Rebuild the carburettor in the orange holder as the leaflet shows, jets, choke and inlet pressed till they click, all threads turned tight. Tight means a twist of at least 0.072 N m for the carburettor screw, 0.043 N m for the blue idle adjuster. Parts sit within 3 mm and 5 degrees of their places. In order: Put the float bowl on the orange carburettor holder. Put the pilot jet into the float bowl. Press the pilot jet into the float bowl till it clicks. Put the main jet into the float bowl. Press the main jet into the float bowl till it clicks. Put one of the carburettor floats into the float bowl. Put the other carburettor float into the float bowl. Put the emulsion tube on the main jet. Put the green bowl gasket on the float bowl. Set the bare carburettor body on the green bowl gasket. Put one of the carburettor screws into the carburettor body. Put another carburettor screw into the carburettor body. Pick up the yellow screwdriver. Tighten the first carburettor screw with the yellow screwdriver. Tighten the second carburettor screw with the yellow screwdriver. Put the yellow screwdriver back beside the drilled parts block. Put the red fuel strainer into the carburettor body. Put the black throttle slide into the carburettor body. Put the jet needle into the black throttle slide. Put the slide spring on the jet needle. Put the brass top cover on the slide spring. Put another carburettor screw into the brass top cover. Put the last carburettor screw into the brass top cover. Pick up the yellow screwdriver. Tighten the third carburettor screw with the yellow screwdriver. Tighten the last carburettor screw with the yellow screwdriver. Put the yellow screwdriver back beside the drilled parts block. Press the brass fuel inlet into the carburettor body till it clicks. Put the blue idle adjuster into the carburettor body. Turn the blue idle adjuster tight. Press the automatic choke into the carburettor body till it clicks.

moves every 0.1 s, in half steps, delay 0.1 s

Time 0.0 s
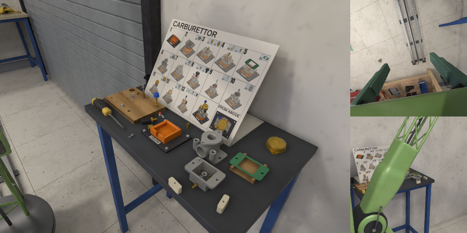C535 R422556215500600500576500565104e363433294

hold
B498500503
B494500512
B488500524
B481500536
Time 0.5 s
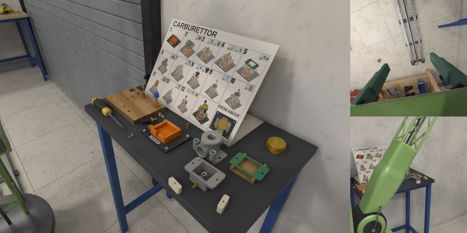C535 R426556221500600500573500568104e364433298

B475500546
B470501555
B466503563
B462505569
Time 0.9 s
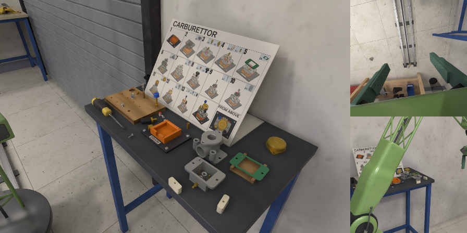C535 R442556254500600500561500579104e368433320

B460507573
B459509576
B460512577
B461515575
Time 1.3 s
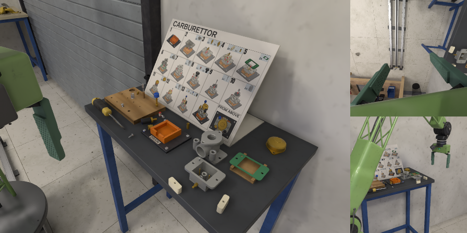C535 R456556306500600500542500591104e369433353

B464515571
B468516566
B473516560
B477514551
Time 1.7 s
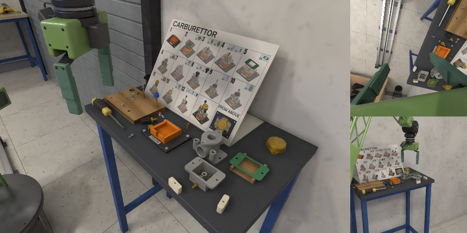C535 R461556357500600500522500598104e366433385

B482512541
B488510531
B493506519
B497502508
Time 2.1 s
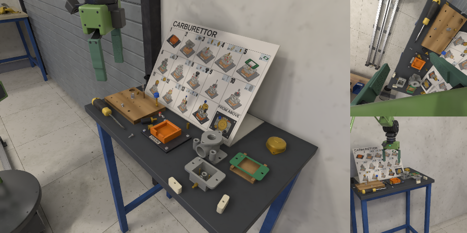C535 R461556382500600500512500599104e364433400

hold
hold
hold
hold
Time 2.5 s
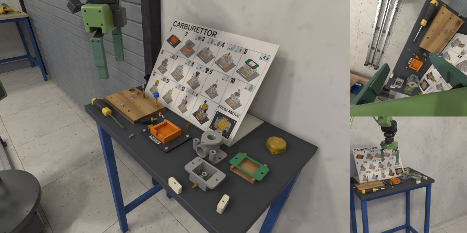C535 R461556382500600500512500599104e364433401

hold
E493498
E472494
E440488
E406481
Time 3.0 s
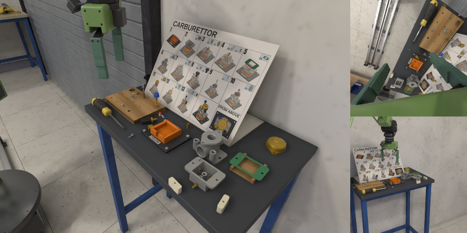C535 R461556382500600500512500599104e364433401

E379475
E362471
E358470
E366472
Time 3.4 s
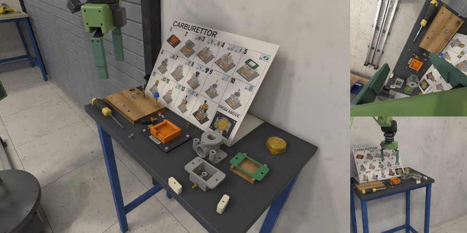C535 R461556382500600500512500599104e364433401

E387477
E418483
E453490
hold
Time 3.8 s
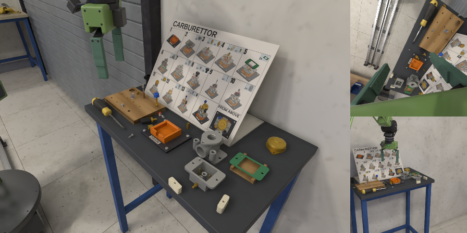C535 R461556382500600500512500599104e364433401

hold
hold
hold
hold
hold
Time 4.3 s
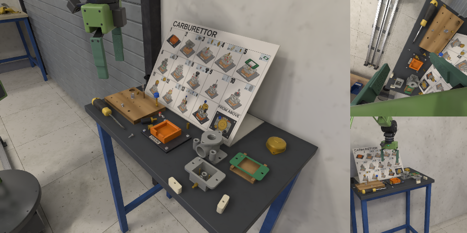C535 R461556382500600500512500599104e364433401

R511506500499490503491
R526512500500478504472
R545522503501464506500
R557526502499452507460
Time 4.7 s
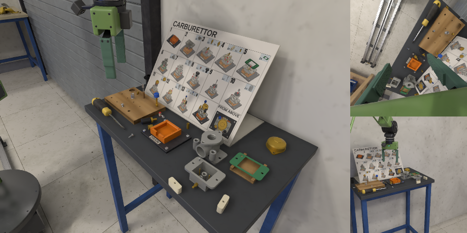C535 R466558382497600500496500600077e370437400

R568532501498442510500
R574536501498436510464
R579536501498434510500
R579536501498434510466
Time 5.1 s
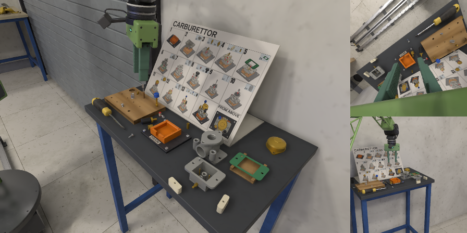C535 R480565382491600496456500590037e382445400

R571532502498440510500
R559528501497450508484
R545518498498462505500
R530514500499474503500
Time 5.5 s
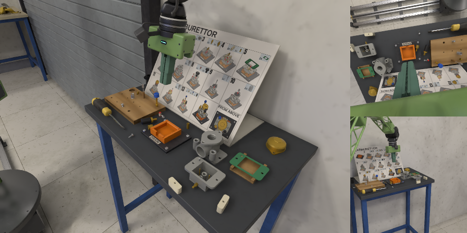C535 R495571382487599490423496564000e398459402

R515506500501488502500
R504502500500496500500
hold
hold
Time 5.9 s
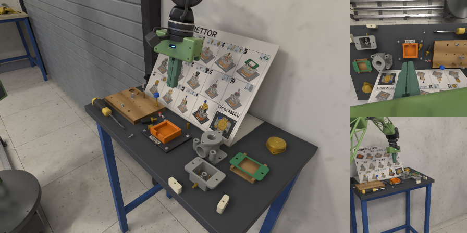C535 R498572382487598489418495557000e401463402

hold
hold
hold
R504506490499512498510
R510512478499528498514
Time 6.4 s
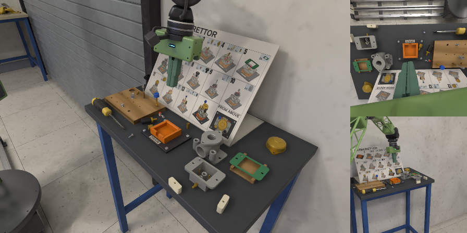C535 R498572382487599489419496558000e401462402

R519522464500544496500
R523528453499556494511
R526532443499566492500
R531534441499572492515
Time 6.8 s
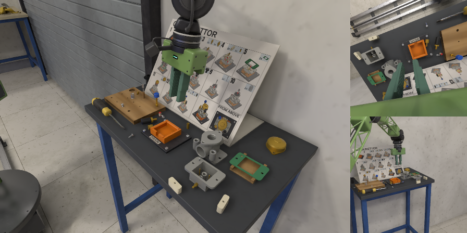C535 R502577373487599493445499583025e405467397

R532536438499576492500
R533536436498576490516
R532534436498574490500
R532534438499574492516
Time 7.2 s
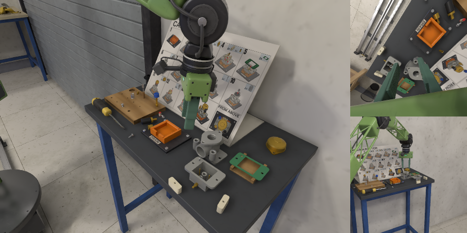C535 R510586358492600498506502600048e411478384

R534536438499574492500
R532536438498574490513
R527532441498568490500
R526532450499558492500
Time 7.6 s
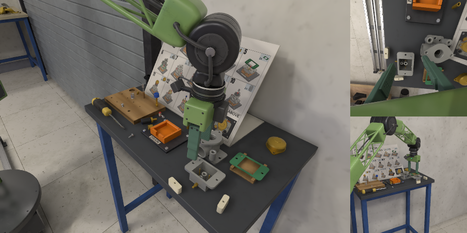C535 R516594344498600500558501582069e415487375

R517536469498536496500
R508536488499514498500
R500520500499504498500
R498506501
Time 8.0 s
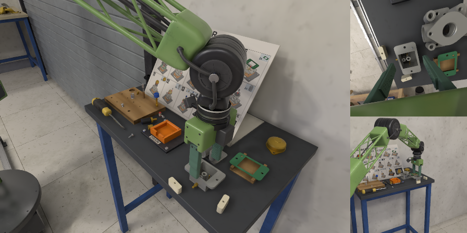C535 R519600340500600500571500570069e417492372

R500500500
hold
hold
hold
R502516499
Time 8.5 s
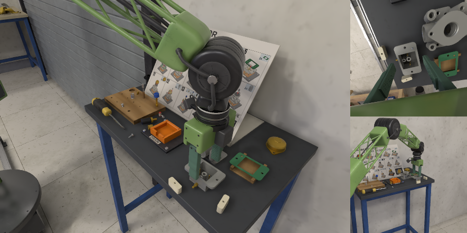C535 R519600340500600500571500570069e417491372

R502530499
R502532499
R500522500
R500512500
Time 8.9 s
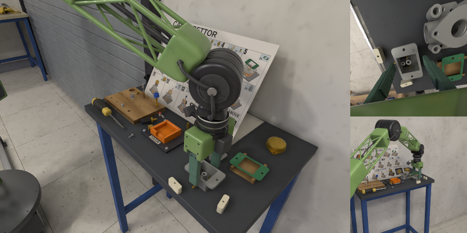C535 R519606340500600500571500570069e419494372

hold
hold
R500500500501498502478
hold
R500500500500500500500
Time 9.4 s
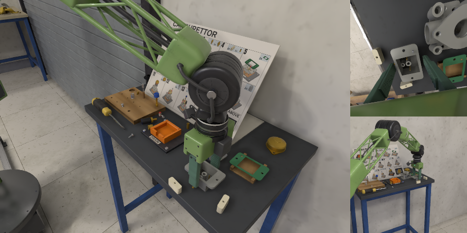C535 R519607340499600500570500571066e419495372

hold
hold
hold
hold
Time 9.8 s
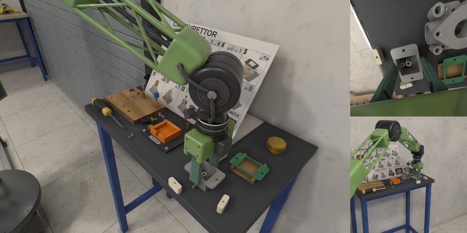C535 R519607340499600500571500571053e419495372

hold
hold
hold
R502500499
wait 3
R500480500
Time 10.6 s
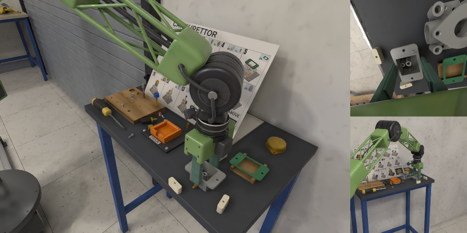C535 R519607340499600500571500571053e419495372

R498458501
R492432512
R483418527500502500500
R468422553
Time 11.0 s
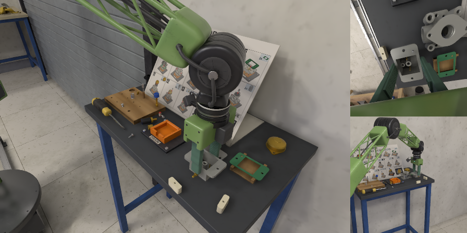C535 R517594342500600500571500571053e415487374

R453440574500504500500
R445466591
R441484597503504501500
R442502599503504501500
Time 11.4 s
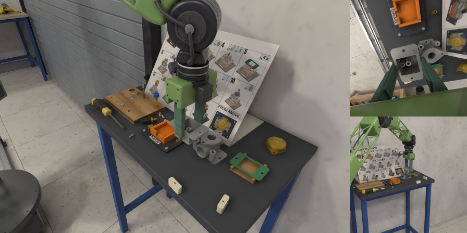C535 R506585361500600500573500569053e405470386

R443516596501504502500
R449532585
R460544565500502500500
R478546535
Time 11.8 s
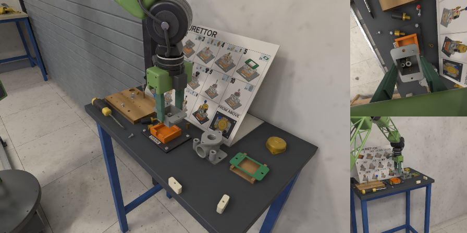C535 R495592380500600500574500567053e401463396

R493538514
R499522503
hold
hold
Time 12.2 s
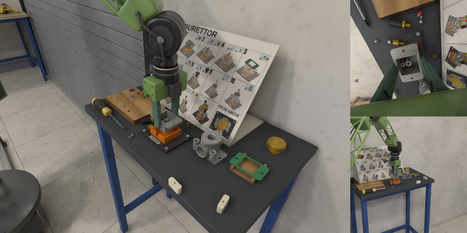C535 R494597382500600500574500567053e403465396

hold
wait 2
R500504500
R500508500501500502500
R500510500
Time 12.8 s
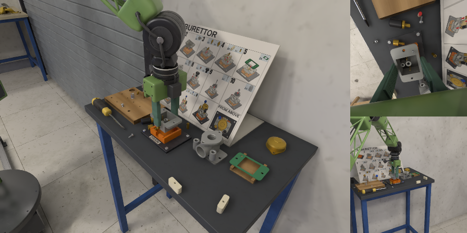C535 R494598382499600501574500567053e403465396

R498510501503500501500
R498510501
R499510498
R500510500
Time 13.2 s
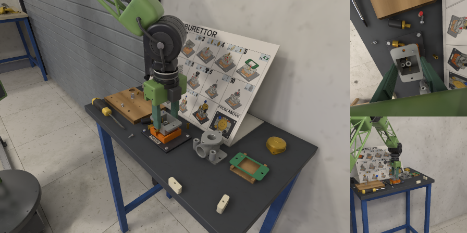C535 R494600382499600502574500567053e404467396

R500510500
R500510500
R500510500
R500508500
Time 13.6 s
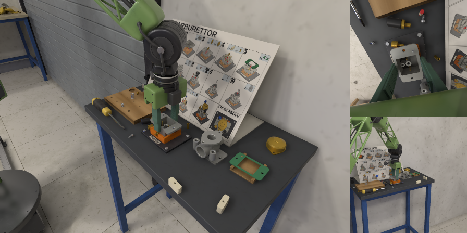C535 R494603382499600502574500567053e405468396

R500510500
hold
R500500500
hold
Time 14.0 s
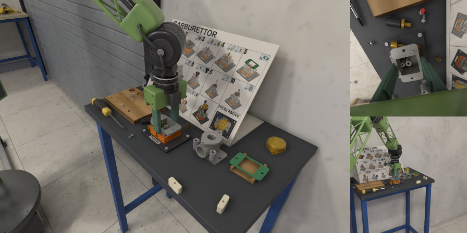C535 R494603382499600501574500567053e405468396

hold
hold
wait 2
R499500498500500500513
R499498498
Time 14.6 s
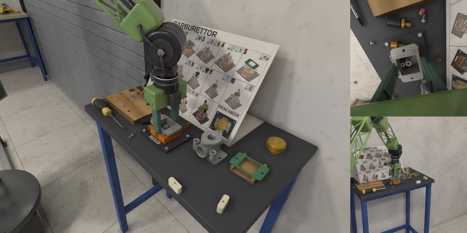C535 R494603381499600502574500567056e405468396

hold
hold
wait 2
R500496500
R500482500
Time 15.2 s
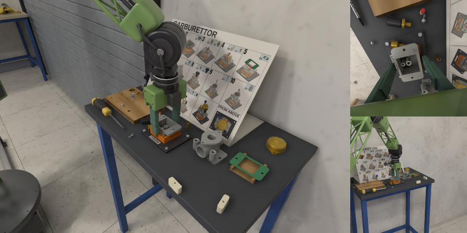C535 R494603381499600502574500567066e405468395

R500470500
R500468500
R502474499
R500486500
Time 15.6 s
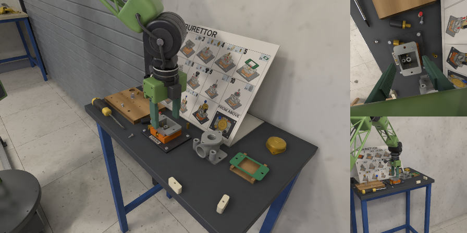C535 R494596381499600502574500567066e403465396

hold
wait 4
R501502502
hold
hold
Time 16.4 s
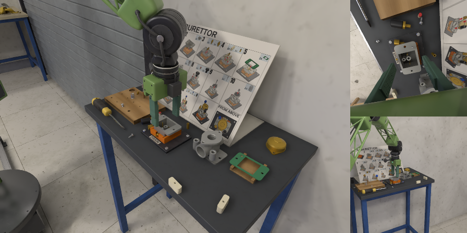C535 R494596382499600502574500567066e403465396

hold
R498484505500496500500
R495466513500492500496
R488446527500482500500
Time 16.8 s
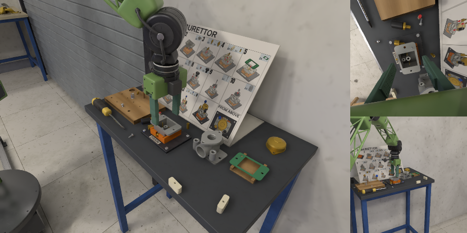C535 R494593383499600502572500569065e401463397

R482440540500470500491
R470450563500454500500
R461470582500438500494
R459482592500432500500
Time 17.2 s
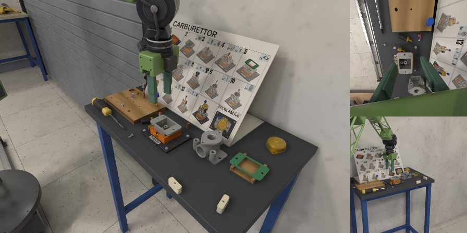C535 R488582396499600501545500589050e393454405

R457488592500432500494
R456496591500432500500
R457500592500432500493
R457506592500432500500
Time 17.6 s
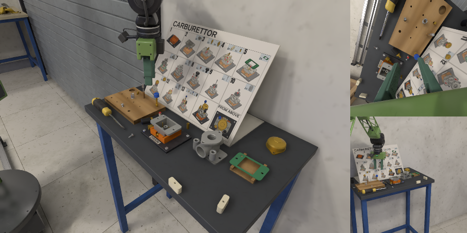C535 R480581414499600500500500600042e388449414

R458512590500432500494
R459526587500434500500
R463540581502438499500
R471556560503454501500
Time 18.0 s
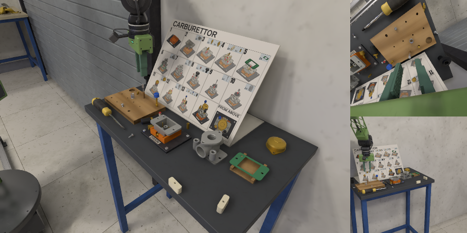C535 R470587436500600500446500584031e384446428

R481564536501472502500
R493558518500486500500
R497538508
R498518501
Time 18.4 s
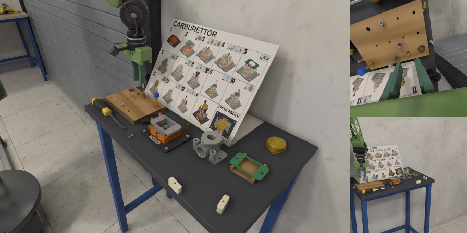C535 R467598441500600500435500576031e389450431

R500508500
hold
hold
hold
R500512500500500500486
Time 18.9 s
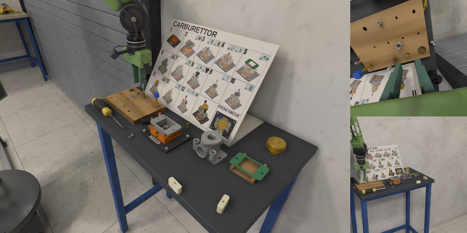C535 R467599441500600500435500576031e389451431

R497526499
R497534499
R497534499500498500500
R498532501
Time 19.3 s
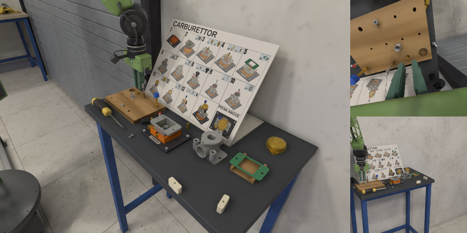C535 R467605441500600500435500576017e393454432

R500524500
R500510500
hold
R500500500500500500490
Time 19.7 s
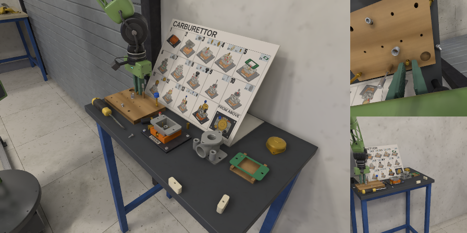C535 R467609441500600500435500576017e395456432

hold
hold
hold
hold
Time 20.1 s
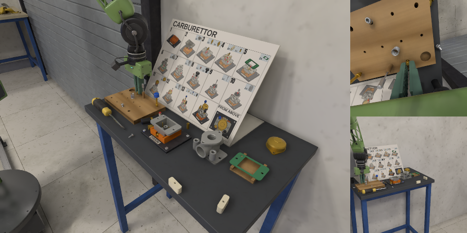C535 R467609441500600500435500576006e395456432

hold
R500482500
R500462500
R503438492
R509426481
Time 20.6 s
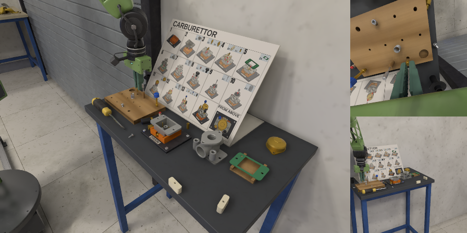C535 R467601440500600500435500576006e390452431

R518424460
R528432438
R536456417
R542476406
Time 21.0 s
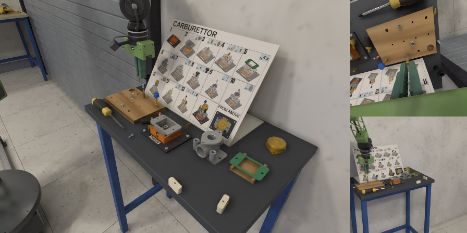C535 R471588430500600500435500576006e386447426

R545492401500498500500
R545496401
R545500401
R547510402
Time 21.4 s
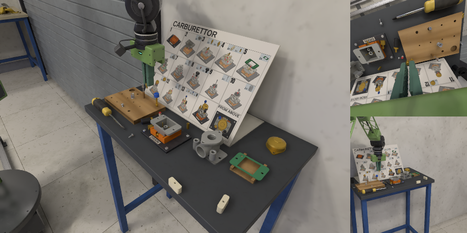C535 R481585408500600500434500575006e389450414

R545514401
R542518404
R535532420
R529544440500498500500
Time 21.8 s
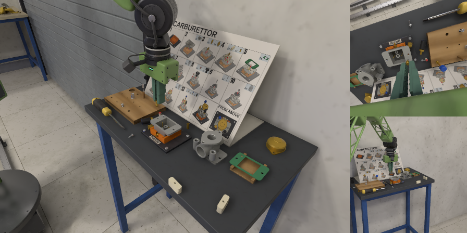C535 R490589387499600500434499575006e396457401

R516544467
R504536490
R500520500
hold
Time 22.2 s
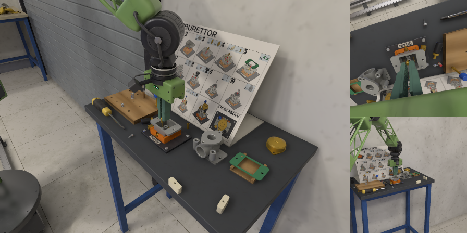C535 R493598381499600500433499574006e402464396

hold
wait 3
R500504500
R501506502499502498500
R501508502
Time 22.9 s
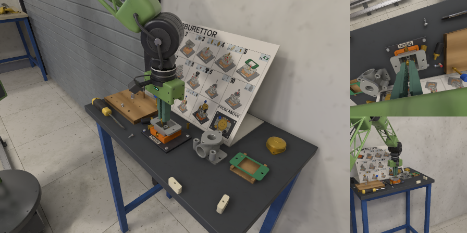C535 R493598381499600500433499575006e403465396

R498506501
R500508500
R500508500
R500510500
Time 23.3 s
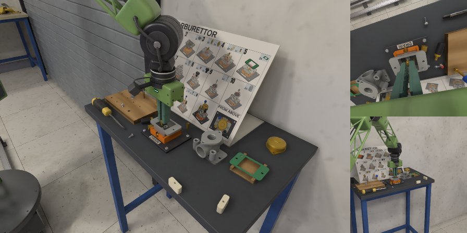C535 R493600381500600500434500575006e403465396

R500510500
R500508500
R500508500
R500508500
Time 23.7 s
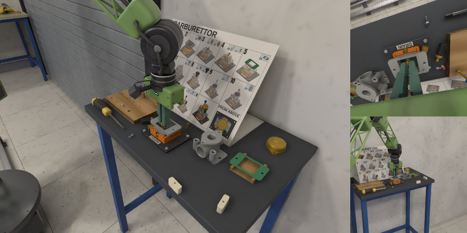C535 R493602381500600500434500575006e404466396

R500510500
R500500500
hold
hold
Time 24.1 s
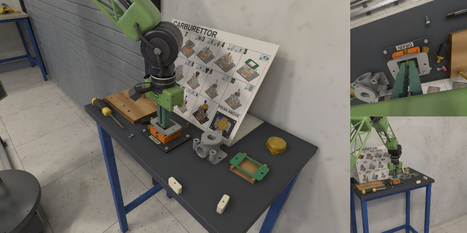C535 R493603381500600500434500575006e404467396

hold
hold
hold
R500498500500500500505
hold
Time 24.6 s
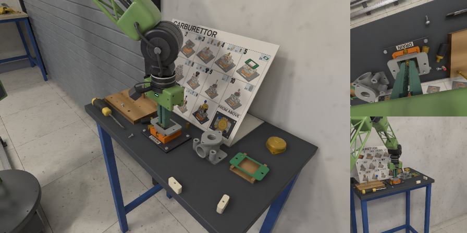C535 R493603381500600500434500575006e404467396

hold
R500498500
R500490500
R500480500
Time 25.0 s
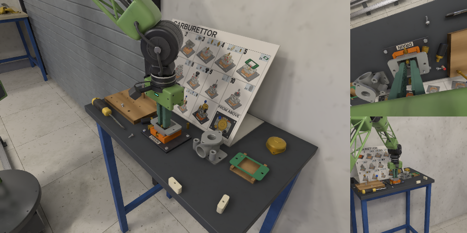C535 R493602381500600500434500575011e404466396

R500476500
R500480500
R500490500
R500496500
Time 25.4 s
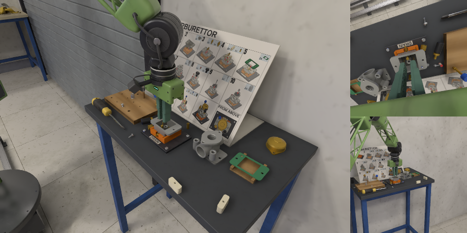C535 R493598381500600500434500575011e402464396

hold
hold
R497512497500498500489
R493522494
R496524495
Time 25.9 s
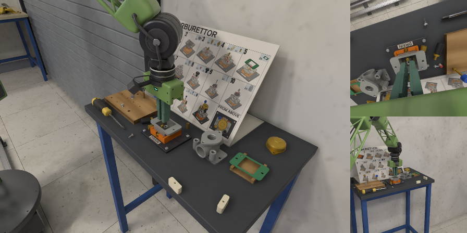C535 R492600380500600500433500575000e403465396

R497520499
R500516500
R500510500
R500506500
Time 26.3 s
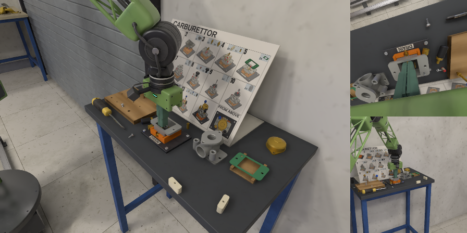C535 R492603380500600500433500575000e404466395

R500508500
R500510500
R500510500
R500512500
R500514500
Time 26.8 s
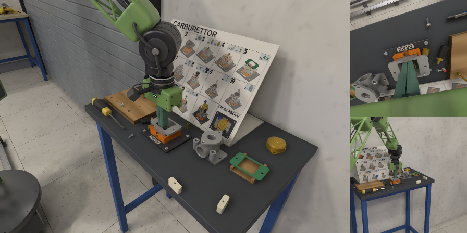C535 R492603380500600500433500575000e404466395

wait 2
R500496500
R500480500
R498466501
R500464500
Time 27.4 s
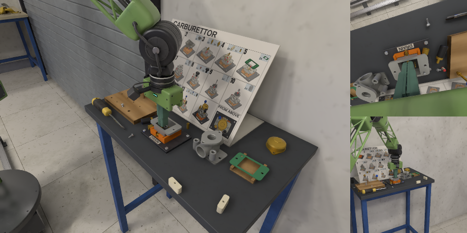C535 R492601380500600500433500574000e403466395

R500478500
hold
hold
hold
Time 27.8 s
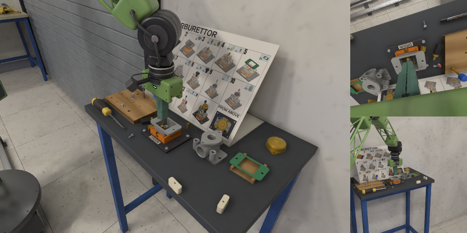C535 R492596380500600500433500574000e401463396

R495482504500504500500
R489464511500508500510
R475444524500518500507
R460440539501528502509
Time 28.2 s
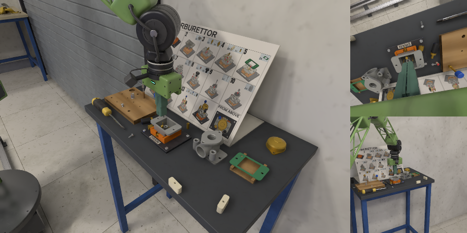C535 R490591382500600500437500578003e397458398

R440452558500540500500
R427474573500552500509
R418486578501558502500
R416488579501558502505
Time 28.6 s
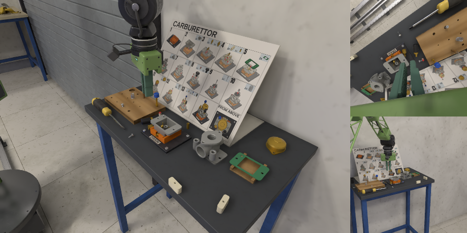C535 R477582396500600500466500594013e384446407

R418492578500558500500
R419498580500560500504
R417502581501560502500
R416508579501558502505
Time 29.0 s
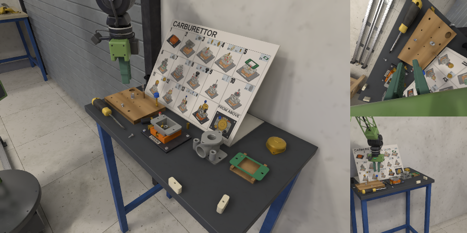C535 R458581413501600500511500599023e373437416

R418512578501558502500
R420518578501558502503
R431542567500550500500
R443568555500540500500
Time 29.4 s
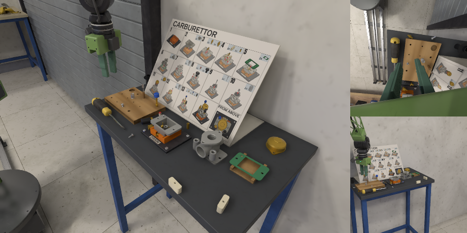C535 R443584429500600500548500588031e367434424

R464584537501528502500
R478582520501516502500
R491566508
R495546504500502500500
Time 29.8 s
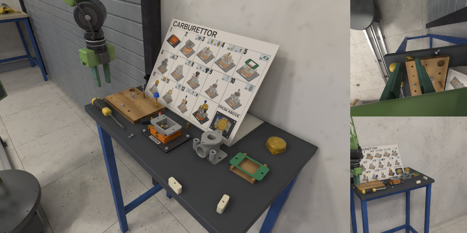C535 R433602437499600499567501574031e376440430

R498522501
hold
hold
hold
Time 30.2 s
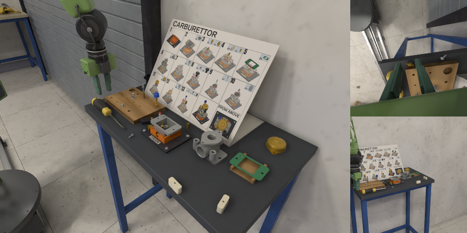C535 R433606438500600499567501574031e378442431

hold
R501516497502504499495
R502532495502506499500
R502536495
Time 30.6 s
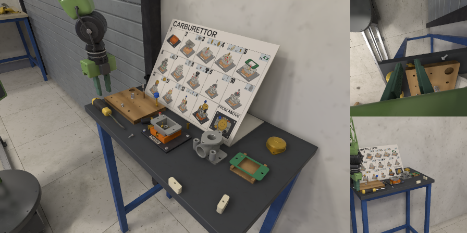C535 R434610437500600500569500572026e381444430

R499528498500502500500
R500516500
hold
R500506500500500500490
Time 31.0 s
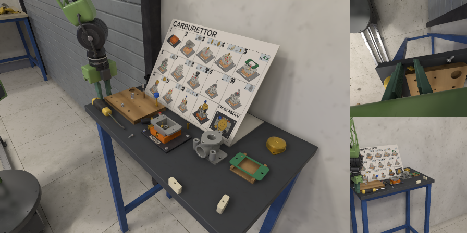C535 R433613437500600500569500572026e383446431

R500502500500500500490
R500500500500500500490
R500500500500500500495
R500500500
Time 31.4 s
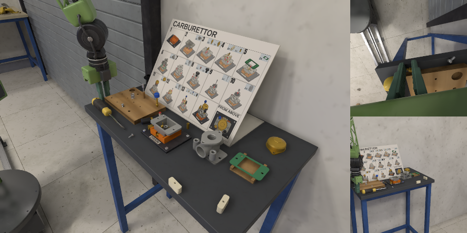C535 R433613437500600500569500572015e383446431

hold
hold
hold
hold
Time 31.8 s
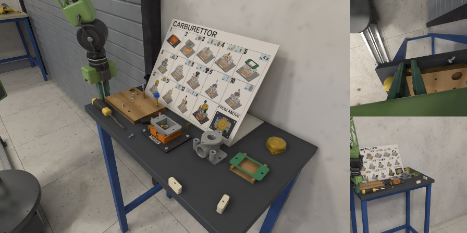C535 R433613437500600500569500572014e383446431

hold
hold
hold
hold
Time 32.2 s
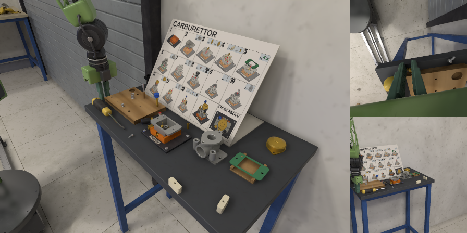C535 R433613437500600500569500572014e383446431

R500482500
R502460499
R504434494500494500500
R507418486500486500500
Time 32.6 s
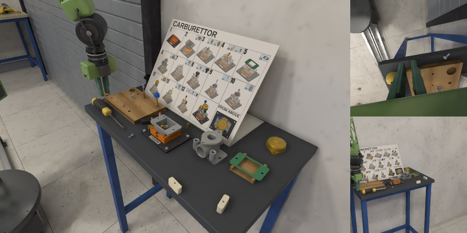C535 R434605437500600500568500573014e377441430

R513404475500476500500
R522404465500464500500
R529432451501448502500
R537462439500436500500
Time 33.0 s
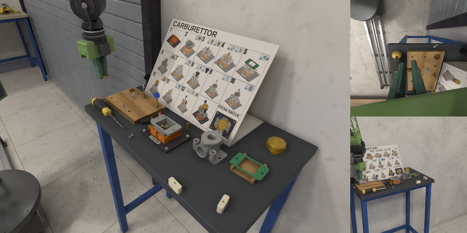C535 R438586429500600500545500589014e366433424

R541484433500432500500
R539490433500430500500
R539494433500430500500
R539494433500430500500
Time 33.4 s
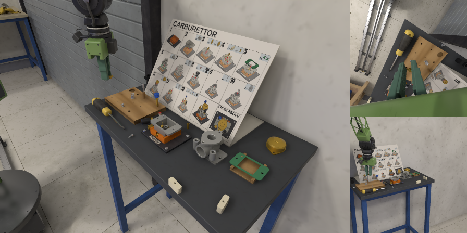C535 R447583414499600501494499600014e368435415

R539494433499430498500
R540498435499430498500
R540502435500430500500
R539508433500432500500
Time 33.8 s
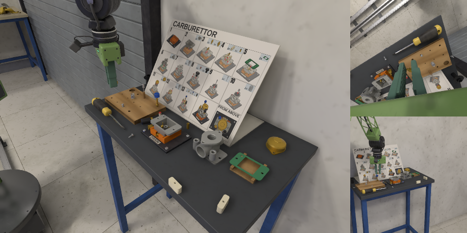C535 R455582399499600501444499583014e373438407

R539508433499432498500
R539508433499430498500
R540514435500430500500
R540522435500430500500
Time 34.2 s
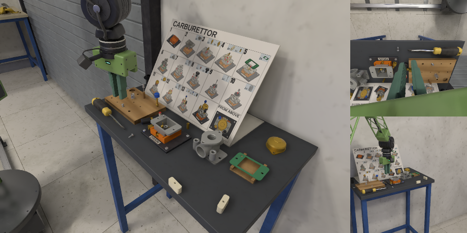C535 R464584385499600501410499543014e380444399

R537538439499434498500
R531568450499446498500
R521592463499460498500
R516596476499474498500
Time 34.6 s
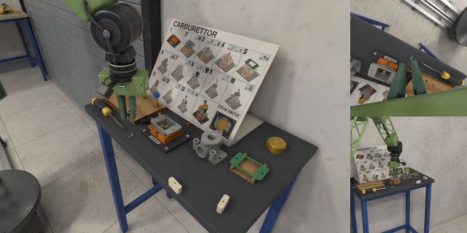C535 R470599373499600501400499503014e390454391

R509580485500486500500
R504558494500494500500
R499538498
R498520501
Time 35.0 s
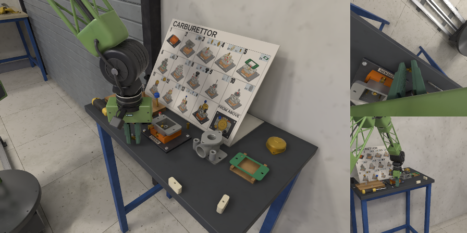C535 R471612371500600501400500496014e398461388

R500512500
R500504500
hold
R500504500
R500504500500500500508
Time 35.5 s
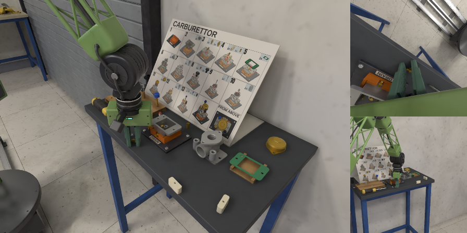C535 R471613371500600501400500496014e399462388

hold
hold
hold
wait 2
R500496500
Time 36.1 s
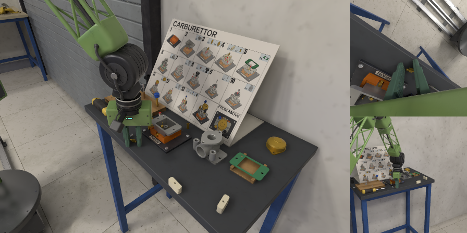C535 R471613371500600501400500496022e398462388

R500480500
R500466500500492500503
R503462501500474500503
R503474503500454500500
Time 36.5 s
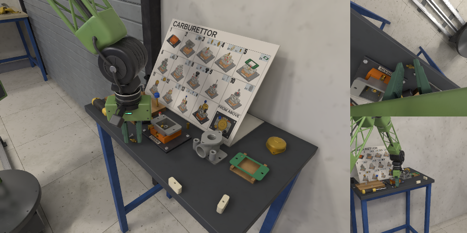C535 R471608371500600501400500491025e396460389

R503488503500438500500
R503500503500430500505
R506508504500428500500
R506508504500430500500
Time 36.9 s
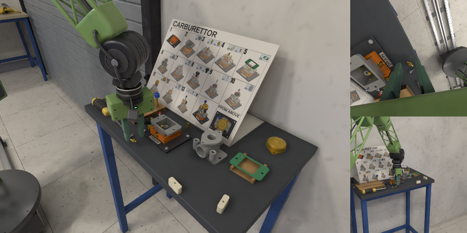C535 R472607372500600500420500440030e396459390

R504506505500436500500
R502504504500448500500
R501502502500462500500
R503502501500476500503
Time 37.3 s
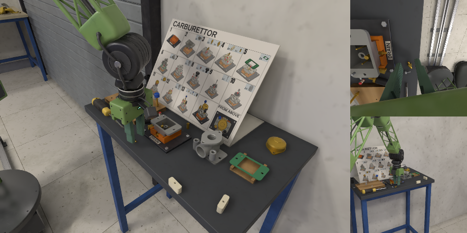C535 R473608373499600500447500415030e397460390

R503500501500488500500
R500500500
hold
hold
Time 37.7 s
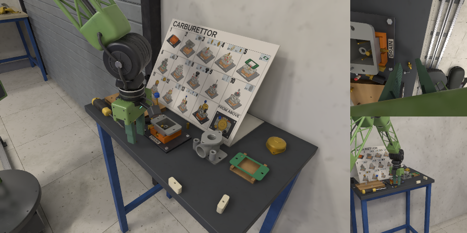C535 R473608373499600500455500411033e397460390

hold
R498514501502504499488
R498526501501506497500
R500528500
R500520500
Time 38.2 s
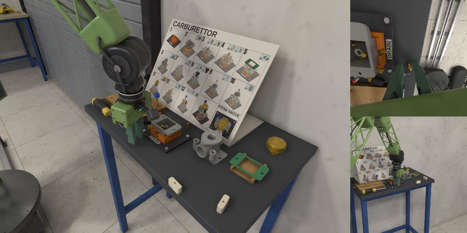C535 R473611373500600500452501412021e398462389

R500512500
R500506500
hold
hold
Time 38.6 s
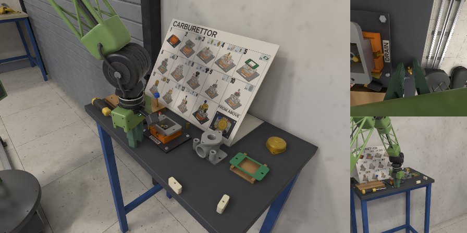C535 R473613373500600500452500412021e399462389

R502504499500500500487
hold
hold
hold
hold
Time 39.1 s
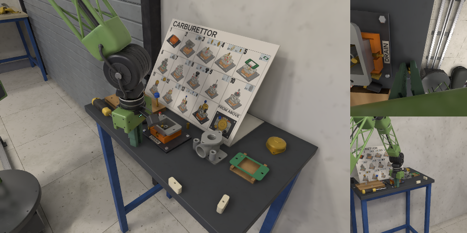C535 R473614373500600500452500412010e399463389

hold
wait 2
R500480500
R500462500501504502500
R500456504505524507500
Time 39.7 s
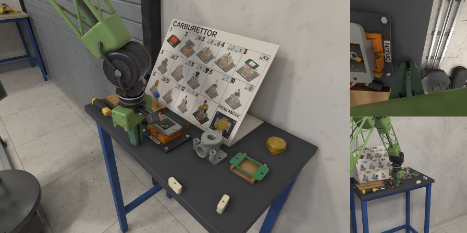C535 R473609373500600500451500413009e397461390

R502462506510546513500
R505466507513560516500
R506466508516568517500
R507470510516570517500
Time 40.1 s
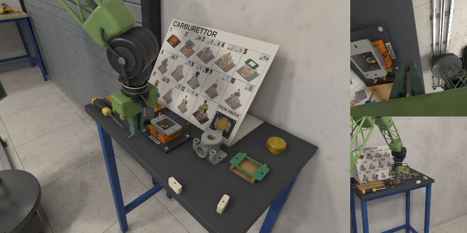C535 R474602374492599512419500441009e397460387

R507470510517570519500
R507472512516570522500
R508476509516568522500
R508478509517568523500
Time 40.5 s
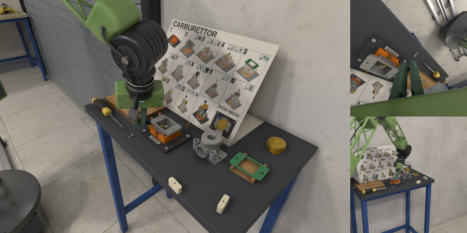C535 R476595377488595529401490490009e397462383

R509482511515566526500
R512486512516566528500
R511486511517566530500
R510488509519564533500
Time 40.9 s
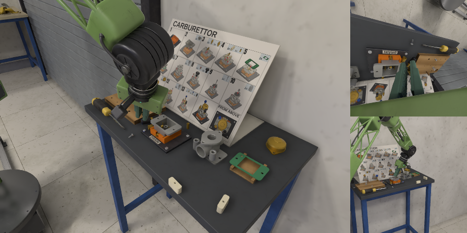C535 R478592379488588547413469537009e399465378

R511492511519562535500
R511492511519562535500
R511490511519560535500
R513492510521558539500
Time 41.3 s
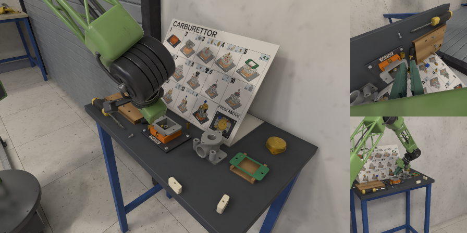C535 R480589381492577564449442564009e400469372

R515496509522558541500
R515496509524558542500
R513494510524554542500
R515496509527552543500
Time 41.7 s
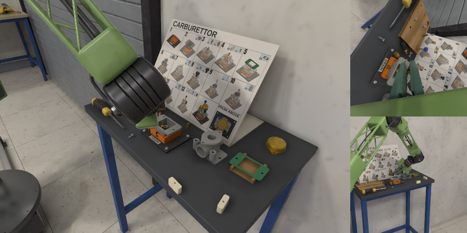C535 R484588383501563578500422563009e402473367

R515496509528552545500
R515498504530550546500
R518498506530548546500
R518502506533546547500
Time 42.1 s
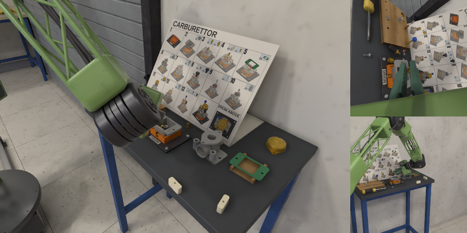C535 R487588385514546587548420535009e403477362

R516502506537544547500
R517502504539542546500
R518498506541540546500
R517496504544536547500
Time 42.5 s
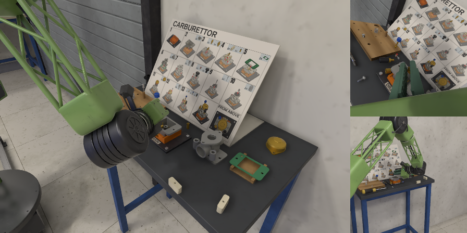C535 R491588386528530591576435498009e405481359

R518496501546532548500
R518494501548532547500
R519492503549530542500
R518500501544526538500
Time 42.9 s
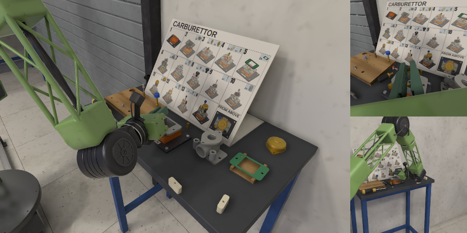C535 R494587386544510589588473460009e407485357

R514514498536522533500
R508526499519514520500
R503532501
R500522500
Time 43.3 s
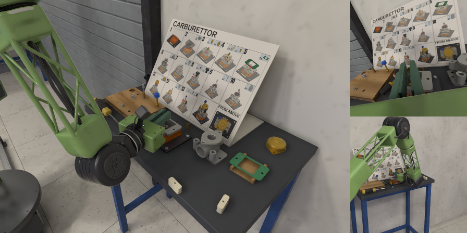C535 R497591386555500584584501445009e411490357

hold
hold
hold
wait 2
R500504500502500499500
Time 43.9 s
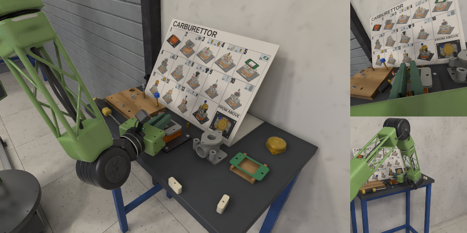C535 R497592386555500584584500445009e411491356

R500508500
R500512500
R500510500
R500508500
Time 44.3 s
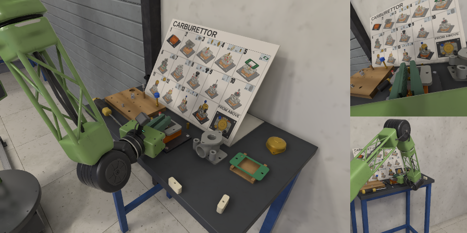C535 R497594386555500584584500445009e412493356

R500508500
R500506500
R500506500
R500500500
hold
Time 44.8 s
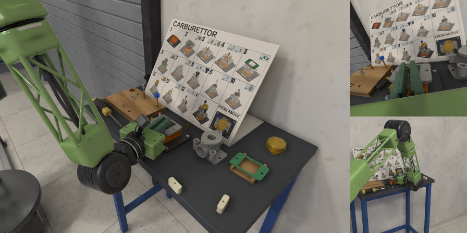C535 R497595386555500584584500445009e412494356

hold
hold
hold
hold
R500500500500500500506
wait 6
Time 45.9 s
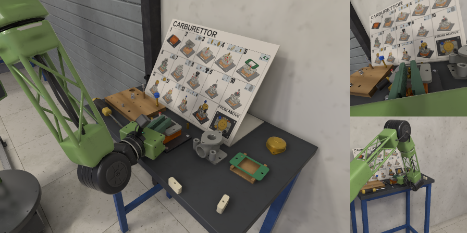C535 R497595386555500584584500445016e412494356

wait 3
R500494500
R500484500
R500474500
R500472500
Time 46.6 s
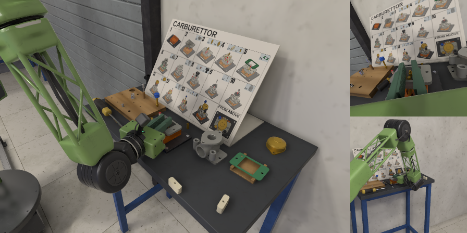C535 R497593386555500584584500445016e411491356

R500480500
hold
R500498500
hold
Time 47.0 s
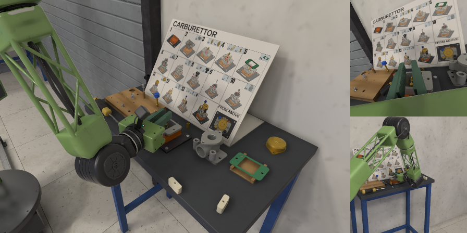C535 R497589386555500584584500445016e410489357

hold
R500498500491500504500
R501496502481500510503
R501490502469500520503
R503494501460500528500
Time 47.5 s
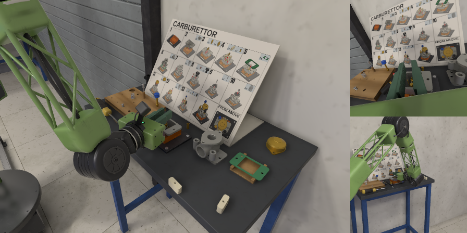C535 R497589386555507583584500445017e408485358

R498490501451500532500
R497494499443500535500
R497498497443500535500
R498504494447500534504
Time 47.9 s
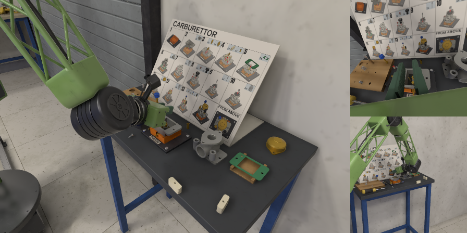C535 R497587386546553571584500445019e396465371

R497512493452500531500
R497516493457500527500
R495520493459500526500
R495518493459500526500
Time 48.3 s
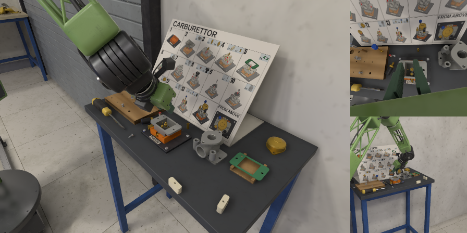C535 R496590385531582547584500445023e395460381

R495516493461500525500
R495514493463500525503
R492512492461500525500
R492508492459500526500
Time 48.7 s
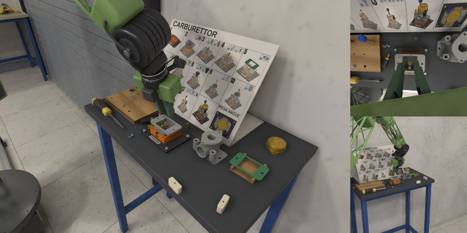C535 R495592383516596525584500445023e397460389

R493510494467500520500
R496520495480500515500
R496518495491500508500
R497510499
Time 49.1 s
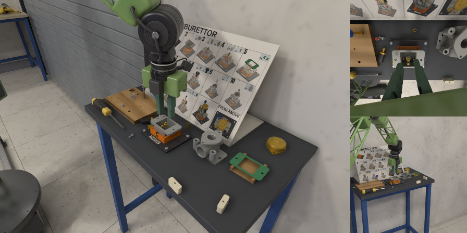C535 R495595381501600501584500445026e402464396

R496500502498500501500
hold
R500502500
hold
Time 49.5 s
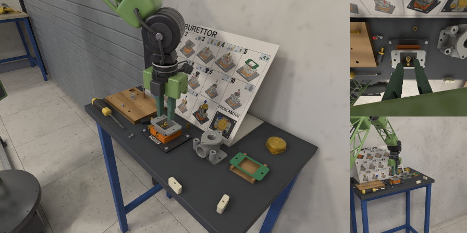C535 R494596382501600500584500445026e402464397

hold
R500502500500500500482
R498514501
R498524501501500502475
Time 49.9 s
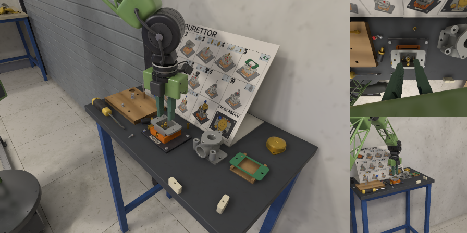C535 R494596381501600500584500445021e402464397

R500526500
R500524500
R500516500
R500510500
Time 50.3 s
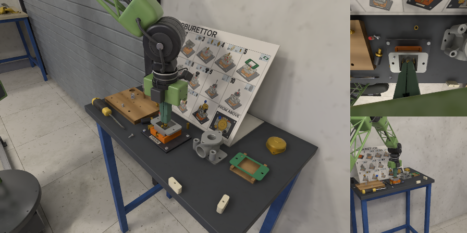C535 R494601381500600500584500445000e404467396

R499506498
R500508500
R500508500
R500510500
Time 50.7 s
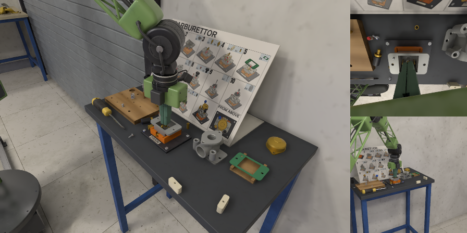C535 R494602381500600500584500445000e405467396

R500514500
hold
R500516500
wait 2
R500498500
R500482500
R500466500
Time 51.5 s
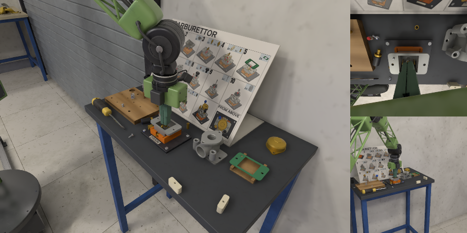C535 R494601381500600500584500445000e404466396

R500462500
R500478500
hold
hold
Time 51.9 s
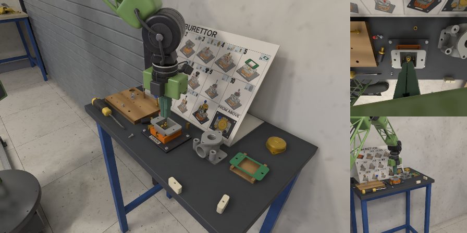C535 R494595382500600500584500445000e402464397

R503500481500504500510
R507498460500508500516
R510494437500512500500
R514488420500516500520
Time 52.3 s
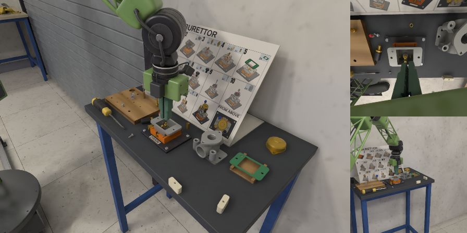C535 R494595377500600500582500443009e402465394

R516488404500518500500
R517492393500520500520
R518502390500520500500
R519516392497520499515
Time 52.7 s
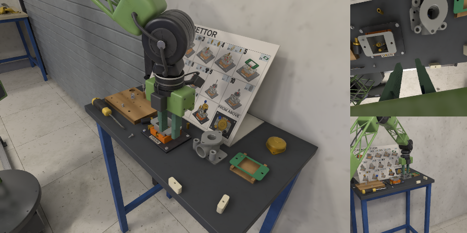C535 R498593354500600501572501431043e404470379

R516530406497518499500
R514534425500514500503
R508536453500510500500
R504534479
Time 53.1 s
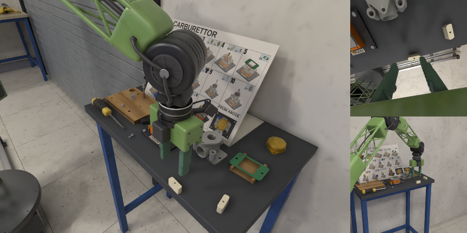C535 R501599335500600501563501422053e407479369

R500520496
hold
hold
hold
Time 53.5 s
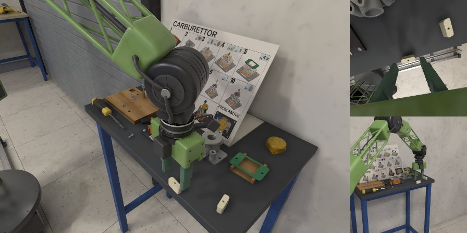C535 R501603333500600500562500422053e408480368

hold
R498514501
R498528501
R500532500
R499526498
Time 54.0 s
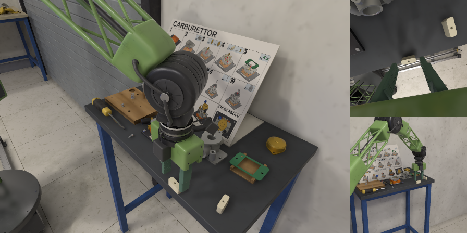C535 R501607334500600500562500422053e409482368

R499514498
R500504500
hold
R500500500500502500481
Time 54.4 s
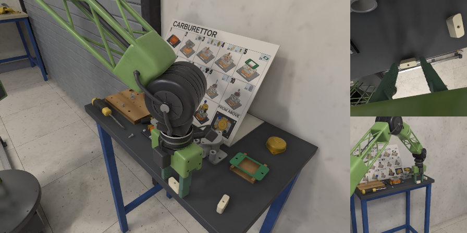C535 R501609334500600500562500422053e410483367

hold
hold
hold
hold
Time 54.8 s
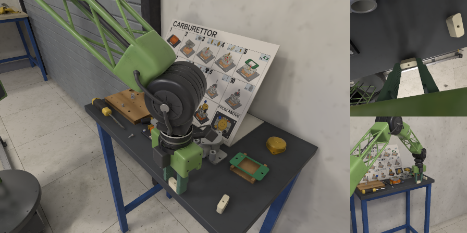C535 R501609333500600500562500421037e410483367

hold
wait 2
R500482500
R499462503500498500500
R497438512500490500500
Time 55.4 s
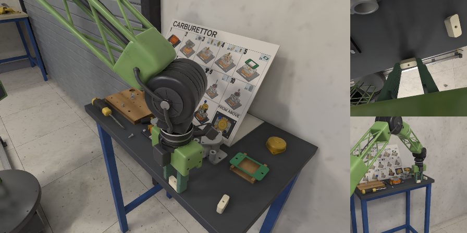C535 R501605334500600500562500422037e409481368

R497426523500478500500
R492424543500460500500
R487436562500444500500
R486458574500434500500
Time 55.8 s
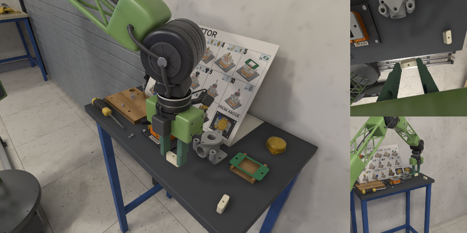C535 R499590343500600500582500443037e403471375

R484476574500430500500
R486490575500430500500
R485496576500430500500
R485502576501428502500
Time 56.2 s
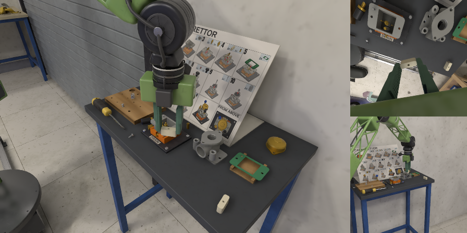C535 R496586359501600500600499493037e400464385

R485508576501428502500
R485512576500428500500
R484512574500430500500
R487516566500438500500
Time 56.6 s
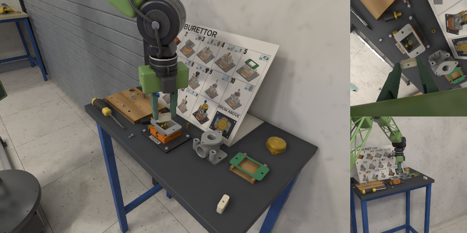C535 R493588376500600499589500546037e398461394

R489518557500448500500
R494524533500468500500
R498530512
R500522500
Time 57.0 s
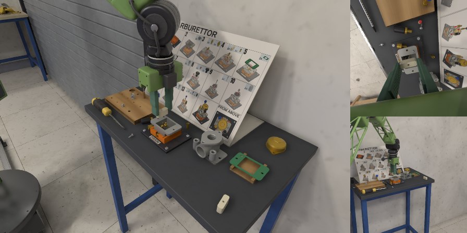C535 R492594384500600499574500567037e400461398

R500506500
hold
hold
hold
hold
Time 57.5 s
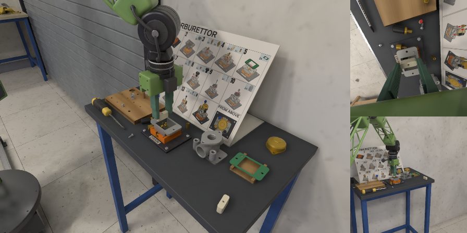C535 R492595384500600499574500567037e400462398

R500502500
R501504502501500502500
R501508502
R503510501
R500508500502502499500
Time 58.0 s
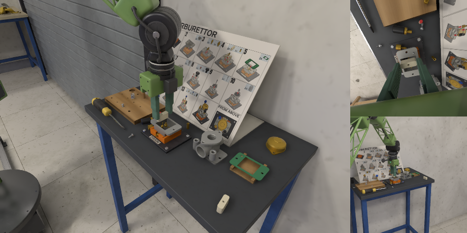C535 R492596384500600500574500567037e401463398

R500508500
R500510500500500500500
R500510500
R500510500
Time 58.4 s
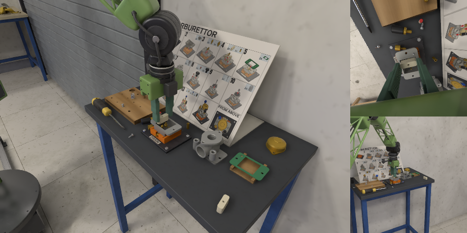C535 R492598384500600500575500566037e402463398

R500510500
R500512500
R500510500
R500508500
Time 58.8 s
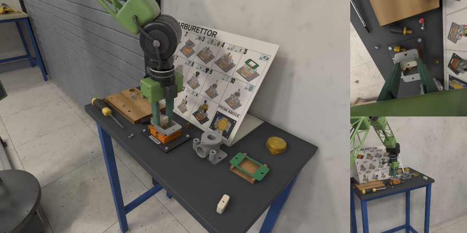C535 R492600384500600500575500566037e403465398

hold
hold
hold
R500498500500500500507
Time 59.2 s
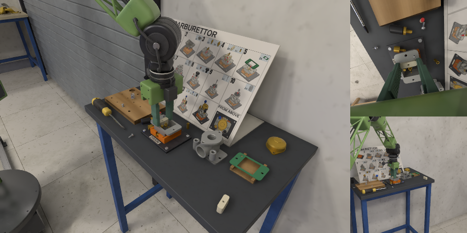C535 R492601384500600500575500566037e403465398

hold
hold
R500498500
R500490500
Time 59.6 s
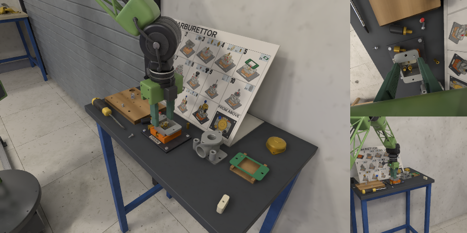C535 R492601384500600500575500566044e403465398

R500480500
R500476500
R500480500
R500488500
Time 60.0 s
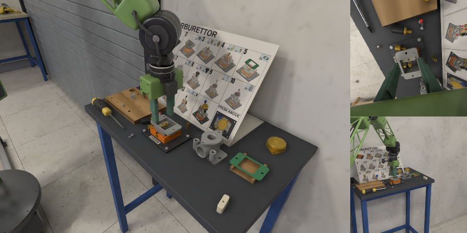C535 R492596384500600500575500566044e401463398

hold
hold
hold
R509500485500498500500
R519500468500496500500
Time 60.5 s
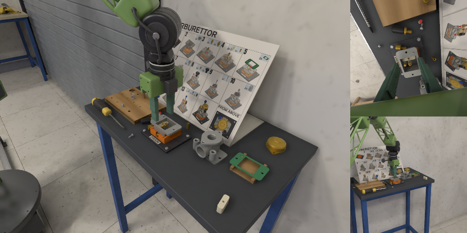C535 R492596384500600500575500567044e401463397

R531496445500494500500
R540492431500492500503
R549490416500492500500
R555490409500490500500
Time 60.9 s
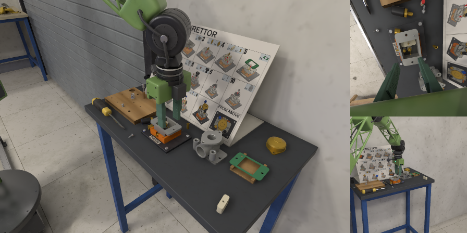C535 R498595373500600500572500570047e404467392

R555492405500490500500
R555498405499490498503
R555504405499490498500
R555506405499490498500
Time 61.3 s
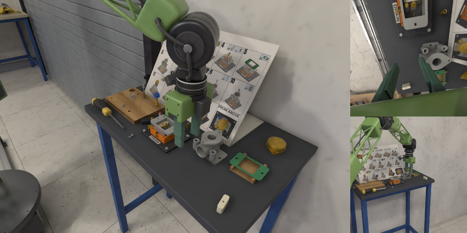C535 R511593350500600501566500576050e412482377

R558512406499490498500
R554516407499490498503
R548524419500490500500
R539530433498492501500
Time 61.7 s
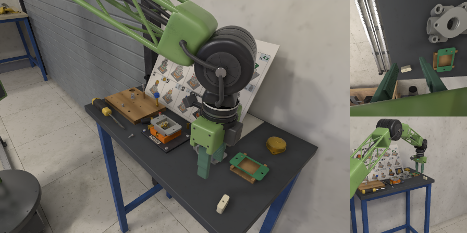C535 R523596329500600501559500580053e420500365

R525534461
R510532483499498498500
R502518495
hold
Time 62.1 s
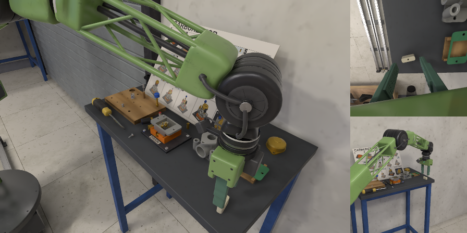C535 R527602322500600500557500582053e423509361

R501500502
hold
hold
R500514500500502500500
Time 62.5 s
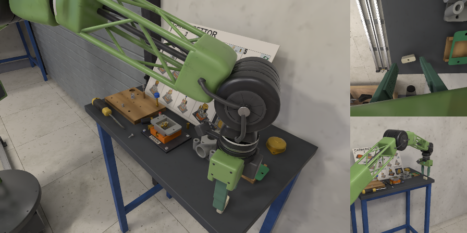C535 R527603322500600500557500582053e423509361

R500528500
R503534501
R500526500
R500514500
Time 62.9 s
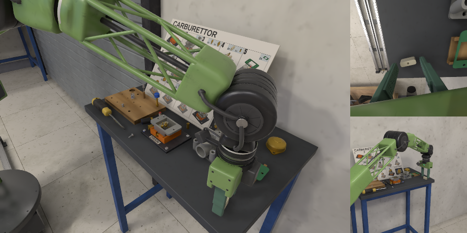C535 R528609322500600500558500582053e424511361

hold
R500500500500500500481
hold
R500500500
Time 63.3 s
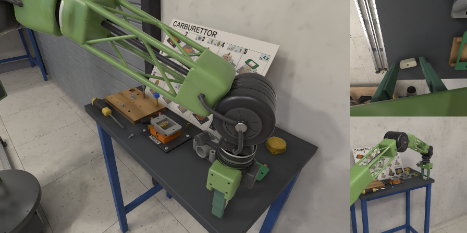C535 R527609322500600500558500582043e424512361

hold
hold
hold
R500480500
R499458503
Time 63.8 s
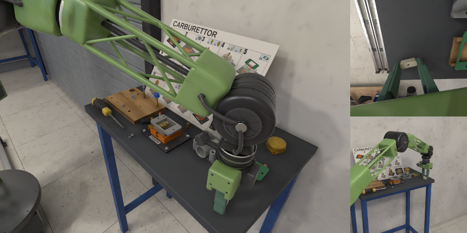C535 R528609322500600500558500582037e424511361

R493432514500502500500
R484422529500504500500
R469426555500506500500
R455444578500510500500
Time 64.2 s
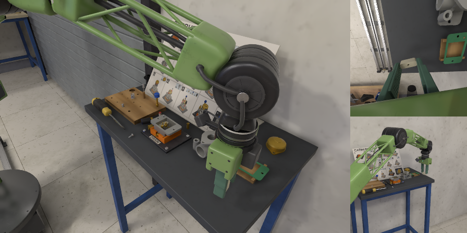C535 R526596325500600500559500581037e421503364

R449466596500512500500
R445480602500512500500
R444494602501512502500
R444500602501510502500
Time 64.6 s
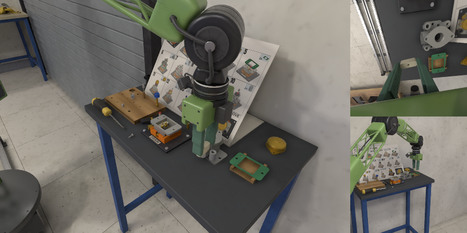C535 R514588348501600500566500575037e410478379

R444506602501510502500
R445512600501512502500
R449512594500512500500
R456512580500510500500
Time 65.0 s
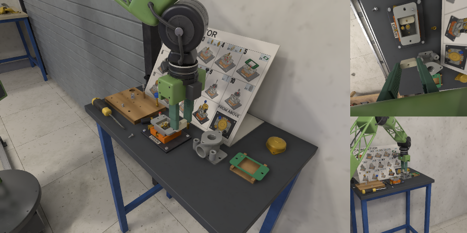C535 R502590370500600500572500569037e403467392

R473520549
R489532520
R497524503
R500506500
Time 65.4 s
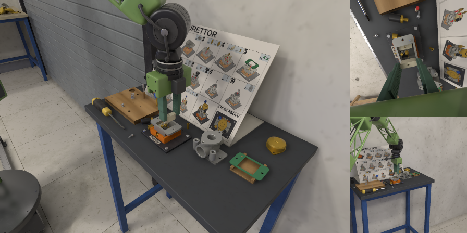C535 R497595379500600500575500567037e403465395

hold
hold
hold
hold
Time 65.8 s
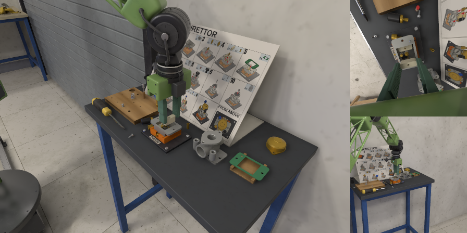C535 R497595379500600500575500567037e403466395

hold
R500502500
R498506501
R498510501
R500512500
R499512498
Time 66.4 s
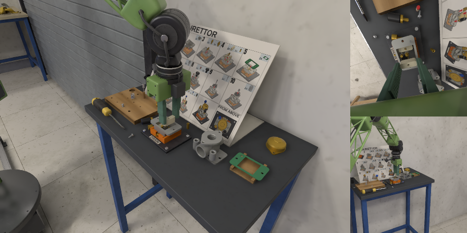C535 R497596379500600500575500567037e404466395

R497512499
R498510501
R500510500
R500510500
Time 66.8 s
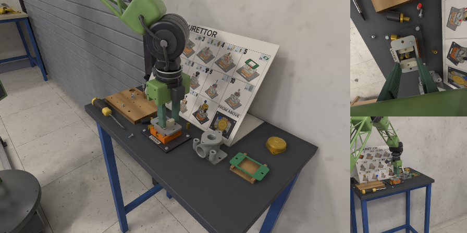C535 R496599379500600500575500567037e405467395

R500510500
R500508500
R500504500
hold
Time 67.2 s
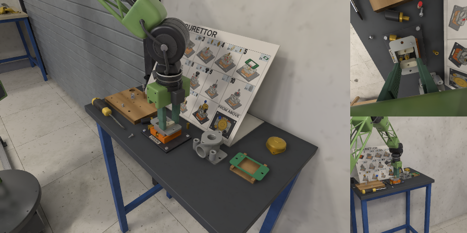C535 R496601379500600500575500567037e405468395

hold
R500500500501500502507
hold
R500500500
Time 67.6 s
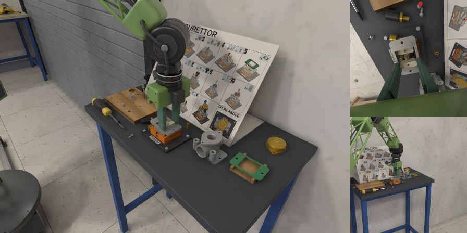C535 R497601379499600500575501567044e406468395

R500498500
hold
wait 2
R500494500
R500484500
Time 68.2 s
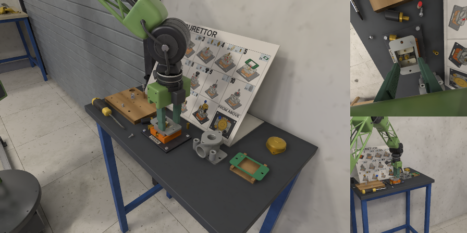C535 R497601379499600500575501567044e406468395

R500478500
R500478500
R500484500
R500492500
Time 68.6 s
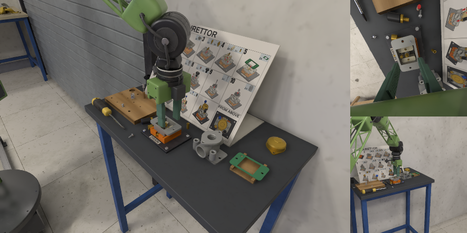C535 R497596379499600500575501567044e404466395

hold
hold
R503500501500500500497
R513498510
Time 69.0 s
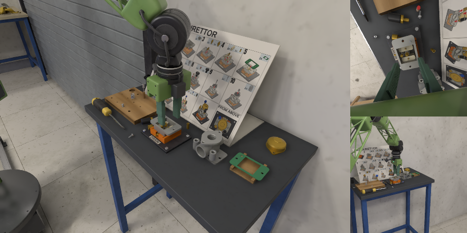C535 R497596379499600500575501567044e404466395

R527498523500502500492
R544496536
R553498543500502500496
R549524542
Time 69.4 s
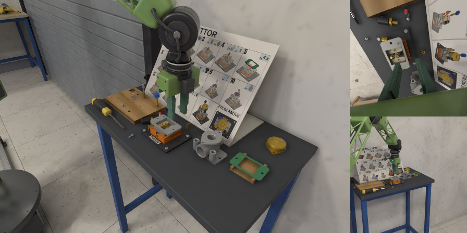C535 R504595385499600500575501566033e407469398

R541550535502502499500
R525552522
R511536511
R503518503499500498500
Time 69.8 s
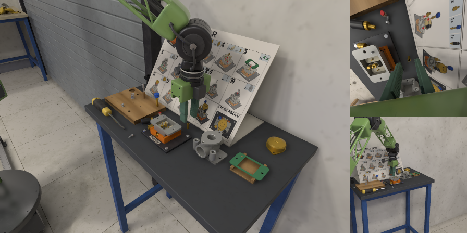C535 R511604391499600501576500565031e415479402

hold
hold
hold
hold
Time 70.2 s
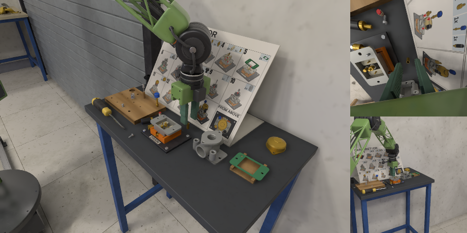C535 R512605391500600501576500565031e415479402

R497514499500500500487
R497528497
R499532498
R500524500
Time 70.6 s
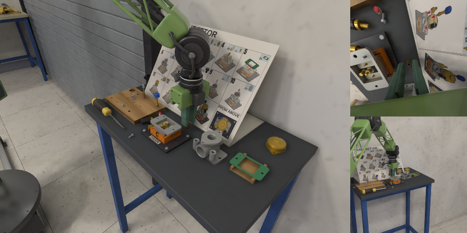C535 R511610391500600501576500565018e417481401

R498514501
hold
hold
R500500500500500500489
hold
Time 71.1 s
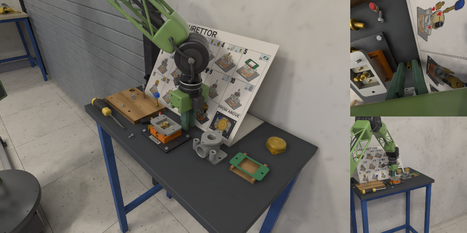C535 R511612391500600501576500565018e417482401

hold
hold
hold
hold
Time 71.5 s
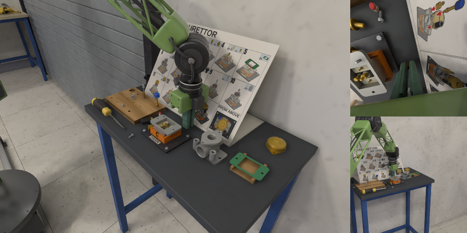C535 R511612391500600501576500565007e417482401

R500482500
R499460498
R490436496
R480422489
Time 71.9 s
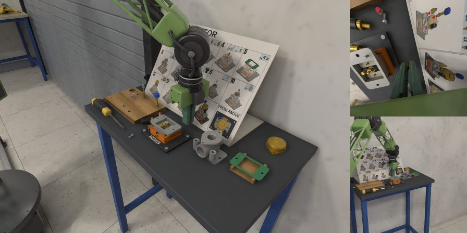C535 R510604391500600501576500565007e414477401

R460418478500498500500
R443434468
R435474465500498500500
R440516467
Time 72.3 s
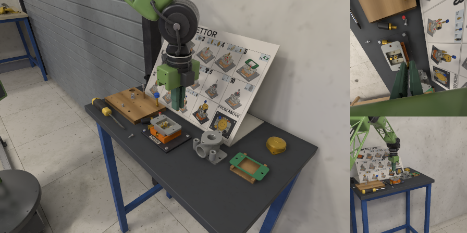C535 R499591384500600500575500566007e403465398

R465538478
R488534492
R498520501
R498508501
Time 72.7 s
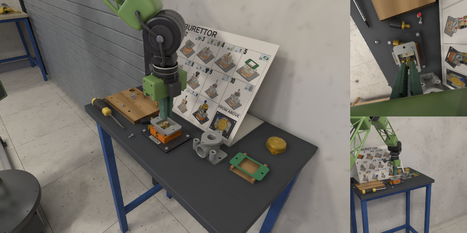C535 R494597382500600501575500566007e403465397

hold
hold
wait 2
R502502499500498500500
R502504499
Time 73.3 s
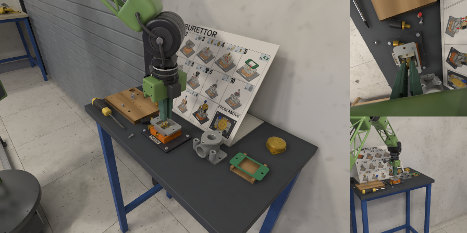C535 R494598382500600500575500567007e403465396

R500508500
R500508500
R500508500
R500508500
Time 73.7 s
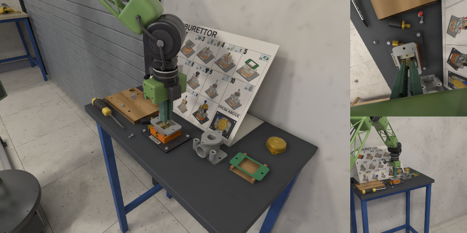C535 R494599382500600500574500567007e404466396

R500508500
R500510500
R500506500
R500500500
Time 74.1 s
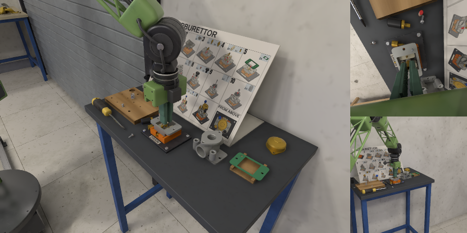C535 R494601382500600500574500567007e404466396

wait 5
R500498500498500501506
hold
R500498500500500500500
R500498500
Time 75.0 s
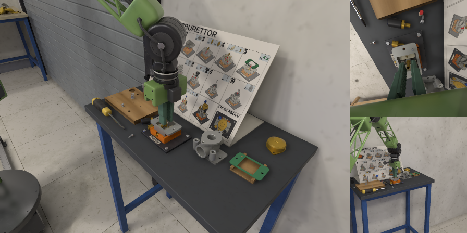C535 R494600382499600500574501567013e404466396

R500488500
R500476500
R500472500
R500476500
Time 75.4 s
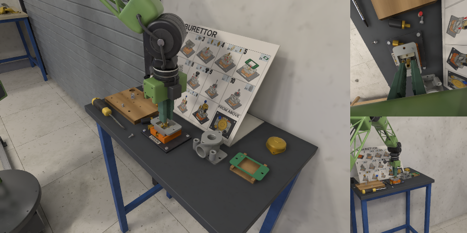C535 R494598382500600500574500567013e403465397

hold
R500496500
hold
hold
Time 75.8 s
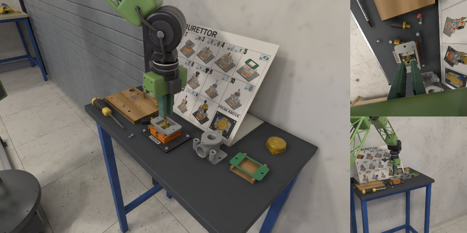C535 R494595382499600500574500567013e402464397

R516498491500500500504
R536498478500498500513
R559496464
R576492454500496500512
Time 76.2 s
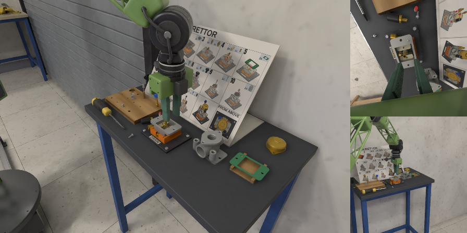C535 R502594377499600500574501567026e406469394

R589488449
R598490443500496500516
R601496442499496498500
R599506442499496498515
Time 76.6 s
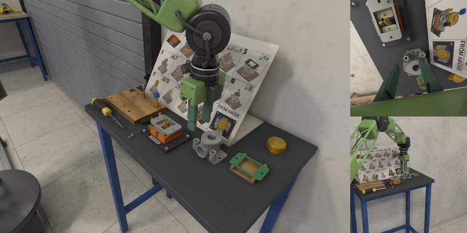C535 R519591367499600500572501569049e414480389

R590510446499496498500
R582514452499496498500
R573518458499496498508
R563530464
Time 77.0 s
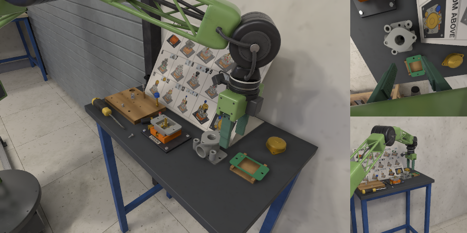C535 R538593355499600500570501572063e427504382

R554538468
R536538478
R519540490500498500500
R506524498
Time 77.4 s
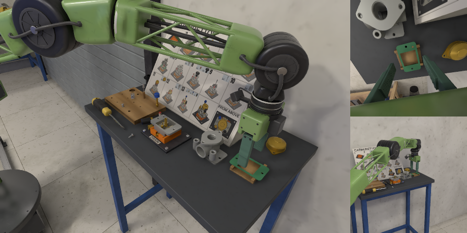C535 R548602349499600500569500572069e437530377

hold
hold
hold
hold
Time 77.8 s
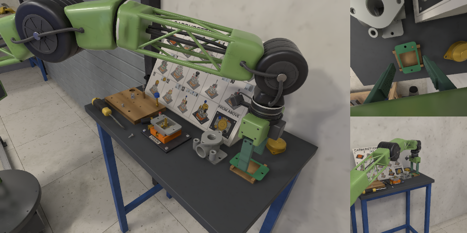C535 R548603349499600500569500573069e437531377

hold
R503514501500502500500
R503528501
R501532502
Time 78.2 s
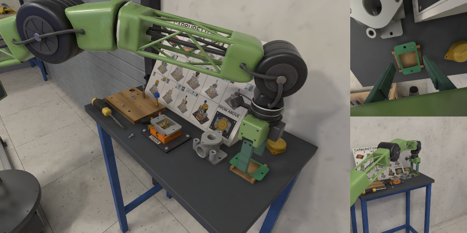C535 R549605349500600500569500572069e437531377

R500520500
R500510500
R500508500
hold
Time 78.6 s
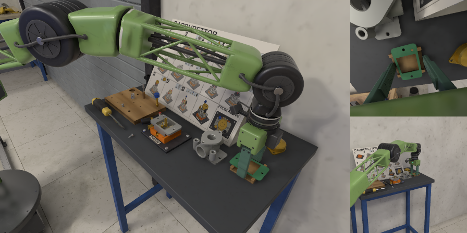C535 R549610349499600500569501572069e437533377

hold
R500500500500500500481
hold
hold
hold
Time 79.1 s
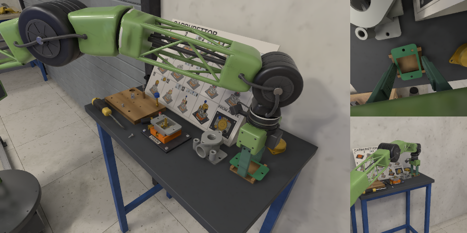C535 R549610349500600500569500572055e437533377

hold
hold
R500482500
R498460501
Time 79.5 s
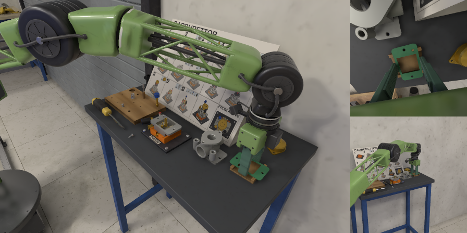C535 R549608349499600500569501572053e437532377

R486434508
R472424516500502500500
R455436526
R442462533500502500500
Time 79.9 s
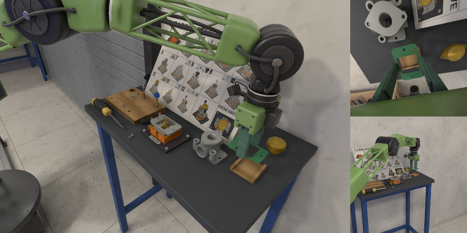C535 R543594353500600500570500571053e432515380

R433474537500502500500
R423478544500504500500
R415486549
R406494555501502502500
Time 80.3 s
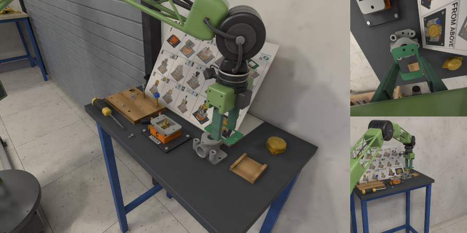C535 R529590361501600499572500570053e423495384

R402500557503504501500
R401506558
R402512557501504502500
R412516553
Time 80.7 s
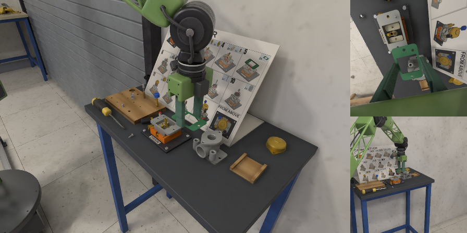C535 R505592375501600500574499568053e406470393

R426516545500504500500
R455524526
R484532509
R501526502
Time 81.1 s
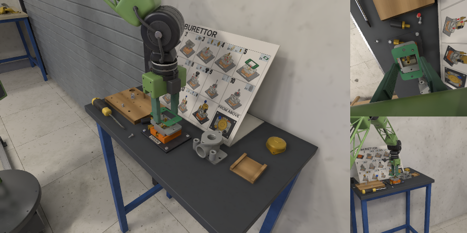C535 R494596382501600500575499566053e402463397

hold
hold
R500502500
hold
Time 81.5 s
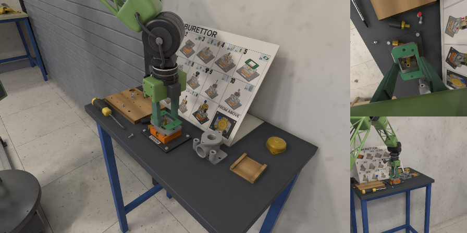C535 R494598382501600500575499566053e403465397

hold
hold
R500502500501498502500
R497506499502498504500
R497508499
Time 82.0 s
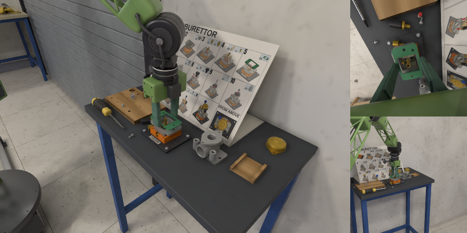C535 R494598382500600501574500567053e403465397

R500508500
R500508500
R500508500
hold
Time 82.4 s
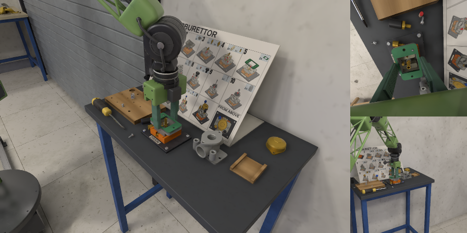C535 R494600382499600501574500567053e404466396

hold
R500500500500500500510
R500500500500500500509
hold
hold
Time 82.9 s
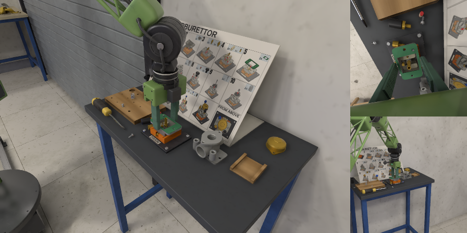C535 R494600382499600501574500567061e404466396

hold
hold
hold
R500506500498500501500
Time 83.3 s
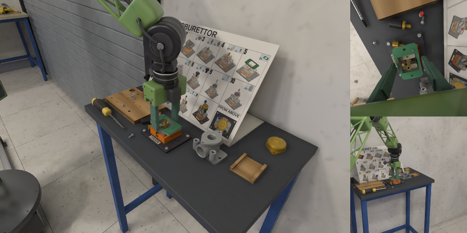C535 R494600382499600501574500567062e404466396

R500510500497500499500
R500508500
hold
hold
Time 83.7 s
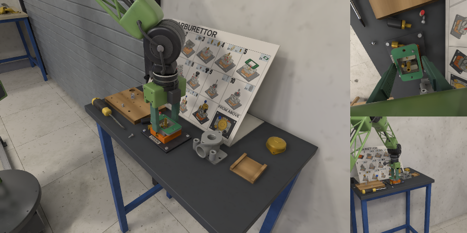C535 R494602382500600500574501567062e405467396

R501500502500500500488
hold
R500500500
hold
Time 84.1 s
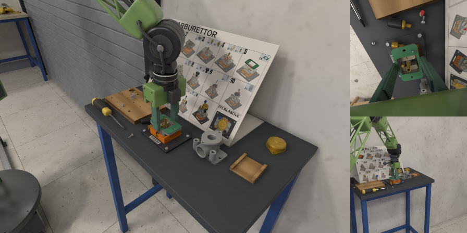C535 R494602382500600500574501567054e405467397

hold
hold
R500500500500500500510
R500500500500500500508
hold
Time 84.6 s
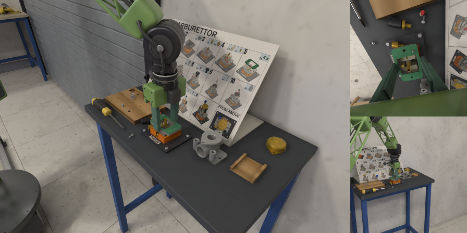C535 R494602382500600500574501567064e405467397

hold
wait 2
R500494500
R500480500
R500468500
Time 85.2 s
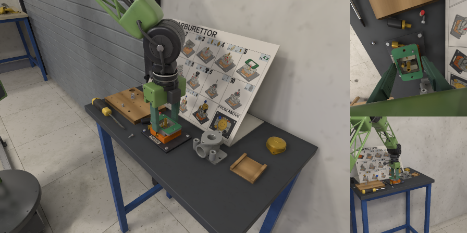C535 R494601382499600500574501567062e404467397

R500466500
R500474500
R500488500
hold
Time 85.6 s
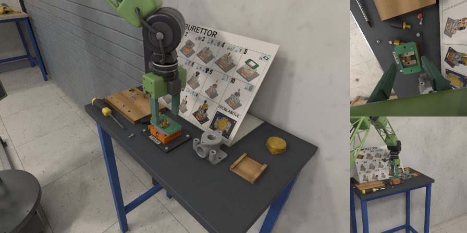C535 R494595382500600500574500567062e402464397

hold
R507498497500490500500
R516498491500478500500
R527498486500464500500
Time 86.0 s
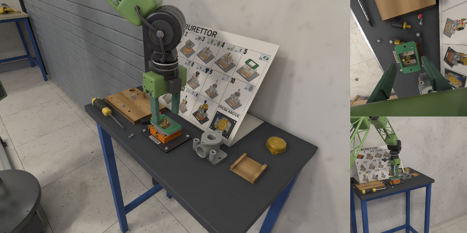C535 R495594381499600500570501571062e402464397

R535498481500452500503
R543498477500442500500
R545496474500436500504
R547496473500434500500
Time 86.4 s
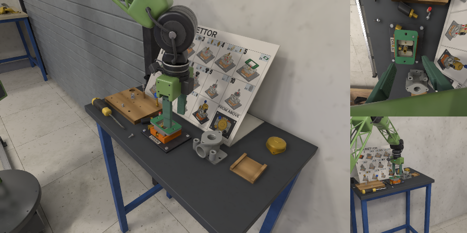C535 R502594378499600500544501590065e406469395

R548498475500432500500
R548496475500432500500
R548494475500432500500
R550496474500432500500
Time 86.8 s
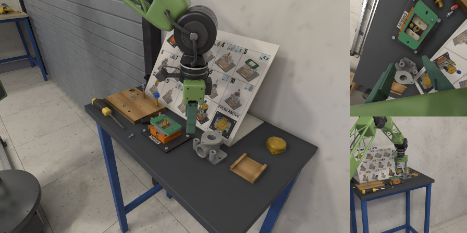C535 R512593372499600500494500600066e412476391

R548498475500434500503
R543496477502440499500
R535500481502450499500
R523510488499468498500
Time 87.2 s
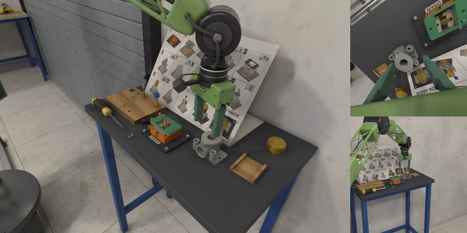C535 R523591366499600500443499582069e419488387

R511520495499486498500
R504512498500494500500
hold
R500502500
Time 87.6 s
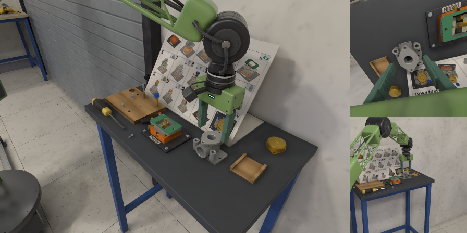C535 R526594365499600500434500575069e420490387

hold
hold
hold
R498514501499502498500
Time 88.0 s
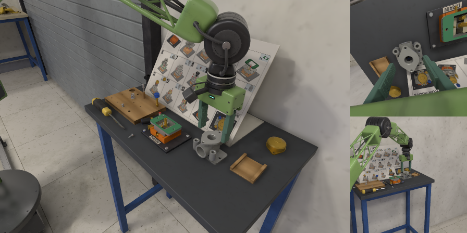C535 R526594365499600500434500575069e420490387

R496528500
R497530499
R500524500
R500514500
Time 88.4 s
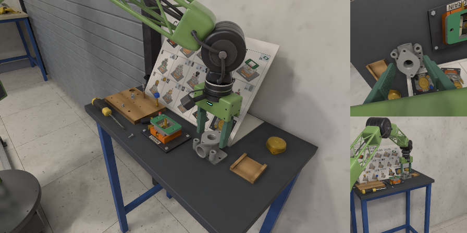C535 R525600364500600500435500576069e421491387

hold
hold
R500500500500500500478
hold
hold
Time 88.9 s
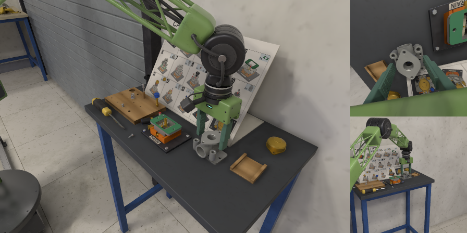C535 R525601364500600500435500576066e421492387

hold
hold
hold
hold
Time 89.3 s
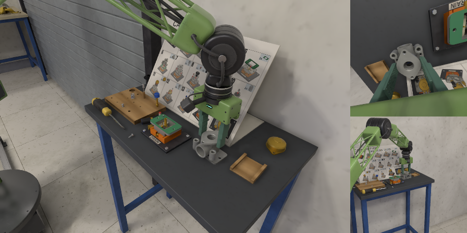C535 R525601364500600500435500576053e421492387

hold
R500484500
R498466501
R493442505
R488426507
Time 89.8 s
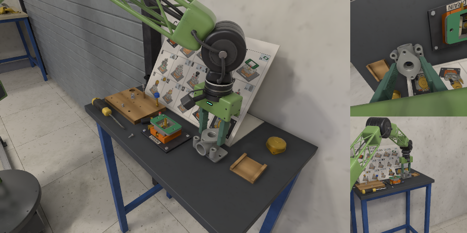C535 R525596365500600500435500576053e419488387

R475412513
R461412521
R440432532
R422460542
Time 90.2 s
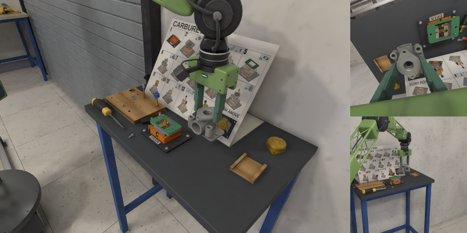C535 R518578369501600499435501576053e409474391

R413490546501498502500
R414510548
R426520540
R442520531
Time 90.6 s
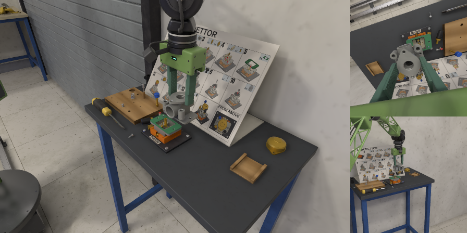C535 R502577377500600500434500575053e400462396

R468526516
R490526507500498500500
R500518500
R500504500
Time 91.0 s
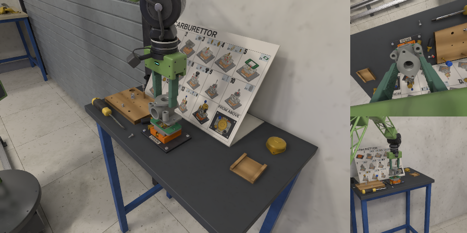C535 R494583382500600500433500574053e397459398

hold
hold
hold
hold
R500500500501504502500
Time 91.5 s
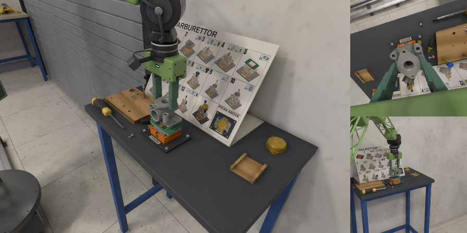C535 R494583382500600500433500574053e397459398

R500500500500508504500
R502504499499506503500
R500506500
R500508500
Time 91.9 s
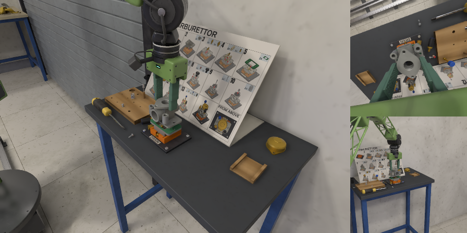C535 R494584382498600499436499577053e398460398

R500508500
R500508500
R500508500
R500508500
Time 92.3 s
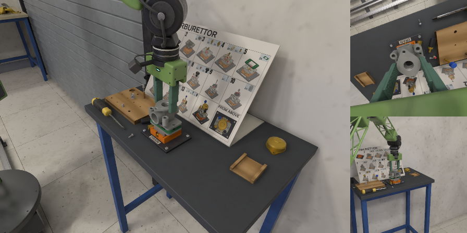C535 R494586382498600499436499577053e399460398

R500508500
R498508501
R500508500
R500504500
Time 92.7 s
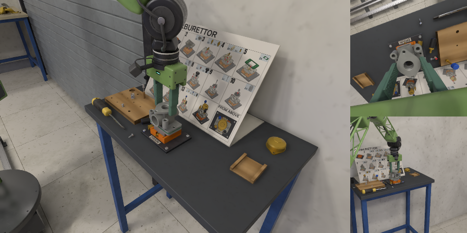C535 R494588382498600499436499577053e399461398

hold
hold
R500502500500500500513
hold
R500500500
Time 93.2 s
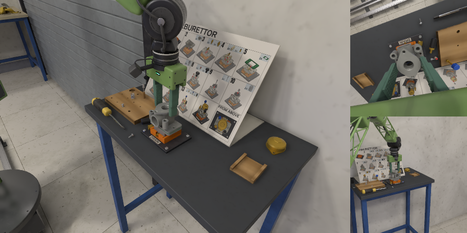C535 R494589382499600499436500577066e400461398

R500496500
R500486500
R500478500
R500474500
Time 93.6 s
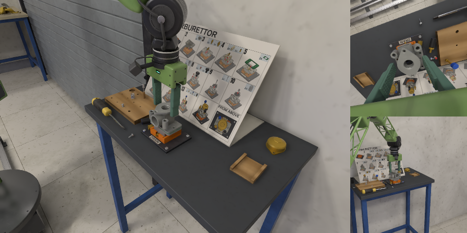C535 R494587382499600499436500577066e399461398

R500476500
R500484500
hold
hold
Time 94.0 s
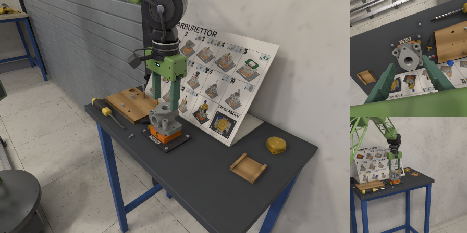C535 R494583382499600499436500577066e397459398

hold
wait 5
R494494501500488500497
R487486499500474500494
R480478498500458500500
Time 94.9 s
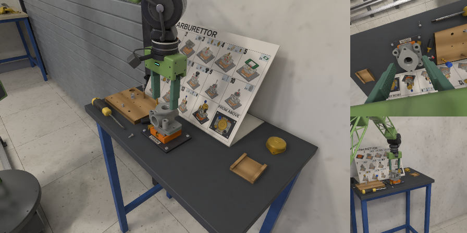C535 R492581382499600499429500571060e396457398

R472476497503444501495
R468478496503434501500
R465478495500428500495
R464484498500426500500
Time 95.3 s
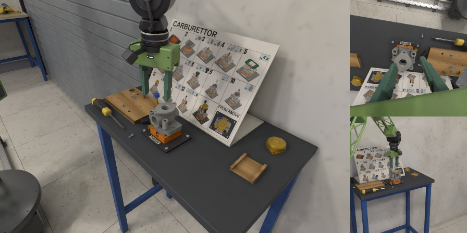C535 R487577381499600500407499536053e391453398

R464488498502424499495
R464498496502424499500
R464508496500426500495
R466520497500426500500
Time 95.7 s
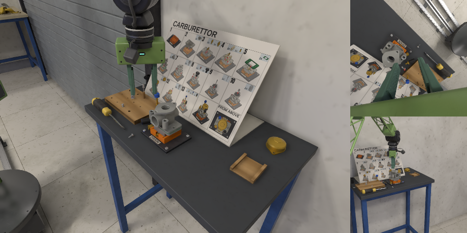C535 R479575381500600500402500479043e385448398

R464538498501426502497
R466570497501432502500
R471596497502438499497
R476600499502450499500
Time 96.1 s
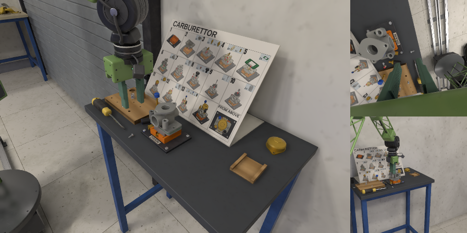C535 R471587380499600500427499432034e384448397

R480588500500462500500
R489568500500476500500
R496546500500490500500
R497522499
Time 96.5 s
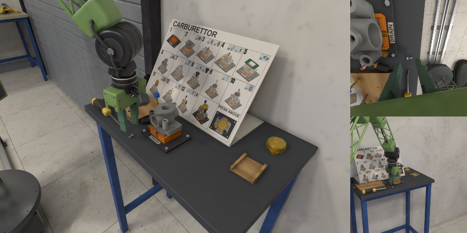C535 R468604380499600500446500416034e392454395

hold
R500500500500500500500
R500500500
hold
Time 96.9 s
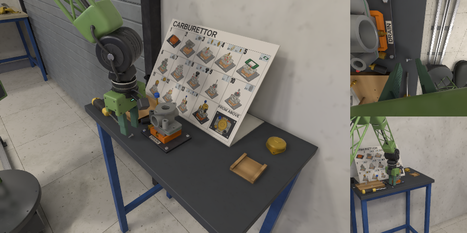C535 R468606380499600500446500416034e393456394

hold
hold
R500516500500500500494
R499530498499498498500
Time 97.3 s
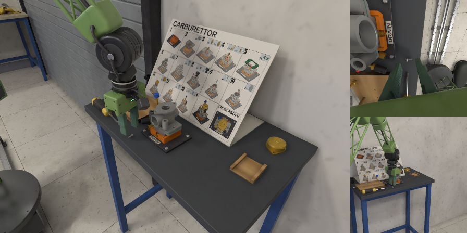C535 R467607380499600500446500416033e394456394

R499532498
R500524500
R500516500
R500508500
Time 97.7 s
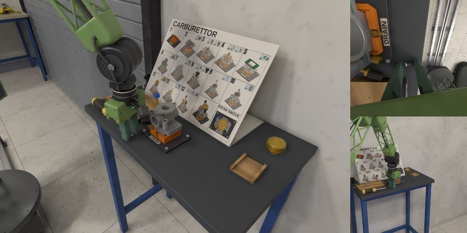C535 R467613380500600500447500415027e397459394

R500502500
hold
R502502499500500500490
R502502499500500500485
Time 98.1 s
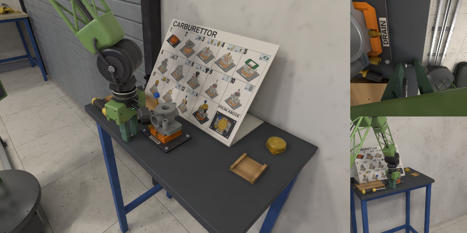C535 R467613380500600500447500415027e397459394

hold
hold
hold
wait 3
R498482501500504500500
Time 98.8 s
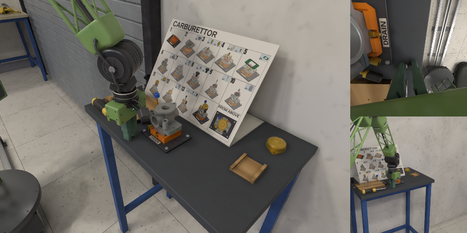C535 R468613380500600500447500415016e397459394

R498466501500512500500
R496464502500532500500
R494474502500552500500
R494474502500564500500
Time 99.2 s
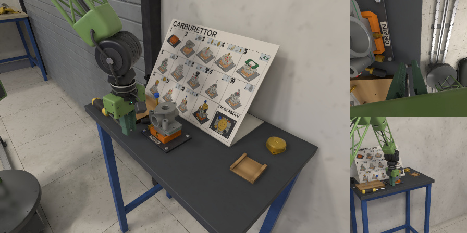C535 R467607380500600500433500426017e393455394

R493472505500570500500
R493486505500572500500
R493502503501574502500
R493512503501574502500
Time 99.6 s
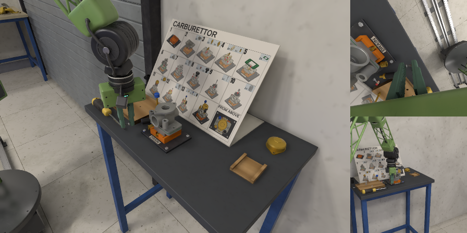C535 R465603381500600500404500471016e391453395

R493514503500572500500
R493518505500564500500
R495522504500552500500
R498530501500530500500
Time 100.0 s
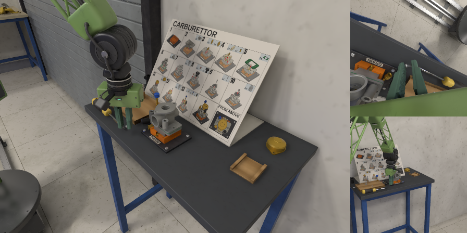C535 R464607382500600500402500521016e392454395

R500532500
R502524499
R500512500500500500500
R498506501
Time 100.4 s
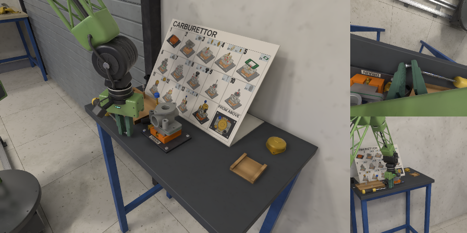C535 R464612382500600500404500530016e395457395

hold
R500502500
R500500500500500500510
R500500500500500500508
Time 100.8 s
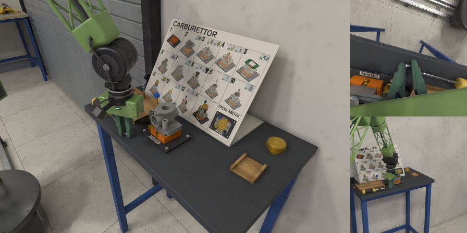C535 R464613382500600500405500530016e395458395

hold
hold
hold
hold
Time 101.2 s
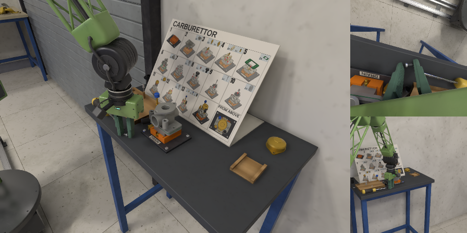C535 R464613382500600500405500530024e395457395

R500498500
R500482500
R500466500500498500500
R502458499500482500500
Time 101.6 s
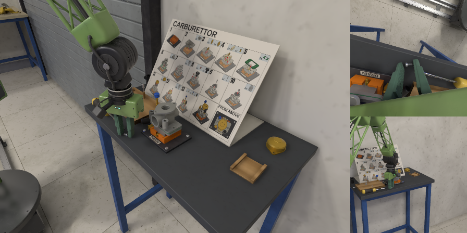C535 R464612382500600500405500530024e394457395

R504462498500464500503
R503480497500446500500
R505500496500434500500
R507508497500428500500
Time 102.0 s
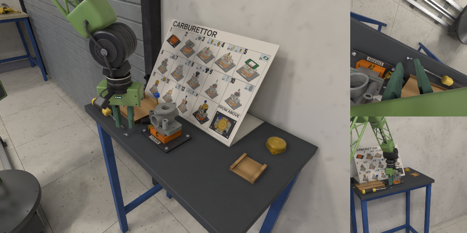C535 R464604381500600500400500498027e391453395

R506506498500428500503
R505506496500428500500
R505508496500428500500
R505506496500434500500
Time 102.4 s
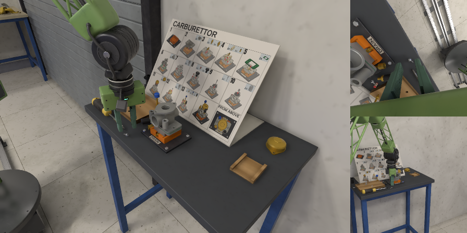C535 R466606380500600500416500446030e392455395

R504506498500444500500
R504504498500458500500
R504502498500472500500
R502500499500486500500
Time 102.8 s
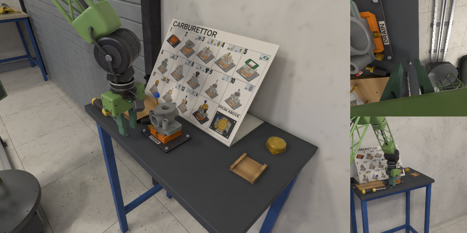C535 R467607380500600500443500418030e393456394

hold
hold
hold
hold
R497516499499498498489
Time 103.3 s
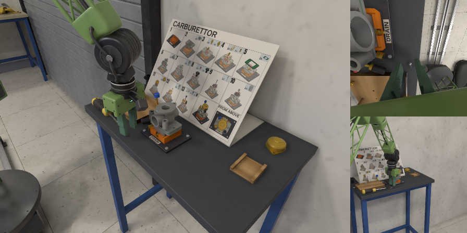C535 R467607380499600500446500416030e393456394

R497530497499496498500
R497530499500496500500
R500522500
R500514500
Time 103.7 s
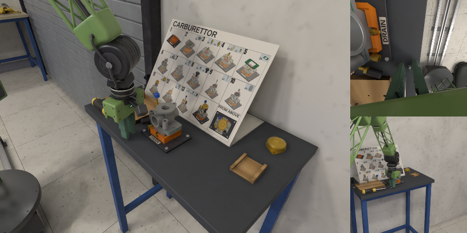C535 R466612380500600500448500415019e396458394

R500508500
hold
R500502500500500500488
hold
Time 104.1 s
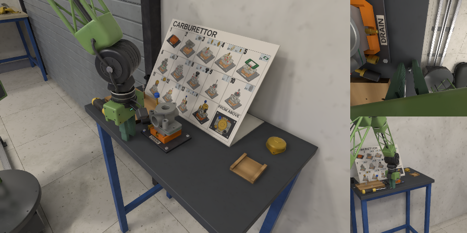C535 R466614380500600500448500415019e397459394

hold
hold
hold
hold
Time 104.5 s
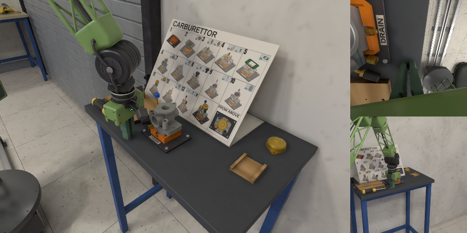C535 R466614380500600500448500415008e397459394

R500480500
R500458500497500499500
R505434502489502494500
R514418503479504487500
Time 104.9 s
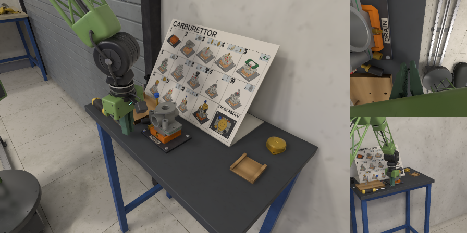C535 R467605380502600496447498415008e392454396

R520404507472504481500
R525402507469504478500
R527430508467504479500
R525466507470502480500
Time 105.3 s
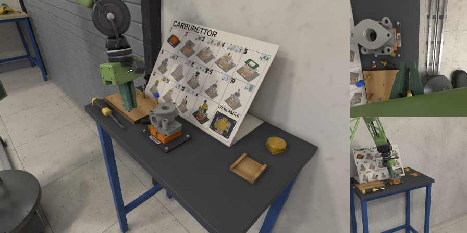C535 R472586381516595474443487419009e381444406

R525488509472502481500
R524488509473502483500
R524488509473500483500
R520496507474500481500
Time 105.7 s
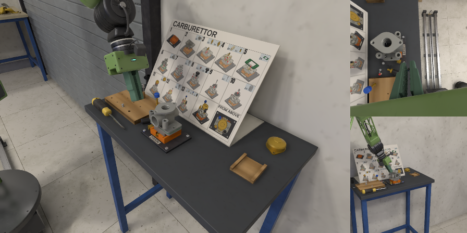C535 R476584383526587457441479422008e381444412

R517502504475500478500
R514502503478498479500
R515500504480498478500
R515500504481498476500
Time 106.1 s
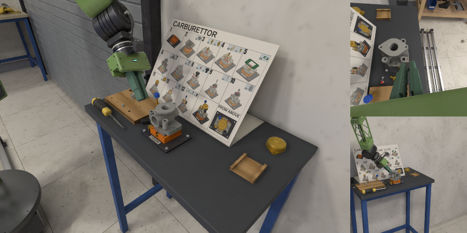C535 R480583384540571442437475426008e385446419

R517500504484494472500
R517496504487492469500
R517496508490490467500
R517496510491488465500
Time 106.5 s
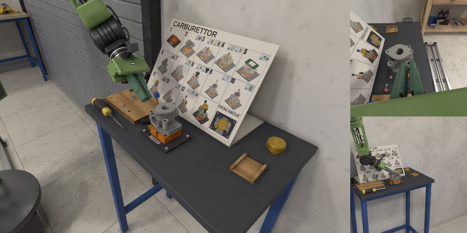C535 R484583385558554438437482425008e389450422

R517492508491486458500
R518488512491482454500
R518498512493482457500
R512520508496488469500
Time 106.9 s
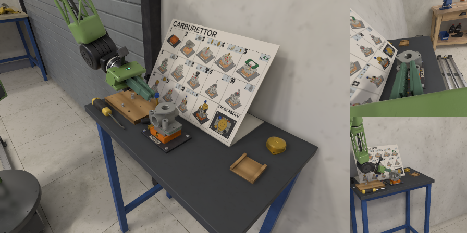C535 R488582387578528444443496418008e396456421

R507536506498492479500
R501540502
R502532499
R502514499
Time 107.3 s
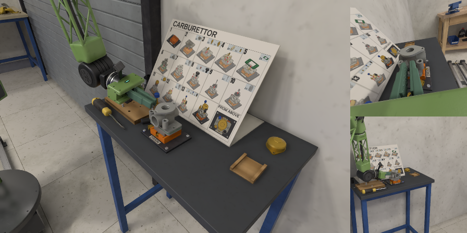C535 R489589388582521447445500416008e405465421

hold
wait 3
R500502500
R501506497
R505506496
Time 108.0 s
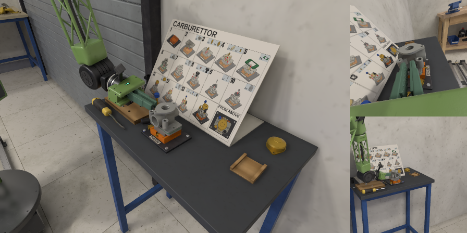C535 R489590388582521447445500416008e405466421

R507504495
R507502495
R508504494
R508504494
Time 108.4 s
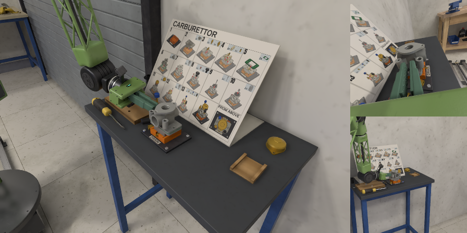C535 R490591387582521446445500416008e406467420

R507504495
R507502495
R508502494
R507504495
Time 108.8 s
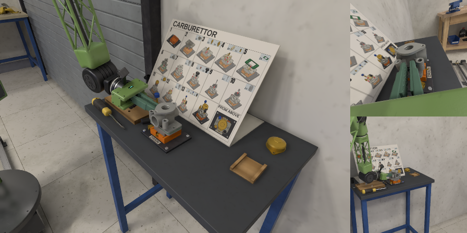C535 R492592386582521446445500416008e407468419

R501508497
R500510500
R500510500
R500510500
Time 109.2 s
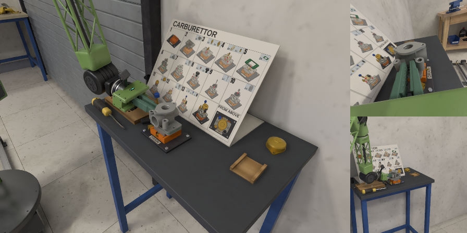C535 R492593385582521446445500416008e408469419

R500510500
R500508500
R500504500
hold
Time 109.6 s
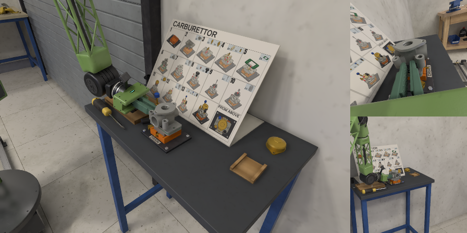C535 R492595385582520446445500416008e409471419

hold
hold
R500502500501500502504
hold
R500500500500500500500
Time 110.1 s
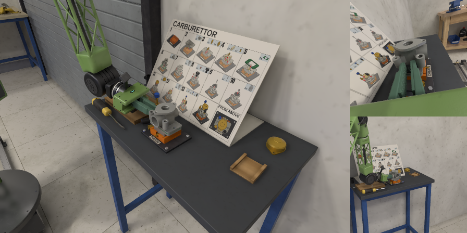C535 R492595385582521447445500416012e409470419

hold
R498500501
R490498507
R481496512
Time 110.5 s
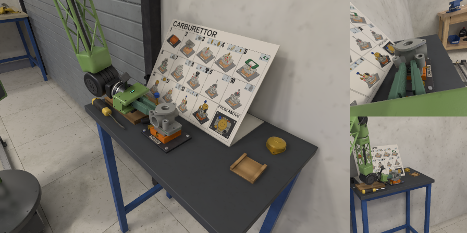C535 R491595386582520446445500416012e409470419

R478494514
R479496513
R488496507
hold
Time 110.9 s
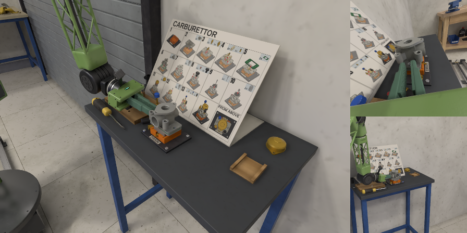C535 R488594389582520447445500416012e408469421

R500500500
hold
hold
hold
R500484500
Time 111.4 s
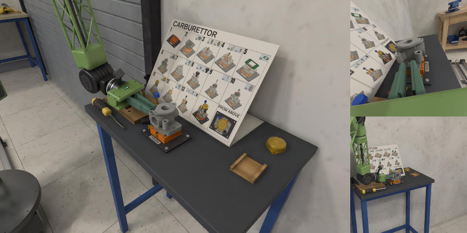C535 R487594389582520446445500416012e408468422

R499466503501500502500
R493454514505502507500
R485456530511502515505
R469474555521504530500
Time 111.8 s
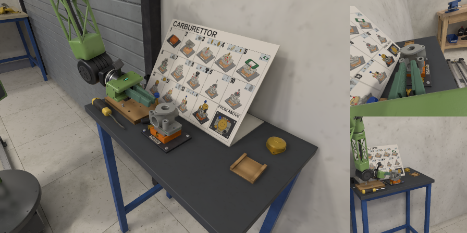C535 R486585392580527447445500417016e398458424

R453496574531506541505
R452504581532506540500
R458504570528506536500
R464504563526504535500
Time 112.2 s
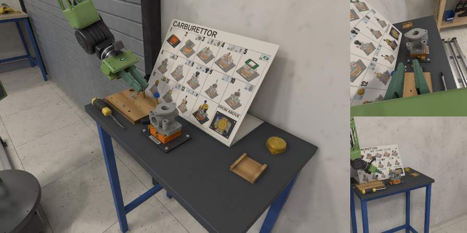C535 R476585408566559453440502420021e382445431

R468504557524504531504
R472504547519504524500
R477508538515502520500
R479506537515502520500
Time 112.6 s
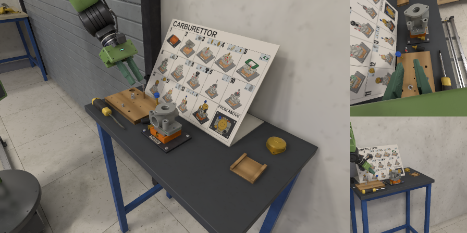C535 R471586418553575461438503421025e376441433

R476504536515502520500
R475506539515504520504
R477508538515504520500
R477508538514502518500
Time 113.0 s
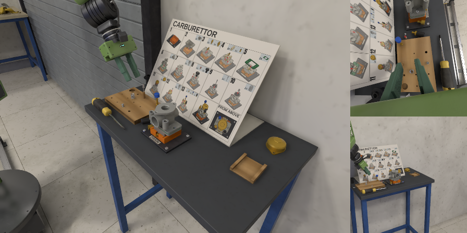C535 R466587427541586469436502423029e373439434

R476508536514502518500
R474508537515502520500
R475510539515504520500
R474512541515504520503
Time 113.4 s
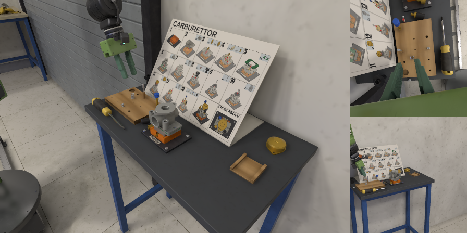C535 R461589435528593478435502424029e373438435

R472518547518502523500
R467524551520502526500
R466528554520504526500
R471544549518504523500
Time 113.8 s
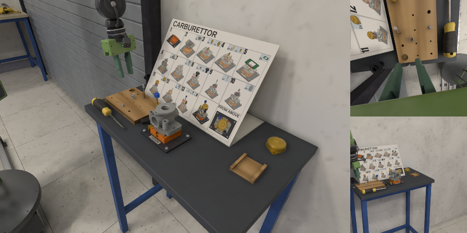C535 R453594447509599492432500426032e376441438

R476562536514502518500
R485564522509502511500
R495548509
R498526501
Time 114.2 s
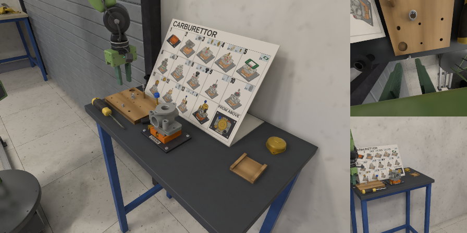C535 R450605453500600499431500427032e383447439

R500510500501500502500
hold
hold
hold
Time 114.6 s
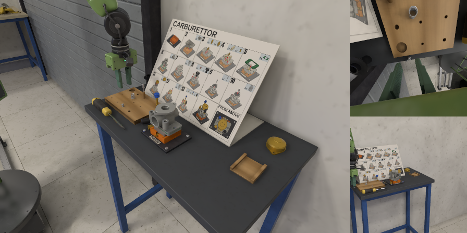C535 R450607453499600500431499427032e386449440

R498514501500492500495
R496526502501486502500
R498528501501490502500
R499520498
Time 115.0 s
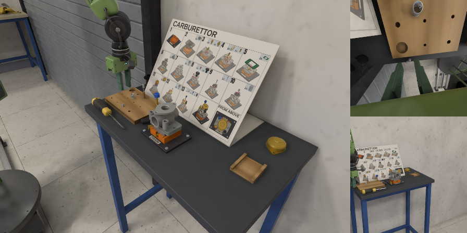C535 R450611453498600500436499423027e387450440

R499514498
R500508500
hold
R500502500500500500485
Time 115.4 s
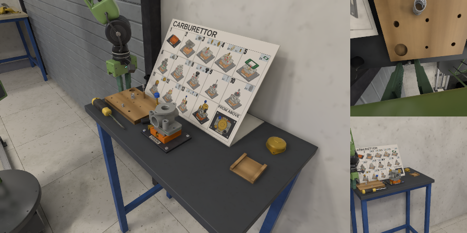C535 R450613453498600500436499423027e390452440

hold
R500500500
hold
hold
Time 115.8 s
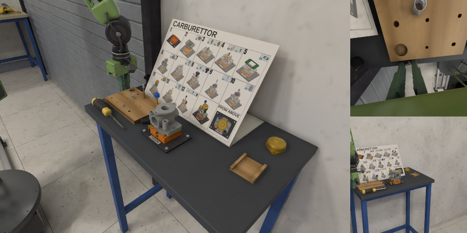C535 R450613453498600500436499423016e390452440

hold
R500484500
R501464497500502500500
R504444483500514500500
R509440466500532500500
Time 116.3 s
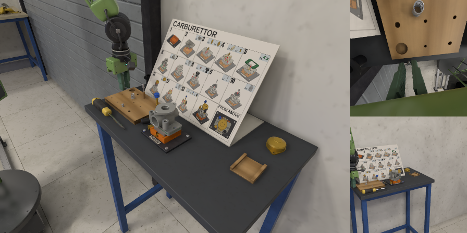C535 R450608452499600500435499424016e385448438

R513454444500550500500
R518474429500564500500
R521488422500568500500
R521490422498570501500
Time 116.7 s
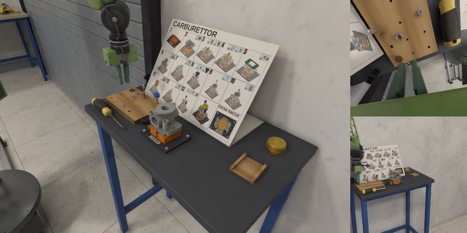C535 R453599439499600501410499456016e383445429

R522490423498570501500
R520492424497570499500
R519496422499570498500
R521498422500570500500
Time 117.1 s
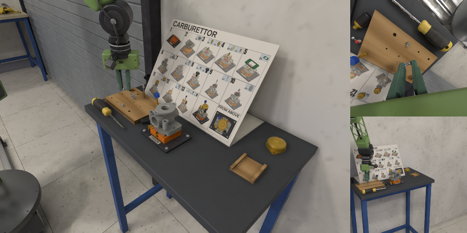C535 R457597424499600501400499502016e383445421

R521504422498570501500
R520508424497568499500
R520510424499568498500
R521510422500570500500
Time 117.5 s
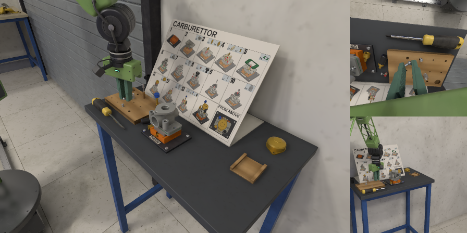C535 R461598405500600500419500558016e386448408

R521512422500570500500
R519520427498568501500
R515538439498556501500
R512554456500540500500
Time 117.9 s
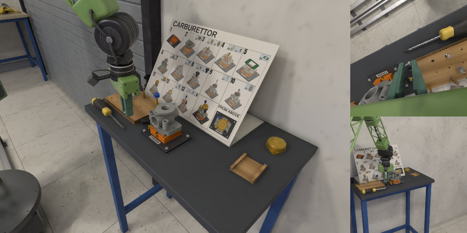C535 R465601390500600501454499589016e389451401

R506550478499520498500
R501538493
R500524500
R500514500500500500500
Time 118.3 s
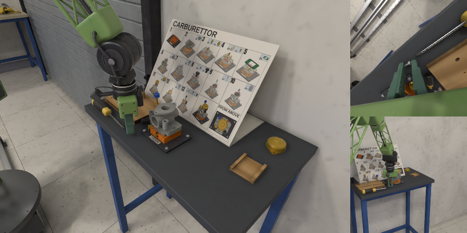C535 R467611384500600500471500596016e395457396

R499506503
hold
hold
R500500500500500500510
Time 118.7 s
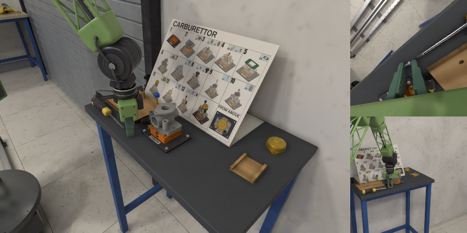C535 R467613384500600500471500596016e397459396

R502500499500500500508
hold
hold
hold
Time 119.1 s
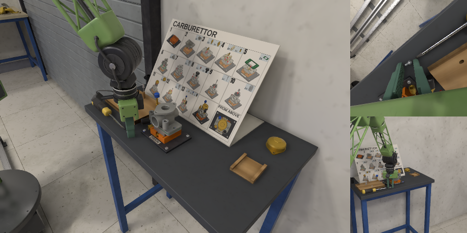C535 R467613384500600500471500596024e397459396

hold
R498496501
R498482501
R500464500500504500500
R498458501500518500500
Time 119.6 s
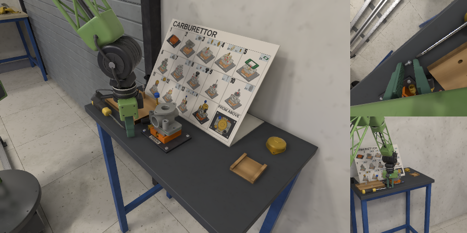C535 R467610384500600500471500596024e394456397

R496460502500536500503
R494466502500556500500
R493476503500568500505
R491494504500572500500
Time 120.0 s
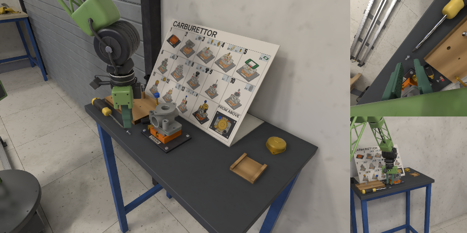C535 R466602384501600500504500600029e390452398

R492508506500572500500
R493520505501568502500
R494526502500558500500
R496522502500544500500
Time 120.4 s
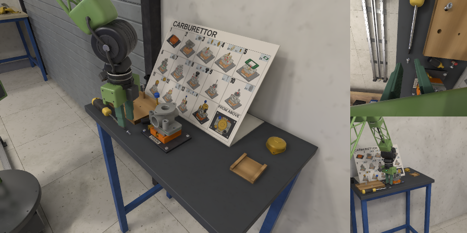C535 R464605385500600500554500584029e391453398

R496514502500530500503
R498508501500514500500
R498502501500504500500
hold
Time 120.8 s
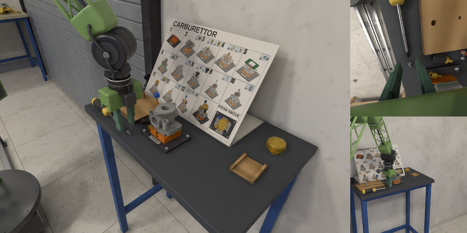C535 R463607386500600500568500573032e392454398

hold
hold
R500514500500500500487
R500528500500502500500
R500530500
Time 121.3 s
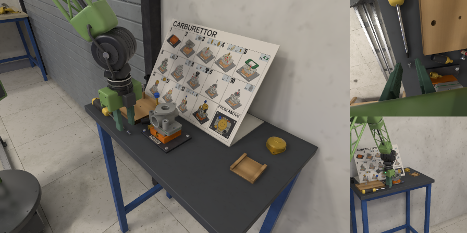C535 R463608386500600500569500573028e393454398

R500520500
R500512500
R500508500
hold
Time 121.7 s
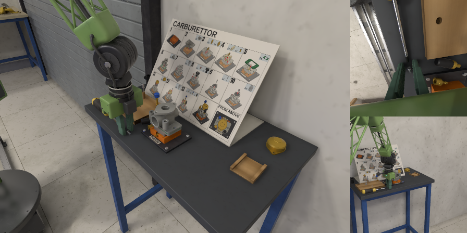C535 R463613386500600500569500572019e395457397

hold
R500502500500500500488
hold
hold
hold
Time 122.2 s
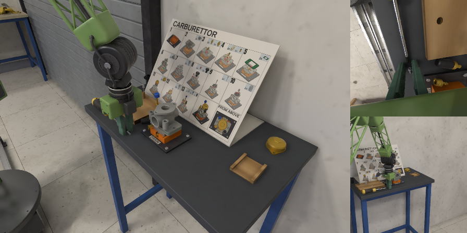C535 R463614386500600500569500572009e396457397

hold
hold
R500500500500500500497
hold
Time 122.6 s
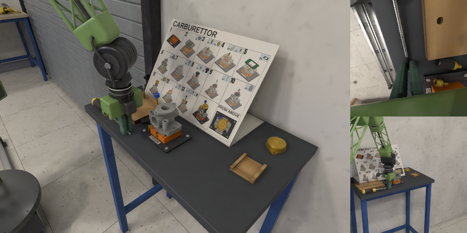C535 R463614386500600500569500572008e396457397

hold
R500480500
R502458499
R503434497503504503500
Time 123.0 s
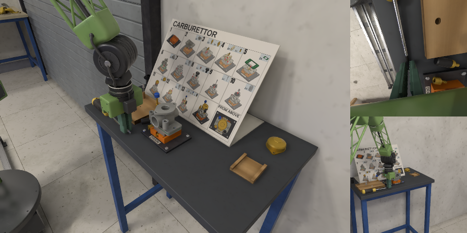C535 R463609386500600500569500572008e393455398

R507416497505508507500
R511400495508514509500
R517396495514520513500
R532416488525530524500
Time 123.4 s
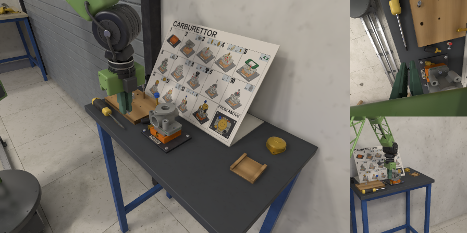C535 R466588385494600507576500565008e385448396

R547440487537540532500
R555464485547542534500
R555474487551540533500
R560486487556536530500
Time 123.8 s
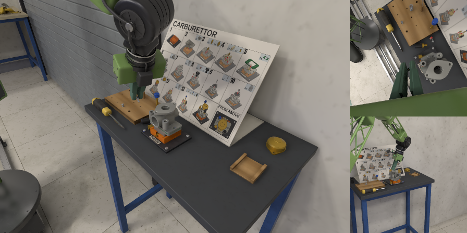C535 R477578382478588542592504540008e396461382

R564492486562532528500
R565498483566524522500
R563502484568518517500
R560510483564514512500
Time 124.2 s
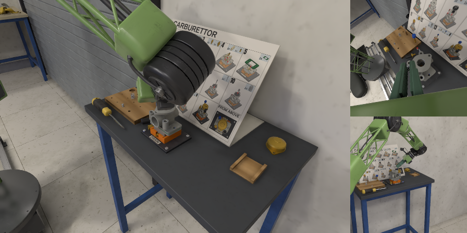C535 R489576379477560577597505525008e407479369

R557520480562510508500
R545534483550506505500
R528552488531504502500
R511552500515502500500
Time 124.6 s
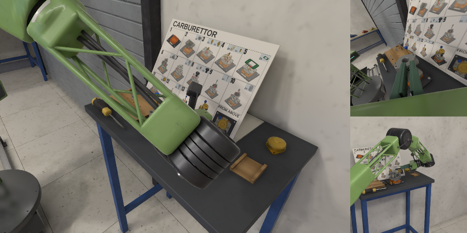C535 R500583374480523595598500521008e421510354

R503546501
R500532500
R500514500
hold
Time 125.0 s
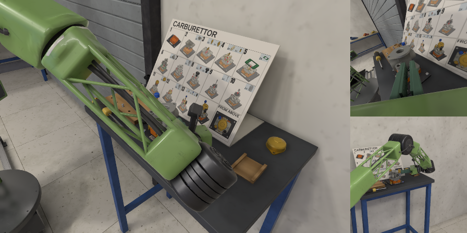C535 R500590375480521596598500520008e423515353

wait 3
R500502500
R499504503
R499506507
R499504509
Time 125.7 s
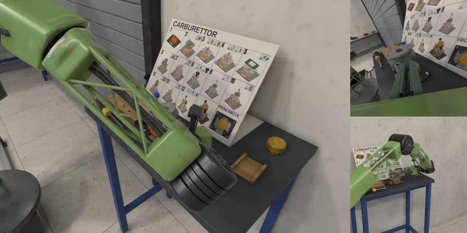C535 R500590375480521596598500520008e423515354

R499502509
R498502510
R498502510
R497502508
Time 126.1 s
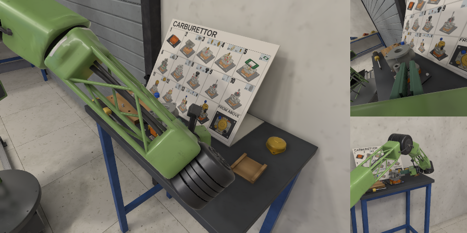C535 R500591377480521596598500520008e423515354

R497504508500498500500
R499504509
R499504509
R497502508
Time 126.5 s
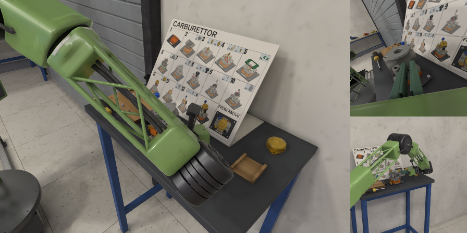C535 R499592379479521596598500521008e424514356

R498504505
R499506503
R500510500
R500510500
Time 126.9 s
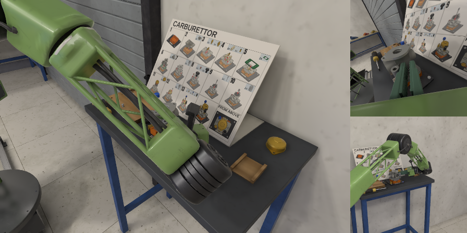C535 R499593380479521596598500521008e424514356

R500512500
R500510500
R500508500
hold
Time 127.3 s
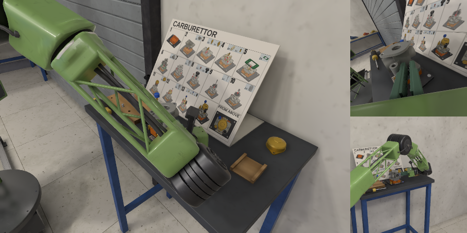C535 R499595380479521596598500521008e424516356

hold
hold
R500502500498500501505
hold
R500500500
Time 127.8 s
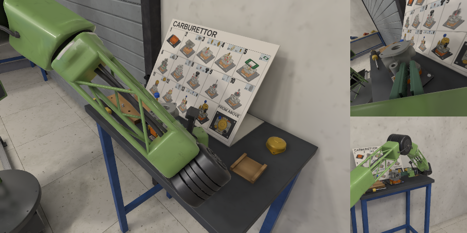C535 R499595380479521596598500521013e424516356

hold
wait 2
R501500497
R505496481
R507492466
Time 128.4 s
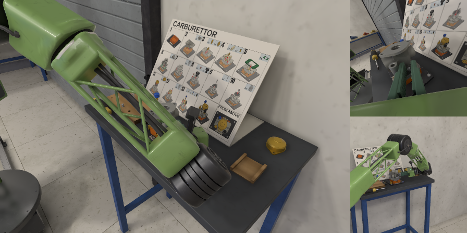C535 R499595380479521595598500521013e424516356

R508492462
R507492466
R506494478
R501498493
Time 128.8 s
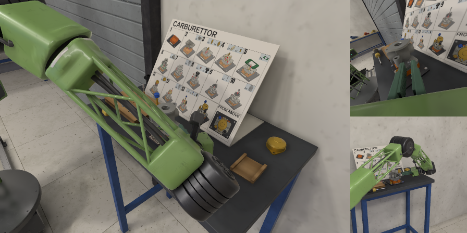C535 R501593371479521595598500521013e424519351

hold
hold
R498482501498500501500
R494462501494498501500
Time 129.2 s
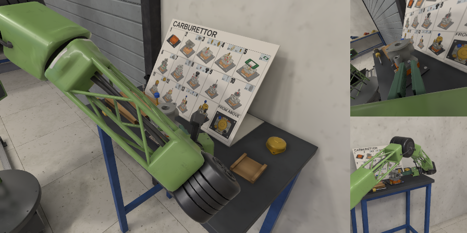C535 R501592371479522595598501521013e423518352

R488438503488496498500
R486424504482494499500
R474414505472484497500
R459420506462474492500
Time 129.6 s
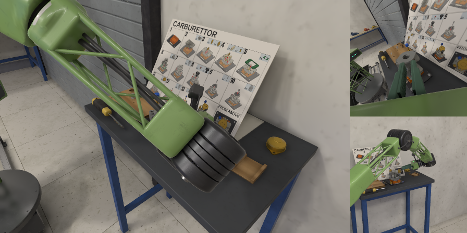C535 R497576372474535590596503527013e418503356

R449450509455464487500
R441480505452454484500
R441500504450448484500
R442504501449446483500
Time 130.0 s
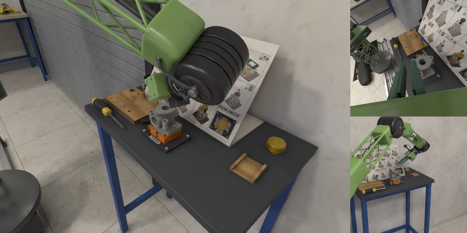C535 R485569374455566560584507554013e412484370

R444504500450446484500
R445502498452444485500
R447500499460438489500
R450496500468432492500
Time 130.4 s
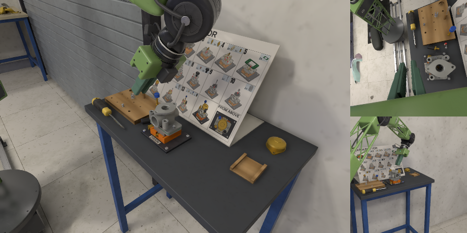C535 R472569373448584514556522580013e404468388

R454498500475428498500
R452496501480428504500
R455498502482428510500
R456496504484428513500
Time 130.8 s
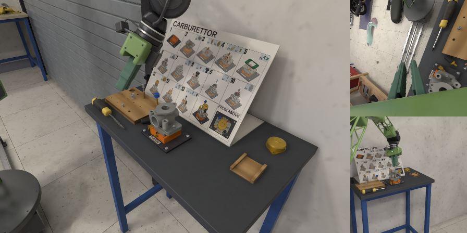C535 R462569373450582472508536593013e396457403

R458496505484428520500
R458498505484430524500
R461500506483434527500
R461496506481434528500
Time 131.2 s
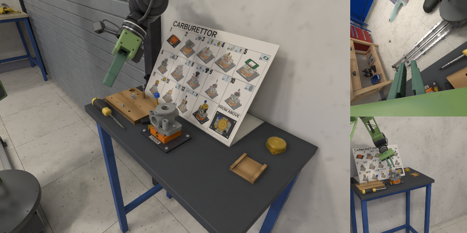C535 R453568374461570440455543578013e389450415

R464496507478436529500
R466496508471440530500
R468496507469442530500
R467496510468442531500
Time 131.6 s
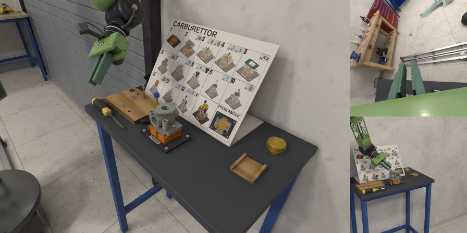C535 R446567376482548414417539539013e384446425

R468494512467442529500
R473496514467442529500
R473496514467444529500
R473496518466444528500
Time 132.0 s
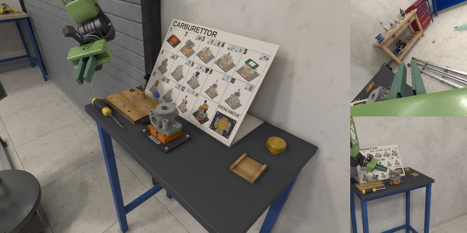C535 R439566379515524404403522490013e382445433

R476496519466448523500
R479496518471454519500
R486498513477466512500
R489496509485476506500
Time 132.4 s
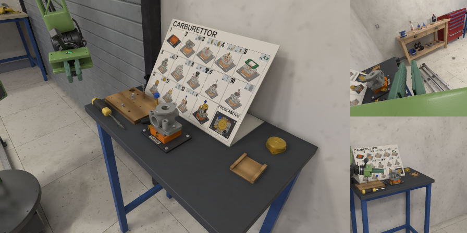C535 R435565382543510410410503457013e383446435

R496500506493488503500
hold
hold
hold
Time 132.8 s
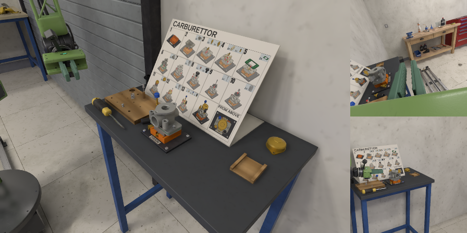C535 R434565383550506414413499450013e384447435

hold
hold
B500500505
B500500519
B500500537
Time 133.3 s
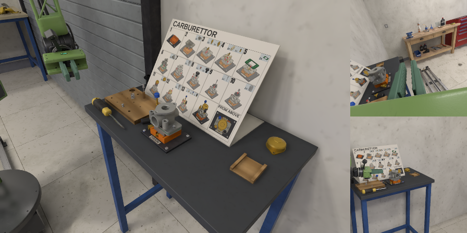C535 R434565385551506414414499449013e383447438

B500500549
B500500551
B500500542
B500500526
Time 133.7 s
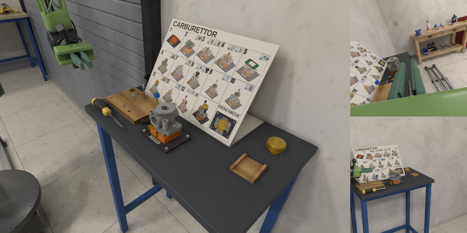C535 R437565410562506422422499438013e379447455

hold
hold
hold
hold
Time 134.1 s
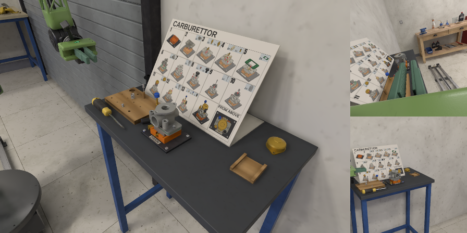C535 R438565415564506424424499435013e379447457

hold
R500516500500500500507
R500536500500500500522
R500562502
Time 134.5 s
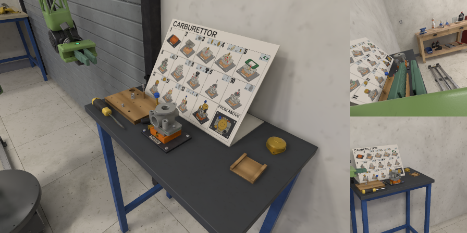C535 R438569415565506424424499435020e383450458

R498576502500498500526
R500584502
R498580500
R498570500
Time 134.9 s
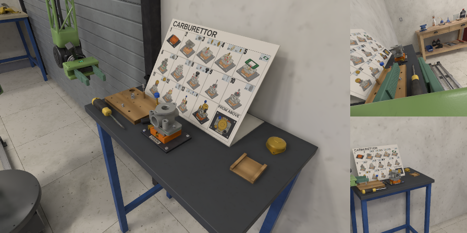C535 R437584415565506424424499435046e394462463

R498556500502500500500
R500544500
R500534500
R500520500
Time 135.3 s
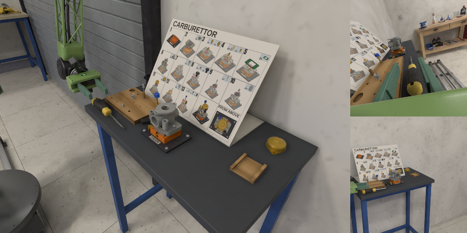C535 R437596416565506425424500434046e406477467

hold
hold
hold
hold
R505514495500500498497
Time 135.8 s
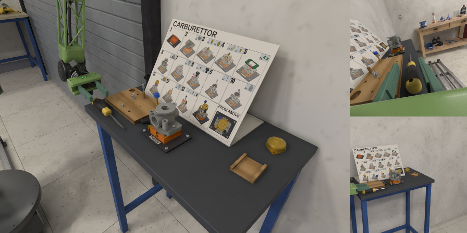C535 R437597416565507425424500435046e407478467

R508526490498498498495
R510532488
R504528491500498500500
R503528497
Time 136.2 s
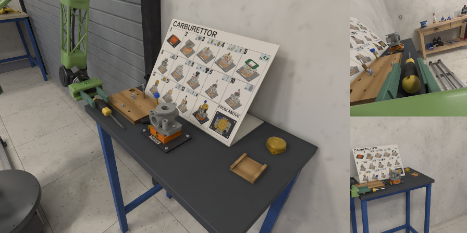C535 R439603413566506425425500434041e413485466

R502522500
R500512498
hold
R500500500
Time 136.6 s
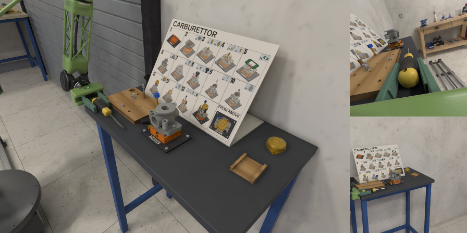C535 R439606413566506425425500433041e415489467

R500500502500500500460
R500500500
hold
hold
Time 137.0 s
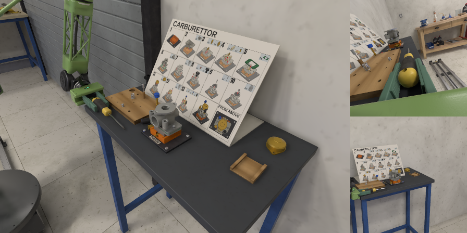C535 R439606413566506425425500433033e415489467

hold
hold
hold
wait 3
R500480500
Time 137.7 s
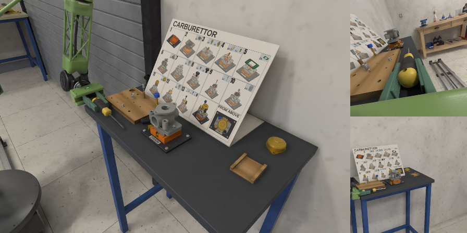C535 R439606413566506425425500433032e415489467

R500458500
R500432498
R504414499502500502500
R503400497503500503500
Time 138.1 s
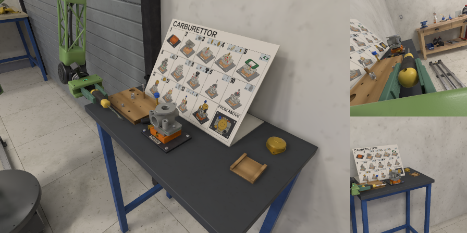C535 R439593413566507425425500434032e405473463

R505398497503498503500
R507402496503498503500
R507400496503500503500
R507400496503500503500
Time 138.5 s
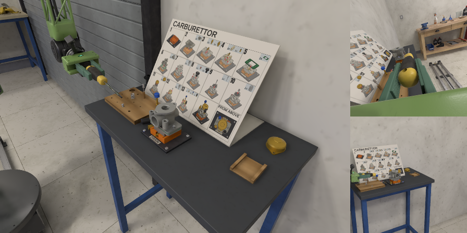C535 R441571412566511426426499433032e383449454

R507398496503498503500
R507396496505498503500
R511396493507500505500
R516404490508500510500
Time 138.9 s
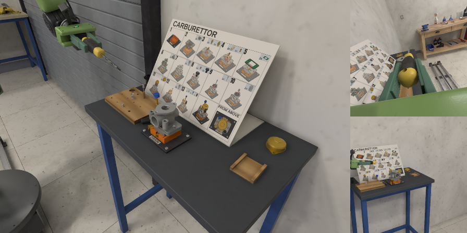C535 R442551411566515427426499433032e365435447

R534428480519498520500
R553452472529496530500
R557472471530494532500
R548490477527494529500
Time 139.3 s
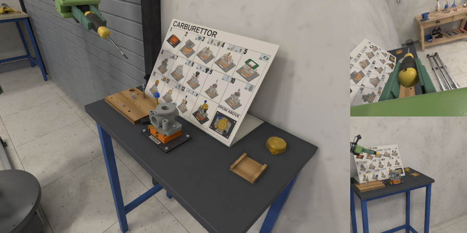C535 R452536406562542433427497431032e340421433

R545502480527496527500
R542504478527496527500
R540504479524496525500
R537506481521496522500
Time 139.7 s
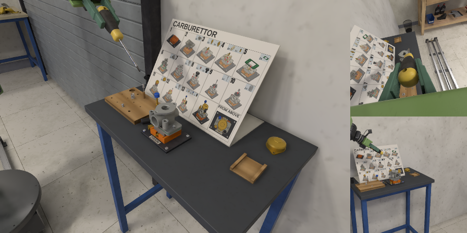C535 R460537401554563444430497429032e340420428

R533508484519496522500
R531508485519496522500
R533508484519498520500
R533508484519498520500
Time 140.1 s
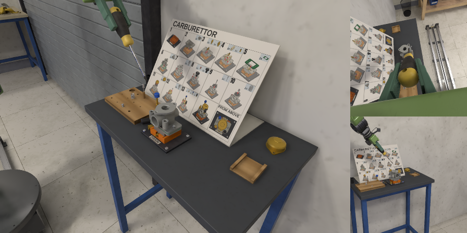C535 R468538398543579457432497427032e344422423

R533508484521496522500
R535510482524496525500
R537512481524496525500
R537514483524496525500
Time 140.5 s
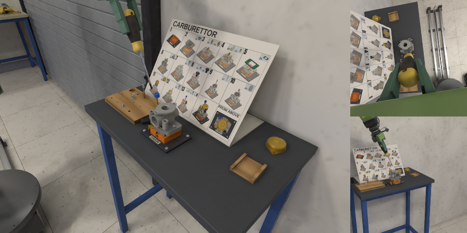C535 R476540394528592472434497425032e354426417

R541512481527496527500
R549514479530496532500
R548520477532496534500
R531534485521498522500
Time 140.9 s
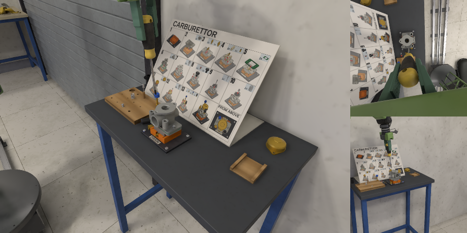C535 R485543389507600493437499422032e371436409

R511546493
R500544502500500500500
R500540500
R500524498
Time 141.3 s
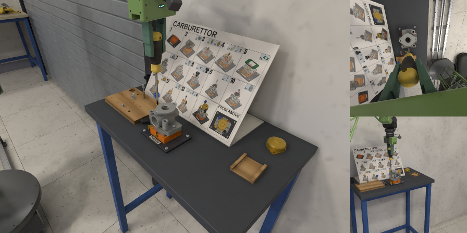C535 R488552388501600500438501422032e381444404

R498504500500500500500
hold
R500500500
hold
hold
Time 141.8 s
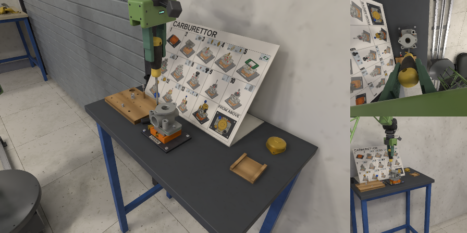C535 R488554388501600500438501422032e382445404

hold
R500510500
R500520502500500502500
R500526502
R500524500
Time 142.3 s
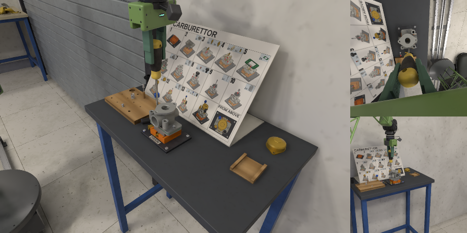C535 R488557388500600500438500422032e384446404

R500516500
R500510500
R500506500
R500508500
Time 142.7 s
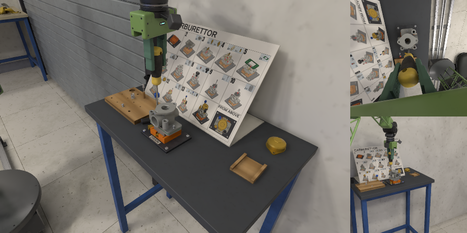C535 R488560388500600500438500422032e385447404

R500510500
R502512500
hold
hold
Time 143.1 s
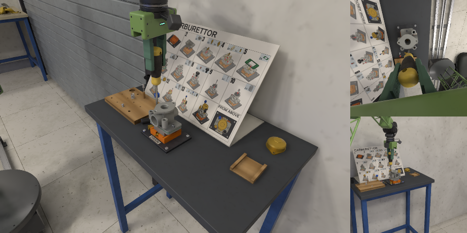C535 R488560388500600501438500422032e385447404

hold
R502508498498534498500
R502504498498568498500
R502502498498578498500
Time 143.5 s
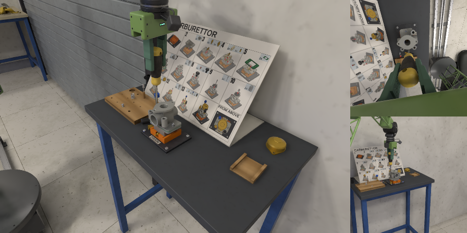C535 R488560388499600501430500429032e385448403

R500500500498578500500
R500500500498578502500
R500500500500578502500
R498500500500580502500
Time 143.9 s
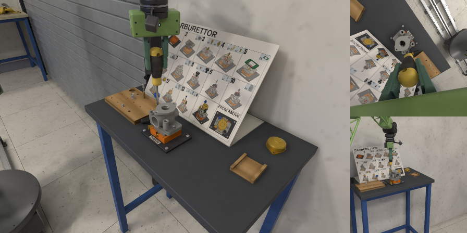C535 R488561388500600500401500488032e385447404

R498500500500580502500
R498500500500578502500
R500502500500578502500
R500502500500580502500
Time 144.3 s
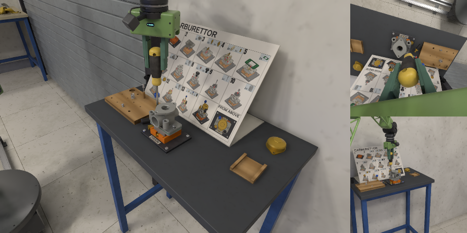C535 R488561388500600500408500540032e385447404

R500500500500580500500
R498498500500578500500
R500498500500578500500
R500500500500580500500
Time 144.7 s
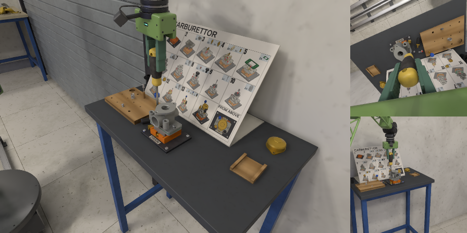C535 R488561388500600500454500589032e385447404

R500500500502580500500
R500500500500580500500
R500500500500580500500
R500500502500580500500
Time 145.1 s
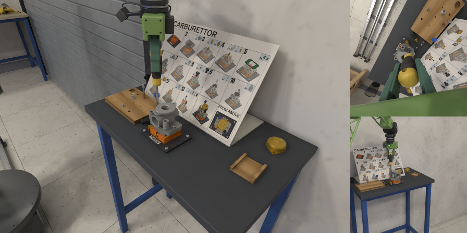C535 R488561388499600500506500600032e385448404

R500500500500580500500
R500500500500580500500
R500500500500582498500
R500500500500580498500
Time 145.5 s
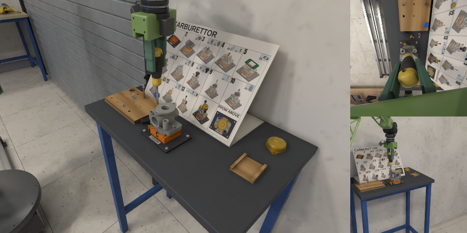C535 R488561388499600500562500578032e385448404

R500500500500578500500
R502498500500580500500
R500498500500580500500
R500500500498578500500
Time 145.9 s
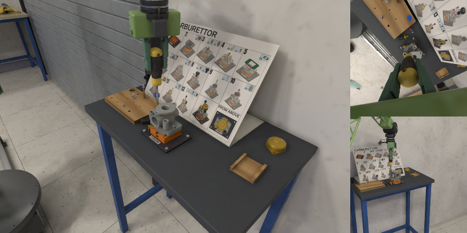C535 R488561388499600501598500521032e385447403

R500500500498578500500
R500500500500578500500
R500500498500578500500
R500500500498580500500
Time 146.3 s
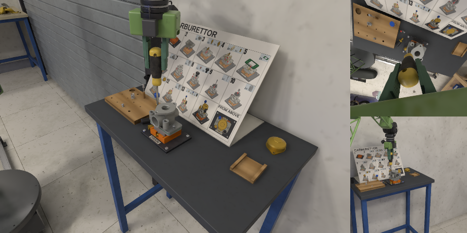C535 R488561388500600501592500462032e385447403

R500500500498580500500
R500500500498578500500
R500500498500578500500
R500500500498578500500
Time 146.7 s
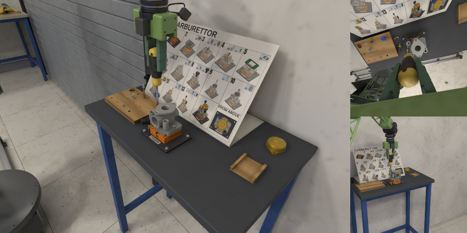C535 R488561388500600501554501416032e385447403

R498500500498576500500
R500500500498552500500
R500498498500520500500
hold
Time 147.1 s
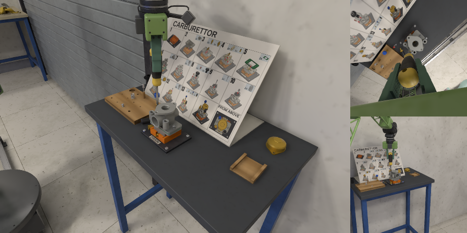C535 R488561388500600500513500401032e385447404

hold
R498498500498496500500
R498494500498488500500
R498492500498472502500
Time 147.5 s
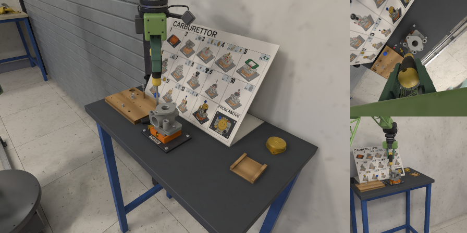C535 R488561388500600500513500401032e385447404

R500492500500454502500
R500496500502438500500
R500496500502426500500
R500500500500422500500
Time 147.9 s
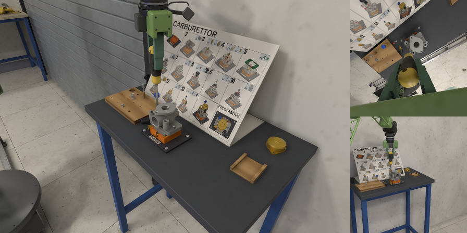C535 R487559388500600500551500414032e384447404

R502502500500420500500
R500498500500420500500
R500498500500420500500
R500500500500420500500
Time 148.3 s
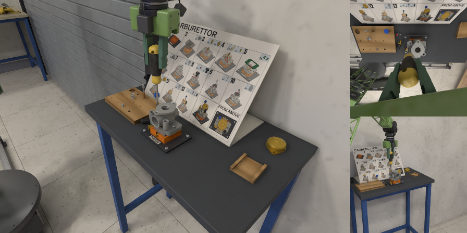C535 R488559388500600500591500459032e384447404

R500500500502422500500
R500500500502422500500
R500500500500420500500
R502500500500420500500
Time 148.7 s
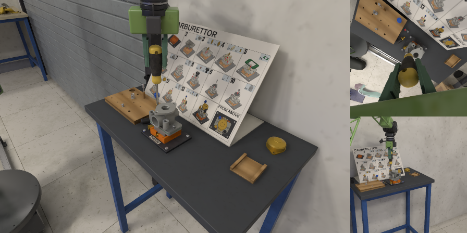C535 R488559388500600501599500510032e384447404

R502500500500420500500
R500500500500420500500
R498500502500420500500
R500500500500420500500
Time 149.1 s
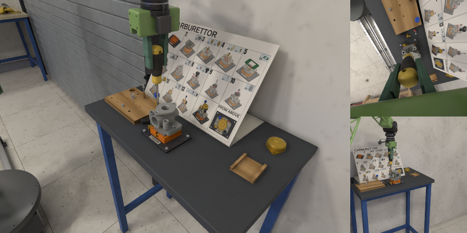C535 R488559388500600500570500571032e385447404

R500498500500420500500
R500498500500420500500
R500500502500422500500
R500500500500422500500
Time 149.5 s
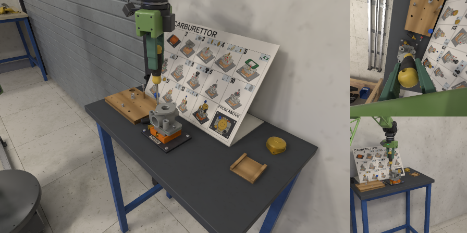C535 R488559388499600500516500599032e385447404

R500500500500420500500
R500500500500420500500
R500500502500420500500
R500500500500420500500
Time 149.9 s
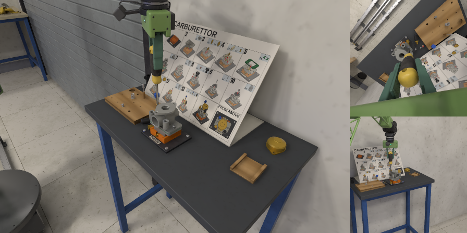C535 R488559388500600500464500593032e385447404

R498498500500420500500
R500500500500420500500
R500500500500420500500
R500500500500422500500
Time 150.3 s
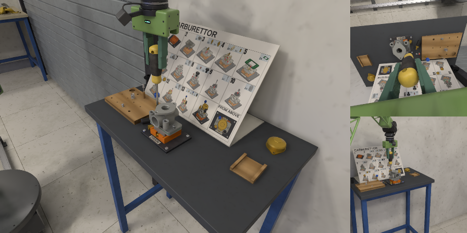C535 R488559389500600500413500549032e385447404

R498498500500422500500
R498500500500420500500
R500502500500426500500
R500504500500444500500
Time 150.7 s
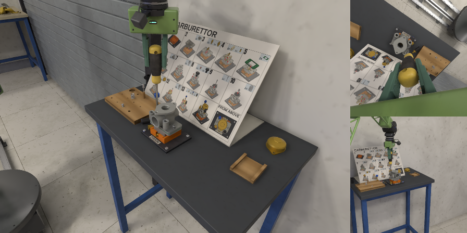C535 R488560389500600500400500491032e384447404

R500508500500464502500
R500508500500484500500
R502508500500508500500
R500508500500544500500
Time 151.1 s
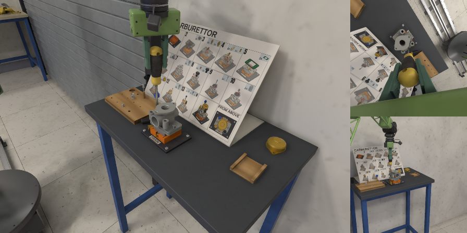C535 R488560389500600500405499470032e385447404

R502508500500570500500
R502506498500580498500
R502506498498582498500
R502506500498582498500
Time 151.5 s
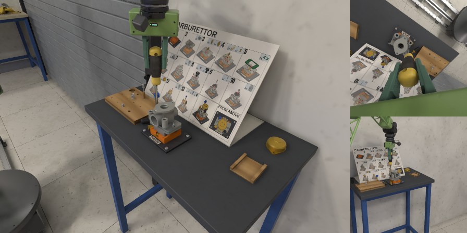C535 R488561389499600501402499520032e385448404

R502506500498582498500
R504506499500582498500
R504506499500582498500
R500502500500580500500
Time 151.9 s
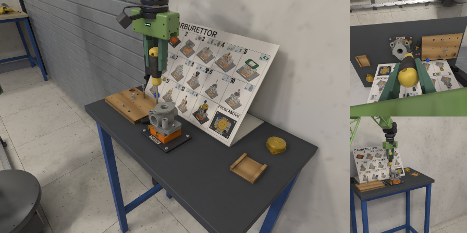C535 R488561388499600500426500567032e385448404

R500504500500580500500
R500504500500582500500
R500504500500582500500
R500504500500580500500
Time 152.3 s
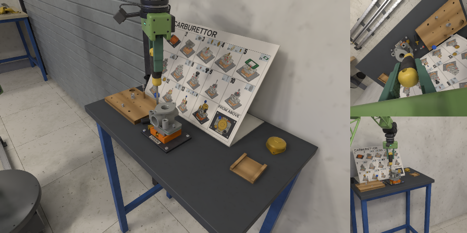C535 R488561388499600500485500599032e385448404

R500502500500580500500
R500502500500580500500
R500502500500580500500
R500502500500582500500
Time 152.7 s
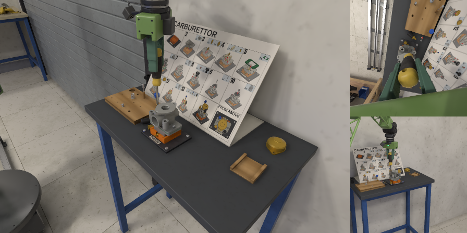C535 R488561388499600500543501590032e385448404

R500502500500582500500
R500502500500580500500
R500502500500580500500
R500502500500580500500
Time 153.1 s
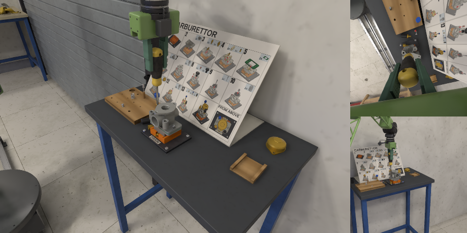C535 R488561388499600500587501549032e385448404

R500502498500580500500
R500502498500582500500
R500502500498582500500
R500502500498580500500
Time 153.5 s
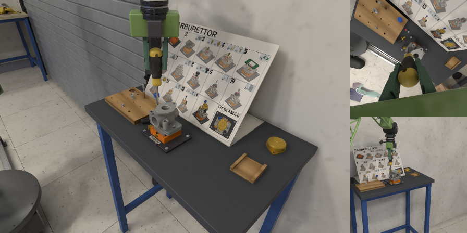C535 R488561388500600501599501490032e385448404

R500502500498580500500
R498502498500580500500
R498502500498580500500
R500502500498582500500
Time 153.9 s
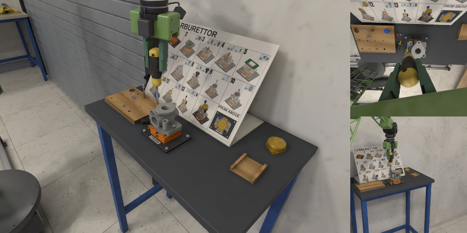C535 R488561388500600501576500435032e385447404

R500502500498580502500
R500502498500580500500
R498502500500576500500
R498502500498550502500
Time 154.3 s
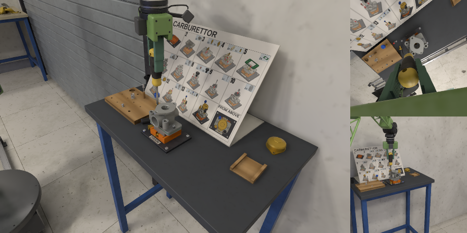C535 R488561388501600501525501403032e385447404

R500502500498518502500
hold
hold
R500498500500494500500
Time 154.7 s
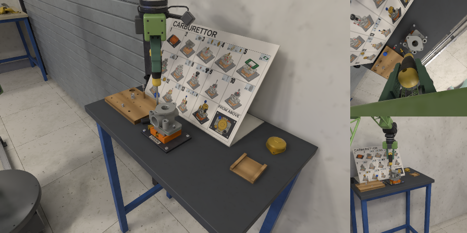C535 R488561388500600500511500401032e385447404

R500494500500488500500
R500492500500472500500
R500492500500452500500
R500494500500436500500
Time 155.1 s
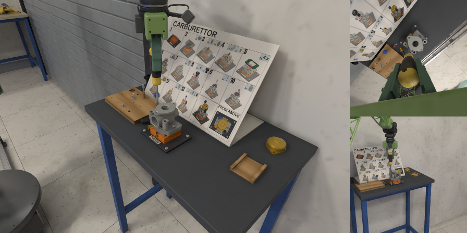C535 R488560388500600500522500402032e385447404

R500496500500426500500
R500498500500422500500
R500500500500420500500
R500500500500420500500
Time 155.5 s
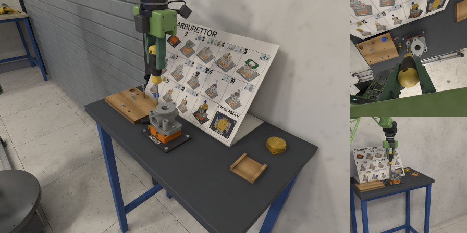C535 R488559388500600500574500433032e384447404

R500500500500420500500
R500500500500420500500
R500500500500422500500
R500500500500422500500
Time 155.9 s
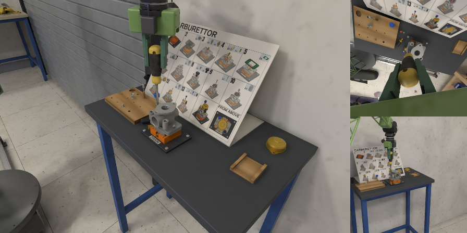C535 R488560388500600500599500488032e384447404

R500500500500420500500
R500500500500420500500
R500500500500420502500
R500498500500420502500
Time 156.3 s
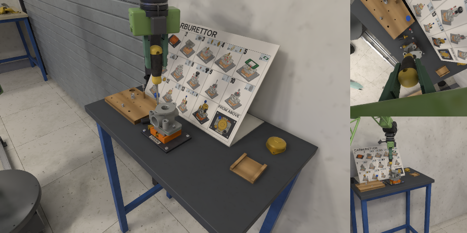C535 R488560388500600500588500547032e385447404

R502500500500420500500
R500500500502420500500
R500500500502420500500
R500500500500422500500
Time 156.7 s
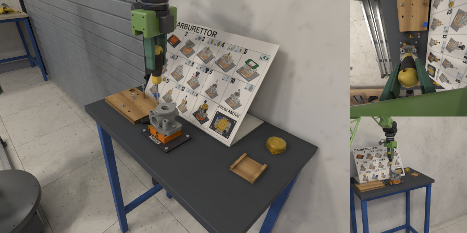C535 R488560388499600501545500589032e385447404

R500498500500422500500
R500500500500420500500
R500500500500420500500
R500500502500420500500
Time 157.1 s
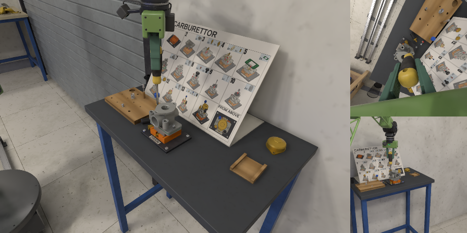C535 R488560388499600500486500599032e385447404

R500500500500420500500
R500500500500420500500
R500498500502420500500
R498498500502420500500
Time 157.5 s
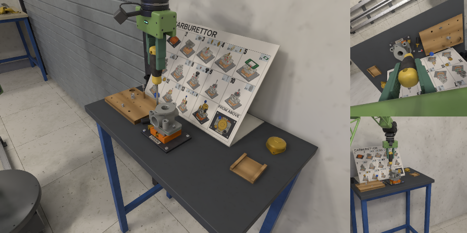C535 R488560389499600500432500573032e385447404

R498500500500422500500
R500500500500422500500
R500500500500420500500
R500500500500420500500
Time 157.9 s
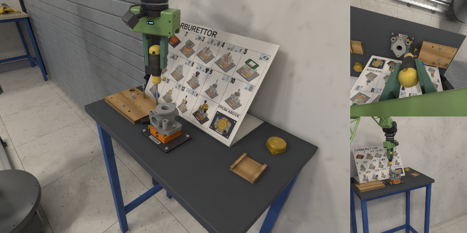C535 R488560389499600500404499529032e385447404

R500500500500426500500
R500504500500444500500
R500506500502464500500
R500508500500484500500
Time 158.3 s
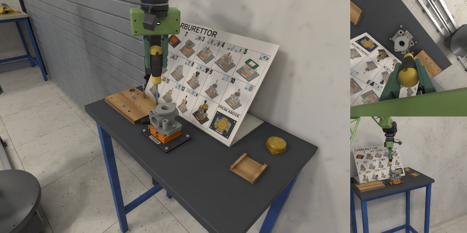C535 R488560389499600500404499473032e385447404

R500506500500508500500
R500508500500544500500
R500506500500570500500
R502506500498580500500
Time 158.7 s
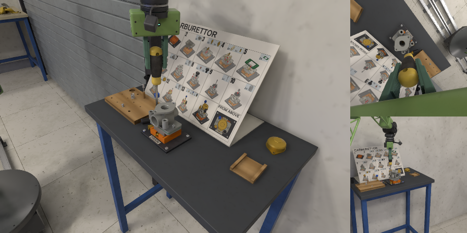C535 R488561389499600501401499490032e385447404

R502506500498582500500
R500506498498582500500
R500506498498582498500
R502506500498582498500
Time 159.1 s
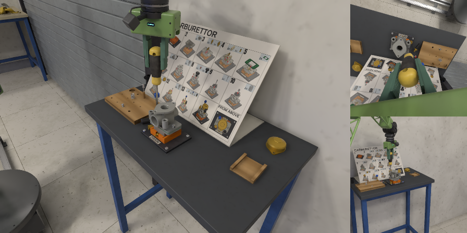C535 R488560389499600500412499548032e385447404

R502508500500582500500
R502508498500582500500
R502506498500582500500
R502506500498582498500
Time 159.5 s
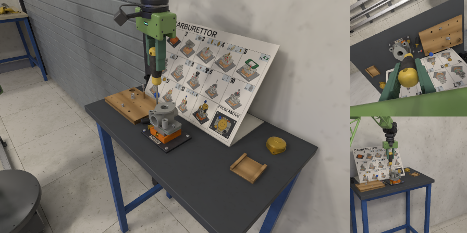C535 R488561389499600501449499586032e385448404

R500508500498580500500
R500508500498580500500
R502506498498582500500
R502506498498582498500
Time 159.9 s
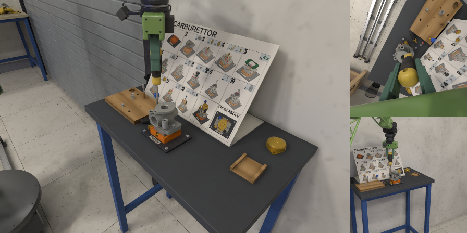C535 R488561389499600501506499600032e385448404

R500508498498582498500
R500508498498582500500
R502508498498582500500
R502508498498582500500
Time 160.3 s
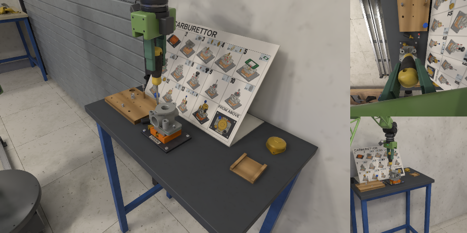C535 R488560389500600501563500578032e385447404

R500508498498582500500
R500508498498582500500
R500508498498582500500
R500508498498582500500
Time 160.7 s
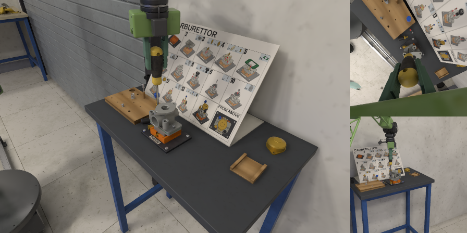C535 R488560389500600501598500521032e385447404

R500508498498582502500
R500508498498582502500
R500508498498580502500
R498506498497580503500
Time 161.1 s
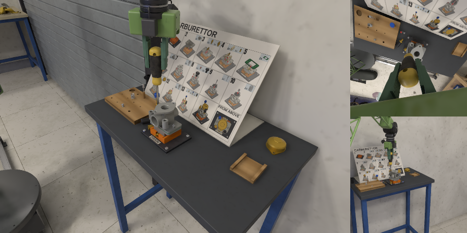C535 R488561389500600502592500461032e385447403

R498506498497582503500
R498506498498582502500
R500508498498582502500
R500504502498582500500
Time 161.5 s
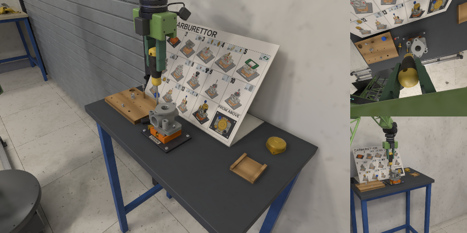C535 R488561388500600501560500420032e385447404

R500504502498578500500
R500504500500550500500
hold
hold
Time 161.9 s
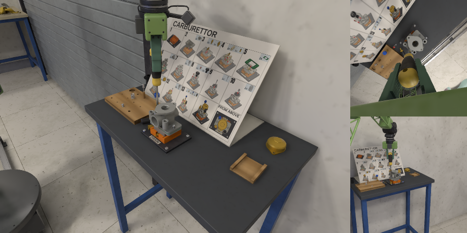C535 R488561388500600500513500401032e385447404

hold
R500498500500496500500
R500494500500490500500
R500492500500472500500
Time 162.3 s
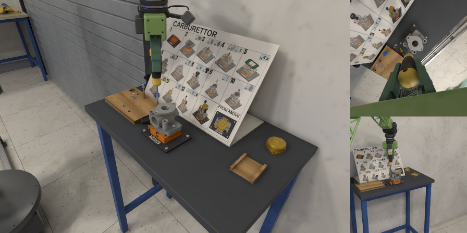C535 R488561388500600500514500401032e385447404

R500492500500454500500
R500494500500438500500
R500496500500426500500
R500498500500422500500
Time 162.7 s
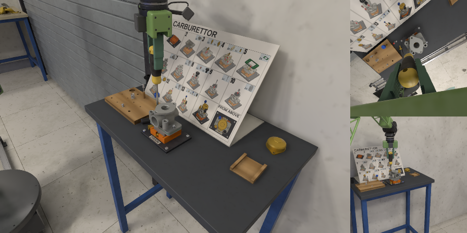C535 R488559388500600500551500414032e384447404

R500500500500420502500
R500500500500420502500
R500502500502420500500
R500500500502420500500
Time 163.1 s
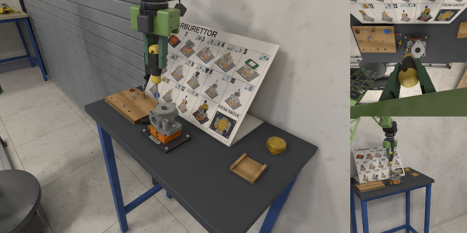C535 R488559388499600500588501452032e385447404

R500498498500420500500
R502500500500420500500
R500500500500422500500
R500500500500422500500
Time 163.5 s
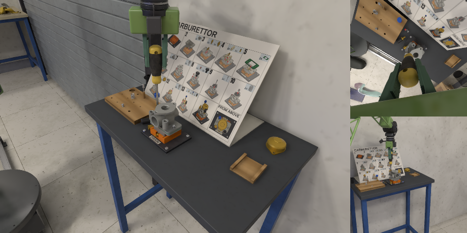C535 R488559388499600500598500518032e385447404

R500500500500420500500
R500500500500420500500
R500500502502420500500
R500500502502420500500
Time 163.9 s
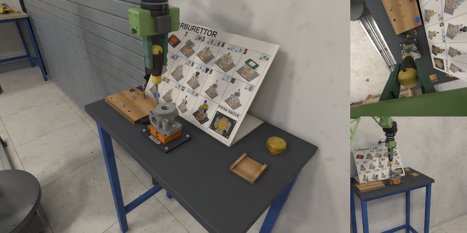C535 R488559388499600500570500571032e385447404

R500500500500420500500
R500500500500420500500
R500498500500420500500
R500498500500422500500
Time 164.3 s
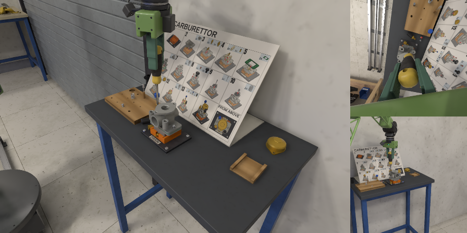C535 R488559389499600500516500599032e385447404

R500500500500422500500
R500500500500420500500
R500500500500420500500
R500500500500420500500
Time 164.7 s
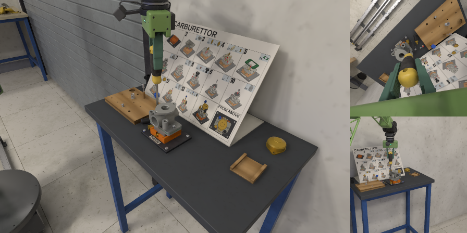C535 R488559389499600500457500590032e385447404

R500500500500420500500
R500500500500420500500
R498500500500420500500
R498500500500420500500
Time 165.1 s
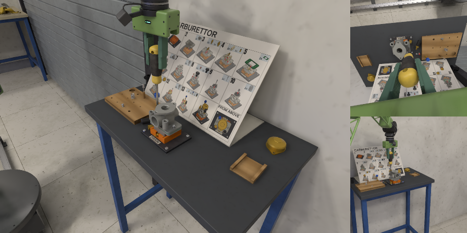C535 R488560389499600500413500549032e385447404

R500498500502420500500
R500500500502422500500
R500502500500428500500
R500504500500444500500
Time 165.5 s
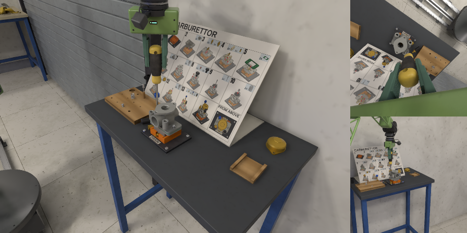C535 R488560389500600500400500491032e385447404

R500506500500464500500
R500506500500484500500
R500506500500508500500
R500504500500542500500
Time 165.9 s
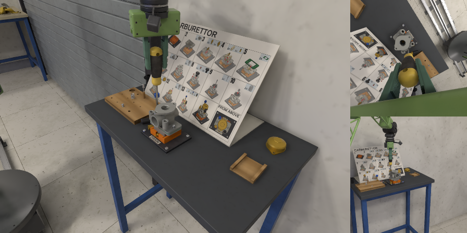C535 R488561389500600500405500470032e385447404

R500502500500570500500
R502502500500580502500
R504502501502580502500
R503502503502578500500
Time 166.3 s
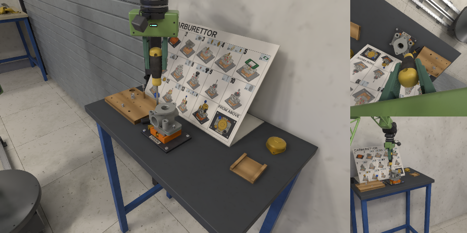C535 R488561388499600500402499521032e386448404

R501500504500578498500
R499500504500580500500
R497500505502580500500
R497500503502578500500
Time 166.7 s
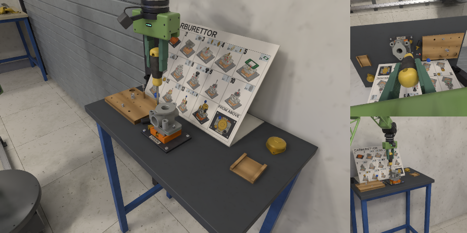C535 R488561389499600499426500567032e386448404

R494500501502578500500
R496500499504580501500
R495500497504582501500
R497500497502582502500
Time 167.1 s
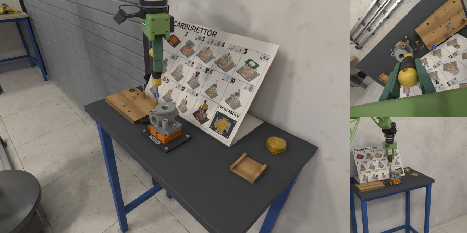C535 R488561389501600499478501597032e385447404

R499500496500582502500
R501500496501580504500
R503500497500580502500
R504500499498580502500
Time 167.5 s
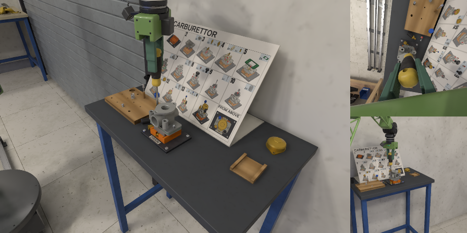C535 R488561388500600501546499589032e385448403

R504500501498578500500
R504500501498578498500
R503500503500580498500
R501500504500580498500
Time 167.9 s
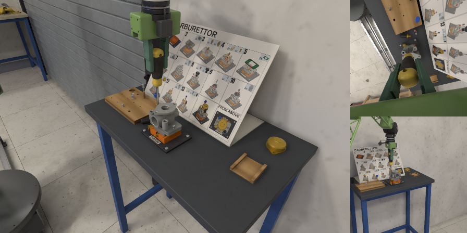C535 R488561388499600500584501554032e386448404

R499500504500578498500
R497500505500578498500
R497500503502580500500
R496500501502580500500
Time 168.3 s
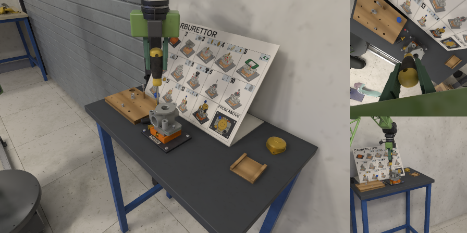C535 R488561389500600499600500496032e385448404

R498500498502580502500
R498500498502580502500
R500500498500578502500
R500500498500578502500
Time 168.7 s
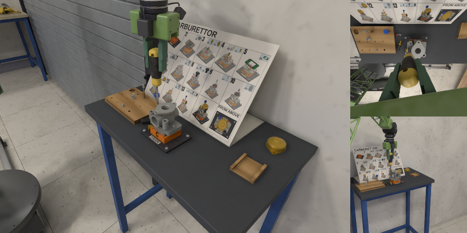C535 R488561389500600500579500439032e385447404

R500500500500580502500
R500500500500580500500
R500500500498574500500
R500500500498544502500
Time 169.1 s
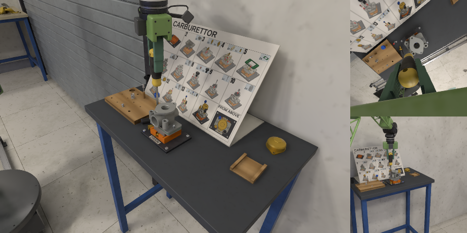C535 R488561389500600500524500403032e385447404

R500500500500514500500
R498500500500502500500
hold
R500498500
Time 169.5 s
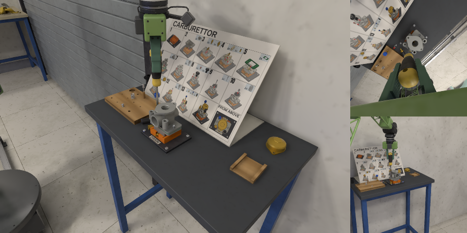C535 R488561389500600500511500401032e385447404

R500496500500494502500
R500494500500488502500
R500494500500472500500
R500492500500454500500
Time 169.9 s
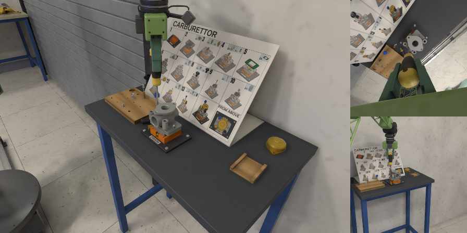C535 R488561389499600500515500401032e385447404

R500494500500436500500
R500498500500426500500
R500500500500422500500
R500498500500420500500
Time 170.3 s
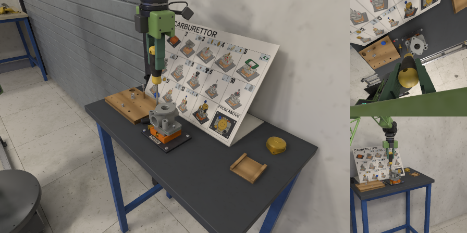C535 R488560389500600500563500422032e385447404

R500500500502420500500
R500500500502422500500
R500500498500422500500
R500500500500420500500
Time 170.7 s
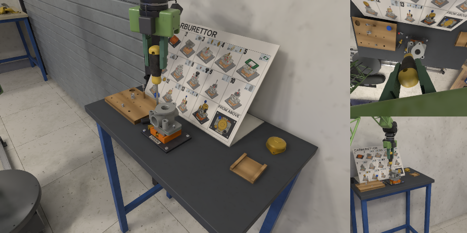C535 R488560388500600501594500465032e385447404

R500500500500420500500
R500500500500420500500
R500498500500420500500
R500498500500420500500
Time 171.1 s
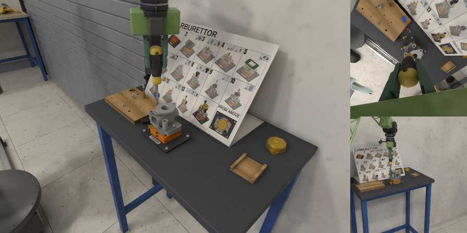C535 R488560388500600500594500533032e385447404

R500500500500420500500
R500500500500420500500
R500500500500420500500
R500500500500422500500
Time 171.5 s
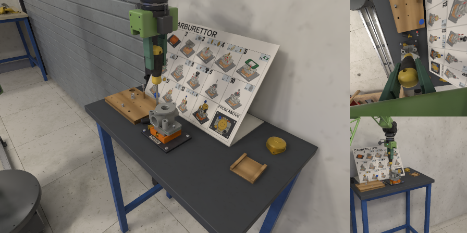C535 R488560388500600500558500581032e385447404

R500500502500422500500
R500500502500420500500
R500500500500420502500
R500498498500420502500
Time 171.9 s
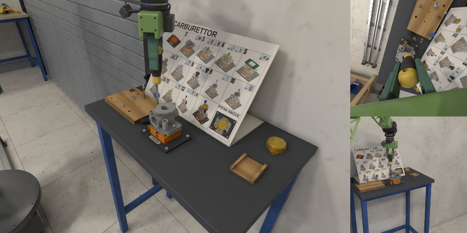C535 R488560389500600500501500600032e385447404

R500500500502420500500
R500500500502420500500
R500500500500420500500
R500500500500420500500
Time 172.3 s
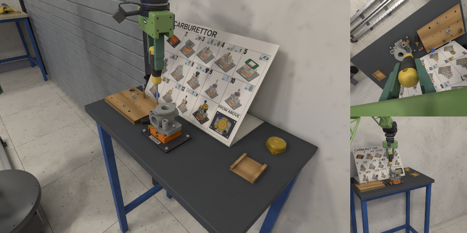C535 R488560389499600500450499587032e385447404

R500498500500420500500
R500500500500422500500
R500500502500422500500
R500498500500420500500
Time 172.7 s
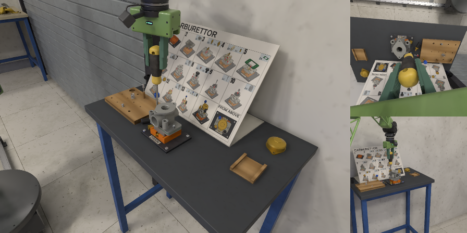C535 R488560389499600500407499536032e385447404

R500498500502420500500
R498502500502428500500
R498506500500444500500
R500508500500464500500
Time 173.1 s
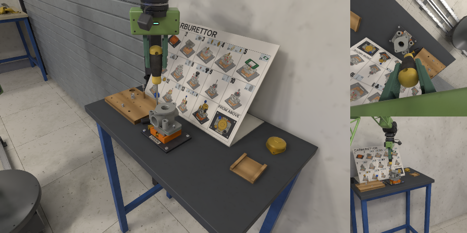C535 R488560389499600500402499480032e385447404

R502508500500484500500
R500508498500508500500
R500508500500544498500
R500508500500570498500
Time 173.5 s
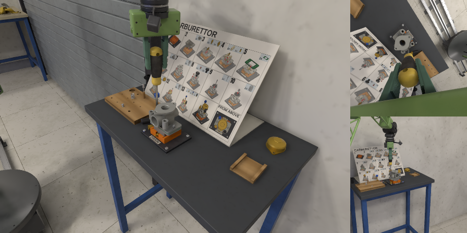C535 R488561389499600500403500476032e385447404

R502508500498580500500
R502508500498582500500
R502508498498582500500
R502508498500582500500
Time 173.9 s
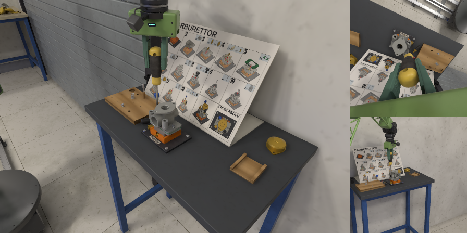C535 R488561389500600500406500534032e385447404

R502508498500582500500
R502508500498582500500
R502508500498582500500
R502508500498580498500
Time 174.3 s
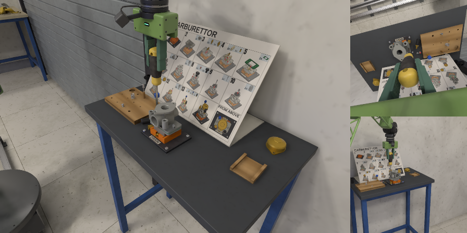C535 R488561389499600501443499582032e385448404

R502508498498580498500
R502508500498582498500
R502508498500582498500
R500508498498582498500
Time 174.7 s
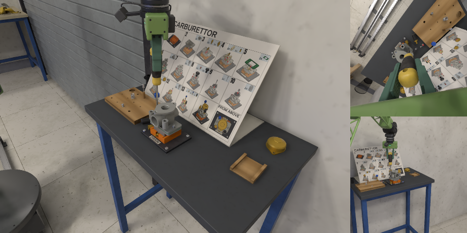C535 R488561389499600500499500600032e385448404

R502508498498582500500
R502508500498582500500
R500508498498582500500
R500508498498582500500
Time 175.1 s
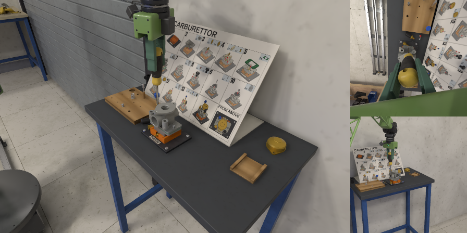C535 R488561389500600501556500583032e385447404

R500508498498582500500
R500508498498582500500
R500508498498582500500
R500508498498582502500
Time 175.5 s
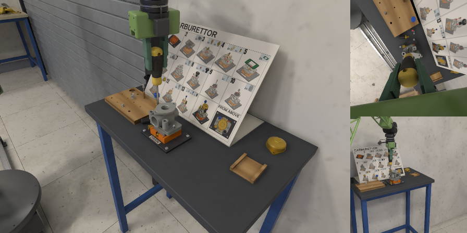C535 R488561389500600501590499543032e385447404

R500508498498582502500
R500508498498582502500
R500508498498582500500
R500508498498582502500
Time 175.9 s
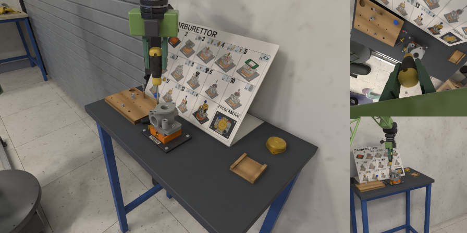C535 R488561389500600501597500476032e385447404

R500508498497582503500
R500508498497582503500
R498508498496582501500
R497508497498582502500
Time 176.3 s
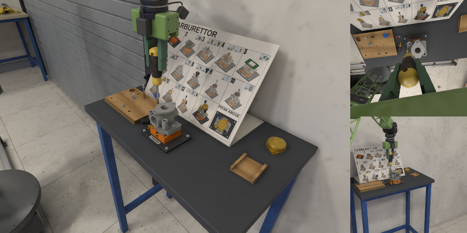C535 R488561389500600501571501430032e385447404

R500508498498580502500
R500508498498578502500
R498508498497552503500
hold
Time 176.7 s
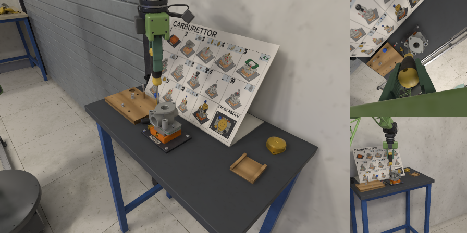C535 R488561389501600501515501401032e385447404

R500508498
hold
hold
R500502498498498502500
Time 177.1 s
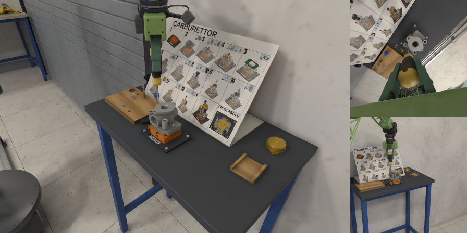C535 R488561389500600501512501401032e385447404

R500496498498490502500
R500492498498474500500
R500490500500458500500
R498492500500440500500
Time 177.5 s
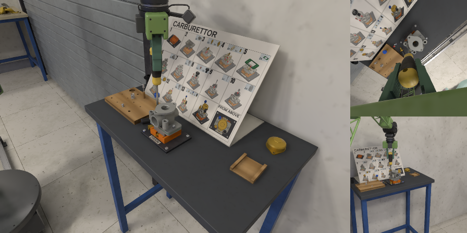C535 R488560388500600500526500403032e384447404

R500498500500426500500
R500500500500422500500
R500500500500422500500
R500500500502420500500
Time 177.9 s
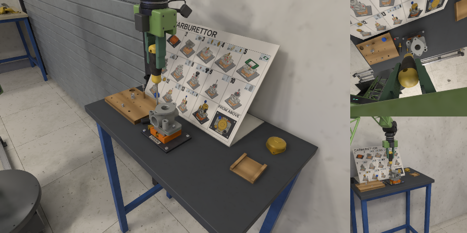C535 R488559388500600500573500432032e384447404

R500498500502420500500
R502500498500420500500
R500500500500420500500
R500500500500420500500
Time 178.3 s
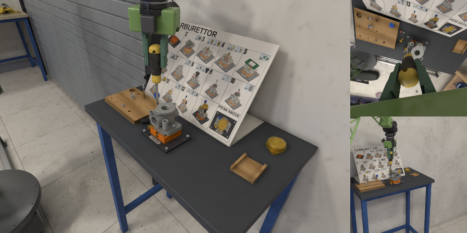C535 R488559388500600500599500486032e384447404

R500500500500420500500
R500500500500422500500
R500500500500422500500
R500500500500420500500
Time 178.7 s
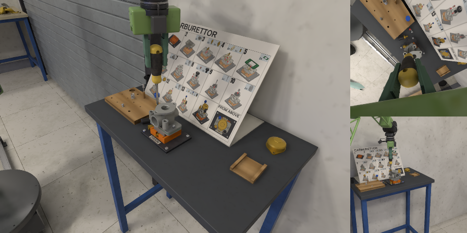C535 R488559388500600500589500545032e384447404

R500500500500420500500
R500500500500420500500
R500500502500420500500
R500500502500420500500
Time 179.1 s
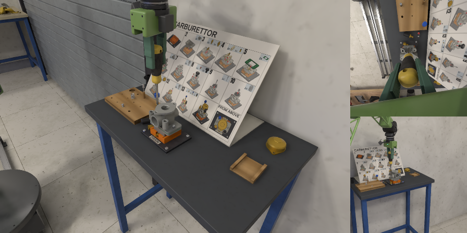C535 R488559388500600500547500588032e384447404

R500500500500420500500
R500500498500420500500
R500500500500420502500
R500500500500422502500
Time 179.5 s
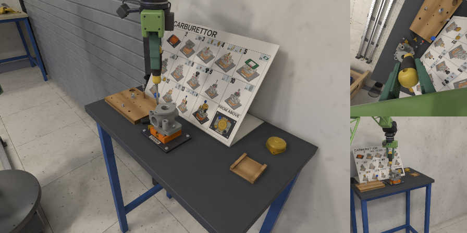C535 R488559388500600500487500599032e385447404

R500500500502422500500
R500498500502420500500
R500498500500420500500
R500500502500420500500
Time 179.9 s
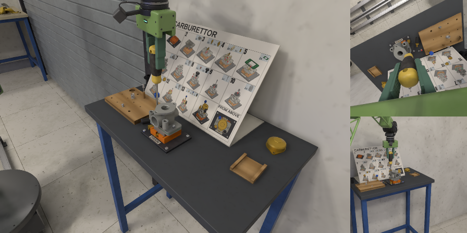C535 R488559388499600500439499579032e385447404

R498500500500420500500
R500500500500420500500
R500500500500420500500
R500500500500420500500
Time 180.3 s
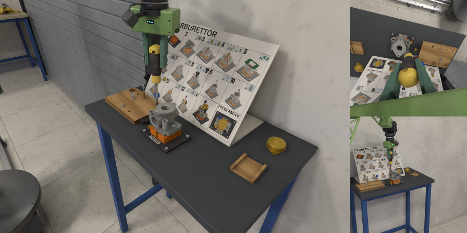C535 R488559389499600500402499522032e385447404

R500500500502426500500
R500504500502444500500
R500508498500462500500
R500508500500482500500
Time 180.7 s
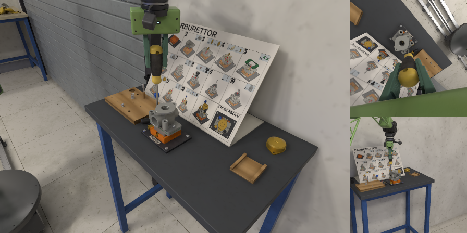C535 R488560389499600500404499474032e385447404

R500504500500504500500
R500502500500540500500
R502500500500568500500
R502500500500578500500
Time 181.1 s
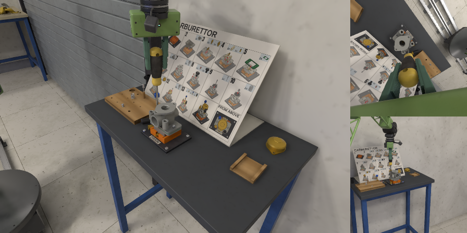C535 R488561389500600500402500482032e385447404

R502500502500580500500
R503500503500578500500
R501500504500578500500
R498500502500580500500
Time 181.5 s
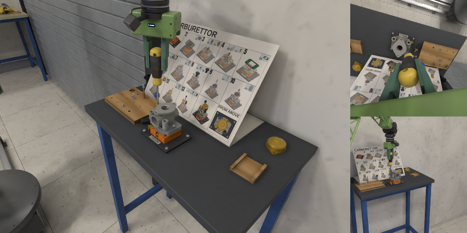C535 R488561389499600500412499547032e386448404

R497500503502580500500
R497500503502578500500
R496500501500578500500
R496500499500580502500
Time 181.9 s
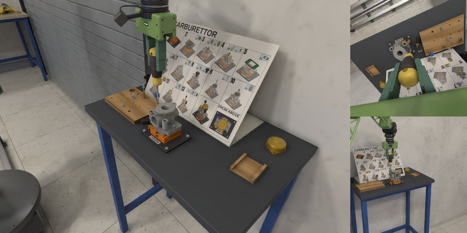C535 R488561389500600499454501589032e385447404

R497502497502582502500
R497502495502582502500
R499502496500580502500
R502500498500580502500
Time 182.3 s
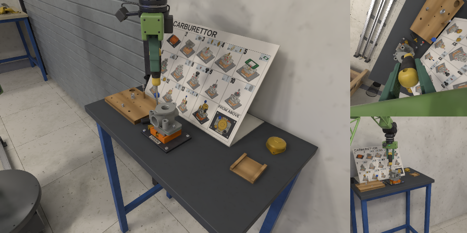C535 R487561388500600500515500599032e385447404

R503500497500580502500
R503500497500580500500
R504500501498578500500
R503500503498578500500
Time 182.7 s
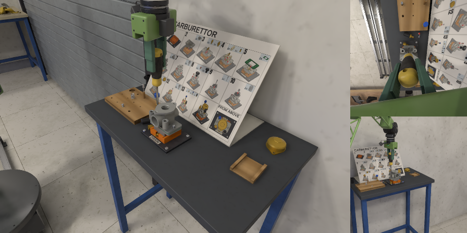C535 R488561388500600501563500577032e385448403

R503500503500580500500
R501500504500580498500
R499500504500578498500
R497500505500578498500
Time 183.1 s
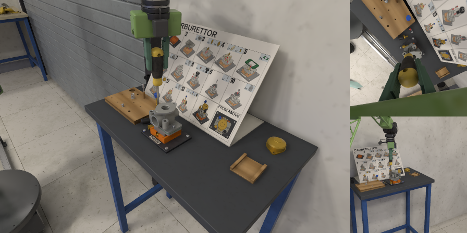C535 R488561389499600500598501520032e385448404

R497500503502580500500
R498500500502580500500
R498500498502580500500
R497500497502578500500
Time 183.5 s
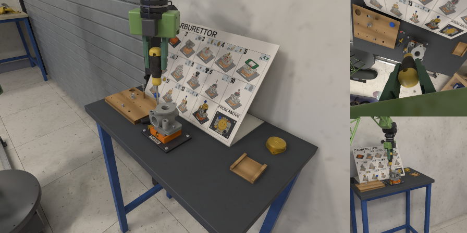C535 R488561389500600500592500461032e385447404

R500500498500578502500
R502502500500580502500
R502502500500580500500
R500500500500578500500
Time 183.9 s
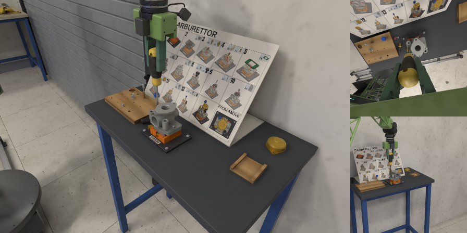C535 R488561389500600500559500419032e385447404

R500500500500574502500
R500500500498548502500
R498500500500518500500
R498500500500504500500
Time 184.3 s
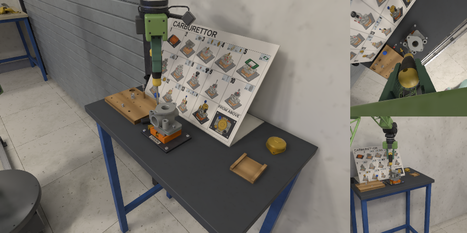C535 R488561388500600500512500401032e385447404

hold
hold
R500498500500496500500
R500494500500488500500
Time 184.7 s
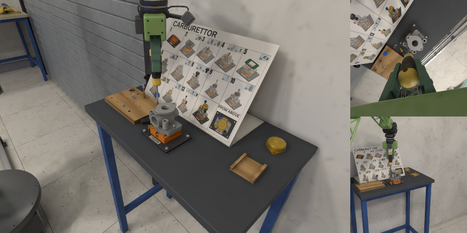C535 R488561388500600500511500401032e385447404

R500492500500472500500
R500492500500456500500
R500494500500440500500
R500498500500426500500
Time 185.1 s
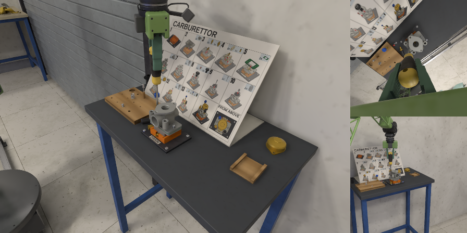C535 R488560388500600500537500407032e384447404

R500500500500422500500
R500500500500422500500
R500498500500420500500
R500498500500420500500
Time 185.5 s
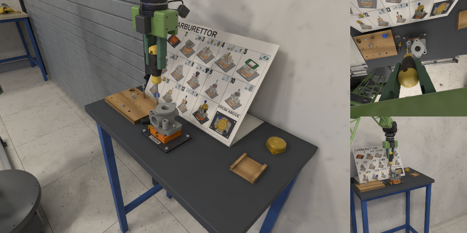C535 R488560388500600500583500444032e384447404

R500500500500420500500
R500500500500420500500
R500500500500420500500
R500500500500422502500
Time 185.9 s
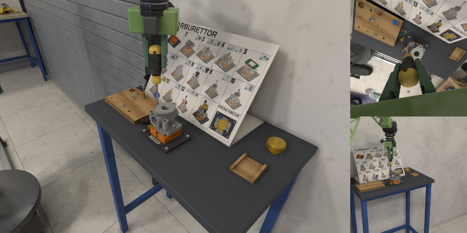C535 R488559388500600500600500502032e384447404

R502500500500422502500
R502500500502420500500
R500500500502420500500
R500498500500420500500
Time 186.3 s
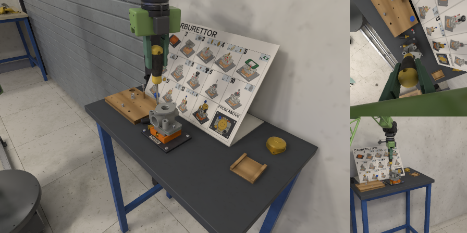C535 R488560388499600501581500558032e385447404

R500500500500420500500
R498500500500420500500
R500500500500420500500
R500500502500420500500
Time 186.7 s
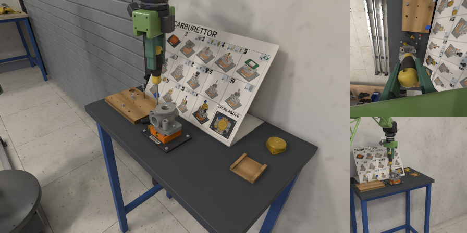C535 R488560388499600500540500592032e385447404

R500500500500422500500
R500498500500422500500
R500498500502420500500
R500500500502420500500
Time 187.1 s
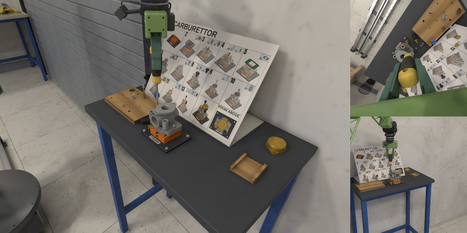C535 R488560389499600500481500598032e385447404

R500500500500420500500
R500500500500420500500
R500500500500420500500
R500500500500420500500
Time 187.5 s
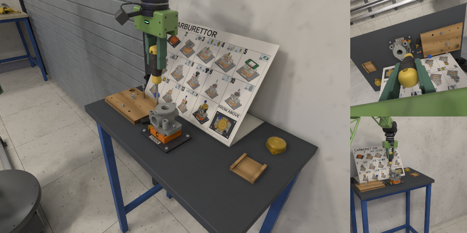C535 R488560389499600500422499563032e385447404

R500500502500420500500
R498498500500420500500
R498500500500422500500
R500502500500426500500
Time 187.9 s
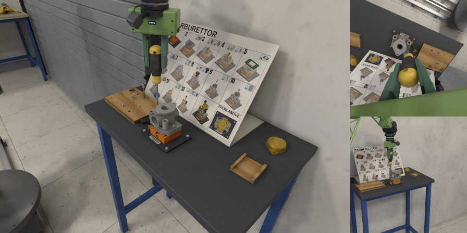C535 R488560389499600500400499507032e385447404

R500504500502442500500
R500506500502462500500
R500508498500482500500
R500508500500504500500
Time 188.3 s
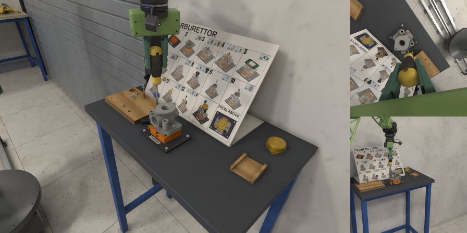C535 R488561389500600500405500469032e385447404

R500504500500540500500
R500502500500568502500
R500502500500578502500
R498502500500580500500
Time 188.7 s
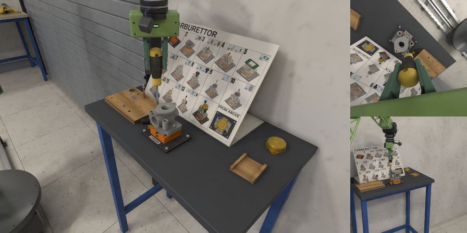C535 R488561389500600500400500503032e385447404

R498500500500580500500
R500500500500580502500
R500500500500580502500
R500500500500580502500
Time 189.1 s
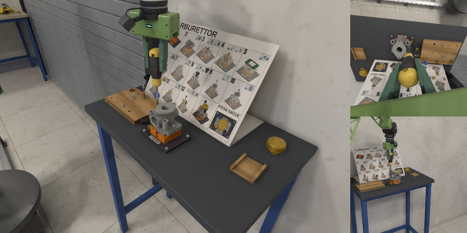C535 R488561389500600500420500560032e385447404

R500500500500578502500
R500500500500578502500
R498500500500580500500
R498500500500580500500
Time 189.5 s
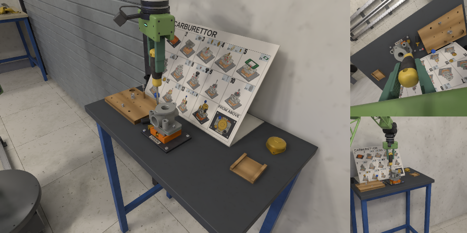C535 R488561388500600500469500595032e385447404

R500500500500580502500
R500500500500578502500
R500500500500578502500
R498500500500580500500
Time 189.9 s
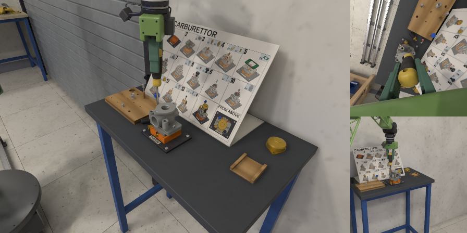C535 R488561388500600500528500596032e385448404

R498500500500580500500
R498500500500578500500
R500500500500578502500
R500500500500580502500
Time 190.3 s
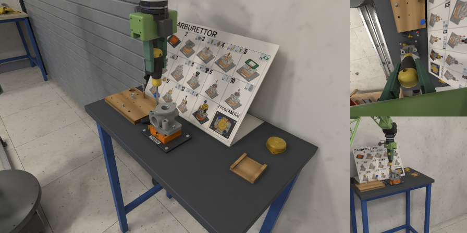C535 R488561388500600500578500563032e385448404

R500500500500580500500
R500500500500580500500
R500500500500578500500
R500500500500578500500
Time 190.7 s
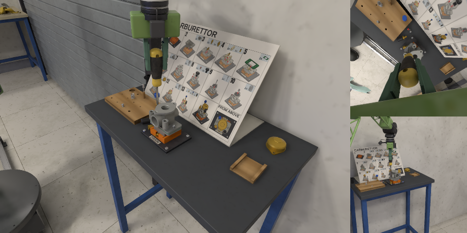C535 R488561388500600500599500514032e385448404

R498500500500580500500
R498500500500580500500
R500500500500578500500
R500500500500578502500
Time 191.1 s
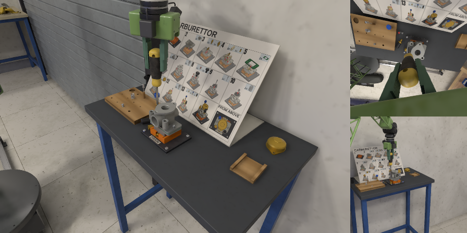C535 R488562388500600500586500448032e385447404

R500500500500580502500
R498500500500580500500
R498500500500580500500
R500500500500576502500
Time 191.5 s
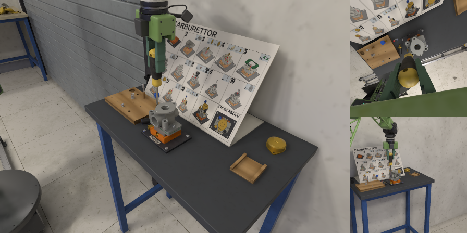C535 R488562388500600500548500412032e385447404

R500500500500552502500
hold
hold
hold
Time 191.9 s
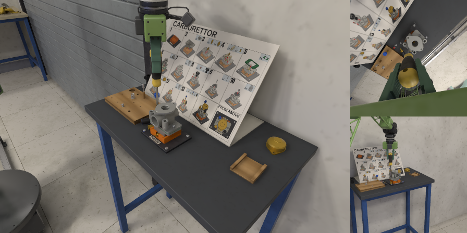C535 R488562388500600501511501401032e385447404

R500498502500496502500
R498494500500488502500
R498492500500470500500
R498490500500454500500
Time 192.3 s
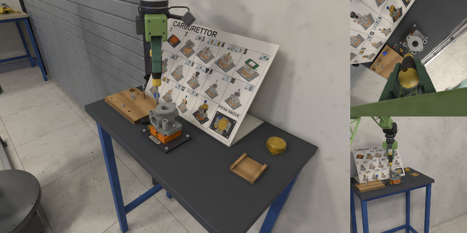C535 R488561388500600500519500402032e385447404

R500494500500438500500
R502498500500426500500
R500498500500422500500
R500500500500422500500
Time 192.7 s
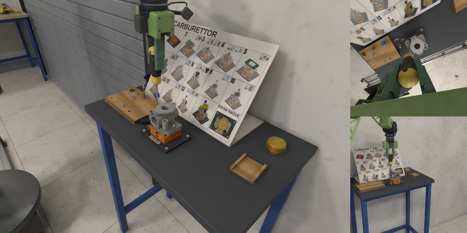C535 R488560388500600500563500423032e385447404

R500500500502420500500
R500500500502420500500
R500500500500420500500
R500500500500420500500
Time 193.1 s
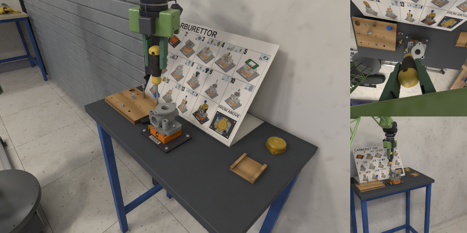C535 R488560388500600501596500473032e385447404

R502500500500420500500
R502500500500422500500
R500498500500422500500
R500498500500420500500
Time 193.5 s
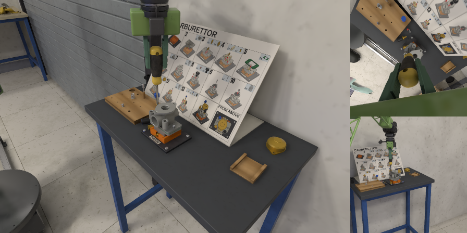C535 R488560388499600500597500525032e385447404

R500500500500420500500
R500502500500420500500
R500500500500420500500
R500498500500420500500
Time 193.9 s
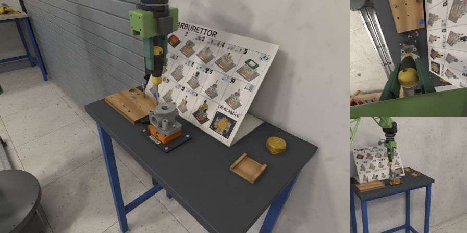C535 R488560388500600500558500581032e385447404

R500498500500420500500
R500500500502420500500
R500500500500422500500
R500500500500422500500
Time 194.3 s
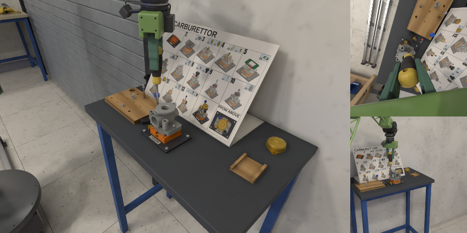C535 R488560389500600500509500600032e385447404

R498500502500420500500
R500500500500420500500
R500498500500420500500
R500500500500420500500
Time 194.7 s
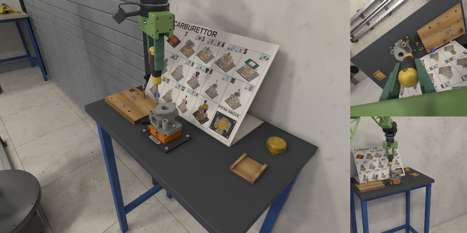C535 R488560389500600500444500583032e385447404

R500500500500420500500
R500500500500420500500
R500500500500420500500
R498500500500420500500
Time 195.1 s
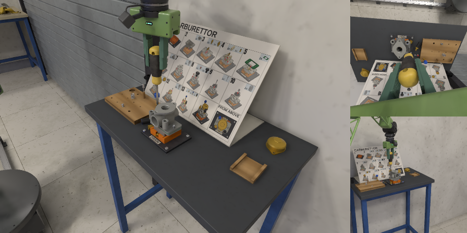C535 R488560389500600500406500535032e385447404

R498500500500422500500
R500500500500428500500
R500504500500444500500
R500508500500464500500
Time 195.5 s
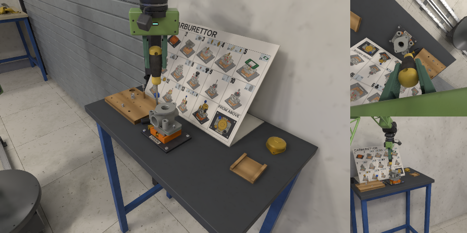C535 R488560389500600500402500480032e385447404

R500508500500484500500
R500506500
hold
R500502500500500502500
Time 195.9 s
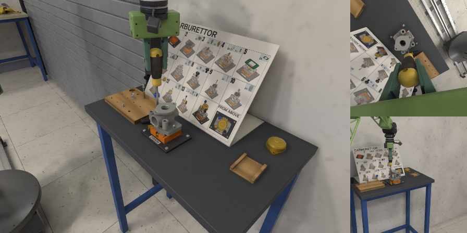C535 R488562389500600500405500469032e385447404

hold
hold
R498502500500534500500
R500502500500568500500
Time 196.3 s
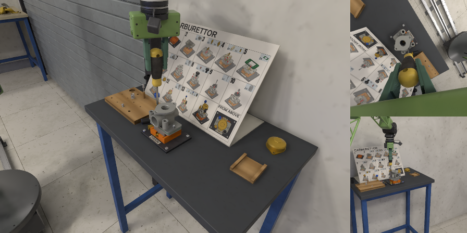C535 R488562389500600500404500472032e385447404

R500502500500580502500
R500502500500580502500
R500502500500580500500
R500502500500580500500
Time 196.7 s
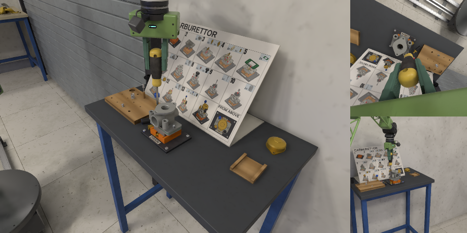C535 R488562389500600500405500531032e385447404

R500502500500578502500
R500502500500578502500
R500502500500580500500
R498502500500580500500
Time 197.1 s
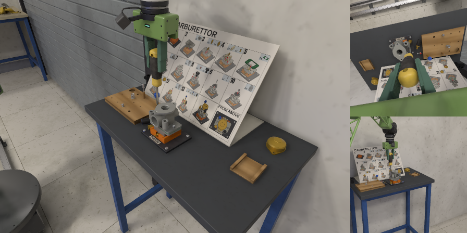C535 R488562389500600500433500575032e385448404

R500502500500580500500
R500502500500580502500
R500502500500578502500
R500502500500578500500
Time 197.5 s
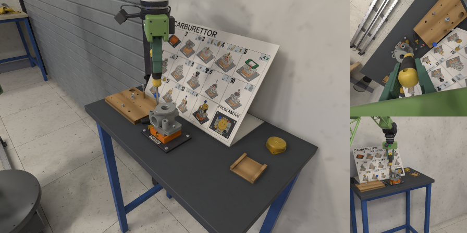C535 R488562389500600500489500599032e385448404

R500502500500580500500
R500502500502580500500
R500502500502578500500
R500502500500578500500
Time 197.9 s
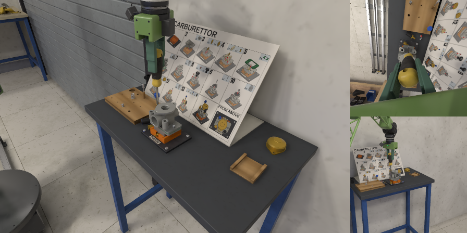C535 R488562388500600500554500584032e385448404

R500502500500580500500
R500502500500580500500
R500502500500580500500
R500502500500580500500
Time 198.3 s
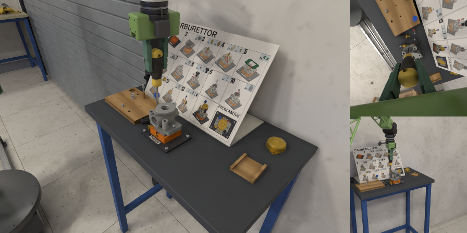C535 R488562388500600500589500546032e385448404

R500502500500578500500
R500502500500578500500
R500502500500580500500
R498502500500580500500
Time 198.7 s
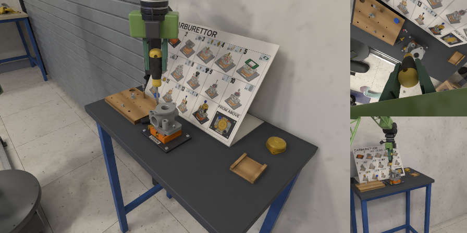C535 R488562388500600500599500487032e385448404

R500502500500578500500
R500502500500578500500
R500502500500580500500
R500502500500580500500
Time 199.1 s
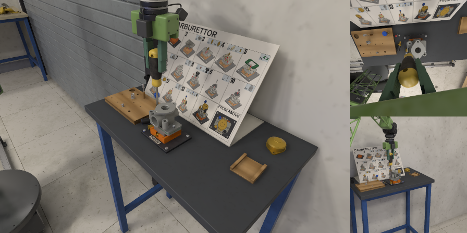C535 R488562388500600500569500427032e385447404

R500502500500580500500
R500502500500578500500
R500502500500558500500
R500502500500526500500
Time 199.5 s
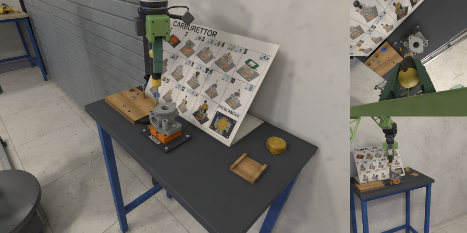C535 R488562388500600500522500403032e385447404

hold
hold
R500498500500494502500
R500494500500486502500
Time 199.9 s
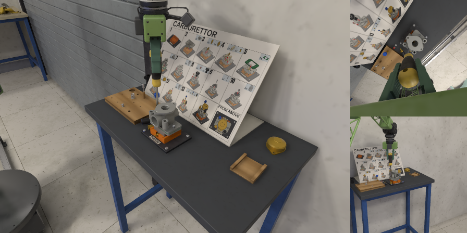C535 R488562388500600500511500401032e385447404

R500490500500470500500
R500490500500454500500
R500494500500438500500
R500498500500426500500
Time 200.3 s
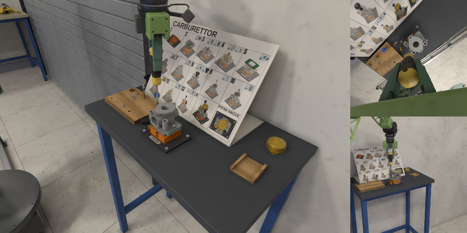C535 R488560388500600500538500407032e385447404

R500498500500422500500
R500500500500420500500
R500500500500420500500
R500500500502420500500
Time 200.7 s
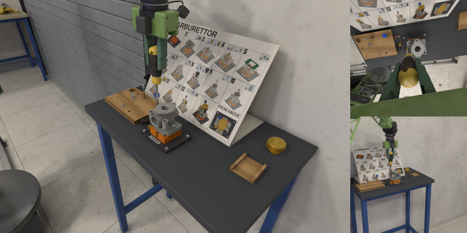C535 R488560388500600500579500439032e385447404

R500500500502420500500
R500500500500420500500
R500498500500420500500
R500500500500422500500
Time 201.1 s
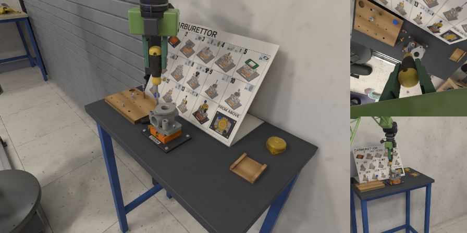C535 R488560389500600500600500503032e385447404

R500500500500422500500
R500500500500420500500
R500500500500420500500
R500500500500420500500
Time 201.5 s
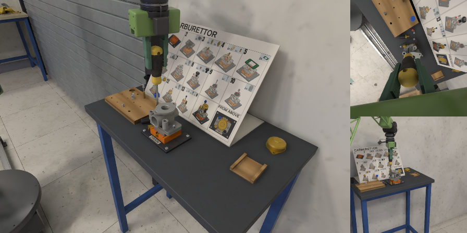C535 R488560388500600500580500560032e385447404

R500500502500420500500
R500500500500420500500
R500500500500420500500
R500498500500420500500
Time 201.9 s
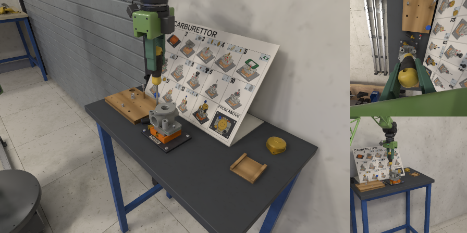C535 R488560389500600500531500595032e385447404

R500498500500422500500
R500500500500422500500
R500500500500420500500
R500500500500420500500
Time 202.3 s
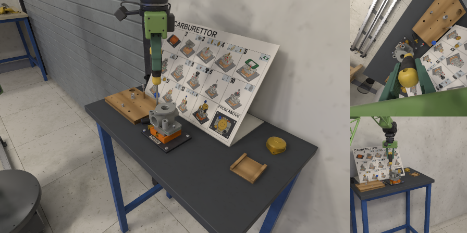C535 R488560389500600500472500596032e385447404

R500500500500420500500
R500500500500420500500
R500500500500420502500
R500500500500420502500
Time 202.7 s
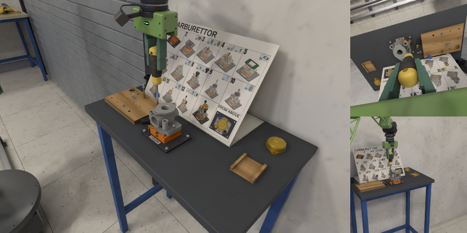C535 R488560389500600500421500562032e385447404

R500500500502420500500
R498498500502420500500
R500498500500422500500
R500502502500428500500
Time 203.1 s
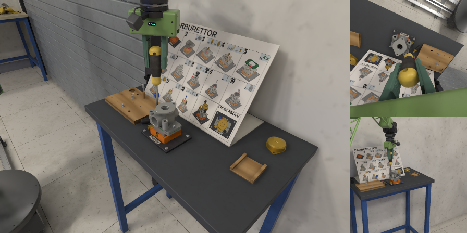C535 R488560389499600500400499506032e385447404

R500506500500444500500
R500508498500464498500
R500508500500484500500
R498504500
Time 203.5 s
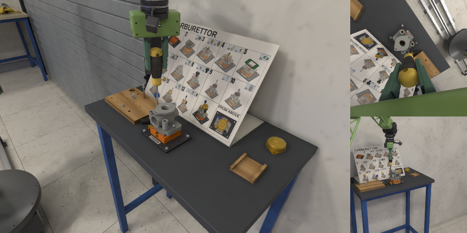C535 R488562389500600500405500469032e385447404

hold
hold
R500502500500510502500
R500502500500520502500
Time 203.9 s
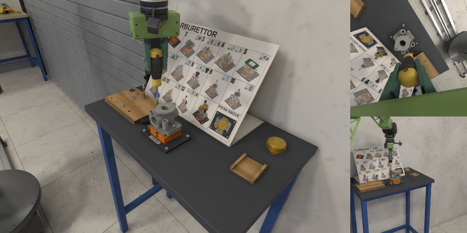C535 R488562389500600500405500470032e385448404

R500502500500530500500
R498502500500540500500
R500502500500548500500
R500502500500556502500
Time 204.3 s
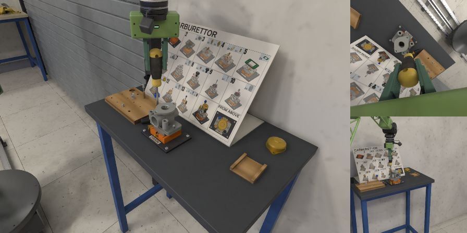C535 R488562389500600500400500490032e385447404

R500502500500566502500
R500502500500572500500
R500502500500572500500
R500502502500572502500
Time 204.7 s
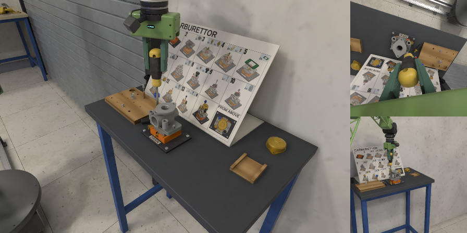C535 R488562389500600500407500538032e385448404

R500502500500574502500
R500502500500574500500
R500502500500574500500
R500502500500574500500
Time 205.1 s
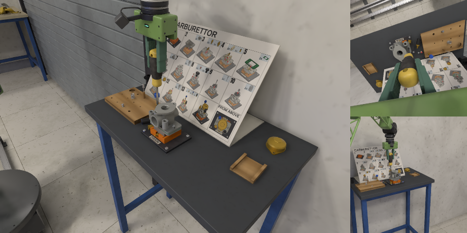C535 R488562388500600500447500585032e385448404

R500502500502574500500
R500502500502574500500
R500502500500574502500
R500502502500574502500
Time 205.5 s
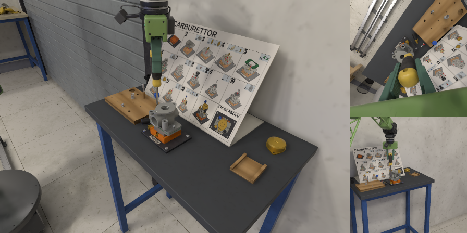C535 R488562388500600500493500600032e385448404

R498502500500574500500
R498502500500574500500
R500502500500574502500
R500502500500574502500
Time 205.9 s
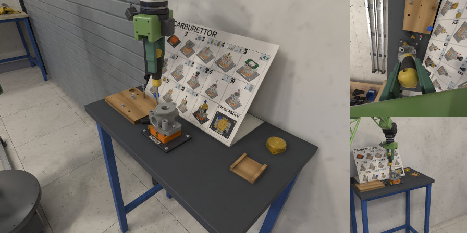C535 R488562389500600500547500589032e385447404

R498502500500574502500
R498502500500574500500
R498502500500574502500
R500502500500572502500
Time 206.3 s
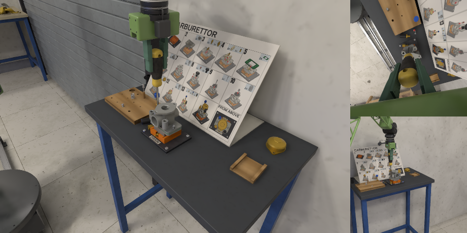C535 R488562388500600500586500551032e385447404

R500502500500554502500
R498502500500536502500
R498502500500528502500
R498502500500526502500
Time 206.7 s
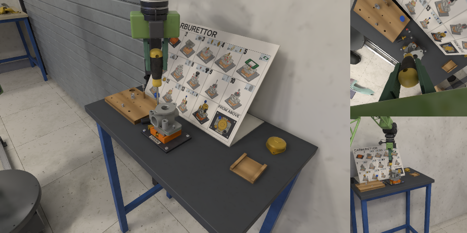C535 R488562388500600500599500513032e385448404

R498502500500526502500
R498502500500528502500
R500502500500546502500
R500502500500562502500
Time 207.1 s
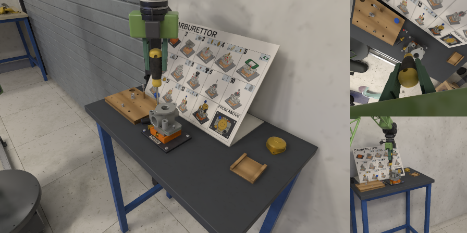C535 R488562388500600500599500489032e385448404

R498502500500552502500
R498502500500536502500
R498502500500528502500
R498502500500526502500
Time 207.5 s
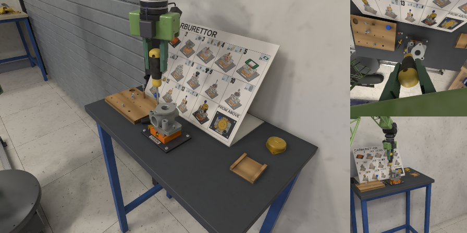C535 R488562388500600500590500456032e385447404

R498502500500526502500
R498502500500528502500
R498502500500526502500
R500502500500526502500
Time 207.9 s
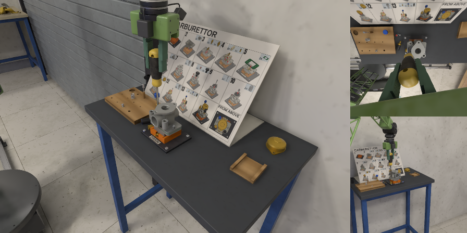C535 R488562389501600500580500440032e385447404

R500502500500526502500
R498502500500526502500
R498502500500528502500
R498502500500530502500
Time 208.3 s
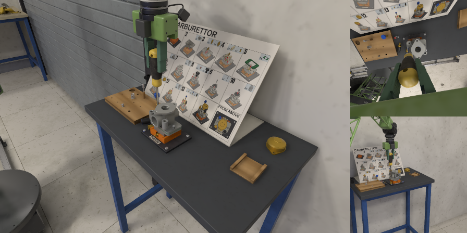C535 R488562389500600500570500428032e385447404

R498502500500548502500
R498502500500562502500
R500502500500552502500
R498502500500536502500
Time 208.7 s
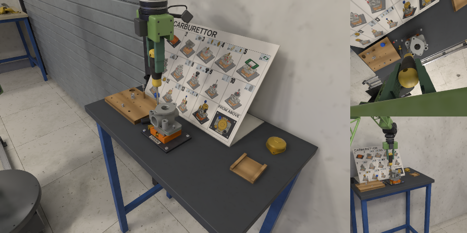C535 R488562389501600500543500410032e385447404

R498502500500528502500
R498502500500526502500
R500502500500524502500
R500502500500524502500
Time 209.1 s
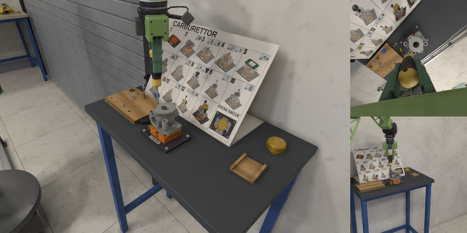C535 R488562389501600500520500402032e385447404

R498502500500516502500
hold
hold
hold
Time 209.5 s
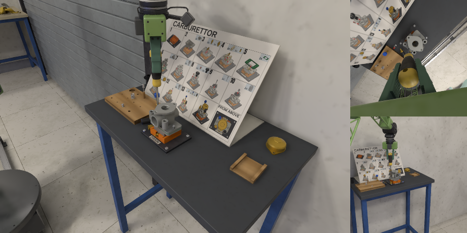C535 R488562389501600500512500401032e385447404

R500502500500492502500
R500500500500482502500
R500498500500484502500
R498494500
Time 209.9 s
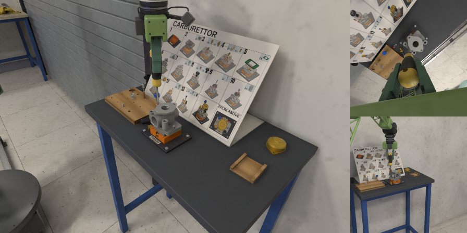C535 R488562389500600500520500402032e385447404

R498490500
R500486500500498502500
hold
hold
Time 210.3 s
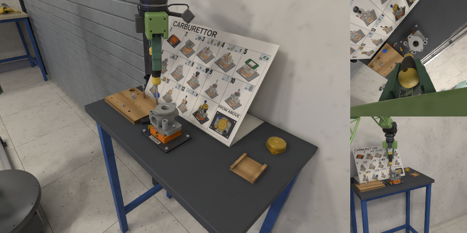C535 R488560389499600500522500402032e385447404

hold
R500480500
R500458500
R500438500
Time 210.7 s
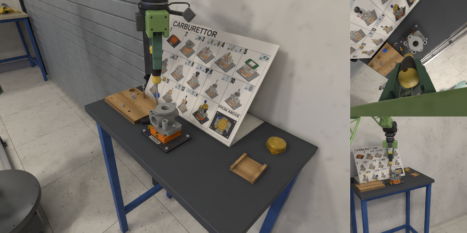C535 R488557389499600500522500402032e383446404

R500432500500494500500
R502444498500466500500
R505464493500436498500
R508486492500422500500
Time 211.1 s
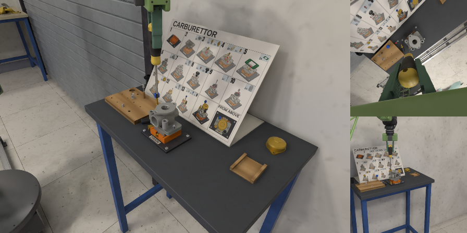C535 R488544388500600500539500408032e380443404

R506496492500422500500
R507500494500422500500
R506500492500422500500
R506500492500422500500
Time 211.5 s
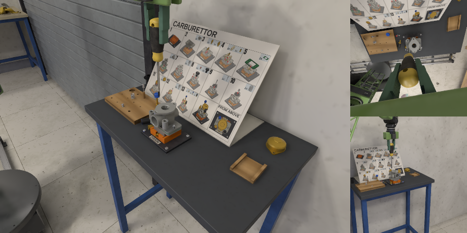C535 R489543387500600500580500440032e381444404

R506500492502422500500
R505498495502422500500
R505500495500422500500
R507500494500422500500
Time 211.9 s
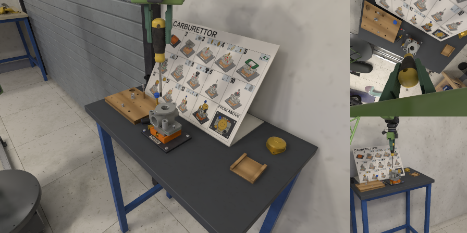C535 R491543385500600501600500496032e382445403

R506500492500422500500
R506500492500420500500
R507500494500420500500
R506500492500422500500
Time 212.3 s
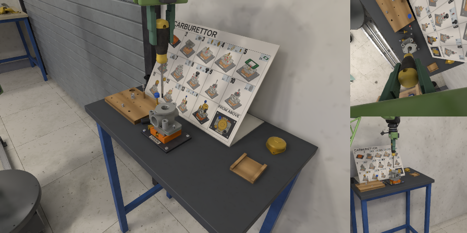C535 R492543384500600500585500553032e383446402

R506500492500422500500
R506498492500422500500
R506500492500422500500
R505500493500422500500
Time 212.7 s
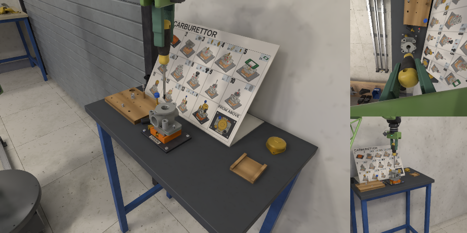C535 R494543382500600500539500592032e385447401

R505498493500422500500
R506498492500422500500
R506500492500422500500
R507500494500422500500
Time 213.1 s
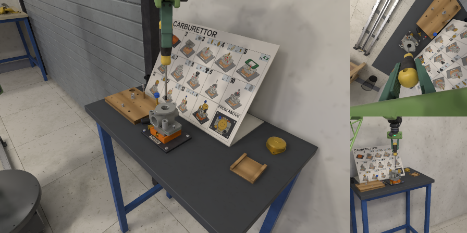C535 R495543380499600500481500598032e386448400

R507498494500422500500
R506498492502422500500
R506500492502422500500
R505500493500420500500
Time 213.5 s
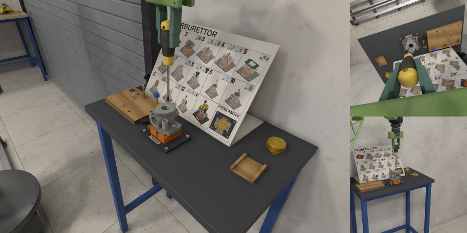C535 R496543379500600500429499570032e387449399

R505500495500420500500
R507500494500422500500
R506500492500422500500
R507500494500422500500
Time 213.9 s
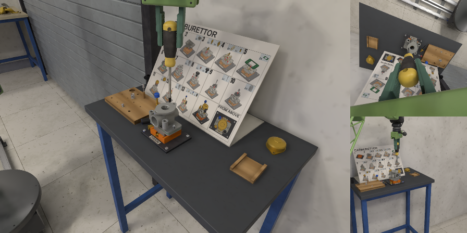C535 R498543377499600500401499517032e388451398

R506498492500422500500
R506500492500422500500
R506502492502420500500
R507506494502422498500
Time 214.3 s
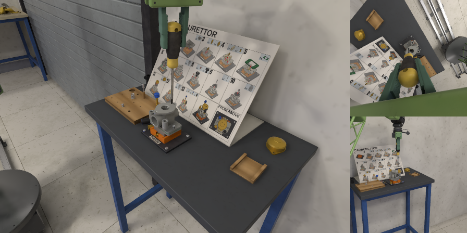C535 R499543376499600500412499452032e390452397

R503524495500446498500
R500544498500476500500
R500550500500492500500
R502542500
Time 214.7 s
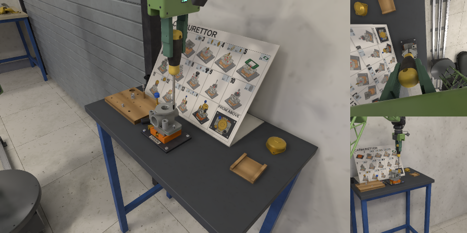C535 R500550375500600500433500426032e391454397

R500524500
hold
hold
hold
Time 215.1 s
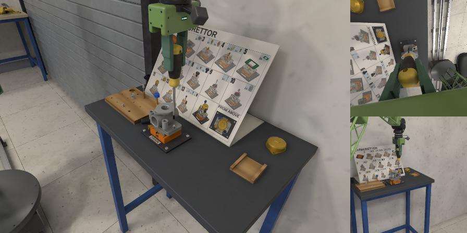C535 R500554375500600500433500425032e392455397

hold
R500508500
R498518502
R500522502
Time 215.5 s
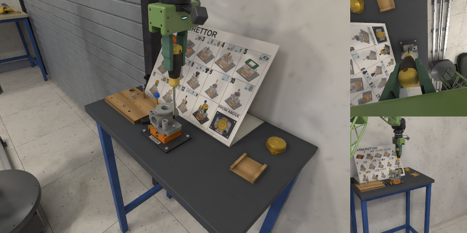C535 R500555375500600500433500425032e392455396

R500518502
R498514500
R498510500
R500508500
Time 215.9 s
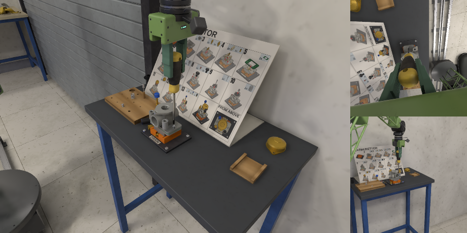C535 R500559375500600500433500425032e393456396

R502506500
R500504500
R500504500
hold
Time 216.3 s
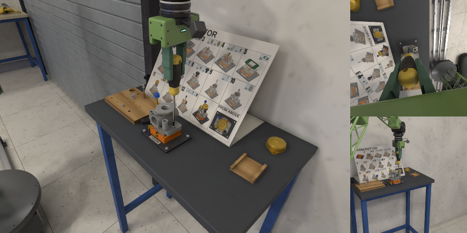C535 R500561375500600500433500425032e394456396

hold
R500504500
R500506500
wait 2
R500506500500532502500
R500504500500566502500
R500504500500578500500
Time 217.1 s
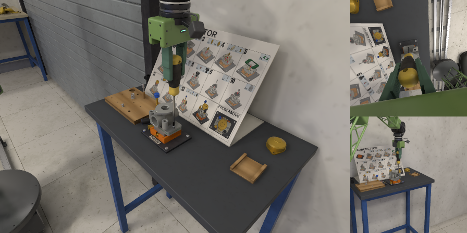C535 R500561375500600500422500438032e394456396

R500504500500580500500
R500504500500580500500
R500502500500580500500
R500502500500580500500
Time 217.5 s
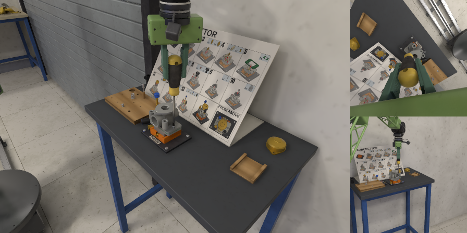C535 R500561375500600500400500493032e394456396

R500502500500578502500
R500502500500578500500
R500502500500580500500
R500502500500580500500
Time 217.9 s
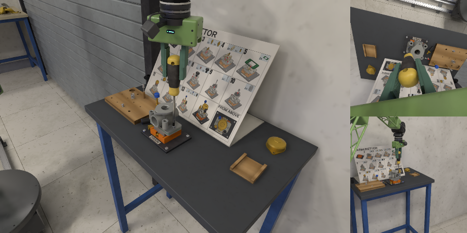C535 R500561375500600500414500551032e394456396

R500502500500578502500
R500502500500578500500
R500502500500578500500
R500502500500578500500
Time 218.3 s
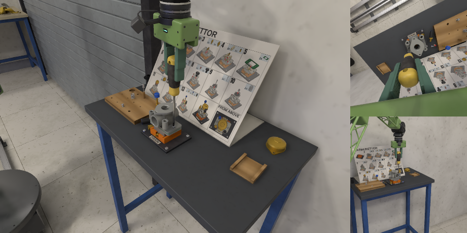C535 R500561375500600500458500591032e394456396

R500502500500580502500
R500502500500580500500
R500502500500578500500
R500502500500578500500
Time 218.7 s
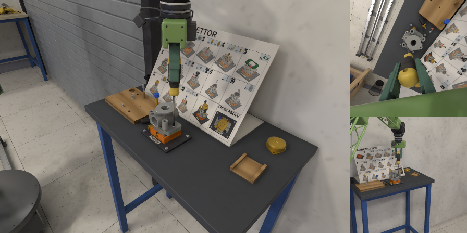C535 R500561375500600500510500599032e394456396

R500502500500578502500
R500502498500580502500
R498502498500580500500
R498502500498580500500
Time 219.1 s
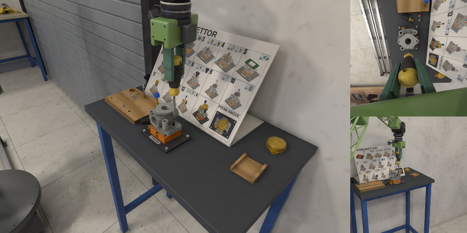C535 R500561375500600500570500571032e394456396

R500502500498580502500
R500502500500580502500
R498502500500582500500
R498502500500582500500
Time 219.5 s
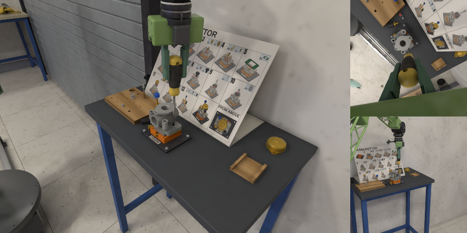C535 R500561375500600500597500525032e394457396

R500502500500582502500
R500502500500582502500
R500502500500582502500
R498502500500582502500
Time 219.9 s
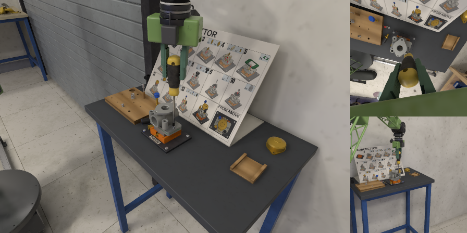C535 R500561375500600500593500463032e394457396

R498502500500582502500
R498502500500580502500
R500502500500580502500
R500502500500580502500
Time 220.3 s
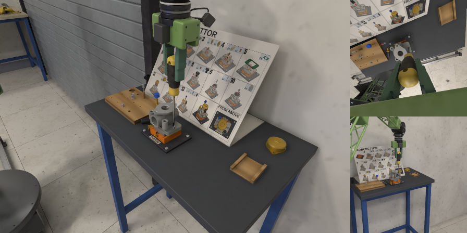C535 R500561375500600500554500416032e394456396

R498502502500574502500
R498502500500546500500
hold
hold
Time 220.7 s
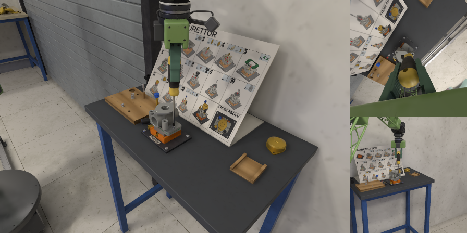C535 R500561375500600500507500400032e394456396

hold
R500498500500494502500
R500494500500486502500
R500492500500470502500
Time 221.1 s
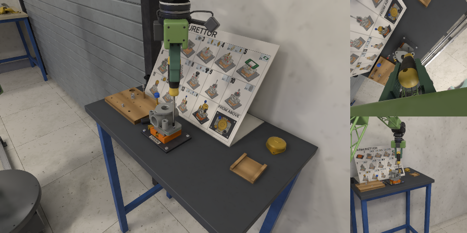C535 R500561375500600500509500400032e394456396

R498490500500454500500
R500496500500438500500
R500496500500426500500
R500500500500422500500
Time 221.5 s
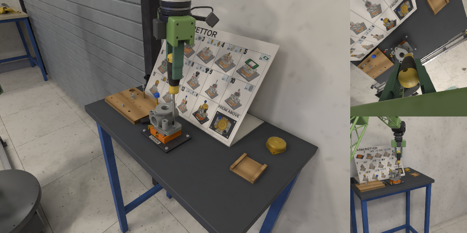C535 R500559375499600500546500411032e394456396

R500500500500420500500
R500498500502420500500
R500500500502420500500
R500500498500420500500
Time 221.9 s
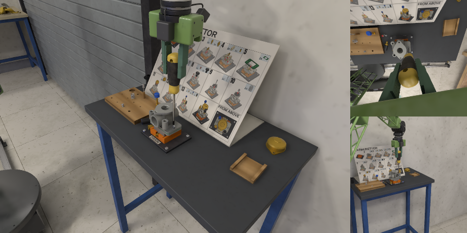C535 R500559375499600500589501454032e394456396

R500500500500422500500
R500500500500422500500
R500498500500420500500
R500500500500420500500
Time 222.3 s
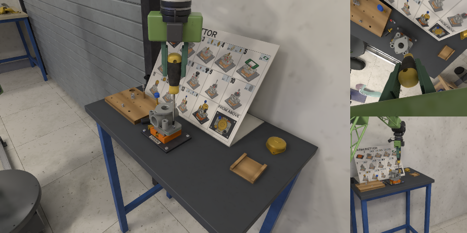C535 R500559375499600500599501513032e394456396

R500500500500420500500
R500500500500420500500
R500500502500420500500
R500500500500420500500
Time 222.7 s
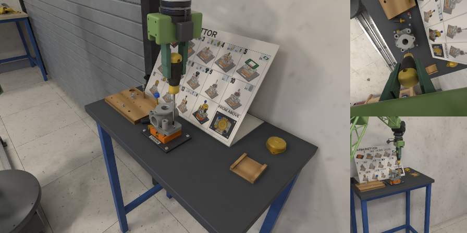C535 R500560375500600500574501568032e394456396

R500498500500420500500
R500498500500422500500
R500500500500422500500
R500500500500420500500
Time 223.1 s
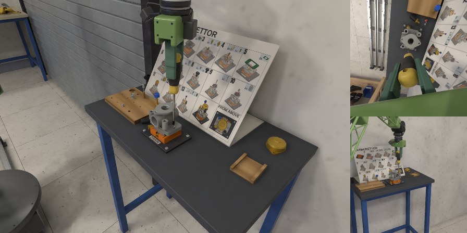C535 R500559375500600500529500596032e394456397

R500500500500420500500
R500500500500420500500
R500500500500420500500
R500500500500420500500
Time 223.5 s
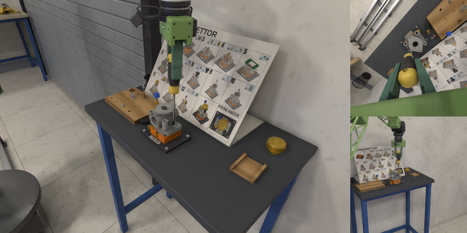C535 R500560375500600500469500595032e394456396

R500498500500420500500
R500498500500420500500
R500500500500420500500
R500500500500422500500
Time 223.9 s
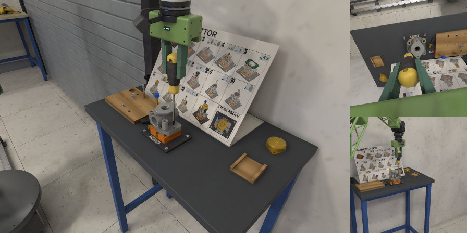C535 R500560375500600500415500553032e393456396

R500500500500422500500
R500500500500420500500
R500500500500426500500
R500504500500444500500
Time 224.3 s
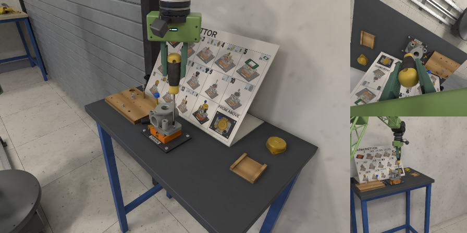C535 R500560375500600500400500496032e393456396

R500506500500464500500
R500508500500484500500
R500506500500508500500
R500504500500544500500
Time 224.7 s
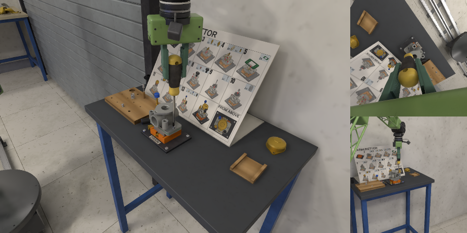C535 R500561375500600500403500475032e394456396

R500502500500570500500
R500502500500578500500
R500502500500580500500
R500502500500580502500
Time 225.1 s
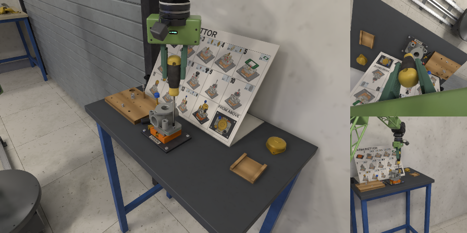C535 R500561375500600500402500518032e394456396

R500502500500580500500
R500502500500580500500
R500502500500580500500
R500502500500578502500
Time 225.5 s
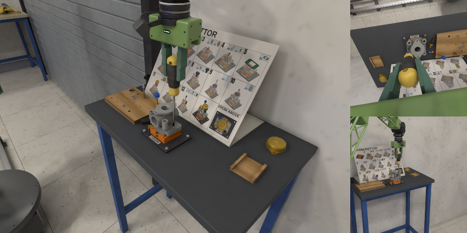C535 R500561375500600500435500576032e394456396

R500502500500578500500
R500502500500580500500
R500502500500580500500
R500502500500578502500
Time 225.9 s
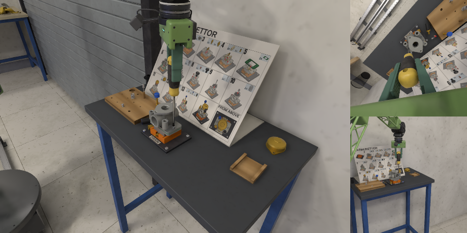C535 R500561375500600500490500600032e394456396

R500502500500578502500
R500502500500580500500
R500502500498580500500
R500502500500580502500
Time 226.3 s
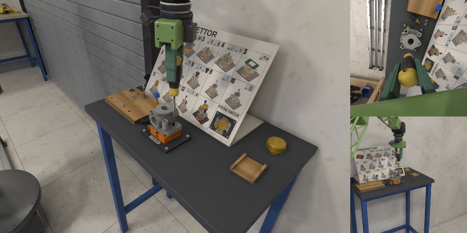C535 R500561375500600500542500591032e394456396

R500502500500580502500
R498502500500578500500
R498502500498578500500
R500502500500580502500
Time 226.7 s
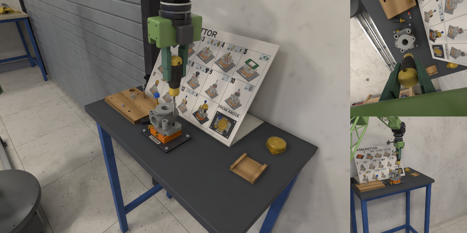C535 R500561375500600500586500551032e394457396

R500502498500580502500
R500502500500578500500
R498502500498578500500
R500502500500580502500
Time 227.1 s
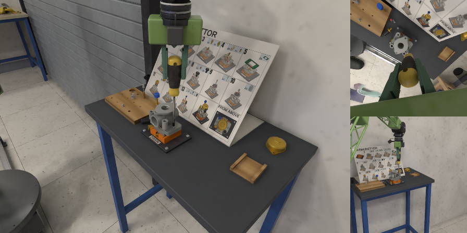C535 R500561375500600500600500492032e394457396

R500502500500580502500
R498502500500580500500
R498502500498578500500
R500502500500578502500
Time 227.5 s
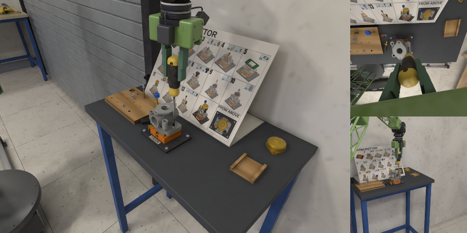C535 R500561375500600500577500436032e394457396

R500502500500580502500
R498502500500580500500
R498502500500576500500
R500502500500548502500
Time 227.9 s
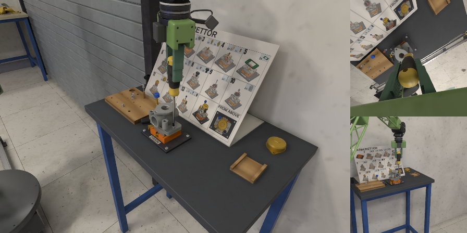C535 R500561375500600500527500404032e394456396

R500502500500518502500
hold
hold
R500498500500494502500
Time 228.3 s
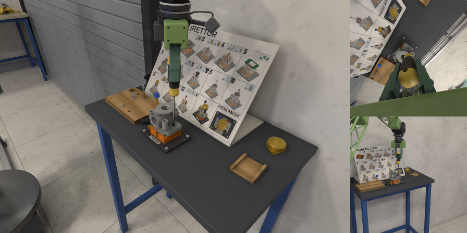C535 R500561375500600500505500400032e394456396

R500494500500486502500
R498492500500470500500
R498490500500452500500
R500494500500436500500
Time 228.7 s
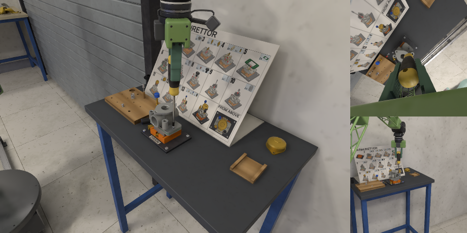C535 R500560375500600500522500402032e394456396

R502498500500426500500
R500498500500422500500
R500498500500420500500
R500500500500420500500
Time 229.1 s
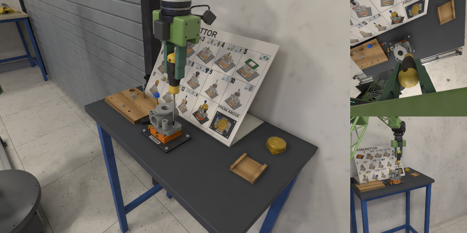C535 R500559375499600500571500429032e394456396

R500500500500420502500
R500500500500420502500
R500500500502422500500
R500500500502422500500
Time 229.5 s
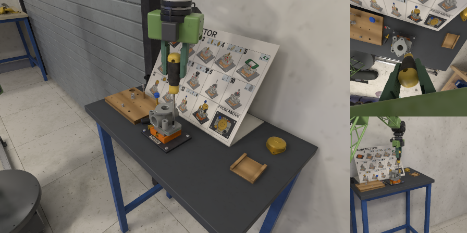C535 R500560375499600500599501483032e394456396

R500500500500420500500
R500500500500420500500
R500500500500420500500
R500500500500420500500
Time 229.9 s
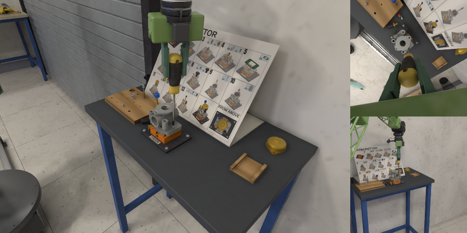C535 R500560375499600500591501542032e394456396

R500500500500420500500
R500498500500420500500
R500500500500420500500
R500500500500420500500
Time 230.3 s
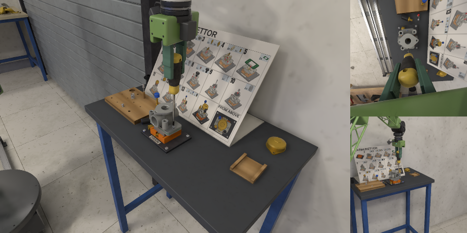C535 R500560375500600499550501587032e394456397

R500498500500422500500
R500498500500422500500
R500500500500420500500
R500500500500420500500
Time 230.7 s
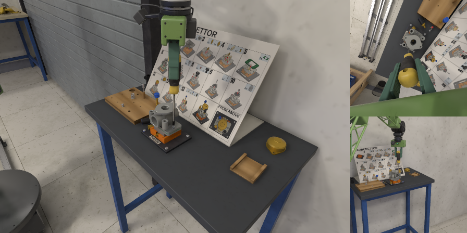C535 R500560375500600499499501600032e394456397

R500500500500420502500
R500500500500420502500
R500500500502420500500
R498500500502420500500
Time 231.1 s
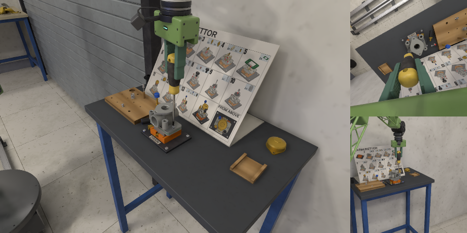C535 R500560375499600499442500581032e394456396

R500500500500420500500
R500500502500420500500
R500498500500422500500
R500498500500422500500
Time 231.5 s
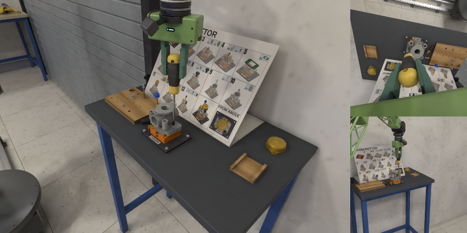C535 R500560375500600500405500533032e394456396

R500502500500426500500
R500506500500444500500
R500506500500464500500
R500506500
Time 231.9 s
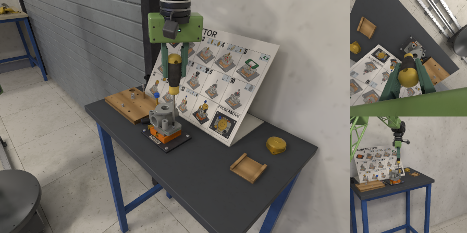C535 R500561375500600500403500478032e394456396

R500506500500508500500
R500504500500542500500
R500502500500570500500
R500502500500580500500
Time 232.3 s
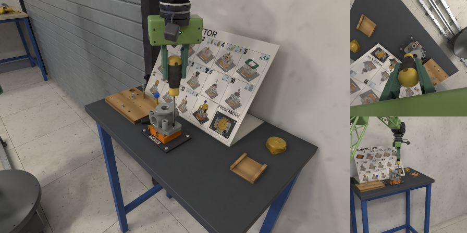C535 R500561375500600500400500495032e394456396

R500502500500580500500
R500502500500578500500
R500502500500578500500
R500502500500580500500
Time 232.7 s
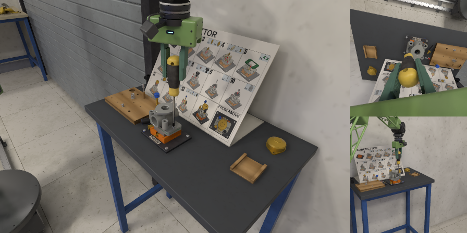C535 R500561375500600500415500553032e394456396

R500502500500580500500
R500502500500580500500
R500502500500578502500
R500502500500578502500
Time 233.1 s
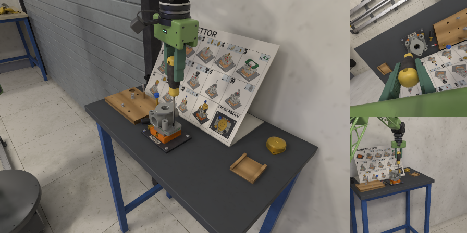C535 R500561375500600500461500592032e394456396

R500502500500580500500
R500502500500580500500
R500502500500580500500
R500502500500578500500
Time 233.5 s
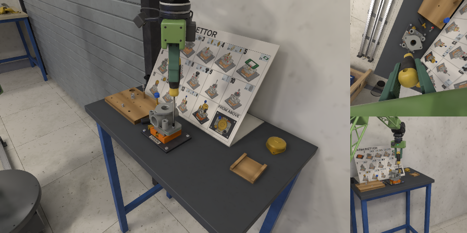C535 R500561375500600500521500598032e394456396

R500502500500578500500
R500502500500580502500
R500502500500580502500
R500502500500580500500
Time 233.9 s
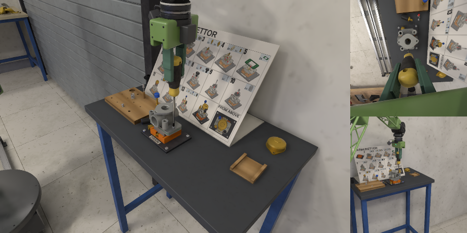C535 R500561375500600500573500569032e394457396

R500502500500578500500
R500502498500578502500
R500502498500580502500
R498502500498580500500
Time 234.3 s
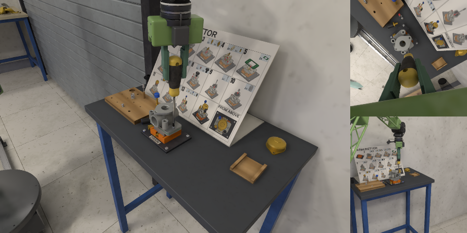C535 R500561375499600500599501515032e394457396

R498502500498580500500
R500502500500578500500
R500502500500578502500
R500502500500580502500
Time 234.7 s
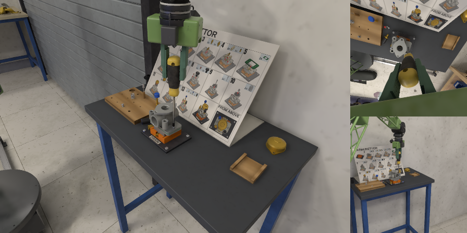C535 R500561375500600500593500463032e394457396

R498502500500580500500
R498502500500580500500
R500502500500578502500
R500502500500578502500
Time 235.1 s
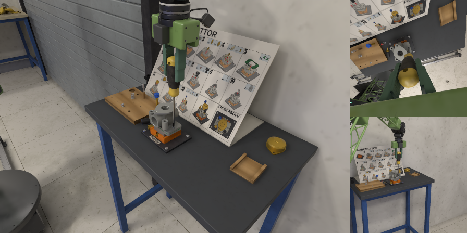C535 R500561375500600500548500412032e394457396

R498502500500576500500
R498502500500550500500
R500502500500518502500
hold
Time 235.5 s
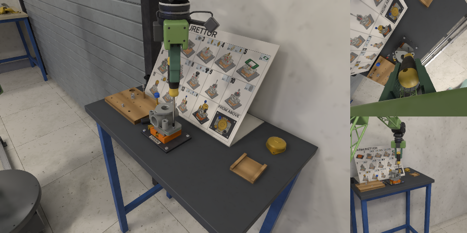C535 R500561375500600500506500400032e394456396

hold
R500498500500494502500
R500494500500486502500
R498492500500470500500
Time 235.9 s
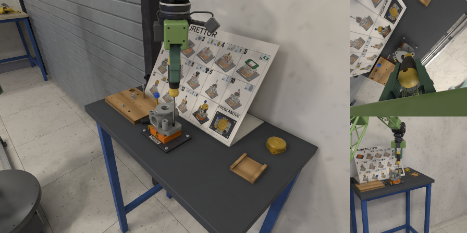C535 R500561375500600500507500400032e394457396

R498490500500454500500
R500494500500436500500
R502498500500426500500
R500498500500422500500
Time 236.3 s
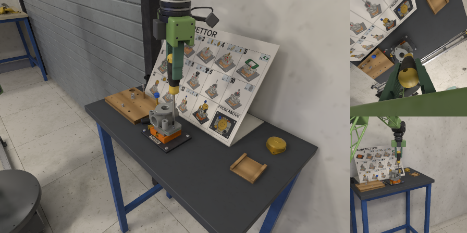C535 R500560375499600500540501408032e394456396

R500500500500420500500
R500500500500420500500
R500500500500420500500
R500500500500420500500
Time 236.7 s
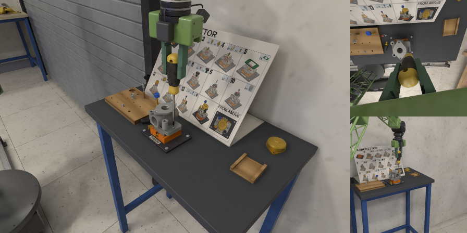C535 R500560375499600500585500447032e394456396

R500500500500420502500
R500500500500422502500
R500500500502422500500
R500498500502420500500
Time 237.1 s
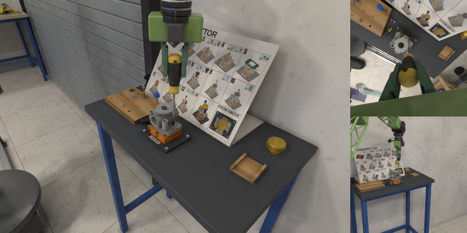C535 R500560375499600500600501505032e394457396

R500498500500420500500
R500500500500420500500
R500500500500420500500
R500500500500420500500
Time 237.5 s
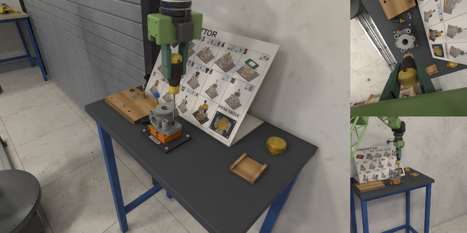C535 R500560375499600500574501568032e394456396

R500500502500420500500
R500500500500420500500
R500500500500420500500
R500500500500422500500
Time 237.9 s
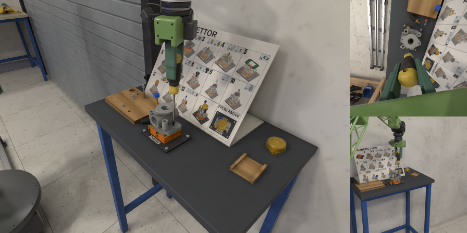C535 R500560375500600499521501598032e394456397

R500498500500422500500
R500500500500420500500
R500500500500420500500
R500498500500420500500
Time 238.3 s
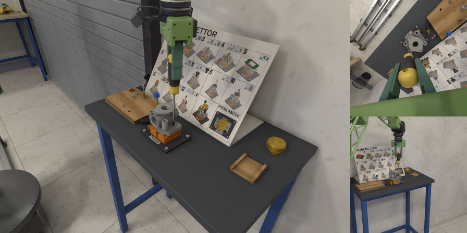C535 R500560375500600499462501592032e394456397

R500498500500420500500
R500500500500420500500
R500500500500420500500
R500500500500420502500
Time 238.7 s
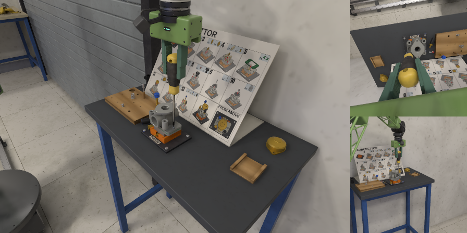C535 R500560375500600500415500553032e394456397

R500500500500420502500
R500500500502422500500
R498500500502428500500
R498504500500444500500
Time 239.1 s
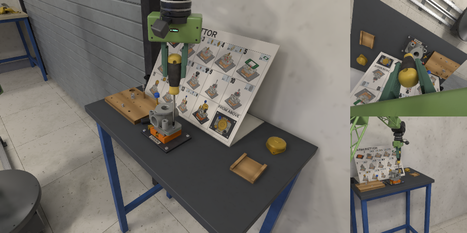C535 R500560375500600500400500496032e394456396

R500508500500464500500
R500506500500484500500
R500504500500508500500
R500504500500542500500
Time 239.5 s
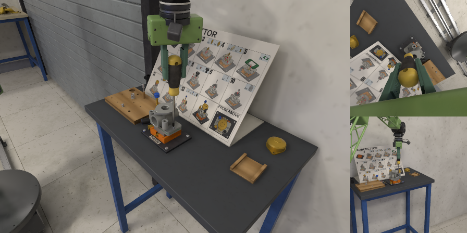C535 R500561375500600500403500474032e394456396

R500504500500570500500
R500502500500580500500
R500502500500580502500
R500502500500580502500
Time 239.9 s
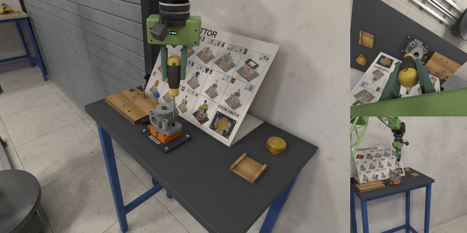C535 R500561375500600500403500526032e394456396

R500502500500578500500
R500502500500578500500
R500502500500580500500
R500502500500580502500
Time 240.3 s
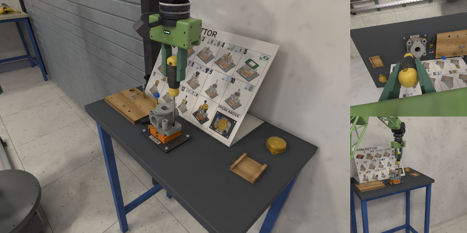C535 R500561375500600500435500576032e394456396

R500502500500578502500
R500502500500578500500
R500502500498580500500
R500502500498580502500
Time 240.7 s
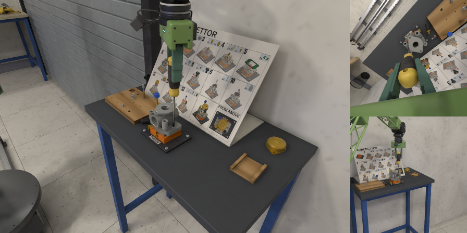C535 R500561375500600500490500599032e394456396

R500502500500580502500
R500502498500580500500
R500502500500578500500
R500502500498578500500
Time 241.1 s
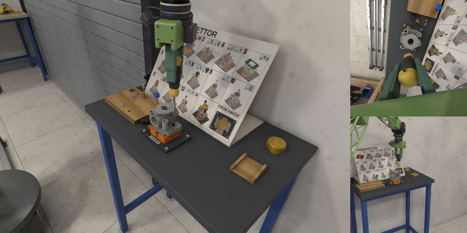C535 R500561375500600500549500587032e394457396

R500502500500580500500
R500502498500580500500
R500502498500578502500
R500502500498578502500
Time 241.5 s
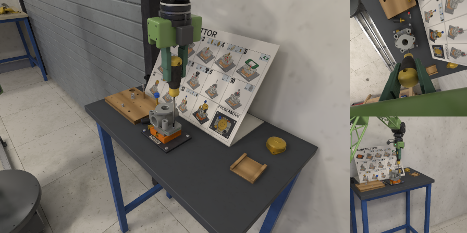C535 R500561375500600500590500544032e394457396

R498502500498580500500
R498502500500580500500
R498502498500580502500
R500502500500580502500
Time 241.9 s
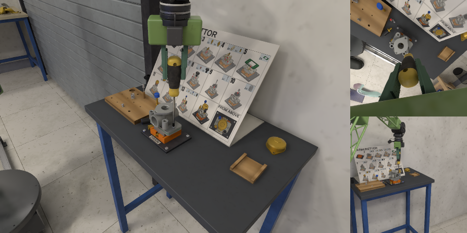C535 R500561375500600500600500492032e394457396

R498502500498578502500
R498502500498578502500
R498502500500580502500
R498502500500580502500
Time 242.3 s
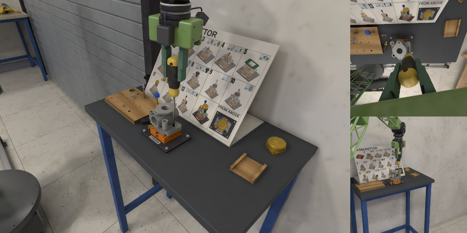C535 R500562375500600500572500431032e394457396

R500502500500578502500
R500502500500578502500
R498502500500576502500
R498502500500550500500
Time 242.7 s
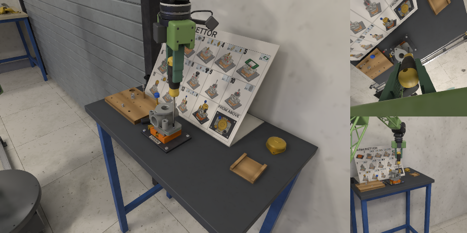C535 R500562375500600501521501402032e394457396

hold
R500502500500502502500
hold
hold
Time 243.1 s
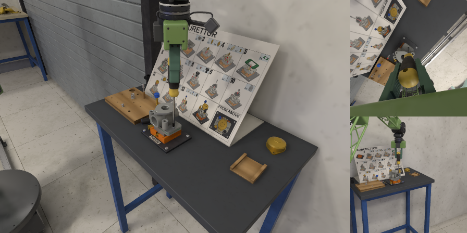C535 R500562375500600500506500400032e394457396

R500498500500494502500
R500494500500488502500
R498492500500474500500
R498490500500456500500
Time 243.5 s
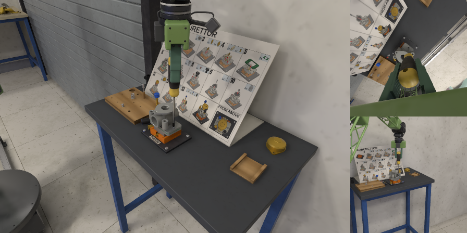C535 R500561375499600501512501401032e394456396

R500494500500438500500
R502498500500426500500
R500498500500422500500
R500500500500420500500
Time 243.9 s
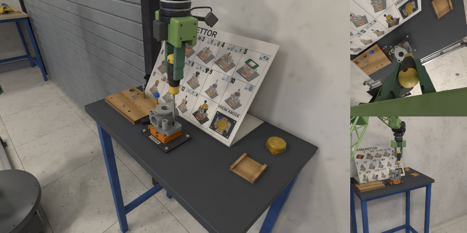C535 R500560375499600500558501418032e394456396

R500500500500420500500
R500500500500420500500
R500500500500420500500
R500500500502420500500
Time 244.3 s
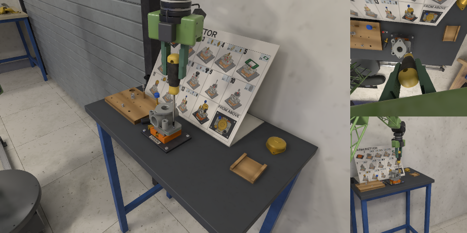C535 R500560375499600500591500459032e394456396

R500500500502420502500
R500498500500422500500
R500500500500422500500
R500498500500420500500
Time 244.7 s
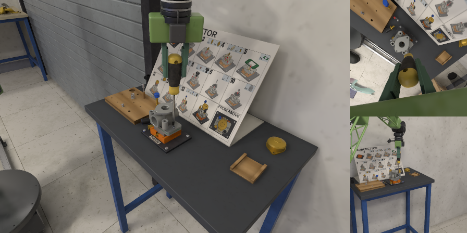C535 R500560375499600500596501526032e394456396

R502500500500420500500
R500500500500420500500
R498500500500420500500
R500500500500420500500
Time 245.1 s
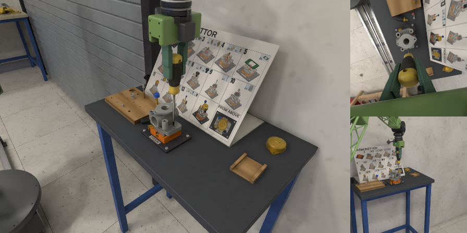C535 R500560375499600500569501572032e394456396

R500500502500420500500
R500500500500420500500
R500500500500420500500
R500498500500422500500
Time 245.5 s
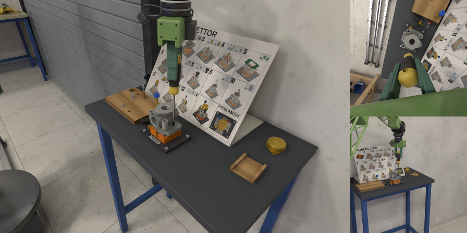C535 R500560375500600499515501599032e394456396

R500500502500422500500
R500500500500420500500
R500500500500420500500
R500498500500420500500
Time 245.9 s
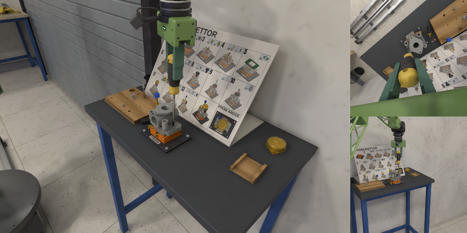C535 R500560375500600499449500586032e394456397

R500498500500420500500
R500500500500420500500
R500500500500420500500
R500500500500420500500
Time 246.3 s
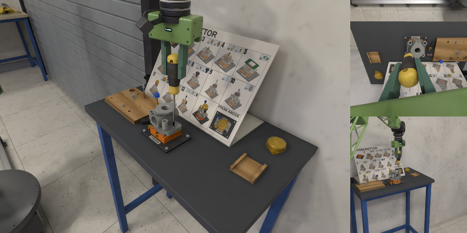C535 R500560375500600500409500541032e394456397

R500500500500420500500
R500500500500426502500
R498502500500444502500
R500506500502462500500
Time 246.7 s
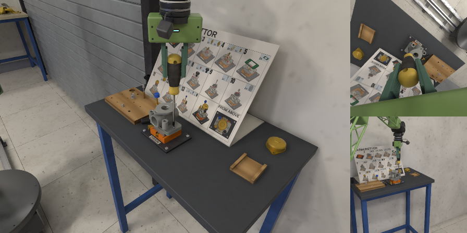C535 R500560375500600500401500486032e394456396

R500508500502482500500
R500506500500496500500
R498504500
hold
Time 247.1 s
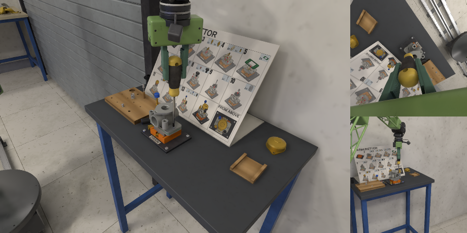C535 R500562375500600500404500474032e394456396

hold
hold
R500502500500534502500
R500502500500566502500
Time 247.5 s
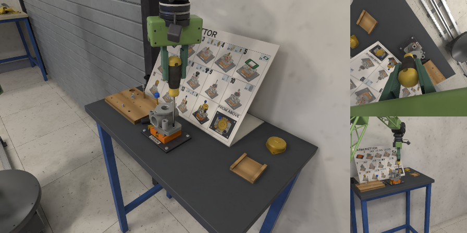C535 R500562375500600500403500477032e394456396

R500502500500578500500
R500502500500580500500
R500502500500580500500
R500502500498580502500
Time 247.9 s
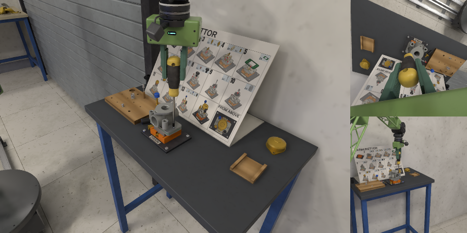C535 R500562375500600500407500536032e394456396

R500502500498580500500
R500502500500578500500
R500502500500578500500
R500502500500580502500
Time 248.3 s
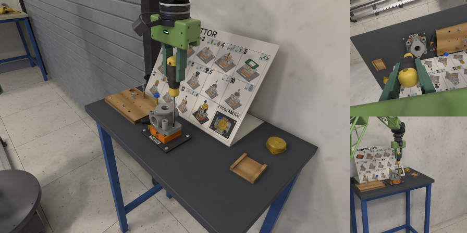C535 R500562375501600500443500582032e394456396

R500502500500580502500
R500502498500578500500
R500502500500578500500
R500502500498580502500
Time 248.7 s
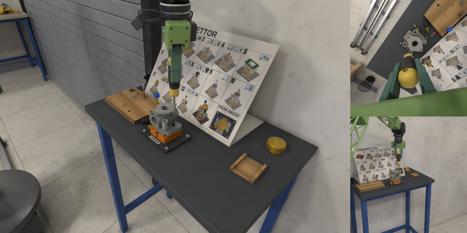C535 R500562375500600500500500600032e394456396

R500502500498580502500
R500502500500580500500
R498502498500580500500
R500502500500578502500
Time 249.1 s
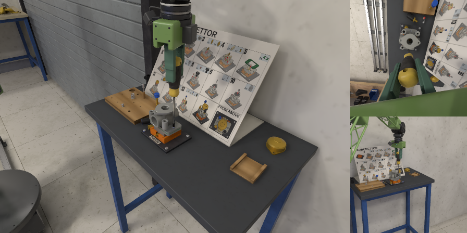C535 R500562375500600500558500581032e394457396

R500502500500578502500
R500502500498580500500
R498502500498580500500
R498502500500578500500
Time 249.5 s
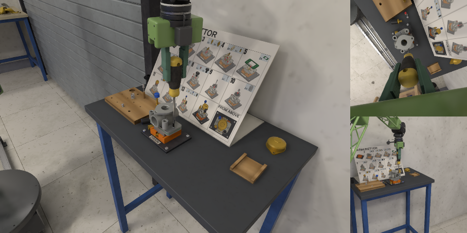C535 R500562375500600500594500534032e394457396

R500502498500578502500
R500502498500580502500
R500502500500580502500
R498502500500580500500
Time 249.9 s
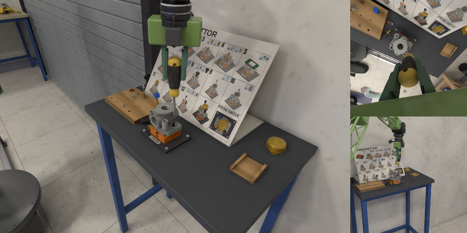C535 R500562375500600500597501474032e394457396

R498502500498578502500
R498502500500578502500
R500502500500580502500
R498502500500580502500
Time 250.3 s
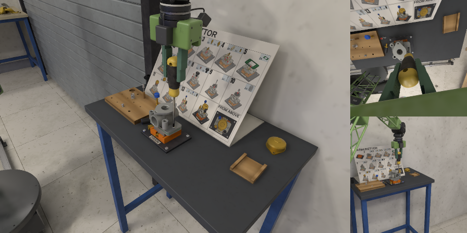C535 R500562375500600501565500424032e394457396

R498502500498578502500
R498502500500578500500
R500502500500558502500
R500502500500526502500
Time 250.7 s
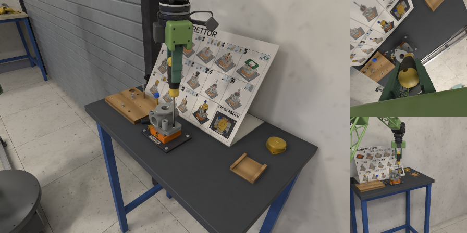C535 R500562375500600500517500402032e394456396

hold
hold
hold
R500498500500494502500
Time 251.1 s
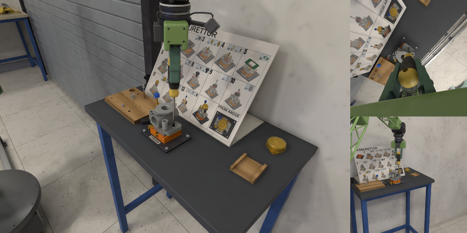C535 R500562375500600500506500400032e394457396

R500494500500488502500
R498492500500472500500
R498490500500452500500
R500494500500436500500
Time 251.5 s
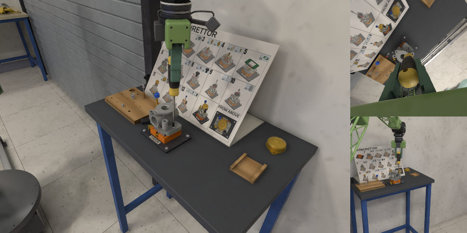C535 R499561375499600500522501402032e394456396

R502498500500426500500
R500498500500422500500
R500498500500420500500
R500500500500420500500
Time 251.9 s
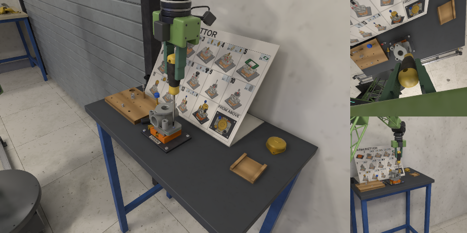C535 R500560375499600500571500429032e394456396

R500500500502420500500
R500500500502420500500
R500500500500422500500
R500500500500422500500
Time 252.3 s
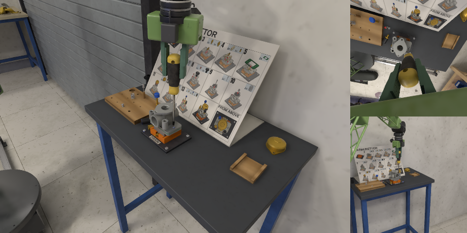C535 R500560375500600500597501476032e394456396

R500500500500420500500
R500500500500420500500
R500500500500420500500
R500500500500420500500
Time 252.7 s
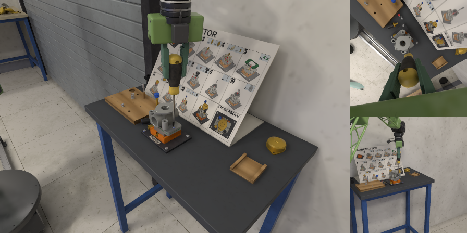C535 R500560375499600500591501542032e394456396

R500500500500420500500
R500498500500420500500
R500498500500420500500
R500500500500422500500
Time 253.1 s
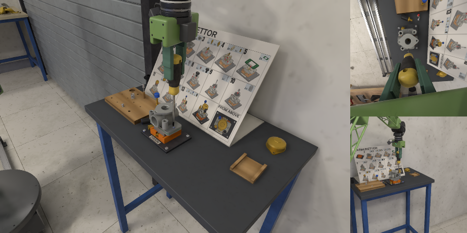C535 R500560375500600500550500587032e394456396

R500500502500422500500
R500500500500420500500
R500500500500420500500
R500500500500420500500
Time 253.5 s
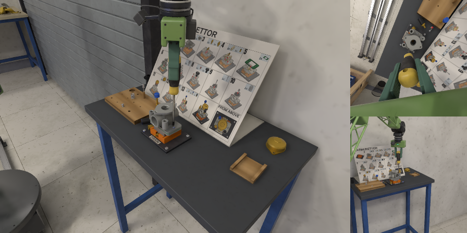C535 R500560375500600500499500600032e394456396

R500498500500420500500
R500498500500420500500
R500500500500420500500
R500500500500420500500
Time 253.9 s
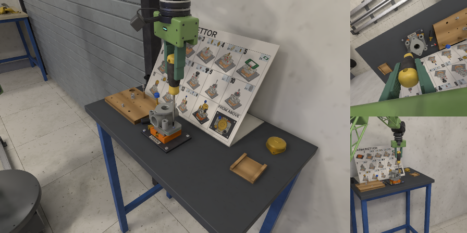C535 R500560375500600500435500576032e394456396

R500500500500420500500
R500500500500422500500
R500500500500422500500
R500498500500420500500
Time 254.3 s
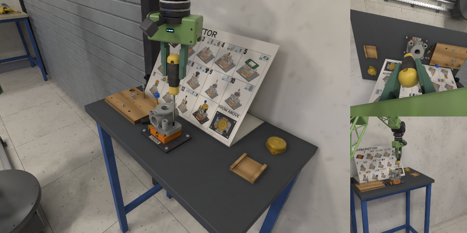C535 R500560375500600500403500526032e394456396

R500500500500426500500
R500506500500444500500
R500508500500464500500
R500508500500484500500
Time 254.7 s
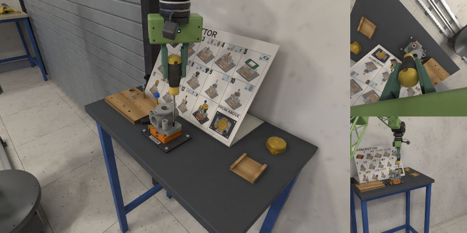C535 R500561375500600500403500478032e394456396

R498506500500496500500
hold
hold
hold
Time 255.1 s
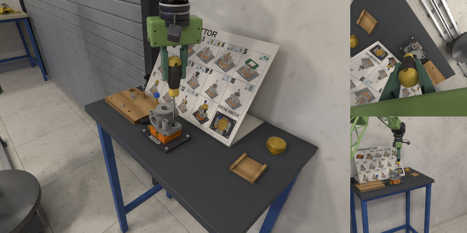C535 R500562375501600500404501473032e394456396

R500502500500534502500
R500502500500568502500
R500504500500580500500
R500504500500580500500
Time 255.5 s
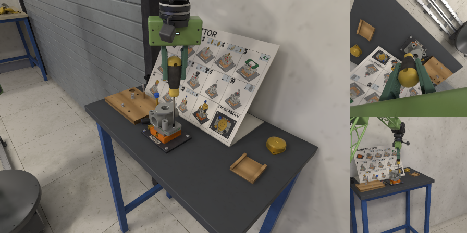C535 R500562375500600500400500506032e394456396

R500504500500580502500
R500504500500580502500
R500502500498580500500
R500502500498580500500
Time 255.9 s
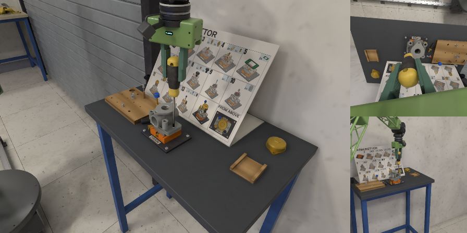C535 R500562375500600500421500562032e394456396

R500504500500580500500
R500504498500580500500
R500504500500580502500
R500504500500580502500
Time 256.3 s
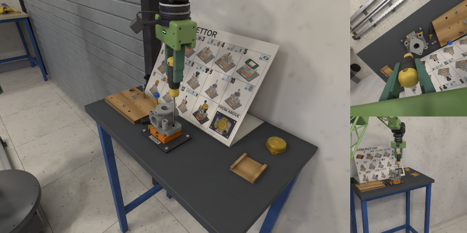C535 R500562375500600500471500596032e394457396

R500504500500580500500
R500504500500580500500
R500504500500580502500
R500504500500580502500
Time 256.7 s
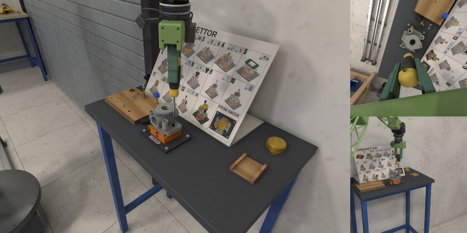C535 R500562375500600500530500595032e394457396

R500504500500580500500
R498504500500580500500
R500504500500582502500
R500504500500582502500
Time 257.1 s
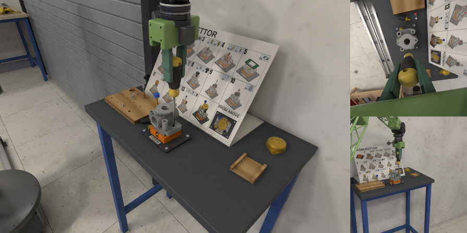C535 R500562375500600500574500567032e394457396

R500504500500580502500
R498504500500580500500
R498504500500582500500
R498504500500582502500
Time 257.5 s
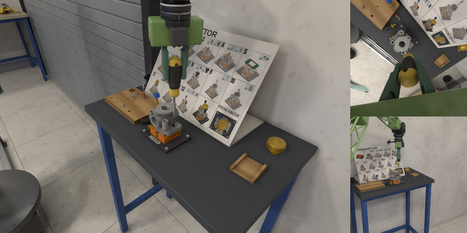C535 R500562375500600500600500505032e394457396

R500504500500582502500
R500504500500582502500
R498504500500582502500
R498504500500582502500
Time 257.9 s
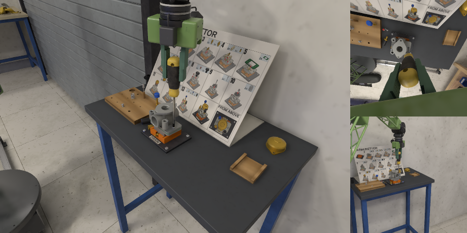C535 R500562375500600500585500447032e394457396

R498504500500580502500
R500504500500582502500
R498504500500582502500
R498504500500582502500
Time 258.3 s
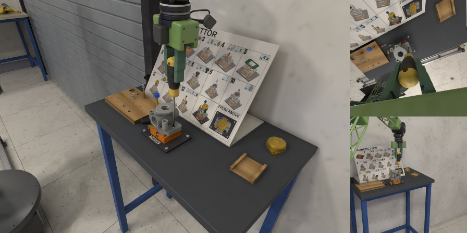C535 R500562375500600500540500408032e394457396

R498504500500562502500
R500504500500528502500
hold
hold
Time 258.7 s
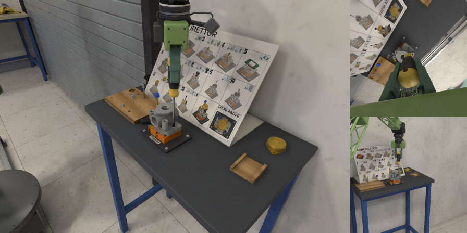C535 R500562375500600500507500400032e394457396

R498502500500492500500
R498500500500482502500
R500498500500484502500
R500494500
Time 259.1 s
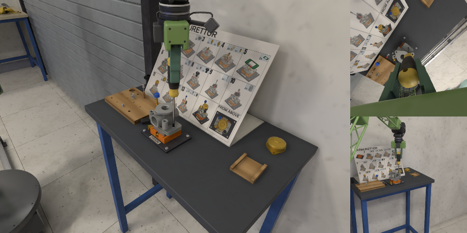C535 R500562375500600500515500401032e394457396

R498490500
R500488500500498500500
R500492500
hold
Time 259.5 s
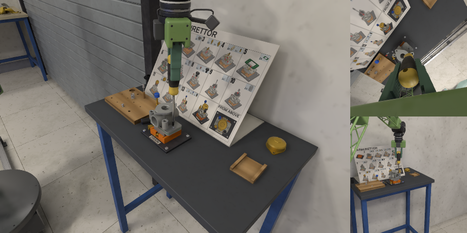C535 R500560375500600500517501401032e394456396

hold
hold
R500480500
R500458500
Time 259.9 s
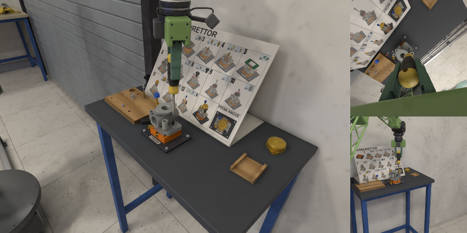C535 R500558375500600500517500401032e393456396

R500438500
R498430500498496502500
R483444506493476514500
R466466514487456525500
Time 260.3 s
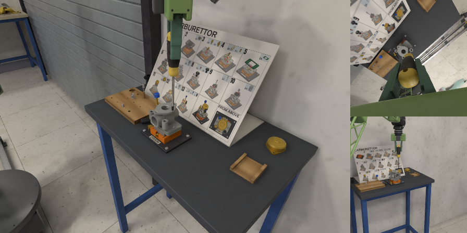C535 R498545375496600498525499403032e391453398

R457484518486446536500
R451488517487440542500
R452492515489438543500
R452490515489438543500
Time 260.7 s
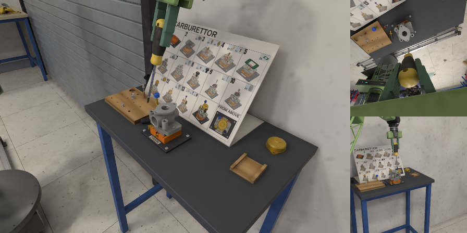C535 R489542379475595484559502419032e393455403

R454488514489438543500
R456488514490438545500
R458488514490438545500
R460486513490440545500
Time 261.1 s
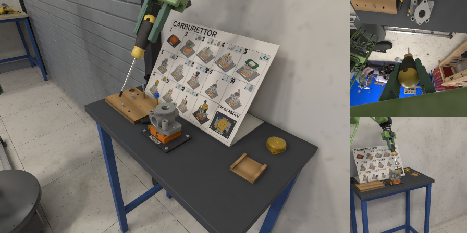C535 R479539382458582462586522454032e395455412

R460486515492440545500
R460488515493442549500
R460488515493444551500
R467490516493446553500
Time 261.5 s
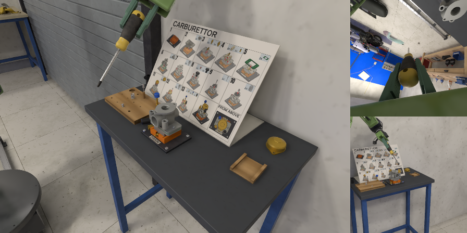C535 R470536385455561435583556495032e392452423

R467488516494448555500
R467488516494448557500
R467490518494450557500
R469492517492452557500
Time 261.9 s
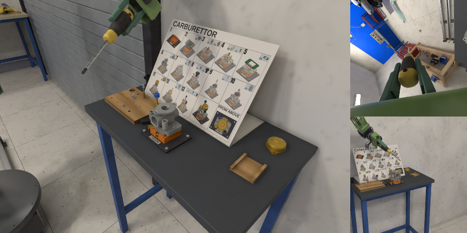C535 R462534389464540416549585520032e387448432

R471492519490454558500
R471492519490456558500
R472494521491458559500
R474496520489458560500
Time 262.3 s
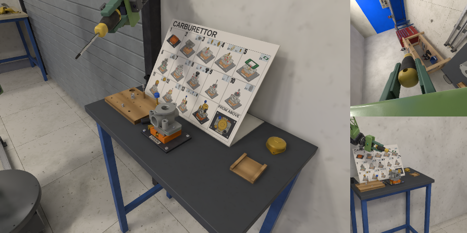C535 R457532392479524405506597523032e382445437

R474496520486458558500
R474498522483460559500
R475498524481460560500
R475498526478462558500
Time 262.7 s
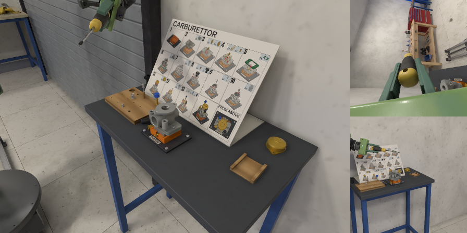C535 R451532398507507400451587502032e373439443

R473500525476462559500
R475504526476462559500
R473502527478462558500
R476508528478462558500
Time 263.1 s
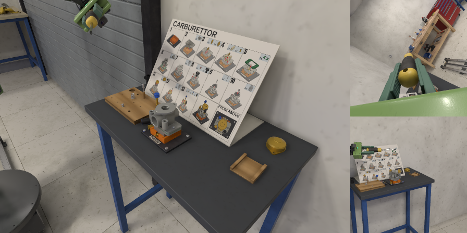C535 R446532403532499405424560474032e367436446

R474528530478462558500
R476554528477464554500
R482582520484474538500
R490606512491484523500
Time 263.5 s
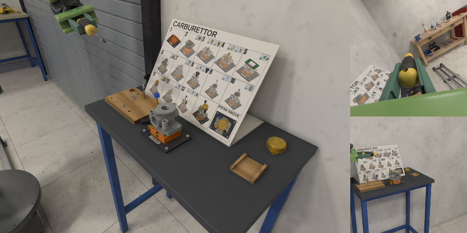C535 R440543410558504418419517444032e362434448

R495618507493490514500
R495618505494494510500
R495616505495494507500
R497616505495494507500
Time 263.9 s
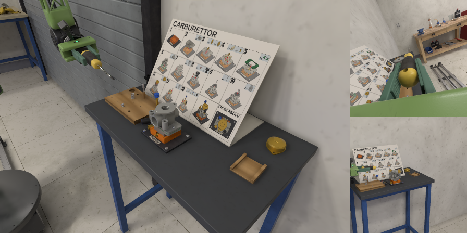C535 R439566411562505422422508438032e379446454

R495614503495494507500
R495610505496494509500
R495600505495494507500
R497586503497496505500
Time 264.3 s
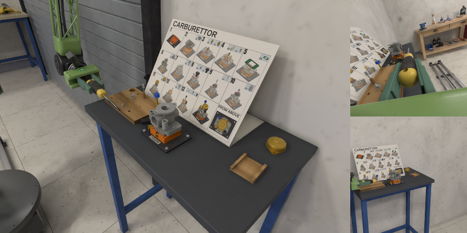C535 R438593412566506425425501434032e405474463

R498566500
R500544498
R500528500
R500516500
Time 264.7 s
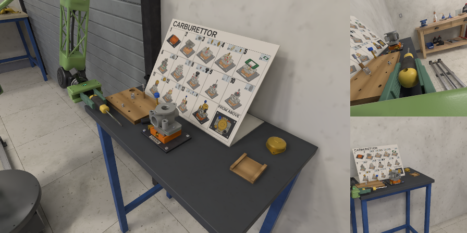C535 R438604412566507426425500433032e414486465

R498508500
R500506500
hold
hold
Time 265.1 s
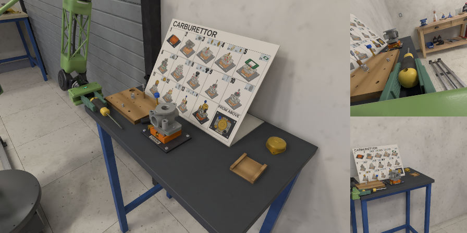C535 R438606412566507426425500433032e415488466

hold
hold
R500500500500500500512
hold
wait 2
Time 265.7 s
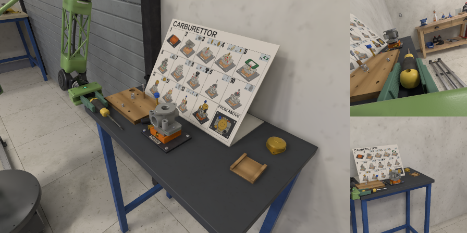C535 R438606412566507426425500433044e415488466

hold
hold
R498492500
R497474503
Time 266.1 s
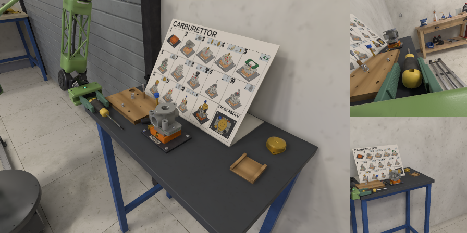C535 R438606412566507426425500433044e415488466

R495460505
R490458510
R490470510
R495486507
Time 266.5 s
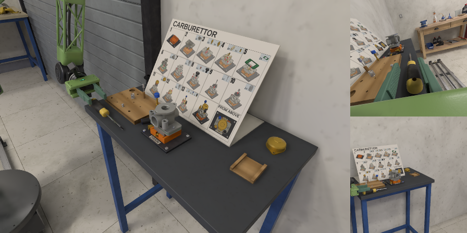C535 R436598414566507426425500433044e409480466

hold
hold
hold
R500484500
R500464500
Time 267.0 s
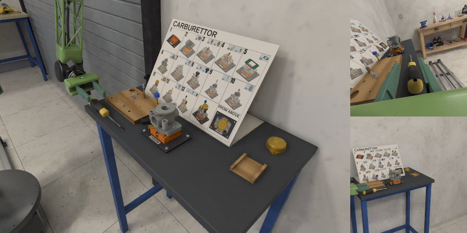C535 R436597415566507426425500433044e406476466

R504444499502500502500
R514438497506500507497
R533450491516500515500
R553472488528500522500
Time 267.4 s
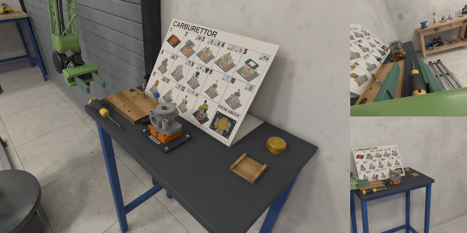C535 R438585414566512426425499433041e393459459

R564486486533500529500
R569494489536500533500
R573502488538500534495
R568506491538500532500
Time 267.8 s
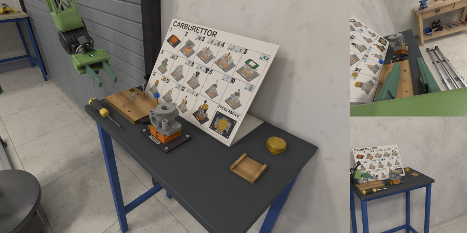C535 R450582411560539431425500434041e381446447

R561508490534500531500
R558510493531500530500
R552510494530500524497
R542510497525500519500
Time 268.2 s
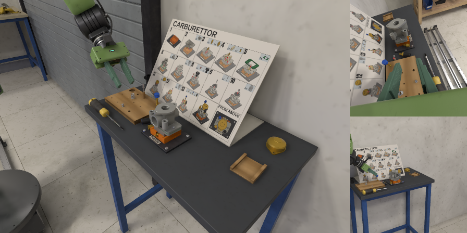C535 R464584409547569444424499435036e377441435

R536510496520500518500
R532510497518500516500
R532508495518500516500
R532510497518498516500
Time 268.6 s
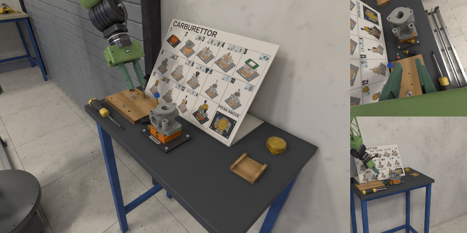C535 R474586408535584458424499435033e380443428

R532516497520500516497
R532522497520500518500
R534524496520500518500
R534524496520500516500
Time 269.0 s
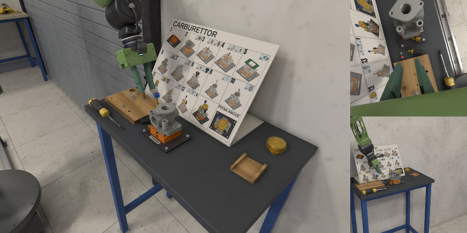C535 R481590407524593472424499435030e387448422

R533532499518500516500
R529554500518500514500
R522562499515500511500
R512550499508500506500
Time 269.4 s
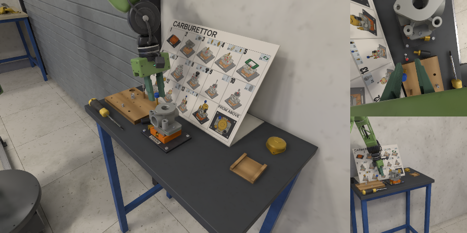C535 R487597407514598483424500435030e395455418

R502530500
R500512500
hold
R500500500
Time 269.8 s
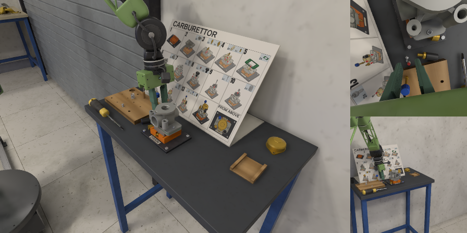C535 R489605406511599487424500435030e400460417

hold
hold
R500516500500500500488
R502530500
R502532502
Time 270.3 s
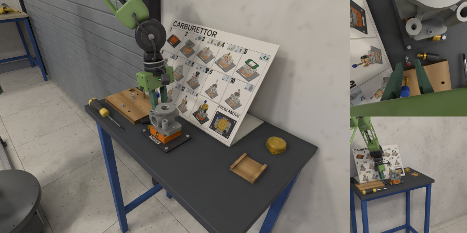C535 R489608407511599487424500435018e402462417

R500524500
R500514500
hold
hold
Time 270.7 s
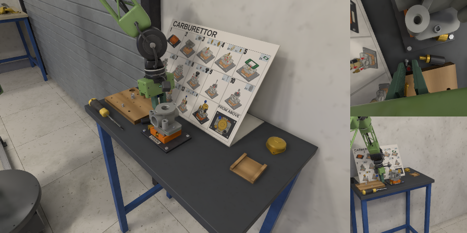C535 R489612407511599487424500435018e404464417

R500498500500500500489
R500500500
hold
hold
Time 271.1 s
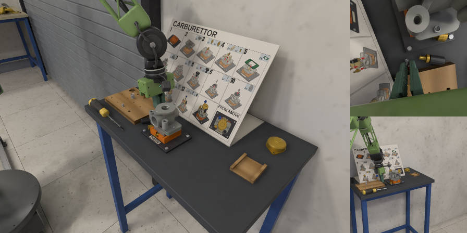C535 R489611407511599487424500435007e404464417

hold
hold
R500484500
R500462500500502500500
R497438497500508500500
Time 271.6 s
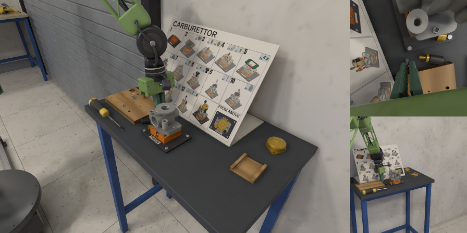C535 R489607407511599487424500435007e402462417

R498422492500518500500
R496408484500538500500
R493402477500556500500
R492414473500566500500
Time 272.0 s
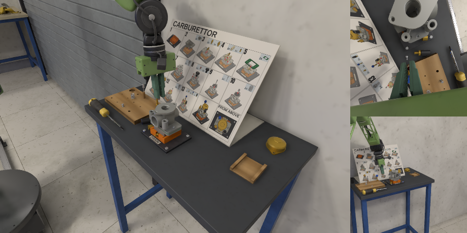C535 R488588403507599484409500458007e393454416

R492432473500570500500
R492456473500570502500
R492474473500570502500
R492488473500570500500
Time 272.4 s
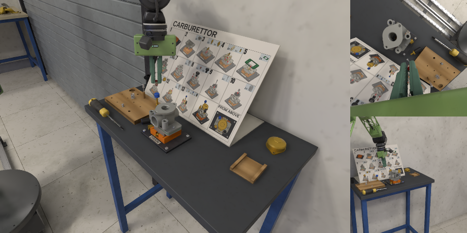C535 R486577397498599483401500511007e391452414

R492492475500570500500
R492496475500570500500
R493504477500570500500
R493510477500570502500
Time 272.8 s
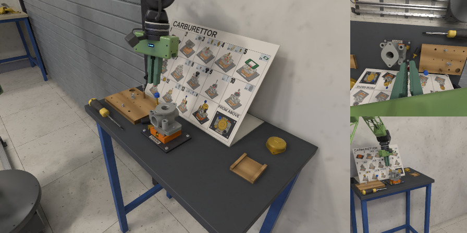C535 R485576393491599486416500555007e392453411

R493512477500570502500
R493514477500570500500
R493508477500568500500
R495504477500568500500
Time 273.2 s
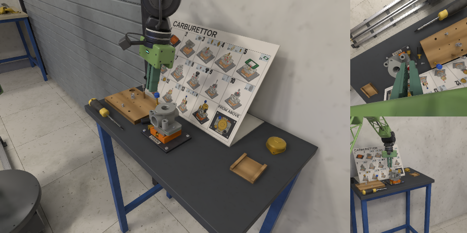C535 R483579387484599494462499593007e395456404

R496506480500566500500
R494514483500556500500
R497528488500540500500
R499536496500520500500
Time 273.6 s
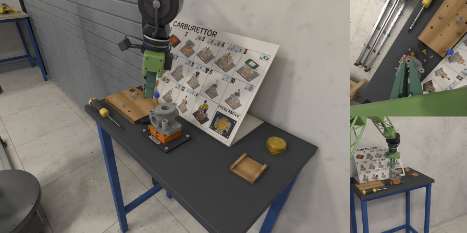C535 R482582383483599501503499600007e396458399

R500532498500506500500
R500518498
hold
hold
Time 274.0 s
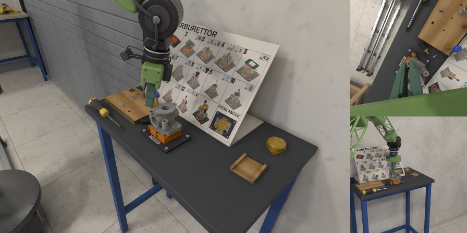C535 R482587383483599502506499600007e398460399

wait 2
R502502502
R504504501500502500500
R504508501
R502508500
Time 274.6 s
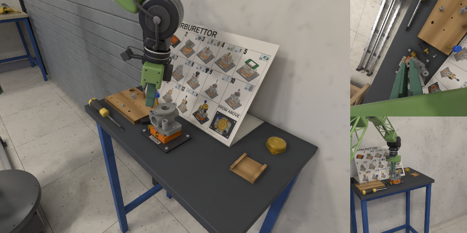C535 R482587383483599502507499600007e399460399

R500508500
R500510500
R500510500
R500510500498500502500
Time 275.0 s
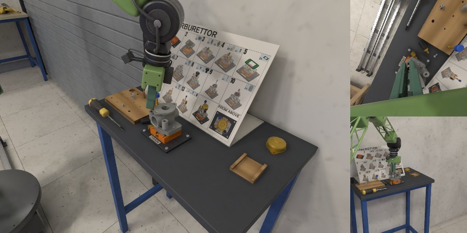C535 R483589383483599502507499600007e399461399

R500508500
R500510502500500500500
R500500500
hold
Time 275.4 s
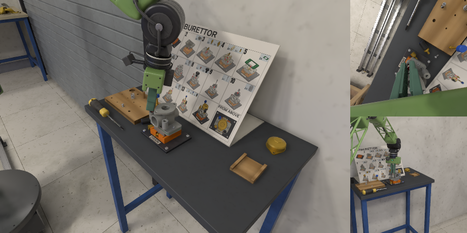C535 R482590383482598501507500600007e400462399

hold
hold
hold
hold
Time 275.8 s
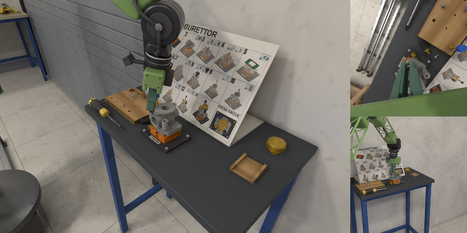C535 R482590383482598501507500600007e400462399

hold
hold
R500502500
R498502502
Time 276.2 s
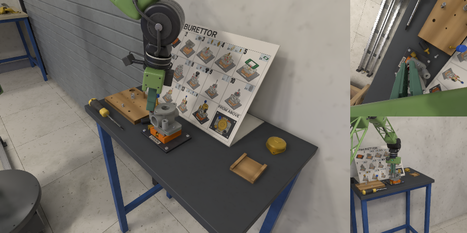C535 R482590383483598501507500600007e400462399

hold
R498502500
hold
R500502498
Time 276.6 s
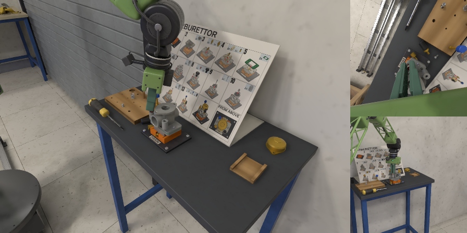C535 R482590383483598501507500600007e400462399

hold
R500500498
R502500498
R502500500
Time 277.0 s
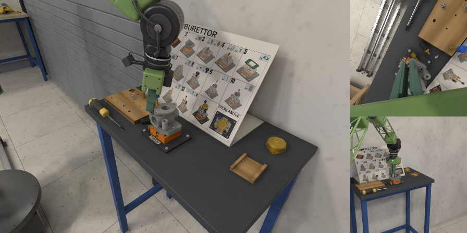C535 R482591383483598501507500600007e400462398

R502500502
hold
R502500502
R500502502
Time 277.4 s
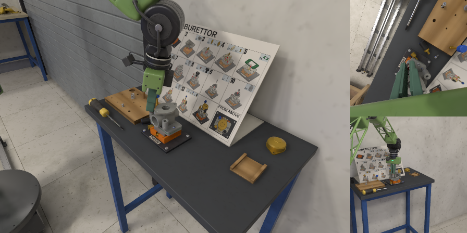C535 R482591383482598501507500600007e400462399

R500504500
R500506500
R500506500
R500506500
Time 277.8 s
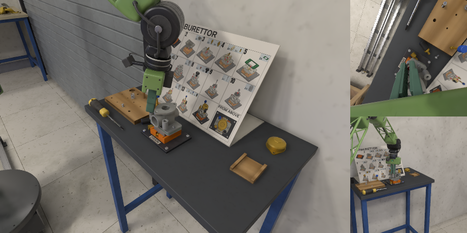C535 R482592383482598501507500600007e400462399

R500504500
hold
R500502500
hold
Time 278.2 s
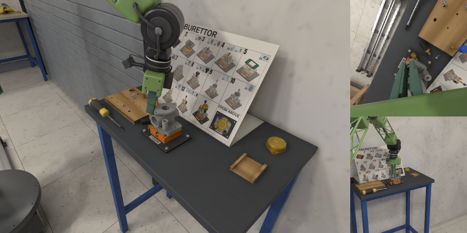C535 R482592383482598501507500600007e401463398

hold
hold
R500500500500500500506
hold
hold
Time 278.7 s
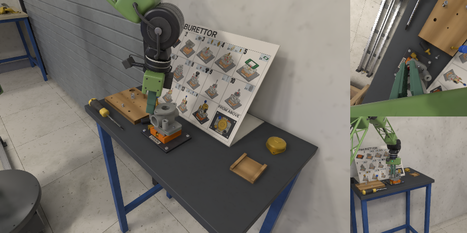C535 R482592383483598501507500600013e401462399

R500498500
R500484500
R500470500
R500464500
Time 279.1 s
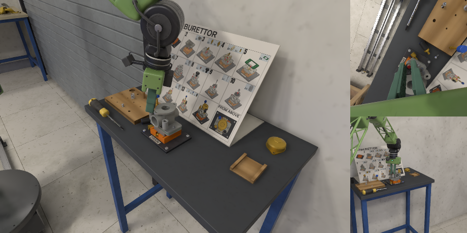C535 R482588383483598501507500600013e399461399

R502468500
R502480500
hold
R500500500
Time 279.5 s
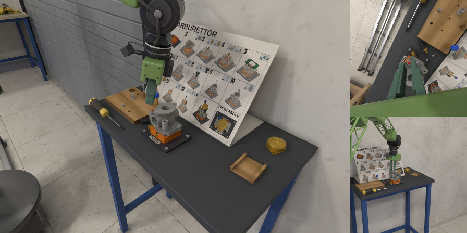C535 R482584383483598501507500600013e398459399

hold
hold
hold
R498500519502500498500
R495500540501500494504
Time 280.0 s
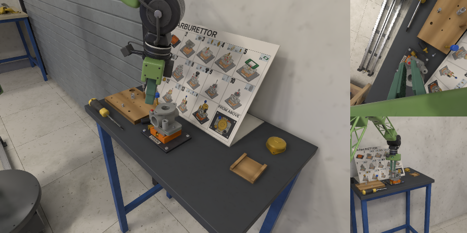C535 R482584384483599502507499600013e397459400

R493496567498500492500
R491492586500500490506
R490490601499500488500
R488488609499500488503
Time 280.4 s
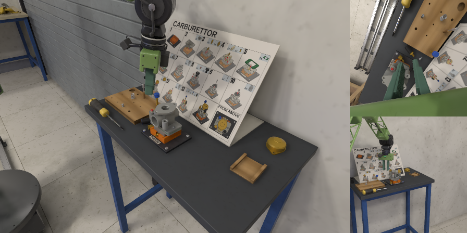C535 R480583402491600501507500600021e392453410

R487490616499500488500
R489492613501500485503
R486496612501500485500
R489502613499500486504
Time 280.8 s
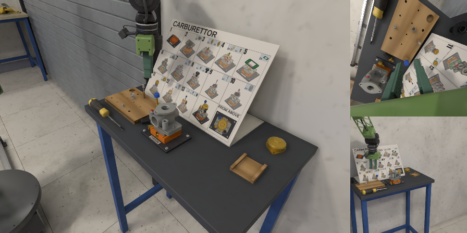C535 R478581427501600500507500600028e386447424

R489506613499500486500
R486510612501500487503
R488516611501500487500
R489522607499500488500
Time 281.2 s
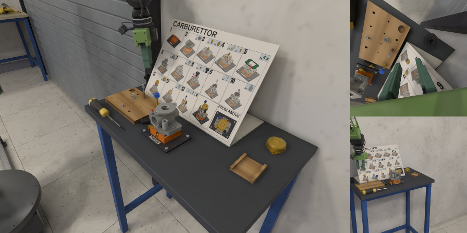C535 R476583452511599499507500600035e382445438

R490542584500500490500
R492560557500500492500
R497558531
R499542515
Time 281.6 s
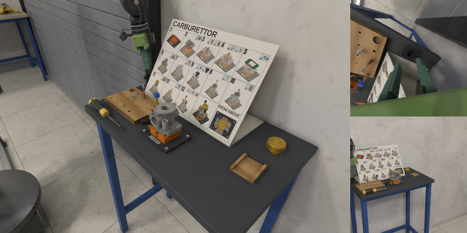C535 R474594466517599499507500600035e385449447

R500522502
R500508500
hold
hold
hold
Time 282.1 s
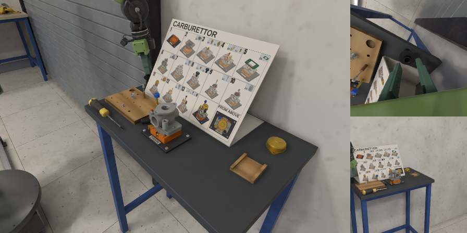C535 R474597467517599499507500600035e386450448

R500514498500502500495
R499530496
R502534498
R500524498
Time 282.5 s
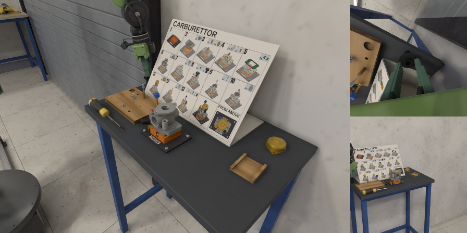C535 R474601466517599499508500600030e388452448

R498512498
R500506500
R500506500500500500490
R500506500500500500490
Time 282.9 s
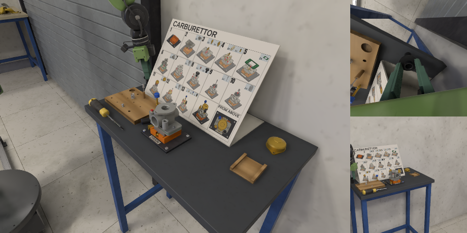C535 R474603466517599499508500600027e390453448

R500504500500500500490
R500502500500500500495
hold
hold
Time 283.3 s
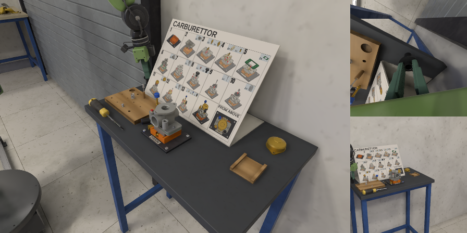C535 R474603466517599499508500600018e390454448

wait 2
R500484500
R502462500
R501434494
R503414487
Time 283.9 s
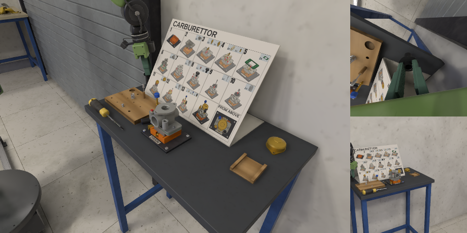C535 R474596466517599499508500600018e386450447

R505400478
R507398468
R514412444
R521434419
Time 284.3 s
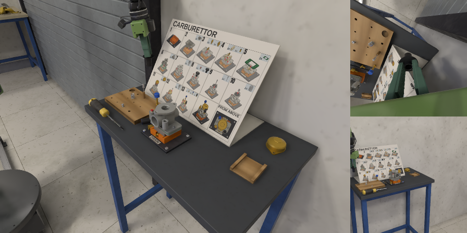C535 R475576460517598499508500600018e378443443

R528462404
R528482395
R529490391
R528494389
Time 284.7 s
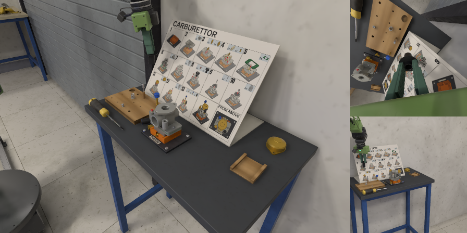C535 R482568435517599499508500600018e376440428

R526498390
R529502391
R529506391
R529510391
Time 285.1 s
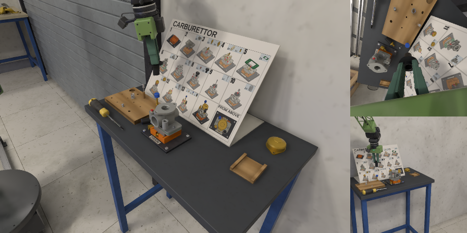C535 R487568414517599499508500600018e379442419

R527512391
R527512393
R526512404500498498500
R521518419
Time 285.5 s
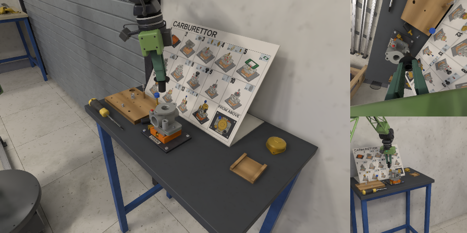C535 R493571388517599499507499600018e385448403

R510526455
R503530485
R502520500
hold
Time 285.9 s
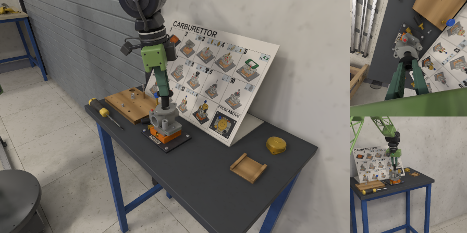C535 R495577381518598499507500600018e388451399

R498500500
hold
R500500500
hold
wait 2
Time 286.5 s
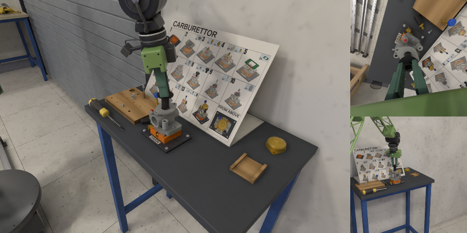C535 R495577381518598499507500600018e388451399

R500502500
R502504502
R502506502
R500508500
R500510500
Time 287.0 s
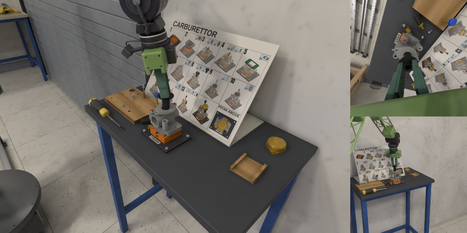C535 R495578382518598499507500600018e389451399

R500510500
R500510500
R500508500
R500510500
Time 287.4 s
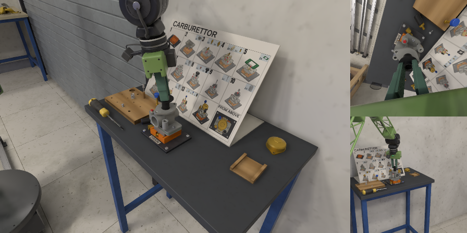C535 R495580382518598499507500600018e390452399

R500510500
R500510500
R500510500
R500510500
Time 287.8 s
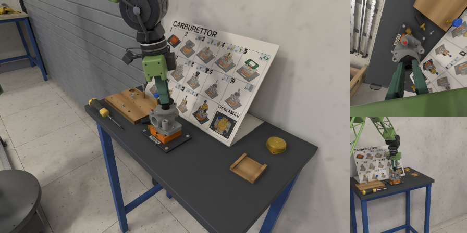C535 R495582382518598499507500600018e391453399

R500510500
R500510500
R500510500
R500510500
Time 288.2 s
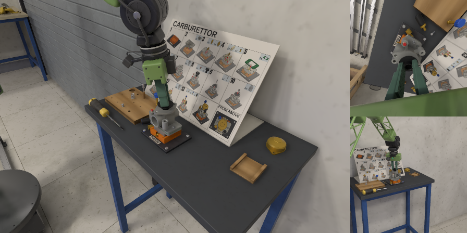C535 R495584382518598499507500600018e392454399

R500510500
R500510500
R500510500
hold
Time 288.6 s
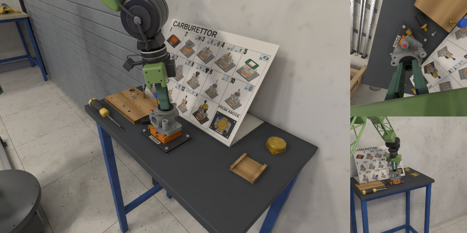C535 R495587382518598499507500600018e393455399

R500500500
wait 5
R500500500500502500510
R500498500500502500509
hold
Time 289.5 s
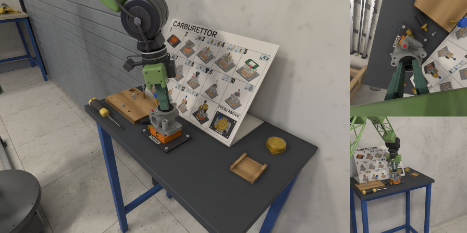C535 R495587382518598499508500600024e393455399

R500500500
R500490500
R500478500
R500472500
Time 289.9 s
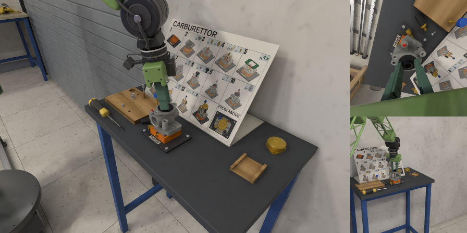C535 R495584382518598499508500600028e392454399

R500474500
R500486500
R500496500
hold
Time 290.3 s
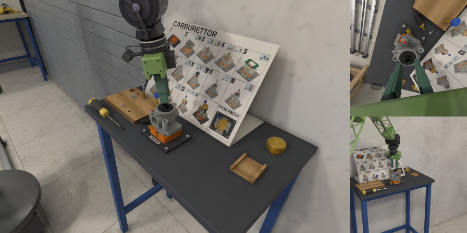C535 R495581382518598499508500600028e390452399

hold
R493498516500500502500
R485498534501500504500
R475494555499500506500
R468490569500500508500
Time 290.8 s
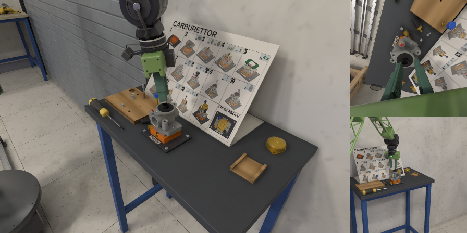C535 R492580387516599499508499600028e389451403

R460488585500500508500
R456490594502500510500
R454494598502500510500
R456504596500500510500
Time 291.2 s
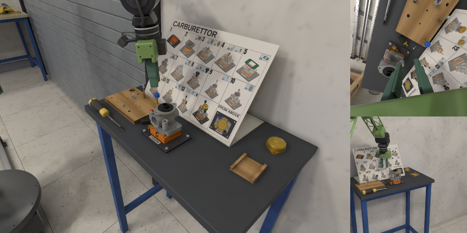C535 R484578406509600500508499600028e385446414

R456512596500500510500
R457520594500500510500
R464536576502500508500
R475550555501500506500
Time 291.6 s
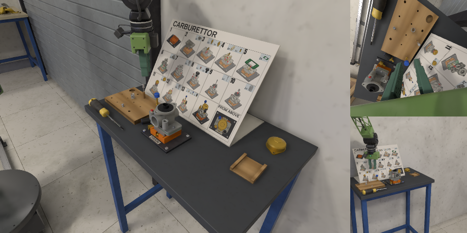C535 R474581427502600499508500600028e384446425

R486548530
R493536514500500502500
R498518502
hold
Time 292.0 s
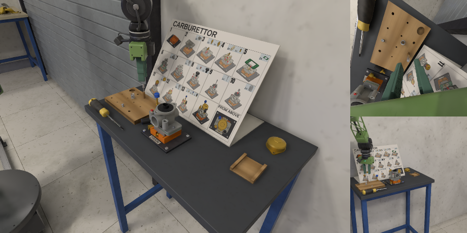C535 R472591432500600500508500600028e388449427

hold
hold
hold
R500514498500500502490
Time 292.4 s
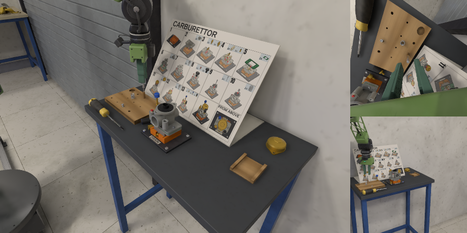C535 R472591432500600500508500600028e388449427

R500530498
R502534498
R500526498
R500514500
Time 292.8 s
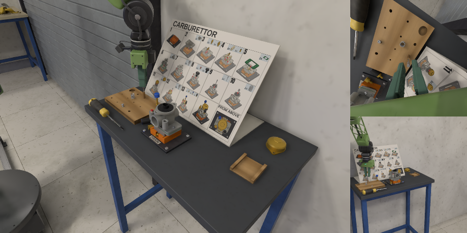C535 R472597432499600500508500600018e391452427

hold
hold
R500500500500500500489
hold
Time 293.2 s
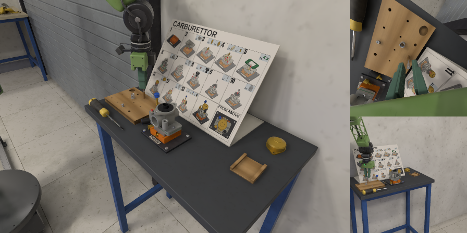C535 R472598432499600500508500600017e391452427

hold
hold
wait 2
R500482500
R500462498
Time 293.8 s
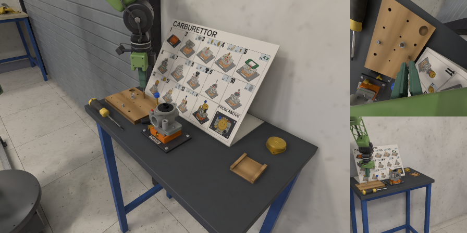C535 R472597432499600500508500600006e391451427

R499442496
R504436489
R520442461
R535454429500498500500
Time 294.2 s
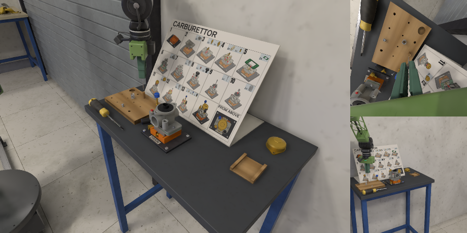C535 R473585430499600500508500600006e385446424

R543466408
R543466406
R543468406
R544468406
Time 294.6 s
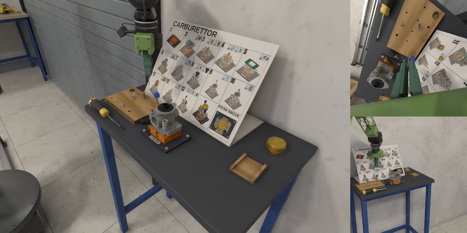C535 R482576410499600500507500600006e387448413

R544468404
R543468406
R538474416500498498500
R533482429
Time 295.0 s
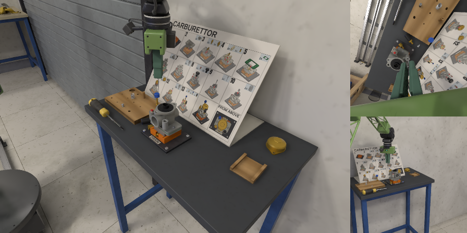C535 R491569389499600501507500600006e391452403

R521502456500500500500
R509524484
R502522498
hold
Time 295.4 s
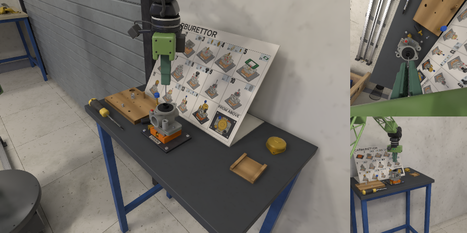C535 R494571382499600501507499600006e393455399

hold
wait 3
R500502500
R498506502
R498508502
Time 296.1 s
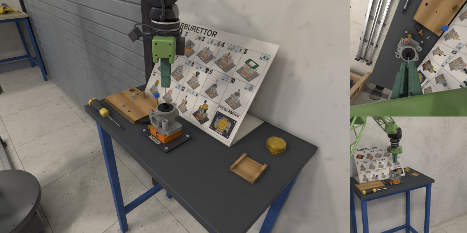C535 R494571381499600501507499600006e393455399

R500508500
R500510498
R500510500
R500508500
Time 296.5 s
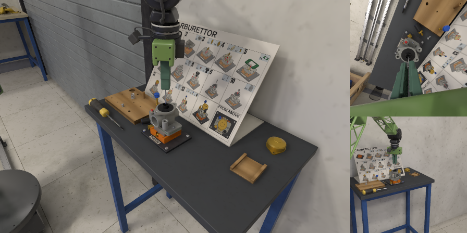C535 R494574382499600501507499600006e394456399

R500508500
R500510500
R502510500
R500510500
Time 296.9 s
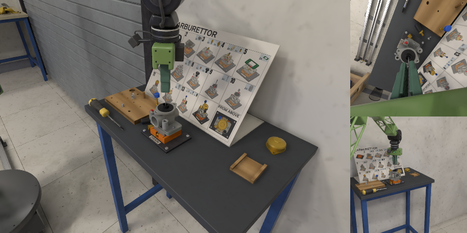C535 R494575382499600501507499600006e395457399

R500510500
R500510500
R500512500
R500510500
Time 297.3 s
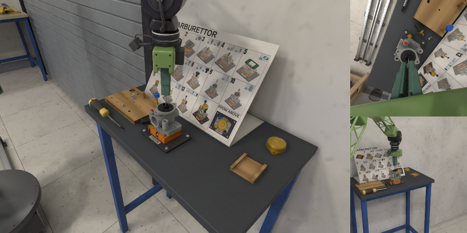C535 R494578382499600501507499600006e396458399

R500510500
R500510500
R500510500
R500510500
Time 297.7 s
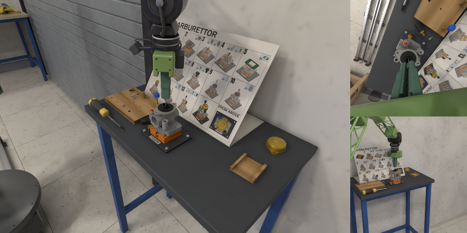C535 R494580382499600501507499600006e396458399

R500510500
R500510500
R500510500
R500510500
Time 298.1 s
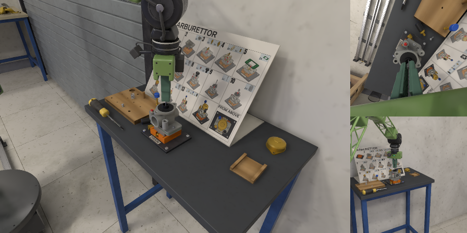C535 R494582382499600501507499600006e397459399

R500508500
R500508500
R500510500
R500510500
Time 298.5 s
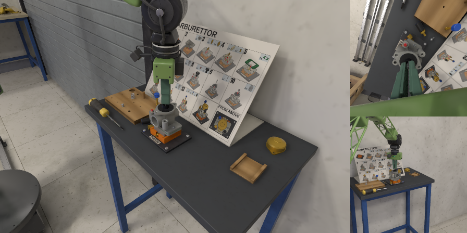C535 R494584382499600501507499600006e398460398

R500510500
hold
hold
R500500500
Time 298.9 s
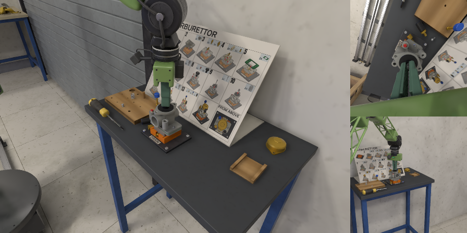C535 R494586382499600501507499600006e398460398

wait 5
R500500500500500500506
R500498500
hold
R500500500
R500488500
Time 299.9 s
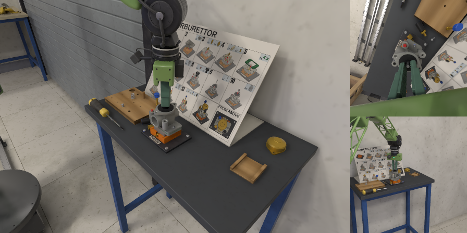C535 R494585382499600501507499600012e398460398

R500476500
R500472500
R500476500
R500486500
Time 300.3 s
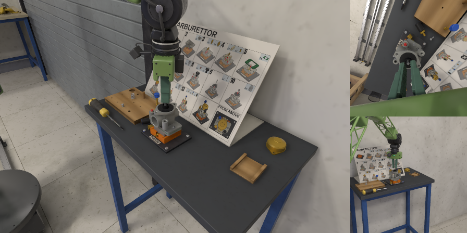C535 R494581382499600501507499600012e396458399

hold
hold
R500500500
R498498502
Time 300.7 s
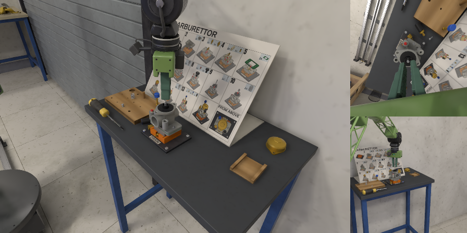C535 R494580382499600501507499600012e396458399

R491500514
R480500529500500500506
R468494550
R456490567500502500510
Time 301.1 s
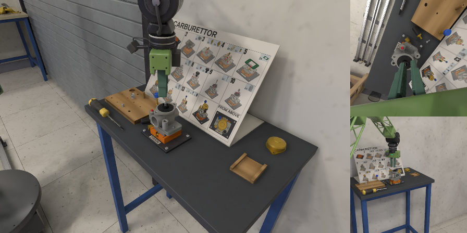C535 R490579388499600501507499600012e393455402

R448486579
R441488585500500500515
R440494589
R441500591500500500516
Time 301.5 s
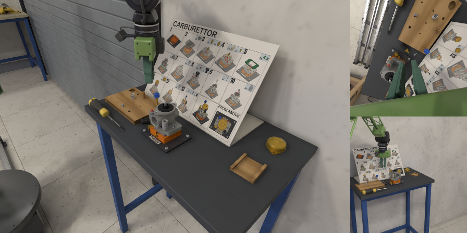C535 R478577407500600500507500600027e384446413

R440510589
R442520587500502500503
R451544575
R462568560
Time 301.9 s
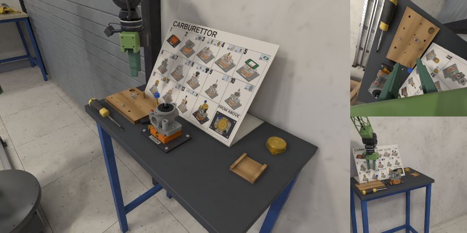C535 R466582425501600500508500600035e379442423

R474580539
R483576524
R494560512
R497540505
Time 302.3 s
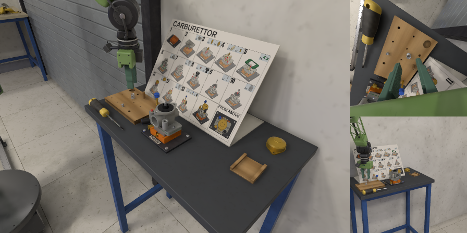C535 R462598432500600500508500600035e386448427

R500520500
hold
hold
hold
hold
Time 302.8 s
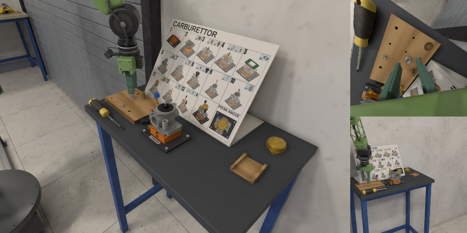C535 R462601432500600500508500600035e388449427

R498514498500500500489
R496528499
R496530499
R498524500500498500500
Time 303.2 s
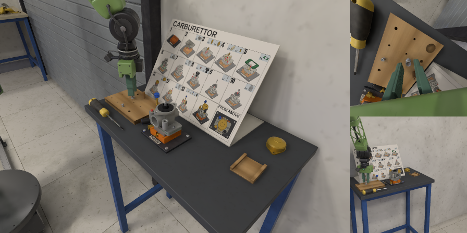C535 R461605431500600500508500600024e390451427

R500514500
hold
hold
R500498500500500500486
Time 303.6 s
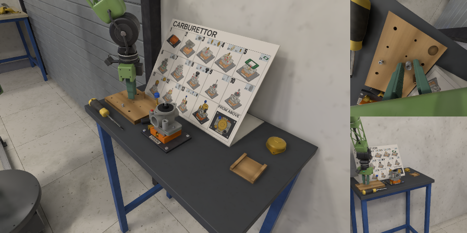C535 R461607431500600500507500600024e391452427

R500500500
hold
hold
hold
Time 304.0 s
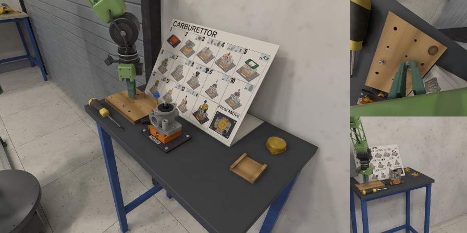C535 R461607431500600500507500600013e391452427

hold
R500484500
R503466495
R515454476
R531454454
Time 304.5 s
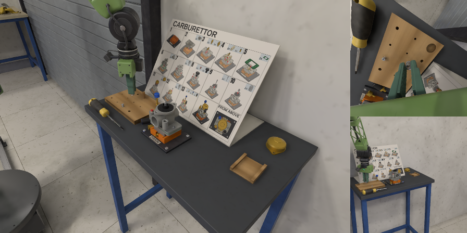C535 R463601429500600500507500600013e388449426

R545456435
R552456423
R555458418
R553458418
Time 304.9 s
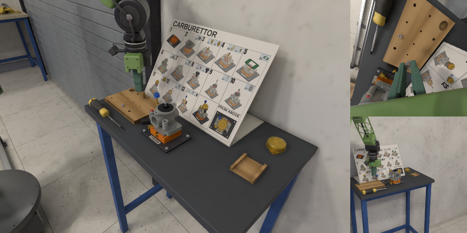C535 R473591413500600500507500600013e388449416

R555458418
R555458418
R555458418
R554458420
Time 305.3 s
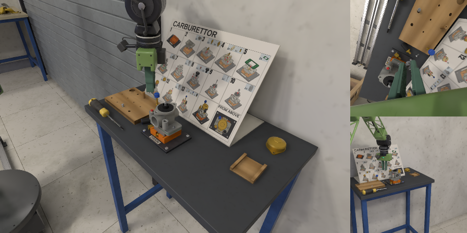C535 R484583397500600500507500600013e390451409

R549464425
R541474437
R527500463
R511520487
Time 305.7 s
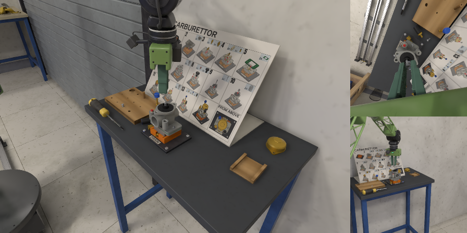C535 R494576382500600500507500600013e395456399

R502518498
hold
hold
hold
hold
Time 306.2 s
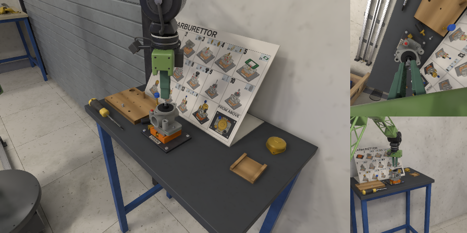C535 R494579381500600500507500600013e395457399

R500504500
R500508502500498500500
R500510502
R498510500
R498512500502500500500
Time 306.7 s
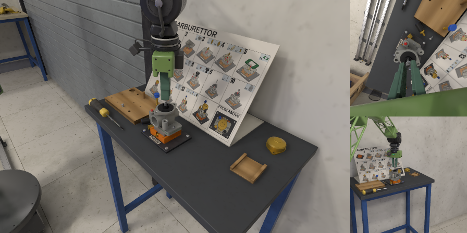C535 R494580382500600500506500600013e396458399

R500512500
R502510500
R500508500
R500510500
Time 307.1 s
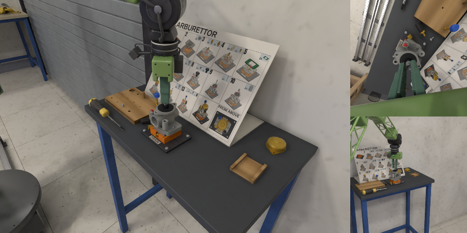C535 R494583382500600501506499600013e397459398

R500512500
R500512500
R498506500
R500504500
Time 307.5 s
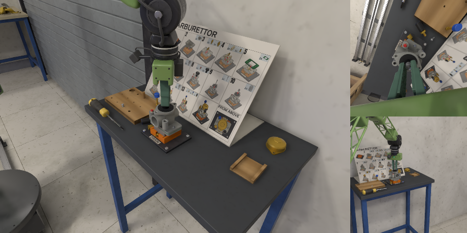C535 R494585382500600501506499600013e398460398

hold
R500502500
hold
R500502500500500500506
R500500500
hold
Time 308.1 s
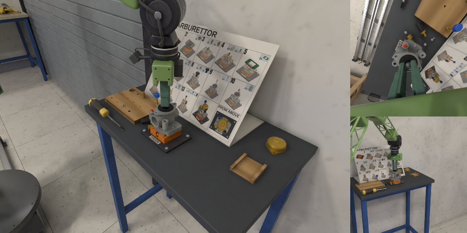C535 R494585382500600501506499600017e398460398

hold
R500496500
R500486500
R500478500
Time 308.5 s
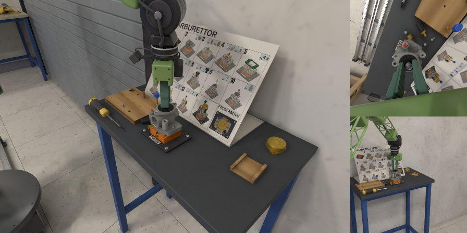C535 R494584382500600501506499600019e397459398

R500476500
R500482500
hold
hold
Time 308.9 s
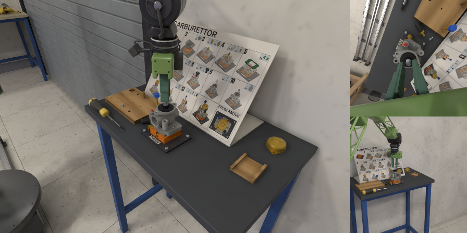C535 R494580382500600501506499600019e396458399

hold
hold
R500488500
R500476500
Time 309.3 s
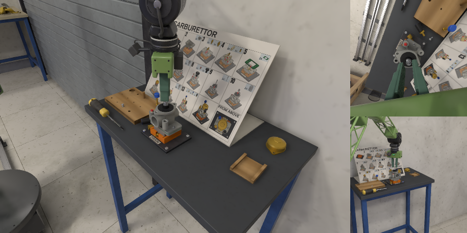C535 R494580382500600501506499600019e396458399

R500466500
R502464500
R500466500
R500474500
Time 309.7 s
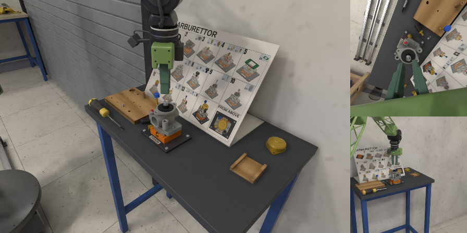C535 R494573382500600501506499600019e393455399

R500486500
hold
hold
hold
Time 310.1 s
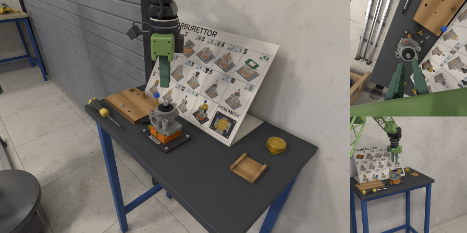C535 R494570382500600501506499600019e392454399

B503497498
B510488492
B519476484
B528465477
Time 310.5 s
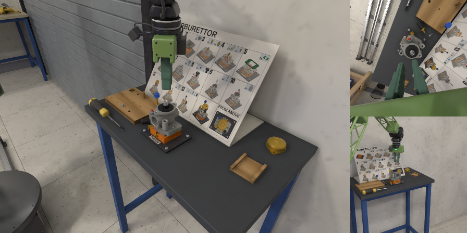C535 R497570371500600501509499600019e396454391

B534460473
B536459473
B533463475
B527471479
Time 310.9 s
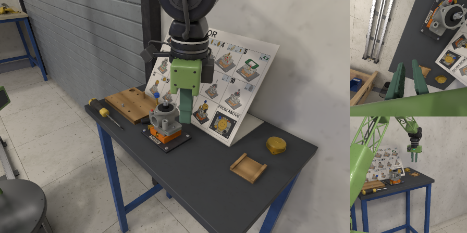C535 R509570335500600501517499599019e409454364

B518481486
B508493494
hold
hold
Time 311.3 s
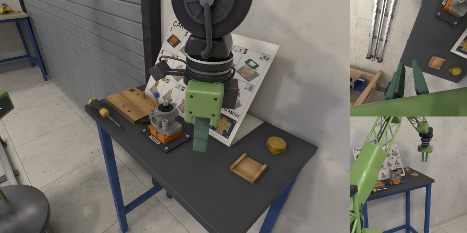C535 R512570324500600501520499598019e413454355

hold
hold
hold
hold
R515500512500492500503
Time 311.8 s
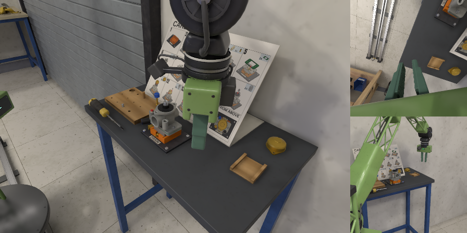C535 R511570325500600501519499598019e413454356

R532500524500482500510
R553498540500470500500
R568492552500460500509
R580490562500452500500
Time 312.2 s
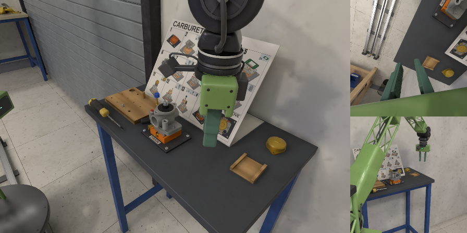C535 R518569330500600501506499600029e417457358

R588490566500448500508
R589492568499448498500
R591496569499448498508
R591500569500448500500
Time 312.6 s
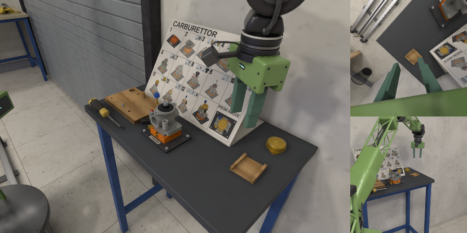C535 R539567345500600500464500593046e433472367

R591508569500448500508
R591514567499448498500
R588520566499448498506
R580544560500454500500
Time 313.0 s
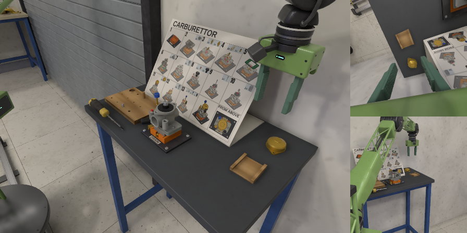C535 R557568358500600500434500575059e444486373

R565570549500462500500
R544594533502474499500
R526604518501486497503
R516602509499492498500
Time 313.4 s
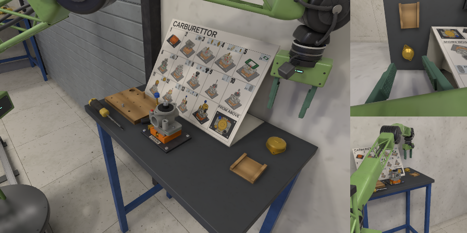C535 R572585369499600500414499551067e458510379

R512588509500494500500
R508568505500496500500
R503544503
R501520502
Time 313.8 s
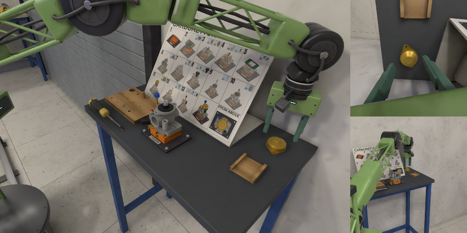C535 R574602371499600500412499548067e461517379

hold
hold
hold
hold
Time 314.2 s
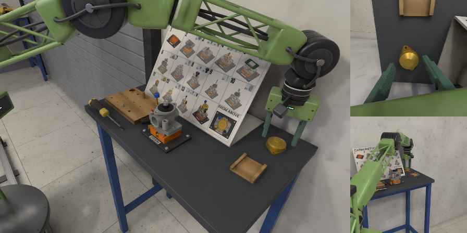C535 R574604371500600500412500548067e461518379

hold
hold
R498500501
hold
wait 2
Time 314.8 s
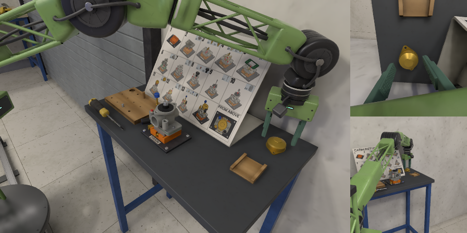C535 R574604371500600500412500548067e461517379

R501514502
R500528504
R501532502
R500524500
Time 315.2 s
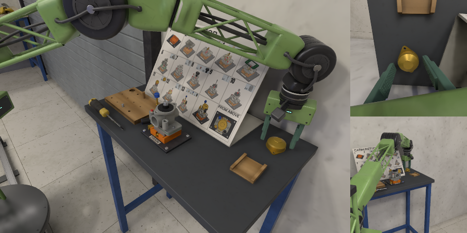C535 R574608372500600500412500548067e462519380

R500514500
hold
hold
R500500500502500499479
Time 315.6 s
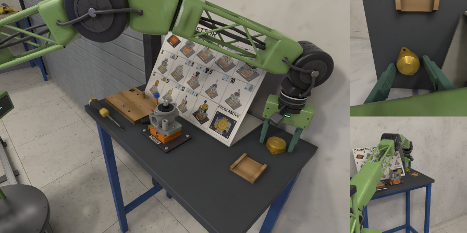C535 R574610371500600500412500548067e462520380

hold
hold
hold
hold
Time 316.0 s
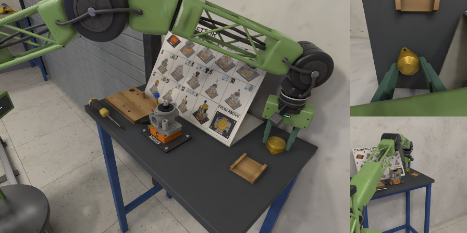C535 R574611372500600501412500548051e462520379

hold
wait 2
R500482500
R500462500
R500440500
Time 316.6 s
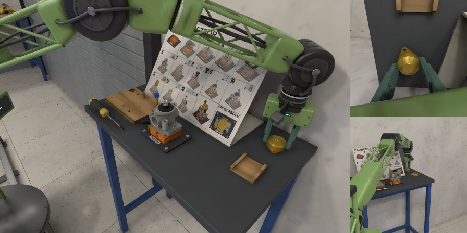C535 R574606371500600501412500548051e462518379

R500428500
R500420500
R498422501
R498424501
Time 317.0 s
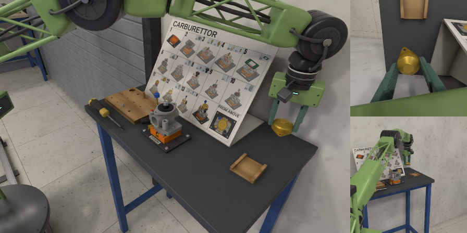C535 R574590372500600501412500548051e459513380

R493424498
R469440490500502500500
R442458481500504500500
R422466484500506500500
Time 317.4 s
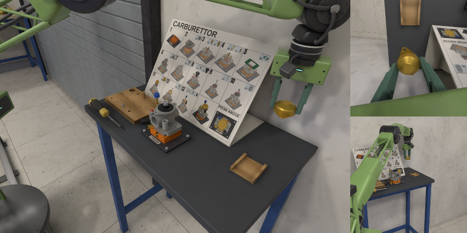C535 R567577369500600501413500549051e453499379

R410480493500510500500
R402488500498512501500
R394486501499512503500
R391488504501512502500
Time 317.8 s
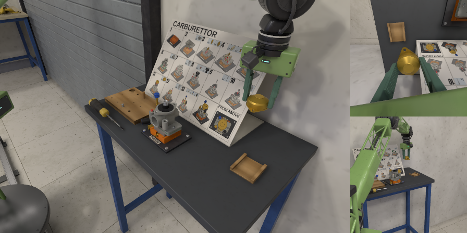C535 R549574369501600500417501555051e441480379

R387490505501514502500
R386494510500514500500
R388500514500514500500
R389504517501514502500
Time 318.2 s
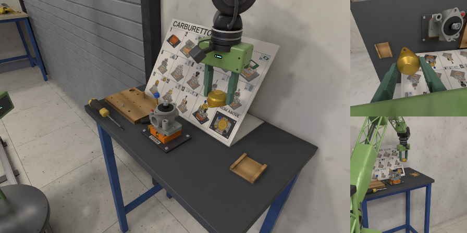C535 R524572371501600500423501564051e423459380

R391508521501514502500
R396512525501514502500
R409508531501514502500
R434510535501512502500
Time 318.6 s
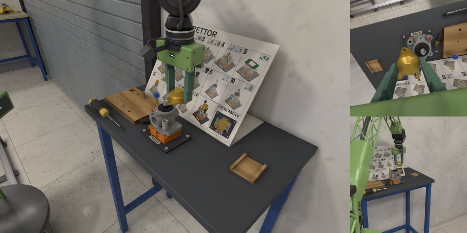C535 R501574376501600500430501572051e408445383

R466518530501508502500
R492522518
R500514506
hold
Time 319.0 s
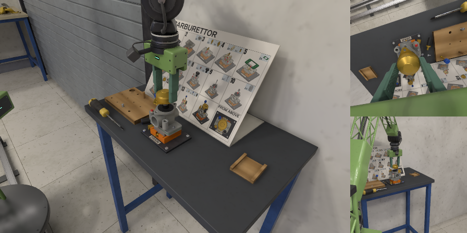C535 R494578382500600501434500575051e404442386

hold
hold
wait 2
R503502501499500498500
R503506501
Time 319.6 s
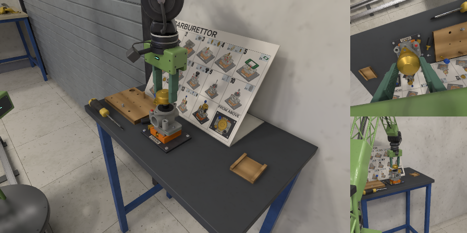C535 R494578382500600501434500575051e404442386

R502510499
R500510500
R500510500
R500508500
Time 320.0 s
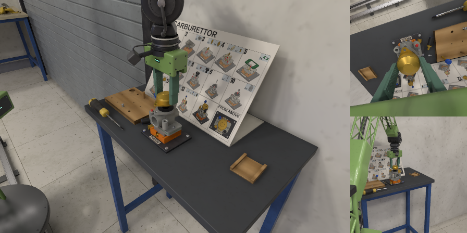C535 R494580382501600500434500575051e405443386

R500510500
R500510500
R500510500
R500510500
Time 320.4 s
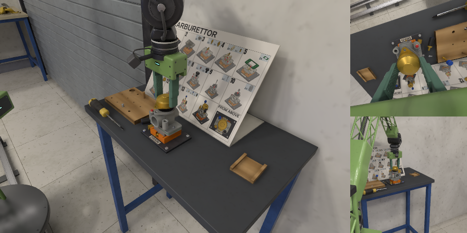C535 R494582382501600500434500575051e406444386

R500508500
R500508500
R500508500
R500510500
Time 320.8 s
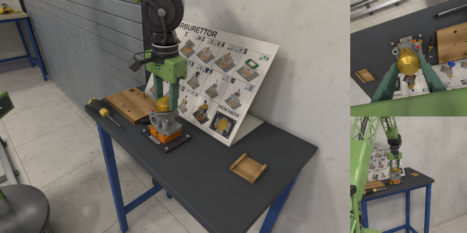C535 R494584382501600500434500575051e407445386

hold
R500500500
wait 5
R499498503500500500513
hold
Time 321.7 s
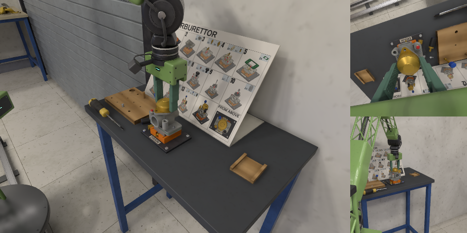C535 R494585382501600500434500575051e407445386

R500498500
hold
R500488500
R500476500
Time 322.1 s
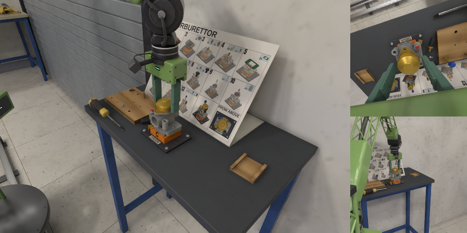C535 R494584382501600500434500575064e407445386

R500472500
R500476500
R500486500
hold
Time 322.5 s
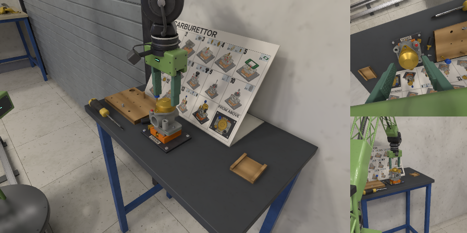C535 R494579382501600500434500575064e404443386

hold
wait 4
R501500497
hold
hold
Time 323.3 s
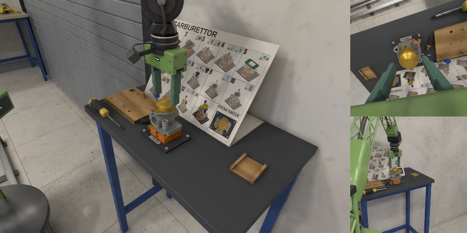C535 R494579382501600500434500575064e404442386

hold
R498496505500512500497
R498490511500524500494
R496482518500538500500
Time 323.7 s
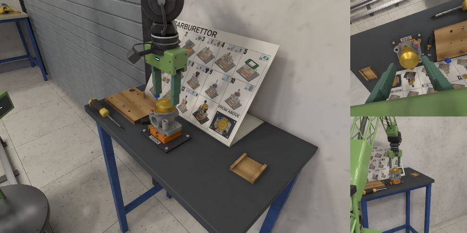C535 R494578382501600500439500579058e404442387

R496478523500552500494
R495476527500562500500
R496480529500568500495
R497484531500570500500
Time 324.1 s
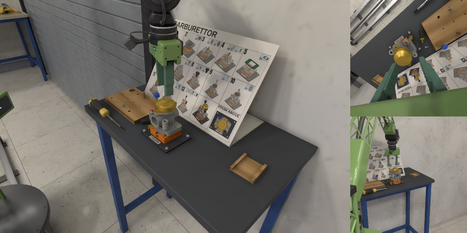C535 R493573388501600500476500597050e401440390

R495486532501570502495
R495492532501570502500
R496500529500570500495
R495508532502570499500
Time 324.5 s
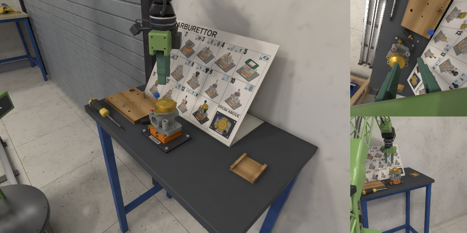C535 R493571394500600500523500597042e400439393

R495516532502570499495
R494536530500570500500
R494558530500570500496
R495582527500562500500
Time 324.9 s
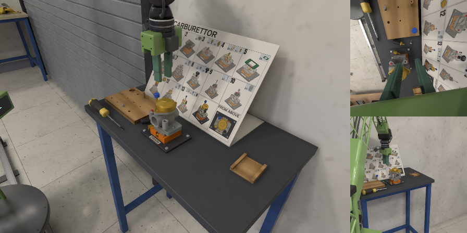C535 R491577401500600500574500567029e403441397

R496596525500552500500
R498596518500542500500
R499584513502532499500
R499562509502520499500
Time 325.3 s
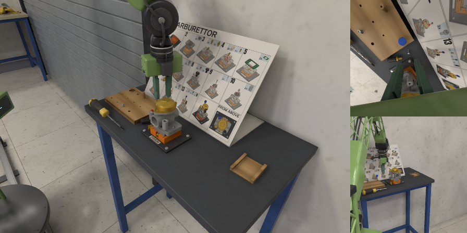C535 R491597406500600500594500535027e413450400

R500540504500508500497
R500520500
hold
hold
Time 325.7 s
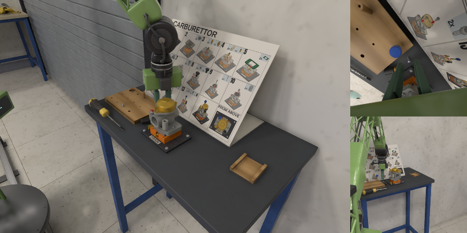C535 R491605407500600500596500530024e417453401

hold
hold
R500512500500500500491
R500524500
R499532498501498502500
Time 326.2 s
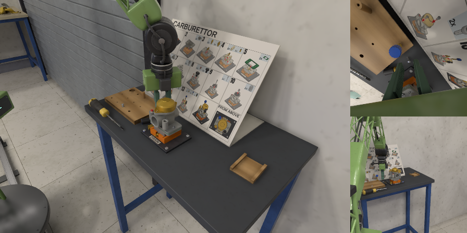C535 R490607407500600500596500530021e418454401

R499532498
R500526500
R500516500
R500508500
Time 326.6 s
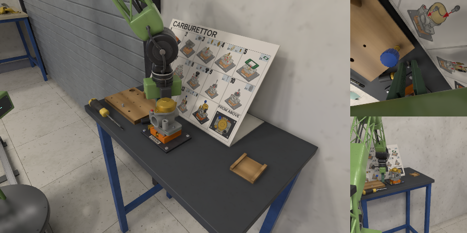C535 R490613407499600500595500531015e421457401

R500506500
hold
hold
R500500500500500500492
hold
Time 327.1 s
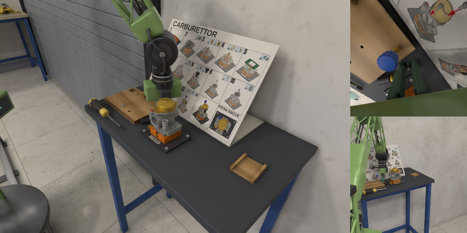C535 R490614407499600500595500531015e422458401

hold
hold
hold
hold
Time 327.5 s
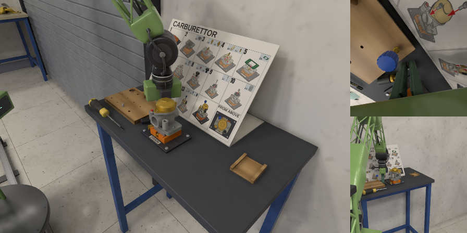C535 R490614407499600500595500530008e422458401

R500480500
R499458498
R495434498500498500500
R494418496500494500500
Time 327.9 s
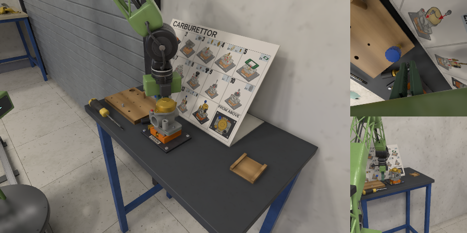C535 R490605406499600500595500531008e417453400

R487402488500490500500
R480396480500484500500
R461408463500466500500
R444432446500450500500
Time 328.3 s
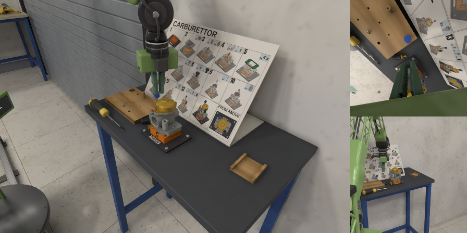C535 R485584402500600500589500546008e402441397

R432466431500442500500
R427500429500438500500
R434542437500444500500
R448574451498454501500
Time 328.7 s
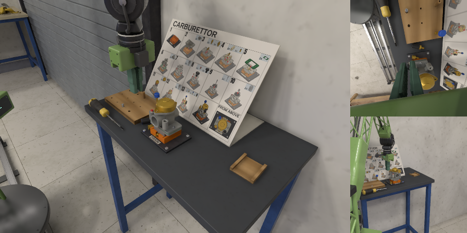C535 R470583387501600501561499579008e392434389

R467594467498468501500
R479596478500480500500
R490584489500490500500
R496568495
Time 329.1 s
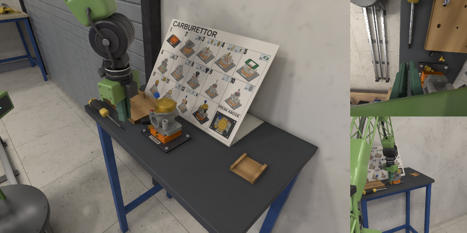C535 R464604382500600500546499589008e403442385

R497550499
R500540500
R500526500
R500514500
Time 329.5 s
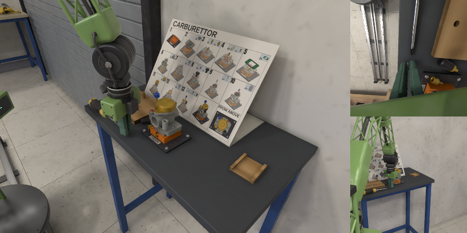C535 R464613382500600500546500589008e410447385

R500506500
R500504500
hold
R500500500500500500508
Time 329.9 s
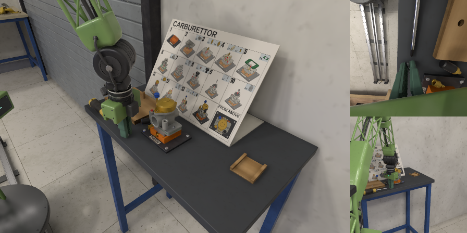C535 R464614382501600500546500589008e411448385

hold
hold
hold
hold
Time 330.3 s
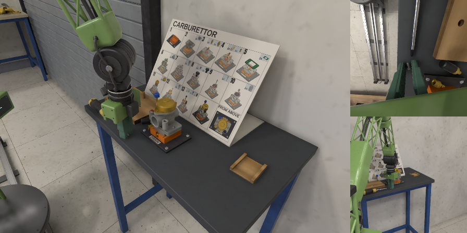C535 R464614382501600500546500589016e411448385

hold
R500498500
R500484500
R500466500500498500500
R500450500500488500500
R502446499499476498500
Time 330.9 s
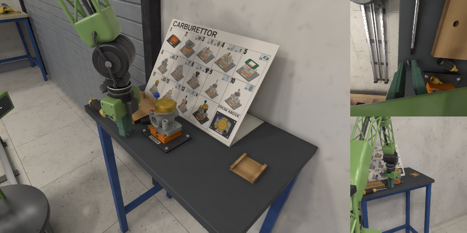C535 R464608382501600500545500590016e406444385

R504462499498456494500
R504486499498438494503
R506500498498430494500
R506500498497428492500
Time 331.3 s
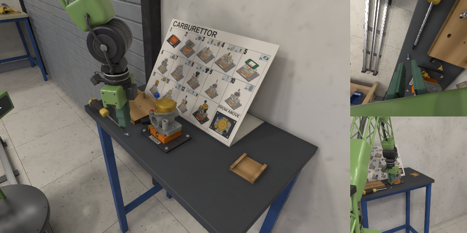C535 R465602382503600500515500599019e401440385

R504498500495426493500
R504500500493426494503
R504500499494426496500
R504500499495426498500
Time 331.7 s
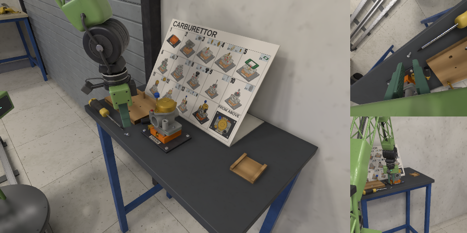C535 R466602381509600500454504589022e400440385

R504498499493426498500
R504500499493428498500
R502500499494428500500
R502500499494426502504
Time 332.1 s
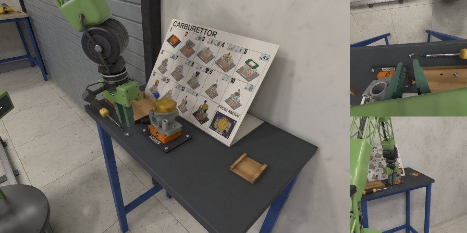C535 R467602381510599500414508550022e400440385

R502498499494426502500
R501500497494426502505
R500500500495426504500
R500500500496428506500
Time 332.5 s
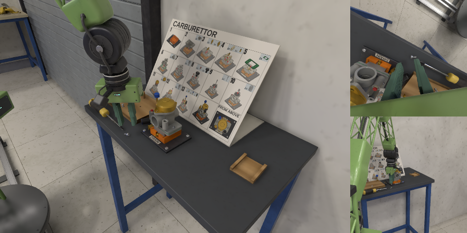C535 R467602381508600501400508496027e401440384

R500498500498428507500
R499498498500426506503
R499500498501426508500
R500500500501428508500
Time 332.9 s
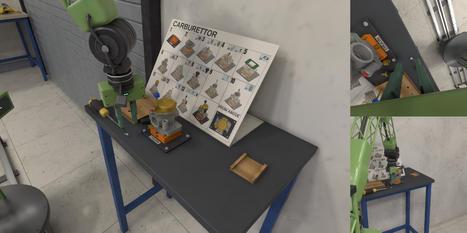C535 R467601381502600503414503449030e402441384

R500504500503434508500
R497508499503442508500
R500522500501464504500
R503532501500486500500
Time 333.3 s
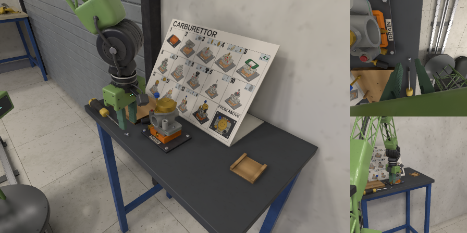C535 R467603380494600503452500412030e406444383

R500524500
hold
hold
hold
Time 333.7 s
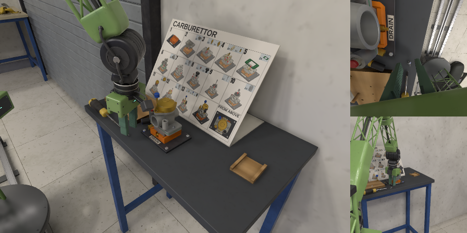C535 R467607380494600503455500411030e408446383

hold
R501514497498494494489
R501526497495488491500
R500530500495490493500
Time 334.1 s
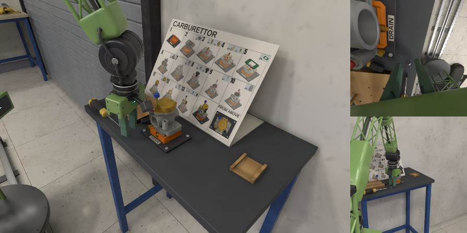C535 R467610380498600501459500409023e410447384

R500524500
R499516498499498498500
R500508500
hold
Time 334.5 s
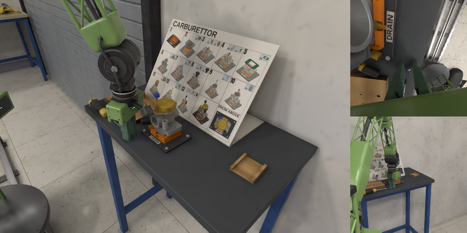C535 R467613380500600500461500408019e412448384

R500502500
R500500500500500500487
hold
hold
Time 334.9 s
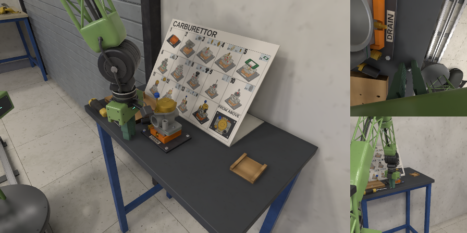C535 R467613380500600500461500408009e412449384

hold
hold
hold
R500482500
R500462500501502502500
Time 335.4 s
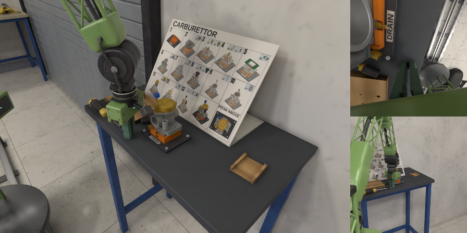C535 R467613380500600500461500408008e412449384

R500440500503514503500
R502430499505528507500
R503428501509546512500
R503436503512562515500
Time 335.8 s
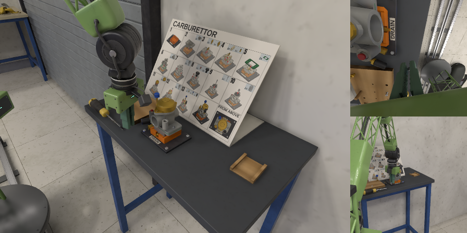C535 R467599380496600503447501415008e402441383

R505440502513570517500
R505438502513570519500
R508440504513570519500
R508442505513570519500
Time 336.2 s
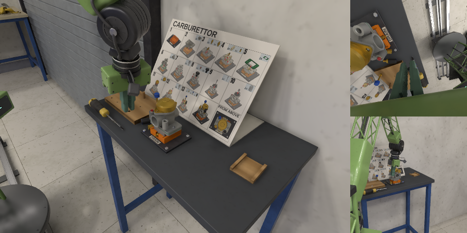C535 R468586381489598517412498453008e397438379

R506450504513568519500
R508462504514568520500
R510474505515568524500
R508482505515568524500
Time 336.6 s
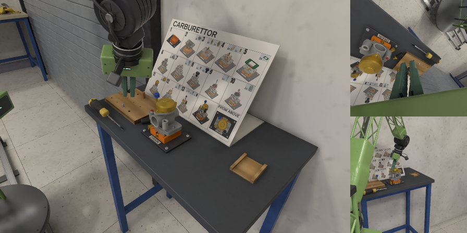C535 R470575382488593533401486504008e395437374

R510488505516566526500
R510488503517566528500
R512492504517566528500
R510490505517564530500
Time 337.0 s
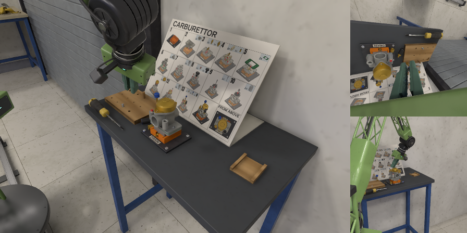C535 R472573383491586550420463548008e396439369

R512492504520564531500
R513494501520562531500
R511494502520562531500
R514494503520562531500
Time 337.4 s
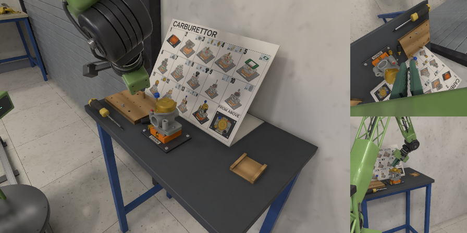C535 R475571383500576565461440570008e397440364

R515496501522562532500
R515496501525560533500
R515498501528558535500
R515496501530558534500
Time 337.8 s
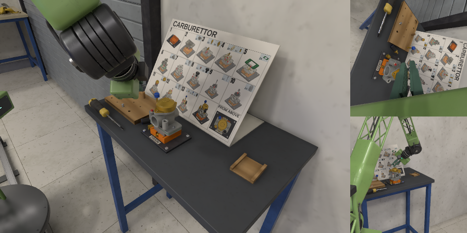C535 R478570384514566574512425564008e397441360

R516496498531558533500
R516498498531556533500
R516502496531556533500
R518502496533556533500
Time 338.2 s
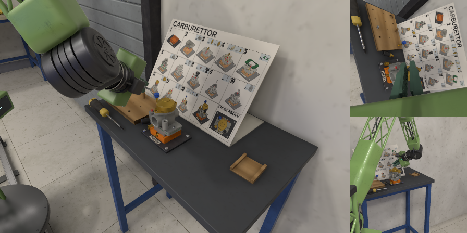C535 R482570384533553578554422531008e398442356

R518504496537554531500
R518506496541552530500
R517502494542552527500
R519500493544552527500
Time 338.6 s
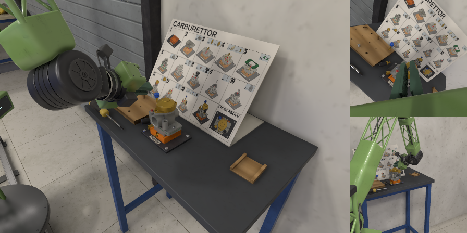C535 R485570383551542575573433488008e399443355

R519498493548550525500
R518496491549550523500
R517494489548550521500
R517496489548548521500
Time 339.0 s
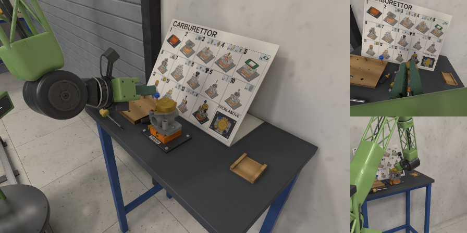C535 R490570380574528562567465435008e402445356

R516500490546544520500
R511502490540538515500
R506516493525524510500
R505530496510510505500
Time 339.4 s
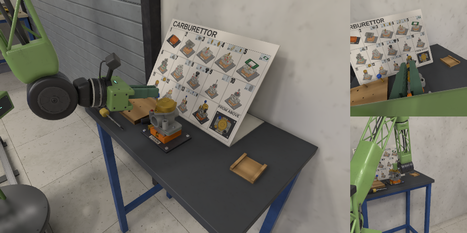C535 R492570378587521545546498411008e406447360

R502522499
hold
hold
hold
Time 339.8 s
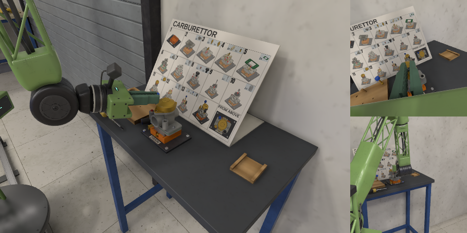C535 R493574378588521543544501410008e408449359

hold
hold
R501502502
R501504502
R501508502
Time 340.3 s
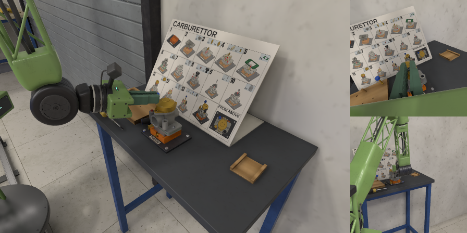C535 R493574378588521543544500410008e408449359

R501508502
R501510502
R500510500
R500510500
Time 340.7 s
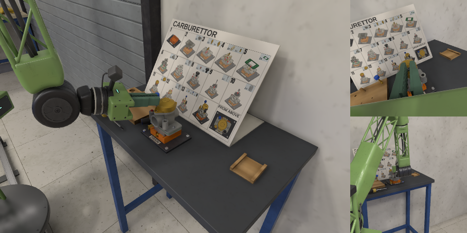C535 R493576378588521543544501410008e410451359

R500508500
R500508500
R500508500
R500510500
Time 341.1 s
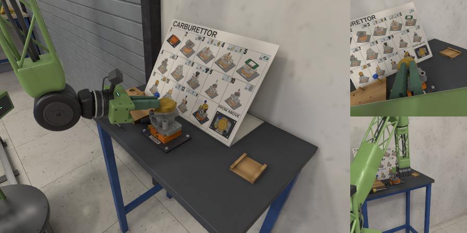C535 R493578378588521543544501410008e412452359

R500510500
R499508498
R497504499
R497504499
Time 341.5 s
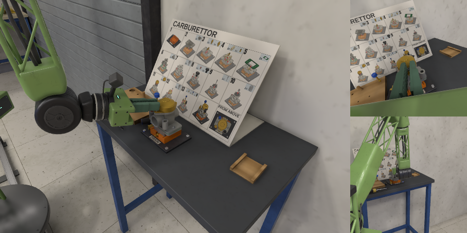C535 R493580378588521543544500410008e413454358

R500508500
R500510500
R500510500
R500506500
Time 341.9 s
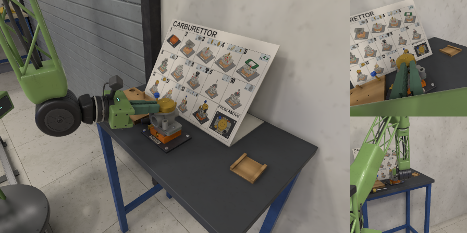C535 R492582378588521543544501410008e415455358

hold
hold
R500500500
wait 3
R501500502500500500505
R500502500
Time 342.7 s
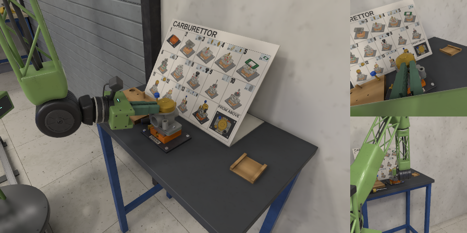C535 R493582378588521543544501410008e415455358

hold
hold
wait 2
R500496500
R500482500
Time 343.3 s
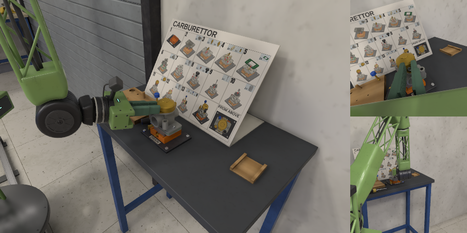C535 R492582378588521543544501410013e415455357

R500470500
R500468500
R500476500
R500486500
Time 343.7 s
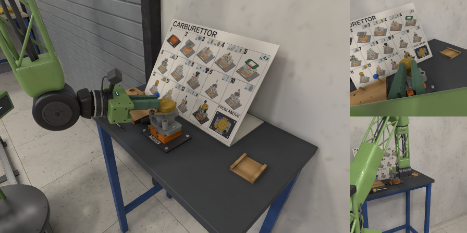C535 R493576378588521543544501410013e409450359

hold
hold
hold
R493490509497498503500
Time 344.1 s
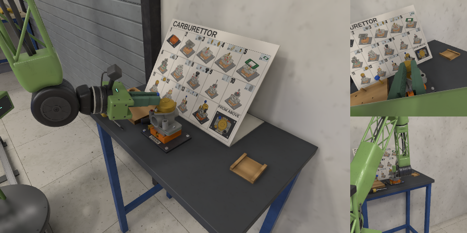C535 R493575378588521543544501410013e409450359

R482480521494496507504
R466476540491494512500
R457482556488492519505
R443486572483488523500
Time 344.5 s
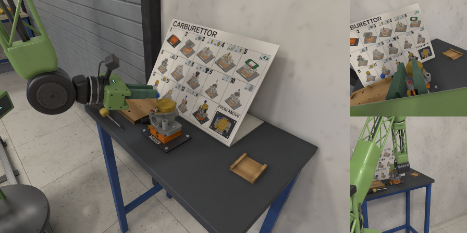C535 R488571385585529545547499412019e399441367

R434492582480486527504
R431504585481484528500
R429514584481484530504
R433532578481486528500
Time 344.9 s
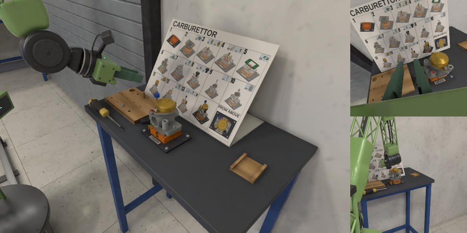C535 R475570401574548547555498417025e387432377

R438550574482488526500
R454574555487490522500
R469590537492492514500
R480590522495494508500
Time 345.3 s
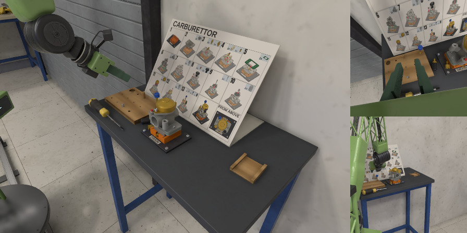C535 R462583417557568546563499423029e390433389

R486578514496496506503
R492558507499498503503
R497542503501500502500
R498520501
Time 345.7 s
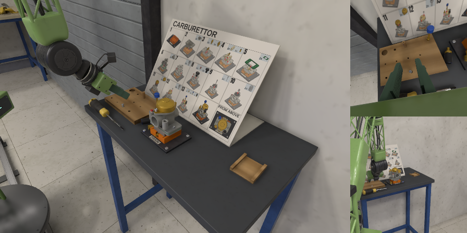C535 R459599420554571546565500424032e403441391

hold
hold
hold
hold
R500502500494500507495
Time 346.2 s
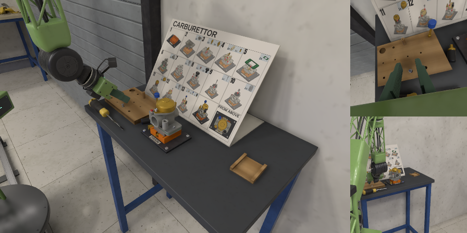C535 R459600420554571546565500424032e404442391

R498504501488500513490
R496504501483500519500
R497508497480500522494
R497518497482500520500
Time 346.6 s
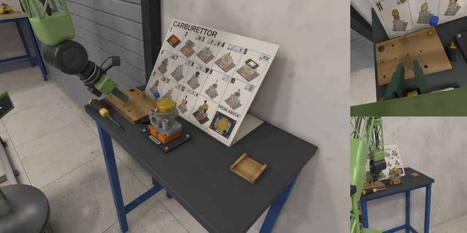C535 R458601420545580539565500424020e399439395

R499524498488500515500
R500524500495500508500
R500520500
R500514500
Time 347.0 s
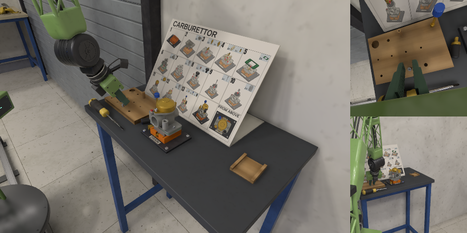C535 R458605419538587533565500424019e401440397

R500508500
hold
hold
hold
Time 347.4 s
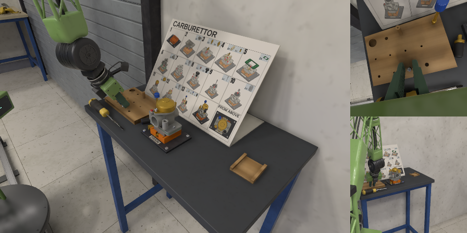C535 R458608419538587533565500424019e403441397

R500500500500500500488
hold
hold
hold
hold
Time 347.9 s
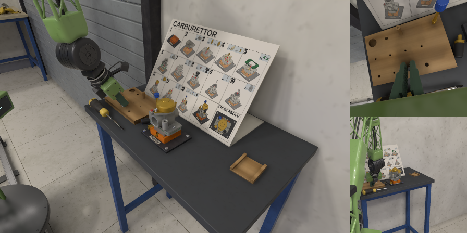C535 R458608419538587533565500424008e403441397

hold
R500500500500500500497
hold
hold
hold
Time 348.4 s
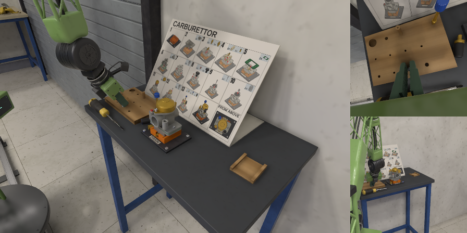C535 R458608419538587533565500424008e403441397

hold
R500484500
R502464499
R501440497
R505426496
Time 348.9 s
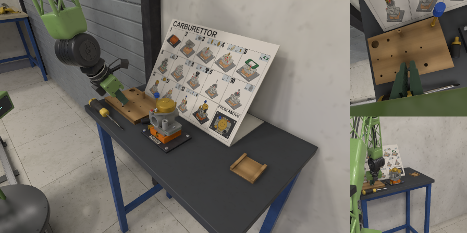C535 R458602419538587533565500424008e396436396

R509418495
R514420493
R519426489
R527432481
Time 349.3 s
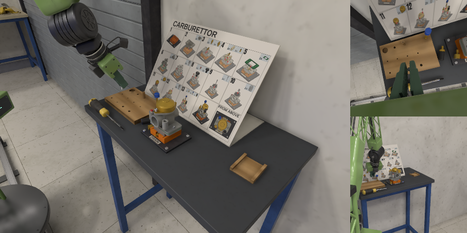C535 R461585418538587533565500424008e380427394

R536438476
R553450465
R573466454
R586484445
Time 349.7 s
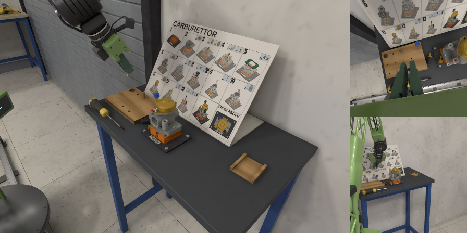C535 R470572411538587533565500424008e377426390

R588494444
R590504443499500498500
R589512442
R583514446
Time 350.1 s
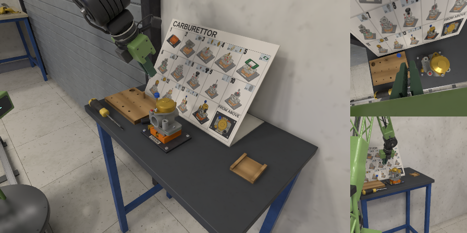C535 R490571398537587533565500424008e390433383

R573514454
R548520469
R522528485
R505522496
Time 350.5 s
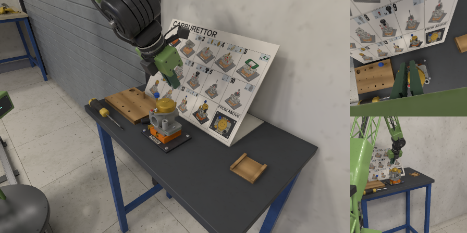C535 R503576390537587533565500424008e399439379

R500510500
hold
hold
hold
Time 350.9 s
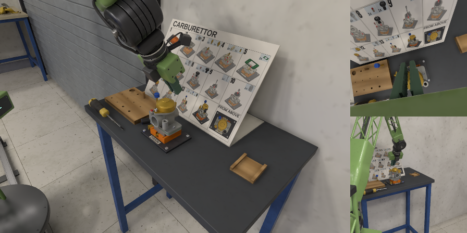C535 R503578390538587533565500424008e400440379

R500500500500498500500
R503504501
R503506501
R501508502502500499500
R500508500
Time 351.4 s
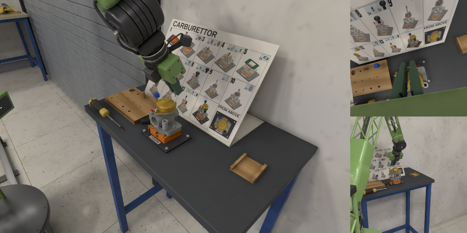C535 R504579390538587533566500425008e400440379

R500510500
R500510500
R500508500
R500508500
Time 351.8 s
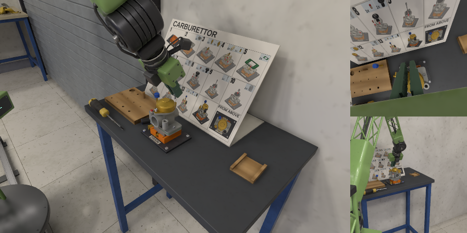C535 R504581390538586534566500425008e402441378

R500508500
R500510500
R500510500
R500508500
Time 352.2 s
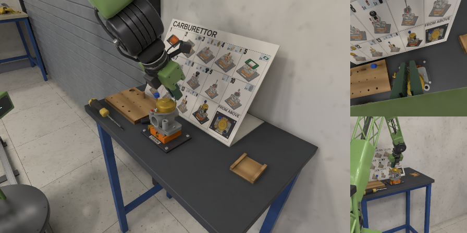C535 R504583390538586534566500425008e403442378

R500506500
hold
R498506501
R498510501
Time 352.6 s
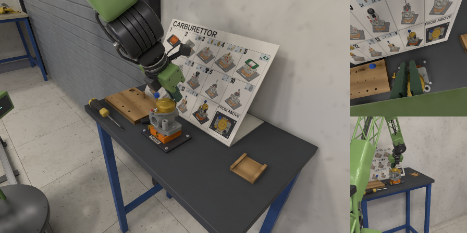C535 R504584390538586534566500425008e404443378

R500510500
R500510500
hold
R500500500
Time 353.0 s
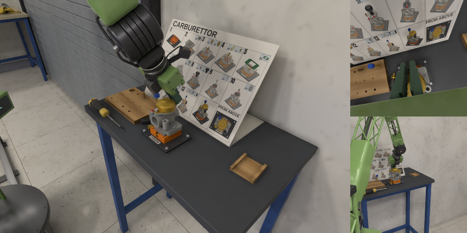C535 R503586390538586534566500425008e405443378

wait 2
R499500498
R502500499
hold
R500500500
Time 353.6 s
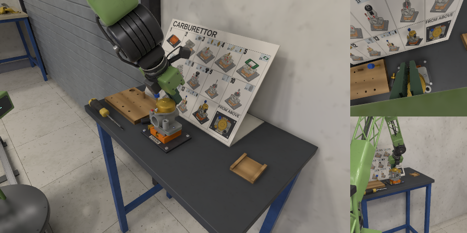C535 R504586390538586533566500425008e405443378

R500500500500500500505
hold
R499498498
hold
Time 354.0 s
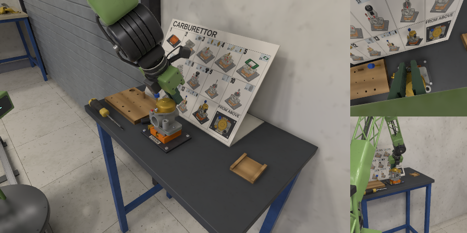C535 R504585390538586533566500425013e405443378

hold
R501490502
R501474502
R500466500
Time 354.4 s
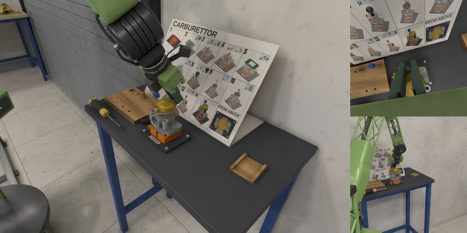C535 R504583390538586533566500425013e403442378

R500470500
R500480500
R500492500
hold
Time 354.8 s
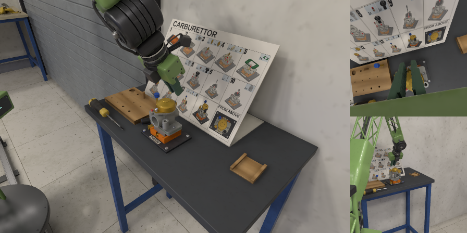C535 R503578390538586533566500425013e400440379

hold
R500490500
R500478500
R500466500
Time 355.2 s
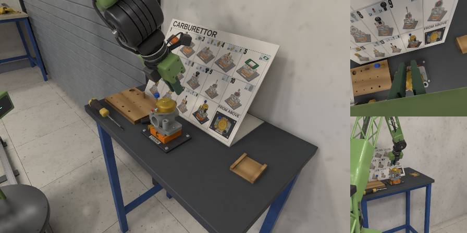C535 R504577390538586533566500425013e400440379

R500462500
R500466500
R500474500
R500488500
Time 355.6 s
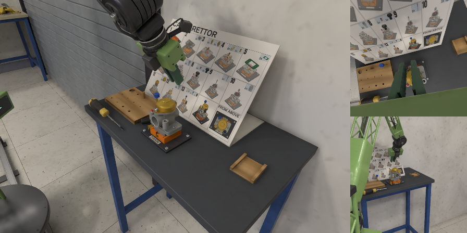C535 R504569390538586533566500425013e395436379

R500496500
hold
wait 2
B495504499
B487512496
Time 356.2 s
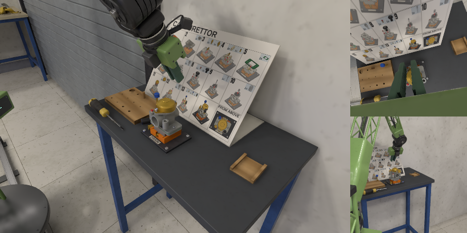C535 R504569390538586533566500425013e394436380

B478521494
B470528492
B464535490
B459539488
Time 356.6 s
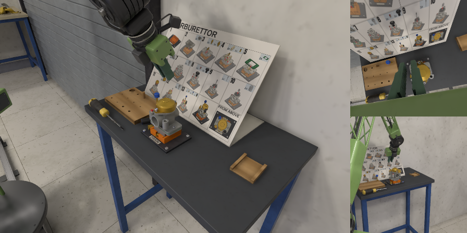C535 R495569395538586533565500424013e386436386

B455541487
B453542487
B453541488
B455539488
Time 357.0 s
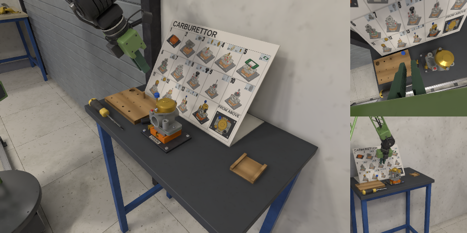C535 R475568408540586531561500421013e363436406

B460535489
B466529491
B472522493
B481515495
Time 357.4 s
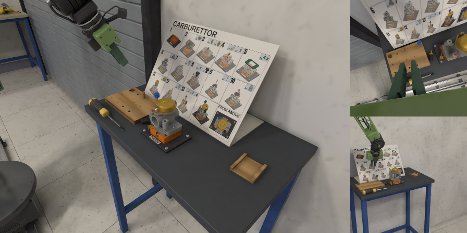C535 R459568418541586530559500419013e349436418

B491508497
hold
hold
hold
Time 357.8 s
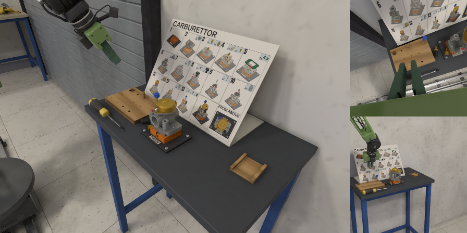C535 R456568419541586530558500419013e347436420

hold
hold
R496500500497490504500
R492502502492476506503
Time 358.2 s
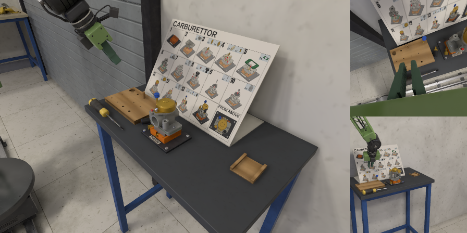C535 R456568419540587530559500419013e347436420

R487504502487462511500
R481504502485450514504
R476504501482440518500
R475502499481436520500
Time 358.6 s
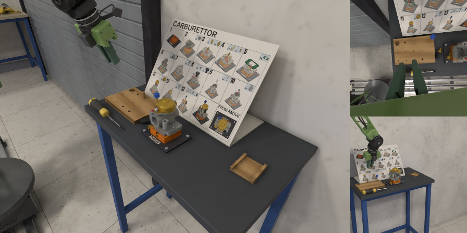C535 R452569420523592531582499442017e349438420

R477500498479434521500
R477500498482432522503
R475496499483432524500
R475492494485432525500
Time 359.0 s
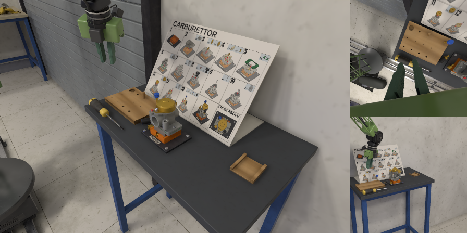C535 R447569419493597521599509489020e356442422

R475490494486432527500
R479492493486434527504
R480490494487434528500
R479490493488434530500
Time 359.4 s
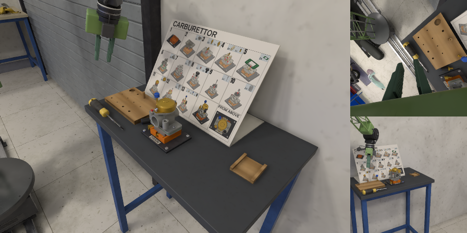C535 R442567418468595501588529536024e363447428

R482492491488434530500
R482492491487434533504
R483492493487436533500
R485492492488436535500
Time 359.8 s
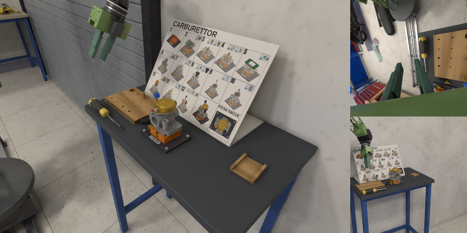C535 R437565415452582469546553571028e369452438

R486490489488436535500
R491494491486436536504
R489494492486438536500
R491494491485440538500
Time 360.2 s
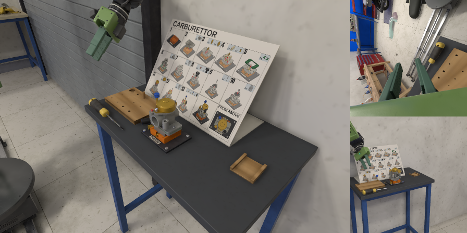C535 R435563413455565439493566575032e371453447

R494494492483440539500
R497494493483440537504
R496494495483440537500
R497498495481440538500
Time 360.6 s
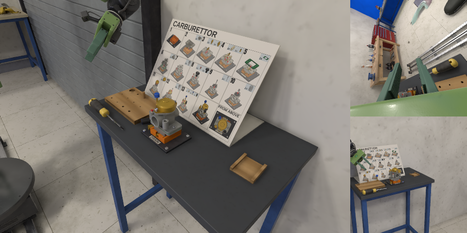C535 R434561411472545415443564552036e369452455

R501500497478440537500
R502500499477442535504
R501506502477442535500
R503516501475442536500
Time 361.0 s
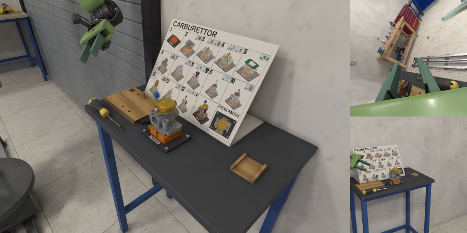C535 R434562411500528404415551515040e367451460

R502530504474442533500
R503548507473440531504
R503564507470440530500
R504578509469442528500
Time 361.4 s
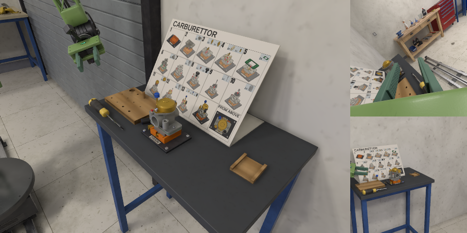C535 R434572412543511410411522460044e371455462

R505584511474448524500
R501578511478456519500
R499568507487472511500
R502560504495490504500
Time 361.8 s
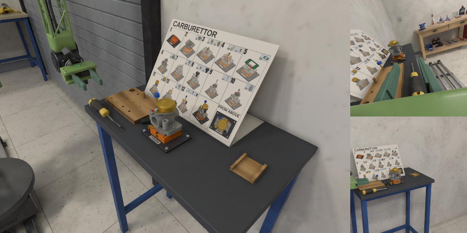C535 R435589414568506427427501432044e385469460

R501548502498498501500
R500538500
R500520500
hold
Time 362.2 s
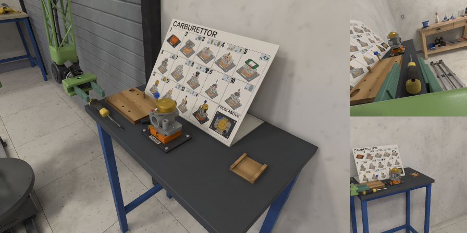C535 R435597414569506428427500431044e392478460

R500500500
hold
hold
hold
hold
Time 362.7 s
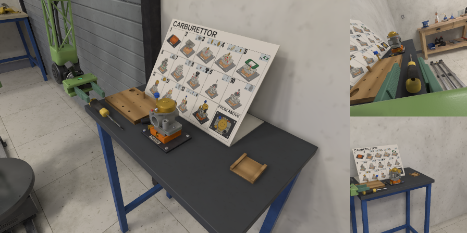C535 R435597414569506427427500431044e392478460

hold
R502500499
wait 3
R504512494
R508524489
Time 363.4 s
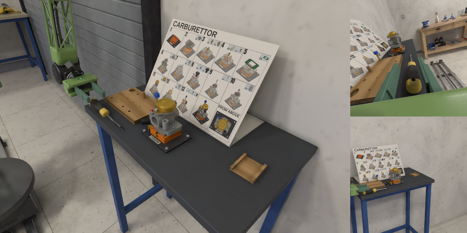C535 R435597414569506427427500431044e393479460

R510532489
R506530490
R504528494
R501522497
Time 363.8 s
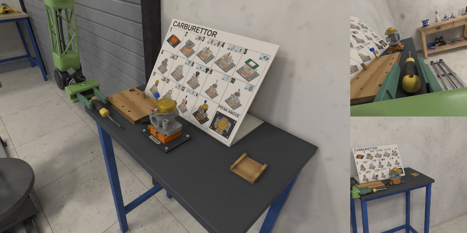C535 R437604412568506427427500431044e398485458

R500512500
hold
hold
R500500500500500500460
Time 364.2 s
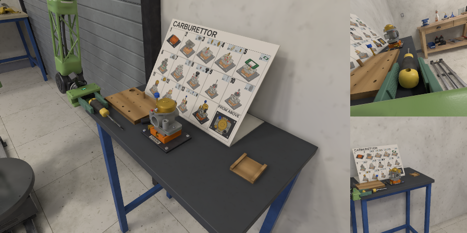C535 R437606412569506427427500431044e399487458

R500500500501500502460
R500500500500500500460
R498500501500500500466
hold
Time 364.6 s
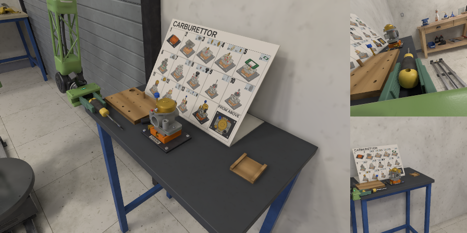C535 R437606412569506427427500431033e399487458

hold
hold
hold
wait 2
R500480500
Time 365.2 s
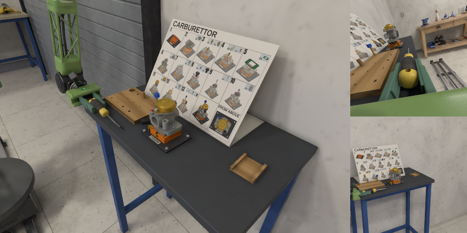C535 R437606412568506427427500431032e399487458

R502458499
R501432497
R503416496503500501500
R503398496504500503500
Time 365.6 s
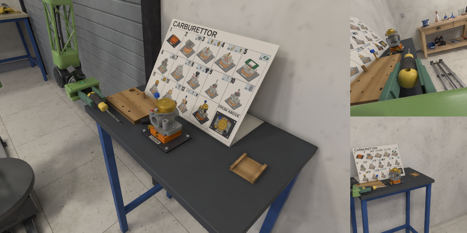C535 R437596411568507427427500431034e389473457

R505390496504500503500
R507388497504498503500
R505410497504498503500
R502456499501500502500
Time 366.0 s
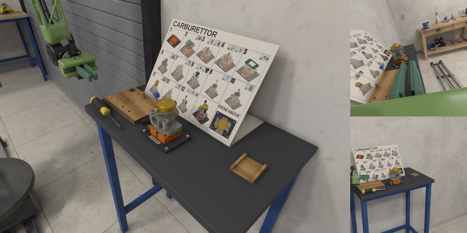C535 R438572411569510428428500431000e368451453

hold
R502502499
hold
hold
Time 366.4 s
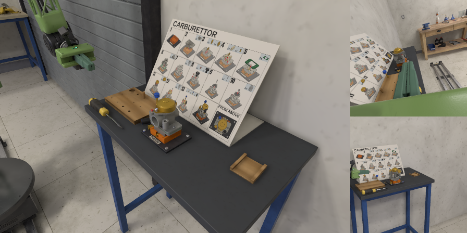C535 R438569410568511428428500431000e367450453

R496520506499500498513
R491540509499500498540
R489566514496500497539
R482578513496502495535
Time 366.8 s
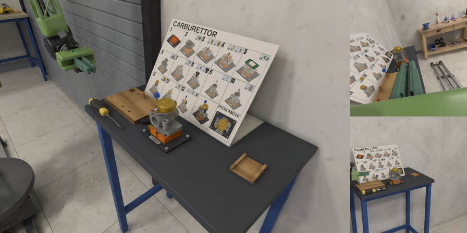C535 R437575412569510428428500431020e375457456

R488582512496502495500
R492570506
R496556502
R500542500
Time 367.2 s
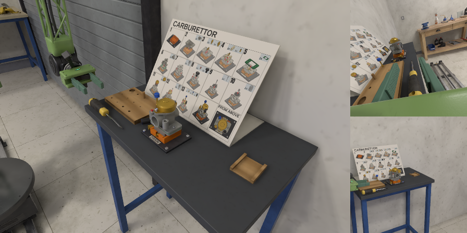C535 R435591414568506427427500432048e389473460

R500522500
hold
hold
hold
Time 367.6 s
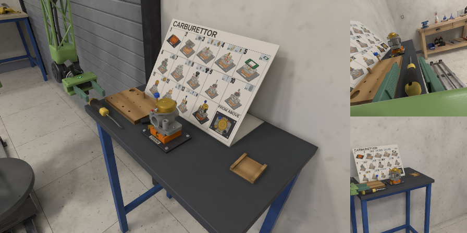C535 R435595414568506427427500432048e391476460

hold
hold
R504516498
R506530495500500500497
R508538494
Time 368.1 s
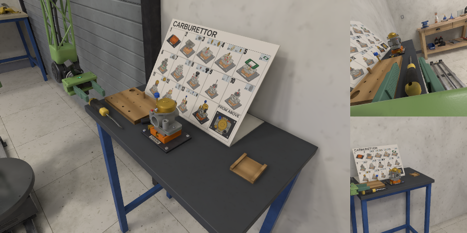C535 R435598414568506427427500432048e393479460

R506536495500498500500
R504532498
R502526499
R500512500
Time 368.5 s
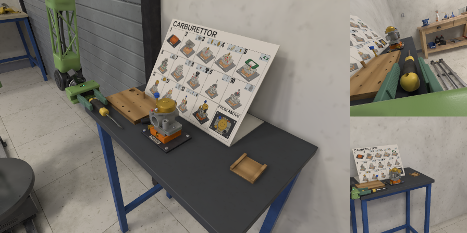C535 R436605413569506428428500431045e397485459

hold
hold
R500502500498500501460
R500502500498500501460
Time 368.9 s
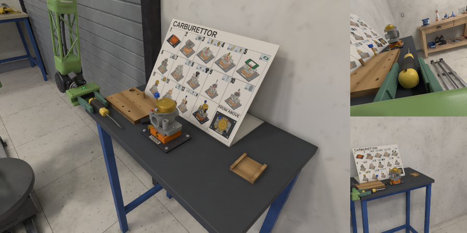C535 R436606413569506428428500431045e399487459

R500500500500500500460
R500498500502500499467
hold
hold
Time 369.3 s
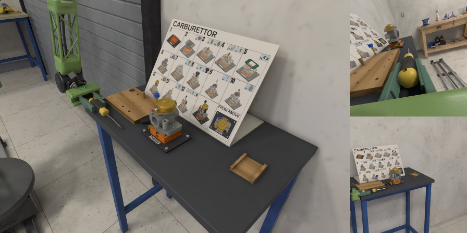C535 R436606413569506428428500431033e398487459

hold
hold
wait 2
R500482500
R500460500
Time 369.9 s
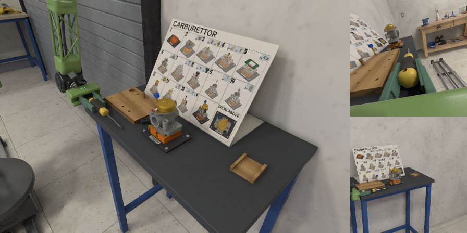C535 R437605413569506428428500431032e397485459

R499432498
R504414498501500502500
R505396496502500504500
R506390495504500503500
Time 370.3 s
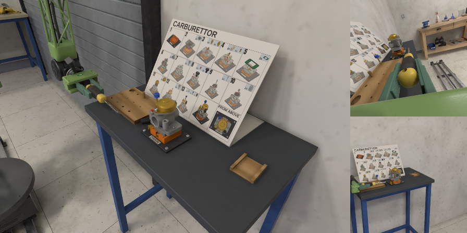C535 R437587412569508428428500431032e383467457

R506386495504500503500
R507386497504500503500
R505386497504500503500
R507388497504500503500
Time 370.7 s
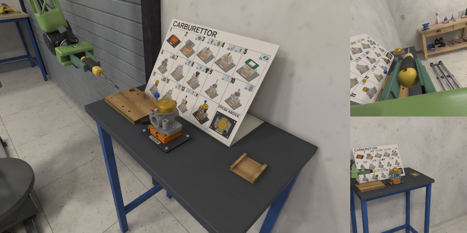C535 R439562411568512428427500431032e360444453

R507388497504500503500
R508388494504500505500
R521400483511498513500
R537418471520498519500
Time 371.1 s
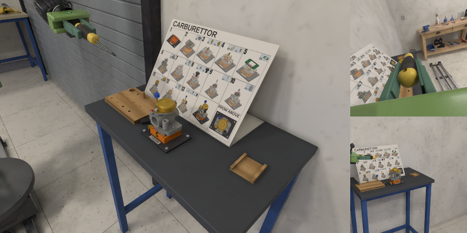C535 R440541410567517428427500431032e342432450

R547450464525500524500
R551482467528500526500
R552498466529500528500
R542498468525498524500
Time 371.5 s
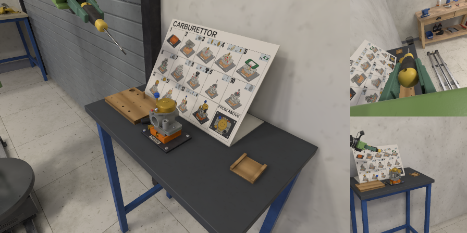C535 R452532401560547435427500432032e328425442

R534500475520498519500
R532502478519500517500
R532502478519500517500
R532504478518498518500
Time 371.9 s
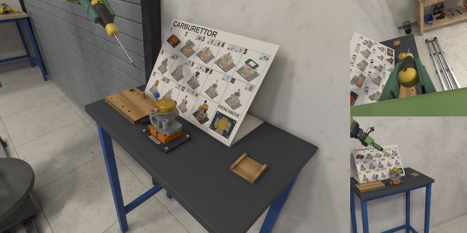C535 R459532397554562443427500431032e330425438

R530506479518498518500
R530508479518500518500
R530506479518500518500
R530508479518500518500
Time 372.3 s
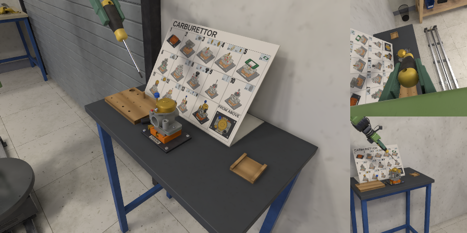C535 R466533391543578455428500431032e337429431

R530508479519500517500
R533508475520500519500
R540512472525500524500
R547514468529500528500
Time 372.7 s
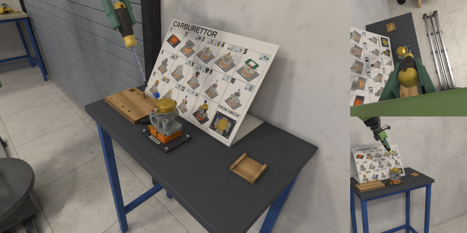C535 R473535386530590469428500431032e348437424

R551514467532498529500
R549512468532498529500
R545510469529500528500
R538512473525500524500
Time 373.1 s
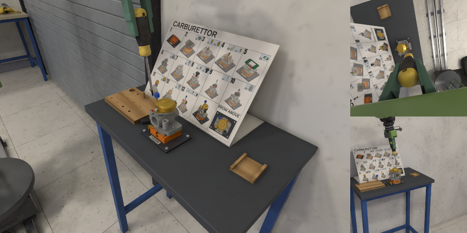C535 R484538379509599492428501431032e368454412

R526518481517500516500
R513516489509500509500
R504508498
hold
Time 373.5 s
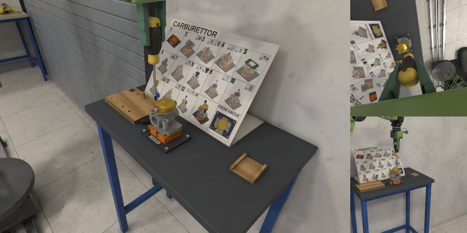C535 R488541376500600501428501430032e377464406

hold
hold
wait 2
R500510500
R500520500
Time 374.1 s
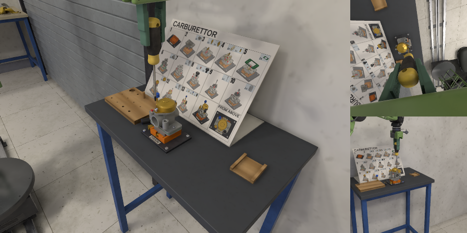C535 R488541376501600500428501430032e377464407

R502524499
R502520499502500499500
R500516500
R500510500
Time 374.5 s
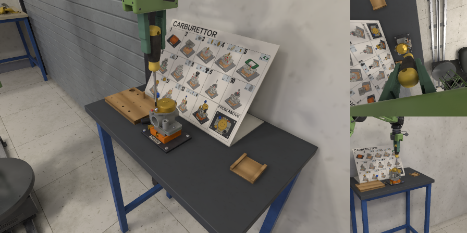C535 R488546376501600501428501430032e377464406

R501508502
R500508500
R500506500
R500504500
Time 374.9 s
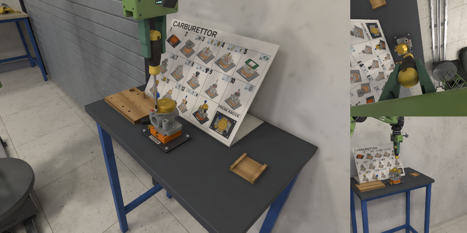C535 R488548376501600501428502430032e378464406

hold
hold
R500506500
hold
R502508499
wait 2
R500508500
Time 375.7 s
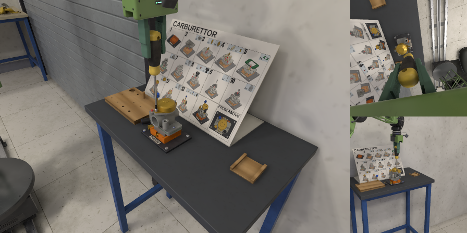C535 R488548376501600501428501430032e378465406

R500508500500506500500
R500506500500534500500
R502504499501564502500
R500504500501576502500
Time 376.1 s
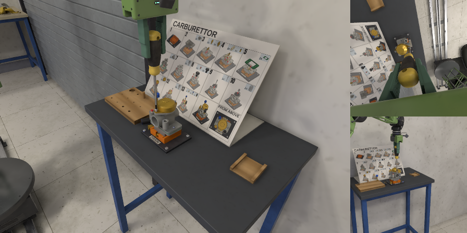C535 R488548376501600501421502439032e378464406

R500504500500580500500
R500504500500580500500
R500504500501580502500
R500504500501580502500
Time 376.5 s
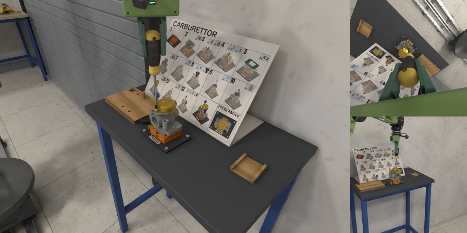C535 R488548376501600501400501501032e378464406

R500502500500580500500
R500502500500580500500
R500502500501578502500
R500502500501578502500
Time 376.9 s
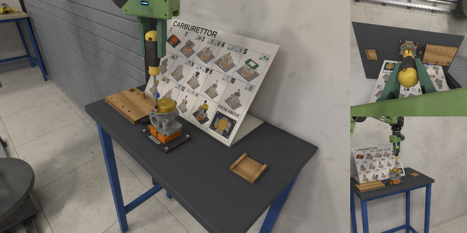C535 R488548376501600500419501558032e378464406

R500502500500578500500
R500502500498580501500
R500502500499580503500
R500502500501578502500
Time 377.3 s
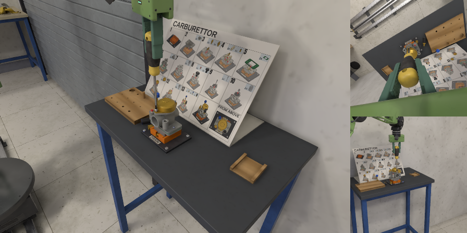C535 R488548376501600500459501591032e378464407

R498502501500578500500
R498502501500578500500
R500502500501578502500
R500502500501580502500
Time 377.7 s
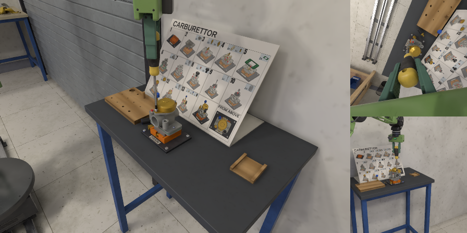C535 R488548376501600500525500597032e378465406

R500502500501580502500
R500502500500578500500
R500502500501578502500
R500502500501580502500
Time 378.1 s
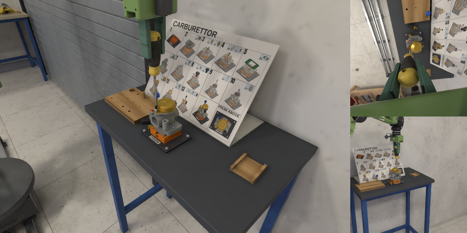C535 R488548376500600500576500565032e378465406

R500502500500580500500
R498502501500582500500
R500502500501582502500
R500502500501582502500
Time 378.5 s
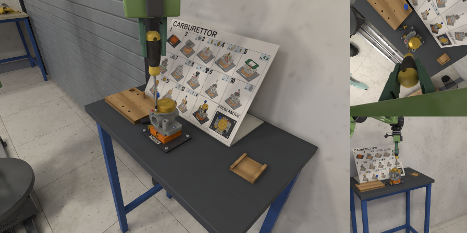C535 R488548376500600501600500509032e378465406

R500502500501582502500
R500502500498582501500
R500502500499582503500
R500502500501582502500
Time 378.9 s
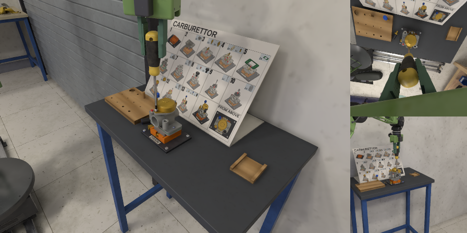C535 R488548376500600501586501449032e378465406

R500502500500580500500
R500502500500580500500
R500502500501582502500
R500502500501582502500
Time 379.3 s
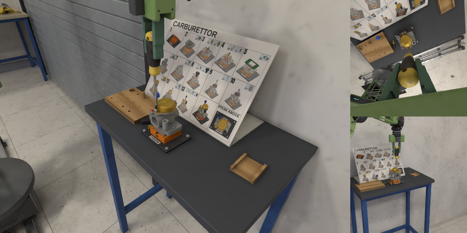C535 R488548376500600501540501408032e378465406

R500502500500574500500
R500502500500544500500
hold
hold
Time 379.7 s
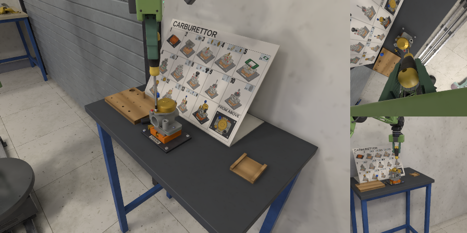C535 R488548376500600501498501400032e378465406

hold
R500498500500496500500
R500494500500488500500
R500492500500470500500
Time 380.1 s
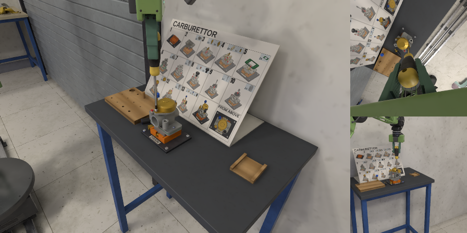C535 R488548376500600501500501400032e378465406

R500492500500452500500
R500494500500438500500
R500496500500426500500
R500498500500420500500
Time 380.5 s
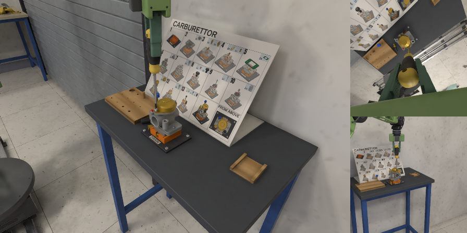C535 R488546376500600501546501411032e378465406

R500500500500420500500
R500500500500422500500
R500500500499422498500
R500500500499420498500
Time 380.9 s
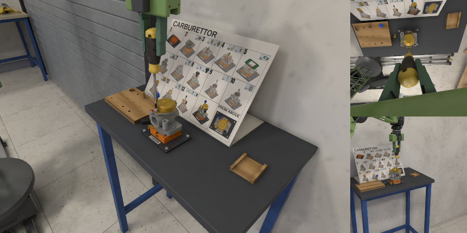C535 R488547376499600501588501453032e378465406

R498498501500420500500
R500500500500420500500
R500500500500420500500
R500498500500420500500
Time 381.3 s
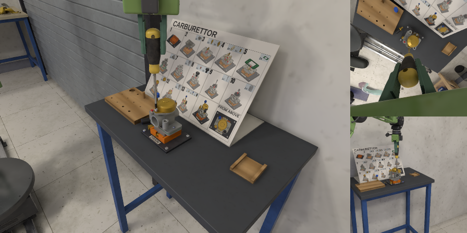C535 R488546376500600500599500513032e378465406

R500500500500420500500
R500500500500422500500
R500500500500422500500
R500500500500420500500
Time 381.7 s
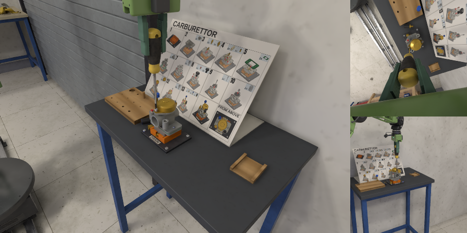C535 R488546376500600500574500567032e378465407

R500500500500420500500
R500498500500420500500
R500500500500420500500
R500500500500420500500
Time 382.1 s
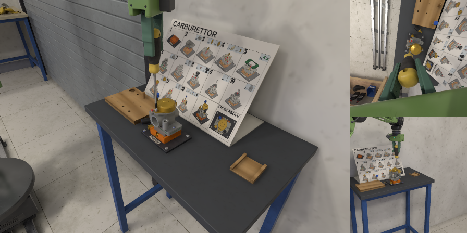C535 R488546376500600500522500598032e378465407

R500500500500420500500
R500500500500420500500
R500500500500420500500
R500500500500422500500
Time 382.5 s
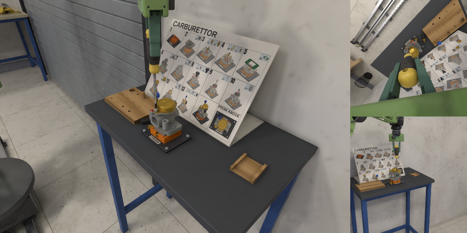C535 R488547376500600500462500592032e378465407

R500500500500422500500
R500500500500420500500
R500500500500420500500
R500498500502420499500
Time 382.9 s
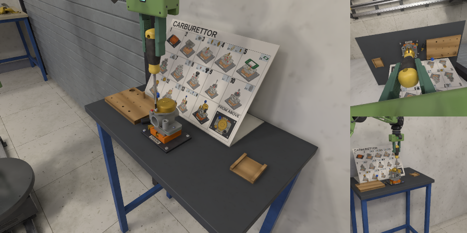C535 R488547376500600500416500554032e378465407

R500498500502420499500
R500500500499420498500
R500502500499428498500
R500504500500444500500
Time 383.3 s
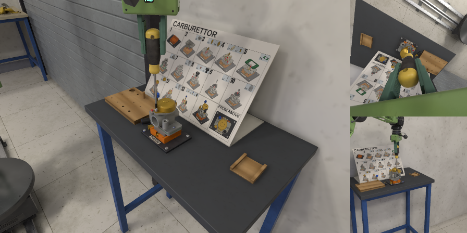C535 R488547376501600501400501498032e377464406

R500506500500464500500
R500508500500484500500
R500504500500508500500
R500504500500542500500
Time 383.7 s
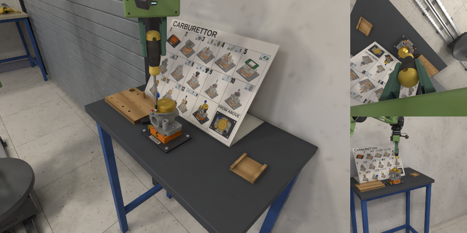C535 R488548376501600501401501485032e378465406

R500502500500570500500
R500502500500580500500
R500502500501580502500
R500502500500580500500
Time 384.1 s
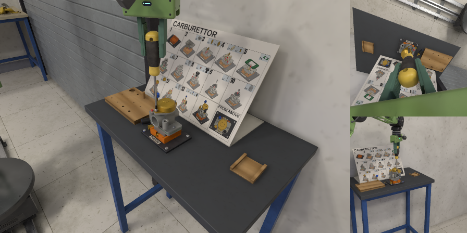C535 R488548376501600500408501540032e378465406

R500502500500578500500
R500502500500578500500
R500502500501580502500
R500502500501580502500
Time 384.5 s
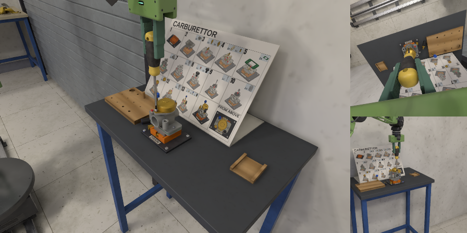C535 R488548376501600500441500581032e378464406

R500502500500578500500
R500502500500578500500
R500502500500580500500
R500502500501580502500
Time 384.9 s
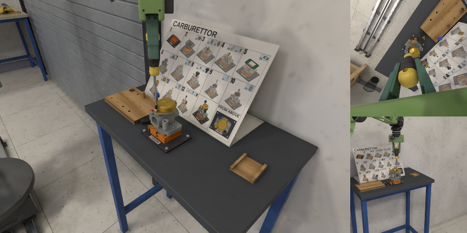C535 R488548376500600500506500600032e378465406

R500502500501580502500
R500502500500580500500
R500502500498578501500
R500502500501578502500
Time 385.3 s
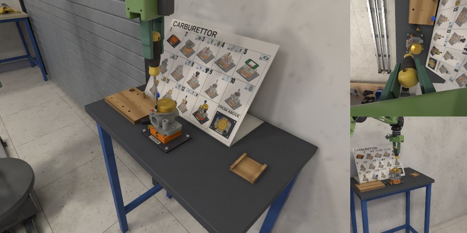C535 R488548376500600500556500583032e378465406

R500502500501580502500
R498502501500580500500
R500502500498578501500
R500502500501578502500
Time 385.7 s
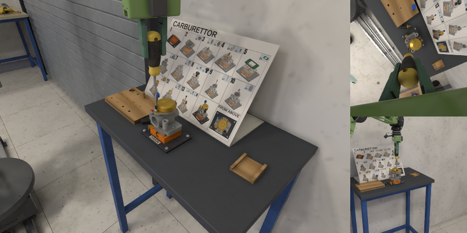C535 R488548376500600500596500530032e378465406

R500502500501580502500
R498502501500580500500
R500502500500580500500
R500502500501580502500
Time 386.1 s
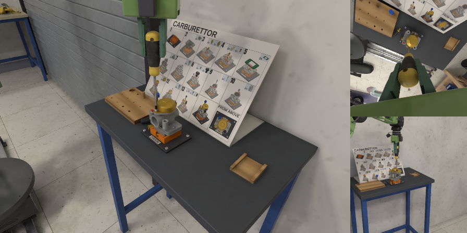C535 R488548376500600501595500469032e378465406

R500502500501578502500
R500502500501578502500
R500502500501580502500
R500502500501580502500
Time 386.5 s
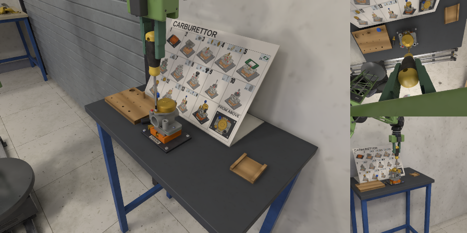C535 R488548376500600501567501425032e378465406

R500502500500578500500
R500502500500578500500
R500502500501576502500
R500502500501550502500
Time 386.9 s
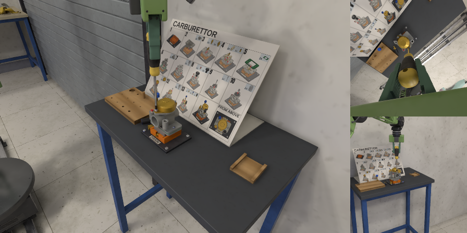C535 R488548376500600501506501400032e378465406

hold
R500502500500502500500
hold
hold
R500498500500494500500
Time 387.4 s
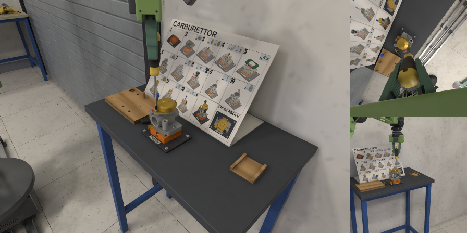C535 R488548376500600501497501400032e378465406

R500494500500488500500
R500492500500472500500
R500492500500454500500
R500494500500438500500
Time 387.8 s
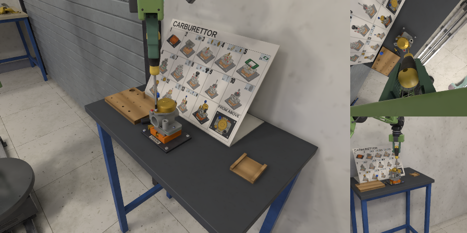C535 R488547376500600501509501400032e378465406

R500496500500428500500
R500498500500422500500
R500500500500420500500
R500500500500420500500
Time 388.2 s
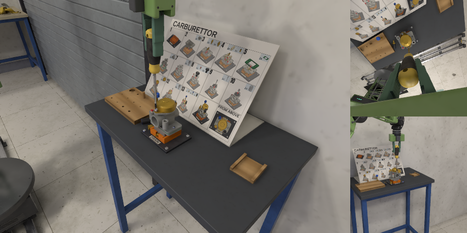C535 R488546376499600501558501418032e378465406

R500500500500420500500
R500500500502420499500
R500498500502422499500
R500498500499422498500
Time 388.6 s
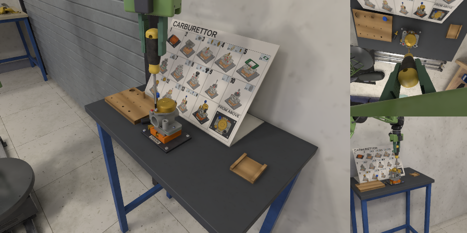C535 R488547376499600501596501474032e378465406

R498500501499420498500
R498500501500420500500
R500500500500420500500
R500500500500420500500
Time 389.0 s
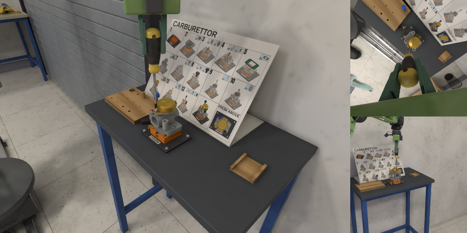C535 R488547376499600500594500533032e378465406

R500498500500420500500
R500500500500420500500
R500500500500420500500
R500500500500422500500
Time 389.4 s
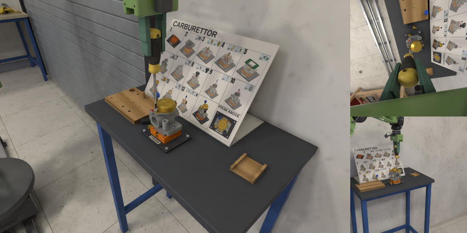C535 R488547376500600500558500582032e378465407

R500500500500422500500
R500500500500420500500
R500498500500420500500
R500500500500420500500
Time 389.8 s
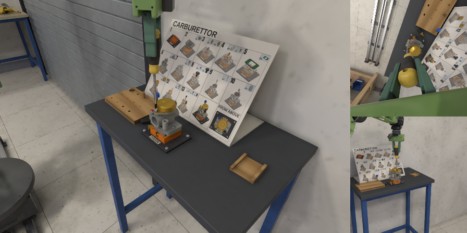C535 R488547376500600500501500600032e378465407

R500500500499420498500
R500500500499420498500
R500498500500420500500
R502500499500420500500
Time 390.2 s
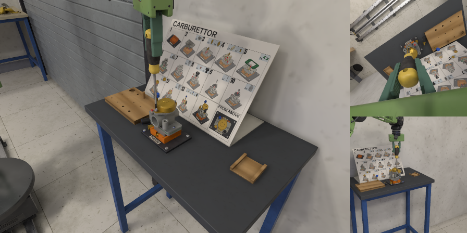C535 R488547376501600500443501582032e378464407

R500500500500420500500
R500500500500422500500
R500500500500422500500
R500500500500420500500
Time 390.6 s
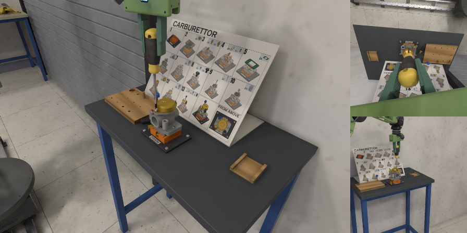C535 R488547376501600500406501535032e378464406

R500500500500426500500
R500504500500442500500
R500508500502462499500
R500506500502482499500
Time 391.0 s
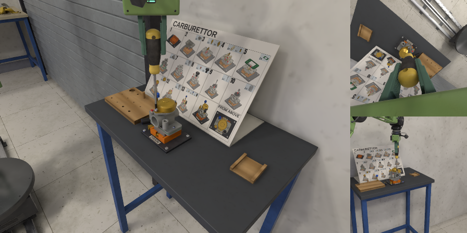C535 R488547376501600501401501486032e378465406

R500506500500504500500
R500504500500540500500
R500502500500568500500
R500502500500578500500
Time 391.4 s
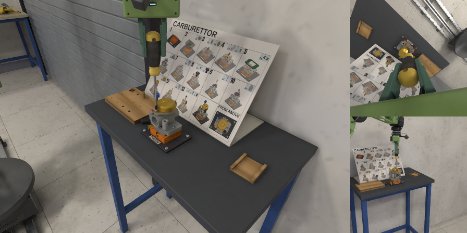C535 R488548376501600501400501495032e378465406

R500502500500580500500
R500502500500580500500
R500502500501580502500
R500502500501580502500
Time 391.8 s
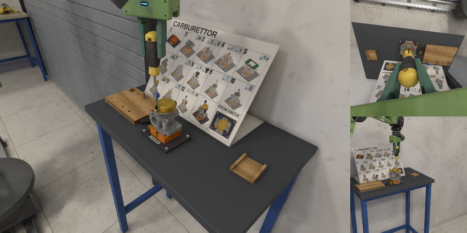C535 R488548376501600500419501559032e378465406

R500502500500578500500
R500502500500578500500
R500502500501580502500
R500502500501580502500
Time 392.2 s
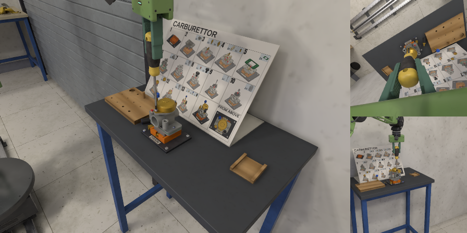C535 R488548376501600500467500594032e378465406

R500502500500580500500
R500502500498580501500
R500502500501578502500
R500502500500578500500
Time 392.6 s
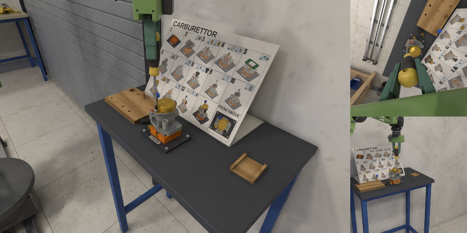C535 R488548376500600500527500596032e378465406

R500502500500580500500
R500502500499580503500
R500502500501578502500
R500502500500578500500
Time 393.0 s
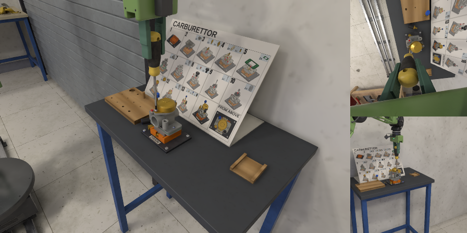C535 R488548376500600500572500569032e378465406

R500502500500580500500
R500502500501580502500
R500502500501580502500
R500502500500578500500
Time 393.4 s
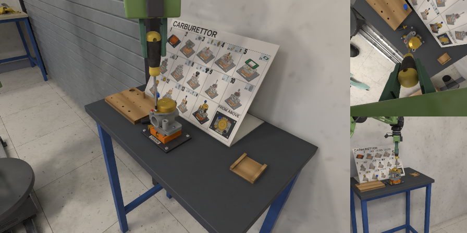C535 R488548376500600501600500508032e378465406

R500502500500578500500
R500502500500580500500
R500502500501580502500
R500502500501578502500
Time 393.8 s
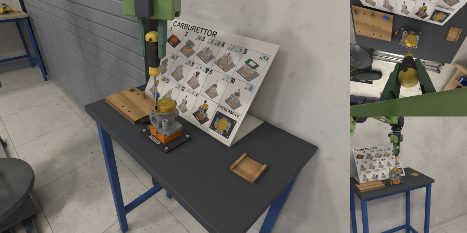C535 R488548376500600501587501450032e378465406

R500502500500578500500
R500502500500580500500
R500502500501580502500
R500502500501580502500
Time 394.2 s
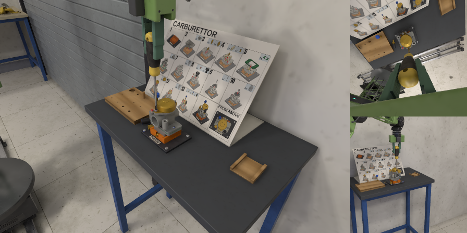C535 R488548376500600501543501410032e378465406

R501502502500576500500
R500502500500552500500
hold
hold
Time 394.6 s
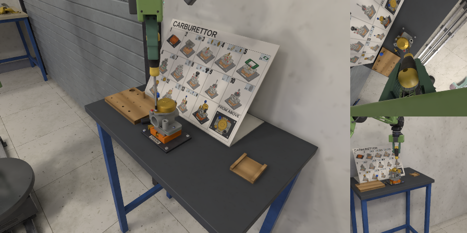C535 R488548376500600501498501400032e378465406

R500502500500500500500
hold
hold
R500498500500496500500
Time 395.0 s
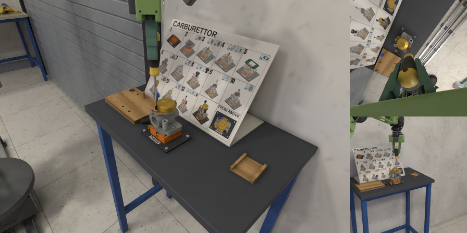C535 R488548376500600501497501400032e378465406

R500496500500490500500
R500492500500474500500
R500490500500456500500
R500494500500440500500
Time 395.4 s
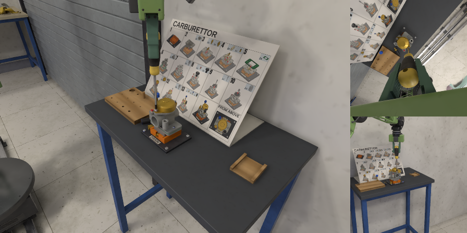C535 R488547376500600501517501401032e378465406

R500498500500426500500
R500498500500420500500
R500498500500422500500
R500500500500422500500
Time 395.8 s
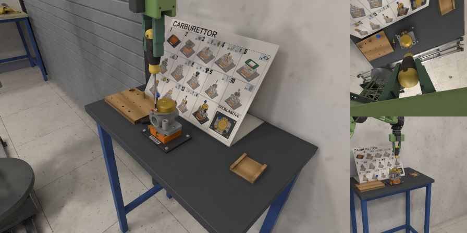C535 R488547376499600501563501422032e378465406

R500500500500420500500
R500498500500420500500
R500498500500420500500
R500500500502420499500
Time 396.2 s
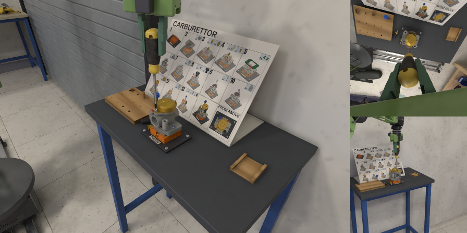C535 R488546376499600500596501472032e378465406

R500500500502420499500
R500500500500420500500
R500500500499420498500
R500500500499422498500
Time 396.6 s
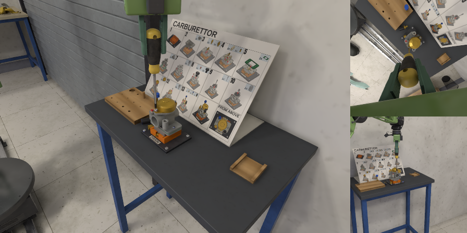C535 R488547376499600500595501532032e378465406

R497498499500422500500
R500500500500420500500
R500500500500420500500
R500500500500420500500
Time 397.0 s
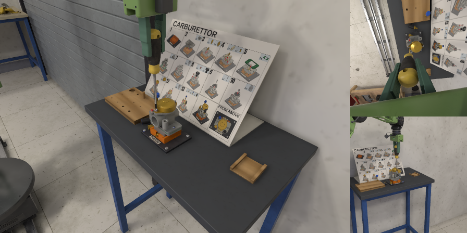C535 R488547376500600500553500585032e378465406

R500500500500420500500
R500500500500420500500
R500500500500420500500
R500500500500420500500
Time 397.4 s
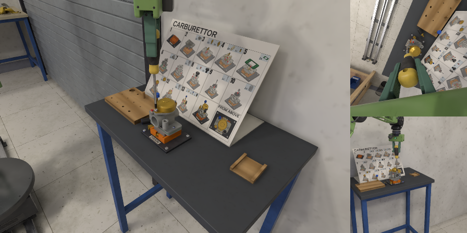C535 R488547376500600500494500600032e378465406

R500500500500422500500
R500498500499422498500
R500500500499420498500
R500500500500420500500
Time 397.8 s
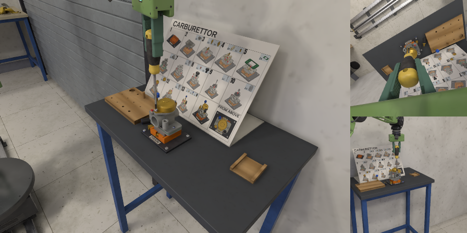C535 R488547376501600500438501579032e377464407

R502500499500420500500
R502500499500420500500
R500498500500420500500
R501500502500420500500
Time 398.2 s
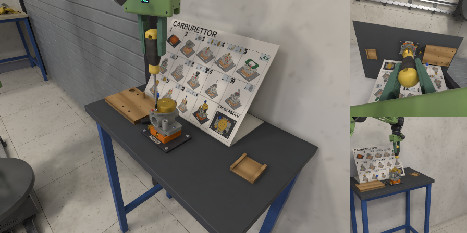C535 R488547376501600500404501529032e378465406

R500502500500424500500
R500504500500442500500
R500506500500460500500
R498506501500480500500
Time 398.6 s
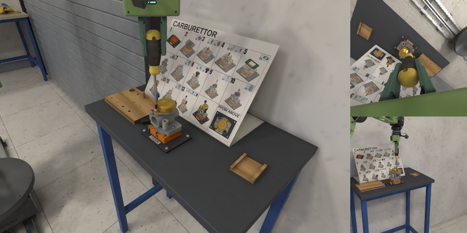C535 R488547376500600501401501487032e378465406

R500506500500502500500
R500504500500536500500
R500504500500566500500
R500502500500578500500
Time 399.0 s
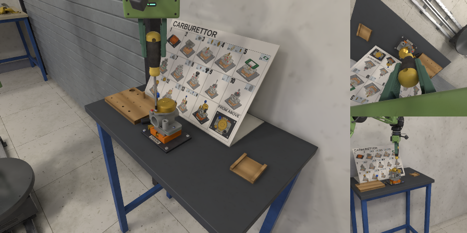C535 R488548376501600501400501500032e378465406

R500502500500580500500
R500502500500580500500
R500502500500580500500
R502502499500578500500
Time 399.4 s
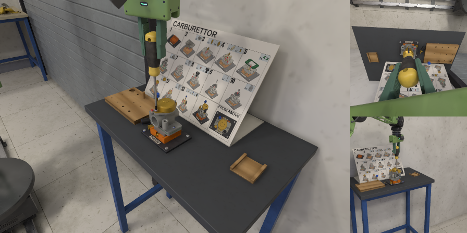C535 R488548376501600500423501564032e378465406

R500502500500578500500
R500502500500580500500
R500502500500580500500
R500502500500580500500
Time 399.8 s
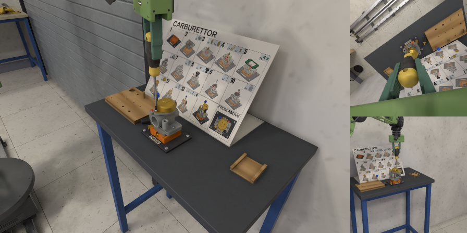C535 R488548376501600500466500594032e378465406

R500502500500580500500
R500502500501578502500
R500502500501578502500
R500502500500580500500
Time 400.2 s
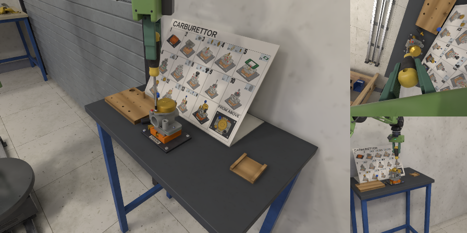C535 R488548376500600500532500595032e378465406

R500502500500580500500
R500502500501578502500
R500502500501578502500
R500502500498580501500
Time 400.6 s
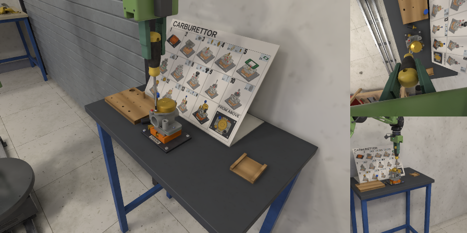C535 R488548376500600500580500559032e378465406

R500502500498580501500
R500502500500580500500
R500502500500580500500
R500502500501578502500
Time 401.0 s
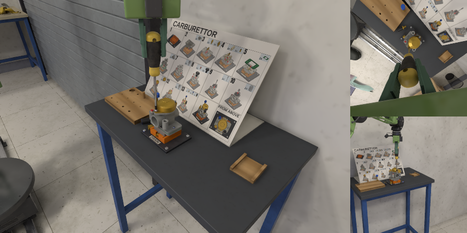C535 R488548376500600500600500502032e378465406

R500502500501578502500
R500502500500580500500
R500502500500580500500
R500502500501578502500
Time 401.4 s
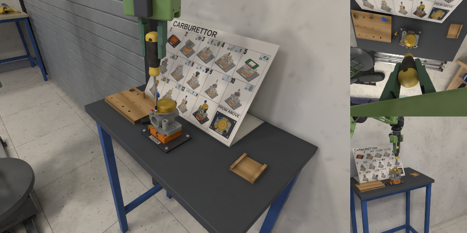C535 R488548376500600501583501445032e378465406

R500502500501578502500
R500502500500580500500
R500502500500580500500
R500502500500580500500
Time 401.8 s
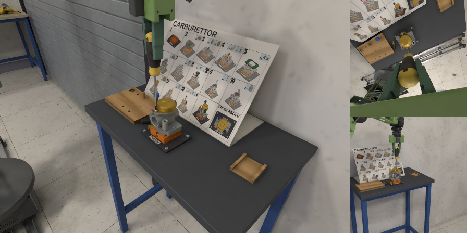C535 R488548376500600501537501407032e378465406

R500502500501578502500
R500502500500554500500
R500502500500522500500
hold
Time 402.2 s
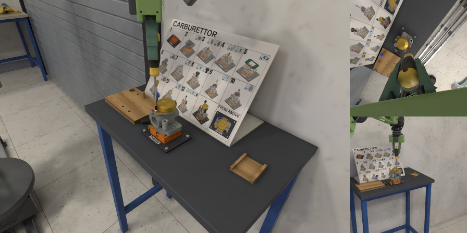C535 R488548376500600501498501400032e378465406

hold
R500498500500494500500
R500494500500488500500
R500492500500472500500
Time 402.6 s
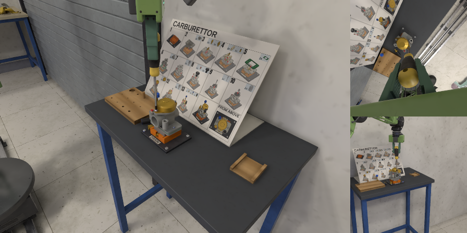C535 R488548376500600501502501400032e378465406

R500492500500452500500
R500494500500436500500
R500496500500426500500
R500498500500422500500
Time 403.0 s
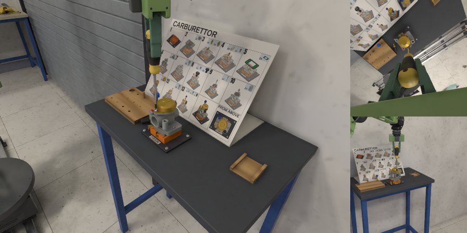C535 R488547376500600501539501408032e378465406

R500500500500420500500
R500500500500420500500
R500500500500420500500
R500500500500420500500
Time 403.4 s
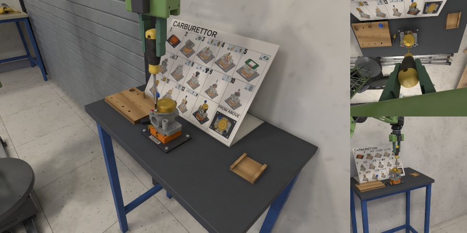C535 R488547376499600501589501454032e378465406

R500500500500422500500
R500498500500422500500
R500500500502420499500
R500500500502420499500
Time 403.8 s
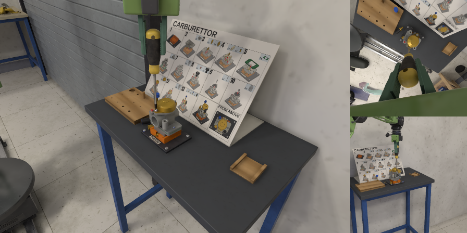C535 R488547376499600501599501513032e378465406

R500500500500420500500
R500498500500420500500
R500500500500420500500
R499500498499420498500
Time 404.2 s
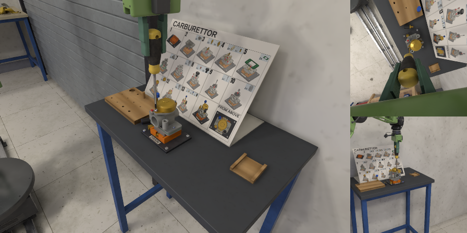C535 R488547376499600500579500562032e378465406

R500500500499420498500
R500498500500422500500
R500500500500422500500
R500500500500420500500
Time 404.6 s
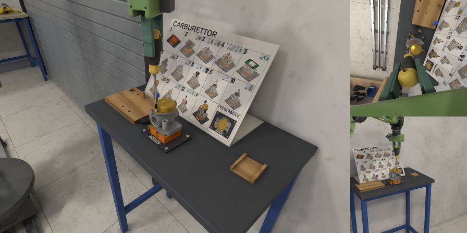C535 R488547376500600500530500596032e378465407

R500498500500420500500
R500502500500420500500
R500500500500420500500
R500498500500420500500
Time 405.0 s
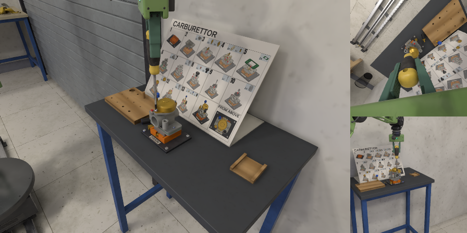C535 R488547376500600500469500595032e378465407

R500500500500420500500
R500500500499420498500
R500500500499420498500
R500500500500422500500
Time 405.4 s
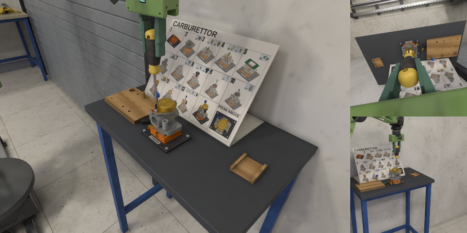C535 R488547376501600500420501560032e378464407

R500500500500422500500
R500500500500420500500
R500500500500426500500
R500504500500444500500
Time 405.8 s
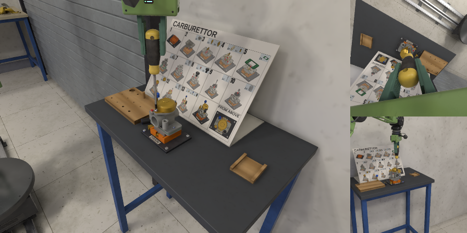C535 R488547376501600500400501498032e378464406

R500506500500464500500
R500506500500484500500
R500506500500508500500
R500504500500544500500
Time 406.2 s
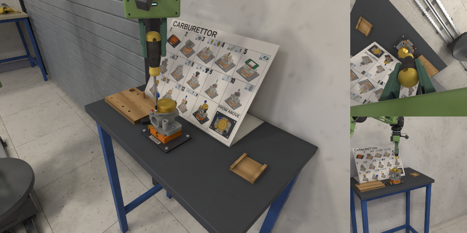C535 R488548376501600501401501485032e378465406

R500504500500570500500
R500502500500578500500
R500502500500580500500
R502502499500580500500
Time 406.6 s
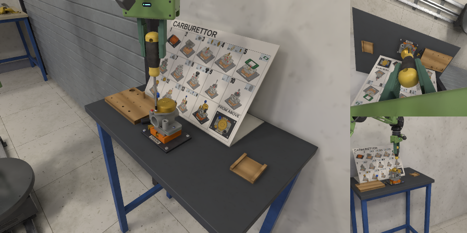C535 R488548376501600500408501540032e378464406

R500502500500580500500
R500502500500580500500
R500502500500580500500
R500502500500578500500
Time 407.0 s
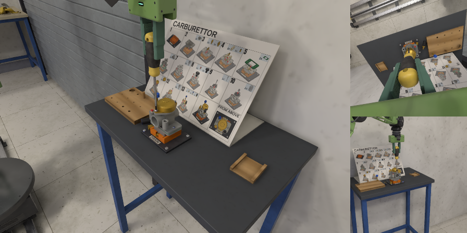C535 R488548376501600500442500581032e378464406

R500502500500578500500
R500502500500580500500
R502502499501580502500
R500502500501578502500
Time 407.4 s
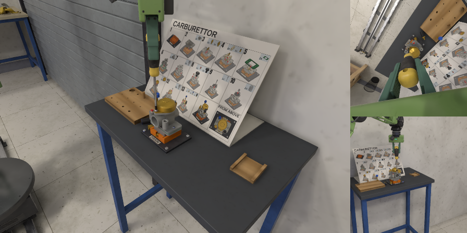C535 R488548376500600500506500600032e378465406

R500502500500578500500
R500502500498580501500
R500502500499580503500
R500502500500580500500
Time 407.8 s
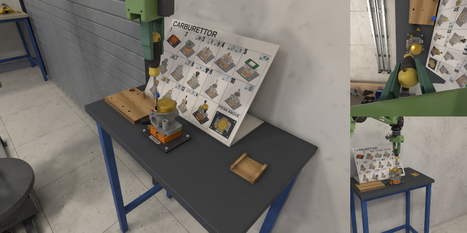C535 R488548376499600500562500579032e378465406

R498502501500578500500
R500502500501578502500
R500502500501580502500
R500502500500580500500
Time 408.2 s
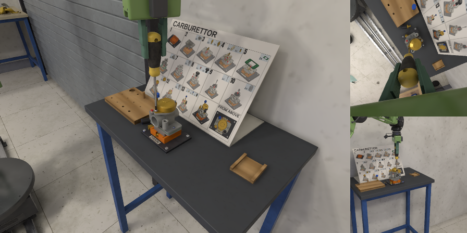C535 R488548376500600500596500529032e378465406

R500502500500578500500
R500502500501578502500
R500502500501580502500
R500502500501580502500
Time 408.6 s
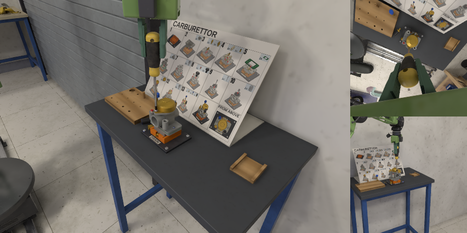C535 R488548376500600501595501470032e378465406

R500502500500580500500
R500502500500580500500
R500502500501578502500
R500502500501578502500
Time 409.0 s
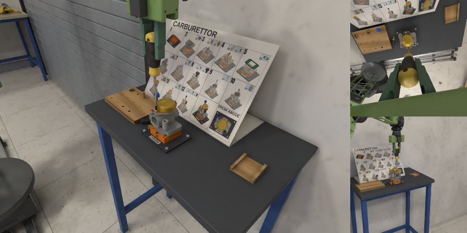C535 R488549376500600501567501425032e378465406

R500502500500580500500
R500502500500580500500
R500502500501576502500
R500502500500548500500
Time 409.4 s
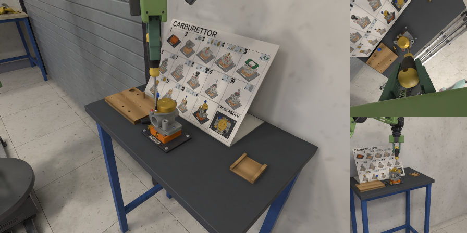C535 R488549376500600501505501400032e378465406

R500502500500516500500
hold
hold
R500498500500496500500
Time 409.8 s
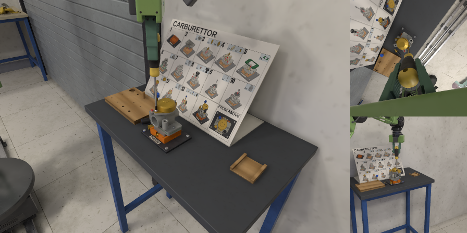C535 R488549376500600501498501400032e378465406

R500494500500488500500
R500492500500470500500
R500492500500454500500
R500494500500438500500
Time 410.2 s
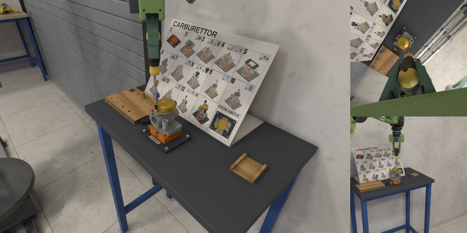C535 R488547376500600501519501402032e378465406

R500496500500426500500
R500498500500420500500
R500500500500420500500
R500500500500420500500
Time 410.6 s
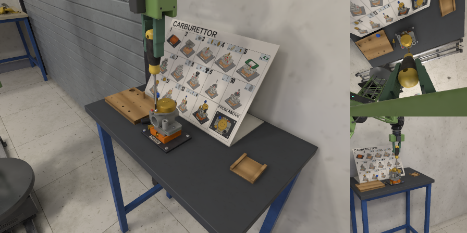C535 R488547376499600501571501429032e378465406

R498500501500420500500
R500500500502422499500
R500498500502422499500
R500500500500420500500
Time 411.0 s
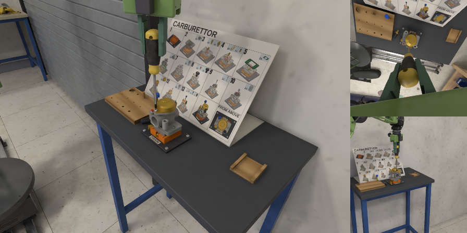C535 R488547376499600501598501482032e378465406

R500500500500420500500
R500500500500420500500
R500500500499420498500
R500498500499420498500
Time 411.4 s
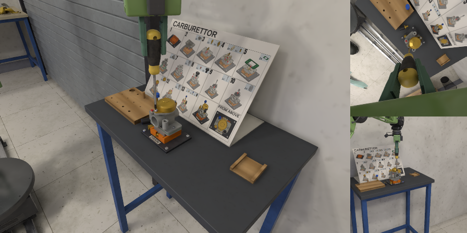C535 R488547376499600500591500542032e378465406

R500498500500420500500
R500500500500420500500
R500500500500420500500
R500498500500422500500
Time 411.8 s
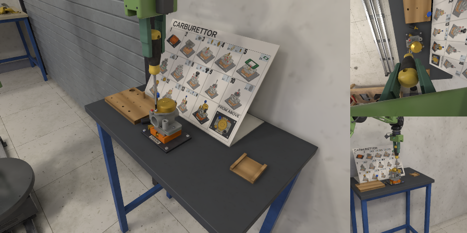C535 R488547376500600500550500587032e378465407

R500502500500422500500
R500502500500420500500
R500498500500420500500
R500500500500420500500
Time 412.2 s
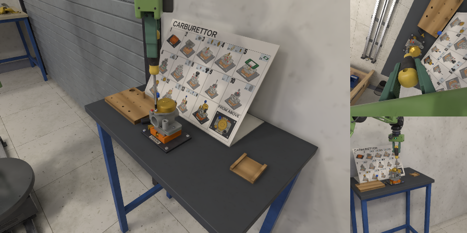C535 R488547376500600500492500600032e378465407

R500500500500420500500
R500500500500420500500
R500500500500420500500
R500500500499420498500
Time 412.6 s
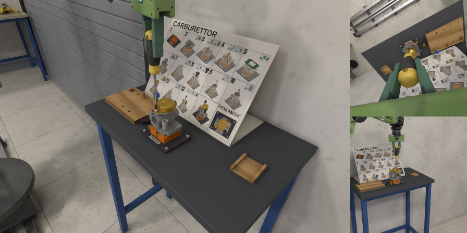C535 R488547376500600500442500581032e378465407

R500498500501422497500
R500498500500422500500
R500500500500420500500
R501500502500420500500
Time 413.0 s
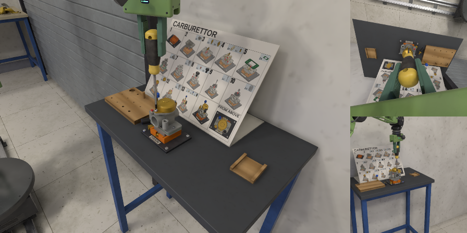C535 R488547376501600500406501534032e378464406

R499500498500428500500
R500504500500444500500
R500508500500464500500
R500508500500482500500
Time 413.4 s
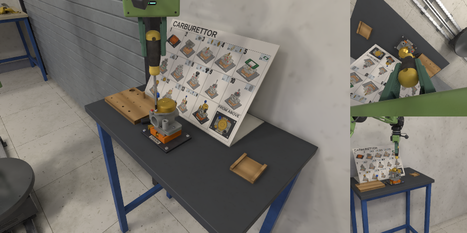C535 R488548376501600501401501484032e378465406

R500506500
hold
hold
R500502500500534500500
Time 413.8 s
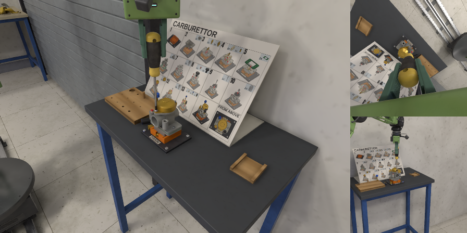C535 R488549376501600501402501481032e378465406

R500502500500568500500
R500502500500580500500
R502502499500580500500
R502502499500580500500
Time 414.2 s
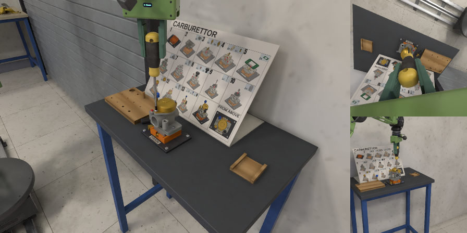C535 R488549376501600500404501529032e378465406

R500502500500578500500
R500502500500578500500
R500502500500580500500
R500502500500580500500
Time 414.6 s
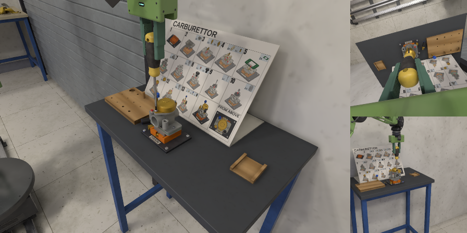C535 R488549376501600500444500583032e378465406

R500502500500580500500
R500502500500580500500
R502502499500578500500
R500502500500578500500
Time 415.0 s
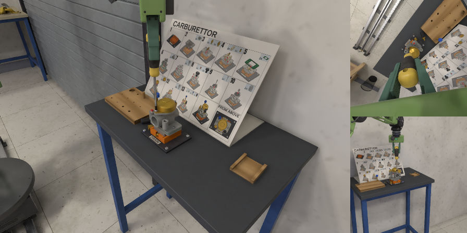C535 R488549376501600500494500600032e378465406

R500502500501580502500
R500502500500580500500
R500502500498580501500
R500502500498580501500
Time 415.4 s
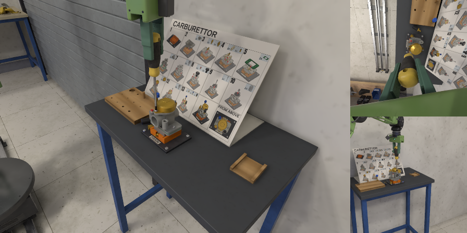C535 R488549376500600500551500586032e378465406

R500502500501580502500
R499502498500580500500
R500502500500580500500
R500502500500580500500
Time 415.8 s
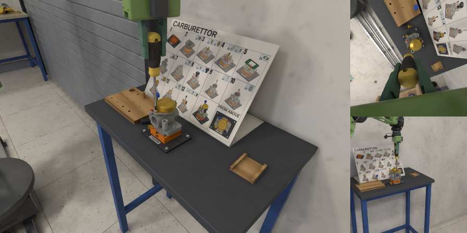C535 R488549376500600500594500534032e378465406

R502502499501580502500
R500502500501582502500
R500502500500582500500
R500502500500580500500
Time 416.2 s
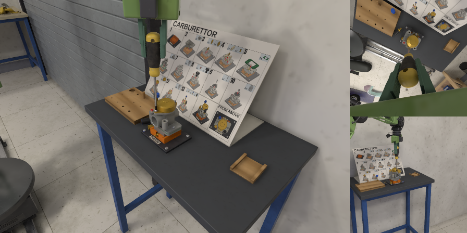C535 R488549376499600501598501482032e379466406

R500502500501580502500
R500502500500578500500
R500502500500558500500
R500502500500538500500
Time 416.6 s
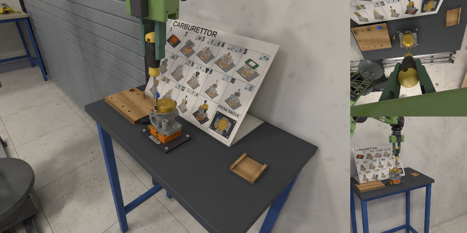C535 R488549376500600501573501432032e378465406

R500502500500530500500
R500502500500530500500
R502502499501528502500
R500502500501528502500
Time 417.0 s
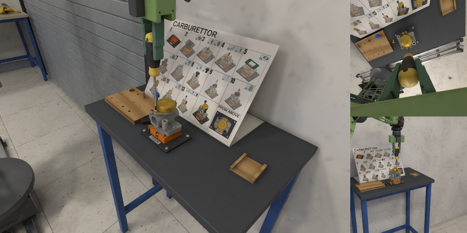C535 R488549376500600501554501416032e378465406

R500502500500528500500
R500502500500528500500
R500502500500530500500
R500502500500530500500
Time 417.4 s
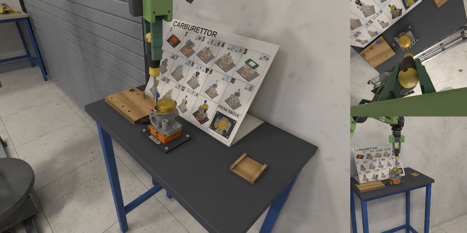C535 R488549376500600501535501406032e378465406

R500502500500528500500
R502502499500528500500
R500502500500528500500
R500502500500528500500
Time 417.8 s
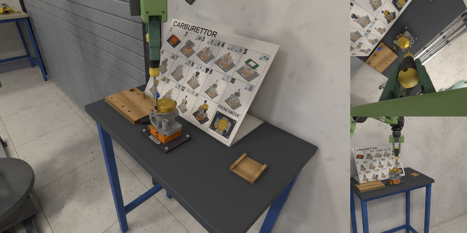C535 R488549376500600501518501402032e378465406

R500502500500530500500
R502502499500528500500
R502502499500518500500
hold
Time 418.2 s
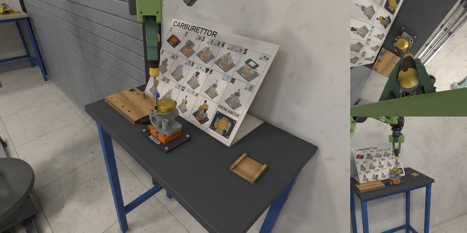C535 R488549376500600501499501400032e378465406

hold
R500502500500514500500
R500502500500524500500
hold
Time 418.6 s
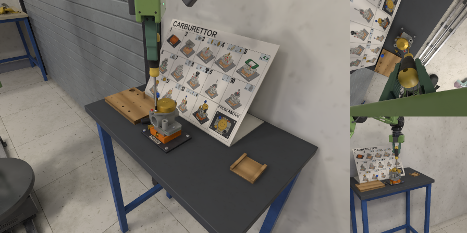C535 R488549376500600501490501400032e378465406

R500502500500506500500
hold
hold
R502502499500492500500
R502500499500482500500
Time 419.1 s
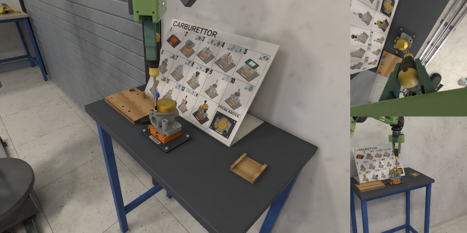C535 R488549376500600501489501401032e378465406

R500498500500484500500
R500496500
R500490500500496500500
R500488500
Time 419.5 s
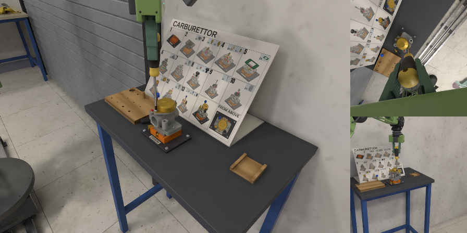C535 R488548376500600501498501400032e378465406

R500490500
hold
hold
hold
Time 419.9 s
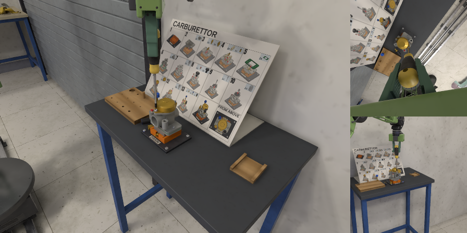C535 R488547376500600501499501400032e378465406

R500480500
R500462500499494498500
R504462500491470491500
R511474499483444484500
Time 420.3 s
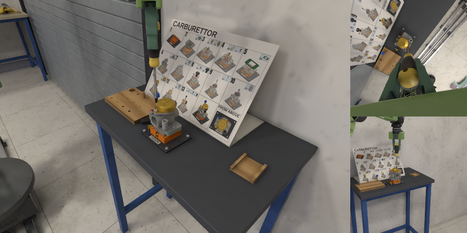C535 R488541376501600500504500400032e377464406

R514484502479428479500
R514492502478420477500
R515496504478422477500
R515496504478426477500
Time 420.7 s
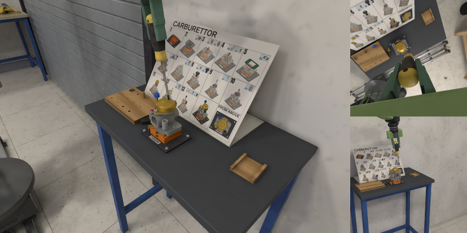C535 R492539376522597489559478423032e368454411

R513496505475428481500
R512496503472430484500
R513496505471432485500
R512496503467432487500
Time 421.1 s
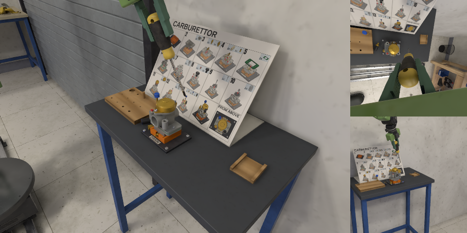C535 R494538377539591487584459463032e363449413

R511496504463432489500
R509496505461434492500
R509498505458436496500
R509498505457438499500
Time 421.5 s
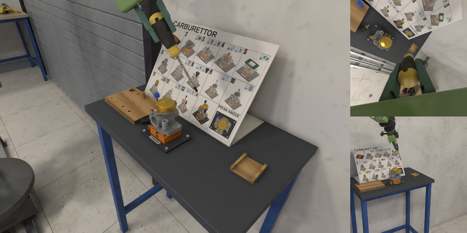C535 R497537378553584485583452528032e358445414

R509496505455438499500
R509496505456438501500
R507496505455438504500
R507498505455440504500
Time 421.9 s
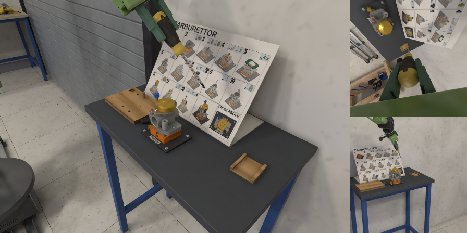C535 R499537379559580485563468571032e357444415

R507498505458442505500
R507500505458442509500
R505500506459442511500
R505500506460440513500
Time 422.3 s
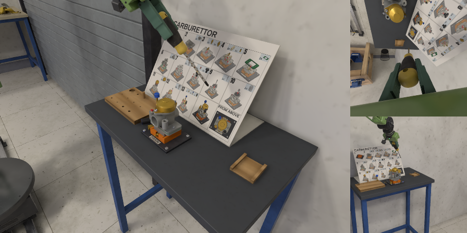C535 R501537380560578486519503598032e358445415

R503500505458438514500
R504502505457438516500
R503500507458438518500
R503502507460438519500
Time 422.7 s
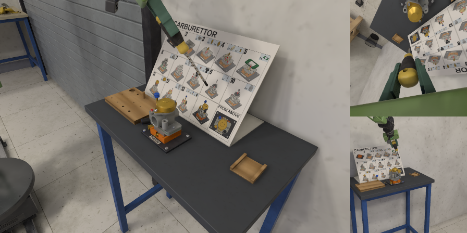C535 R501537382556582488471533590032e360446415

R503502507463436520500
R501502506467434523500
R501502506469432524500
R501502506472432525500
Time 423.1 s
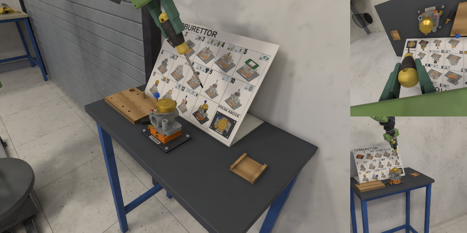C535 R502537383548587492432543559032e363449415

R500504509476432523500
R500502509480432523500
R499500507484432523500
R499504507488430526500
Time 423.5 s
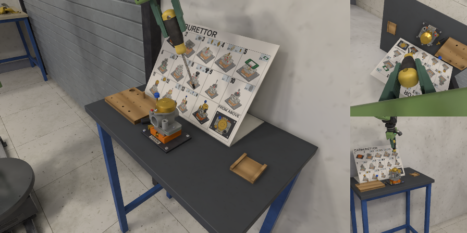C535 R501537385534594497406534508032e369454413

R497504508489424528500
R497502508489422528500
R496502506491424527500
R497502504492430524500
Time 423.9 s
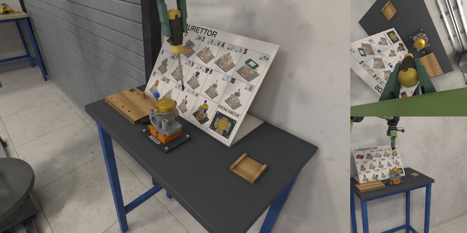C535 R501538386513599503413513453032e379465411

R499510503494452516500
R499518503496474511500
R497512499498488505500
hold
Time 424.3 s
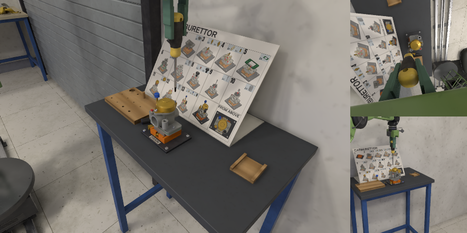C535 R500540387501600501431501427032e387474411

hold
R500498500
hold
hold
R500510500
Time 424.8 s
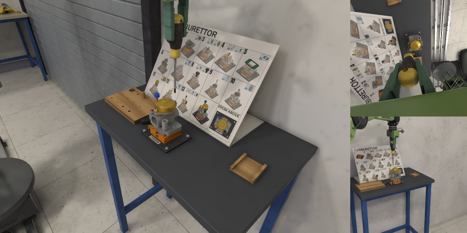C535 R500541387500600501432501427032e387474411

R500520500
R501522502
R501520502
R500516500
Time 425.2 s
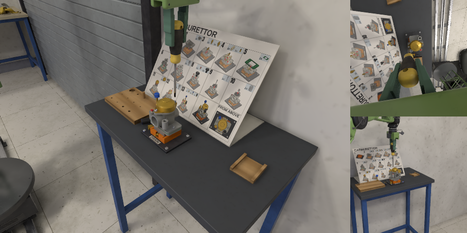C535 R500545387500600501432501427032e388475411

R500510500
R500506500
R500506500
R500506500
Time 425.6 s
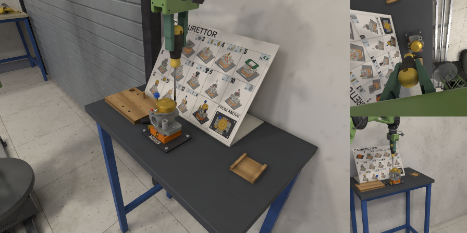C535 R500547387500600501432501427032e388475411

R500504500
hold
hold
R501506502
hold
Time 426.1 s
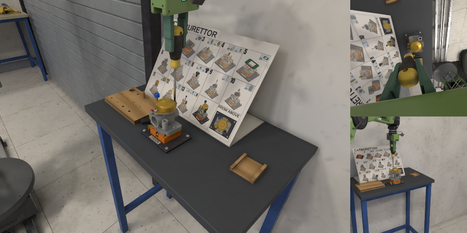C535 R500548387500600501432501427032e388475411

hold
R500506500500498500500
hold
hold
R500506500500534500500
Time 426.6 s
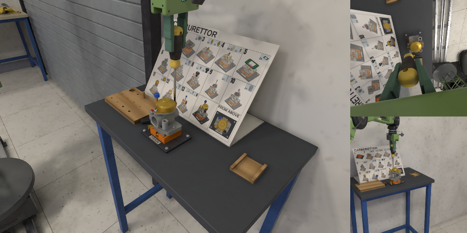C535 R500548387500600501432501426032e388475411

R500504500500568500500
R502502499500578500500
R500502500500580500500
R500502500500580500500
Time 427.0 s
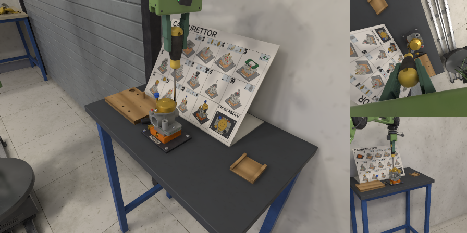C535 R500548387500600501409501459032e388475411

R500502500499578498500
R502502499500578500500
R502502499500578500500
R500502500500580500500
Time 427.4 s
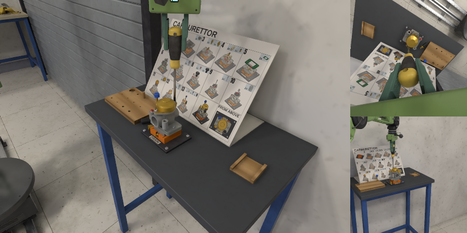C535 R500548387500600500403500525032e388475411

R500502500499580498500
R500502500499578498500
R502502499500578500500
R502502499500578500500
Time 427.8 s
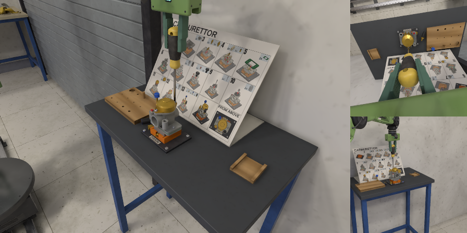C535 R500548387501600500429501571032e387474412

R500502500500578500500
R500502500499580498500
R500502500500580500500
R500502500500578500500
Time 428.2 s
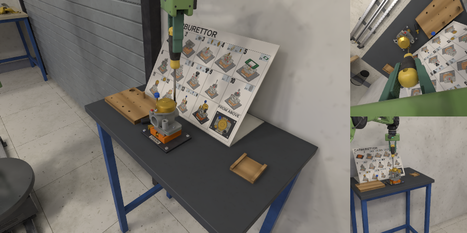C535 R500548387501600500482500598032e387474412

R500502500500578500500
R500502500500580500500
R500502500500580500500
R500502500500578500500
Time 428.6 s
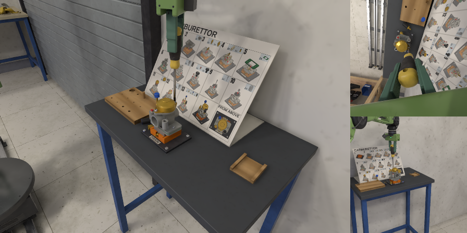C535 R500548387500600500548500588032e387474412

R500502500501578502500
R500502500501580502500
R500502500500580500500
R500502500500580500500
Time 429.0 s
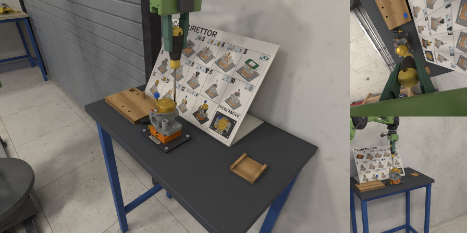C535 R500548387500600500589500545032e388475412

R500502500501582502500
R500502500501582502500
R500502500500582500500
R500502500500582500500
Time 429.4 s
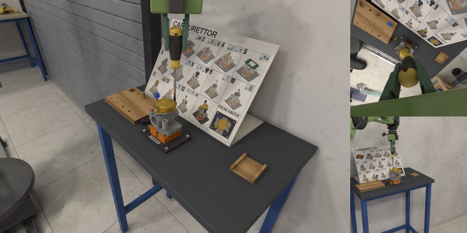C535 R500548387500600500599500484032e388475412

R500502500501582502500
R500502500501582502500
R500502500500582500500
R500502500500582500500
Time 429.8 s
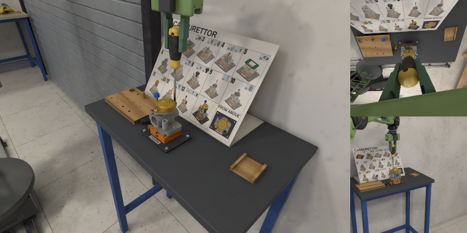C535 R500548387500600501570501429032e388475411

R501502502500582500500
R501502502500582500500
R500502500500574500500
R500502500502542499500
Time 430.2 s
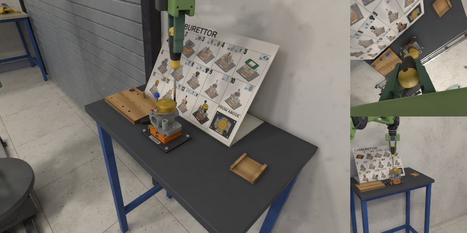C535 R500548387500600500516500401032e388475412

R500502500502514499500
hold
hold
R500498500500494500500
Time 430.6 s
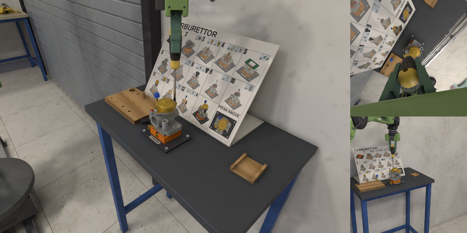C535 R500548387500600501503501400032e388475411

R500494500500486500500
R500492500500470500500
R499490498500454500500
R500494500500436500500
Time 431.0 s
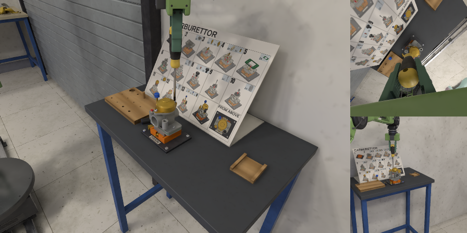C535 R500547387500600501520501402032e388475411

R500496500500426500500
R500498500500422500500
R500500500500420500500
R500500500500420500500
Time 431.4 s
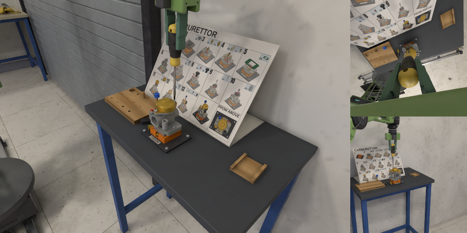C535 R500546387500600500569501428032e388475411

R500500500500420500500
R500500500500420500500
R500500500500422500500
R500500500500422500500
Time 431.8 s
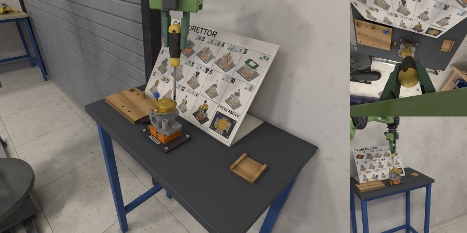C535 R500546387500600500598500481032e388475412

R500500500500420500500
R500498500500420500500
R500498500500420500500
R500500500500420500500
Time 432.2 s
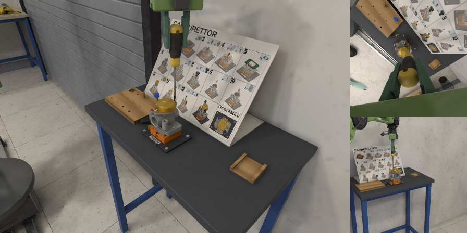C535 R500546387500600500592500540032e388475412

R500500500500420500500
R500500500500420500500
R500500500500420500500
R500500500500420500500
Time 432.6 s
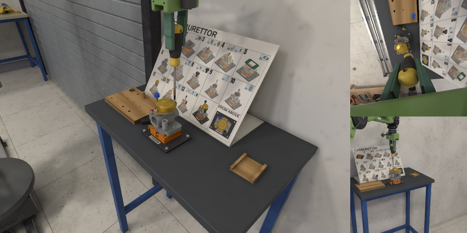C535 R500546387500600500552500586032e388474412

R500500500500422500500
R500498500500422500500
R500500500500420500500
R499500498500420500500
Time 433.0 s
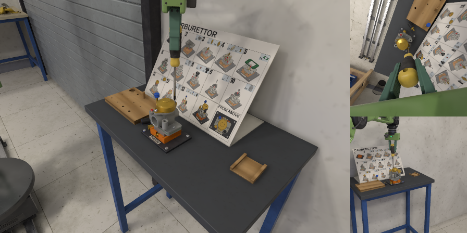C535 R500546387500600500501500600032e388474412

R499500498499420498500
R500500500499420498500
R498500501500420500500
R500500500500420500500
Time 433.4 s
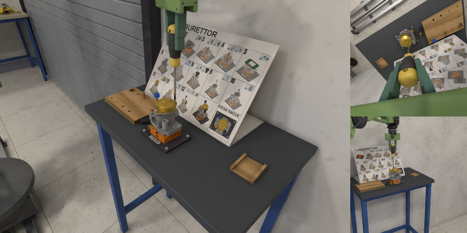C535 R500546387501600500443501582032e387473412

R500500500500420500500
R500500500500422500500
R500500500500422500500
R500500500500420500500
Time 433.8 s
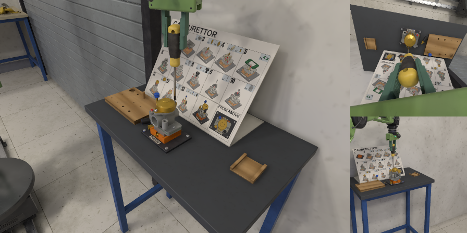C535 R500547387501600500404501528032e387474411

R500500500500426500500
R500504500500444500500
R500506500500464500500
R500508500499484498500
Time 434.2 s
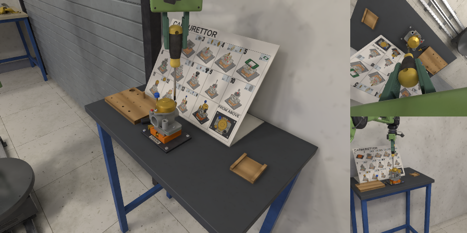C535 R500547387501600501402501480032e387474411

R500506500500508500500
R500502500500542500500
R502502499500570500500
R500502500500580500500
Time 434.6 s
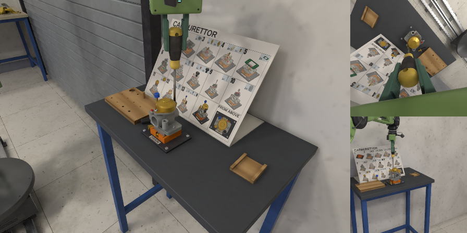C535 R500548387501600501401501490032e387474411

R500502500500580500500
R500502500500580500500
R500502500500580500500
R502502499500578500500
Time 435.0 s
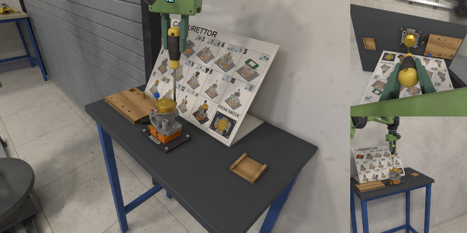C535 R500548387501600500417501555032e387474412

R502502499498578501500
R502502499498580501500
R500502500500580500500
R499502498500580500500
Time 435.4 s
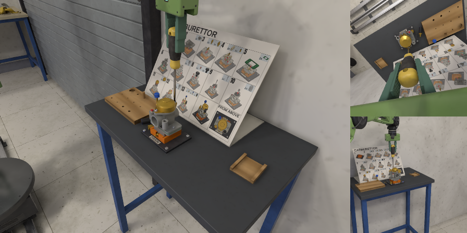C535 R500548387500600500463500593032e387474412

R500502500500580500500
R500502500498578501500
R500502500498578501500
R500502500500580500500
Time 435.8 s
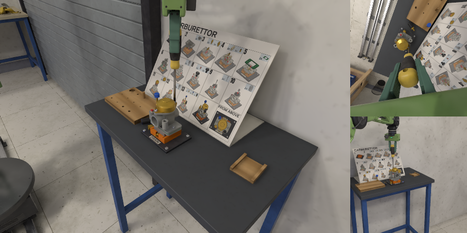C535 R500548387500600500515500599032e388474412

R499502498500580500500
R499502498500578500500
R500502500498578501500
R500502500498580501500
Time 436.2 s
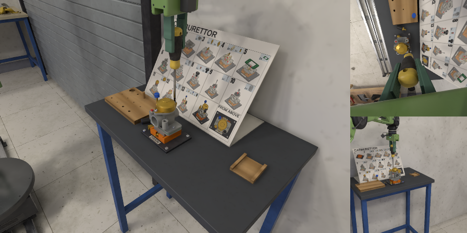C535 R500548387500600500569500573032e388474412

R500502500500580500500
R499502498500580500500
R500502500500580500500
R500502500501578502500
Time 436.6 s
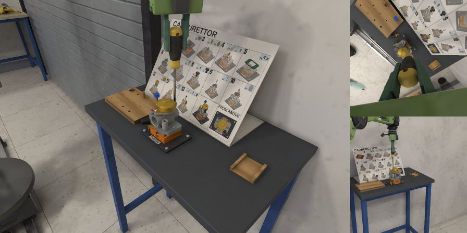C535 R500548387500600500598500520032e388475412

R500502500501578502500
R500502500500580500500
R500502500500580500500
R500502500501578502500
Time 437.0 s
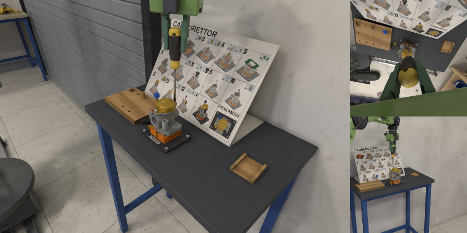C535 R500548387500600500592500461032e388475411

R500502500501578502500
R500502500500580500500
R500502500500580500500
R500502500500580500500
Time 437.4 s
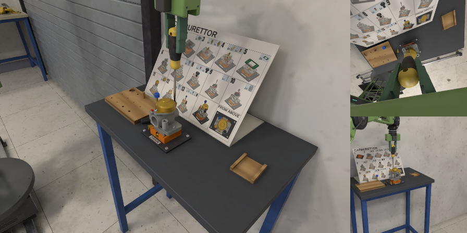C535 R500548387500600501547501411032e388475411

R500502500500576500500
R500502500500548500500
hold
R500502500500502500500
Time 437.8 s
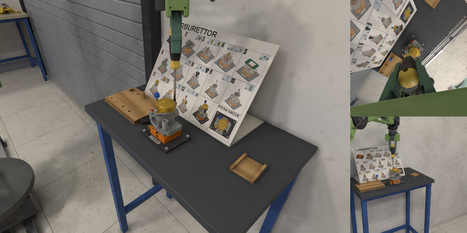C535 R500548387500600501505501400032e388475411

hold
hold
R500498500500494500500
R500494500500488500500
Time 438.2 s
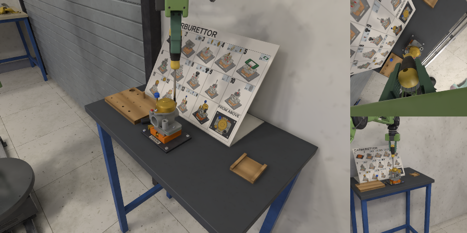C535 R500548387500600501503501400032e388475411

R500492500500472500500
R500492500500456500500
R500494500500438500500
R500496500500426500500
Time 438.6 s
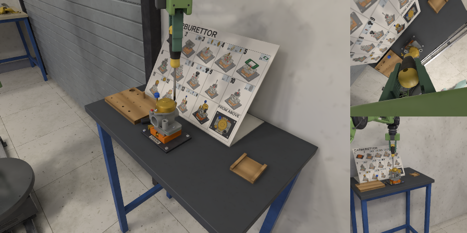C535 R500547387500600501524501403032e388475411

R500498500500422500500
R500500500500420500500
R500500500500420500500
R500498500500422500500
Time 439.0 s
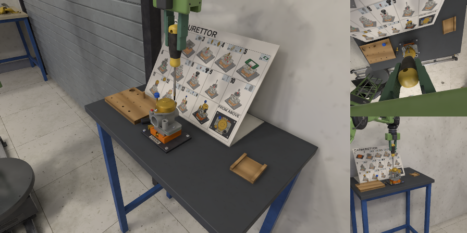C535 R500547387500600501574501432032e388475411

R500500500500422500500
R500500500500420500500
R500500500500420500500
R500498500500420500500
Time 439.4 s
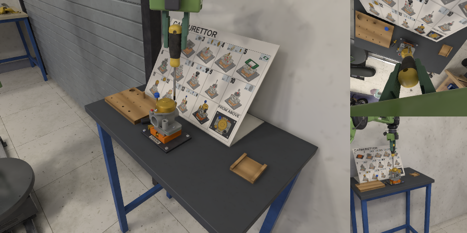C535 R500547387499600500600501494032e388475412

R500498500500420500500
R500500500500420500500
R500500500500420500500
R500500500500420500500
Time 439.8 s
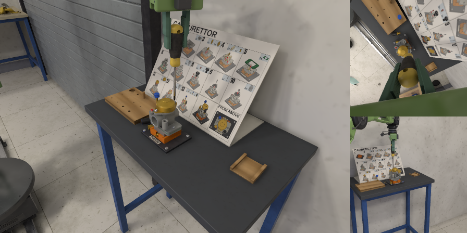C535 R500547387499600500585501553032e388475412

R500500500500420500500
R500500500500422500500
R500498500500422500500
R500500500500420500500
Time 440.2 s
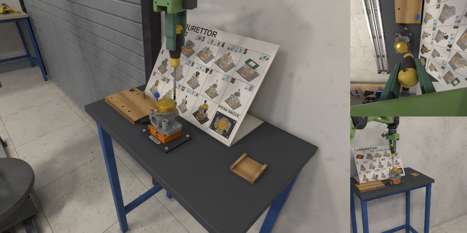C535 R500547387500600500547501588032e388475412

R500500500500420500500
R500500500500420500500
R500500500500420500500
R500500500500420500500
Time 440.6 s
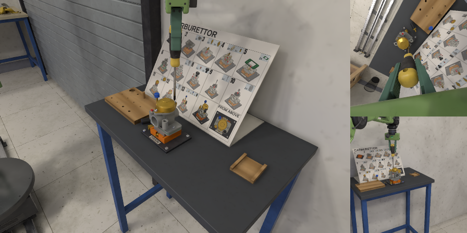C535 R500547387500600499480501598032e388474412

R499500498500420500500
R499500498500420500500
R500500500500420500500
R501500502500422500500
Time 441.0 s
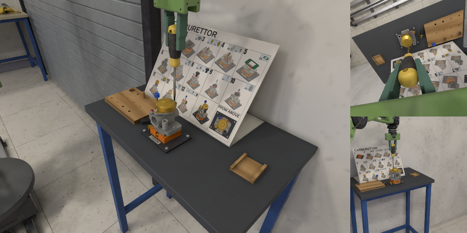C535 R500547387500600500432501574032e387474412

R500500500500422500500
R500500500500420500500
R500500500500420500500
R500500500500426500500
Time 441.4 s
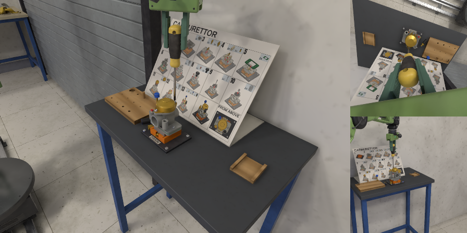C535 R500547387501600500402500522032e387474412

R500504500502442499500
R500506500502462499500
R500506500500482500500
R500506500500504500500
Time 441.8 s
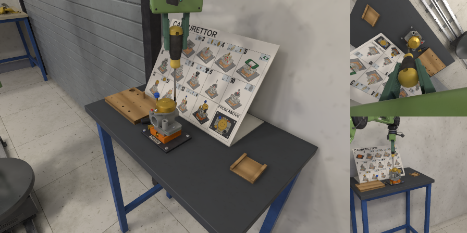C535 R500548387501600501403501476032e388474411

R500504500499540498500
R500502500499568498500
R500502500500578500500
R502502499500580500500
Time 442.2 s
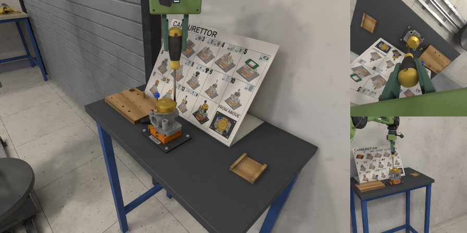C535 R500548387501600500401501511032e387474412

R500502500500580500500
R500502500500580500500
R500502500500578500500
R502502499500578500500
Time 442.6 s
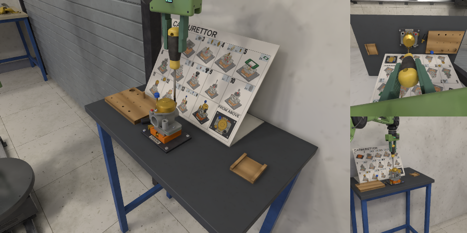C535 R500548387501600500425501566032e387474412

R502502499500580500500
R500502500500580500500
R500502500500578500500
R500502500500578500500
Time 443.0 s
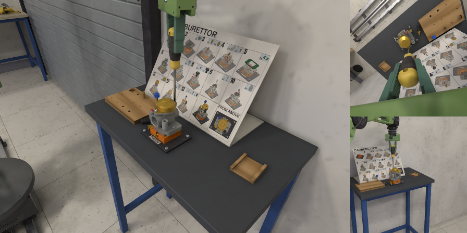C535 R500548387501600500476500597032e387474412

R500502500500580500500
R500502500500580500500
R500502500500580500500
R502502499500580500500
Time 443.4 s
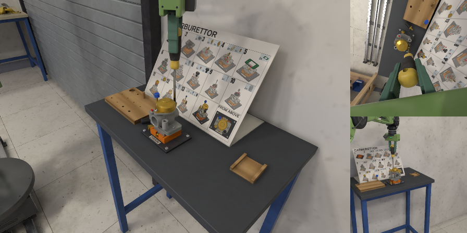C535 R500548387500600500528500596032e387474412

R500502500500578500500
R500502500500578500500
R500502500500580500500
R500502500501580502500
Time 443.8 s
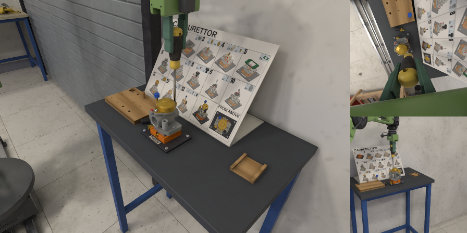C535 R500548387500600500582500557032e388475412

R500502500500578500500
R500502500500578500500
R500502500500580500500
R499502498501580502500
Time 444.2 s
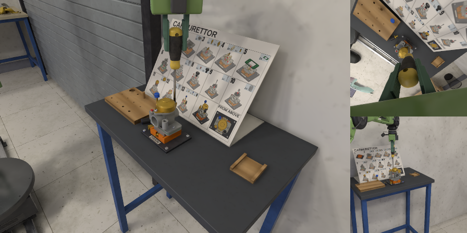C535 R500548387500600500600500500032e388475412

R499502498501580502500
R500502500500580500500
R500502500498578501500
R500502500501578502500
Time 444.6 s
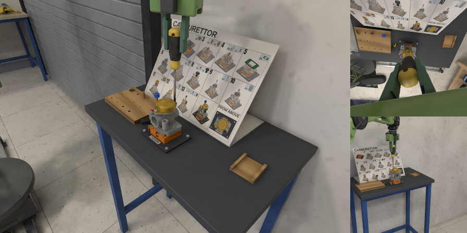C535 R500548387500600501586500448032e388475411

R500502500501580502500
R500502500500580500500
R500502500500578500500
R500502500500576500500
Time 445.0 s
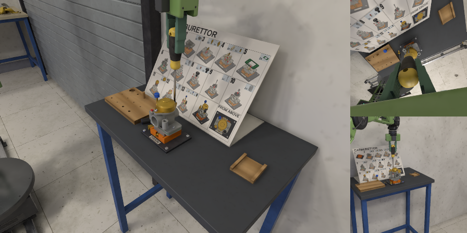C535 R500548387500600501534501406032e388475411

R500502500500552500500
R500502500500520500500
hold
R500502500500500500500
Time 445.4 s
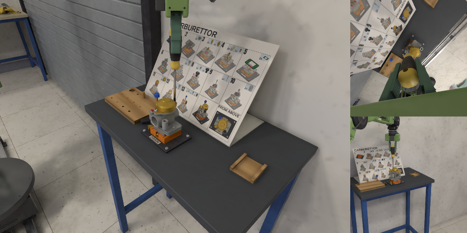C535 R500548387500600501504501400032e388475411

hold
hold
R500498500500496500500
R500496500500490500500
R500492500500474500500
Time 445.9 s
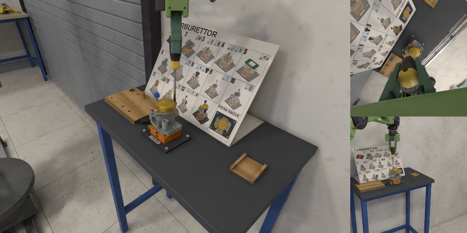C535 R500548387500600501507501400032e388475411

R500490500500456500500
R500494500500438500500
R500496500500426500500
R500498500500422500500
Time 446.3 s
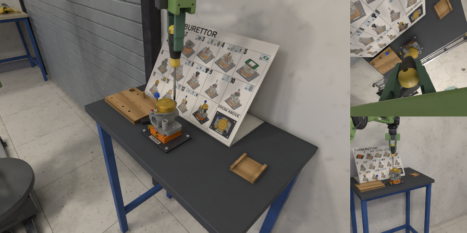C535 R500547387500600501549501413032e388475411

R500498500500422500500
R500500500500420500500
R500500500500420500500
R500500500500420500500
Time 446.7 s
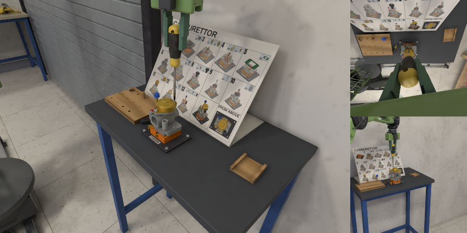C535 R500547387499600500590501456032e388475411

R500500500500420500500
R500500500500422500500
R500498500500422500500
R500498500500420500500
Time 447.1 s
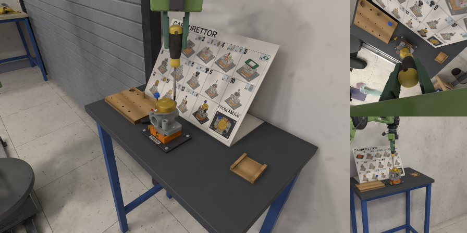C535 R500547387499600500599501515032e388475412

R500500500500420500500
R500500500500420500500
R500500500500420500500
R500500500500420500500
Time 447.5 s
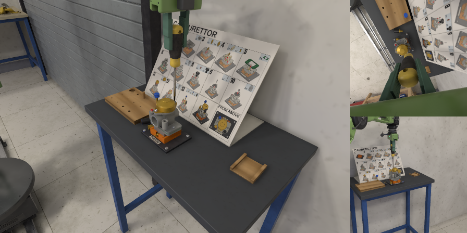C535 R500547387500600500577501564032e388475412

R500500500500420500500
R500500500500420500500
R500498500500422500500
R500500500500422500500
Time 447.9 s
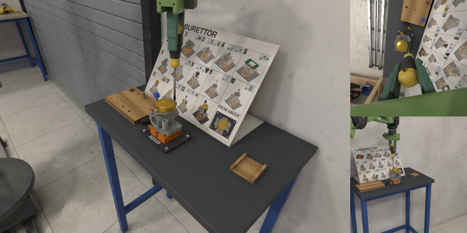C535 R500547387500600499519501598032e388474412

R499500498500420500500
R499500498500420500500
R500500500500420500500
R500500500500420500500
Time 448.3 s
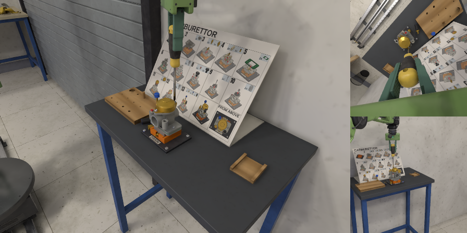C535 R500547387500600500467501594032e387474412

R500500500500420500500
R500500500500420500500
R500500500500420500500
R500500500500422500500
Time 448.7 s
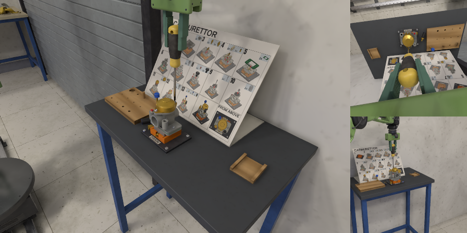C535 R500547387501600500418501558032e387474412

R500500500500422500500
R500500500500420500500
R500500500500424500500
R500502500500440500500
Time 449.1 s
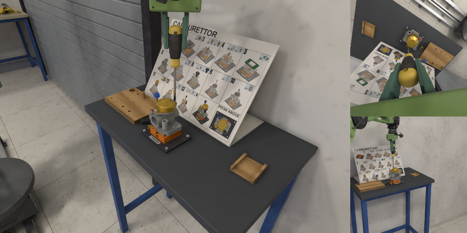C535 R500547387500600500400500494032e387474411

R500506500500460500500
R500508500502480499500
R500506500502502499500
R500504500499536498500
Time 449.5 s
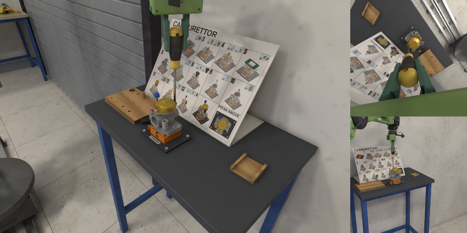C535 R500548387501600501403501478032e388474411

R500502500497566499500
R500502500500578500500
R502502499500580500500
R500502500500580500500
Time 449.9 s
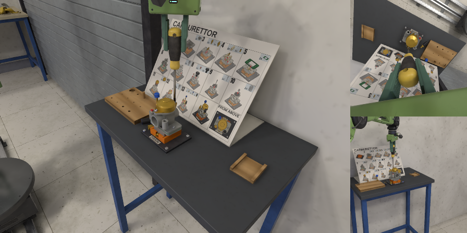C535 R500548387501600500405501532032e387474411

R500502500500580500500
R500502500500580500500
R502502499500578500500
R502502499500578500500
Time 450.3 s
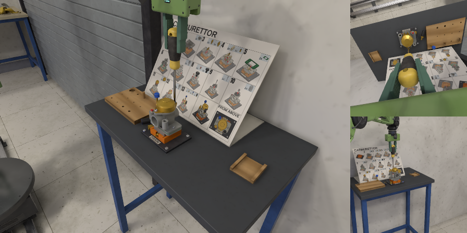C535 R500548387501600500440501580032e387474412

R500502500500580500500
R500502500498580501500
R500502500498580501500
R502502499500578500500
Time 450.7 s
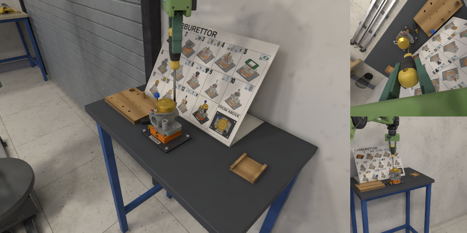C535 R500548387500600499497501600032e388474412

R499502498500578500500
R499502498500580500500
R500502500498580501500
R500502500498580501500
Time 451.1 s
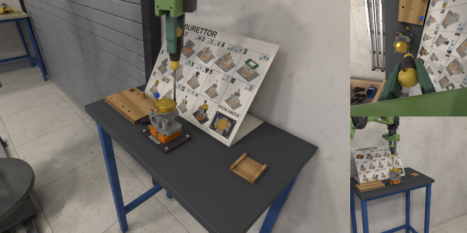C535 R500548387500600500555500584032e388475412

R500502500498578501500
R499502498500578500500
R499502498500580500500
R499502498500580500500
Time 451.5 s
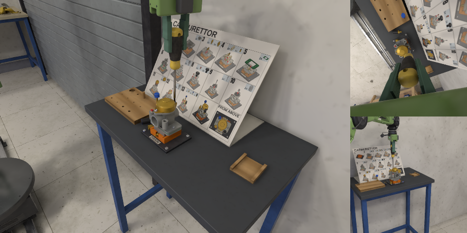C535 R500548387500600500593500538032e388475411

R500502500498580501500
R500502500499578503500
R500502500501578502500
R499502498500580500500
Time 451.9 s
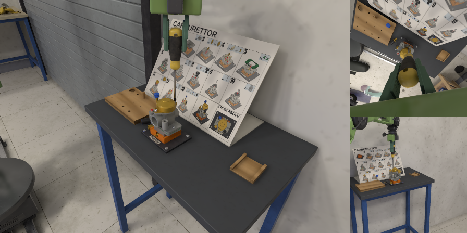C535 R500548387500600500599500486032e388475411

R500502500498580501500
R500502500498578501500
R500502500500578500500
R499502498500580500500
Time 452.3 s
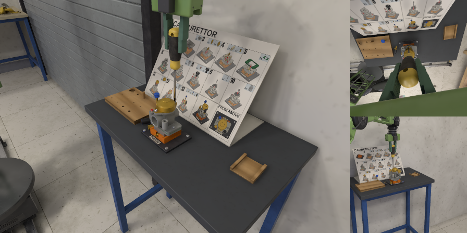C535 R500548387500600500573500432032e388475411

R500502500501580502500
R500502500501580502500
R500502500500578500500
R500502500500554500500
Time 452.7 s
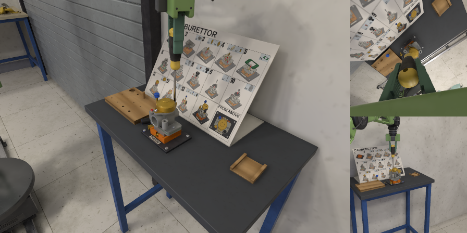C535 R500548387500600501514501401032e388475411

R500502500500522500500
hold
R500502500500500500500
hold
R500500500500496500500
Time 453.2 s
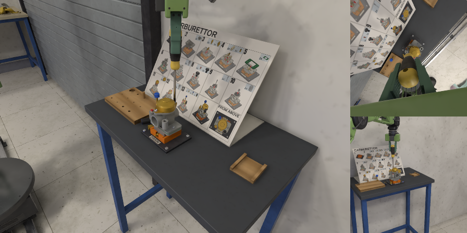C535 R500548387500600501503501400032e388475411

R500496500500490500500
R500492500500476500500
R500490500500458500500
R500492500500440500500
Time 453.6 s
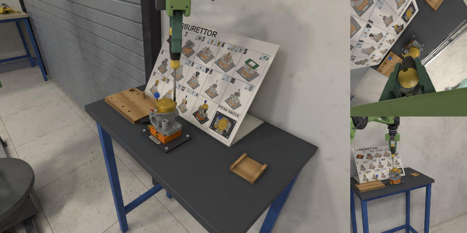C535 R500547387500600501522501402032e388475411

R500496500500428500500
R500498500500422500500
R500500500500422500500
R500500500500422500500
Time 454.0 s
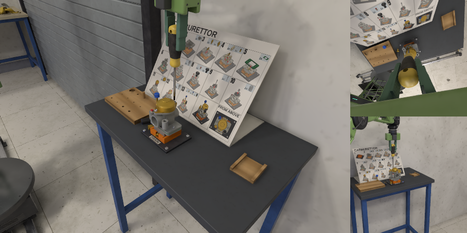C535 R500547387499600501571501430032e388475411

R500500500500420500500
R500498500500420500500
R500500500500420500500
R500500500500420500500
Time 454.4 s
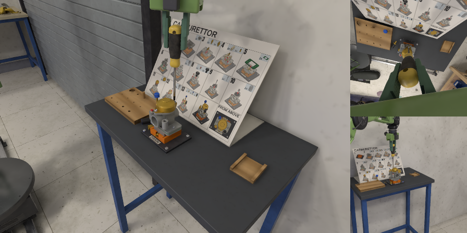C535 R500547387499600500599501484032e388475411

R500500500500420500500
R500498500500420500500
R500498500500420500500
R500500500500422500500
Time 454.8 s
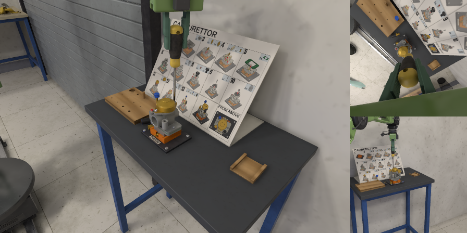C535 R500547387499600500590501543032e388475412

R500500500500422500500
R500500500500420500500
R500500500500420500500
R500500500500420500500
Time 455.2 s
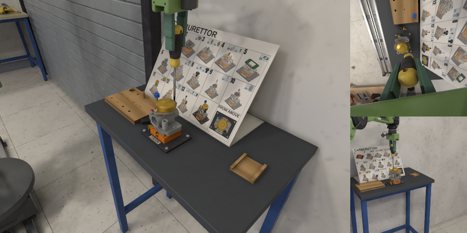C535 R500547387500600499549501587032e388475412

R500500500500420500500
R500500500500420500500
R500500500500420500500
R500500500500420500500
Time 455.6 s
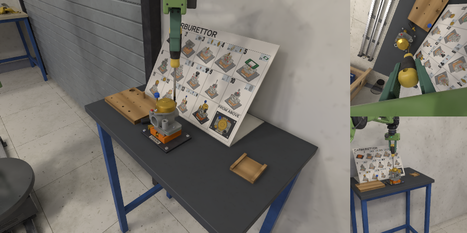C535 R500547387500600499498501600032e388474412

R500500500500420500500
R500500500500422500500
R500500500500422500500
R500500500500420500500
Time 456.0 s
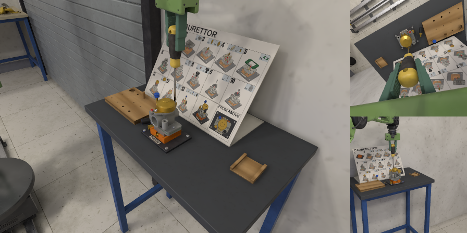C535 R500547387501600499441501581032e387474412

R500500500500420500500
R500498500500420500500
R500498500500420500500
R500500500500420500500
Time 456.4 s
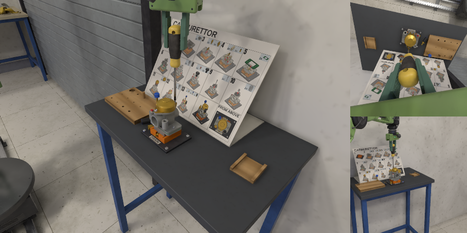C535 R500547387501600500405501532032e387474412

R500502500500424500500
R500504500500440500500
R500506500500458500500
R500506500500478500500
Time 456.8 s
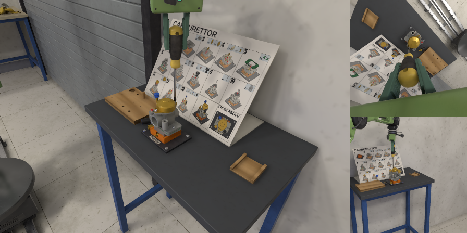C535 R500548387501600500402501482032e387474411

R500506500500498500500
R499504498500532500500
R499504498499564498500
R500502500499578498500
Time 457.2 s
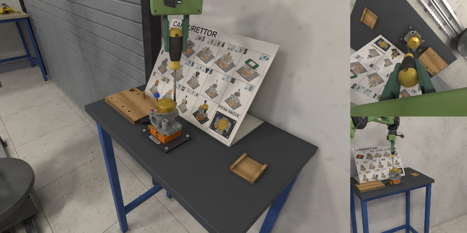C535 R500548387501600501400501500031e387474411

R500502500500580500500
R502502499500580500500
R502502499500580500500
R502502499500578500500
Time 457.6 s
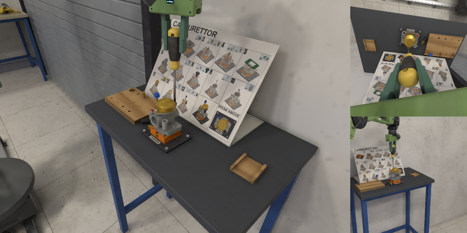C535 R500548387501600500414501551031e387474411

R500502500500578500500
R500502500500580500500
R500502500498580501500
R502502499498580501500
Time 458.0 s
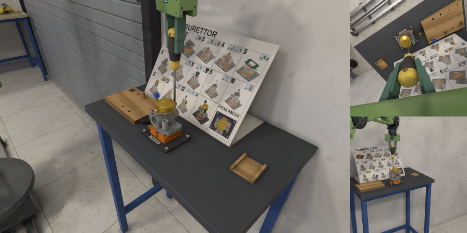C535 R500548387501600500466500594031e387474412

R500502500500578500500
R499502498500578500500
R500502500500580500500
R502502499498580501500
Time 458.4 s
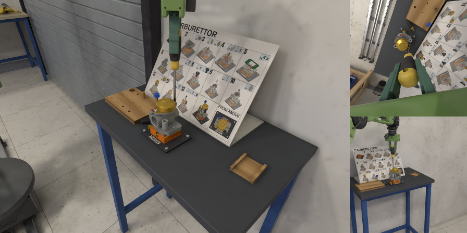C535 R500548387500600500525500597031e388474412

R500502500498580501500
R500502500500580500500
R499502498500578500500
R499502498500578500500
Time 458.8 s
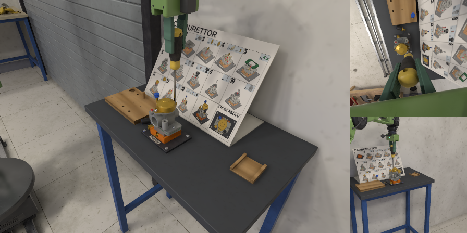C535 R500548387500600500576500565031e388475411

R500502500498580501500
R500502500498580501500
R500502500498578501500
R499502498500578500500
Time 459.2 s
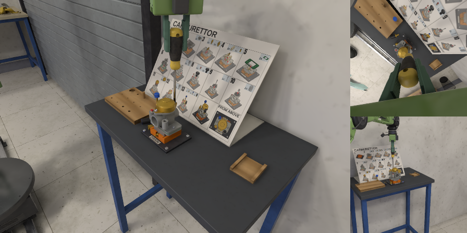C535 R500548387500600500599500510031e388475412

R499502498500580500500
R500502500500580500500
R500502500499580503500
R500502500501578502500
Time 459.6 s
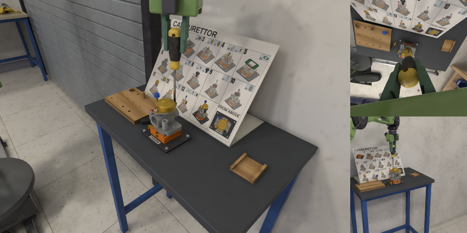C535 R500549387500600501591500458031e388475411

R500502500500578500500
R500502500500580500500
R500502500501580502500
R500502500500578500500
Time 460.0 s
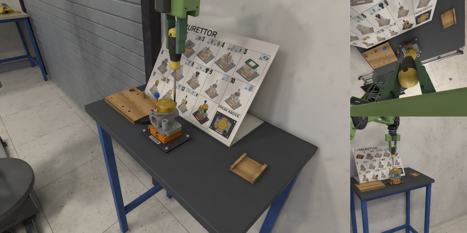C535 R500549387500600501550501414031e388475411

R500502500500578500500
R500502500500558500500
R500502500500526500500
R500502500500506500500
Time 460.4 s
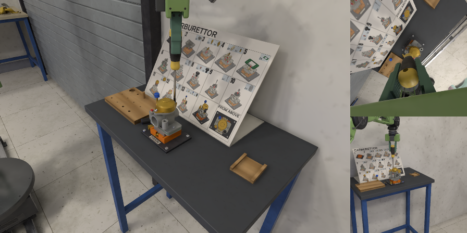C535 R500549387500600501505501400031e388475411

hold
hold
R500500500500496500500
R500496500500492500500
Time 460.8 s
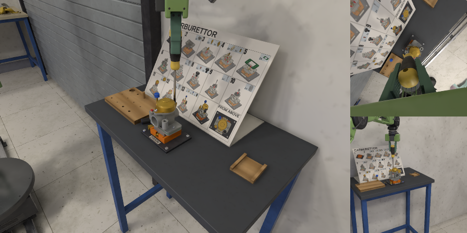C535 R500549387500600501504501400031e388475411

R500492500500478500500
R500490500500460500500
R500492500500442500500
R500496500500428500500
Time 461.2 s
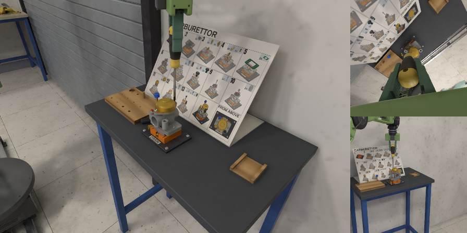C535 R500547387500600501532501405031e388475411

R500498500500422500500
R500500500500422500500
R500500500500420500500
R500500500500420500500
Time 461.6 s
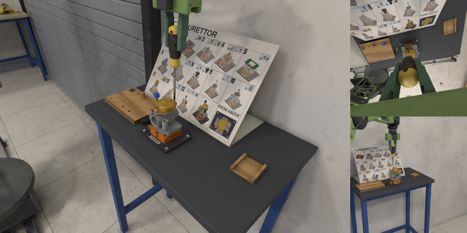C535 R500547387499600501580501441031e388475411

R500500500500420500500
R500500500500420500500
R500498500500422500500
R500498500500422500500
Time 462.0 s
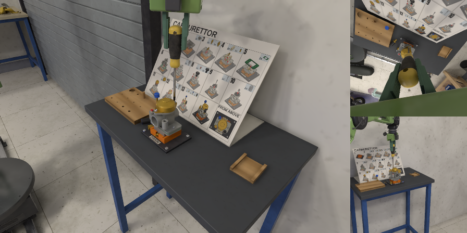C535 R500547387499600500599501490031e388475411

R500500500500420500500
R500500500500420500500
R500500500500420500500
R500500500500420500500
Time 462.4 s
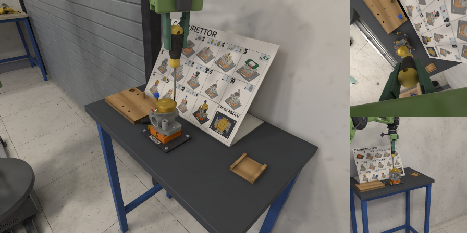C535 R500547387499600500583501555031e388475412

R500500500500420500500
R500500500500420500500
R500498500500420500500
R500500500500420500500
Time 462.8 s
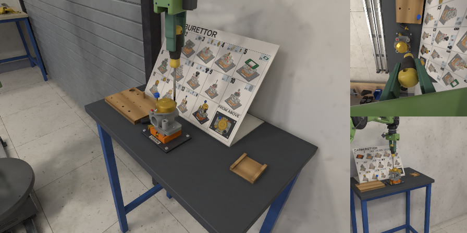C535 R500547387500600499536501593031e388475412

R500500500500422500500
R500500500500422500500
R500500500500420500500
R500500500500420500500
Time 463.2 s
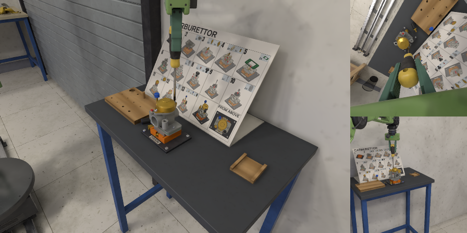C535 R500547387500600499477501597031e388474412

R499500498500420500500
R499500498500420500500
R500500500500420500500
R501500502500420500500
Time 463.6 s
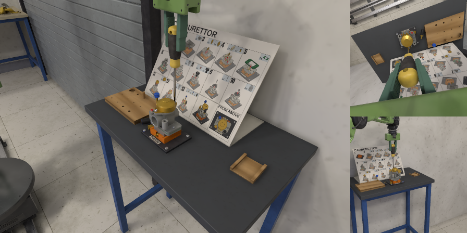C535 R500547387501600500425501566031e387474412

R500500500500420500500
R500500500500422500500
R500500500500422500500
R500500500500422500500
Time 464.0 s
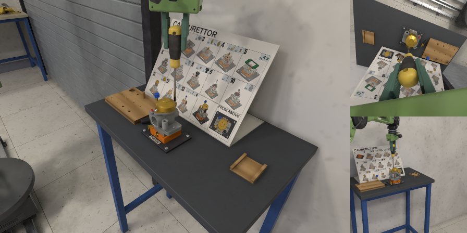C535 R500547387501600500401501512031e387474411

R500502500500436500500
R500506500500456500500
R500506500500476500500
R500506500
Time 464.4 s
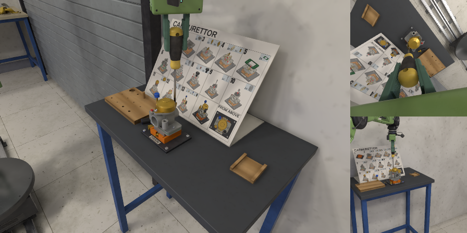C535 R500548387500600500403500476031e388475411

hold
R499504498499500498500
hold
hold
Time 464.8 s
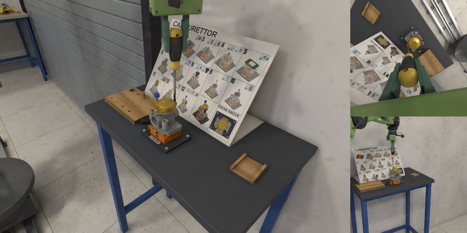C535 R500549387501600501403501475031e387474411

R502502499500534500500
R502502499500568500500
R502502499500580500500
R500502500500580500500
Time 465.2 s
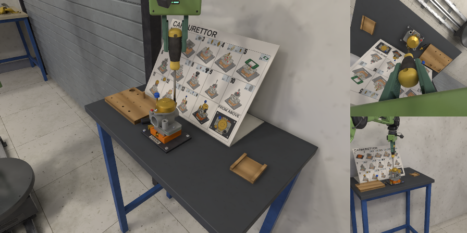C535 R500549387501600501400501508031e387474411

R500502500500580500500
R500502500498580501500
R502502499498580501500
R502502499500580500500
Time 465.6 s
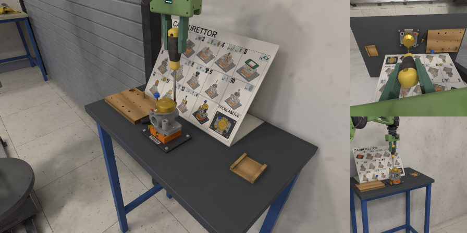C535 R500549387501600500428501569031e387474412

R502502499500580500500
R500502500498580501500
R500502500497580499500
R499502498499580498500
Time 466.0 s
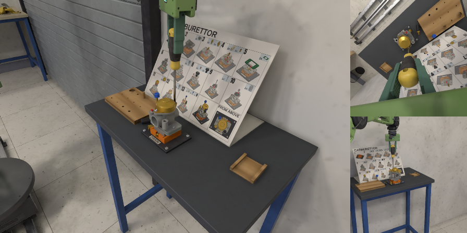C535 R500549387500600500473500596031e388474412

R501502497500580500500
R502502499498580501500
R500502500498580501500
R499502498498580501500
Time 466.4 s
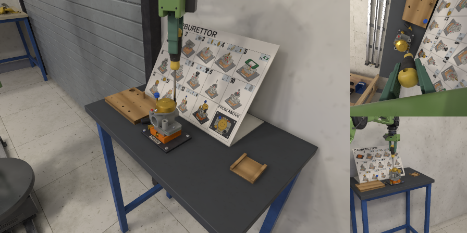C535 R500549387500600500540500592031e388475412

R499502498500580500500
R500502500498580501500
R500502500498580501500
R500502500498580501500
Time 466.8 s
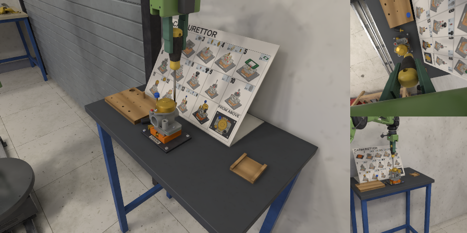C535 R500549387500600500580500559031e388475412

R499502498500580500500
R499502498500580500500
R499502498501582502500
R500502500499582503500
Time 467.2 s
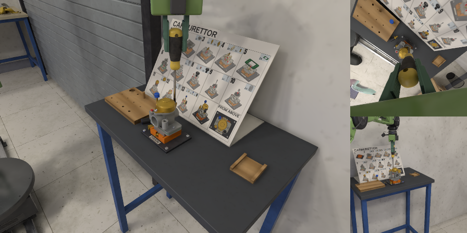C535 R500549387500600501600500503031e388475411

R500502500498580501500
R500502500498580501500
R499502498500578500500
R500502500501560502500
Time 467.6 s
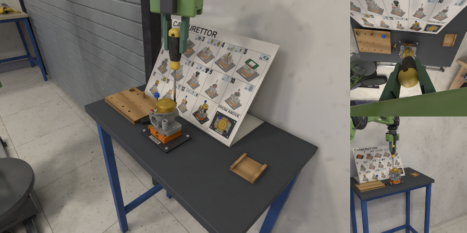C535 R500549387500600500584500446031e388475411

R500502500500540500500
R500502500498530501500
R500502500500528500500
R500502500501530502500
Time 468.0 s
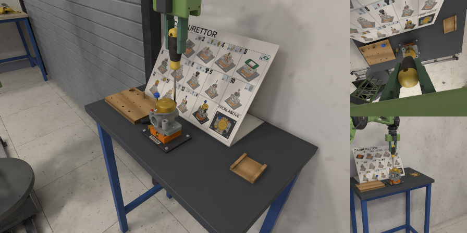C535 R500549387500600501565500424031e388475411

R500502500500530500500
R500502500500528500500
R500502500500528500500
R500502500500528500500
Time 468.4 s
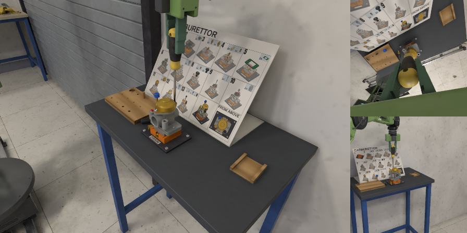C535 R500549387500600501546501411031e388475411

R500502500500530500500
R500502500500530500500
R500502500500528500500
R500502500500528500500
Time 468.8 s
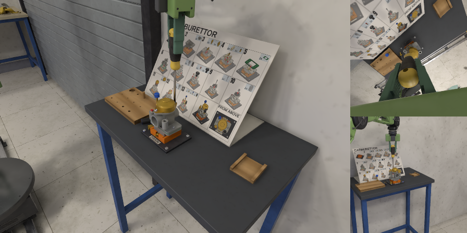C535 R500549387500600501527501404031e388475411

R500502500501530502500
R500502500501530502500
R500502500500528500500
R500502500500518500500
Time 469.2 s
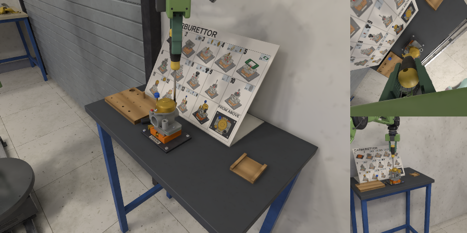C535 R500549387500600501507501400031e388475411

hold
hold
hold
R500502500500490500500
R500500500500482500500
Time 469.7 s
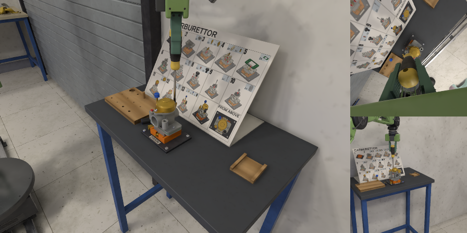C535 R500549387500600501506501400031e388475411

R500498500500486500500
R500496500
R500490500500496500500
R500486500
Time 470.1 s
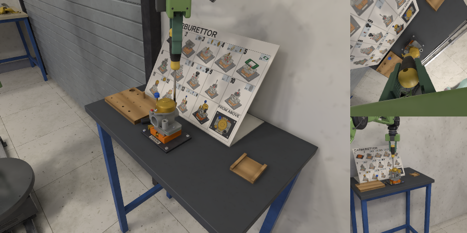C535 R500548387500600501514501401031e388475411

R500490500500498500500
hold
hold
R500482500
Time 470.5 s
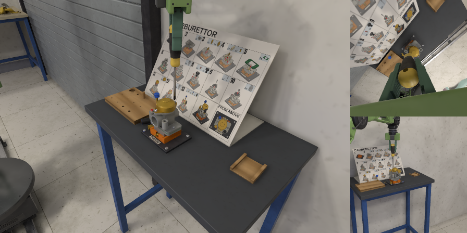C535 R500547387500600501515501401031e388475411

R497464499499496503500
R483462502492482511500
R468474507484466523500
R457482512483452533500
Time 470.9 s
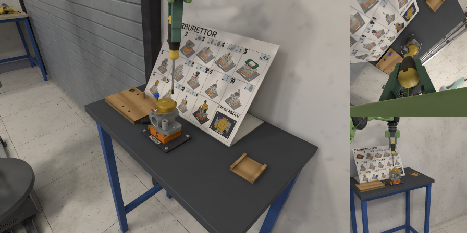C535 R498540387494600497525498403031e389475414

R452488512483444539500
R451490508483442544500
R451490508485444547500
R453490509487444546500
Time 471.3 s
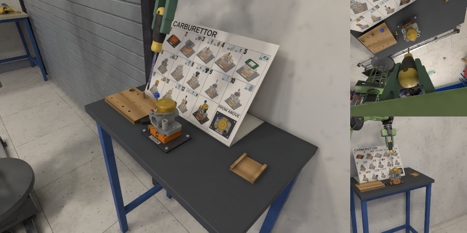C535 R487537389471593478562501422031e392478421

R455488508487442546500
R455484508486442545500
R460488508486442545500
R460486508488444548500
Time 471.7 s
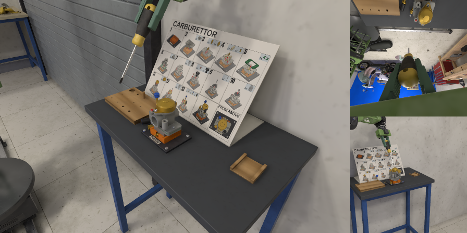C535 R479535390458580457584517449031e391475428

R462486509489446550500
R462488509492448553500
R463486511493450554500
R467488509494452556500
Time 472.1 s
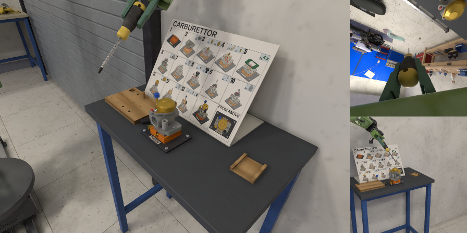C535 R469531392455556430585552487031e385467439

R468488511494452556500
R467488509494454556500
R470490512492456557500
R473492513493460559500
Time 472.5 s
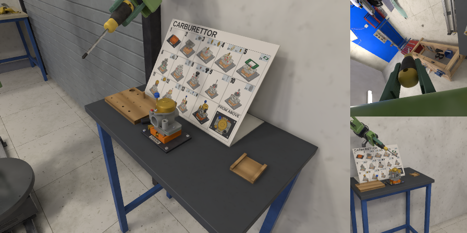C535 R462529395464534413555583510031e378460446

R473492513491462560500
R472492511491462560500
R473496513491462560500
R474496515489462561500
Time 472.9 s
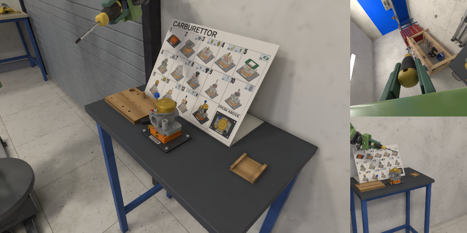C535 R457528397478517404514598515031e373455450

R475498517488462562500
R477498516485464561500
R475498517482466560500
R476500518480466559500
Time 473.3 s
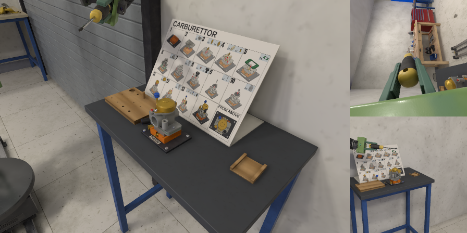C535 R451527401506502400460591499031e362446454

R476502518478466560500
R477504518480466559500
R476506520480466559500
R475510521480466559500
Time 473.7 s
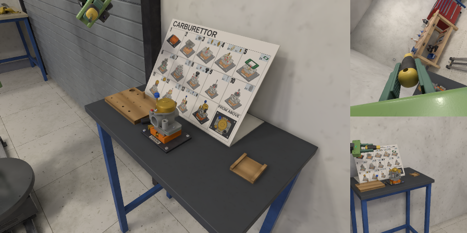C535 R446528405533495406427562471031e353439455

R477520522480466559500
R480552519482470551500
R483586515486476540500
R492608511489484528500
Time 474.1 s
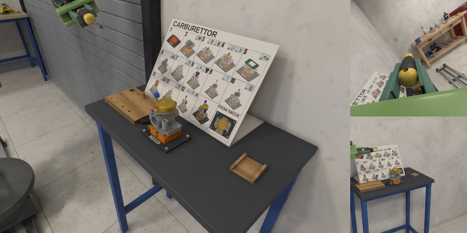C535 R441536410556501417419524446031e349437454

R494612505492492515500
R497614504495494509500
R497614504495494509500
R495612503495494509500
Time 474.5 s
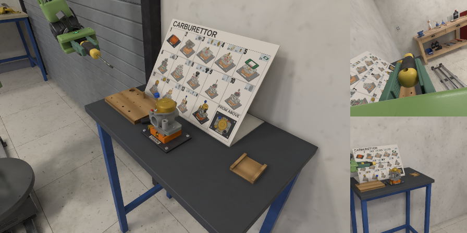C535 R440558411561503421421512439031e363447456

R495614504495494509500
R495612503495494509500
R495610504495494509500
R496598502497494508500
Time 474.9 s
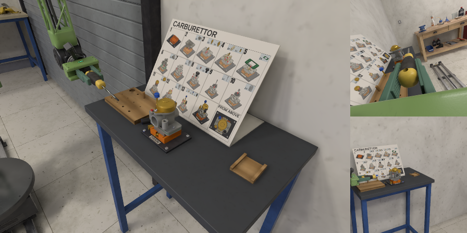C535 R438586412565505424424503435031e387471459

R498582501498496505500
R498560501
R501544502
R500524500
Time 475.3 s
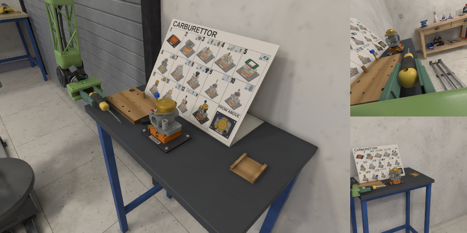C535 R438602412567506426426500433031e395482459

R499514498
R500506500
R500506500
hold
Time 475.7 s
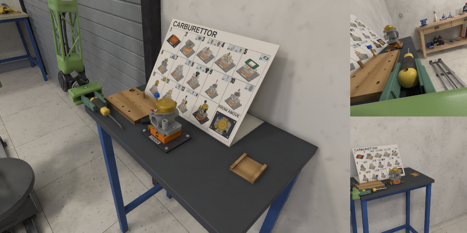C535 R438606412567506426426500433031e398486460

hold
hold
R500500500500500500512
hold
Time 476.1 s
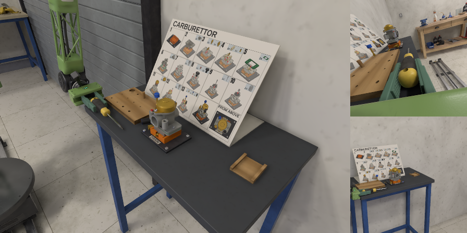C535 R438606412567506426426500433031e398486460

hold
hold
hold
hold
R500490500
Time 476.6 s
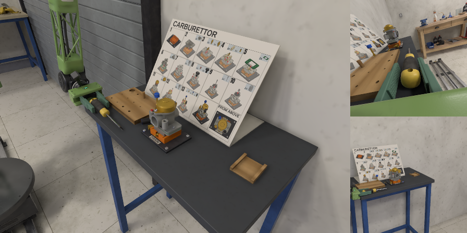C535 R438606412567506426426500433044e398486460

R497472504
R493458508
R490458511
R490472511
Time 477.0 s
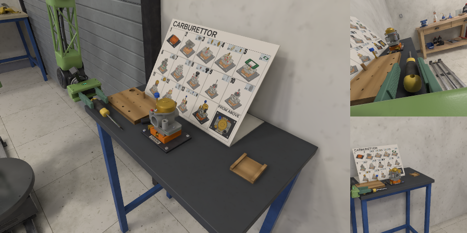C535 R437601413567506426426500433044e395481460

R495488507
R498498501
hold
hold
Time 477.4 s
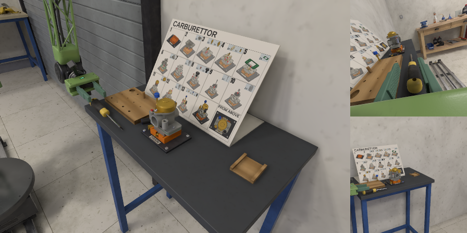C535 R436597415567506426426500433044e392477461

R500482500
R502462499
R504438498
R509426496504502503500
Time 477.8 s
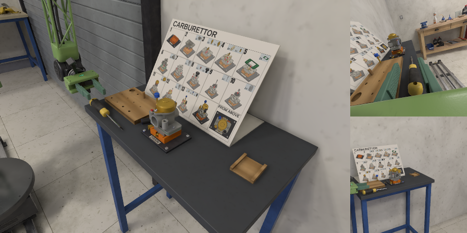C535 R436593414567506426426500433044e389473461

R521420488512506507500
R539424479521508512496
R557448466531514518500
R571476459538518524496
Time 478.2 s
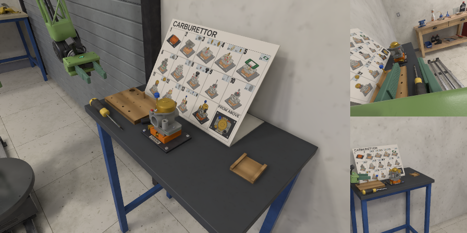C535 R441577412563516424423502436041e372455456

R577496461541516525500
R569504464540516523500
R564508467537514522497
R560514473534512519500
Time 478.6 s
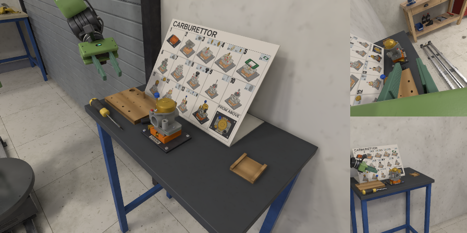C535 R458574402545551427414505450034e364447444

R552516475530512517500
R549516476528512516500
R549516476526512516500
R549516478526512516500
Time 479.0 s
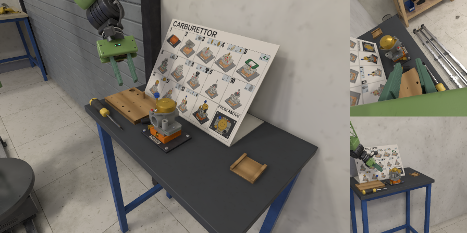C535 R468577397533570436409504458034e367450439

R548516479528512516497
R541518480527510514500
R530532488518506509500
R515548495509502505500
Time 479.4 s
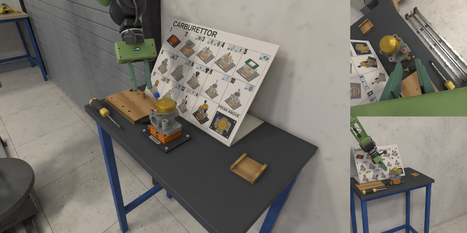C535 R479580392518584449406501467031e375457431

R504552500
R499552498
R500552500
R500550500
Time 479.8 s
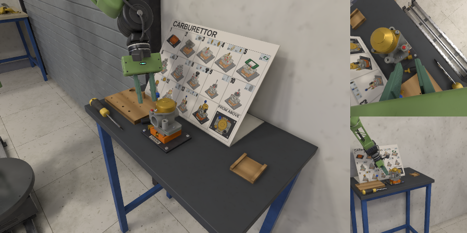C535 R481593391516587453405500468031e382465429

R498544501
R498536501
R499518498
R500506500
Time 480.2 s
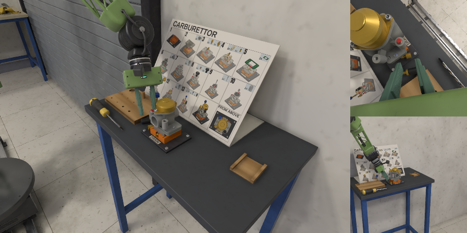C535 R481601391516587453405500468031e385468429

hold
hold
hold
R503516492500504500491
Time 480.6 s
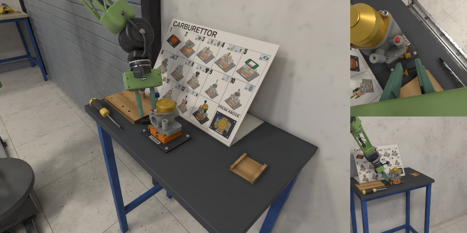C535 R481602391516587453405500468031e386469429

R504530485501508502500
R505536482501506502500
R504526485
R503516492
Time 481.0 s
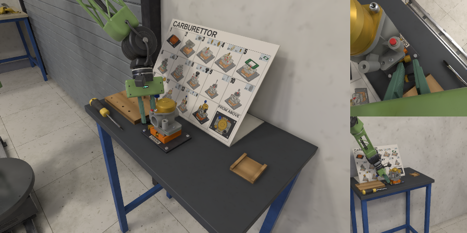C535 R481608388514587452404500472022e389473427

R503510496
hold
hold
R500500500500502500489
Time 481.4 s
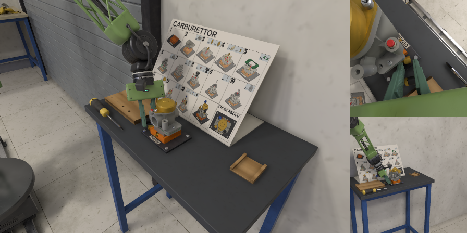C535 R482609388514587452404500472022e390474427

hold
hold
hold
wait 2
R497486508
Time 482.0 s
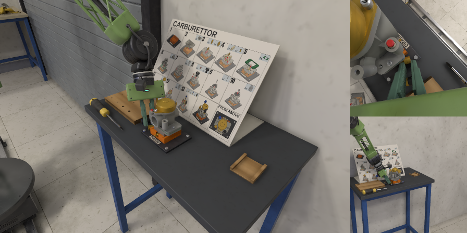C535 R482609388513587452404500472013e390475427

R494472516
R492462520
R488462517
R470464501505500502500
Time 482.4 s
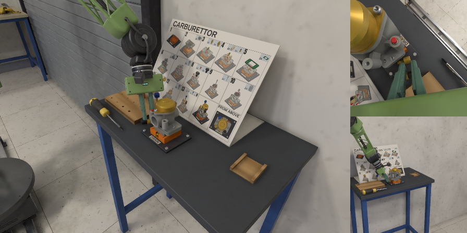C535 R481603391513587452404500472013e386469429

R454470482511500504500
R451478459518500505500
R460484448524500508500
R486492438531500509500
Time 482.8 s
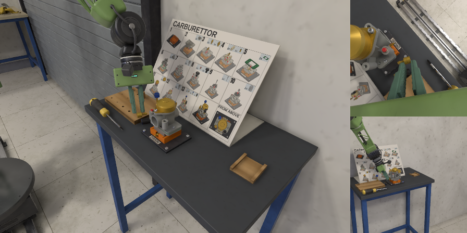C535 R471597386511591461404500472013e378462421

R511502435534500510500
R526510430534500510500
R538508426534500510500
R549510427530500508500
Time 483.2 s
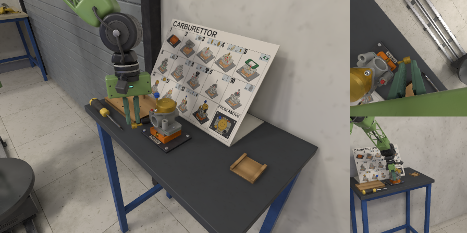C535 R473597373505598482404500472013e380466408

R563514432522500505500
R572514438512500503500
R580518446
R577524456
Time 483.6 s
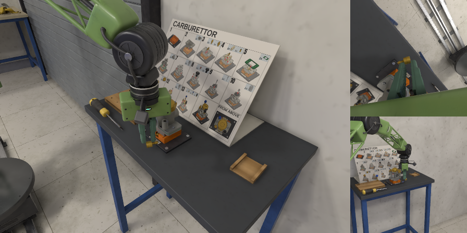C535 R488600356500600500404500472013e392488391

R567530468500500500500
R547534482
R525534497
R509524505
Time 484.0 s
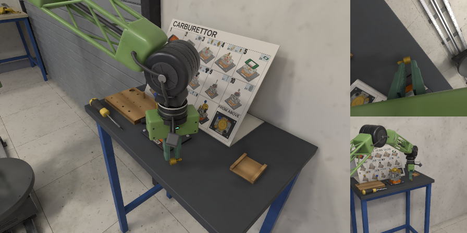C535 R500607350499600500404499472013e399503387

R504514503
R500508500
R498504501
R500504500
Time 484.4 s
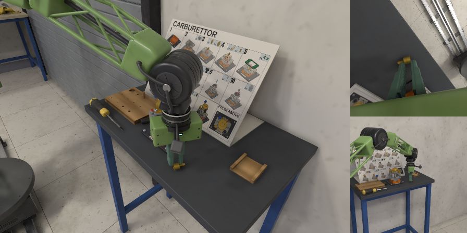C535 R501610350500600500404500472013e400504388

R500502500500500500508
hold
hold
hold
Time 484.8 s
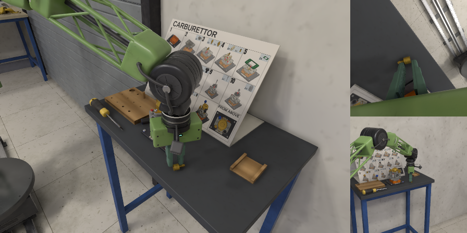C535 R501610351500600500404500472021e400504388

hold
hold
hold
R500488500
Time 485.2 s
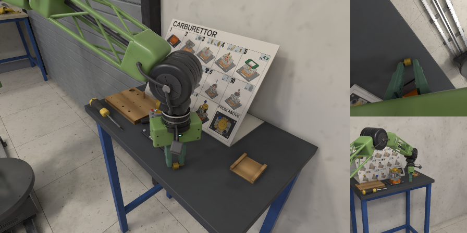C535 R501610351500600500404500472021e400504388

R500470500
R500460500500514500500
R502462499498534501500
R502472499498552501500
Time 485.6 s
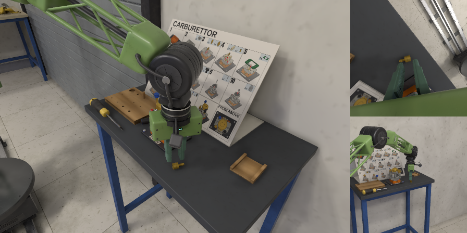C535 R501604350500600500402500480021e399501388

R502480499498566501500
R502486499497572504500
R503488501497572504503
R504488500496572502503
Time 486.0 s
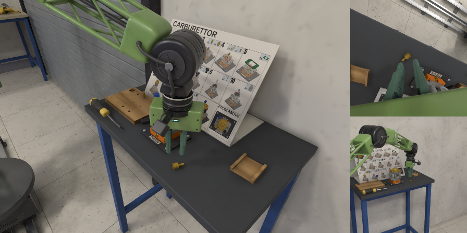C535 R501600350498600499403498523021e399501389

R502486499496572502500
R502488499496572502500
R502488499496572502500
R502488499496572502500
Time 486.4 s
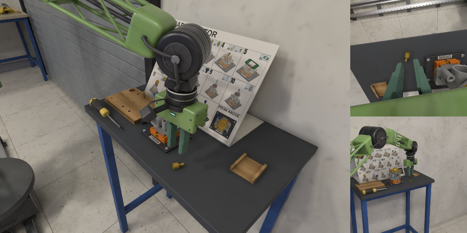C535 R502597350496600498429498571024e400503389

R502490499496572500500
R502492499494572501500
R503494501494572501500
R504498500494572501500
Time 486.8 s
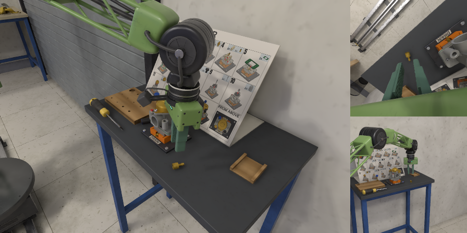C535 R502594350493600497484502599024e401504390

R502496499494572501500
R502500499494572501500
R502500499494572501500
R503500501491572500500
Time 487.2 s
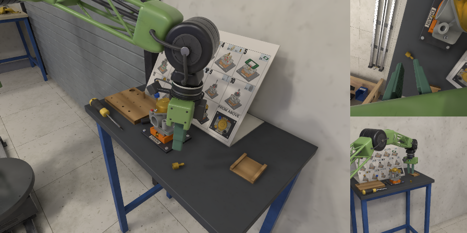C535 R503594350491600497531506595024e402506389

R503502501491572500503
R503500501491572500503
R504502498491572500500
R502504499491570500500
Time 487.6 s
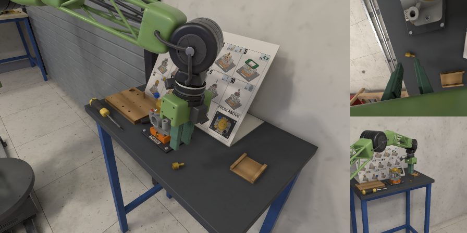C535 R503594350489599496576511564027e403509390

R502508499489570501500
R502508499488572499500
R503512501488572499500
R502512499488572499500
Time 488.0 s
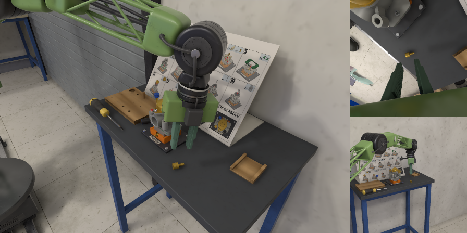C535 R504596350486599495599514507027e405513390

R504516500488572499500
R502516499488570497500
R502520499486570498500
R502522499486572498500
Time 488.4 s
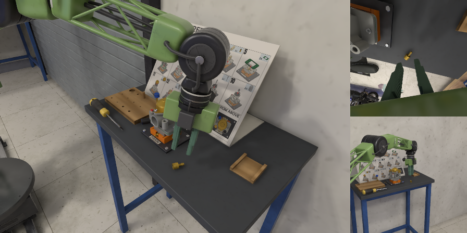C535 R504599350484599494588511453027e407517390

R504524498486572498500
R502518499488566499500
R503518501490560498500
R502516499490548498500
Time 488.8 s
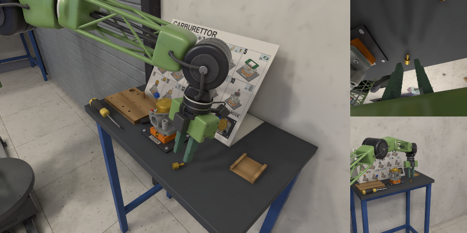C535 R505603350482598493557505418027e409521390

R502508499493534499500
R500506500496518500500
hold
R500498500500502500500
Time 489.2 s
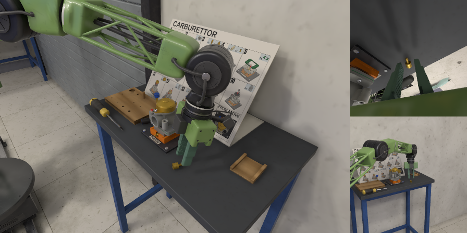C535 R505606350480598493533500405027e410524390

hold
hold
hold
hold
hold
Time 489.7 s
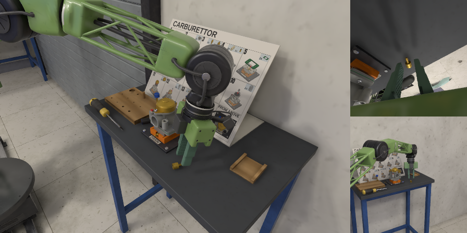C535 R505606349480598493532500405027e410524390

R498502501
hold
hold
R501502502500500500490
R499516503500502500500
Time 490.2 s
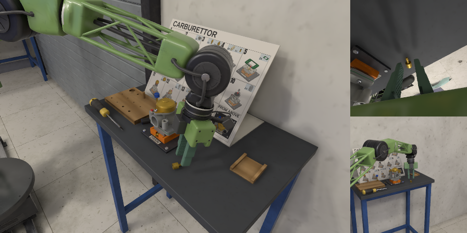C535 R505606350480598493532500405027e410524390

R500530504500504500500
R502530504
R501524502
R498516501
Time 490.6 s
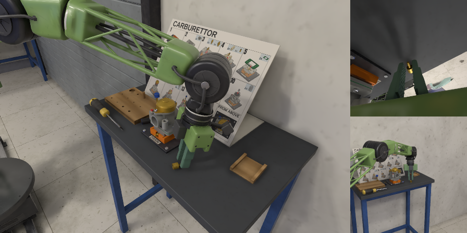C535 R505611350480598493530500405017e410525390

R500510500
hold
R500502500
R500502500502502499483
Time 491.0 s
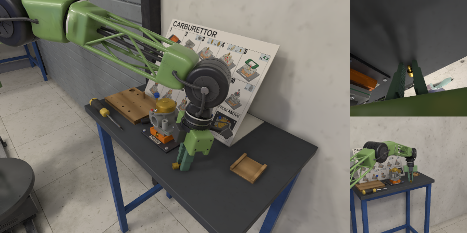C535 R505613350480598493530500405017e410526390

hold
R499500498500500500500
hold
R500500500
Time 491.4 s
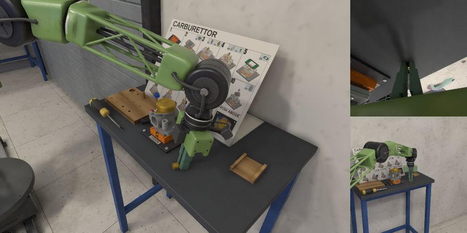C535 R505613350480598494530500405006e410526389

hold
hold
hold
R500480500
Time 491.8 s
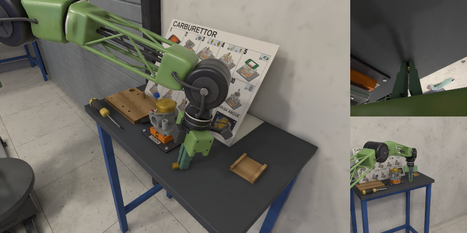C535 R505613350480598494530500405006e410526390

R500458500
R496432506508496498500
R494418512516492497500
R494398514522490494500
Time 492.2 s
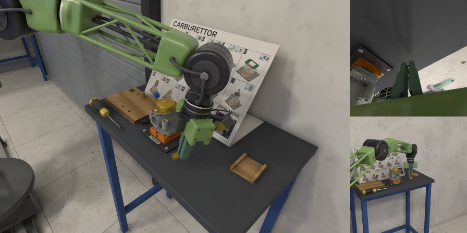C535 R505603351481598497532504405006e409522389

R494392520528488493500
R490394529539484488500
R486404536549480481500
R484430541558480472500
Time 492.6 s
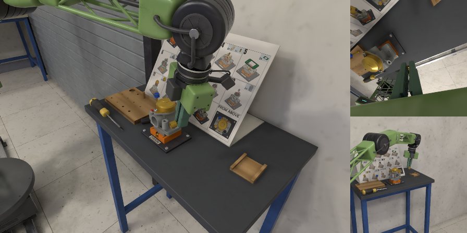C535 R502577358490597524546526415006e401509384

R484460545561482466500
R482474546562486459500
R482476546561490455500
R485480543553498452500
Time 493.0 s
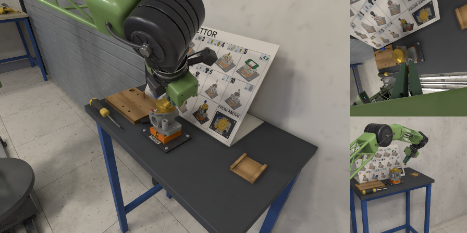C535 R499569368512577563565542437006e390495376

R488484539545508450500
R487484537536518449500
R489490532528524453500
R489494528521528456500
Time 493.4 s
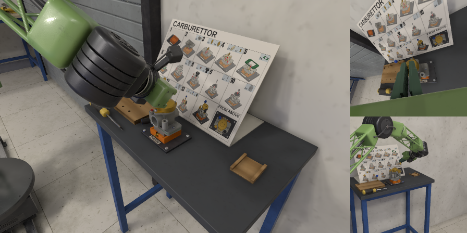C535 R497566376543546577573532440006e380481375

R489498523512534461500
R487500520506538466500
R488502517499540471500
R489504514496540478500
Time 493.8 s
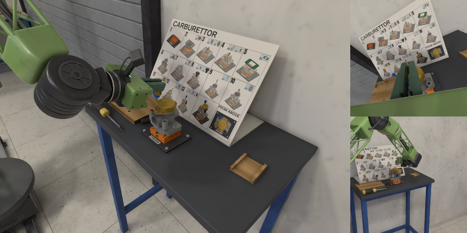C535 R494566381573527563561517422006e373470380

R489504514495540480500
R487506511492540484500
R487506511490542489500
R486504509488542494500
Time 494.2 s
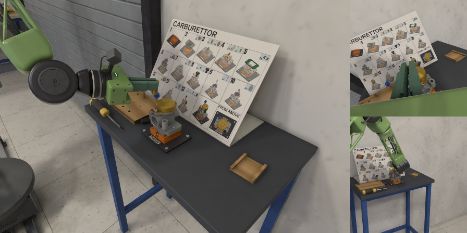C535 R491567383591520536536506407006e370462389

R490512507488534497500
R495526503493518499500
R500528500498508501500
R499514498
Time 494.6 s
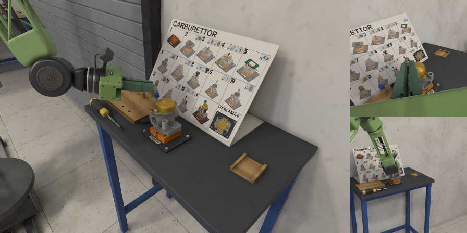C535 R490571384596521519520500402006e370461395

hold
hold
R502500499
hold
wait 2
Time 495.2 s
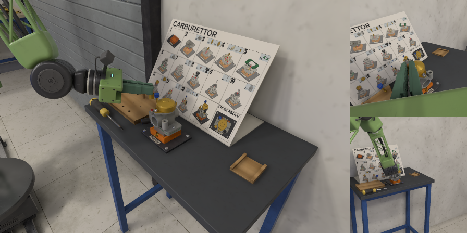C535 R490572384596521519519500402006e371461395

R499510498
R501522497
R501528497
R500528500
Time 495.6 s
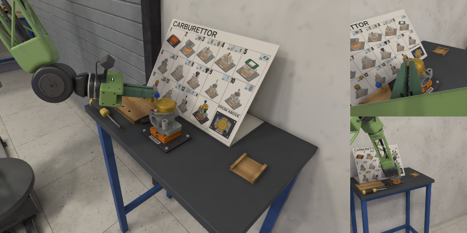C535 R490575384596521519519500402006e372463394

R500526500
R500524500
R500514500
hold
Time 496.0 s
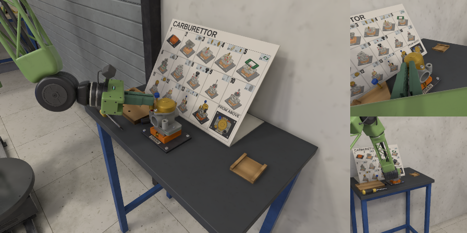C535 R490580384596521519519500402006e375467393

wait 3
R500500500
R500504500
R500506500
R500508500
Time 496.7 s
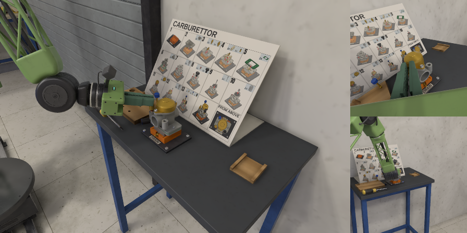C535 R490581384596521519519500402006e376467393

R500508500
R500508500
R500510500
R500508500
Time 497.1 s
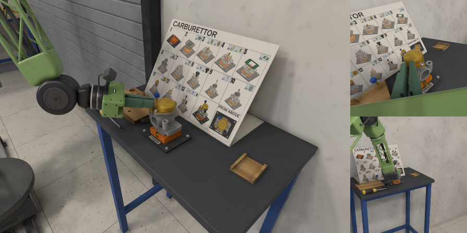C535 R490582384596521519519500402006e377468392

R500506500500500500500
R500500500
hold
hold
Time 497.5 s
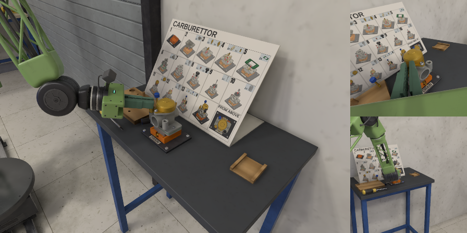C535 R490582384596520519519500402006e377468392

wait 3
R500504500
R502506499
R502508499
R502510499
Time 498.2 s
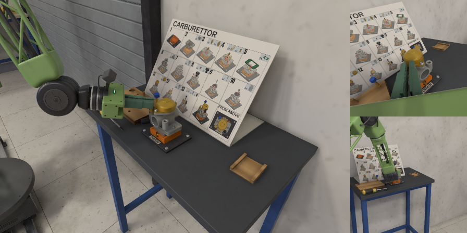C535 R490582384596520519519500402006e377469392

R502514499
hold
R503516501
hold
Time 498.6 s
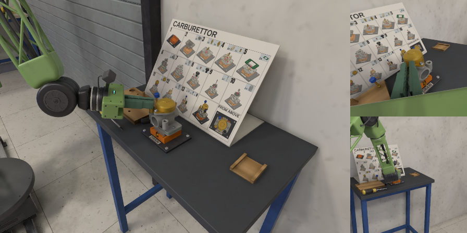C535 R490582384596519519519500402006e377469392

hold
R502518499
R502520499
R503522501
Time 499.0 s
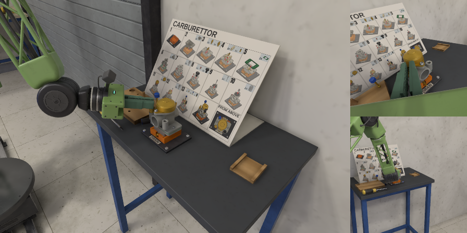C535 R490583384596519519519500402006e377470392

R503524501
hold
hold
R503514501
R500506500
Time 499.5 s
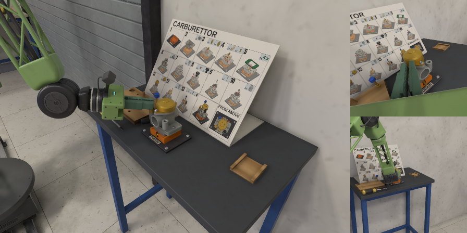C535 R490583384596518519519500402006e378470392

R500500500
R500496500
hold
hold
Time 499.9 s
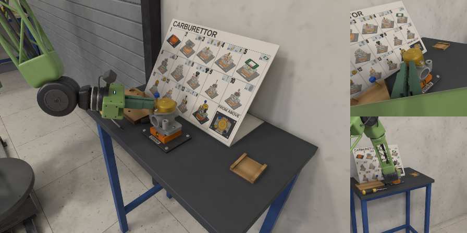C535 R490583384596521519519500402006e377469392

hold
R500500500500500500500
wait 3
R500500500500500500510
R500500500500500500508
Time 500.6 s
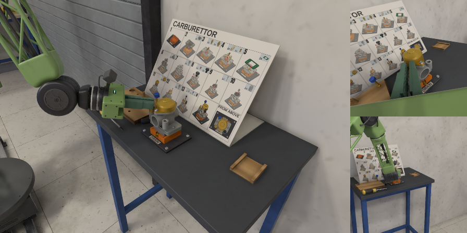C535 R490583384596521519519500402009e377469392

hold
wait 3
R500494500
R500478500499500498500
R500464500
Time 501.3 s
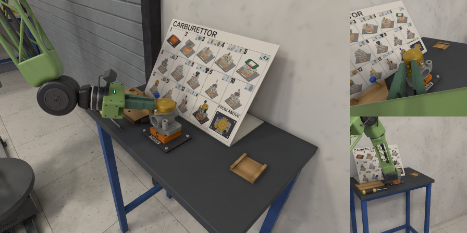C535 R490582384596521519519500402014e376467393

R500462500
R500470500
R500486500
hold
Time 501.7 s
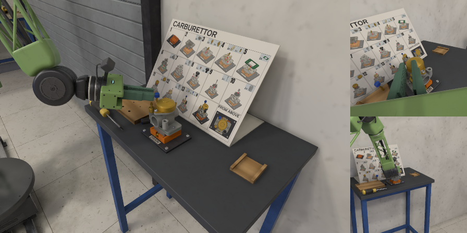C535 R490575384596520519519500402014e372463394

hold
R500496504492494497500
R498492510480484494500
R499488516467474492500
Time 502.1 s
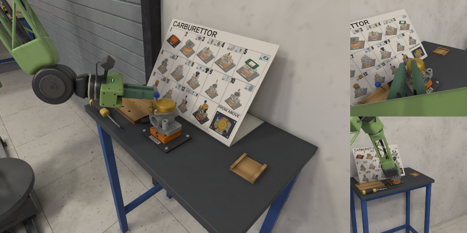C535 R490574385596520521523495403014e372463393

R499484521457466490503
R499484525449460487500
R497484526445458482503
R497488526446456480500
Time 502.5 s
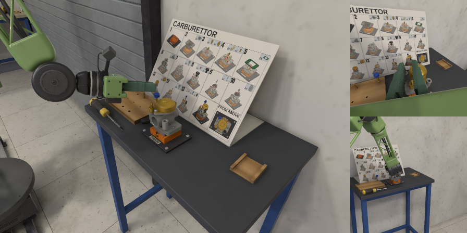C535 R489571389589522539545460420018e370463391

R496492524447454477500
R496494524448454474500
R496496524449454473500
R496498524449454473503
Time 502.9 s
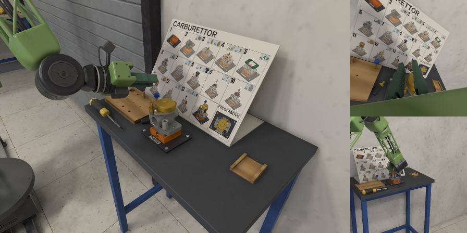C535 R489569394579527555555429456018e371464389

R495500522448454474504
R493498523449454473500
R495498522451452473500
R496502520455452471500
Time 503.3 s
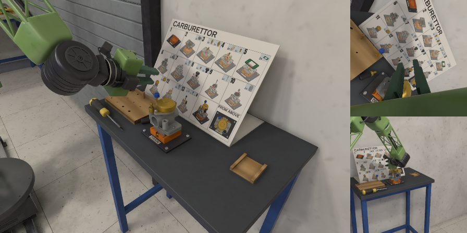C535 R488568399563537568545411507022e372464390

R496504520457450470500
R493504519458448469500
R493504519458448469503
R495504518460448468500
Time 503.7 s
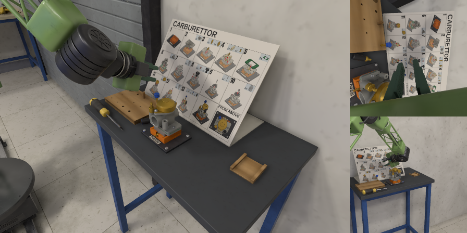C535 R487569404546550574513414549022e374466391

R495504518462448467504
R496506515462446467500
R495504513465444468500
R496508515466442470500
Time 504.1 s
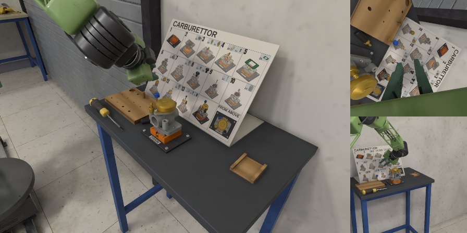C535 R486570407530563572469435569026e376467395

R495510513466442470500
R495506513467442469500
R497508512468440471504
R499510512470438475500
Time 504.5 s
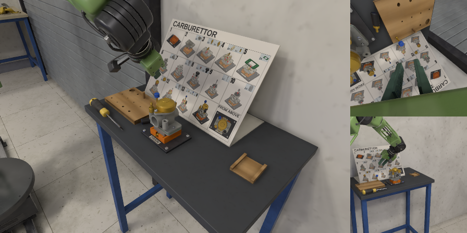C535 R485572411514577562423469556026e380468402

R499510512471438476504
R496512511471438476500
R496512511472436478500
R500512509472436478500
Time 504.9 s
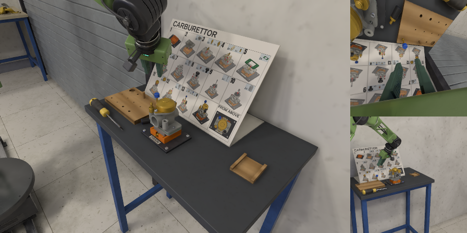C535 R484574413502588547402494516031e382468410

R502512508472436478503
R500514509473434480500
R502520508472434483500
R502530508471434485500
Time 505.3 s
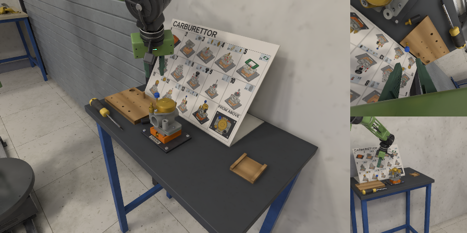C535 R484577415498595530404507472034e383467416

R502538508472434487500
R503542507474440488500
R503540507478448491503
R503536505484464494500
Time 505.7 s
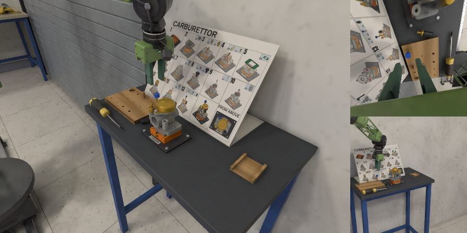C535 R485586416499600506433504426034e385468426

R503534501492482497500
R500520500
hold
hold
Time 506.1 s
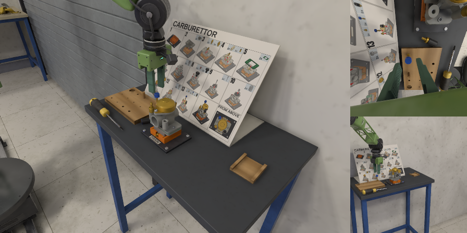C535 R485591417501600501444501417037e386469427

hold
R500500500498500501500
hold
hold
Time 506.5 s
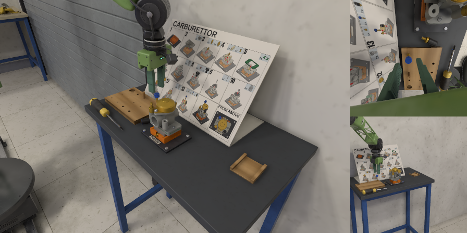C535 R485591417500600500444500417037e386469427

hold
R500516500500500500491
R500530500
R502534499
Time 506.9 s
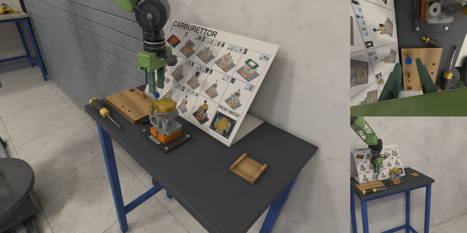C535 R485594417500600500444500417030e386470427

R500526500
R500514500
hold
R500500500500500500484
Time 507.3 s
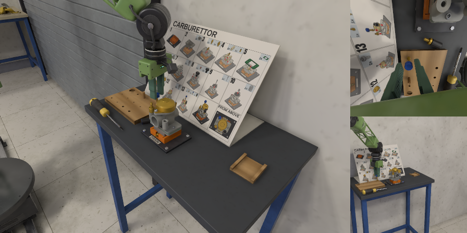C535 R485598417500600500444500417028e388472427

hold
hold
hold
hold
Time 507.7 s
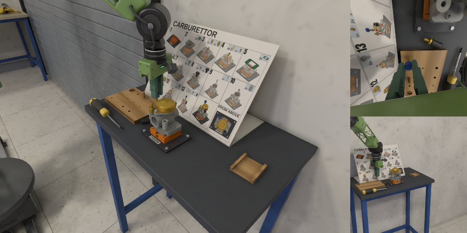C535 R485598417500600500444500417017e388472427

hold
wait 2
R500484500
R500464500
R500442496
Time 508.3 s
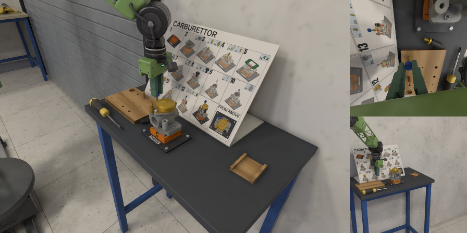C535 R485595417500600500444500417017e387471427

R503426492
R505410487
R507402481
R510402471
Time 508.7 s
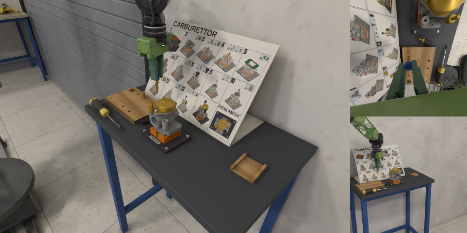C535 R486578415500600500444500417017e383466427

R514414460
R522448436
R529484417
R531512416
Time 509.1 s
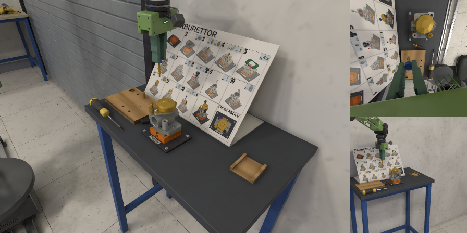C535 R491563401500600500444500417017e382466419

R525520432502500499500
R514526460
R506530484
R502520499
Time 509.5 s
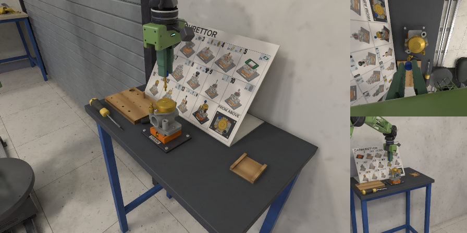C535 R494568391500600501444501417017e385471413

hold
hold
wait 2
R498510501499498503500
R499520503
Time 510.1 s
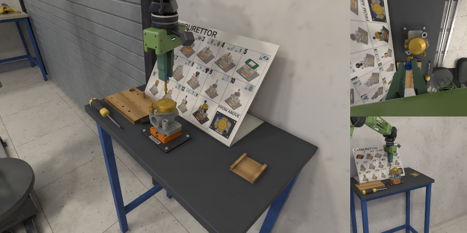C535 R494570391500600501444501417017e386472413

R501528502
R500528500
R500526500
R500524500
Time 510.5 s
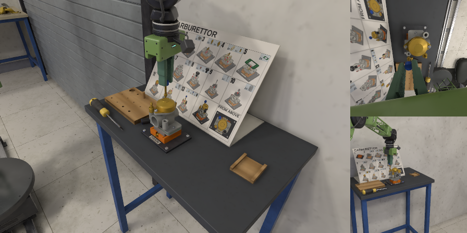C535 R494576391499600500444500417017e388474413

hold
R500504500
hold
hold
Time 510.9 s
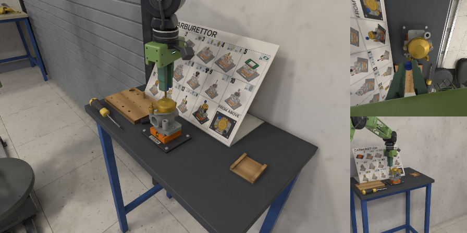C535 R494578391499600500444500417017e388475413

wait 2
R500502500
R500506500
R500508500
R500508500
R500508500
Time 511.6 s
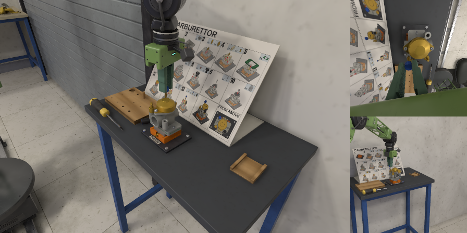C535 R494579391499600500444500417017e388475413

R500510500
R500512500
R500512500
R500508500
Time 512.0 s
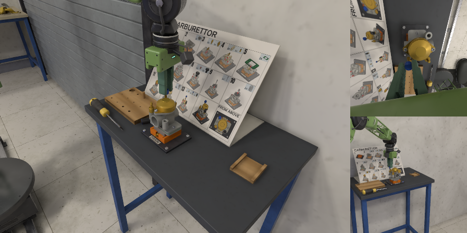C535 R494582391499600501444500417017e389476413

R500506500
hold
hold
R500506500501534502500
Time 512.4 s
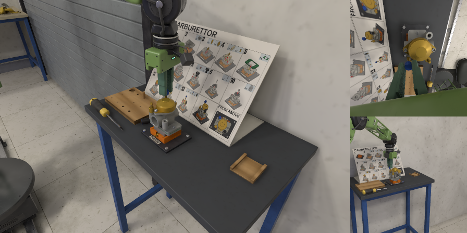C535 R494582391499600500444500417017e389476413

R500506500501568502500
R500506500500578500500
R500506500498580501500
R500506500498582501500
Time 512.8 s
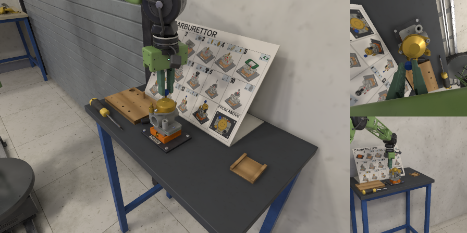C535 R494582391499600501409500458017e389476413

R499506498498582501500
R499506498500580500500
R500506500501580502500
R500506500499580503500
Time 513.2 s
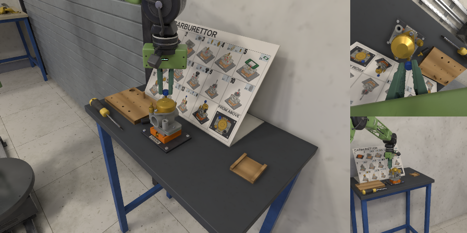C535 R494582391499600501402499518017e389476413

R500506500498582501500
R502506499498582501500
R502506499501580502500
R502506499500580500500
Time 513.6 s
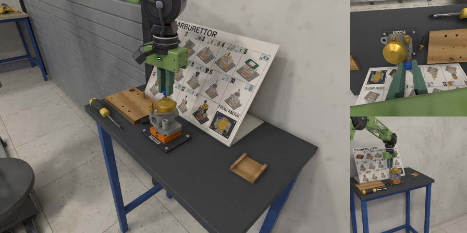C535 R494582391499600501424499565017e389476413

R499506498498582501500
R500506500498582501500
R500506500498580501500
R501506497500580500500
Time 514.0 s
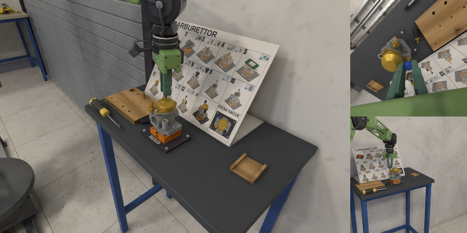C535 R494582392499600501475499597017e389476413

R501506497500582500500
R501506497498582501500
R500506500499580503500
R499506498499580503500
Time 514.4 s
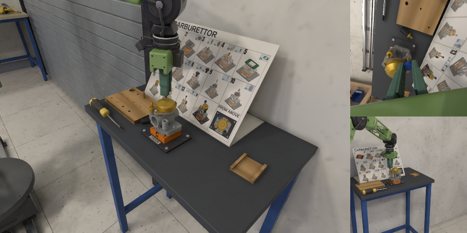C535 R494582392499600501542500591017e389476413

R499506498498582501500
R499506498498582501500
R499506498498580501500
R499506498498580501500
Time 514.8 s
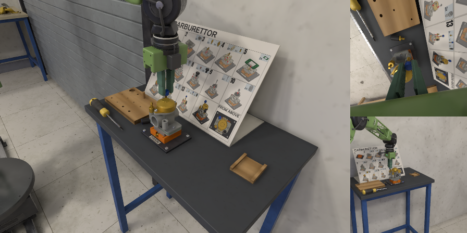C535 R494582392499600501583500556017e389476413

R499506498498582501500
R499506498498582501500
R499506498498580501500
R499506498499580503500
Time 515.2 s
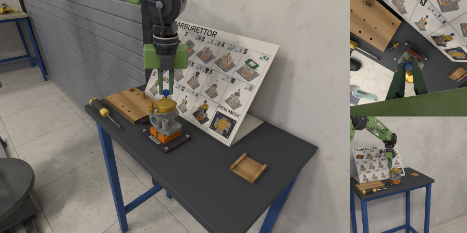C535 R494582392500600501600500492017e389476413

R499506498499582503500
R499506498498582501500
R499506498498580501500
R499506498500580500500
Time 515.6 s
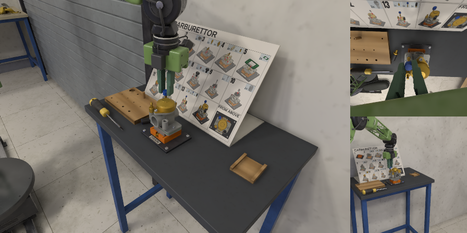C535 R494582392499600501577501436017e389476413

R499506498500582500500
R499506498499582503500
R499506498499580503500
R499506498498560501500
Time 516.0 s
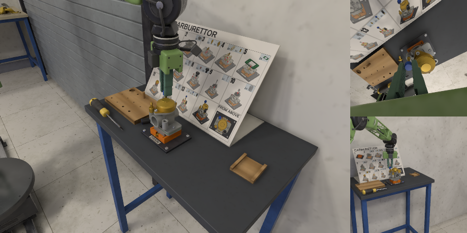C535 R494582391499600501526501404017e389476413

hold
R499506498500506500500
hold
R500500500
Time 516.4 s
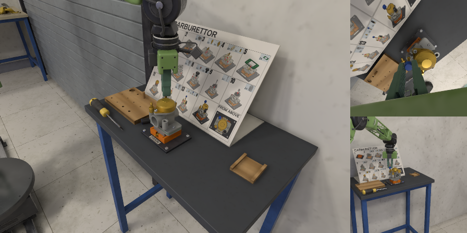C535 R494582391500600501515501401017e389476413

hold
hold
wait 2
R500500500500500500510
R500500500500500500507
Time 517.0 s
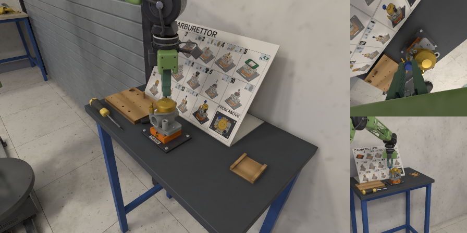C535 R494582391499600501515501401017e389476413

hold
hold
R500500500500486500500
R499500498500454500500
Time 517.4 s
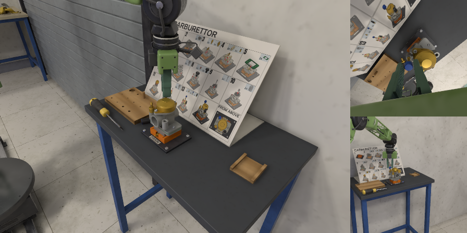C535 R494582391499600501516501401024e389476413

R499500498500428500500
R500500500500420500500
R500500500500420500500
R500500500502422499500
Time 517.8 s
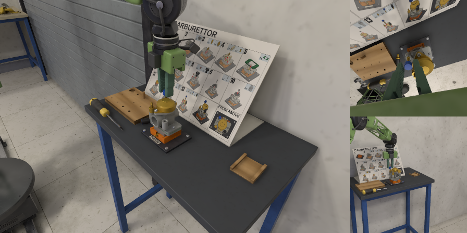C535 R494582391499600500570501428024e389476413

R500500500502422499500
R500500500500420500500
R500500500500420500500
R500500500502420499500
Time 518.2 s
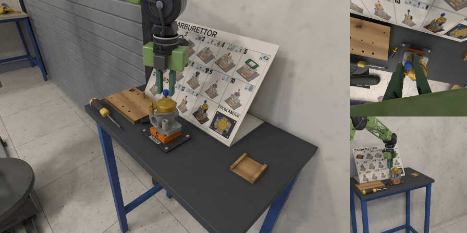C535 R494582391499600500598501481024e389476413

R500500500502420499500
R500500500500420500500
R500500500500420500500
R500500500500422500500
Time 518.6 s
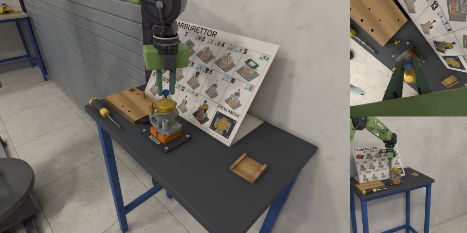C535 R494582391499600501591501541024e389476413

R500500500502422499500
R501500502502420499500
R500500500500420500500
R500500500500420500500
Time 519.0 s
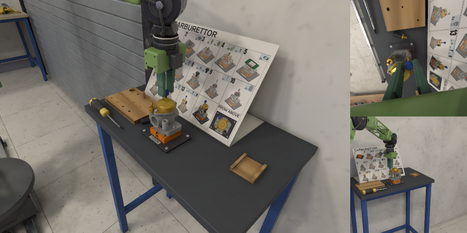C535 R494582391499600501558500581024e389476413

R500500500500420500500
R500500500502420499500
R500500500502422499500
R499500498500422500500
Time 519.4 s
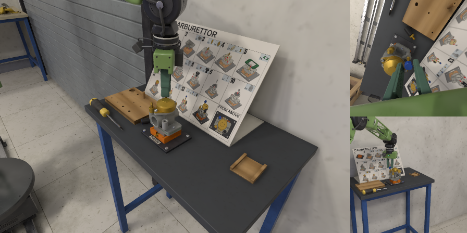C535 R494582391499600501494499600024e389476413

R500500500500420500500
R501502502502420499500
R500500500502420499500
R500500500500420500500
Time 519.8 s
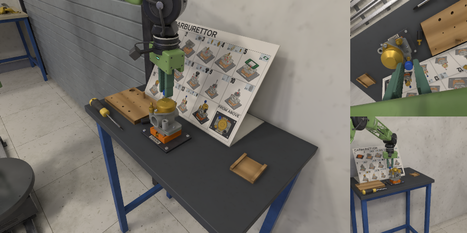C535 R494582391499600501438499578024e389476413

R500500500500420500500
R500500500500422500500
R500500500502422499500
R500500500502420499500
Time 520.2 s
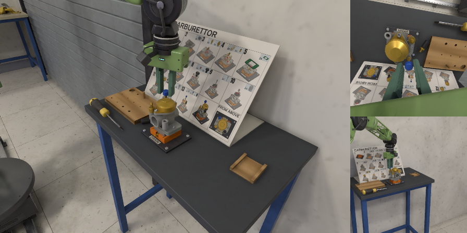C535 R494582391499600501404499529024e389476413

R500500500502420499500
R500500500500420500500
R500500500499420498500
R500500500502420499500
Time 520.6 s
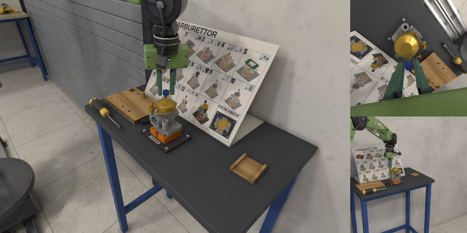C535 R494582391499600500405499468024e389476413

R500498500502422499500
R500502500500422500500
R498500501500426500500
R500500500502454499500
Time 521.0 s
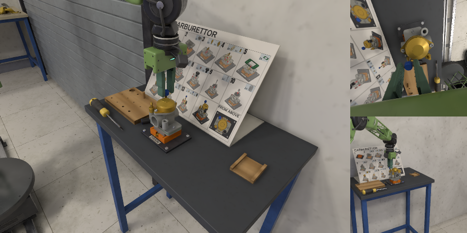C535 R494582391499600500439500421024e389476413

R500500500502484499488
R500500500500498500500
hold
hold
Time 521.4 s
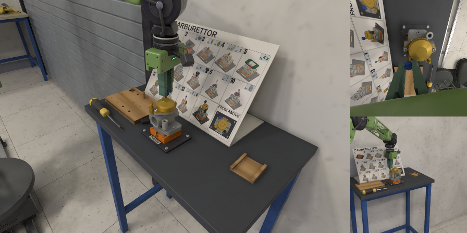C535 R494582391499600501445500417017e389476413

R500500500500506500500
R500500500500534500500
R500500500498564501500
R500500500498578501500
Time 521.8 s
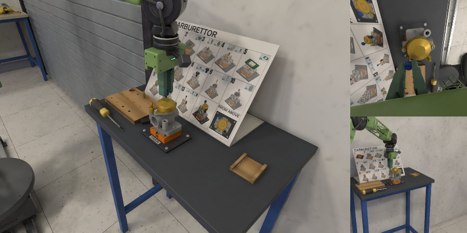C535 R494582391499600501426500433017e389476413

R500500500498580501500
R499500498498578501500
R499500498498578501500
R500500500498580501500
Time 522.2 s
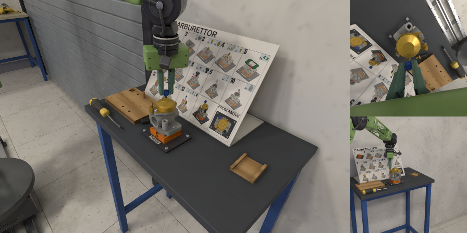C535 R494582391499600501402499480017e389476413

R500500500498580501500
R500500500498580501500
R500500500500580500500
R500500500500580500500
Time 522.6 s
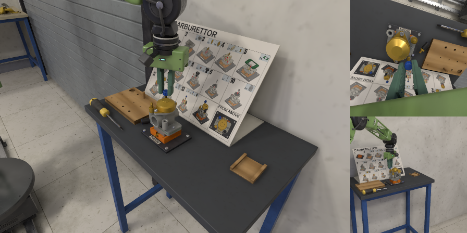C535 R494582391499600501412499547017e389476413

R500500500500580500500
R500500500499578503500
R500500500499578503500
R500500500500580500500
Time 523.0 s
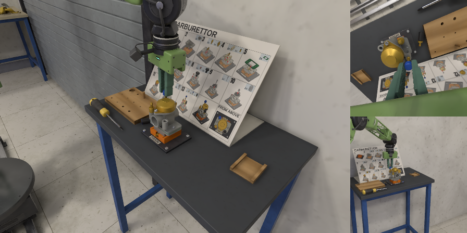C535 R494582391499600501448499585017e389476413

R500500500500580500500
R500500500498580501500
R500500500498580501500
R500500500500580500500
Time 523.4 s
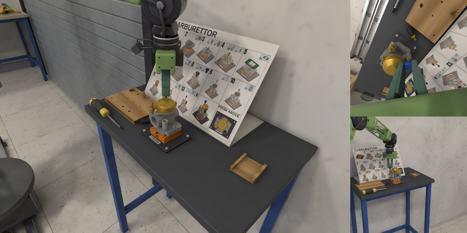C535 R494582391499600500506500600017e389476413

R499500498500580500500
R499500498498580501500
R500500500498578501500
R500500500498578501500
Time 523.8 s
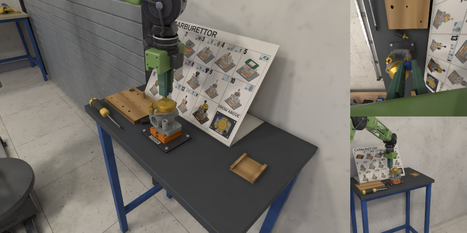C535 R494582391499600501568500573017e389476413

R500500500498580501500
R500500500498580501500
R500500500498580501500
R500500500500580500500
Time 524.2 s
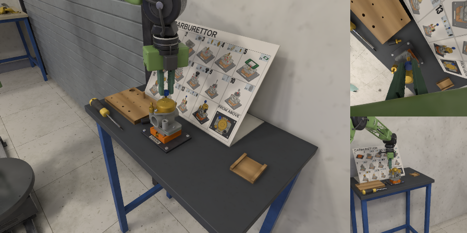C535 R494582391499600500598501521017e389476413

R500500500501580502500
R499500498499580503500
R500500500498578501500
R500500500498578501500
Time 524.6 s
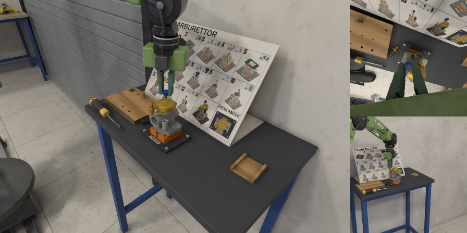C535 R494582391499600501592501462017e389476413

R500500500500580500500
R500500500500580500500
R500500500498580501500
R500500500498580501500
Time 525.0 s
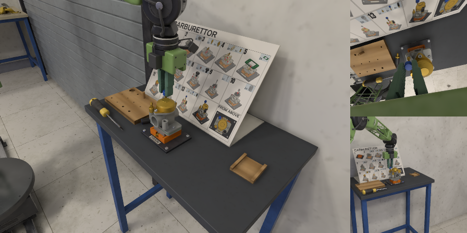C535 R494582391499600501553501415017e389476413

R500500500500580500500
R500500500500558500500
R500500500498526501500
hold
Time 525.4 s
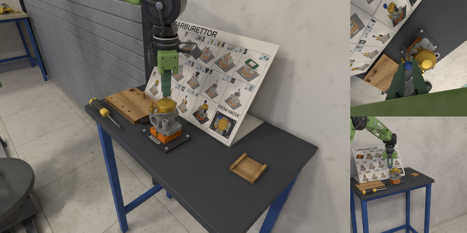C535 R494582391499600500514501401017e389476413

hold
R499500498500498500510
R499500498500498500507
hold
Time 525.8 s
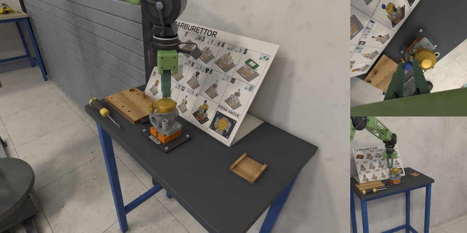C535 R494582391499600501515501401024e389476413

hold
R500500500500494500500
R501500502500464500500
R500500500500434500500
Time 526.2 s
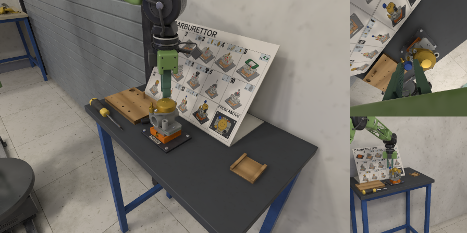C535 R494582391499600500520501402024e389476413

R500500500502422499500
R500500500502420499500
R500500500500420500500
R500500500500420500500
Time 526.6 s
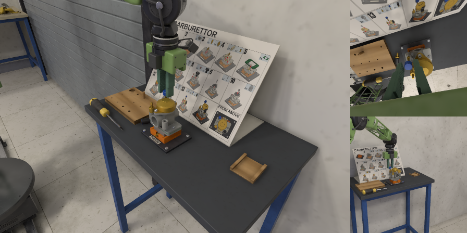C535 R494582391499600501571501430024e389476413

R500500500502420499500
R500500500502420499500
R500500500500420500500
R500500500500420500500
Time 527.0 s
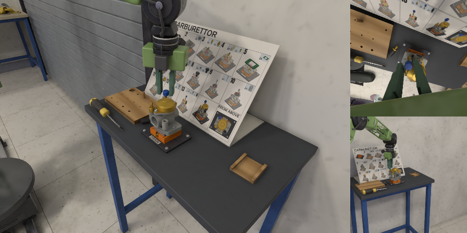C535 R494582391499600500600501491024e389476413

R500500500502422499500
R500500500502422499500
R500500500500420500500
R500500500500420500500
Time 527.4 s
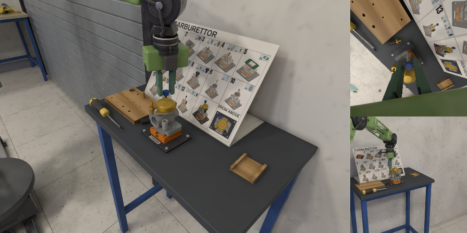C535 R494582391499600501587500550024e389476413

R500500500500420500500
R500500500500420500500
R500500500502420499500
R500500500502422499500
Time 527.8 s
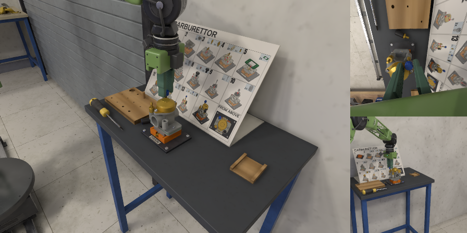C535 R494582391499600500549500587024e389476413

R500500500500422500500
R501502502500420500500
R500500500502420499500
R500500500502420499500
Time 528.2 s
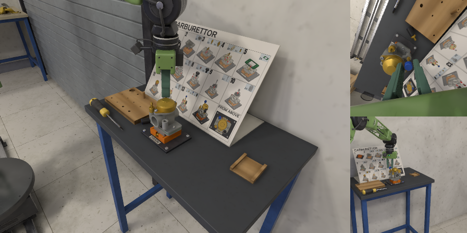C535 R494582391499600501491499600024e389476413

R500500500500420500500
R500500500500420500500
R500500500500422500500
R500500500502422499500
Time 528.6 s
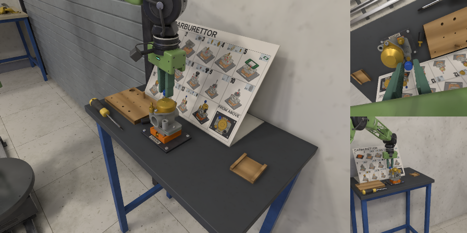C535 R494582391499600500430499571024e389476413

R500500500502420499500
R501500497500420500500
R500500500500420500500
R501502502502420499500
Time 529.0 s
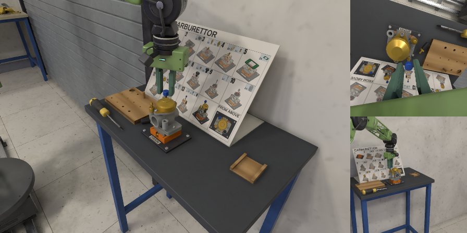C535 R494582391499600501402499518024e389476413

R500500500502420499500
R500500500500420500500
R500500500500422500500
R500500500502422499500
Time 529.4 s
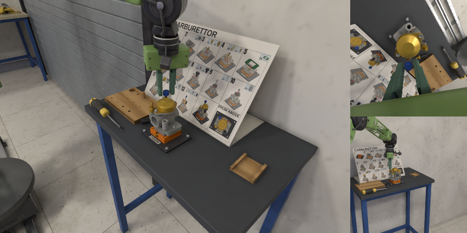C535 R494582391499600500409499458024e389476413

R500500500502420499500
R500500500502422499500
R500500500500444500500
R500500500500476500488
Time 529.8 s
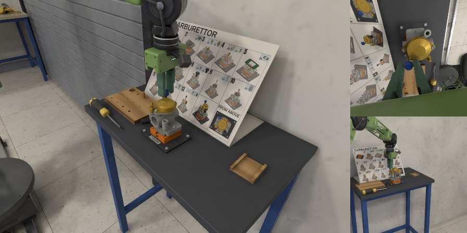C535 R494582391499600501443500418024e389476413

hold
hold
hold
R499500498499502498500
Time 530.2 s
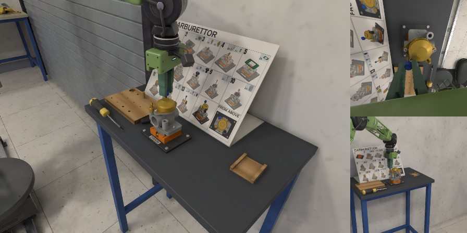C535 R494582391499600501445500417017e389476413

R500500500499526498500
R500500500500558500500
R500500500499574503500
R499500498498578501500
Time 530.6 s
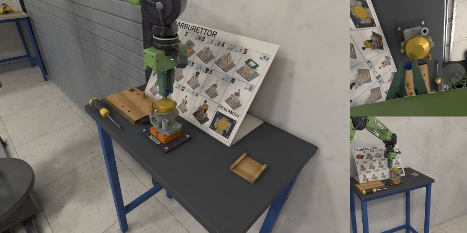C535 R494582391499600501419500442016e389476413

R499500498498580501500
R499500498498580501500
R500500500498580501500
R500500500498580501500
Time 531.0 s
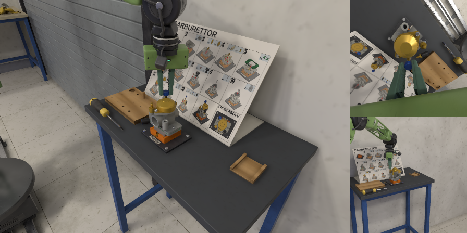C535 R494582391500600501400500499016e389476413

R500500500499578503500
R500500500501578502500
R500500500500580500500
R500500500498580501500
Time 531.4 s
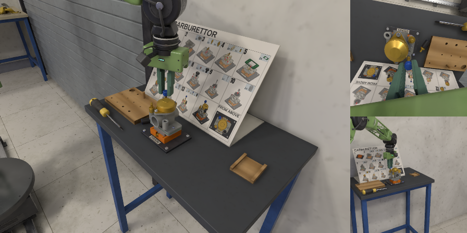C535 R494582391500600501413499549016e389476413

R500500500499580503500
R500500500501580502500
R500500500500580500500
R498500501500580500500
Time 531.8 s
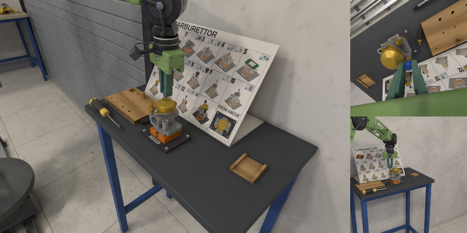C535 R494582391499600500464499593016e389476413

R500500500500580500500
R500500500501578502500
R500500500501578502500
R500500500500580500500
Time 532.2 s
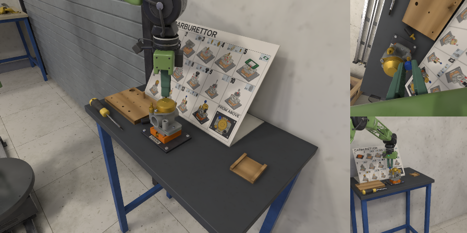C535 R494582391499600501524500597016e389476413

R500500500498580501500
R500500500498580501500
R500500500500580500500
R500500500500580500500
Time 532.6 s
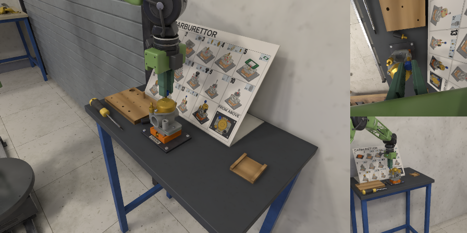C535 R494582391499600501570500571016e389476413

R500500500498580501500
R500500500498578501500
R500500500500578500500
R500500500498580501500
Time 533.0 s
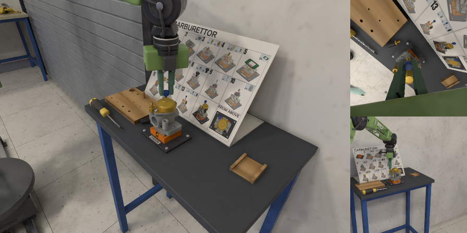C535 R494582391500600501599500511016e389476413

R500500500499580503500
R500500500499580503500
R497500499500580500500
R498500501500580500500
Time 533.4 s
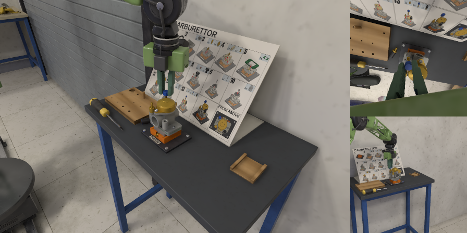C535 R494582391500600501588501452016e389476413

R500500500499580503500
R500500500499578503500
R500500500498578501500
R500500500500580500500
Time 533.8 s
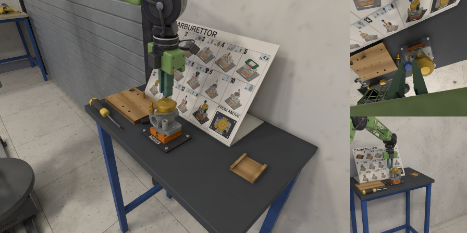C535 R494582391499600500544501410016e389476413

R500500500500568500500
R500500500500536500500
hold
hold
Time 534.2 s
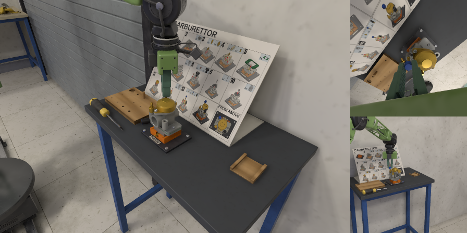C535 R494582391499600500515501401016e389476413

R500500500500500500510
R500500500500500500508
hold
hold
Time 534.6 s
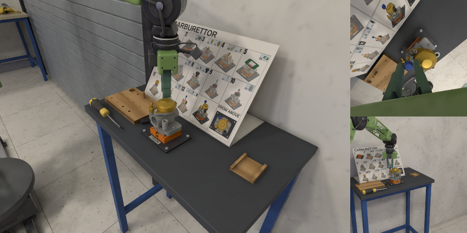C535 R494582392499600500514501401024e389476413

R499500498500498500500
R499500498500472500500
R500500500500440500500
R500502500502424499500
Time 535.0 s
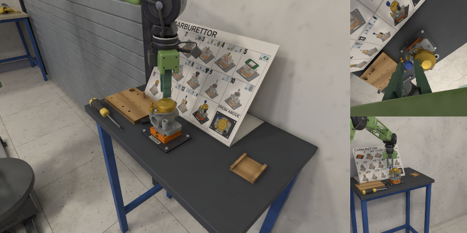C535 R494582391499600500536501407024e389476413

R502502499502420499500
R502502499500418500500
R501502502500418500500
R500500500502420499500
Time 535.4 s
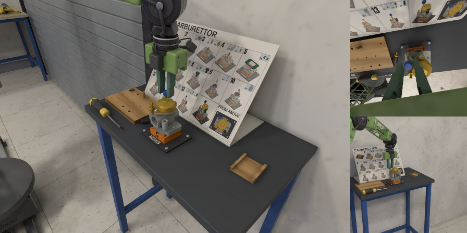C535 R494582391499600500583501445025e389476413

R500500500502420499500
R500500500500420500500
R500500500500420500500
R500500500502420499500
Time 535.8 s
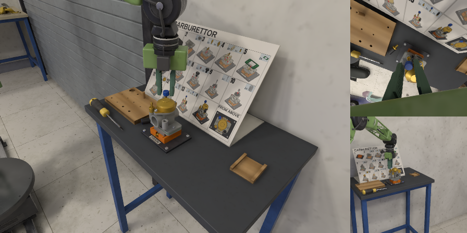C535 R494582391499600500600501503025e389476413

R500500500502420499500
R500498500500420500500
R500500500500420500500
R500502500500420500500
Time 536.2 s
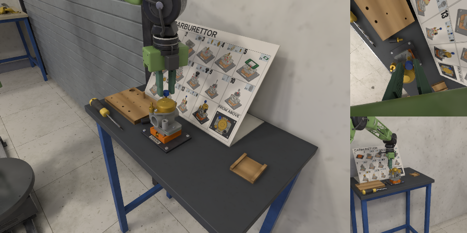C535 R494582391499600500584500554025e389476413

R500500500502420499500
R500500500502420499500
R500500500500420500500
R500502500500420500500
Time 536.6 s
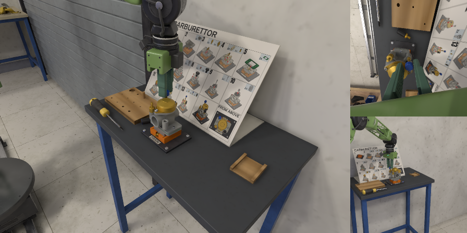C535 R494582391499600501531500595024e389476413

R502504499502420499500
R502502499502420499500
R500500500500418500500
R500502500500418500500
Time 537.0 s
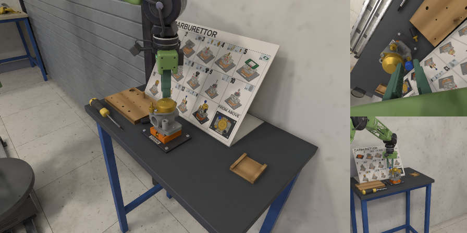C535 R494582391499600501470499595024e389476413

R500502500502436499500
R502502499502468499500
R502502499500492500476
hold
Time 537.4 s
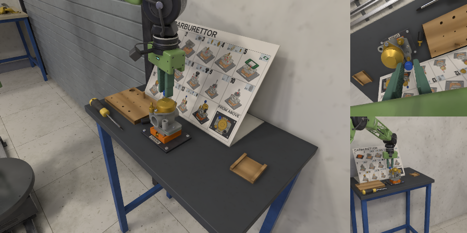C535 R494582391499600501443499582022e389476413

R500502500500500500500
hold
R500500500
hold
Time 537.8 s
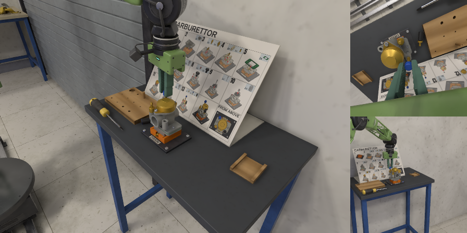C535 R494582391499600501443499582016e389476413

R500500500500516500500
R500500500500548500500
R500500500500572500500
R500500500498578501500
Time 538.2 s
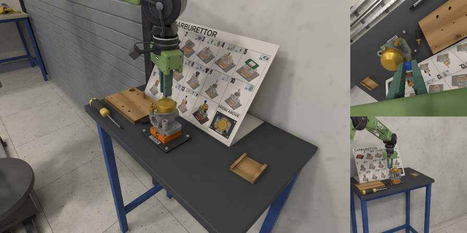C535 R494582391499600501472499596016e389476413

R500500500498580501500
R500500500498580501500
R500500500500580500500
R500500500500580500500
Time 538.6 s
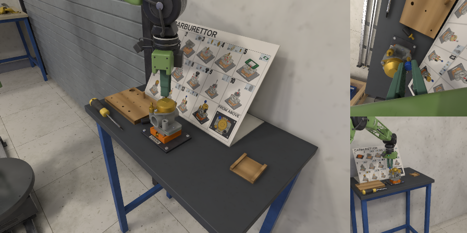C535 R494582392499600501525500597016e389476413

R499500498498580501500
R501500497498580501500
R502500499498580501500
R500500500498580501500
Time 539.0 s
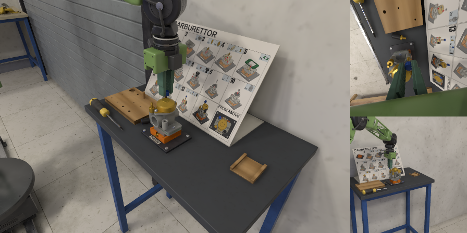C535 R494582391499600501581500559016e389476413

R500500500498580501500
R499500498498580501500
R499500498498580501500
R499500498498582501500
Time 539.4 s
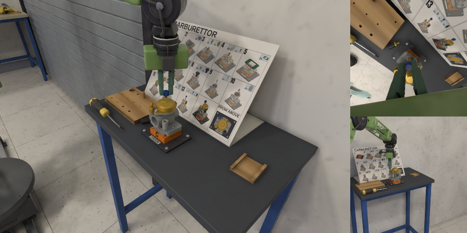C535 R494582392500600501600500502016e389476413

R499500498499582503500
R500500500499580503500
R500500500498580501500
R498500501498582501500
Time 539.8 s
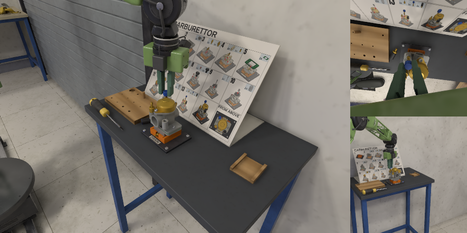C535 R494582391499600500583501444016e389476413

R500500500500582500500
R500500500500584500500
R500500500501584502500
R501500502501576502500
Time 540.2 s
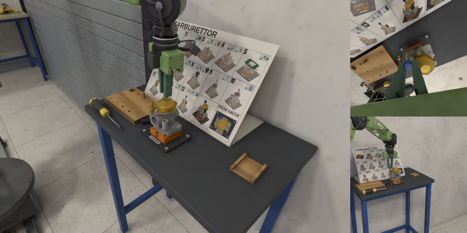C535 R494582391499600501542501409017e389476413

R500500500500548500500
hold
hold
hold
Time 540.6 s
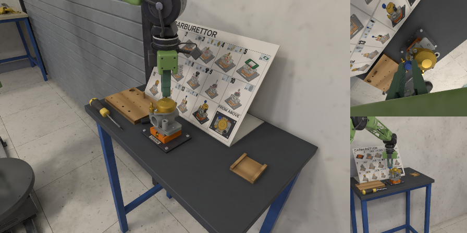C535 R494582391499600501515501401016e389476413

R500500500500502500510
R500500500500502500508
hold
hold
hold
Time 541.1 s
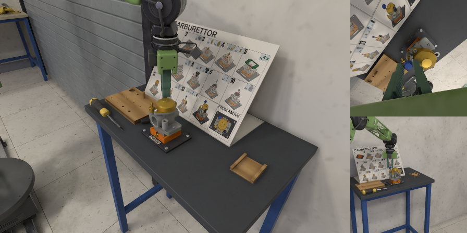C535 R494582391499600501514501401024e389476413

hold
R500494500
R500478500
R500466500
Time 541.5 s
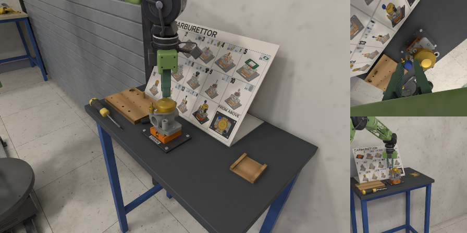C535 R494581391499600501514501401024e389476413

R502466499
R502476499
hold
R500498500
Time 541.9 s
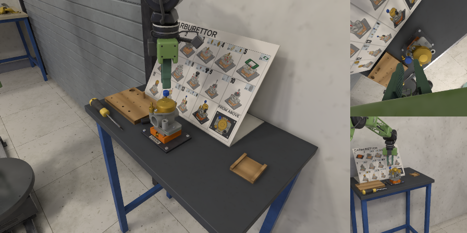C535 R494575391499600501514501401024e387474413

hold
hold
R498488501496488497500
R500474500493474495503
R498456501491460491500
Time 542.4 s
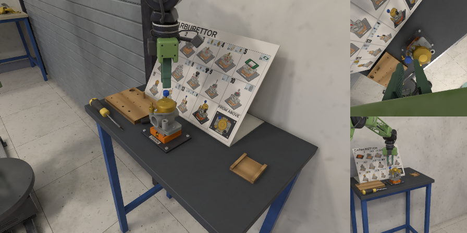C535 R494573391501600499521499402024e386471414

R499446498488448488505
R499432498484438485500
R501428502483432484500
R501428502482430482500
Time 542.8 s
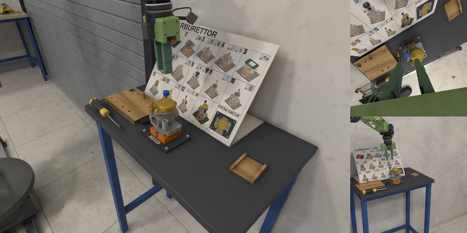C535 R494562391510599492553488416030e379464417

R498430501482430482505
R499440503480430485500
R499452503477432489500
R499466503473432491500
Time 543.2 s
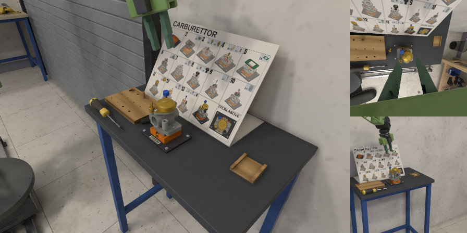C535 R494546392529595488588468464035e366450420

R496476502471432492505
R497486504470434492500
R497488504469434495500
R497492504468434498500
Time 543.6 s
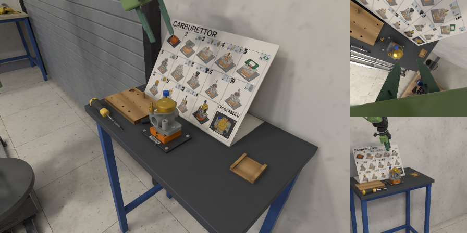C535 R493542392540590486591461512040e361446421

R495494504464434500505
R495494504462436500500
R495496504463436502500
R495498503464436504500
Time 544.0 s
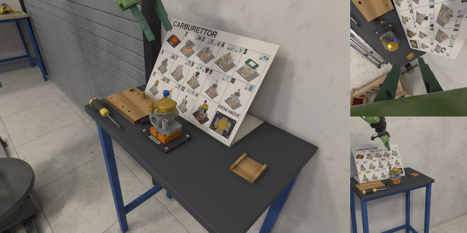C535 R492540393549586484568474569045e356442422

R493498503462436505505
R494498505461436508500
R494500505463438511500
R491502504464438513500
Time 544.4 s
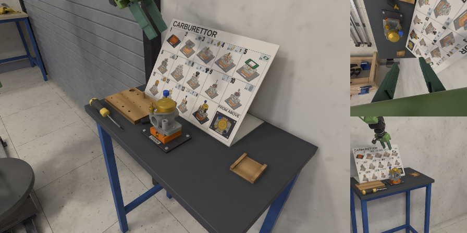C535 R491540394552584485527501596050e354440423

R491504504462438514504
R491504504462438514500
R491506504463438516503
R490506503464438517500
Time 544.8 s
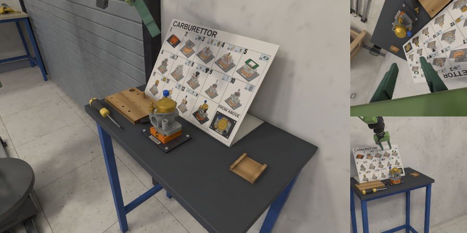C535 R489540395550585485479528594056e353440423

R491510504465438519500
R489514505467438523500
R487518506467438525505
R489538505469436524500
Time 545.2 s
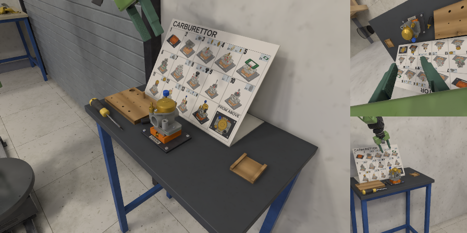C535 R487542396544588485440542568057e354441424

R488560503472436525500
R488588503476440525500
R487608504479442526504
R488614503482444527500
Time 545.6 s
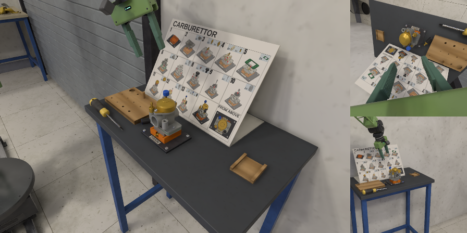C535 R484555397534593485410537522062e360445424

R488616503482444527500
R488616503481444525500
R487614502483446524504
R487604502484452523500
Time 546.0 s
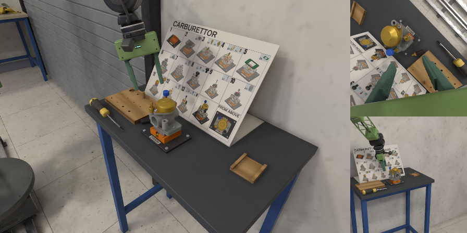C535 R482581398522596483404518477066e372456423

R489592501485458520500
R495568503490472511500
R498544501495488504500
R498522501499496503500
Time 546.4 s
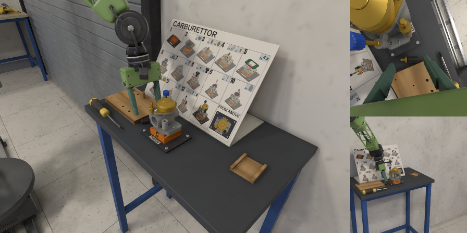C535 R479602398514597479415501447070e383467423

R500506500
hold
hold
hold
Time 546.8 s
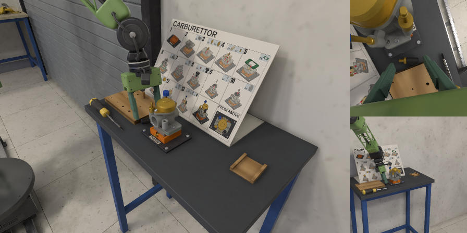C535 R479604398513597479416500446070e384467423

R501514497499502498494
R504526494
R505530493
R505524496
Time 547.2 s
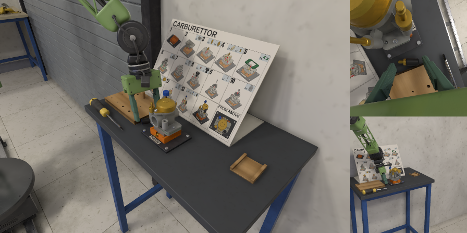C535 R480607398514597478416500446064e385469423

R502514499
hold
hold
R500500500498500501485
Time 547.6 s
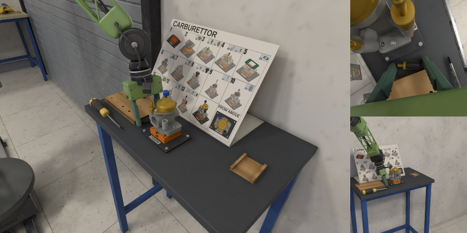C535 R480610397514597479416500446064e387471422

hold
hold
hold
hold
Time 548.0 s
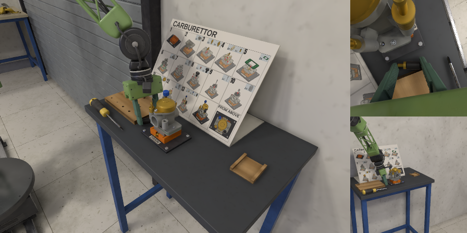C535 R480610397514597478416500446052e387471423

hold
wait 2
R497482504
R493466503
R480456492502494499500
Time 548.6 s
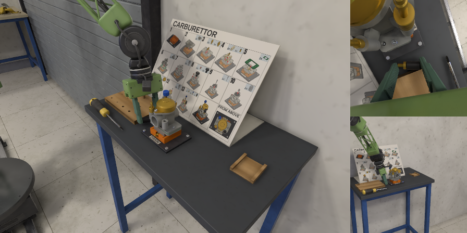C535 R480607397514597478416500446052e386470423

R469460473502486499500
R455472448500476500500
R448490434500472500500
R453516434500474500500
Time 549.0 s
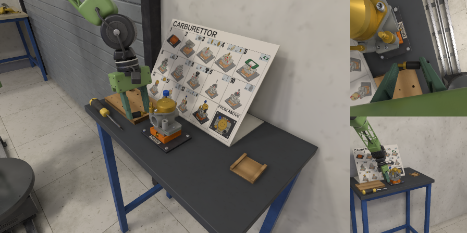C535 R470600388518597481425500434052e376460417

R461532448500478500500
R480540472
R493534490
R500524500
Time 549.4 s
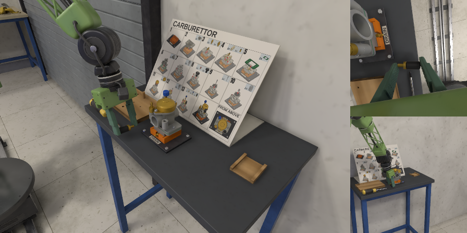C535 R465608381519597483432500427052e376462411

R500512500
R500504500500498500500
hold
hold
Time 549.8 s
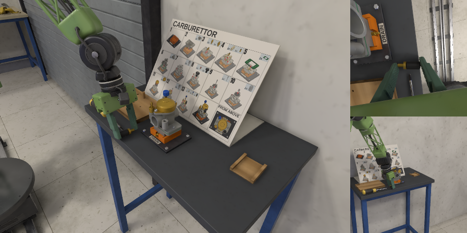C535 R465610380519597483433500426052e377463410

R500500500500500500510
R500500500500500500508
hold
hold
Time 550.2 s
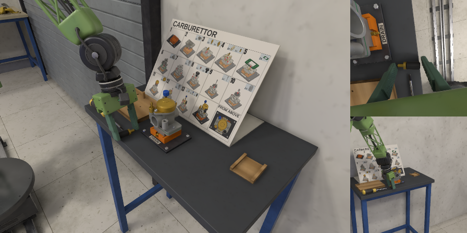C535 R465610380519597483433500426060e377463410

hold
hold
R500498500
R500482500
R500462500500504500500
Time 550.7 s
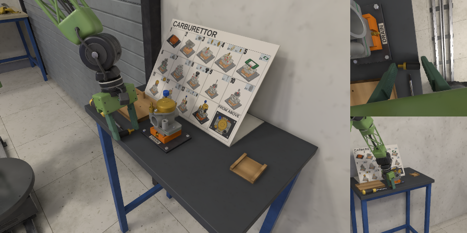C535 R465608380519597483433500426060e376462410

R497452499504516503500
R495456498509532505495
R491474495512550506500
R489488496514566506493
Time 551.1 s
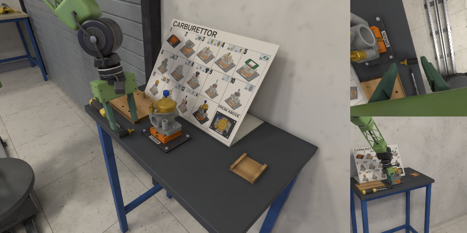C535 R464599380513598484417502444055e373459411

R489494496518572509500
R489488496518572509497
R488490499518572509500
R490496503516572510496
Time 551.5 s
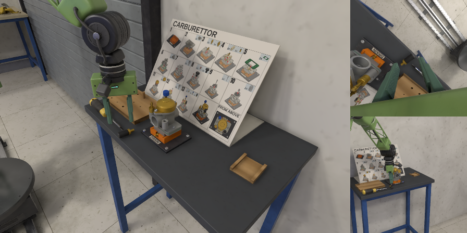C535 R461597379500600494400500496047e375461407

R493504499515570508500
R493512499517570507497
R493518499518572509500
R495520503518572509497
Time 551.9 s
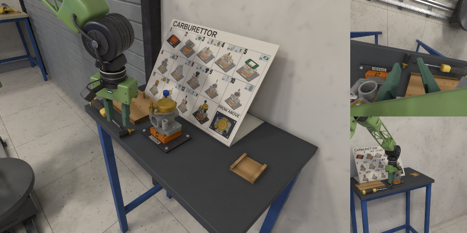C535 R460599379494600508413491549040e377465402

R496522502515566508500
R497520499514556506500
R498514501511542504500
R498508501506530504500
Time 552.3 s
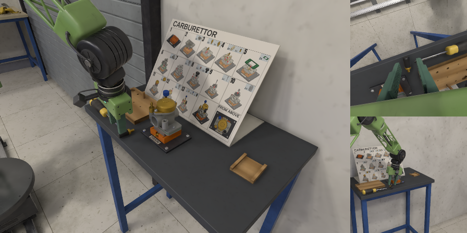C535 R459603380496598521442481579037e378468397

hold
R499502498502504499500
hold
R500500500
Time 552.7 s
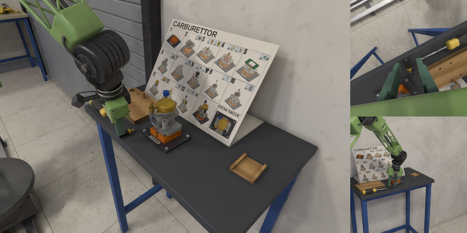C535 R459604380497597523448479583037e378468396

hold
hold
hold
R500510500494500496492
R500520500488500493500
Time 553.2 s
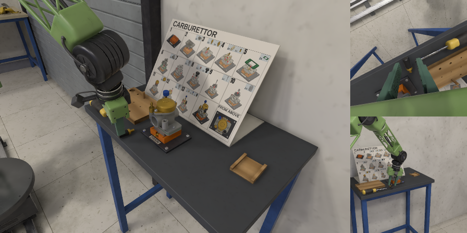C535 R459604380497598522448480583037e378468396

R500526500485500492500
R501528497485500492500
R502526499488500494500
R501520502
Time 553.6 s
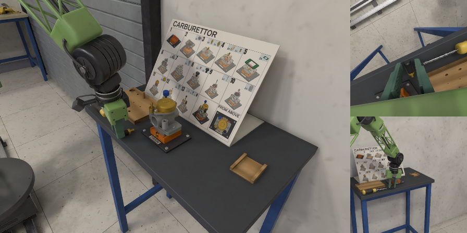C535 R459610379503599512447492584029e378467399

R500512500
hold
hold
R500500500500500500483
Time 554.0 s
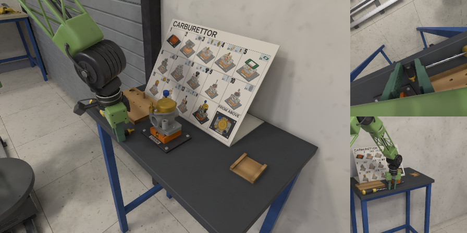C535 R459612380503599510447493584029e379468399

hold
hold
hold
hold
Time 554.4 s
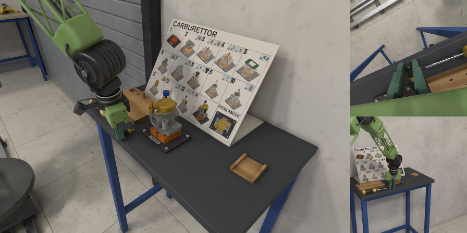C535 R459612380503599510447493584018e379468399

hold
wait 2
R500480500
R500458500502502499500
R503432501504510503500
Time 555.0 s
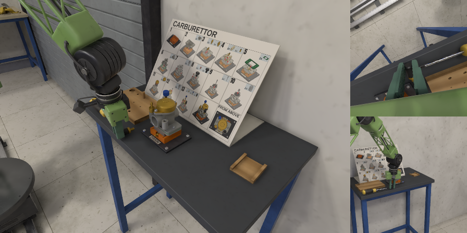C535 R459608380504599511447493585018e377466400

R506414499507516505500
R509400500510522506500
R511388499512528507500
R515388499517536512500
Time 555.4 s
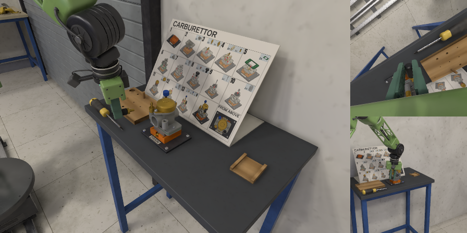C535 R461586380501599517463485591018e370459400

R519396498520544515500
R524424499525552519500
R527454500529558524500
R531478500533562526500
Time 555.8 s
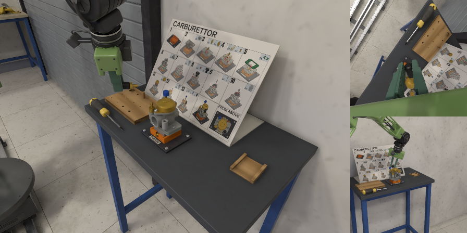C535 R466568379498594534502466594018e370460396

R531484500535562526500
R531488500535560527500
R533490500537556531500
R535492499539554535500
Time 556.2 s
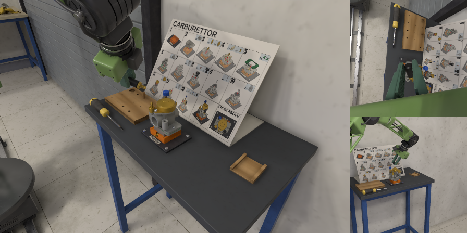C535 R473565379500581558550450570018e375470386

R535494499542550535500
R537494498543546539500
R539496497546544540500
R539500497548538544500
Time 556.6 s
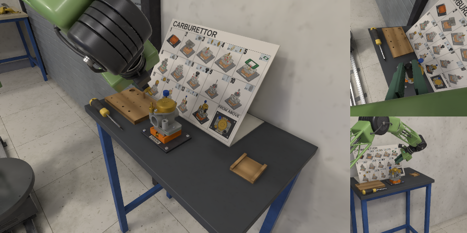C535 R481563379504559580583454530018e382483377

R539498494550532545500
R543502493551526546500
R541502493554522547500
R539502492550514544500
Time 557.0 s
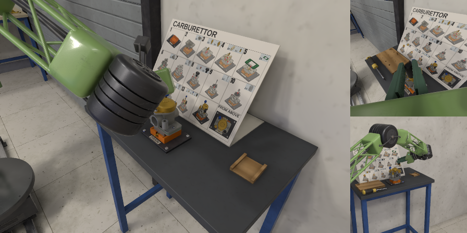C535 R490562377507527596598481498018e390503368

R533506491542508537500
R522520494527504523500
R508532498
R501524502503500501500
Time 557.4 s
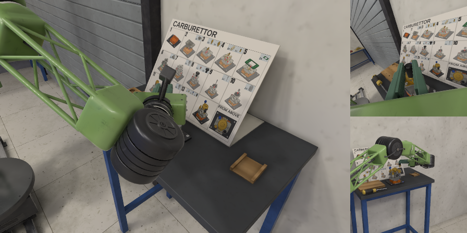C535 R494565376507508599600500493018e395516364

hold
R500500500500500500500
hold
hold
hold
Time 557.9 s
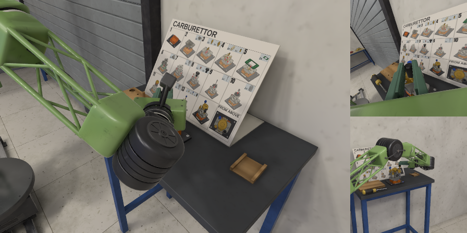C535 R494567376507508599600500493018e396518364

R500510500
R499522498
R501528497
R500526500
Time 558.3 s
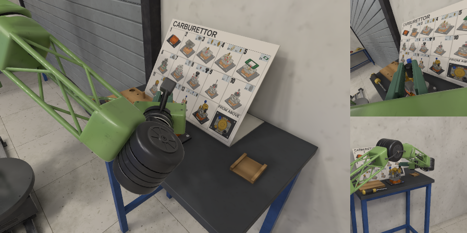C535 R494571376507508599600500493018e397520364

R500526500
R500524500
R500516500
hold
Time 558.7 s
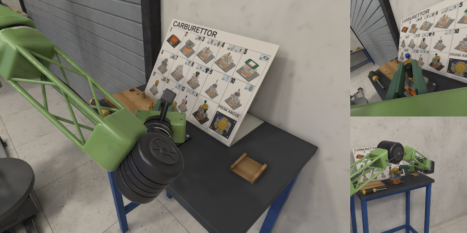C535 R494576376507508599600500493018e398523363

hold
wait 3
R500502500
R500504500
R500508500
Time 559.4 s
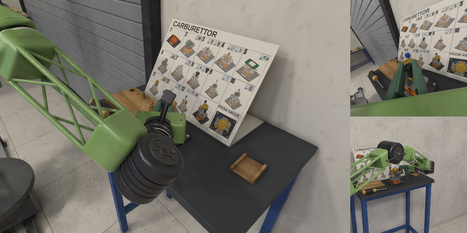C535 R494576376507508599600500493018e398523363

R500508500
R500508500
R500510500
R499512498
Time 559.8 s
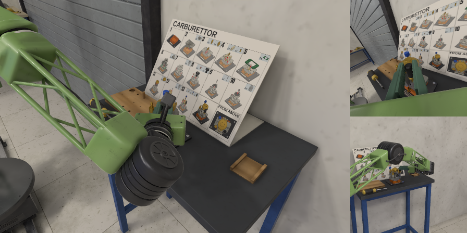C535 R494577376507507599600500493018e398524363

R499510498
R500508500
R500510500
R500508500
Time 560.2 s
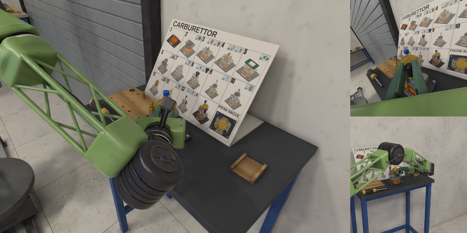C535 R494580376507508599600500493018e398525363

hold
hold
R500508500
R500510500
R500512500
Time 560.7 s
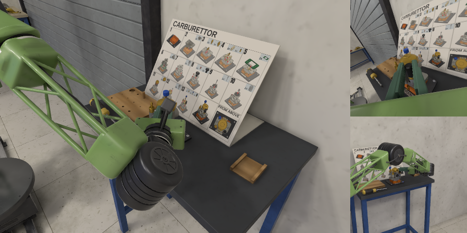C535 R494580376507507599600500493018e398525363

R500514500
R501518502
R501518502
hold
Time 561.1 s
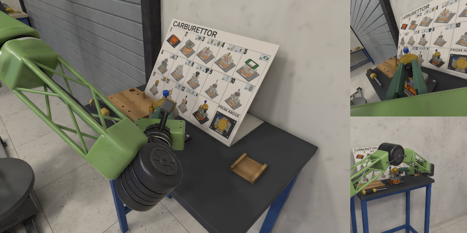C535 R494580376507507600600500493018e399526363

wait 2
R502512499
R502510499
R501506497
R501502497
hold
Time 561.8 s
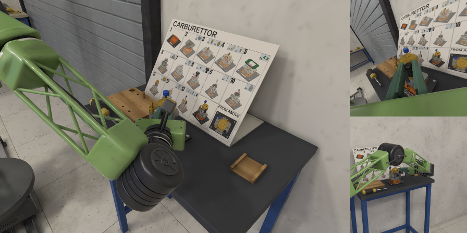C535 R494580376507507600600500493018e399526363

hold
R499500498498500501510
R499500498498500501507
hold
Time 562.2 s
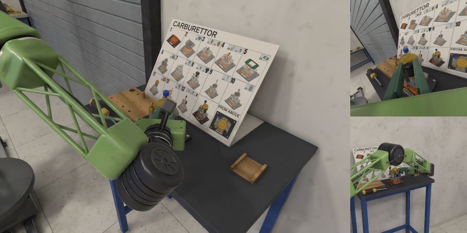C535 R494580376507508599600501493028e398525363

hold
hold
hold
R500494500
R500480500
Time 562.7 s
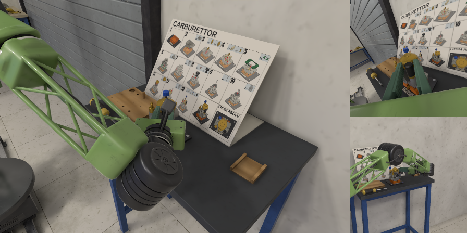C535 R494580376507508599600501493025e398525363

R500470500
R501468502
R501476502
R500488500
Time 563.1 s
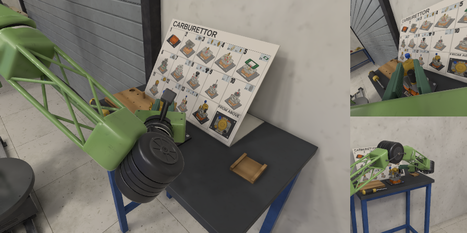C535 R494574376507508599600500493025e397521363

hold
hold
hold
R500488500
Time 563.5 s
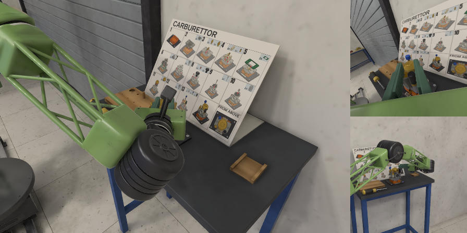C535 R494573376507508599600501493025e397521363

R500472500500500500509
R499454494
R499448485500500500527
R499446474
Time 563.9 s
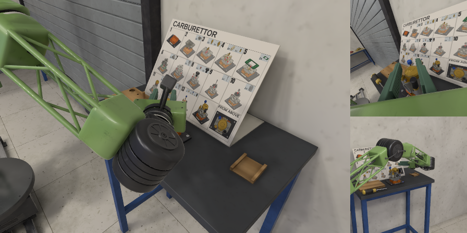C535 R494566375507508599600501493038e396519364

R499448470502500499517
R499460474
R498474483
R499488494500500500500
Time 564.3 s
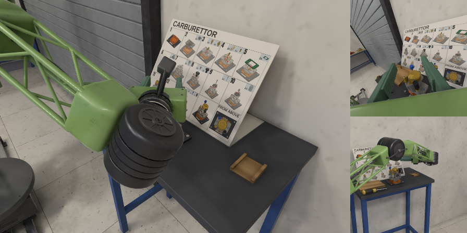C535 R494556369507508599600500493060e394517361

R501498497
R500500500
hold
hold
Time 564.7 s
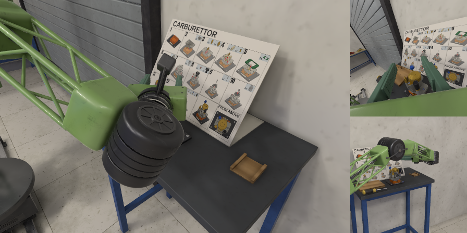C535 R494555369507508599600500493060e394517361

hold
hold
hold
hold
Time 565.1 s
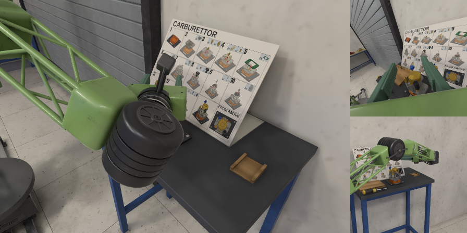C535 R494555369507508599600500493060e394517361

hold
hold
hold
hold
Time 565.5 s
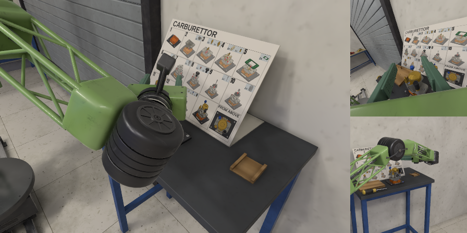C535 R494555369507508599600500493060e394517361

done
